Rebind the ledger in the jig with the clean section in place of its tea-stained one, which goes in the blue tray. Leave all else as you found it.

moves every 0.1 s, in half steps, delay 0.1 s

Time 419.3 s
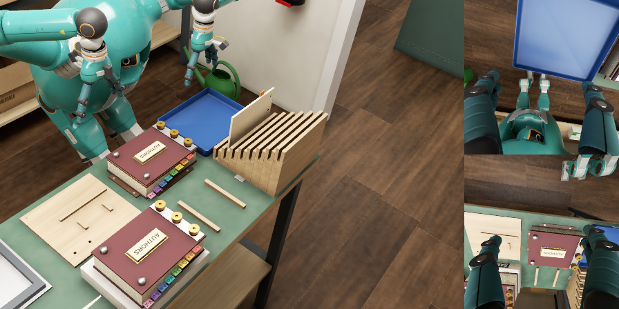C543 R435709510500600500547500588126t500425646i512574647m488574647e364670524 L498720577500600500452499412126t500575645i512426647m488426647e522680646

hold
R500494500e500506489 L500494500
R497480501e502512473 L498480499e500494496
R497462501499500497500e505506465 L497462501499500497500e498486495
R498448499e509496467 L497448501e495474496
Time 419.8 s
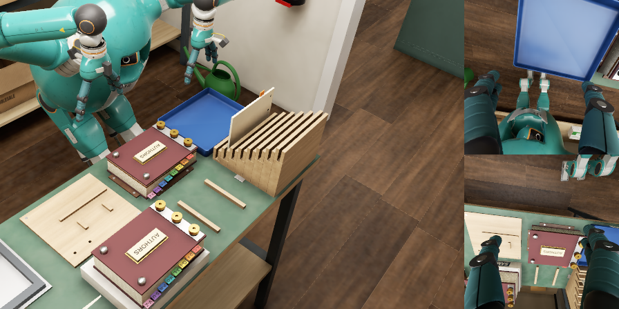C543 R435705510500600500547500588126t500425646i512574647m488574647e364671521 L498717577500600499452499412126t500575645i512426647m488426647e522679646

R500446500e512488470 L499446502e492464499
R500454500e512482475 L500452500e491462501
R500458500e511482477 L500456500e491462501
R500456500e518490471 L500458500e488462502
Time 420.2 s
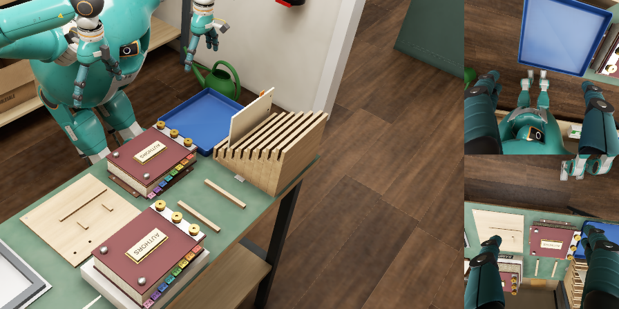C543 R435694510501600500547499588126t500425646i512574647m488574647e366669515 L498705577501600499452500412126t500575645i512426647m488426647e520672645

R502462501e515484478 L500464500e490464504
R503478499499500502500e500464496 L503480499e491472505
R505496498e493466506 L503498499501500503500
Re498484506 L503506499
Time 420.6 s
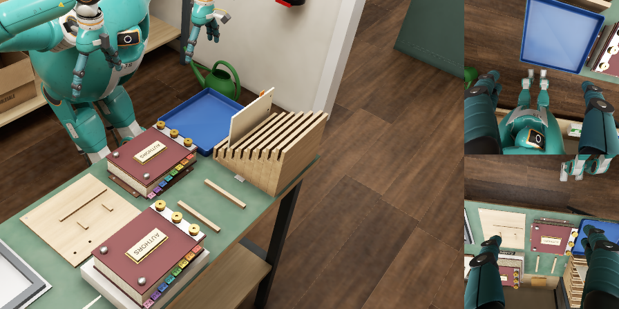C543 R435687510501600500548500588126t500425646i512574647m488574647e368664511 L498698577501600499452500412126t500575645i512426647m488426647e518664646

R503506499502500501500
hold
hold
E500534
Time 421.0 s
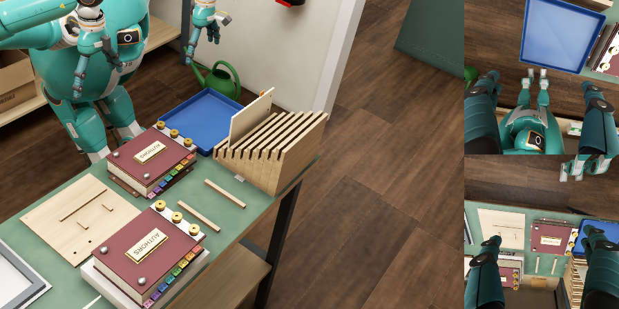C543 R435689510500600501548499588126t500425646i512574647m488574647e368662512 L498700577500600500453500412126t500575645i512426647m488426647e518665646

hold
hold
hold
hold
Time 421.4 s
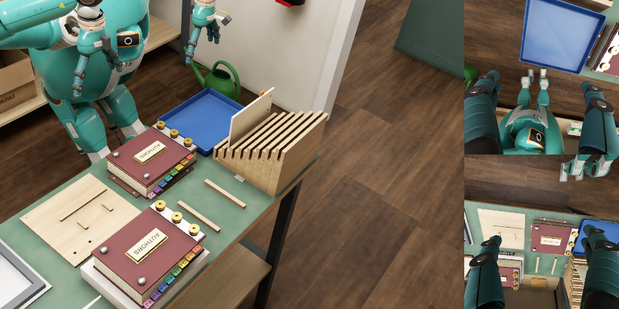C543 R435689510500600501548499588126t500425646i512574647m488574647e368662512 L498700577500600500453499412126t500575645i512426647m488426647e518665646

hold
hold
B501497498
B504492495
R499500497 B506486492
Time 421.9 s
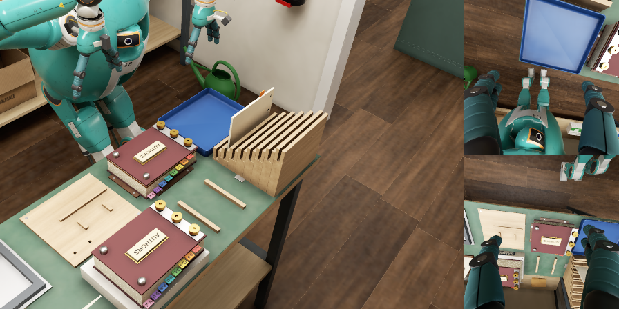C543 R435688510500600501548499588126t500425646i512574647m488574647e368662511 L498700577500600499452499412126t500575645i512426647m488426647e518665645

B508480489
B510475486
B512471484
B514467482
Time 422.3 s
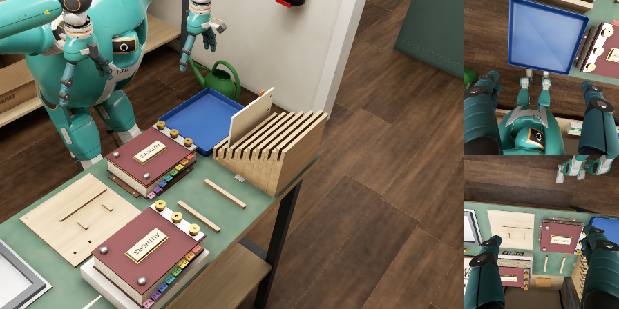C543 R430688501500600500551500586126t500425646i512574647m488574647e363662504 L495700566500600499450499414126t500575645i512426647m488426647e517665633

B515465481
B515464480
B515464480
B515464480
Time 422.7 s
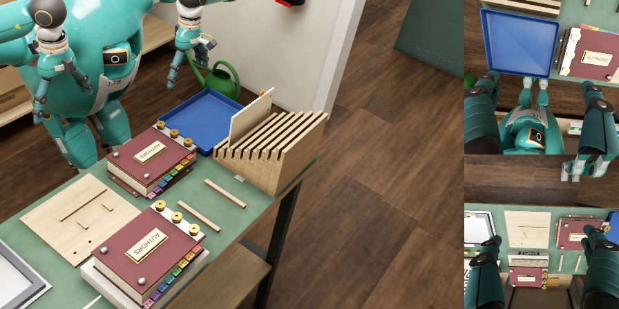C543 R421688483500600501555499583126t500425646i512574647m488574647e353662491 L489700545500600500445500417126t500575645i512426647m488426647e515665611

B514466481
B513469482
B511472484
B510476487
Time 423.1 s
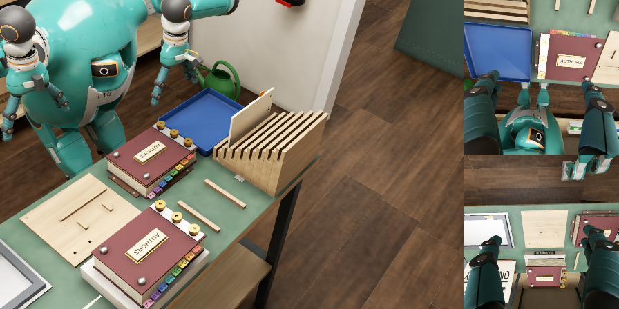C543 R409689465500600501561499580126t500425646i512574647m488574647e343662479 L481700522500600500440500420126t500575645i512426647m488426647e511665589

B508481490
B506487492
B503493495
hold
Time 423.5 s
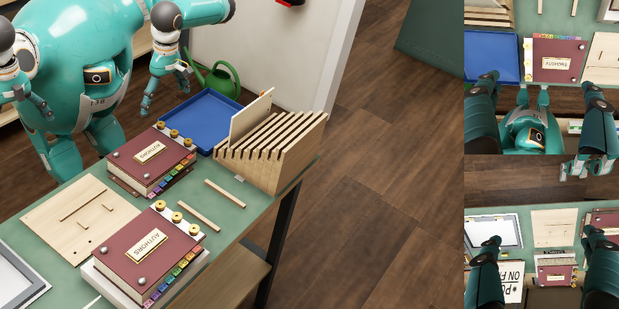C543 R403689457500600501563499578126t500425646i512574647m488574647e337662472 L476700512500600500437500422126t500575645i512426647m488426647e509665577

hold
hold
hold
hold
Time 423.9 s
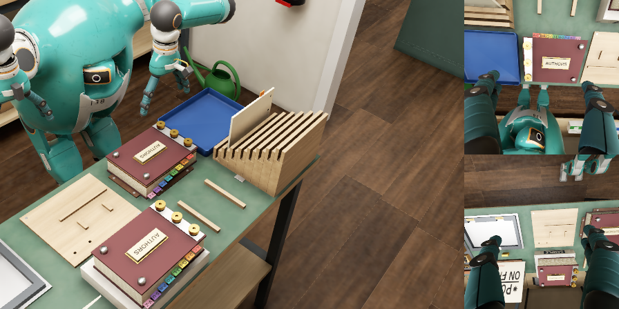C543 R403688458500600501563499578126t500425646i512574647m488574647e336662471 L476699512500600499437499422126t500575645i512426647m488426647e509665576

E507501
E529507
E562515
E594523
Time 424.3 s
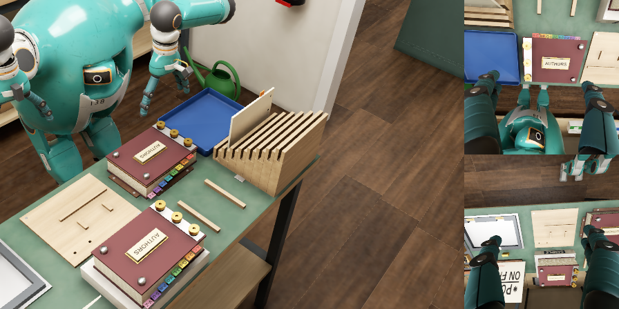C543 R402688458500600501563499578126t500425646i512574647m488574647e336662471 L476700512500600499437499422126t500575645i512426647m488426647e509665576

E614528
E617529
E601525
E569517
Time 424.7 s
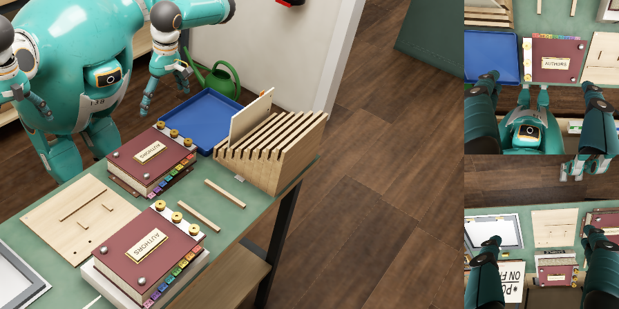C543 R402688458500600501563499578126t500425646i512574647m488574647e336662471 L476700512500600499437499422126t500575645i512426647m488426647e509665576

hold
hold
hold
hold
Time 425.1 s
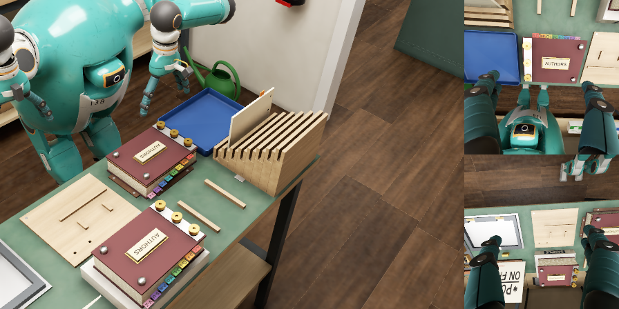C543 R402688458500600501563499578126t500425646i512574647m488574647e336662471 L476700512500600499437499422126t500575645i512426647m488426647e509665576

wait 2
Rt500501500i500499500m500499500 L518500519492512499500t500498500i500502500m500502500e523490535
Rt500510500i500490500m500490500e498490507 L535500541480524498500t500490500i500510500m500510500e550490575
Rt500512500i500488500m500488500 L558500566469538496500t500488500i500512500m500512500e572510614
Rt500511499i500489499m500489499e496486511 L572500584461548495500t500489500i500511500m500511500e581534647
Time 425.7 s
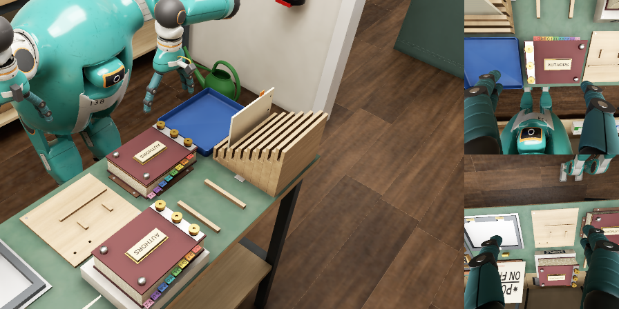C543 R402688457500600501563499578125t500428646i512571647m488571647e336661472 L480699516501600493431495428125t500572646i512430647m488430647e514663583

Rt500508499i500490499m500490499e496484514 L581500592455554495500t500492500i500511500m500511500e576556672
Rt500506500i500489500m500489500e496484514 L583502595453556496500t500494500i500511500m500511500e555574686
Rt500506500i500488500m500488500e497484512 L586502595453556496500t500495500i500511500m500511500
Rt500506500i500488500m500488500e497484512 L586502595455556495500t500494500i500511500m500511500
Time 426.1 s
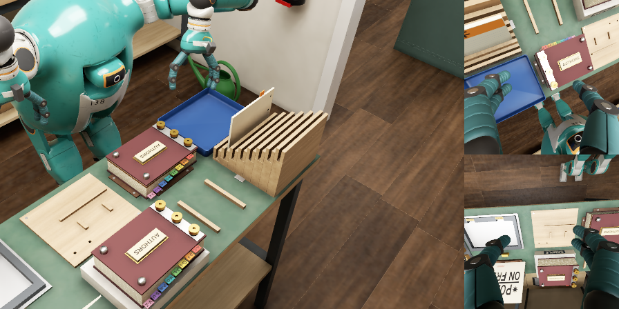C543 R403689457500600501563499578100t500440645i512557646m488557646e335659474 L494700531497594466411481458100t500560646i512443647m488443647e529674619

Rt500507500i500488500m500488500e497486512 L582504591458554495500t500493500i500511500m500511500
Rt500508500i500488500m500488500 L576502583459550494500t500492500i500511500m500511500
Rt500509500i500488500m500488500e499486511 L574502577462548494500t500492500i500511500m500511500
Rt500509500i500488500m500488500 L571504574462546494500t500491500i500512500m500512500
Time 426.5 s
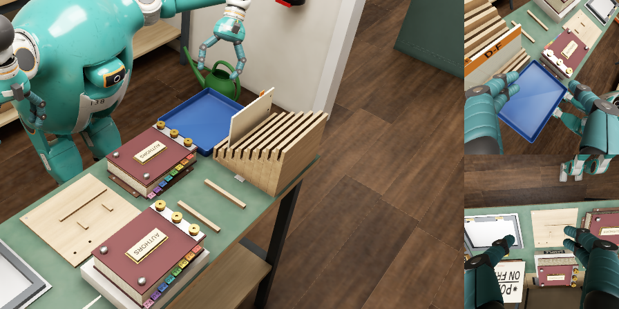C543 R403688458500600500563499578079t500447646i512543647m488543647e335656477 L511699550480578441403478503080t500553646i512456647m488456647e525684657

Rt500509500i500488500m500488500e497484512 L573508572462548494500t500491500i500505500m500505500
Rt500509500i500495500m500495500e498484514 L583516567457556494500t500491500i500505500m500505500e499564511
Rt500511500i500495500m500495500e500482516 L593528556454558493500t500490500
Rt500512500i500496500m500496500e500486513 L588546530469538496500t500496499i500506499m500506499
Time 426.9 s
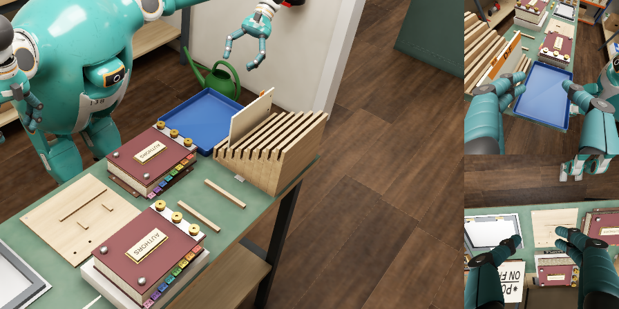C543 R402688458501600500563499578052t500460646i512529647m488529647e334653479 L529699567457558430412491547057t500541646i512467647m488467647e519690669

Rt500508500i500499500m500499500 L572548501489516499500t500480495i500518496m500518496
Rt500512497i500489497m500489497e501492507 L550544483t500496499i500503499m500503499
Rt500504500i500499500m500499500 L532534480502502499500t500481495i500511497m500511497
Rt500512497i500491498m500491498 L516520488t500505502i500491502m500491502
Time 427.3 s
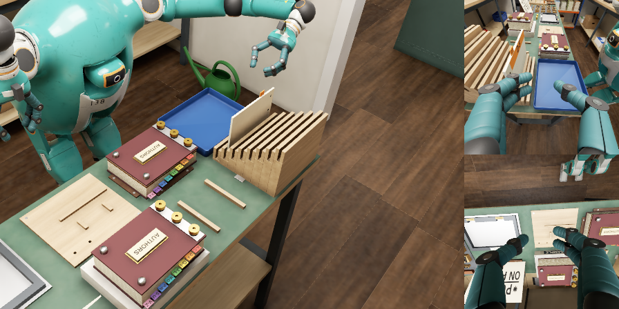C543 R403688457500600500563500578036t500472645i512525646m488525646e334650481 L545708570446548431421500562031t500526644i512478645m488478645e524703659

Rt500499501i500504501m500504501
hold
hold
hold
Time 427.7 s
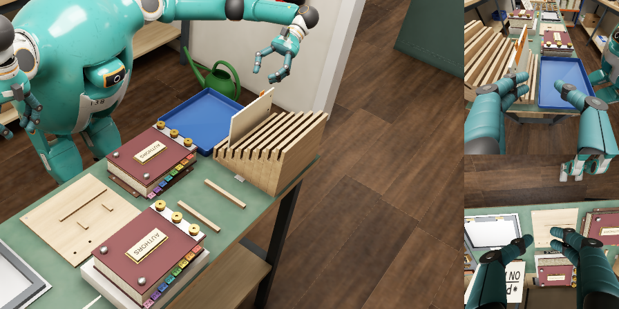C543 R403688457500600500563500578027t500478644i512521646m488521646e334650482 L547711568446548431422501562040t500529645i512472647m488472647e525704656

R503502500502500499500
R506506498502502496500
R512514496505504493500
R519522495507506489500e498526478
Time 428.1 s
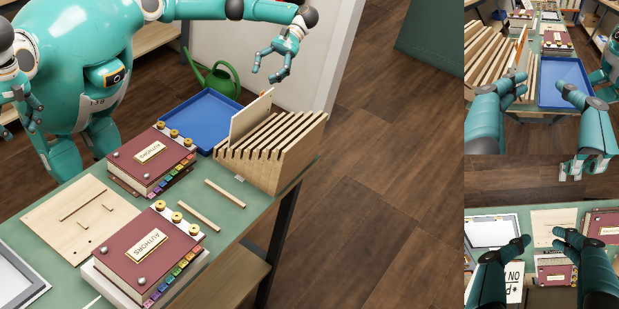C543 R403689457502600501563498577033t500474645i512525646m488525646e334651481 L547711568446548431422501562044t500531645i512470647m488470647e525704656

R526528494512508486500e499538470
R536532494514510482500e503544465
R547538498516510482500e509550463
R561542506518510481500e518554458
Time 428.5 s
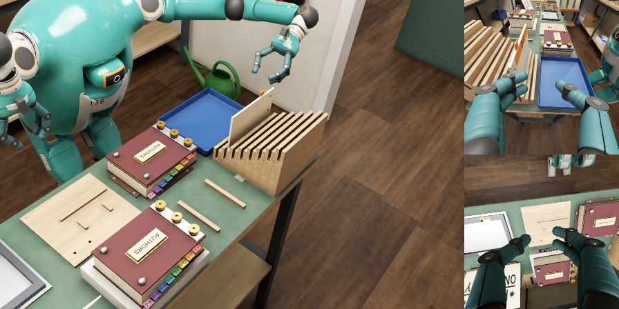C543 R409695456512599508567486573033t500474645i512525646m488525646e334658475 L547711568446548431422500562044t500531645i512470647m488470647e525704656

R573546511521510481500
R585542520524510481500e535560451
R595544532528512483500e547560453
R603538546530512486500e559556456
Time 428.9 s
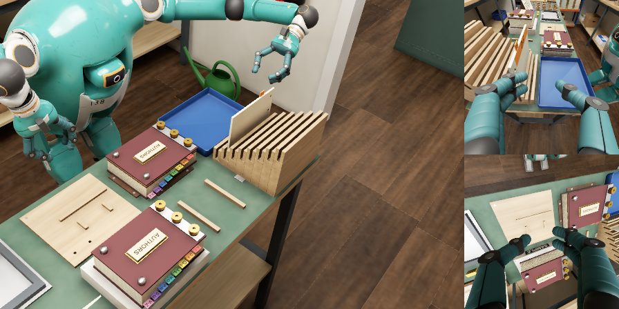C543 R422703458525595520569469565034t500474645i512525646m488525646e340671465 L547710568446548431422501562044t500531645i512470647m488470647e525704656

R607538558534512491500e576554458
R612530570533512497500e587550462
R611528583532512505500e605540468
R610524597529510510500e609528477
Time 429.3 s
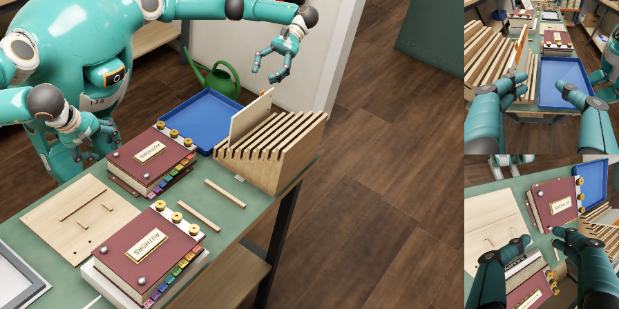C543 R447712471535585540572448547034t500474645i512525646m488525646e356683456 L547711568446549431422501562044t500531645i512470647m488470647e525704656

R604518609524506514500e615512488
R596518621518504516500e621504498
R584516628513504520500e621498508
R571516628507504522500e617484519
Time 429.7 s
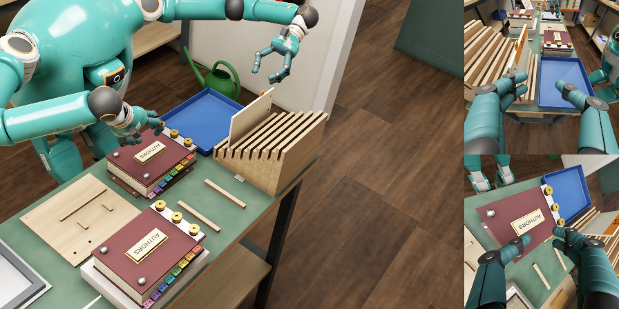C543 R470716495528579554579449534034t500474645i512525646m488525646e382686453 L547711568446548431422500562044t500531645i512470647m488470647e525704656

R557520608496504524500e610472530
R548518567479506525500e602460539 L500498500
R541516526466508525500e588454543
R535510503461510521500e577454546
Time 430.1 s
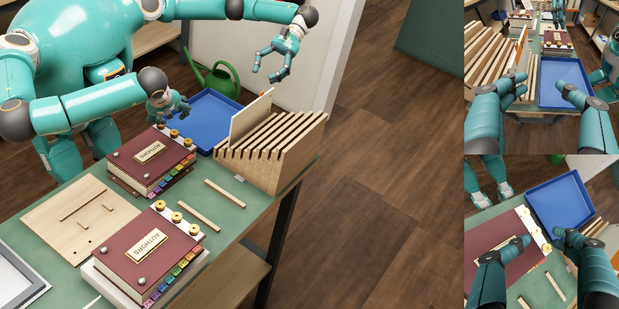C543 R483720517515585550588466532034t500474645i512525646m488525646e406681459 L547710568446548431422501562044t500531645i512470647m488470647e525704656

R531500494458512518500e563450547
R527498492460514514500e553450547
R524492491463512511500
R518490491468510508500
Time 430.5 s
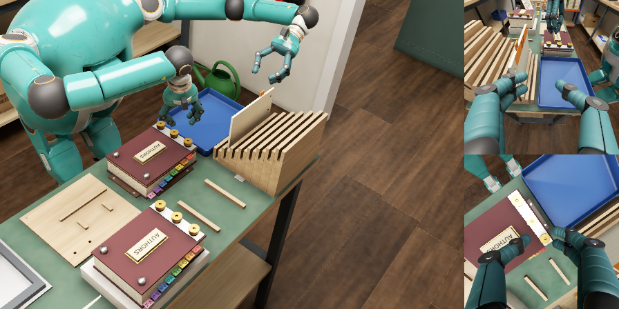C543 R489722516505596526594487532034t500474645i512525646m488525646e421670469 L547711568446548431422500562044t500531645i512470647m488470647e525704656

R514490492474510506500
R511490491481508502500
R506492495487504500500
R503496498493502501500
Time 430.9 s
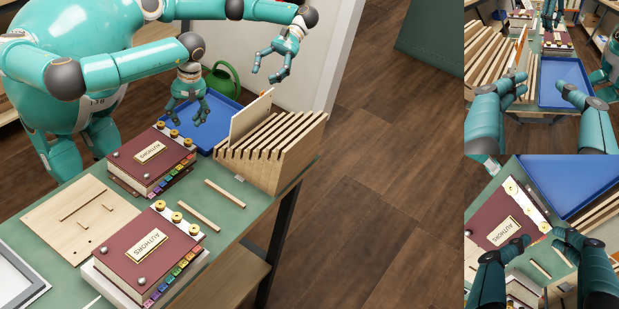C543 R493720514500600504596499527034t500474645i512525646m488525646e427665476 L547711568446548431422500562044t500531645i512470647m488470647e525704656

hold
hold
hold
R500506500502542499500e494492499
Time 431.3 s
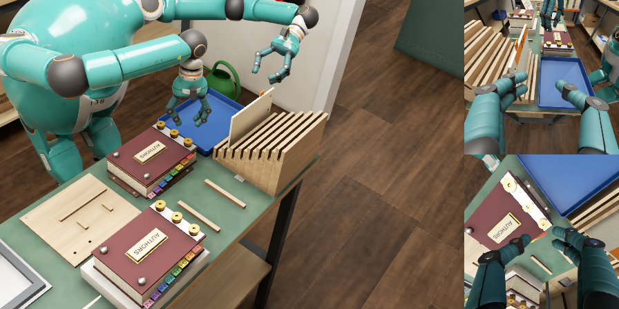C543 R493719513500600500597500525034t500474645i512525646m488525646e428664477 L547711568446548431422500562044t500531645i512470647m488470647e525704656

R500512500502584499500
R500512500502600499500
R500512503500600500500e498488504
R500512500500602500500e497484505
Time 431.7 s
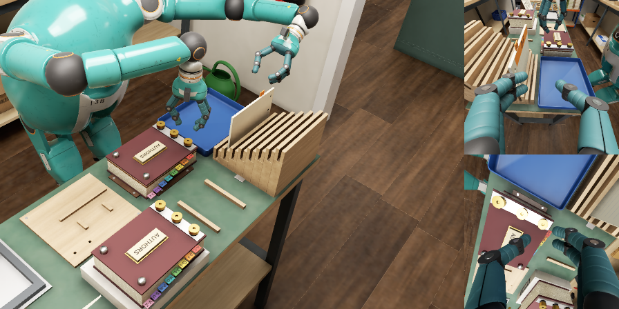C543 R493721513500600500599500486034t500474645i512525646m488525646e428663477 L547711568446548431422501562044t500531645i512470647m488470647e525704656

R500512500502602499500e498486504
R500510500502602499500e498488504
R500514500500602500500e499488506
R501514502500600500500e498486507 Le501498502
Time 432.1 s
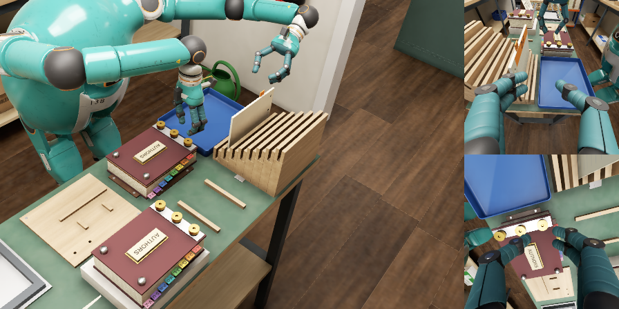C543 R493723514500600501563500423034t500474645i512525646m488525646e427659479 L547710568446548431422501562044t500531645i512470647m488470647e525704656

R501512502500600497500e499484508
R499514498500602500500
R500506500500596500500
R500510500500560500500
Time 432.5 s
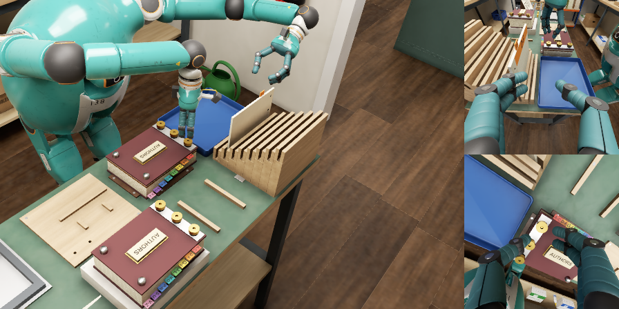C543 R494726514500600500494500400034t500474645i512525646m488525646e427656480 L547711568446548431422500562044t500531645i512470647m488470647e525703656

hold
hold
R498498501500500500500
hold
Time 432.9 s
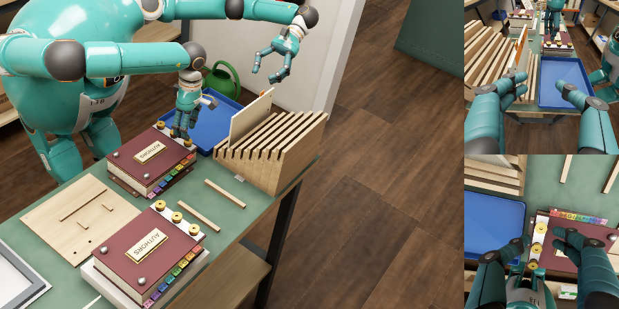C543 R494728514500600500459500409034t500474645i512525646m488525646e427656481 L547711568446548431422501562044t500531645i512470647m488470647e525703656

hold
R503516500
R504530499
R504534499
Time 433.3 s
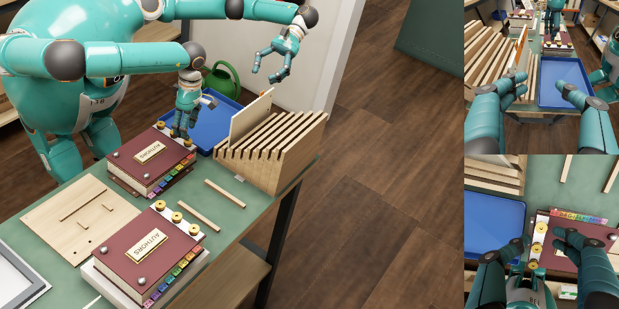C543 R493728514500600500459500409034t500474645i512525646m488525646e427656481 L547711568446548431422501562044t500531645i512470647m488470647e525703656

R504530499
R503528500
R500524500t500504500i500497500m500497500
R500514500i500496500m500496500
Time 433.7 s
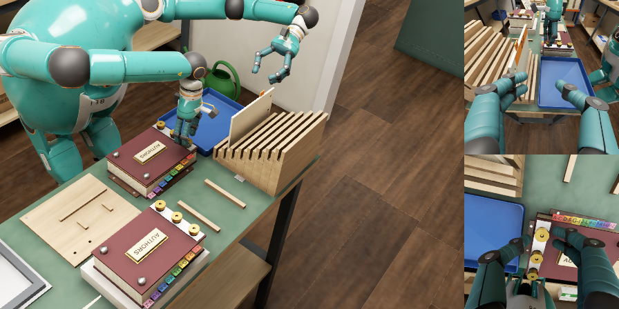C543 R494735514500600500459500409034t500474645i512525646m488525646e429660480 L547711568446548431422500562044t500531645i512470647m488470647e525703656

Rt500504500i500496500m500496500
Rt500504500i500496500m500496500
Rt500504500i500496500m500496500
Rt500504500i500496500m500496500
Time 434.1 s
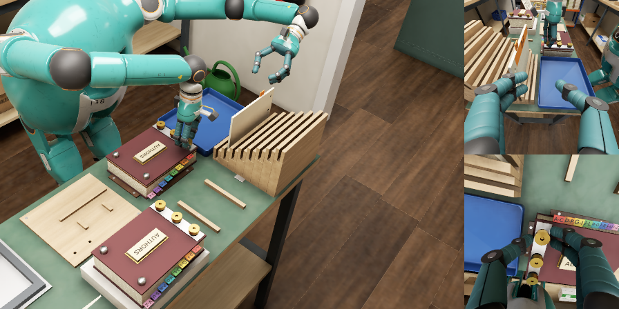C543 R494737514500600500459500409025t500479645i512521646m488521646e429661480 L547711568446548431422501562044t500531645i512470647m488470647e525703656

Rt500504500i500496500m500496500
Rt500499500i500496500m500496500
Ri500501500m500496500
Ri500501500m500499500
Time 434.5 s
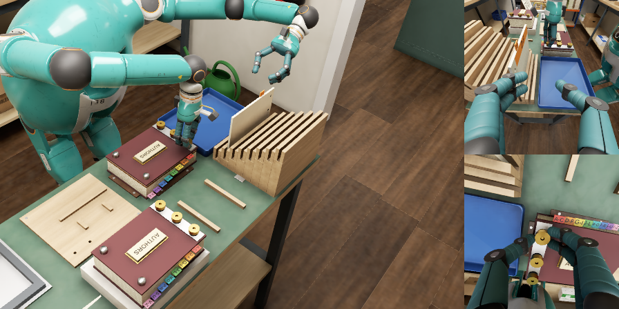C543 R494737514500600500459500409019t500480646i512517647m488516646e429661480 L547711568446548431422501562044t500531645i512470647m488470647e525703656

Rt500516494i500489496m500491496
Rt500528487i500479492m500481492
R500500500500492500500t500522491i500484494m500485494e501496502
R500498500500454500500t500521490i500484494m500484493e499500498
R500498500500410500500t500525487i500481492m500481491
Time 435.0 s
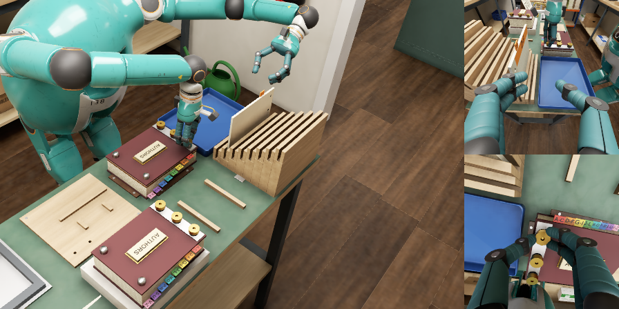C543 R494737514500600500460500408014t500484645i512515646m488514646e430660480 L547711568446548431422500562044t500531645i512470647m488470647e525703656

R500500497500390500500t500526486i500480491m500480491
R502498499500386500500e501518492
R502498499500384500500t500528485i500479491m500479490
R502498499500384500500t500531482i500477489m500476488
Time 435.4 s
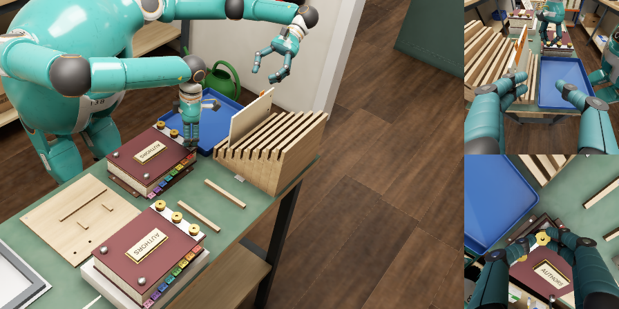C543 R494737514500600501532501405013t500484645i512514646m488514646e430664478 L547710568446548431422501562044t500531645i512470647m488470647e525703656

R502498499500384500500t500535478i500474487m500473486e502518493
R503498500500384500500t500536477i500473486m500472485
R503498500499384498500e503512498
R504498499499384498500
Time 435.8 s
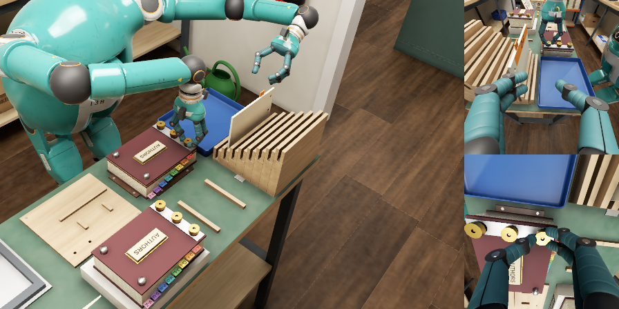C543 R494737514500600501588500453012t500484644i512514645m488513645e430668476 L547711568446548431422500562044t500531645i512470647m488470647e525704656

R504498502500384500500
R504498502498384501500e503514498
R502498503498384501500
R502498503498384501500
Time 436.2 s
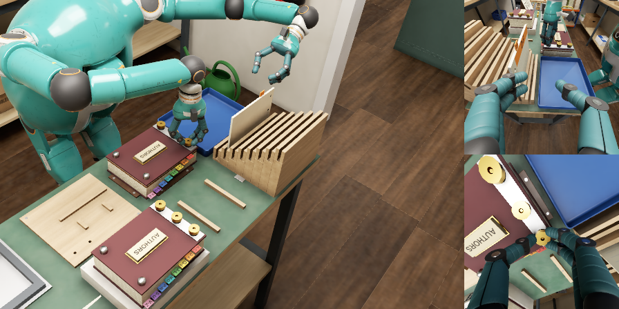C543 R494737513500600501594500535012t500484644i512514645m488513645e430671475 L547711568446548431422500562044t500531645i512470647m488470647e525703656

R502498503500384500500e500510497
R502498503500384500500
R501498504498384501500
R501498504498384501500e503508500
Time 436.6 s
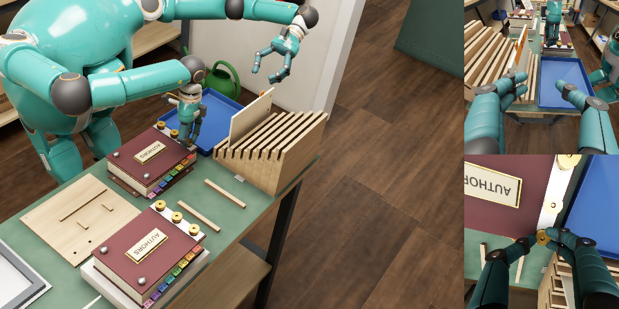C543 R494737513501600500525500597012t500484644i512514645m488513645e430674475 L547711568446548431422501562044t500531645i512470647m488470647e525703656

R501498504498384501500
R501498504498384501500
R501498504501384502500e503508500
R498498504501384502500
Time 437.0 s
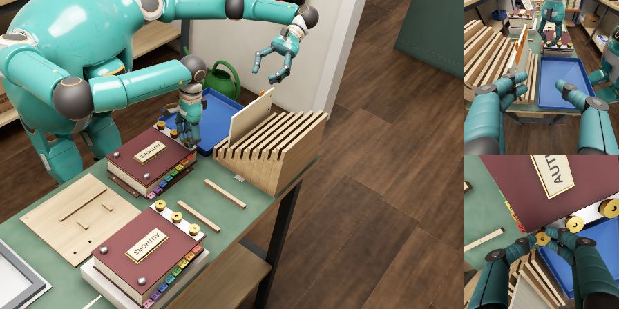C543 R494737513500600500444500583012t500484644i512514645m488513645e430677474 L547711568446548431422501562044t500531645i512470647m488470647e525703656

R498498504498384501500
R498498504497384500500
R498498501500384500500e499502498
R498498501500392500500t500528484i500479490m500479490
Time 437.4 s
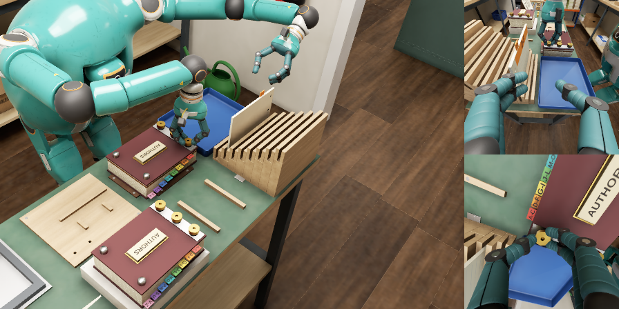C543 R495737514500600500403500523012t500484644i512514645m488513645e431679474 L547711568446548431421500562044t500531645i512470647m488470647e525703656

R498498501498426501500t500510496i500493497m500492497
R498498501500464500500t500499500i500501500m500501500
R500498500500488500500t500498500i500502500m500502500
Rt500497500i500503500m500503500
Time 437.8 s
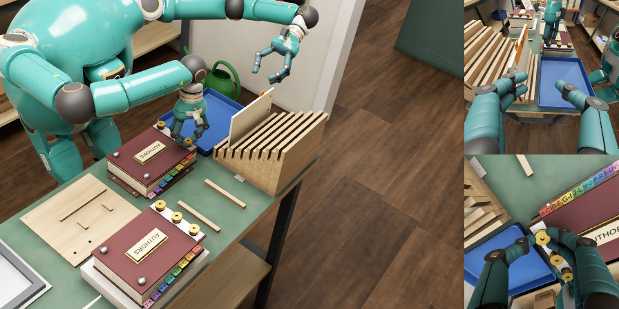C543 R494737514500600500409500458015t500483645i512515646m488514646e431680474 L547711568446548431422500562044t500531645i512470647m488470647e525703656

Rt500497500i500504500m500504500
Rt500495500i500507500m500507500
hold
Ri500504501m500504501
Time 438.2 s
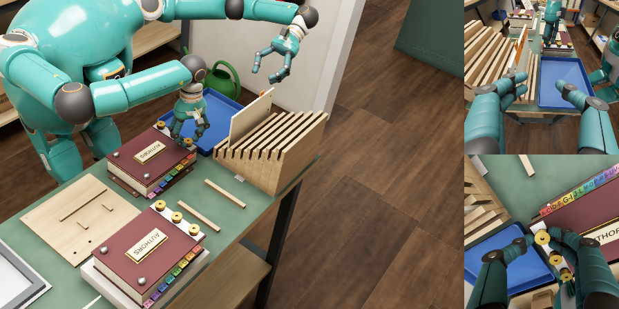C543 R494737514500600500410500457024t500479645i512519646m488519646e431680474 L547711568446548431422501562044t500531645i512470647m488470647e525703656

R499502498500522500500
R499502498500570500500
R499502498502606499500e496492498
R500502500502620499500
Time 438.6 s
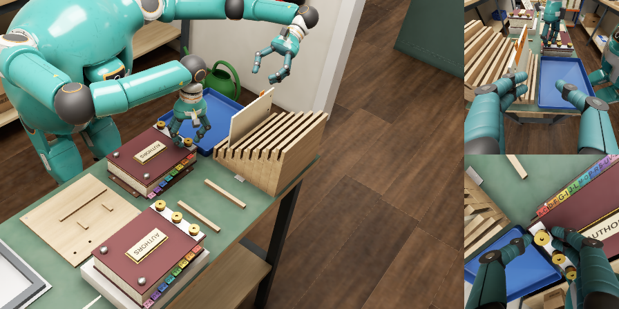C543 R494737514500600500405500469030t500476645i512524647m488523647e431680474 L547711568446548431422500562044t500531645i512470647m488470647e525703656

R498500501500622500500
R498500501500622500500e500486503
R500500500502622499500
R500498500500622497500
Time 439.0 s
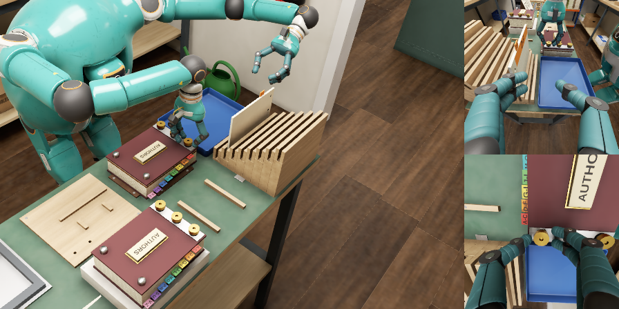C543 R494737514500600500415500553030t500476645i512524647m488523647e431678474 L547711568446548431422500562044t500531645i512470647m488470647e525704656

R500500500500622500500e501486504
R500500500502620499500
R500500500502620499500
R500500500502622499500e498482504
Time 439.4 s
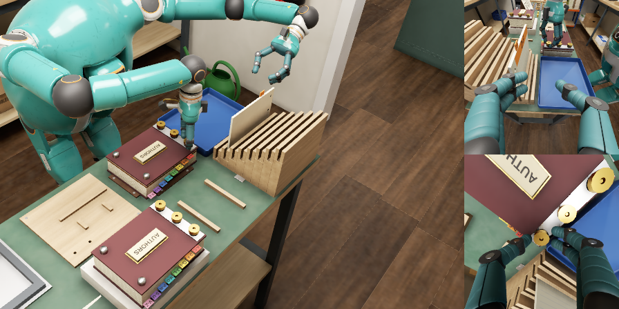C543 R494737514500600500489500599030t500476645i512524647m488523647e430675475 L547711568446548431422500562044t500531645i512470647m488470647e525704656

R500498500502622499500
R500498500500622500500
R500502500500622500500
R501500502502622499500e499482506
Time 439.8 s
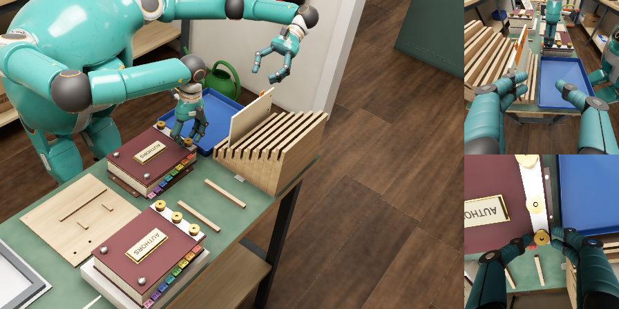C543 R494737514501600500570499571030t500476645i512524647m488523647e430672475 L547711568446548431422501562044t500531645i512470647m488470647e525703656

R500498500502622499500
R499498498502622499500
R500500500502622499500e497480505
R500500500500622500500
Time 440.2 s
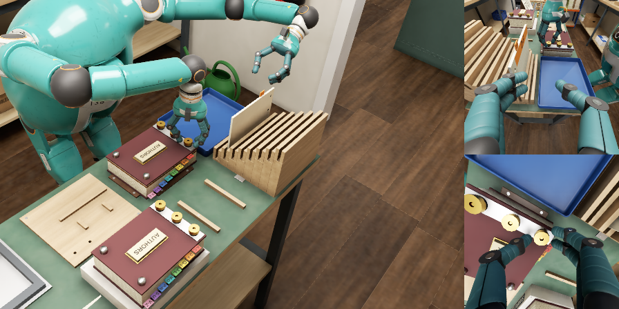C543 R494737514500600500598500478030t500476645i512524647m488523647e430669476 L547711568446548431422500562044t500531645i512470647m488470647e525704656

R500500500500622500500
R498500501500620500500e499480508
R500500500502620499500
R500500500502622499500
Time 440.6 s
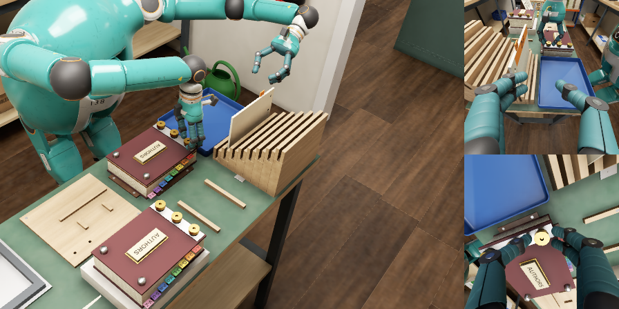C543 R494737514500600500544500410030t500476645i512524647m488523647e430665478 L547711568446548431422500562044t500531645i512470647m488470647e525704656

R500500500500622500500t500504501i500495500m500495500e497476510
R500498500500622500500
R501498502499600498500t500504500i500494500m500494500
R500502500500552500500t500506500i500494500m500494500
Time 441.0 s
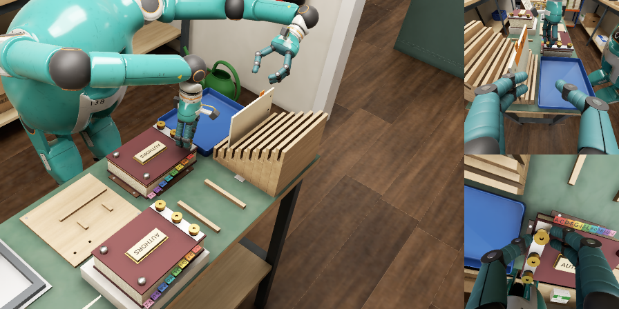C543 R494737514500600501457500410025t500478646i512520647m488520647e429660480 L547710568446548431422501562044t500531645i512470647m488470647e525703656

Rt500506500i500494500m500495500
R499500498500502500500t500501500i500494500m500494500
Rt500504498i500497499m500497499
Rt500513494i500491496m500491496
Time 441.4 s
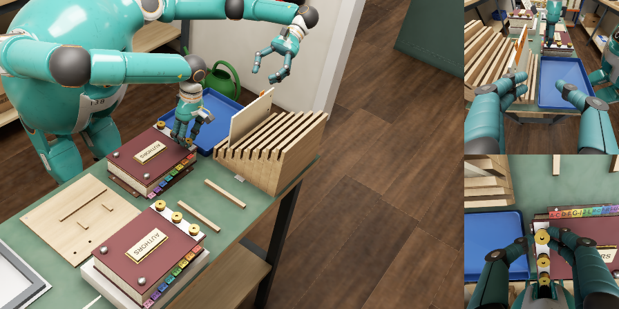C543 R494737514500600500438500422018t500481647i512516648m488516647e429659481 L547711568446548431422500562044t500531645i512470647m488470647e525704656

R500502500500476500500t500522491i500486494m500487494
R502502499500430500500t500523489i500484493m500485493e501510494
R502500496500396500500t500522490i500483493
R502500496500382500500
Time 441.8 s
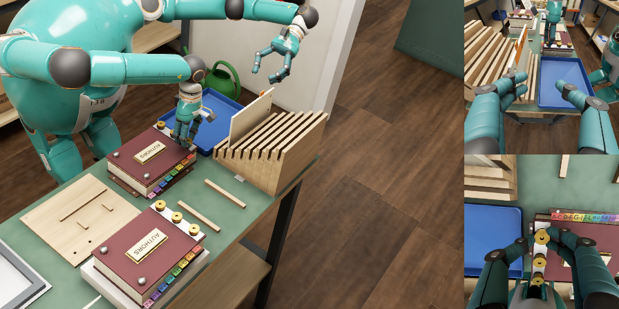C543 R494737514500600500448500414015t500482645i512515647m488513646e429660480 L547711568446548431422500562044t500531645i512470647m488470647e525704656

R502500496498380501500e501518492
R502500499498378501500
R502500499500378500500
R502500499500380500500e501520492
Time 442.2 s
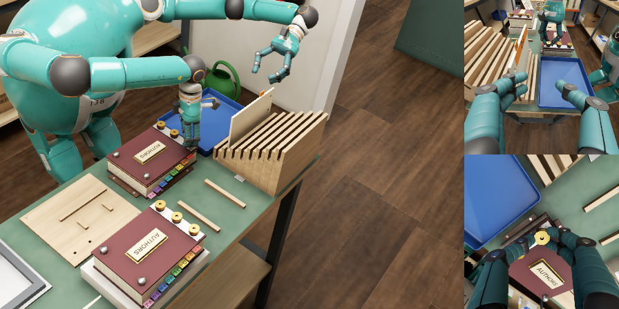C543 R494737514500600500542500409015t500483645i512515647m488513646e429665478 L547711568446548431422501562044t500531645i512470647m488470647e525703656

R503500500500380500500
R503500500498378501500
R503500500498378501500e501516494
R501500502498380501500
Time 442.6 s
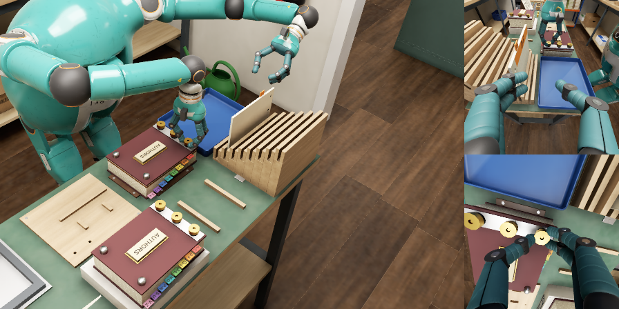C543 R494737513500600500597500475014t500483645i512515647m488513646e429669476 L547711568446548431422501562044t500531645i512470647m488470647e525703656

R501500502498380501500e503514498
R501500502498378501500
R500500503500378503500e500512497
R498500501500380503500
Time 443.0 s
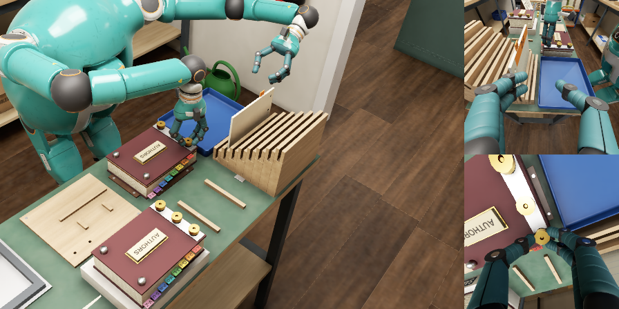C543 R494737513501600500580500559014t500483645i512515647m488513646e430672475 L547710568446548431422501562044t500531645i512470647m488470647e525703656

R498500501498380501500e500510497
R498500501500378500500
R497500500498378501500
R497500500498380501500e502510499
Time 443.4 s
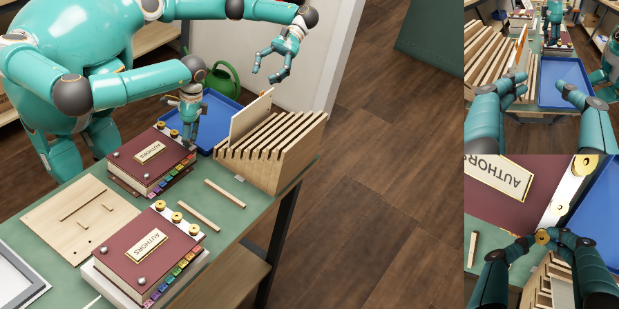C543 R495737513501600500504500600015t500483645i512515647m488513646e430675474 L547711568446548431422500562044t500531645i512470647m488470647e525704656

R497500500498380501500
R497500500498380501500
R498502497498380501500i500482492m500487495e502508499
R498500497498380501500
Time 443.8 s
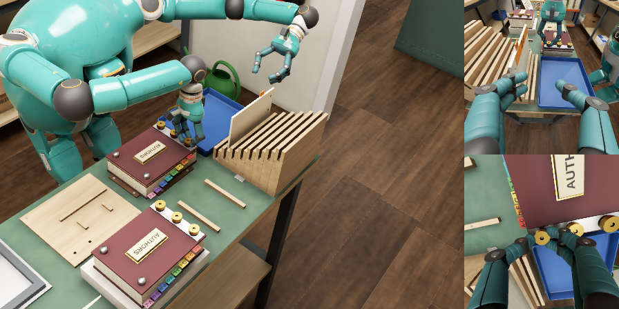C543 R494737514501600501425500567015t500483645i512515647m488513646e430678474 L547711568446548431422501562044t500531645i512470647m488470647e525703656

R498500497498378501500
R499502496498378501500e502510499
R499500496498400501500t500512495i500490496m500493497
R499500496498442501500t500501500i500499500m500499500
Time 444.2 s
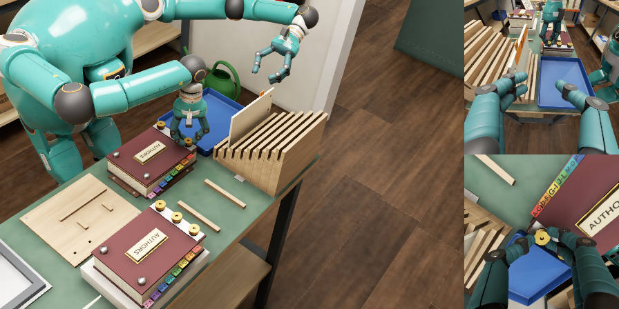C543 R494737514500600501401500483014t500483645i512515647m488513646e431680474 L547711568446548431422501562044t500531645i512470647m488470647e525704656

R499502496500476500500t500499500i500501500m500501500
R500502497499492498500t500498500i500502500m500503500
Rt500497500i500503500m500504500
Rt500495500i500507500m500508500
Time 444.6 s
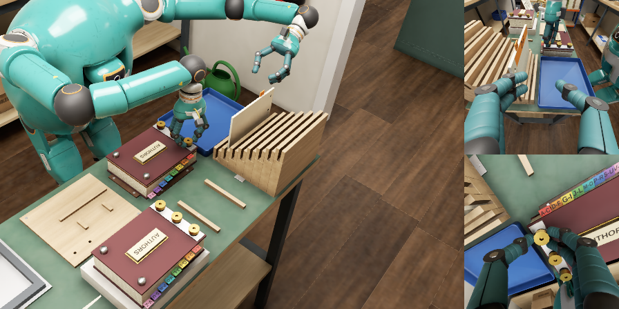C543 R494737514500600500410500457019t500480646i512517647m488515646e431681474 L547711568446548431422501562044t500531645i512470647m488470647e525704656

Rt500494500i500506500m500507500
Rt500498500
R500498500500502500500
R500498500500536500500
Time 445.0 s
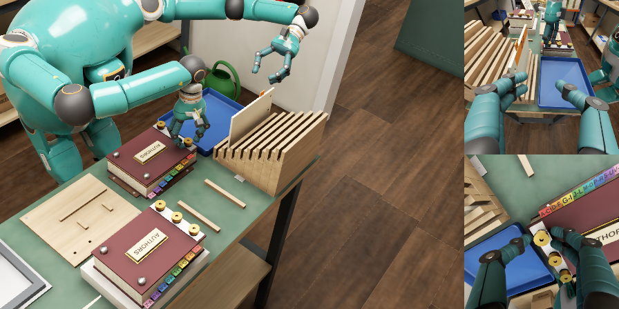C543 R494737513500600500410500457031t500474646i512523647m488522646e431681474 L547711568446548431422501562044t500531645i512470647m488470647e525704656

R500498500502584499500e498488501
R500500500502612499500
R502500499502620499500
R500502500502622499500e498488501
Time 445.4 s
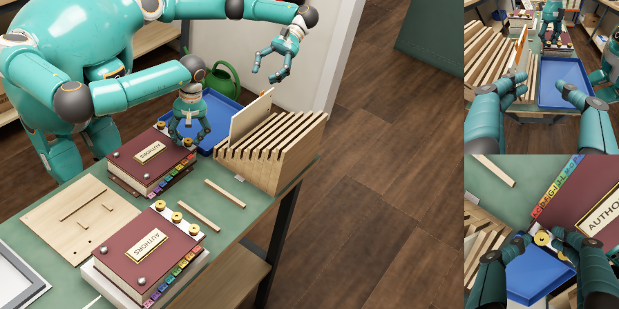C543 R494737513501600500400501506031t500475646i512523647m488523646e430679474 L547710568446548431422501562044t500531645i512470647m488470647e525703656

R500500500502622499500
R500498500500622500500
R499500498501622502500e500488503
R500500500502622499500
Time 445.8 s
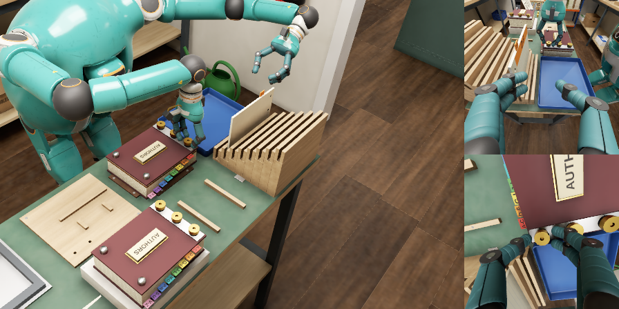C543 R494737513500600500443500582031t500475646i512523647m488523646e430677474 L547711568446548431422500562044t500531645i512470647m488470647e525704656

R500500500502622499500
R500500500500622500500e497486502
R499500498500622500500
R500498500502622499500
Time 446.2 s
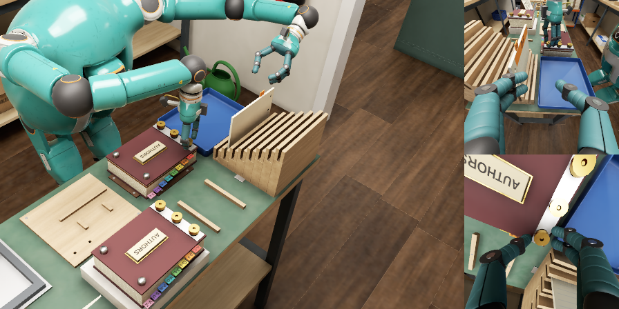C543 R494737513500600500528500596031t500475646i512524647m488523646e430674475 L547711568446548431422501562044t500531645i512470647m488470647e525703656

R500500500502622499500e497484502
R500500500500622500500
R500500500500620500500
R500500500502620499500e499482506
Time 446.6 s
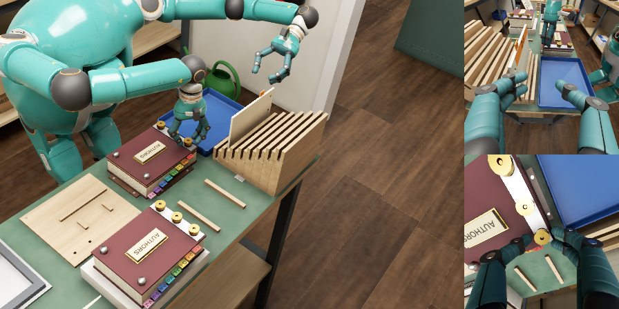C543 R494737513500600500588500548031t500475646i512524647m488523646e430671476 L547711568446548431422500562044t500531645i512470647m488470647e525703656

R500500500500622497500
R500500500500622500500
R500500500500622500500e502482509
R500500500500622500500
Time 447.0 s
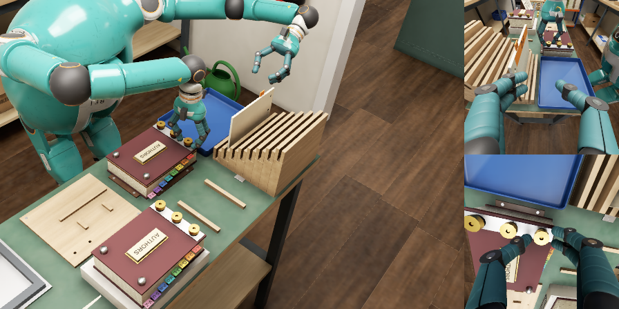C543 R494737513500600500587500451031t500475646i512524647m488523646e430668477 L547711568446548431422501562044t500531645i512470647m488470647e525703656

R500498500502622499500
R500498500500622497500e496476508
R500500500500622500500t500502500i500498500m500499501
R501500502500622500500t500506500i500494500m500496501
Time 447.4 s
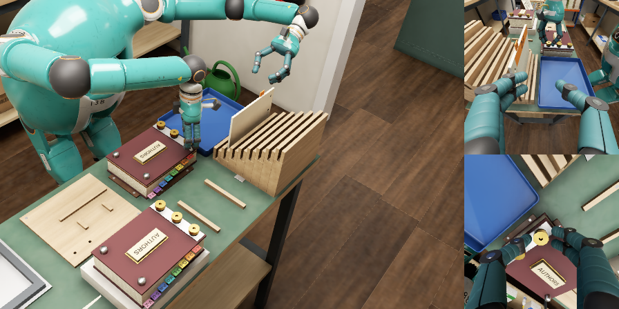C543 R494737513500600500516500401031t500475646i512524647m488523646e429664478 L547711568446548431422501562044t500531645i512470647m488470647e525704656

R500502500500620500500m500496500e500478510
R500500500502586499500t500506500i500494500m500494500
R500498500500538500500t500500499i500494500m500494500
R499502498500508500500i500494500m500495500
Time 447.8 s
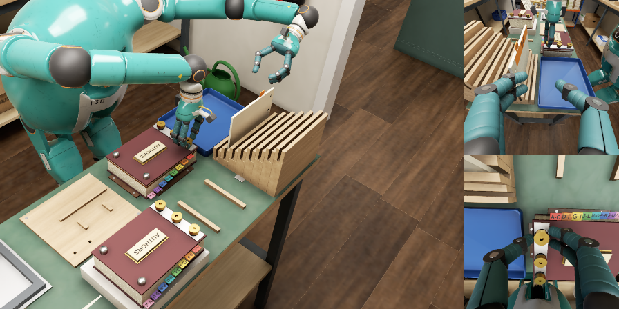C543 R494736514500600501441501420021t500480646i512518647m488519647e429659481 L547710568446548431422501562044t500531645i512470647m488470647e525703656

Ri500494500m500494500
R500500500500498500500i500494500m500499500
R500500500500464500500t500506498i500496498m500496498
R501502502500416500500t500514495i500491495m500490495e502514493
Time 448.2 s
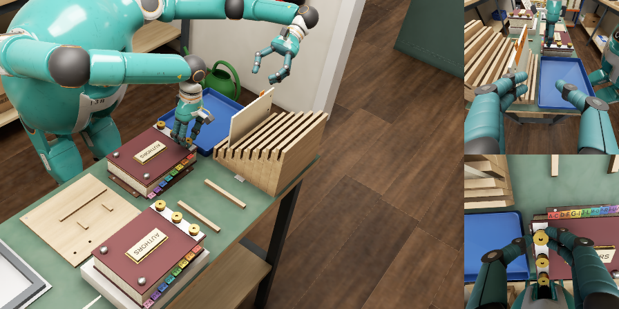C543 R494737513500600500438500422019t500478645i512513648m488515647e429659480 L547711568446548431422500562044t500531645i512470647m488470647e525703656

R501502502500388500500t500519493i500487493m500487494
R500500500498380501500t500515495i500489495m500489496
R500498500498380501500t500516494i500488495m500488495e500520490
R500500500500380500500
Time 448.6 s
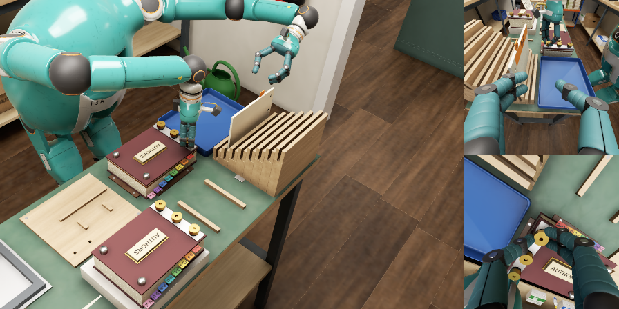C543 R494737513500600500505500400015t500481645i512512646m488514646e429664478 L547711568446548431422501562044t500531645i512470647m488470647e525704656

R500500500500380500500e498516491
R500500500500378500500
R500500500498378501500e502514496
R499500498498380501500t500516493i500487494m500487495
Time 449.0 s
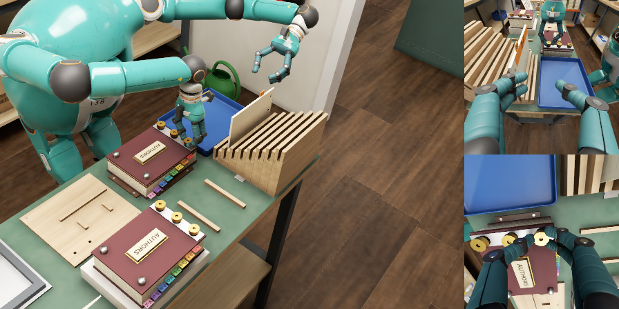C543 R494737513501600501581500441015t500481645i512512646m488514646e429667477 L547710568446548431422501562044t500531645i512470647m488470647e525703656

R499500498498380501500
R499500498498380501500t500517493e502514496
R500500497498378501500t500519492i500484493m500485494
R500498497498378501500
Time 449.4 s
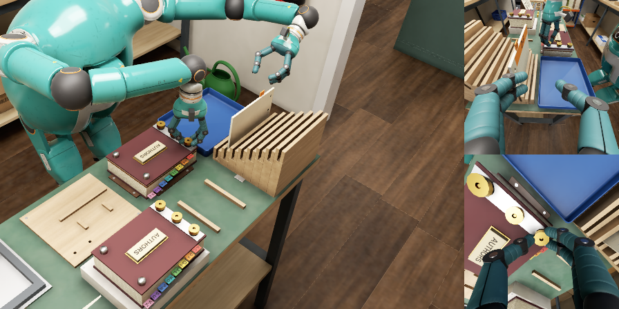C543 R494737514500600500599500515015t500481644i512512646m488514646e430671476 L547711568446548431421500562044t500531645i512470647m488470647e525704656

R500500497501380502500e500510497
R500500497501380502500
R500500497498380501500
R502500499497380500500
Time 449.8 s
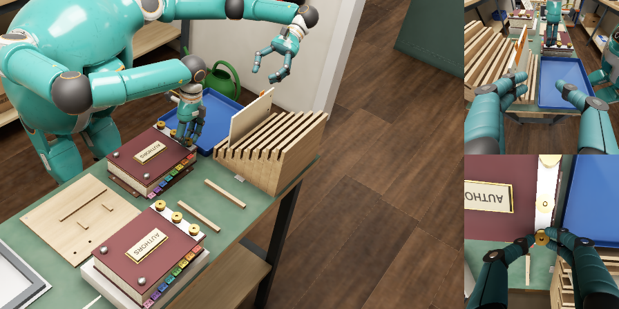C543 R494737514500600501541499591014t500482644i512513646m488514646e430674475 L547710568446548431422501562044t500531645i512470647m488470647e525703656

R502500499498380501500e502510499
R502500499500378500500
R502500499500378500500e502508499
R502500499498380501500
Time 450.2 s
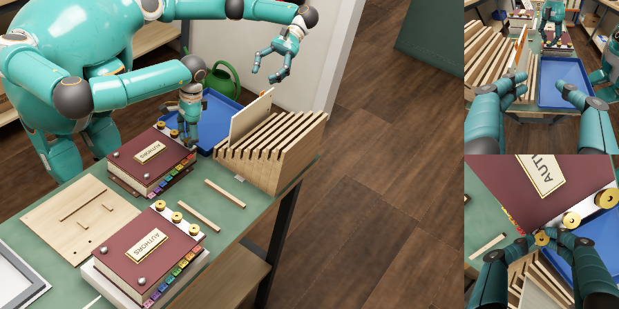C543 R494737514500600501455500589014t500482644i512513646m488513646e430677474 L547711568446548431422500562044t500531645i512470647m488470647e525704656

R502500499498380501500
R502500499500380500500e498506497
R502500499500380500500
R502500499498380501500t500517493i500485494m500486495
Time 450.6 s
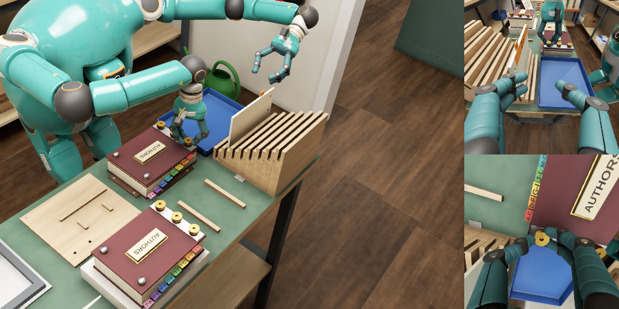C543 R494737513500600501402500522014t500482644i512513646m488514646e431679474 L547711568446548431422501562044t500531645i512470647m488470647e525704656

R502500499500410500500t500508498i500493498m500494498
R500500500500452500500t500499500i500501500m500501500
R500500500499482498500t500498500i500502500m500502500
Rt500498500i500503500m500503500
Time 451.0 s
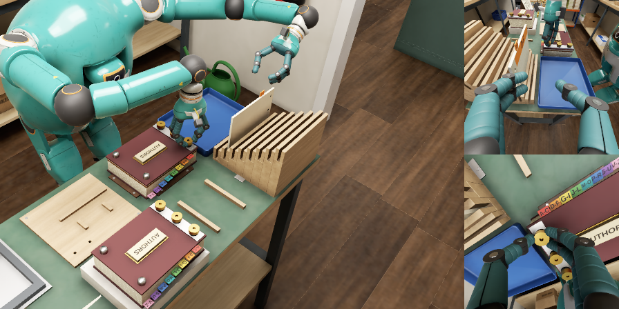C543 R494737513500600501409500459016t500481645i512513647m488515646e431681474 L547711568446548431422501562044t500531645i512470647m488470647e525704656

Rt500497500i500504500m500503500
Rt500495500i500509500m500507500
R500500500i500507500
Rt500499500i500505500
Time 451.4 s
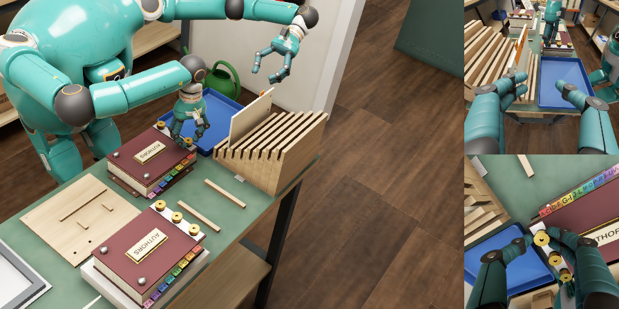C543 R494737513500600500410500457022t500478645i512517647m488518647e431681474 L547711568446548431422500562044t500531645i512470647m488470647e525704656

R500500500500508500500
R500500500500550500500e498490501
R500500500502594499500
R500498500502616499500
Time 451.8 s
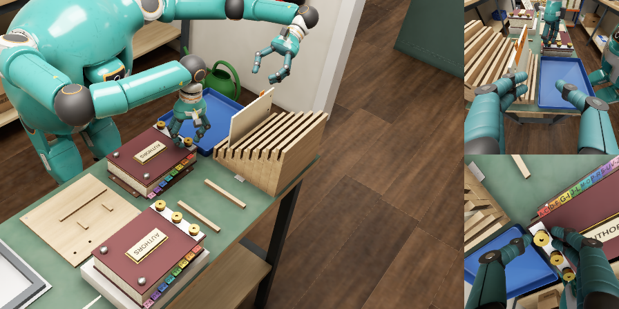C543 R494737513500600500407500463030t500476645i512523647m488523647e431680474 L547711568446548431422500562044t500531645i512470647m488470647e525703656

R500500500502622499500e498486501
R500500500500622500500
R500500500500622500500
R500500500502622499500e500488503
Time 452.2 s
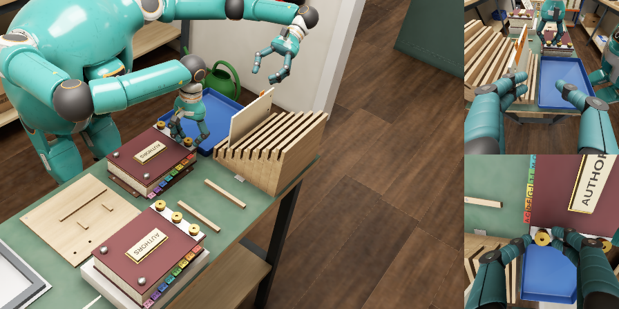C543 R494737513500600500416500555030t500476645i512523647m488523647e430678474 L547711568446548431422500562044t500531645i512470647m488470647e525704656

R500500500502622499500
R500500500502622499500
R500500500502622499500e500488503
R500498500500622500500
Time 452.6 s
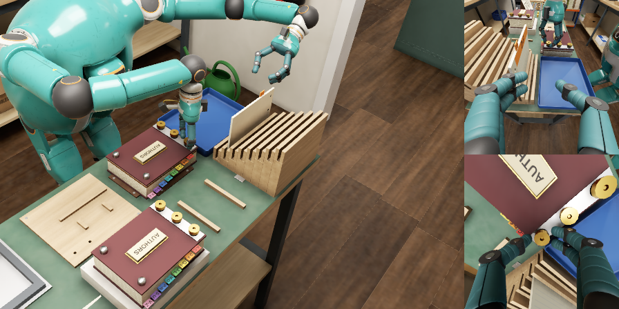C543 R494737513500600500491500600030t500476645i512523647m488523647e430676474 L547711568446548431422501562044t500531645i512470647m488470647e525703656

R500498500500620500500
R500502500502620499500e497482502
R500500500502622499500
R500498500500622500500
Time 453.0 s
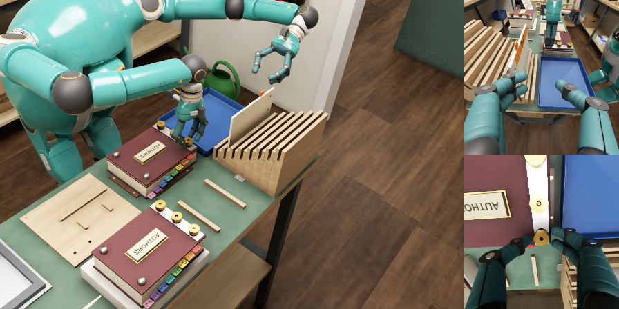C543 R494737513500600500572500570030t500476645i512523647m488523647e430673475 L547711568446548431421500562044t500531645i512470647m488470647e525704656

R500498500500622500500
R500502500500622500500e495482504
R500502500502622499500
R500500500500622497500
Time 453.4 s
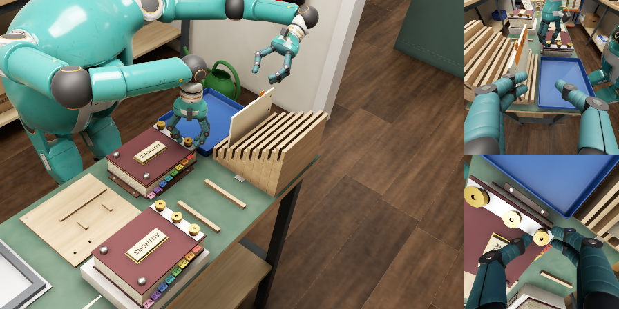C543 R494737513500600500599500487030t500476645i512523647m488523647e430669476 L547711568446548431422501562044t500531645i512470647m488470647e525704656

R499500498500622500500e498480507
R500500500500622500500
R501498502500622500500
R500500500502620499500e499480508
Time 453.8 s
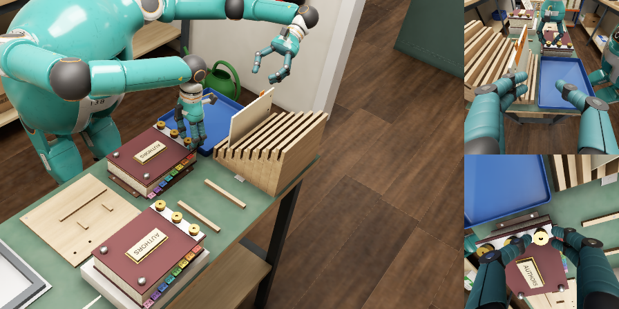C543 R494737513500600500552500414030t500476645i512523647m488523647e430665478 L547710568446548431422501562044t500531645i512470647m488470647e525703656

R500500500500620497500t500503501i500496500m500496500
R500500500500622500500t500504501i500495500m500495500
R500500500500614500500t500504500i500495500m500495500e500480510
R500500500500572500500t500505500i500495500m500495500
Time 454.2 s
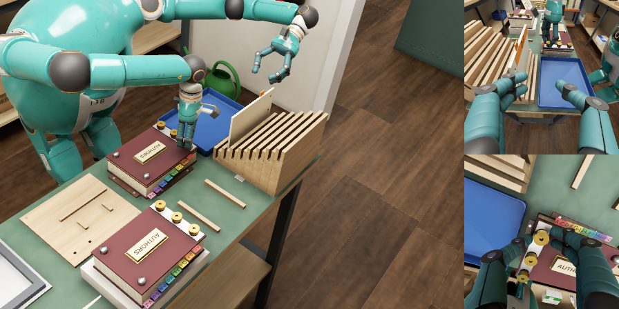C543 R494737513500600500466500406026t500478646i512521647m488521647e429662479 L547711568446548431422501562044t500531645i512470647m488470647e525703656

R500500500500526500500t500506500i500495500m500495500
Rt500501500i500495500m500495500
R499500498500500500500t500499500i500495500m500495500
Rt500506498i500497499m500497499
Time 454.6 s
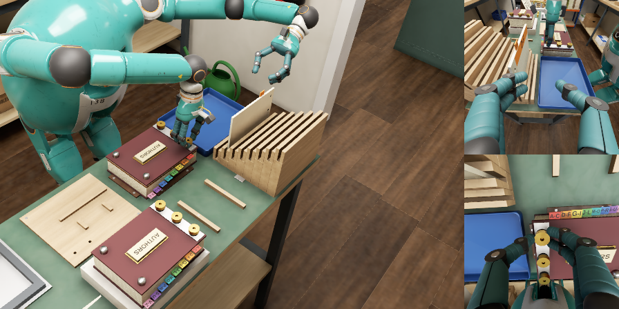C543 R495737514500600501438500422018t500481646i512516647m488516647e429660481 L547711568446548431421500562044t500531645i512470647m488470647e525703656

R500500500500492500500t500516494i500492496m500492496
R500500500500450500500t500524490i500487494m500487494
R499500498500406500500t500524489i500485493m500485493e502514493
R499500498500384500500m500485494
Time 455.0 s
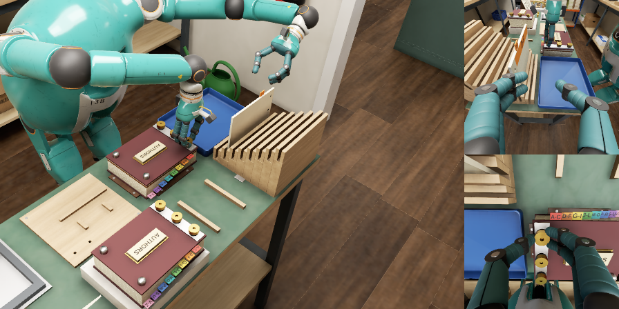C543 R495737514500600501450500413014t500483646i512514646m488514646e429661480 L547711568446548431422500562044t500531645i512470647m488470647e525703656

R500498497498380501500
R500498497498380501500e502518493
R500500497500380500500t500522490i500486494
R500498497500380500500
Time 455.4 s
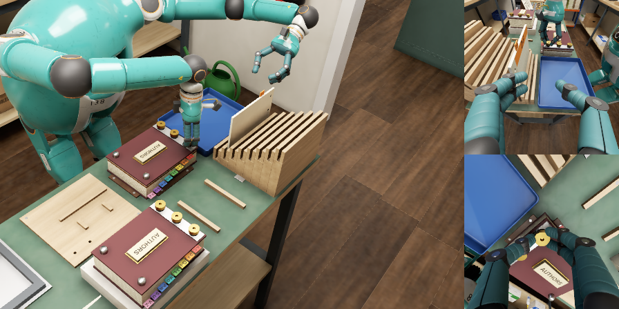C543 R494737514499600500533500406013t500483645i512513646m488514646e430665478 L547711568446548431422501562044t500531645i512470647m488470647e525704656

R500498497500380500500e499516493
R502500499500378500500
R502498499500378500500e502514496
R502498499500380500500
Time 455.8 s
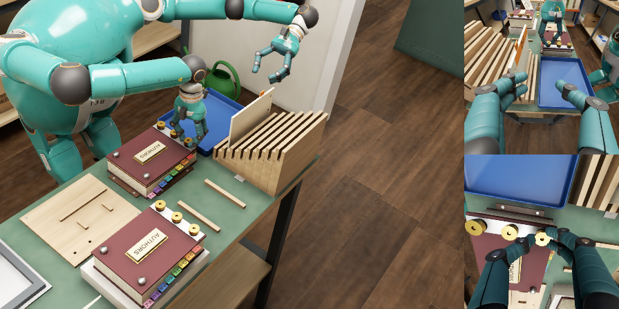C543 R494737514500600501594500466013t500483645i512513646m488514646e430669476 L547710568446548431422501562044t500531645i512470647m488470647e525703656

R502500499500380500500e503512498
R502500499500378500500
R503498500497378500500
R503498500498380501500e502512499
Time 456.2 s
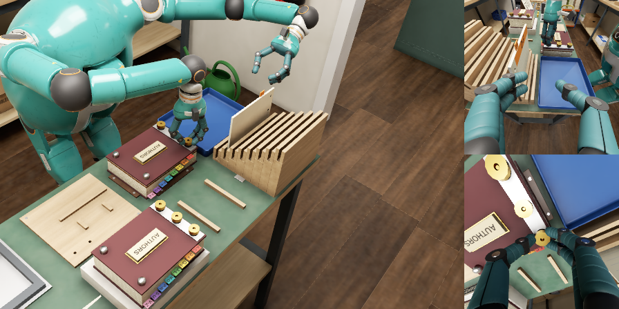C543 R494737513500600501585500552013t500483645i512514646m488514646e430672475 L547711568446548431422500562044t500531645i512470647m488470647e525704656

R503500500500380500500
R503500500500380500500
R501498502500378500500e500510497
R501498502498378501500
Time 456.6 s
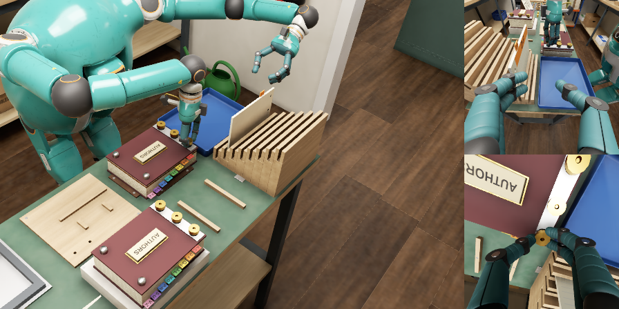C543 R494737513500600501514499599013t500483645i512514646m488514646e430676474 L547711568446548431422501562044t500531645i512470647m488470647e525703656

R501500502498380501500
R501500502500380500500e503508500
R500498503500378500500
R500498503498378501500
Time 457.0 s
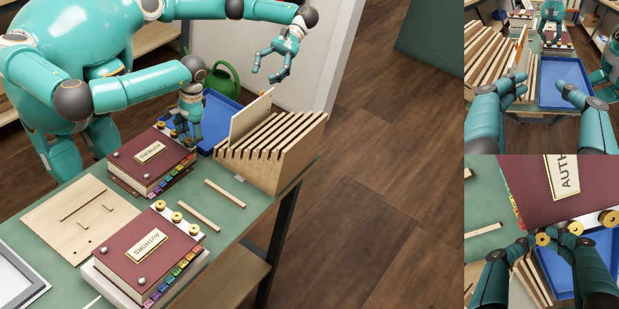C543 R494737513500600501432500573013t500483645i512514646m488514646e430678474 L547711568446548431422501562044t500531645i512470647m488470647e525703656

R498500501498380501500e503508500
R498500501498380501500
R498500501498386501500t500516493i500489496m500488496
R498500501500422500500t500506498i500496499m500496499
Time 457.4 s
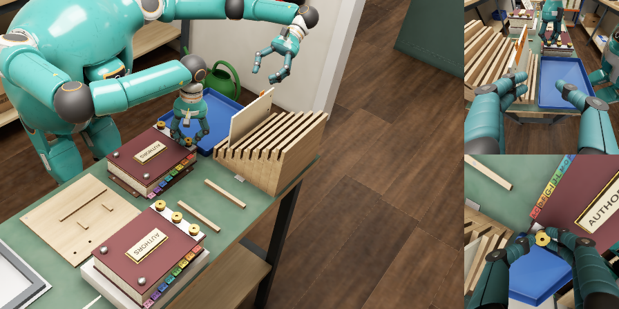C543 R494737513500600500400500493013t500483645i512514646m488514646e431680474 L547711568446548431421501562044t500531645i512470647m488470647e525703656

R498500501500462500500t500499500i500501500m500501500
Rt500498500i500502500m500502500
R500500500t500497500i500503500m500503500
Rt500497500i500504500m500504500
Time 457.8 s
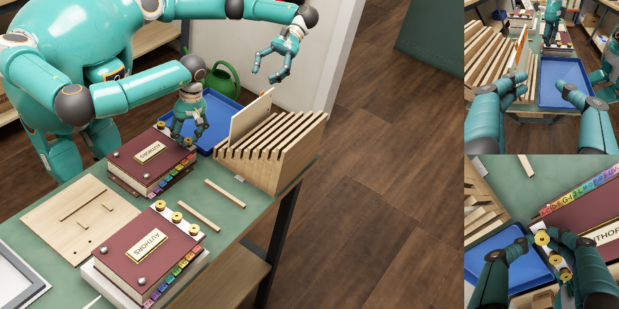C543 R494736513500600500410500457017t500481646i512515646m488515646e431681474 L547711568446548431422501562044t500531645i512470647m488470647e525703656

Rt500494500i500508500m500508500
Rt500496500i500506500m500506500
hold
hold
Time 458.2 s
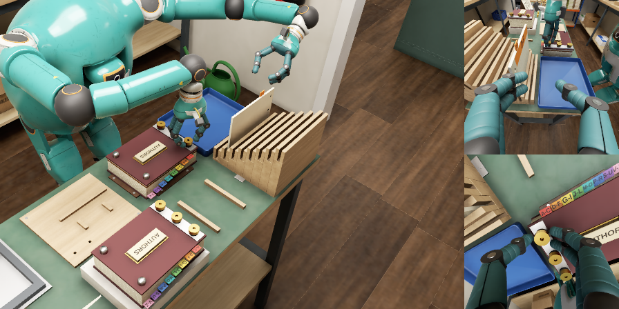C543 R494736513500600500410500457029t500476646i512522646m488522647e431681474 L547711568446548431422500562044t500531645i512470647m488470647e525703656

R499500498500546500500e497488500
R499500498500594500500
R500500500502614499500
R500500500502614499500
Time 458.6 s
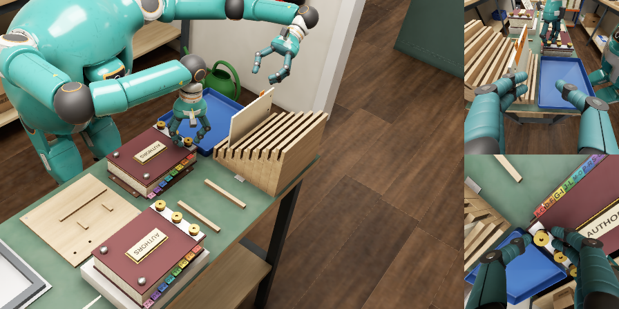C543 R494737513500600500402500479031t500475646i512523646m488523647e431679474 L547711568446548431422500562044t500531645i512470647m488470647e525704656

R500500500502614499500e498488501
R500500500500616500500
R500500500500616500500
R500500500500616500500e498490501
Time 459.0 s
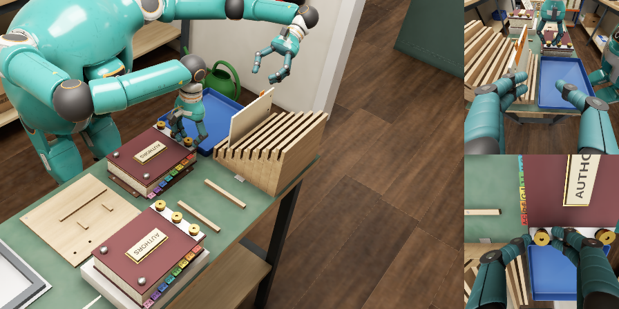C543 R494737513500600500419500559031t500475646i512523646m488523647e430678474 L547711568446548431422501562044t500531645i512470647m488470647e525703656

R502498499502616499500
R500500500502616499500e496484501
R500500500500616500500
R500498500500614500500
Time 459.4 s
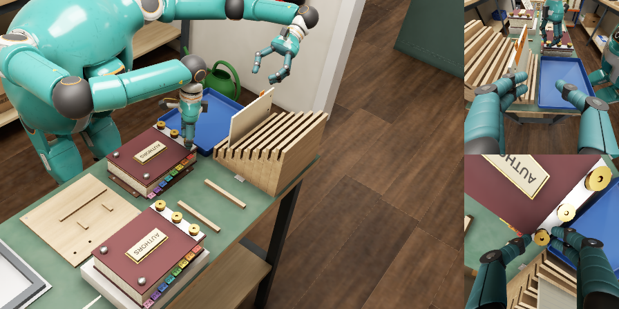C543 R494737513500600501502499600031t500475646i512523646m488523647e430675474 L547711568446548431422500562044t500531645i512470647m488470647e525704656

R500502500500614500500e497484502
R500500500500616500500
R500498500499616498500
R500500500500616497500
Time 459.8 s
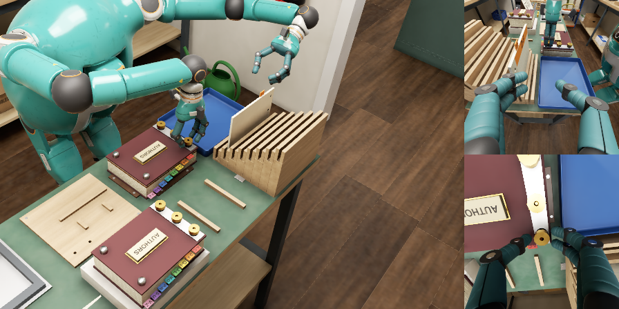C543 R494737513500600500577500564031t500475646i512523646m488523647e430672475 L547711568446548431422500562044t500531645i512470647m488470647e525704656

R500500500502616499500e497486502
R500500500502616499500
R500500500500614500500e497480505
R500500500500614500500t500505500i500496500m500496500
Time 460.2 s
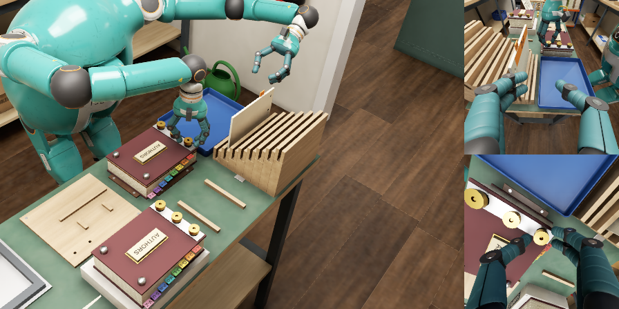C543 R494736513500600500599500484031t500475646i512523646m488523647e430669476 L547710568446548431422501562044t500531645i512470647m488470647e525703656

R500498500500616500500t500506500i500495500m500495500
R500500500502608499500t500506500m500495500e498480507
R500500500500568497500t500501500i500495500m500495500
R500500500500526500500i500495500m500495500
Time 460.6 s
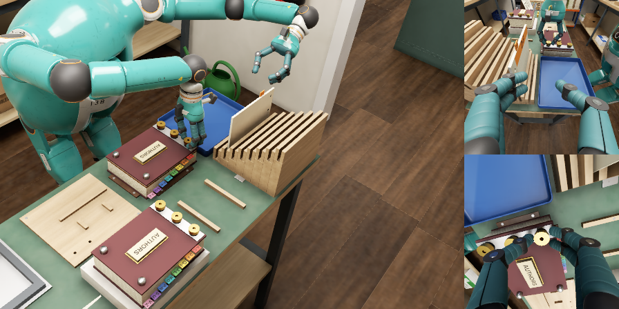C543 R494736513500600501555501417022t500480646i512519647m488519647e429666477 L547711568446548431422501562044t500531645i512470647m488470647e525704656

Rt500500499i500495500m500495500
Ri500495500m500495500
R500500500500492500500i500499500m500495500
R500500500500452500500t500506499i500497499m500497499
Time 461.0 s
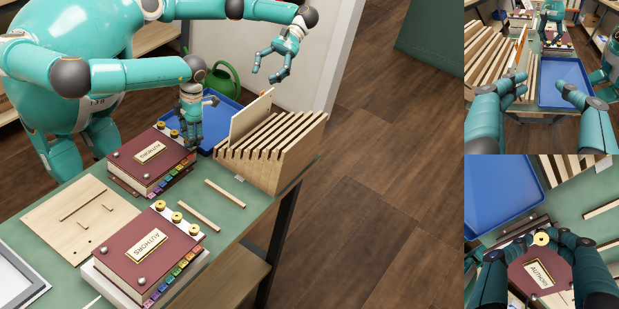C543 R494736513500600501545501411018t500479646i512515647m488515647e429665478 L547711568446548431422500562044t500531645i512470647m488470647e525704656

R501500502500410500500t500514495i500491496m500492496
R501500502500390500500t500520492i500486494m500488494
R501500502500384500500t500515494i500489496m500490496e502514496
R501498502500384500500t500516494i500488496m500489496
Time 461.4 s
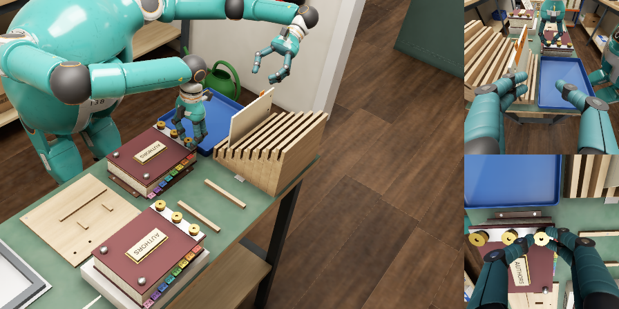C543 R494737513500600501585500447014t500482645i512513646m488513646e430668476 L547711568446548431422500562044t500531645i512470647m488470647e525704656

R501498502498384501500t500517493i500487495m500488495
R501500502498384501500t500518492m500487494e503514498
R500500500500384500500t500520491i500485493m500485493
R500498500500386500500t500521491m500485494
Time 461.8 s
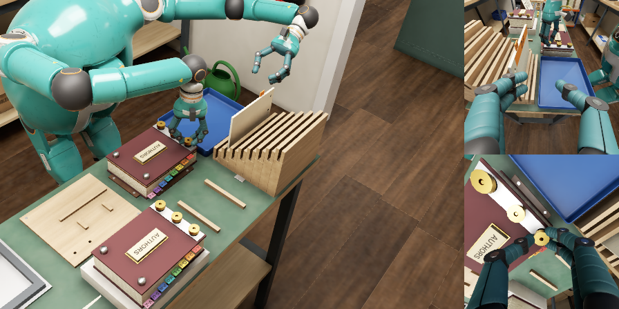C543 R494737513500600500596500530014t500482645i512513646m488513646e430671476 L547711568446548431422500562044t500531645i512470647m488470647e525704656

R500498500500386500500e500510497
R500498500498384501500
R500498500498384501500
R500500500498384501500e502510499
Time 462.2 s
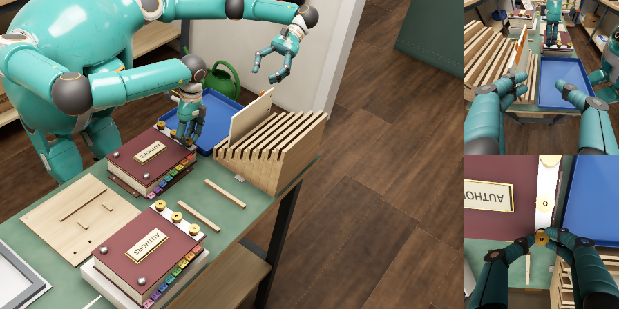C543 R494736513500600500541500591014t500482645i512513646m488513646e430674475 L547710568446548431422501562044t500531645i512470647m488470647e525703656

R500500500500386500500
R500498500500386500500
R500500500498384501500e503508500
R500500500498384501500
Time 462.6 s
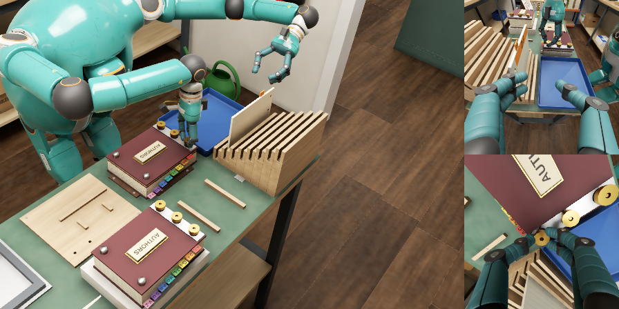C543 R494736513501600501459500591013t500482645i512513646m488513646e430677474 L547711568446548431422501562044t500531645i512470647m488470647e525703656

R500500500498384501500
R500502500498386501500e502508499
R500500500498392501500
R500496500500432500500
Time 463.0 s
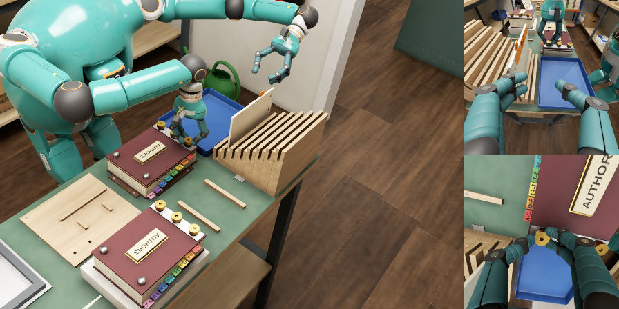C543 R494736513500600500404500529013t500482645i512513646m488513646e431679474 L547711568446548431421500562044t500531645i512470647m488470647e525704656

R500492500500474500500
hold
hold
hold
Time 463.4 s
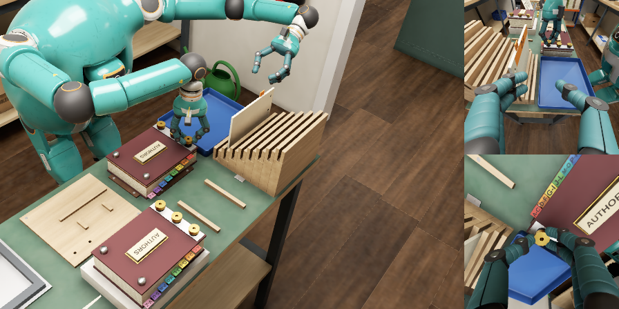C543 R494735513500600500400500499013t500482645i512513646m488513646e431679474 L547711568446548431422501562044t500531645i512470647m488470647e525704656

R491482495500506500500
R477464487500514500500
R446464471500518500500
R418476455500518500500e423482448
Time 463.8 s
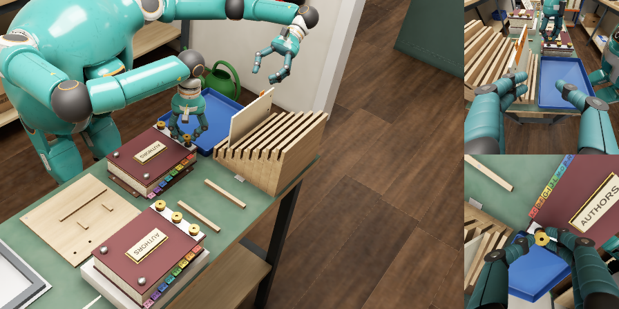C543 R492732512500600500400500504013t500482645i512513646m488513646e429677473 L547711568446548431422500562044t500531645i512470647m488470647e525704656

R398488443501518502500e402488440
R393496439501520502500e392492445
R392502441501522502500e386494453
R393502439500522500500e382492464
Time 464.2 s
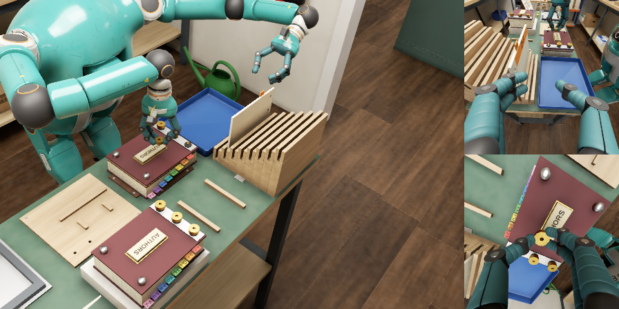C543 R472728501500600500402500517013t500482645i512513646m488513646e409675461 L547711568446548431422501562044t500531645i512470647m488470647e525703656

R392502441501522502500
R392500441501520502500
R393502439500520503500
R394504441498522501500
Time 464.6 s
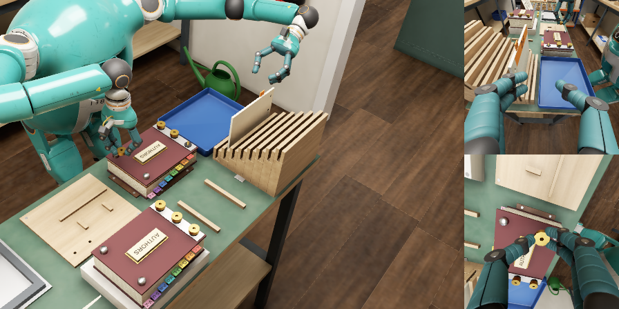C543 R449729488501600501406500533013t500482645i512513646m488513646e382674455 L547711568446548431421501562044t500531645i512470647m488470647e525703656

R396514442500524500500
R401530446501526502500
R421558455501526502500
R447580468500526500500
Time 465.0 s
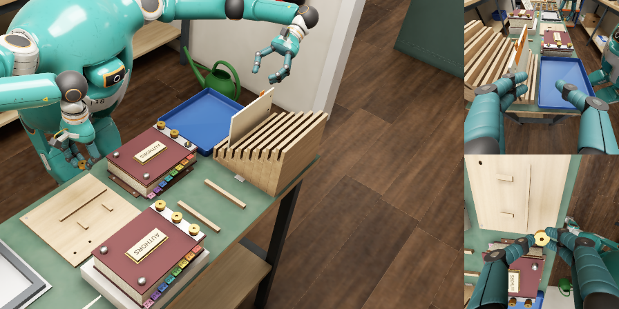C543 R429731477501600500412500547013t500482645i512513646m488513646e353672459 L547711568446548431421501562044t500531645i512470647m488470647e525703656

R472576484500520500500
R489560493500512500500
R499544498
R500532500498502501500t500515494i500488495m500488495
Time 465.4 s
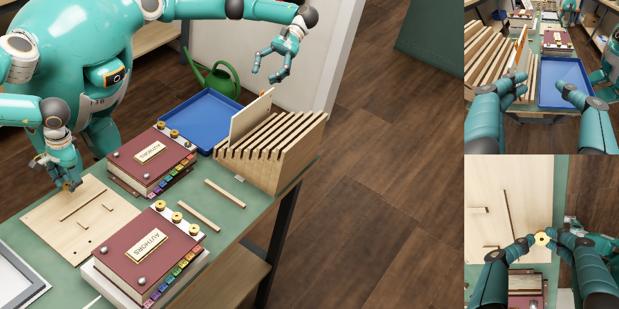C543 R418747472500600501421500561013t500482645i512513646m488513646e346674461 L547711568446548431421500562044t500531645i512470647m488470647e525703656

R500518500t500505498i500496498m500496498
R502504499500500500500t500499500i500501500m500501500
Rt500498500i500502500m500502500
R500504500t500497500i500503500m500503500
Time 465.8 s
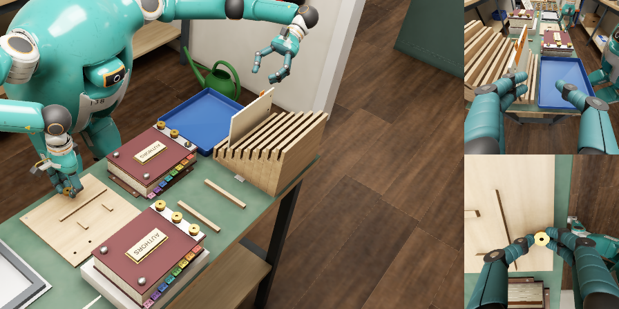C543 R418751472500600500422500562015t500482645i512514646m488513646e346675461 L547711568446548431422501562044t500531645i512470647m488470647e525703656

Rt500496500i500504500m500504500
Rt500493501i500510501m500510501
Rt500492501i500511501m500511501
Rt500492501i500511501m500512501
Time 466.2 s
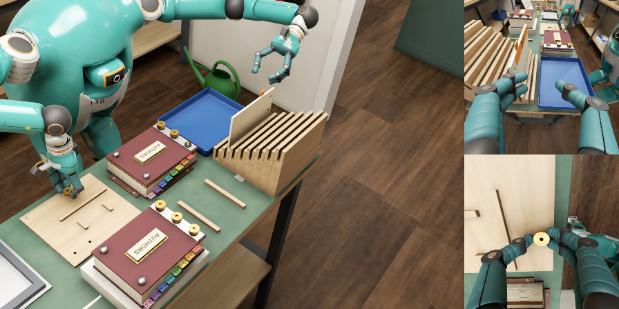C543 R419751472500600500422500562021t500478645i512517646m488517646e346675461 L547711568446548431422501562044t500531645i512470647m488470647e525703656

Rt500493501i500509501m500510501
Ri500505501m500507501
Rt500495501i500498500m500499500
Ri500496500m500496500
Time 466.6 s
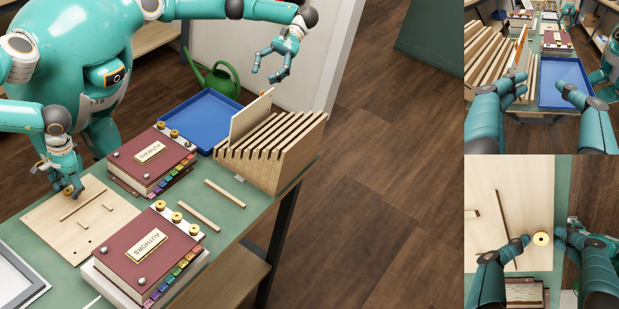C543 R418751472500600500422500562038t500473645i512528647m488528647e346675461 L547711568446548431422501562044t500531645i512470647m488470647e525703656

Rm500495500
hold
R502498499501502502500t500497501i500501500m500499500
R502478499501508502500t500499501i500501500m500501500
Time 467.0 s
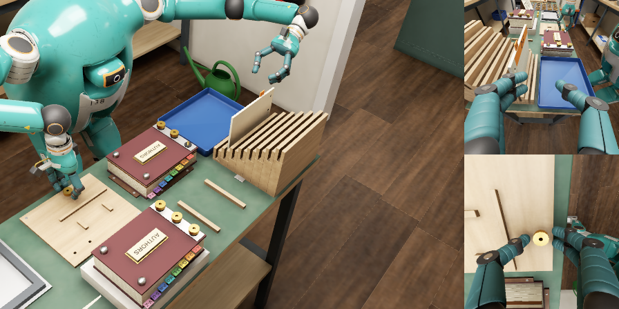C543 R418751472500600500422500562034t500473645i512524647m488524647e346675461 L547711568446548431422501562044t500531645i512470647m488470647e525703656

R503454500500522500500
R508432507500556500500t500503500
R516420513500590500500
R527426522500606500500e531484494
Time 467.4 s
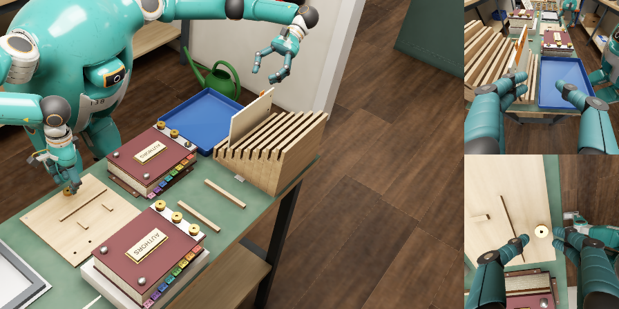C543 R419742472500600500436500577036t500472646i512525647m488525647e346673461 L547711568446548431422501562044t500531645i512470647m488470647e525703656

R540442532500610500500
R552460540500608500500
R563474547502604499500
R569488552502600499500
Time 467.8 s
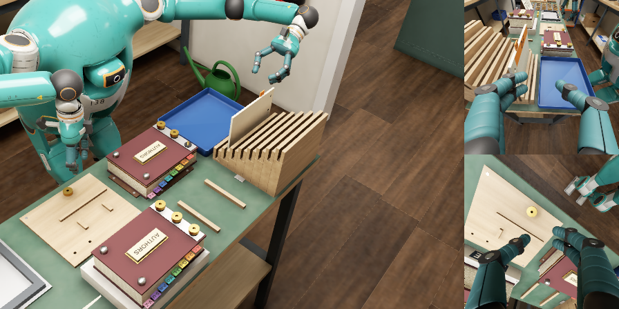C543 R428729478500600500509500600035t500473646i512525647m488525647e356671459 L547711568446548431422501562044t500531645i512470647m488470647e525704656

R573496557500598500500e603494488
R578500560500600500500
R583498562500604497500
R584500564500608497500
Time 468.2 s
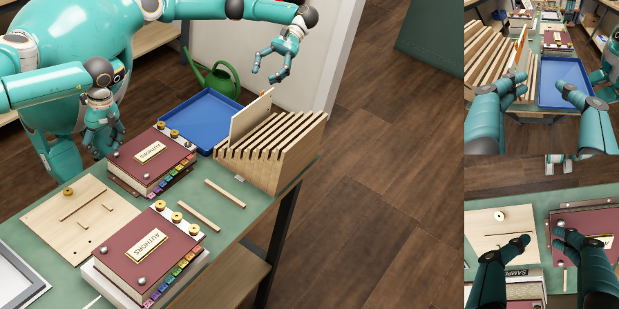C543 R443728491499600500574500568035t500473646i512525647m488525647e378670456 L547711568446548431422500562044t500531645i512470647m488470647e525704656

R586500567500610497500e611484524
R587500568502608499500e610480535
R589498570502604499500e606482544
R589502570500602497500e601486550
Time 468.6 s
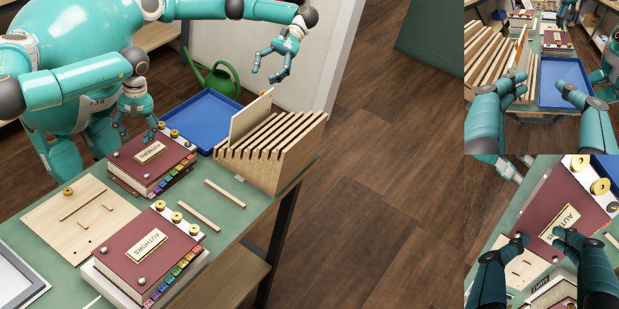C543 R460728503500600500600500505035t500473646i512525647m488525647e402667460 L547711568446549431422501562044t500531645i512470647m488470647e525704656

R586506567500598497500e593486556
R575512556500598497500
R552520540500600497500
R531518524500582497500
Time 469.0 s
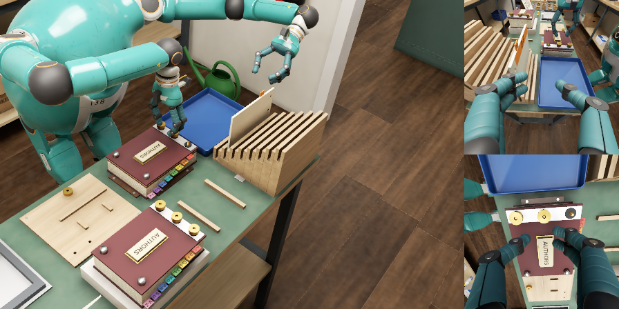C543 R479729517500600500577501436035t500473646i512525647m488525647e422665472 L547711568446548431422501562044t500531645i512470647m488470647e525704656

R512510508502542499500
R501504502500512500500
hold
hold
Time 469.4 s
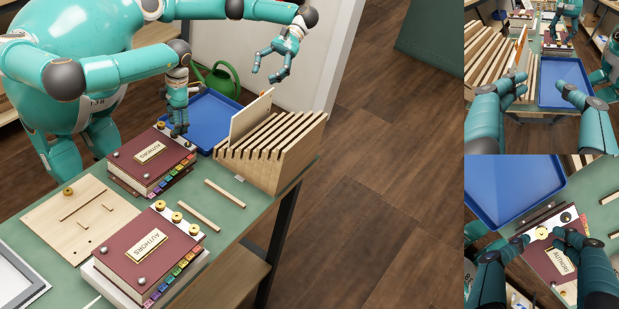C543 R484732522500600500540500408035t500473646i512525647m488525647e426665475 L547711568446548431422501562044t500531645i512470647m488470647e525704656

R500510500
R497522500
R497528500
R500524500t500505500i500495500m500495500
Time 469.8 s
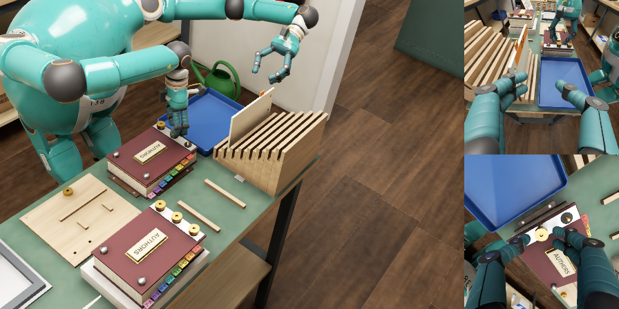C543 R484734522500600500540500408035t500473646i512525647m488525647e427666475 L547711568446548431422501562044t500531645i512470647m488470647e525704656

R500514500t500506500
Rt500506500i500495500m500495500
Rt500506500i500495500m500495500
Rt500506500i500495500m500495500
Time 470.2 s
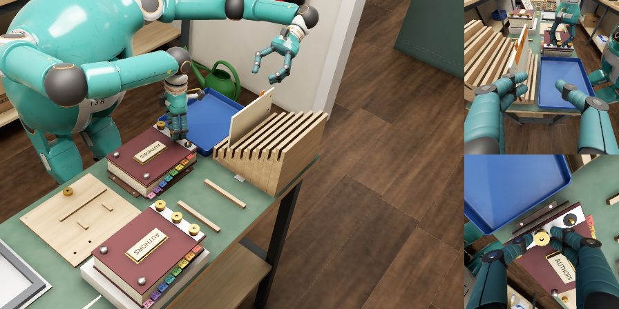C543 R484737522500600500540500408026t500478646i512521647m488521647e427668474 L547711568446548431422500562044t500531645i512470647m488470647e525704656

Rt500501500i500495500m500495500
Ri500495500m500495500
Rt500500499i500499500m500495500
Rm500494499
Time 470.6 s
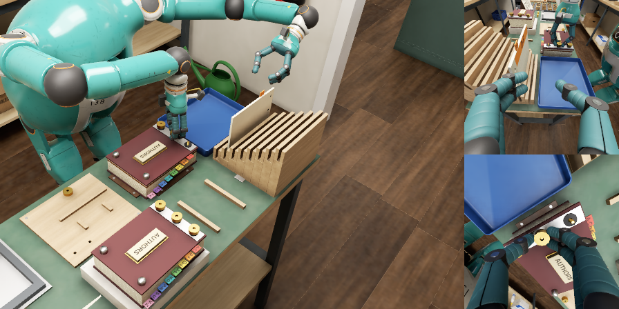C543 R484737522500600500540500408018t500480646i512516647m488515647e427668474 L547711568446548431422501562044t500531645i512470647m488470647e525704656

Rt500510497i500493498m500494498
Rt500525489i500481492m500484493
Rt500531484i500476489m500479489
R500500500502492499500m500479489e498494501
R502498499500452500500t500531483i500476488m500477488
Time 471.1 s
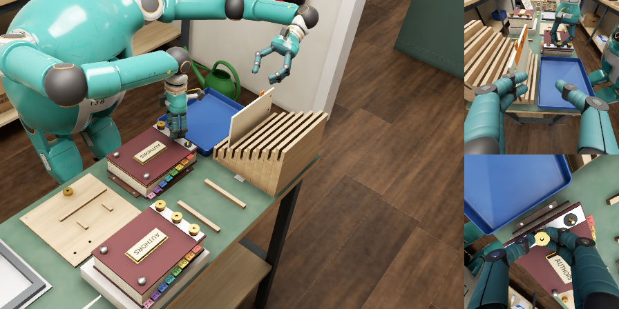C543 R484737522500600500540500408013t500483645i512514646m488513646e427668474 L547711568446548431422501562044t500531645i512470647m488470647e525704656

R502498499500406500500t500530484m500477489
R502498499500384500500t500530483
R502498499500380500500t500533480i500474487m500475487e502516496
R501498502498380501500t500537477i500471485m500472485
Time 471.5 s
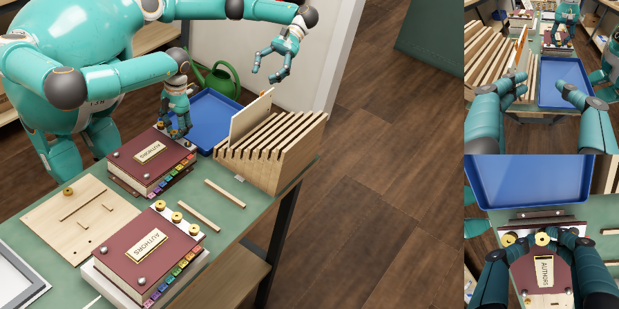C543 R484737522500600501583500445012t500483645i512513646m488512646e427670473 L547711568446548431422501562044t500531645i512470647m488470647e525704656

R501498502498378501500t500538475i500470483m500471483e500510497
R501498502498378501500
R501498502498378501500i500470484
R501498502501378502500t500534479i500473486m500473486e503516498
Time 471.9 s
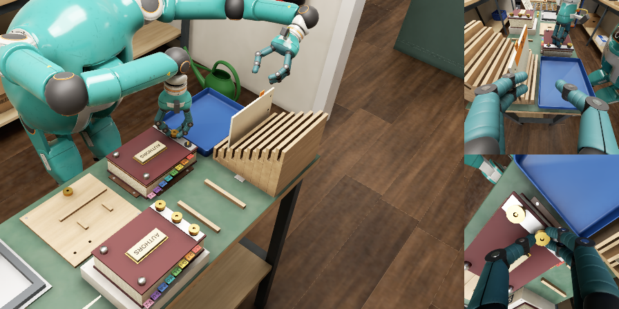C543 R484737522500600500596500530012t500484645i512513646m488512646e427673473 L547710568446548431422501562044t500531645i512470647m488470647e525703656

R501498502500380503500t500537476i500470484m500470484
R501498502498380501500t500535479i500473486m500473486
R498498501498378501500t500538476i500470484m500471484e502510499
R498498501500378500500
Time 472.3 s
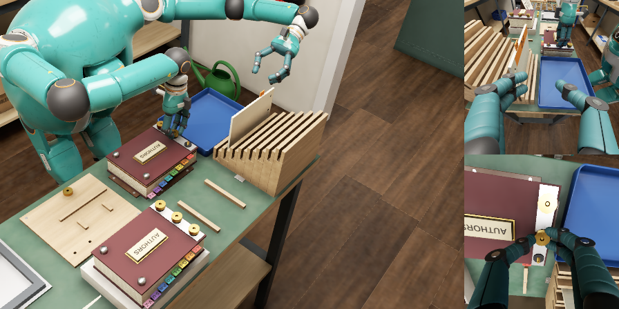C543 R484737522500600500547500588012t500484645i512513646m488512646e428677472 L547711568446548431422500562044t500531645i512470647m488470647e525704656

R498498501498378501500
R498498501498380501500e503508500
R498498501498380501500
R498498501498380501500
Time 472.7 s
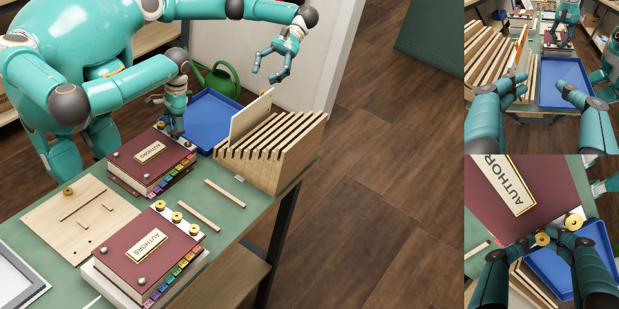C543 R484737522500600501451500587012t500484645i512513646m488512646e428679472 L547711568446548431422500562044t500531645i512470647m488470647e525704656

R497498500498378501500e500504500
R497498500498378501500
R497498500498380501500
R497498500498380501500
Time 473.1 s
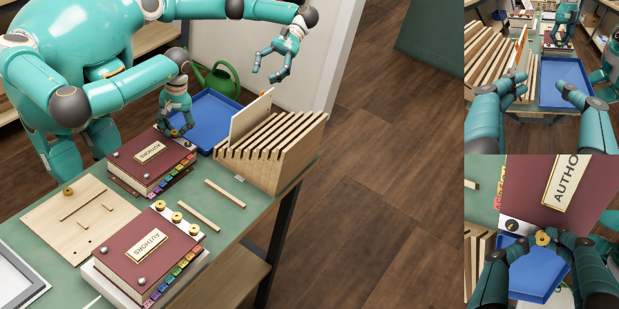C543 R484737522500600501401500517012t500484645i512513646m488512646e428681472 L547710568446548431422501562044t500531645i512470647m488470647e525703656

R499498498498386501500t500530484i500477489m500477489e498504497
R499498498500422500500t500511496i500492497m500492497
R499498498500462500500t500499500i500501500m500501500
Rt500498500i500502500m500502500
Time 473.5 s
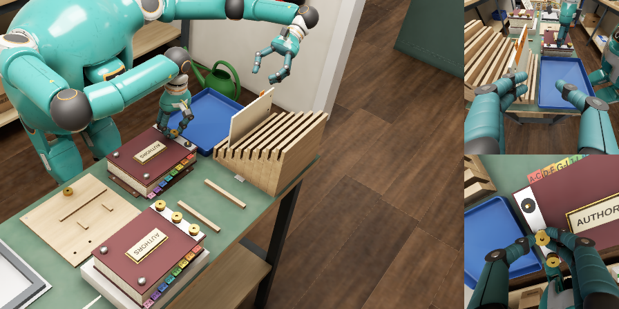C543 R484737522500600501415500448012t500483645i512513646m488512646e429683472 L547711568446548431422500562044t500531645i512470647m488470647e525703656

R499500498t500498500i500503500m500503500
Rt500497500i500504500m500504500
Rt500494500i500508500m500509500
Rt500494499
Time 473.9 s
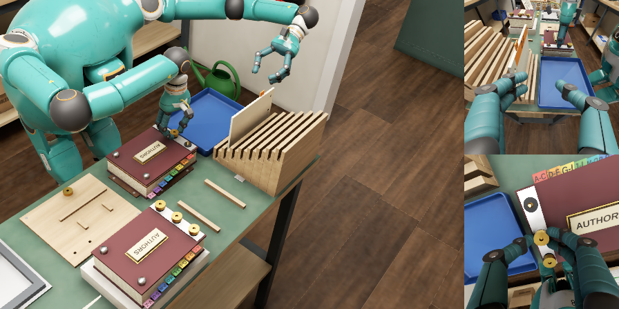C543 R484737522500600501420500440020t500479646i512517646m488516646e429683471 L547711568446548431422501562044t500531645i512470647m488470647e525703656

Rt500498500
Ri500502500m500502500
R500500500500526500500
R500498500499574498500
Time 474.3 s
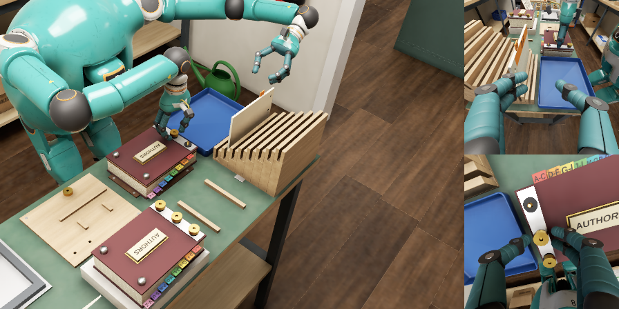C543 R484737522500600501420500440031t500475645i512523646m488523647e428683471 L547711568446548431422500562044t500531645i512470647m488470647e525703656

R501498502499608498500
R501500502502620499500e498486501
R500500500502622499500
R500498497502622499500
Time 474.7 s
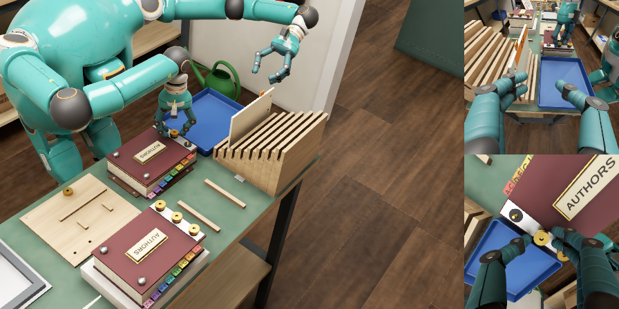C543 R484737522500600500400500504031t500475646i512523646m488523647e429682472 L547711568446548431422501562044t500531645i512470647m488470647e525703656

R500502500502622499500
R500502500500622500500e498486501
R500500500500622500500
R500498500500622497500
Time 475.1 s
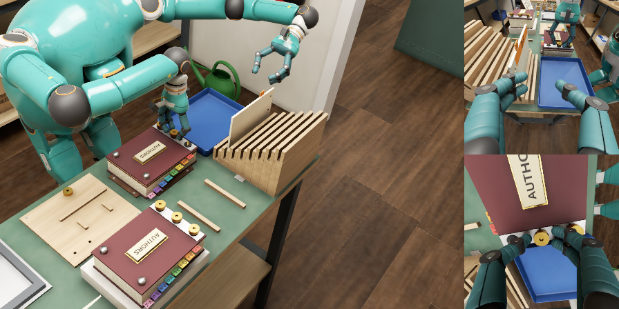C543 R484737522500600500441500581031t500475646i512523646m488523647e428679472 L547711568446548431422500562044t500531645i512470647m488470647e525703656

R500500500500622497500e498486501
R500500500502620499500
R502498499502620499500
R500498500502622499500e498484504
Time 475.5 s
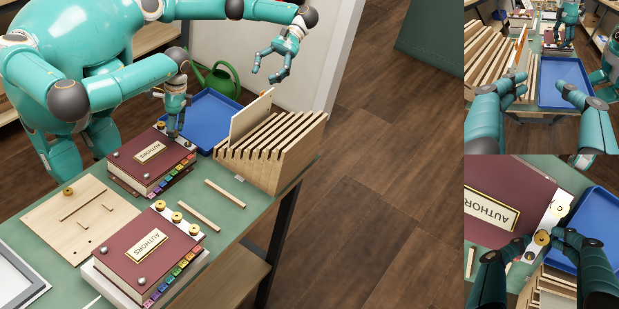C543 R484737522500600500515500599031t500475646i512523646m488523647e428677472 L547711568446548431422500562044t500531645i512470647m488470647e525704656

R500500500502622499500
R500500500502622499500
R500502500502622499500e501486504
R500500500500622500500
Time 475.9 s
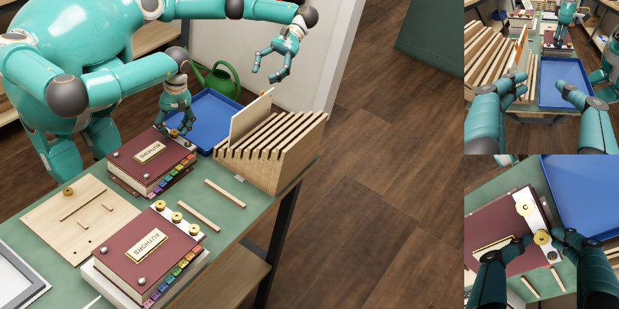C543 R484737522500600500587500550031t500475646i512523646m488523647e427674473 L547710568446548431422501562044t500531645i512470647m488470647e525703656

R500500500500622500500e501480507
R501498502502622499500
R500500500500622497500
R499502498502622499500e495480504
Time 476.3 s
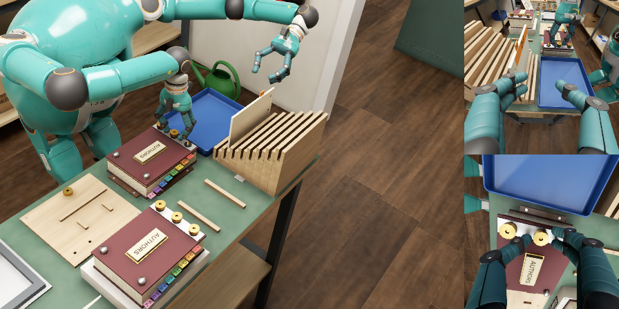C543 R484737522500600500588500453031t500475646i512523646m488523647e427670474 L547710568446548431422501562044t500531645i512470647m488470647e525703656

R500500500502620499500
R500498500502622499500
R498500501500622500500t500505500i500495500m500495500
R500500500500622500500e497474510
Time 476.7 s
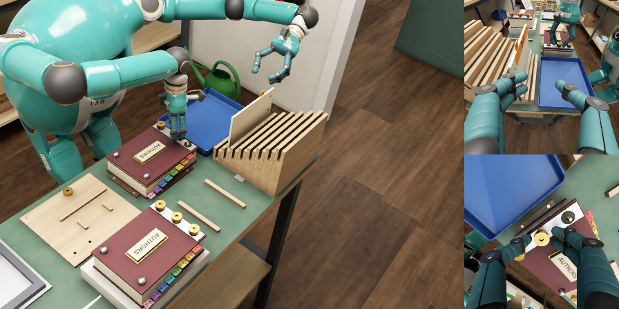C543 R484737522500600500530500405031t500475646i512523646m488523647e427666475 L547711568446548431422500562044t500531645i512470647m488470647e525704656

R501500502499594498500t500505500m500495500
R500500500499548498500t500505500i500495500m500495500
Rt500501500i500495500m500495500
R500500497t500499500i500495500m500495500
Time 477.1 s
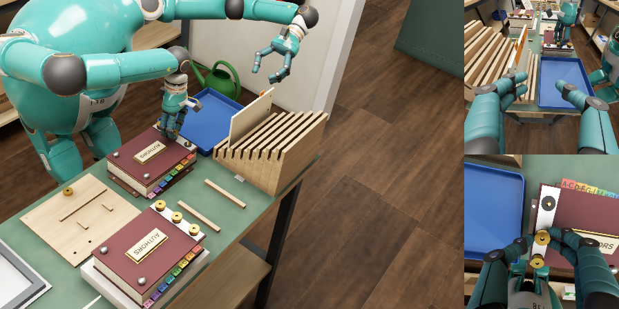C543 R484737522500600500455500411020t500481646i512518646m488518647e427662476 L547711568446548431422501562044t500531645i512470647m488470647e525703656

Rt500502499i500499500m500499500
R500500500500472500500t500512496i500495498m500495498
R500500500500426500500t500520492i500490495m500490495
R502500499501392502500t500524489i500484493m500485493
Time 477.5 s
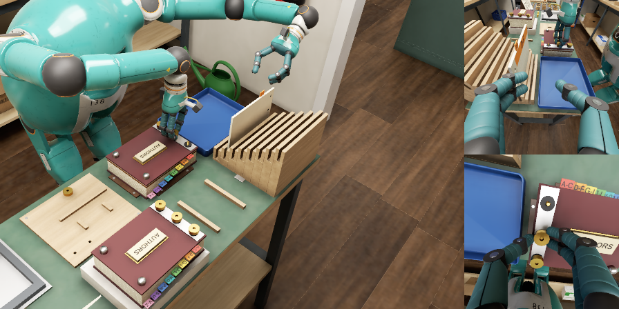C543 R484737522500600500456500410019t500480646i512516647m488515647e426663476 L547711568446548431422500562044t500531645i512470647m488470647e525703656

R500498497500382503500t500521490m500486494e503518495
R500498497498380501500
R500498497500378500500
R500498497500378500500e501516494
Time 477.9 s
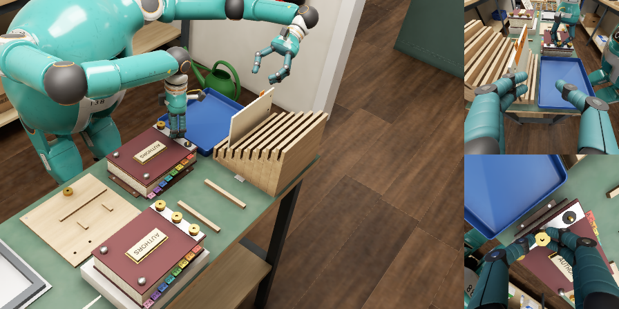C543 R484737522500600500542500409014t500483645i512514646m488514646e427667475 L547711568446548431422500562044t500531645i512470647m488470647e525704656

R502498499498380501500
R502498499498380501500
R502498499500380500500e498512494
R502498499500380500500
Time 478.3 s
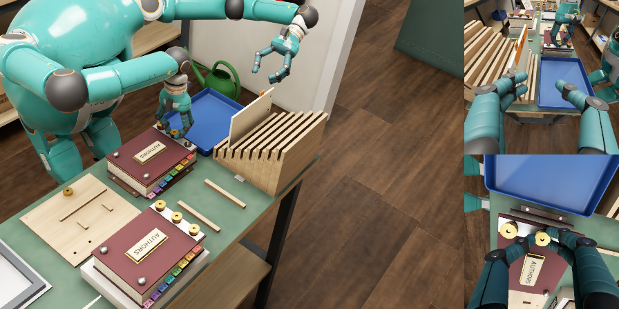C543 R484737522500600500597500475014t500483645i512515646m488514646e427672473 L547711568446548431422501562044t500531645i512470647m488470647e525704656

R503498500498378501500
R503498500498378501500
R503498500500380500500e502510499
R501498502500380500500
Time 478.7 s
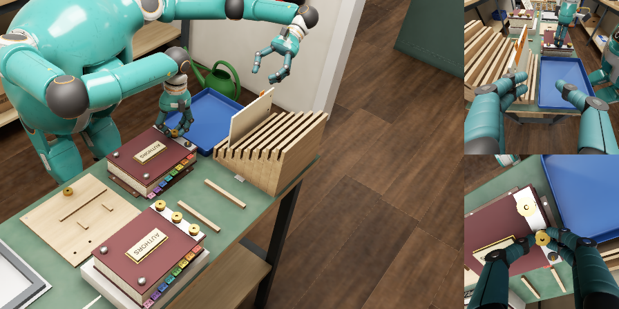C543 R484737522500600500580500560014t500483645i512515646m488514646e428675472 L547711568446548431422501562044t500531645i512470647m488470647e525704656

R501498502498378501500
R501498502498378501500e502508499
R501498502498380501500
R500498503498380501500
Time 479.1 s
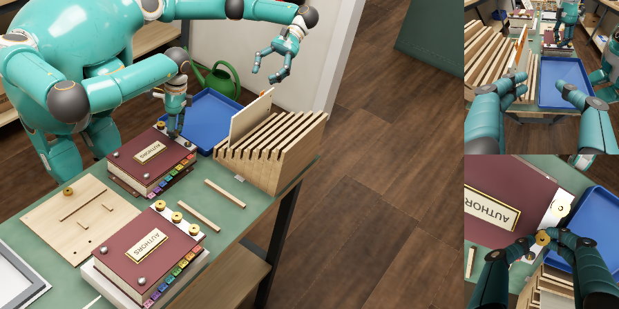C543 R484737521500600500515500599014t500483645i512515646m488514646e428677472 L547711568446548431422500562044t500531645i512470647m488470647e525704656

R498498501498378501500
R498498501500378503500e503510500
R498498501498380501500
R498498501498380501500
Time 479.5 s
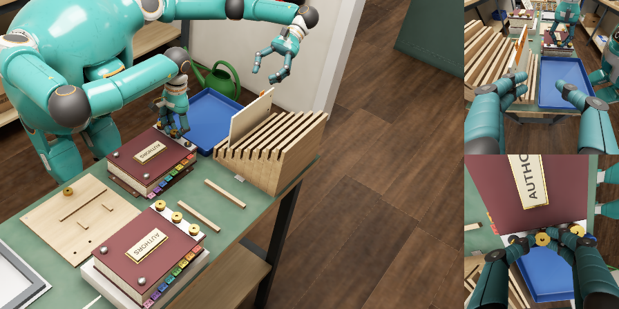C543 R484737522500600500425500566014t500483645i512515646m488514646e428680472 L547711568446548431422500562044t500531645i512470647m488470647e525704656

R497498500498378501500e500504500
R497498500498378501500
R497498500498380501500
R497498500498404501500t500511496i500493498m500493498
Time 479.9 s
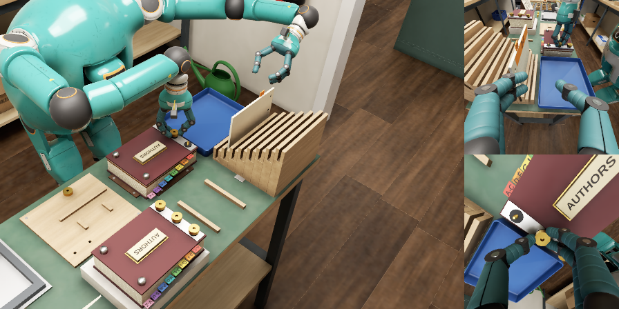C543 R484737522500600500401500483014t500483645i512515646m488514646e429682472 L547710568446548431422501562044t500531645i512470647m488470647e525703656

R499498498500444500500t500501500i500499500m500500501
R499498498500476500500t500498500i500501500m500501500
Rt500497500i500502500m500503500
Rt500497499i500504499m500504499
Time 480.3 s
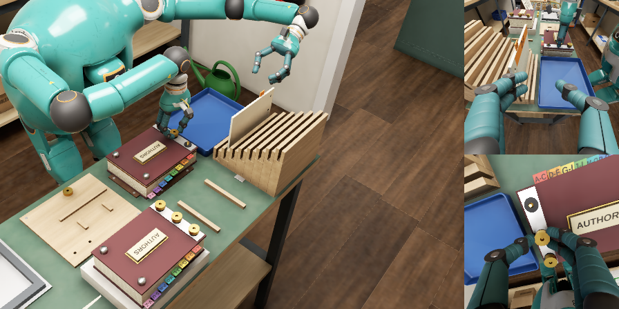C543 R484737522501600500420501441016t500482646i512516646m488515647e429684471 L547711568446548431422500562044t500531645i512470647m488470647e525703656

Rt500496500i500506500m500507500
Rt500496500i500506500
R499500498500506500500
R500500500500546500500m500502500e500490500
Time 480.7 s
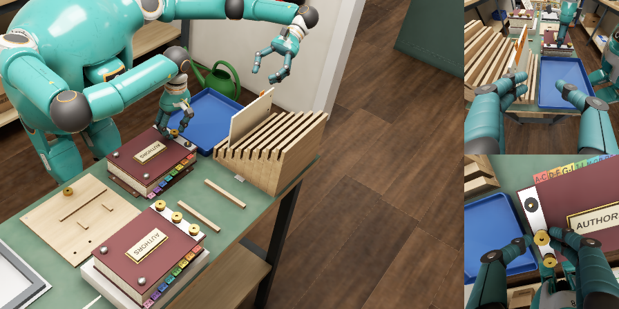C543 R484737522500600500420500440025t500477645i512520646m488520646e429684472 L547711568446548431422500562044t500531645i512470647m488470647e525703656

R500500500500592500500
R500500500502616499500
R500498500502620499500e500488503
R500500500502620499500
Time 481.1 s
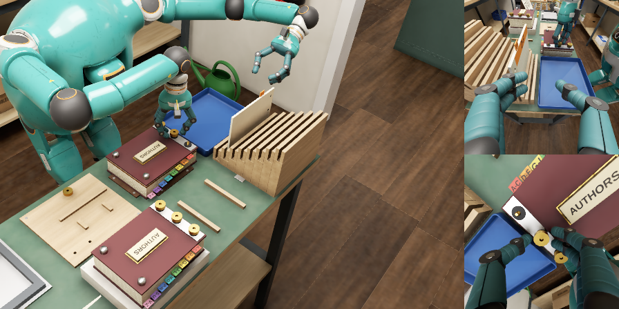C543 R484737522500600500400500491030t500475645i512523646m488523646e429682471 L547711568446548431422501562044t500531645i512470647m488470647e525704656

R500500500502622499500
R500502500502622499500e498486501
R500500500500622500500
R500498500500622500500
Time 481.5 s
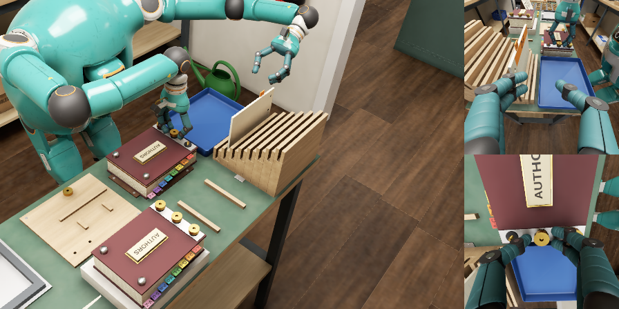C543 R484737522500600501430500572030t500475645i512523646m488523646e428680472 L547711568446548431422500562044t500531645i512470647m488470647e525704656

R500500500502622499500
R500500500500622497500e497482502
R500500500500622500500
R500498500500622500500
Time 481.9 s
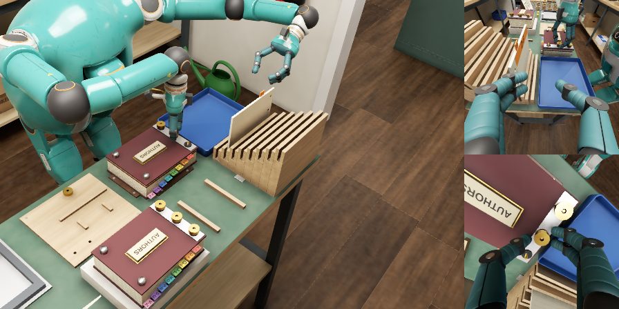C543 R484737522500600500513500599030t500475645i512523646m488523646e428677472 L547711568446548431422501562044t500531645i512470647m488470647e525704656

R500502500502622499500
R500500500500620497500e497482502
R500500500502620499500
R501498502502622499500
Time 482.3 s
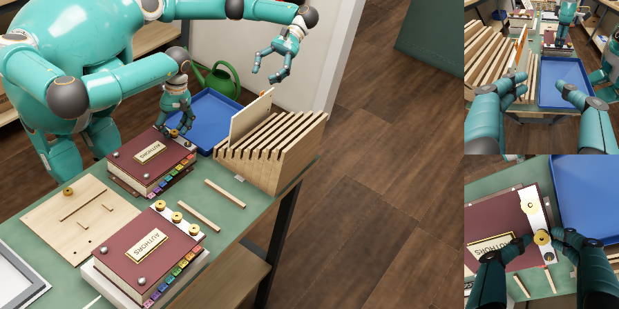C543 R484737522500600500585500552030t500475645i512523646m488523646e428674473 L547711568446548431422500562044t500531645i512470647m488470647e525704656

R500500500500622500500e498482504
R500500500499622498500
R500500500500622497500
R498500501502622499500e495480504
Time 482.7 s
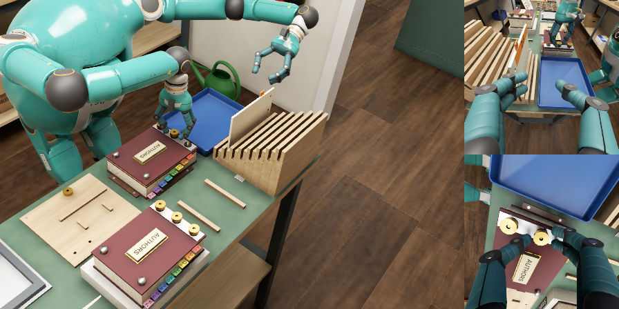C543 R484737522500600500597500476030t500475645i512523646m488523646e427670474 L547711568446548431422500562044t500531645i512470647m488470647e525704656

R500500500502622499500
R502498499500622500500
R500500500502622499500t500503500i500498500m500498500
R500500500500622497500t500505500i500496500m500496500e495476507
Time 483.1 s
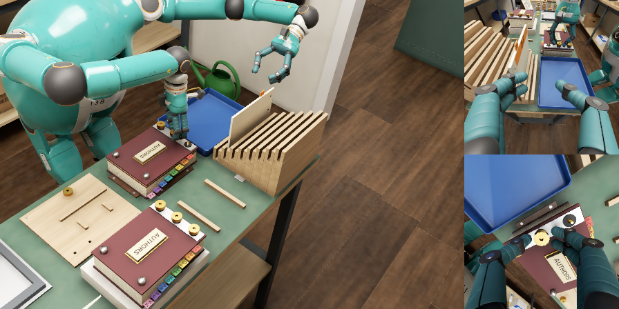C543 R484737522500600500531500405030t500475645i512523646m488523646e427667475 L547711568446548431422501562044t500531645i512470647m488470647e525704656

R500500500499616498500
R500500500500576500500t500505500i500496500m500496500
R500502500500530500500t500499500i500496500m500496500
R499500498500506500500t500499500i500496501m500496501
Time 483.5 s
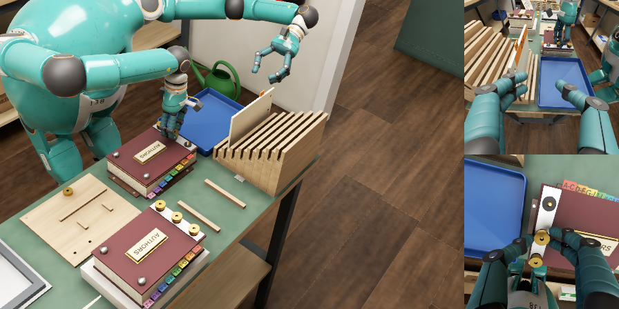C543 R484737522500600500457500410022t500480646i512519646m488519646e426663476 L547711568446548431422501562044t500531645i512470647m488470647e525703656

R499500498i500496501m500496501
R500500500500494500500i500496500m500495500
R500500500500454500500i500494500m500494500
R500500500500408500500i500499500m500498500e499514493
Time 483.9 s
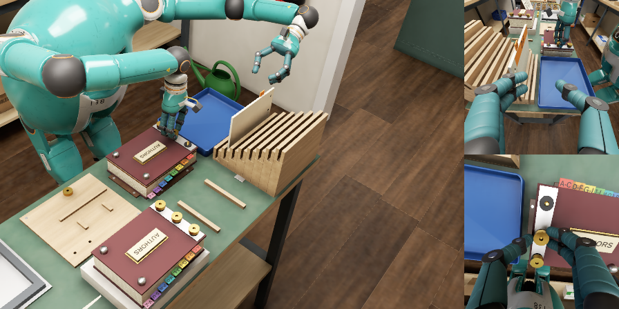C543 R484737522500600500455500411020t500478646i512516647m488516647e426663476 L547711568446548431422500562044t500531645i512470647m488470647e525703656

R500500500501386502500t500508497i500493497m500494497
R501500502500380503500t500516494i500488495m500489495
R501500502498380501500t500521491i500483492m500485493e505518496
R501498502500380500500
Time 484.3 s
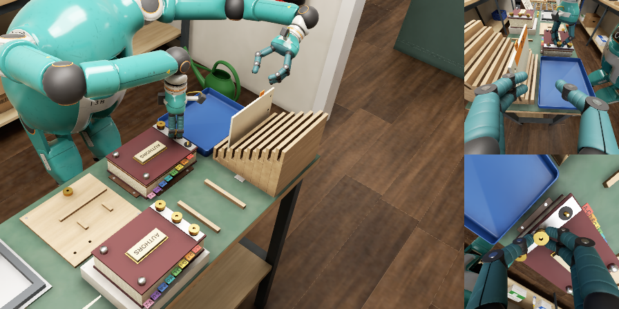C543 R484737522500600500530500404015t500481645i512514647m488512646e427667474 L547711568446548431422500562044t500531645i512470647m488470647e525704656

R500498500500380500500i500483493m500484493e502516496
R500498500500378500500t500519492
R501498502498378501500m500485493e504514499
R500498500500380503500
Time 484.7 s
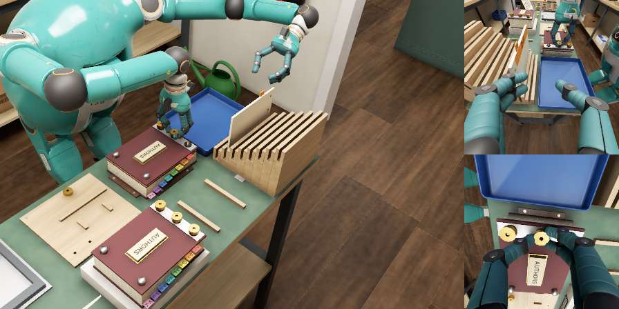C543 R484737522500600500593500463013t500482645i512513646m488511646e427671473 L547710568446548431422501562044t500531645i512470647m488470647e525703656

R500498500500380503500e500510497
R498498501498378501500
R498498501498378501500
R498498501500380503500
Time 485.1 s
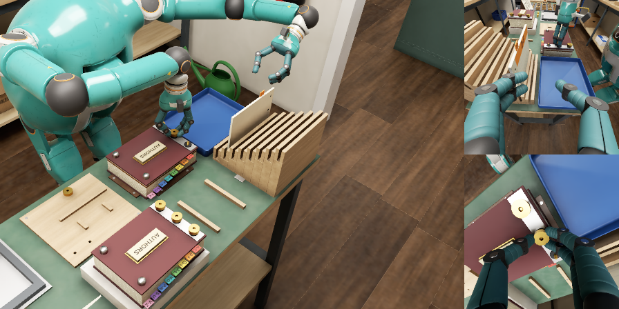C543 R484737522500600500587500549013t500482645i512513647m488511646e427674473 L547710568446548431422501562044t500531645i512470647m488470647e525703656

R498498501500380503500e500508497
R497498500498380501500
R497498500498378501500
R499498498498378501500
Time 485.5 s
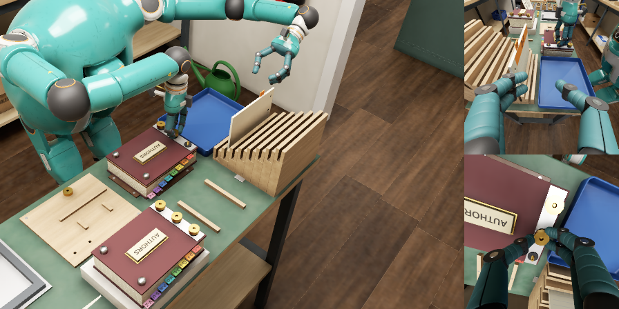C543 R484737522500600500518500598013t500482645i512513646m488512646e428677472 L547711568446548431422500562044t500531645i512470647m488470647e525704656

R499498498498380501500e503510500
R499498498498380501500
R499498498498380501500e499504498
R499498498498380501500
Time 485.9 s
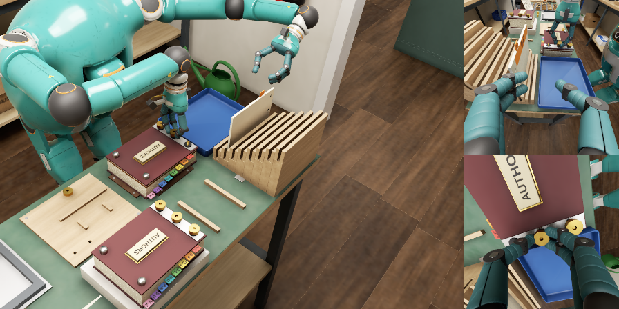C543 R484737522500600500443500583013t500482645i512513646m488511646e428680472 L547711568446548431422501562044t500531645i512470647m488470647e525703656

R500498497498378501500
R500498497498378501500
R500498497498380501500e498504497
R500498497498384501500t500516494i500487495m500488495
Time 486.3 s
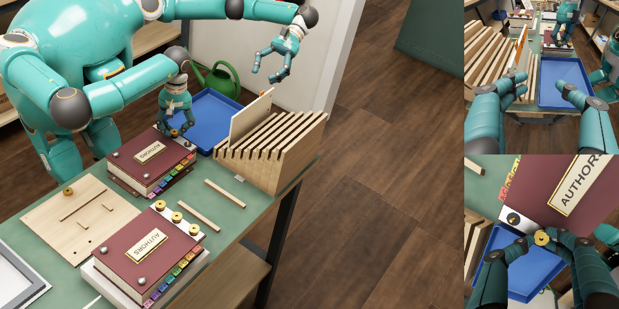C543 R484737522500600500400500497013t500482645i512513646m488511646e429682472 L547711568446548431422501562044t500531645i512470647m488470647e525703656

R500498497500418500500t500506498i500495498m500495498
R502498499500460500500t500499500i500501500m500501500
R502498499500486500500t500498500i500502500m500502500
Rt500497500i500503500m500503500
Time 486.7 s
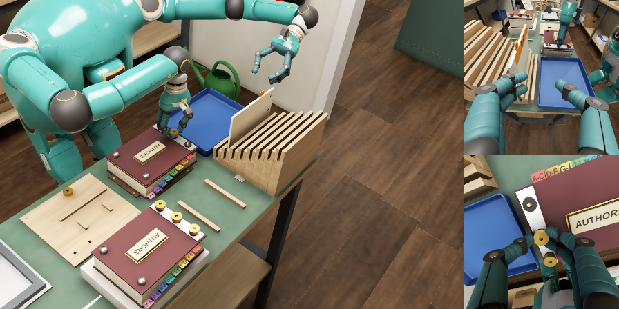C543 R484737522500600500419500441016t500480645i512514647m488512646e429683471 L547711568446548431422501562044t500531645i512470647m488470647e525704656

Rt500497500i500504500m500504500
Rt500494500i500508500m500510500
Rt500497500m500511500
Rt500499500m500507500
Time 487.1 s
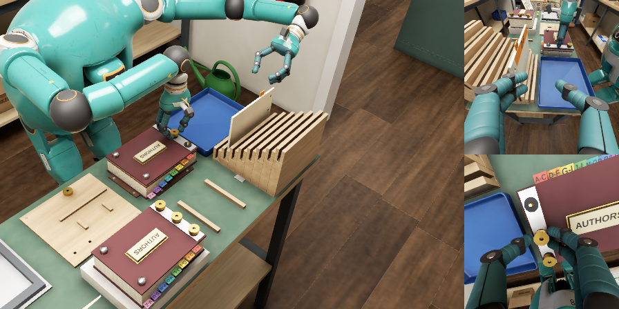C543 R484736522500600500420500439025t500476645i512519647m488518647e429683472 L547711568446548431422501562044t500531645i512470647m488470647e525703656

R500500500500520500500m500502500
R500500500500566500500
R500502500502604499500e497488500
R500502500502618499500
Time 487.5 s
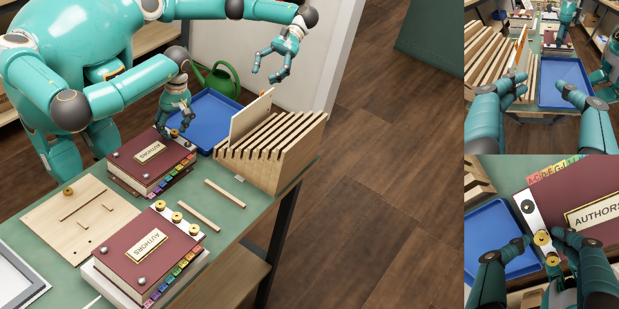C543 R484736522500600500414500449032t500475645i512523647m488524647e429683472 L547711568446548431422501562044t500531645i512470647m488470647e525704656

R500500500502620499500
R500500500500622500500
R500498500499622498500e498486501
R501498502499622498500
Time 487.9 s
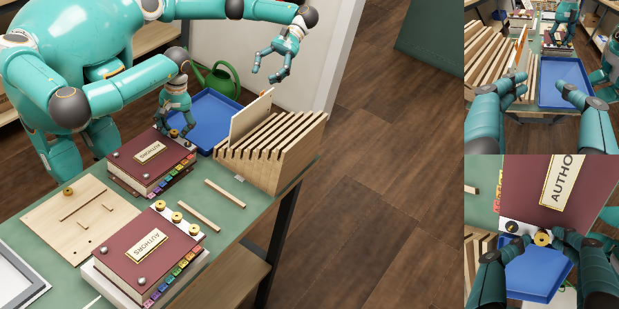C543 R484737522500600500410500543032t500475645i512524647m488524647e428681472 L547711568446548431422500562044t500531645i512470647m488470647e525703656

R500500500502622499500e498486501
R500500500502622499500
R500500500502622499500
R500500500500622497500e496484501
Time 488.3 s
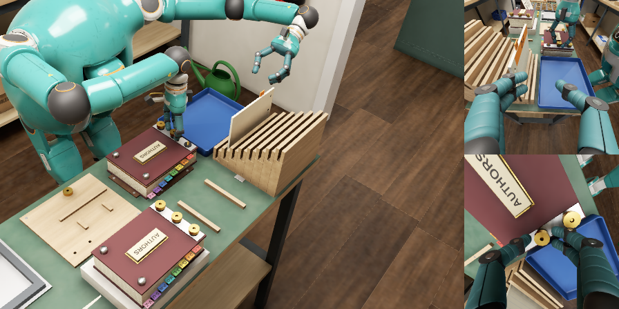C543 R484737522500600500477500597032t500475645i512524647m488524647e428678472 L547711568446548431422500562044t500531645i512470647m488470647e525704656

R500500500500622497500
R500498500502622499500
R500502500503622500500e500488503
R500500500500622500500
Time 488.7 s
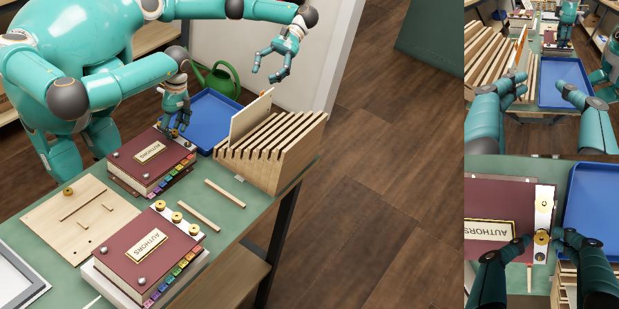C543 R484737522500600500562500578032t500475645i512524647m488524647e428676472 L547711568446548431422501562044t500531645i512470647m488470647e525703656

R500500500500620500500
R500500500500620497500e497484502
R500500500500622497500
R500498500502622499500e495478504
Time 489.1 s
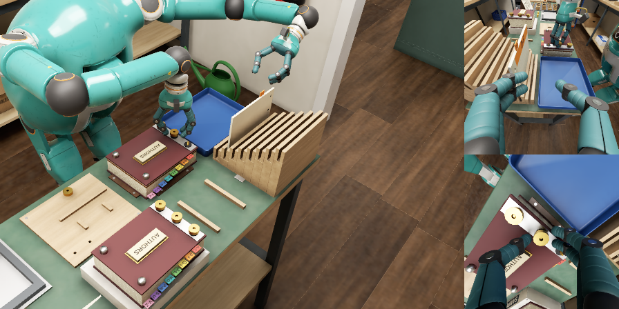C543 R484737522500600500600500501032t500475645i512524647m488524647e427672473 L547711568446548431422501562044t500531645i512470647m488470647e525704656

R500500500502622499500
R500500500500622500500
R500502500500622500500
R500500500500622497500e497480505
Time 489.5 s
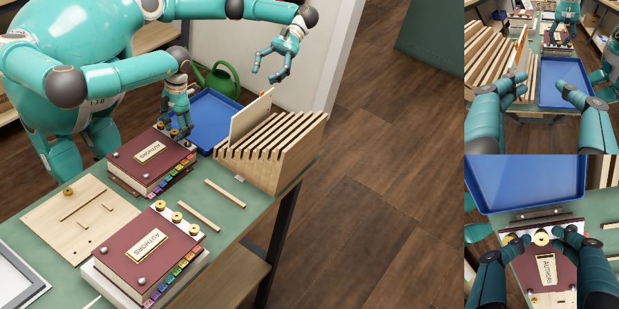C543 R484737522500600500563500422032t500475645i512524647m488524647e427669474 L547711568446548431422501562044t500531645i512470647m488470647e525703656

R500498500500622497500t500504500i500494500m500495500
R500498500502622499500e496474508
R500502500500602500500t500504500i500494500m500495500
R500500500500556500500t500504500i500494499m500495500
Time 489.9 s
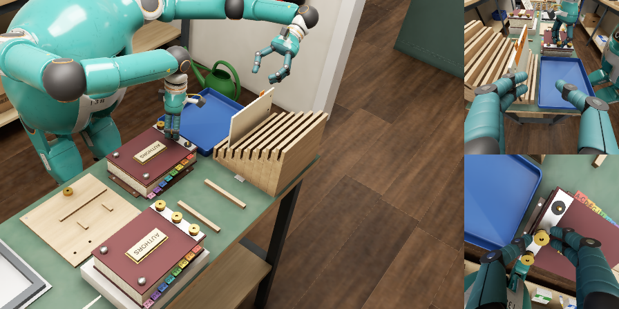C543 R484737522500600500478500402025t500478645i512520647m488521647e426664475 L547711568446548431422500562044t500531645i512470647m488470647e525703656

R500500500500518500500t500504500i500494499m500495500
Rt500502500i500494500m500495500
Rt500499500i500500499m500495500
R500500500500482500500t500501500i500499500m500499500
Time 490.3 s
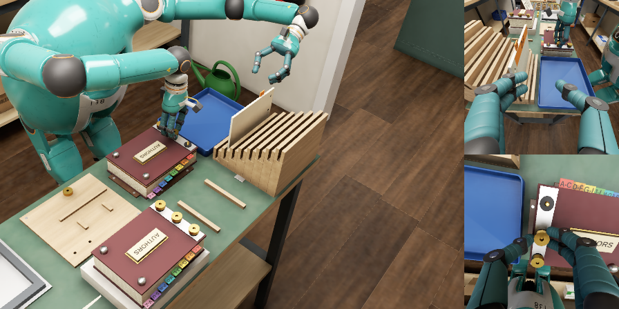C543 R484737522500600500454500411018t500480646i512515647m488516647e426663476 L547711568446548431422501562044t500531645i512470647m488470647e525703656

R500500500500436500500t500509497i500494498m500496498
R500500500500396500500t500517494i500488496m500490496
R500500500498382501500i500488495e503518495
R500500500498380501500t500515494i500488495m500489496
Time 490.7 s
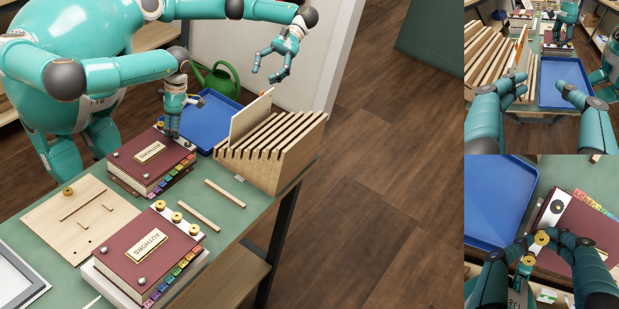C543 R484737522500600500495500400015t500482645i512514647m488514646e427666475 L547711568446548431422501562044t500531645i512470647m488470647e525703656

R500500500498380501500e499516493
R502498499501380502500i500489496
R502498499500378503500e503514498
R500500500498378501500t500516494i500488496
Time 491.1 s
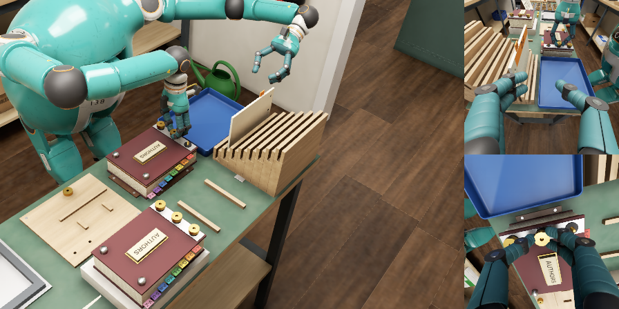C543 R484737522500600500574500432014t500482645i512513646m488513646e427669474 L547710568446548431422501562044t500531645i512470647m488470647e525703656

R500500500500380500500t500518492i500487495m500488495
R502498499501380502500t500519492i500486494m500487494e503516498
R502498499500380503500
R500500500498378501500t500521491i500484494m500485494e502510499
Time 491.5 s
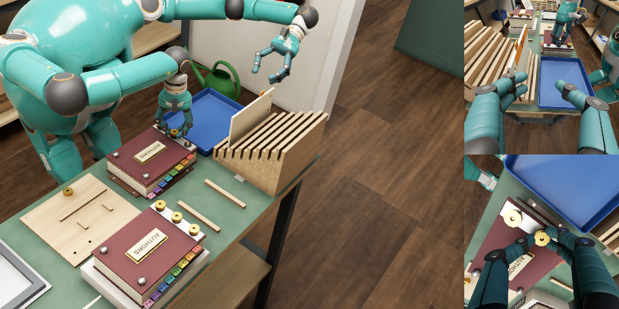C543 R484737522500600501599500515014t500482645i512513646m488513646e427673473 L547711568446548431422501562044t500531645i512470647m488470647e525704656

R500500500500378500500
R500498500500380500500
R501500502498380501500i500484493e504514499
R501500502498378501500
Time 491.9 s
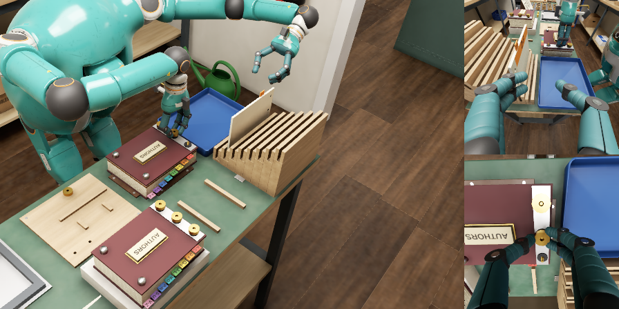C543 R484737522500600501551499586013t500483645i512513647m488513646e427676472 L547711568446548431422501562044t500531645i512470647m488470647e525703656

R501498502498378501500e503508500
R500498500498380501500
R500500500498380501500
R500500500498380501500e503510500
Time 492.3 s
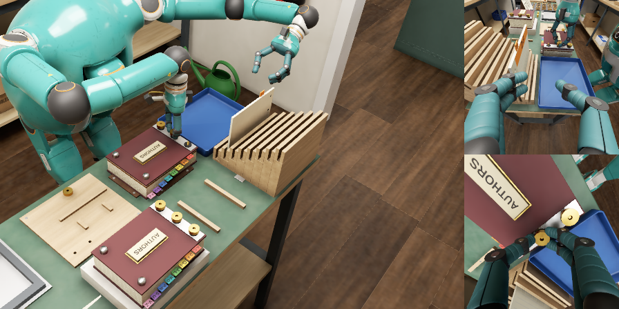C543 R484737522500600500476500597013t500483645i512513646m488513646e428679472 L547710568446548431422501562044t500531645i512470647m488470647e525703656

R500498500498378501500
R500498500498378501500
R500500500498380501500e502508499
R500500500498380501500
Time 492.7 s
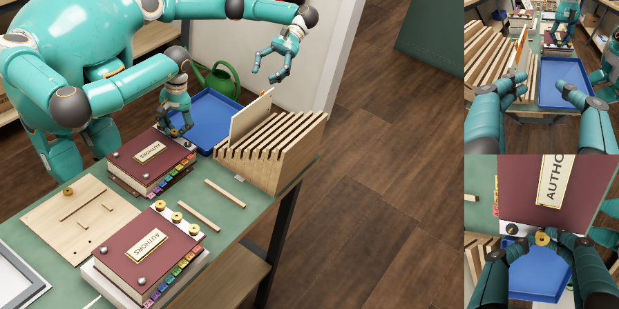C543 R484737522500600500405500532013t500483645i512513646m488513646e429682472 L547711568446548431422501562044t500531645i512470647m488470647e525703656

R500498500498380501500
R500498500500396503500t500513495i500490496m500491496e500506500
R500500500501434502500t500502499i500498499m500498499
R500500500500472500500t500499500i500501500m500501500
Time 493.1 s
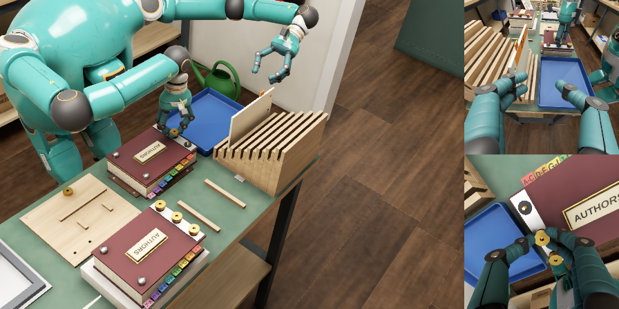C543 R484736522500600500413500451014t500483645i512513646m488513646e429683472 L547711568446548431422501562044t500531645i512470647m488470647e525704656

R499500498500492500500t500498500i500502500m500502500
Rt500497500i500503500m500503500
R500500500t500494500i500508500m500508500
Rt500493500i500508500m500509500
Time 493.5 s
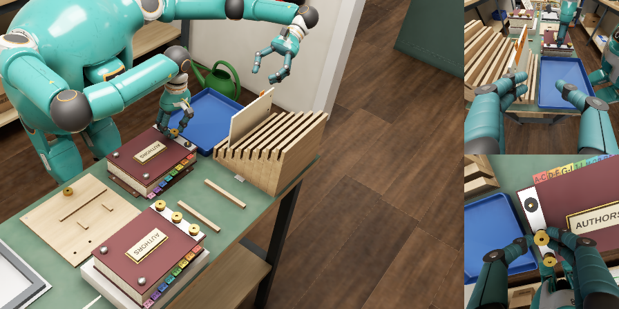C543 R484736522500600500420500440019t500479646i512516647m488516646e429683472 L547711568446548431422500562044t500531645i512470647m488470647e525704656

Rt500497500m500506500
R500500500500502500500
R500500500499540498500
R500500500500588497500t500501500
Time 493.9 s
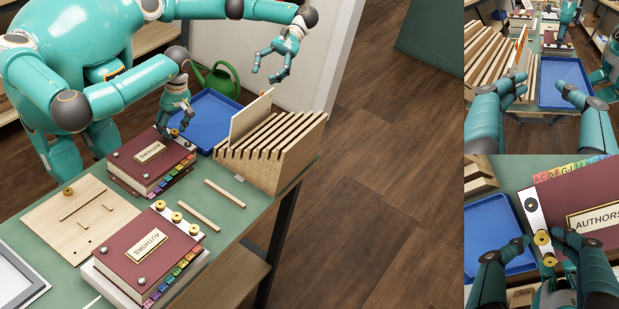C543 R484736522500600500420500440032t500474646i512523647m488523647e429683472 L547711568446548431422500562044t500531645i512470647m488470647e525704656

R500500500502614499500e497488500
R500500500502620499500
R501500502502622499500
R500500500502622499500e498488501
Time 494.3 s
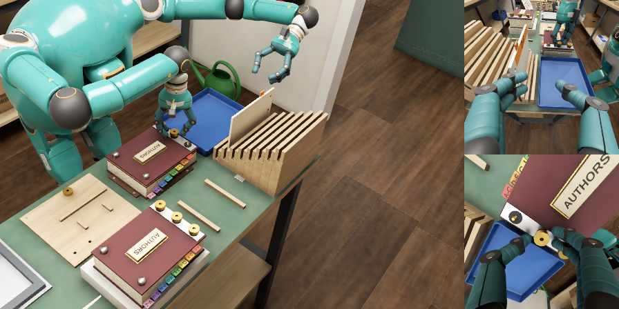C543 R484736522500600500400500500031t500475646i512524647m488523647e428681472 L547711568446548431422501562044t500531645i512470647m488470647e525703656

R500500500500622500500
R500498500499622498500
R500502500502622499500e498488501
R500500500502622499500
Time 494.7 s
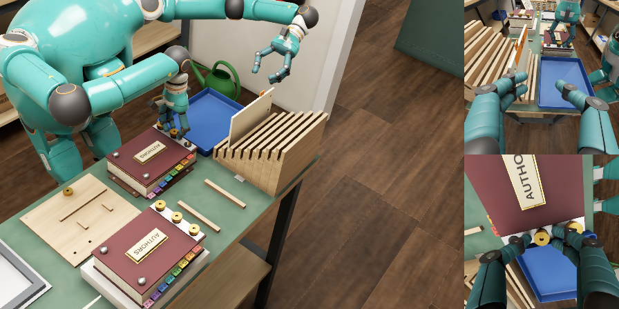C543 R484736522500600500437500578031t500475646i512524647m488523647e428680472 L547711568446548431422501562044t500531645i512470647m488470647e525703656

R500498500502622499500
R500500500500622497500e498486501
R500500500500622497500
R500500500502622499500
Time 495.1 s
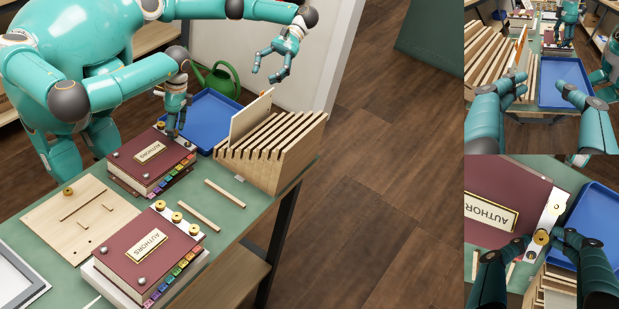C543 R484736522500600500533500594031t500475646i512524647m488523647e428677472 L547711568446548431422500562044t500531645i512470647m488470647e525704656

R500498500502620499500e498482504
R500500500502622499500
R500500500502622499500
R500502500502622499500e498484504
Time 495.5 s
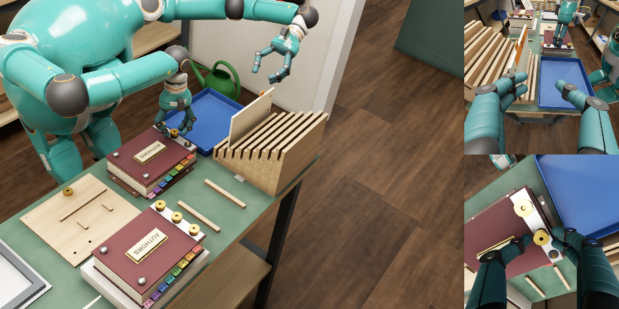C543 R484736522501600500594500533031t500475646i512524647m488523647e427673473 L547710568446548431422501562044t500531645i512470647m488470647e525703656

R500500500500622500500
R500498500502622499500
R500502500502622499500e498484504
R500500500502620499500
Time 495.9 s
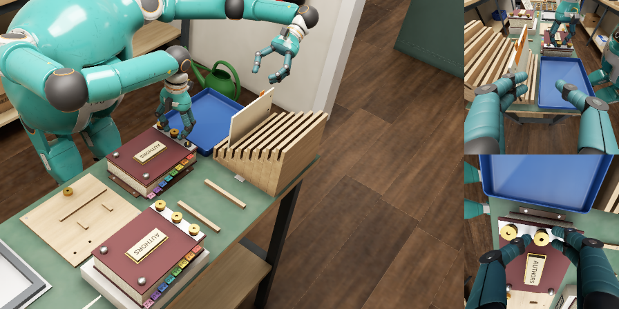C543 R484736522500600500590500457031t500475646i512524647m488523647e427670474 L547711568446548431422501562044t500531645i512470647m488470647e525703656

R500500500500622500500
R499498498500622500500t500503500i500497500m500498500e499478508
R500500500500622497500t500505500i500495500m500495500
R500500500500618497500t500505500i500495500
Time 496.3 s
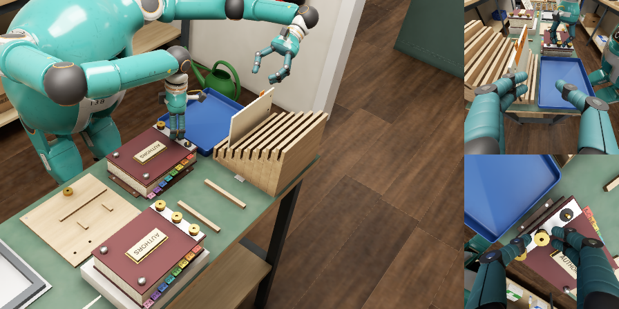C543 R484736522500600500512500401030t500476646i512523647m488523647e427666475 L547711568446548431422500562044t500531645i512470647m488470647e525704656

R500500500500582500500t500505500i500495500m500495500
R500500500500534500500t500505500i500495500m500495500
Rt500501500i500495500m500495500
Ri500498500m500495500
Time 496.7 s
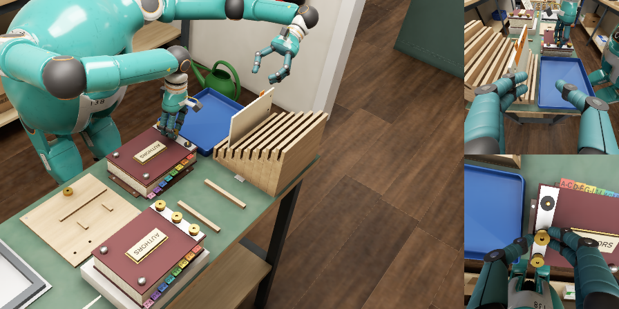C543 R484736522500600500455500411021t500480646i512518647m488518647e427664476 L547711568446548431422501562044t500531645i512470647m488470647e525704656

R500500497500496500500t500505498i500497499m500498499
R502500499500462500500t500514495i500492497m500493497e500500500
R500500500498420501500t500521491i500486494m500488495
R500498500498394501500t500518492i500488495m500490496
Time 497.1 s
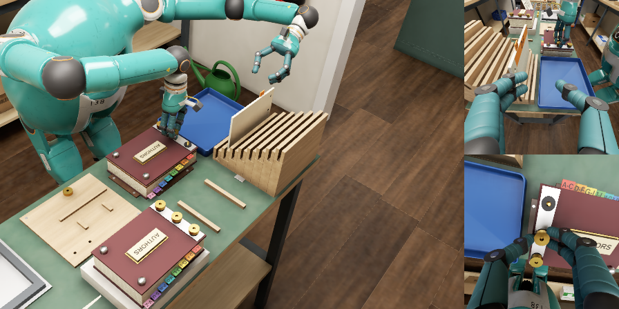C543 R484736522500600500465500407017t500481646i512516647m488515646e426664476 L547711568446548431422501562044t500531645i512470647m488470647e525704656

R500498497500386503500t500519492i500487495m500488495
R500498497501386502500t500520491i500486494m500486494e499516493
R502498499500388500500t500521490i500485494
R502498499500388500500
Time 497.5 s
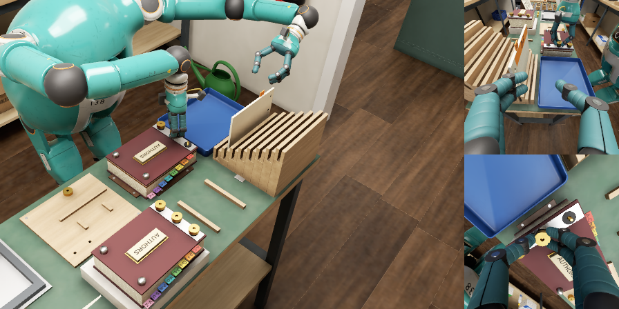C543 R484737522500600500543501410014t500483645i512515646m488514646e427668474 L547711568446548431422501562044t500531645i512470647m488470647e525704656

R502498499498386501500e502514496
R502498499498386501500
R502498499500386500500
R503498500500386500500e500510497
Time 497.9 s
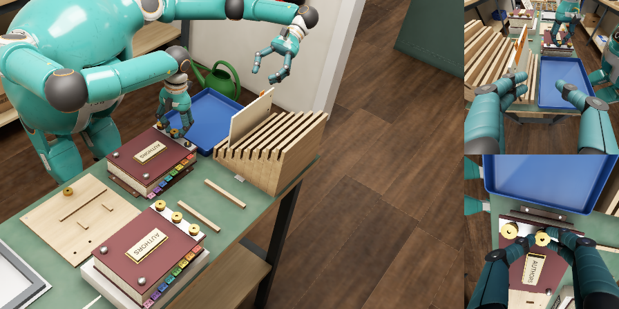C543 R484737522500600500596500471014t500483645i512514646m488514646e427671473 L547711568446548431422500562044t500531645i512470647m488470647e525704656

R503498500500386500500
R503498500498388501500
R503498500498388501500
R503498500498386501500e503510500
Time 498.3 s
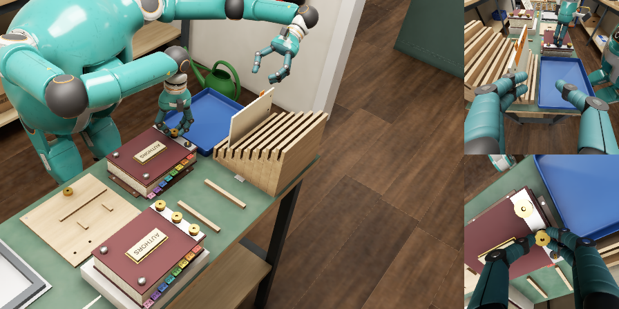C543 R484737522500600500586500551014t500483645i512514646m488514646e427675472 L547711568446548431422501562044t500531645i512470647m488470647e525704656

R501498502500386500500
R501498502500386500500
R501498502498386501500e503508500
R501498502498386501500
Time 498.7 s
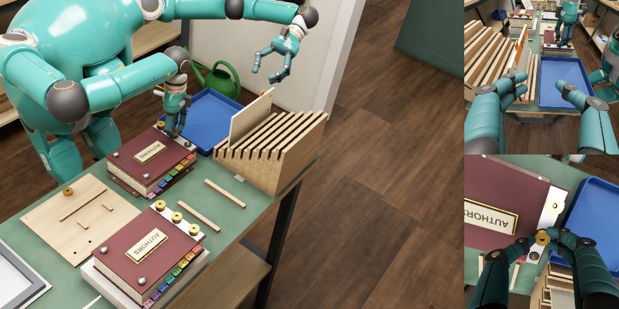C543 R484736521501600500520500598014t500483645i512514646m488514646e428678472 L547711568446548431422500562044t500531645i512470647m488470647e525703656

R501498502498386501500
R500498503498386501500
R500498503498388501500e503506500
R498500501500388503500
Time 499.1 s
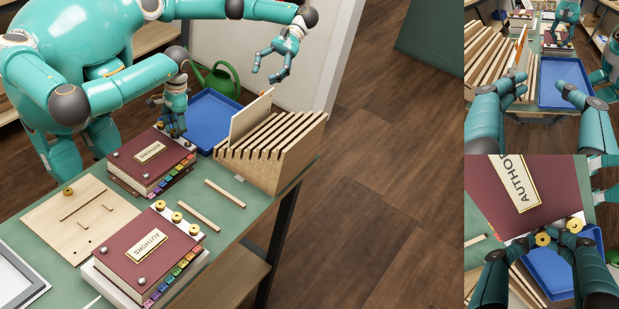C543 R484736522500600500449500586014t500483645i512514646m488514646e428680472 L547711568446548431422500562044t500531645i512470647m488470647e525703656

R498500501500386503500
R498500501498386501500e499506498
R498500501498390501500
R498496501498424501500
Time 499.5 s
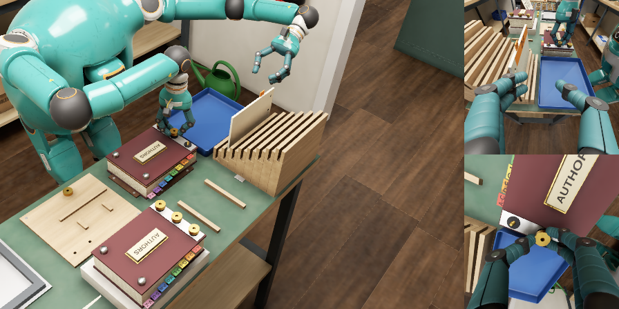C543 R484736522500600500400500510014t500483645i512514646m488514646e429682472 L547711568446548431422501562044t500531645i512470647m488470647e525703656

R500496500500468500500
R500494500
hold
hold
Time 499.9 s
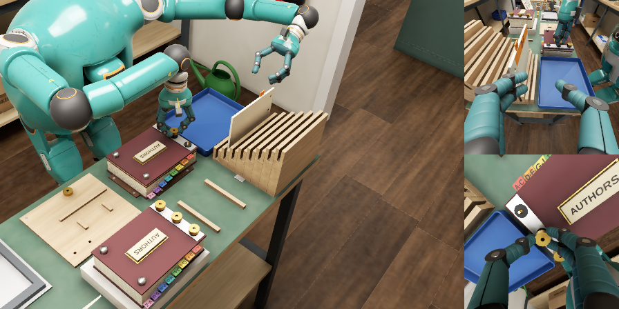C543 R484736522500600500403500476014t500484645i512515646m488514646e429682472 L547711568446548431422500562044t500531645i512470647m488470647e525703656

hold
R492482493500510500500
R478464485500520500500
R450464463500526500500
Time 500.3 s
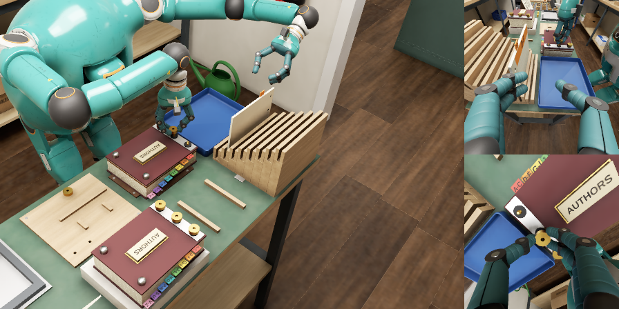C543 R483734521500600500402500479014t500484645i512515646m488514646e428681471 L547711568446548431422500562044t500531645i512470647m488470647e525703656

R424478443500528500500e422484450
R407492431500528500500e398488443
R402498427501528502500e385494445
R400500426501532502500e377496455
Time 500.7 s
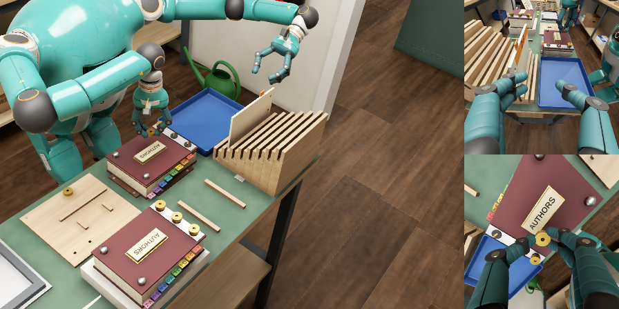C543 R466729509501600500400501501014t500484645i512515646m488514646e413678462 L547711568446548431422501562044t500531645i512470647m488470647e525704656

R399502427501534502500e367492465
R399500427500532500500
R402502427500532500500
R403514429501536502500
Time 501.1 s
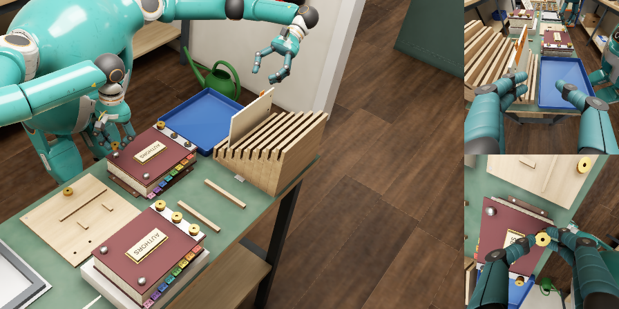C543 R445729493501600500403501525014t500484645i512515646m488514646e384676454 L547711568446548431421501562044t500531645i512470647m488470647e525704656

R408532432500540503500
R429558446498540501500
R452578462500538500500
R473576478500530500500
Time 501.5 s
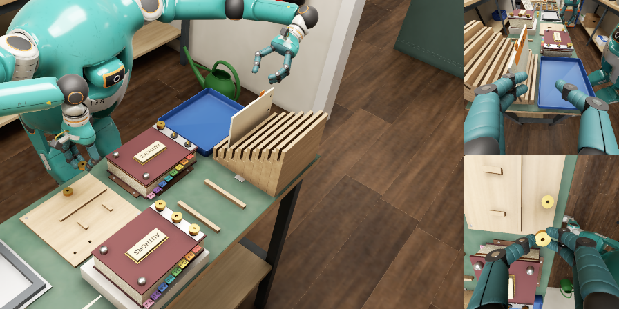C543 R427738480500600500414500552014t500484645i512515646m488514646e357675457 L547711568446548431421501562044t500531645i512470647m488470647e525704656

R490560490500520500500
R499544498500510500500
R500532500t500515494i500488496m500489496
R500516500t500505499i500496499m500496499
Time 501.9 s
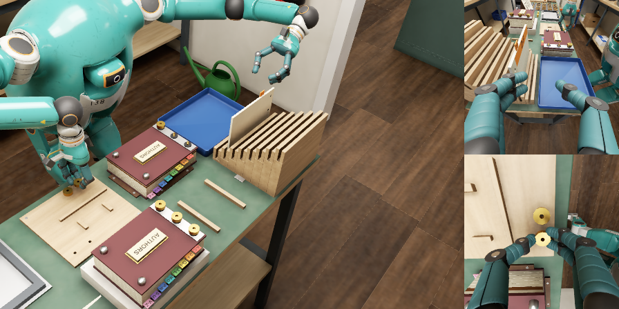C543 R424750478500600500422500562014t500484645i512515646m488514646e353678457 L547711568446548431422500562044t500531645i512470647m488470647e525704656

Rt500499500i500501500m500501500
Rt500498500i500502500m500502500
Rt500497500i500503500m500503500
Rt500496500i500505500m500504500
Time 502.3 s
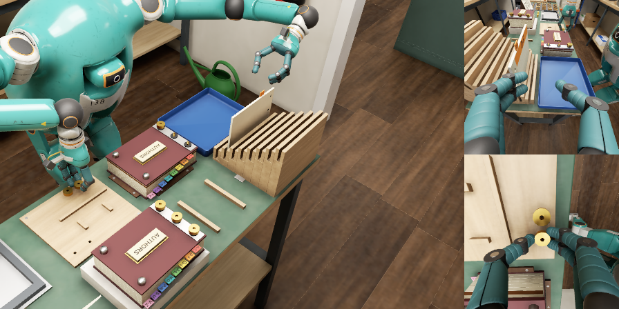C543 R424751478500600500422500562017t500481645i512516646m488516646e354679457 L547711568446548431422501562044t500531645i512470647m488470647e525704656

Rt500494500i500508500m500508500
Rt500493500i500509501m500509501
Rt500493500i500508501m500508501
Ri500507501m500507501
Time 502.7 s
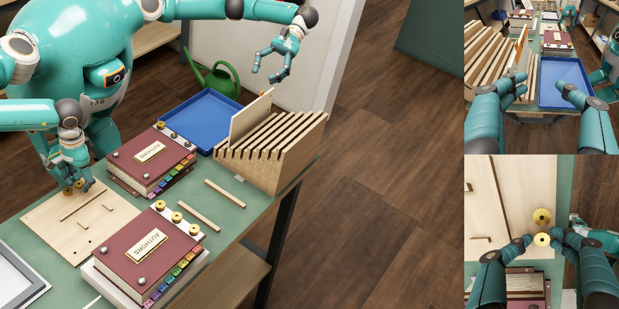C543 R424751478500600500422500562027t500477645i512521646m488521646e354679457 L547711568446548431422500562044t500531645i512470647m488470647e525704656

Rt500501500
Ri500505501m500505501
hold
Ri500499500m500499500
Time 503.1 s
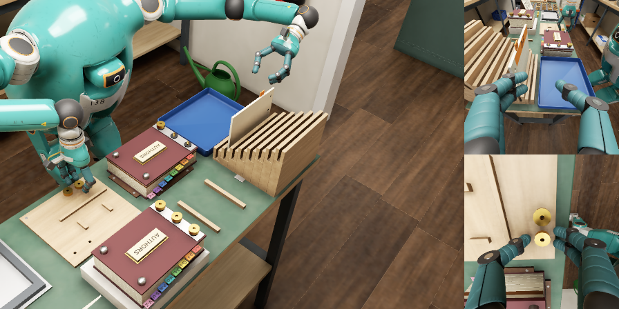C543 R424751478500600500422500562036t500474645i512527647m488527647e354679457 L547711568446548431422500562044t500531645i512470647m488470647e525704656

Ri500496500m500497500
Rt500502501m500496500
R498492501501504502500t500503499i500498499m500498499
R498470501501512502500t500499500i500501500m500499500
R504446502500536500500i500501500m500501500
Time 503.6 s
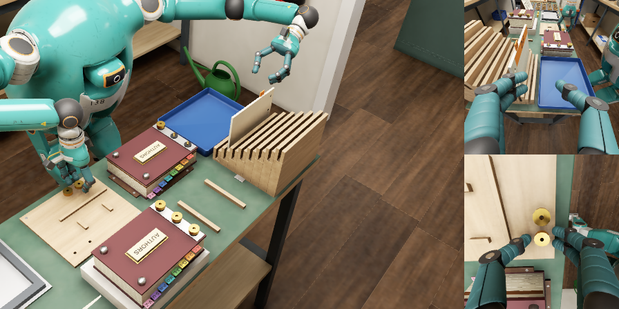C543 R424751478500600500422500562033t500475646i512524647m488525647e353679457 L547711568446548431422501562044t500531645i512470647m488470647e525704656

R509430508500572500500e505476503
R514428517500598500500t500499500e516476500
R523436525500606500500e529482495
R532452534502608499500
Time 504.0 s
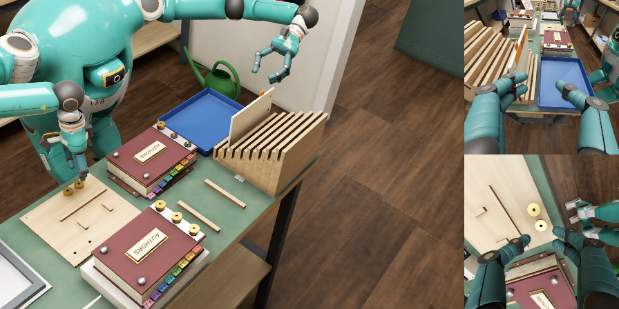C543 R426737480500600500459500591034t500474645i512525646m488525646e354674458 L547710568446548431422501562044t500531645i512470647m488470647e525703656

R540464540502606499500
R546474548500604500500
R555486556500602500500
R558494561500602500500e596492495
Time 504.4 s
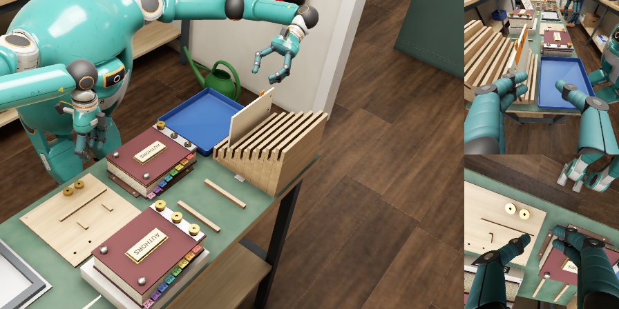C543 R433729487500600500526500597034t500474645i512525646m488525646e367673455 L547711568446548431422500562044t500531645i512470647m488470647e525704656

R561498564500604497500e599488506
R563500567500604497500e600486513
R566502570502606499500e603486520
R569498571500608497500e600478530
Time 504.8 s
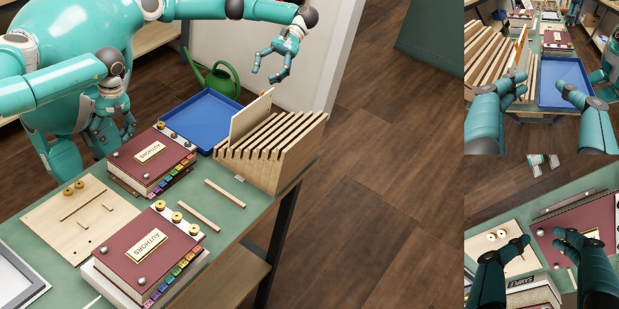C543 R447728502500600500590500544034t500474645i512525646m488525646e389671456 L547711568446548431422500562044t500531645i512470647m488470647e525704656

R568502573500606497500
R570500575500602497500
R570504575500600497500
R565508569502602496500
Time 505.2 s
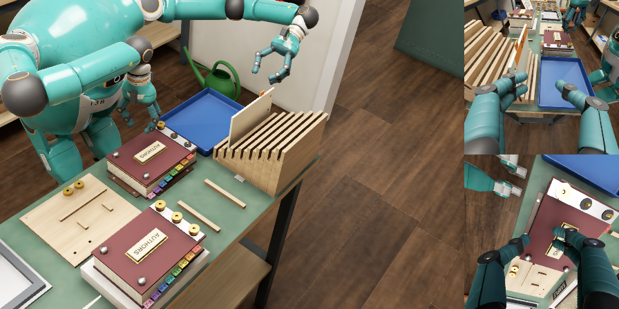C543 R460728516500600500598500478034t500474645i512525646m488525646e411667464 L547711568446548431422500562044t500531645i512470647m488470647e525704656

R548516551502604496500e556484545
R530520532502598499500
R514512514502562499500
R502504503502524499500
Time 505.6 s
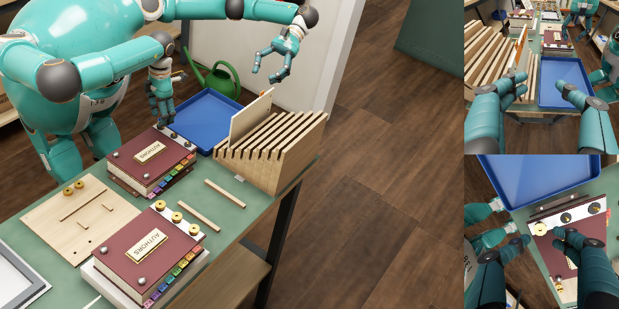C543 R473731529500600500556500417034t500474645i512525646m488525646e424664474 L547711568446548431422500562044t500531645i512470647m488470647e525704656

hold
hold
R500512500
R500522503
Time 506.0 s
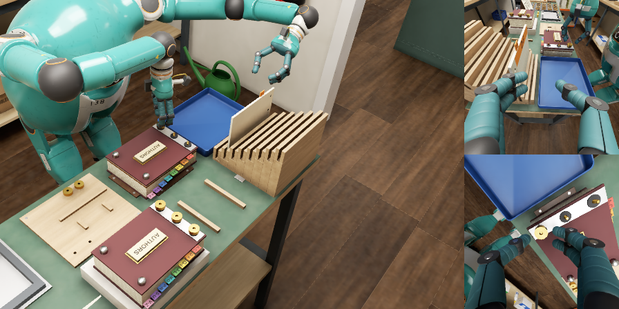C543 R474732530500600500540500408034t500474645i512525646m488525646e425664474 L547711568446548431422501562044t500531645i512470647m488470647e525704656

R498528501
R500524500t500503500i500496500m500496500
R500514500t500504500i500495500m500495500
Rt500504500
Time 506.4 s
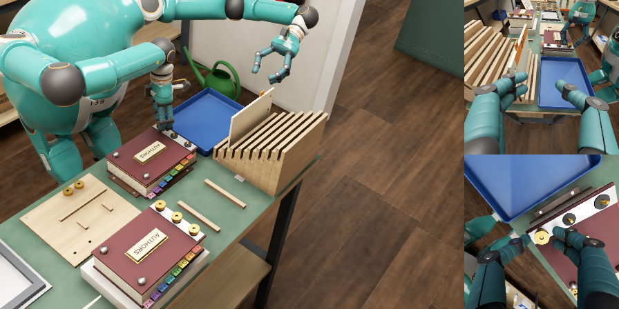C543 R473736530500600500540500408034t500474645i512525646m488525646e426667474 L547711568446548431422500562044t500531645i512470647m488470647e525704656

Rt500504500i500495500m500495500
Rt500504500i500495500m500495500
Rt500504500i500495500
Rt500504500i500495500m500495500
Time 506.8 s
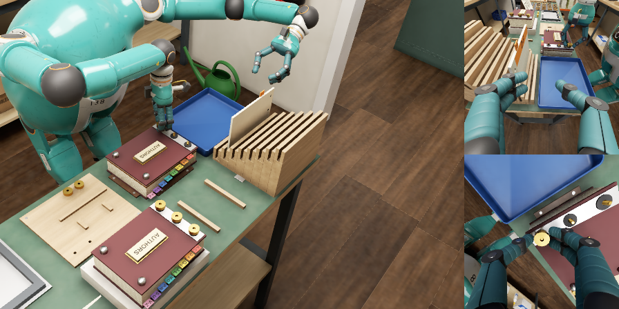C543 R473737530500600500540500408022t500479645i512518646m488518646e426667473 L547711568446548431422501562044t500531645i512470647m488470647e525704656

Rt500499500i500495500m500495500
Ri500499500m500495500
Rt500515495i500489496m500490496
Rt500530485i500479490m500480490
Rt500539476i500471484m500472484
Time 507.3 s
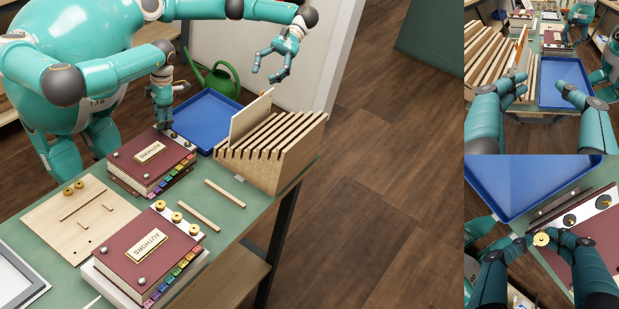C543 R474737530500600500540500408018t500479645i512515647m488514647e426667473 L547711568446548431422500562044t500531645i512470647m488470647e525704656

R500500500500492500500m500472484
R500500500500454500500i500471484m500471484
R502498499498410501500
R502498499498390501500e502514496
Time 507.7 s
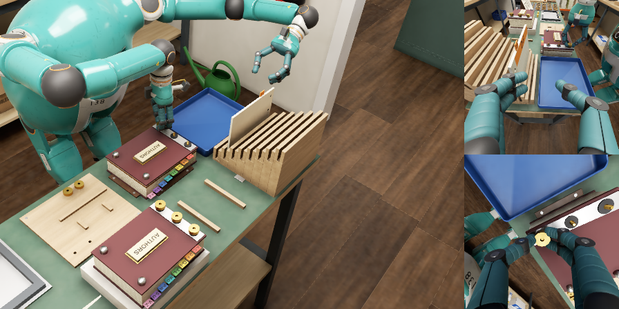C543 R473737530500600500546500411012t500484644i512513646m488513646e426668473 L547711568446548431422501562044t500531645i512470647m488470647e525704656

R502500499500386500500
R502498499500384500500
R502498499498384501500e503514498
R503498500498386501500
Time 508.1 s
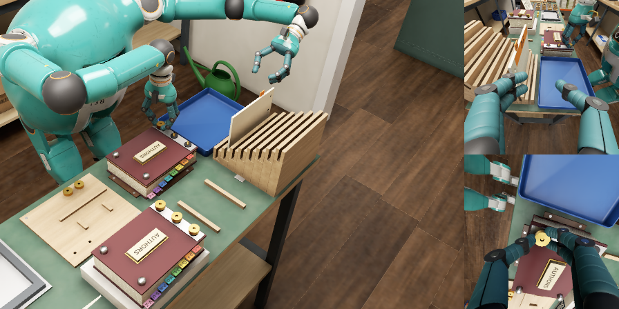C543 R473737530501600500596500470012t500484644i512513646m488513646e426672472 L547711568446548431422501562044t500531645i512470647m488470647e525703656

R503498500500386503500
R503498500500384503500e502510499
R501498502498384501500
R501500502498384501500
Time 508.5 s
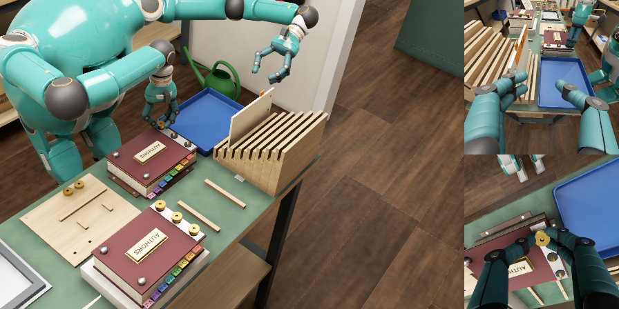C543 R473737530500600500579500561012t500484644i512513646m488513646e427675472 L547710568446548431422501562044t500531645i512470647m488470647e525704656

R501498502500386503500
R501498502500386503500e503508500
R500498503498384501500
R500498503498384501500
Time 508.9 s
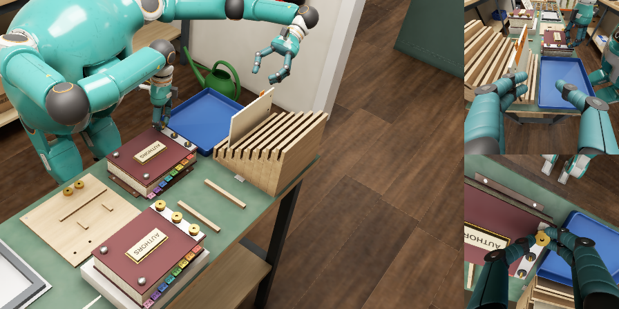C543 R473737530500600500518500598012t500484644i512513646m488513646e427678471 L547711568446548431422500562044t500531645i512470647m488470647e525703656

R500498503498384501500
R500498503498384501500e503510500
R500498503498386501500
R498498501498386501500
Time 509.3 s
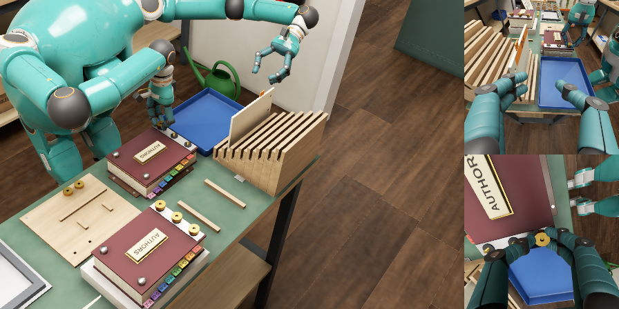C543 R474737530500600500430500571012t500484644i512513646m488513646e428681471 L547711568446548431422500562044t500531645i512470647m488470647e525703656

R498498501498384501500e502508499
R498498501498384501500
R498498501498384501500
R498498501498386501500e500506500
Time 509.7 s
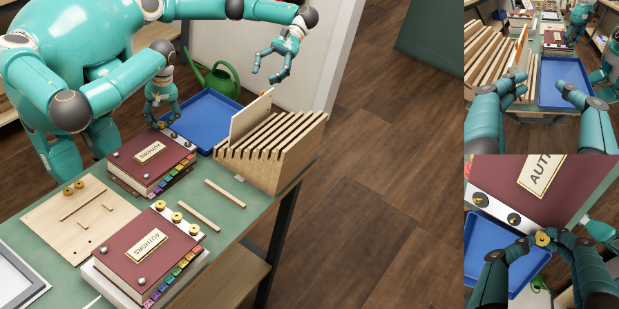C543 R474737530500600500400500505012t500484644i512513646m488513646e428683471 L547711568446548431421500562044t500531645i512470647m488470647e525704656

R497498500498392501500t500529485i500478490m500477489
R497500500500426500500t500510496i500492497m500492497
R497500500500464500500t500499500i500501500m500501500
R497500500500488500500t500498500i500502500m500502500
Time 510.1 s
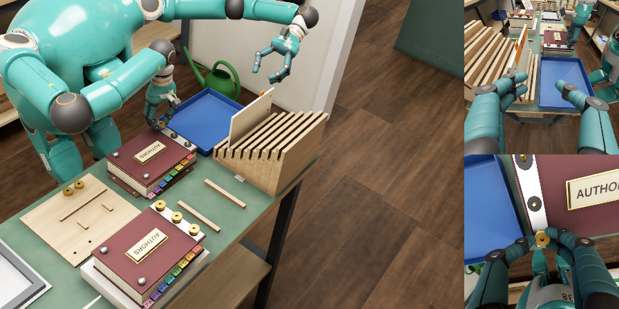C543 R474737530500600500426500433012t500483644i512513646m488513646e428685471 L547711568446548431422501562044t500531645i512470647m488470647e525703656

R498500501t500498500i500503500m500503500
Rt500497500i500504500m500504500
R500500500t500494500i500508500m500509500
Rt500494500i500509500m500507500
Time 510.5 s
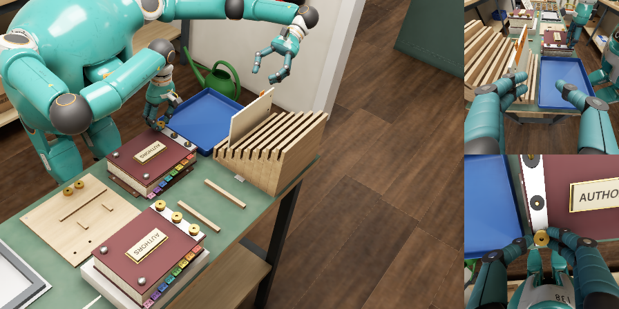C543 R473737530500600500432500426020t500479645i512516646m488516646e428685471 L547711568446548431422500562044t500531645i512470647m488470647e525703656

Rt500498500i500506500
R502500499500518500500i500502500
R502498499500564500500
R500498500502604499500e498484501
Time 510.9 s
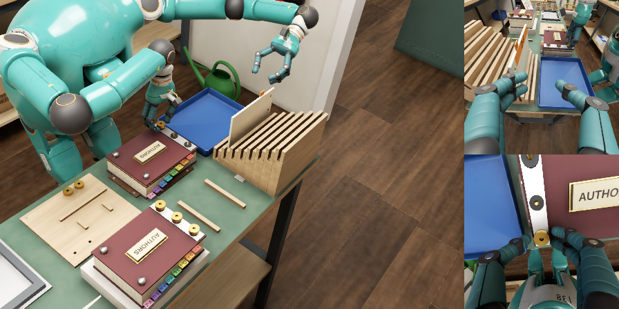C543 R473737530500600500431500427032t500475645i512524646m488523646e428685471 L547711568446548431422500562044t500531645i512470647m488470647e525703656

R500500500502620499500
R500500500502622499500
R500500500500622497500
R500500500500622497500
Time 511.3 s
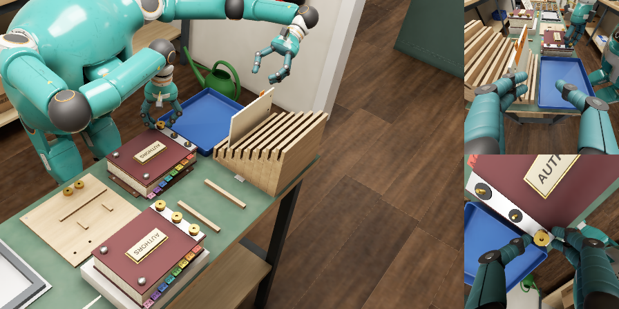C543 R473737530500600500400500504031t500475645i512524646m488523646e428683471 L547711568446548431422500562044t500531645i512470647m488470647e525703656

R500500500502622499500e498484501
R500500500502622499500
R500498500502622499500
R500500500502620499500e498486501
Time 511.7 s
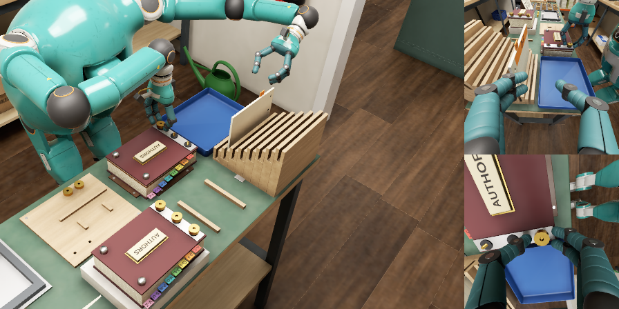C543 R474737530501600500441500581031t500475645i512524646m488523646e428680471 L547711568446548431422500562044t500531645i512470647m488470647e525704656

R500500500502620499500
R500500500502622499500
R500500500502622499500e498482504
R500500500502622499500
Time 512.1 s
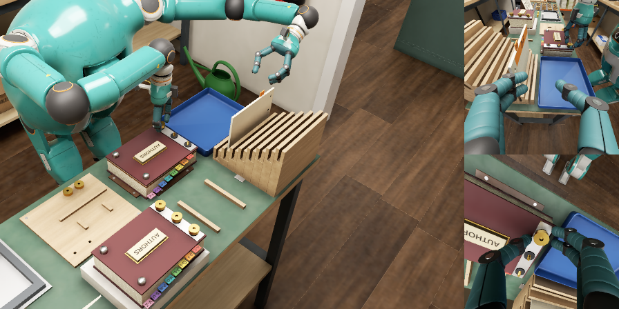C543 R473737530500600500526500597031t500475645i512524646m488523646e427678471 L547711568446548431422501562044t500531645i512470647m488470647e525704656

R500498500502622499500
R500500500502622499500
R502500499502622499500e499482506
R500500500502622499500
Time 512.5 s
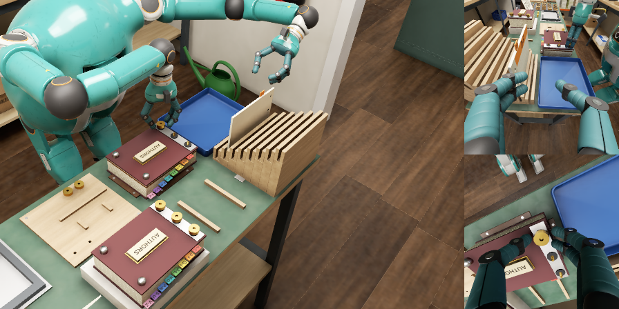C543 R474737530500600500592500540031t500475645i512524646m488523646e427674472 L547711568446548431422500562044t500531645i512470647m488470647e525704656

R500500500502622499500
R500500500502622499500e497478505
R500500500500622500500
R500500500500620500500
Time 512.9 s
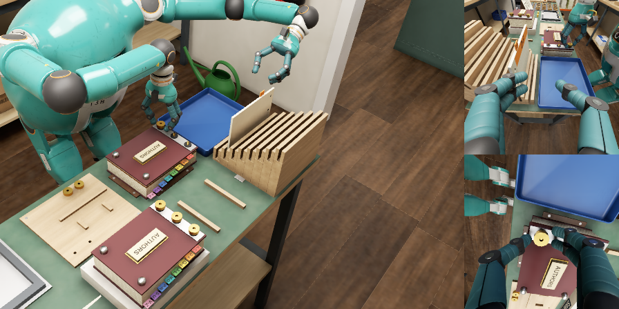C543 R474737530500600500588500453031t500475645i512524646m488523646e426670473 L547711568446548431422501562044t500531645i512470647m488470647e525704656

R498502501502620499500
R500500500500622497500t500504500i500496500m500496500e496474508
R500500500500622497500
R500498500500604500500t500504501
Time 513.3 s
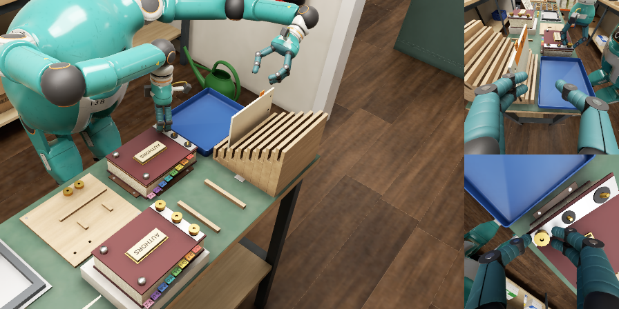C543 R474737530500600500519500402029t500476645i512523646m488523646e426666474 L547711568446548431422500562044t500531645i512470647m488470647e525704656

R500500500500558500500t500504500i500496500m500496500
Rt500504500i500496500m500496500
Rt500499500i500496501
Rt500499500i500496500m500496500
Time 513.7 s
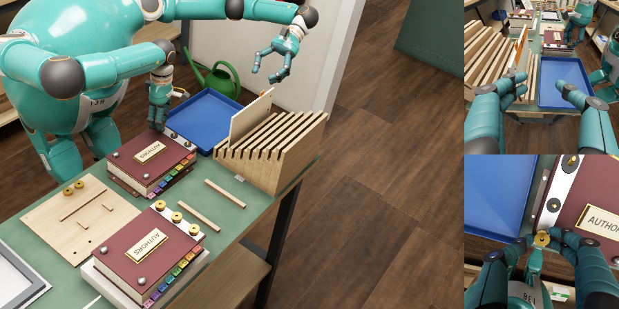C543 R474737530500600500471500404021t500480645i512518646m488518646e425663475 L547711568446548431422501562044t500531645i512470647m488470647e525704656

R500500500500482500500i500495500m500496500
R500500500500436500500i500494500m500501500
R500498500500396503500t500507498i500495498m500497499
R501498502500382503500t500515494i500490495m500491496e505518496
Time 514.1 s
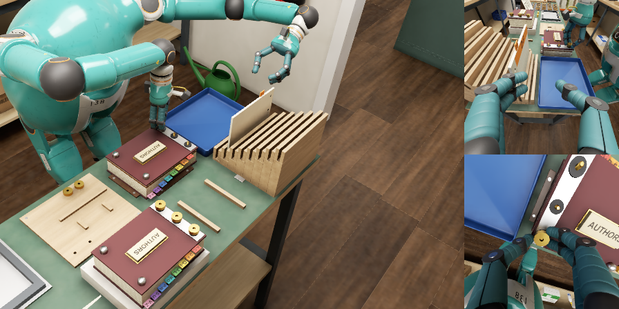C543 R474737530500600500491500400019t500479646i512515647m488515647e425665474 L547711568446548431422501562044t500531645i512470647m488470647e525704656

R501500502498380501500t500521491i500485493m500485494
R500500500500380500500t500517493i500488495m500487495
R502498499501380502500t500518493i500487495m500486495e501516494
R502498499500378503500
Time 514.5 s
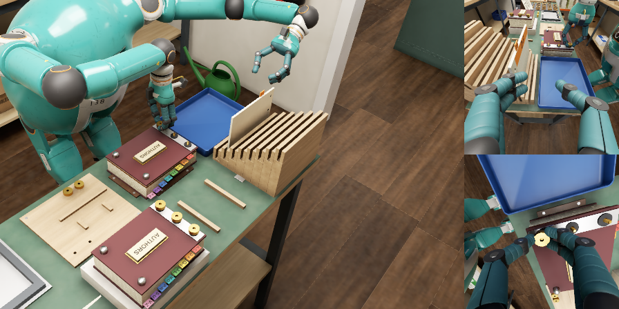C543 R474737530500600500563500422014t500482645i512513646m488514646e426669473 L547711568446548431422501562044t500531645i512470647m488470647e525703656

R502498499498378501500t500519491i500486494m500486494
R502500499500380500500t500520491e503518498
R502500499500380500500
R502498499498380501500
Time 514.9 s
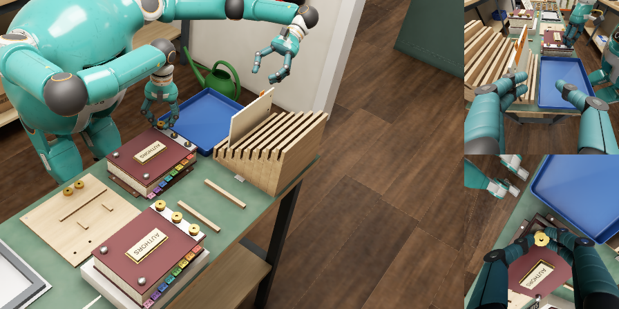C543 R474737530500600500600500500014t500482645i512512646m488513646e427673472 L547711568446548431422501562044t500531645i512470647m488470647e525704656

R502498499498380501500e502510499
R502498499498378501500
R502498499498378501500
R502500499498380501500
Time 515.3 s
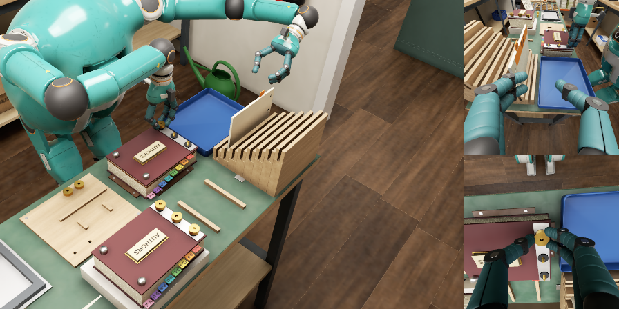C543 R473737530500600500554500584014t500482645i512512646m488513646e427676472 L547710568446548431422501562044t500531645i512470647m488470647e525703656

R502500499498380501500e502510499
R503498500498380501500
R503498500498380501500
R503498500498378501500
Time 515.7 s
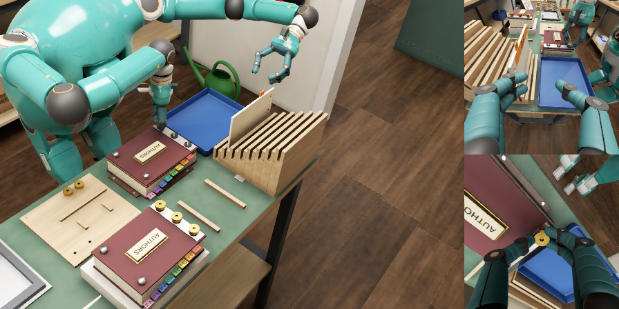C543 R473737530500600500469500595014t500482645i512512646m488514646e427679471 L547711568446548431422500562044t500531645i512470647m488470647e525704656

R501500502498378501500e503510500
R501498502498380501500
R501498502498380501500
R501500502500378503500e503508500
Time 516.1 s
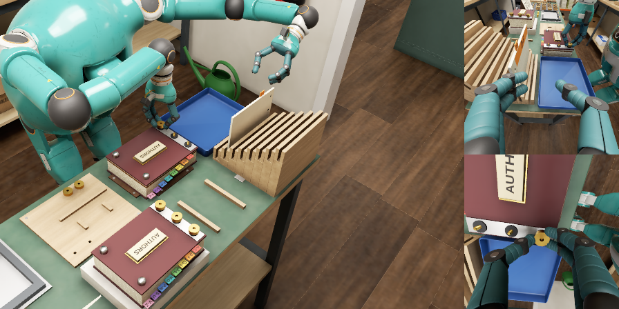C543 R473737530500600500407500536014t500482645i512512646m488514646e428682471 L547711568446548431422500562044t500531645i512470647m488470647e525704656

R500498500500378503500
R500498500498380501500
R500500500500396500500t500512495i500492497m500491497
R500500500500436500500t500502500i500499500m500498500
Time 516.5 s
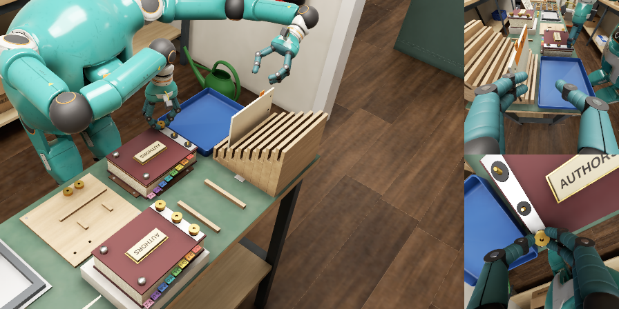C543 R474737530500600500408500460014t500482645i512512646m488514646e429685471 L547711568446548431422500562044t500531645i512470647m488470647e525704656

R500498500500472500500t500499500i500501500m500501500
Rt500498500i500502500m500502500
R500500500500498500500t500497499i500503499m500503499
Rt500495500i500508500m500506500
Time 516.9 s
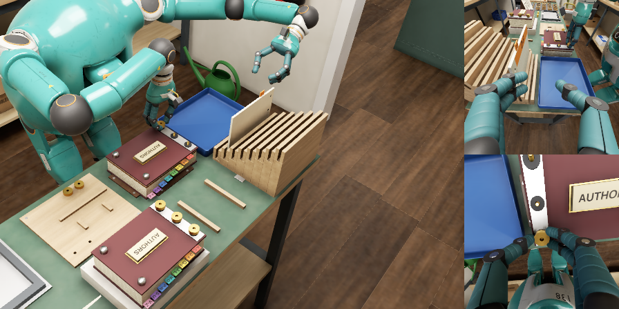C543 R474737530500600500432500426018t500480645i512515646m488516646e429686471 L547711568446548431422501562044t500531645i512470647m488470647e525704656

Rt500495500i500509500m500507500
R500500500500502500500t500498501i500506501
R500500500500536500500e498490501
R500502500500584500500
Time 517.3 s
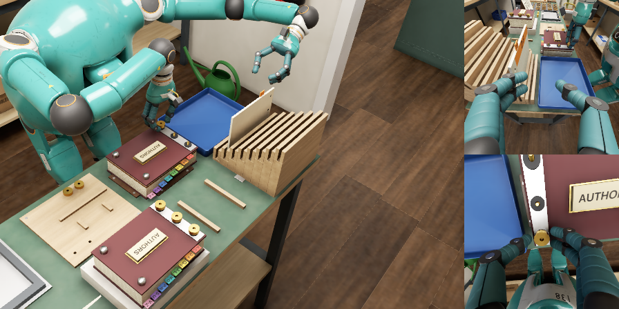C543 R474737530500600500432500426029t500476645i512522646m488522646e429686471 L547711568446548431422501562044t500531645i512470647m488470647e525704656

R500500500502612499500
R498502501502620499500
R500500500500622497500t500499500e498484501
R500500500499622498500
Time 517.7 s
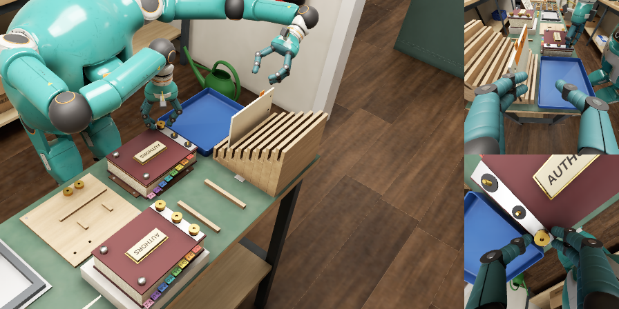C543 R474737530500600500402500479030t500476646i512523647m488524646e428684471 L547711568446548431422500562044t500531645i512470647m488470647e525703656

R500498500502622499500
R500500500502622499500e497486500
R500500500502622499500
R500500500502622499500
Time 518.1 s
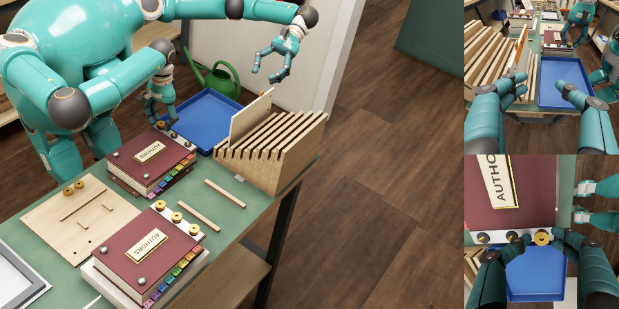C543 R474737530500600500431500572031t500475646i512523647m488524646e428681471 L547711568446548431422500562044t500531645i512470647m488470647e525703656

R500500500502622499500
R500500500500620497500e497480502
R500500500500620497500
R500500500502622499500
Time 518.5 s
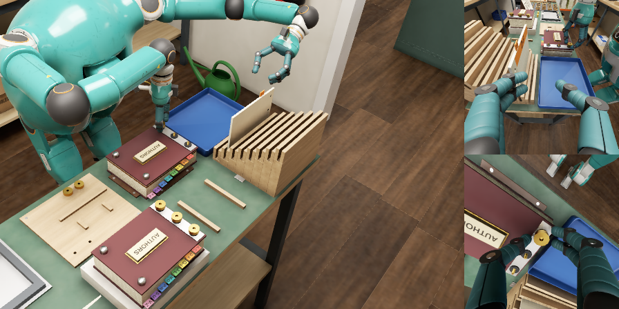C543 R474737530500600500513500599031t500475646i512523647m488524646e427678471 L547711568446548431422501562044t500531645i512470647m488470647e525703656

R500500500502622499500
R502500499502622499500e498480504
R500500500502622499500
R500500500502622499500
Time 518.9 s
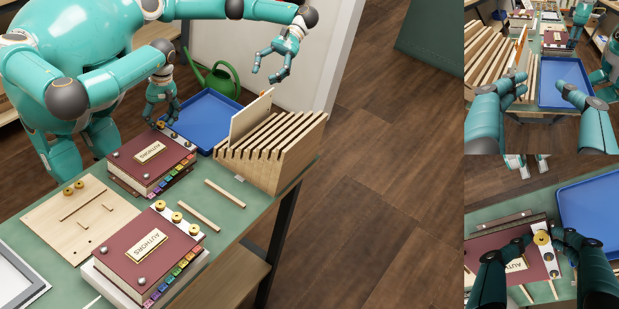C543 R474737530500600500585500552031t500475646i512523647m488524646e427675472 L547711568446548431422500562044t500531645i512470647m488470647e525703656

R500498500502622499500
R500500500500622500500e498480504
R500500500500622500500
R500500500500622497500
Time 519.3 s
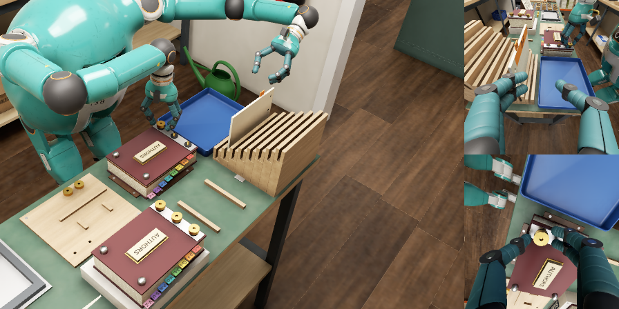C543 R474737530500600500594500466031t500475646i512523647m488524646e426671473 L547711568446548431422501562044t500531645i512470647m488470647e525704656

R500498500500622497500e495474507
R498500501502622499500t500502500i500498500
R500500500502622499500t500506500i500495500m500496501
R500502500502620499500i500495500
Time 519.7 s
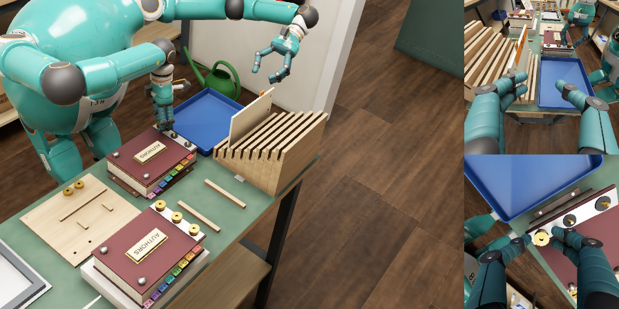C543 R474737530500600500542500409031t500475646i512523647m488524646e426666474 L547710568446548431422501562044t500531645i512470647m488470647e525703656

R500500500499586498500t500506500i500494500
R500500500500538500500t500506500i500494500m500494500
R500500500500508500500t500501500i500494500m500494500
Rt500500499i500499499m500494499
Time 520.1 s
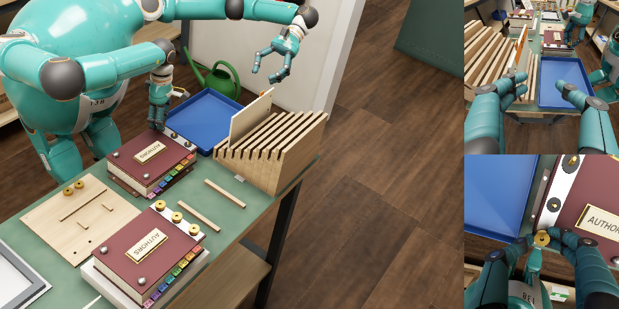C543 R474737530500600500472500404020t500481646i512517647m488519647e425664475 L547711568446548431422501562044t500531645i512470647m488470647e525704656

R502500499500498500500i500500499m500494500
R500500500500464500500t500503499i500497499m500499499e501500502
R500498500498416501500t500512496i500491497m500494497
R500498500498388501500t500516494i500488496m500491496
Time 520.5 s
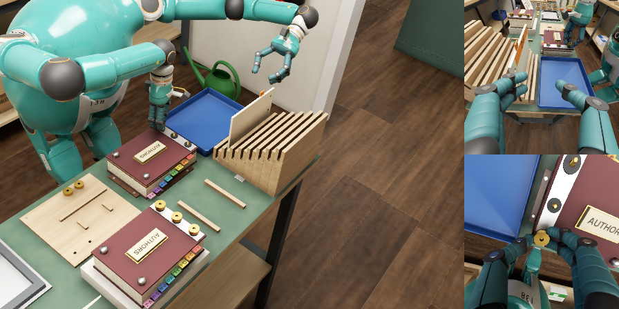C543 R474737530500600500481500402018t500480646i512516647m488514647e425664475 L547711568446548431422500562044t500531645i512470647m488470647e525704656

R503498500500380500500t500515494i500489496m500490496
R502498499500380500500t500516494i500488496m500489496e502516496
R502498499498380501500t500517493
R503498500498380501500t500519492i500487495m500487495
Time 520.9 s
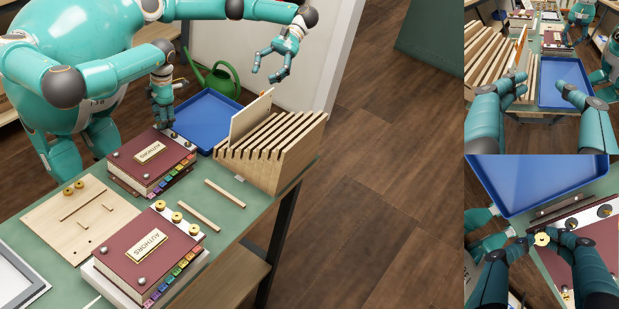C543 R474737530500600500561500421014t500482645i512514646m488513646e426668473 L547710568446548431422501562044t500531645i512470647m488470647e525704656

R503500500500378503500t500521491i500485494m500486494
R502498499500378503500t500522490m500485494e503516498
R503498500498380501500
R503498500498380501500
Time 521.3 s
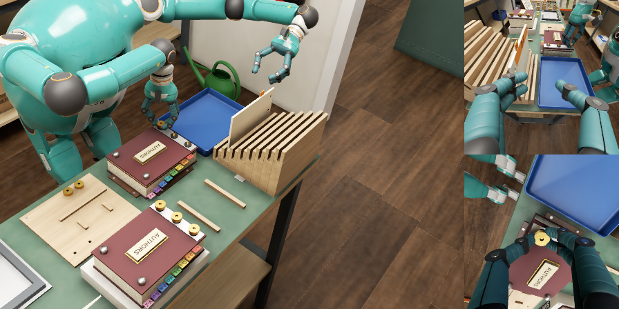C543 R473737530500600500600500498013t500483645i512513646m488513646e427673472 L547711568446548431422501562044t500531645i512470647m488470647e525704656

R501498502501380502500e500510497
R501498502501380502500
R501498502498378501500
R501498502498378501500
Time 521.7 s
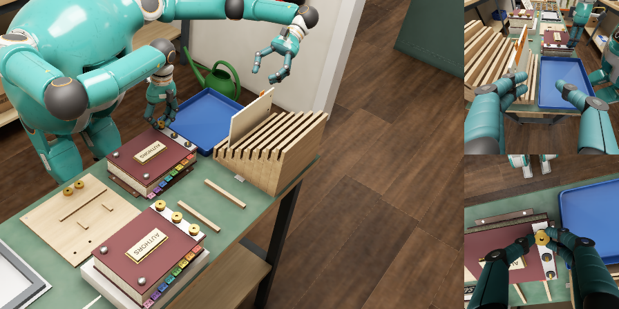C543 R474737530500600500573500568013t500483645i512513646m488513646e427676472 L547711568446548431422501562044t500531645i512470647m488470647e525703656

R501498502498380501500e502510499
R501498502498380501500
R500498500498378501500
R500498500498378501500
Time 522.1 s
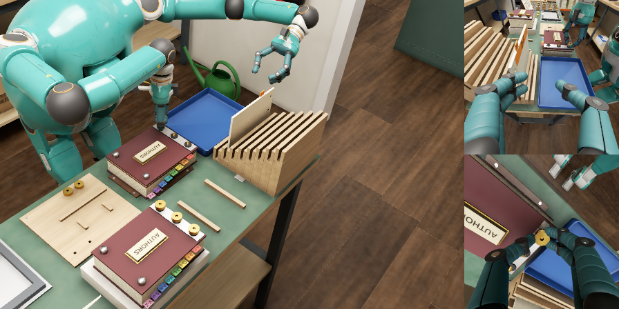C543 R474737530500600500482500598013t500483645i512513646m488513646e428679471 L547710568446548431422501562044t500531645i512470647m488470647e525703656

R500500500498380501500e502510499
R500498500498380501500t500521490i500484493
R500498500498378501500
R500500500498378501500e503510500
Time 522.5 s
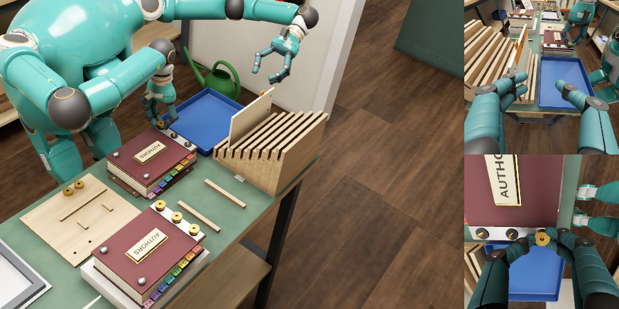C543 R474737530500600500412500548013t500483645i512513646m488513646e428682471 L547711568446548431422500562044t500531645i512470647m488470647e525704656

R500498500498380501500
R500498500498380501500
R500500500498380501500t500519492i500486494m500487495e500508500
R499500498498410501500t500509497i500493498m500494498
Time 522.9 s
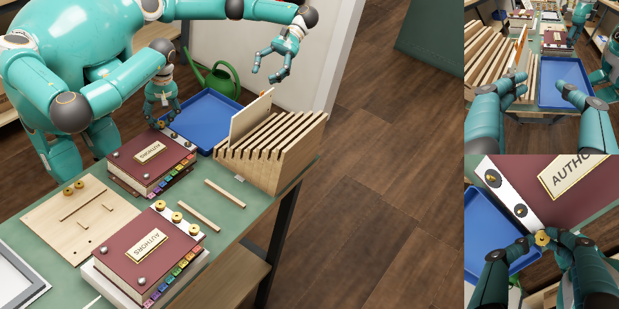C543 R474737530500600500407500462013t500483645i512513646m488513646e429685471 L547711568446548431422500562044t500531645i512470647m488470647e525704656

R499500498500452500500t500499500i500501500m500501500
R500500500501482502500t500498500i500502500m500502500
Rt500498500i500503500m500503500
R500500500500500500500t500497500i500504500m500504500
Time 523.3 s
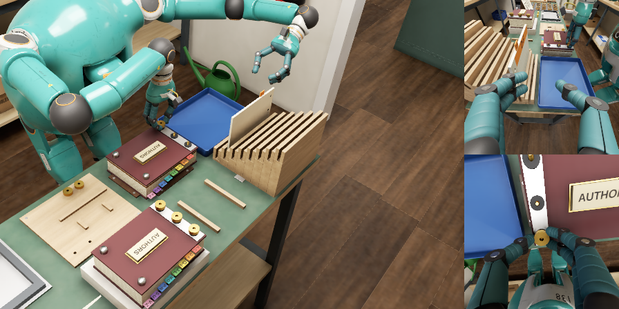C543 R473736530500600500432500426017t500480646i512515647m488515646e428685471 L547711568446548431422500562044t500531645i512470647m488470647e525703656

Rt500494500i500508500m500508500
Rm500508500
Rt500498500m500505500
R500500500500512500500
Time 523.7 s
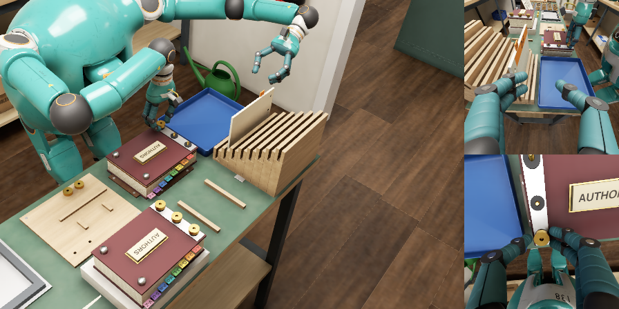C543 R473736530500600500432500426029t500475646i512521647m488521646e428685471 L547711568446548431422500562044t500531645i512470647m488470647e525703656

R500500500500554500500
R502500499502598499500
R500500500500618497500e496484498
R500500500500622497500
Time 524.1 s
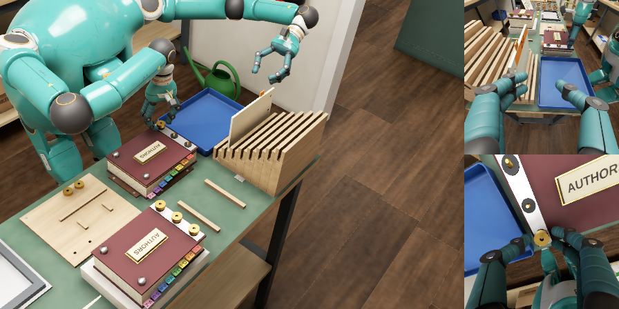C543 R474736530500600500410500456031t500475646i512523647m488523647e428685471 L547711568446548431422501562044t500531645i512470647m488470647e525703656

R500498500502622499500
R500500500502622499500
R500500500502622499500e498486501
R500500500502622499500
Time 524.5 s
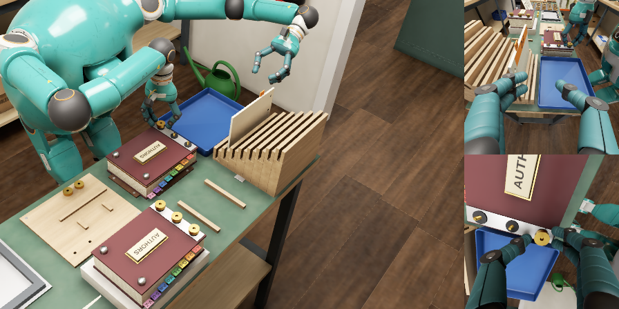C543 R474736530500600500410500543031t500475646i512524647m488523647e428682471 L547711568446548431422501562044t500531645i512470647m488470647e525703656

R500498500502622499500
R500500500502622499500e498486501
R500500500500622500500
R500500500500620500500
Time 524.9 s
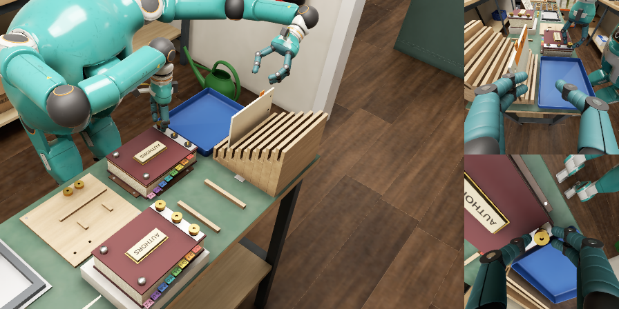C543 R474736530500600500477500597031t500475646i512524647m488523647e427679471 L547711568446548431422501562044t500531645i512470647m488470647e525704656

R500500500500620497500e497482502
R500500500500622497500
R500498500502622499500
R500502500502622499500e497482502
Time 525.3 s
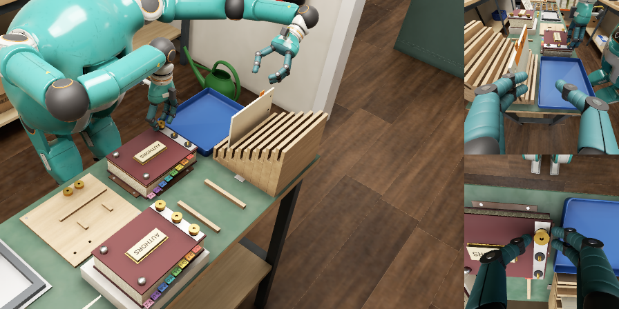C543 R474736530500600499562500579031t500475646i512524647m488523647e427676472 L547710568446548431422501562044t500531645i512470647m488470647e525703656

R500500500500622497500
R500498500500622497500
R500500500502622499500
R500500500502622499500e494478502
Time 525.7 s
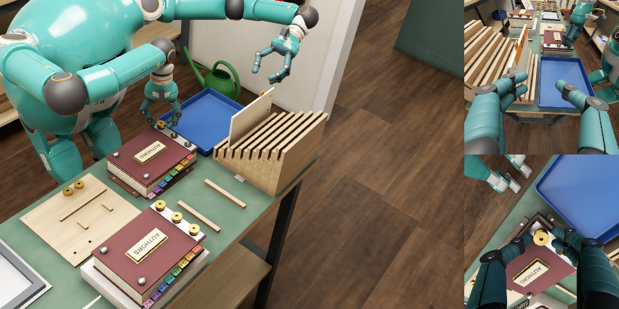C543 R474736530500600500600500501031t500475646i512524647m488523647e427672472 L547711568446548431422501562044t500531645i512470647m488470647e525704656

R500500500502622499500
R500500500500622497500
R500500500500622497500
R500500500502620499500t500506500i500495500m500495500e498480507
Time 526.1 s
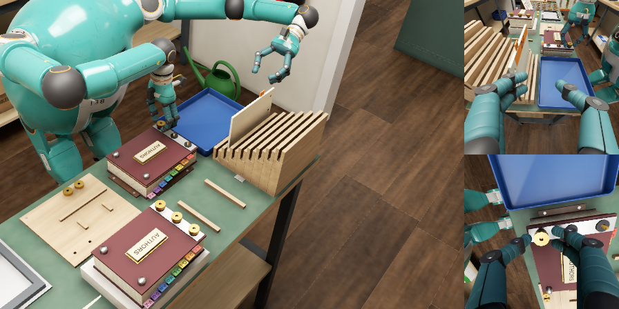C543 R474736530500600500563500422031t500475646i512524647m488523647e426668473 L547711568446548431422501562044t500531645i512470647m488470647e525703656

R500500500502620499500
R500500500502610499500t500506500i500495500m500495500
R500500500500568500500i500495500m500495500
Rt500501499i500495500m500495500
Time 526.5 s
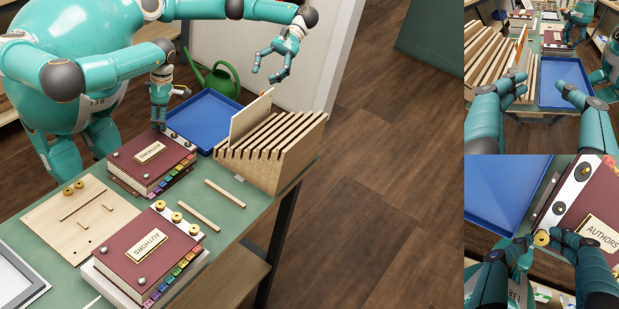C543 R474736530500600500482500402022t500480646i512519647m488519647e425665474 L547711568446548431422500562044t500531645i512470647m488470647e525704656

R502500499500504500500i500495500m500495500
Ri500499500m500495500
Rt500508498i500496499m500497499
R500500500500488500500t500516494i500491496m500492496
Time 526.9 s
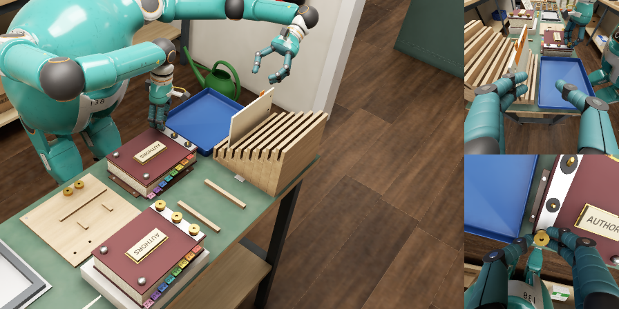C543 R474736530500600500471500404019t500479646i512516647m488515647e425664475 L547711568446548431422501562044t500531645i512470647m488470647e525704656

R500500500500446500500t500521491i500486494m500487494e503506500
R502500499498402501500t500517494i500489496m500490496
R500500497498384501500t500516494i500489496m500489496
R500498497498380501500t500518492i500488495m500488495e502514496
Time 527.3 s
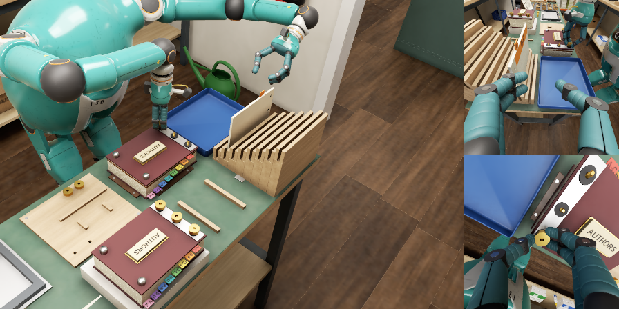C543 R474736530500600500508500400015t500482645i512514646m488514646e426666474 L547711568446548431422500562044t500531645i512470647m488470647e525704656

R500500497498378501500t500520491i500487495m500486495
R500500497498378501500t500521490i500486494m500486494
R502500499501380502500
R503498498500380503500e502516496
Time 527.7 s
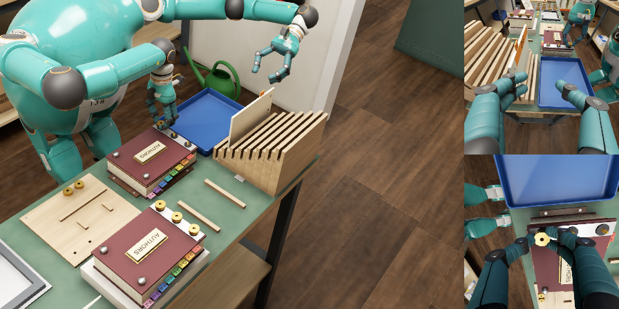C543 R474736530500600500576500435014t500482645i512514646m488513646e426670473 L547710568446548431422501562044t500531645i512470647m488470647e525704656

R503498498498380501500
R502500499498380501500
R502500499498380501500e502516496
R502498499500378503500
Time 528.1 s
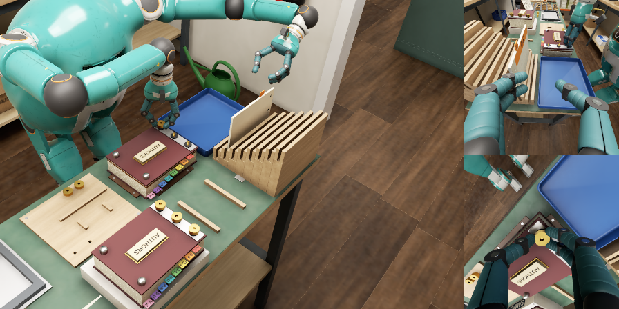C543 R473736530500600500598500517014t500483645i512514646m488513646e427674472 L547710568446548431422501562044t500531645i512470647m488470647e525703656

R502498499500378503500e502510499
R502500499500380500500
R502500499500380500500
R502498499498380501500
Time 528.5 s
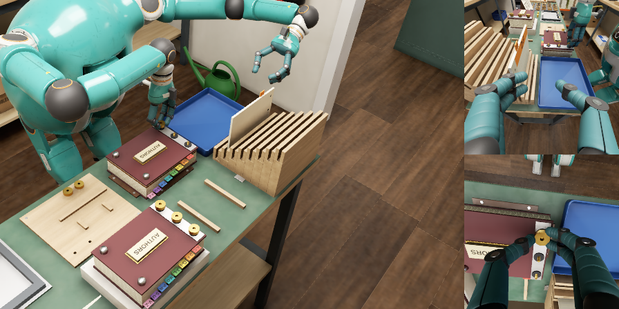C543 R474736530500600500539500592014t500483645i512514646m488513646e427677471 L547710568446548431422501562044t500531645i512470647m488470647e525703656

R501498502498378501500e504508502
R501500502498378501500
R500500500498380501500
R500498500498380501500
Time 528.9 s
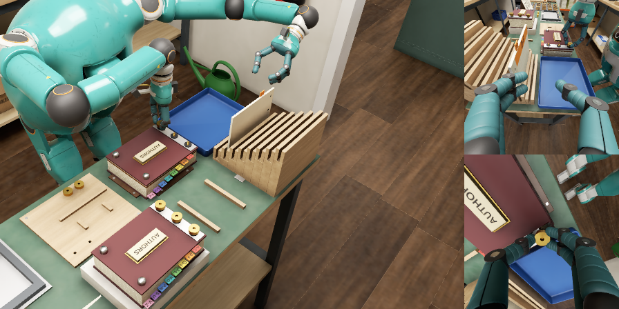C543 R474736530500600500452500588014t500483645i512514646m488513646e427680471 L547711568446548431422501562044t500531645i512470647m488470647e525703656

R500498500498378501500e503508500
R500500500498378501500
R500500500498380501500
R499498498498380501500
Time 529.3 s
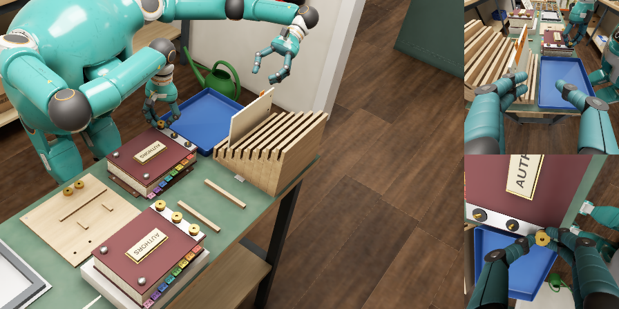C543 R474736530500600500402500518014t500483645i512514646m488513646e428683471 L547711568446548431422500562044t500531645i512470647m488470647e525704656

R499498498498380501500e500506500
R499500498498388501500t500514494i500490496m500490496
R499500498498426501500t500504499i500497499m500497499
R500500497500466500500t500499500i500501500m500501500
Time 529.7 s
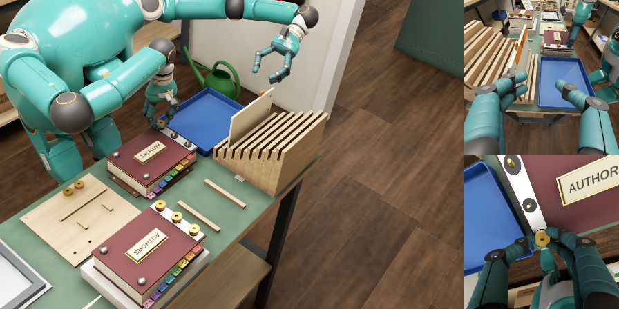C543 R474736530500600500422500438014t500483645i512514646m488514646e429685471 L547710568446548431422501562044t500531645i512470647m488470647e525703656

Rt500498500i500502500m500503500
R499500498500498500500t500497500i500503500m500504500
R500500500t500497500i500505500m500505500
Rt500495500i500507500m500507500
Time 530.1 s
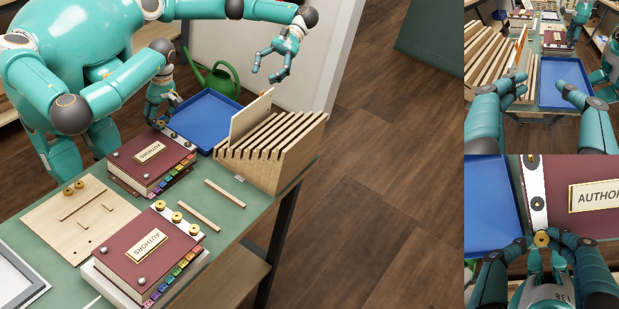C543 R474736530500600500432500426020t500479645i512516646m488516646e428686471 L547711568446548431422501562044t500531645i512470647m488470647e525703656

hold
Rt500498500
R500500500500526500500
R500500500502570499500
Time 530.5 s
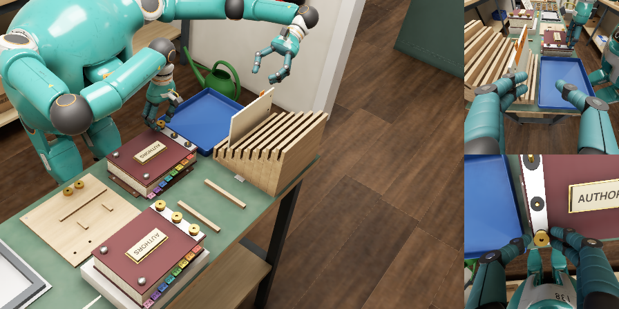C543 R474736530500600500432500426030t500475645i512522646m488522646e429686471 L547711568446548431422500562044t500531645i512470647m488470647e525703656

R501500502502602499500e497486500
R498500501502614499500
R498498501502616499500
R500500500500616500500
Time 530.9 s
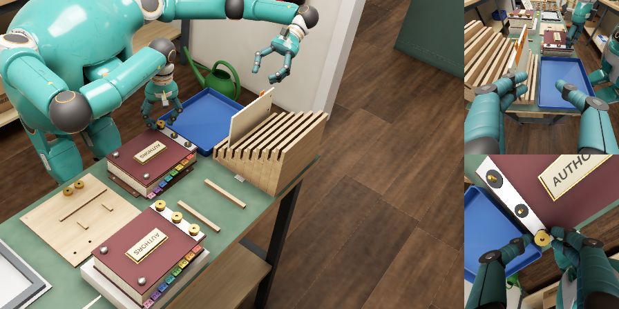C543 R474736530500600500402500483031t500475645i512523646m488523646e428684471 L547710568446548431422501562044t500531645i512470647m488470647e525703656

R502500499499616498500e501486502
R500500500500614497500
R500500500502614499500
R500498500502616499500e497482502
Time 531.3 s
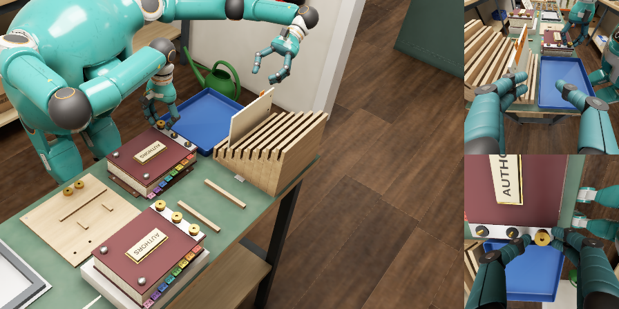C543 R474736530500600500422500562031t500475645i512523646m488523646e428682471 L547711568446548431422500562044t500531645i512470647m488470647e525704656

R500500500502616499500
R500500500502616499500
R500502500502616499500
R500500500499616498500e500482503
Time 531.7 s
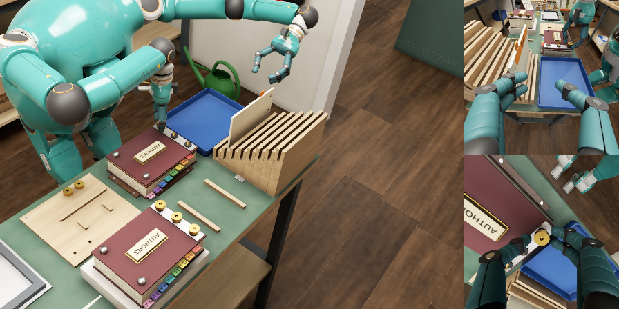C543 R474736530500600500496500600031t500475645i512523646m488523646e427679471 L547711568446548431422501562044t500531645i512470647m488470647e525703656

R500500500500614500500
R500500500502614499500
R500498500500616497500e496484501
R500500500500616497500
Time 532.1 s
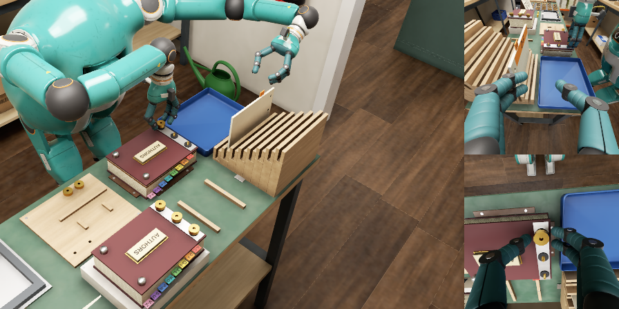C543 R474736530500600500564500577031t500475645i512523646m488523646e427676472 L547711568446548431422500562044t500531645i512470647m488470647e525704656

R500500500502616499500e494478502
R500502500502616499500
R500498500502614499500
R500500500502614499500
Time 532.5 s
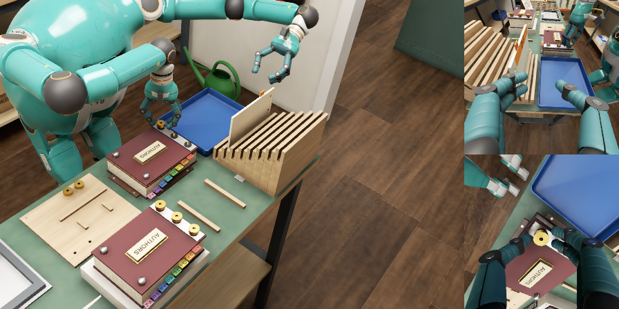C543 R474736530500600500600500502031t500475645i512523646m488523646e426671473 L547711568446548431422501562044t500531645i512470647m488470647e525703656

R502500499500616497500
R500500500499616498500e498476507
R500500500502616499500t500505500i500496500m500496500
R500500500502616499500
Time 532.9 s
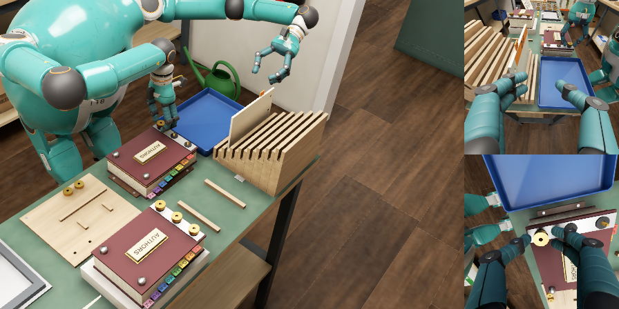C543 R474736530500600500567500426031t500475645i512523646m488523646e426668473 L547711568446548431422500562044t500531645i512470647m488470647e525704656

R500500500502590499500t500505500
R500500500500544500500t500505500i500496500m500496500
Rt500501500i500496500m500496500
Rt500499500
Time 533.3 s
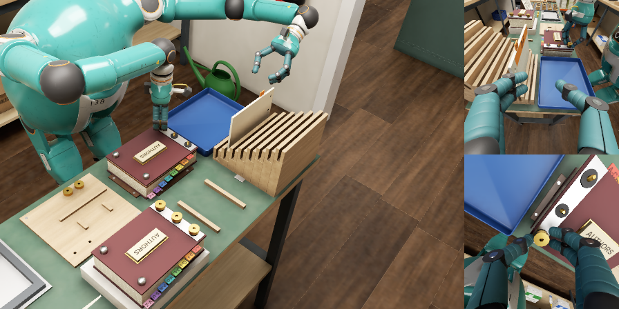C543 R474736530500600500501500400022t500480646i512519646m488519646e425666474 L547711568446548431422501562044t500531645i512470647m488470647e525704656

Ri500496500m500496500
R500500500i500496501m500496501
R500500500500494500500
R498500501500456500500i500495500m500501500e501500502
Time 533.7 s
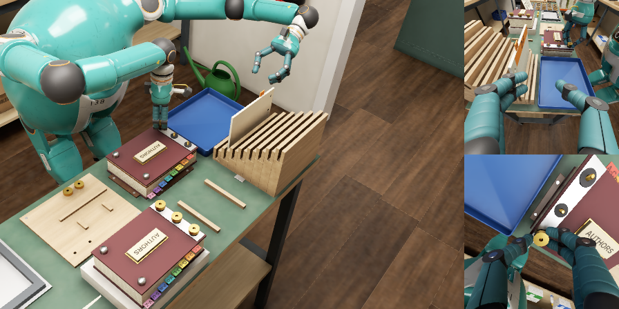C543 R474736530500600500502500400019t500479646i512514647m488515647e426666474 L547711568446548431422501562044t500531645i512470647m488470647e525704656

R500500503500410500500t500508498i500495498m500495498
R500500503498386501500t500516494i500490495m500489495
R501498502498380501500t500522490i500484492m500483493
R500498500500378503500t500520491e501516494
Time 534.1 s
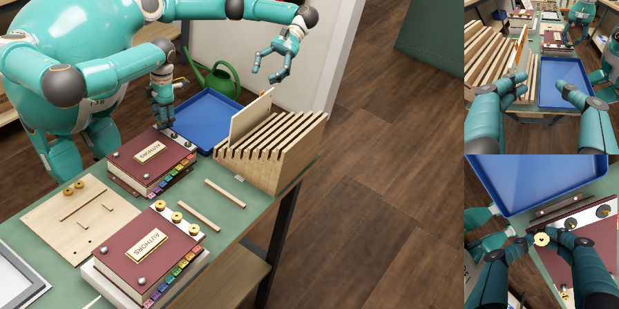C543 R474736530500600500562500421015t500482645i512513647m488514646e426668473 L547711568446548431422500562044t500531645i512470647m488470647e525704656

R500498500500378503500t500520491i500484493m500483493
R500498500498380501500m500484493
R500498500500380500500
R500498500500378503500e502514496
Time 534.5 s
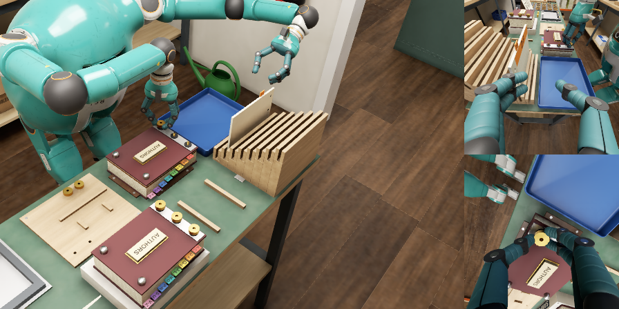C543 R474736530500600500599500488014t500482645i512512646m488513646e427672473 L547711568446548431422501562044t500531645i512470647m488470647e525703656

R500498500500378503500
R500498500498380501500
R500498500498380501500e502512499
R500498500500380503500
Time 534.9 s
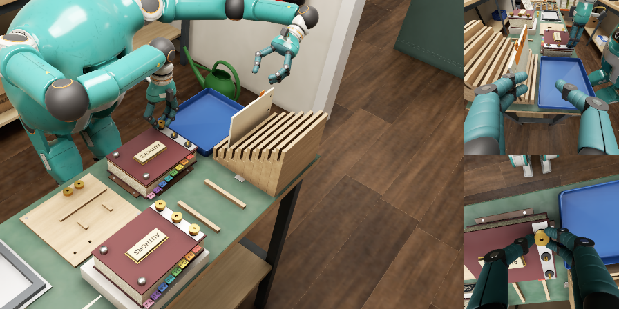C543 R474736530500600500564500577014t500482645i512512646m488513646e427676472 L547711568446548431422501562044t500531645i512470647m488470647e525704656

R500498500500378503500
R500498500498378501500e503510500
R500498500498380501500
R500498500498380501500
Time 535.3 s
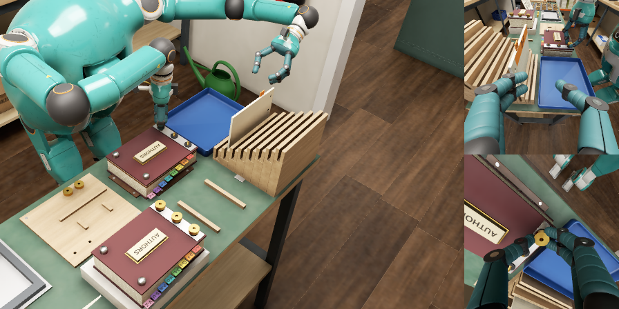C543 R473736530500600500491500600014t500482645i512513646m488513646e427679471 L547711568446548431422500562044t500531645i512470647m488470647e525703656

R500498500498378501500
R500498500498378501500e503508500
R500498500498380501500
R500500500498380501500
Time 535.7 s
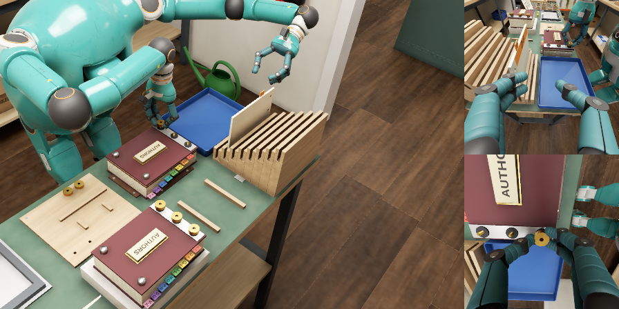C543 R473736530500600500411500546014t500482645i512512646m488513646e428682471 L547711568446548431422500562044t500531645i512470647m488470647e525703656

R500500500500378503500
R500500500500378503500e503508500
R501500502498384501500
R500496500500424500500
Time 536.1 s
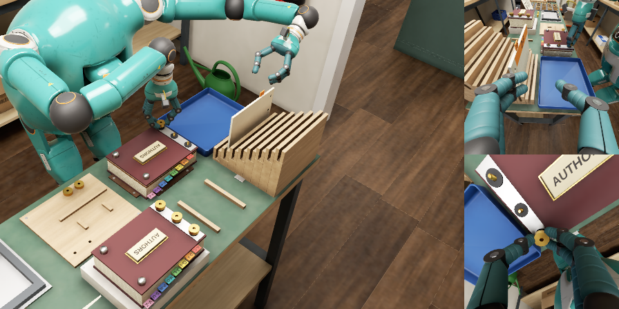C543 R474736530500600500408500460014t500482645i512512646m488513646e428684471 L547711568446548431422500562044t500531645i512470647m488470647e525704656

R500494500500470500500
R500496500
hold
hold
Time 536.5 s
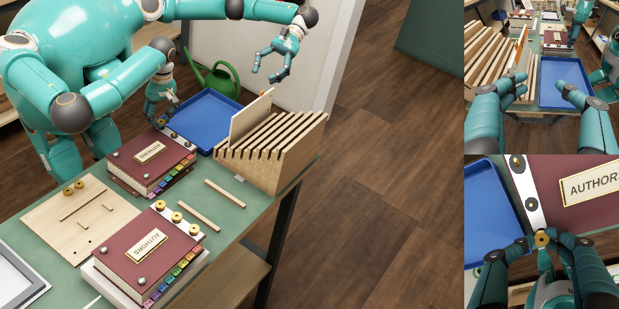C543 R474735530500600500420500440014t500482645i512512646m488513646e429685471 L547711568446548431422501562044t500531645i512470647m488470647e525704656

R491480492500516500500
R479464481500532500500
R457466455500542500500
R432480431500546500500e415482447
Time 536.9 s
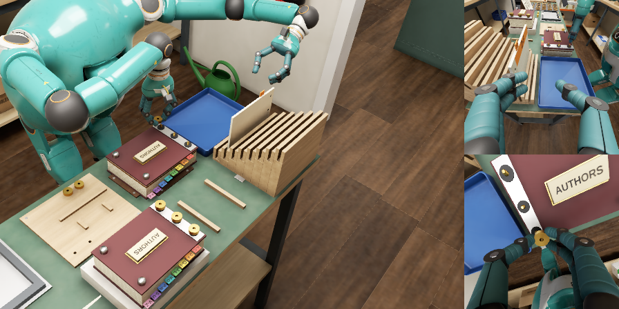C543 R472731528500600500414500450014t500482645i512512646m488513646e426682470 L547711568446548431422501562044t500531645i512470647m488470647e525704656

R416490413500550500500e387488439
R411496410502550499500e371492444
R411502410500552500500e364494454
R412502412500554500500e360488471
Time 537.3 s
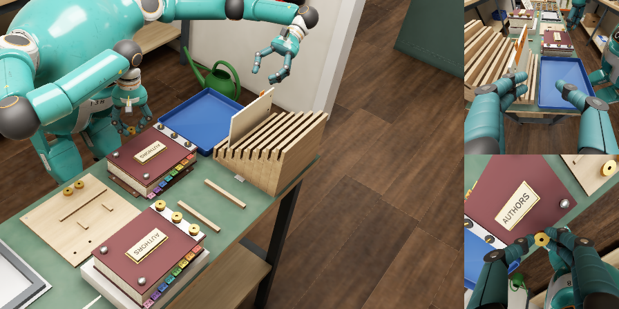C543 R453729509501600500401501488014t500482645i512512646m488513646e404680458 L547711568446548431422500562044t500531645i512470647m488470647e525704656

R413512413501558502500e354490483
R419526417501562502500e359492497
R432554431500566500500e384498505
R452578449500564500500
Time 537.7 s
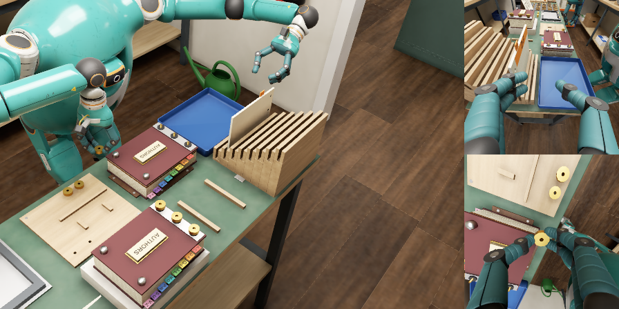C543 R435733491500600500405500532013t500482645i512512646m488513646e373678454 L547711568446548431421501562044t500531645i512470647m488470647e525703656

R475576471500550500500
R490562487500534500500
R498546497500518500500
R500534500t500515494i500488495m500487495
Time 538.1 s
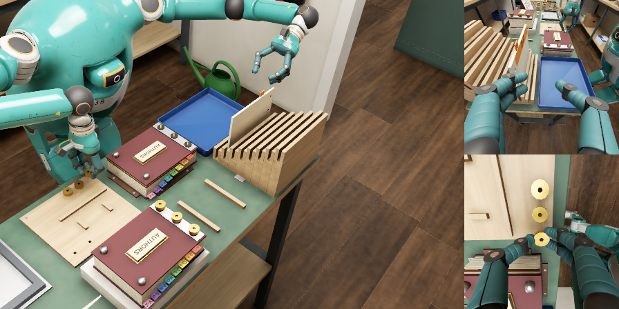C543 R429748485500600500421500562013t500482645i512512646m488513646e361681455 L547711568446548431421501562044t500531645i512470647m488470647e525704656

R501518502t500505499i500496499m500496499
Rt500499500i500501500m500501500
Rt500498500i500502500m500502500
Rt500498499i500504500m500503500
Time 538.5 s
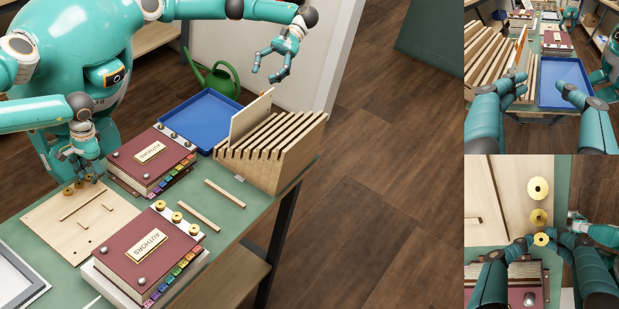C543 R429751486500600500422500562017t500480645i512513646m488514646e362683454 L547711568446548431422501562044t500531645i512470647m488470647e525704656

Rt500497499i500505500m500505500
Rt500494500i500511500m500510500
Ri500511500m500511500
Rt500499501i500511501m500510501
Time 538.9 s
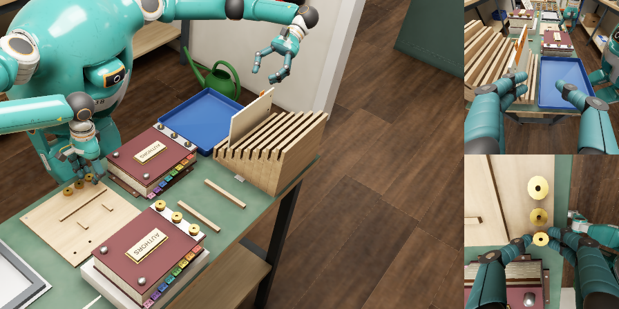C543 R429751486500600500422500562027t500475645i512520646m488520646e362683454 L547711568446548431422500562044t500531645i512470647m488470647e525704656

hold
Ri500500501m500500501
Ri500497500m500497500
hold
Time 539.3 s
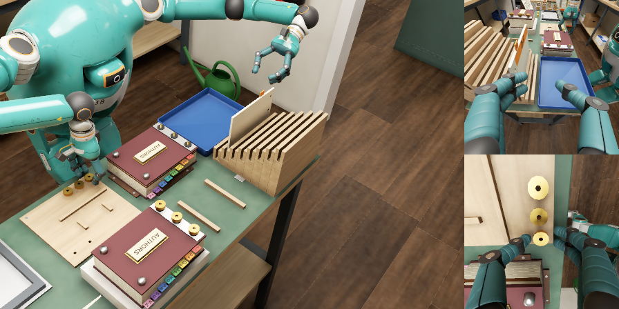C543 R429751486500600500422500562035t500475646i512527647m488526647e362683454 L547711568446548431422501562044t500531645i512470647m488470647e525704656

Rt500501500
hold
R500498500t500502500i500499500
R500484500
R500468500t500501500
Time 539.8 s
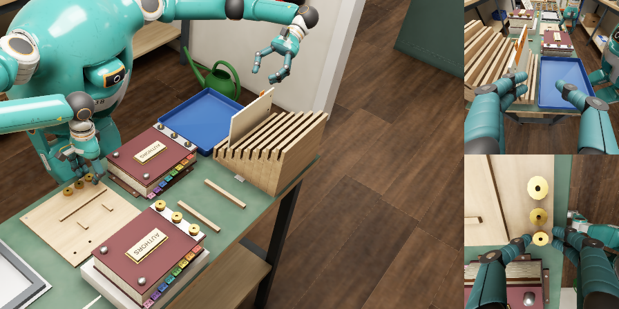C543 R429751486500600500422500562032t500475646i512524647m488524647e362683454 L547711568446548431422500562044t500531645i512470647m488470647e525704656

R500462500t500499500
R499468498
R500480500
hold
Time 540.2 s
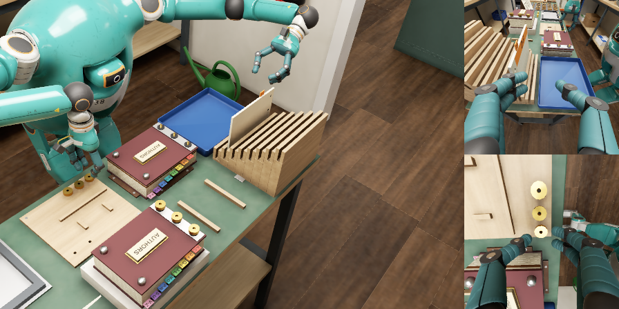C543 R429743486501600500422500562031t500475646i512524647m488524647e361680455 L547711568446548431422501562044t500531645i512470647m488470647e525704656

R500500500
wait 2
Rt500493502i500507502m500507502
Rt500476504i500523504m500523504
Rt500464503i500535502m500535502
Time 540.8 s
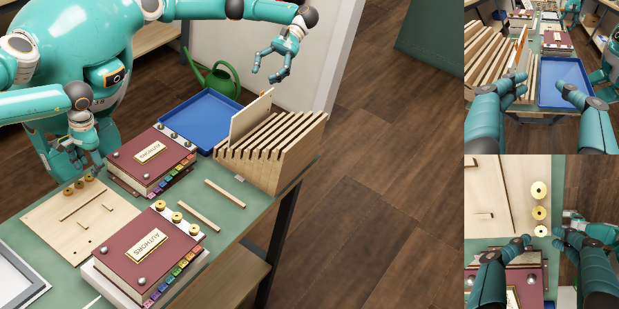C543 R429743486500600500422500562038t500472647i512527648m488527648e361680455 L547711568446548431422501562044t500531645i512470647m488470647e525704656

Rt500461499i500542498m500542498
Ri500531496
Rt500483495m500517496
Rt500492497m500506498
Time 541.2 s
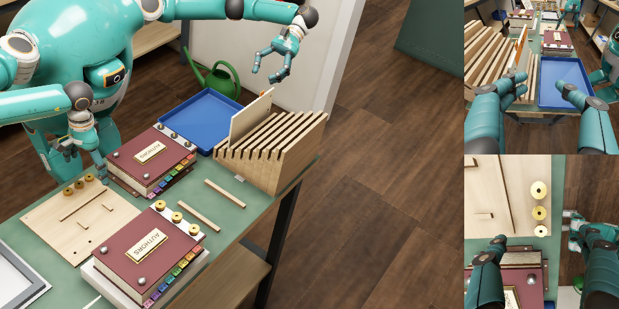C543 R429743486500600500422500562118t500433648i512568649m488568649e361680455 L547711568446548431422501562044t500531645i512470647m488470647e525704656

hold
R500496500t500504500i500496500m500497500
R504480502t500512500i500488500m500488500
R512462506t500512500
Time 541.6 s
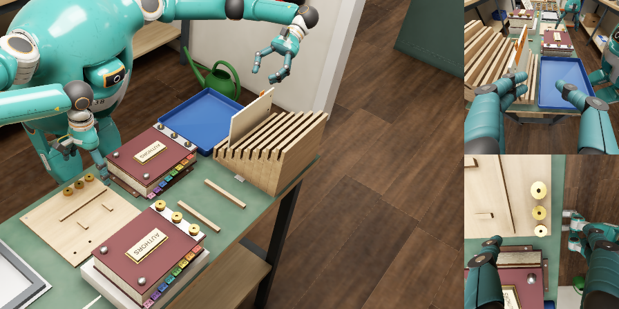C543 R429742486500600500422500562126t500428646i512571647m488571647e361680455 L547711568446548431422501562044t500531645i512470647m488470647e525704656

R534452517t500510499i500490499m500490499
R555452528498500501500t500507499i500490499m500490499
R579464539t500505500i500489500m500489500e608502491
R593480546t500505500i500488500m500488500e624502501
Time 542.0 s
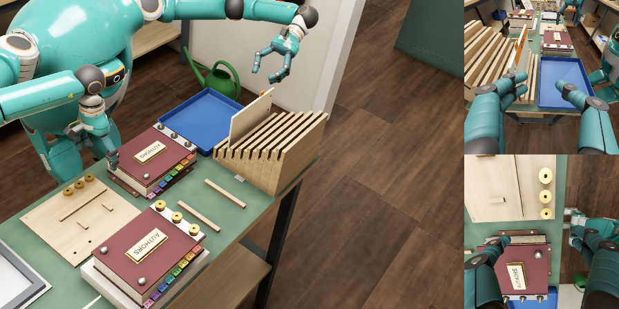C543 R438733490500600500422500562098t500441645i512556647m488556646e370679454 L547711568446548431422501562044t500531645i512470647m488470647e525704656

R598492550t500506500i500488498m500488498e623504510
R597498548t500508500i500488494m500488494
R590506546t500508500i500487488m500487488
R579512539t500509498i500489486m500489486
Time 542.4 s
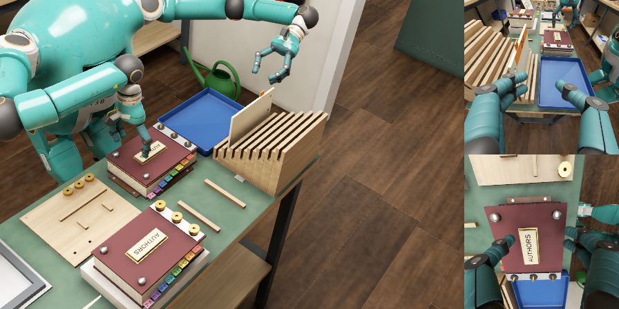C543 R457731499499600500422499562078t500447646i512543645m488543644e397680456 L547711568446549431422500562044t500531645i512470647m488470647e525704656

R558518528t500509495i500496493m500496493
R534522517t500509491i500498495m500498495
R516516508t500510488i500499498m500499498
Rt500504493
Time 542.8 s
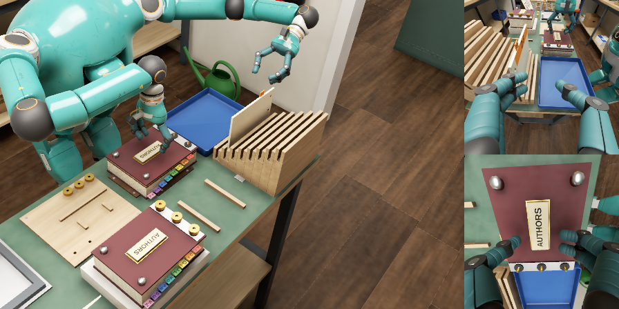C543 R470735505499600500422500562057t500459641i512533633m488533633e411683460 L547711568446548431422500562044t500531645i512470647m488470647e525703656

R500500500t500503495
Rt500502497
R499502498t500503498
R499516498t500503502i500497499m500497499
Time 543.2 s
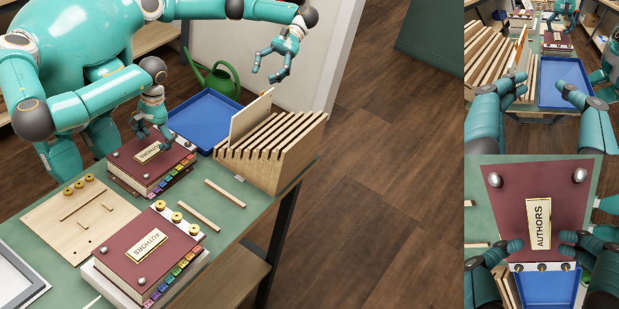C543 R470736506500600500422500562049t500466631i512531631m488531631e411683461 L547711568446548431422501562044t500531645i512470647m488470647e525703656

R499532498t500499501i500500499m500500499
R499536498502502499500t500500498m500501500
R499530498
R499516498i500501501
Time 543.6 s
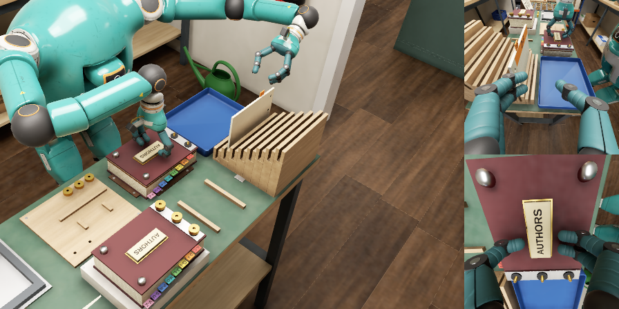C543 R470741506500600500422500563047t500467632i512531630m488531630e411686460 L547711568446548431422500562044t500531645i512470647m488470647e525704656

hold
hold
Rt500503500i500496500m500496500
Rt500504500i500495500m500495500
Ri500495500m500495500
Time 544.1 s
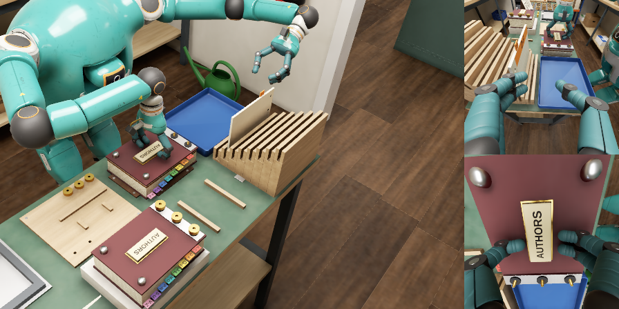C543 R470743505500600501422500563045t500468630i512530631m488530631e410687460 L547711568446548431422501562044t500531645i512470647m488470647e525703656

Rt500506500i500495500m500495500
Ri500495500m500495500
Rt500499500i500495500m500495500
Ri500495500m500495500
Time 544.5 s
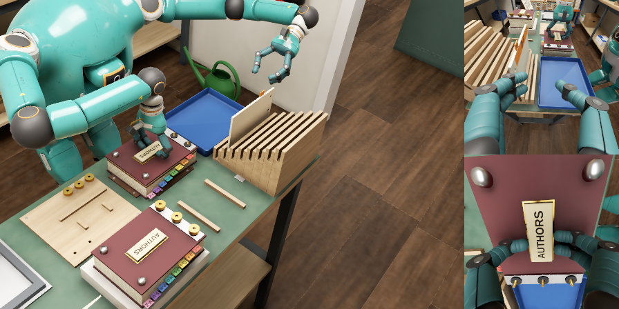C543 R470743505500600500422500563034t500473630i512524631m488524630e410687460 L547711568446548431422500562044t500531645i512470647m488470647e525704656

Ri500501500m500498500
Rt500504498i500498499m500498499
hold
Rt500506499i500496499m500497499
Ri500496499m500496499
Rt500507498i500495498m500495498
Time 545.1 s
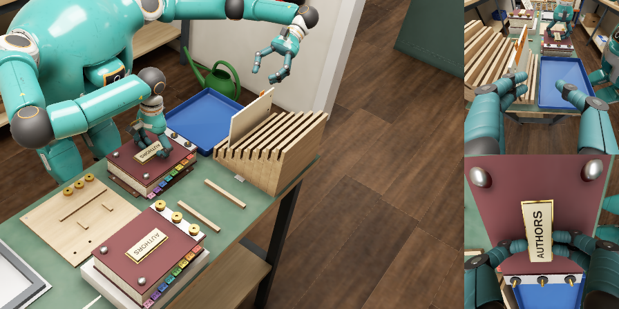C543 R470743505500600501422500563033t500472630i512522631m488522631e410687460 L547711568446548431422501562044t500531645i512470647m488470647e525704656

Ri500494498
Rt500508497m500494498
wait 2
Rt500509496i500493497m500493497
hold
Rt500510496i500492497m500492497
hold
R500500500t500511495i500491496m500491496
R500496500
R500490500t500513495i500490496m500490496
R501482502
R500478500
R500478500t500514493i500489495m500489495
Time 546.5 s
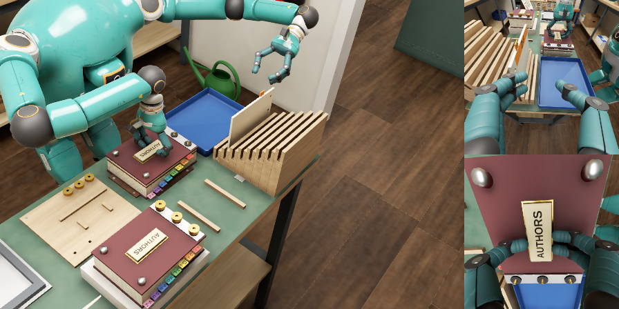C543 R470741505500600500422500563033t500472631i512522631m488522631e410687460 L547711568446548431422500562044t500531645i512470647m488470647e525704656

R500476500
R500474500
R500478500
R500486500e502488503
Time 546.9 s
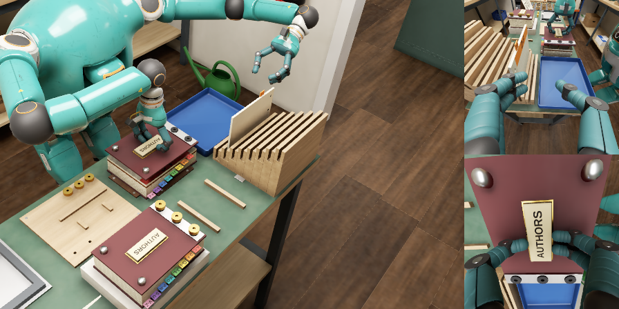C543 R470737505500600501422500563033t500472631i512522631m488522631e410684460 L547711568446548431422501562044t500531645i512470647m488470647e525703656

Rt500515492i500488495m500488495e501492502
hold
hold
R490496485
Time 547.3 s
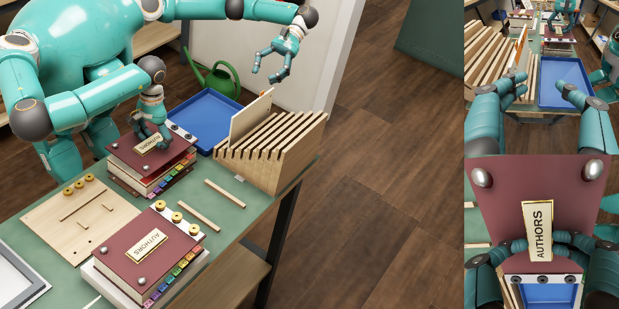C543 R470735505500600501422500563033t500472631i512522631m488522631e410683460 L547711568446548431422500562044t500531645i512470647m488470647e525704656

R481492469
R468492454499500498500
R462496443
R458498434e428492480
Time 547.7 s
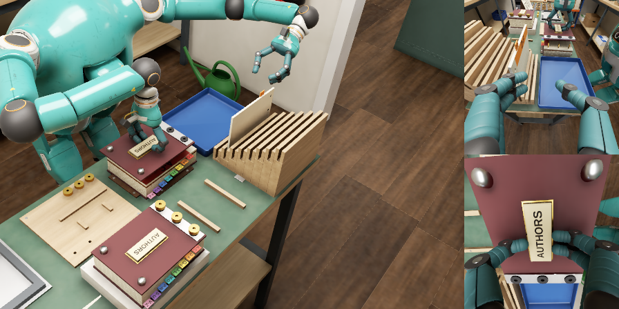C543 R466733499501600500422501563033t500472631i512522631m488522631e404682458 L547711568446548431422501562044t500531645i512470647m488470647e525704656

R456498428
R454498426
R453500428
R453500428
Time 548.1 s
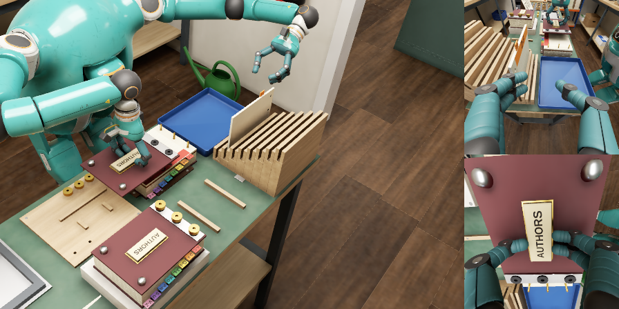C543 R457733484501600500422501563033t500472631i512522631m488522631e388682454 L547711568446548431421501562044t500531645i512470647m488470647e525704656

R454500426497500500500
R457502430
R458506434
R464514445500500500500
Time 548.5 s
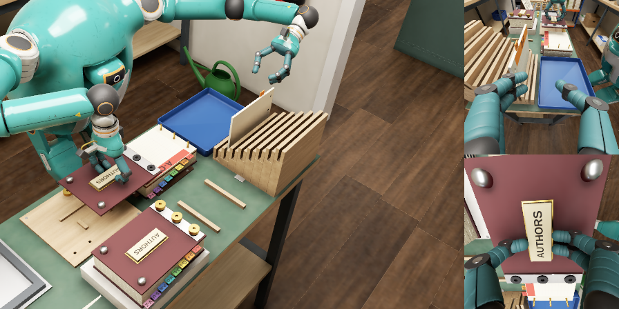C543 R448734471502600499422502563033t500472631i512522631m488522631e373681453 L547711568446548431421501562044t500531645i512470647m488470647e525704656

R472518456
R482522468499500498500e475494504
R488522479
R492522486
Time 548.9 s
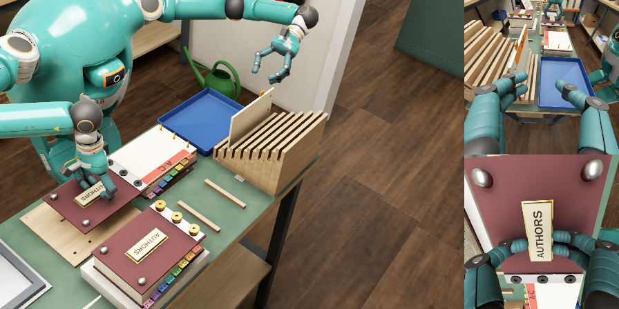C543 R440738459502600499422502563033t500472631i512522631m488522631e364680454 L547711568446548431421501562044t500531645i512470647m488470647e525704656

R491526489
R494526489
R495528491
R496528495
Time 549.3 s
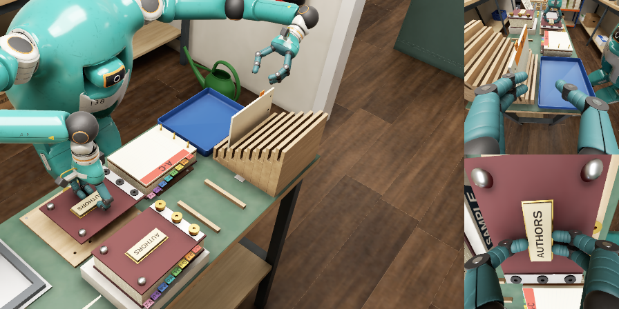C543 R438744456502600498422503563033t500472631i512522631m488522631e362681455 L547711568446548431422500562044t500531645i512470647m488470647e525703656

R498528497
R499528498
R500526500t500512494i500491496m500491496
R501516502t500504498i500497499m500497499
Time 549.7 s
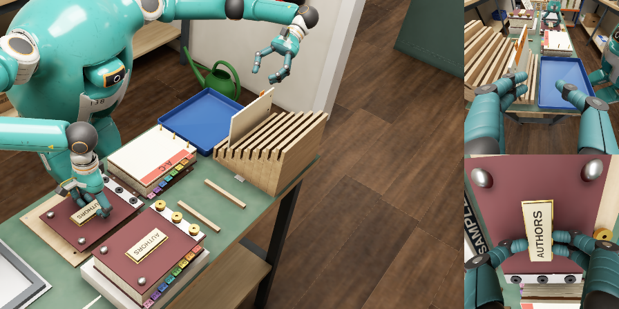C543 R438750455502600498422503563033t500472631i512522631m488522631e362683454 L547711568446548431422500562044t500531645i512470647m488470647e525703656

Rt500499500i500501500m500501500
Rt500498500i500502500m500502500
Rt500496500i500504500m500504500
Rt500495500i500505500m500505500
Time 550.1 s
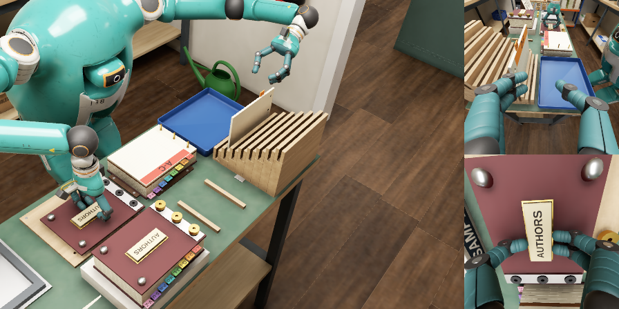C543 R438752455502600498422503563035t500471631i512523631m488523631e362684454 L547711568446548431422501562044t500531645i512470647m488470647e525703656

Rt500496499i500507500m500507500
Rt500499499
hold
hold
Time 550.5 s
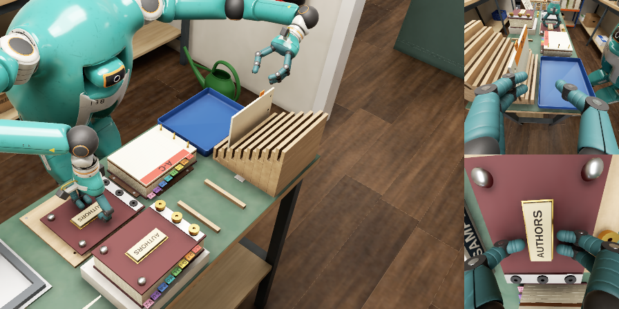C543 R438752455502600498422503563045t500467630i512530631m488529631e362684454 L547711568446548431422501562044t500531645i512470647m488470647e525703656

Rm500502500
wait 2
R500478500
R501454504
R512432521m500499500
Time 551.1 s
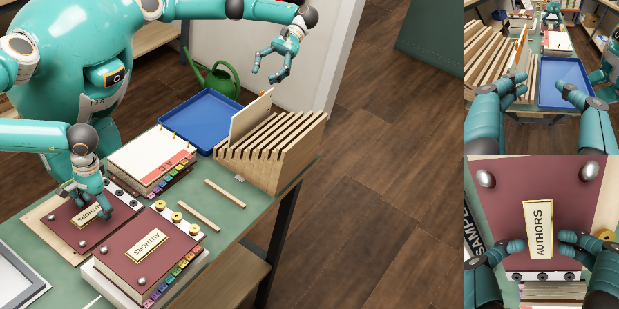C543 R438750455502600498422503563046t500468630i512530631m488531631e362684454 L547711568446548431422500562044t500531645i512470647m488470647e525704656

R525428541501500502500
R543442568
R557466588e577494495
R563486598501498502500
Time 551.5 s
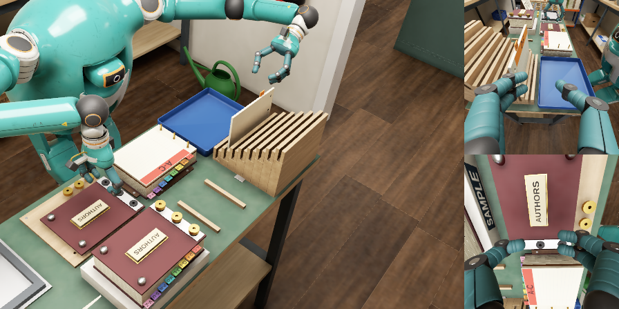C543 R445736466502600499422502563046t500468630i512531631m488531631e368681454 L547711568446548431422501562044t500531645i512470647m488470647e525703656

R564496600
R564504600501500502500
R563502598
R558502592e597502523
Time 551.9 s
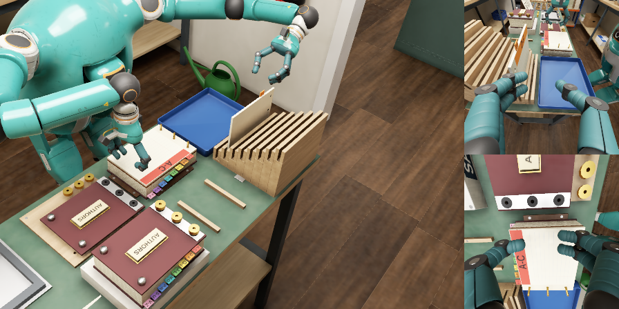C543 R459735488501600499422501562046t500468630i512531631m488531631e389682454 L547711568446548431422500562044t500531645i512470647m488470647e525703656

R551500580e584498525
R538500561e564500523
R525500541e545502518
R513500520e519500508
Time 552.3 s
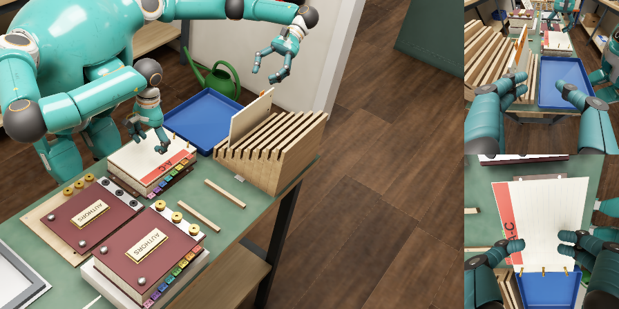C543 R469735503500600499422501562046t500468630i512531631m488531631e407683459 L547711568446548431422500562044t500531645i512470647m488470647e525703656

R505500506501498502500
hold
hold
hold
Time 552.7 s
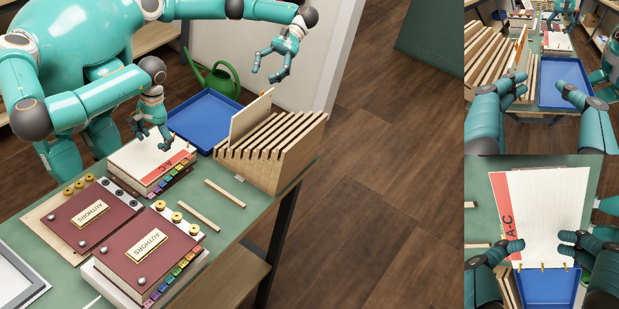C543 R470735505500600500421500562046t500468630i512531631m488531631e411683460 L547711568446548431422501562044t500531645i512470647m488470647e525703656

Rt500491505i500509505m500509505
Rt500469509i500533511m500533511
Rt500447503i500557504m500557504
Rt500443492i500559493m500559493
Rt500460488i500538489m500538489
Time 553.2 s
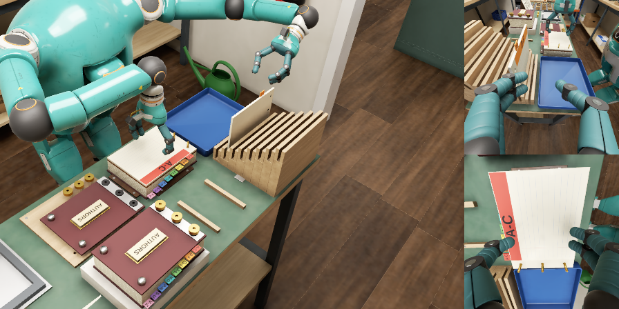C543 R470735505500600500421500562084t500449638i512550640m488550640e410683460 L547711568446548431422501562044t500531645i512470647m488470647e525703656

Rt500479489i500519489m500520489
hold
Ri500504497m500504497
R500504500t500504504i500495503m500495503
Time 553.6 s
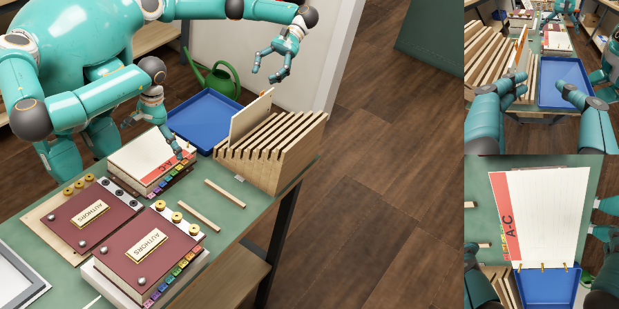C543 R470735505500600500421500562126t500399626i512600630m488601629e410683460 L547711568446548431422500562044t500531645i512470647m488470647e525703656

R500516500500502500500
R500530500t500505504m500494503
R500536500t500506505i500494503m500494503
R500534500t500501501i500499500m500500501
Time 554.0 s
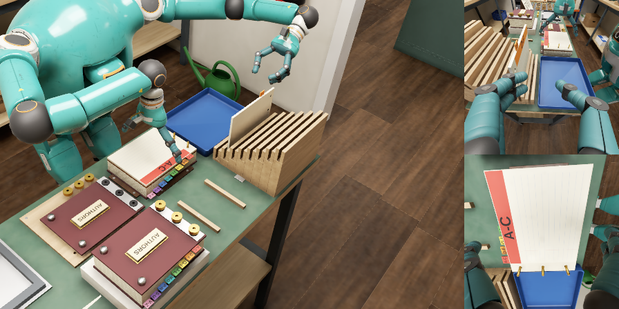C543 R470738505500600500422500563126t500403630i512596633m488596633e410685460 L547711568446548431422501562044t500531645i512470647m488470647e525703656

R500528500t500504503i500497502m500498502
R500522500t500503502m500497501
R500514500t500504503i500496503m500496502
Rt500508505i500493504m500494503
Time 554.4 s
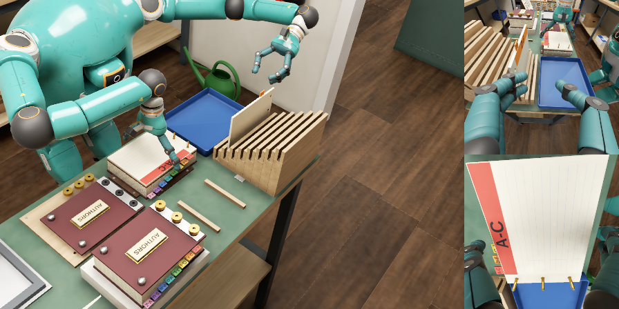C543 R470744505500600500422500562126t500407633i512592635m488593635e411688460 L547711568446548431422501562044t500531645i512470647m488470647e525703656

Rt500500501i500499500m500500501
Rt500501502i500496503m500497503
Rt500502502m500496503
Rt500506505m500493505
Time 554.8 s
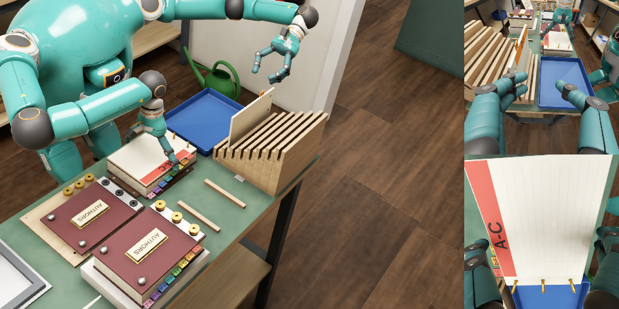C543 R470745505500600500422500562126t500410636i512588638m488589637e411688460 L547711568446548431422501562044t500531645i512470647m488470647e525703656

Rt500507504i500496503m500493504
Rt500507504i500495503m500494504
Rt500503501i500495503m500494503
Rt500501500i500495503m500499500
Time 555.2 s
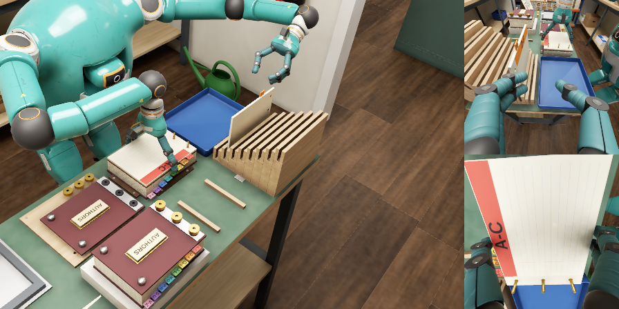C543 R470745505500600500422500562126t500416640i512583641m488583642e411688460 L547711568446548431422501562044t500531645i512470647m488470647e525703656

Rt500503502i500499501m500497502
Rt500510505i500495502m500493503
Rt500516507i500491504m500488505
R500500500t500516507i500489504m500487505
Rt500516506m500487505
hold
Ri500490504
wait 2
R500492500
R500484500
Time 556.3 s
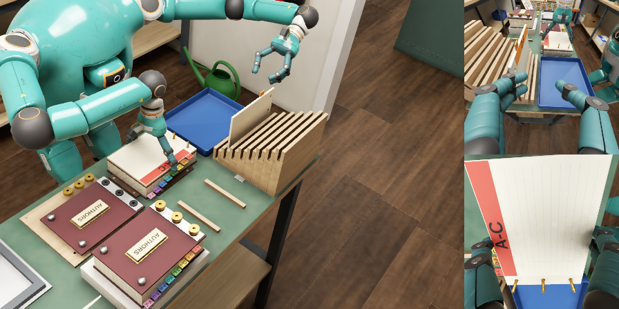C543 R470745505500600500422500562126t500417641i512581642m488581642e411688460 L547711568446548431422500562044t500531645i512470647m488470647e525703656

R500478500
R500476500
R500476500
R500478500
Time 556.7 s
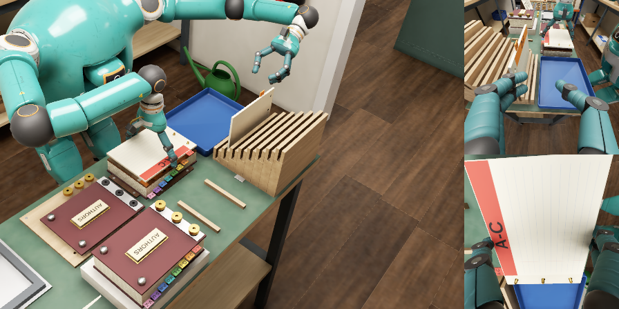C543 R470741505500600500422500562126t500417641i512581642m488581642e410686460 L547711568446548431422501562044t500531645i512470647m488470647e525703656

R500478500
R500480500
R500486500
hold
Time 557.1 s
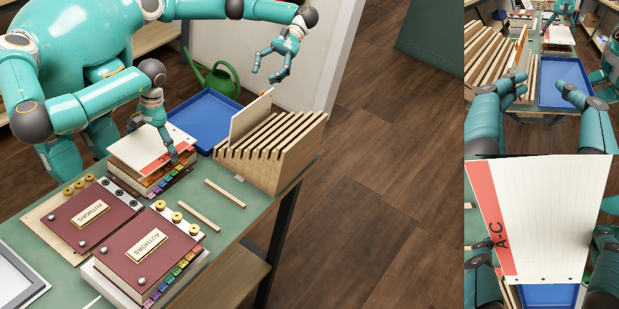C543 R470736505500600500422500562126t500417641i512581642m488581642e410684460 L547711568446548431422501562044t500531645i512470647m488470647e525703656

hold
hold
R519492485502502499500
R544484468
R567486449e526492513
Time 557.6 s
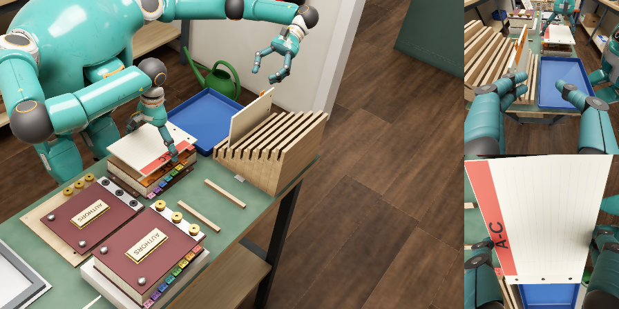C543 R471735504500600500422500563126t500417641i512581642m488581642e411684460 L547711568446548431422501562044t500531645i512470647m488470647e525703656

R583492437e536494520
R592494429499502498500e546498525
R595496427e555500533
R595504427e561504541
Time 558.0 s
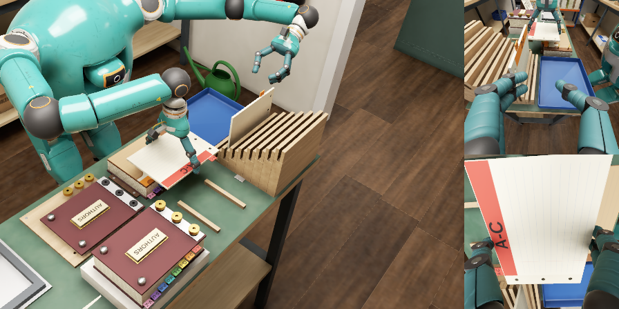C543 R488733491500600501423500564126t500417641i512581642m488581642e418683464 L547710568446548431422501562044t500531645i512470647m488470647e525703656

R594510428499502498500t500516507e565504550
R584538436
R573560447500502497500
R547572466
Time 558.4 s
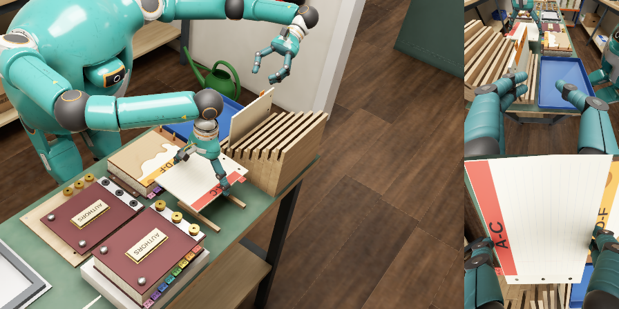C543 R505736477500600501424499564126t500417641i512581642m488581642e432685475 L547711568446549431421500562044t500531645i512470647m488470647e525704656

R522570483
R508556494
R503538498t500512505i500493503m500490504
R500520500t500504502i500498501m500497502
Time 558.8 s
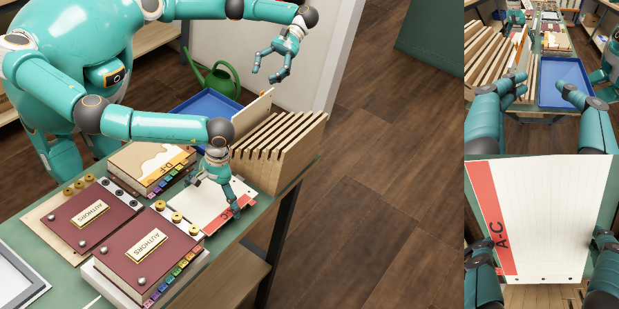C543 R513752471501600501424500565126t500417641i512581642m488581642e439693480 L547711568446548431422500562044t500531645i512470647m488470647e525704656

R501506502t500499500i500501500m500501500
Rt500498499i500502499m500502499
Rt500497498i500503498m500503498
Rt500496497i500504497m500504497
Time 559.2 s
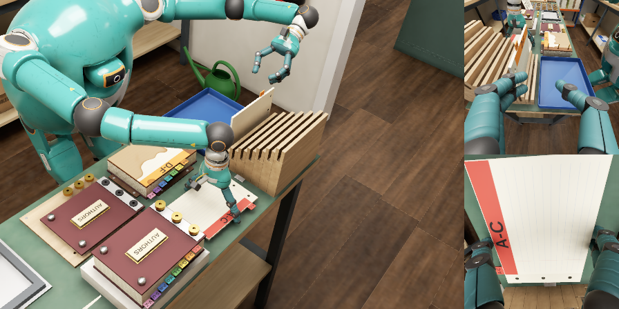C543 R513754471501600501424500565126t500415640i512583641m488583642e438694480 L547711568446548431422501562044t500531645i512470647m488470647e525703656

Ri500502498
Rt500497498i500502499m500503498
Ri500501499
Ri500502499m500501499
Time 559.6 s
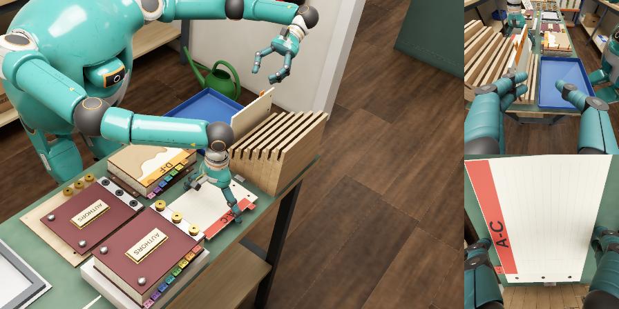C543 R513754471501600501424500565126t500411637i512587638m488587639e438694480 L547711568446548431422500562044t500531645i512470647m488470647e525704656

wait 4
R500478500t500497497i500503497m500503497
R497456502
R486432511i500503498m500503498
R469424522498498501500e472456471
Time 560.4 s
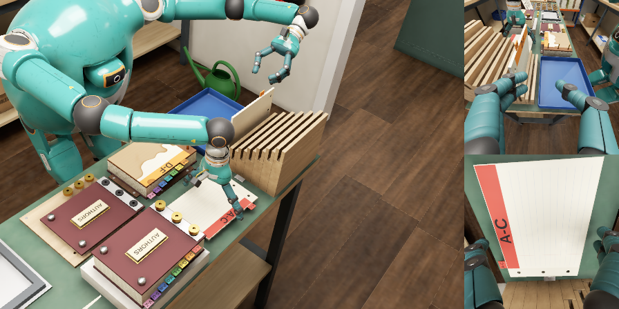C543 R513749471501600501424501565126t500409635i512589636m488589636e438692480 L547711568446548431422500562044t500531645i512470647m488470647e525704656

R447432537e451460455
R427456553e439476446
R414478563501498502500e435490447
R411492568e440496456
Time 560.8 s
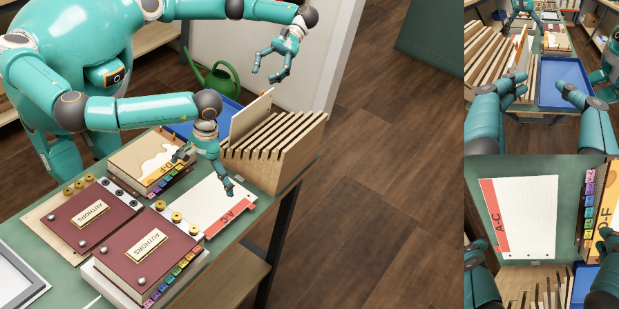C543 R503736479501600500423501564126t500408634i512591635m488591636e428684471 L547711568446548431422500562044t500531645i512470647m488470647e525704656

R408500571501498502500e443498464
R408504571e448498470
R413506567
R423508561501498502500
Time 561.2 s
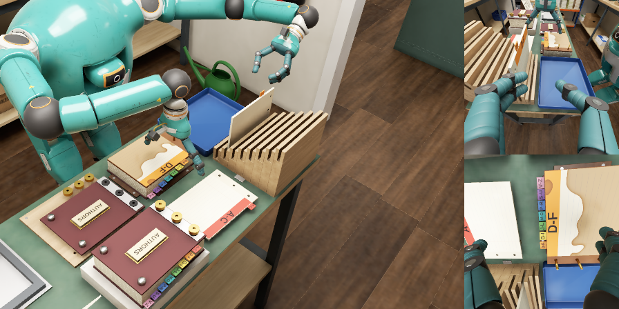C543 R486734491502600499422502563126t500408634i512591636m488591636e416683463 L547710568446548431422501562044t500531645i512470647m488470647e525703656

R440508547
R458510534
R478508517
hold
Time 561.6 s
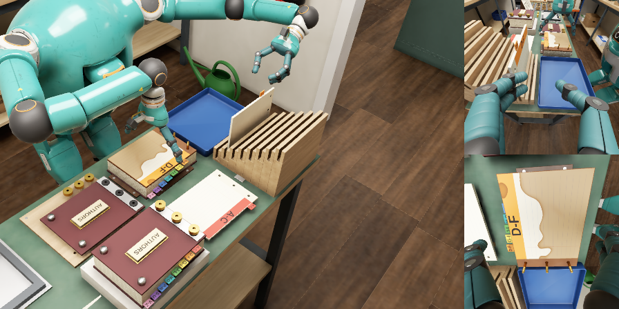C543 R471736504501600500422501562126t500408634i512591636m488591636e410684460 L547711568446548431422501562044t500531645i512470647m488470647e525704656

hold
R500500500
R500502500t500502502i500498502m500498502
R501514502i500497502m500497502
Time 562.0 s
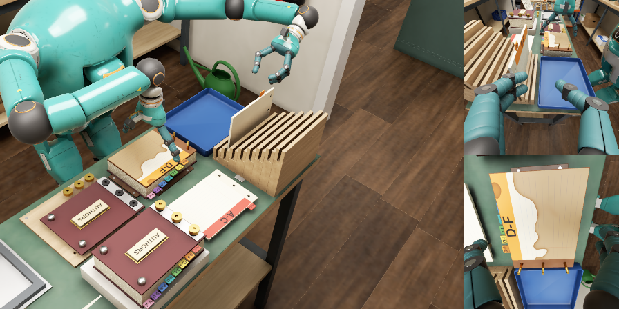C543 R470736505501600500422501562126t500408634i512591636m488591636e410684460 L547711568446548431422500562044t500531645i512470647m488470647e525704656

R502530503500500503500i500498501m500498501
R502536503
R503532500
R500528500
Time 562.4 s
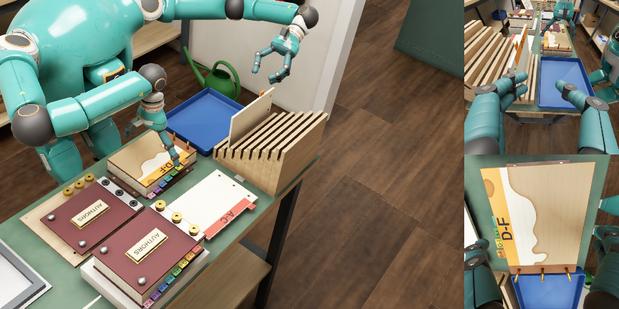C543 R470741505500600500422500562126t500410636i512589637m488589637e411687460 L547711568446548431422500562044t500531645i512470647m488470647e525704656

R500524500
R500516500
hold
hold
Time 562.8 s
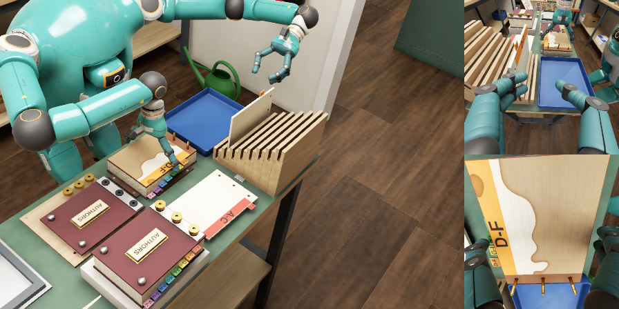C543 R470746505500600500422500562126t500410636i512589637m488589637e411690460 L547711568446548431422501562044t500531645i512470647m488470647e525704656

Rt500505503i500498502m500497502
Rt500506504i500496503m500496503
Rt500506504i500496503m500496503
Rt500504503i500495504m500496503
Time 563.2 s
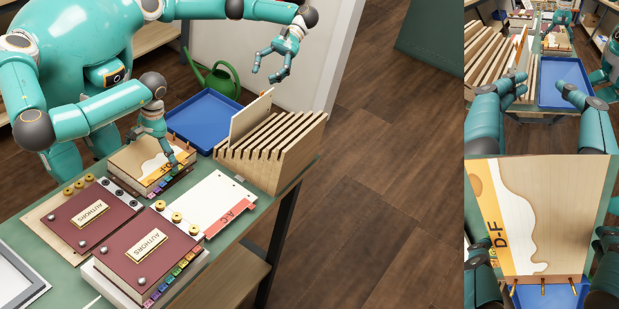C543 R470746505500600500422500562126t500414639i512587639m488586639e411690460 L547711568446548431422501562044t500531645i512470647m488470647e525704656

Rt500499499i500495503m500496503
Rt500499499i500495503m500496503
Ri500494503m500495503
Ri500499500m500494503
Rt500502501i500499501m500497501
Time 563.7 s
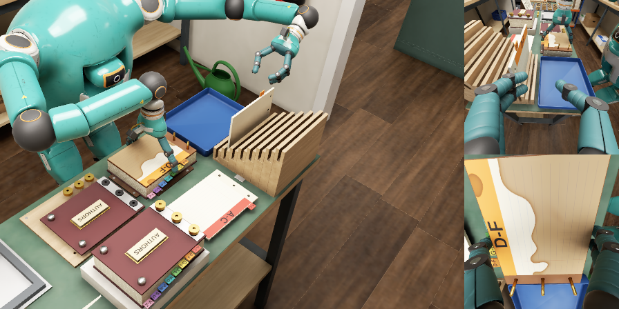C543 R470746505500600500422500562126t500414639i512581642m488581642e411690460 L547711568446548431422501562044t500531645i512470647m488470647e525704656

Rt500507504i500494503m500494503
Rt500513506i500489504m500490504
Rt500515507i500488505m500487505
Rt500515507i500488505m500486506
Rm500487505
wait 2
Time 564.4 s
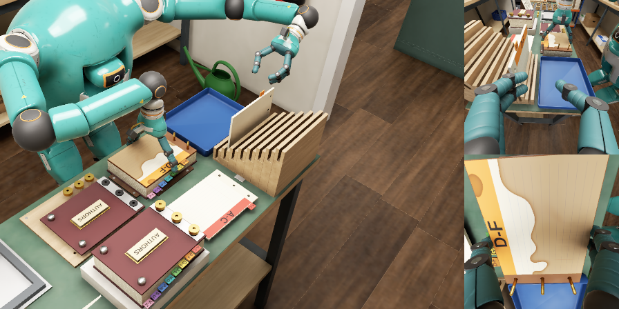C543 R470746505500600500422500562126t500416640i512579643m488579644e411690460 L547711568446548431422501562044t500531645i512470647m488470647e525704656

R500496500
R500490500
R500486500e497486500
R500486500
R500486500
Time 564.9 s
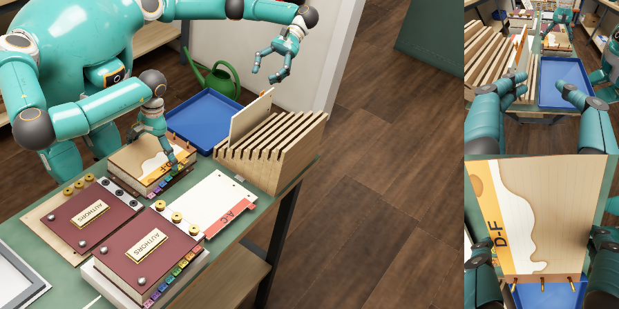C543 R470744505500600500422500562126t500416640i512579644m488579644e411688460 L547711568446548431422501562044t500531645i512470647m488470647e525703656

R500486500
R500482500
R500484500
R500484500
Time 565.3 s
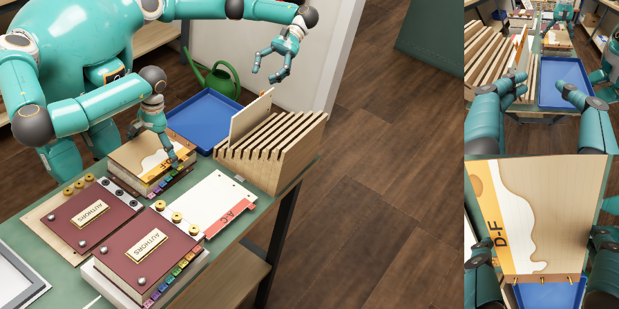C543 R470741505500600500422500562126t500416640i512579644m488579644e411686460 L547711568446548431422500562044t500531645i512470647m488470647e525703656

R500486500
R500486500
R500486500
R500484500
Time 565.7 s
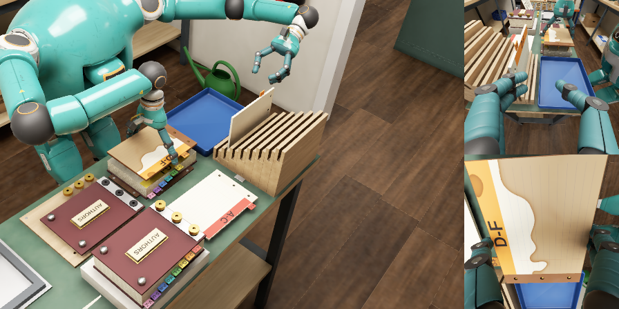C543 R470738505500600500422500562126t500416640i512579644m488579644e411685460 L547711568446548431422500562044t500531645i512470647m488470647e525703656

R500486500
R500492500
hold
hold
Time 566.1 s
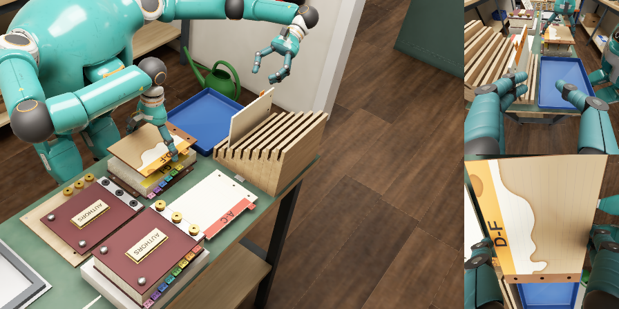C543 R470736505500600500422500562126t500416640i512579644m488579644e411684460 L547711568446548431422501562044t500531645i512470647m488470647e525703656

R512488518
R527478540
R545480564
R557490582e581488553
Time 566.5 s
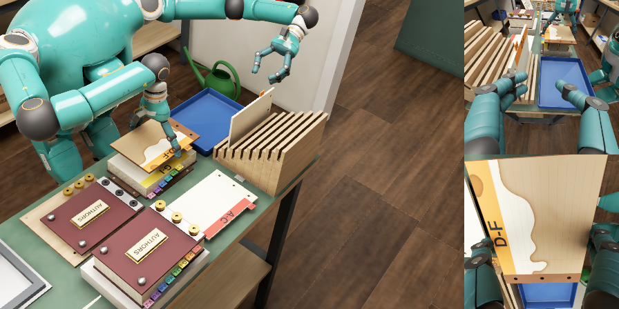C543 R473733509500600500422500562126t500416640i512579644m488579644e415683463 L547711568446548431422501562044t500531645i512470647m488470647e525703656

R563496593e589490567
R566498596e584492574
R567498595
R566498593
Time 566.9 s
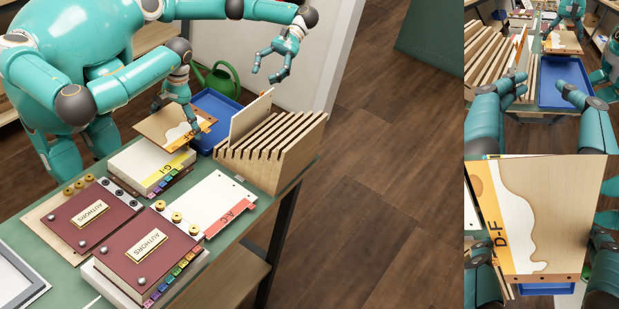C543 R486732528499600500422499562126t500416640i512579644m488579644e433681476 L547711568446548431422500562044t500531645i512470647m488470647e525704656

R565504594499500498500
R565510591
R555524579
R544536562e532512566
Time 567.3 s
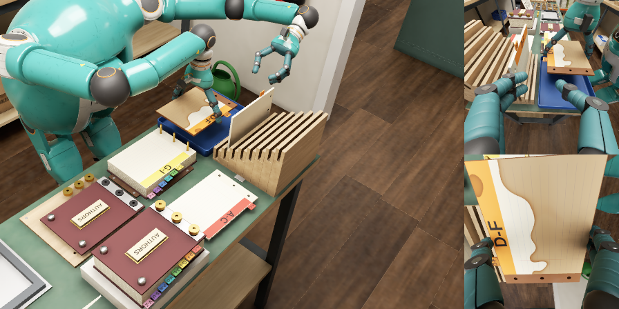C543 R498733545499600499422500562126t500416640i512579644m488579644e448681496 L547711568446548431422500562044t500531645i512470647m488470647e525703656

R527542537
R514540517
R505526506t500514506i500490504m500487505
hold
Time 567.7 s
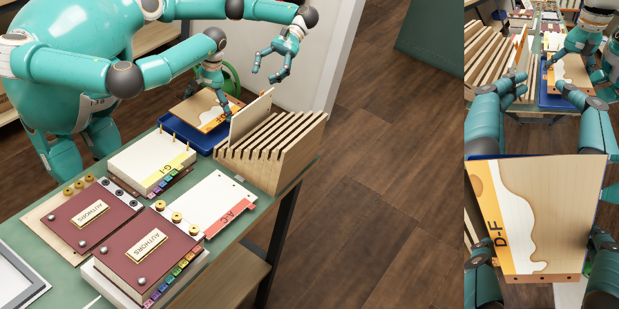C543 R507742557499600499422500562126t500416640i512579644m488579644e453685506 L547711568446548431422500562044t500531645i512470647m488470647e525704656

hold
hold
R500512500
R500526500
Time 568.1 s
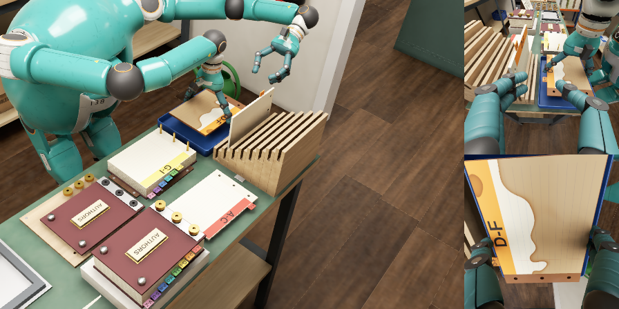C543 R507743557500600499422500562126t500415640i512579644m488579644e453685506 L547711568446548431422501562044t500531645i512470647m488470647e525703656

R500536500
R500536500
R500532500
R500526500t500511505i500493503m500490504
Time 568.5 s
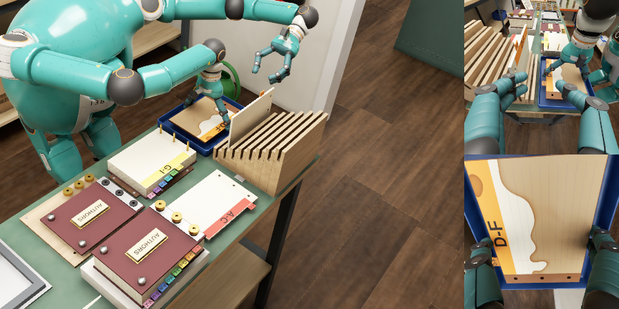C543 R507751557500600499422500562126t500415640i512579644m488579644e453689506 L547711568446548431422500562044t500531645i512470647m488470647e525704656

R500516500t500503502i500498501m500497502
Rt500499500i500501500m500501500
Rt500498499i500502499m500502499
Rt500497497i500504497m500503497
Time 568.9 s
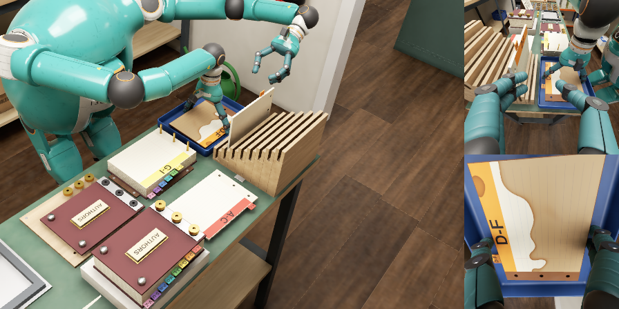C543 R507753557500600499422500562126t500415640i512580644m488579644e453692506 L547711568446548431422501562044t500531645i512470647m488470647e525704656

Rt500495496i500505496m500505496
Rt500498498i500505496m500506496
hold
Rt500501501
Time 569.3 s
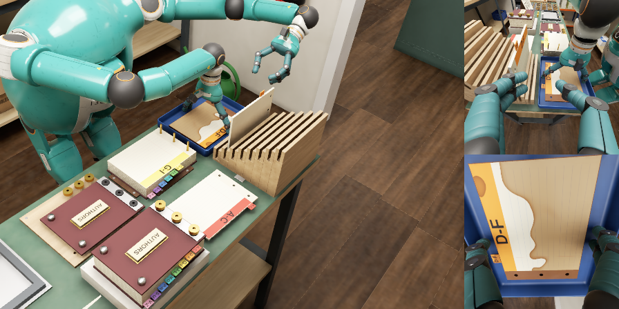C543 R507753557500600499422500562126t500411637i512585640m488584640e453692506 L547711568446548431422500562044t500531645i512470647m488470647e525704656

hold
Ri500501500
Rt500501500
hold
R500496500 L503500498
R500478500 L514500486
R500456500t500495497i500504497m500505497 L529500472
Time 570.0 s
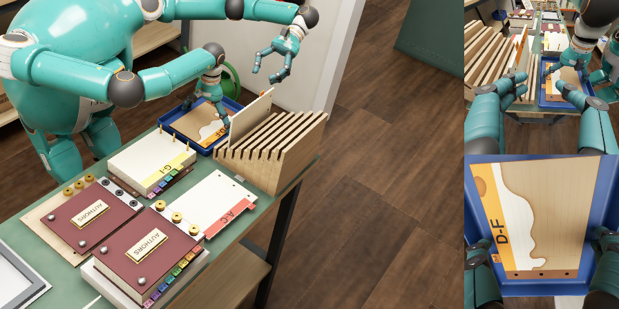C543 R507753557500600499422500562126t500413638i512587639m488586639e453691506 L548711568446548431421501562044t500531645i512470647m488470647e525704656

R500432500m500505497e498458501 L540502458500502500500
R499414498500498500500i500504497m500504497e497446502 L543504448t500496500i500505500m500505500
R499396498500494500500e494440505 L521514443t500495500
R495388494500492500500e491440505 L494524444500498500500t500495500i500505500m500505500
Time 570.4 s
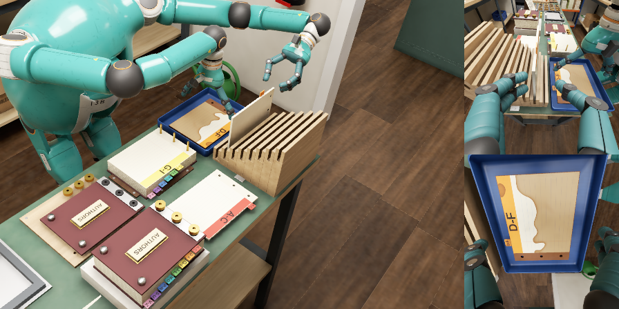C543 R507737557500600499421500561126t500408635i512590636m488590636e453683506 L556711558445548432422500563041t500529645i512472647m488472647e529704642

R482390481500492500500e484442490 L475532449t500495500i500505500m500505500
R469400461500492500500 L467532452499496498500t500495500i500505500m500505500
R452428436501492502500e460458437 L465530456t500495500i500505500m500505500
R438456419501492502500e443460415 L469526461500496500500t500499500i500501500m500501500
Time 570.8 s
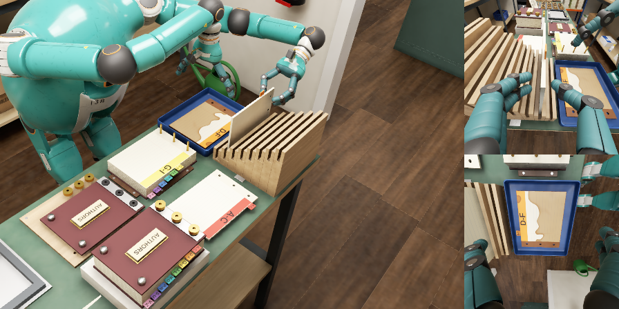C543 R502714551501600500417501556126t500408635i512591636m488591636e450671503 L550718547446548431421501562028t500523645i512478647m488478647e529708638

R429482408500492500500e435478406 L473524466t500490497i500508498m500508498
R430494405498494501500e431498407 L478520472t500497500i500504500m500504500
R430500405500494503500e429508414 L489510486t500496500i500505500m500505500
R431502407501494502500 Lt500498502i500503501m500503501
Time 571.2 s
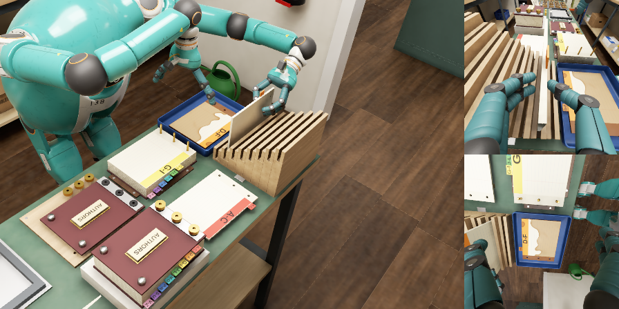C543 R488710532501600500415501552126t500408635i512591636m488591636e436666484 L545722541447548430420501560017t500517644i512483646m488483646e529712637

R434502414501494502500 L500500500t500497501i500504500m500504500
R443502425500494503500e423486448 Lt500496500i500505500m500505500
R458500444e437480466 Lt500494500i500505500m500505500
R473498463498498501500e457490478 Li500505500m500505500
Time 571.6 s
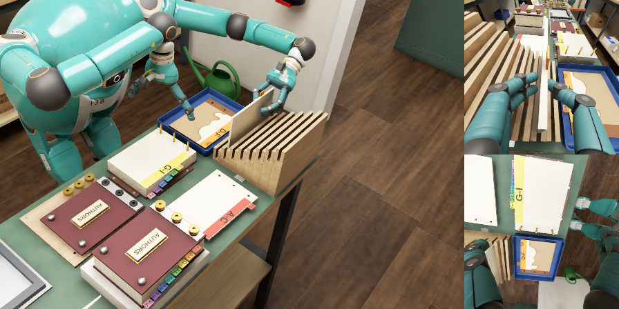C543 R474711514500600500412500548126t500408635i512591636m488591636e419667469 L545723540447548430420500560009t500514646i512487647m488487647e529712637

R485500481e480502488 Lt500495500i500505500m500505500
Lt500499500i500505500m500505500
Lt500491496i500506497m500506497
R503498500500500500500 Lt500478487i500516491m500516491
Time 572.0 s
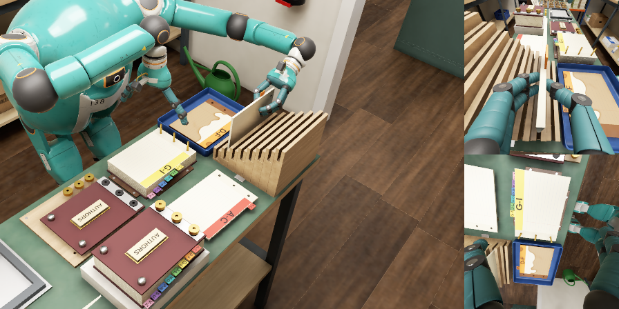C543 R471711511500600500412500547126t500408635i512591636m488591636e413666466 L545722540447548430420501560003t500511646i512491647m488491647e529712637

Lt500466477i500524485m500525485
Lt500466476i500526485m500526485
L500496500
L500482500
L500464500
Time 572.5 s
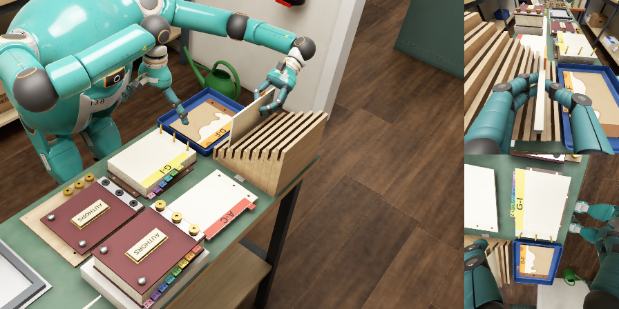C543 R472710511500600500412500547126t500408635i512591636m488591636e414666466 L545722540447548430420501560000t500508644i512492646m488492646e529712637

L500450500t500468478
L500446500
L500450500
L500462500
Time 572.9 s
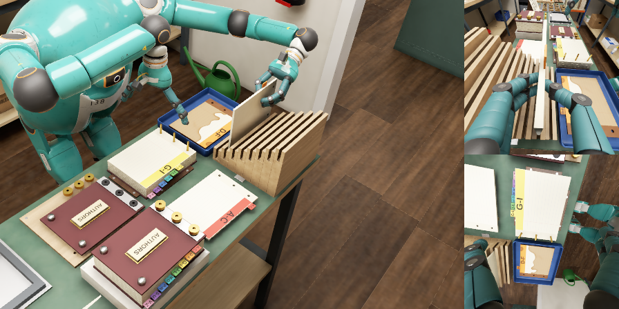C543 R472710511500600500412500547126t500408635i512591636m488591636e414666466 L545713540447548430420501560000t500508644i512492646m488492646e530708636

L500478500
hold
hold
hold
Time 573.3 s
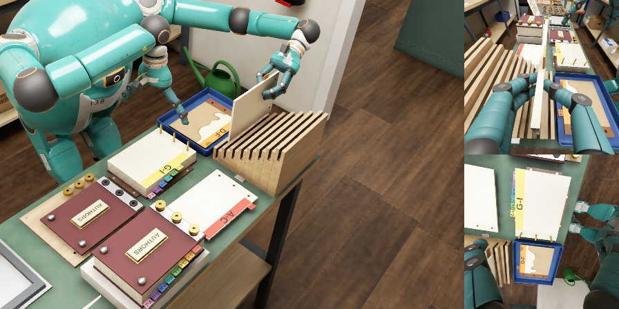C543 R472711511500600500412500547126t500408635i512591636m488591636e414666466 L545708541447548430420501560000t500508644i512492646m488492646e530705635

L482500509511496520500
L464498519521494539500
L455500523529494549500
L452506523531492555500
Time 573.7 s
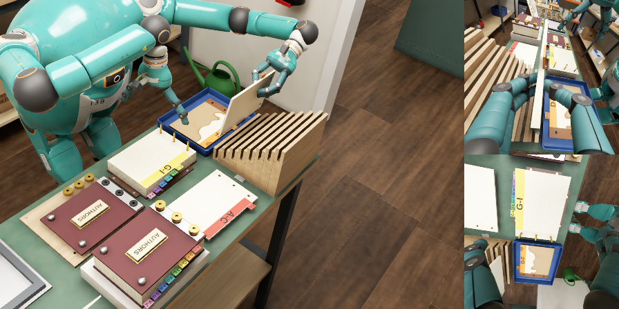C543 R472711511500600500412500547126t500408635i512591636m488591636e414666466 L540708543441545433420480557000t500508644i512492646m488492646e530706637

L451514521532492556500
L451520519533492558500
L453526514533492558500
R502500503 L454532513532492556500e490522529
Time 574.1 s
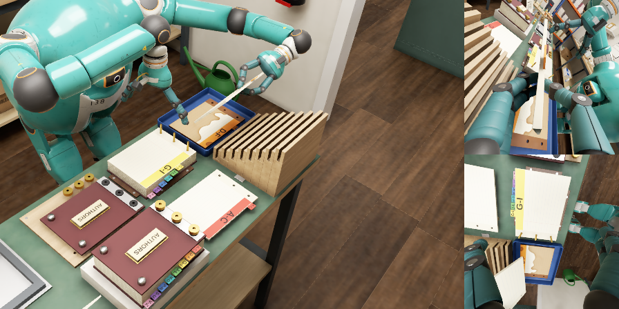C543 R472711511500600500412500547126t500408635i512591636m488591636e414666466 L529711547428533439435436542000t500508644i512492646m488492646e529709641

R515500522 L453534514530492558500
R531500542500498500500 L453534514530492558500
R548500561500496500500 L453536514532494556500
R558502574500496500500e570490557 L453536514532494556500
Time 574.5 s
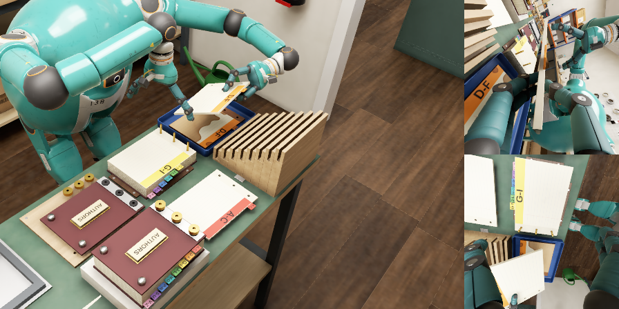C543 R476710517500600500411500547126t500408635i512591636m488591636e418666469 L519718550421515441467408520000t500508644i512492646m488492646e526715648

R562504581500496500500e571492564 L459530512529494549500
R562502581499496498500e566494567 L467524510523494538500
R561502580500496497500e563494573 L481514505513496523500
R560502575502496499500
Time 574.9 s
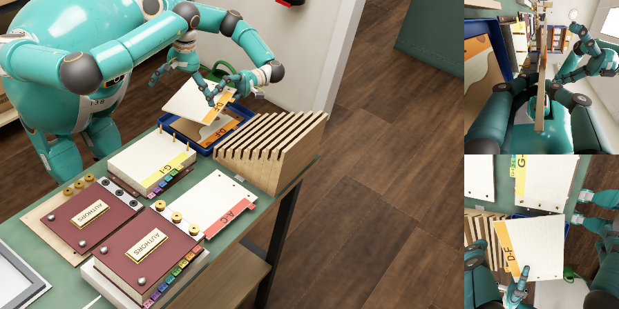C543 R489711534500600500410500544126t500408635i512591636m488591636e434665482 L511724553421501439499400500000t500508644i512492646m488492646e523719655

R548502561500496500500
R533502545
R517500525500498497500
hold
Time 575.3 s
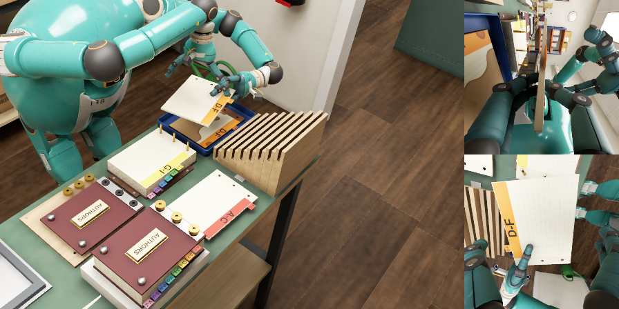C543 R499711546499600500409499542126t500408635i512591636m488591636e444665496 L510724553421500439500400500000t500508644i512492646m488492646e522720655

hold
R500498497
R502502499t500502501i500498501m500498501
R503520500500500503500
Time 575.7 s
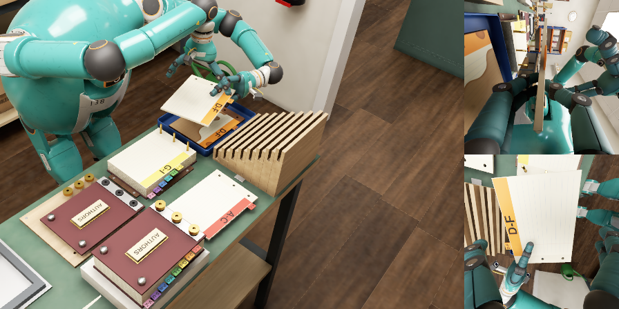C543 R499711546500600500409500541126t500408635i512591636m488591636e444665497 L510724553421500439500400500000t500508644i512492646m488492646e522720655

R503540500500498503500
R504548499498496501500i500499501
R504548499498496501500
R503540500e504514499
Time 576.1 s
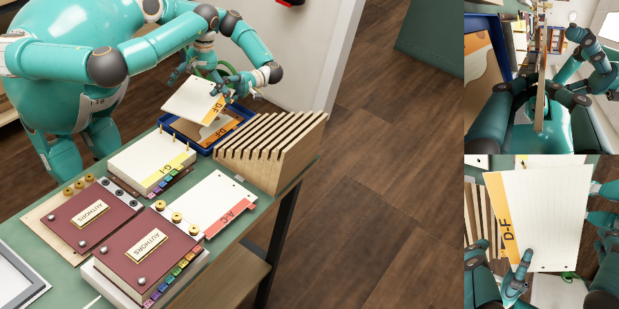C543 R500720546499600499408499540126t500410636i512589637m488589637e445669496 L510724553421500439500400500000t500508644i512492646m488492646e522720655

R500532500
R500516500
hold
hold
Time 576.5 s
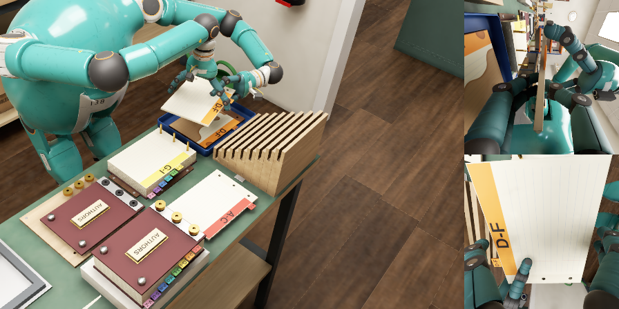C543 R500725546499600499408499539126t500410636i512589637m488589637e446671496 L510724553421500439500400500000t500508644i512492646m488492646e522720655

Rt500504503i500495503m500497503
Rt500505503i500495504m500496503 Li500526485m500527485
Rt500505504i500495504m500495504
Rt500504503i500495503m500494504
Rt500504503i500494504m500495504
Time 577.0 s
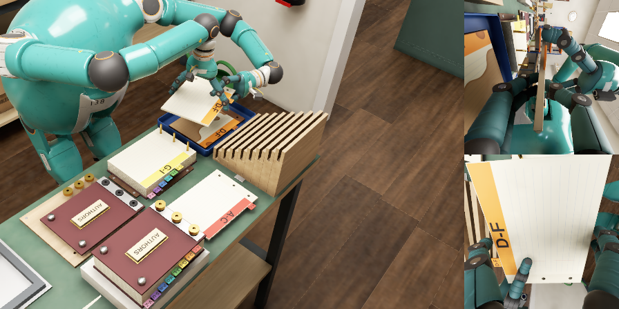C543 R500725546499600499408499539126t500414639i512584641m488585640e446671496 L510724553421500439500400500000t500508644i512492646m488492646e522720655

Rt500505503i500494503m500494503
Rt500501500i500499500m500498501
Rt500506503i500496502m500495502
Rt500512505i500491504m500491504
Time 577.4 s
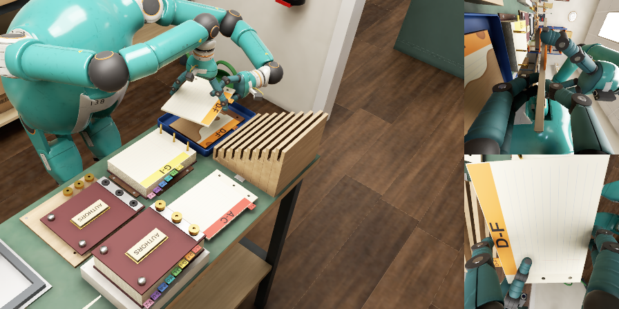C543 R500725546499600499408499539126t500416640i512582642m488582642e446671496 L510724553421500439500400500000t500508644i512492646m488492646e522720655

Rt500516507i500487505m500487505
hold
Rt500516506i500487505m500487505
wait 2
Lt500483491i500514493m500514493
Lt500499500i500501500m500501500
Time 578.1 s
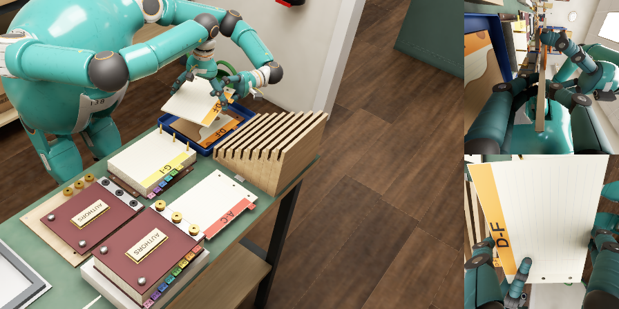C543 R500725546499600499408499539126t500418641i512580643m488581643e446671496 L510724553421500439500400500000t500508644i512492646m488492646e522720655

Lt500501500i500499500m500499500
Lt500503500i500498500m500498500
R500500500 L498500501t500503499i500497499m500497499
Lt500508500i500492500m500492500
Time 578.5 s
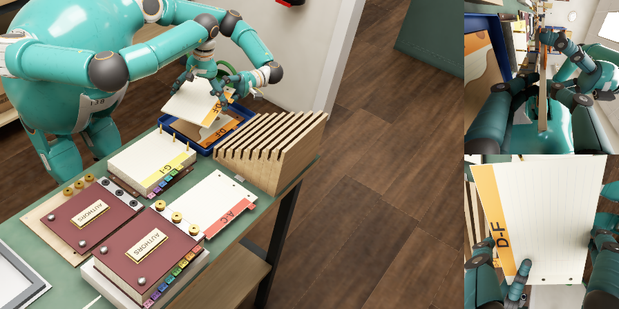C543 R500725546499600499408499539126t500418641i512580643m488581643e446671496 L510724553421500439500400500005t500511645i512489646m488489646e522720655

L500500500t500511500i500487500m500488500
Li500491501m500491501
hold
hold
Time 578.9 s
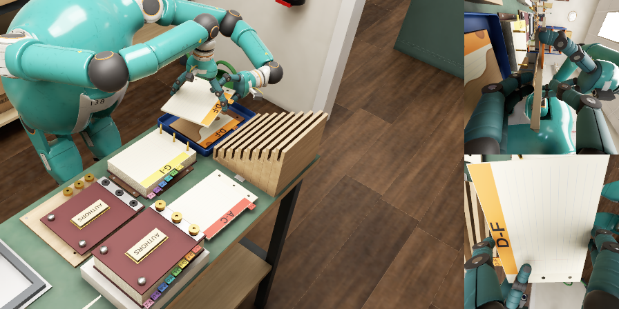C543 R500725546499600499408499539126t500418641i512580643m488581643e446672496 L510724553421500439500400500026t500522645i512479647m488479647e522720655

Lt500501501m500499500
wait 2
L516500513
R498498497 L534500527
R486498483500504500500 L552500540
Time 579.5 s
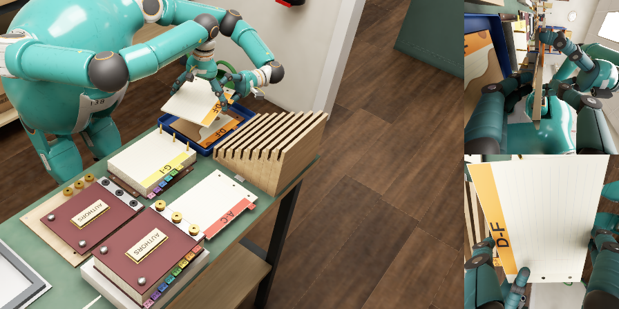C543 R500725546499600499408499539126t500418641i512580643m488581643e446672496 L513724555421500439500400500028t500523646i512478647m488478647e522720656

R474500464500506500500 L561500548
R458500441500510500500 L564500551e502484503
R446500423500512500500 L561500548
R438500412502514499500 L548500538
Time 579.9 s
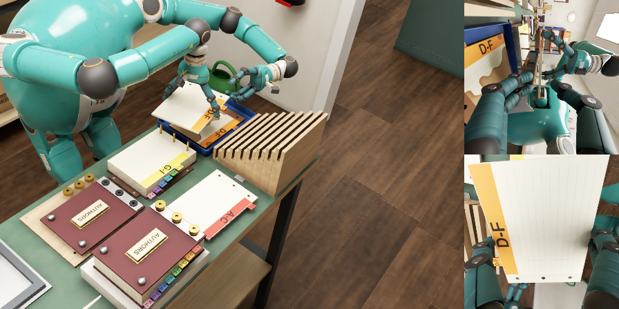C543 R493725536499600499410499544126t500418641i512581643m488581643e441672488 L526723565421500438500400500028t500523646i512478647m488478647e522717657

R434502410502514499500e421500420 L534500527
R432502408500514500500e418498429 L518498514
R435508411500514500500e413500436
R441524419501516502500
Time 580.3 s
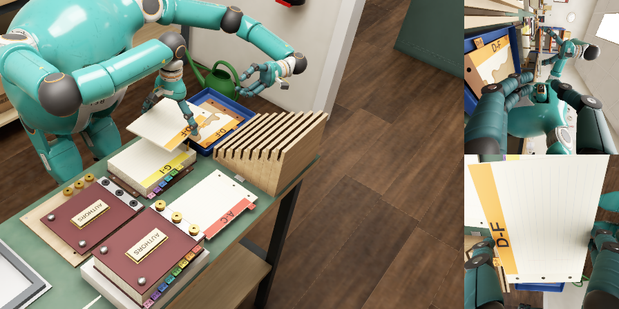C543 R481725519500600500415500552126t500418641i512580643m488581643e424672471 L532723570421500439500400500028t500523646i512478647m488478647e523716656

R451536432501516502500
R471546457500512500500 L500502500
R489542483500508500500
R498526497500504500500
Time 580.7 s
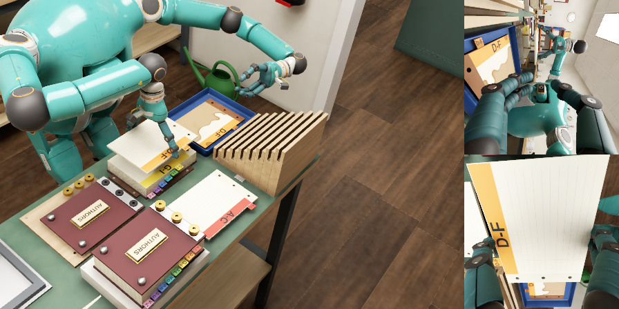C543 R470734505500600500421500562126t500418641i512580643m488581643e410676461 L532724570421500439500400500028t500523646i512478647m488478647e523716656

hold
hold
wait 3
R501498502
hold
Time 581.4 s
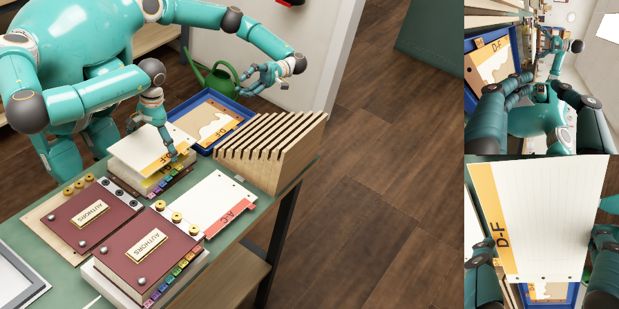C543 R470736505500600500422500563126t500418641i512580643m488581643e409678461 L532724570421500439500400500028t500523646i512478647m488478647e523716656

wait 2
R500504500
R500510500
R500512500
R500510500
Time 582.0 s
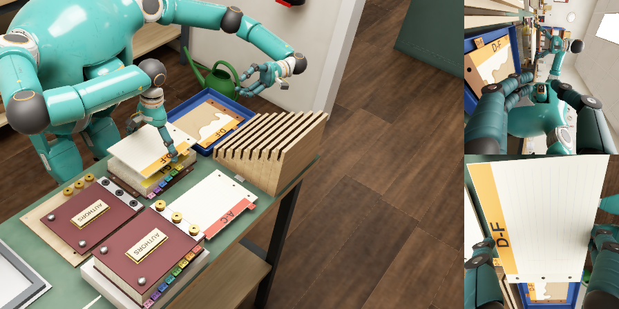C543 R470737505500600500422500563126t500418641i512580643m488581643e410678461 L532724570421500439500400500028t500523646i512478647m488478647e523716656

R500506500
hold
hold
hold
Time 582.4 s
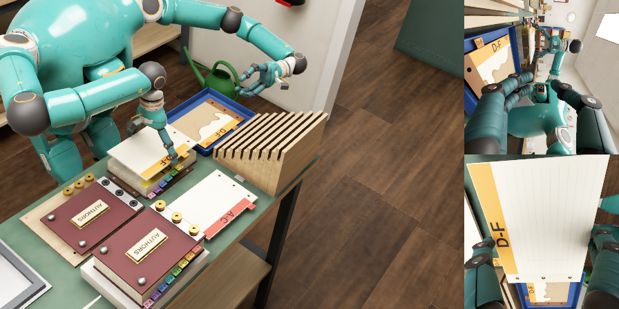C543 R470738505500600500422500563126t500418641i512580643m488581643e410679460 L532724570421500439500400500028t500523646i512478647m488478647e523716656

R500504500
R500508500
R498512501
R498514501
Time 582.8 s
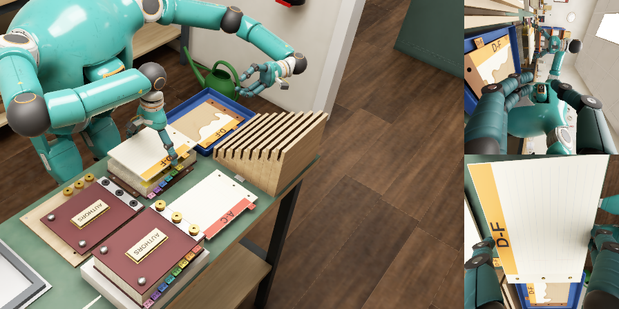C543 R470739505500600500422500563126t500418641i512580643m488581643e410679460 L532724570421500439500400500028t500523646i512478647m488478647e523716656

R500510500
hold
hold
hold
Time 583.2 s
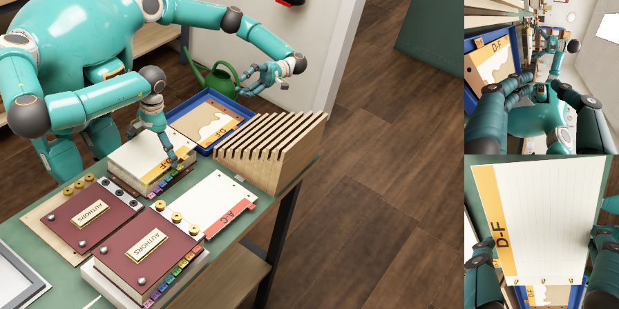C543 R470741505500600500422500563126t500418641i512580643m488581643e410681460 L532724570421500439500400500028t500523646i512478647m488478647e523716656

R497500500500502500500
hold
R499498498500500500500
R503498498500498500500
hold
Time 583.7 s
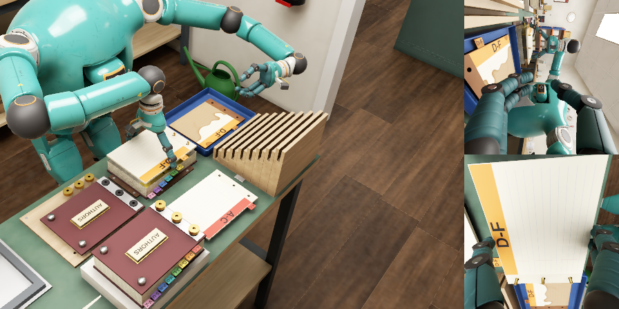C543 R470741505500600500422500563126t500418641i512580643m488581643e409681460 L532724570421500439500400500028t500523646i512478647m488478647e523716656

R502500499
hold
R497498500
R497498502500502500500
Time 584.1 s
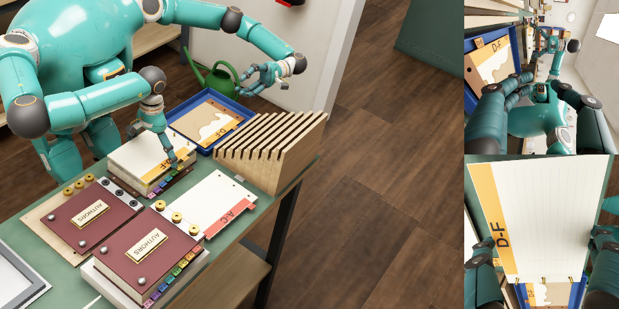C543 R470741504500600500422500563126t500418641i512580643m488581643e409681460 L532724570421500439500400500028t500523646i512478647m488478647e523716656

R498500504
hold
R502500499
hold
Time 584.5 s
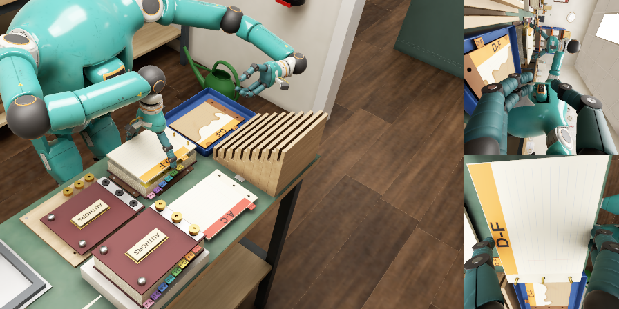C543 R470741505500600500423500563126t500418641i512580643m488581643e409681460 L532724570421500439500400500028t500523646i512478647m488478647e523716656

hold
hold
R500508500
R500516500
R500520500
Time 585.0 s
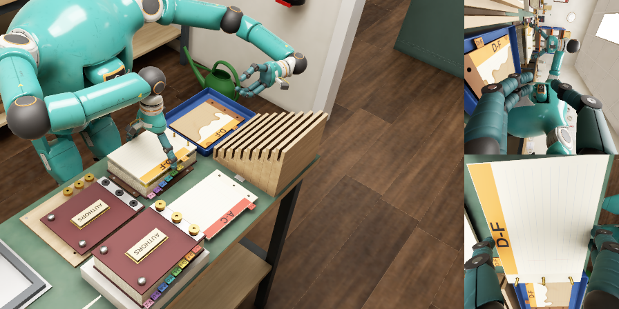C543 R470743505500600500423500563126t500418641i512580643m488581643e409681460 L532724570421500439500400500028t500523646i512478647m488478647e523716656

R500516500t500512505i500491504m500491504
R500510500t500504502i500497501m500497501
Rt500499500i500501500m500501500
Rt500498499i500502499m500502499
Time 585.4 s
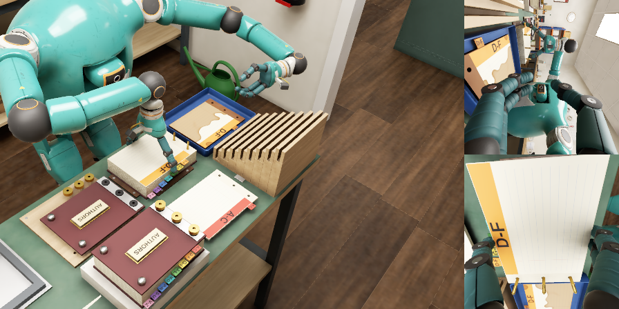C543 R470746505500600500423500563126t500416641i512581642m488582642e410683460 L532724570421500439500400500028t500523646i512478647m488478647e523716656

Rt500497498i500503498m500503498
Rt500496497i500504497m500504497
Rt500495496i500505496m500505496
hold
Ri500503498m500503498
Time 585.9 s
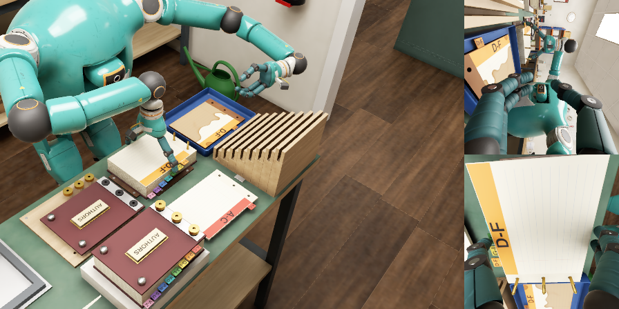C543 R470746505500600500423500563126t500412637i512586639m488586639e410683460 L532724570421500439500400500028t500523646i512478647m488478647e523716656

hold
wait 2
R500478500t500498498i500503498m500503498
R505458496e497472502
R528450478
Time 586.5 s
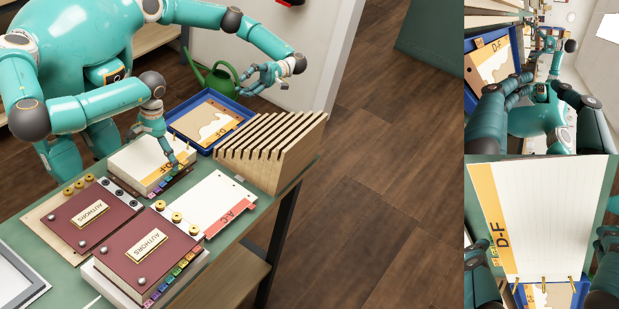C543 R470744505500600501423500563126t500410636i512589637m488589637e410682460 L532724570421500439500400500028t500523646i512478647m488478647e523717656

R553456458m500501499
R575468443500502500500
R587484433500502500500
R592494429e554504529
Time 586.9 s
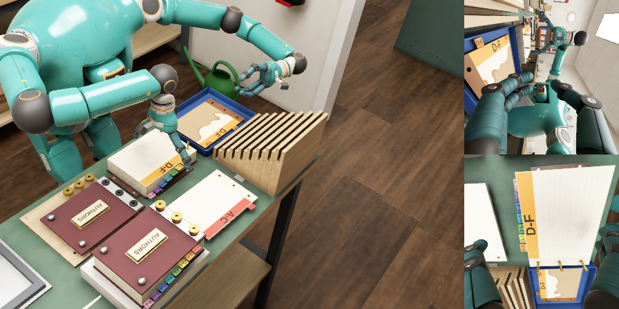C543 R478735498500600501423500563126t500408634i512591636m488591636e413678462 L532724570421500439500400500028t500523646i512478647m488478647e523716656

R592498429e559504535
R589502432499502498500e564506541
R587508436e568512551
R576520442e565518553
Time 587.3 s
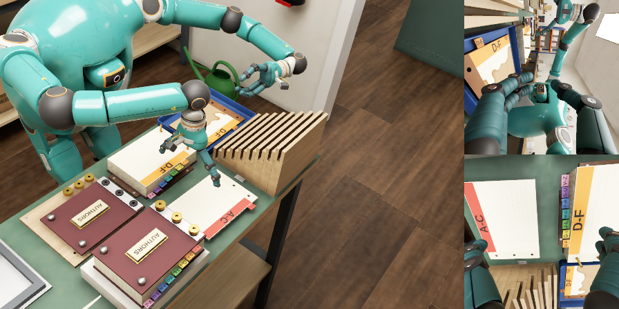C543 R499734481500600501423499564126t500408634i512591636m488591636e426680470 L532723570421500439500400500028t500523646i512478647m488478647e523717656

R562530453e559520552
R540538470497502500500
R522538485
R508526494
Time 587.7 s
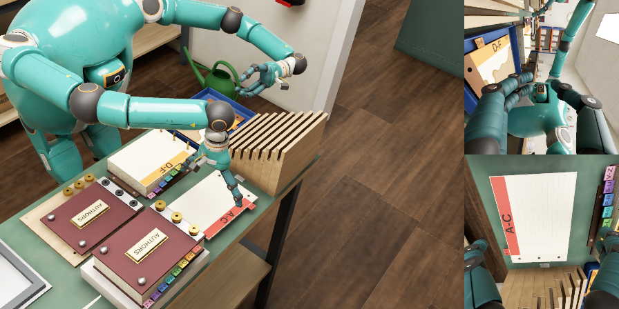C543 R512740471499600501424499565126t500408634i512591636m488591636e438684481 L532724570421500439500400500028t500523646i512478647m488478647e523717656

hold
hold
hold
hold
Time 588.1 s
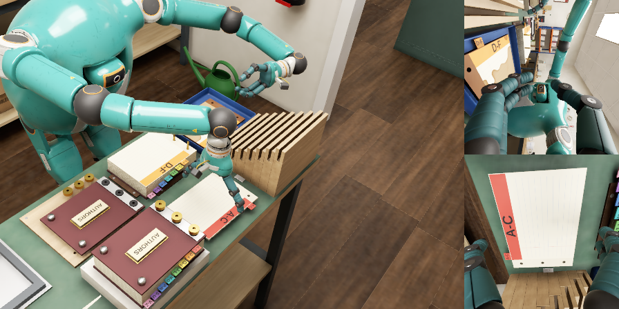C543 R513744471500600500424500565126t500408634i512591636m488591636e439686481 L532723570421500439500400500028t500523646i512478647m488478647e523717656

hold
R499502498
hold
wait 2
R503518500t500498499i500498501m500499501
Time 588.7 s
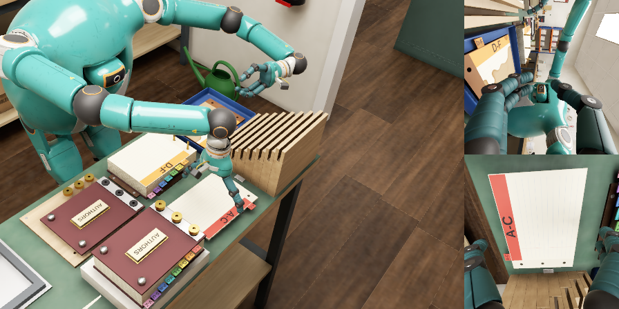C543 R513744470500600500424500565126t500408634i512591636m488591636e439686481 L532724570421500439500400500028t500523646i512478647m488478647e523717656

R503534500t500502501i500495502m500496502
R503540500t500501501i500498501m500498501
R503536500t500502502i500497502m500497502
R500532500t500506504i500494503m500494503
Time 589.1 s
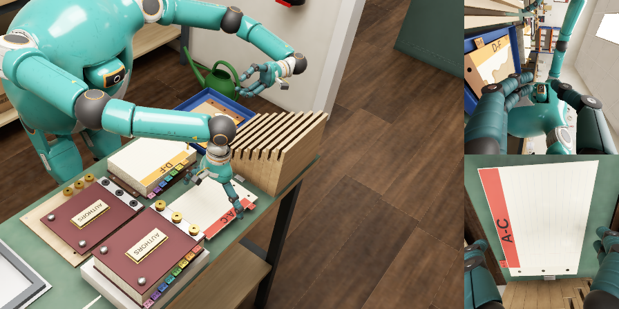C543 R513750470500600500424500565126t500409635i512588637m488588637e439689481 L532724570421500439500400500028t500523646i512478647m488478647e523717656

R500526500t500512507i500489506m500489506
R500514500t500499500i500503499m500502499
Rt500496498
Rt500494496i500507496m500507496
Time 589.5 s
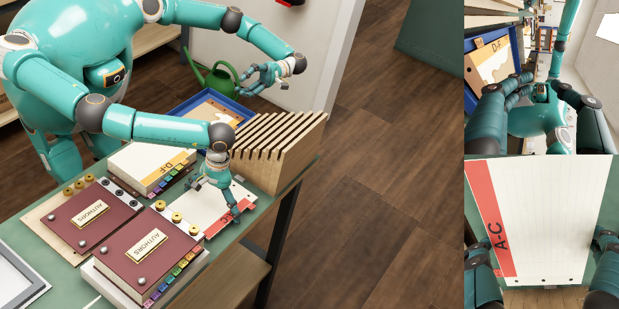C543 R513755471500600500424500565126t500413638i512585640m488584640e440692481 L532724570421500439500400500028t500523646i512478647m488478647e523717656

Rt500504503i500497503m500498502
Ri500494504
hold
Rt500506503i500493504m500495503
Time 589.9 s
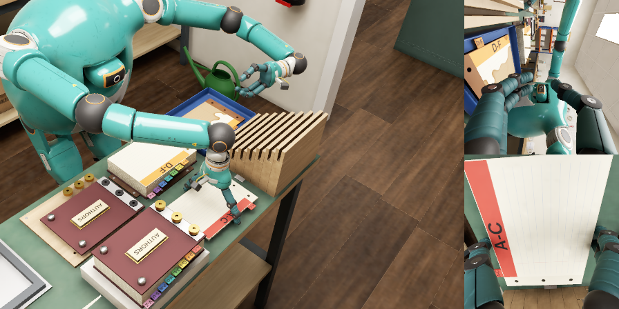C543 R513755470500600500424500565126t500414639i512584641m488585640e439692481 L532724570421500439500400500028t500523646i512478647m488478647e523717656

Rt500501500i500494503m500495503
Ri500499500m500495503
Rt500503501i500497501m500499500
Rt500510505i500493503m500496502
Rt500516507i500489505m500491503
Rt500516507i500487505m500489504
hold
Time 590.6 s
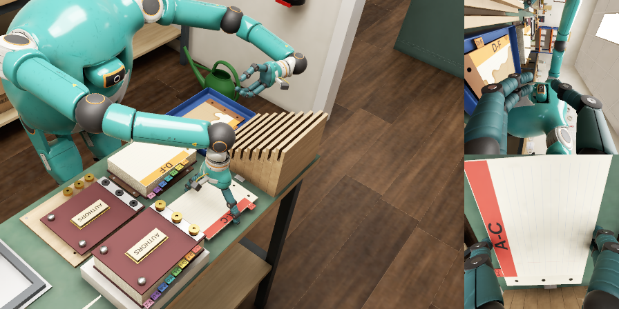C543 R513755470500600500424500565126t500416640i512582642m488582642e439692481 L532724570421500439500400500028t500523646i512478647m488478647e523717656

Ri500487505
Ri500488505m500491504
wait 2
R500492500
R500482500
R500474500
R500476500
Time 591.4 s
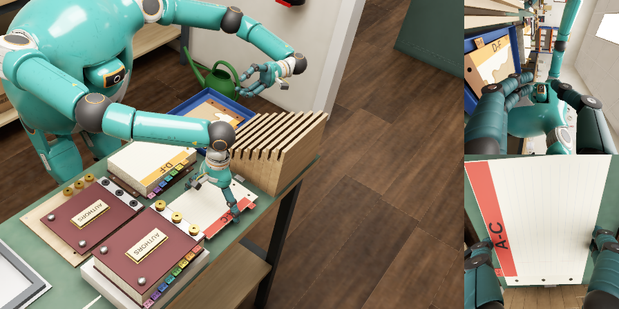C543 R513753470500600500424500565126t500417640i512581642m488581642e439691481 L532724570421500439500400500028t500523646i512478647m488478647e523717656

R500486500
hold
hold
R498476501
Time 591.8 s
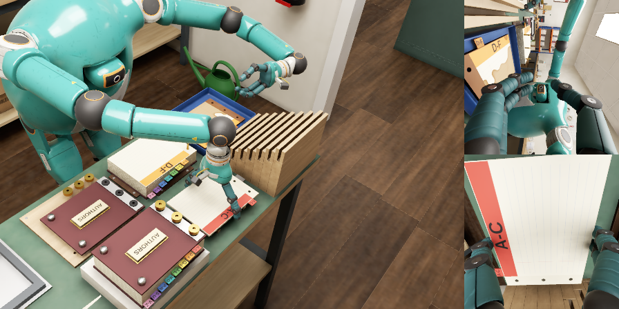C543 R513750470500600500424500565126t500417640i512581642m488581642e439690481 L532724570421500439500400500028t500523646i512478647m488478647e523717656

R494452505
R480430516e473456478
R461426528500498500500e459452464
R442438543e444460452
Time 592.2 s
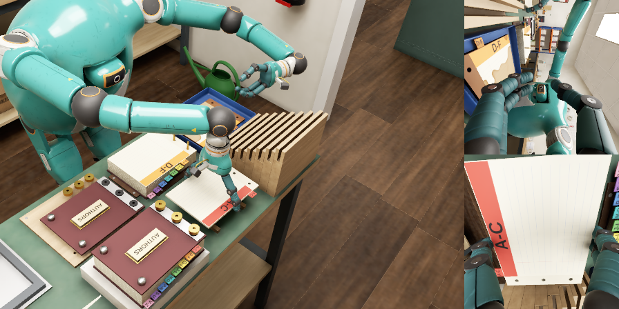C543 R511742472500600500424500565126t500417641i512581642m488581642e437685479 L532724570421500439500400500028t500523646i512478647m488478647e523717656

R425462557e435474447
R414482566e432482449
R411492568501498502500e435490457
R409500569e445492467
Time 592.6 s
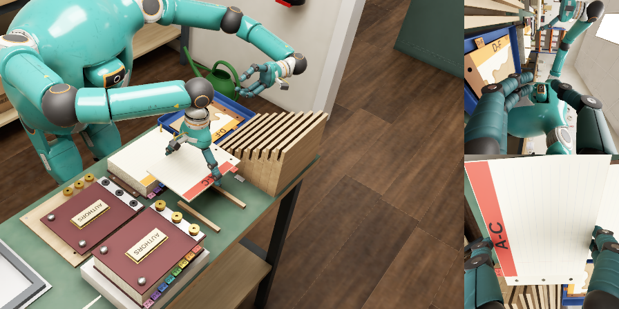C543 R497732483500600499424501564126t500417641i512581642m488581642e424678469 L532724570421500439500400500028t500523646i512478647m488478647e523717656

R409506569e450492473
R414508566
R422512559501498502500
R445522544
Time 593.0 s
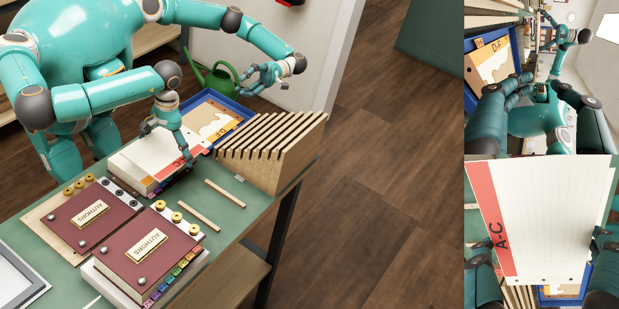C543 R478732498500600500423501564126t500417641i512581642m488581642e412676462 L532723570421500439500400500028t500523646i512478647m488478647e523716656

R470528526
R489522512
hold
hold
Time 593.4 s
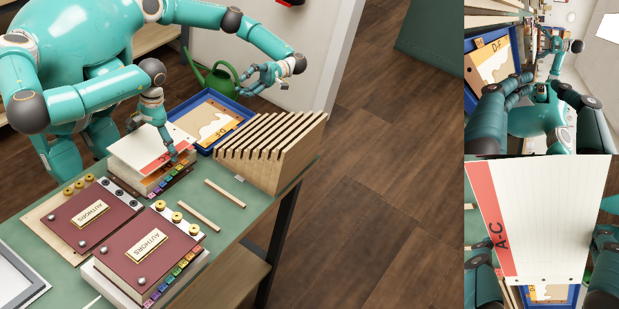C543 R470736505500600500422500563126t500417641i512581642m488581642e410678461 L532724570421500439500400500028t500523646i512478647m488478647e523717656

hold
R501504502
R501510502
R501512502
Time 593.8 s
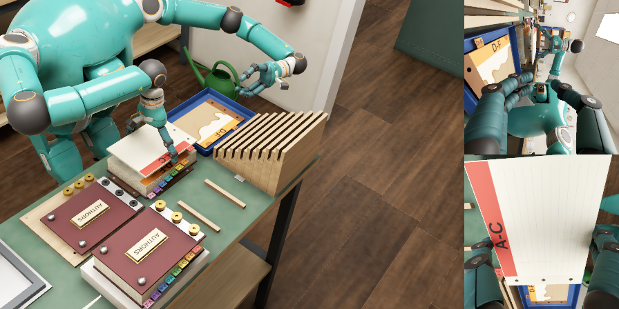C543 R470737505500600500422500563126t500417641i512581642m488581642e410678461 L532724570421500439500400500028t500523646i512478647m488478647e523717656

R500510500
R500506500
hold
R500500500
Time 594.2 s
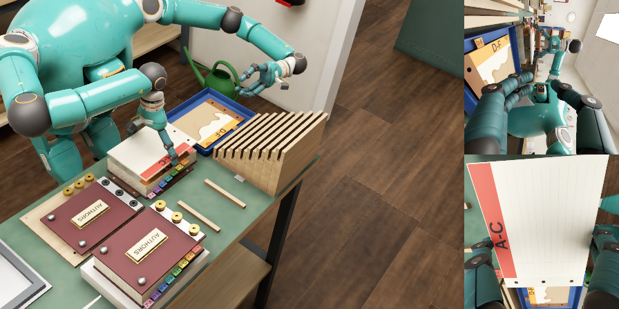C543 R470739505500600500422500563126t500417641i512581642m488581642e410680461 L532724570421500439500400500028t500523646i512478647m488478647e523717656

hold
R500498500
R500492500495500504500
R500486500492500506500
R500488500
hold
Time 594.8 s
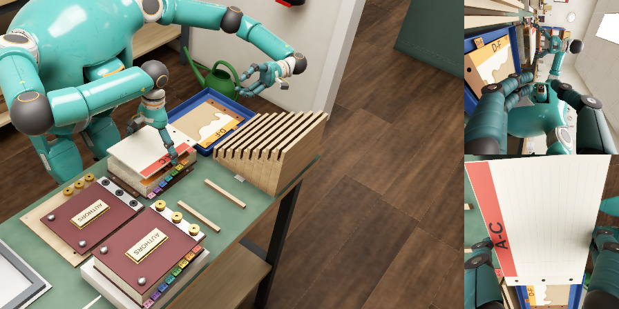C543 R470738505497600498422500563126t500417641i512581642m488581642e412678461 L532724570421500439500400500028t500523646i512478647m488478647e523717656

hold
hold
R501506502503500498500
R500514500505500493500
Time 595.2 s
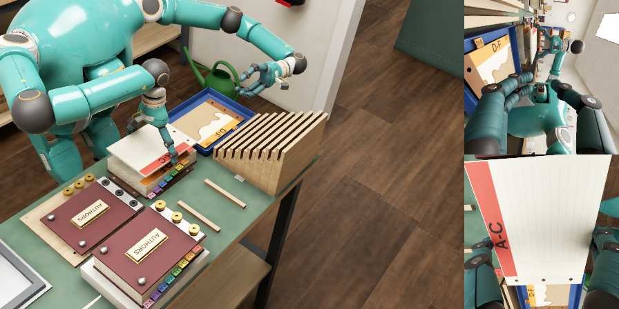C543 R470737505497600497422500563126t500417641i512581642m488581642e412678462 L532724570421500439500400500028t500523646i512478647m488478647e523717656

hold
R500502500502500499500
hold
hold
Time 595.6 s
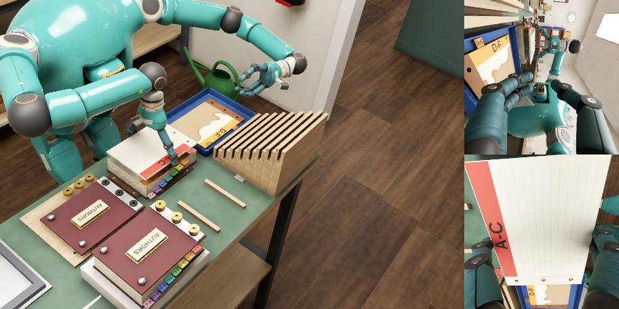C543 R470739505500600499422500563126t500417641i512581642m488581642e410680461 L532724570421500439500400500028t500523646i512478647m488478647e523717656

R500504500t500515506i500487505m500492503
R500508500
R500514500
R500516500
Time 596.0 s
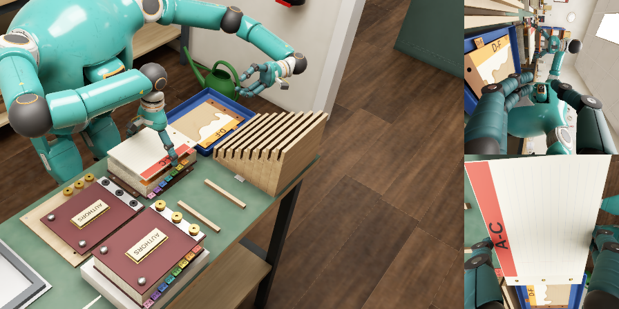C543 R470740505500600499422500563126t500417641i512581642m488581642e410680461 L532724570421500439500400500028t500523646i512478647m488478647e523717656

hold
R500502500502500499500
hold
hold
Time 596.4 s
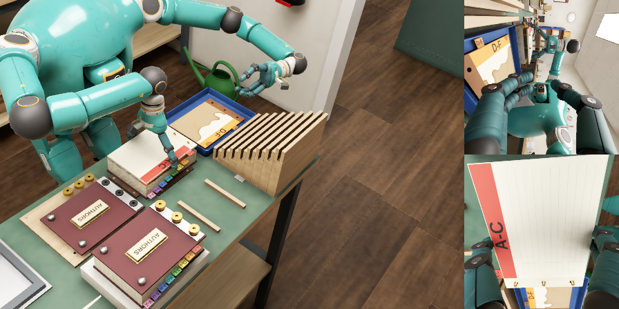C543 R470742505500600500422500563126t500417641i512581642m488581641e410681460 L532724570421500439500400500028t500523646i512478647m488478647e523717656

R498500501
R498500501500502500500
R500498500500500500500
R503498498500496500500
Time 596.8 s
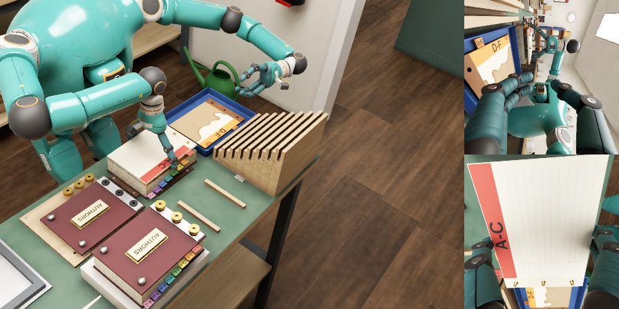C543 R470742505500600500423500563126t500417641i512581642m488581641e410682460 L532724570421500439500400500028t500523646i512478647m488478647e523717656

Re501492502
R502500499498500501500
R498498501
R498498501500502500500
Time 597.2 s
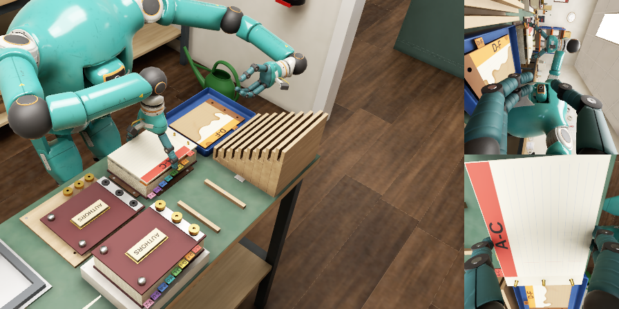C543 R470742505500600500422500562126t500417641i512581642m488581641e410681460 L532724570421500439500400500028t500523646i512478647m488478647e523717656

R498500501
R498500501
hold
R501498502
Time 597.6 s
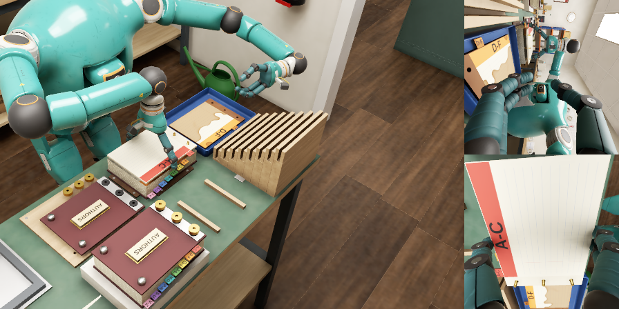C543 R470742505500600500422500563126t500417641i512581642m488581641e410681460 L532724570421500439500400500028t500523646i512478647m488478647e523717656

hold
R502500499
hold
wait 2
R500510500
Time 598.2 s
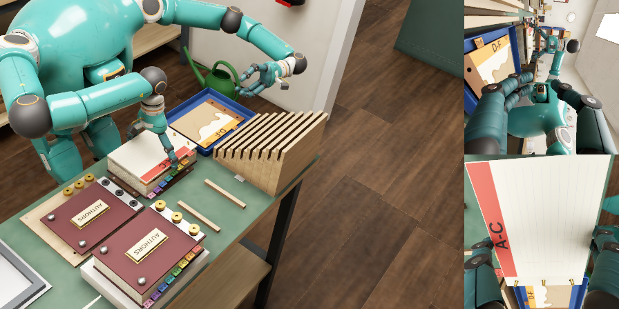C543 R470742505500600500422500563126t500417641i512581642m488581641e410681460 L532724570421500439500400500028t500523646i512478647m488478647e523717656

R498520501t500511505i500490504m500494503
R498516501t500504502i500497502m500498501
Rt500499500i500501500m500501500
Rt500498498i500502498m500502498
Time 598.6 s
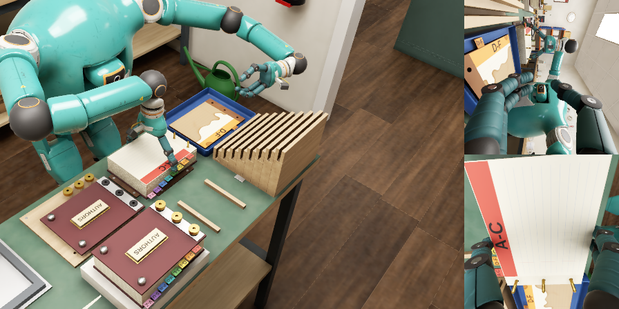C543 R470745505500600500422500563126t500417640i512582642m488582641e411682460 L532724570421500439500400500028t500523646i512478647m488478647e523717656

Rt500497498i500503498m500503498
Rt500497497i500503497m500504497
Rm500502498
Rt500497498i500503498m500502499
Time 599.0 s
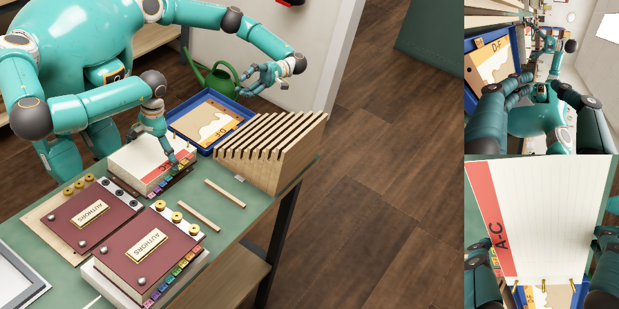C543 R470745505500600500422500563126t500413638i512585639m488585639e411682460 L532724570421500439500400500028t500523646i512478647m488478647e523717656

Rm500502499
Ri500502499
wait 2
R500478500m500501499
R500456500
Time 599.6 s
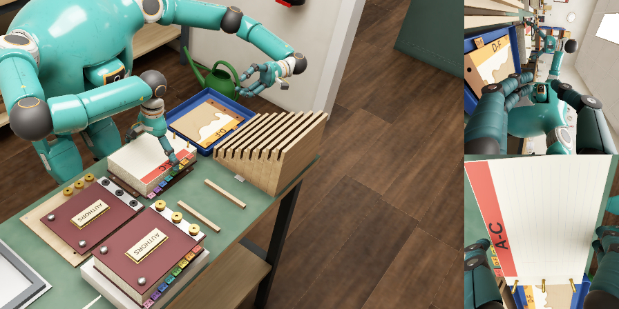C543 R470745505500600500422500563126t500411636i512588638m488587638e411682460 L532724570421500439500400500028t500523646i512478647m488478647e523717656

R500448500m500501500
R499458498
R499474498
hold
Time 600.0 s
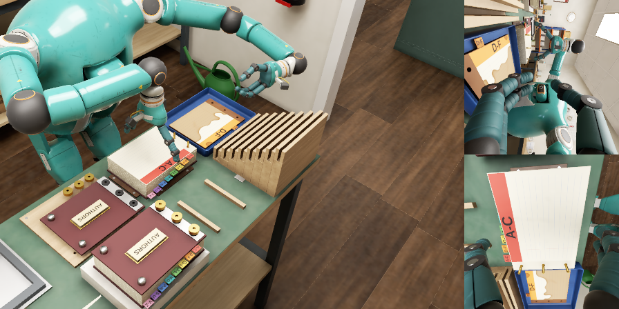C543 R470736505500600500422500563126t500411636i512588638m488589637e410678461 L532724570421500439500400500028t500523646i512478647m488478647e523717656

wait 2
Rm500499500
Rt500504503i500496503m500496503
Rt500509506i500491506m500491506
Rt500512508i500488508m500488508
Rt500511507i500489507m500489507
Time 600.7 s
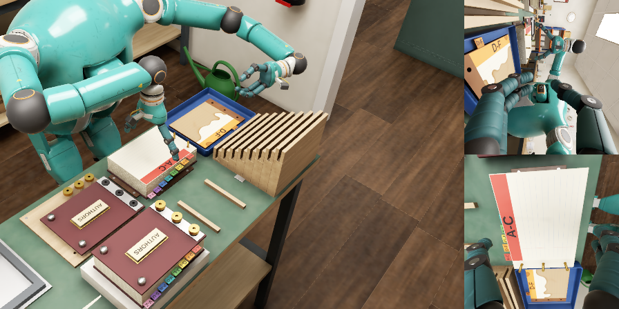C543 R470735505500600500422500563126t500414639i512585640m488585640e410677461 L532724570421500439500400500028t500523646i512478647m488478647e523717656

Ri500493504
Rm500496502
hold
hold
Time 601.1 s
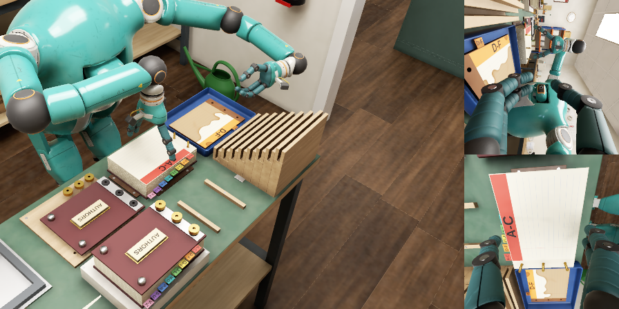C543 R470735505500600500422500563126t500425646i512575646m488575647e410677461 L532724570421500439500400500028t500523646i512478647m488478647e523717656

R485494478t500508500i500491500m500491500
R470490452t500512500i500488500m500488500
R453492425i500489500m500489500e420492474
R441496406t500508499i500489499m500490499e403492475
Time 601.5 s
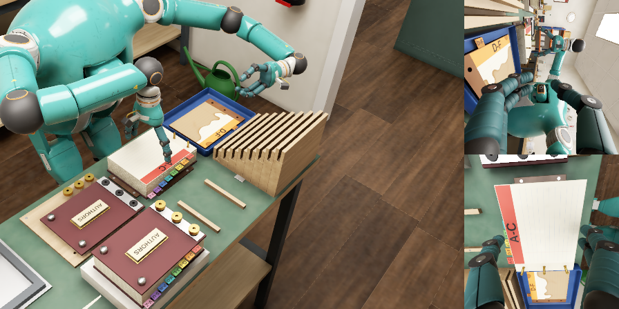C543 R467733500500600500422500563117t500432646i512566647m488566647e405677459 L532724570421500439500400500028t500523646i512478647m488478647e523717656

R434498394t500506500i500489500m500490500e390498477
R430500389t500506500i500489500m500489500e392498486
R430504389t500506500i500488500m500489500
R433508393t500507500i500488497m500489498
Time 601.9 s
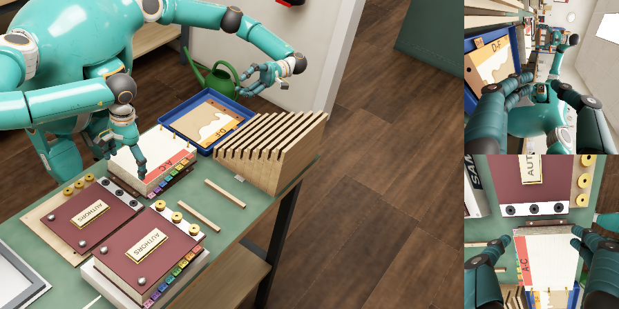C543 R453733478500600500422500563095t500441646i512553647m488554647e382676454 L532724570421500439500400500028t500523646i512478647m488478647e523716656

R443518405500500500500t500508499i500488492m500489493
R453532422t500508499i500487485m500488487
R471542451t500509498i500490487m500489486
R486542476500500500500t500509494i500497493m500496493
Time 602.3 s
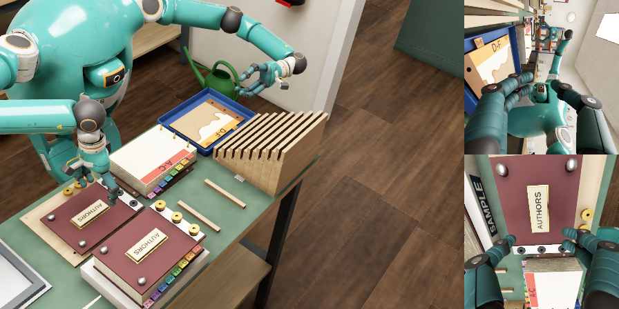C543 R440737458500600500422500563070t500450645i512537639m488538640e366677455 L532724570421500439500400500028t500523646i512478647m488478647e523717656

R495528491t500509491i500499497m500497496
Rt500510487m500499498
Rt500504494
Rt500502496
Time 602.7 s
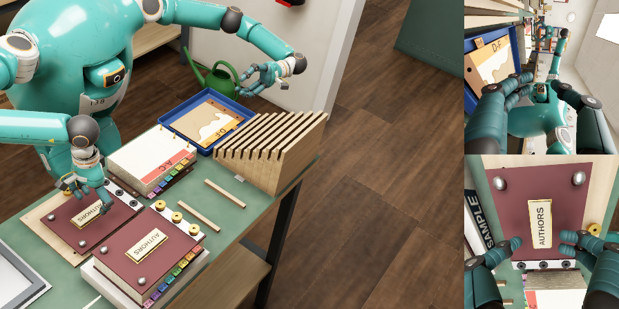C543 R438743454500600500422500563052t500463636i512532631m488532632e364679455 L532724570421500439500400500028t500523646i512478647m488478647e523717656

Rt500502497
Rt500503499i500499500m500499500
Rt500503501i500497499m500497499
Rt500501499i500499500m500501500
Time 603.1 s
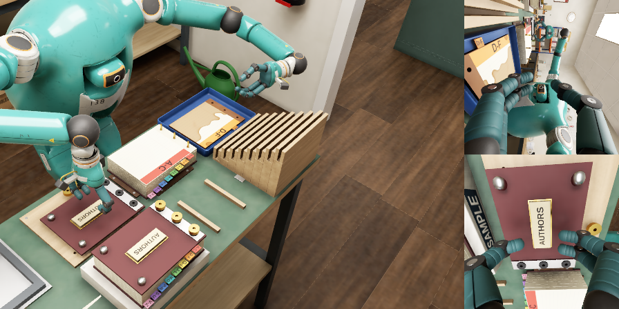C543 R438743454500600500422500563048t500466631i512532631m488531631e364679455 L532724570421500439500400500028t500523646i512478647m488478647e523717656

Ri500501500m500501500
hold
hold
R498522501500498500500
R498544501
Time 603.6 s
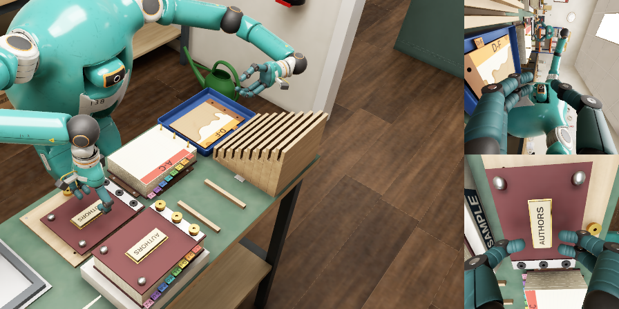C543 R438743455500600500422500563047t500467630i512531630m488531630e364679455 L532724570421500439500400500028t500523646i512478647m488478647e523717656

R500548503
R500536500e506506498
R500520500
hold
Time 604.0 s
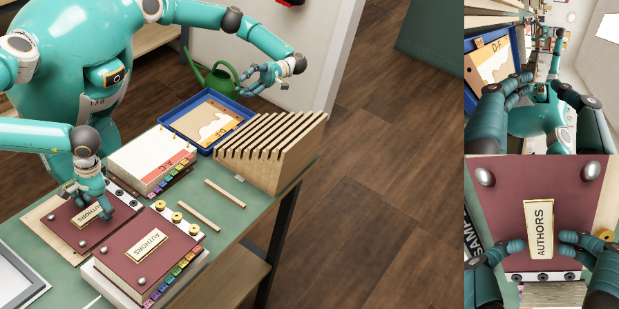C543 R438752455500600500422500562047t500467630i512531630m488531630e364681454 L532724570421500439500400500028t500523646i512478647m488478647e523717656

hold
Rt500503499i500496500m500496500
Ri500495500m500495500
Rt500503500
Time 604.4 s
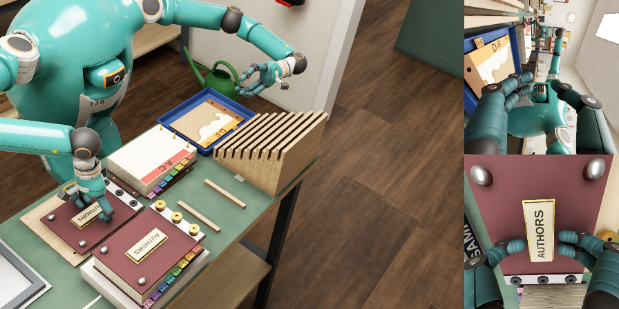C543 R438752455500600500422500562044t500469629i512530630m488530630e364681454 L532724570421500439500400500028t500523646i512478647m488478647e523717656

R500500500t500506500i500495500m500495500
Ri500495500m500495500
Ri500495500m500495500
Rt500498500i500495500m500499500
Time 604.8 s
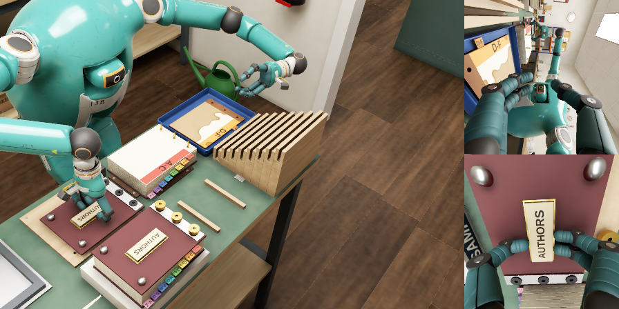C543 R438752455500600500422500562034t500473629i512525630m488525630e364681454 L532724570421500439500400500028t500523646i512478647m488478647e523717656

Rt500503498i500497499m500497499
Rt500506497i500496498m500496498
Rt500505498i500498499m500497499
Rt500506498i500496499m500495499
Rt500507498i500495499
Rt500507497i500494498m500494498
Rt500508497m500493498
hold
Rt500509496i500493497m500492497
hold
Rt500510496i500492497m500491497
hold
R500500500t500511495i500491497
R500496500
R500492500t500513494i500490496m500490496
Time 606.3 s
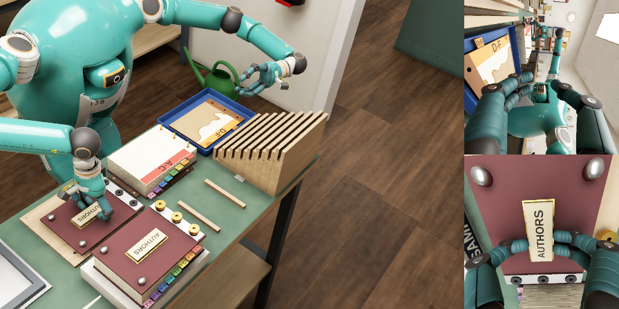C543 R438752455500600500422500562033t500473630i512523631m488523631e364681454 L532724570421500439500400500028t500523646i512478647m488478647e523717656

R500484500t500514494i500489496m500489496
R500478500
R500476500t500515493i500488495m500488495
R500476500
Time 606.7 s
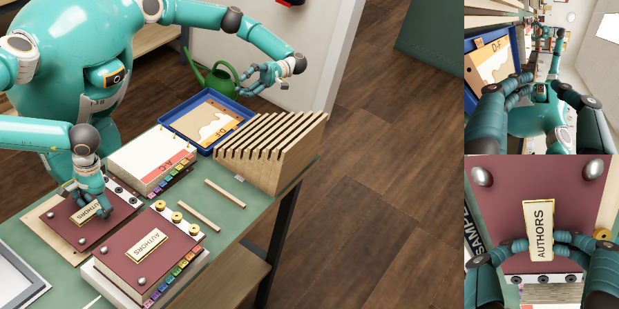C543 R438749455500600500422500562033t500474631i512523631m488523631e364680454 L532723570421500439500400500028t500523646i512478647m488478647e523717656

R500482500
hold
hold
hold
R501480502
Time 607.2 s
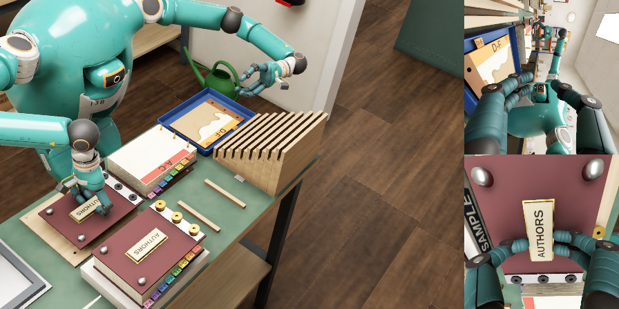C543 R438746455500600500422500562033t500474631i512523631m488523631e364679455 L532724570421500439500400500028t500523646i512478647m488478647e523717656

R502460506
R510444515
R518440529
R530448548
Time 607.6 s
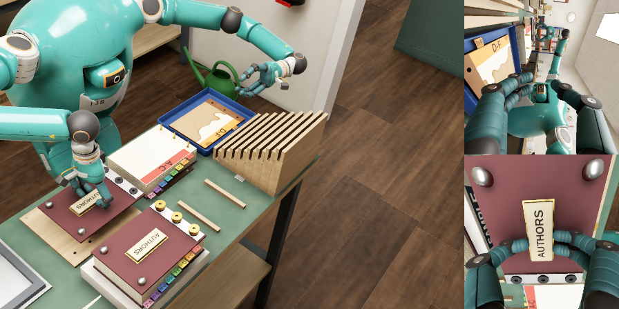C543 R439739456500600500422500562033t500474631i512523631m488523631e364678455 L532723570421500439500400500028t500523646i512478647m488478647e523717656

R538460564e549488497
R546478574e556490496
R548490577e563494499
R549500578500500500500e568502499
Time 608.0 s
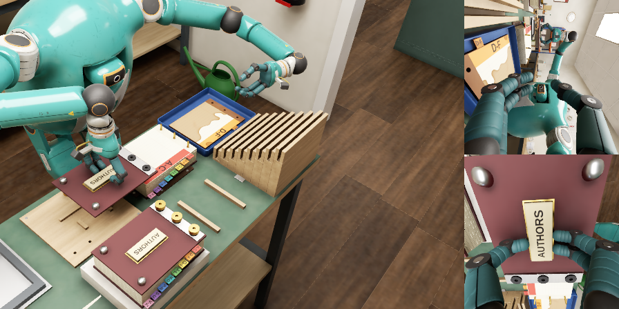C543 R446731467500600500422500562033t500474631i512523631m488523631e373675455 L532723570421500439500400500028t500523646i512478647m488478647e523716656

R548496577e572502504
R548500577e576500509
R548498577e577498513
R547502575e576502516
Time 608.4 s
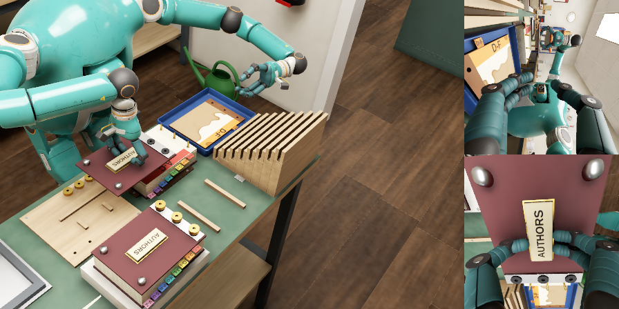C543 R458730486500600500422500562033t500474631i512523631m488523631e389675455 L532723570421500439500400500028t500523646i512478647m488478647e523716656

R544504572e572500520
R539508559
R530514548
R519522531
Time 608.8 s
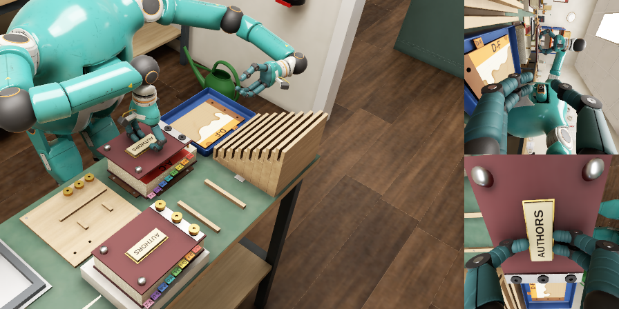C543 R466731499500600500422500562033t500474631i512523631m488523631e405675459 L532723570421500439500400500028t500523646i512478647m488478647e523716656

R511520517
R505514506
hold
hold
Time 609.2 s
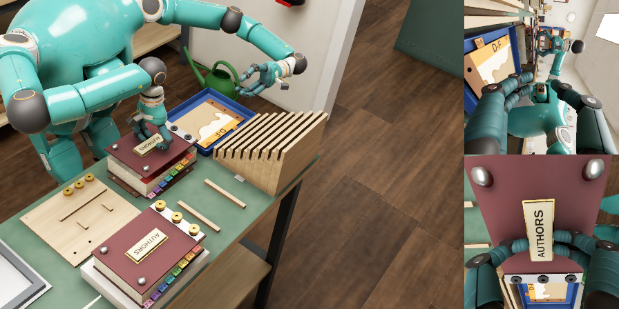C543 R470736505500600500422500562033t500474631i512523631m488523631e410678461 L532724570421500439500400500028t500523646i512478647m488478647e523716656

hold
R500502500499502498500
R501508502
R500510503
R500510500
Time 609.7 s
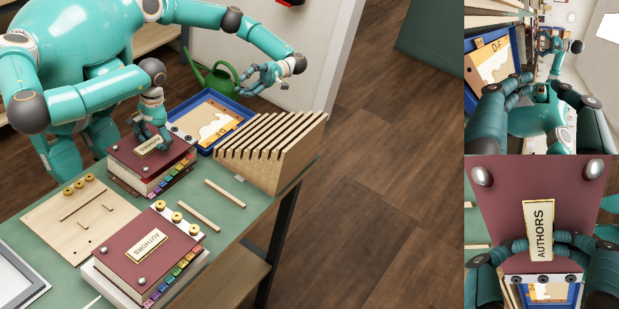C543 R470736505501600500422501563033t500474631i512523631m488523631e410678461 L532724570421500439500400500028t500523646i512478647m488478647e523716656

hold
hold
hold
hold
R500504500
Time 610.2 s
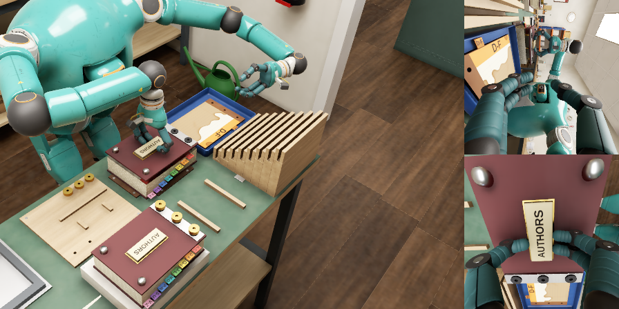C543 R470738505501600500422501563033t500474631i512523631m488523631e410679461 L532724570421500439500400500028t500523646i512478647m488478647e523716656

R500508500
R498514501
R500514500
R500510500
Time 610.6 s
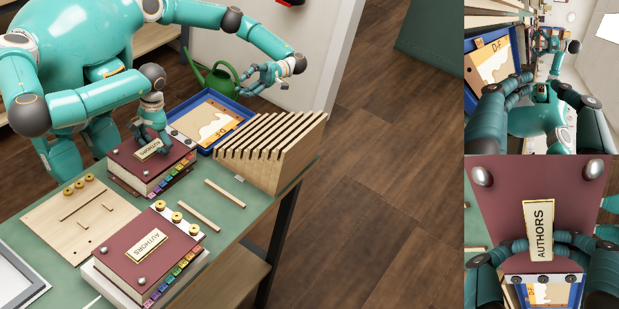C543 R470741505501600500422501563033t500474631i512523631m488523631e410680461 L532724570421500439500400500028t500523646i512478647m488478647e523716656

hold
hold
hold
R500502500
R500508500t500512494i500491496m500491496
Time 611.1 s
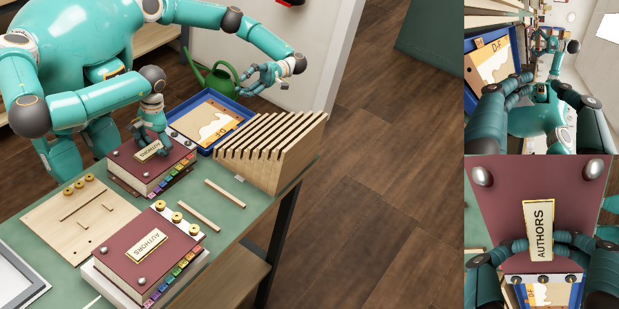C543 R470742505501600500422501563033t500474631i512523631m488523631e410681460 L532724570421500439500400500028t500523646i512478647m488478647e523716656

R500508500t500504498i500497499m500497499
Rt500499500i500501500m500501500
Rt500498500i500502500m500502500
Rt500496500i500504500m500504500
Rt500495500i500505500m500505500
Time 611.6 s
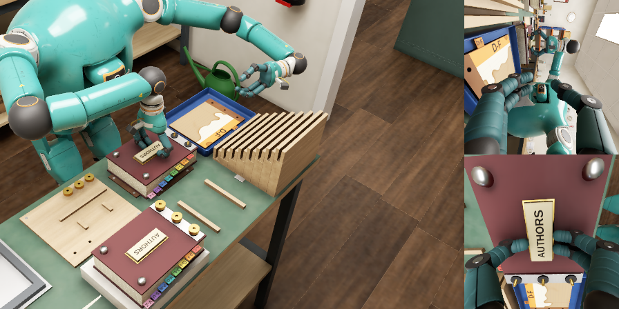C543 R470743505501600500422501563034t500473631i512524631m488524631e410681460 L532724570421500439500400500028t500523646i512478647m488478647e523716656

Rt500495500i500506500m500506500
Rt500498499i500506500
Ri500505499
hold
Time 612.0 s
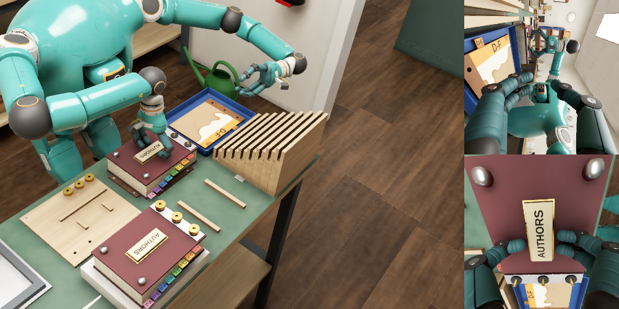C543 R470743505501600500422501563045t500468630i512529631m488529631e410681460 L532724570421500439500400500028t500523646i512478647m488478647e523716656

Ri500501500
Ri500499500m500501499
hold
R500496500
R500476500i500499500
R500454500
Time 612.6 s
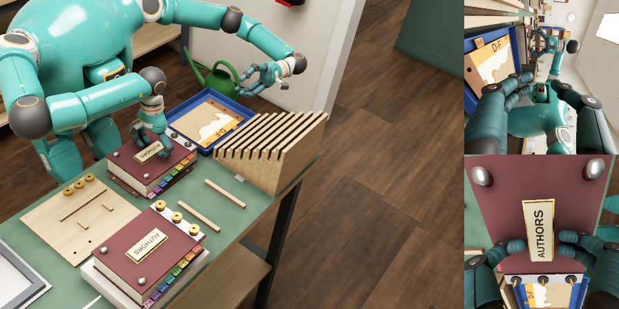C543 R470743505501600500422501563046t500468630i512531631m488531630e410681460 L532724570421500439500400500028t500523646i512478647m488478647e523716656

R500446500m500500501e495468504
R498454501e495470504
R500472500
Rm500499500
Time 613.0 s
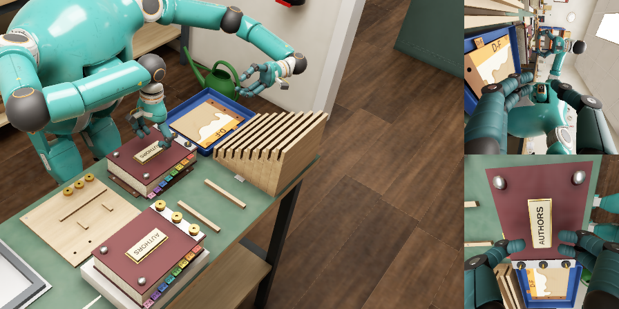C543 R470734505501600500422501563046t500468630i512531631m488531630e409676461 L532724570421500439500400500028t500523646i512478647m488478647e523716656

R500500500
hold
hold
Rt500496505i500505505m500505505
Rt500483514i500518514m500519514
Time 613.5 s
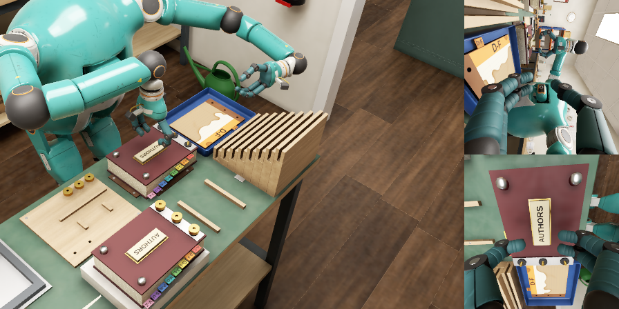C543 R470731505501600500422501563046t500468630i512531631m488531631e410675461 L532724570421500439500400500028t500523646i512478647m488478647e523716656

Rt500467516i500533516m500533516
Rt500466511i500536510m500536510
Rt500476503i500524503
Rt500487498i500511499m500511499
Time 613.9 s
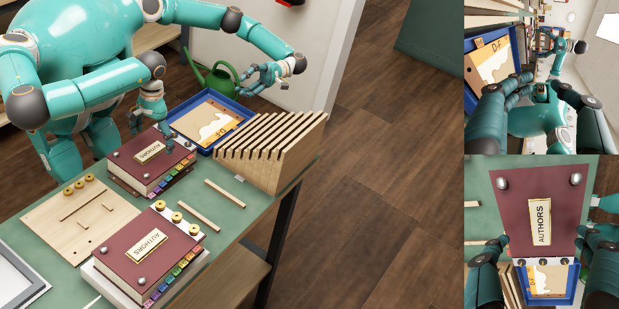C543 R470731505501600500422501563117t500433647i512568647m488568648e410675461 L532724570421500439500400500028t500523646i512478647m488478647e523716656

Rt500494498
Rt500497499i500501500
R496498498t500504500i500496500m500496500
R480492488t500513500i500488500m500488500
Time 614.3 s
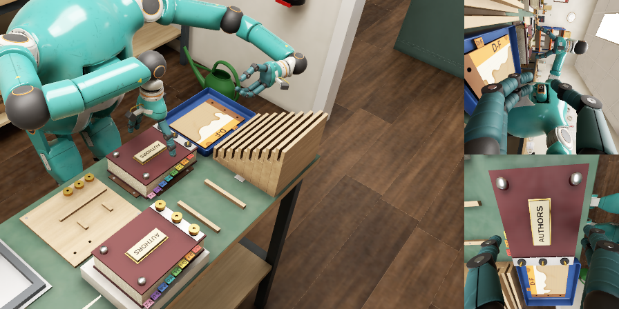C543 R470731505501600500422501563126t500425645i512574646m488573647e410675461 L532724570421500439500400500028t500523646i512478647m488478647e523716656

R460484473i500488500m500488500
R434486455t500510500i500489500m500489500
R413492442t500507500i500489500m500489500
R398498433t500506500i500489500m500489500
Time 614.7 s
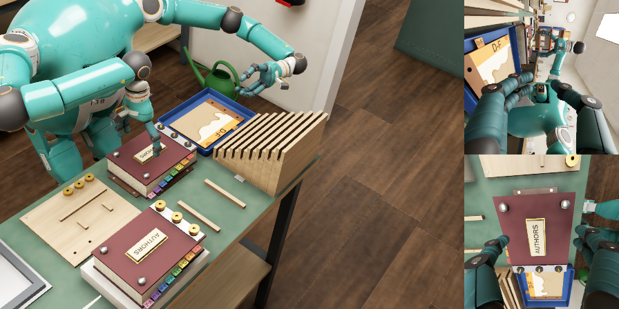C543 R460729498501600500422501563103t500439646i512559647m488559647e400674458 L532724570421500439500400500028t500523646i512478647m488478647e523716656

R394500431501498502500t500505500i500489500m500489500e362490487
R394502431t500506500i500489500m500489500
R397504434t500507500i500489500m500489500
R402516437t500508500i500489500m500489500
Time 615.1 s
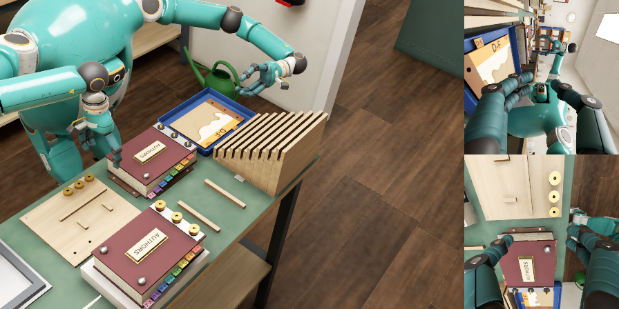C543 R437729484501600500422501562083t500446646i512546647m488546647e371673455 L532724570421500439500400500028t500523646i512478647m488478647e523716656

R415530445t500509500i500488500m500488500
R438542457t500509500i500488500m500488500
R460550473t500509500i500488500m500488500
R479550486t500509500i500495500m500494500
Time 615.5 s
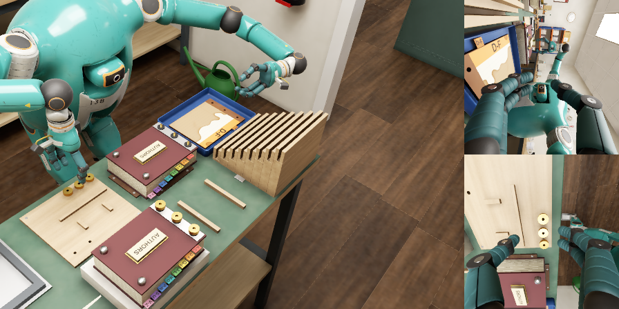C543 R420736473501600500422501562059t500457646i512532647m488532647e347672461 L532724570421500439500400500028t500523646i512478647m488478647e523716656

R491546495t500512500i500494500m500495500
R498528497t500512500
Rt500502499i500497499m500496499
Rt500508498i500492498m500492498
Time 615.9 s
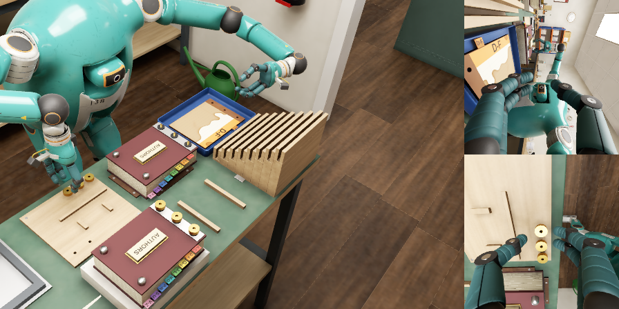C543 R418744472501600500422501562039t500469646i512526647m488526647e345673462 L532724570421500439500400500028t500523646i512478647m488478647e523716656

Rt500503499i500498499m500498499
R500502500t500512498i500493499m500494499
R501516502501500502500t500501501i500503501m500504501
R503530500i500504501
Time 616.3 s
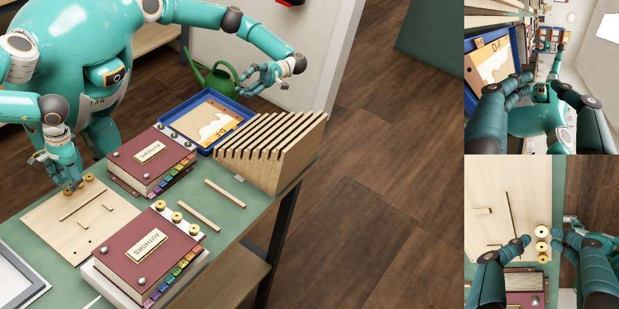C543 R418744472501600500422501562027t500476644i512520645m488521646e345673462 L532724570421500439500400500028t500523646i512478647m488478647e523716656

R503536500
R500530500
R500518500
hold
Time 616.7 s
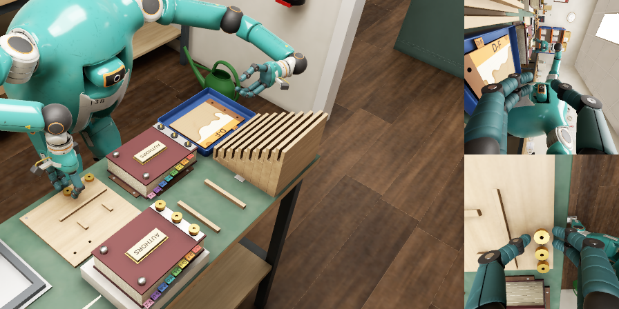C543 R419751472500600500422500562034t500474645i512525646m488525647e347675461 L532724570421500439500400500028t500523646i512478647m488478647e523716656

hold
Rt500504500i500496500m500496500
Rt500505500i500495500m500495500
Rm500495500
R500500500t500505500i500499500m500495500
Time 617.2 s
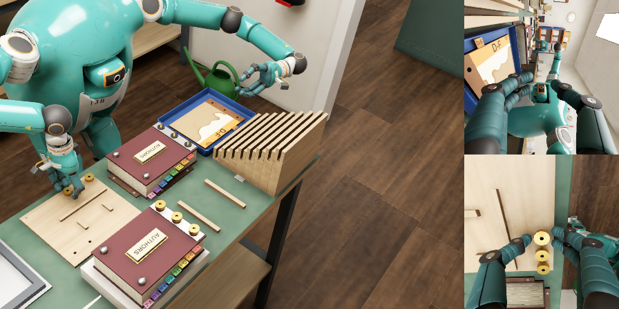C543 R419751472500600500422500562029t500476645i512522647m488523647e347675460 L532724570421500439500400500028t500523646i512478647m488478647e523716656

Rt500505500m500501500
Rt500505500i500501500m500501500
Rt500505500
Rt500505500
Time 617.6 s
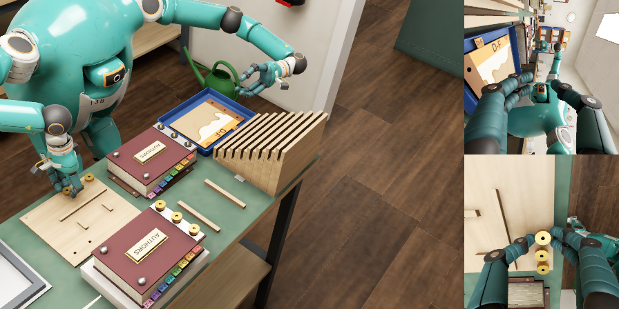C543 R419751472500600500422500562023t500482645i512522647m488522647e347675460 L532724570421500439500400500028t500523646i512478647m488478647e523716656

R500500500t500505500
Rt500505500
Rt500504498i500495499m500495499
Rt500510495i500488497m500489497
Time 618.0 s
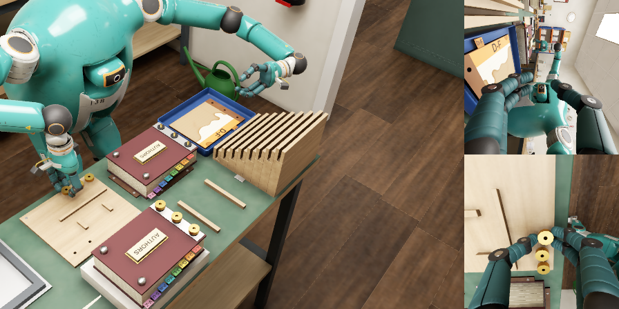C543 R419751472500600500422500562019t500487646i512523647m488523647e347675460 L532724570421500439500400500028t500523646i512478647m488478647e523716656

Rt500517491i500482494m500483494
Rt500517491i500482494m500483494
Rt500518491i500481493
Rt500516493i500484495m500487496
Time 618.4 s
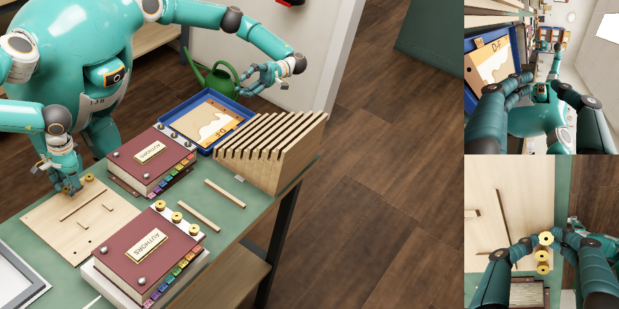C543 R419751472500600500422500562014t500489644i512521646m488519646e347675460 L532724570421500439500400500028t500523646i512478647m488478647e523716656

Rt500512495i500487496m500490497
hold
hold
R500476500500496500500
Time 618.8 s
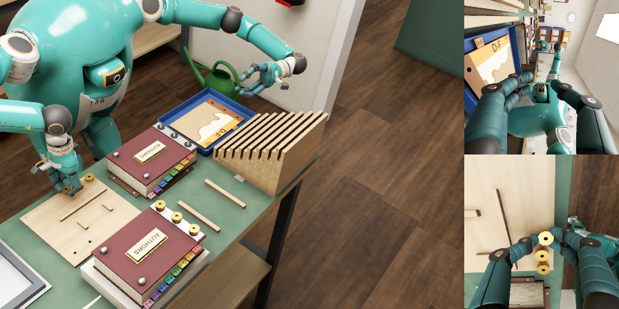C543 R419751472500600500422500562014t500488645i512521646m488519646e347675460 L532724570421500439500400500028t500523646i512478647m488478647e523716656

R501448502500492500500
R511420507500480500500
R525406516500470500500
R555414531500462500500t500514494e562490482
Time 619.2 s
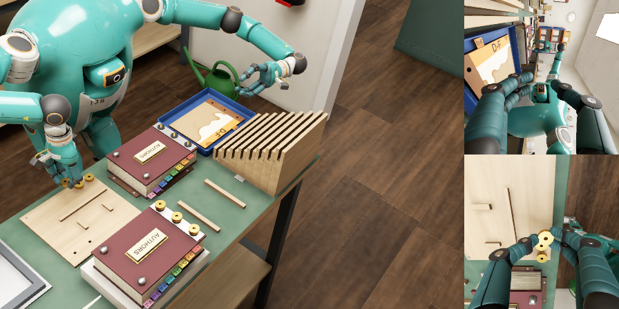C543 R420741472500600500417500556014t500488645i512521646m488519646e346673461 L532723570421500439500400500028t500523646i512478647m488478647e523716656

R582436545500460500500t500516492i500485494m500488496
R599464554498462501500t500518491i500483494m500486495
R607484558498464501500i500482494
R610496561500466500500t500518491
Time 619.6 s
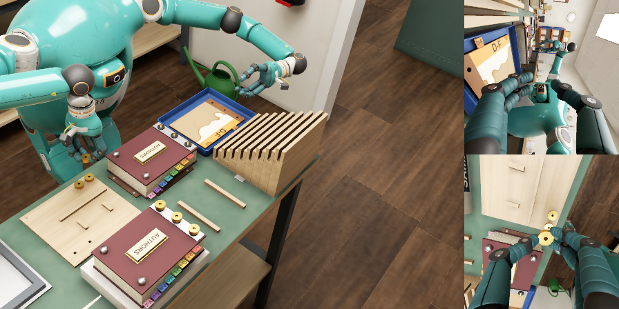C543 R433727479500600500406500534014t500489645i512520646m488519646e365672456 L532724570421500439500400500028t500523646i512478647m488478647e523716656

R608498562500468500500t500516492i500485495m500488496e637508506
R610500561500470500500t500512494i500488495m500491497e630500519
R610500561499468498500
R608500562500468497500t500514494i500486495m500490497
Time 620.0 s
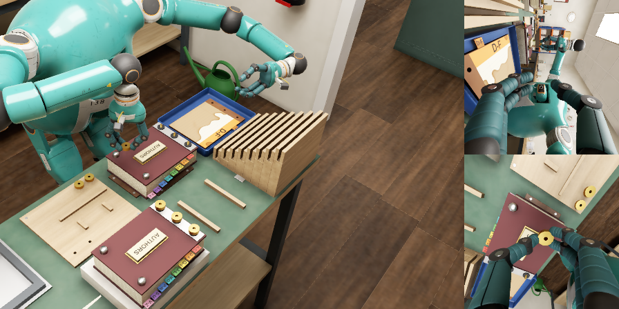C543 R456726492499600500400499510014t500489645i512520646m488519646e395674457 L532724570421500439500400500028t500523646i512478647m488478647e523717656

R607500561502470499500t500516492i500485495m500489496
R603500559502474499500t500518491i500484494m500487495e603502556
R596502554499478498500t500519491i500483494m500486495
R574506541499478498500
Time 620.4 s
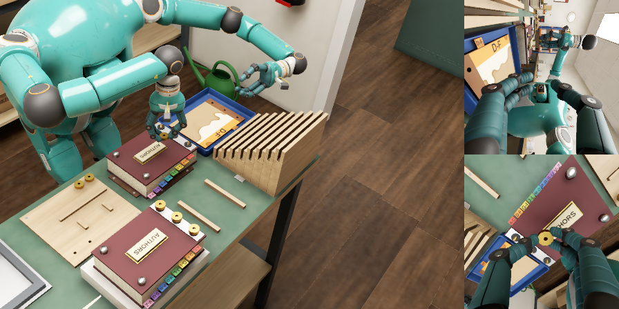C543 R482727507499600501401499485014t500489644i512520646m488518646e420676467 L532724570421500439500400500028t500523646i512478647m488478647e523717656

R550512527499476498500
R526506513500484497500
Rt500513494i500487496m500491497
R500500500t500512494
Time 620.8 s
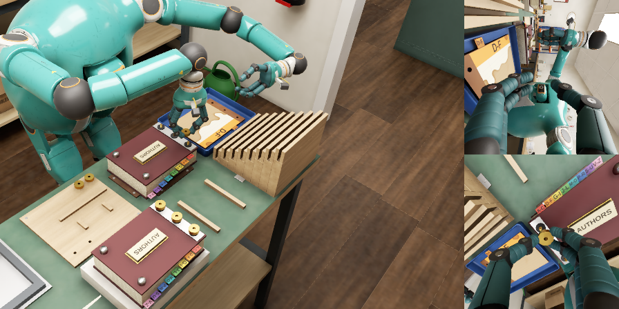C543 R494728513500600500404500470013t500489644i512520646m488518646e431677475 L532724570421500439500400500028t500523646i512478647m488478647e523717656

hold
R500502500t500512495
R504516502
R510530503
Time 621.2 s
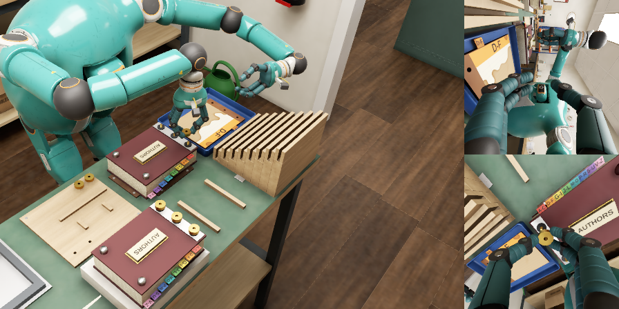C543 R494728513500600500405500470014t500488645i512520646m488519646e431677475 L532724570421500439500400500028t500523646i512478647m488478647e523716656

R510532503
R507526502
R503522500
R500518500
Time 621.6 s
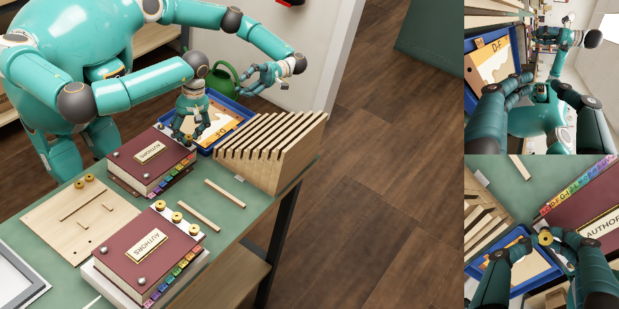C543 R496734514500600500405500470014t500488645i512520646m488519646e432681475 L532724570421500439500400500028t500523646i512478647m488478647e523716656

Rt500514493
R500512500t500516492i500485495m500489497
Rt500515493i500486495m500490497
Rt500513494m500490497
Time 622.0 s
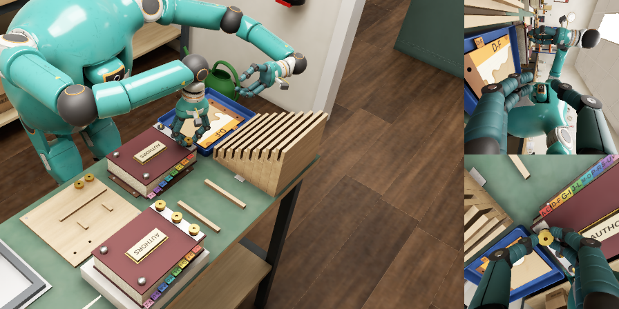C543 R496737514500600500405500470014t500489644i512520646m488519646e432682475 L532724570421500439500400500028t500523646i512478647m488478647e523717656

R502500499500508500500t500516492i500484494m500487496
R502500496500550500500t500518491i500482494m500486495e497490500
R502500493502594499500
R501500492502616499500
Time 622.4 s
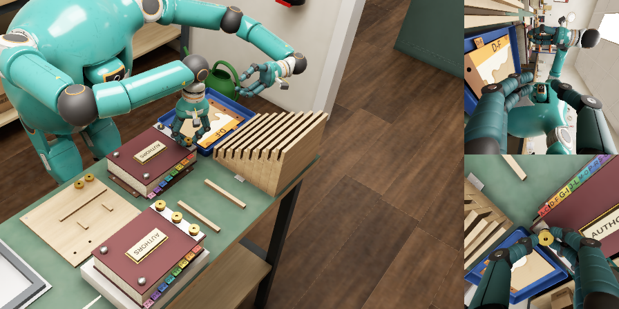C543 R496737514500600500401500485013t500489644i512520646m488518646e432681475 L532724570421500439500400500028t500523646i512478647m488478647e523717656

R498500491502620499500e495490497
R497500492499620498500e492484496
R495500494499620498500e496488498
R493500495502622499500e495490497
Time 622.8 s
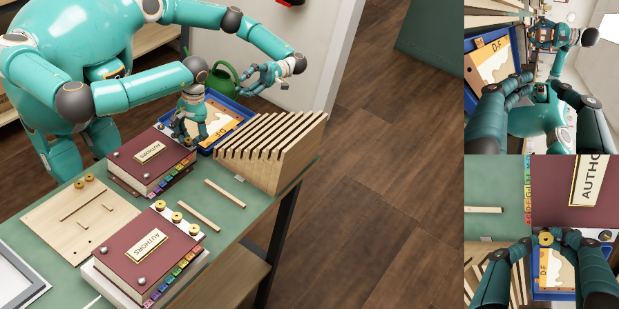C543 R496737513500600500424500565013t500489644i512520646m488518646e431679474 L532724570421500439500400500028t500523646i512478647m488478647e523717656

R493500495502622499500e496490498
R493500498500620500500e493488498
R492500499500620500500
R491502502502620499500
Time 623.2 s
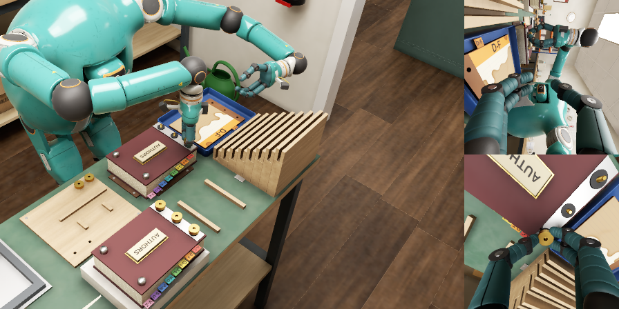C543 R494737512500600500503500600013t500489644i512520646m488518646e430677474 L532723570421500439500400500028t500523646i512478647m488478647e523716656

R492502503502622499500e494484499
R494500505500622500500
R495500507500620500500
R496500508500620500500
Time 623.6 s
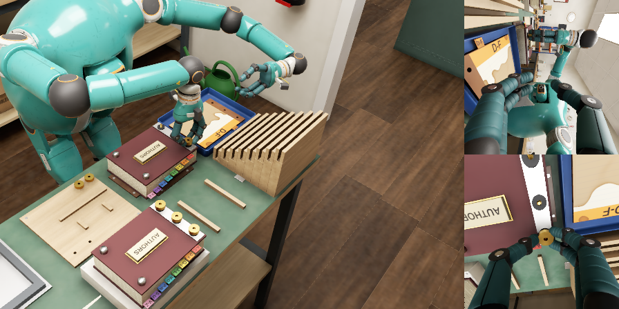C543 R493737512500600501573499569013t500489644i512520646m488518646e429674474 L532724570421500439500400500028t500523646i512478647m488478647e523717656

R498500507502620499500e499482506
R499500508502620499500
R502500509500620500500
R503500508500622500500e506484511
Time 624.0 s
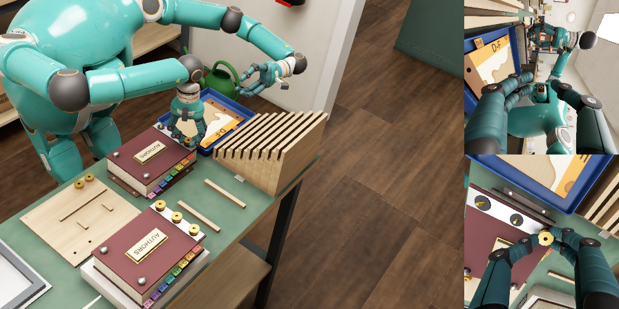C543 R493737514500600500597500477013t500489644i512520646m488518646e429671475 L532723570421500439500400500028t500523646i512478647m488478647e523716656

R505500506500622500500e506478513
R505498506502620499500
R507498505502620499500
R508498504502620499500
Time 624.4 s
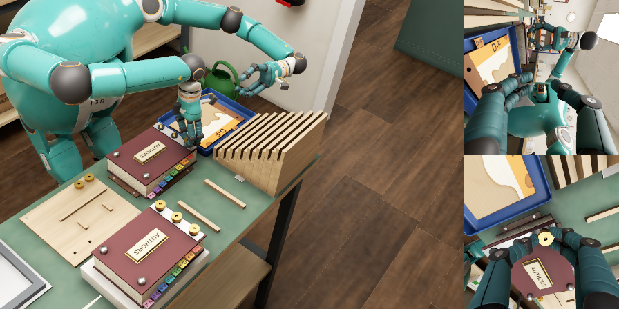C543 R493737515500600500543500410013t500489644i512520646m488518646e430667477 L532723570421500439500400500028t500523646i512478647m488478647e523716656

R508498501499620498500e503478513
R509498498499622498500
R509498498500614500500t500514494i500487496m500490497
R506498498502578499500t500505498i500495499m500496499e499488506
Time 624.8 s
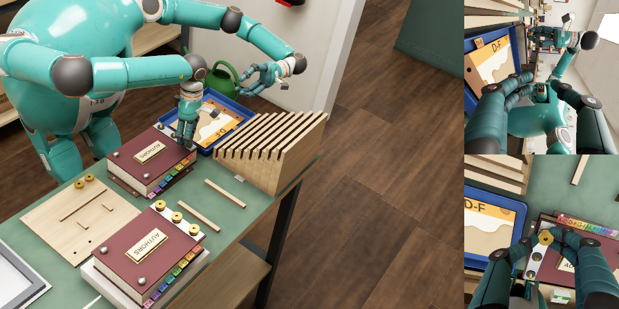C543 R495737515500600500457500410013t500489644i512520646m488518646e430664479 L532724570421500439500400500028t500523646i512478647m488478647e523716656

R502498499502536499500t500499500i500501500m500501500
R502498499500512500500t500498500i500502500m500502500
Rt500497500i500503500m500503500
R500500500t500496500i500504500m500503500
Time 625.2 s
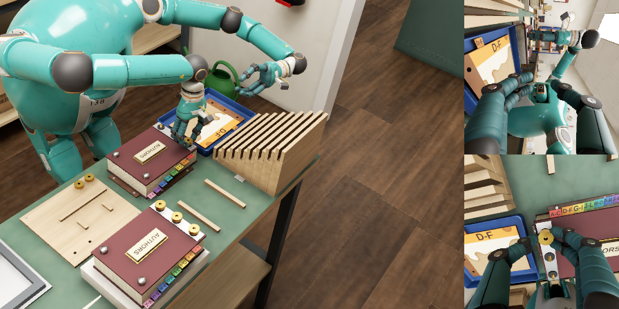C543 R496737515500600500427500431018t500487645i512522647m488521647e431662480 L532724570421500439500400500028t500523646i512478647m488478647e523717656

Rt500491500i500505499m500505499
Rt500491501i500504500m500505500
Ri500500501m500502500
R499502498500478500500i500497500m500498500
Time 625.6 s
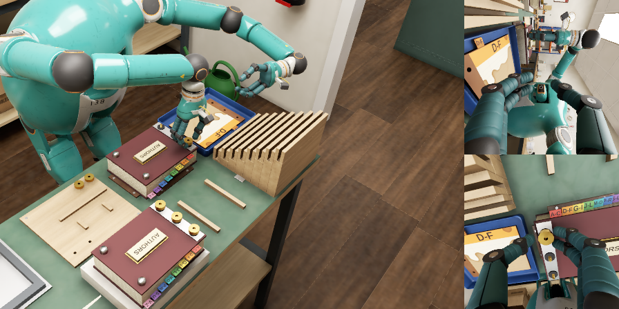C543 R496737515500600500427500431030t500479645i512527646m488525646e431662480 L532724570421500439500400500028t500523646i512478647m488478647e523717656

R492502493500430500500m500497500
R491502492500394500500e490512485
R495500494500380500500
R499500498498378501500
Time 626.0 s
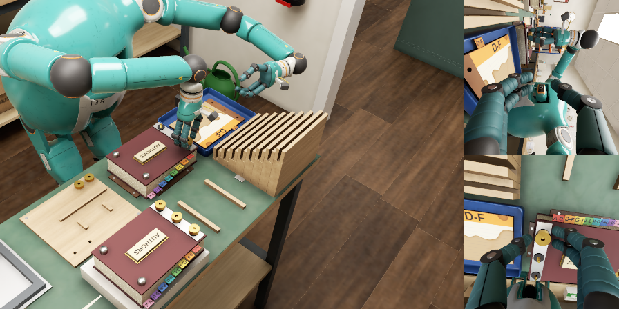C543 R494737514500600500463500407031t500476646i512524646m488524646e430664478 L532724570421500439500400500028t500523646i512478647m488478647e523717656

R500500500498378501500e503518495
R501500502498378501500
R501500502500378500500
R500502500501378502500e501516494
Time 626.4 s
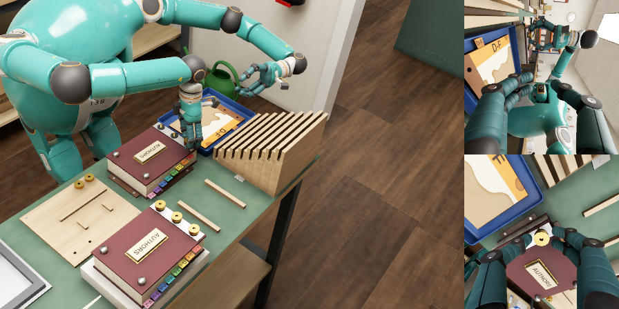C543 R494737513500600500550500413030t500476646i512524646m488523646e430668477 L532724570421500439500400500028t500523646i512478647m488478647e523717656

R499500498500380503500
R500498500498380501500
R500500500498378501500e503514498
R500500500500378500500
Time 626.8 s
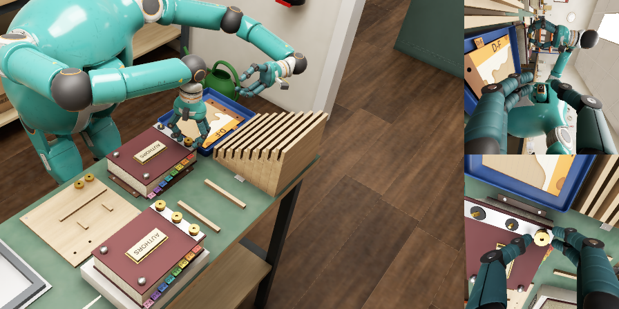C543 R494737513500600500599500485030t500476646i512524646m488523646e430672475 L532724570421500439500400500028t500523646i512478647m488478647e523717656

R500500500500378500500
R500500500498378501500e502512499
R500500500498378501500
R500500500498378501500e502508499
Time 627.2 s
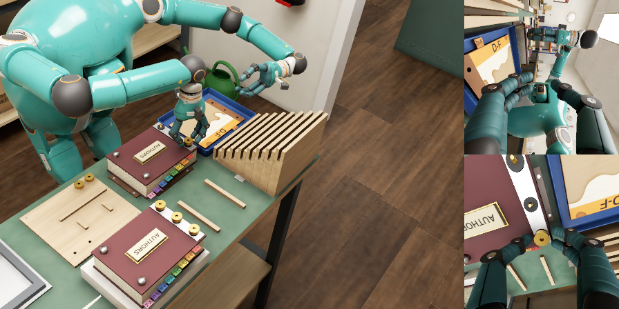C543 R494737514500600500573500568030t500476646i512524646m488523646e430675475 L532723570421500439500400500028t500523646i512478647m488478647e523716656

R500504500500378503500
R500500500498378501500
R500498500500380500500e502510499
R500500500498380501500
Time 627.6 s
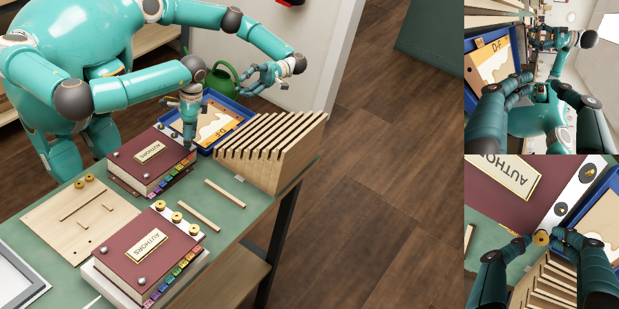C543 R494737514500600500493500600030t500476646i512524646m488523646e431678474 L532724570421500439500400500028t500523646i512478647m488478647e523717656

R500500500498378501500e504506502
R500502500498378501500
R500500500498378501500
R500500500500378503500t500506499i500496500m500496500e500506500
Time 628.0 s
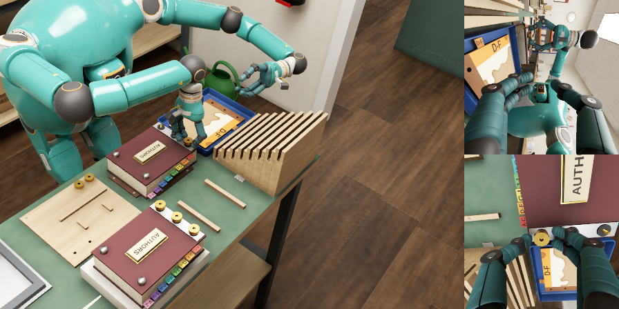C543 R494737513500600500418500557030t500476646i512524646m488523646e431680474 L532724570421500439500400500028t500523646i512478647m488478647e523717656

R500500500500378503500
R500500500500400500500t500506500i500496500m500496500
R500502500500448500500t500499500i500496500m500496500
Rt500499500i500496500m500496500
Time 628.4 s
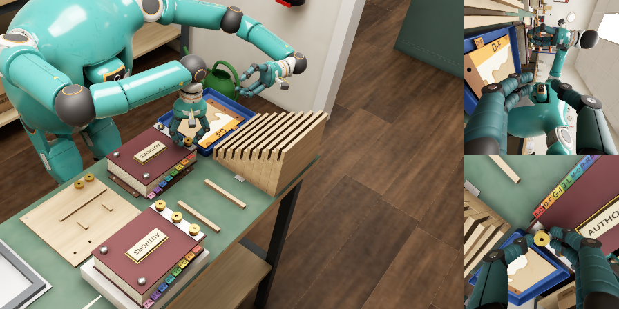C543 R494737513500600500403500477023t500480645i512521646m488520646e431682474 L532724570421500439500400500028t500523646i512478647m488478647e523716656

R498500501500498500500i500496500m500496500
Ri500496500m500496500
Ri500496500m500496500
R500500500500524500500i500496500m500501500
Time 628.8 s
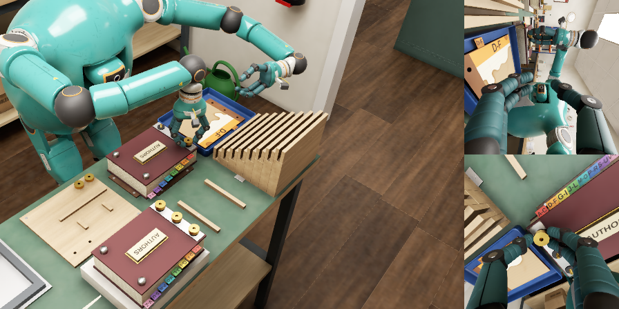C543 R494737514500600500405500470020t500479646i512516646m488516646e431682474 L532724570421500439500400500028t500523646i512478647m488478647e523716656

R500498500500570500500i500498500m500501500e501492502
R500498500502604499500t500508497i500496498m500494498
R500500500502618499500t500515495i500491496m500488496e497488500
R501500502502620499500t500521491i500486493m500484493
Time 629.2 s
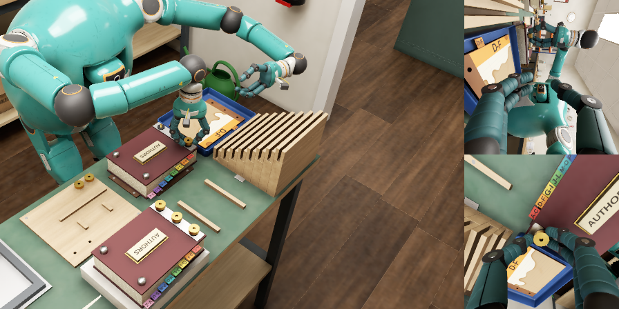C543 R494737513500600500400500503019t500479646i512514647m488516647e431681474 L532724570421500439500400500028t500523646i512478647m488478647e523717656

R501498502500620500500t500515494i500490496m500489496
R500498503500620500500t500513495m500490496e500488503
R500498500500622497500i500491497
R500498500500622497500
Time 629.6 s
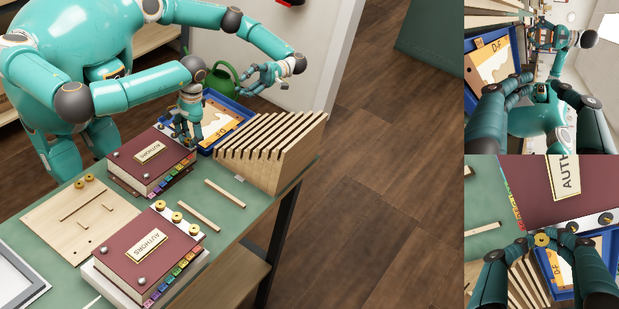C543 R494737513500600500448500585014t500482645i512513646m488513646e431679474 L532724570421500439500400500028t500523646i512478647m488478647e523717656

R500498500502620499500t500514494i500490496m500489496e500486503
R500498500502620499500t500515494i500489496m500488496
R500500500502620499500i500489495m500488495
R500500500502620499500e500486503
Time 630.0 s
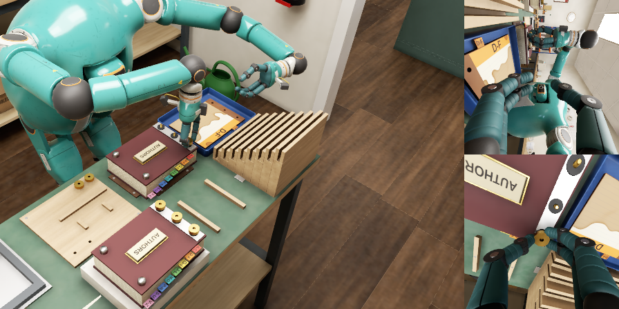C543 R494737513500600500533500594014t500482645i512513646m488514646e430676474 L532724570421500439500400500028t500523646i512478647m488478647e523717656

R500498500500622500500
R500498500500622500500
R500498500502620499500e498484504
R500498500502620499500
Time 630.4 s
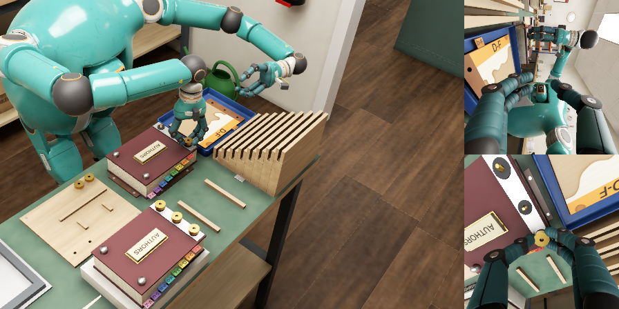C543 R494737514500600500594500534014t500482645i512513646m488514646e430674475 L532724570421500439500400500028t500523646i512478647m488478647e523717656

R500500500502620499500
R500500500500622500500e498484504
R500498500500622500500
R500498500500620500500
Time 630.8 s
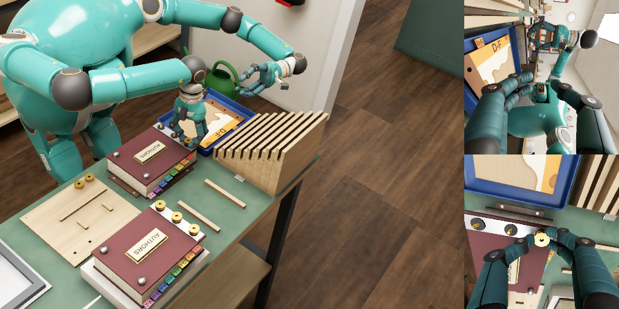C543 R494737514500600501591500458014t500482645i512513645m488514646e430671476 L532724570421500439500400500028t500523646i512478647m488478647e523717656

R499498498500620497500t500516493i500488496m500487495e495480504
R497498500500620497500
R498500501500620500500
R498500501500622500500t500518492i500486494m500485494e499480508
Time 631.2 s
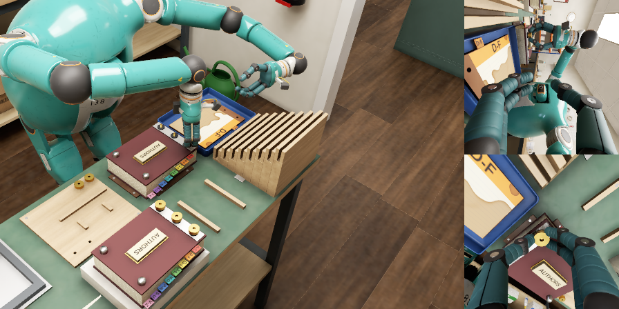C543 R494737513500600500525500403014t500482645i512513646m488513646e430667477 L532723570421500439500400500028t500523646i512478647m488478647e523716656

R498500501500622500500t500519492
R498498501502600499500t500510496i500492497m500491497
R498498501502560499500t500501500i500499500m500499500
R498500501500526500500t500499500i500501500m500501500e499488506
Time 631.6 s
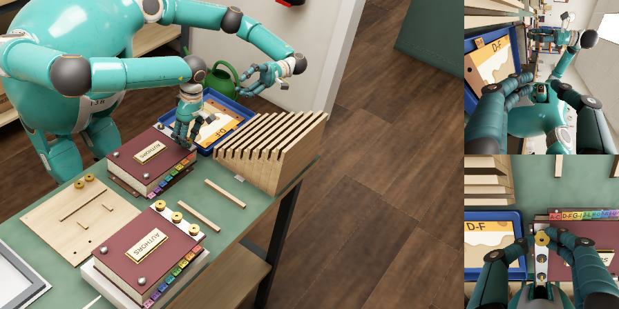C543 R494737513500600500436500423014t500482645i512513646m488513646e429664478 L532724570421500439500400500028t500523646i512478647m488478647e523717656

Rt500498500i500503500m500503500
Rt500497500i500504500m500504500
Rt500495500i500508500m500508500
Ri500509500
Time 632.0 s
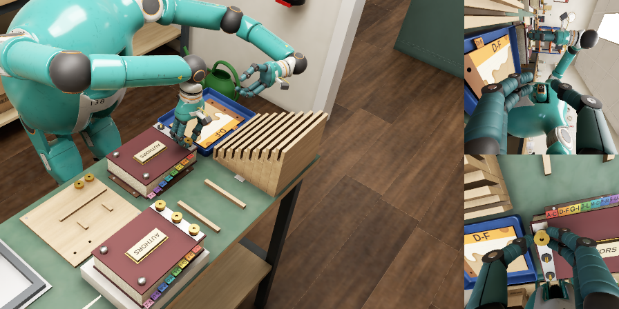C543 R494737514500600500427500431020t500479645i512516646m488516646e429662479 L532724570421500439500400500028t500523646i512478647m488478647e523717656

Rt500498500
R502500499500496500500i500503500
R502498499500460500500
R500498500500412500500
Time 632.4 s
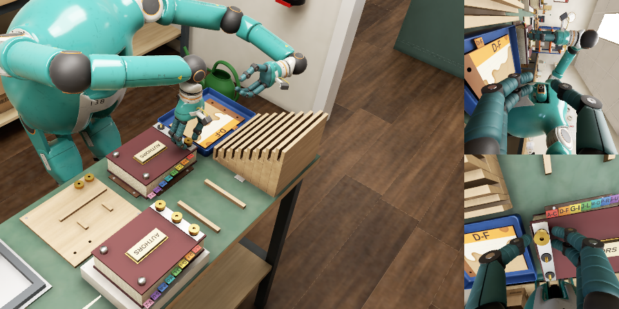C543 R494737514500600500428500431031t500475645i512524646m488523647e429662479 L532724570421500439500400500028t500523646i512478647m488478647e523717656

R499500498500386500500
R499500498498380501500e498516491
R500500500498378501500
R501500502498378501500
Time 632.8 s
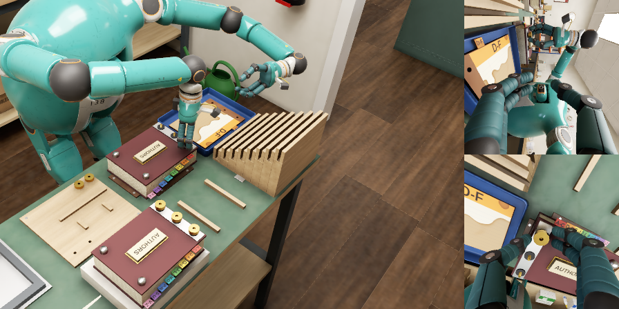C543 R494737513500600500494500400031t500475645i512524646m488523647e429666477 L532724570421500439500400500028t500523646i512478647m488478647e523717656

R500500500500378500500e499516493
R500500500500378500500
R500500500498378501500
R500502500498378501500e503514498
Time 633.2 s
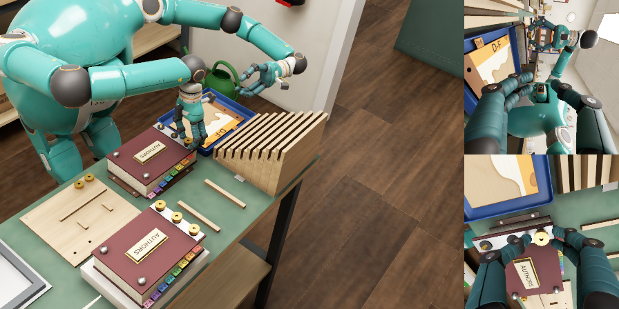C543 R494737513501600500575500434031t500475645i512524646m488523647e430670476 L532723570421500439500400500028t500523646i512478647m488478647e523716656

R500500500500378503500
R500498500500380503500
R500500500498380501500e500510497
R500500500500378500500
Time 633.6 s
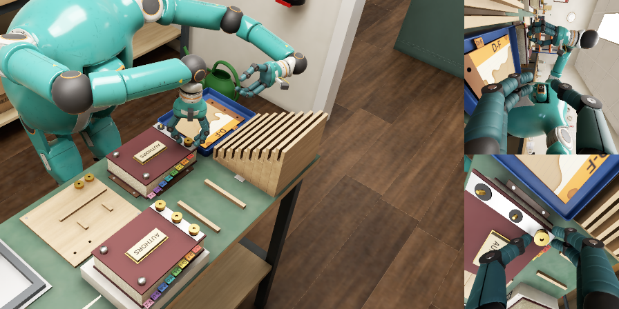C543 R494737514500600500599500517031t500475645i512524646m488523647e430674475 L532724570421500439500400500028t500523646i512478647m488478647e523716656

R500500500500378500500
R500500500498378501500e500512497
R500500500498378501500
R500500500498378501500
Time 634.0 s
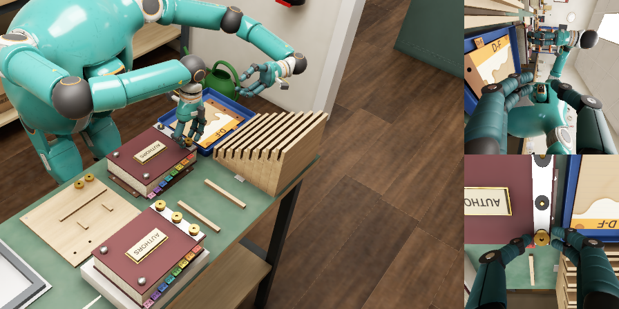C543 R494737513500600500548500588031t500475645i512524646m488523647e430676474 L532724570421500439500400500028t500523646i512478647m488478647e523717656

R500502500498378501500e502508499
R500500500498378501500
R500498500498378501500
R500500500500378503500e499508498
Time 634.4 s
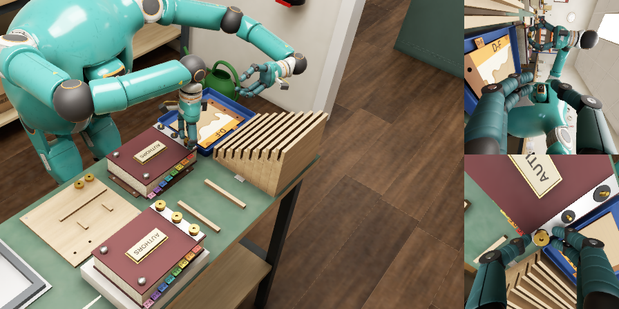C543 R494737513500600500462500592031t500475645i512524646m488523647e431678474 L532724570421500439500400500028t500523646i512478647m488478647e523717656

R500500500500378503500
R500500500498380501500t500502500i500498500m500497500
R500502500500380500500t500505500i500495500m500495500e502510499
R500500500500382500500m500495500
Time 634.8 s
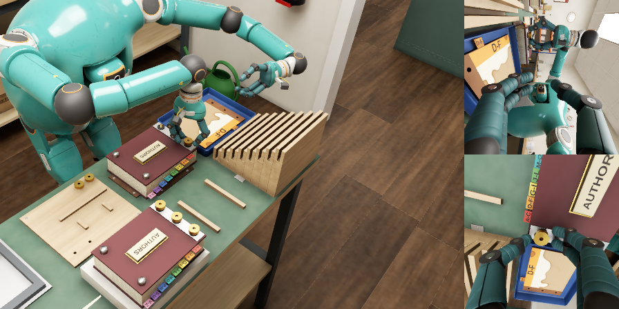C543 R494737513500600500404500528031t500476645i512524646m488523647e431681474 L532724570421500439500400500028t500523646i512478647m488478647e523717656

R500500500500418500500t500505500i500495500m500495500
R500500500498464501500t500505500i500495500m500495500
Rt500499500i500495500m500495500
R498500501500500500500t500499500i500495500m500495500
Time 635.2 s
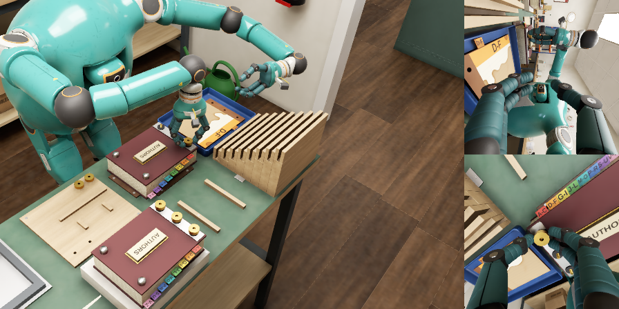C543 R494737513500600500404501470021t500480646i512519647m488518647e431682474 L532724570421500439500400500028t500523646i512478647m488478647e523717656

Ri500495500m500500499
R500500500500504500500i500495500
R500500500500540500500t500508498i500496499m500494498e501494502
R500500500502588499500t500515494i500492496m500488496
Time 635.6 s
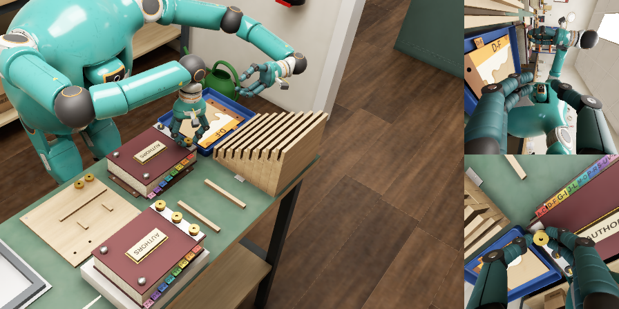C543 R494737513500600500405500470019t500479646i512514647m488516647e431682474 L532724570421500439500400500028t500523646i512478647m488478647e523717656

R500502500502614499500t500512496i500494497m500490498e497490500
R500500500502620499500t500511496i500493497m500491497
R500500500500620500500t500513495i500492497m500490497
R500500500500620500500t500514494i500491496m500488495e500488503
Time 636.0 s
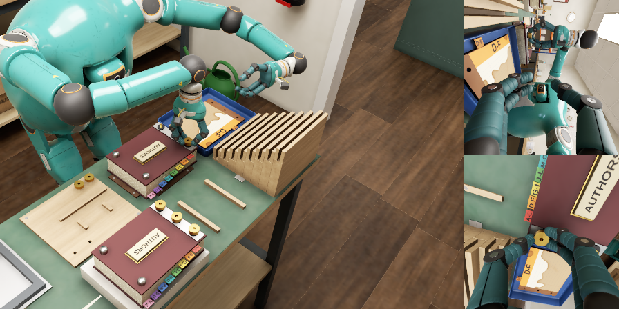C543 R494737513500600500410500543015t500481645i512513646m488514646e431680474 L532723570421500439500400500028t500523646i512478647m488478647e523716656

R500500500499620498500t500515494i500490496
R500500500500622497500
R500500500502622499500t500515494e497490500
R500500500502620499500t500517493i500489495m500487495
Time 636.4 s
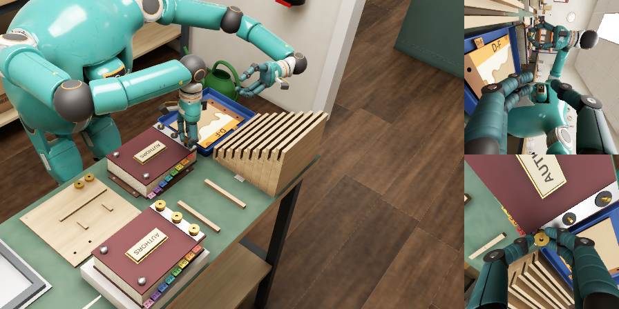C543 R494737514500600500476500597014t500482645i512512646m488513646e430678474 L532724570421500439500400500028t500523646i512478647m488478647e523716656

R500500500500620500500
R500500500502622499500i500488495m500486495e500486503
R500500500502622499500m500486494
R499500498500620500500t500519492m500485494
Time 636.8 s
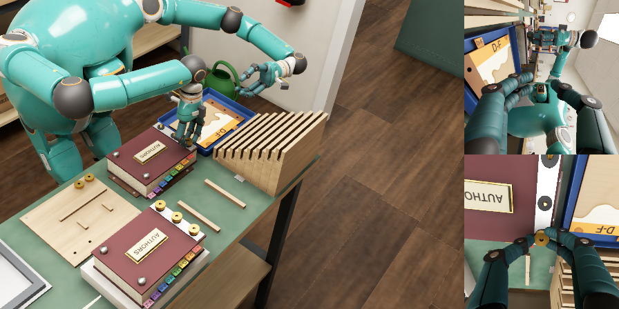C543 R494737514500600500560500580014t500482645i512512646m488513646e430676474 L532724570421500439500400500028t500523646i512478647m488478647e523717656

R500500500500620500500i500487495e498484504
R500500500500622500500t500519491i500486494m500484493
R500500500500622497500
R499500498500620497500e497484502
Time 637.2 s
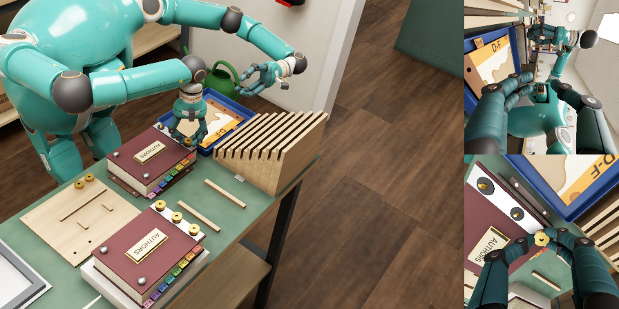C543 R494737514500600500600500504014t500482645i512512646m488513646e430673475 L532723570421500439500400500028t500523646i512478647m488478647e523716656

R499500498502620499500
R500500500502620499500
R500500500500622500500e499484506
R500500500500622500500
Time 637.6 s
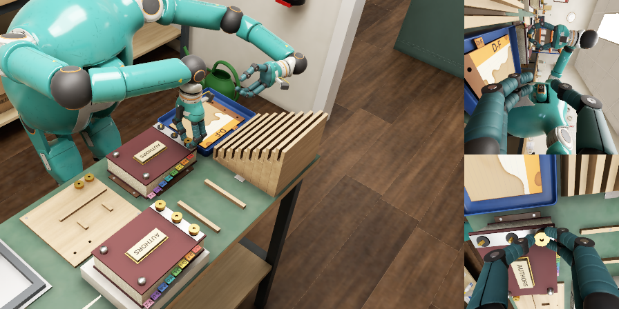C543 R494737514500600500566500425013t500482645i512512646m488513646e430670476 L532724570421500439500400500028t500523646i512478647m488478647e523716656

R500500500502620499500e498478507
R499500498502620499500
R498500501502620499500
R498500501500618500500t500516493i500488495m500486494
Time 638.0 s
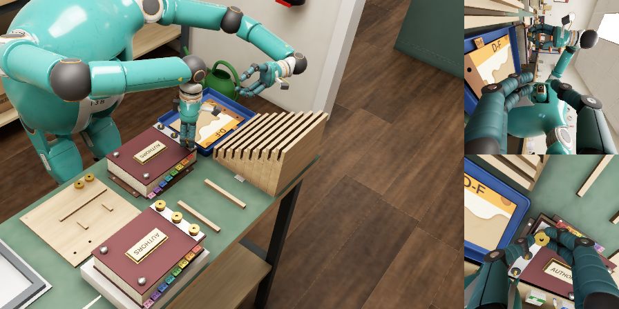C543 R494737513500600500494500400013t500482645i512512646m488513646e429666477 L532724570421500439500400500028t500523646i512478647m488478647e523717656

R498500501500586500500t500507498i500495498m500494498e500480510
R498500501500544500500t500499500i500501500m500501500
R498498501500516500500t500498500i500502500m500502500
R500500500t500497500i500503500m500503500
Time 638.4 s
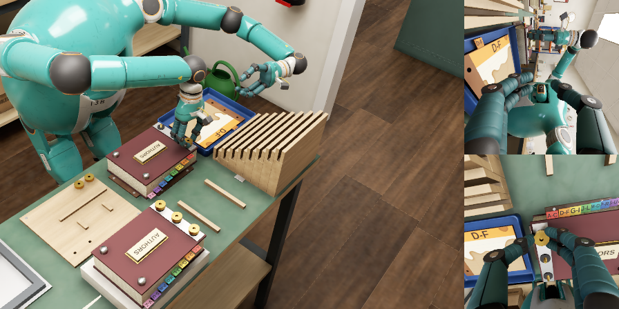C543 R494737513500600500429500430016t500481645i512513646m488514646e429663479 L532723570421500439500400500028t500523646i512478647m488478647e523717656

Rt500497500i500504500m500504500
Rt500495500i500509500m500508500
Rt500497500
Rt500499500
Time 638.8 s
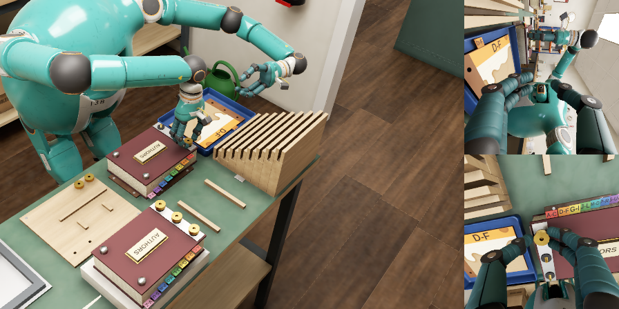C543 R494737513500600500428500431024t500477645i512518646m488519646e430663479 L532724570421500439500400500028t500523646i512478647m488478647e523717656

R500500500500486500500i500502500
R500500500500440500500
R500500500500398500500
R500500500500382500500e502518493
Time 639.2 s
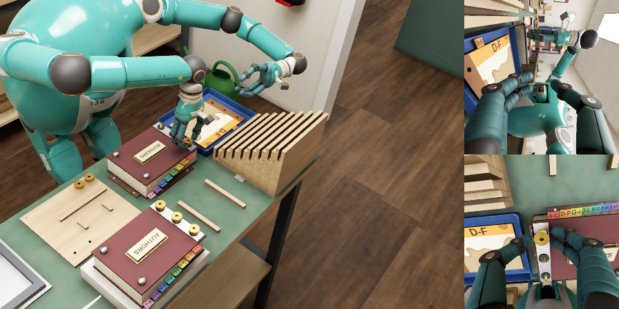C543 R494737513500600500442500419031t500476645i512523646m488523646e430664478 L532724570421500439500400500028t500523646i512478647m488478647e523717656

R500500500498380501500
R501498502500378500500
R500502500500378503500e503520495
R500500497498378501500
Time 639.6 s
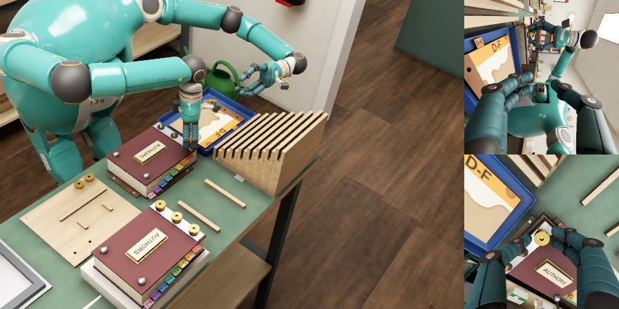C543 R494737514500600500526500403031t500476645i512523646m488523646e430668477 L532724570421500439500400500028t500523646i512478647m488478647e523716656

R500500500500378500500
R500500500500378500500e501516494
R500500500498378501500
R500500500498378501500e500510497
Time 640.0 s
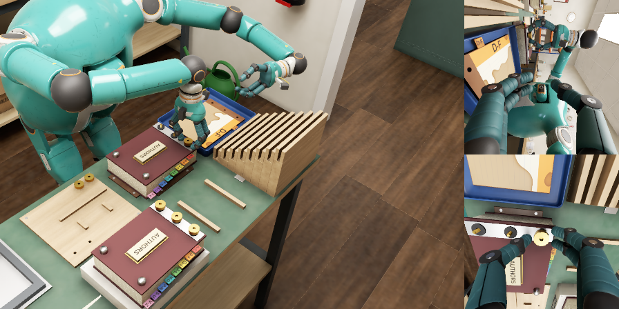C543 R494737513500600500592500460031t500476645i512523646m488523646e430672475 L532724570421500439500400500028t500523646i512478647m488478647e523716656

R500502500498378501500
R500500500498378501500
R498500501500378503500e502510499
R500500500500380503500
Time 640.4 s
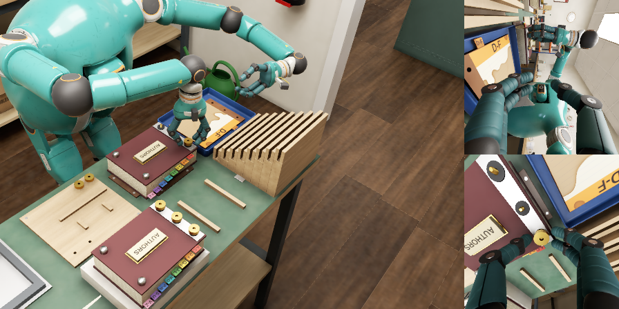C543 R494737513500600500588500547031t500476645i512523646m488523646e430675475 L532724570421500439500400500028t500523646i512478647m488478647e523716656

R500500500498380501500
R500502500500378500500e500510497
R500500500500378500500
R500498500498378501500
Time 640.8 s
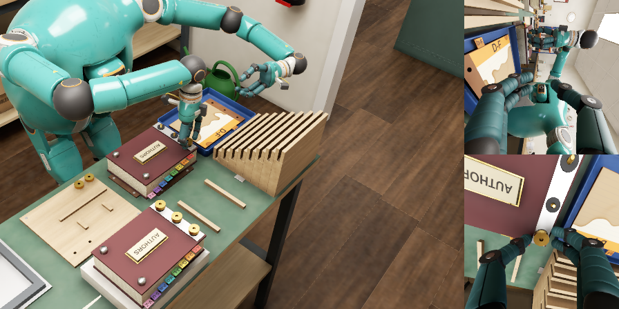C543 R494737514500600500530500595031t500476645i512523646m488523646e430677474 L532724570421500439500400500028t500523646i512478647m488478647e523716656

R500500500498378501500e502510499
R500500500498378501500
R500500500498378501500
R500500500498378501500e503508500
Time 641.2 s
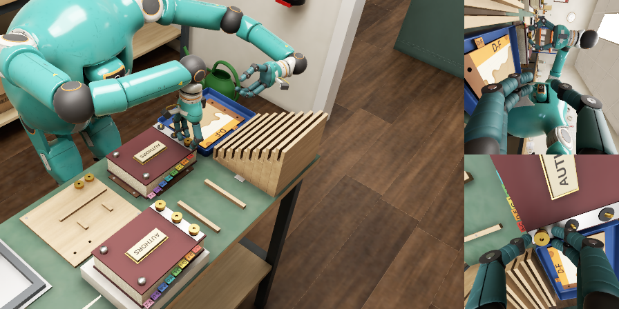C543 R494737513500600500435500576031t500476645i512523646m488523646e431679474 L532724570421500439500400500028t500523646i512478647m488478647e523717656

R500500500498378501500t500504500i500496500m500496500
R500500500498378501500e500504500
R500500500501394502500t500504500i500496500m500496500
R500500500500438500500t500504500i500496500m500496500
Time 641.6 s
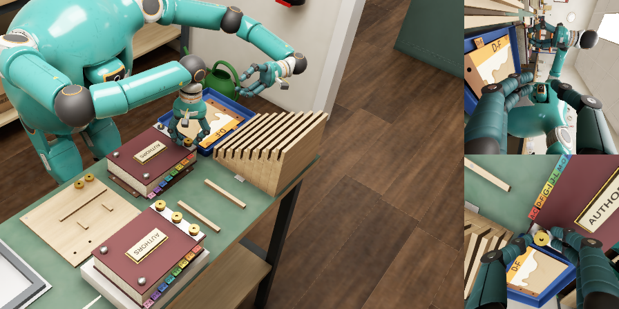C543 R494737513500600500400500496025t500478645i512521646m488521646e431681474 L532723570421500439500400500028t500523646i512478647m488478647e523716656

Rt500499500i500496500m500496500
Rt500499500i500496500m500496500
Ri500496500m500496500
Ri500496500m500496500
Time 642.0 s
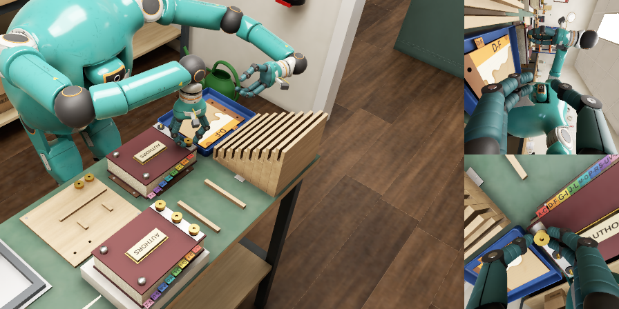C543 R494737513501600500405501470021t500478645i512516646m488516646e431682474 L532724570421500439500400500028t500523646i512478647m488478647e523716656

R500500500500530500500i500495500m500495500
R500500500500578500500t500504499i500498499m500497499e501494502
R501500502502610499500t500513496i500493497m500491497
R501500502502620499500t500520492i500488495m500485494e497490500
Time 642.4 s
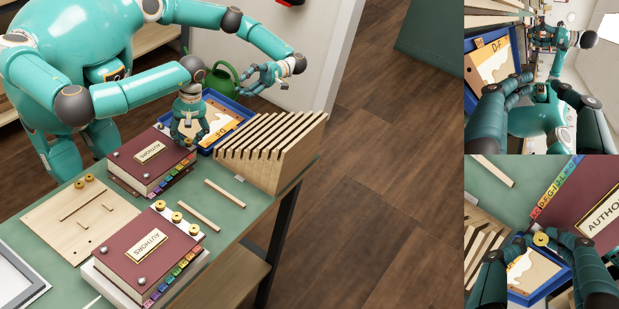C543 R494737513500600500400500506017t500479645i512513646m488515647e431681474 L532724570421500439500400500028t500523646i512478647m488478647e523716656

R500500500502620499500t500520491i500487494m500484493
R500500500502620499500t500520492i500485494m500483493
R500498500502622499500e498488501
R500498500502622499500
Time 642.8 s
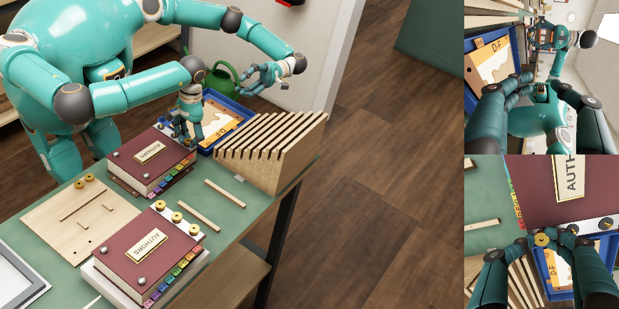C543 R494737513500600500433500574014t500482645i512512646m488513646e431680474 L532724570421500439500400500028t500523646i512478647m488478647e523716656

R500500500500620500500t500519491
R500500500500620500500e500486503
R500500500502620499500
R500500500500622497500
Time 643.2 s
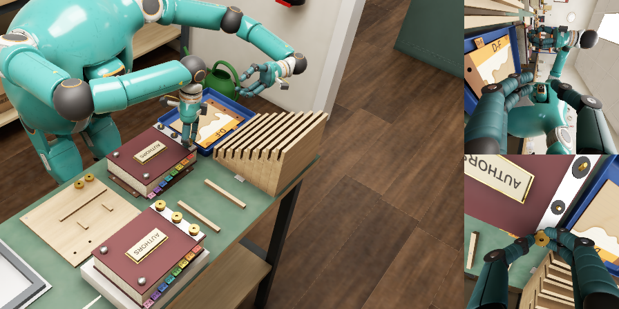C543 R494737513500600500526500597013t500482645i512512646m488513646e431677474 L532724570421500439500400500028t500523646i512478647m488478647e523717656

R500498500500622500500e501488504
R502500499500620500500
R502500499502620499500e497484502
R500498500500620497500
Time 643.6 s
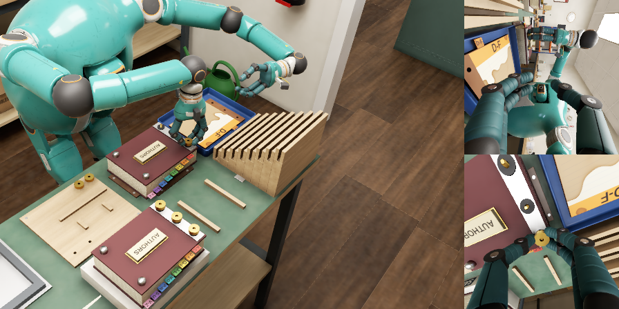C543 R494737514500600500591500541013t500482645i512512646m488513646e430675475 L532723570421500439500400500028t500523646i512478647m488478647e523716656

R500500500500622500500
R500500500500622500500e498484504
R499498498502620499500
R499500498502620499500
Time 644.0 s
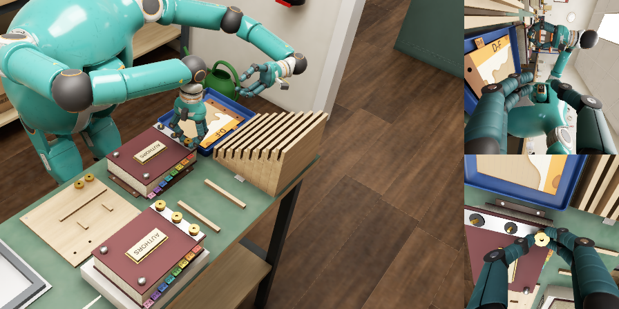C543 R494737514500600500589500455013t500482645i512512646m488513647e430672476 L532724570421500439500400500028t500523646i512478647m488478647e523717656

R500500500500620500500e499484506
R500500500500620500500
R500500500502622499500e498478507
R499498498502622499500
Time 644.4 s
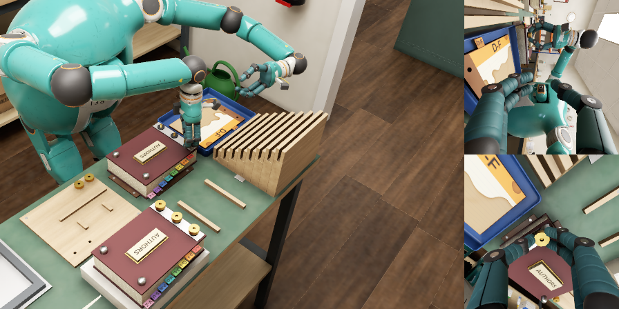C543 R494737514500600500521500402013t500482645i512512646m488513647e430669476 L532724570421500439500400500028t500523646i512478647m488478647e523717656

R500498500500620500500
R500500500500620500500t500518492i500486494
R498500501499594498500t500509497i500493498m500492497e498482507
R498498501500552500500t500499500i500501500m500500501
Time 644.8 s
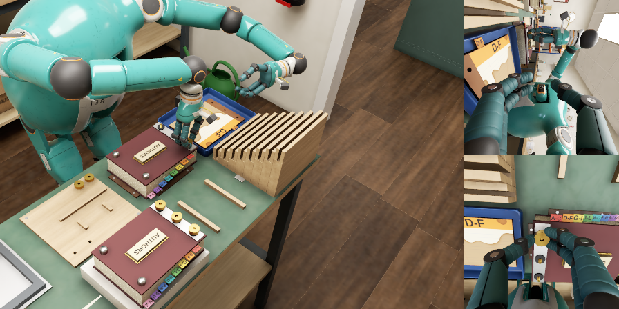C543 R494737513500600500447500416013t500482645i512512646m488513647e430665478 L532724570421500439500400500028t500523646i512478647m488478647e523716656

R500500500500520500500t500499500i500502500m500502500
R500500500t500498500i500503500m500503500
Rt500497500i500504500m500503499
Rt500494500i500509500m500509499
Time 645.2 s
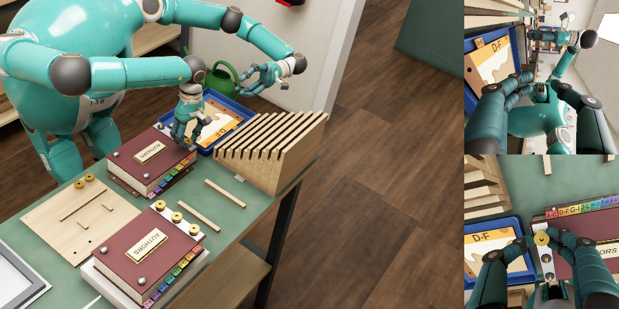C543 R494737513500600500428500431019t500479645i512515646m488516647e430664479 L532724570421500439500400500028t500523646i512478647m488478647e523716656

Ri500509500m500507500
Rt500498500i500506500
R500500500500492500500
R500500500500452500500
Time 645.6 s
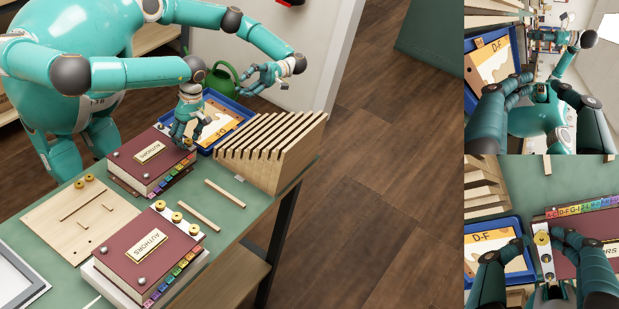C543 R494737513500600500428500430031t500475645i512523646m488523647e430664478 L532724570421500439500400500028t500523646i512478647m488478647e523716656

R500500500500410500500e501512494
R500502500501388502500
R498500501498384501500
R500500500498384501500e502514496
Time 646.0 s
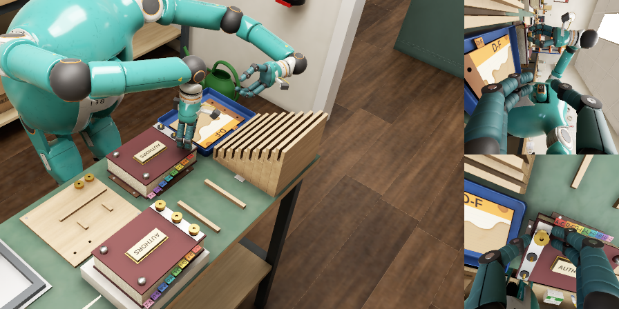C543 R494737513500600501486501401031t500475645i512524646m488523647e430666477 L532724570421500439500400500028t500523646i512478647m488478647e523717656

R500500500498384501500
R500500500500384500500
R500502500501384502500
R500500500498384501500e503514498
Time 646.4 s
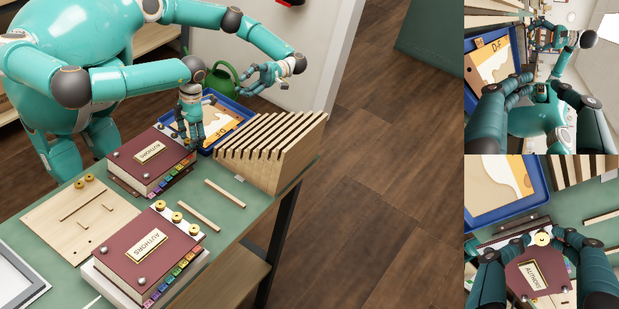C543 R494737513500600500565500424031t500475645i512524646m488523647e430670476 L532724570421500439500400500028t500523646i512478647m488478647e523716656

R500500500498384501500
R500498500498384501500e500508497
R500500500500384500500
R500500500500384500500
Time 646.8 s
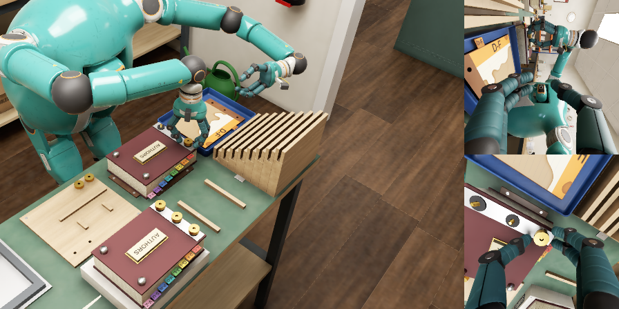C543 R494737513500600500600500499031t500475645i512524646m488523647e430673475 L532724570421500439500400500028t500523646i512478647m488478647e523717656

R500500500498384501500e502510499
R500502500498384501500
R500500500498384501500
R500500500498384501500e502510499
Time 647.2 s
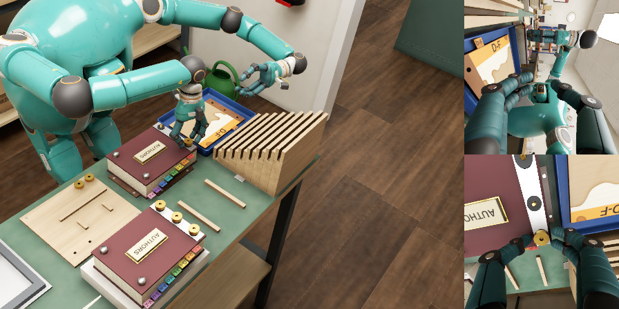C543 R494737513501600500574499568031t500475645i512524646m488523647e430676474 L532723570421500439500400500028t500523646i512478647m488478647e523717656

R500500500498384501500
R500500500498384501500
R500502500500384503500e503510500
R500500500500384503500
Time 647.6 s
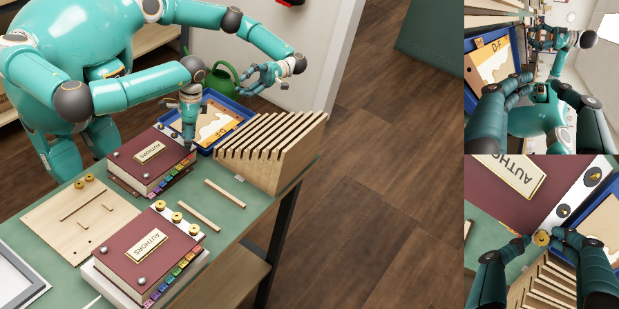C543 R494737513500600500487500599031t500475645i512524646m488523647e431679474 L532724570421500439500400500028t500523646i512478647m488478647e523717656

R500500500500382500500e499504498
R500500500500382500500
R500498500498384501500
R500500500498384501500
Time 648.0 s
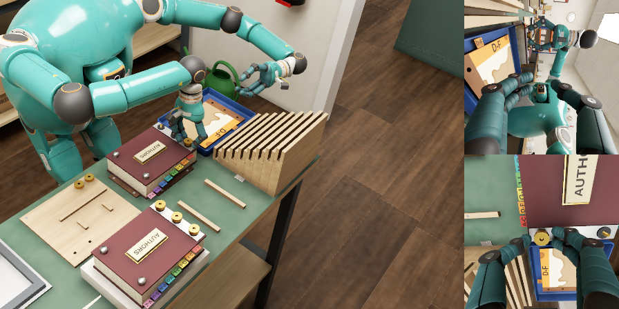C543 R494737513500600501422500563031t500475645i512524646m488523647e431680474 L532723570421500439500400500028t500523646i512478647m488478647e523716656

R500500500500384500500t500503500i500496500m500495500e499504498
R498502501500384500500t500504500i500495500
R500500500498392501500t500504500m500494499
R500502500498432501500t500504500i500495500m500494499
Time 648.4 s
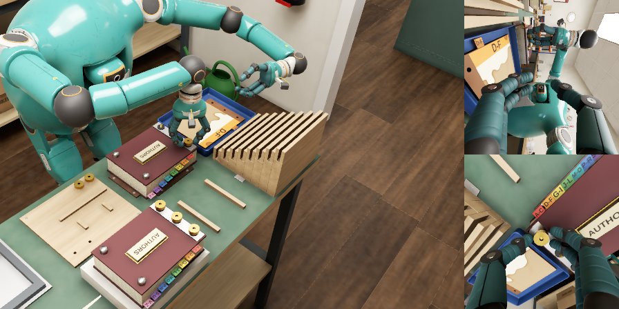C543 R494737513500600501402501483026t500477645i512521646m488520647e431682474 L532723570421500439500400500028t500523646i512478647m488478647e523716656

R500500500500474500500t500499500i500495500m500495500
Ri500495500m500496500
Ri500495500m500499500
R500500500500508500500i500495500m500501500
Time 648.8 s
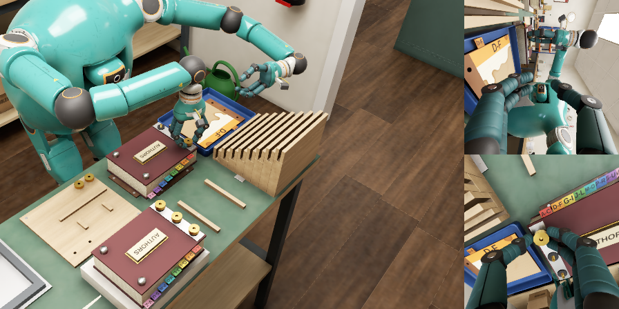C543 R494738513500600500411500453020t500478645i512516647m488515647e431683474 L532724570421500439500400500028t500523646i512478647m488478647e523716656

R500498500500550500500t500512496i500492497m500491497e501490502
R501498502500594500500t500525489i500482491m500481491
R501498502502614499500t500530485i500478488m500476488
R500498500502618499500t500525488i500481491m500478490e498490501
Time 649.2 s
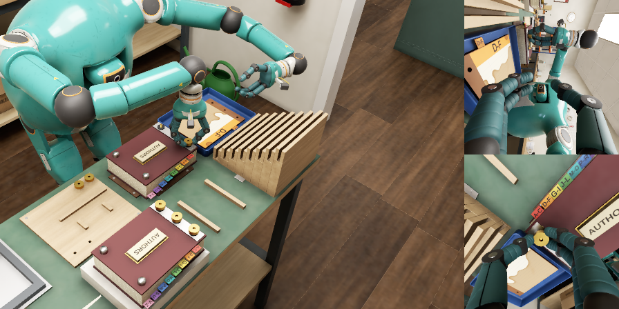C543 R494738513500600500400500497014t500481644i512512646m488513646e431682474 L532724570421500439500400500028t500523646i512478647m488478647e523717656

R500498500500620497500i500481491
R500498500499620498500
R500498500500620500500e498486501
R500498500502620499500
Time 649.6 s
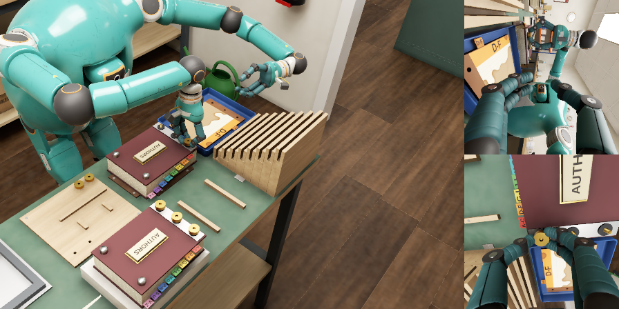C543 R494738514500600500434500575013t500482644i512511645m488513646e431680474 L532724570421500439500400500028t500523646i512478647m488478647e523716656

R500498500502620499500
R500498500502620499500
R502498499500620500500e501486504
R502498499500620500500
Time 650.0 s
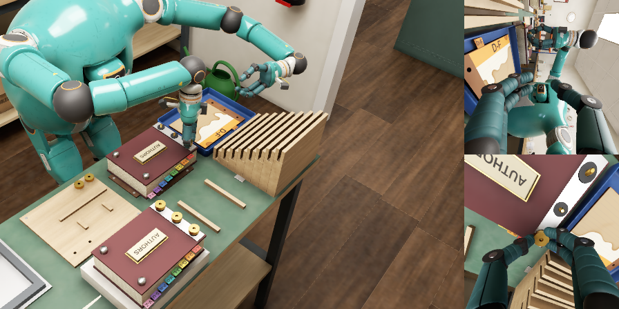C543 R494738514500600501516499599013t500482644i512511645m488513646e430679474 L532723570421500439500400500028t500523646i512478647m488478647e523717656

R500498500500620500500
R499498498500620497500t500528485i500479489m500476488e496482501
R499498498500620497500t500524488i500482491m500479490
R500498500500620500500
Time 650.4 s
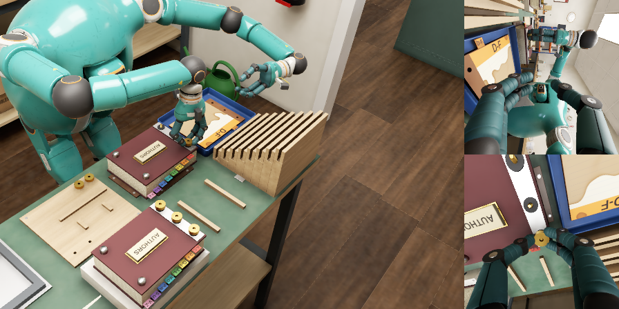C543 R494738514501600500586499551013t500482644i512511645m488513646e430676475 L532724570421500439500400500028t500523646i512478647m488478647e523717656

R500498500502620499500t500527486i500479490m500476488
R499498498502620499500t500531483i500476488m500473486e498482504
R499498498502620499500t500534479i500474485m500470483
R500498500500622500500
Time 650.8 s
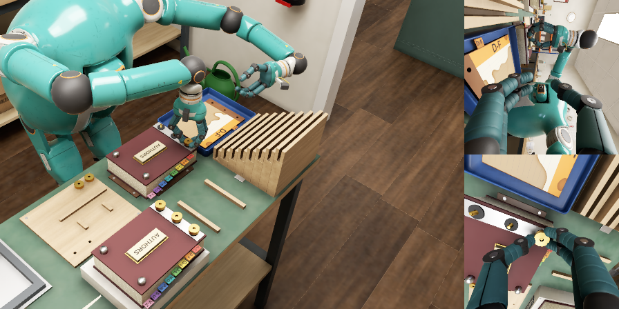C543 R494738514500600500597500477012t500483644i512511646m488513646e430673475 L532724570421500439500400500028t500523646i512478647m488478647e523716656

R500498500500622500500e499482506
R500498500502620499500t500533480
R499498498502620499500
R499498498500614500500t500526487i500480490m500477489e498480507
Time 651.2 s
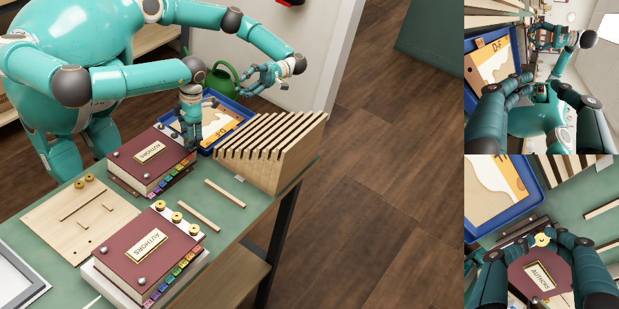C543 R494738513500600500534500406012t500483644i512511645m488513646e430670476 L532724570421500439500400500028t500523646i512478647m488478647e523717656

R500498500500578500500t500509496i500493497m500492497
R498498501500538500500t500499500i500501500m500501500
Rt500498500i500502500m500502500
Rt500497500i500503500m500502500
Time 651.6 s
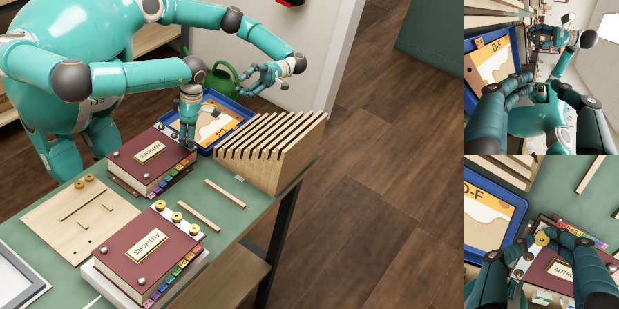C543 R495737513500600500486500401016t500481644i512513646m488515646e430667477 L532724570421500439500400500028t500523646i512478647m488478647e523717656

R498500501500500500500t500497500i500504500m500503500
Rt500494501i500509500m500508500
Rt500496501i500510500m500507500
R499492498500496500500t500496501i500510500m500506500
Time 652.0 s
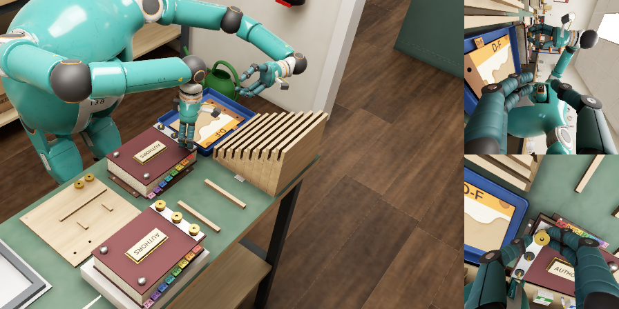C543 R494737514500600500486500401024t500477644i512517646m488518646e430667477 L532724570421500439500400500028t500523646i512478647m488478647e523717656

R499474498500486500500t500499500i500504500
R492462496500462500500t500499500m500502500
R478464489500424500500
R456474476498396501500e460496468
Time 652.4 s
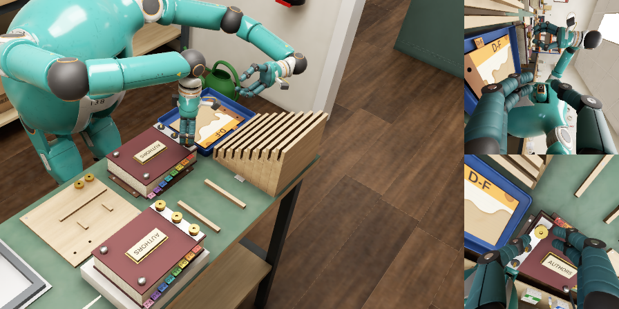C543 R493732513500600500507500400034t500474645i512525646m488524646e428665477 L532724570421500439500400500028t500523646i512478647m488478647e523717656

R431484465498386501500e438498454
R415490457500386503500t500500501i500500501e424508446
R410496454500390503500e417514446
R413500454500390503500e414512453
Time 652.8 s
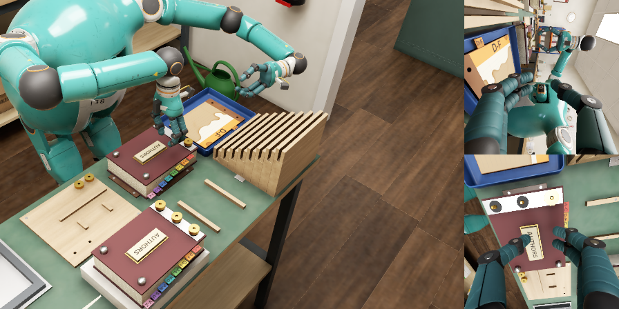C543 R478728505500600500578500437034t500474645i512525646m488525646e416666468 L532724570421500439500400500028t500523646i512478647m488478647e523716656

R415500457500388503500e412510460
R416502459500386503500e411514466
R418500458500384503500e409512472
R417502456500384503500e409514478
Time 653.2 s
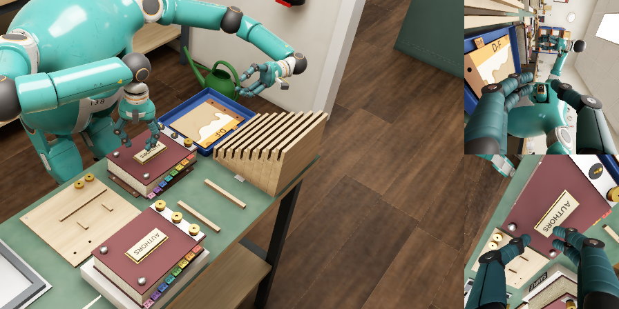C543 R459728496501600500599499515034t500474646i512525647m488525646e397668459 L532724570421500439500400500028t500523646i512478647m488478647e523717656

R418500458500384503500e404510485
R418502458500384503500e400506493
R419504459498386501500
R425512463500390503500
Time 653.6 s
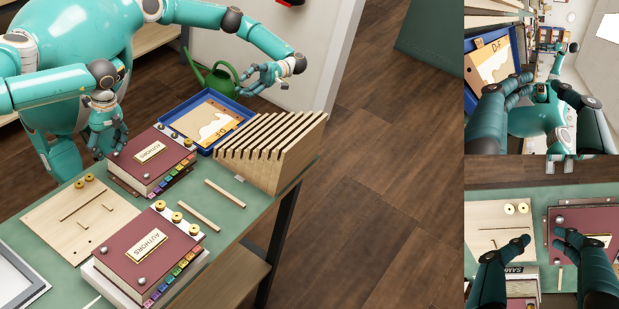C543 R444728488500600500562500578034t500474646i512525647m488525646e376670456 L532724570421500439500400500028t500523646i512478647m488478647e523716656

R435518467500390503500
R445530472500388503500
R457542478500386500500
R469550484500390500500
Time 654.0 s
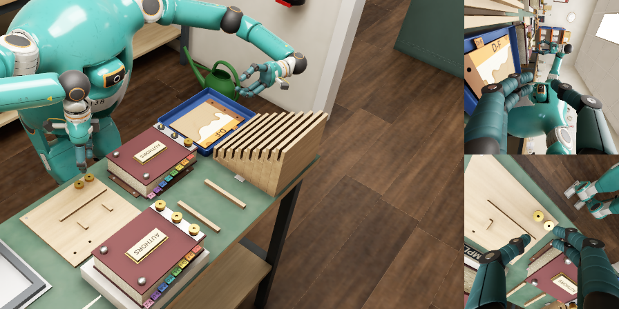C543 R429732481500600500486500599034t500474646i512525647m488525646e358672457 L532723570421500439500400500028t500523646i512478647m488478647e523717656

R483550491498402501500e482504504
R493542495498424501500
R499522498500460500500
hold
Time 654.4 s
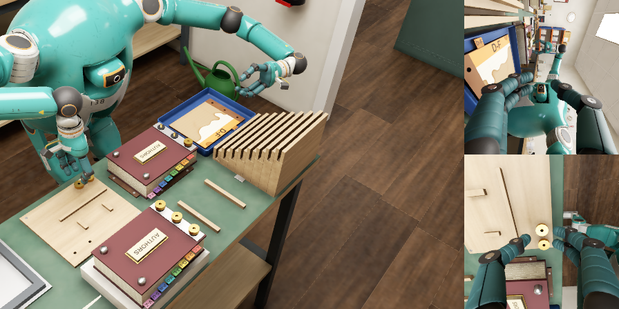C543 R424743478500600500423500563034t500474646i512525647m488525646e353674459 L532724570421500439500400500028t500523646i512478647m488478647e523716656

R500500500
R500500500500500500500
hold
R500504500
R500520500
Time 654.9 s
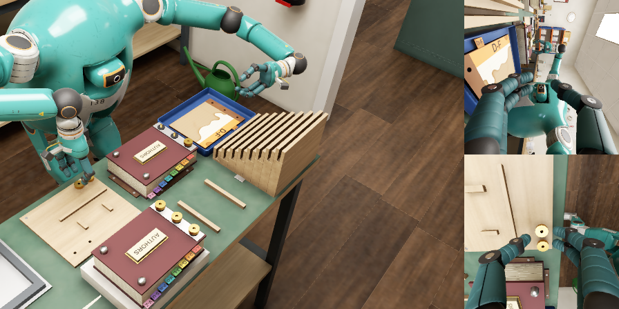C543 R424744478500600500421500562034t500474646i512525647m488525646e353674458 L532724570421500439500400500028t500523646i512478647m488478647e523717656

R501532502
R500534500
R500528500
R500516500
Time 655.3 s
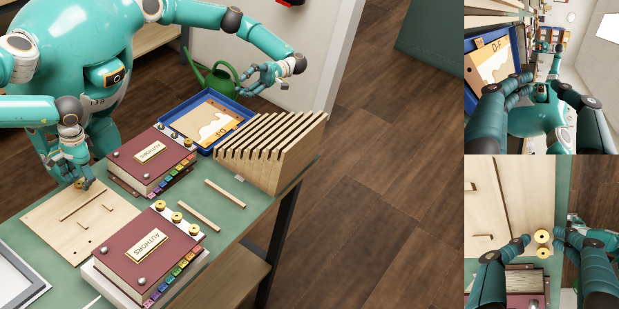C543 R424750478500600500422500562034t500474646i512525647m488525646e354676458 L532724570421500439500400500028t500523646i512478647m488478647e523717656

hold
hold
Rt500506500i500494500m500495500
hold
R500500500t500506500i500494500
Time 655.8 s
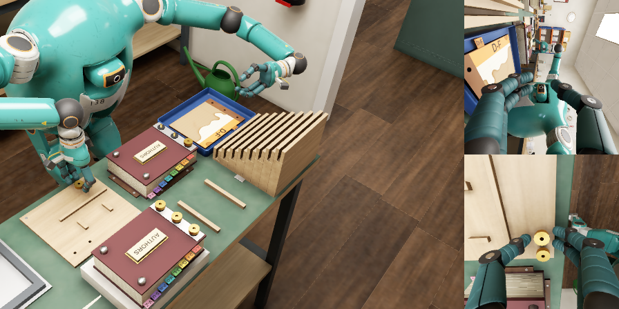C543 R424751478500600500422500562032t500475646i512524647m488524646e354677457 L532724570421500439500400500028t500523646i512478647m488478647e523717656

Rt500506500i500499499m500501500
Rt500506500i500500499
Rt500506500
Rt500506500
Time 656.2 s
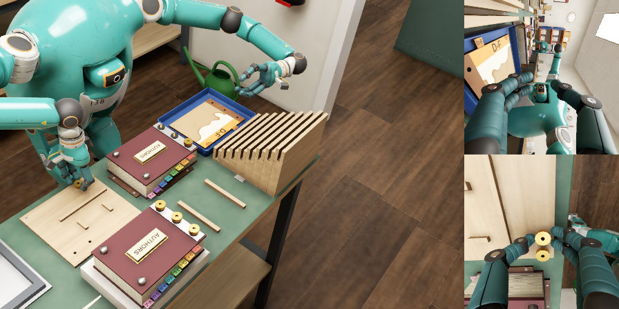C543 R424751478500600500422500562024t500482646i512523647m488523647e354677457 L532724570421500439500400500028t500523646i512478647m488478647e523717656

Rt500506500
Rt500506500
Rt500506497i500495499m500495499
Rt500512494i500489497m500489497
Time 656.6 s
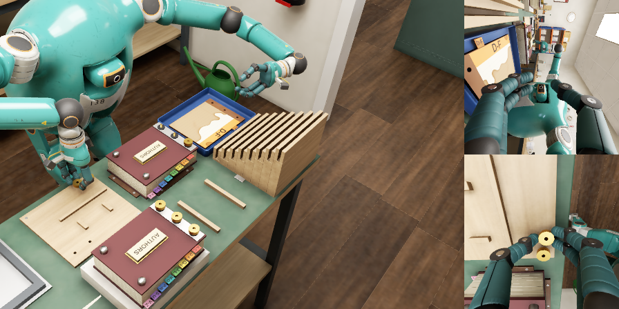C543 R425751478500600500422500562019t500487646i512523647m488524647e354677457 L532724570421500439500400500028t500523646i512478647m488478647e523717656

Rt500518489i500482494m500483494
Rt500518490m500483494
Rt500518490i500482494
Rt500518491
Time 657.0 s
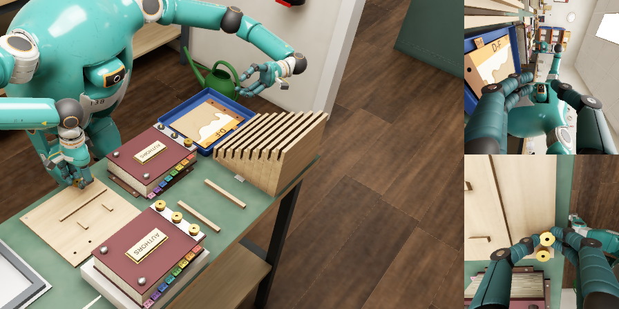C543 R424751478500600500422500562014t500491644i512521646m488522646e354677457 L532724570421500439500400500028t500523646i512478647m488478647e523717656

hold
hold
R500474500500496500500
R501446502500490500500
R510418510500474500500
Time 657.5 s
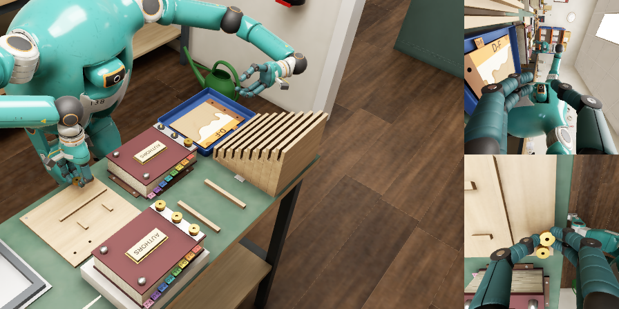C543 R425747478500600500420500560013t500491644i512521646m488521646e354676458 L532724570421500439500400500028t500523646i512478647m488478647e523717656

R523404520498458501500
R553414537498448501500
R578436556500446500500e609492483
R595464568500448500500e632494487
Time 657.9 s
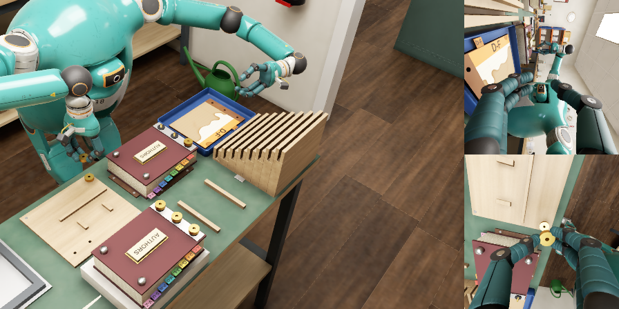C543 R433729484500600500405500533013t500491644i512521646m488521646e360673457 L532723570421500439500400500028t500523646i512478647m488478647e523717656

R600486571498452501500e644498498
R602498574500456500500
R602500574500458500500
R602498574500458500500
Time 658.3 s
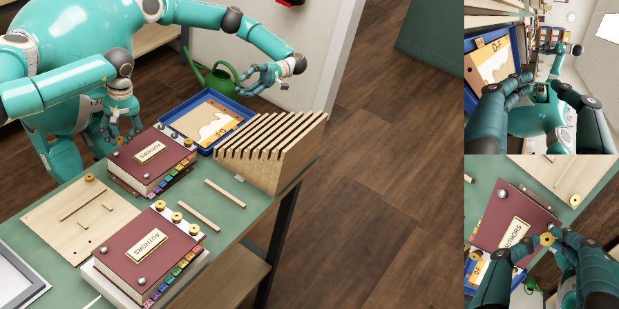C543 R454726500500600500400500498013t500491644i512521646m488521646e390673456 L532724570421500439500400500028t500523646i512478647m488478647e523717656

R601500576500460500500e623506545
R597502574500464500500e608500552
R589502567500468497500
R568508551500468497500
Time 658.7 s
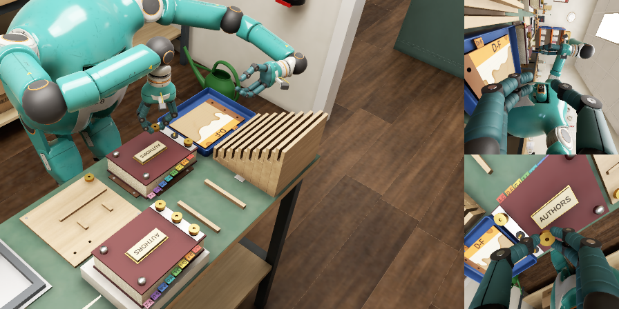C543 R476726516499600500405499470013t500491644i512521646m488521646e417674466 L532723570421500439500400500028t500523646i512478647m488478647e523716656

R547512534500468500500t500517492
R524508517500480500500
R507504505
R500500500500500497500
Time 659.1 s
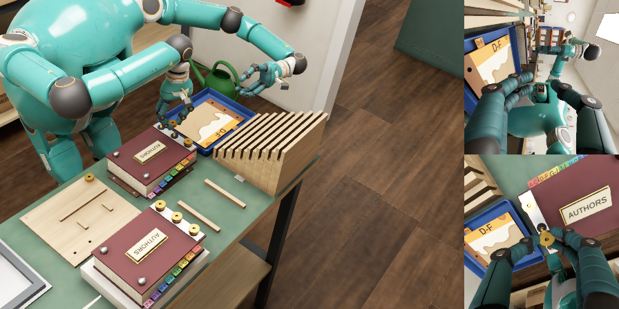C543 R484728522499600500412499453013t500490645i512520646m488521646e429676473 L532724570421500439500400500028t500523646i512478647m488478647e523717656

R499500498
R500502500
R506516501
R510530503
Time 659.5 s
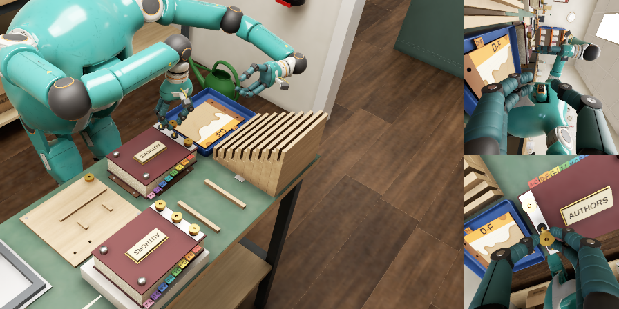C543 R484729522500600500412500453013t500490645i512520646m488521646e428676473 L532724570421500439500400500028t500523646i512478647m488478647e523716656

R508532504
R505526503
R501520502
R500516500
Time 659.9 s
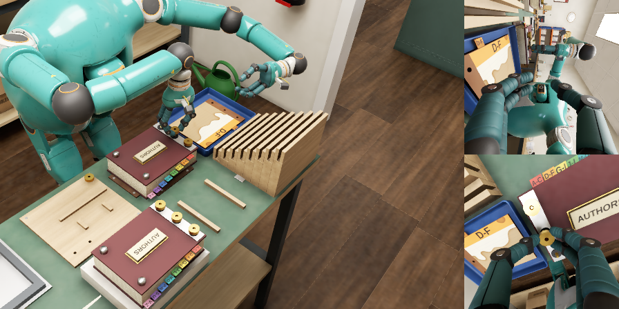C543 R486735523500600500411500453013t500490645i512520646m488521646e430679473 L532724570421500439500400500028t500523646i512478647m488478647e523716656

R500514500
hold
hold
hold
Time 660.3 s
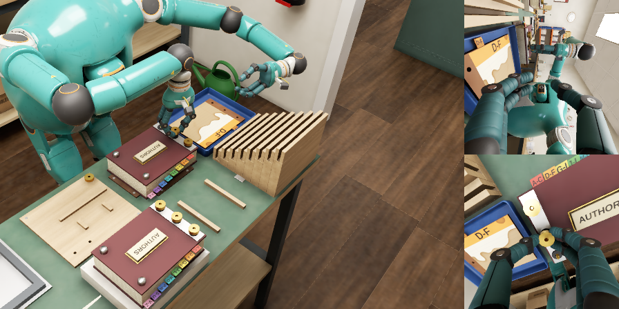C543 R486735523500600500411500453013t500490645i512520646m488520645e430680473 L532724570421500439500400500028t500523646i512478647m488478647e523716656

R500502500
R499494498
hold
R498498497
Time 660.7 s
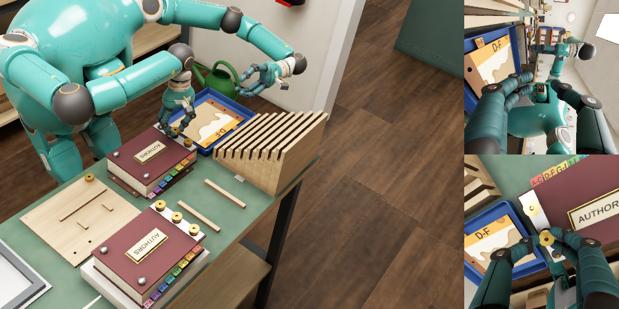C543 R486735522500600500412500453013t500490645i512520646m488520646e430680473 L532724570421500439500400500028t500523646i512478647m488478647e523717656

R499506498e495494497
R500514500
hold
R498512501
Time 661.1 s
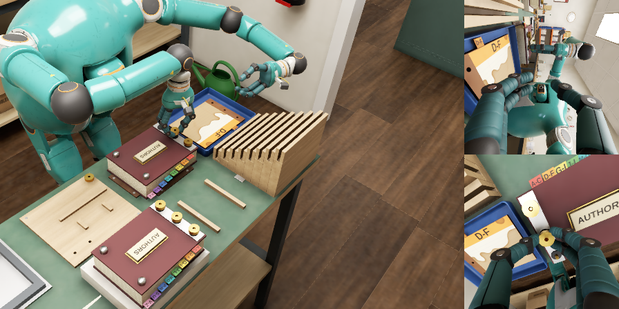C543 R486735522501600500411500453013t500490645i512520646m488520645e430679473 L532723570421500439500400500028t500523646i512478647m488478647e523716656

hold
hold
R500502500
R500494500
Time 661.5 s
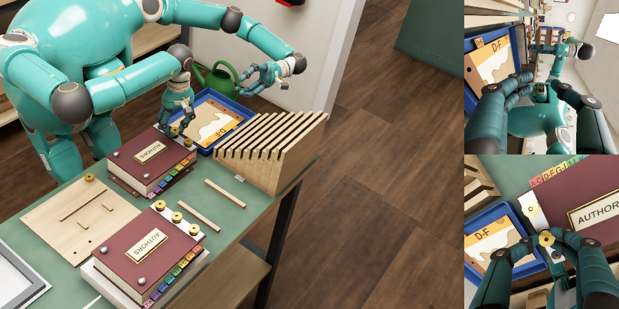C543 R486735522501600500411500453013t500490645i512520646m488520645e430679473 L532724570421500439500400500028t500523646i512478647m488478647e523717656

hold
R503498500
R503508500
R500514500
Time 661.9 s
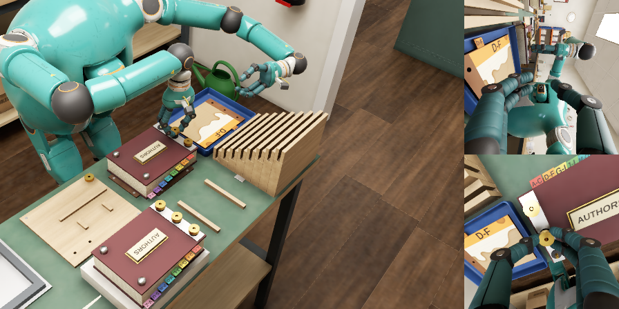C543 R486735522500600500411500453013t500490645i512520646m488520645e430679473 L532724570421500439500400500028t500523646i512478647m488478647e523717656

R500512500
hold
hold
R500502500
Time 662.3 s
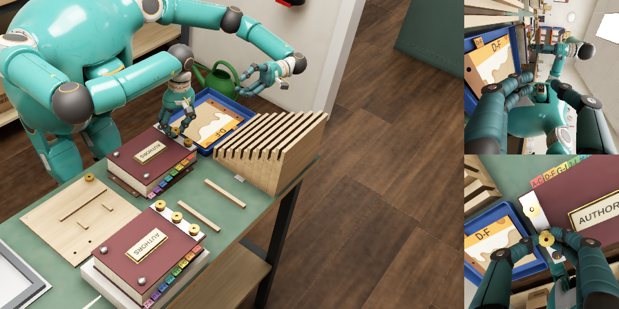C543 R486735522500600500411500453013t500490645i512520646m488520645e430679473 L532723570421500439500400500028t500523646i512478647m488478647e523716656

R498494501
R497494502
R496498501
R496508501
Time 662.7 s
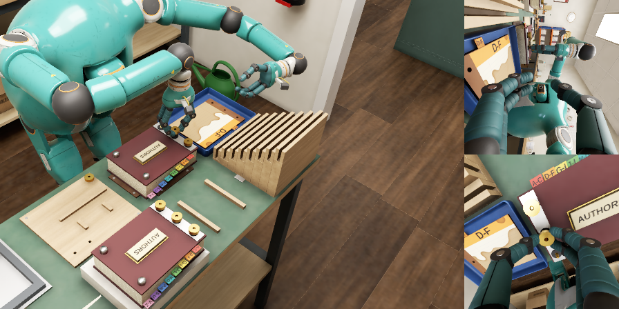C543 R486735522500600500412500453013t500490645i512520646m488520645e430679473 L532724570421500439500400500028t500523646i512478647m488478647e523717656

R498516501
hold
hold
R500500500
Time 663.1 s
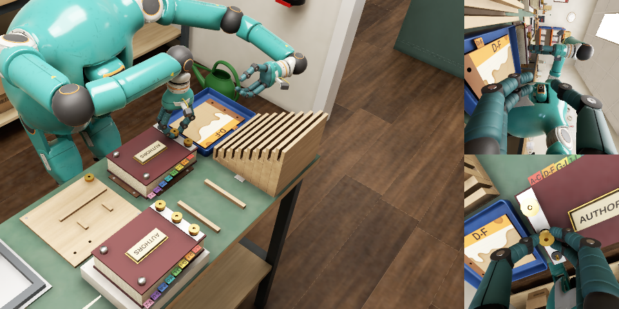C543 R486737523500600500411500453013t500490645i512520646m488520646e430680473 L532723570421500439500400500028t500523646i512478647m488478647e523716656

hold
R500500500500508500500
R500500497502548499500
R501500494502592499500e496490498
R501500494502616499500
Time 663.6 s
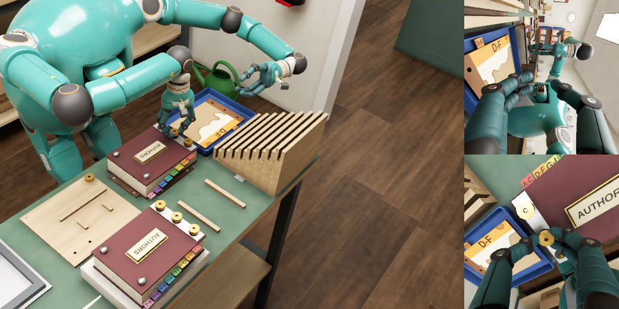C543 R486737522501600500403501476013t500490645i512520646m488520646e430680473 L532724570421500439500400500028t500523646i512478647m488478647e523716656

R499500493502620499500
R498500494502620499500e494486499
R496500495502622499500
R496500495502622499500t500519490i500483493m500486496
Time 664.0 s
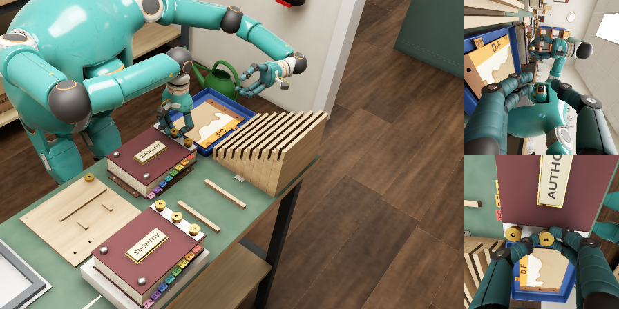C543 R485737521500600500413500550013t500489645i512520646m488520646e428678472 L532723570421500439500400500028t500523646i512478647m488478647e523716656

R496500498502620499500e494484499
R494500499502620499500
R496500501502620499500
R497500502502620499500e497484502
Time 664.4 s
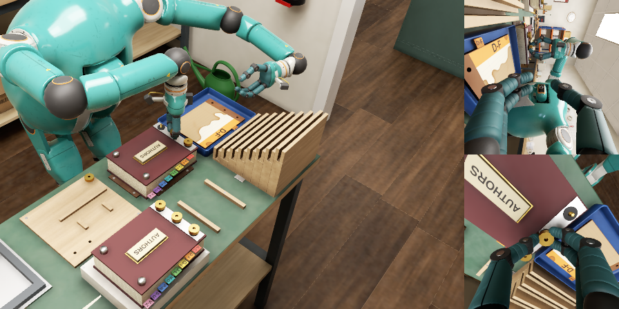C543 R484737520500600500495500600013t500489645i512519646m488520646e427675472 L532724570421500439500400500028t500523646i512478647m488478647e523717656

R497500502502622499500
R497500505502622499500
R499500506500622500500e499482506
R499500506500620500500
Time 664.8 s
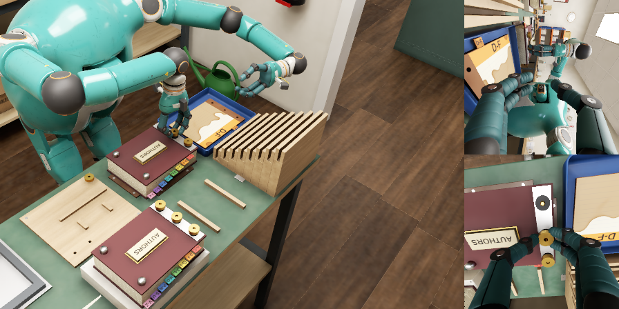C543 R483737521500600501575500567013t500489645i512519645m488520646e426672472 L532723570421500439500400500028t500523646i512478647m488478647e523716656

R501500507500620497500
R502500506500622497500e499476508
R503498508502622499500i500485494
R505498506502620499500
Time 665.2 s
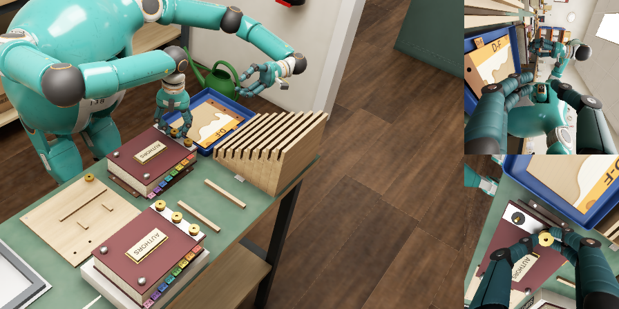C543 R482737522500600500599500484013t500489645i512519645m488519646e426667474 L532724570421500439500400500028t500523646i512478647m488478647e523716656

R507498505502620499500e504482512
R508498504499622498500e503476513
R508498504499622498500e504476515
R510498503500620497500e503478513
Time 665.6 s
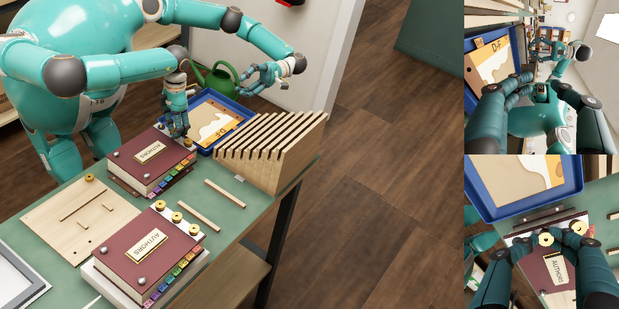C543 R483737523500600500550500413013t500489645i512519645m488520646e427663476 L532724570421500439500400500028t500523646i512478647m488478647e523716656

R508498501500620497500e503478513
R510498500502620499500
R509498498502614499500t500515493i500488496m500490497e501474517
R506496498499578498500t500505498i500496499m500496499e499480511
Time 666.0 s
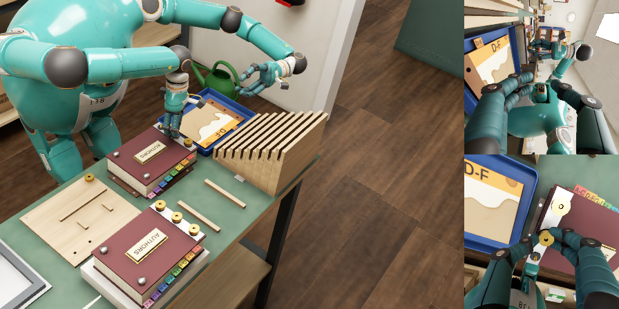C543 R485737523500600501465501406013t500489645i512519645m488520646e427659479 L532723570421500439500400500028t500523646i512478647m488478647e523716656

R503496500499538498500t500499500i500501500m500501500
R503498500500512500500t500498500i500502500m500502500
Rt500496500i500502500m500502500
R500500500t500496500i500503500m500503500
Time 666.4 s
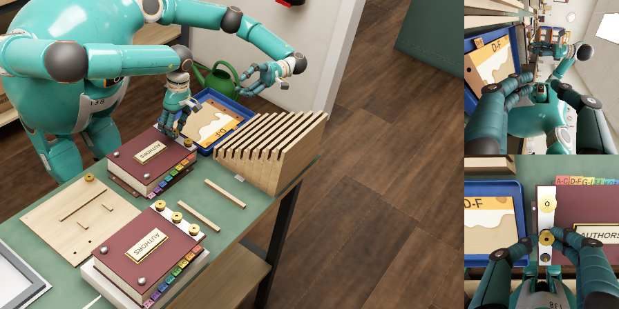C543 R485736523500600500441500419018t500487645i512522646m488523647e427657480 L532723570421500439500400500028t500523646i512478647m488478647e523717656

Rt500489500i500506500m500505500
Ri500507500m500505499
Ri500503500m500503500
R498500497500478500500t500497500i500499500m500498500
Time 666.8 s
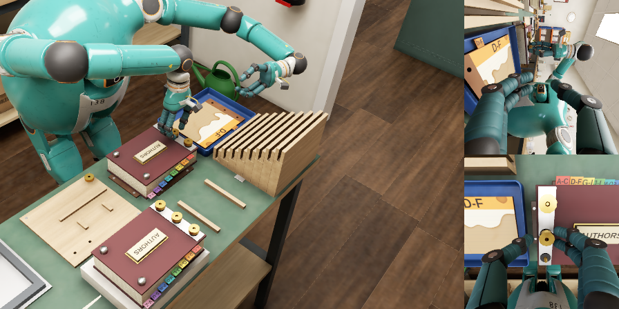C543 R485736523500600500441500419034t500477645i512528646m488528646e427657480 L532724570421500439500400500028t500523646i512478647m488478647e523717656

R494500492500432500500i500495500m500495500e492510486
R491502489498394501500e491516482
R495502494498380501500e498522484
R499500498498378501500m500499500e503522488
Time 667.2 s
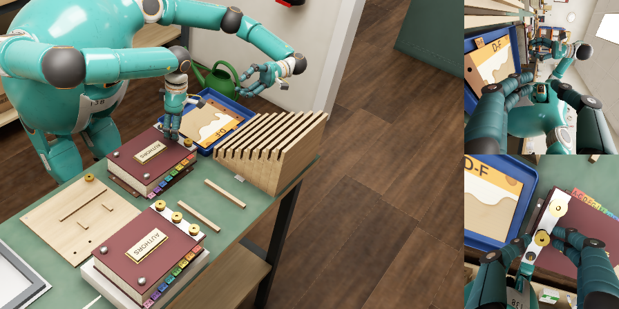C543 R484737522500600500481500402032t500476645i512525646m488525647e426659478 L532724570421500439500400500028t500523646i512478647m488478647e523717656

R500500500498378501500
R498502501500378503500
R500498500500378503500e500520490
R500500500498378501500
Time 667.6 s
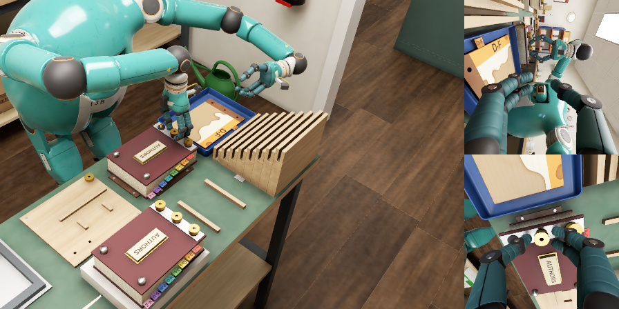C543 R484736522500600500573500432031t500476645i512524646m488524646e427664476 L532724570421500439500400500028t500523646i512478647m488478647e523717656

R500500500500378500500e499516493
R500502500500380503500
R500500500498380501500
R500502500498378501500e501516494
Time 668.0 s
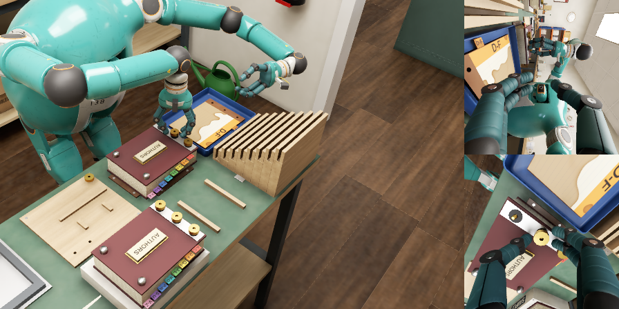C543 R484737522500600500599500514031t500476645i512524646m488524646e427668474 L532723570421500439500400500028t500523646i512478647m488478647e523716656

R500500500500378500500
R500500500500378503500
R500500500500378503500e503514498
R501500502498378501500
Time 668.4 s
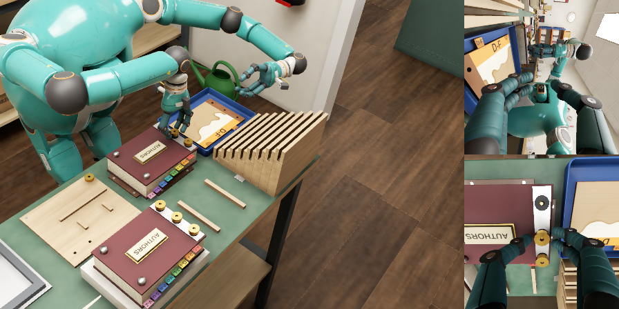C543 R484737522500600500550500586031t500476645i512524646m488524646e427672473 L532724570421500439500400500028t500523646i512478647m488478647e523717656

R500500500498378501500
R500500500498378501500e500512497
R500500500500378500500
R500500500498378501500
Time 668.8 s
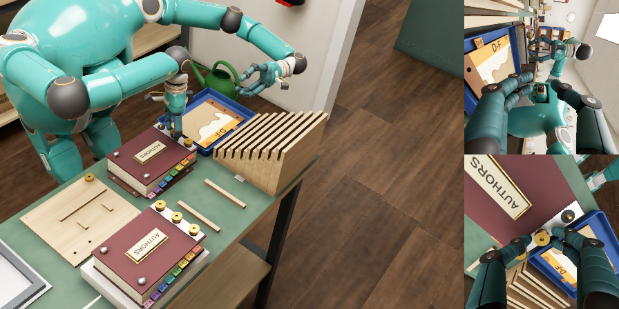C543 R484736522500600500464500593031t500476645i512524646m488524646e428675473 L532723570421500439500400500028t500523646i512478647m488478647e523717656

R500504500500378503500e504516499
R500500500498380501500
R500500500498380501500e502508499
R500500500498378501500t500505500i500496500m500495500
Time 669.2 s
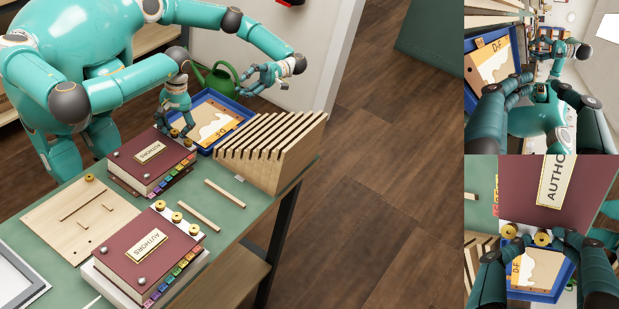C543 R484737522500600500409500541031t500476645i512524646m488524646e428678472 L532724570421500439500400500028t500523646i512478647m488478647e523717656

R500500500500378503500
R500500500500400500500t500505500i500496500m500495500e499508498
R500500500500448500500t500505500i500496500m500495500
R500500500500484500500t500501500i500496500m500495500
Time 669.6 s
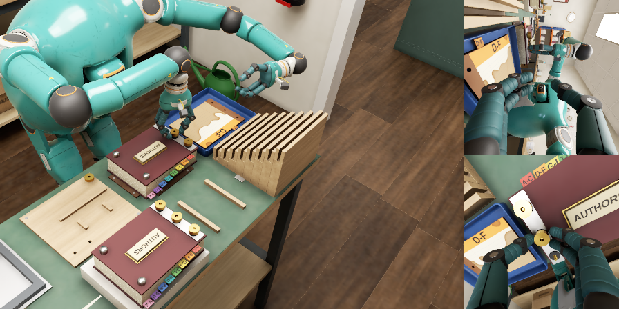C543 R484737522501600500411501455022t500480646i512520646m488519646e429681472 L532723570421500439500400500028t500523646i512478647m488478647e523717656

Rt500500499i500496500m500495500
Ri500496500m500500499
R500500500500524500500i500496501m500501500
R500500500500570500500i500496500m500501500
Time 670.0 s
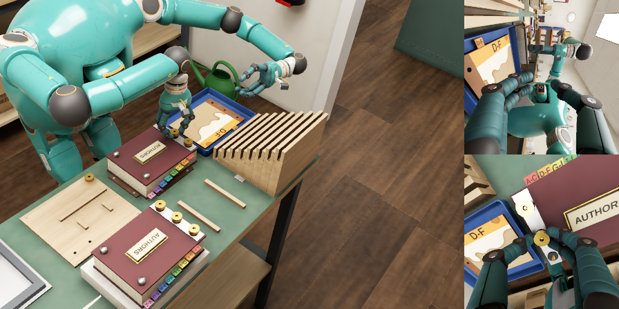C543 R484737522500600500411500454019t500480645i512516646m488517647e428680472 L532724570421500439500400500028t500523646i512478647m488478647e523717656

R500498500502606499500t500499500i500501500e498488501
R500500500500618497500t500506498i500496498m500495498
R500498503502620499500t500514495i500490496m500489496
R501500502502620499500t500521491i500484493m500484493e500486503
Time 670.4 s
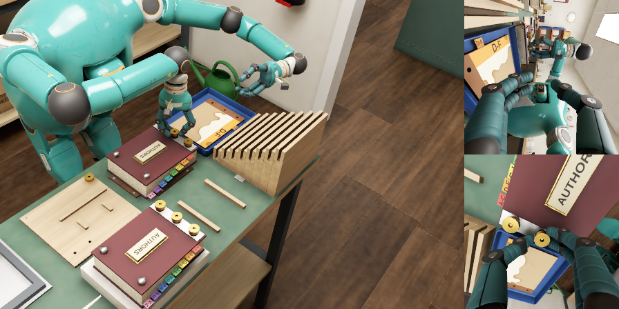C543 R484737522500600500401500517019t500480645i512515647m488517647e428679472 L532724570421500439500400500028t500523646i512478647m488478647e523716656

R501500502502620499500t500518493i500487495m500486495
R501498502500622500500t500517493i500486494m500486495
R501498502502622499500t500518492e501486504
R501498502500620497500i500486494
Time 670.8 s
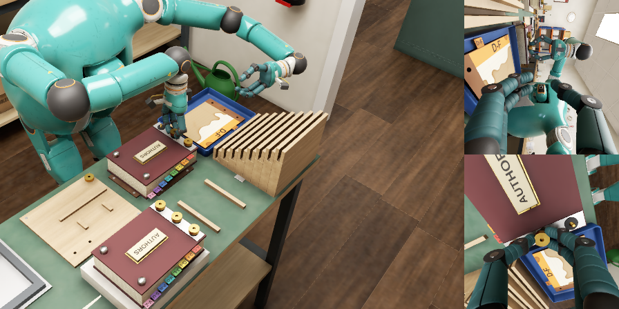C543 R484737522500600500461500592014t500482644i512513646m488515646e428676472 L532724570421500439500400500028t500523646i512478647m488478647e523717656

R501498502500620497500e498480504
R503498500502620499500
R503498500502622499500
R503498500502622499500e501482507
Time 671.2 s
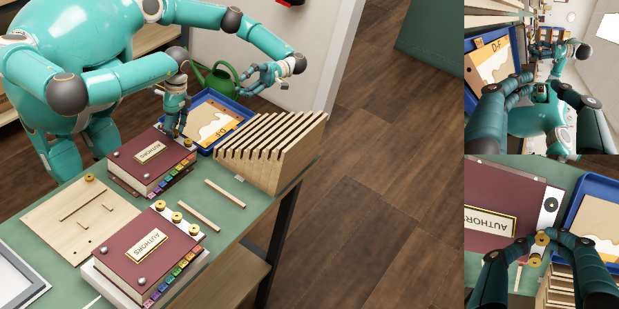C543 R484737522500600500547500588014t500482644i512513646m488515646e427673473 L532723570421500439500400500028t500523646i512478647m488478647e523717656

R503498500499620498500
R502498499499620498500
R502498499502622499500e495480504
R502498499502622499500
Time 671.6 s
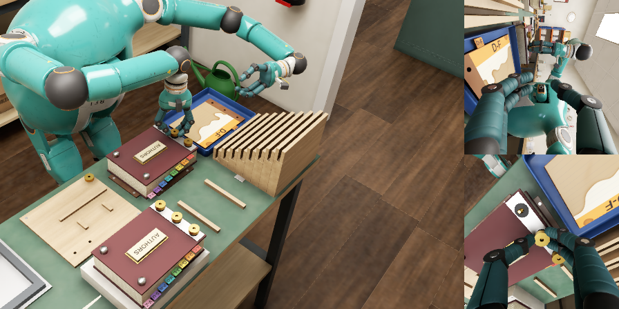C543 R484737522500600500598500520014t500482644i512513646m488515646e427670474 L532724570421500439500400500028t500523646i512478647m488478647e523717656

R502498499500620497500
R502498499500620497500e498480507
R502498499502622499500
R502498499500622500500
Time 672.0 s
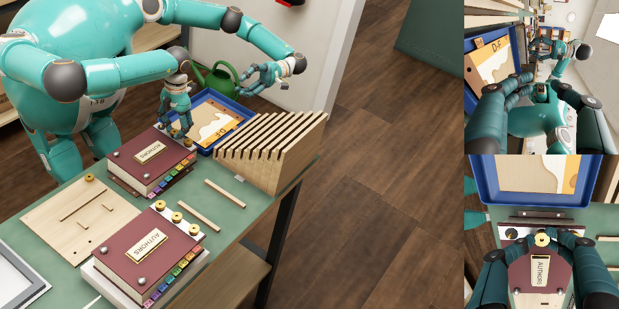C543 R484737522500600500577500436014t500482644i512513646m488515646e427665475 L532724570421500439500400500028t500523646i512478647m488478647e523716656

R502498499500620500500e497474510
R502498499500620497500
R499498498500622497500
R499498498502622499500e498474514
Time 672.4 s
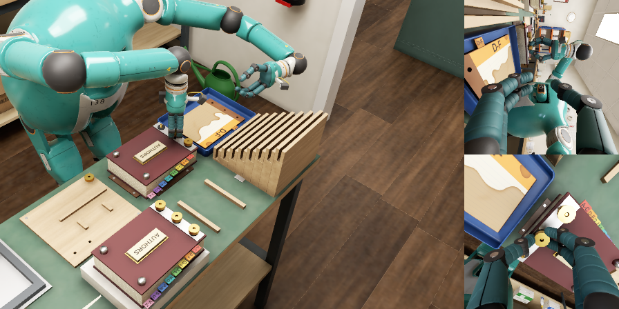C543 R484737522501600500499500400014t500482644i512512646m488515646e426661477 L532724570421500439500400500028t500523646i512478647m488478647e523717656

R500498500500600500500t500510496i500492497m500492497
R500498500500560500500t500501500i500499500m500499500
R500498500500526500500t500499500i500501500m500501500
Rt500498500i500502500m500502500
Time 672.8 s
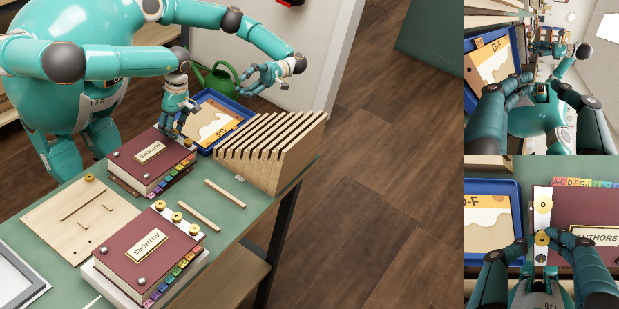C543 R484737522500600500444500417016t500482645i512513646m488516646e426657479 L532724570421500439500400500028t500523646i512478647m488478647e523716656

Rt500497500i500504500m500503500
Rt500495500i500508500m500506500
Rt500495500i500508500m500506500
Rt500498500m500504500
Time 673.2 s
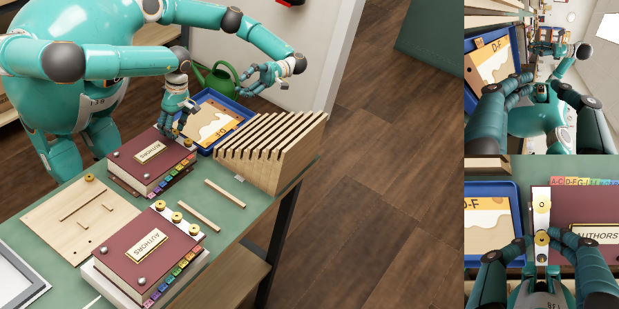C543 R484737522500600500441500419026t500477645i512519646m488520647e426656479 L532724570421500439500400500028t500523646i512478647m488478647e523717656

R498500501500496500500
R498500501500460500500
R500500500500412500500
R499502498498386501500e504524489
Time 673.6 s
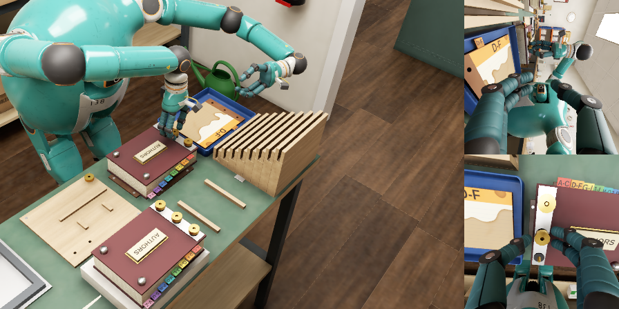C543 R484736522500600500451500413030t500476645i512523646m488523647e426657479 L532724570421500439500400500028t500523646i512478647m488478647e523717656

R499500498498380501500
R500500500498378501500e504522492
R500502500501378502500
R500500500500378503500e502518493
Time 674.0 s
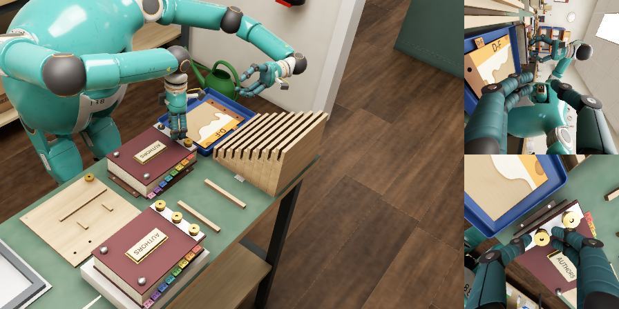C543 R484737522500600500545500411030t500476645i512523646m488523647e426662476 L532724570421500439500400500028t500523646i512478647m488478647e523717656

R502500499498378501500
R500500500500378500500
R500502500501378502500e502520493
R500500500498378501500
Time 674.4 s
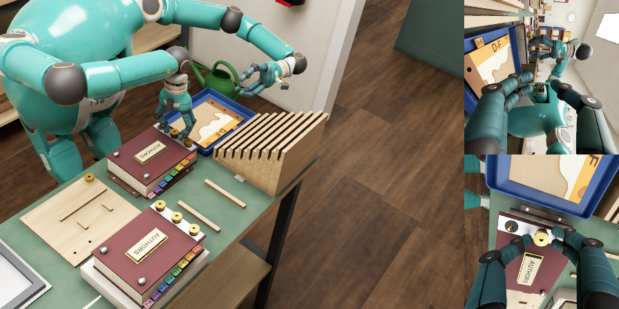C543 R484737522500600500598500479030t500476645i512523646m488523647e427667474 L532724570421500439500400500028t500523646i512478647m488478647e523717656

R500500500498378501500
R500500500498380501500e502516496
R500500500498380501500
R500498500498378501500
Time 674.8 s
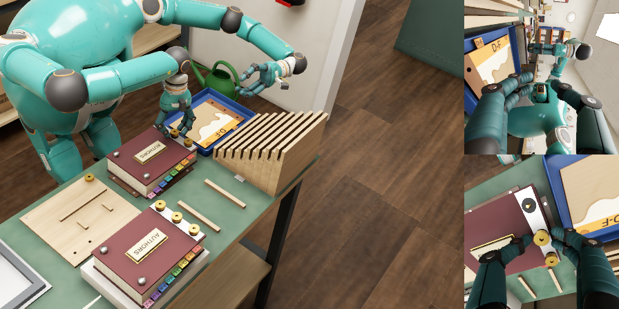C543 R484737522500600500578500563030t500476645i512523646m488523647e427671473 L532723570421500439500400500028t500523646i512478647m488478647e523717656

R500502500500378503500e503516498
R500500500500378503500
R500500500500378500500e502510499
R500500500500378500500
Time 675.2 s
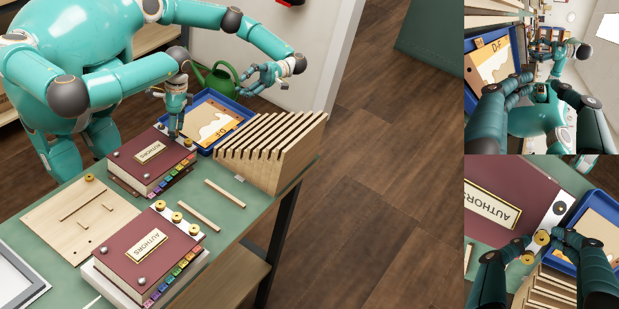C543 R484737522500600500499500600030t500476645i512523646m488523647e428674473 L532724570421500439500400500028t500523646i512478647m488478647e523717656

R500500500498378501500
R500502500498378501500e506514501
R500500500498378501500
R500498500498378501500
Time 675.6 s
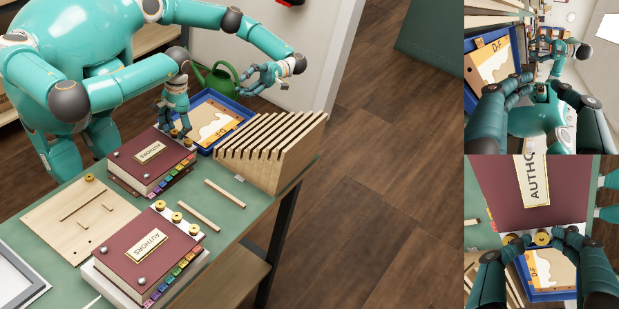C543 R484737522500600500421500561030t500476645i512523646m488523647e428677472 L532724570421500439500400500028t500523646i512478647m488478647e523717656

R500500500498378501500t500501500i500498500m500498500e503510500
R500502500498380501500t500504500i500496500m500495500
R500500500500382503500i500496500e499506498
R500500500501418502500t500504500i500496500m500495500
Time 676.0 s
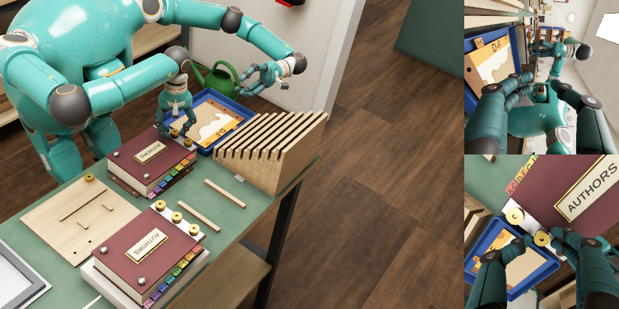C543 R484737522500600500403500477026t500478645i512521646m488521647e428680472 L532724570421500439500400500028t500523646i512478647m488478647e523717656

R500500500500466500500t500504500i500496500m500495500
Rt500499500i500496500m500495500
Ri500496500m500495500
R500500500500504500500i500495500m500499500
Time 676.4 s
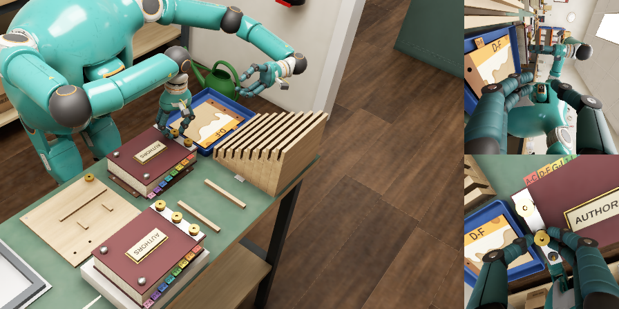C543 R484737522500600500412500453020t500480645i512517646m488516647e429680472 L532724570421500439500400500028t500523646i512478647m488478647e523716656

R500500500502540499500i500501500m500499500
R500500500502586499500t500507498i500496498m500494498
R500500500502614499500t500515495i500490496m500488495e498486501
R500498500500620500500t500521491i500485493m500483492
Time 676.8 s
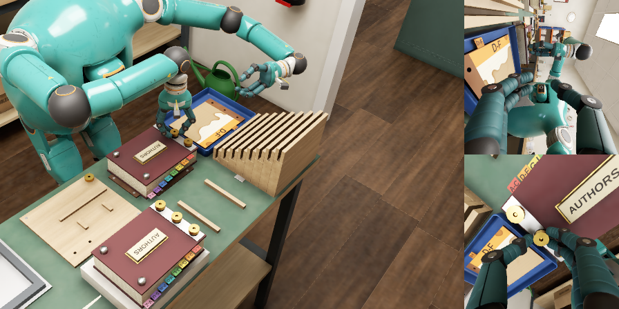C543 R484737522500600501400500492017t500480645i512514646m488514647e428680472 L532724570421500439500400500028t500523646i512478647m488478647e523716656

R500498500500620500500t500519492i500486494m500484493
R500498500502620499500t500519492
R500498500500622497500e497482502
R500498500499622498500
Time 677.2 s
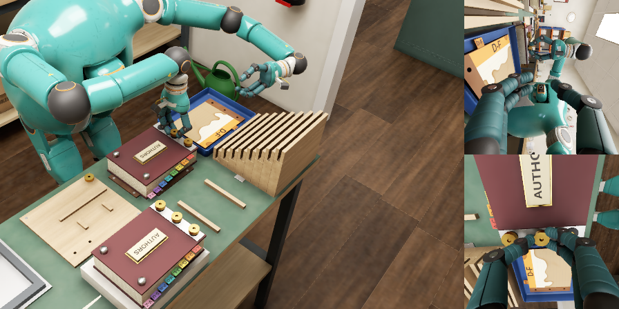C543 R484737522500600501431500573014t500482644i512513645m488513646e428678472 L532723570421500439500400500028t500523646i512478647m488478647e523717656

R500498500500620500500
R500498500502620499500e496482501
R500498500502622499500
R500498500500622497500
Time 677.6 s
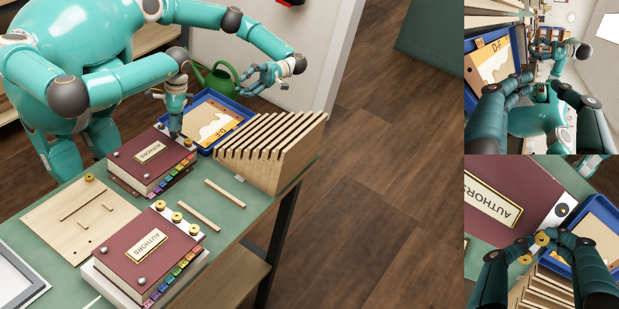C543 R484737522500600500502500600013t500482644i512513645m488513646e428674473 L532724570421500439500400500028t500523646i512478647m488478647e523717656

R500498500500620497500
R500498500502620499500e499482506
R500498500502620499500
R500498500502620499500
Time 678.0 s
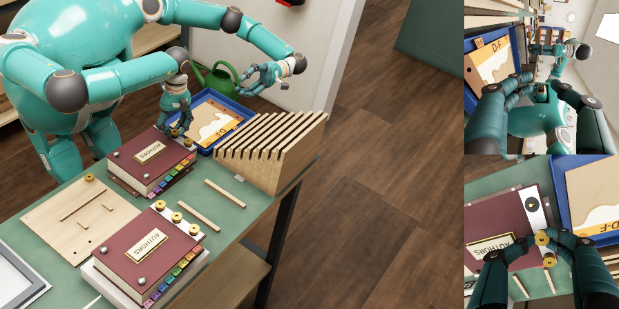C543 R484737522500600500585500552013t500482644i512513645m488513646e427671473 L532724570421500439500400500028t500523646i512478647m488478647e523717656

R500498500502622499500e498478507
R500498500500622500500
R500498500500620500500
R500498500502620499500e498480507
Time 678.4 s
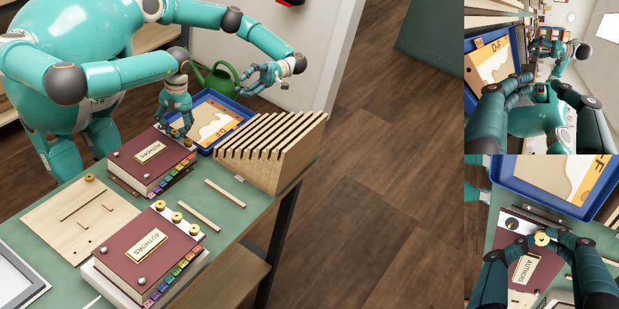C543 R484737522500600500594500467014t500482644i512513645m488513646e427667475 L532723570421500439500400500028t500523646i512478647m488478647e523716656

R500498500500622497500
R500498500499622498500
R500498500500620500500e496474508
R500498500502620499500
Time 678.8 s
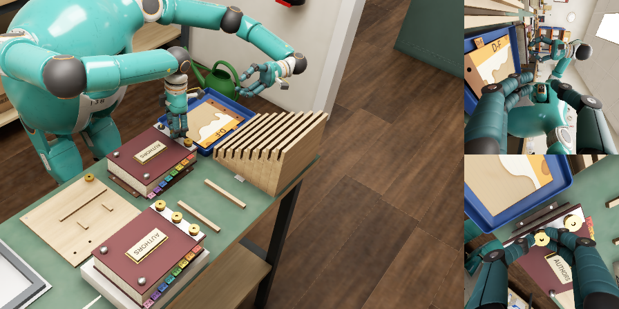C543 R484737522500600500544500410014t500482644i512513645m488513646e427663476 L532724570421500439500400500028t500523646i512478647m488478647e523716656

R500498500500620497500
R500498500499618498500t500516494i500488496m500487495
R500498500500586500500t500507497i500495498m500494498e497480510
R500498500500544500500t500499500i500501500m500501500
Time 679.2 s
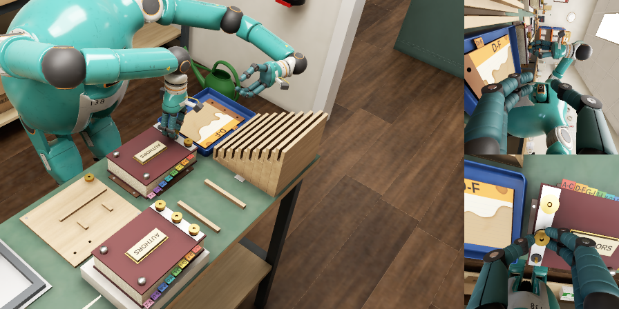C543 R484737522500600500451500413014t500482644i512513646m488513646e426659478 L532724570421500439500400500028t500523646i512478647m488478647e523717656

R500498500500516500500t500498500i500502500m500502500
Rt500497500i500503500m500503500
Rt500497500i500503500m500503500
Rt500495500i500507500m500508500
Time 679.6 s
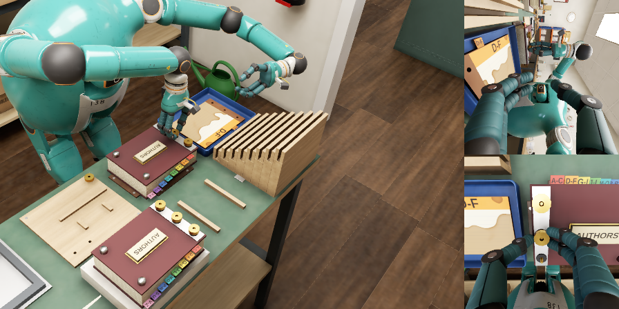C543 R484737522500600500441500419019t500480645i512516646m488516647e426657479 L532723570421500439500400500028t500523646i512478647m488478647e523717656

Rt500497501
Rm500505500
R500500500500486500500i500503501
R500500500500440500500
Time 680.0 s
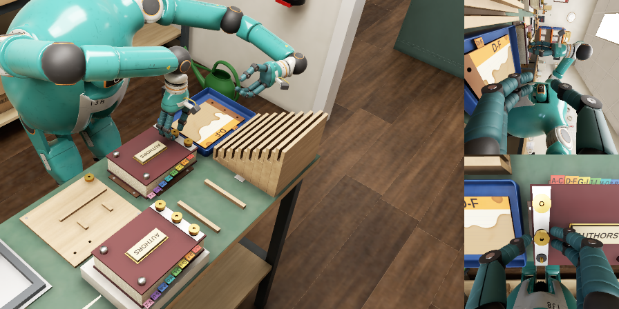C543 R484737522500600500442500418030t500475645i512522646m488523647e426657479 L532724570421500439500400500028t500523646i512478647m488478647e523717656

R500502500500398500500e501520489
R500502500498382501500
R500500500498380501500
R500502500500378503500e504522492
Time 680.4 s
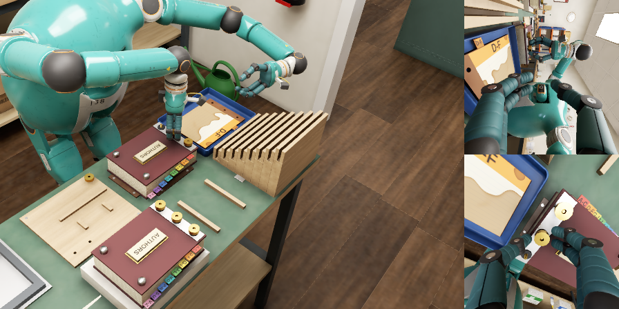C543 R484737522500600500510500401031t500476646i512524647m488523647e426661477 L532723570421500439500400500028t500523646i512478647m488478647e523716656

R502500499501378502500
R500500500500378500500
R499500498498378501500e502520493
R500500500498378501500
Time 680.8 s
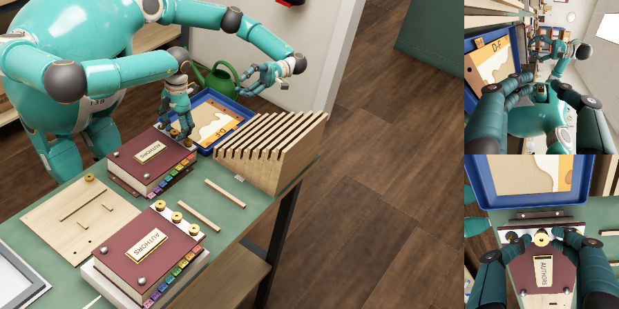C543 R484737522500600500584500446031t500476646i512524647m488523647e427666475 L532724570421500439500400500028t500523646i512478647m488478647e523717656

R500498500498378501500e502514496
R500500500500378500500
R500500500498378501500
R500500500500380503500e503514498
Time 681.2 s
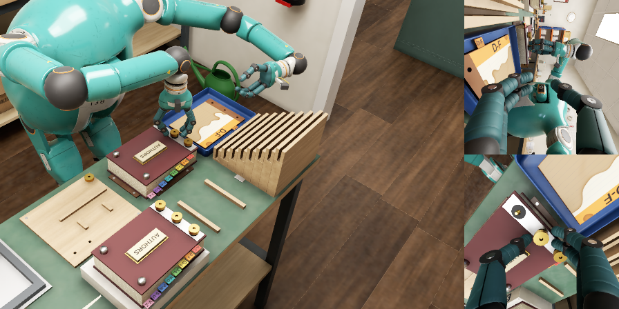C543 R484737522501600500595499532031t500476646i512524647m488523647e427670474 L532724570421500439500400500028t500523646i512478647m488478647e523717656

R500500500500380503500
R500500500498378501500
R500502500500378500500e503516498
R500500500500378500500
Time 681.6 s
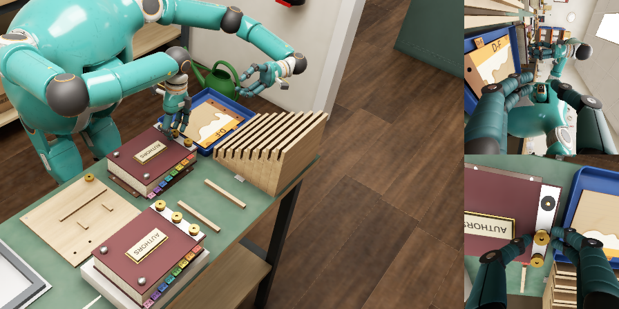C543 R484737522500600500534500594031t500476646i512524647m488523647e428674473 L532724570421500439500400500028t500523646i512478647m488478647e523717656

R500500500498378501500
R500500500498378501500e503510500
R500500500498378501500
R500500500498378501500
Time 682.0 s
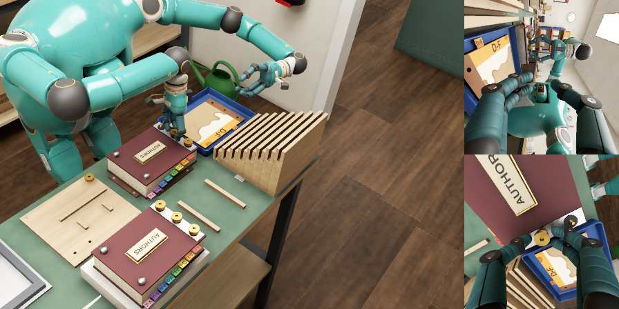C543 R484737522500600500448500585031t500476646i512524647m488523647e428676472 L532723570421500439500400500028t500523646i512478647m488478647e523716656

R498502501498378501500e500510497
R500500500498378501500
R500498500500378503500t500505500i500494500m500495500
R500500500500380503500e502512499
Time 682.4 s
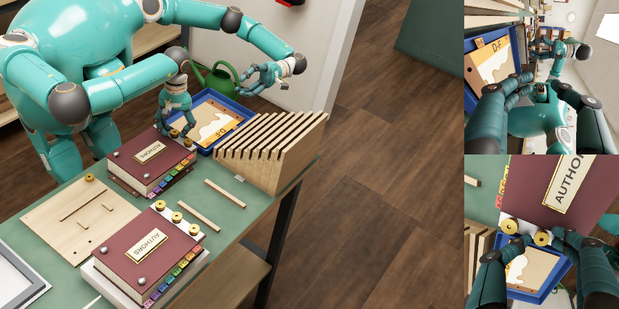C543 R484737522500600500401500512030t500476646i512523647m488523647e428679472 L532724570421500439500400500028t500523646i512478647m488478647e523717656

R500500500500394500500t500505500i500494500m500495500
R500500500500438500500t500505500i500494500m500495500
R500500500500478500500t500501500i500494500m500495500
Ri500494500m500495500
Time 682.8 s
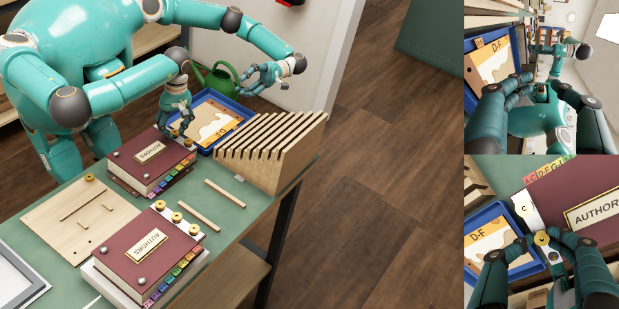C543 R484737522500600500412500453019t500480646i512516647m488517647e428681472 L532724570421500439500400500028t500523646i512478647m488478647e523717656

Rt500504499i500498499m500498499
R500500500500516500500t500513495i500493496m500493497
R500500500500560500500t500521492i500487494m500488495
R498500501500600500500t500523489i500484493m500484493e498486501
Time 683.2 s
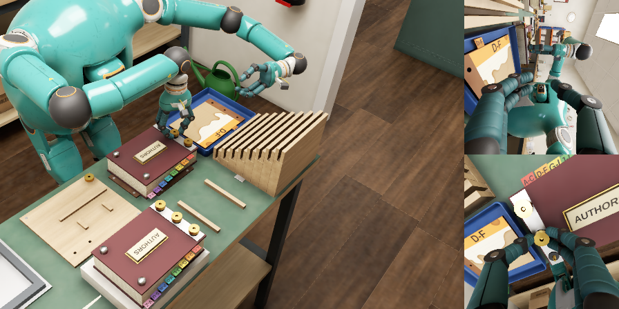C543 R484737522500600500408500462016t500481646i512514646m488516647e428681472 L532724570421500439500400500028t500523646i512478647m488478647e523717656

R498500501502618499500t500522490i500485494
R498500501502620499500m500484493
R498498501502620499500e500486503
R498498501500620500500
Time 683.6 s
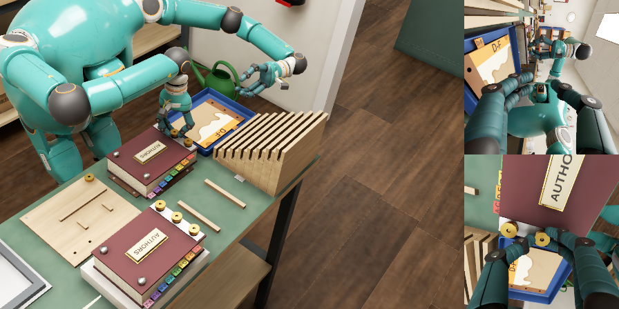C543 R484737522500600501406500534014t500483645i512513646m488515646e428679472 L532724570421500439500400500028t500523646i512478647m488478647e523717656

R500500503500622500500
R501500502500622497500e497482502
R501498502500620497500
R501498502502620499500
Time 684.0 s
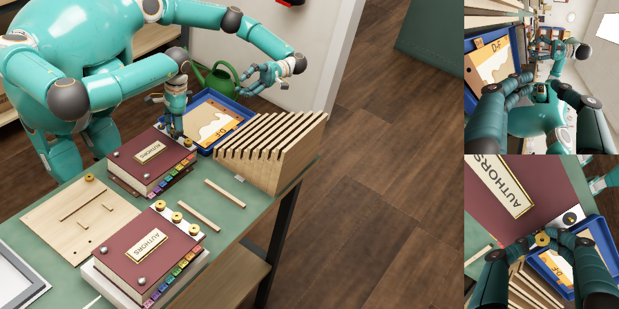C543 R484737522500600500467500595014t500483645i512513646m488515646e428676472 L532723570421500439500400500028t500523646i512478647m488478647e523717656

R501500502502620499500e501488504
R501498502502622499500
R501498502502622499500e498482504
R501498502502620499500
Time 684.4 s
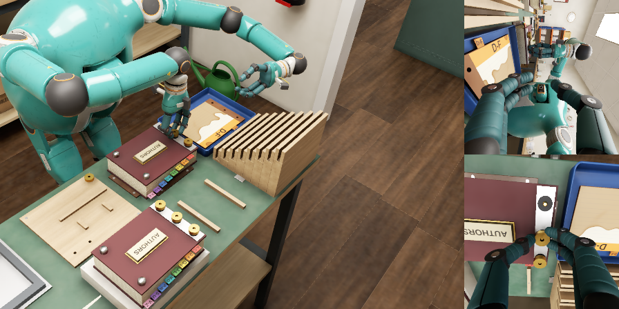C543 R484737522500600501562500578014t500483645i512513646m488515646e427673473 L532724570421500439500400500028t500523646i512478647m488478647e523717656

R503498500499620498500
R503498500499620498500e497478505
R503500500500622497500
R502500499502622499500
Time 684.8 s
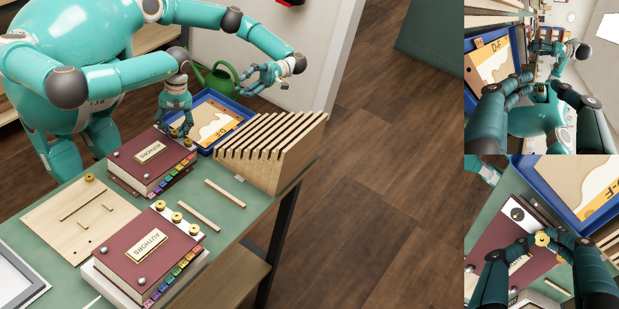C543 R484737522500600500600500502014t500483645i512513646m488515646e427669474 L532723570421500439500400500028t500523646i512478647m488478647e523717656

R502498499502620499500e497480505
R502498499499620498500
R502500499499622498500
R502500499502622499500e495476507
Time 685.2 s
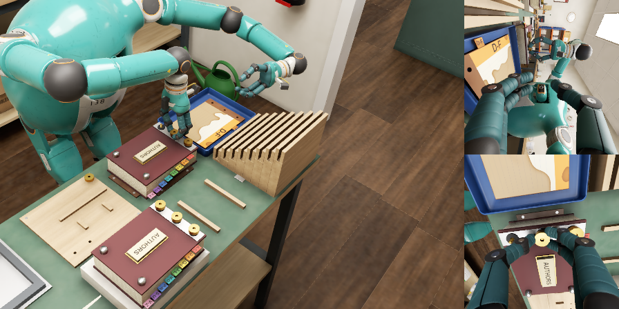C543 R484737522500600500573500431014t500483645i512513646m488515646e427665475 L532724570421500439500400500028t500523646i512478647m488478647e523717656

R500498497502620499500
R499498498500620500500t500517493i500489496m500488496
R499500498500622500500
R499500498499608498500t500511495i500493497m500492497e497474512
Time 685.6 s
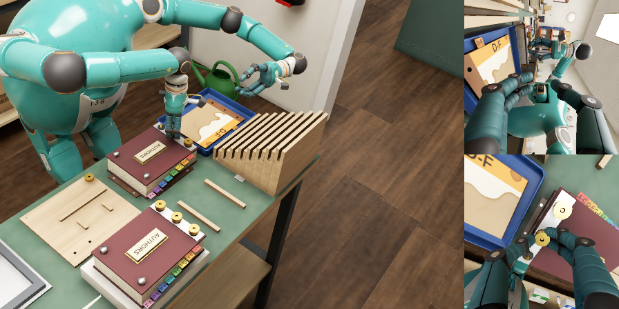C543 R484737522500600500492500400014t500483645i512513646m488515646e426661477 L532724570421500439500400500028t500523646i512478647m488478647e523717656

R499500498499568498500t500503499i500498499m500498499
R500500500500530500500t500499500i500501500m500501500
R500500500500510500500t500498500i500502500m500502500
Rt500497500i500503500m500503500
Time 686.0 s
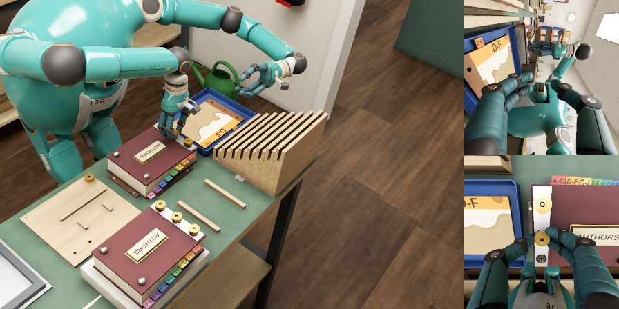C543 R484737522500600500441500419018t500481646i512514646m488517646e426658479 L532724570421500439500400500028t500523646i512478647m488478647e523716656

R498500501500500500500t500495500i500507500m500505500
Rt500495500i500508500m500506500
R500500500t500497500m500504500
R500500500500498500500
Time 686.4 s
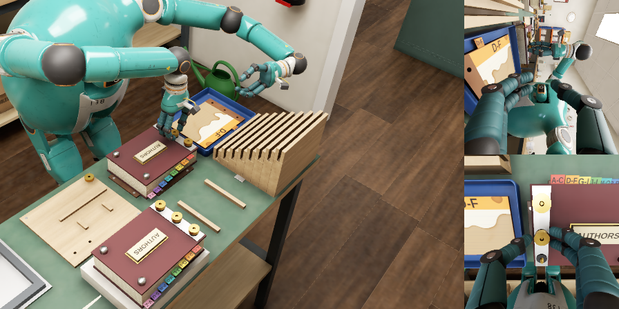C543 R484737522500600500441500419029t500476646i512521646m488522646e426657479 L532724570421500439500400500028t500523646i512478647m488478647e523717656

R500500500500464500500m500501500
R500500500500416500500
R502500499500388503500e501522489
R502500499500380503500
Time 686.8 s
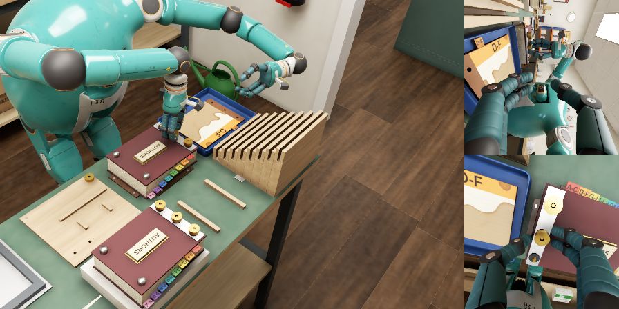C543 R484737522500600500477500403031t500475646i512523646m488523646e426660478 L532724570421500439500400500028t500523646i512478647m488478647e523716656

R500500500498380501500
R500500500500380500500e500520490
R500500500500378500500
R500498500500378500500e501514494
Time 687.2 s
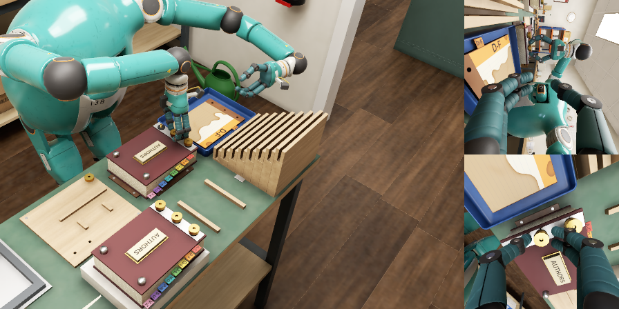C543 R484737522500600500561500421031t500475646i512523646m488523646e427665476 L532723570421500439500400500028t500523646i512478647m488478647e523717656

R500500500498378501500
R500500500498380501500
R499502498500380503500e505520496
R500500500500378503500
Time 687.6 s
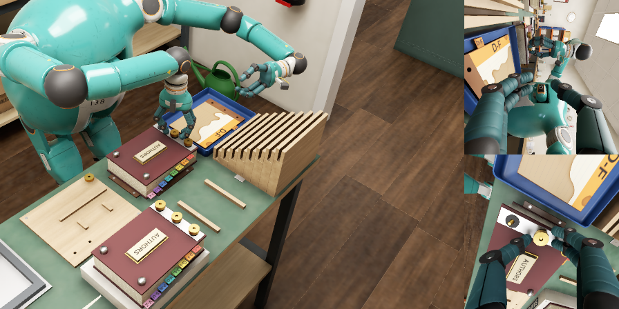C543 R484737522500600500600500498031t500475646i512523646m488523646e427669474 L532724570421500439500400500028t500523646i512478647m488478647e523717656

R500500500500378500500
R498502501500378500500e502516496
R500500500498380501500
R500498500498380501500
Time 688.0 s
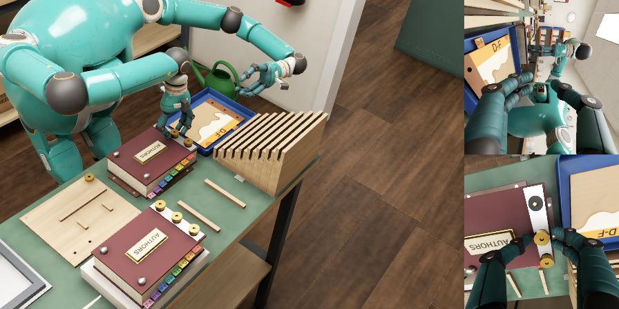C543 R484737522500600501572499569031t500475646i512523646m488523646e427673473 L532724570421500439500400500028t500523646i512478647m488478647e523717656

R500500500498378501500e502510499
R500502500498378501500
R501500502498378501500
R500500500500380503500e504516499
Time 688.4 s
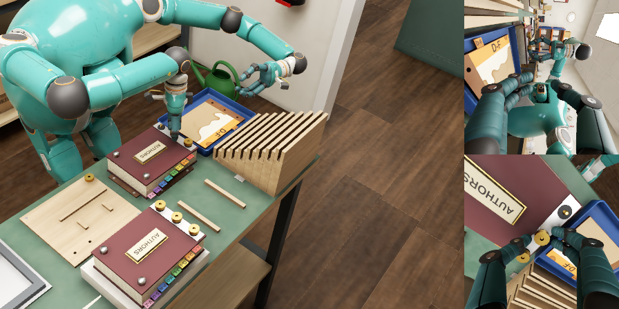C543 R484737522500600500491500600031t500475646i512523646m488523646e428675473 L532723570421500439500400500028t500523646i512478647m488478647e523716656

R500500500500380503500
R500500500500378500500e500510497
R500500500500378500500
R499500498498380501500t500502500i500499500m500499500
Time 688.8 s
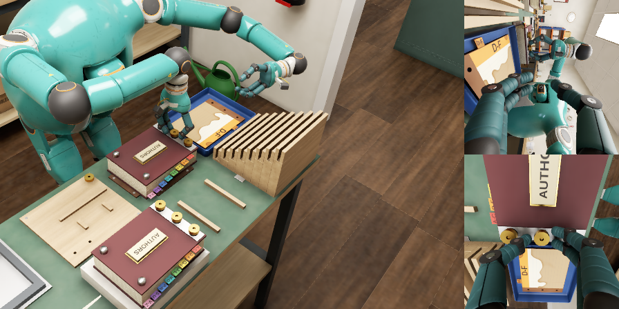C543 R484737522500600500411500546031t500475646i512523646m488523646e428678472 L532724570421500439500400500028t500523646i512478647m488478647e523717656

R500500500498380501500t500505500i500495500m500495500e499506498
R500500500498380501500t500505500
R500500500500414500500t500505500i500495500m500495500
R500502500501462502500t500505500i500495500m500495500
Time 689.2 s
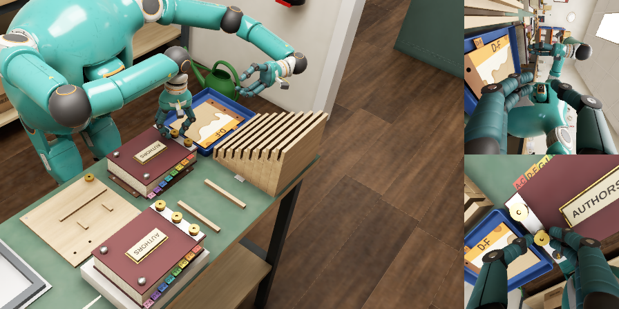C543 R484737522500600500407500463023t500479646i512519646m488519647e428680472 L532723570421500439500400500028t500523646i512478647m488478647e523716656

Rt500500499i500495500m500495500
Rt500500499i500495500m500495500
Rt500504499i500499500m500498500
R500500500499534498500t500518494i500490496m500490496
R501500502499578498500t500532484i500480490m500479490
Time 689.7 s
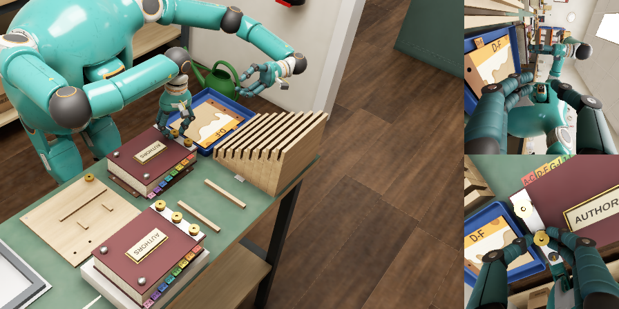C543 R484737522500600501410500455019t500479646i512515647m488515647e428681472 L532724570421500439500400500028t500523646i512478647m488478647e523717656

R500500500502604499500t500540474i500471484m500470483e498486501
R498498501502612499500t500535479i500474487m500471485
R498498501502614499500t500535478i500474487m500469484
R500498503502614499500t500536477i500473486m500469483
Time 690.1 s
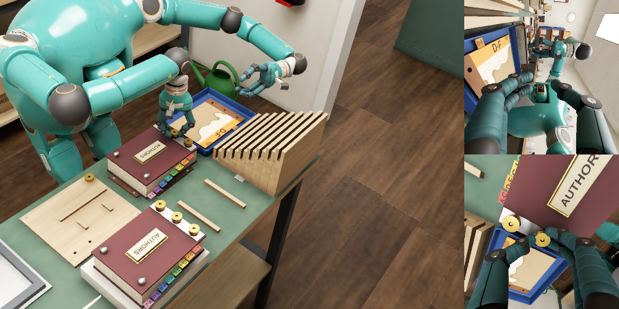C543 R484737522500600500401500511013t500484644i512513645m488516646e428679472 L532724570421500439500400500028t500523646i512478647m488478647e523717656

R500498503502612499500m500468483e501486504
R501498502499612498500
R501498502499614498500
R501498502500614497500e498480504
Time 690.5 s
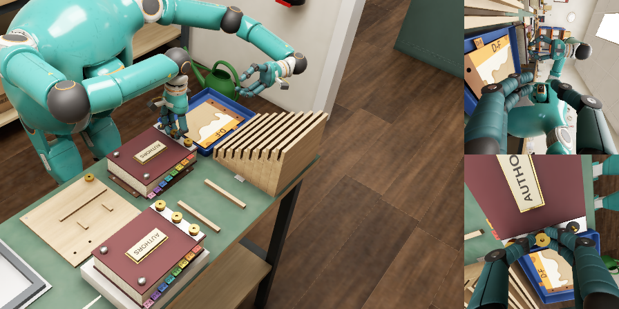C543 R484737522500600500450500587013t500484645i512513645m488515646e428677472 L532723570421500439500400500028t500523646i512478647m488478647e523716656

R501498502502614499500
R504498502502614499500
R504498502500612497500
R503498500500612497500e498482504
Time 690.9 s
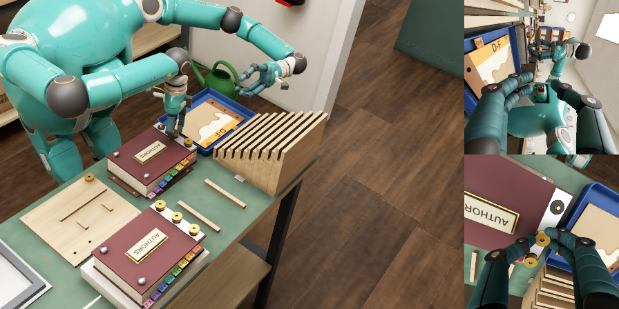C543 R484738522499600500521500598013t500484645i512513645m488515646e428674473 L532723570421500439500400500028t500523646i512478647m488478647e523717656

R503498500499614498500
R504498499500614500500
R504498499502614499500e499482506
R504498499500614497500
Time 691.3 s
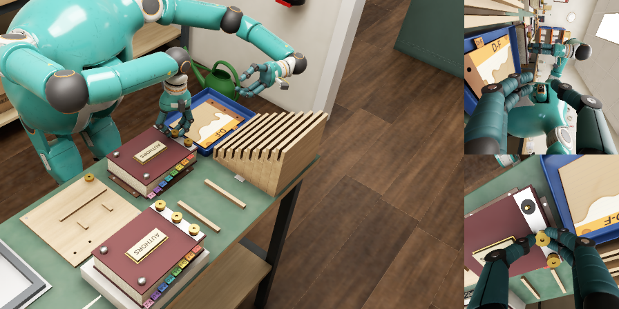C543 R484738522500600500591500541013t500484645i512512645m488515646e427671473 L532724570421500439500400500028t500523646i512478647m488478647e523717656

R503498498499614498500
R503498498499614498500e497480505
R503498498500614497500
R503498498502612499500t500534480i500476488m500473485
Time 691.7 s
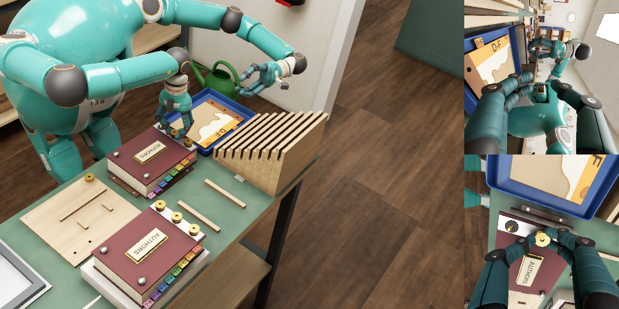C543 R484738522500600500592500460012t500484645i512512645m488514646e427668475 L532723570421500439500400500028t500523646i512478647m488478647e523717656

R503498498502584499500t500516493i500489496m500487495e499486506
R503498498500546500500t500499500i500501500m500500501
R500498497499518498500t500498500i500502500m500501500
Rt500498500i500504500m500502499
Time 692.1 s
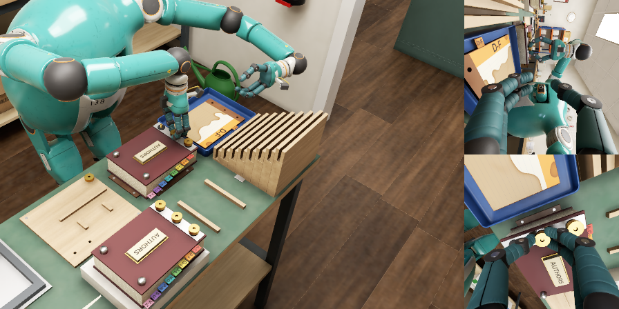C543 R484737522500600501553501415014t500483645i512512645m488515647e427665476 L532724570421500439500400500028t500523646i512478647m488478647e523717656

Rt500498500i500504500m500503499
Rt500495500i500508501m500508500
Rt500494500i500508501m500507500
Rt500496500i500506501
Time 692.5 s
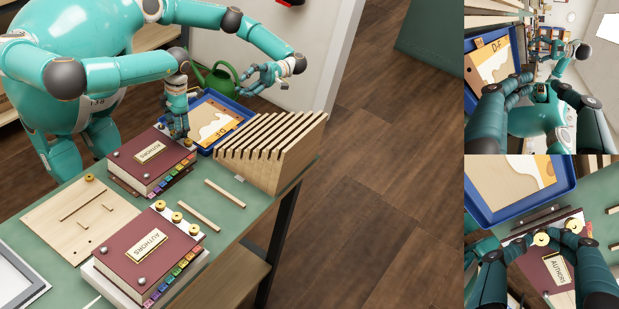C543 R484737522500600500552500414023t500478645i512518646m488519646e427664475 L532724570421500439500400500028t500523646i512478647m488478647e523717656

R500496500t500498500i500504500m500503500
R500480500501492502500
R498466497501478502500i500502500
R484464490500442500500
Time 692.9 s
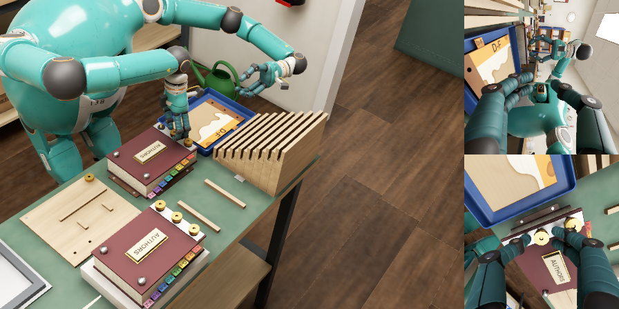C543 R484736522500600500553500415032t500474645i512524646m488524646e426664476 L532724570421500439500400500028t500523646i512478647m488478647e523717656

R468472479498408501500e467498475
R446482464498394501500e450504463
R429488452498392501500e427506450
R421494445501394502500e415510447
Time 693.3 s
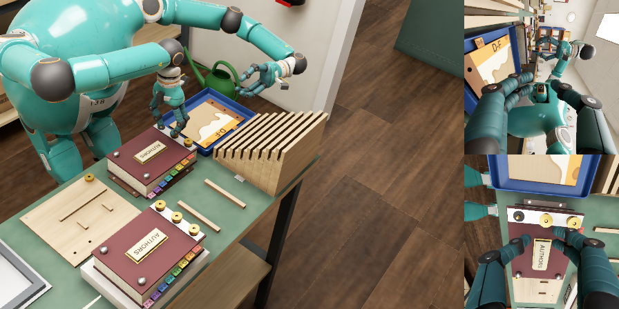C543 R478729517500600500591500458033t500474645i512525646m488525646e419664471 L532724570421500439500400500028t500523646i512478647m488478647e523717656

R418498445500398503500
R421500448500396503500
R423500448498392501500
R425502447500390503500
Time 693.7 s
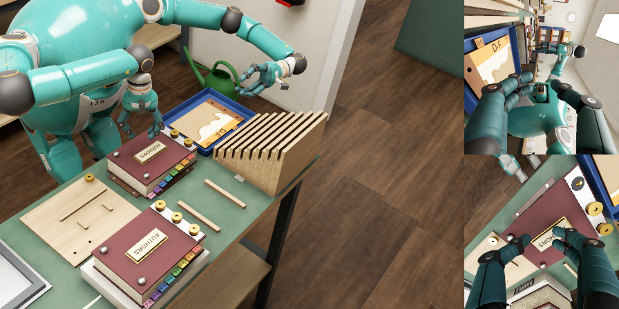C543 R462728507501600500597499524033t500474645i512525646m488525646e401667460 L532724570421500439500400500028t500523646i512478647m488478647e523717656

R426502449500390503500e407508482
R426504452500392503500
R429510452498392501500
R437522456498390501500
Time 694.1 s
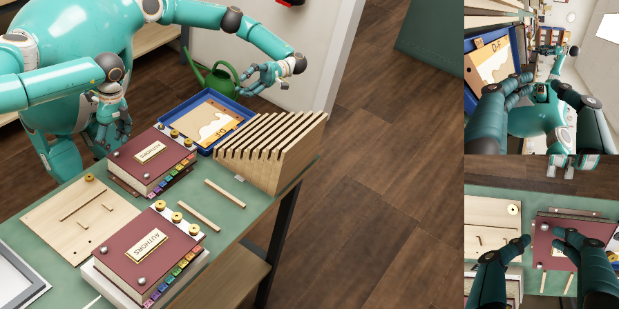C543 R446729496500600501550499587033t500474645i512525646m488525646e380669456 L532723570421500439500400500028t500523646i512478647m488478647e523716656

R447530463500390503500
R460540473500390503500
R472548481498394501500e464512503
R484548490500408500500e481508502
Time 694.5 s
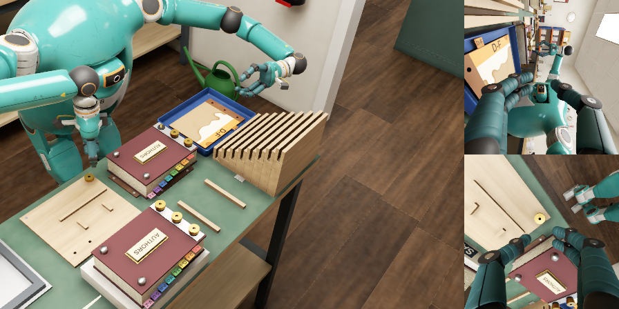C543 R432735487500600500463500593033t500474645i512525646m488525646e364673456 L532724570421500439500400500028t500523646i512478647m488478647e523717656

R492540496500430500500
R499524498500462500500
R500510500
R500500500500498500500
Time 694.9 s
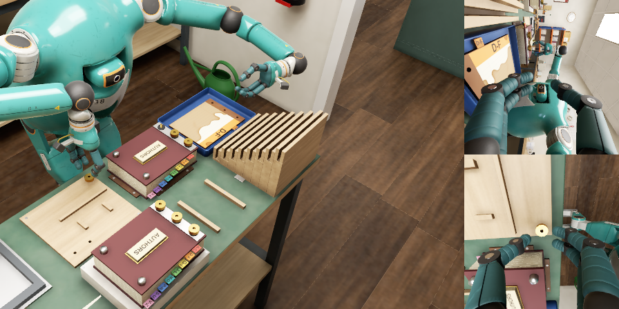C543 R430743485500600500422500563033t500474645i512525646m488525646e362675456 L532724570421500439500400500028t500523646i512478647m488478647e523716656

R500498500
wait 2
R500502500
R500516500
R500532500
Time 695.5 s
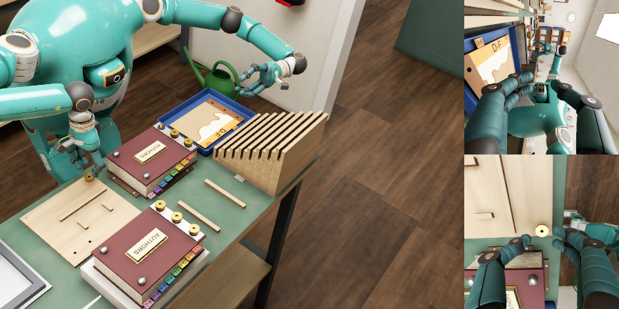C543 R430743485500600500422500562033t500474645i512525646m488525646e361675456 L532724570421500439500400500028t500523646i512478647m488478647e523716656

R500536500
R500530500
R500518500
hold
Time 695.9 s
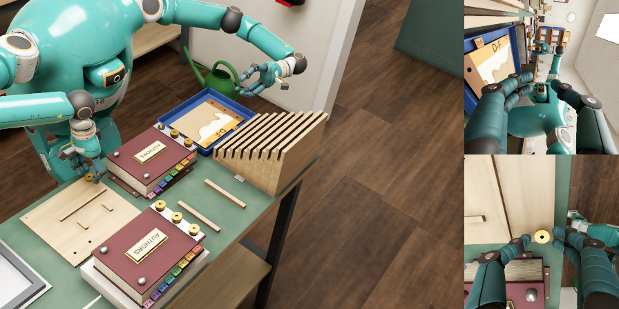C543 R430749485500600501422500562033t500474645i512525646m488525646e363678455 L532724570421500439500400500028t500523646i512478647m488478647e523716656

hold
Rt500503500i500496500m500496500
Rt500504500
Rt500504500i500495500m500496500
Rt500504500i500495500m500496500
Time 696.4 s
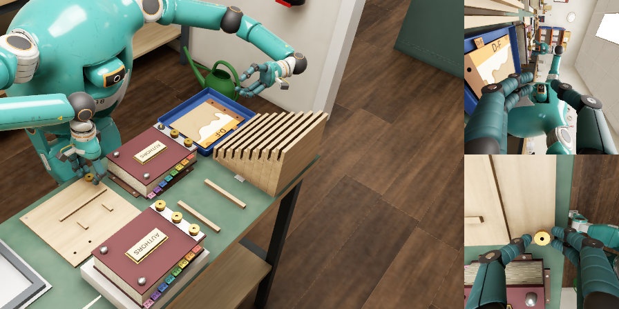C543 R430751485500600500422500562029t500476645i512522646m488522646e363678455 L532724570421500439500400500028t500523646i512478647m488478647e523716656

Rt500504500i500496500m500496500
Rt500504500i500495500m500496500
Rt500504500i500495500m500496500
Rt500502500i500495500m500496500
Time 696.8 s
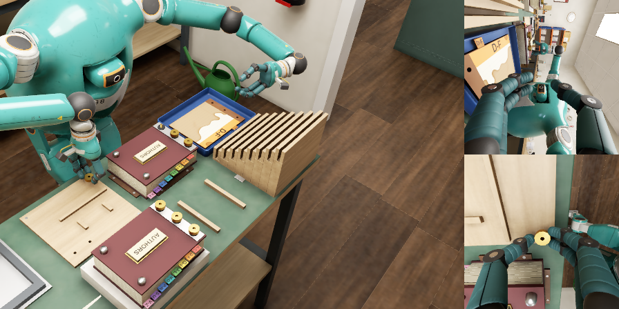C543 R430751485500600500422500562020t500481645i512518646m488518646e363678455 L532724570421500439500400500028t500523646i512478647m488478647e523716656

Rt500499500i500501500m500495500
Rt500504499i500497499m500498499
Rt500513495i500491496m500493497
Rt500517493i500488495m500491496
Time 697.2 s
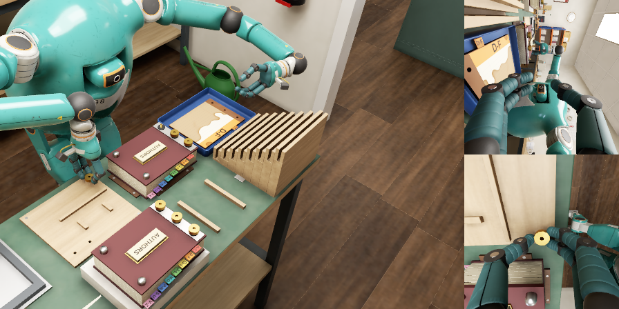C543 R430751485500600500422500562017t500481646i512516647m488515647e363678455 L532724570421500439500400500028t500523646i512478647m488478647e523716656

Rt500515494m500490496
Ri500488496
hold
Rm500490496
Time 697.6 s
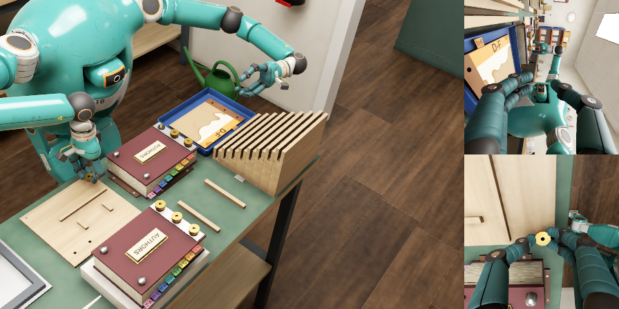C543 R430751485500600500422500562014t500484645i512515646m488515646e363678455 L532724570421500439500400500028t500523646i512478647m488478647e523716656

hold
R500496500
R500474500498494501500
R502446503498486501500
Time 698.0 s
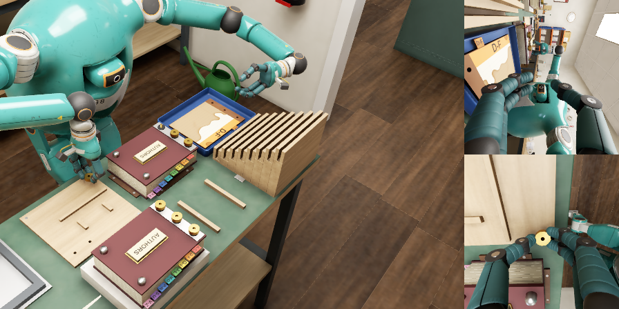C543 R430750485500600500421500562014t500484645i512515646m488515646e363678455 L532724570421500439500400500028t500523646i512478647m488478647e523716656

R510418513500464500500
R523404525500444500500
R549414548500430500500t500515494i500487495m500489496e573476498
R572438571498426501500t500517493i500485494m500487495e617484496
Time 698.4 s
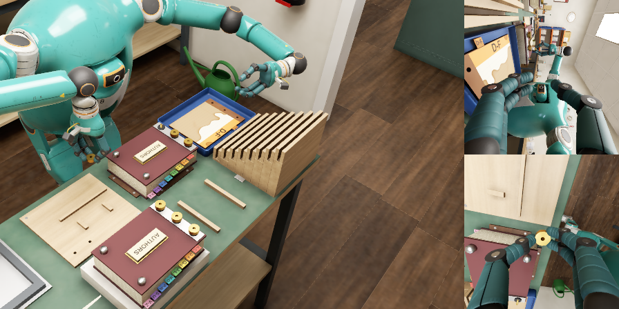C543 R434732489501600500406500535014t500484645i512515646m488515646e365674456 L532723570421500439500400500028t500523646i512478647m488478647e523716656

R584468587498432501500t500518492i500484494m500486495e642492505
R591488592500438500500t500519491i500483493m500485494e646500517
R592500593501442502500e647508531
R591500592500446500500t500517493i500485494m500487495e637506544
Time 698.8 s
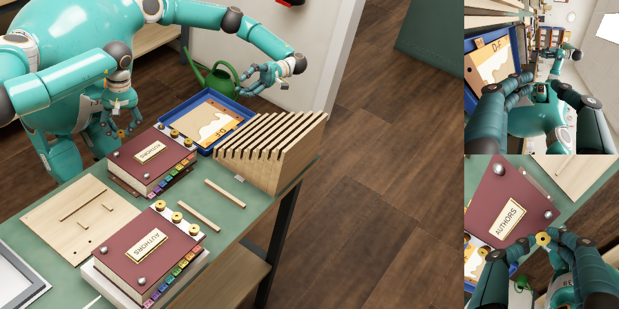C543 R450726505500600500400500491013t500484645i512515646m488514646e393672457 L532724570421500439500400500028t500523646i512478647m488478647e523717656

R586500590500452500500t500515494i500486495m500488496e622500554
R579506583500458500500t500517493i500485494m500487495
R562508566502458499500t500519491i500483493m500485494
R543510545502458499500
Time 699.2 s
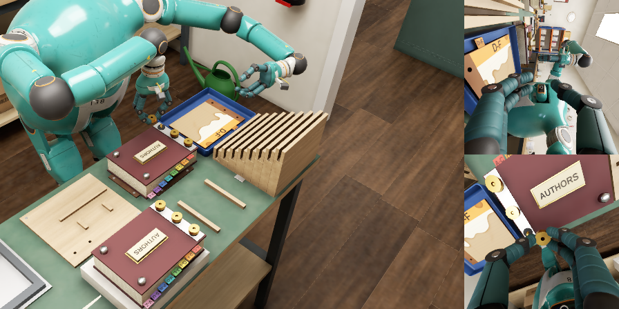C543 R468727524499600500410499455014t500484645i512515646m488514646e420673468 L532724570421500439500400500028t500523646i512478647m488478647e523717656

R522508521500472497500
Rt500514495i500488496m500490496
Rt500513495
hold
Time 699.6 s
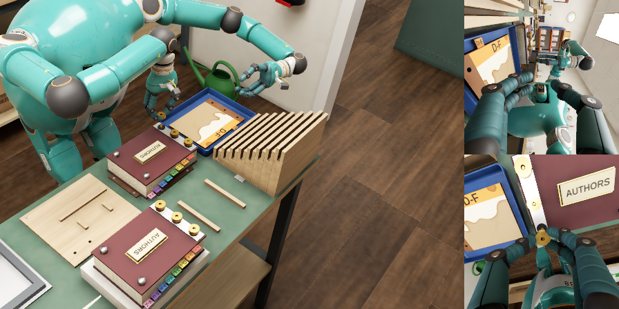C543 R474728530500600500422500438014t500484645i512515647m488514646e427675472 L532724570421500439500400500028t500523646i512478647m488478647e523716656

R500502500
R501516502
R501528502
R500530503
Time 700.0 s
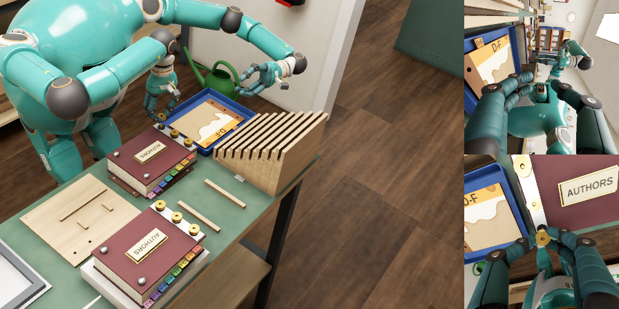C543 R474731531500600500421500438014t500484645i512515647m488514646e427675472 L532724570421500439500400500028t500523646i512478647m488478647e523716656

R501524502
R500520500
R500518500
hold
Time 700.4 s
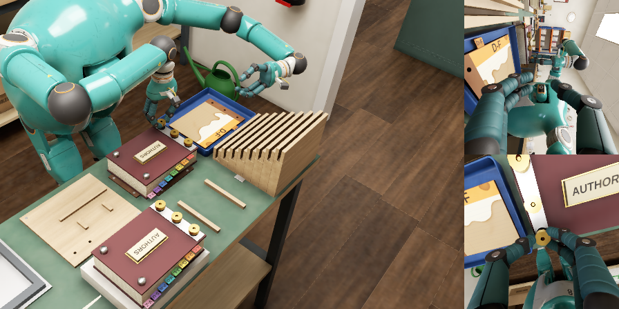C543 R474736531500600500421500438014t500484645i512515647m488514646e428679472 L532724570421500439500400500028t500523646i512478647m488478647e523716656

hold
R502502499500548500500t500516493i500485494m500487495e497488500
R502502499502598499500t500518491i500484493m500486494
R502502499502620499500t500519491i500483493m500485494
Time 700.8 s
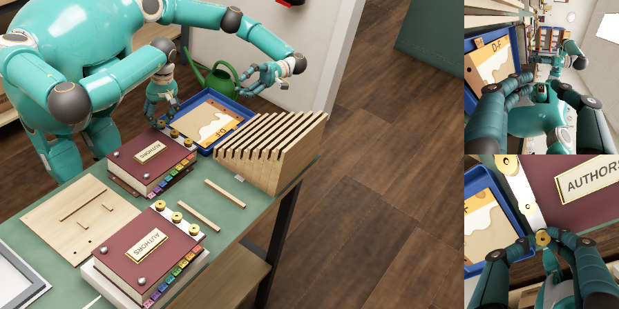C543 R474736531500600500409500458014t500484645i512515646m488514646e428678472 L532724570421500439500400500028t500523646i512478647m488478647e523717656

R502502499502622499500e498488501
R502502499502622499500
R499502498502620499500e497484502
R499502498500620500500
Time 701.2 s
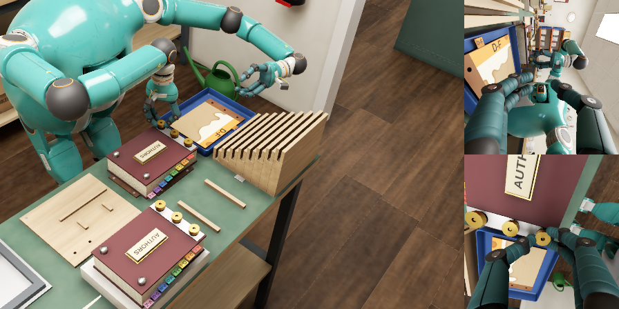C543 R474736530500600500410500544013t500484645i512515646m488514646e427676472 L532724570421500439500400500028t500523646i512478647m488478647e523717656

R499502498500622500500e494478502
R499502498500622497500
R497502500500622497500
R498502501500620500500t500514494i500488495m500490496e498482504
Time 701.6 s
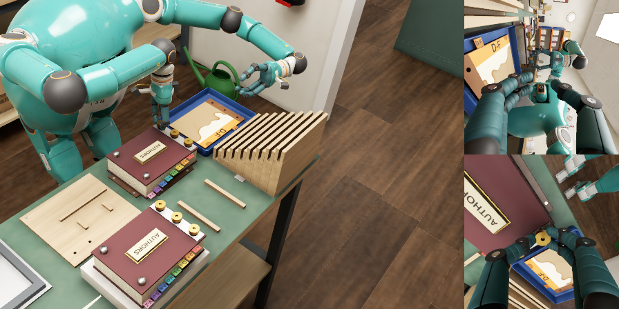C543 R474736530500600500478500597013t500484645i512515646m488514646e426672472 L532723570421500439500400500028t500523646i512478647m488478647e523716656

R498502501500620500500t500515494i500487495m500489496
R498502501500622497500t500518492i500486494m500487495
R498502501500622497500t500520491i500484494m500486494e497480505
R498502501502620499500
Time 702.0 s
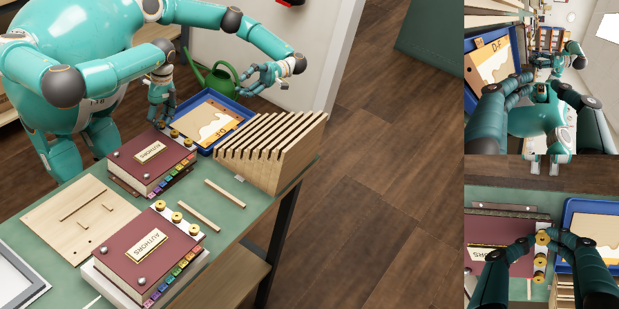C543 R474736530501600500562500579014t500484645i512514646m488514646e426668473 L532724570421500439500400500028t500523646i512478647m488478647e523717656

R498502501502620499500e499474511
R500502503500620500500
R500502503500622500500
R500500503502622499500e500480510
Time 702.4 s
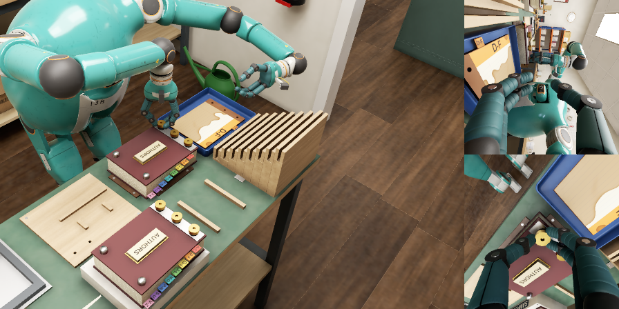C543 R473736530500600500600500502013t500484645i512514646m488514646e425663475 L532724570421500439500400500028t500523646i512478647m488478647e523717656

R500500503502620499500
R501500504502620499500e498474514
R501500504500620500500t500517492i500486494m500488495
R502500503499620498500t500518492i500485494m500487495e498470517
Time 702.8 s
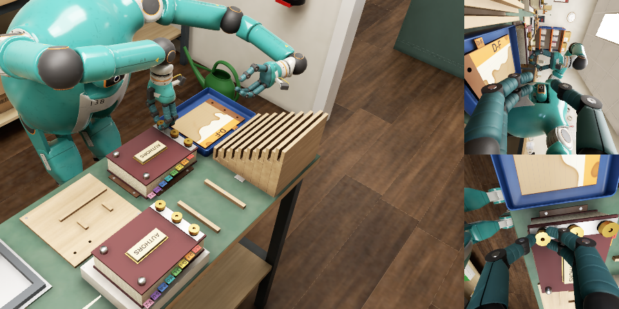C543 R473736531500600500573500431013t500484645i512515646m488514646e425658477 L532724570421500439500400500028t500523646i512478647m488478647e523717656

R502500503499622498500t500519491i500484493m500485494
R502500503500622497500
R501500502502614499500t500515494i500488495m500489496e498474517
R501500502502576499500t500505499i500496499m500496499
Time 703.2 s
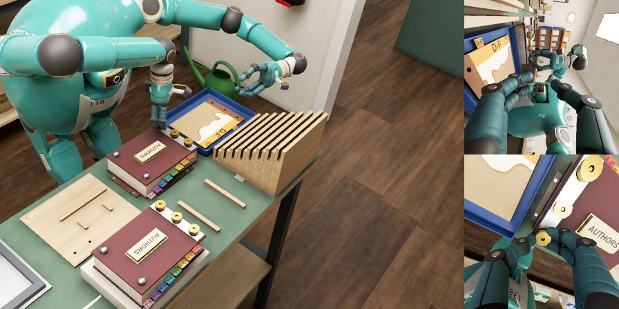C543 R474736531500600500482500402013t500484645i512515646m488514646e424653480 L532723570421500439500400500028t500523646i512478647m488478647e523717656

R501500502500536500500t500499500i500501500m500501500
R501500502500512500500t500498500i500502500m500502500
Rt500497500i500502500m500503500
Rt500496500i500503500m500503500
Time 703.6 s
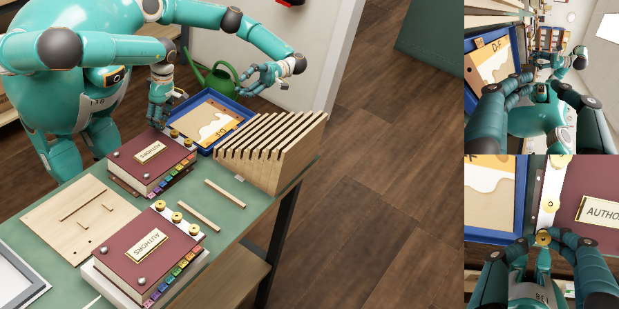C543 R474736531500600500457500410018t500482645i512518647m488517646e424650482 L532724570421500439500400500028t500523646i512478647m488478647e523717656

Rt500495500i500506500m500506500
Rt500495500i500507500m500506500
Ri500504500m500504500
R499500498500478500500i500501500
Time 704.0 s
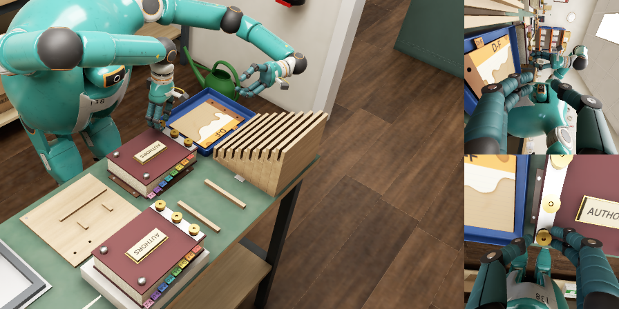C543 R474736531500600500457500410029t500477645i512524647m488523646e424650482 L532724570421500439500400500028t500523646i512478647m488478647e523716656

R499498496500432500500
R499498496498394501500e500522484
R500500497498380501500
R500500500500378503500
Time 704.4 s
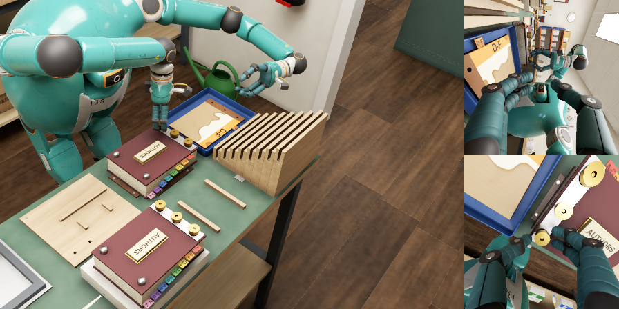C543 R474736530500600500510500401031t500476645i512524647m488524646e424653480 L532724570421500439500400500028t500523646i512478647m488478647e523717656

R500500500501378502500e502524486
R502500499500378500500
R500500500498378501500
R500502500500378503500e505524491
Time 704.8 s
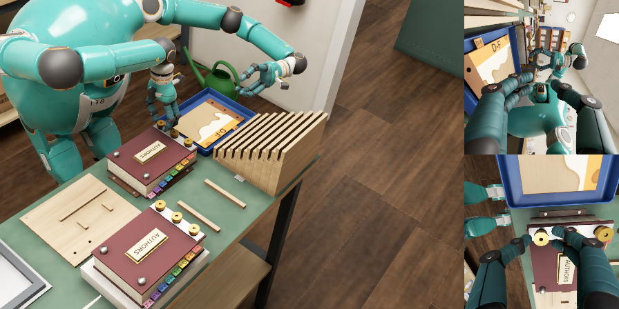C543 R474736530500600500584500446031t500476645i512524647m488524646e425659477 L532723570421500439500400500028t500523646i512478647m488478647e523716656

R500500500500378503500
R500500500498380501500
R500500500500380500500e501520492
R500502500501378502500
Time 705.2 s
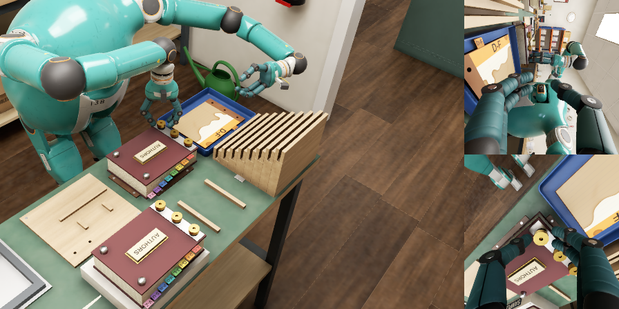C543 R474736530500600500595500532031t500476645i512524647m488524646e426664475 L532723570421500439500400500028t500523646i512478647m488478647e523717656

R500500500500378503500
R500502500498378501500e506518498
R500500500500378500500
R500500500498378501500
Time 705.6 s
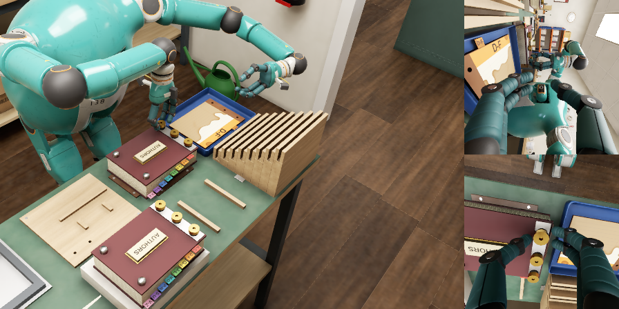C543 R474736530500600500534500594031t500476645i512524647m488524646e426668474 L532724570421500439500400500028t500523646i512478647m488478647e523717656

R500500500498378501500e503516498
R500500500498378501500
R500500500500378503500
R500502500500378503500e503516498
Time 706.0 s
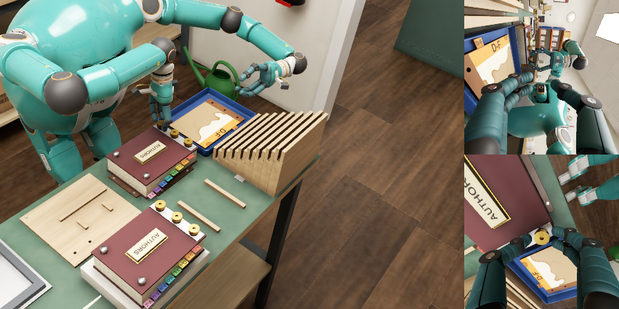C543 R474736530500600500447500585031t500476645i512524647m488524646e427672473 L532723570421500439500400500028t500523646i512478647m488478647e523716656

R500500500500380500500
R500500500500380500500
R500500500498378501500
R500502500498378501500t500504500i500495500m500495500e503510500
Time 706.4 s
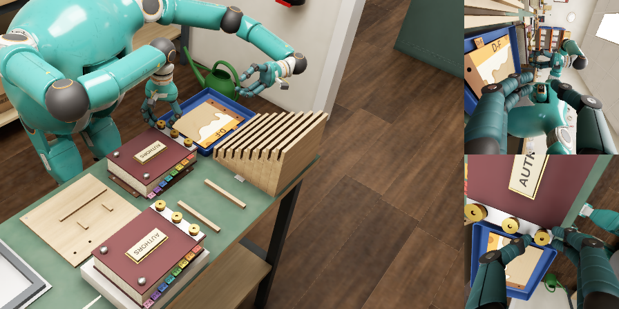C543 R474736530500600500401500513031t500476645i512524647m488524646e427676472 L532724570421500439500400500028t500523646i512478647m488478647e523716656

R500500500498378501500
R500500500498400501500t500504500i500495500
R500502500501448502500t500504500i500495500m500495500
R500500500500484500500t500504500i500495500m500496500
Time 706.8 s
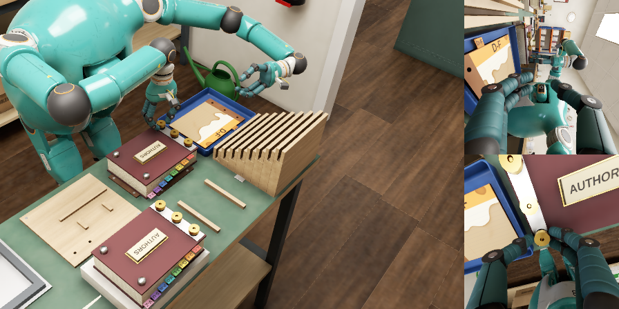C543 R474736530500600500420500440022t500480645i512519647m488519646e428679472 L532724570421500439500400500028t500523646i512478647m488478647e523716656

Rt500499500i500495500m500496500
Ri500494500m500501500
R499500498500524500500t500507498i500495498m500495499
R500500500500570500500t500516494i500490495m500490496
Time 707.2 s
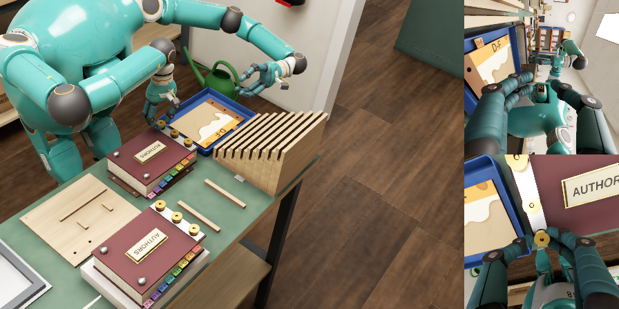C543 R474736530500600500422500438020t500479645i512515647m488517647e428680472 L532724570421500439500400500028t500523646i512478647m488478647e523716656

R500500500502606499500t500518493i500490495m500488495e498486501
R500500500502618499500t500515494i500492496m500489496
R498498501502620499500i500490496e497480502
R498498501502620499500t500515494
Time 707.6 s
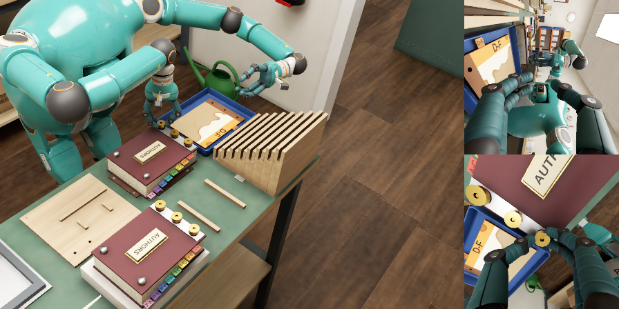C543 R474737530500600500400500510015t500483645i512513646m488515646e427678472 L532724570421500439500400500028t500523646i512478647m488478647e523717656

R498498501499620498500m500489496
R500498500499622498500t500516494e498480504
R501498502502622499500t500517493i500489496m500488495
R501498502502620499500t500518492i500488495m500487495
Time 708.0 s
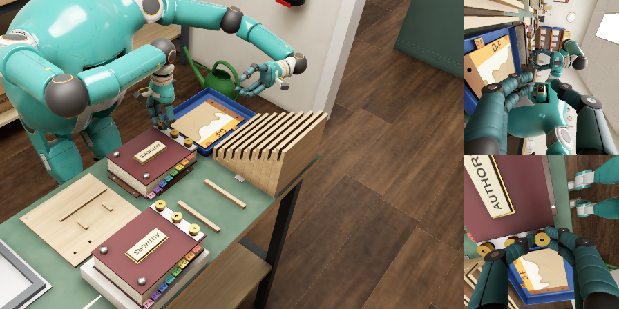C543 R474737530500600500436500577014t500483645i512513646m488515646e427674472 L532724570421500439500400500028t500523646i512478647m488478647e523717656

R501498502502620499500t500519492i500487495m500486495e495478504
R501498502500622497500t500520491i500486494m500485494
R501498502500622497500
R501498502502620499500e498478507
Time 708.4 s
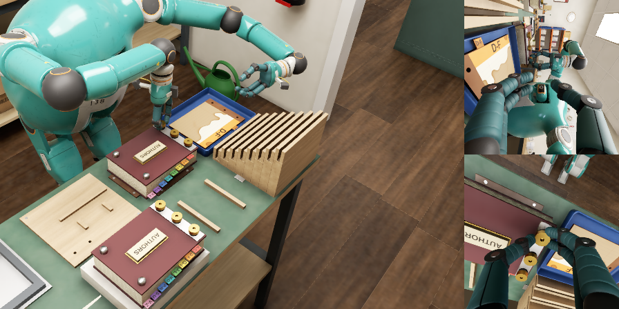C543 R474737530500600500530500595014t500483645i512513646m488515646e426670473 L532723570421500439500400500028t500523646i512478647m488478647e523716656

R503498500502620499500
R503498500499622498500
R503498500499622498500
R503498500502620499500e496476508
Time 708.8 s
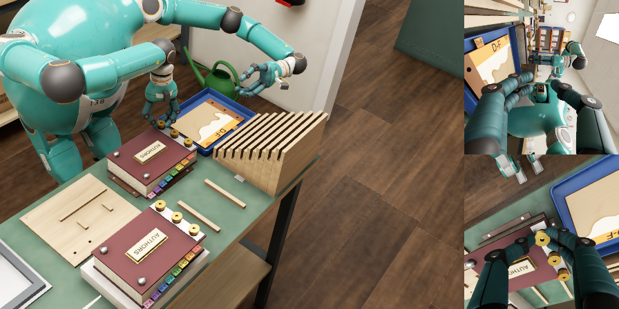C543 R474737530500600500593500536014t500483645i512513646m488515646e426666474 L532723570421500439500400500028t500523646i512478647m488478647e523717656

R503498500502620499500
R503498500500622497500
R502498499500622497500e497476510
R502498499499620498500
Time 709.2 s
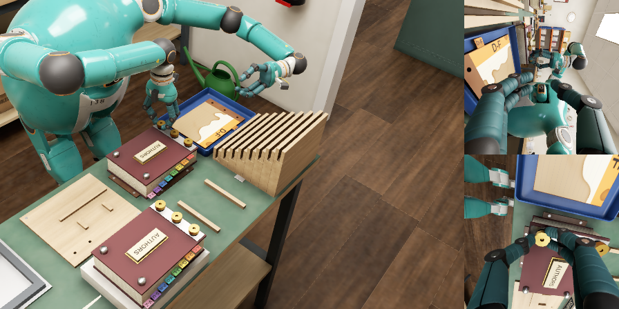C543 R474737531500600500587500451014t500483645i512513646m488515646e425661476 L532724570421500439500400500028t500523646i512478647m488478647e523716656

R502498499500620500500e497470515
R502498499502622499500
R502496499500622497500
R502496499499620498500e495470517
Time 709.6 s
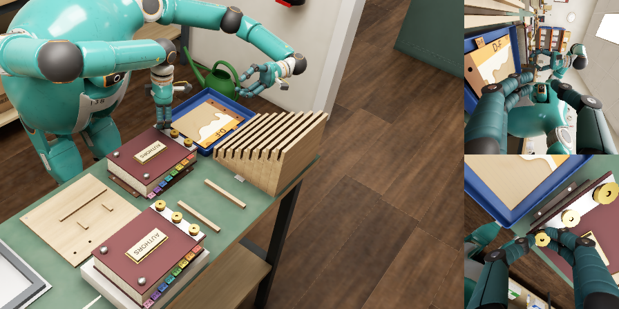C543 R474737531500600501516501401014t500483645i512513646m488515646e424656479 L532724570421500439500400500028t500523646i512478647m488478647e523717656

R500498500500600500500t500511495i500493497m500492497
R500498500500560500500t500501500i500499500m500499500
R499496498500526500500t500499500i500501500m500501500
Rt500497500i500502500m500502500
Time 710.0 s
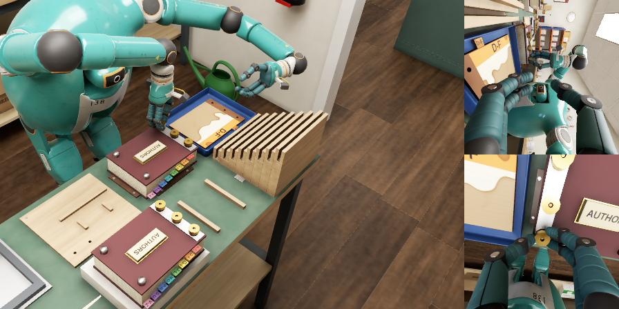C543 R474736530500600500458500409016t500482645i512514646m488516646e424651481 L532723570421500439500400500028t500523646i512478647m488478647e523717656

R500500500t500497499i500503499m500503499
Rt500495500i500507500m500506500
Ri500507500
R500500500500496500500
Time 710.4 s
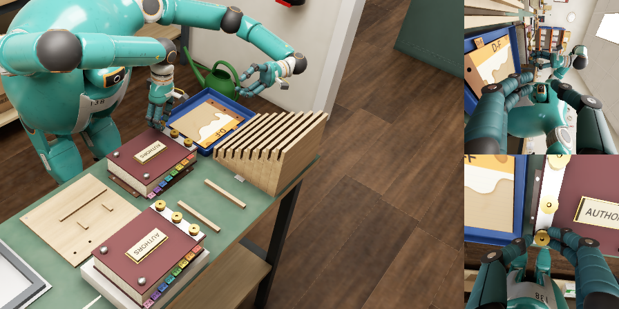C543 R474736530500600500457500410025t500477645i512519646m488520646e424651481 L532724570421500439500400500028t500523646i512478647m488478647e523717656

R500500500500460500500m500502500
R500502500500412500500e501516489
R500502500500386500500
R500500500498380501500
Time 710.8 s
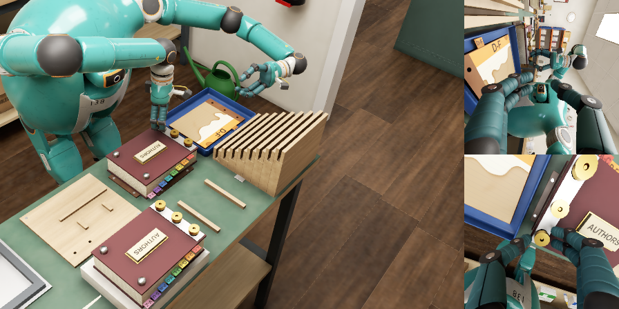C543 R474736530500600500486500401030t500476645i512523646m488523646e424653480 L532724570421500439500400500028t500523646i512478647m488478647e523717656

R500502500498378501500
R500500500498378501500e504524489
R499500498498378501500
R500500500500378503500i500501500e503520490
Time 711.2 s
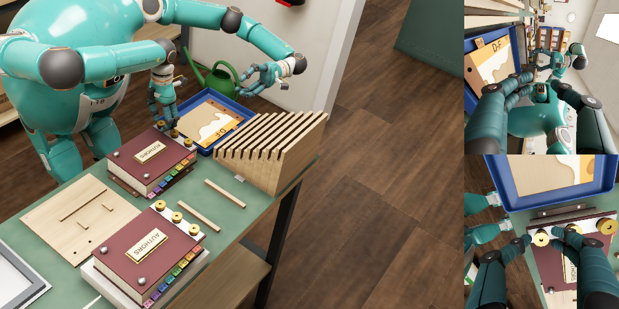C543 R474737530500600500568500427030t500476645i512523646m488523646e425659477 L532724570421500439500400500028t500523646i512478647m488478647e523717656

R500500500500378503500
R500500500501378502500
R500500500500378500500e501520492
R500500500498378501500
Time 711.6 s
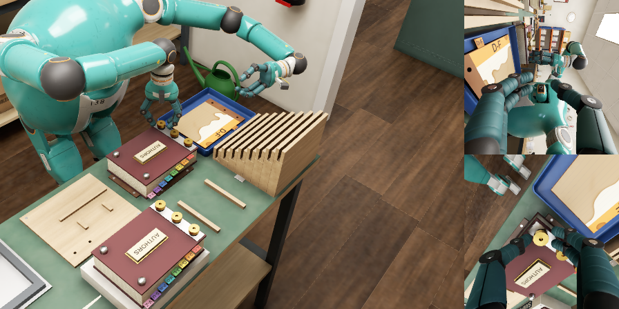C543 R474737530500600500598500519031t500476645i512524646m488523646e426664475 L532724570421500439500400500028t500523646i512478647m488478647e523717656

R498500501498378501500
R500502500500380503500e503520495
R500500500500380503500
R500498500498378501500
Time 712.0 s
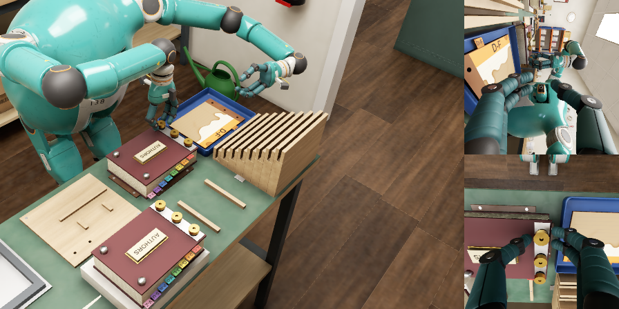C543 R474737530500600500556500583031t500476645i512524646m488523646e426668473 L532724570421500439500400500028t500523646i512478647m488478647e523717656

R500502500498378501500e503520495
R500500500498378501500
R500500500500378503500e502516496
R500500500500378503500
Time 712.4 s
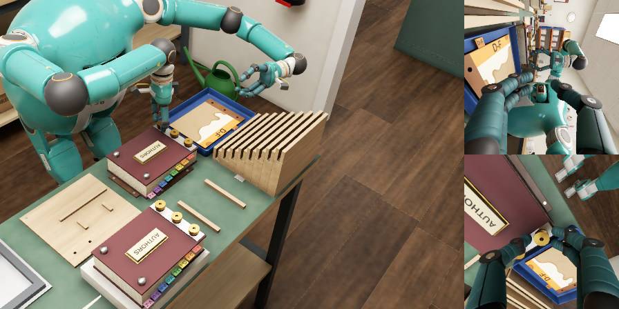C543 R474737530500600500470500595031t500476645i512524646m488523646e427673472 L532724570421500439500400500028t500523646i512478647m488478647e523717656

R500500500500378500500e500512497
R500502500500378500500
R500500500498378501500
R500500500498378501500t500502500i500498500m500498500e503512500
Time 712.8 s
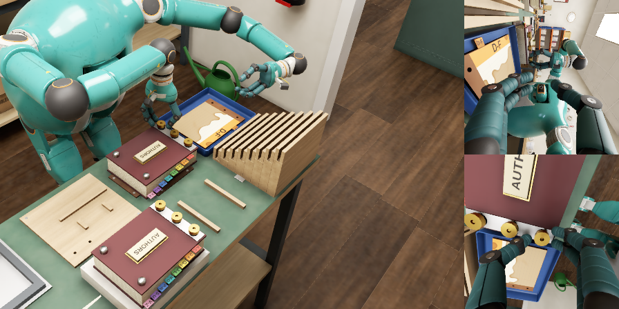C543 R474737530500600500407500536031t500476645i512524646m488523646e427676472 L532724570421500439500400500028t500523646i512478647m488478647e523717656

R500500500498378501500t500505500i500496500m500496500
R500500500498382501500
R500502500500420503500t500505500i500496500m500496500
R500500500500466500500t500502500i500496500m500496500
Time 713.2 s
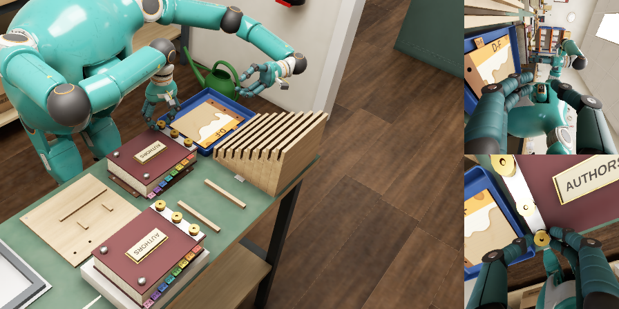C543 R474737530500600500417500444023t500479645i512520646m488520646e428679472 L532724570421500439500400500028t500523646i512478647m488478647e523716656

Rt500499500i500496500m500496500
R497500500500500500500t500499500i500496501m500496501
R499500498500504500500i500496500m500496500
R500500500500540500500i500495500m500495500e498488501
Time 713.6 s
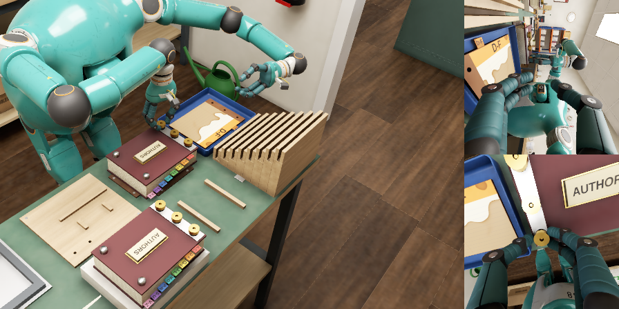C543 R474737530500600500422500438020t500479646i512516647m488516647e428680471 L532724570421500439500400500028t500523646i512478647m488478647e523716656

R500500500500588500500i500498500m500499500
R500498500502614499500t500508498i500496499m500494498
R501500502500620497500t500516494i500490496m500488495e498484501
R501500502500620497500t500519492i500486494m500485494
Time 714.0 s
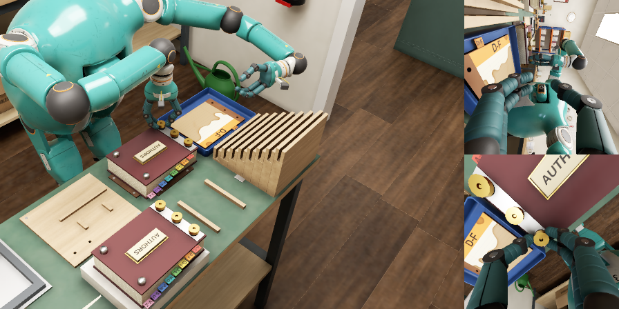C543 R474737530500600500401500486017t500480646i512514647m488515647e427678472 L532724570421500439500400500028t500523646i512478647m488478647e523716656

R500500500502620499500t500515494i500489495m500488495
R500498500502620499500t500514494e497484502
R500498500502622499500
R501498502500622497500e495476504
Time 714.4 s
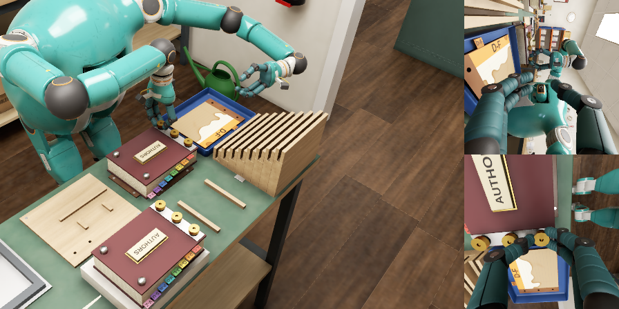C543 R474737530500600500434500575014t500482645i512513646m488513646e427675472 L532723570421500439500400500028t500523646i512478647m488478647e523717656

R501498502500620497500
R500498500502620499500t500516493i500488495m500487494
R500498500502622499500e498484504
R500498500500622500500
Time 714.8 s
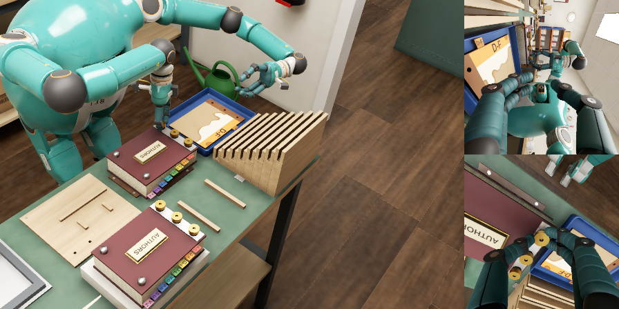C543 R474737530500600500517500599014t500482645i512513646m488513646e426671473 L532724570421500439500400500028t500523646i512478647m488478647e523716656

R500498500500620500500t500517492i500487494m500486494e499476508
R500498500500620497500
R500498500500620497500t500518492
R500498500502620499500m500485494e496476508
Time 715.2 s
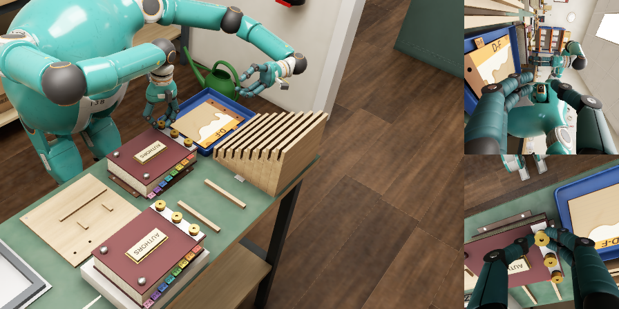C543 R474737530500600500587500549014t500482645i512513646m488513646e426667474 L532724570421500439500400500028t500523646i512478647m488478647e523717656

R500498500502622499500
R500498500500622497500
R500498500502620499500e499478508
R500498500502620499500
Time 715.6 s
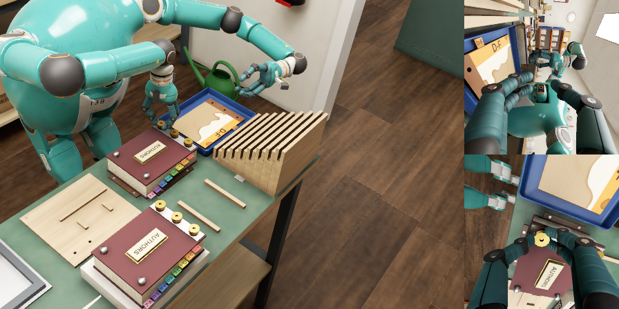C543 R474737530500600500593500463014t500482645i512513646m488513646e425662475 L532724570421500439500400500028t500523646i512478647m488478647e523717656

R500498500500622500500
R500498500500622500500e498474514
R500498500499620498500
R500498500500620497500e494470515
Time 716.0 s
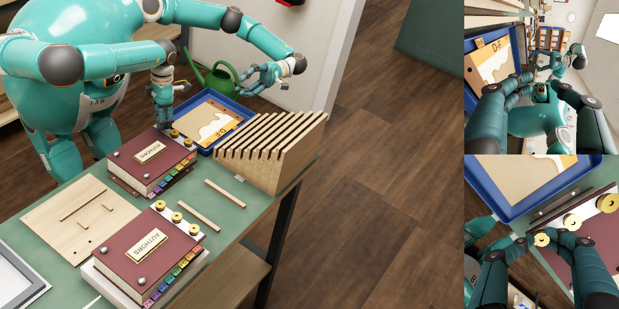C543 R474737530500600500529500404014t500482645i512513646m488513646e425657478 L532724570421500439500400500028t500523646i512478647m488478647e523716656

R500498500500618497500t500516493i500488495m500487494
R500498500502586499500t500507498i500495498m500494498
R501498502500544500500t500499500i500501500m500501500
R500498500500516500500t500498500i500502500m500502500
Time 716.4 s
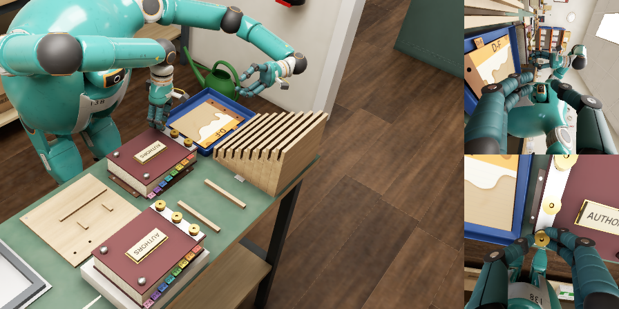C543 R474737530500600500460500408015t500482645i512513646m488514647e424652480 L532723570421500439500400500028t500523646i512478647m488478647e523717656

R500498500t500497500i500503500m500502500
Rt500496500i500503500m500503500
Rt500494500i500508500m500508500
Rt500497500
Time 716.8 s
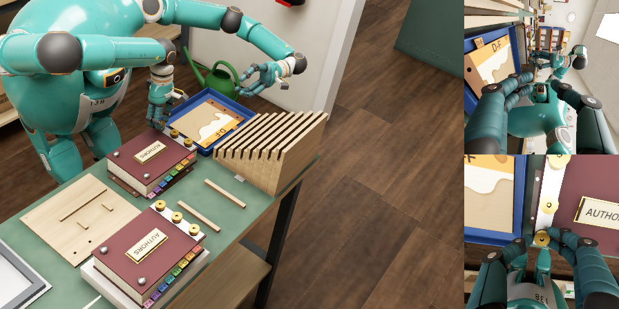C543 R474737530500600500457500410022t500478645i512517646m488518647e424652481 L532724570421500439500400500028t500523646i512478647m488478647e523717656

hold
R500500500500482500500
R500500500500436500500e501508494
R500500500500396503500
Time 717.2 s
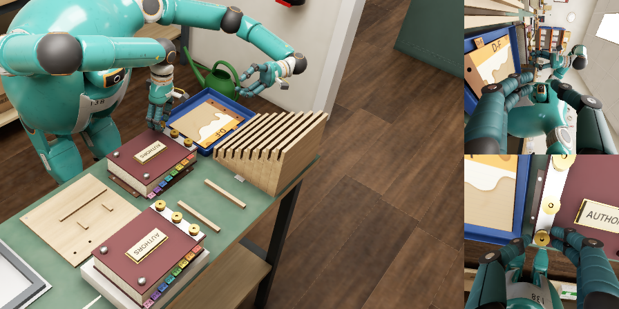C543 R474737530500600500467500406031t500475645i512523646m488524647e424652481 L532724570421500439500400500028t500523646i512478647m488478647e523717656

R500500500500380503500
R500502500498378501500
R500500500500378500500e501520489
R498500501501378502500
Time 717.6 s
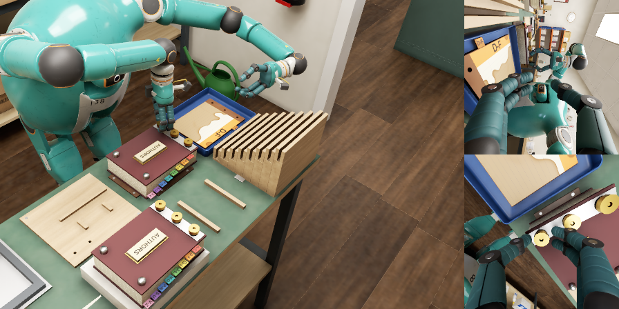C543 R474737530500600500551500414031t500475645i512523646m488524647e425658478 L532724570421500439500400500028t500523646i512478647m488478647e523716656

R500500500500378503500
R500502500498378501500
R500500500500378500500e502518493
R500500500500380500500
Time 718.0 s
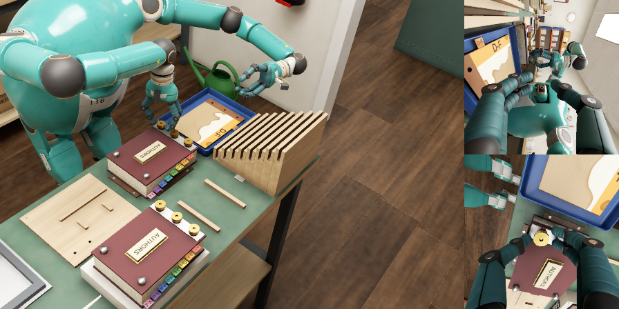C543 R474737530500600500597500475031t500475645i512523646m488524647e426663475 L532724570421500439500400500028t500523646i512478647m488478647e523716656

R500500500498380501500
R500498500498378501500
R500500500500378503500e502520493
R500500500500378503500
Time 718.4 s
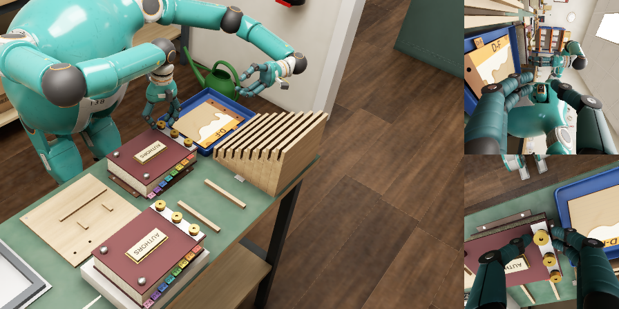C543 R474737530500600500573500568031t500475645i512523646m488524647e426667474 L532723570421500439500400500028t500523646i512478647m488478647e523716656

R500500500498378501500e503514498
R498502501498378501500
R500500500498378501500
R499502498500378503500e502516496
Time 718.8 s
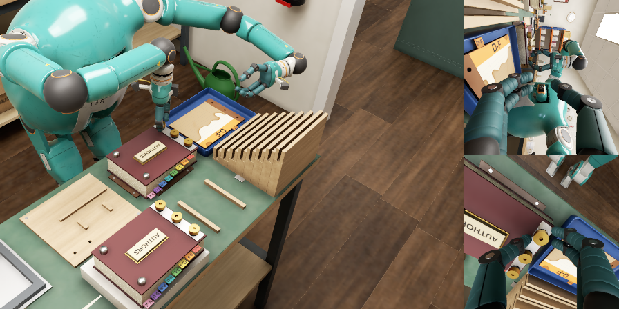C543 R474737531500600500492500600031t500475645i512523646m488524647e427671473 L532724570421500439500400500028t500523646i512478647m488478647e523717656

R500500500500378503500
R500500500498380501500
R500500500500380500500e500514497
R500500500500378500500
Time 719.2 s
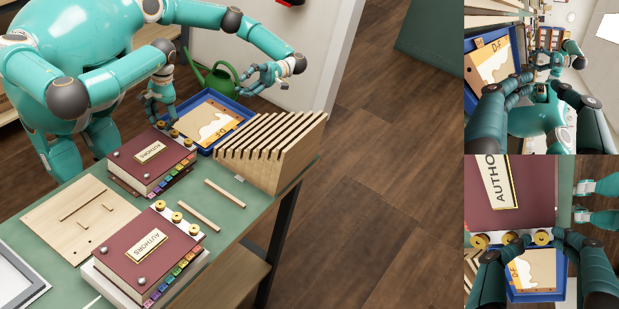C543 R474737530500600500417500556031t500475645i512523646m488524647e427675472 L532724570421500439500400500028t500523646i512478647m488478647e523717656

R500500500498378501500
R498502501500378503500t500504500i500496500m500494499e504516499
R500500500500378503500
R500500500498396501500t500504500i500496500m500495500
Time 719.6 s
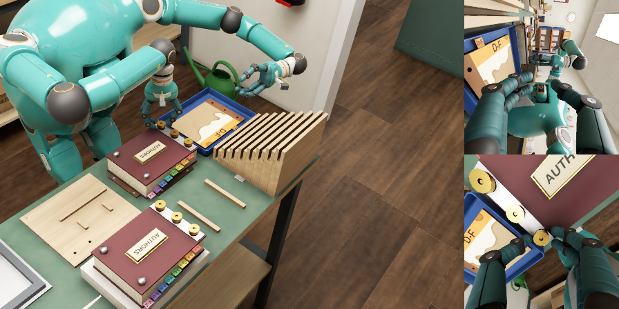C543 R474737530500600500405500470028t500477645i512522646m488522646e428678472 L532724570421500439500400500028t500523646i512478647m488478647e523717656

R500500500500442500500t500504500i500496500m500496500
R500500500500482500500t500504500i500496500m500496500
Rt500499500i500496500m500495500
Ri500496500m500496500
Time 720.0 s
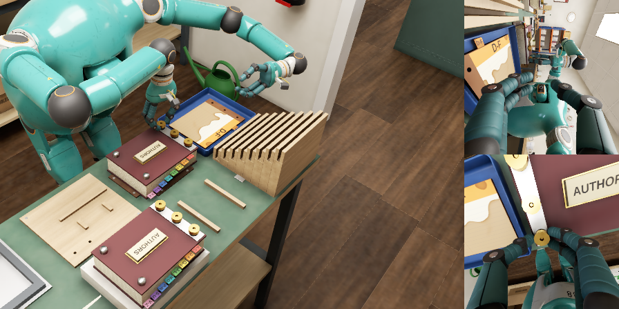C543 R474737530500600500422500438020t500480645i512518646m488517646e428680471 L532724570421500439500400500028t500523646i512478647m488478647e523717656

R499500498500520500500i500496500m500501500
R500500500502564499500i500496500e496484501
R502500499502602499500i500495500
R502498499500618497500t500505499i500497499m500495499
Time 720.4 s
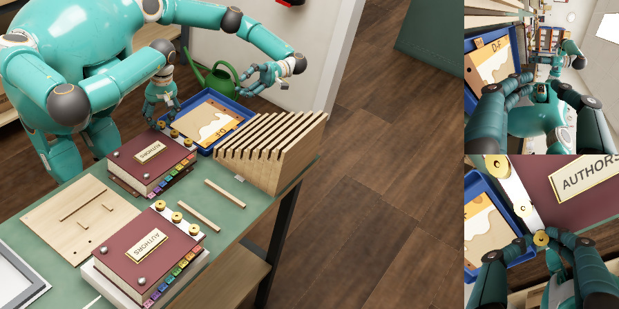C543 R474737530500600500407500465020t500478645i512514647m488517647e428679471 L532723570421500439500400500028t500523646i512478647m488478647e523717656

R501500502502620499500t500513495i500492496m500489496
R501500504502620499500t500520492i500487494m500483494e501484504
R501500504502622499500i500486493m500483493
R501498504500622497500t500519492i500486494m500483493
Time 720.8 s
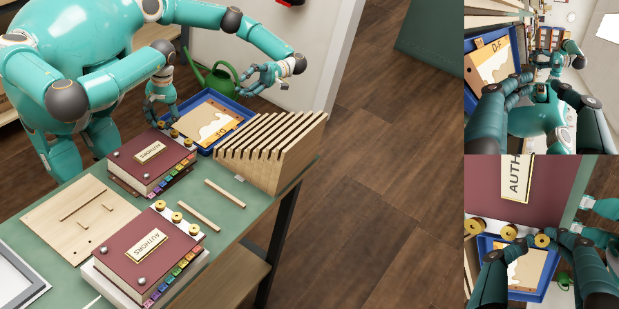C543 R474737530500600500413500550014t500482644i512511646m488515646e427676472 L532724570421500439500400500028t500523646i512478647m488478647e523717656

R502498503500620497500e499480506
R504498502502620499500
R505498503502620499500m500483493
R506498501500622497500e499476508
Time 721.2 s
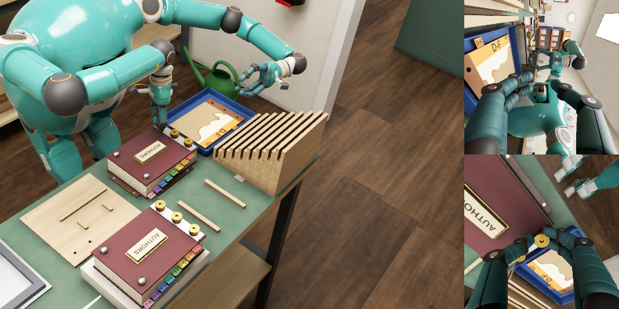C543 R473737530500600500484500599014t500482644i512511645m488515646e426673472 L532723570421500439500400500028t500523646i512478647m488478647e523717656

R506498501500622497500
R506498501500620497500
R506498498500620497500e497478505
R506498498500622497500
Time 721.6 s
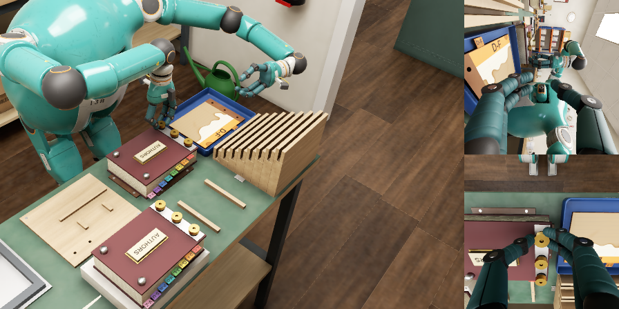C543 R473737531500600500566500575014t500482644i512510645m488515646e426669473 L532724570421500439500400500028t500523646i512478647m488478647e523716656

R505498496502622499500
R505498496502622499500e498480507
R503498495499622498500i500489495
R502496496499620498500e496472508
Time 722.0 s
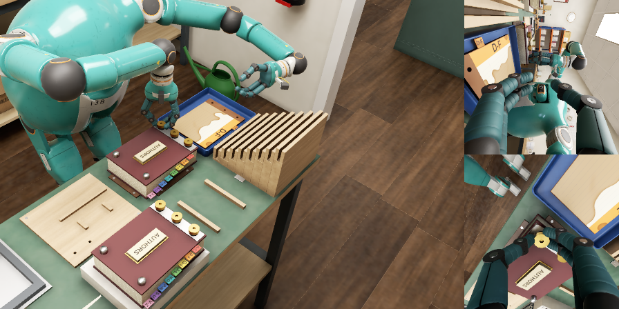C543 R474737531500600501600500495014t500482644i512510645m488515646e426665475 L532724570421500439500400500028t500523646i512478647m488478647e523717656

R501498494499620498500
R499498496502622499500
R500498497502622499500e493470511
R499498498500620500500
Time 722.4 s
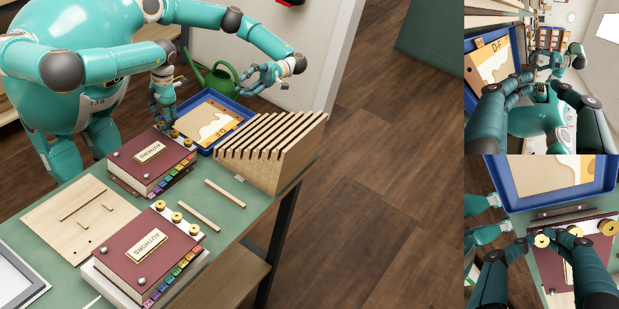C543 R474737531500600501559501419014t500482644i512510645m488515646e425660476 L532724570421500439500400500028t500523646i512478647m488478647e523717656

R499498498499620498500
R497498500499622498500i500491496m500481492
R497498500500604500500t500511496i500494498m500488496e496474514
R497498502500564500500t500502500i500499500m500498500
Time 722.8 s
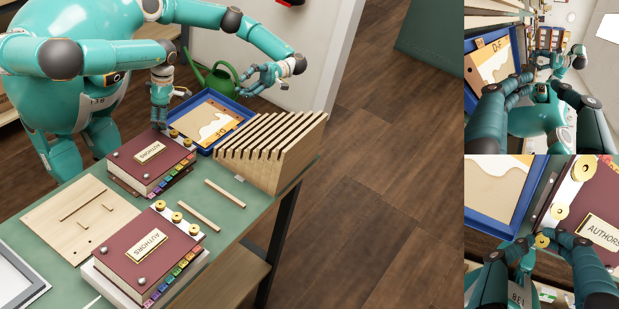C543 R474737530500600500485500401013t500483644i512509645m488515646e425654479 L532724570421500439500400500028t500523646i512478647m488478647e523716655

R497498502500528500500t500499500i500501500m500501500
Rt500498500i500502500m500502500
Rt500496499i500503499m500503499
R497498502500500500500t500494500i500508500m500506499
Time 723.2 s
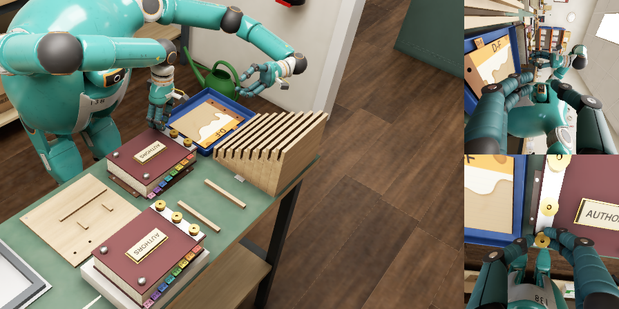C543 R474737530500600500457500410017t500481645i512511646m488518647e424652481 L532724570421500439500400500028t500523646i512478647m488478647e523716656

Ri500512500
R498500501t500498501i500513501
R500500500500482500500i500508501
R497500500500438500500i500502501
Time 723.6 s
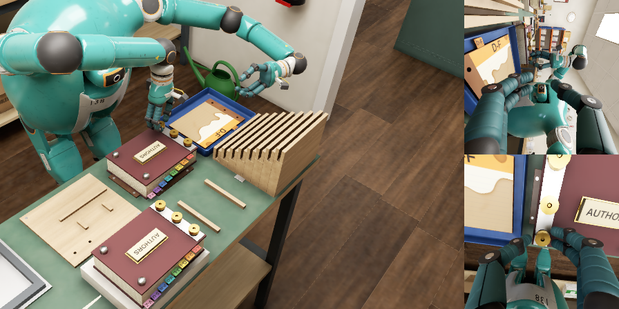C543 R474737530500600500457500409031t500475645i512524646m488524646e424652481 L532724570421500439500400500028t500523646i512478647m488478647e523716656

R496500501500400500500
R497502500498386501500i500498500e503524488
R500500500500386503500
R500500500500384503500e503524488
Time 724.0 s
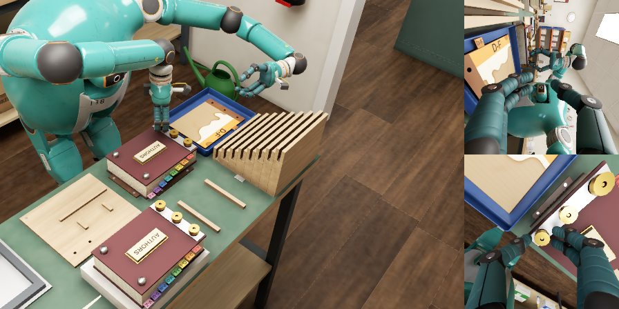C543 R473737530500600500527500404031t500476645i512524647m488524646e424656478 L532724570421500439500400500028t500523646i512478647m488478647e523716656

R500498500500384500500
R500500500500386500500e503520490
R500502500498386501500
R500500500498384501500
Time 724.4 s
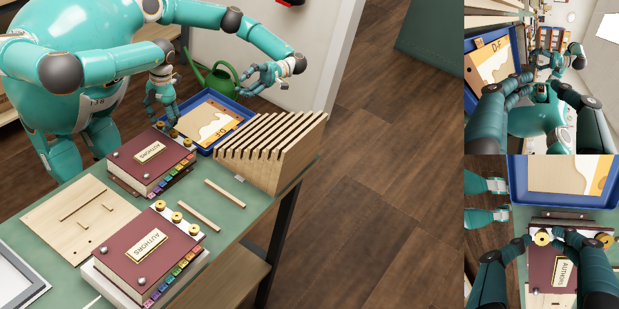C543 R473737530500600500590500456031t500476645i512524647m488524646e425661476 L532724570421500439500400500028t500523646i512478647m488478647e523716656

R500500500500384503500e503516495
R500500500500386503500
R500500500498386501500
R500500500500384500500
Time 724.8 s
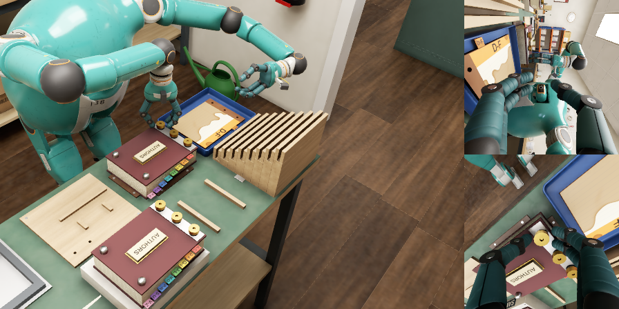C543 R473737530500600500596500528031t500476645i512524647m488524646e426665474 L532724570421500439500400500028t500523646i512478647m488478647e523717656

R500502500500384503500e503520495
R500502500500384503500
R500500500498384501500e503514498
R500500500500386500500
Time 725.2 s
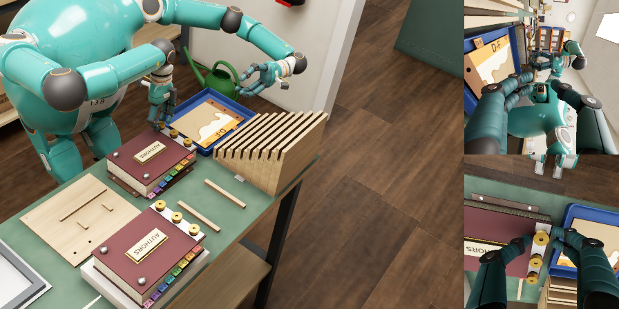C543 R473737530500600500532500595031t500476645i512524647m488524646e426670473 L532723570421500439500400500028t500523646i512478647m488478647e523716656

R502498499500386500500e500512497
R502500499498384501500
R500500500498384501500
R500504500500386503500e503516498
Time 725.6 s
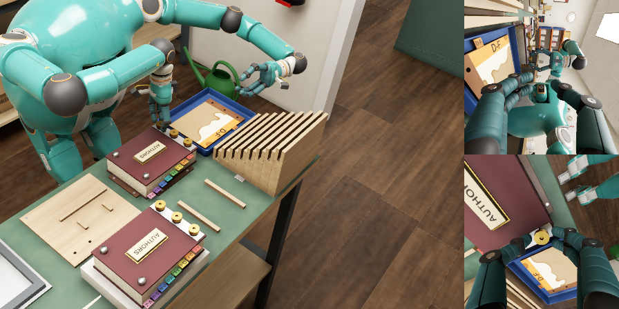C543 R473737530500600500459500591031t500476645i512524647m488524646e426673472 L532723570421500439500400500028t500523646i512478647m488478647e523716656

R500500500498384501500
R500500500498384501500
R498500501498384501500t500505500i500495500m500496500
R500500500498386501500e502510499
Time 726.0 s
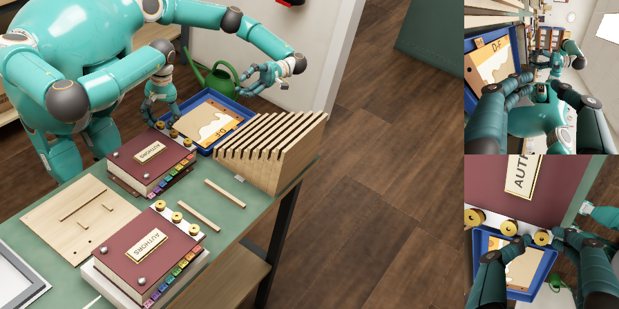C543 R473737530500600500404500529031t500476645i512524647m488524646e427677472 L532724570421500439500400500028t500523646i512478647m488478647e523716656

R500500500500402500500t500505500i500495500m500496500
R501500502501446502500t500505500i500495500m500496500
R500500500t500499500i500495500m500496500
R500500500500498500500t500499500i500495500m500496500
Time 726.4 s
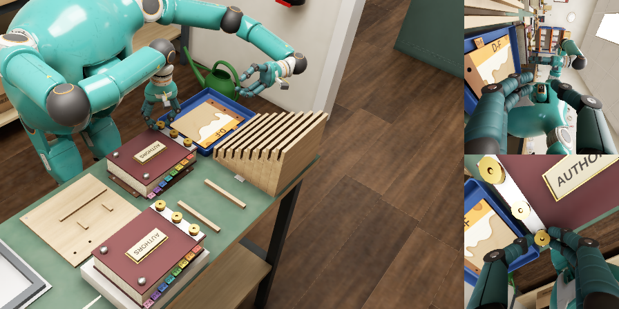C543 R473737530500600500406500465021t500480646i512518647m488520646e427679471 L532724570421500439500400500028t500523646i512478647m488478647e523716656

Ri500500499m500496501
R500500500500518500500i500501500m500496501
R500500500500564500500m500495500
R499500498499602498500t500504498i500497499m500497498e496480501
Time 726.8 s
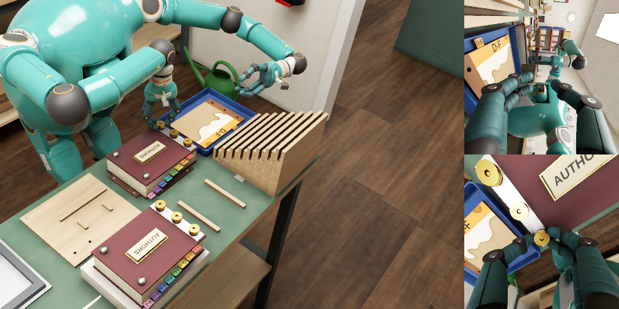C543 R473737530500600500405500469020t500479646i512517647m488516647e427679471 L532724570421500439500400500028t500523646i512478647m488478647e523716656

R499500498500618497500t500515494i500489496m500489495
R500498500502620499500t500525488i500480492m500482491
R500500500502620499500t500531483i500476489m500476488
R500500500502620499500t500527486i500481491m500479490e498480504
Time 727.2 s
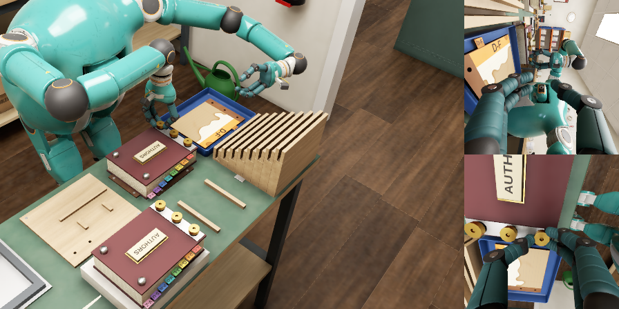C543 R473737530500600500417500556014t500482644i512513645m488513646e427676472 L532724570421500439500400500028t500523646i512478647m488478647e523716656

R498498501502622499500t500526487
R498498501502622499500
R498498501500620500500t500528486i500479491m500478490e498482504
R498498501500620500500t500531483i500477489m500476488
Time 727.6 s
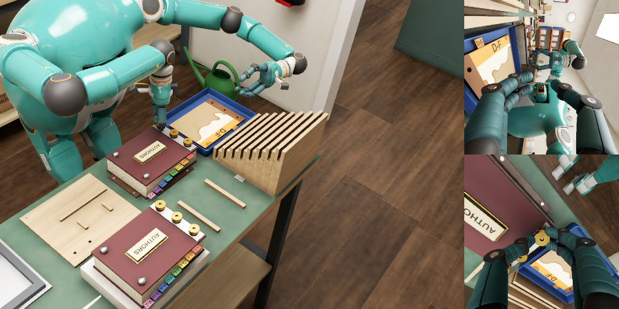C543 R473737530500600501492499600013t500483644i512513645m488513646e426673472 L532724570421500439500400500028t500523646i512478647m488478647e523717656

R498498501500620497500t500534479i500474486m500473485
R498498501500620497500t500536477i500473485m500471484e495480504
R500498503502620499500t500535478
R500498503500620500500t500532481i500475487m500474486e500476510
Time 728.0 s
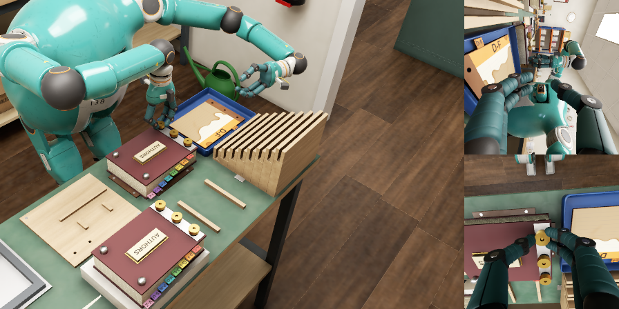C543 R473737530500600500564500577012t500483644i512513645m488513646e426669473 L532723570421500439500400500028t500523646i512478647m488478647e523716656

R501498502500620500500t500529485i500478490m500477489
R501498502500620497500t500532482i500475488m500474487e496474508
R500498500500622497500t500529484i500478489m500477488
R500498500502622499500t500532481i500475487m500474486
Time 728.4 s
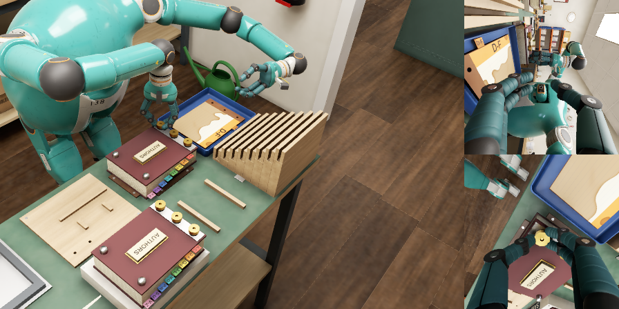C543 R473737530500600500599500489012t500483644i512513645m488513646e425664474 L532724570421500439500400500028t500523646i512478647m488478647e523717656

R500498500502620499500t500528484i500478489m500477488e499478508
R500498500500620500500t500525487i500481491m500479490
R500498500500620500500t500527486i500479490m500478489e497468515
R500498500502622499500t500530483i500476488m500475487
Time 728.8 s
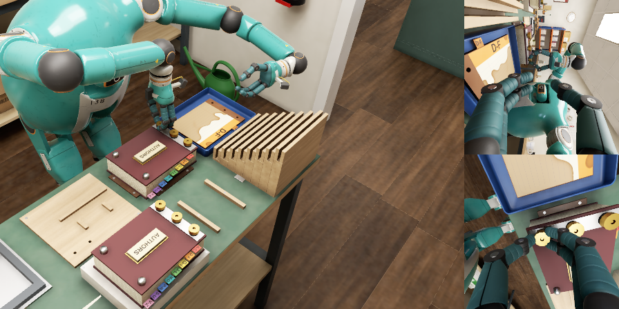C543 R473737530500600500554500416013t500483644i512513645m488513646e425660476 L532723570421500439500400500028t500523646i512478647m488478647e523716656

R500498500500622497500t500534480i500474486m500472485
R500498500500604500500t500522490i500483493m500482493
R500498500500564500500t500504499i500497499m500497499
R497498500500530500500t500499500i500501500m500501500
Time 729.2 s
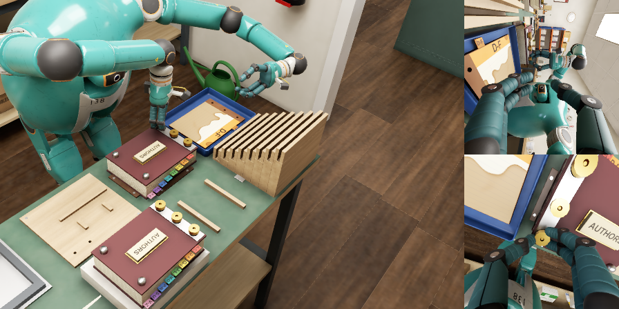C543 R473737530500600500484500401013t500483644i512513645m488513646e424655479 L532724570421500439500400500028t500523646i512478647m488478647e523716655

Rt500498500i500502500m500502500
Rt500497499i500503499m500503499
R498500501t500496500i500506500m500507500
Rt500494500i500507500m500507500
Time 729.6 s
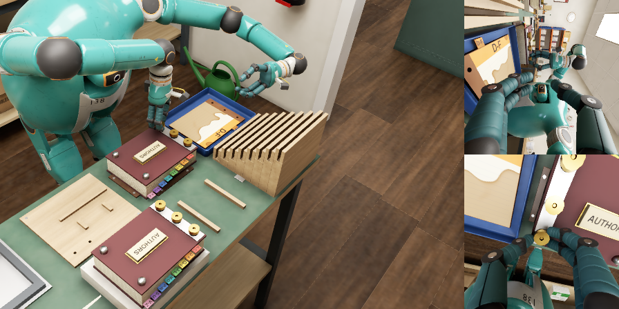C543 R473737530500600500471500404020t500480645i512516646m488516646e424654479 L532724570421500439500400500028t500523646i512478647m488478647e523716655

Rt500496501
R500482500t500490501i500511501m500510500
R500458500t500485500i500516500m500516500e485474507
R496428498t500488500i500514500
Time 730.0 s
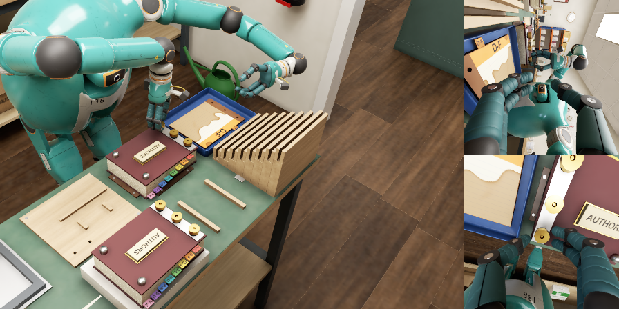C543 R473736530500600500471500404033t500473645i512524646m488524646e424653479 L532724570421500439500400500028t500523646i512478647m488478647e523716655

R488406494i500509500
R467398481
R439412462
R417440446
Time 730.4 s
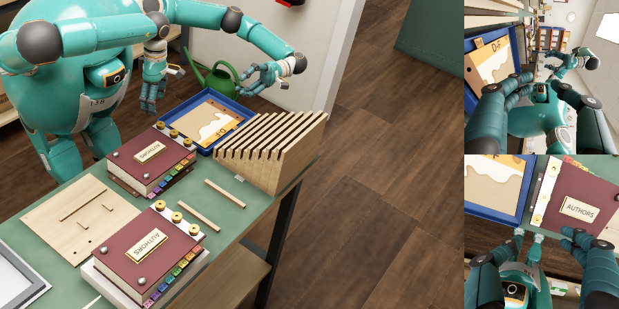C543 R468715527500600500471500404059t500462645i512538647m488537646e415645479 L532723570421500439500400500028t500523646i512478647m488478647e523717656

R402470437t500499500e387498451
R401492436e386508456
R407500441
R426502454
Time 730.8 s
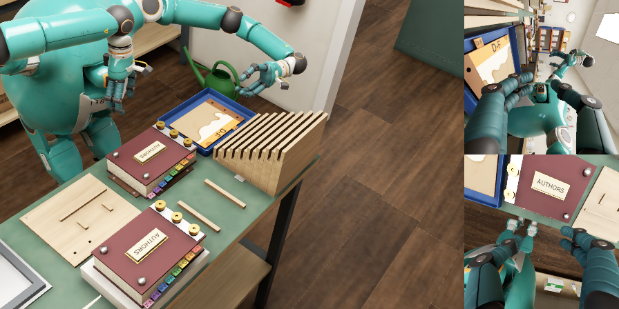C543 R448709514501600500471501404060t500461645i512538647m488538646e392644469 L532723570421500439500400500028t500523646i512478647m488478647e523716656

R448502467
R472500481
R491500495
hold
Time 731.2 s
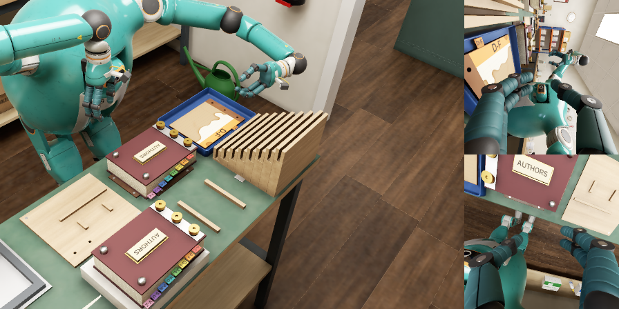C543 R438709508500600500471500404060t500461645i512538647m488538646e377648465 L532724570421500439500400500028t500523646i512478647m488478647e523716656

hold
hold
hold
hold
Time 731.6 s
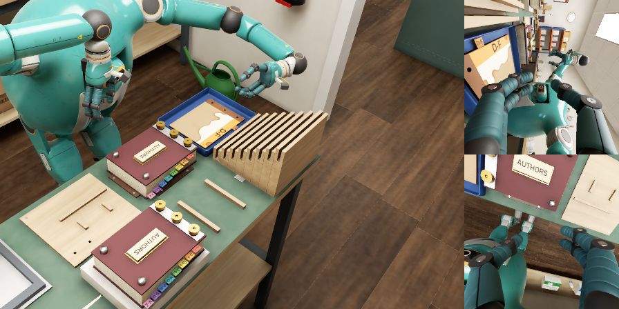C543 R438709509500600500471500404060t500461645i512538647m488538646e377648465 L532724570421500439500400500028t500523646i512478647m488478647e523716656

hold
hold
hold
hold
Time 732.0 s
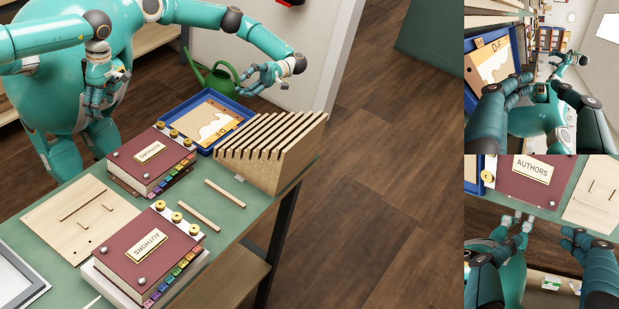C543 R438709509500600500471500404060t500461645i512538647m488538646e377648465 L532724570421500439500400500028t500523646i512478647m488478647e523716656

hold
hold
hold
hold
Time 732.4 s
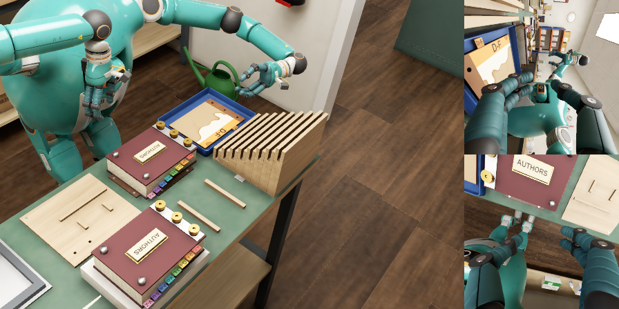C543 R438709509500600500471500404060t500461645i512538647m488538646e377648465 L532724570421500439500400500028t500523646i512478647m488478647e523716656

done
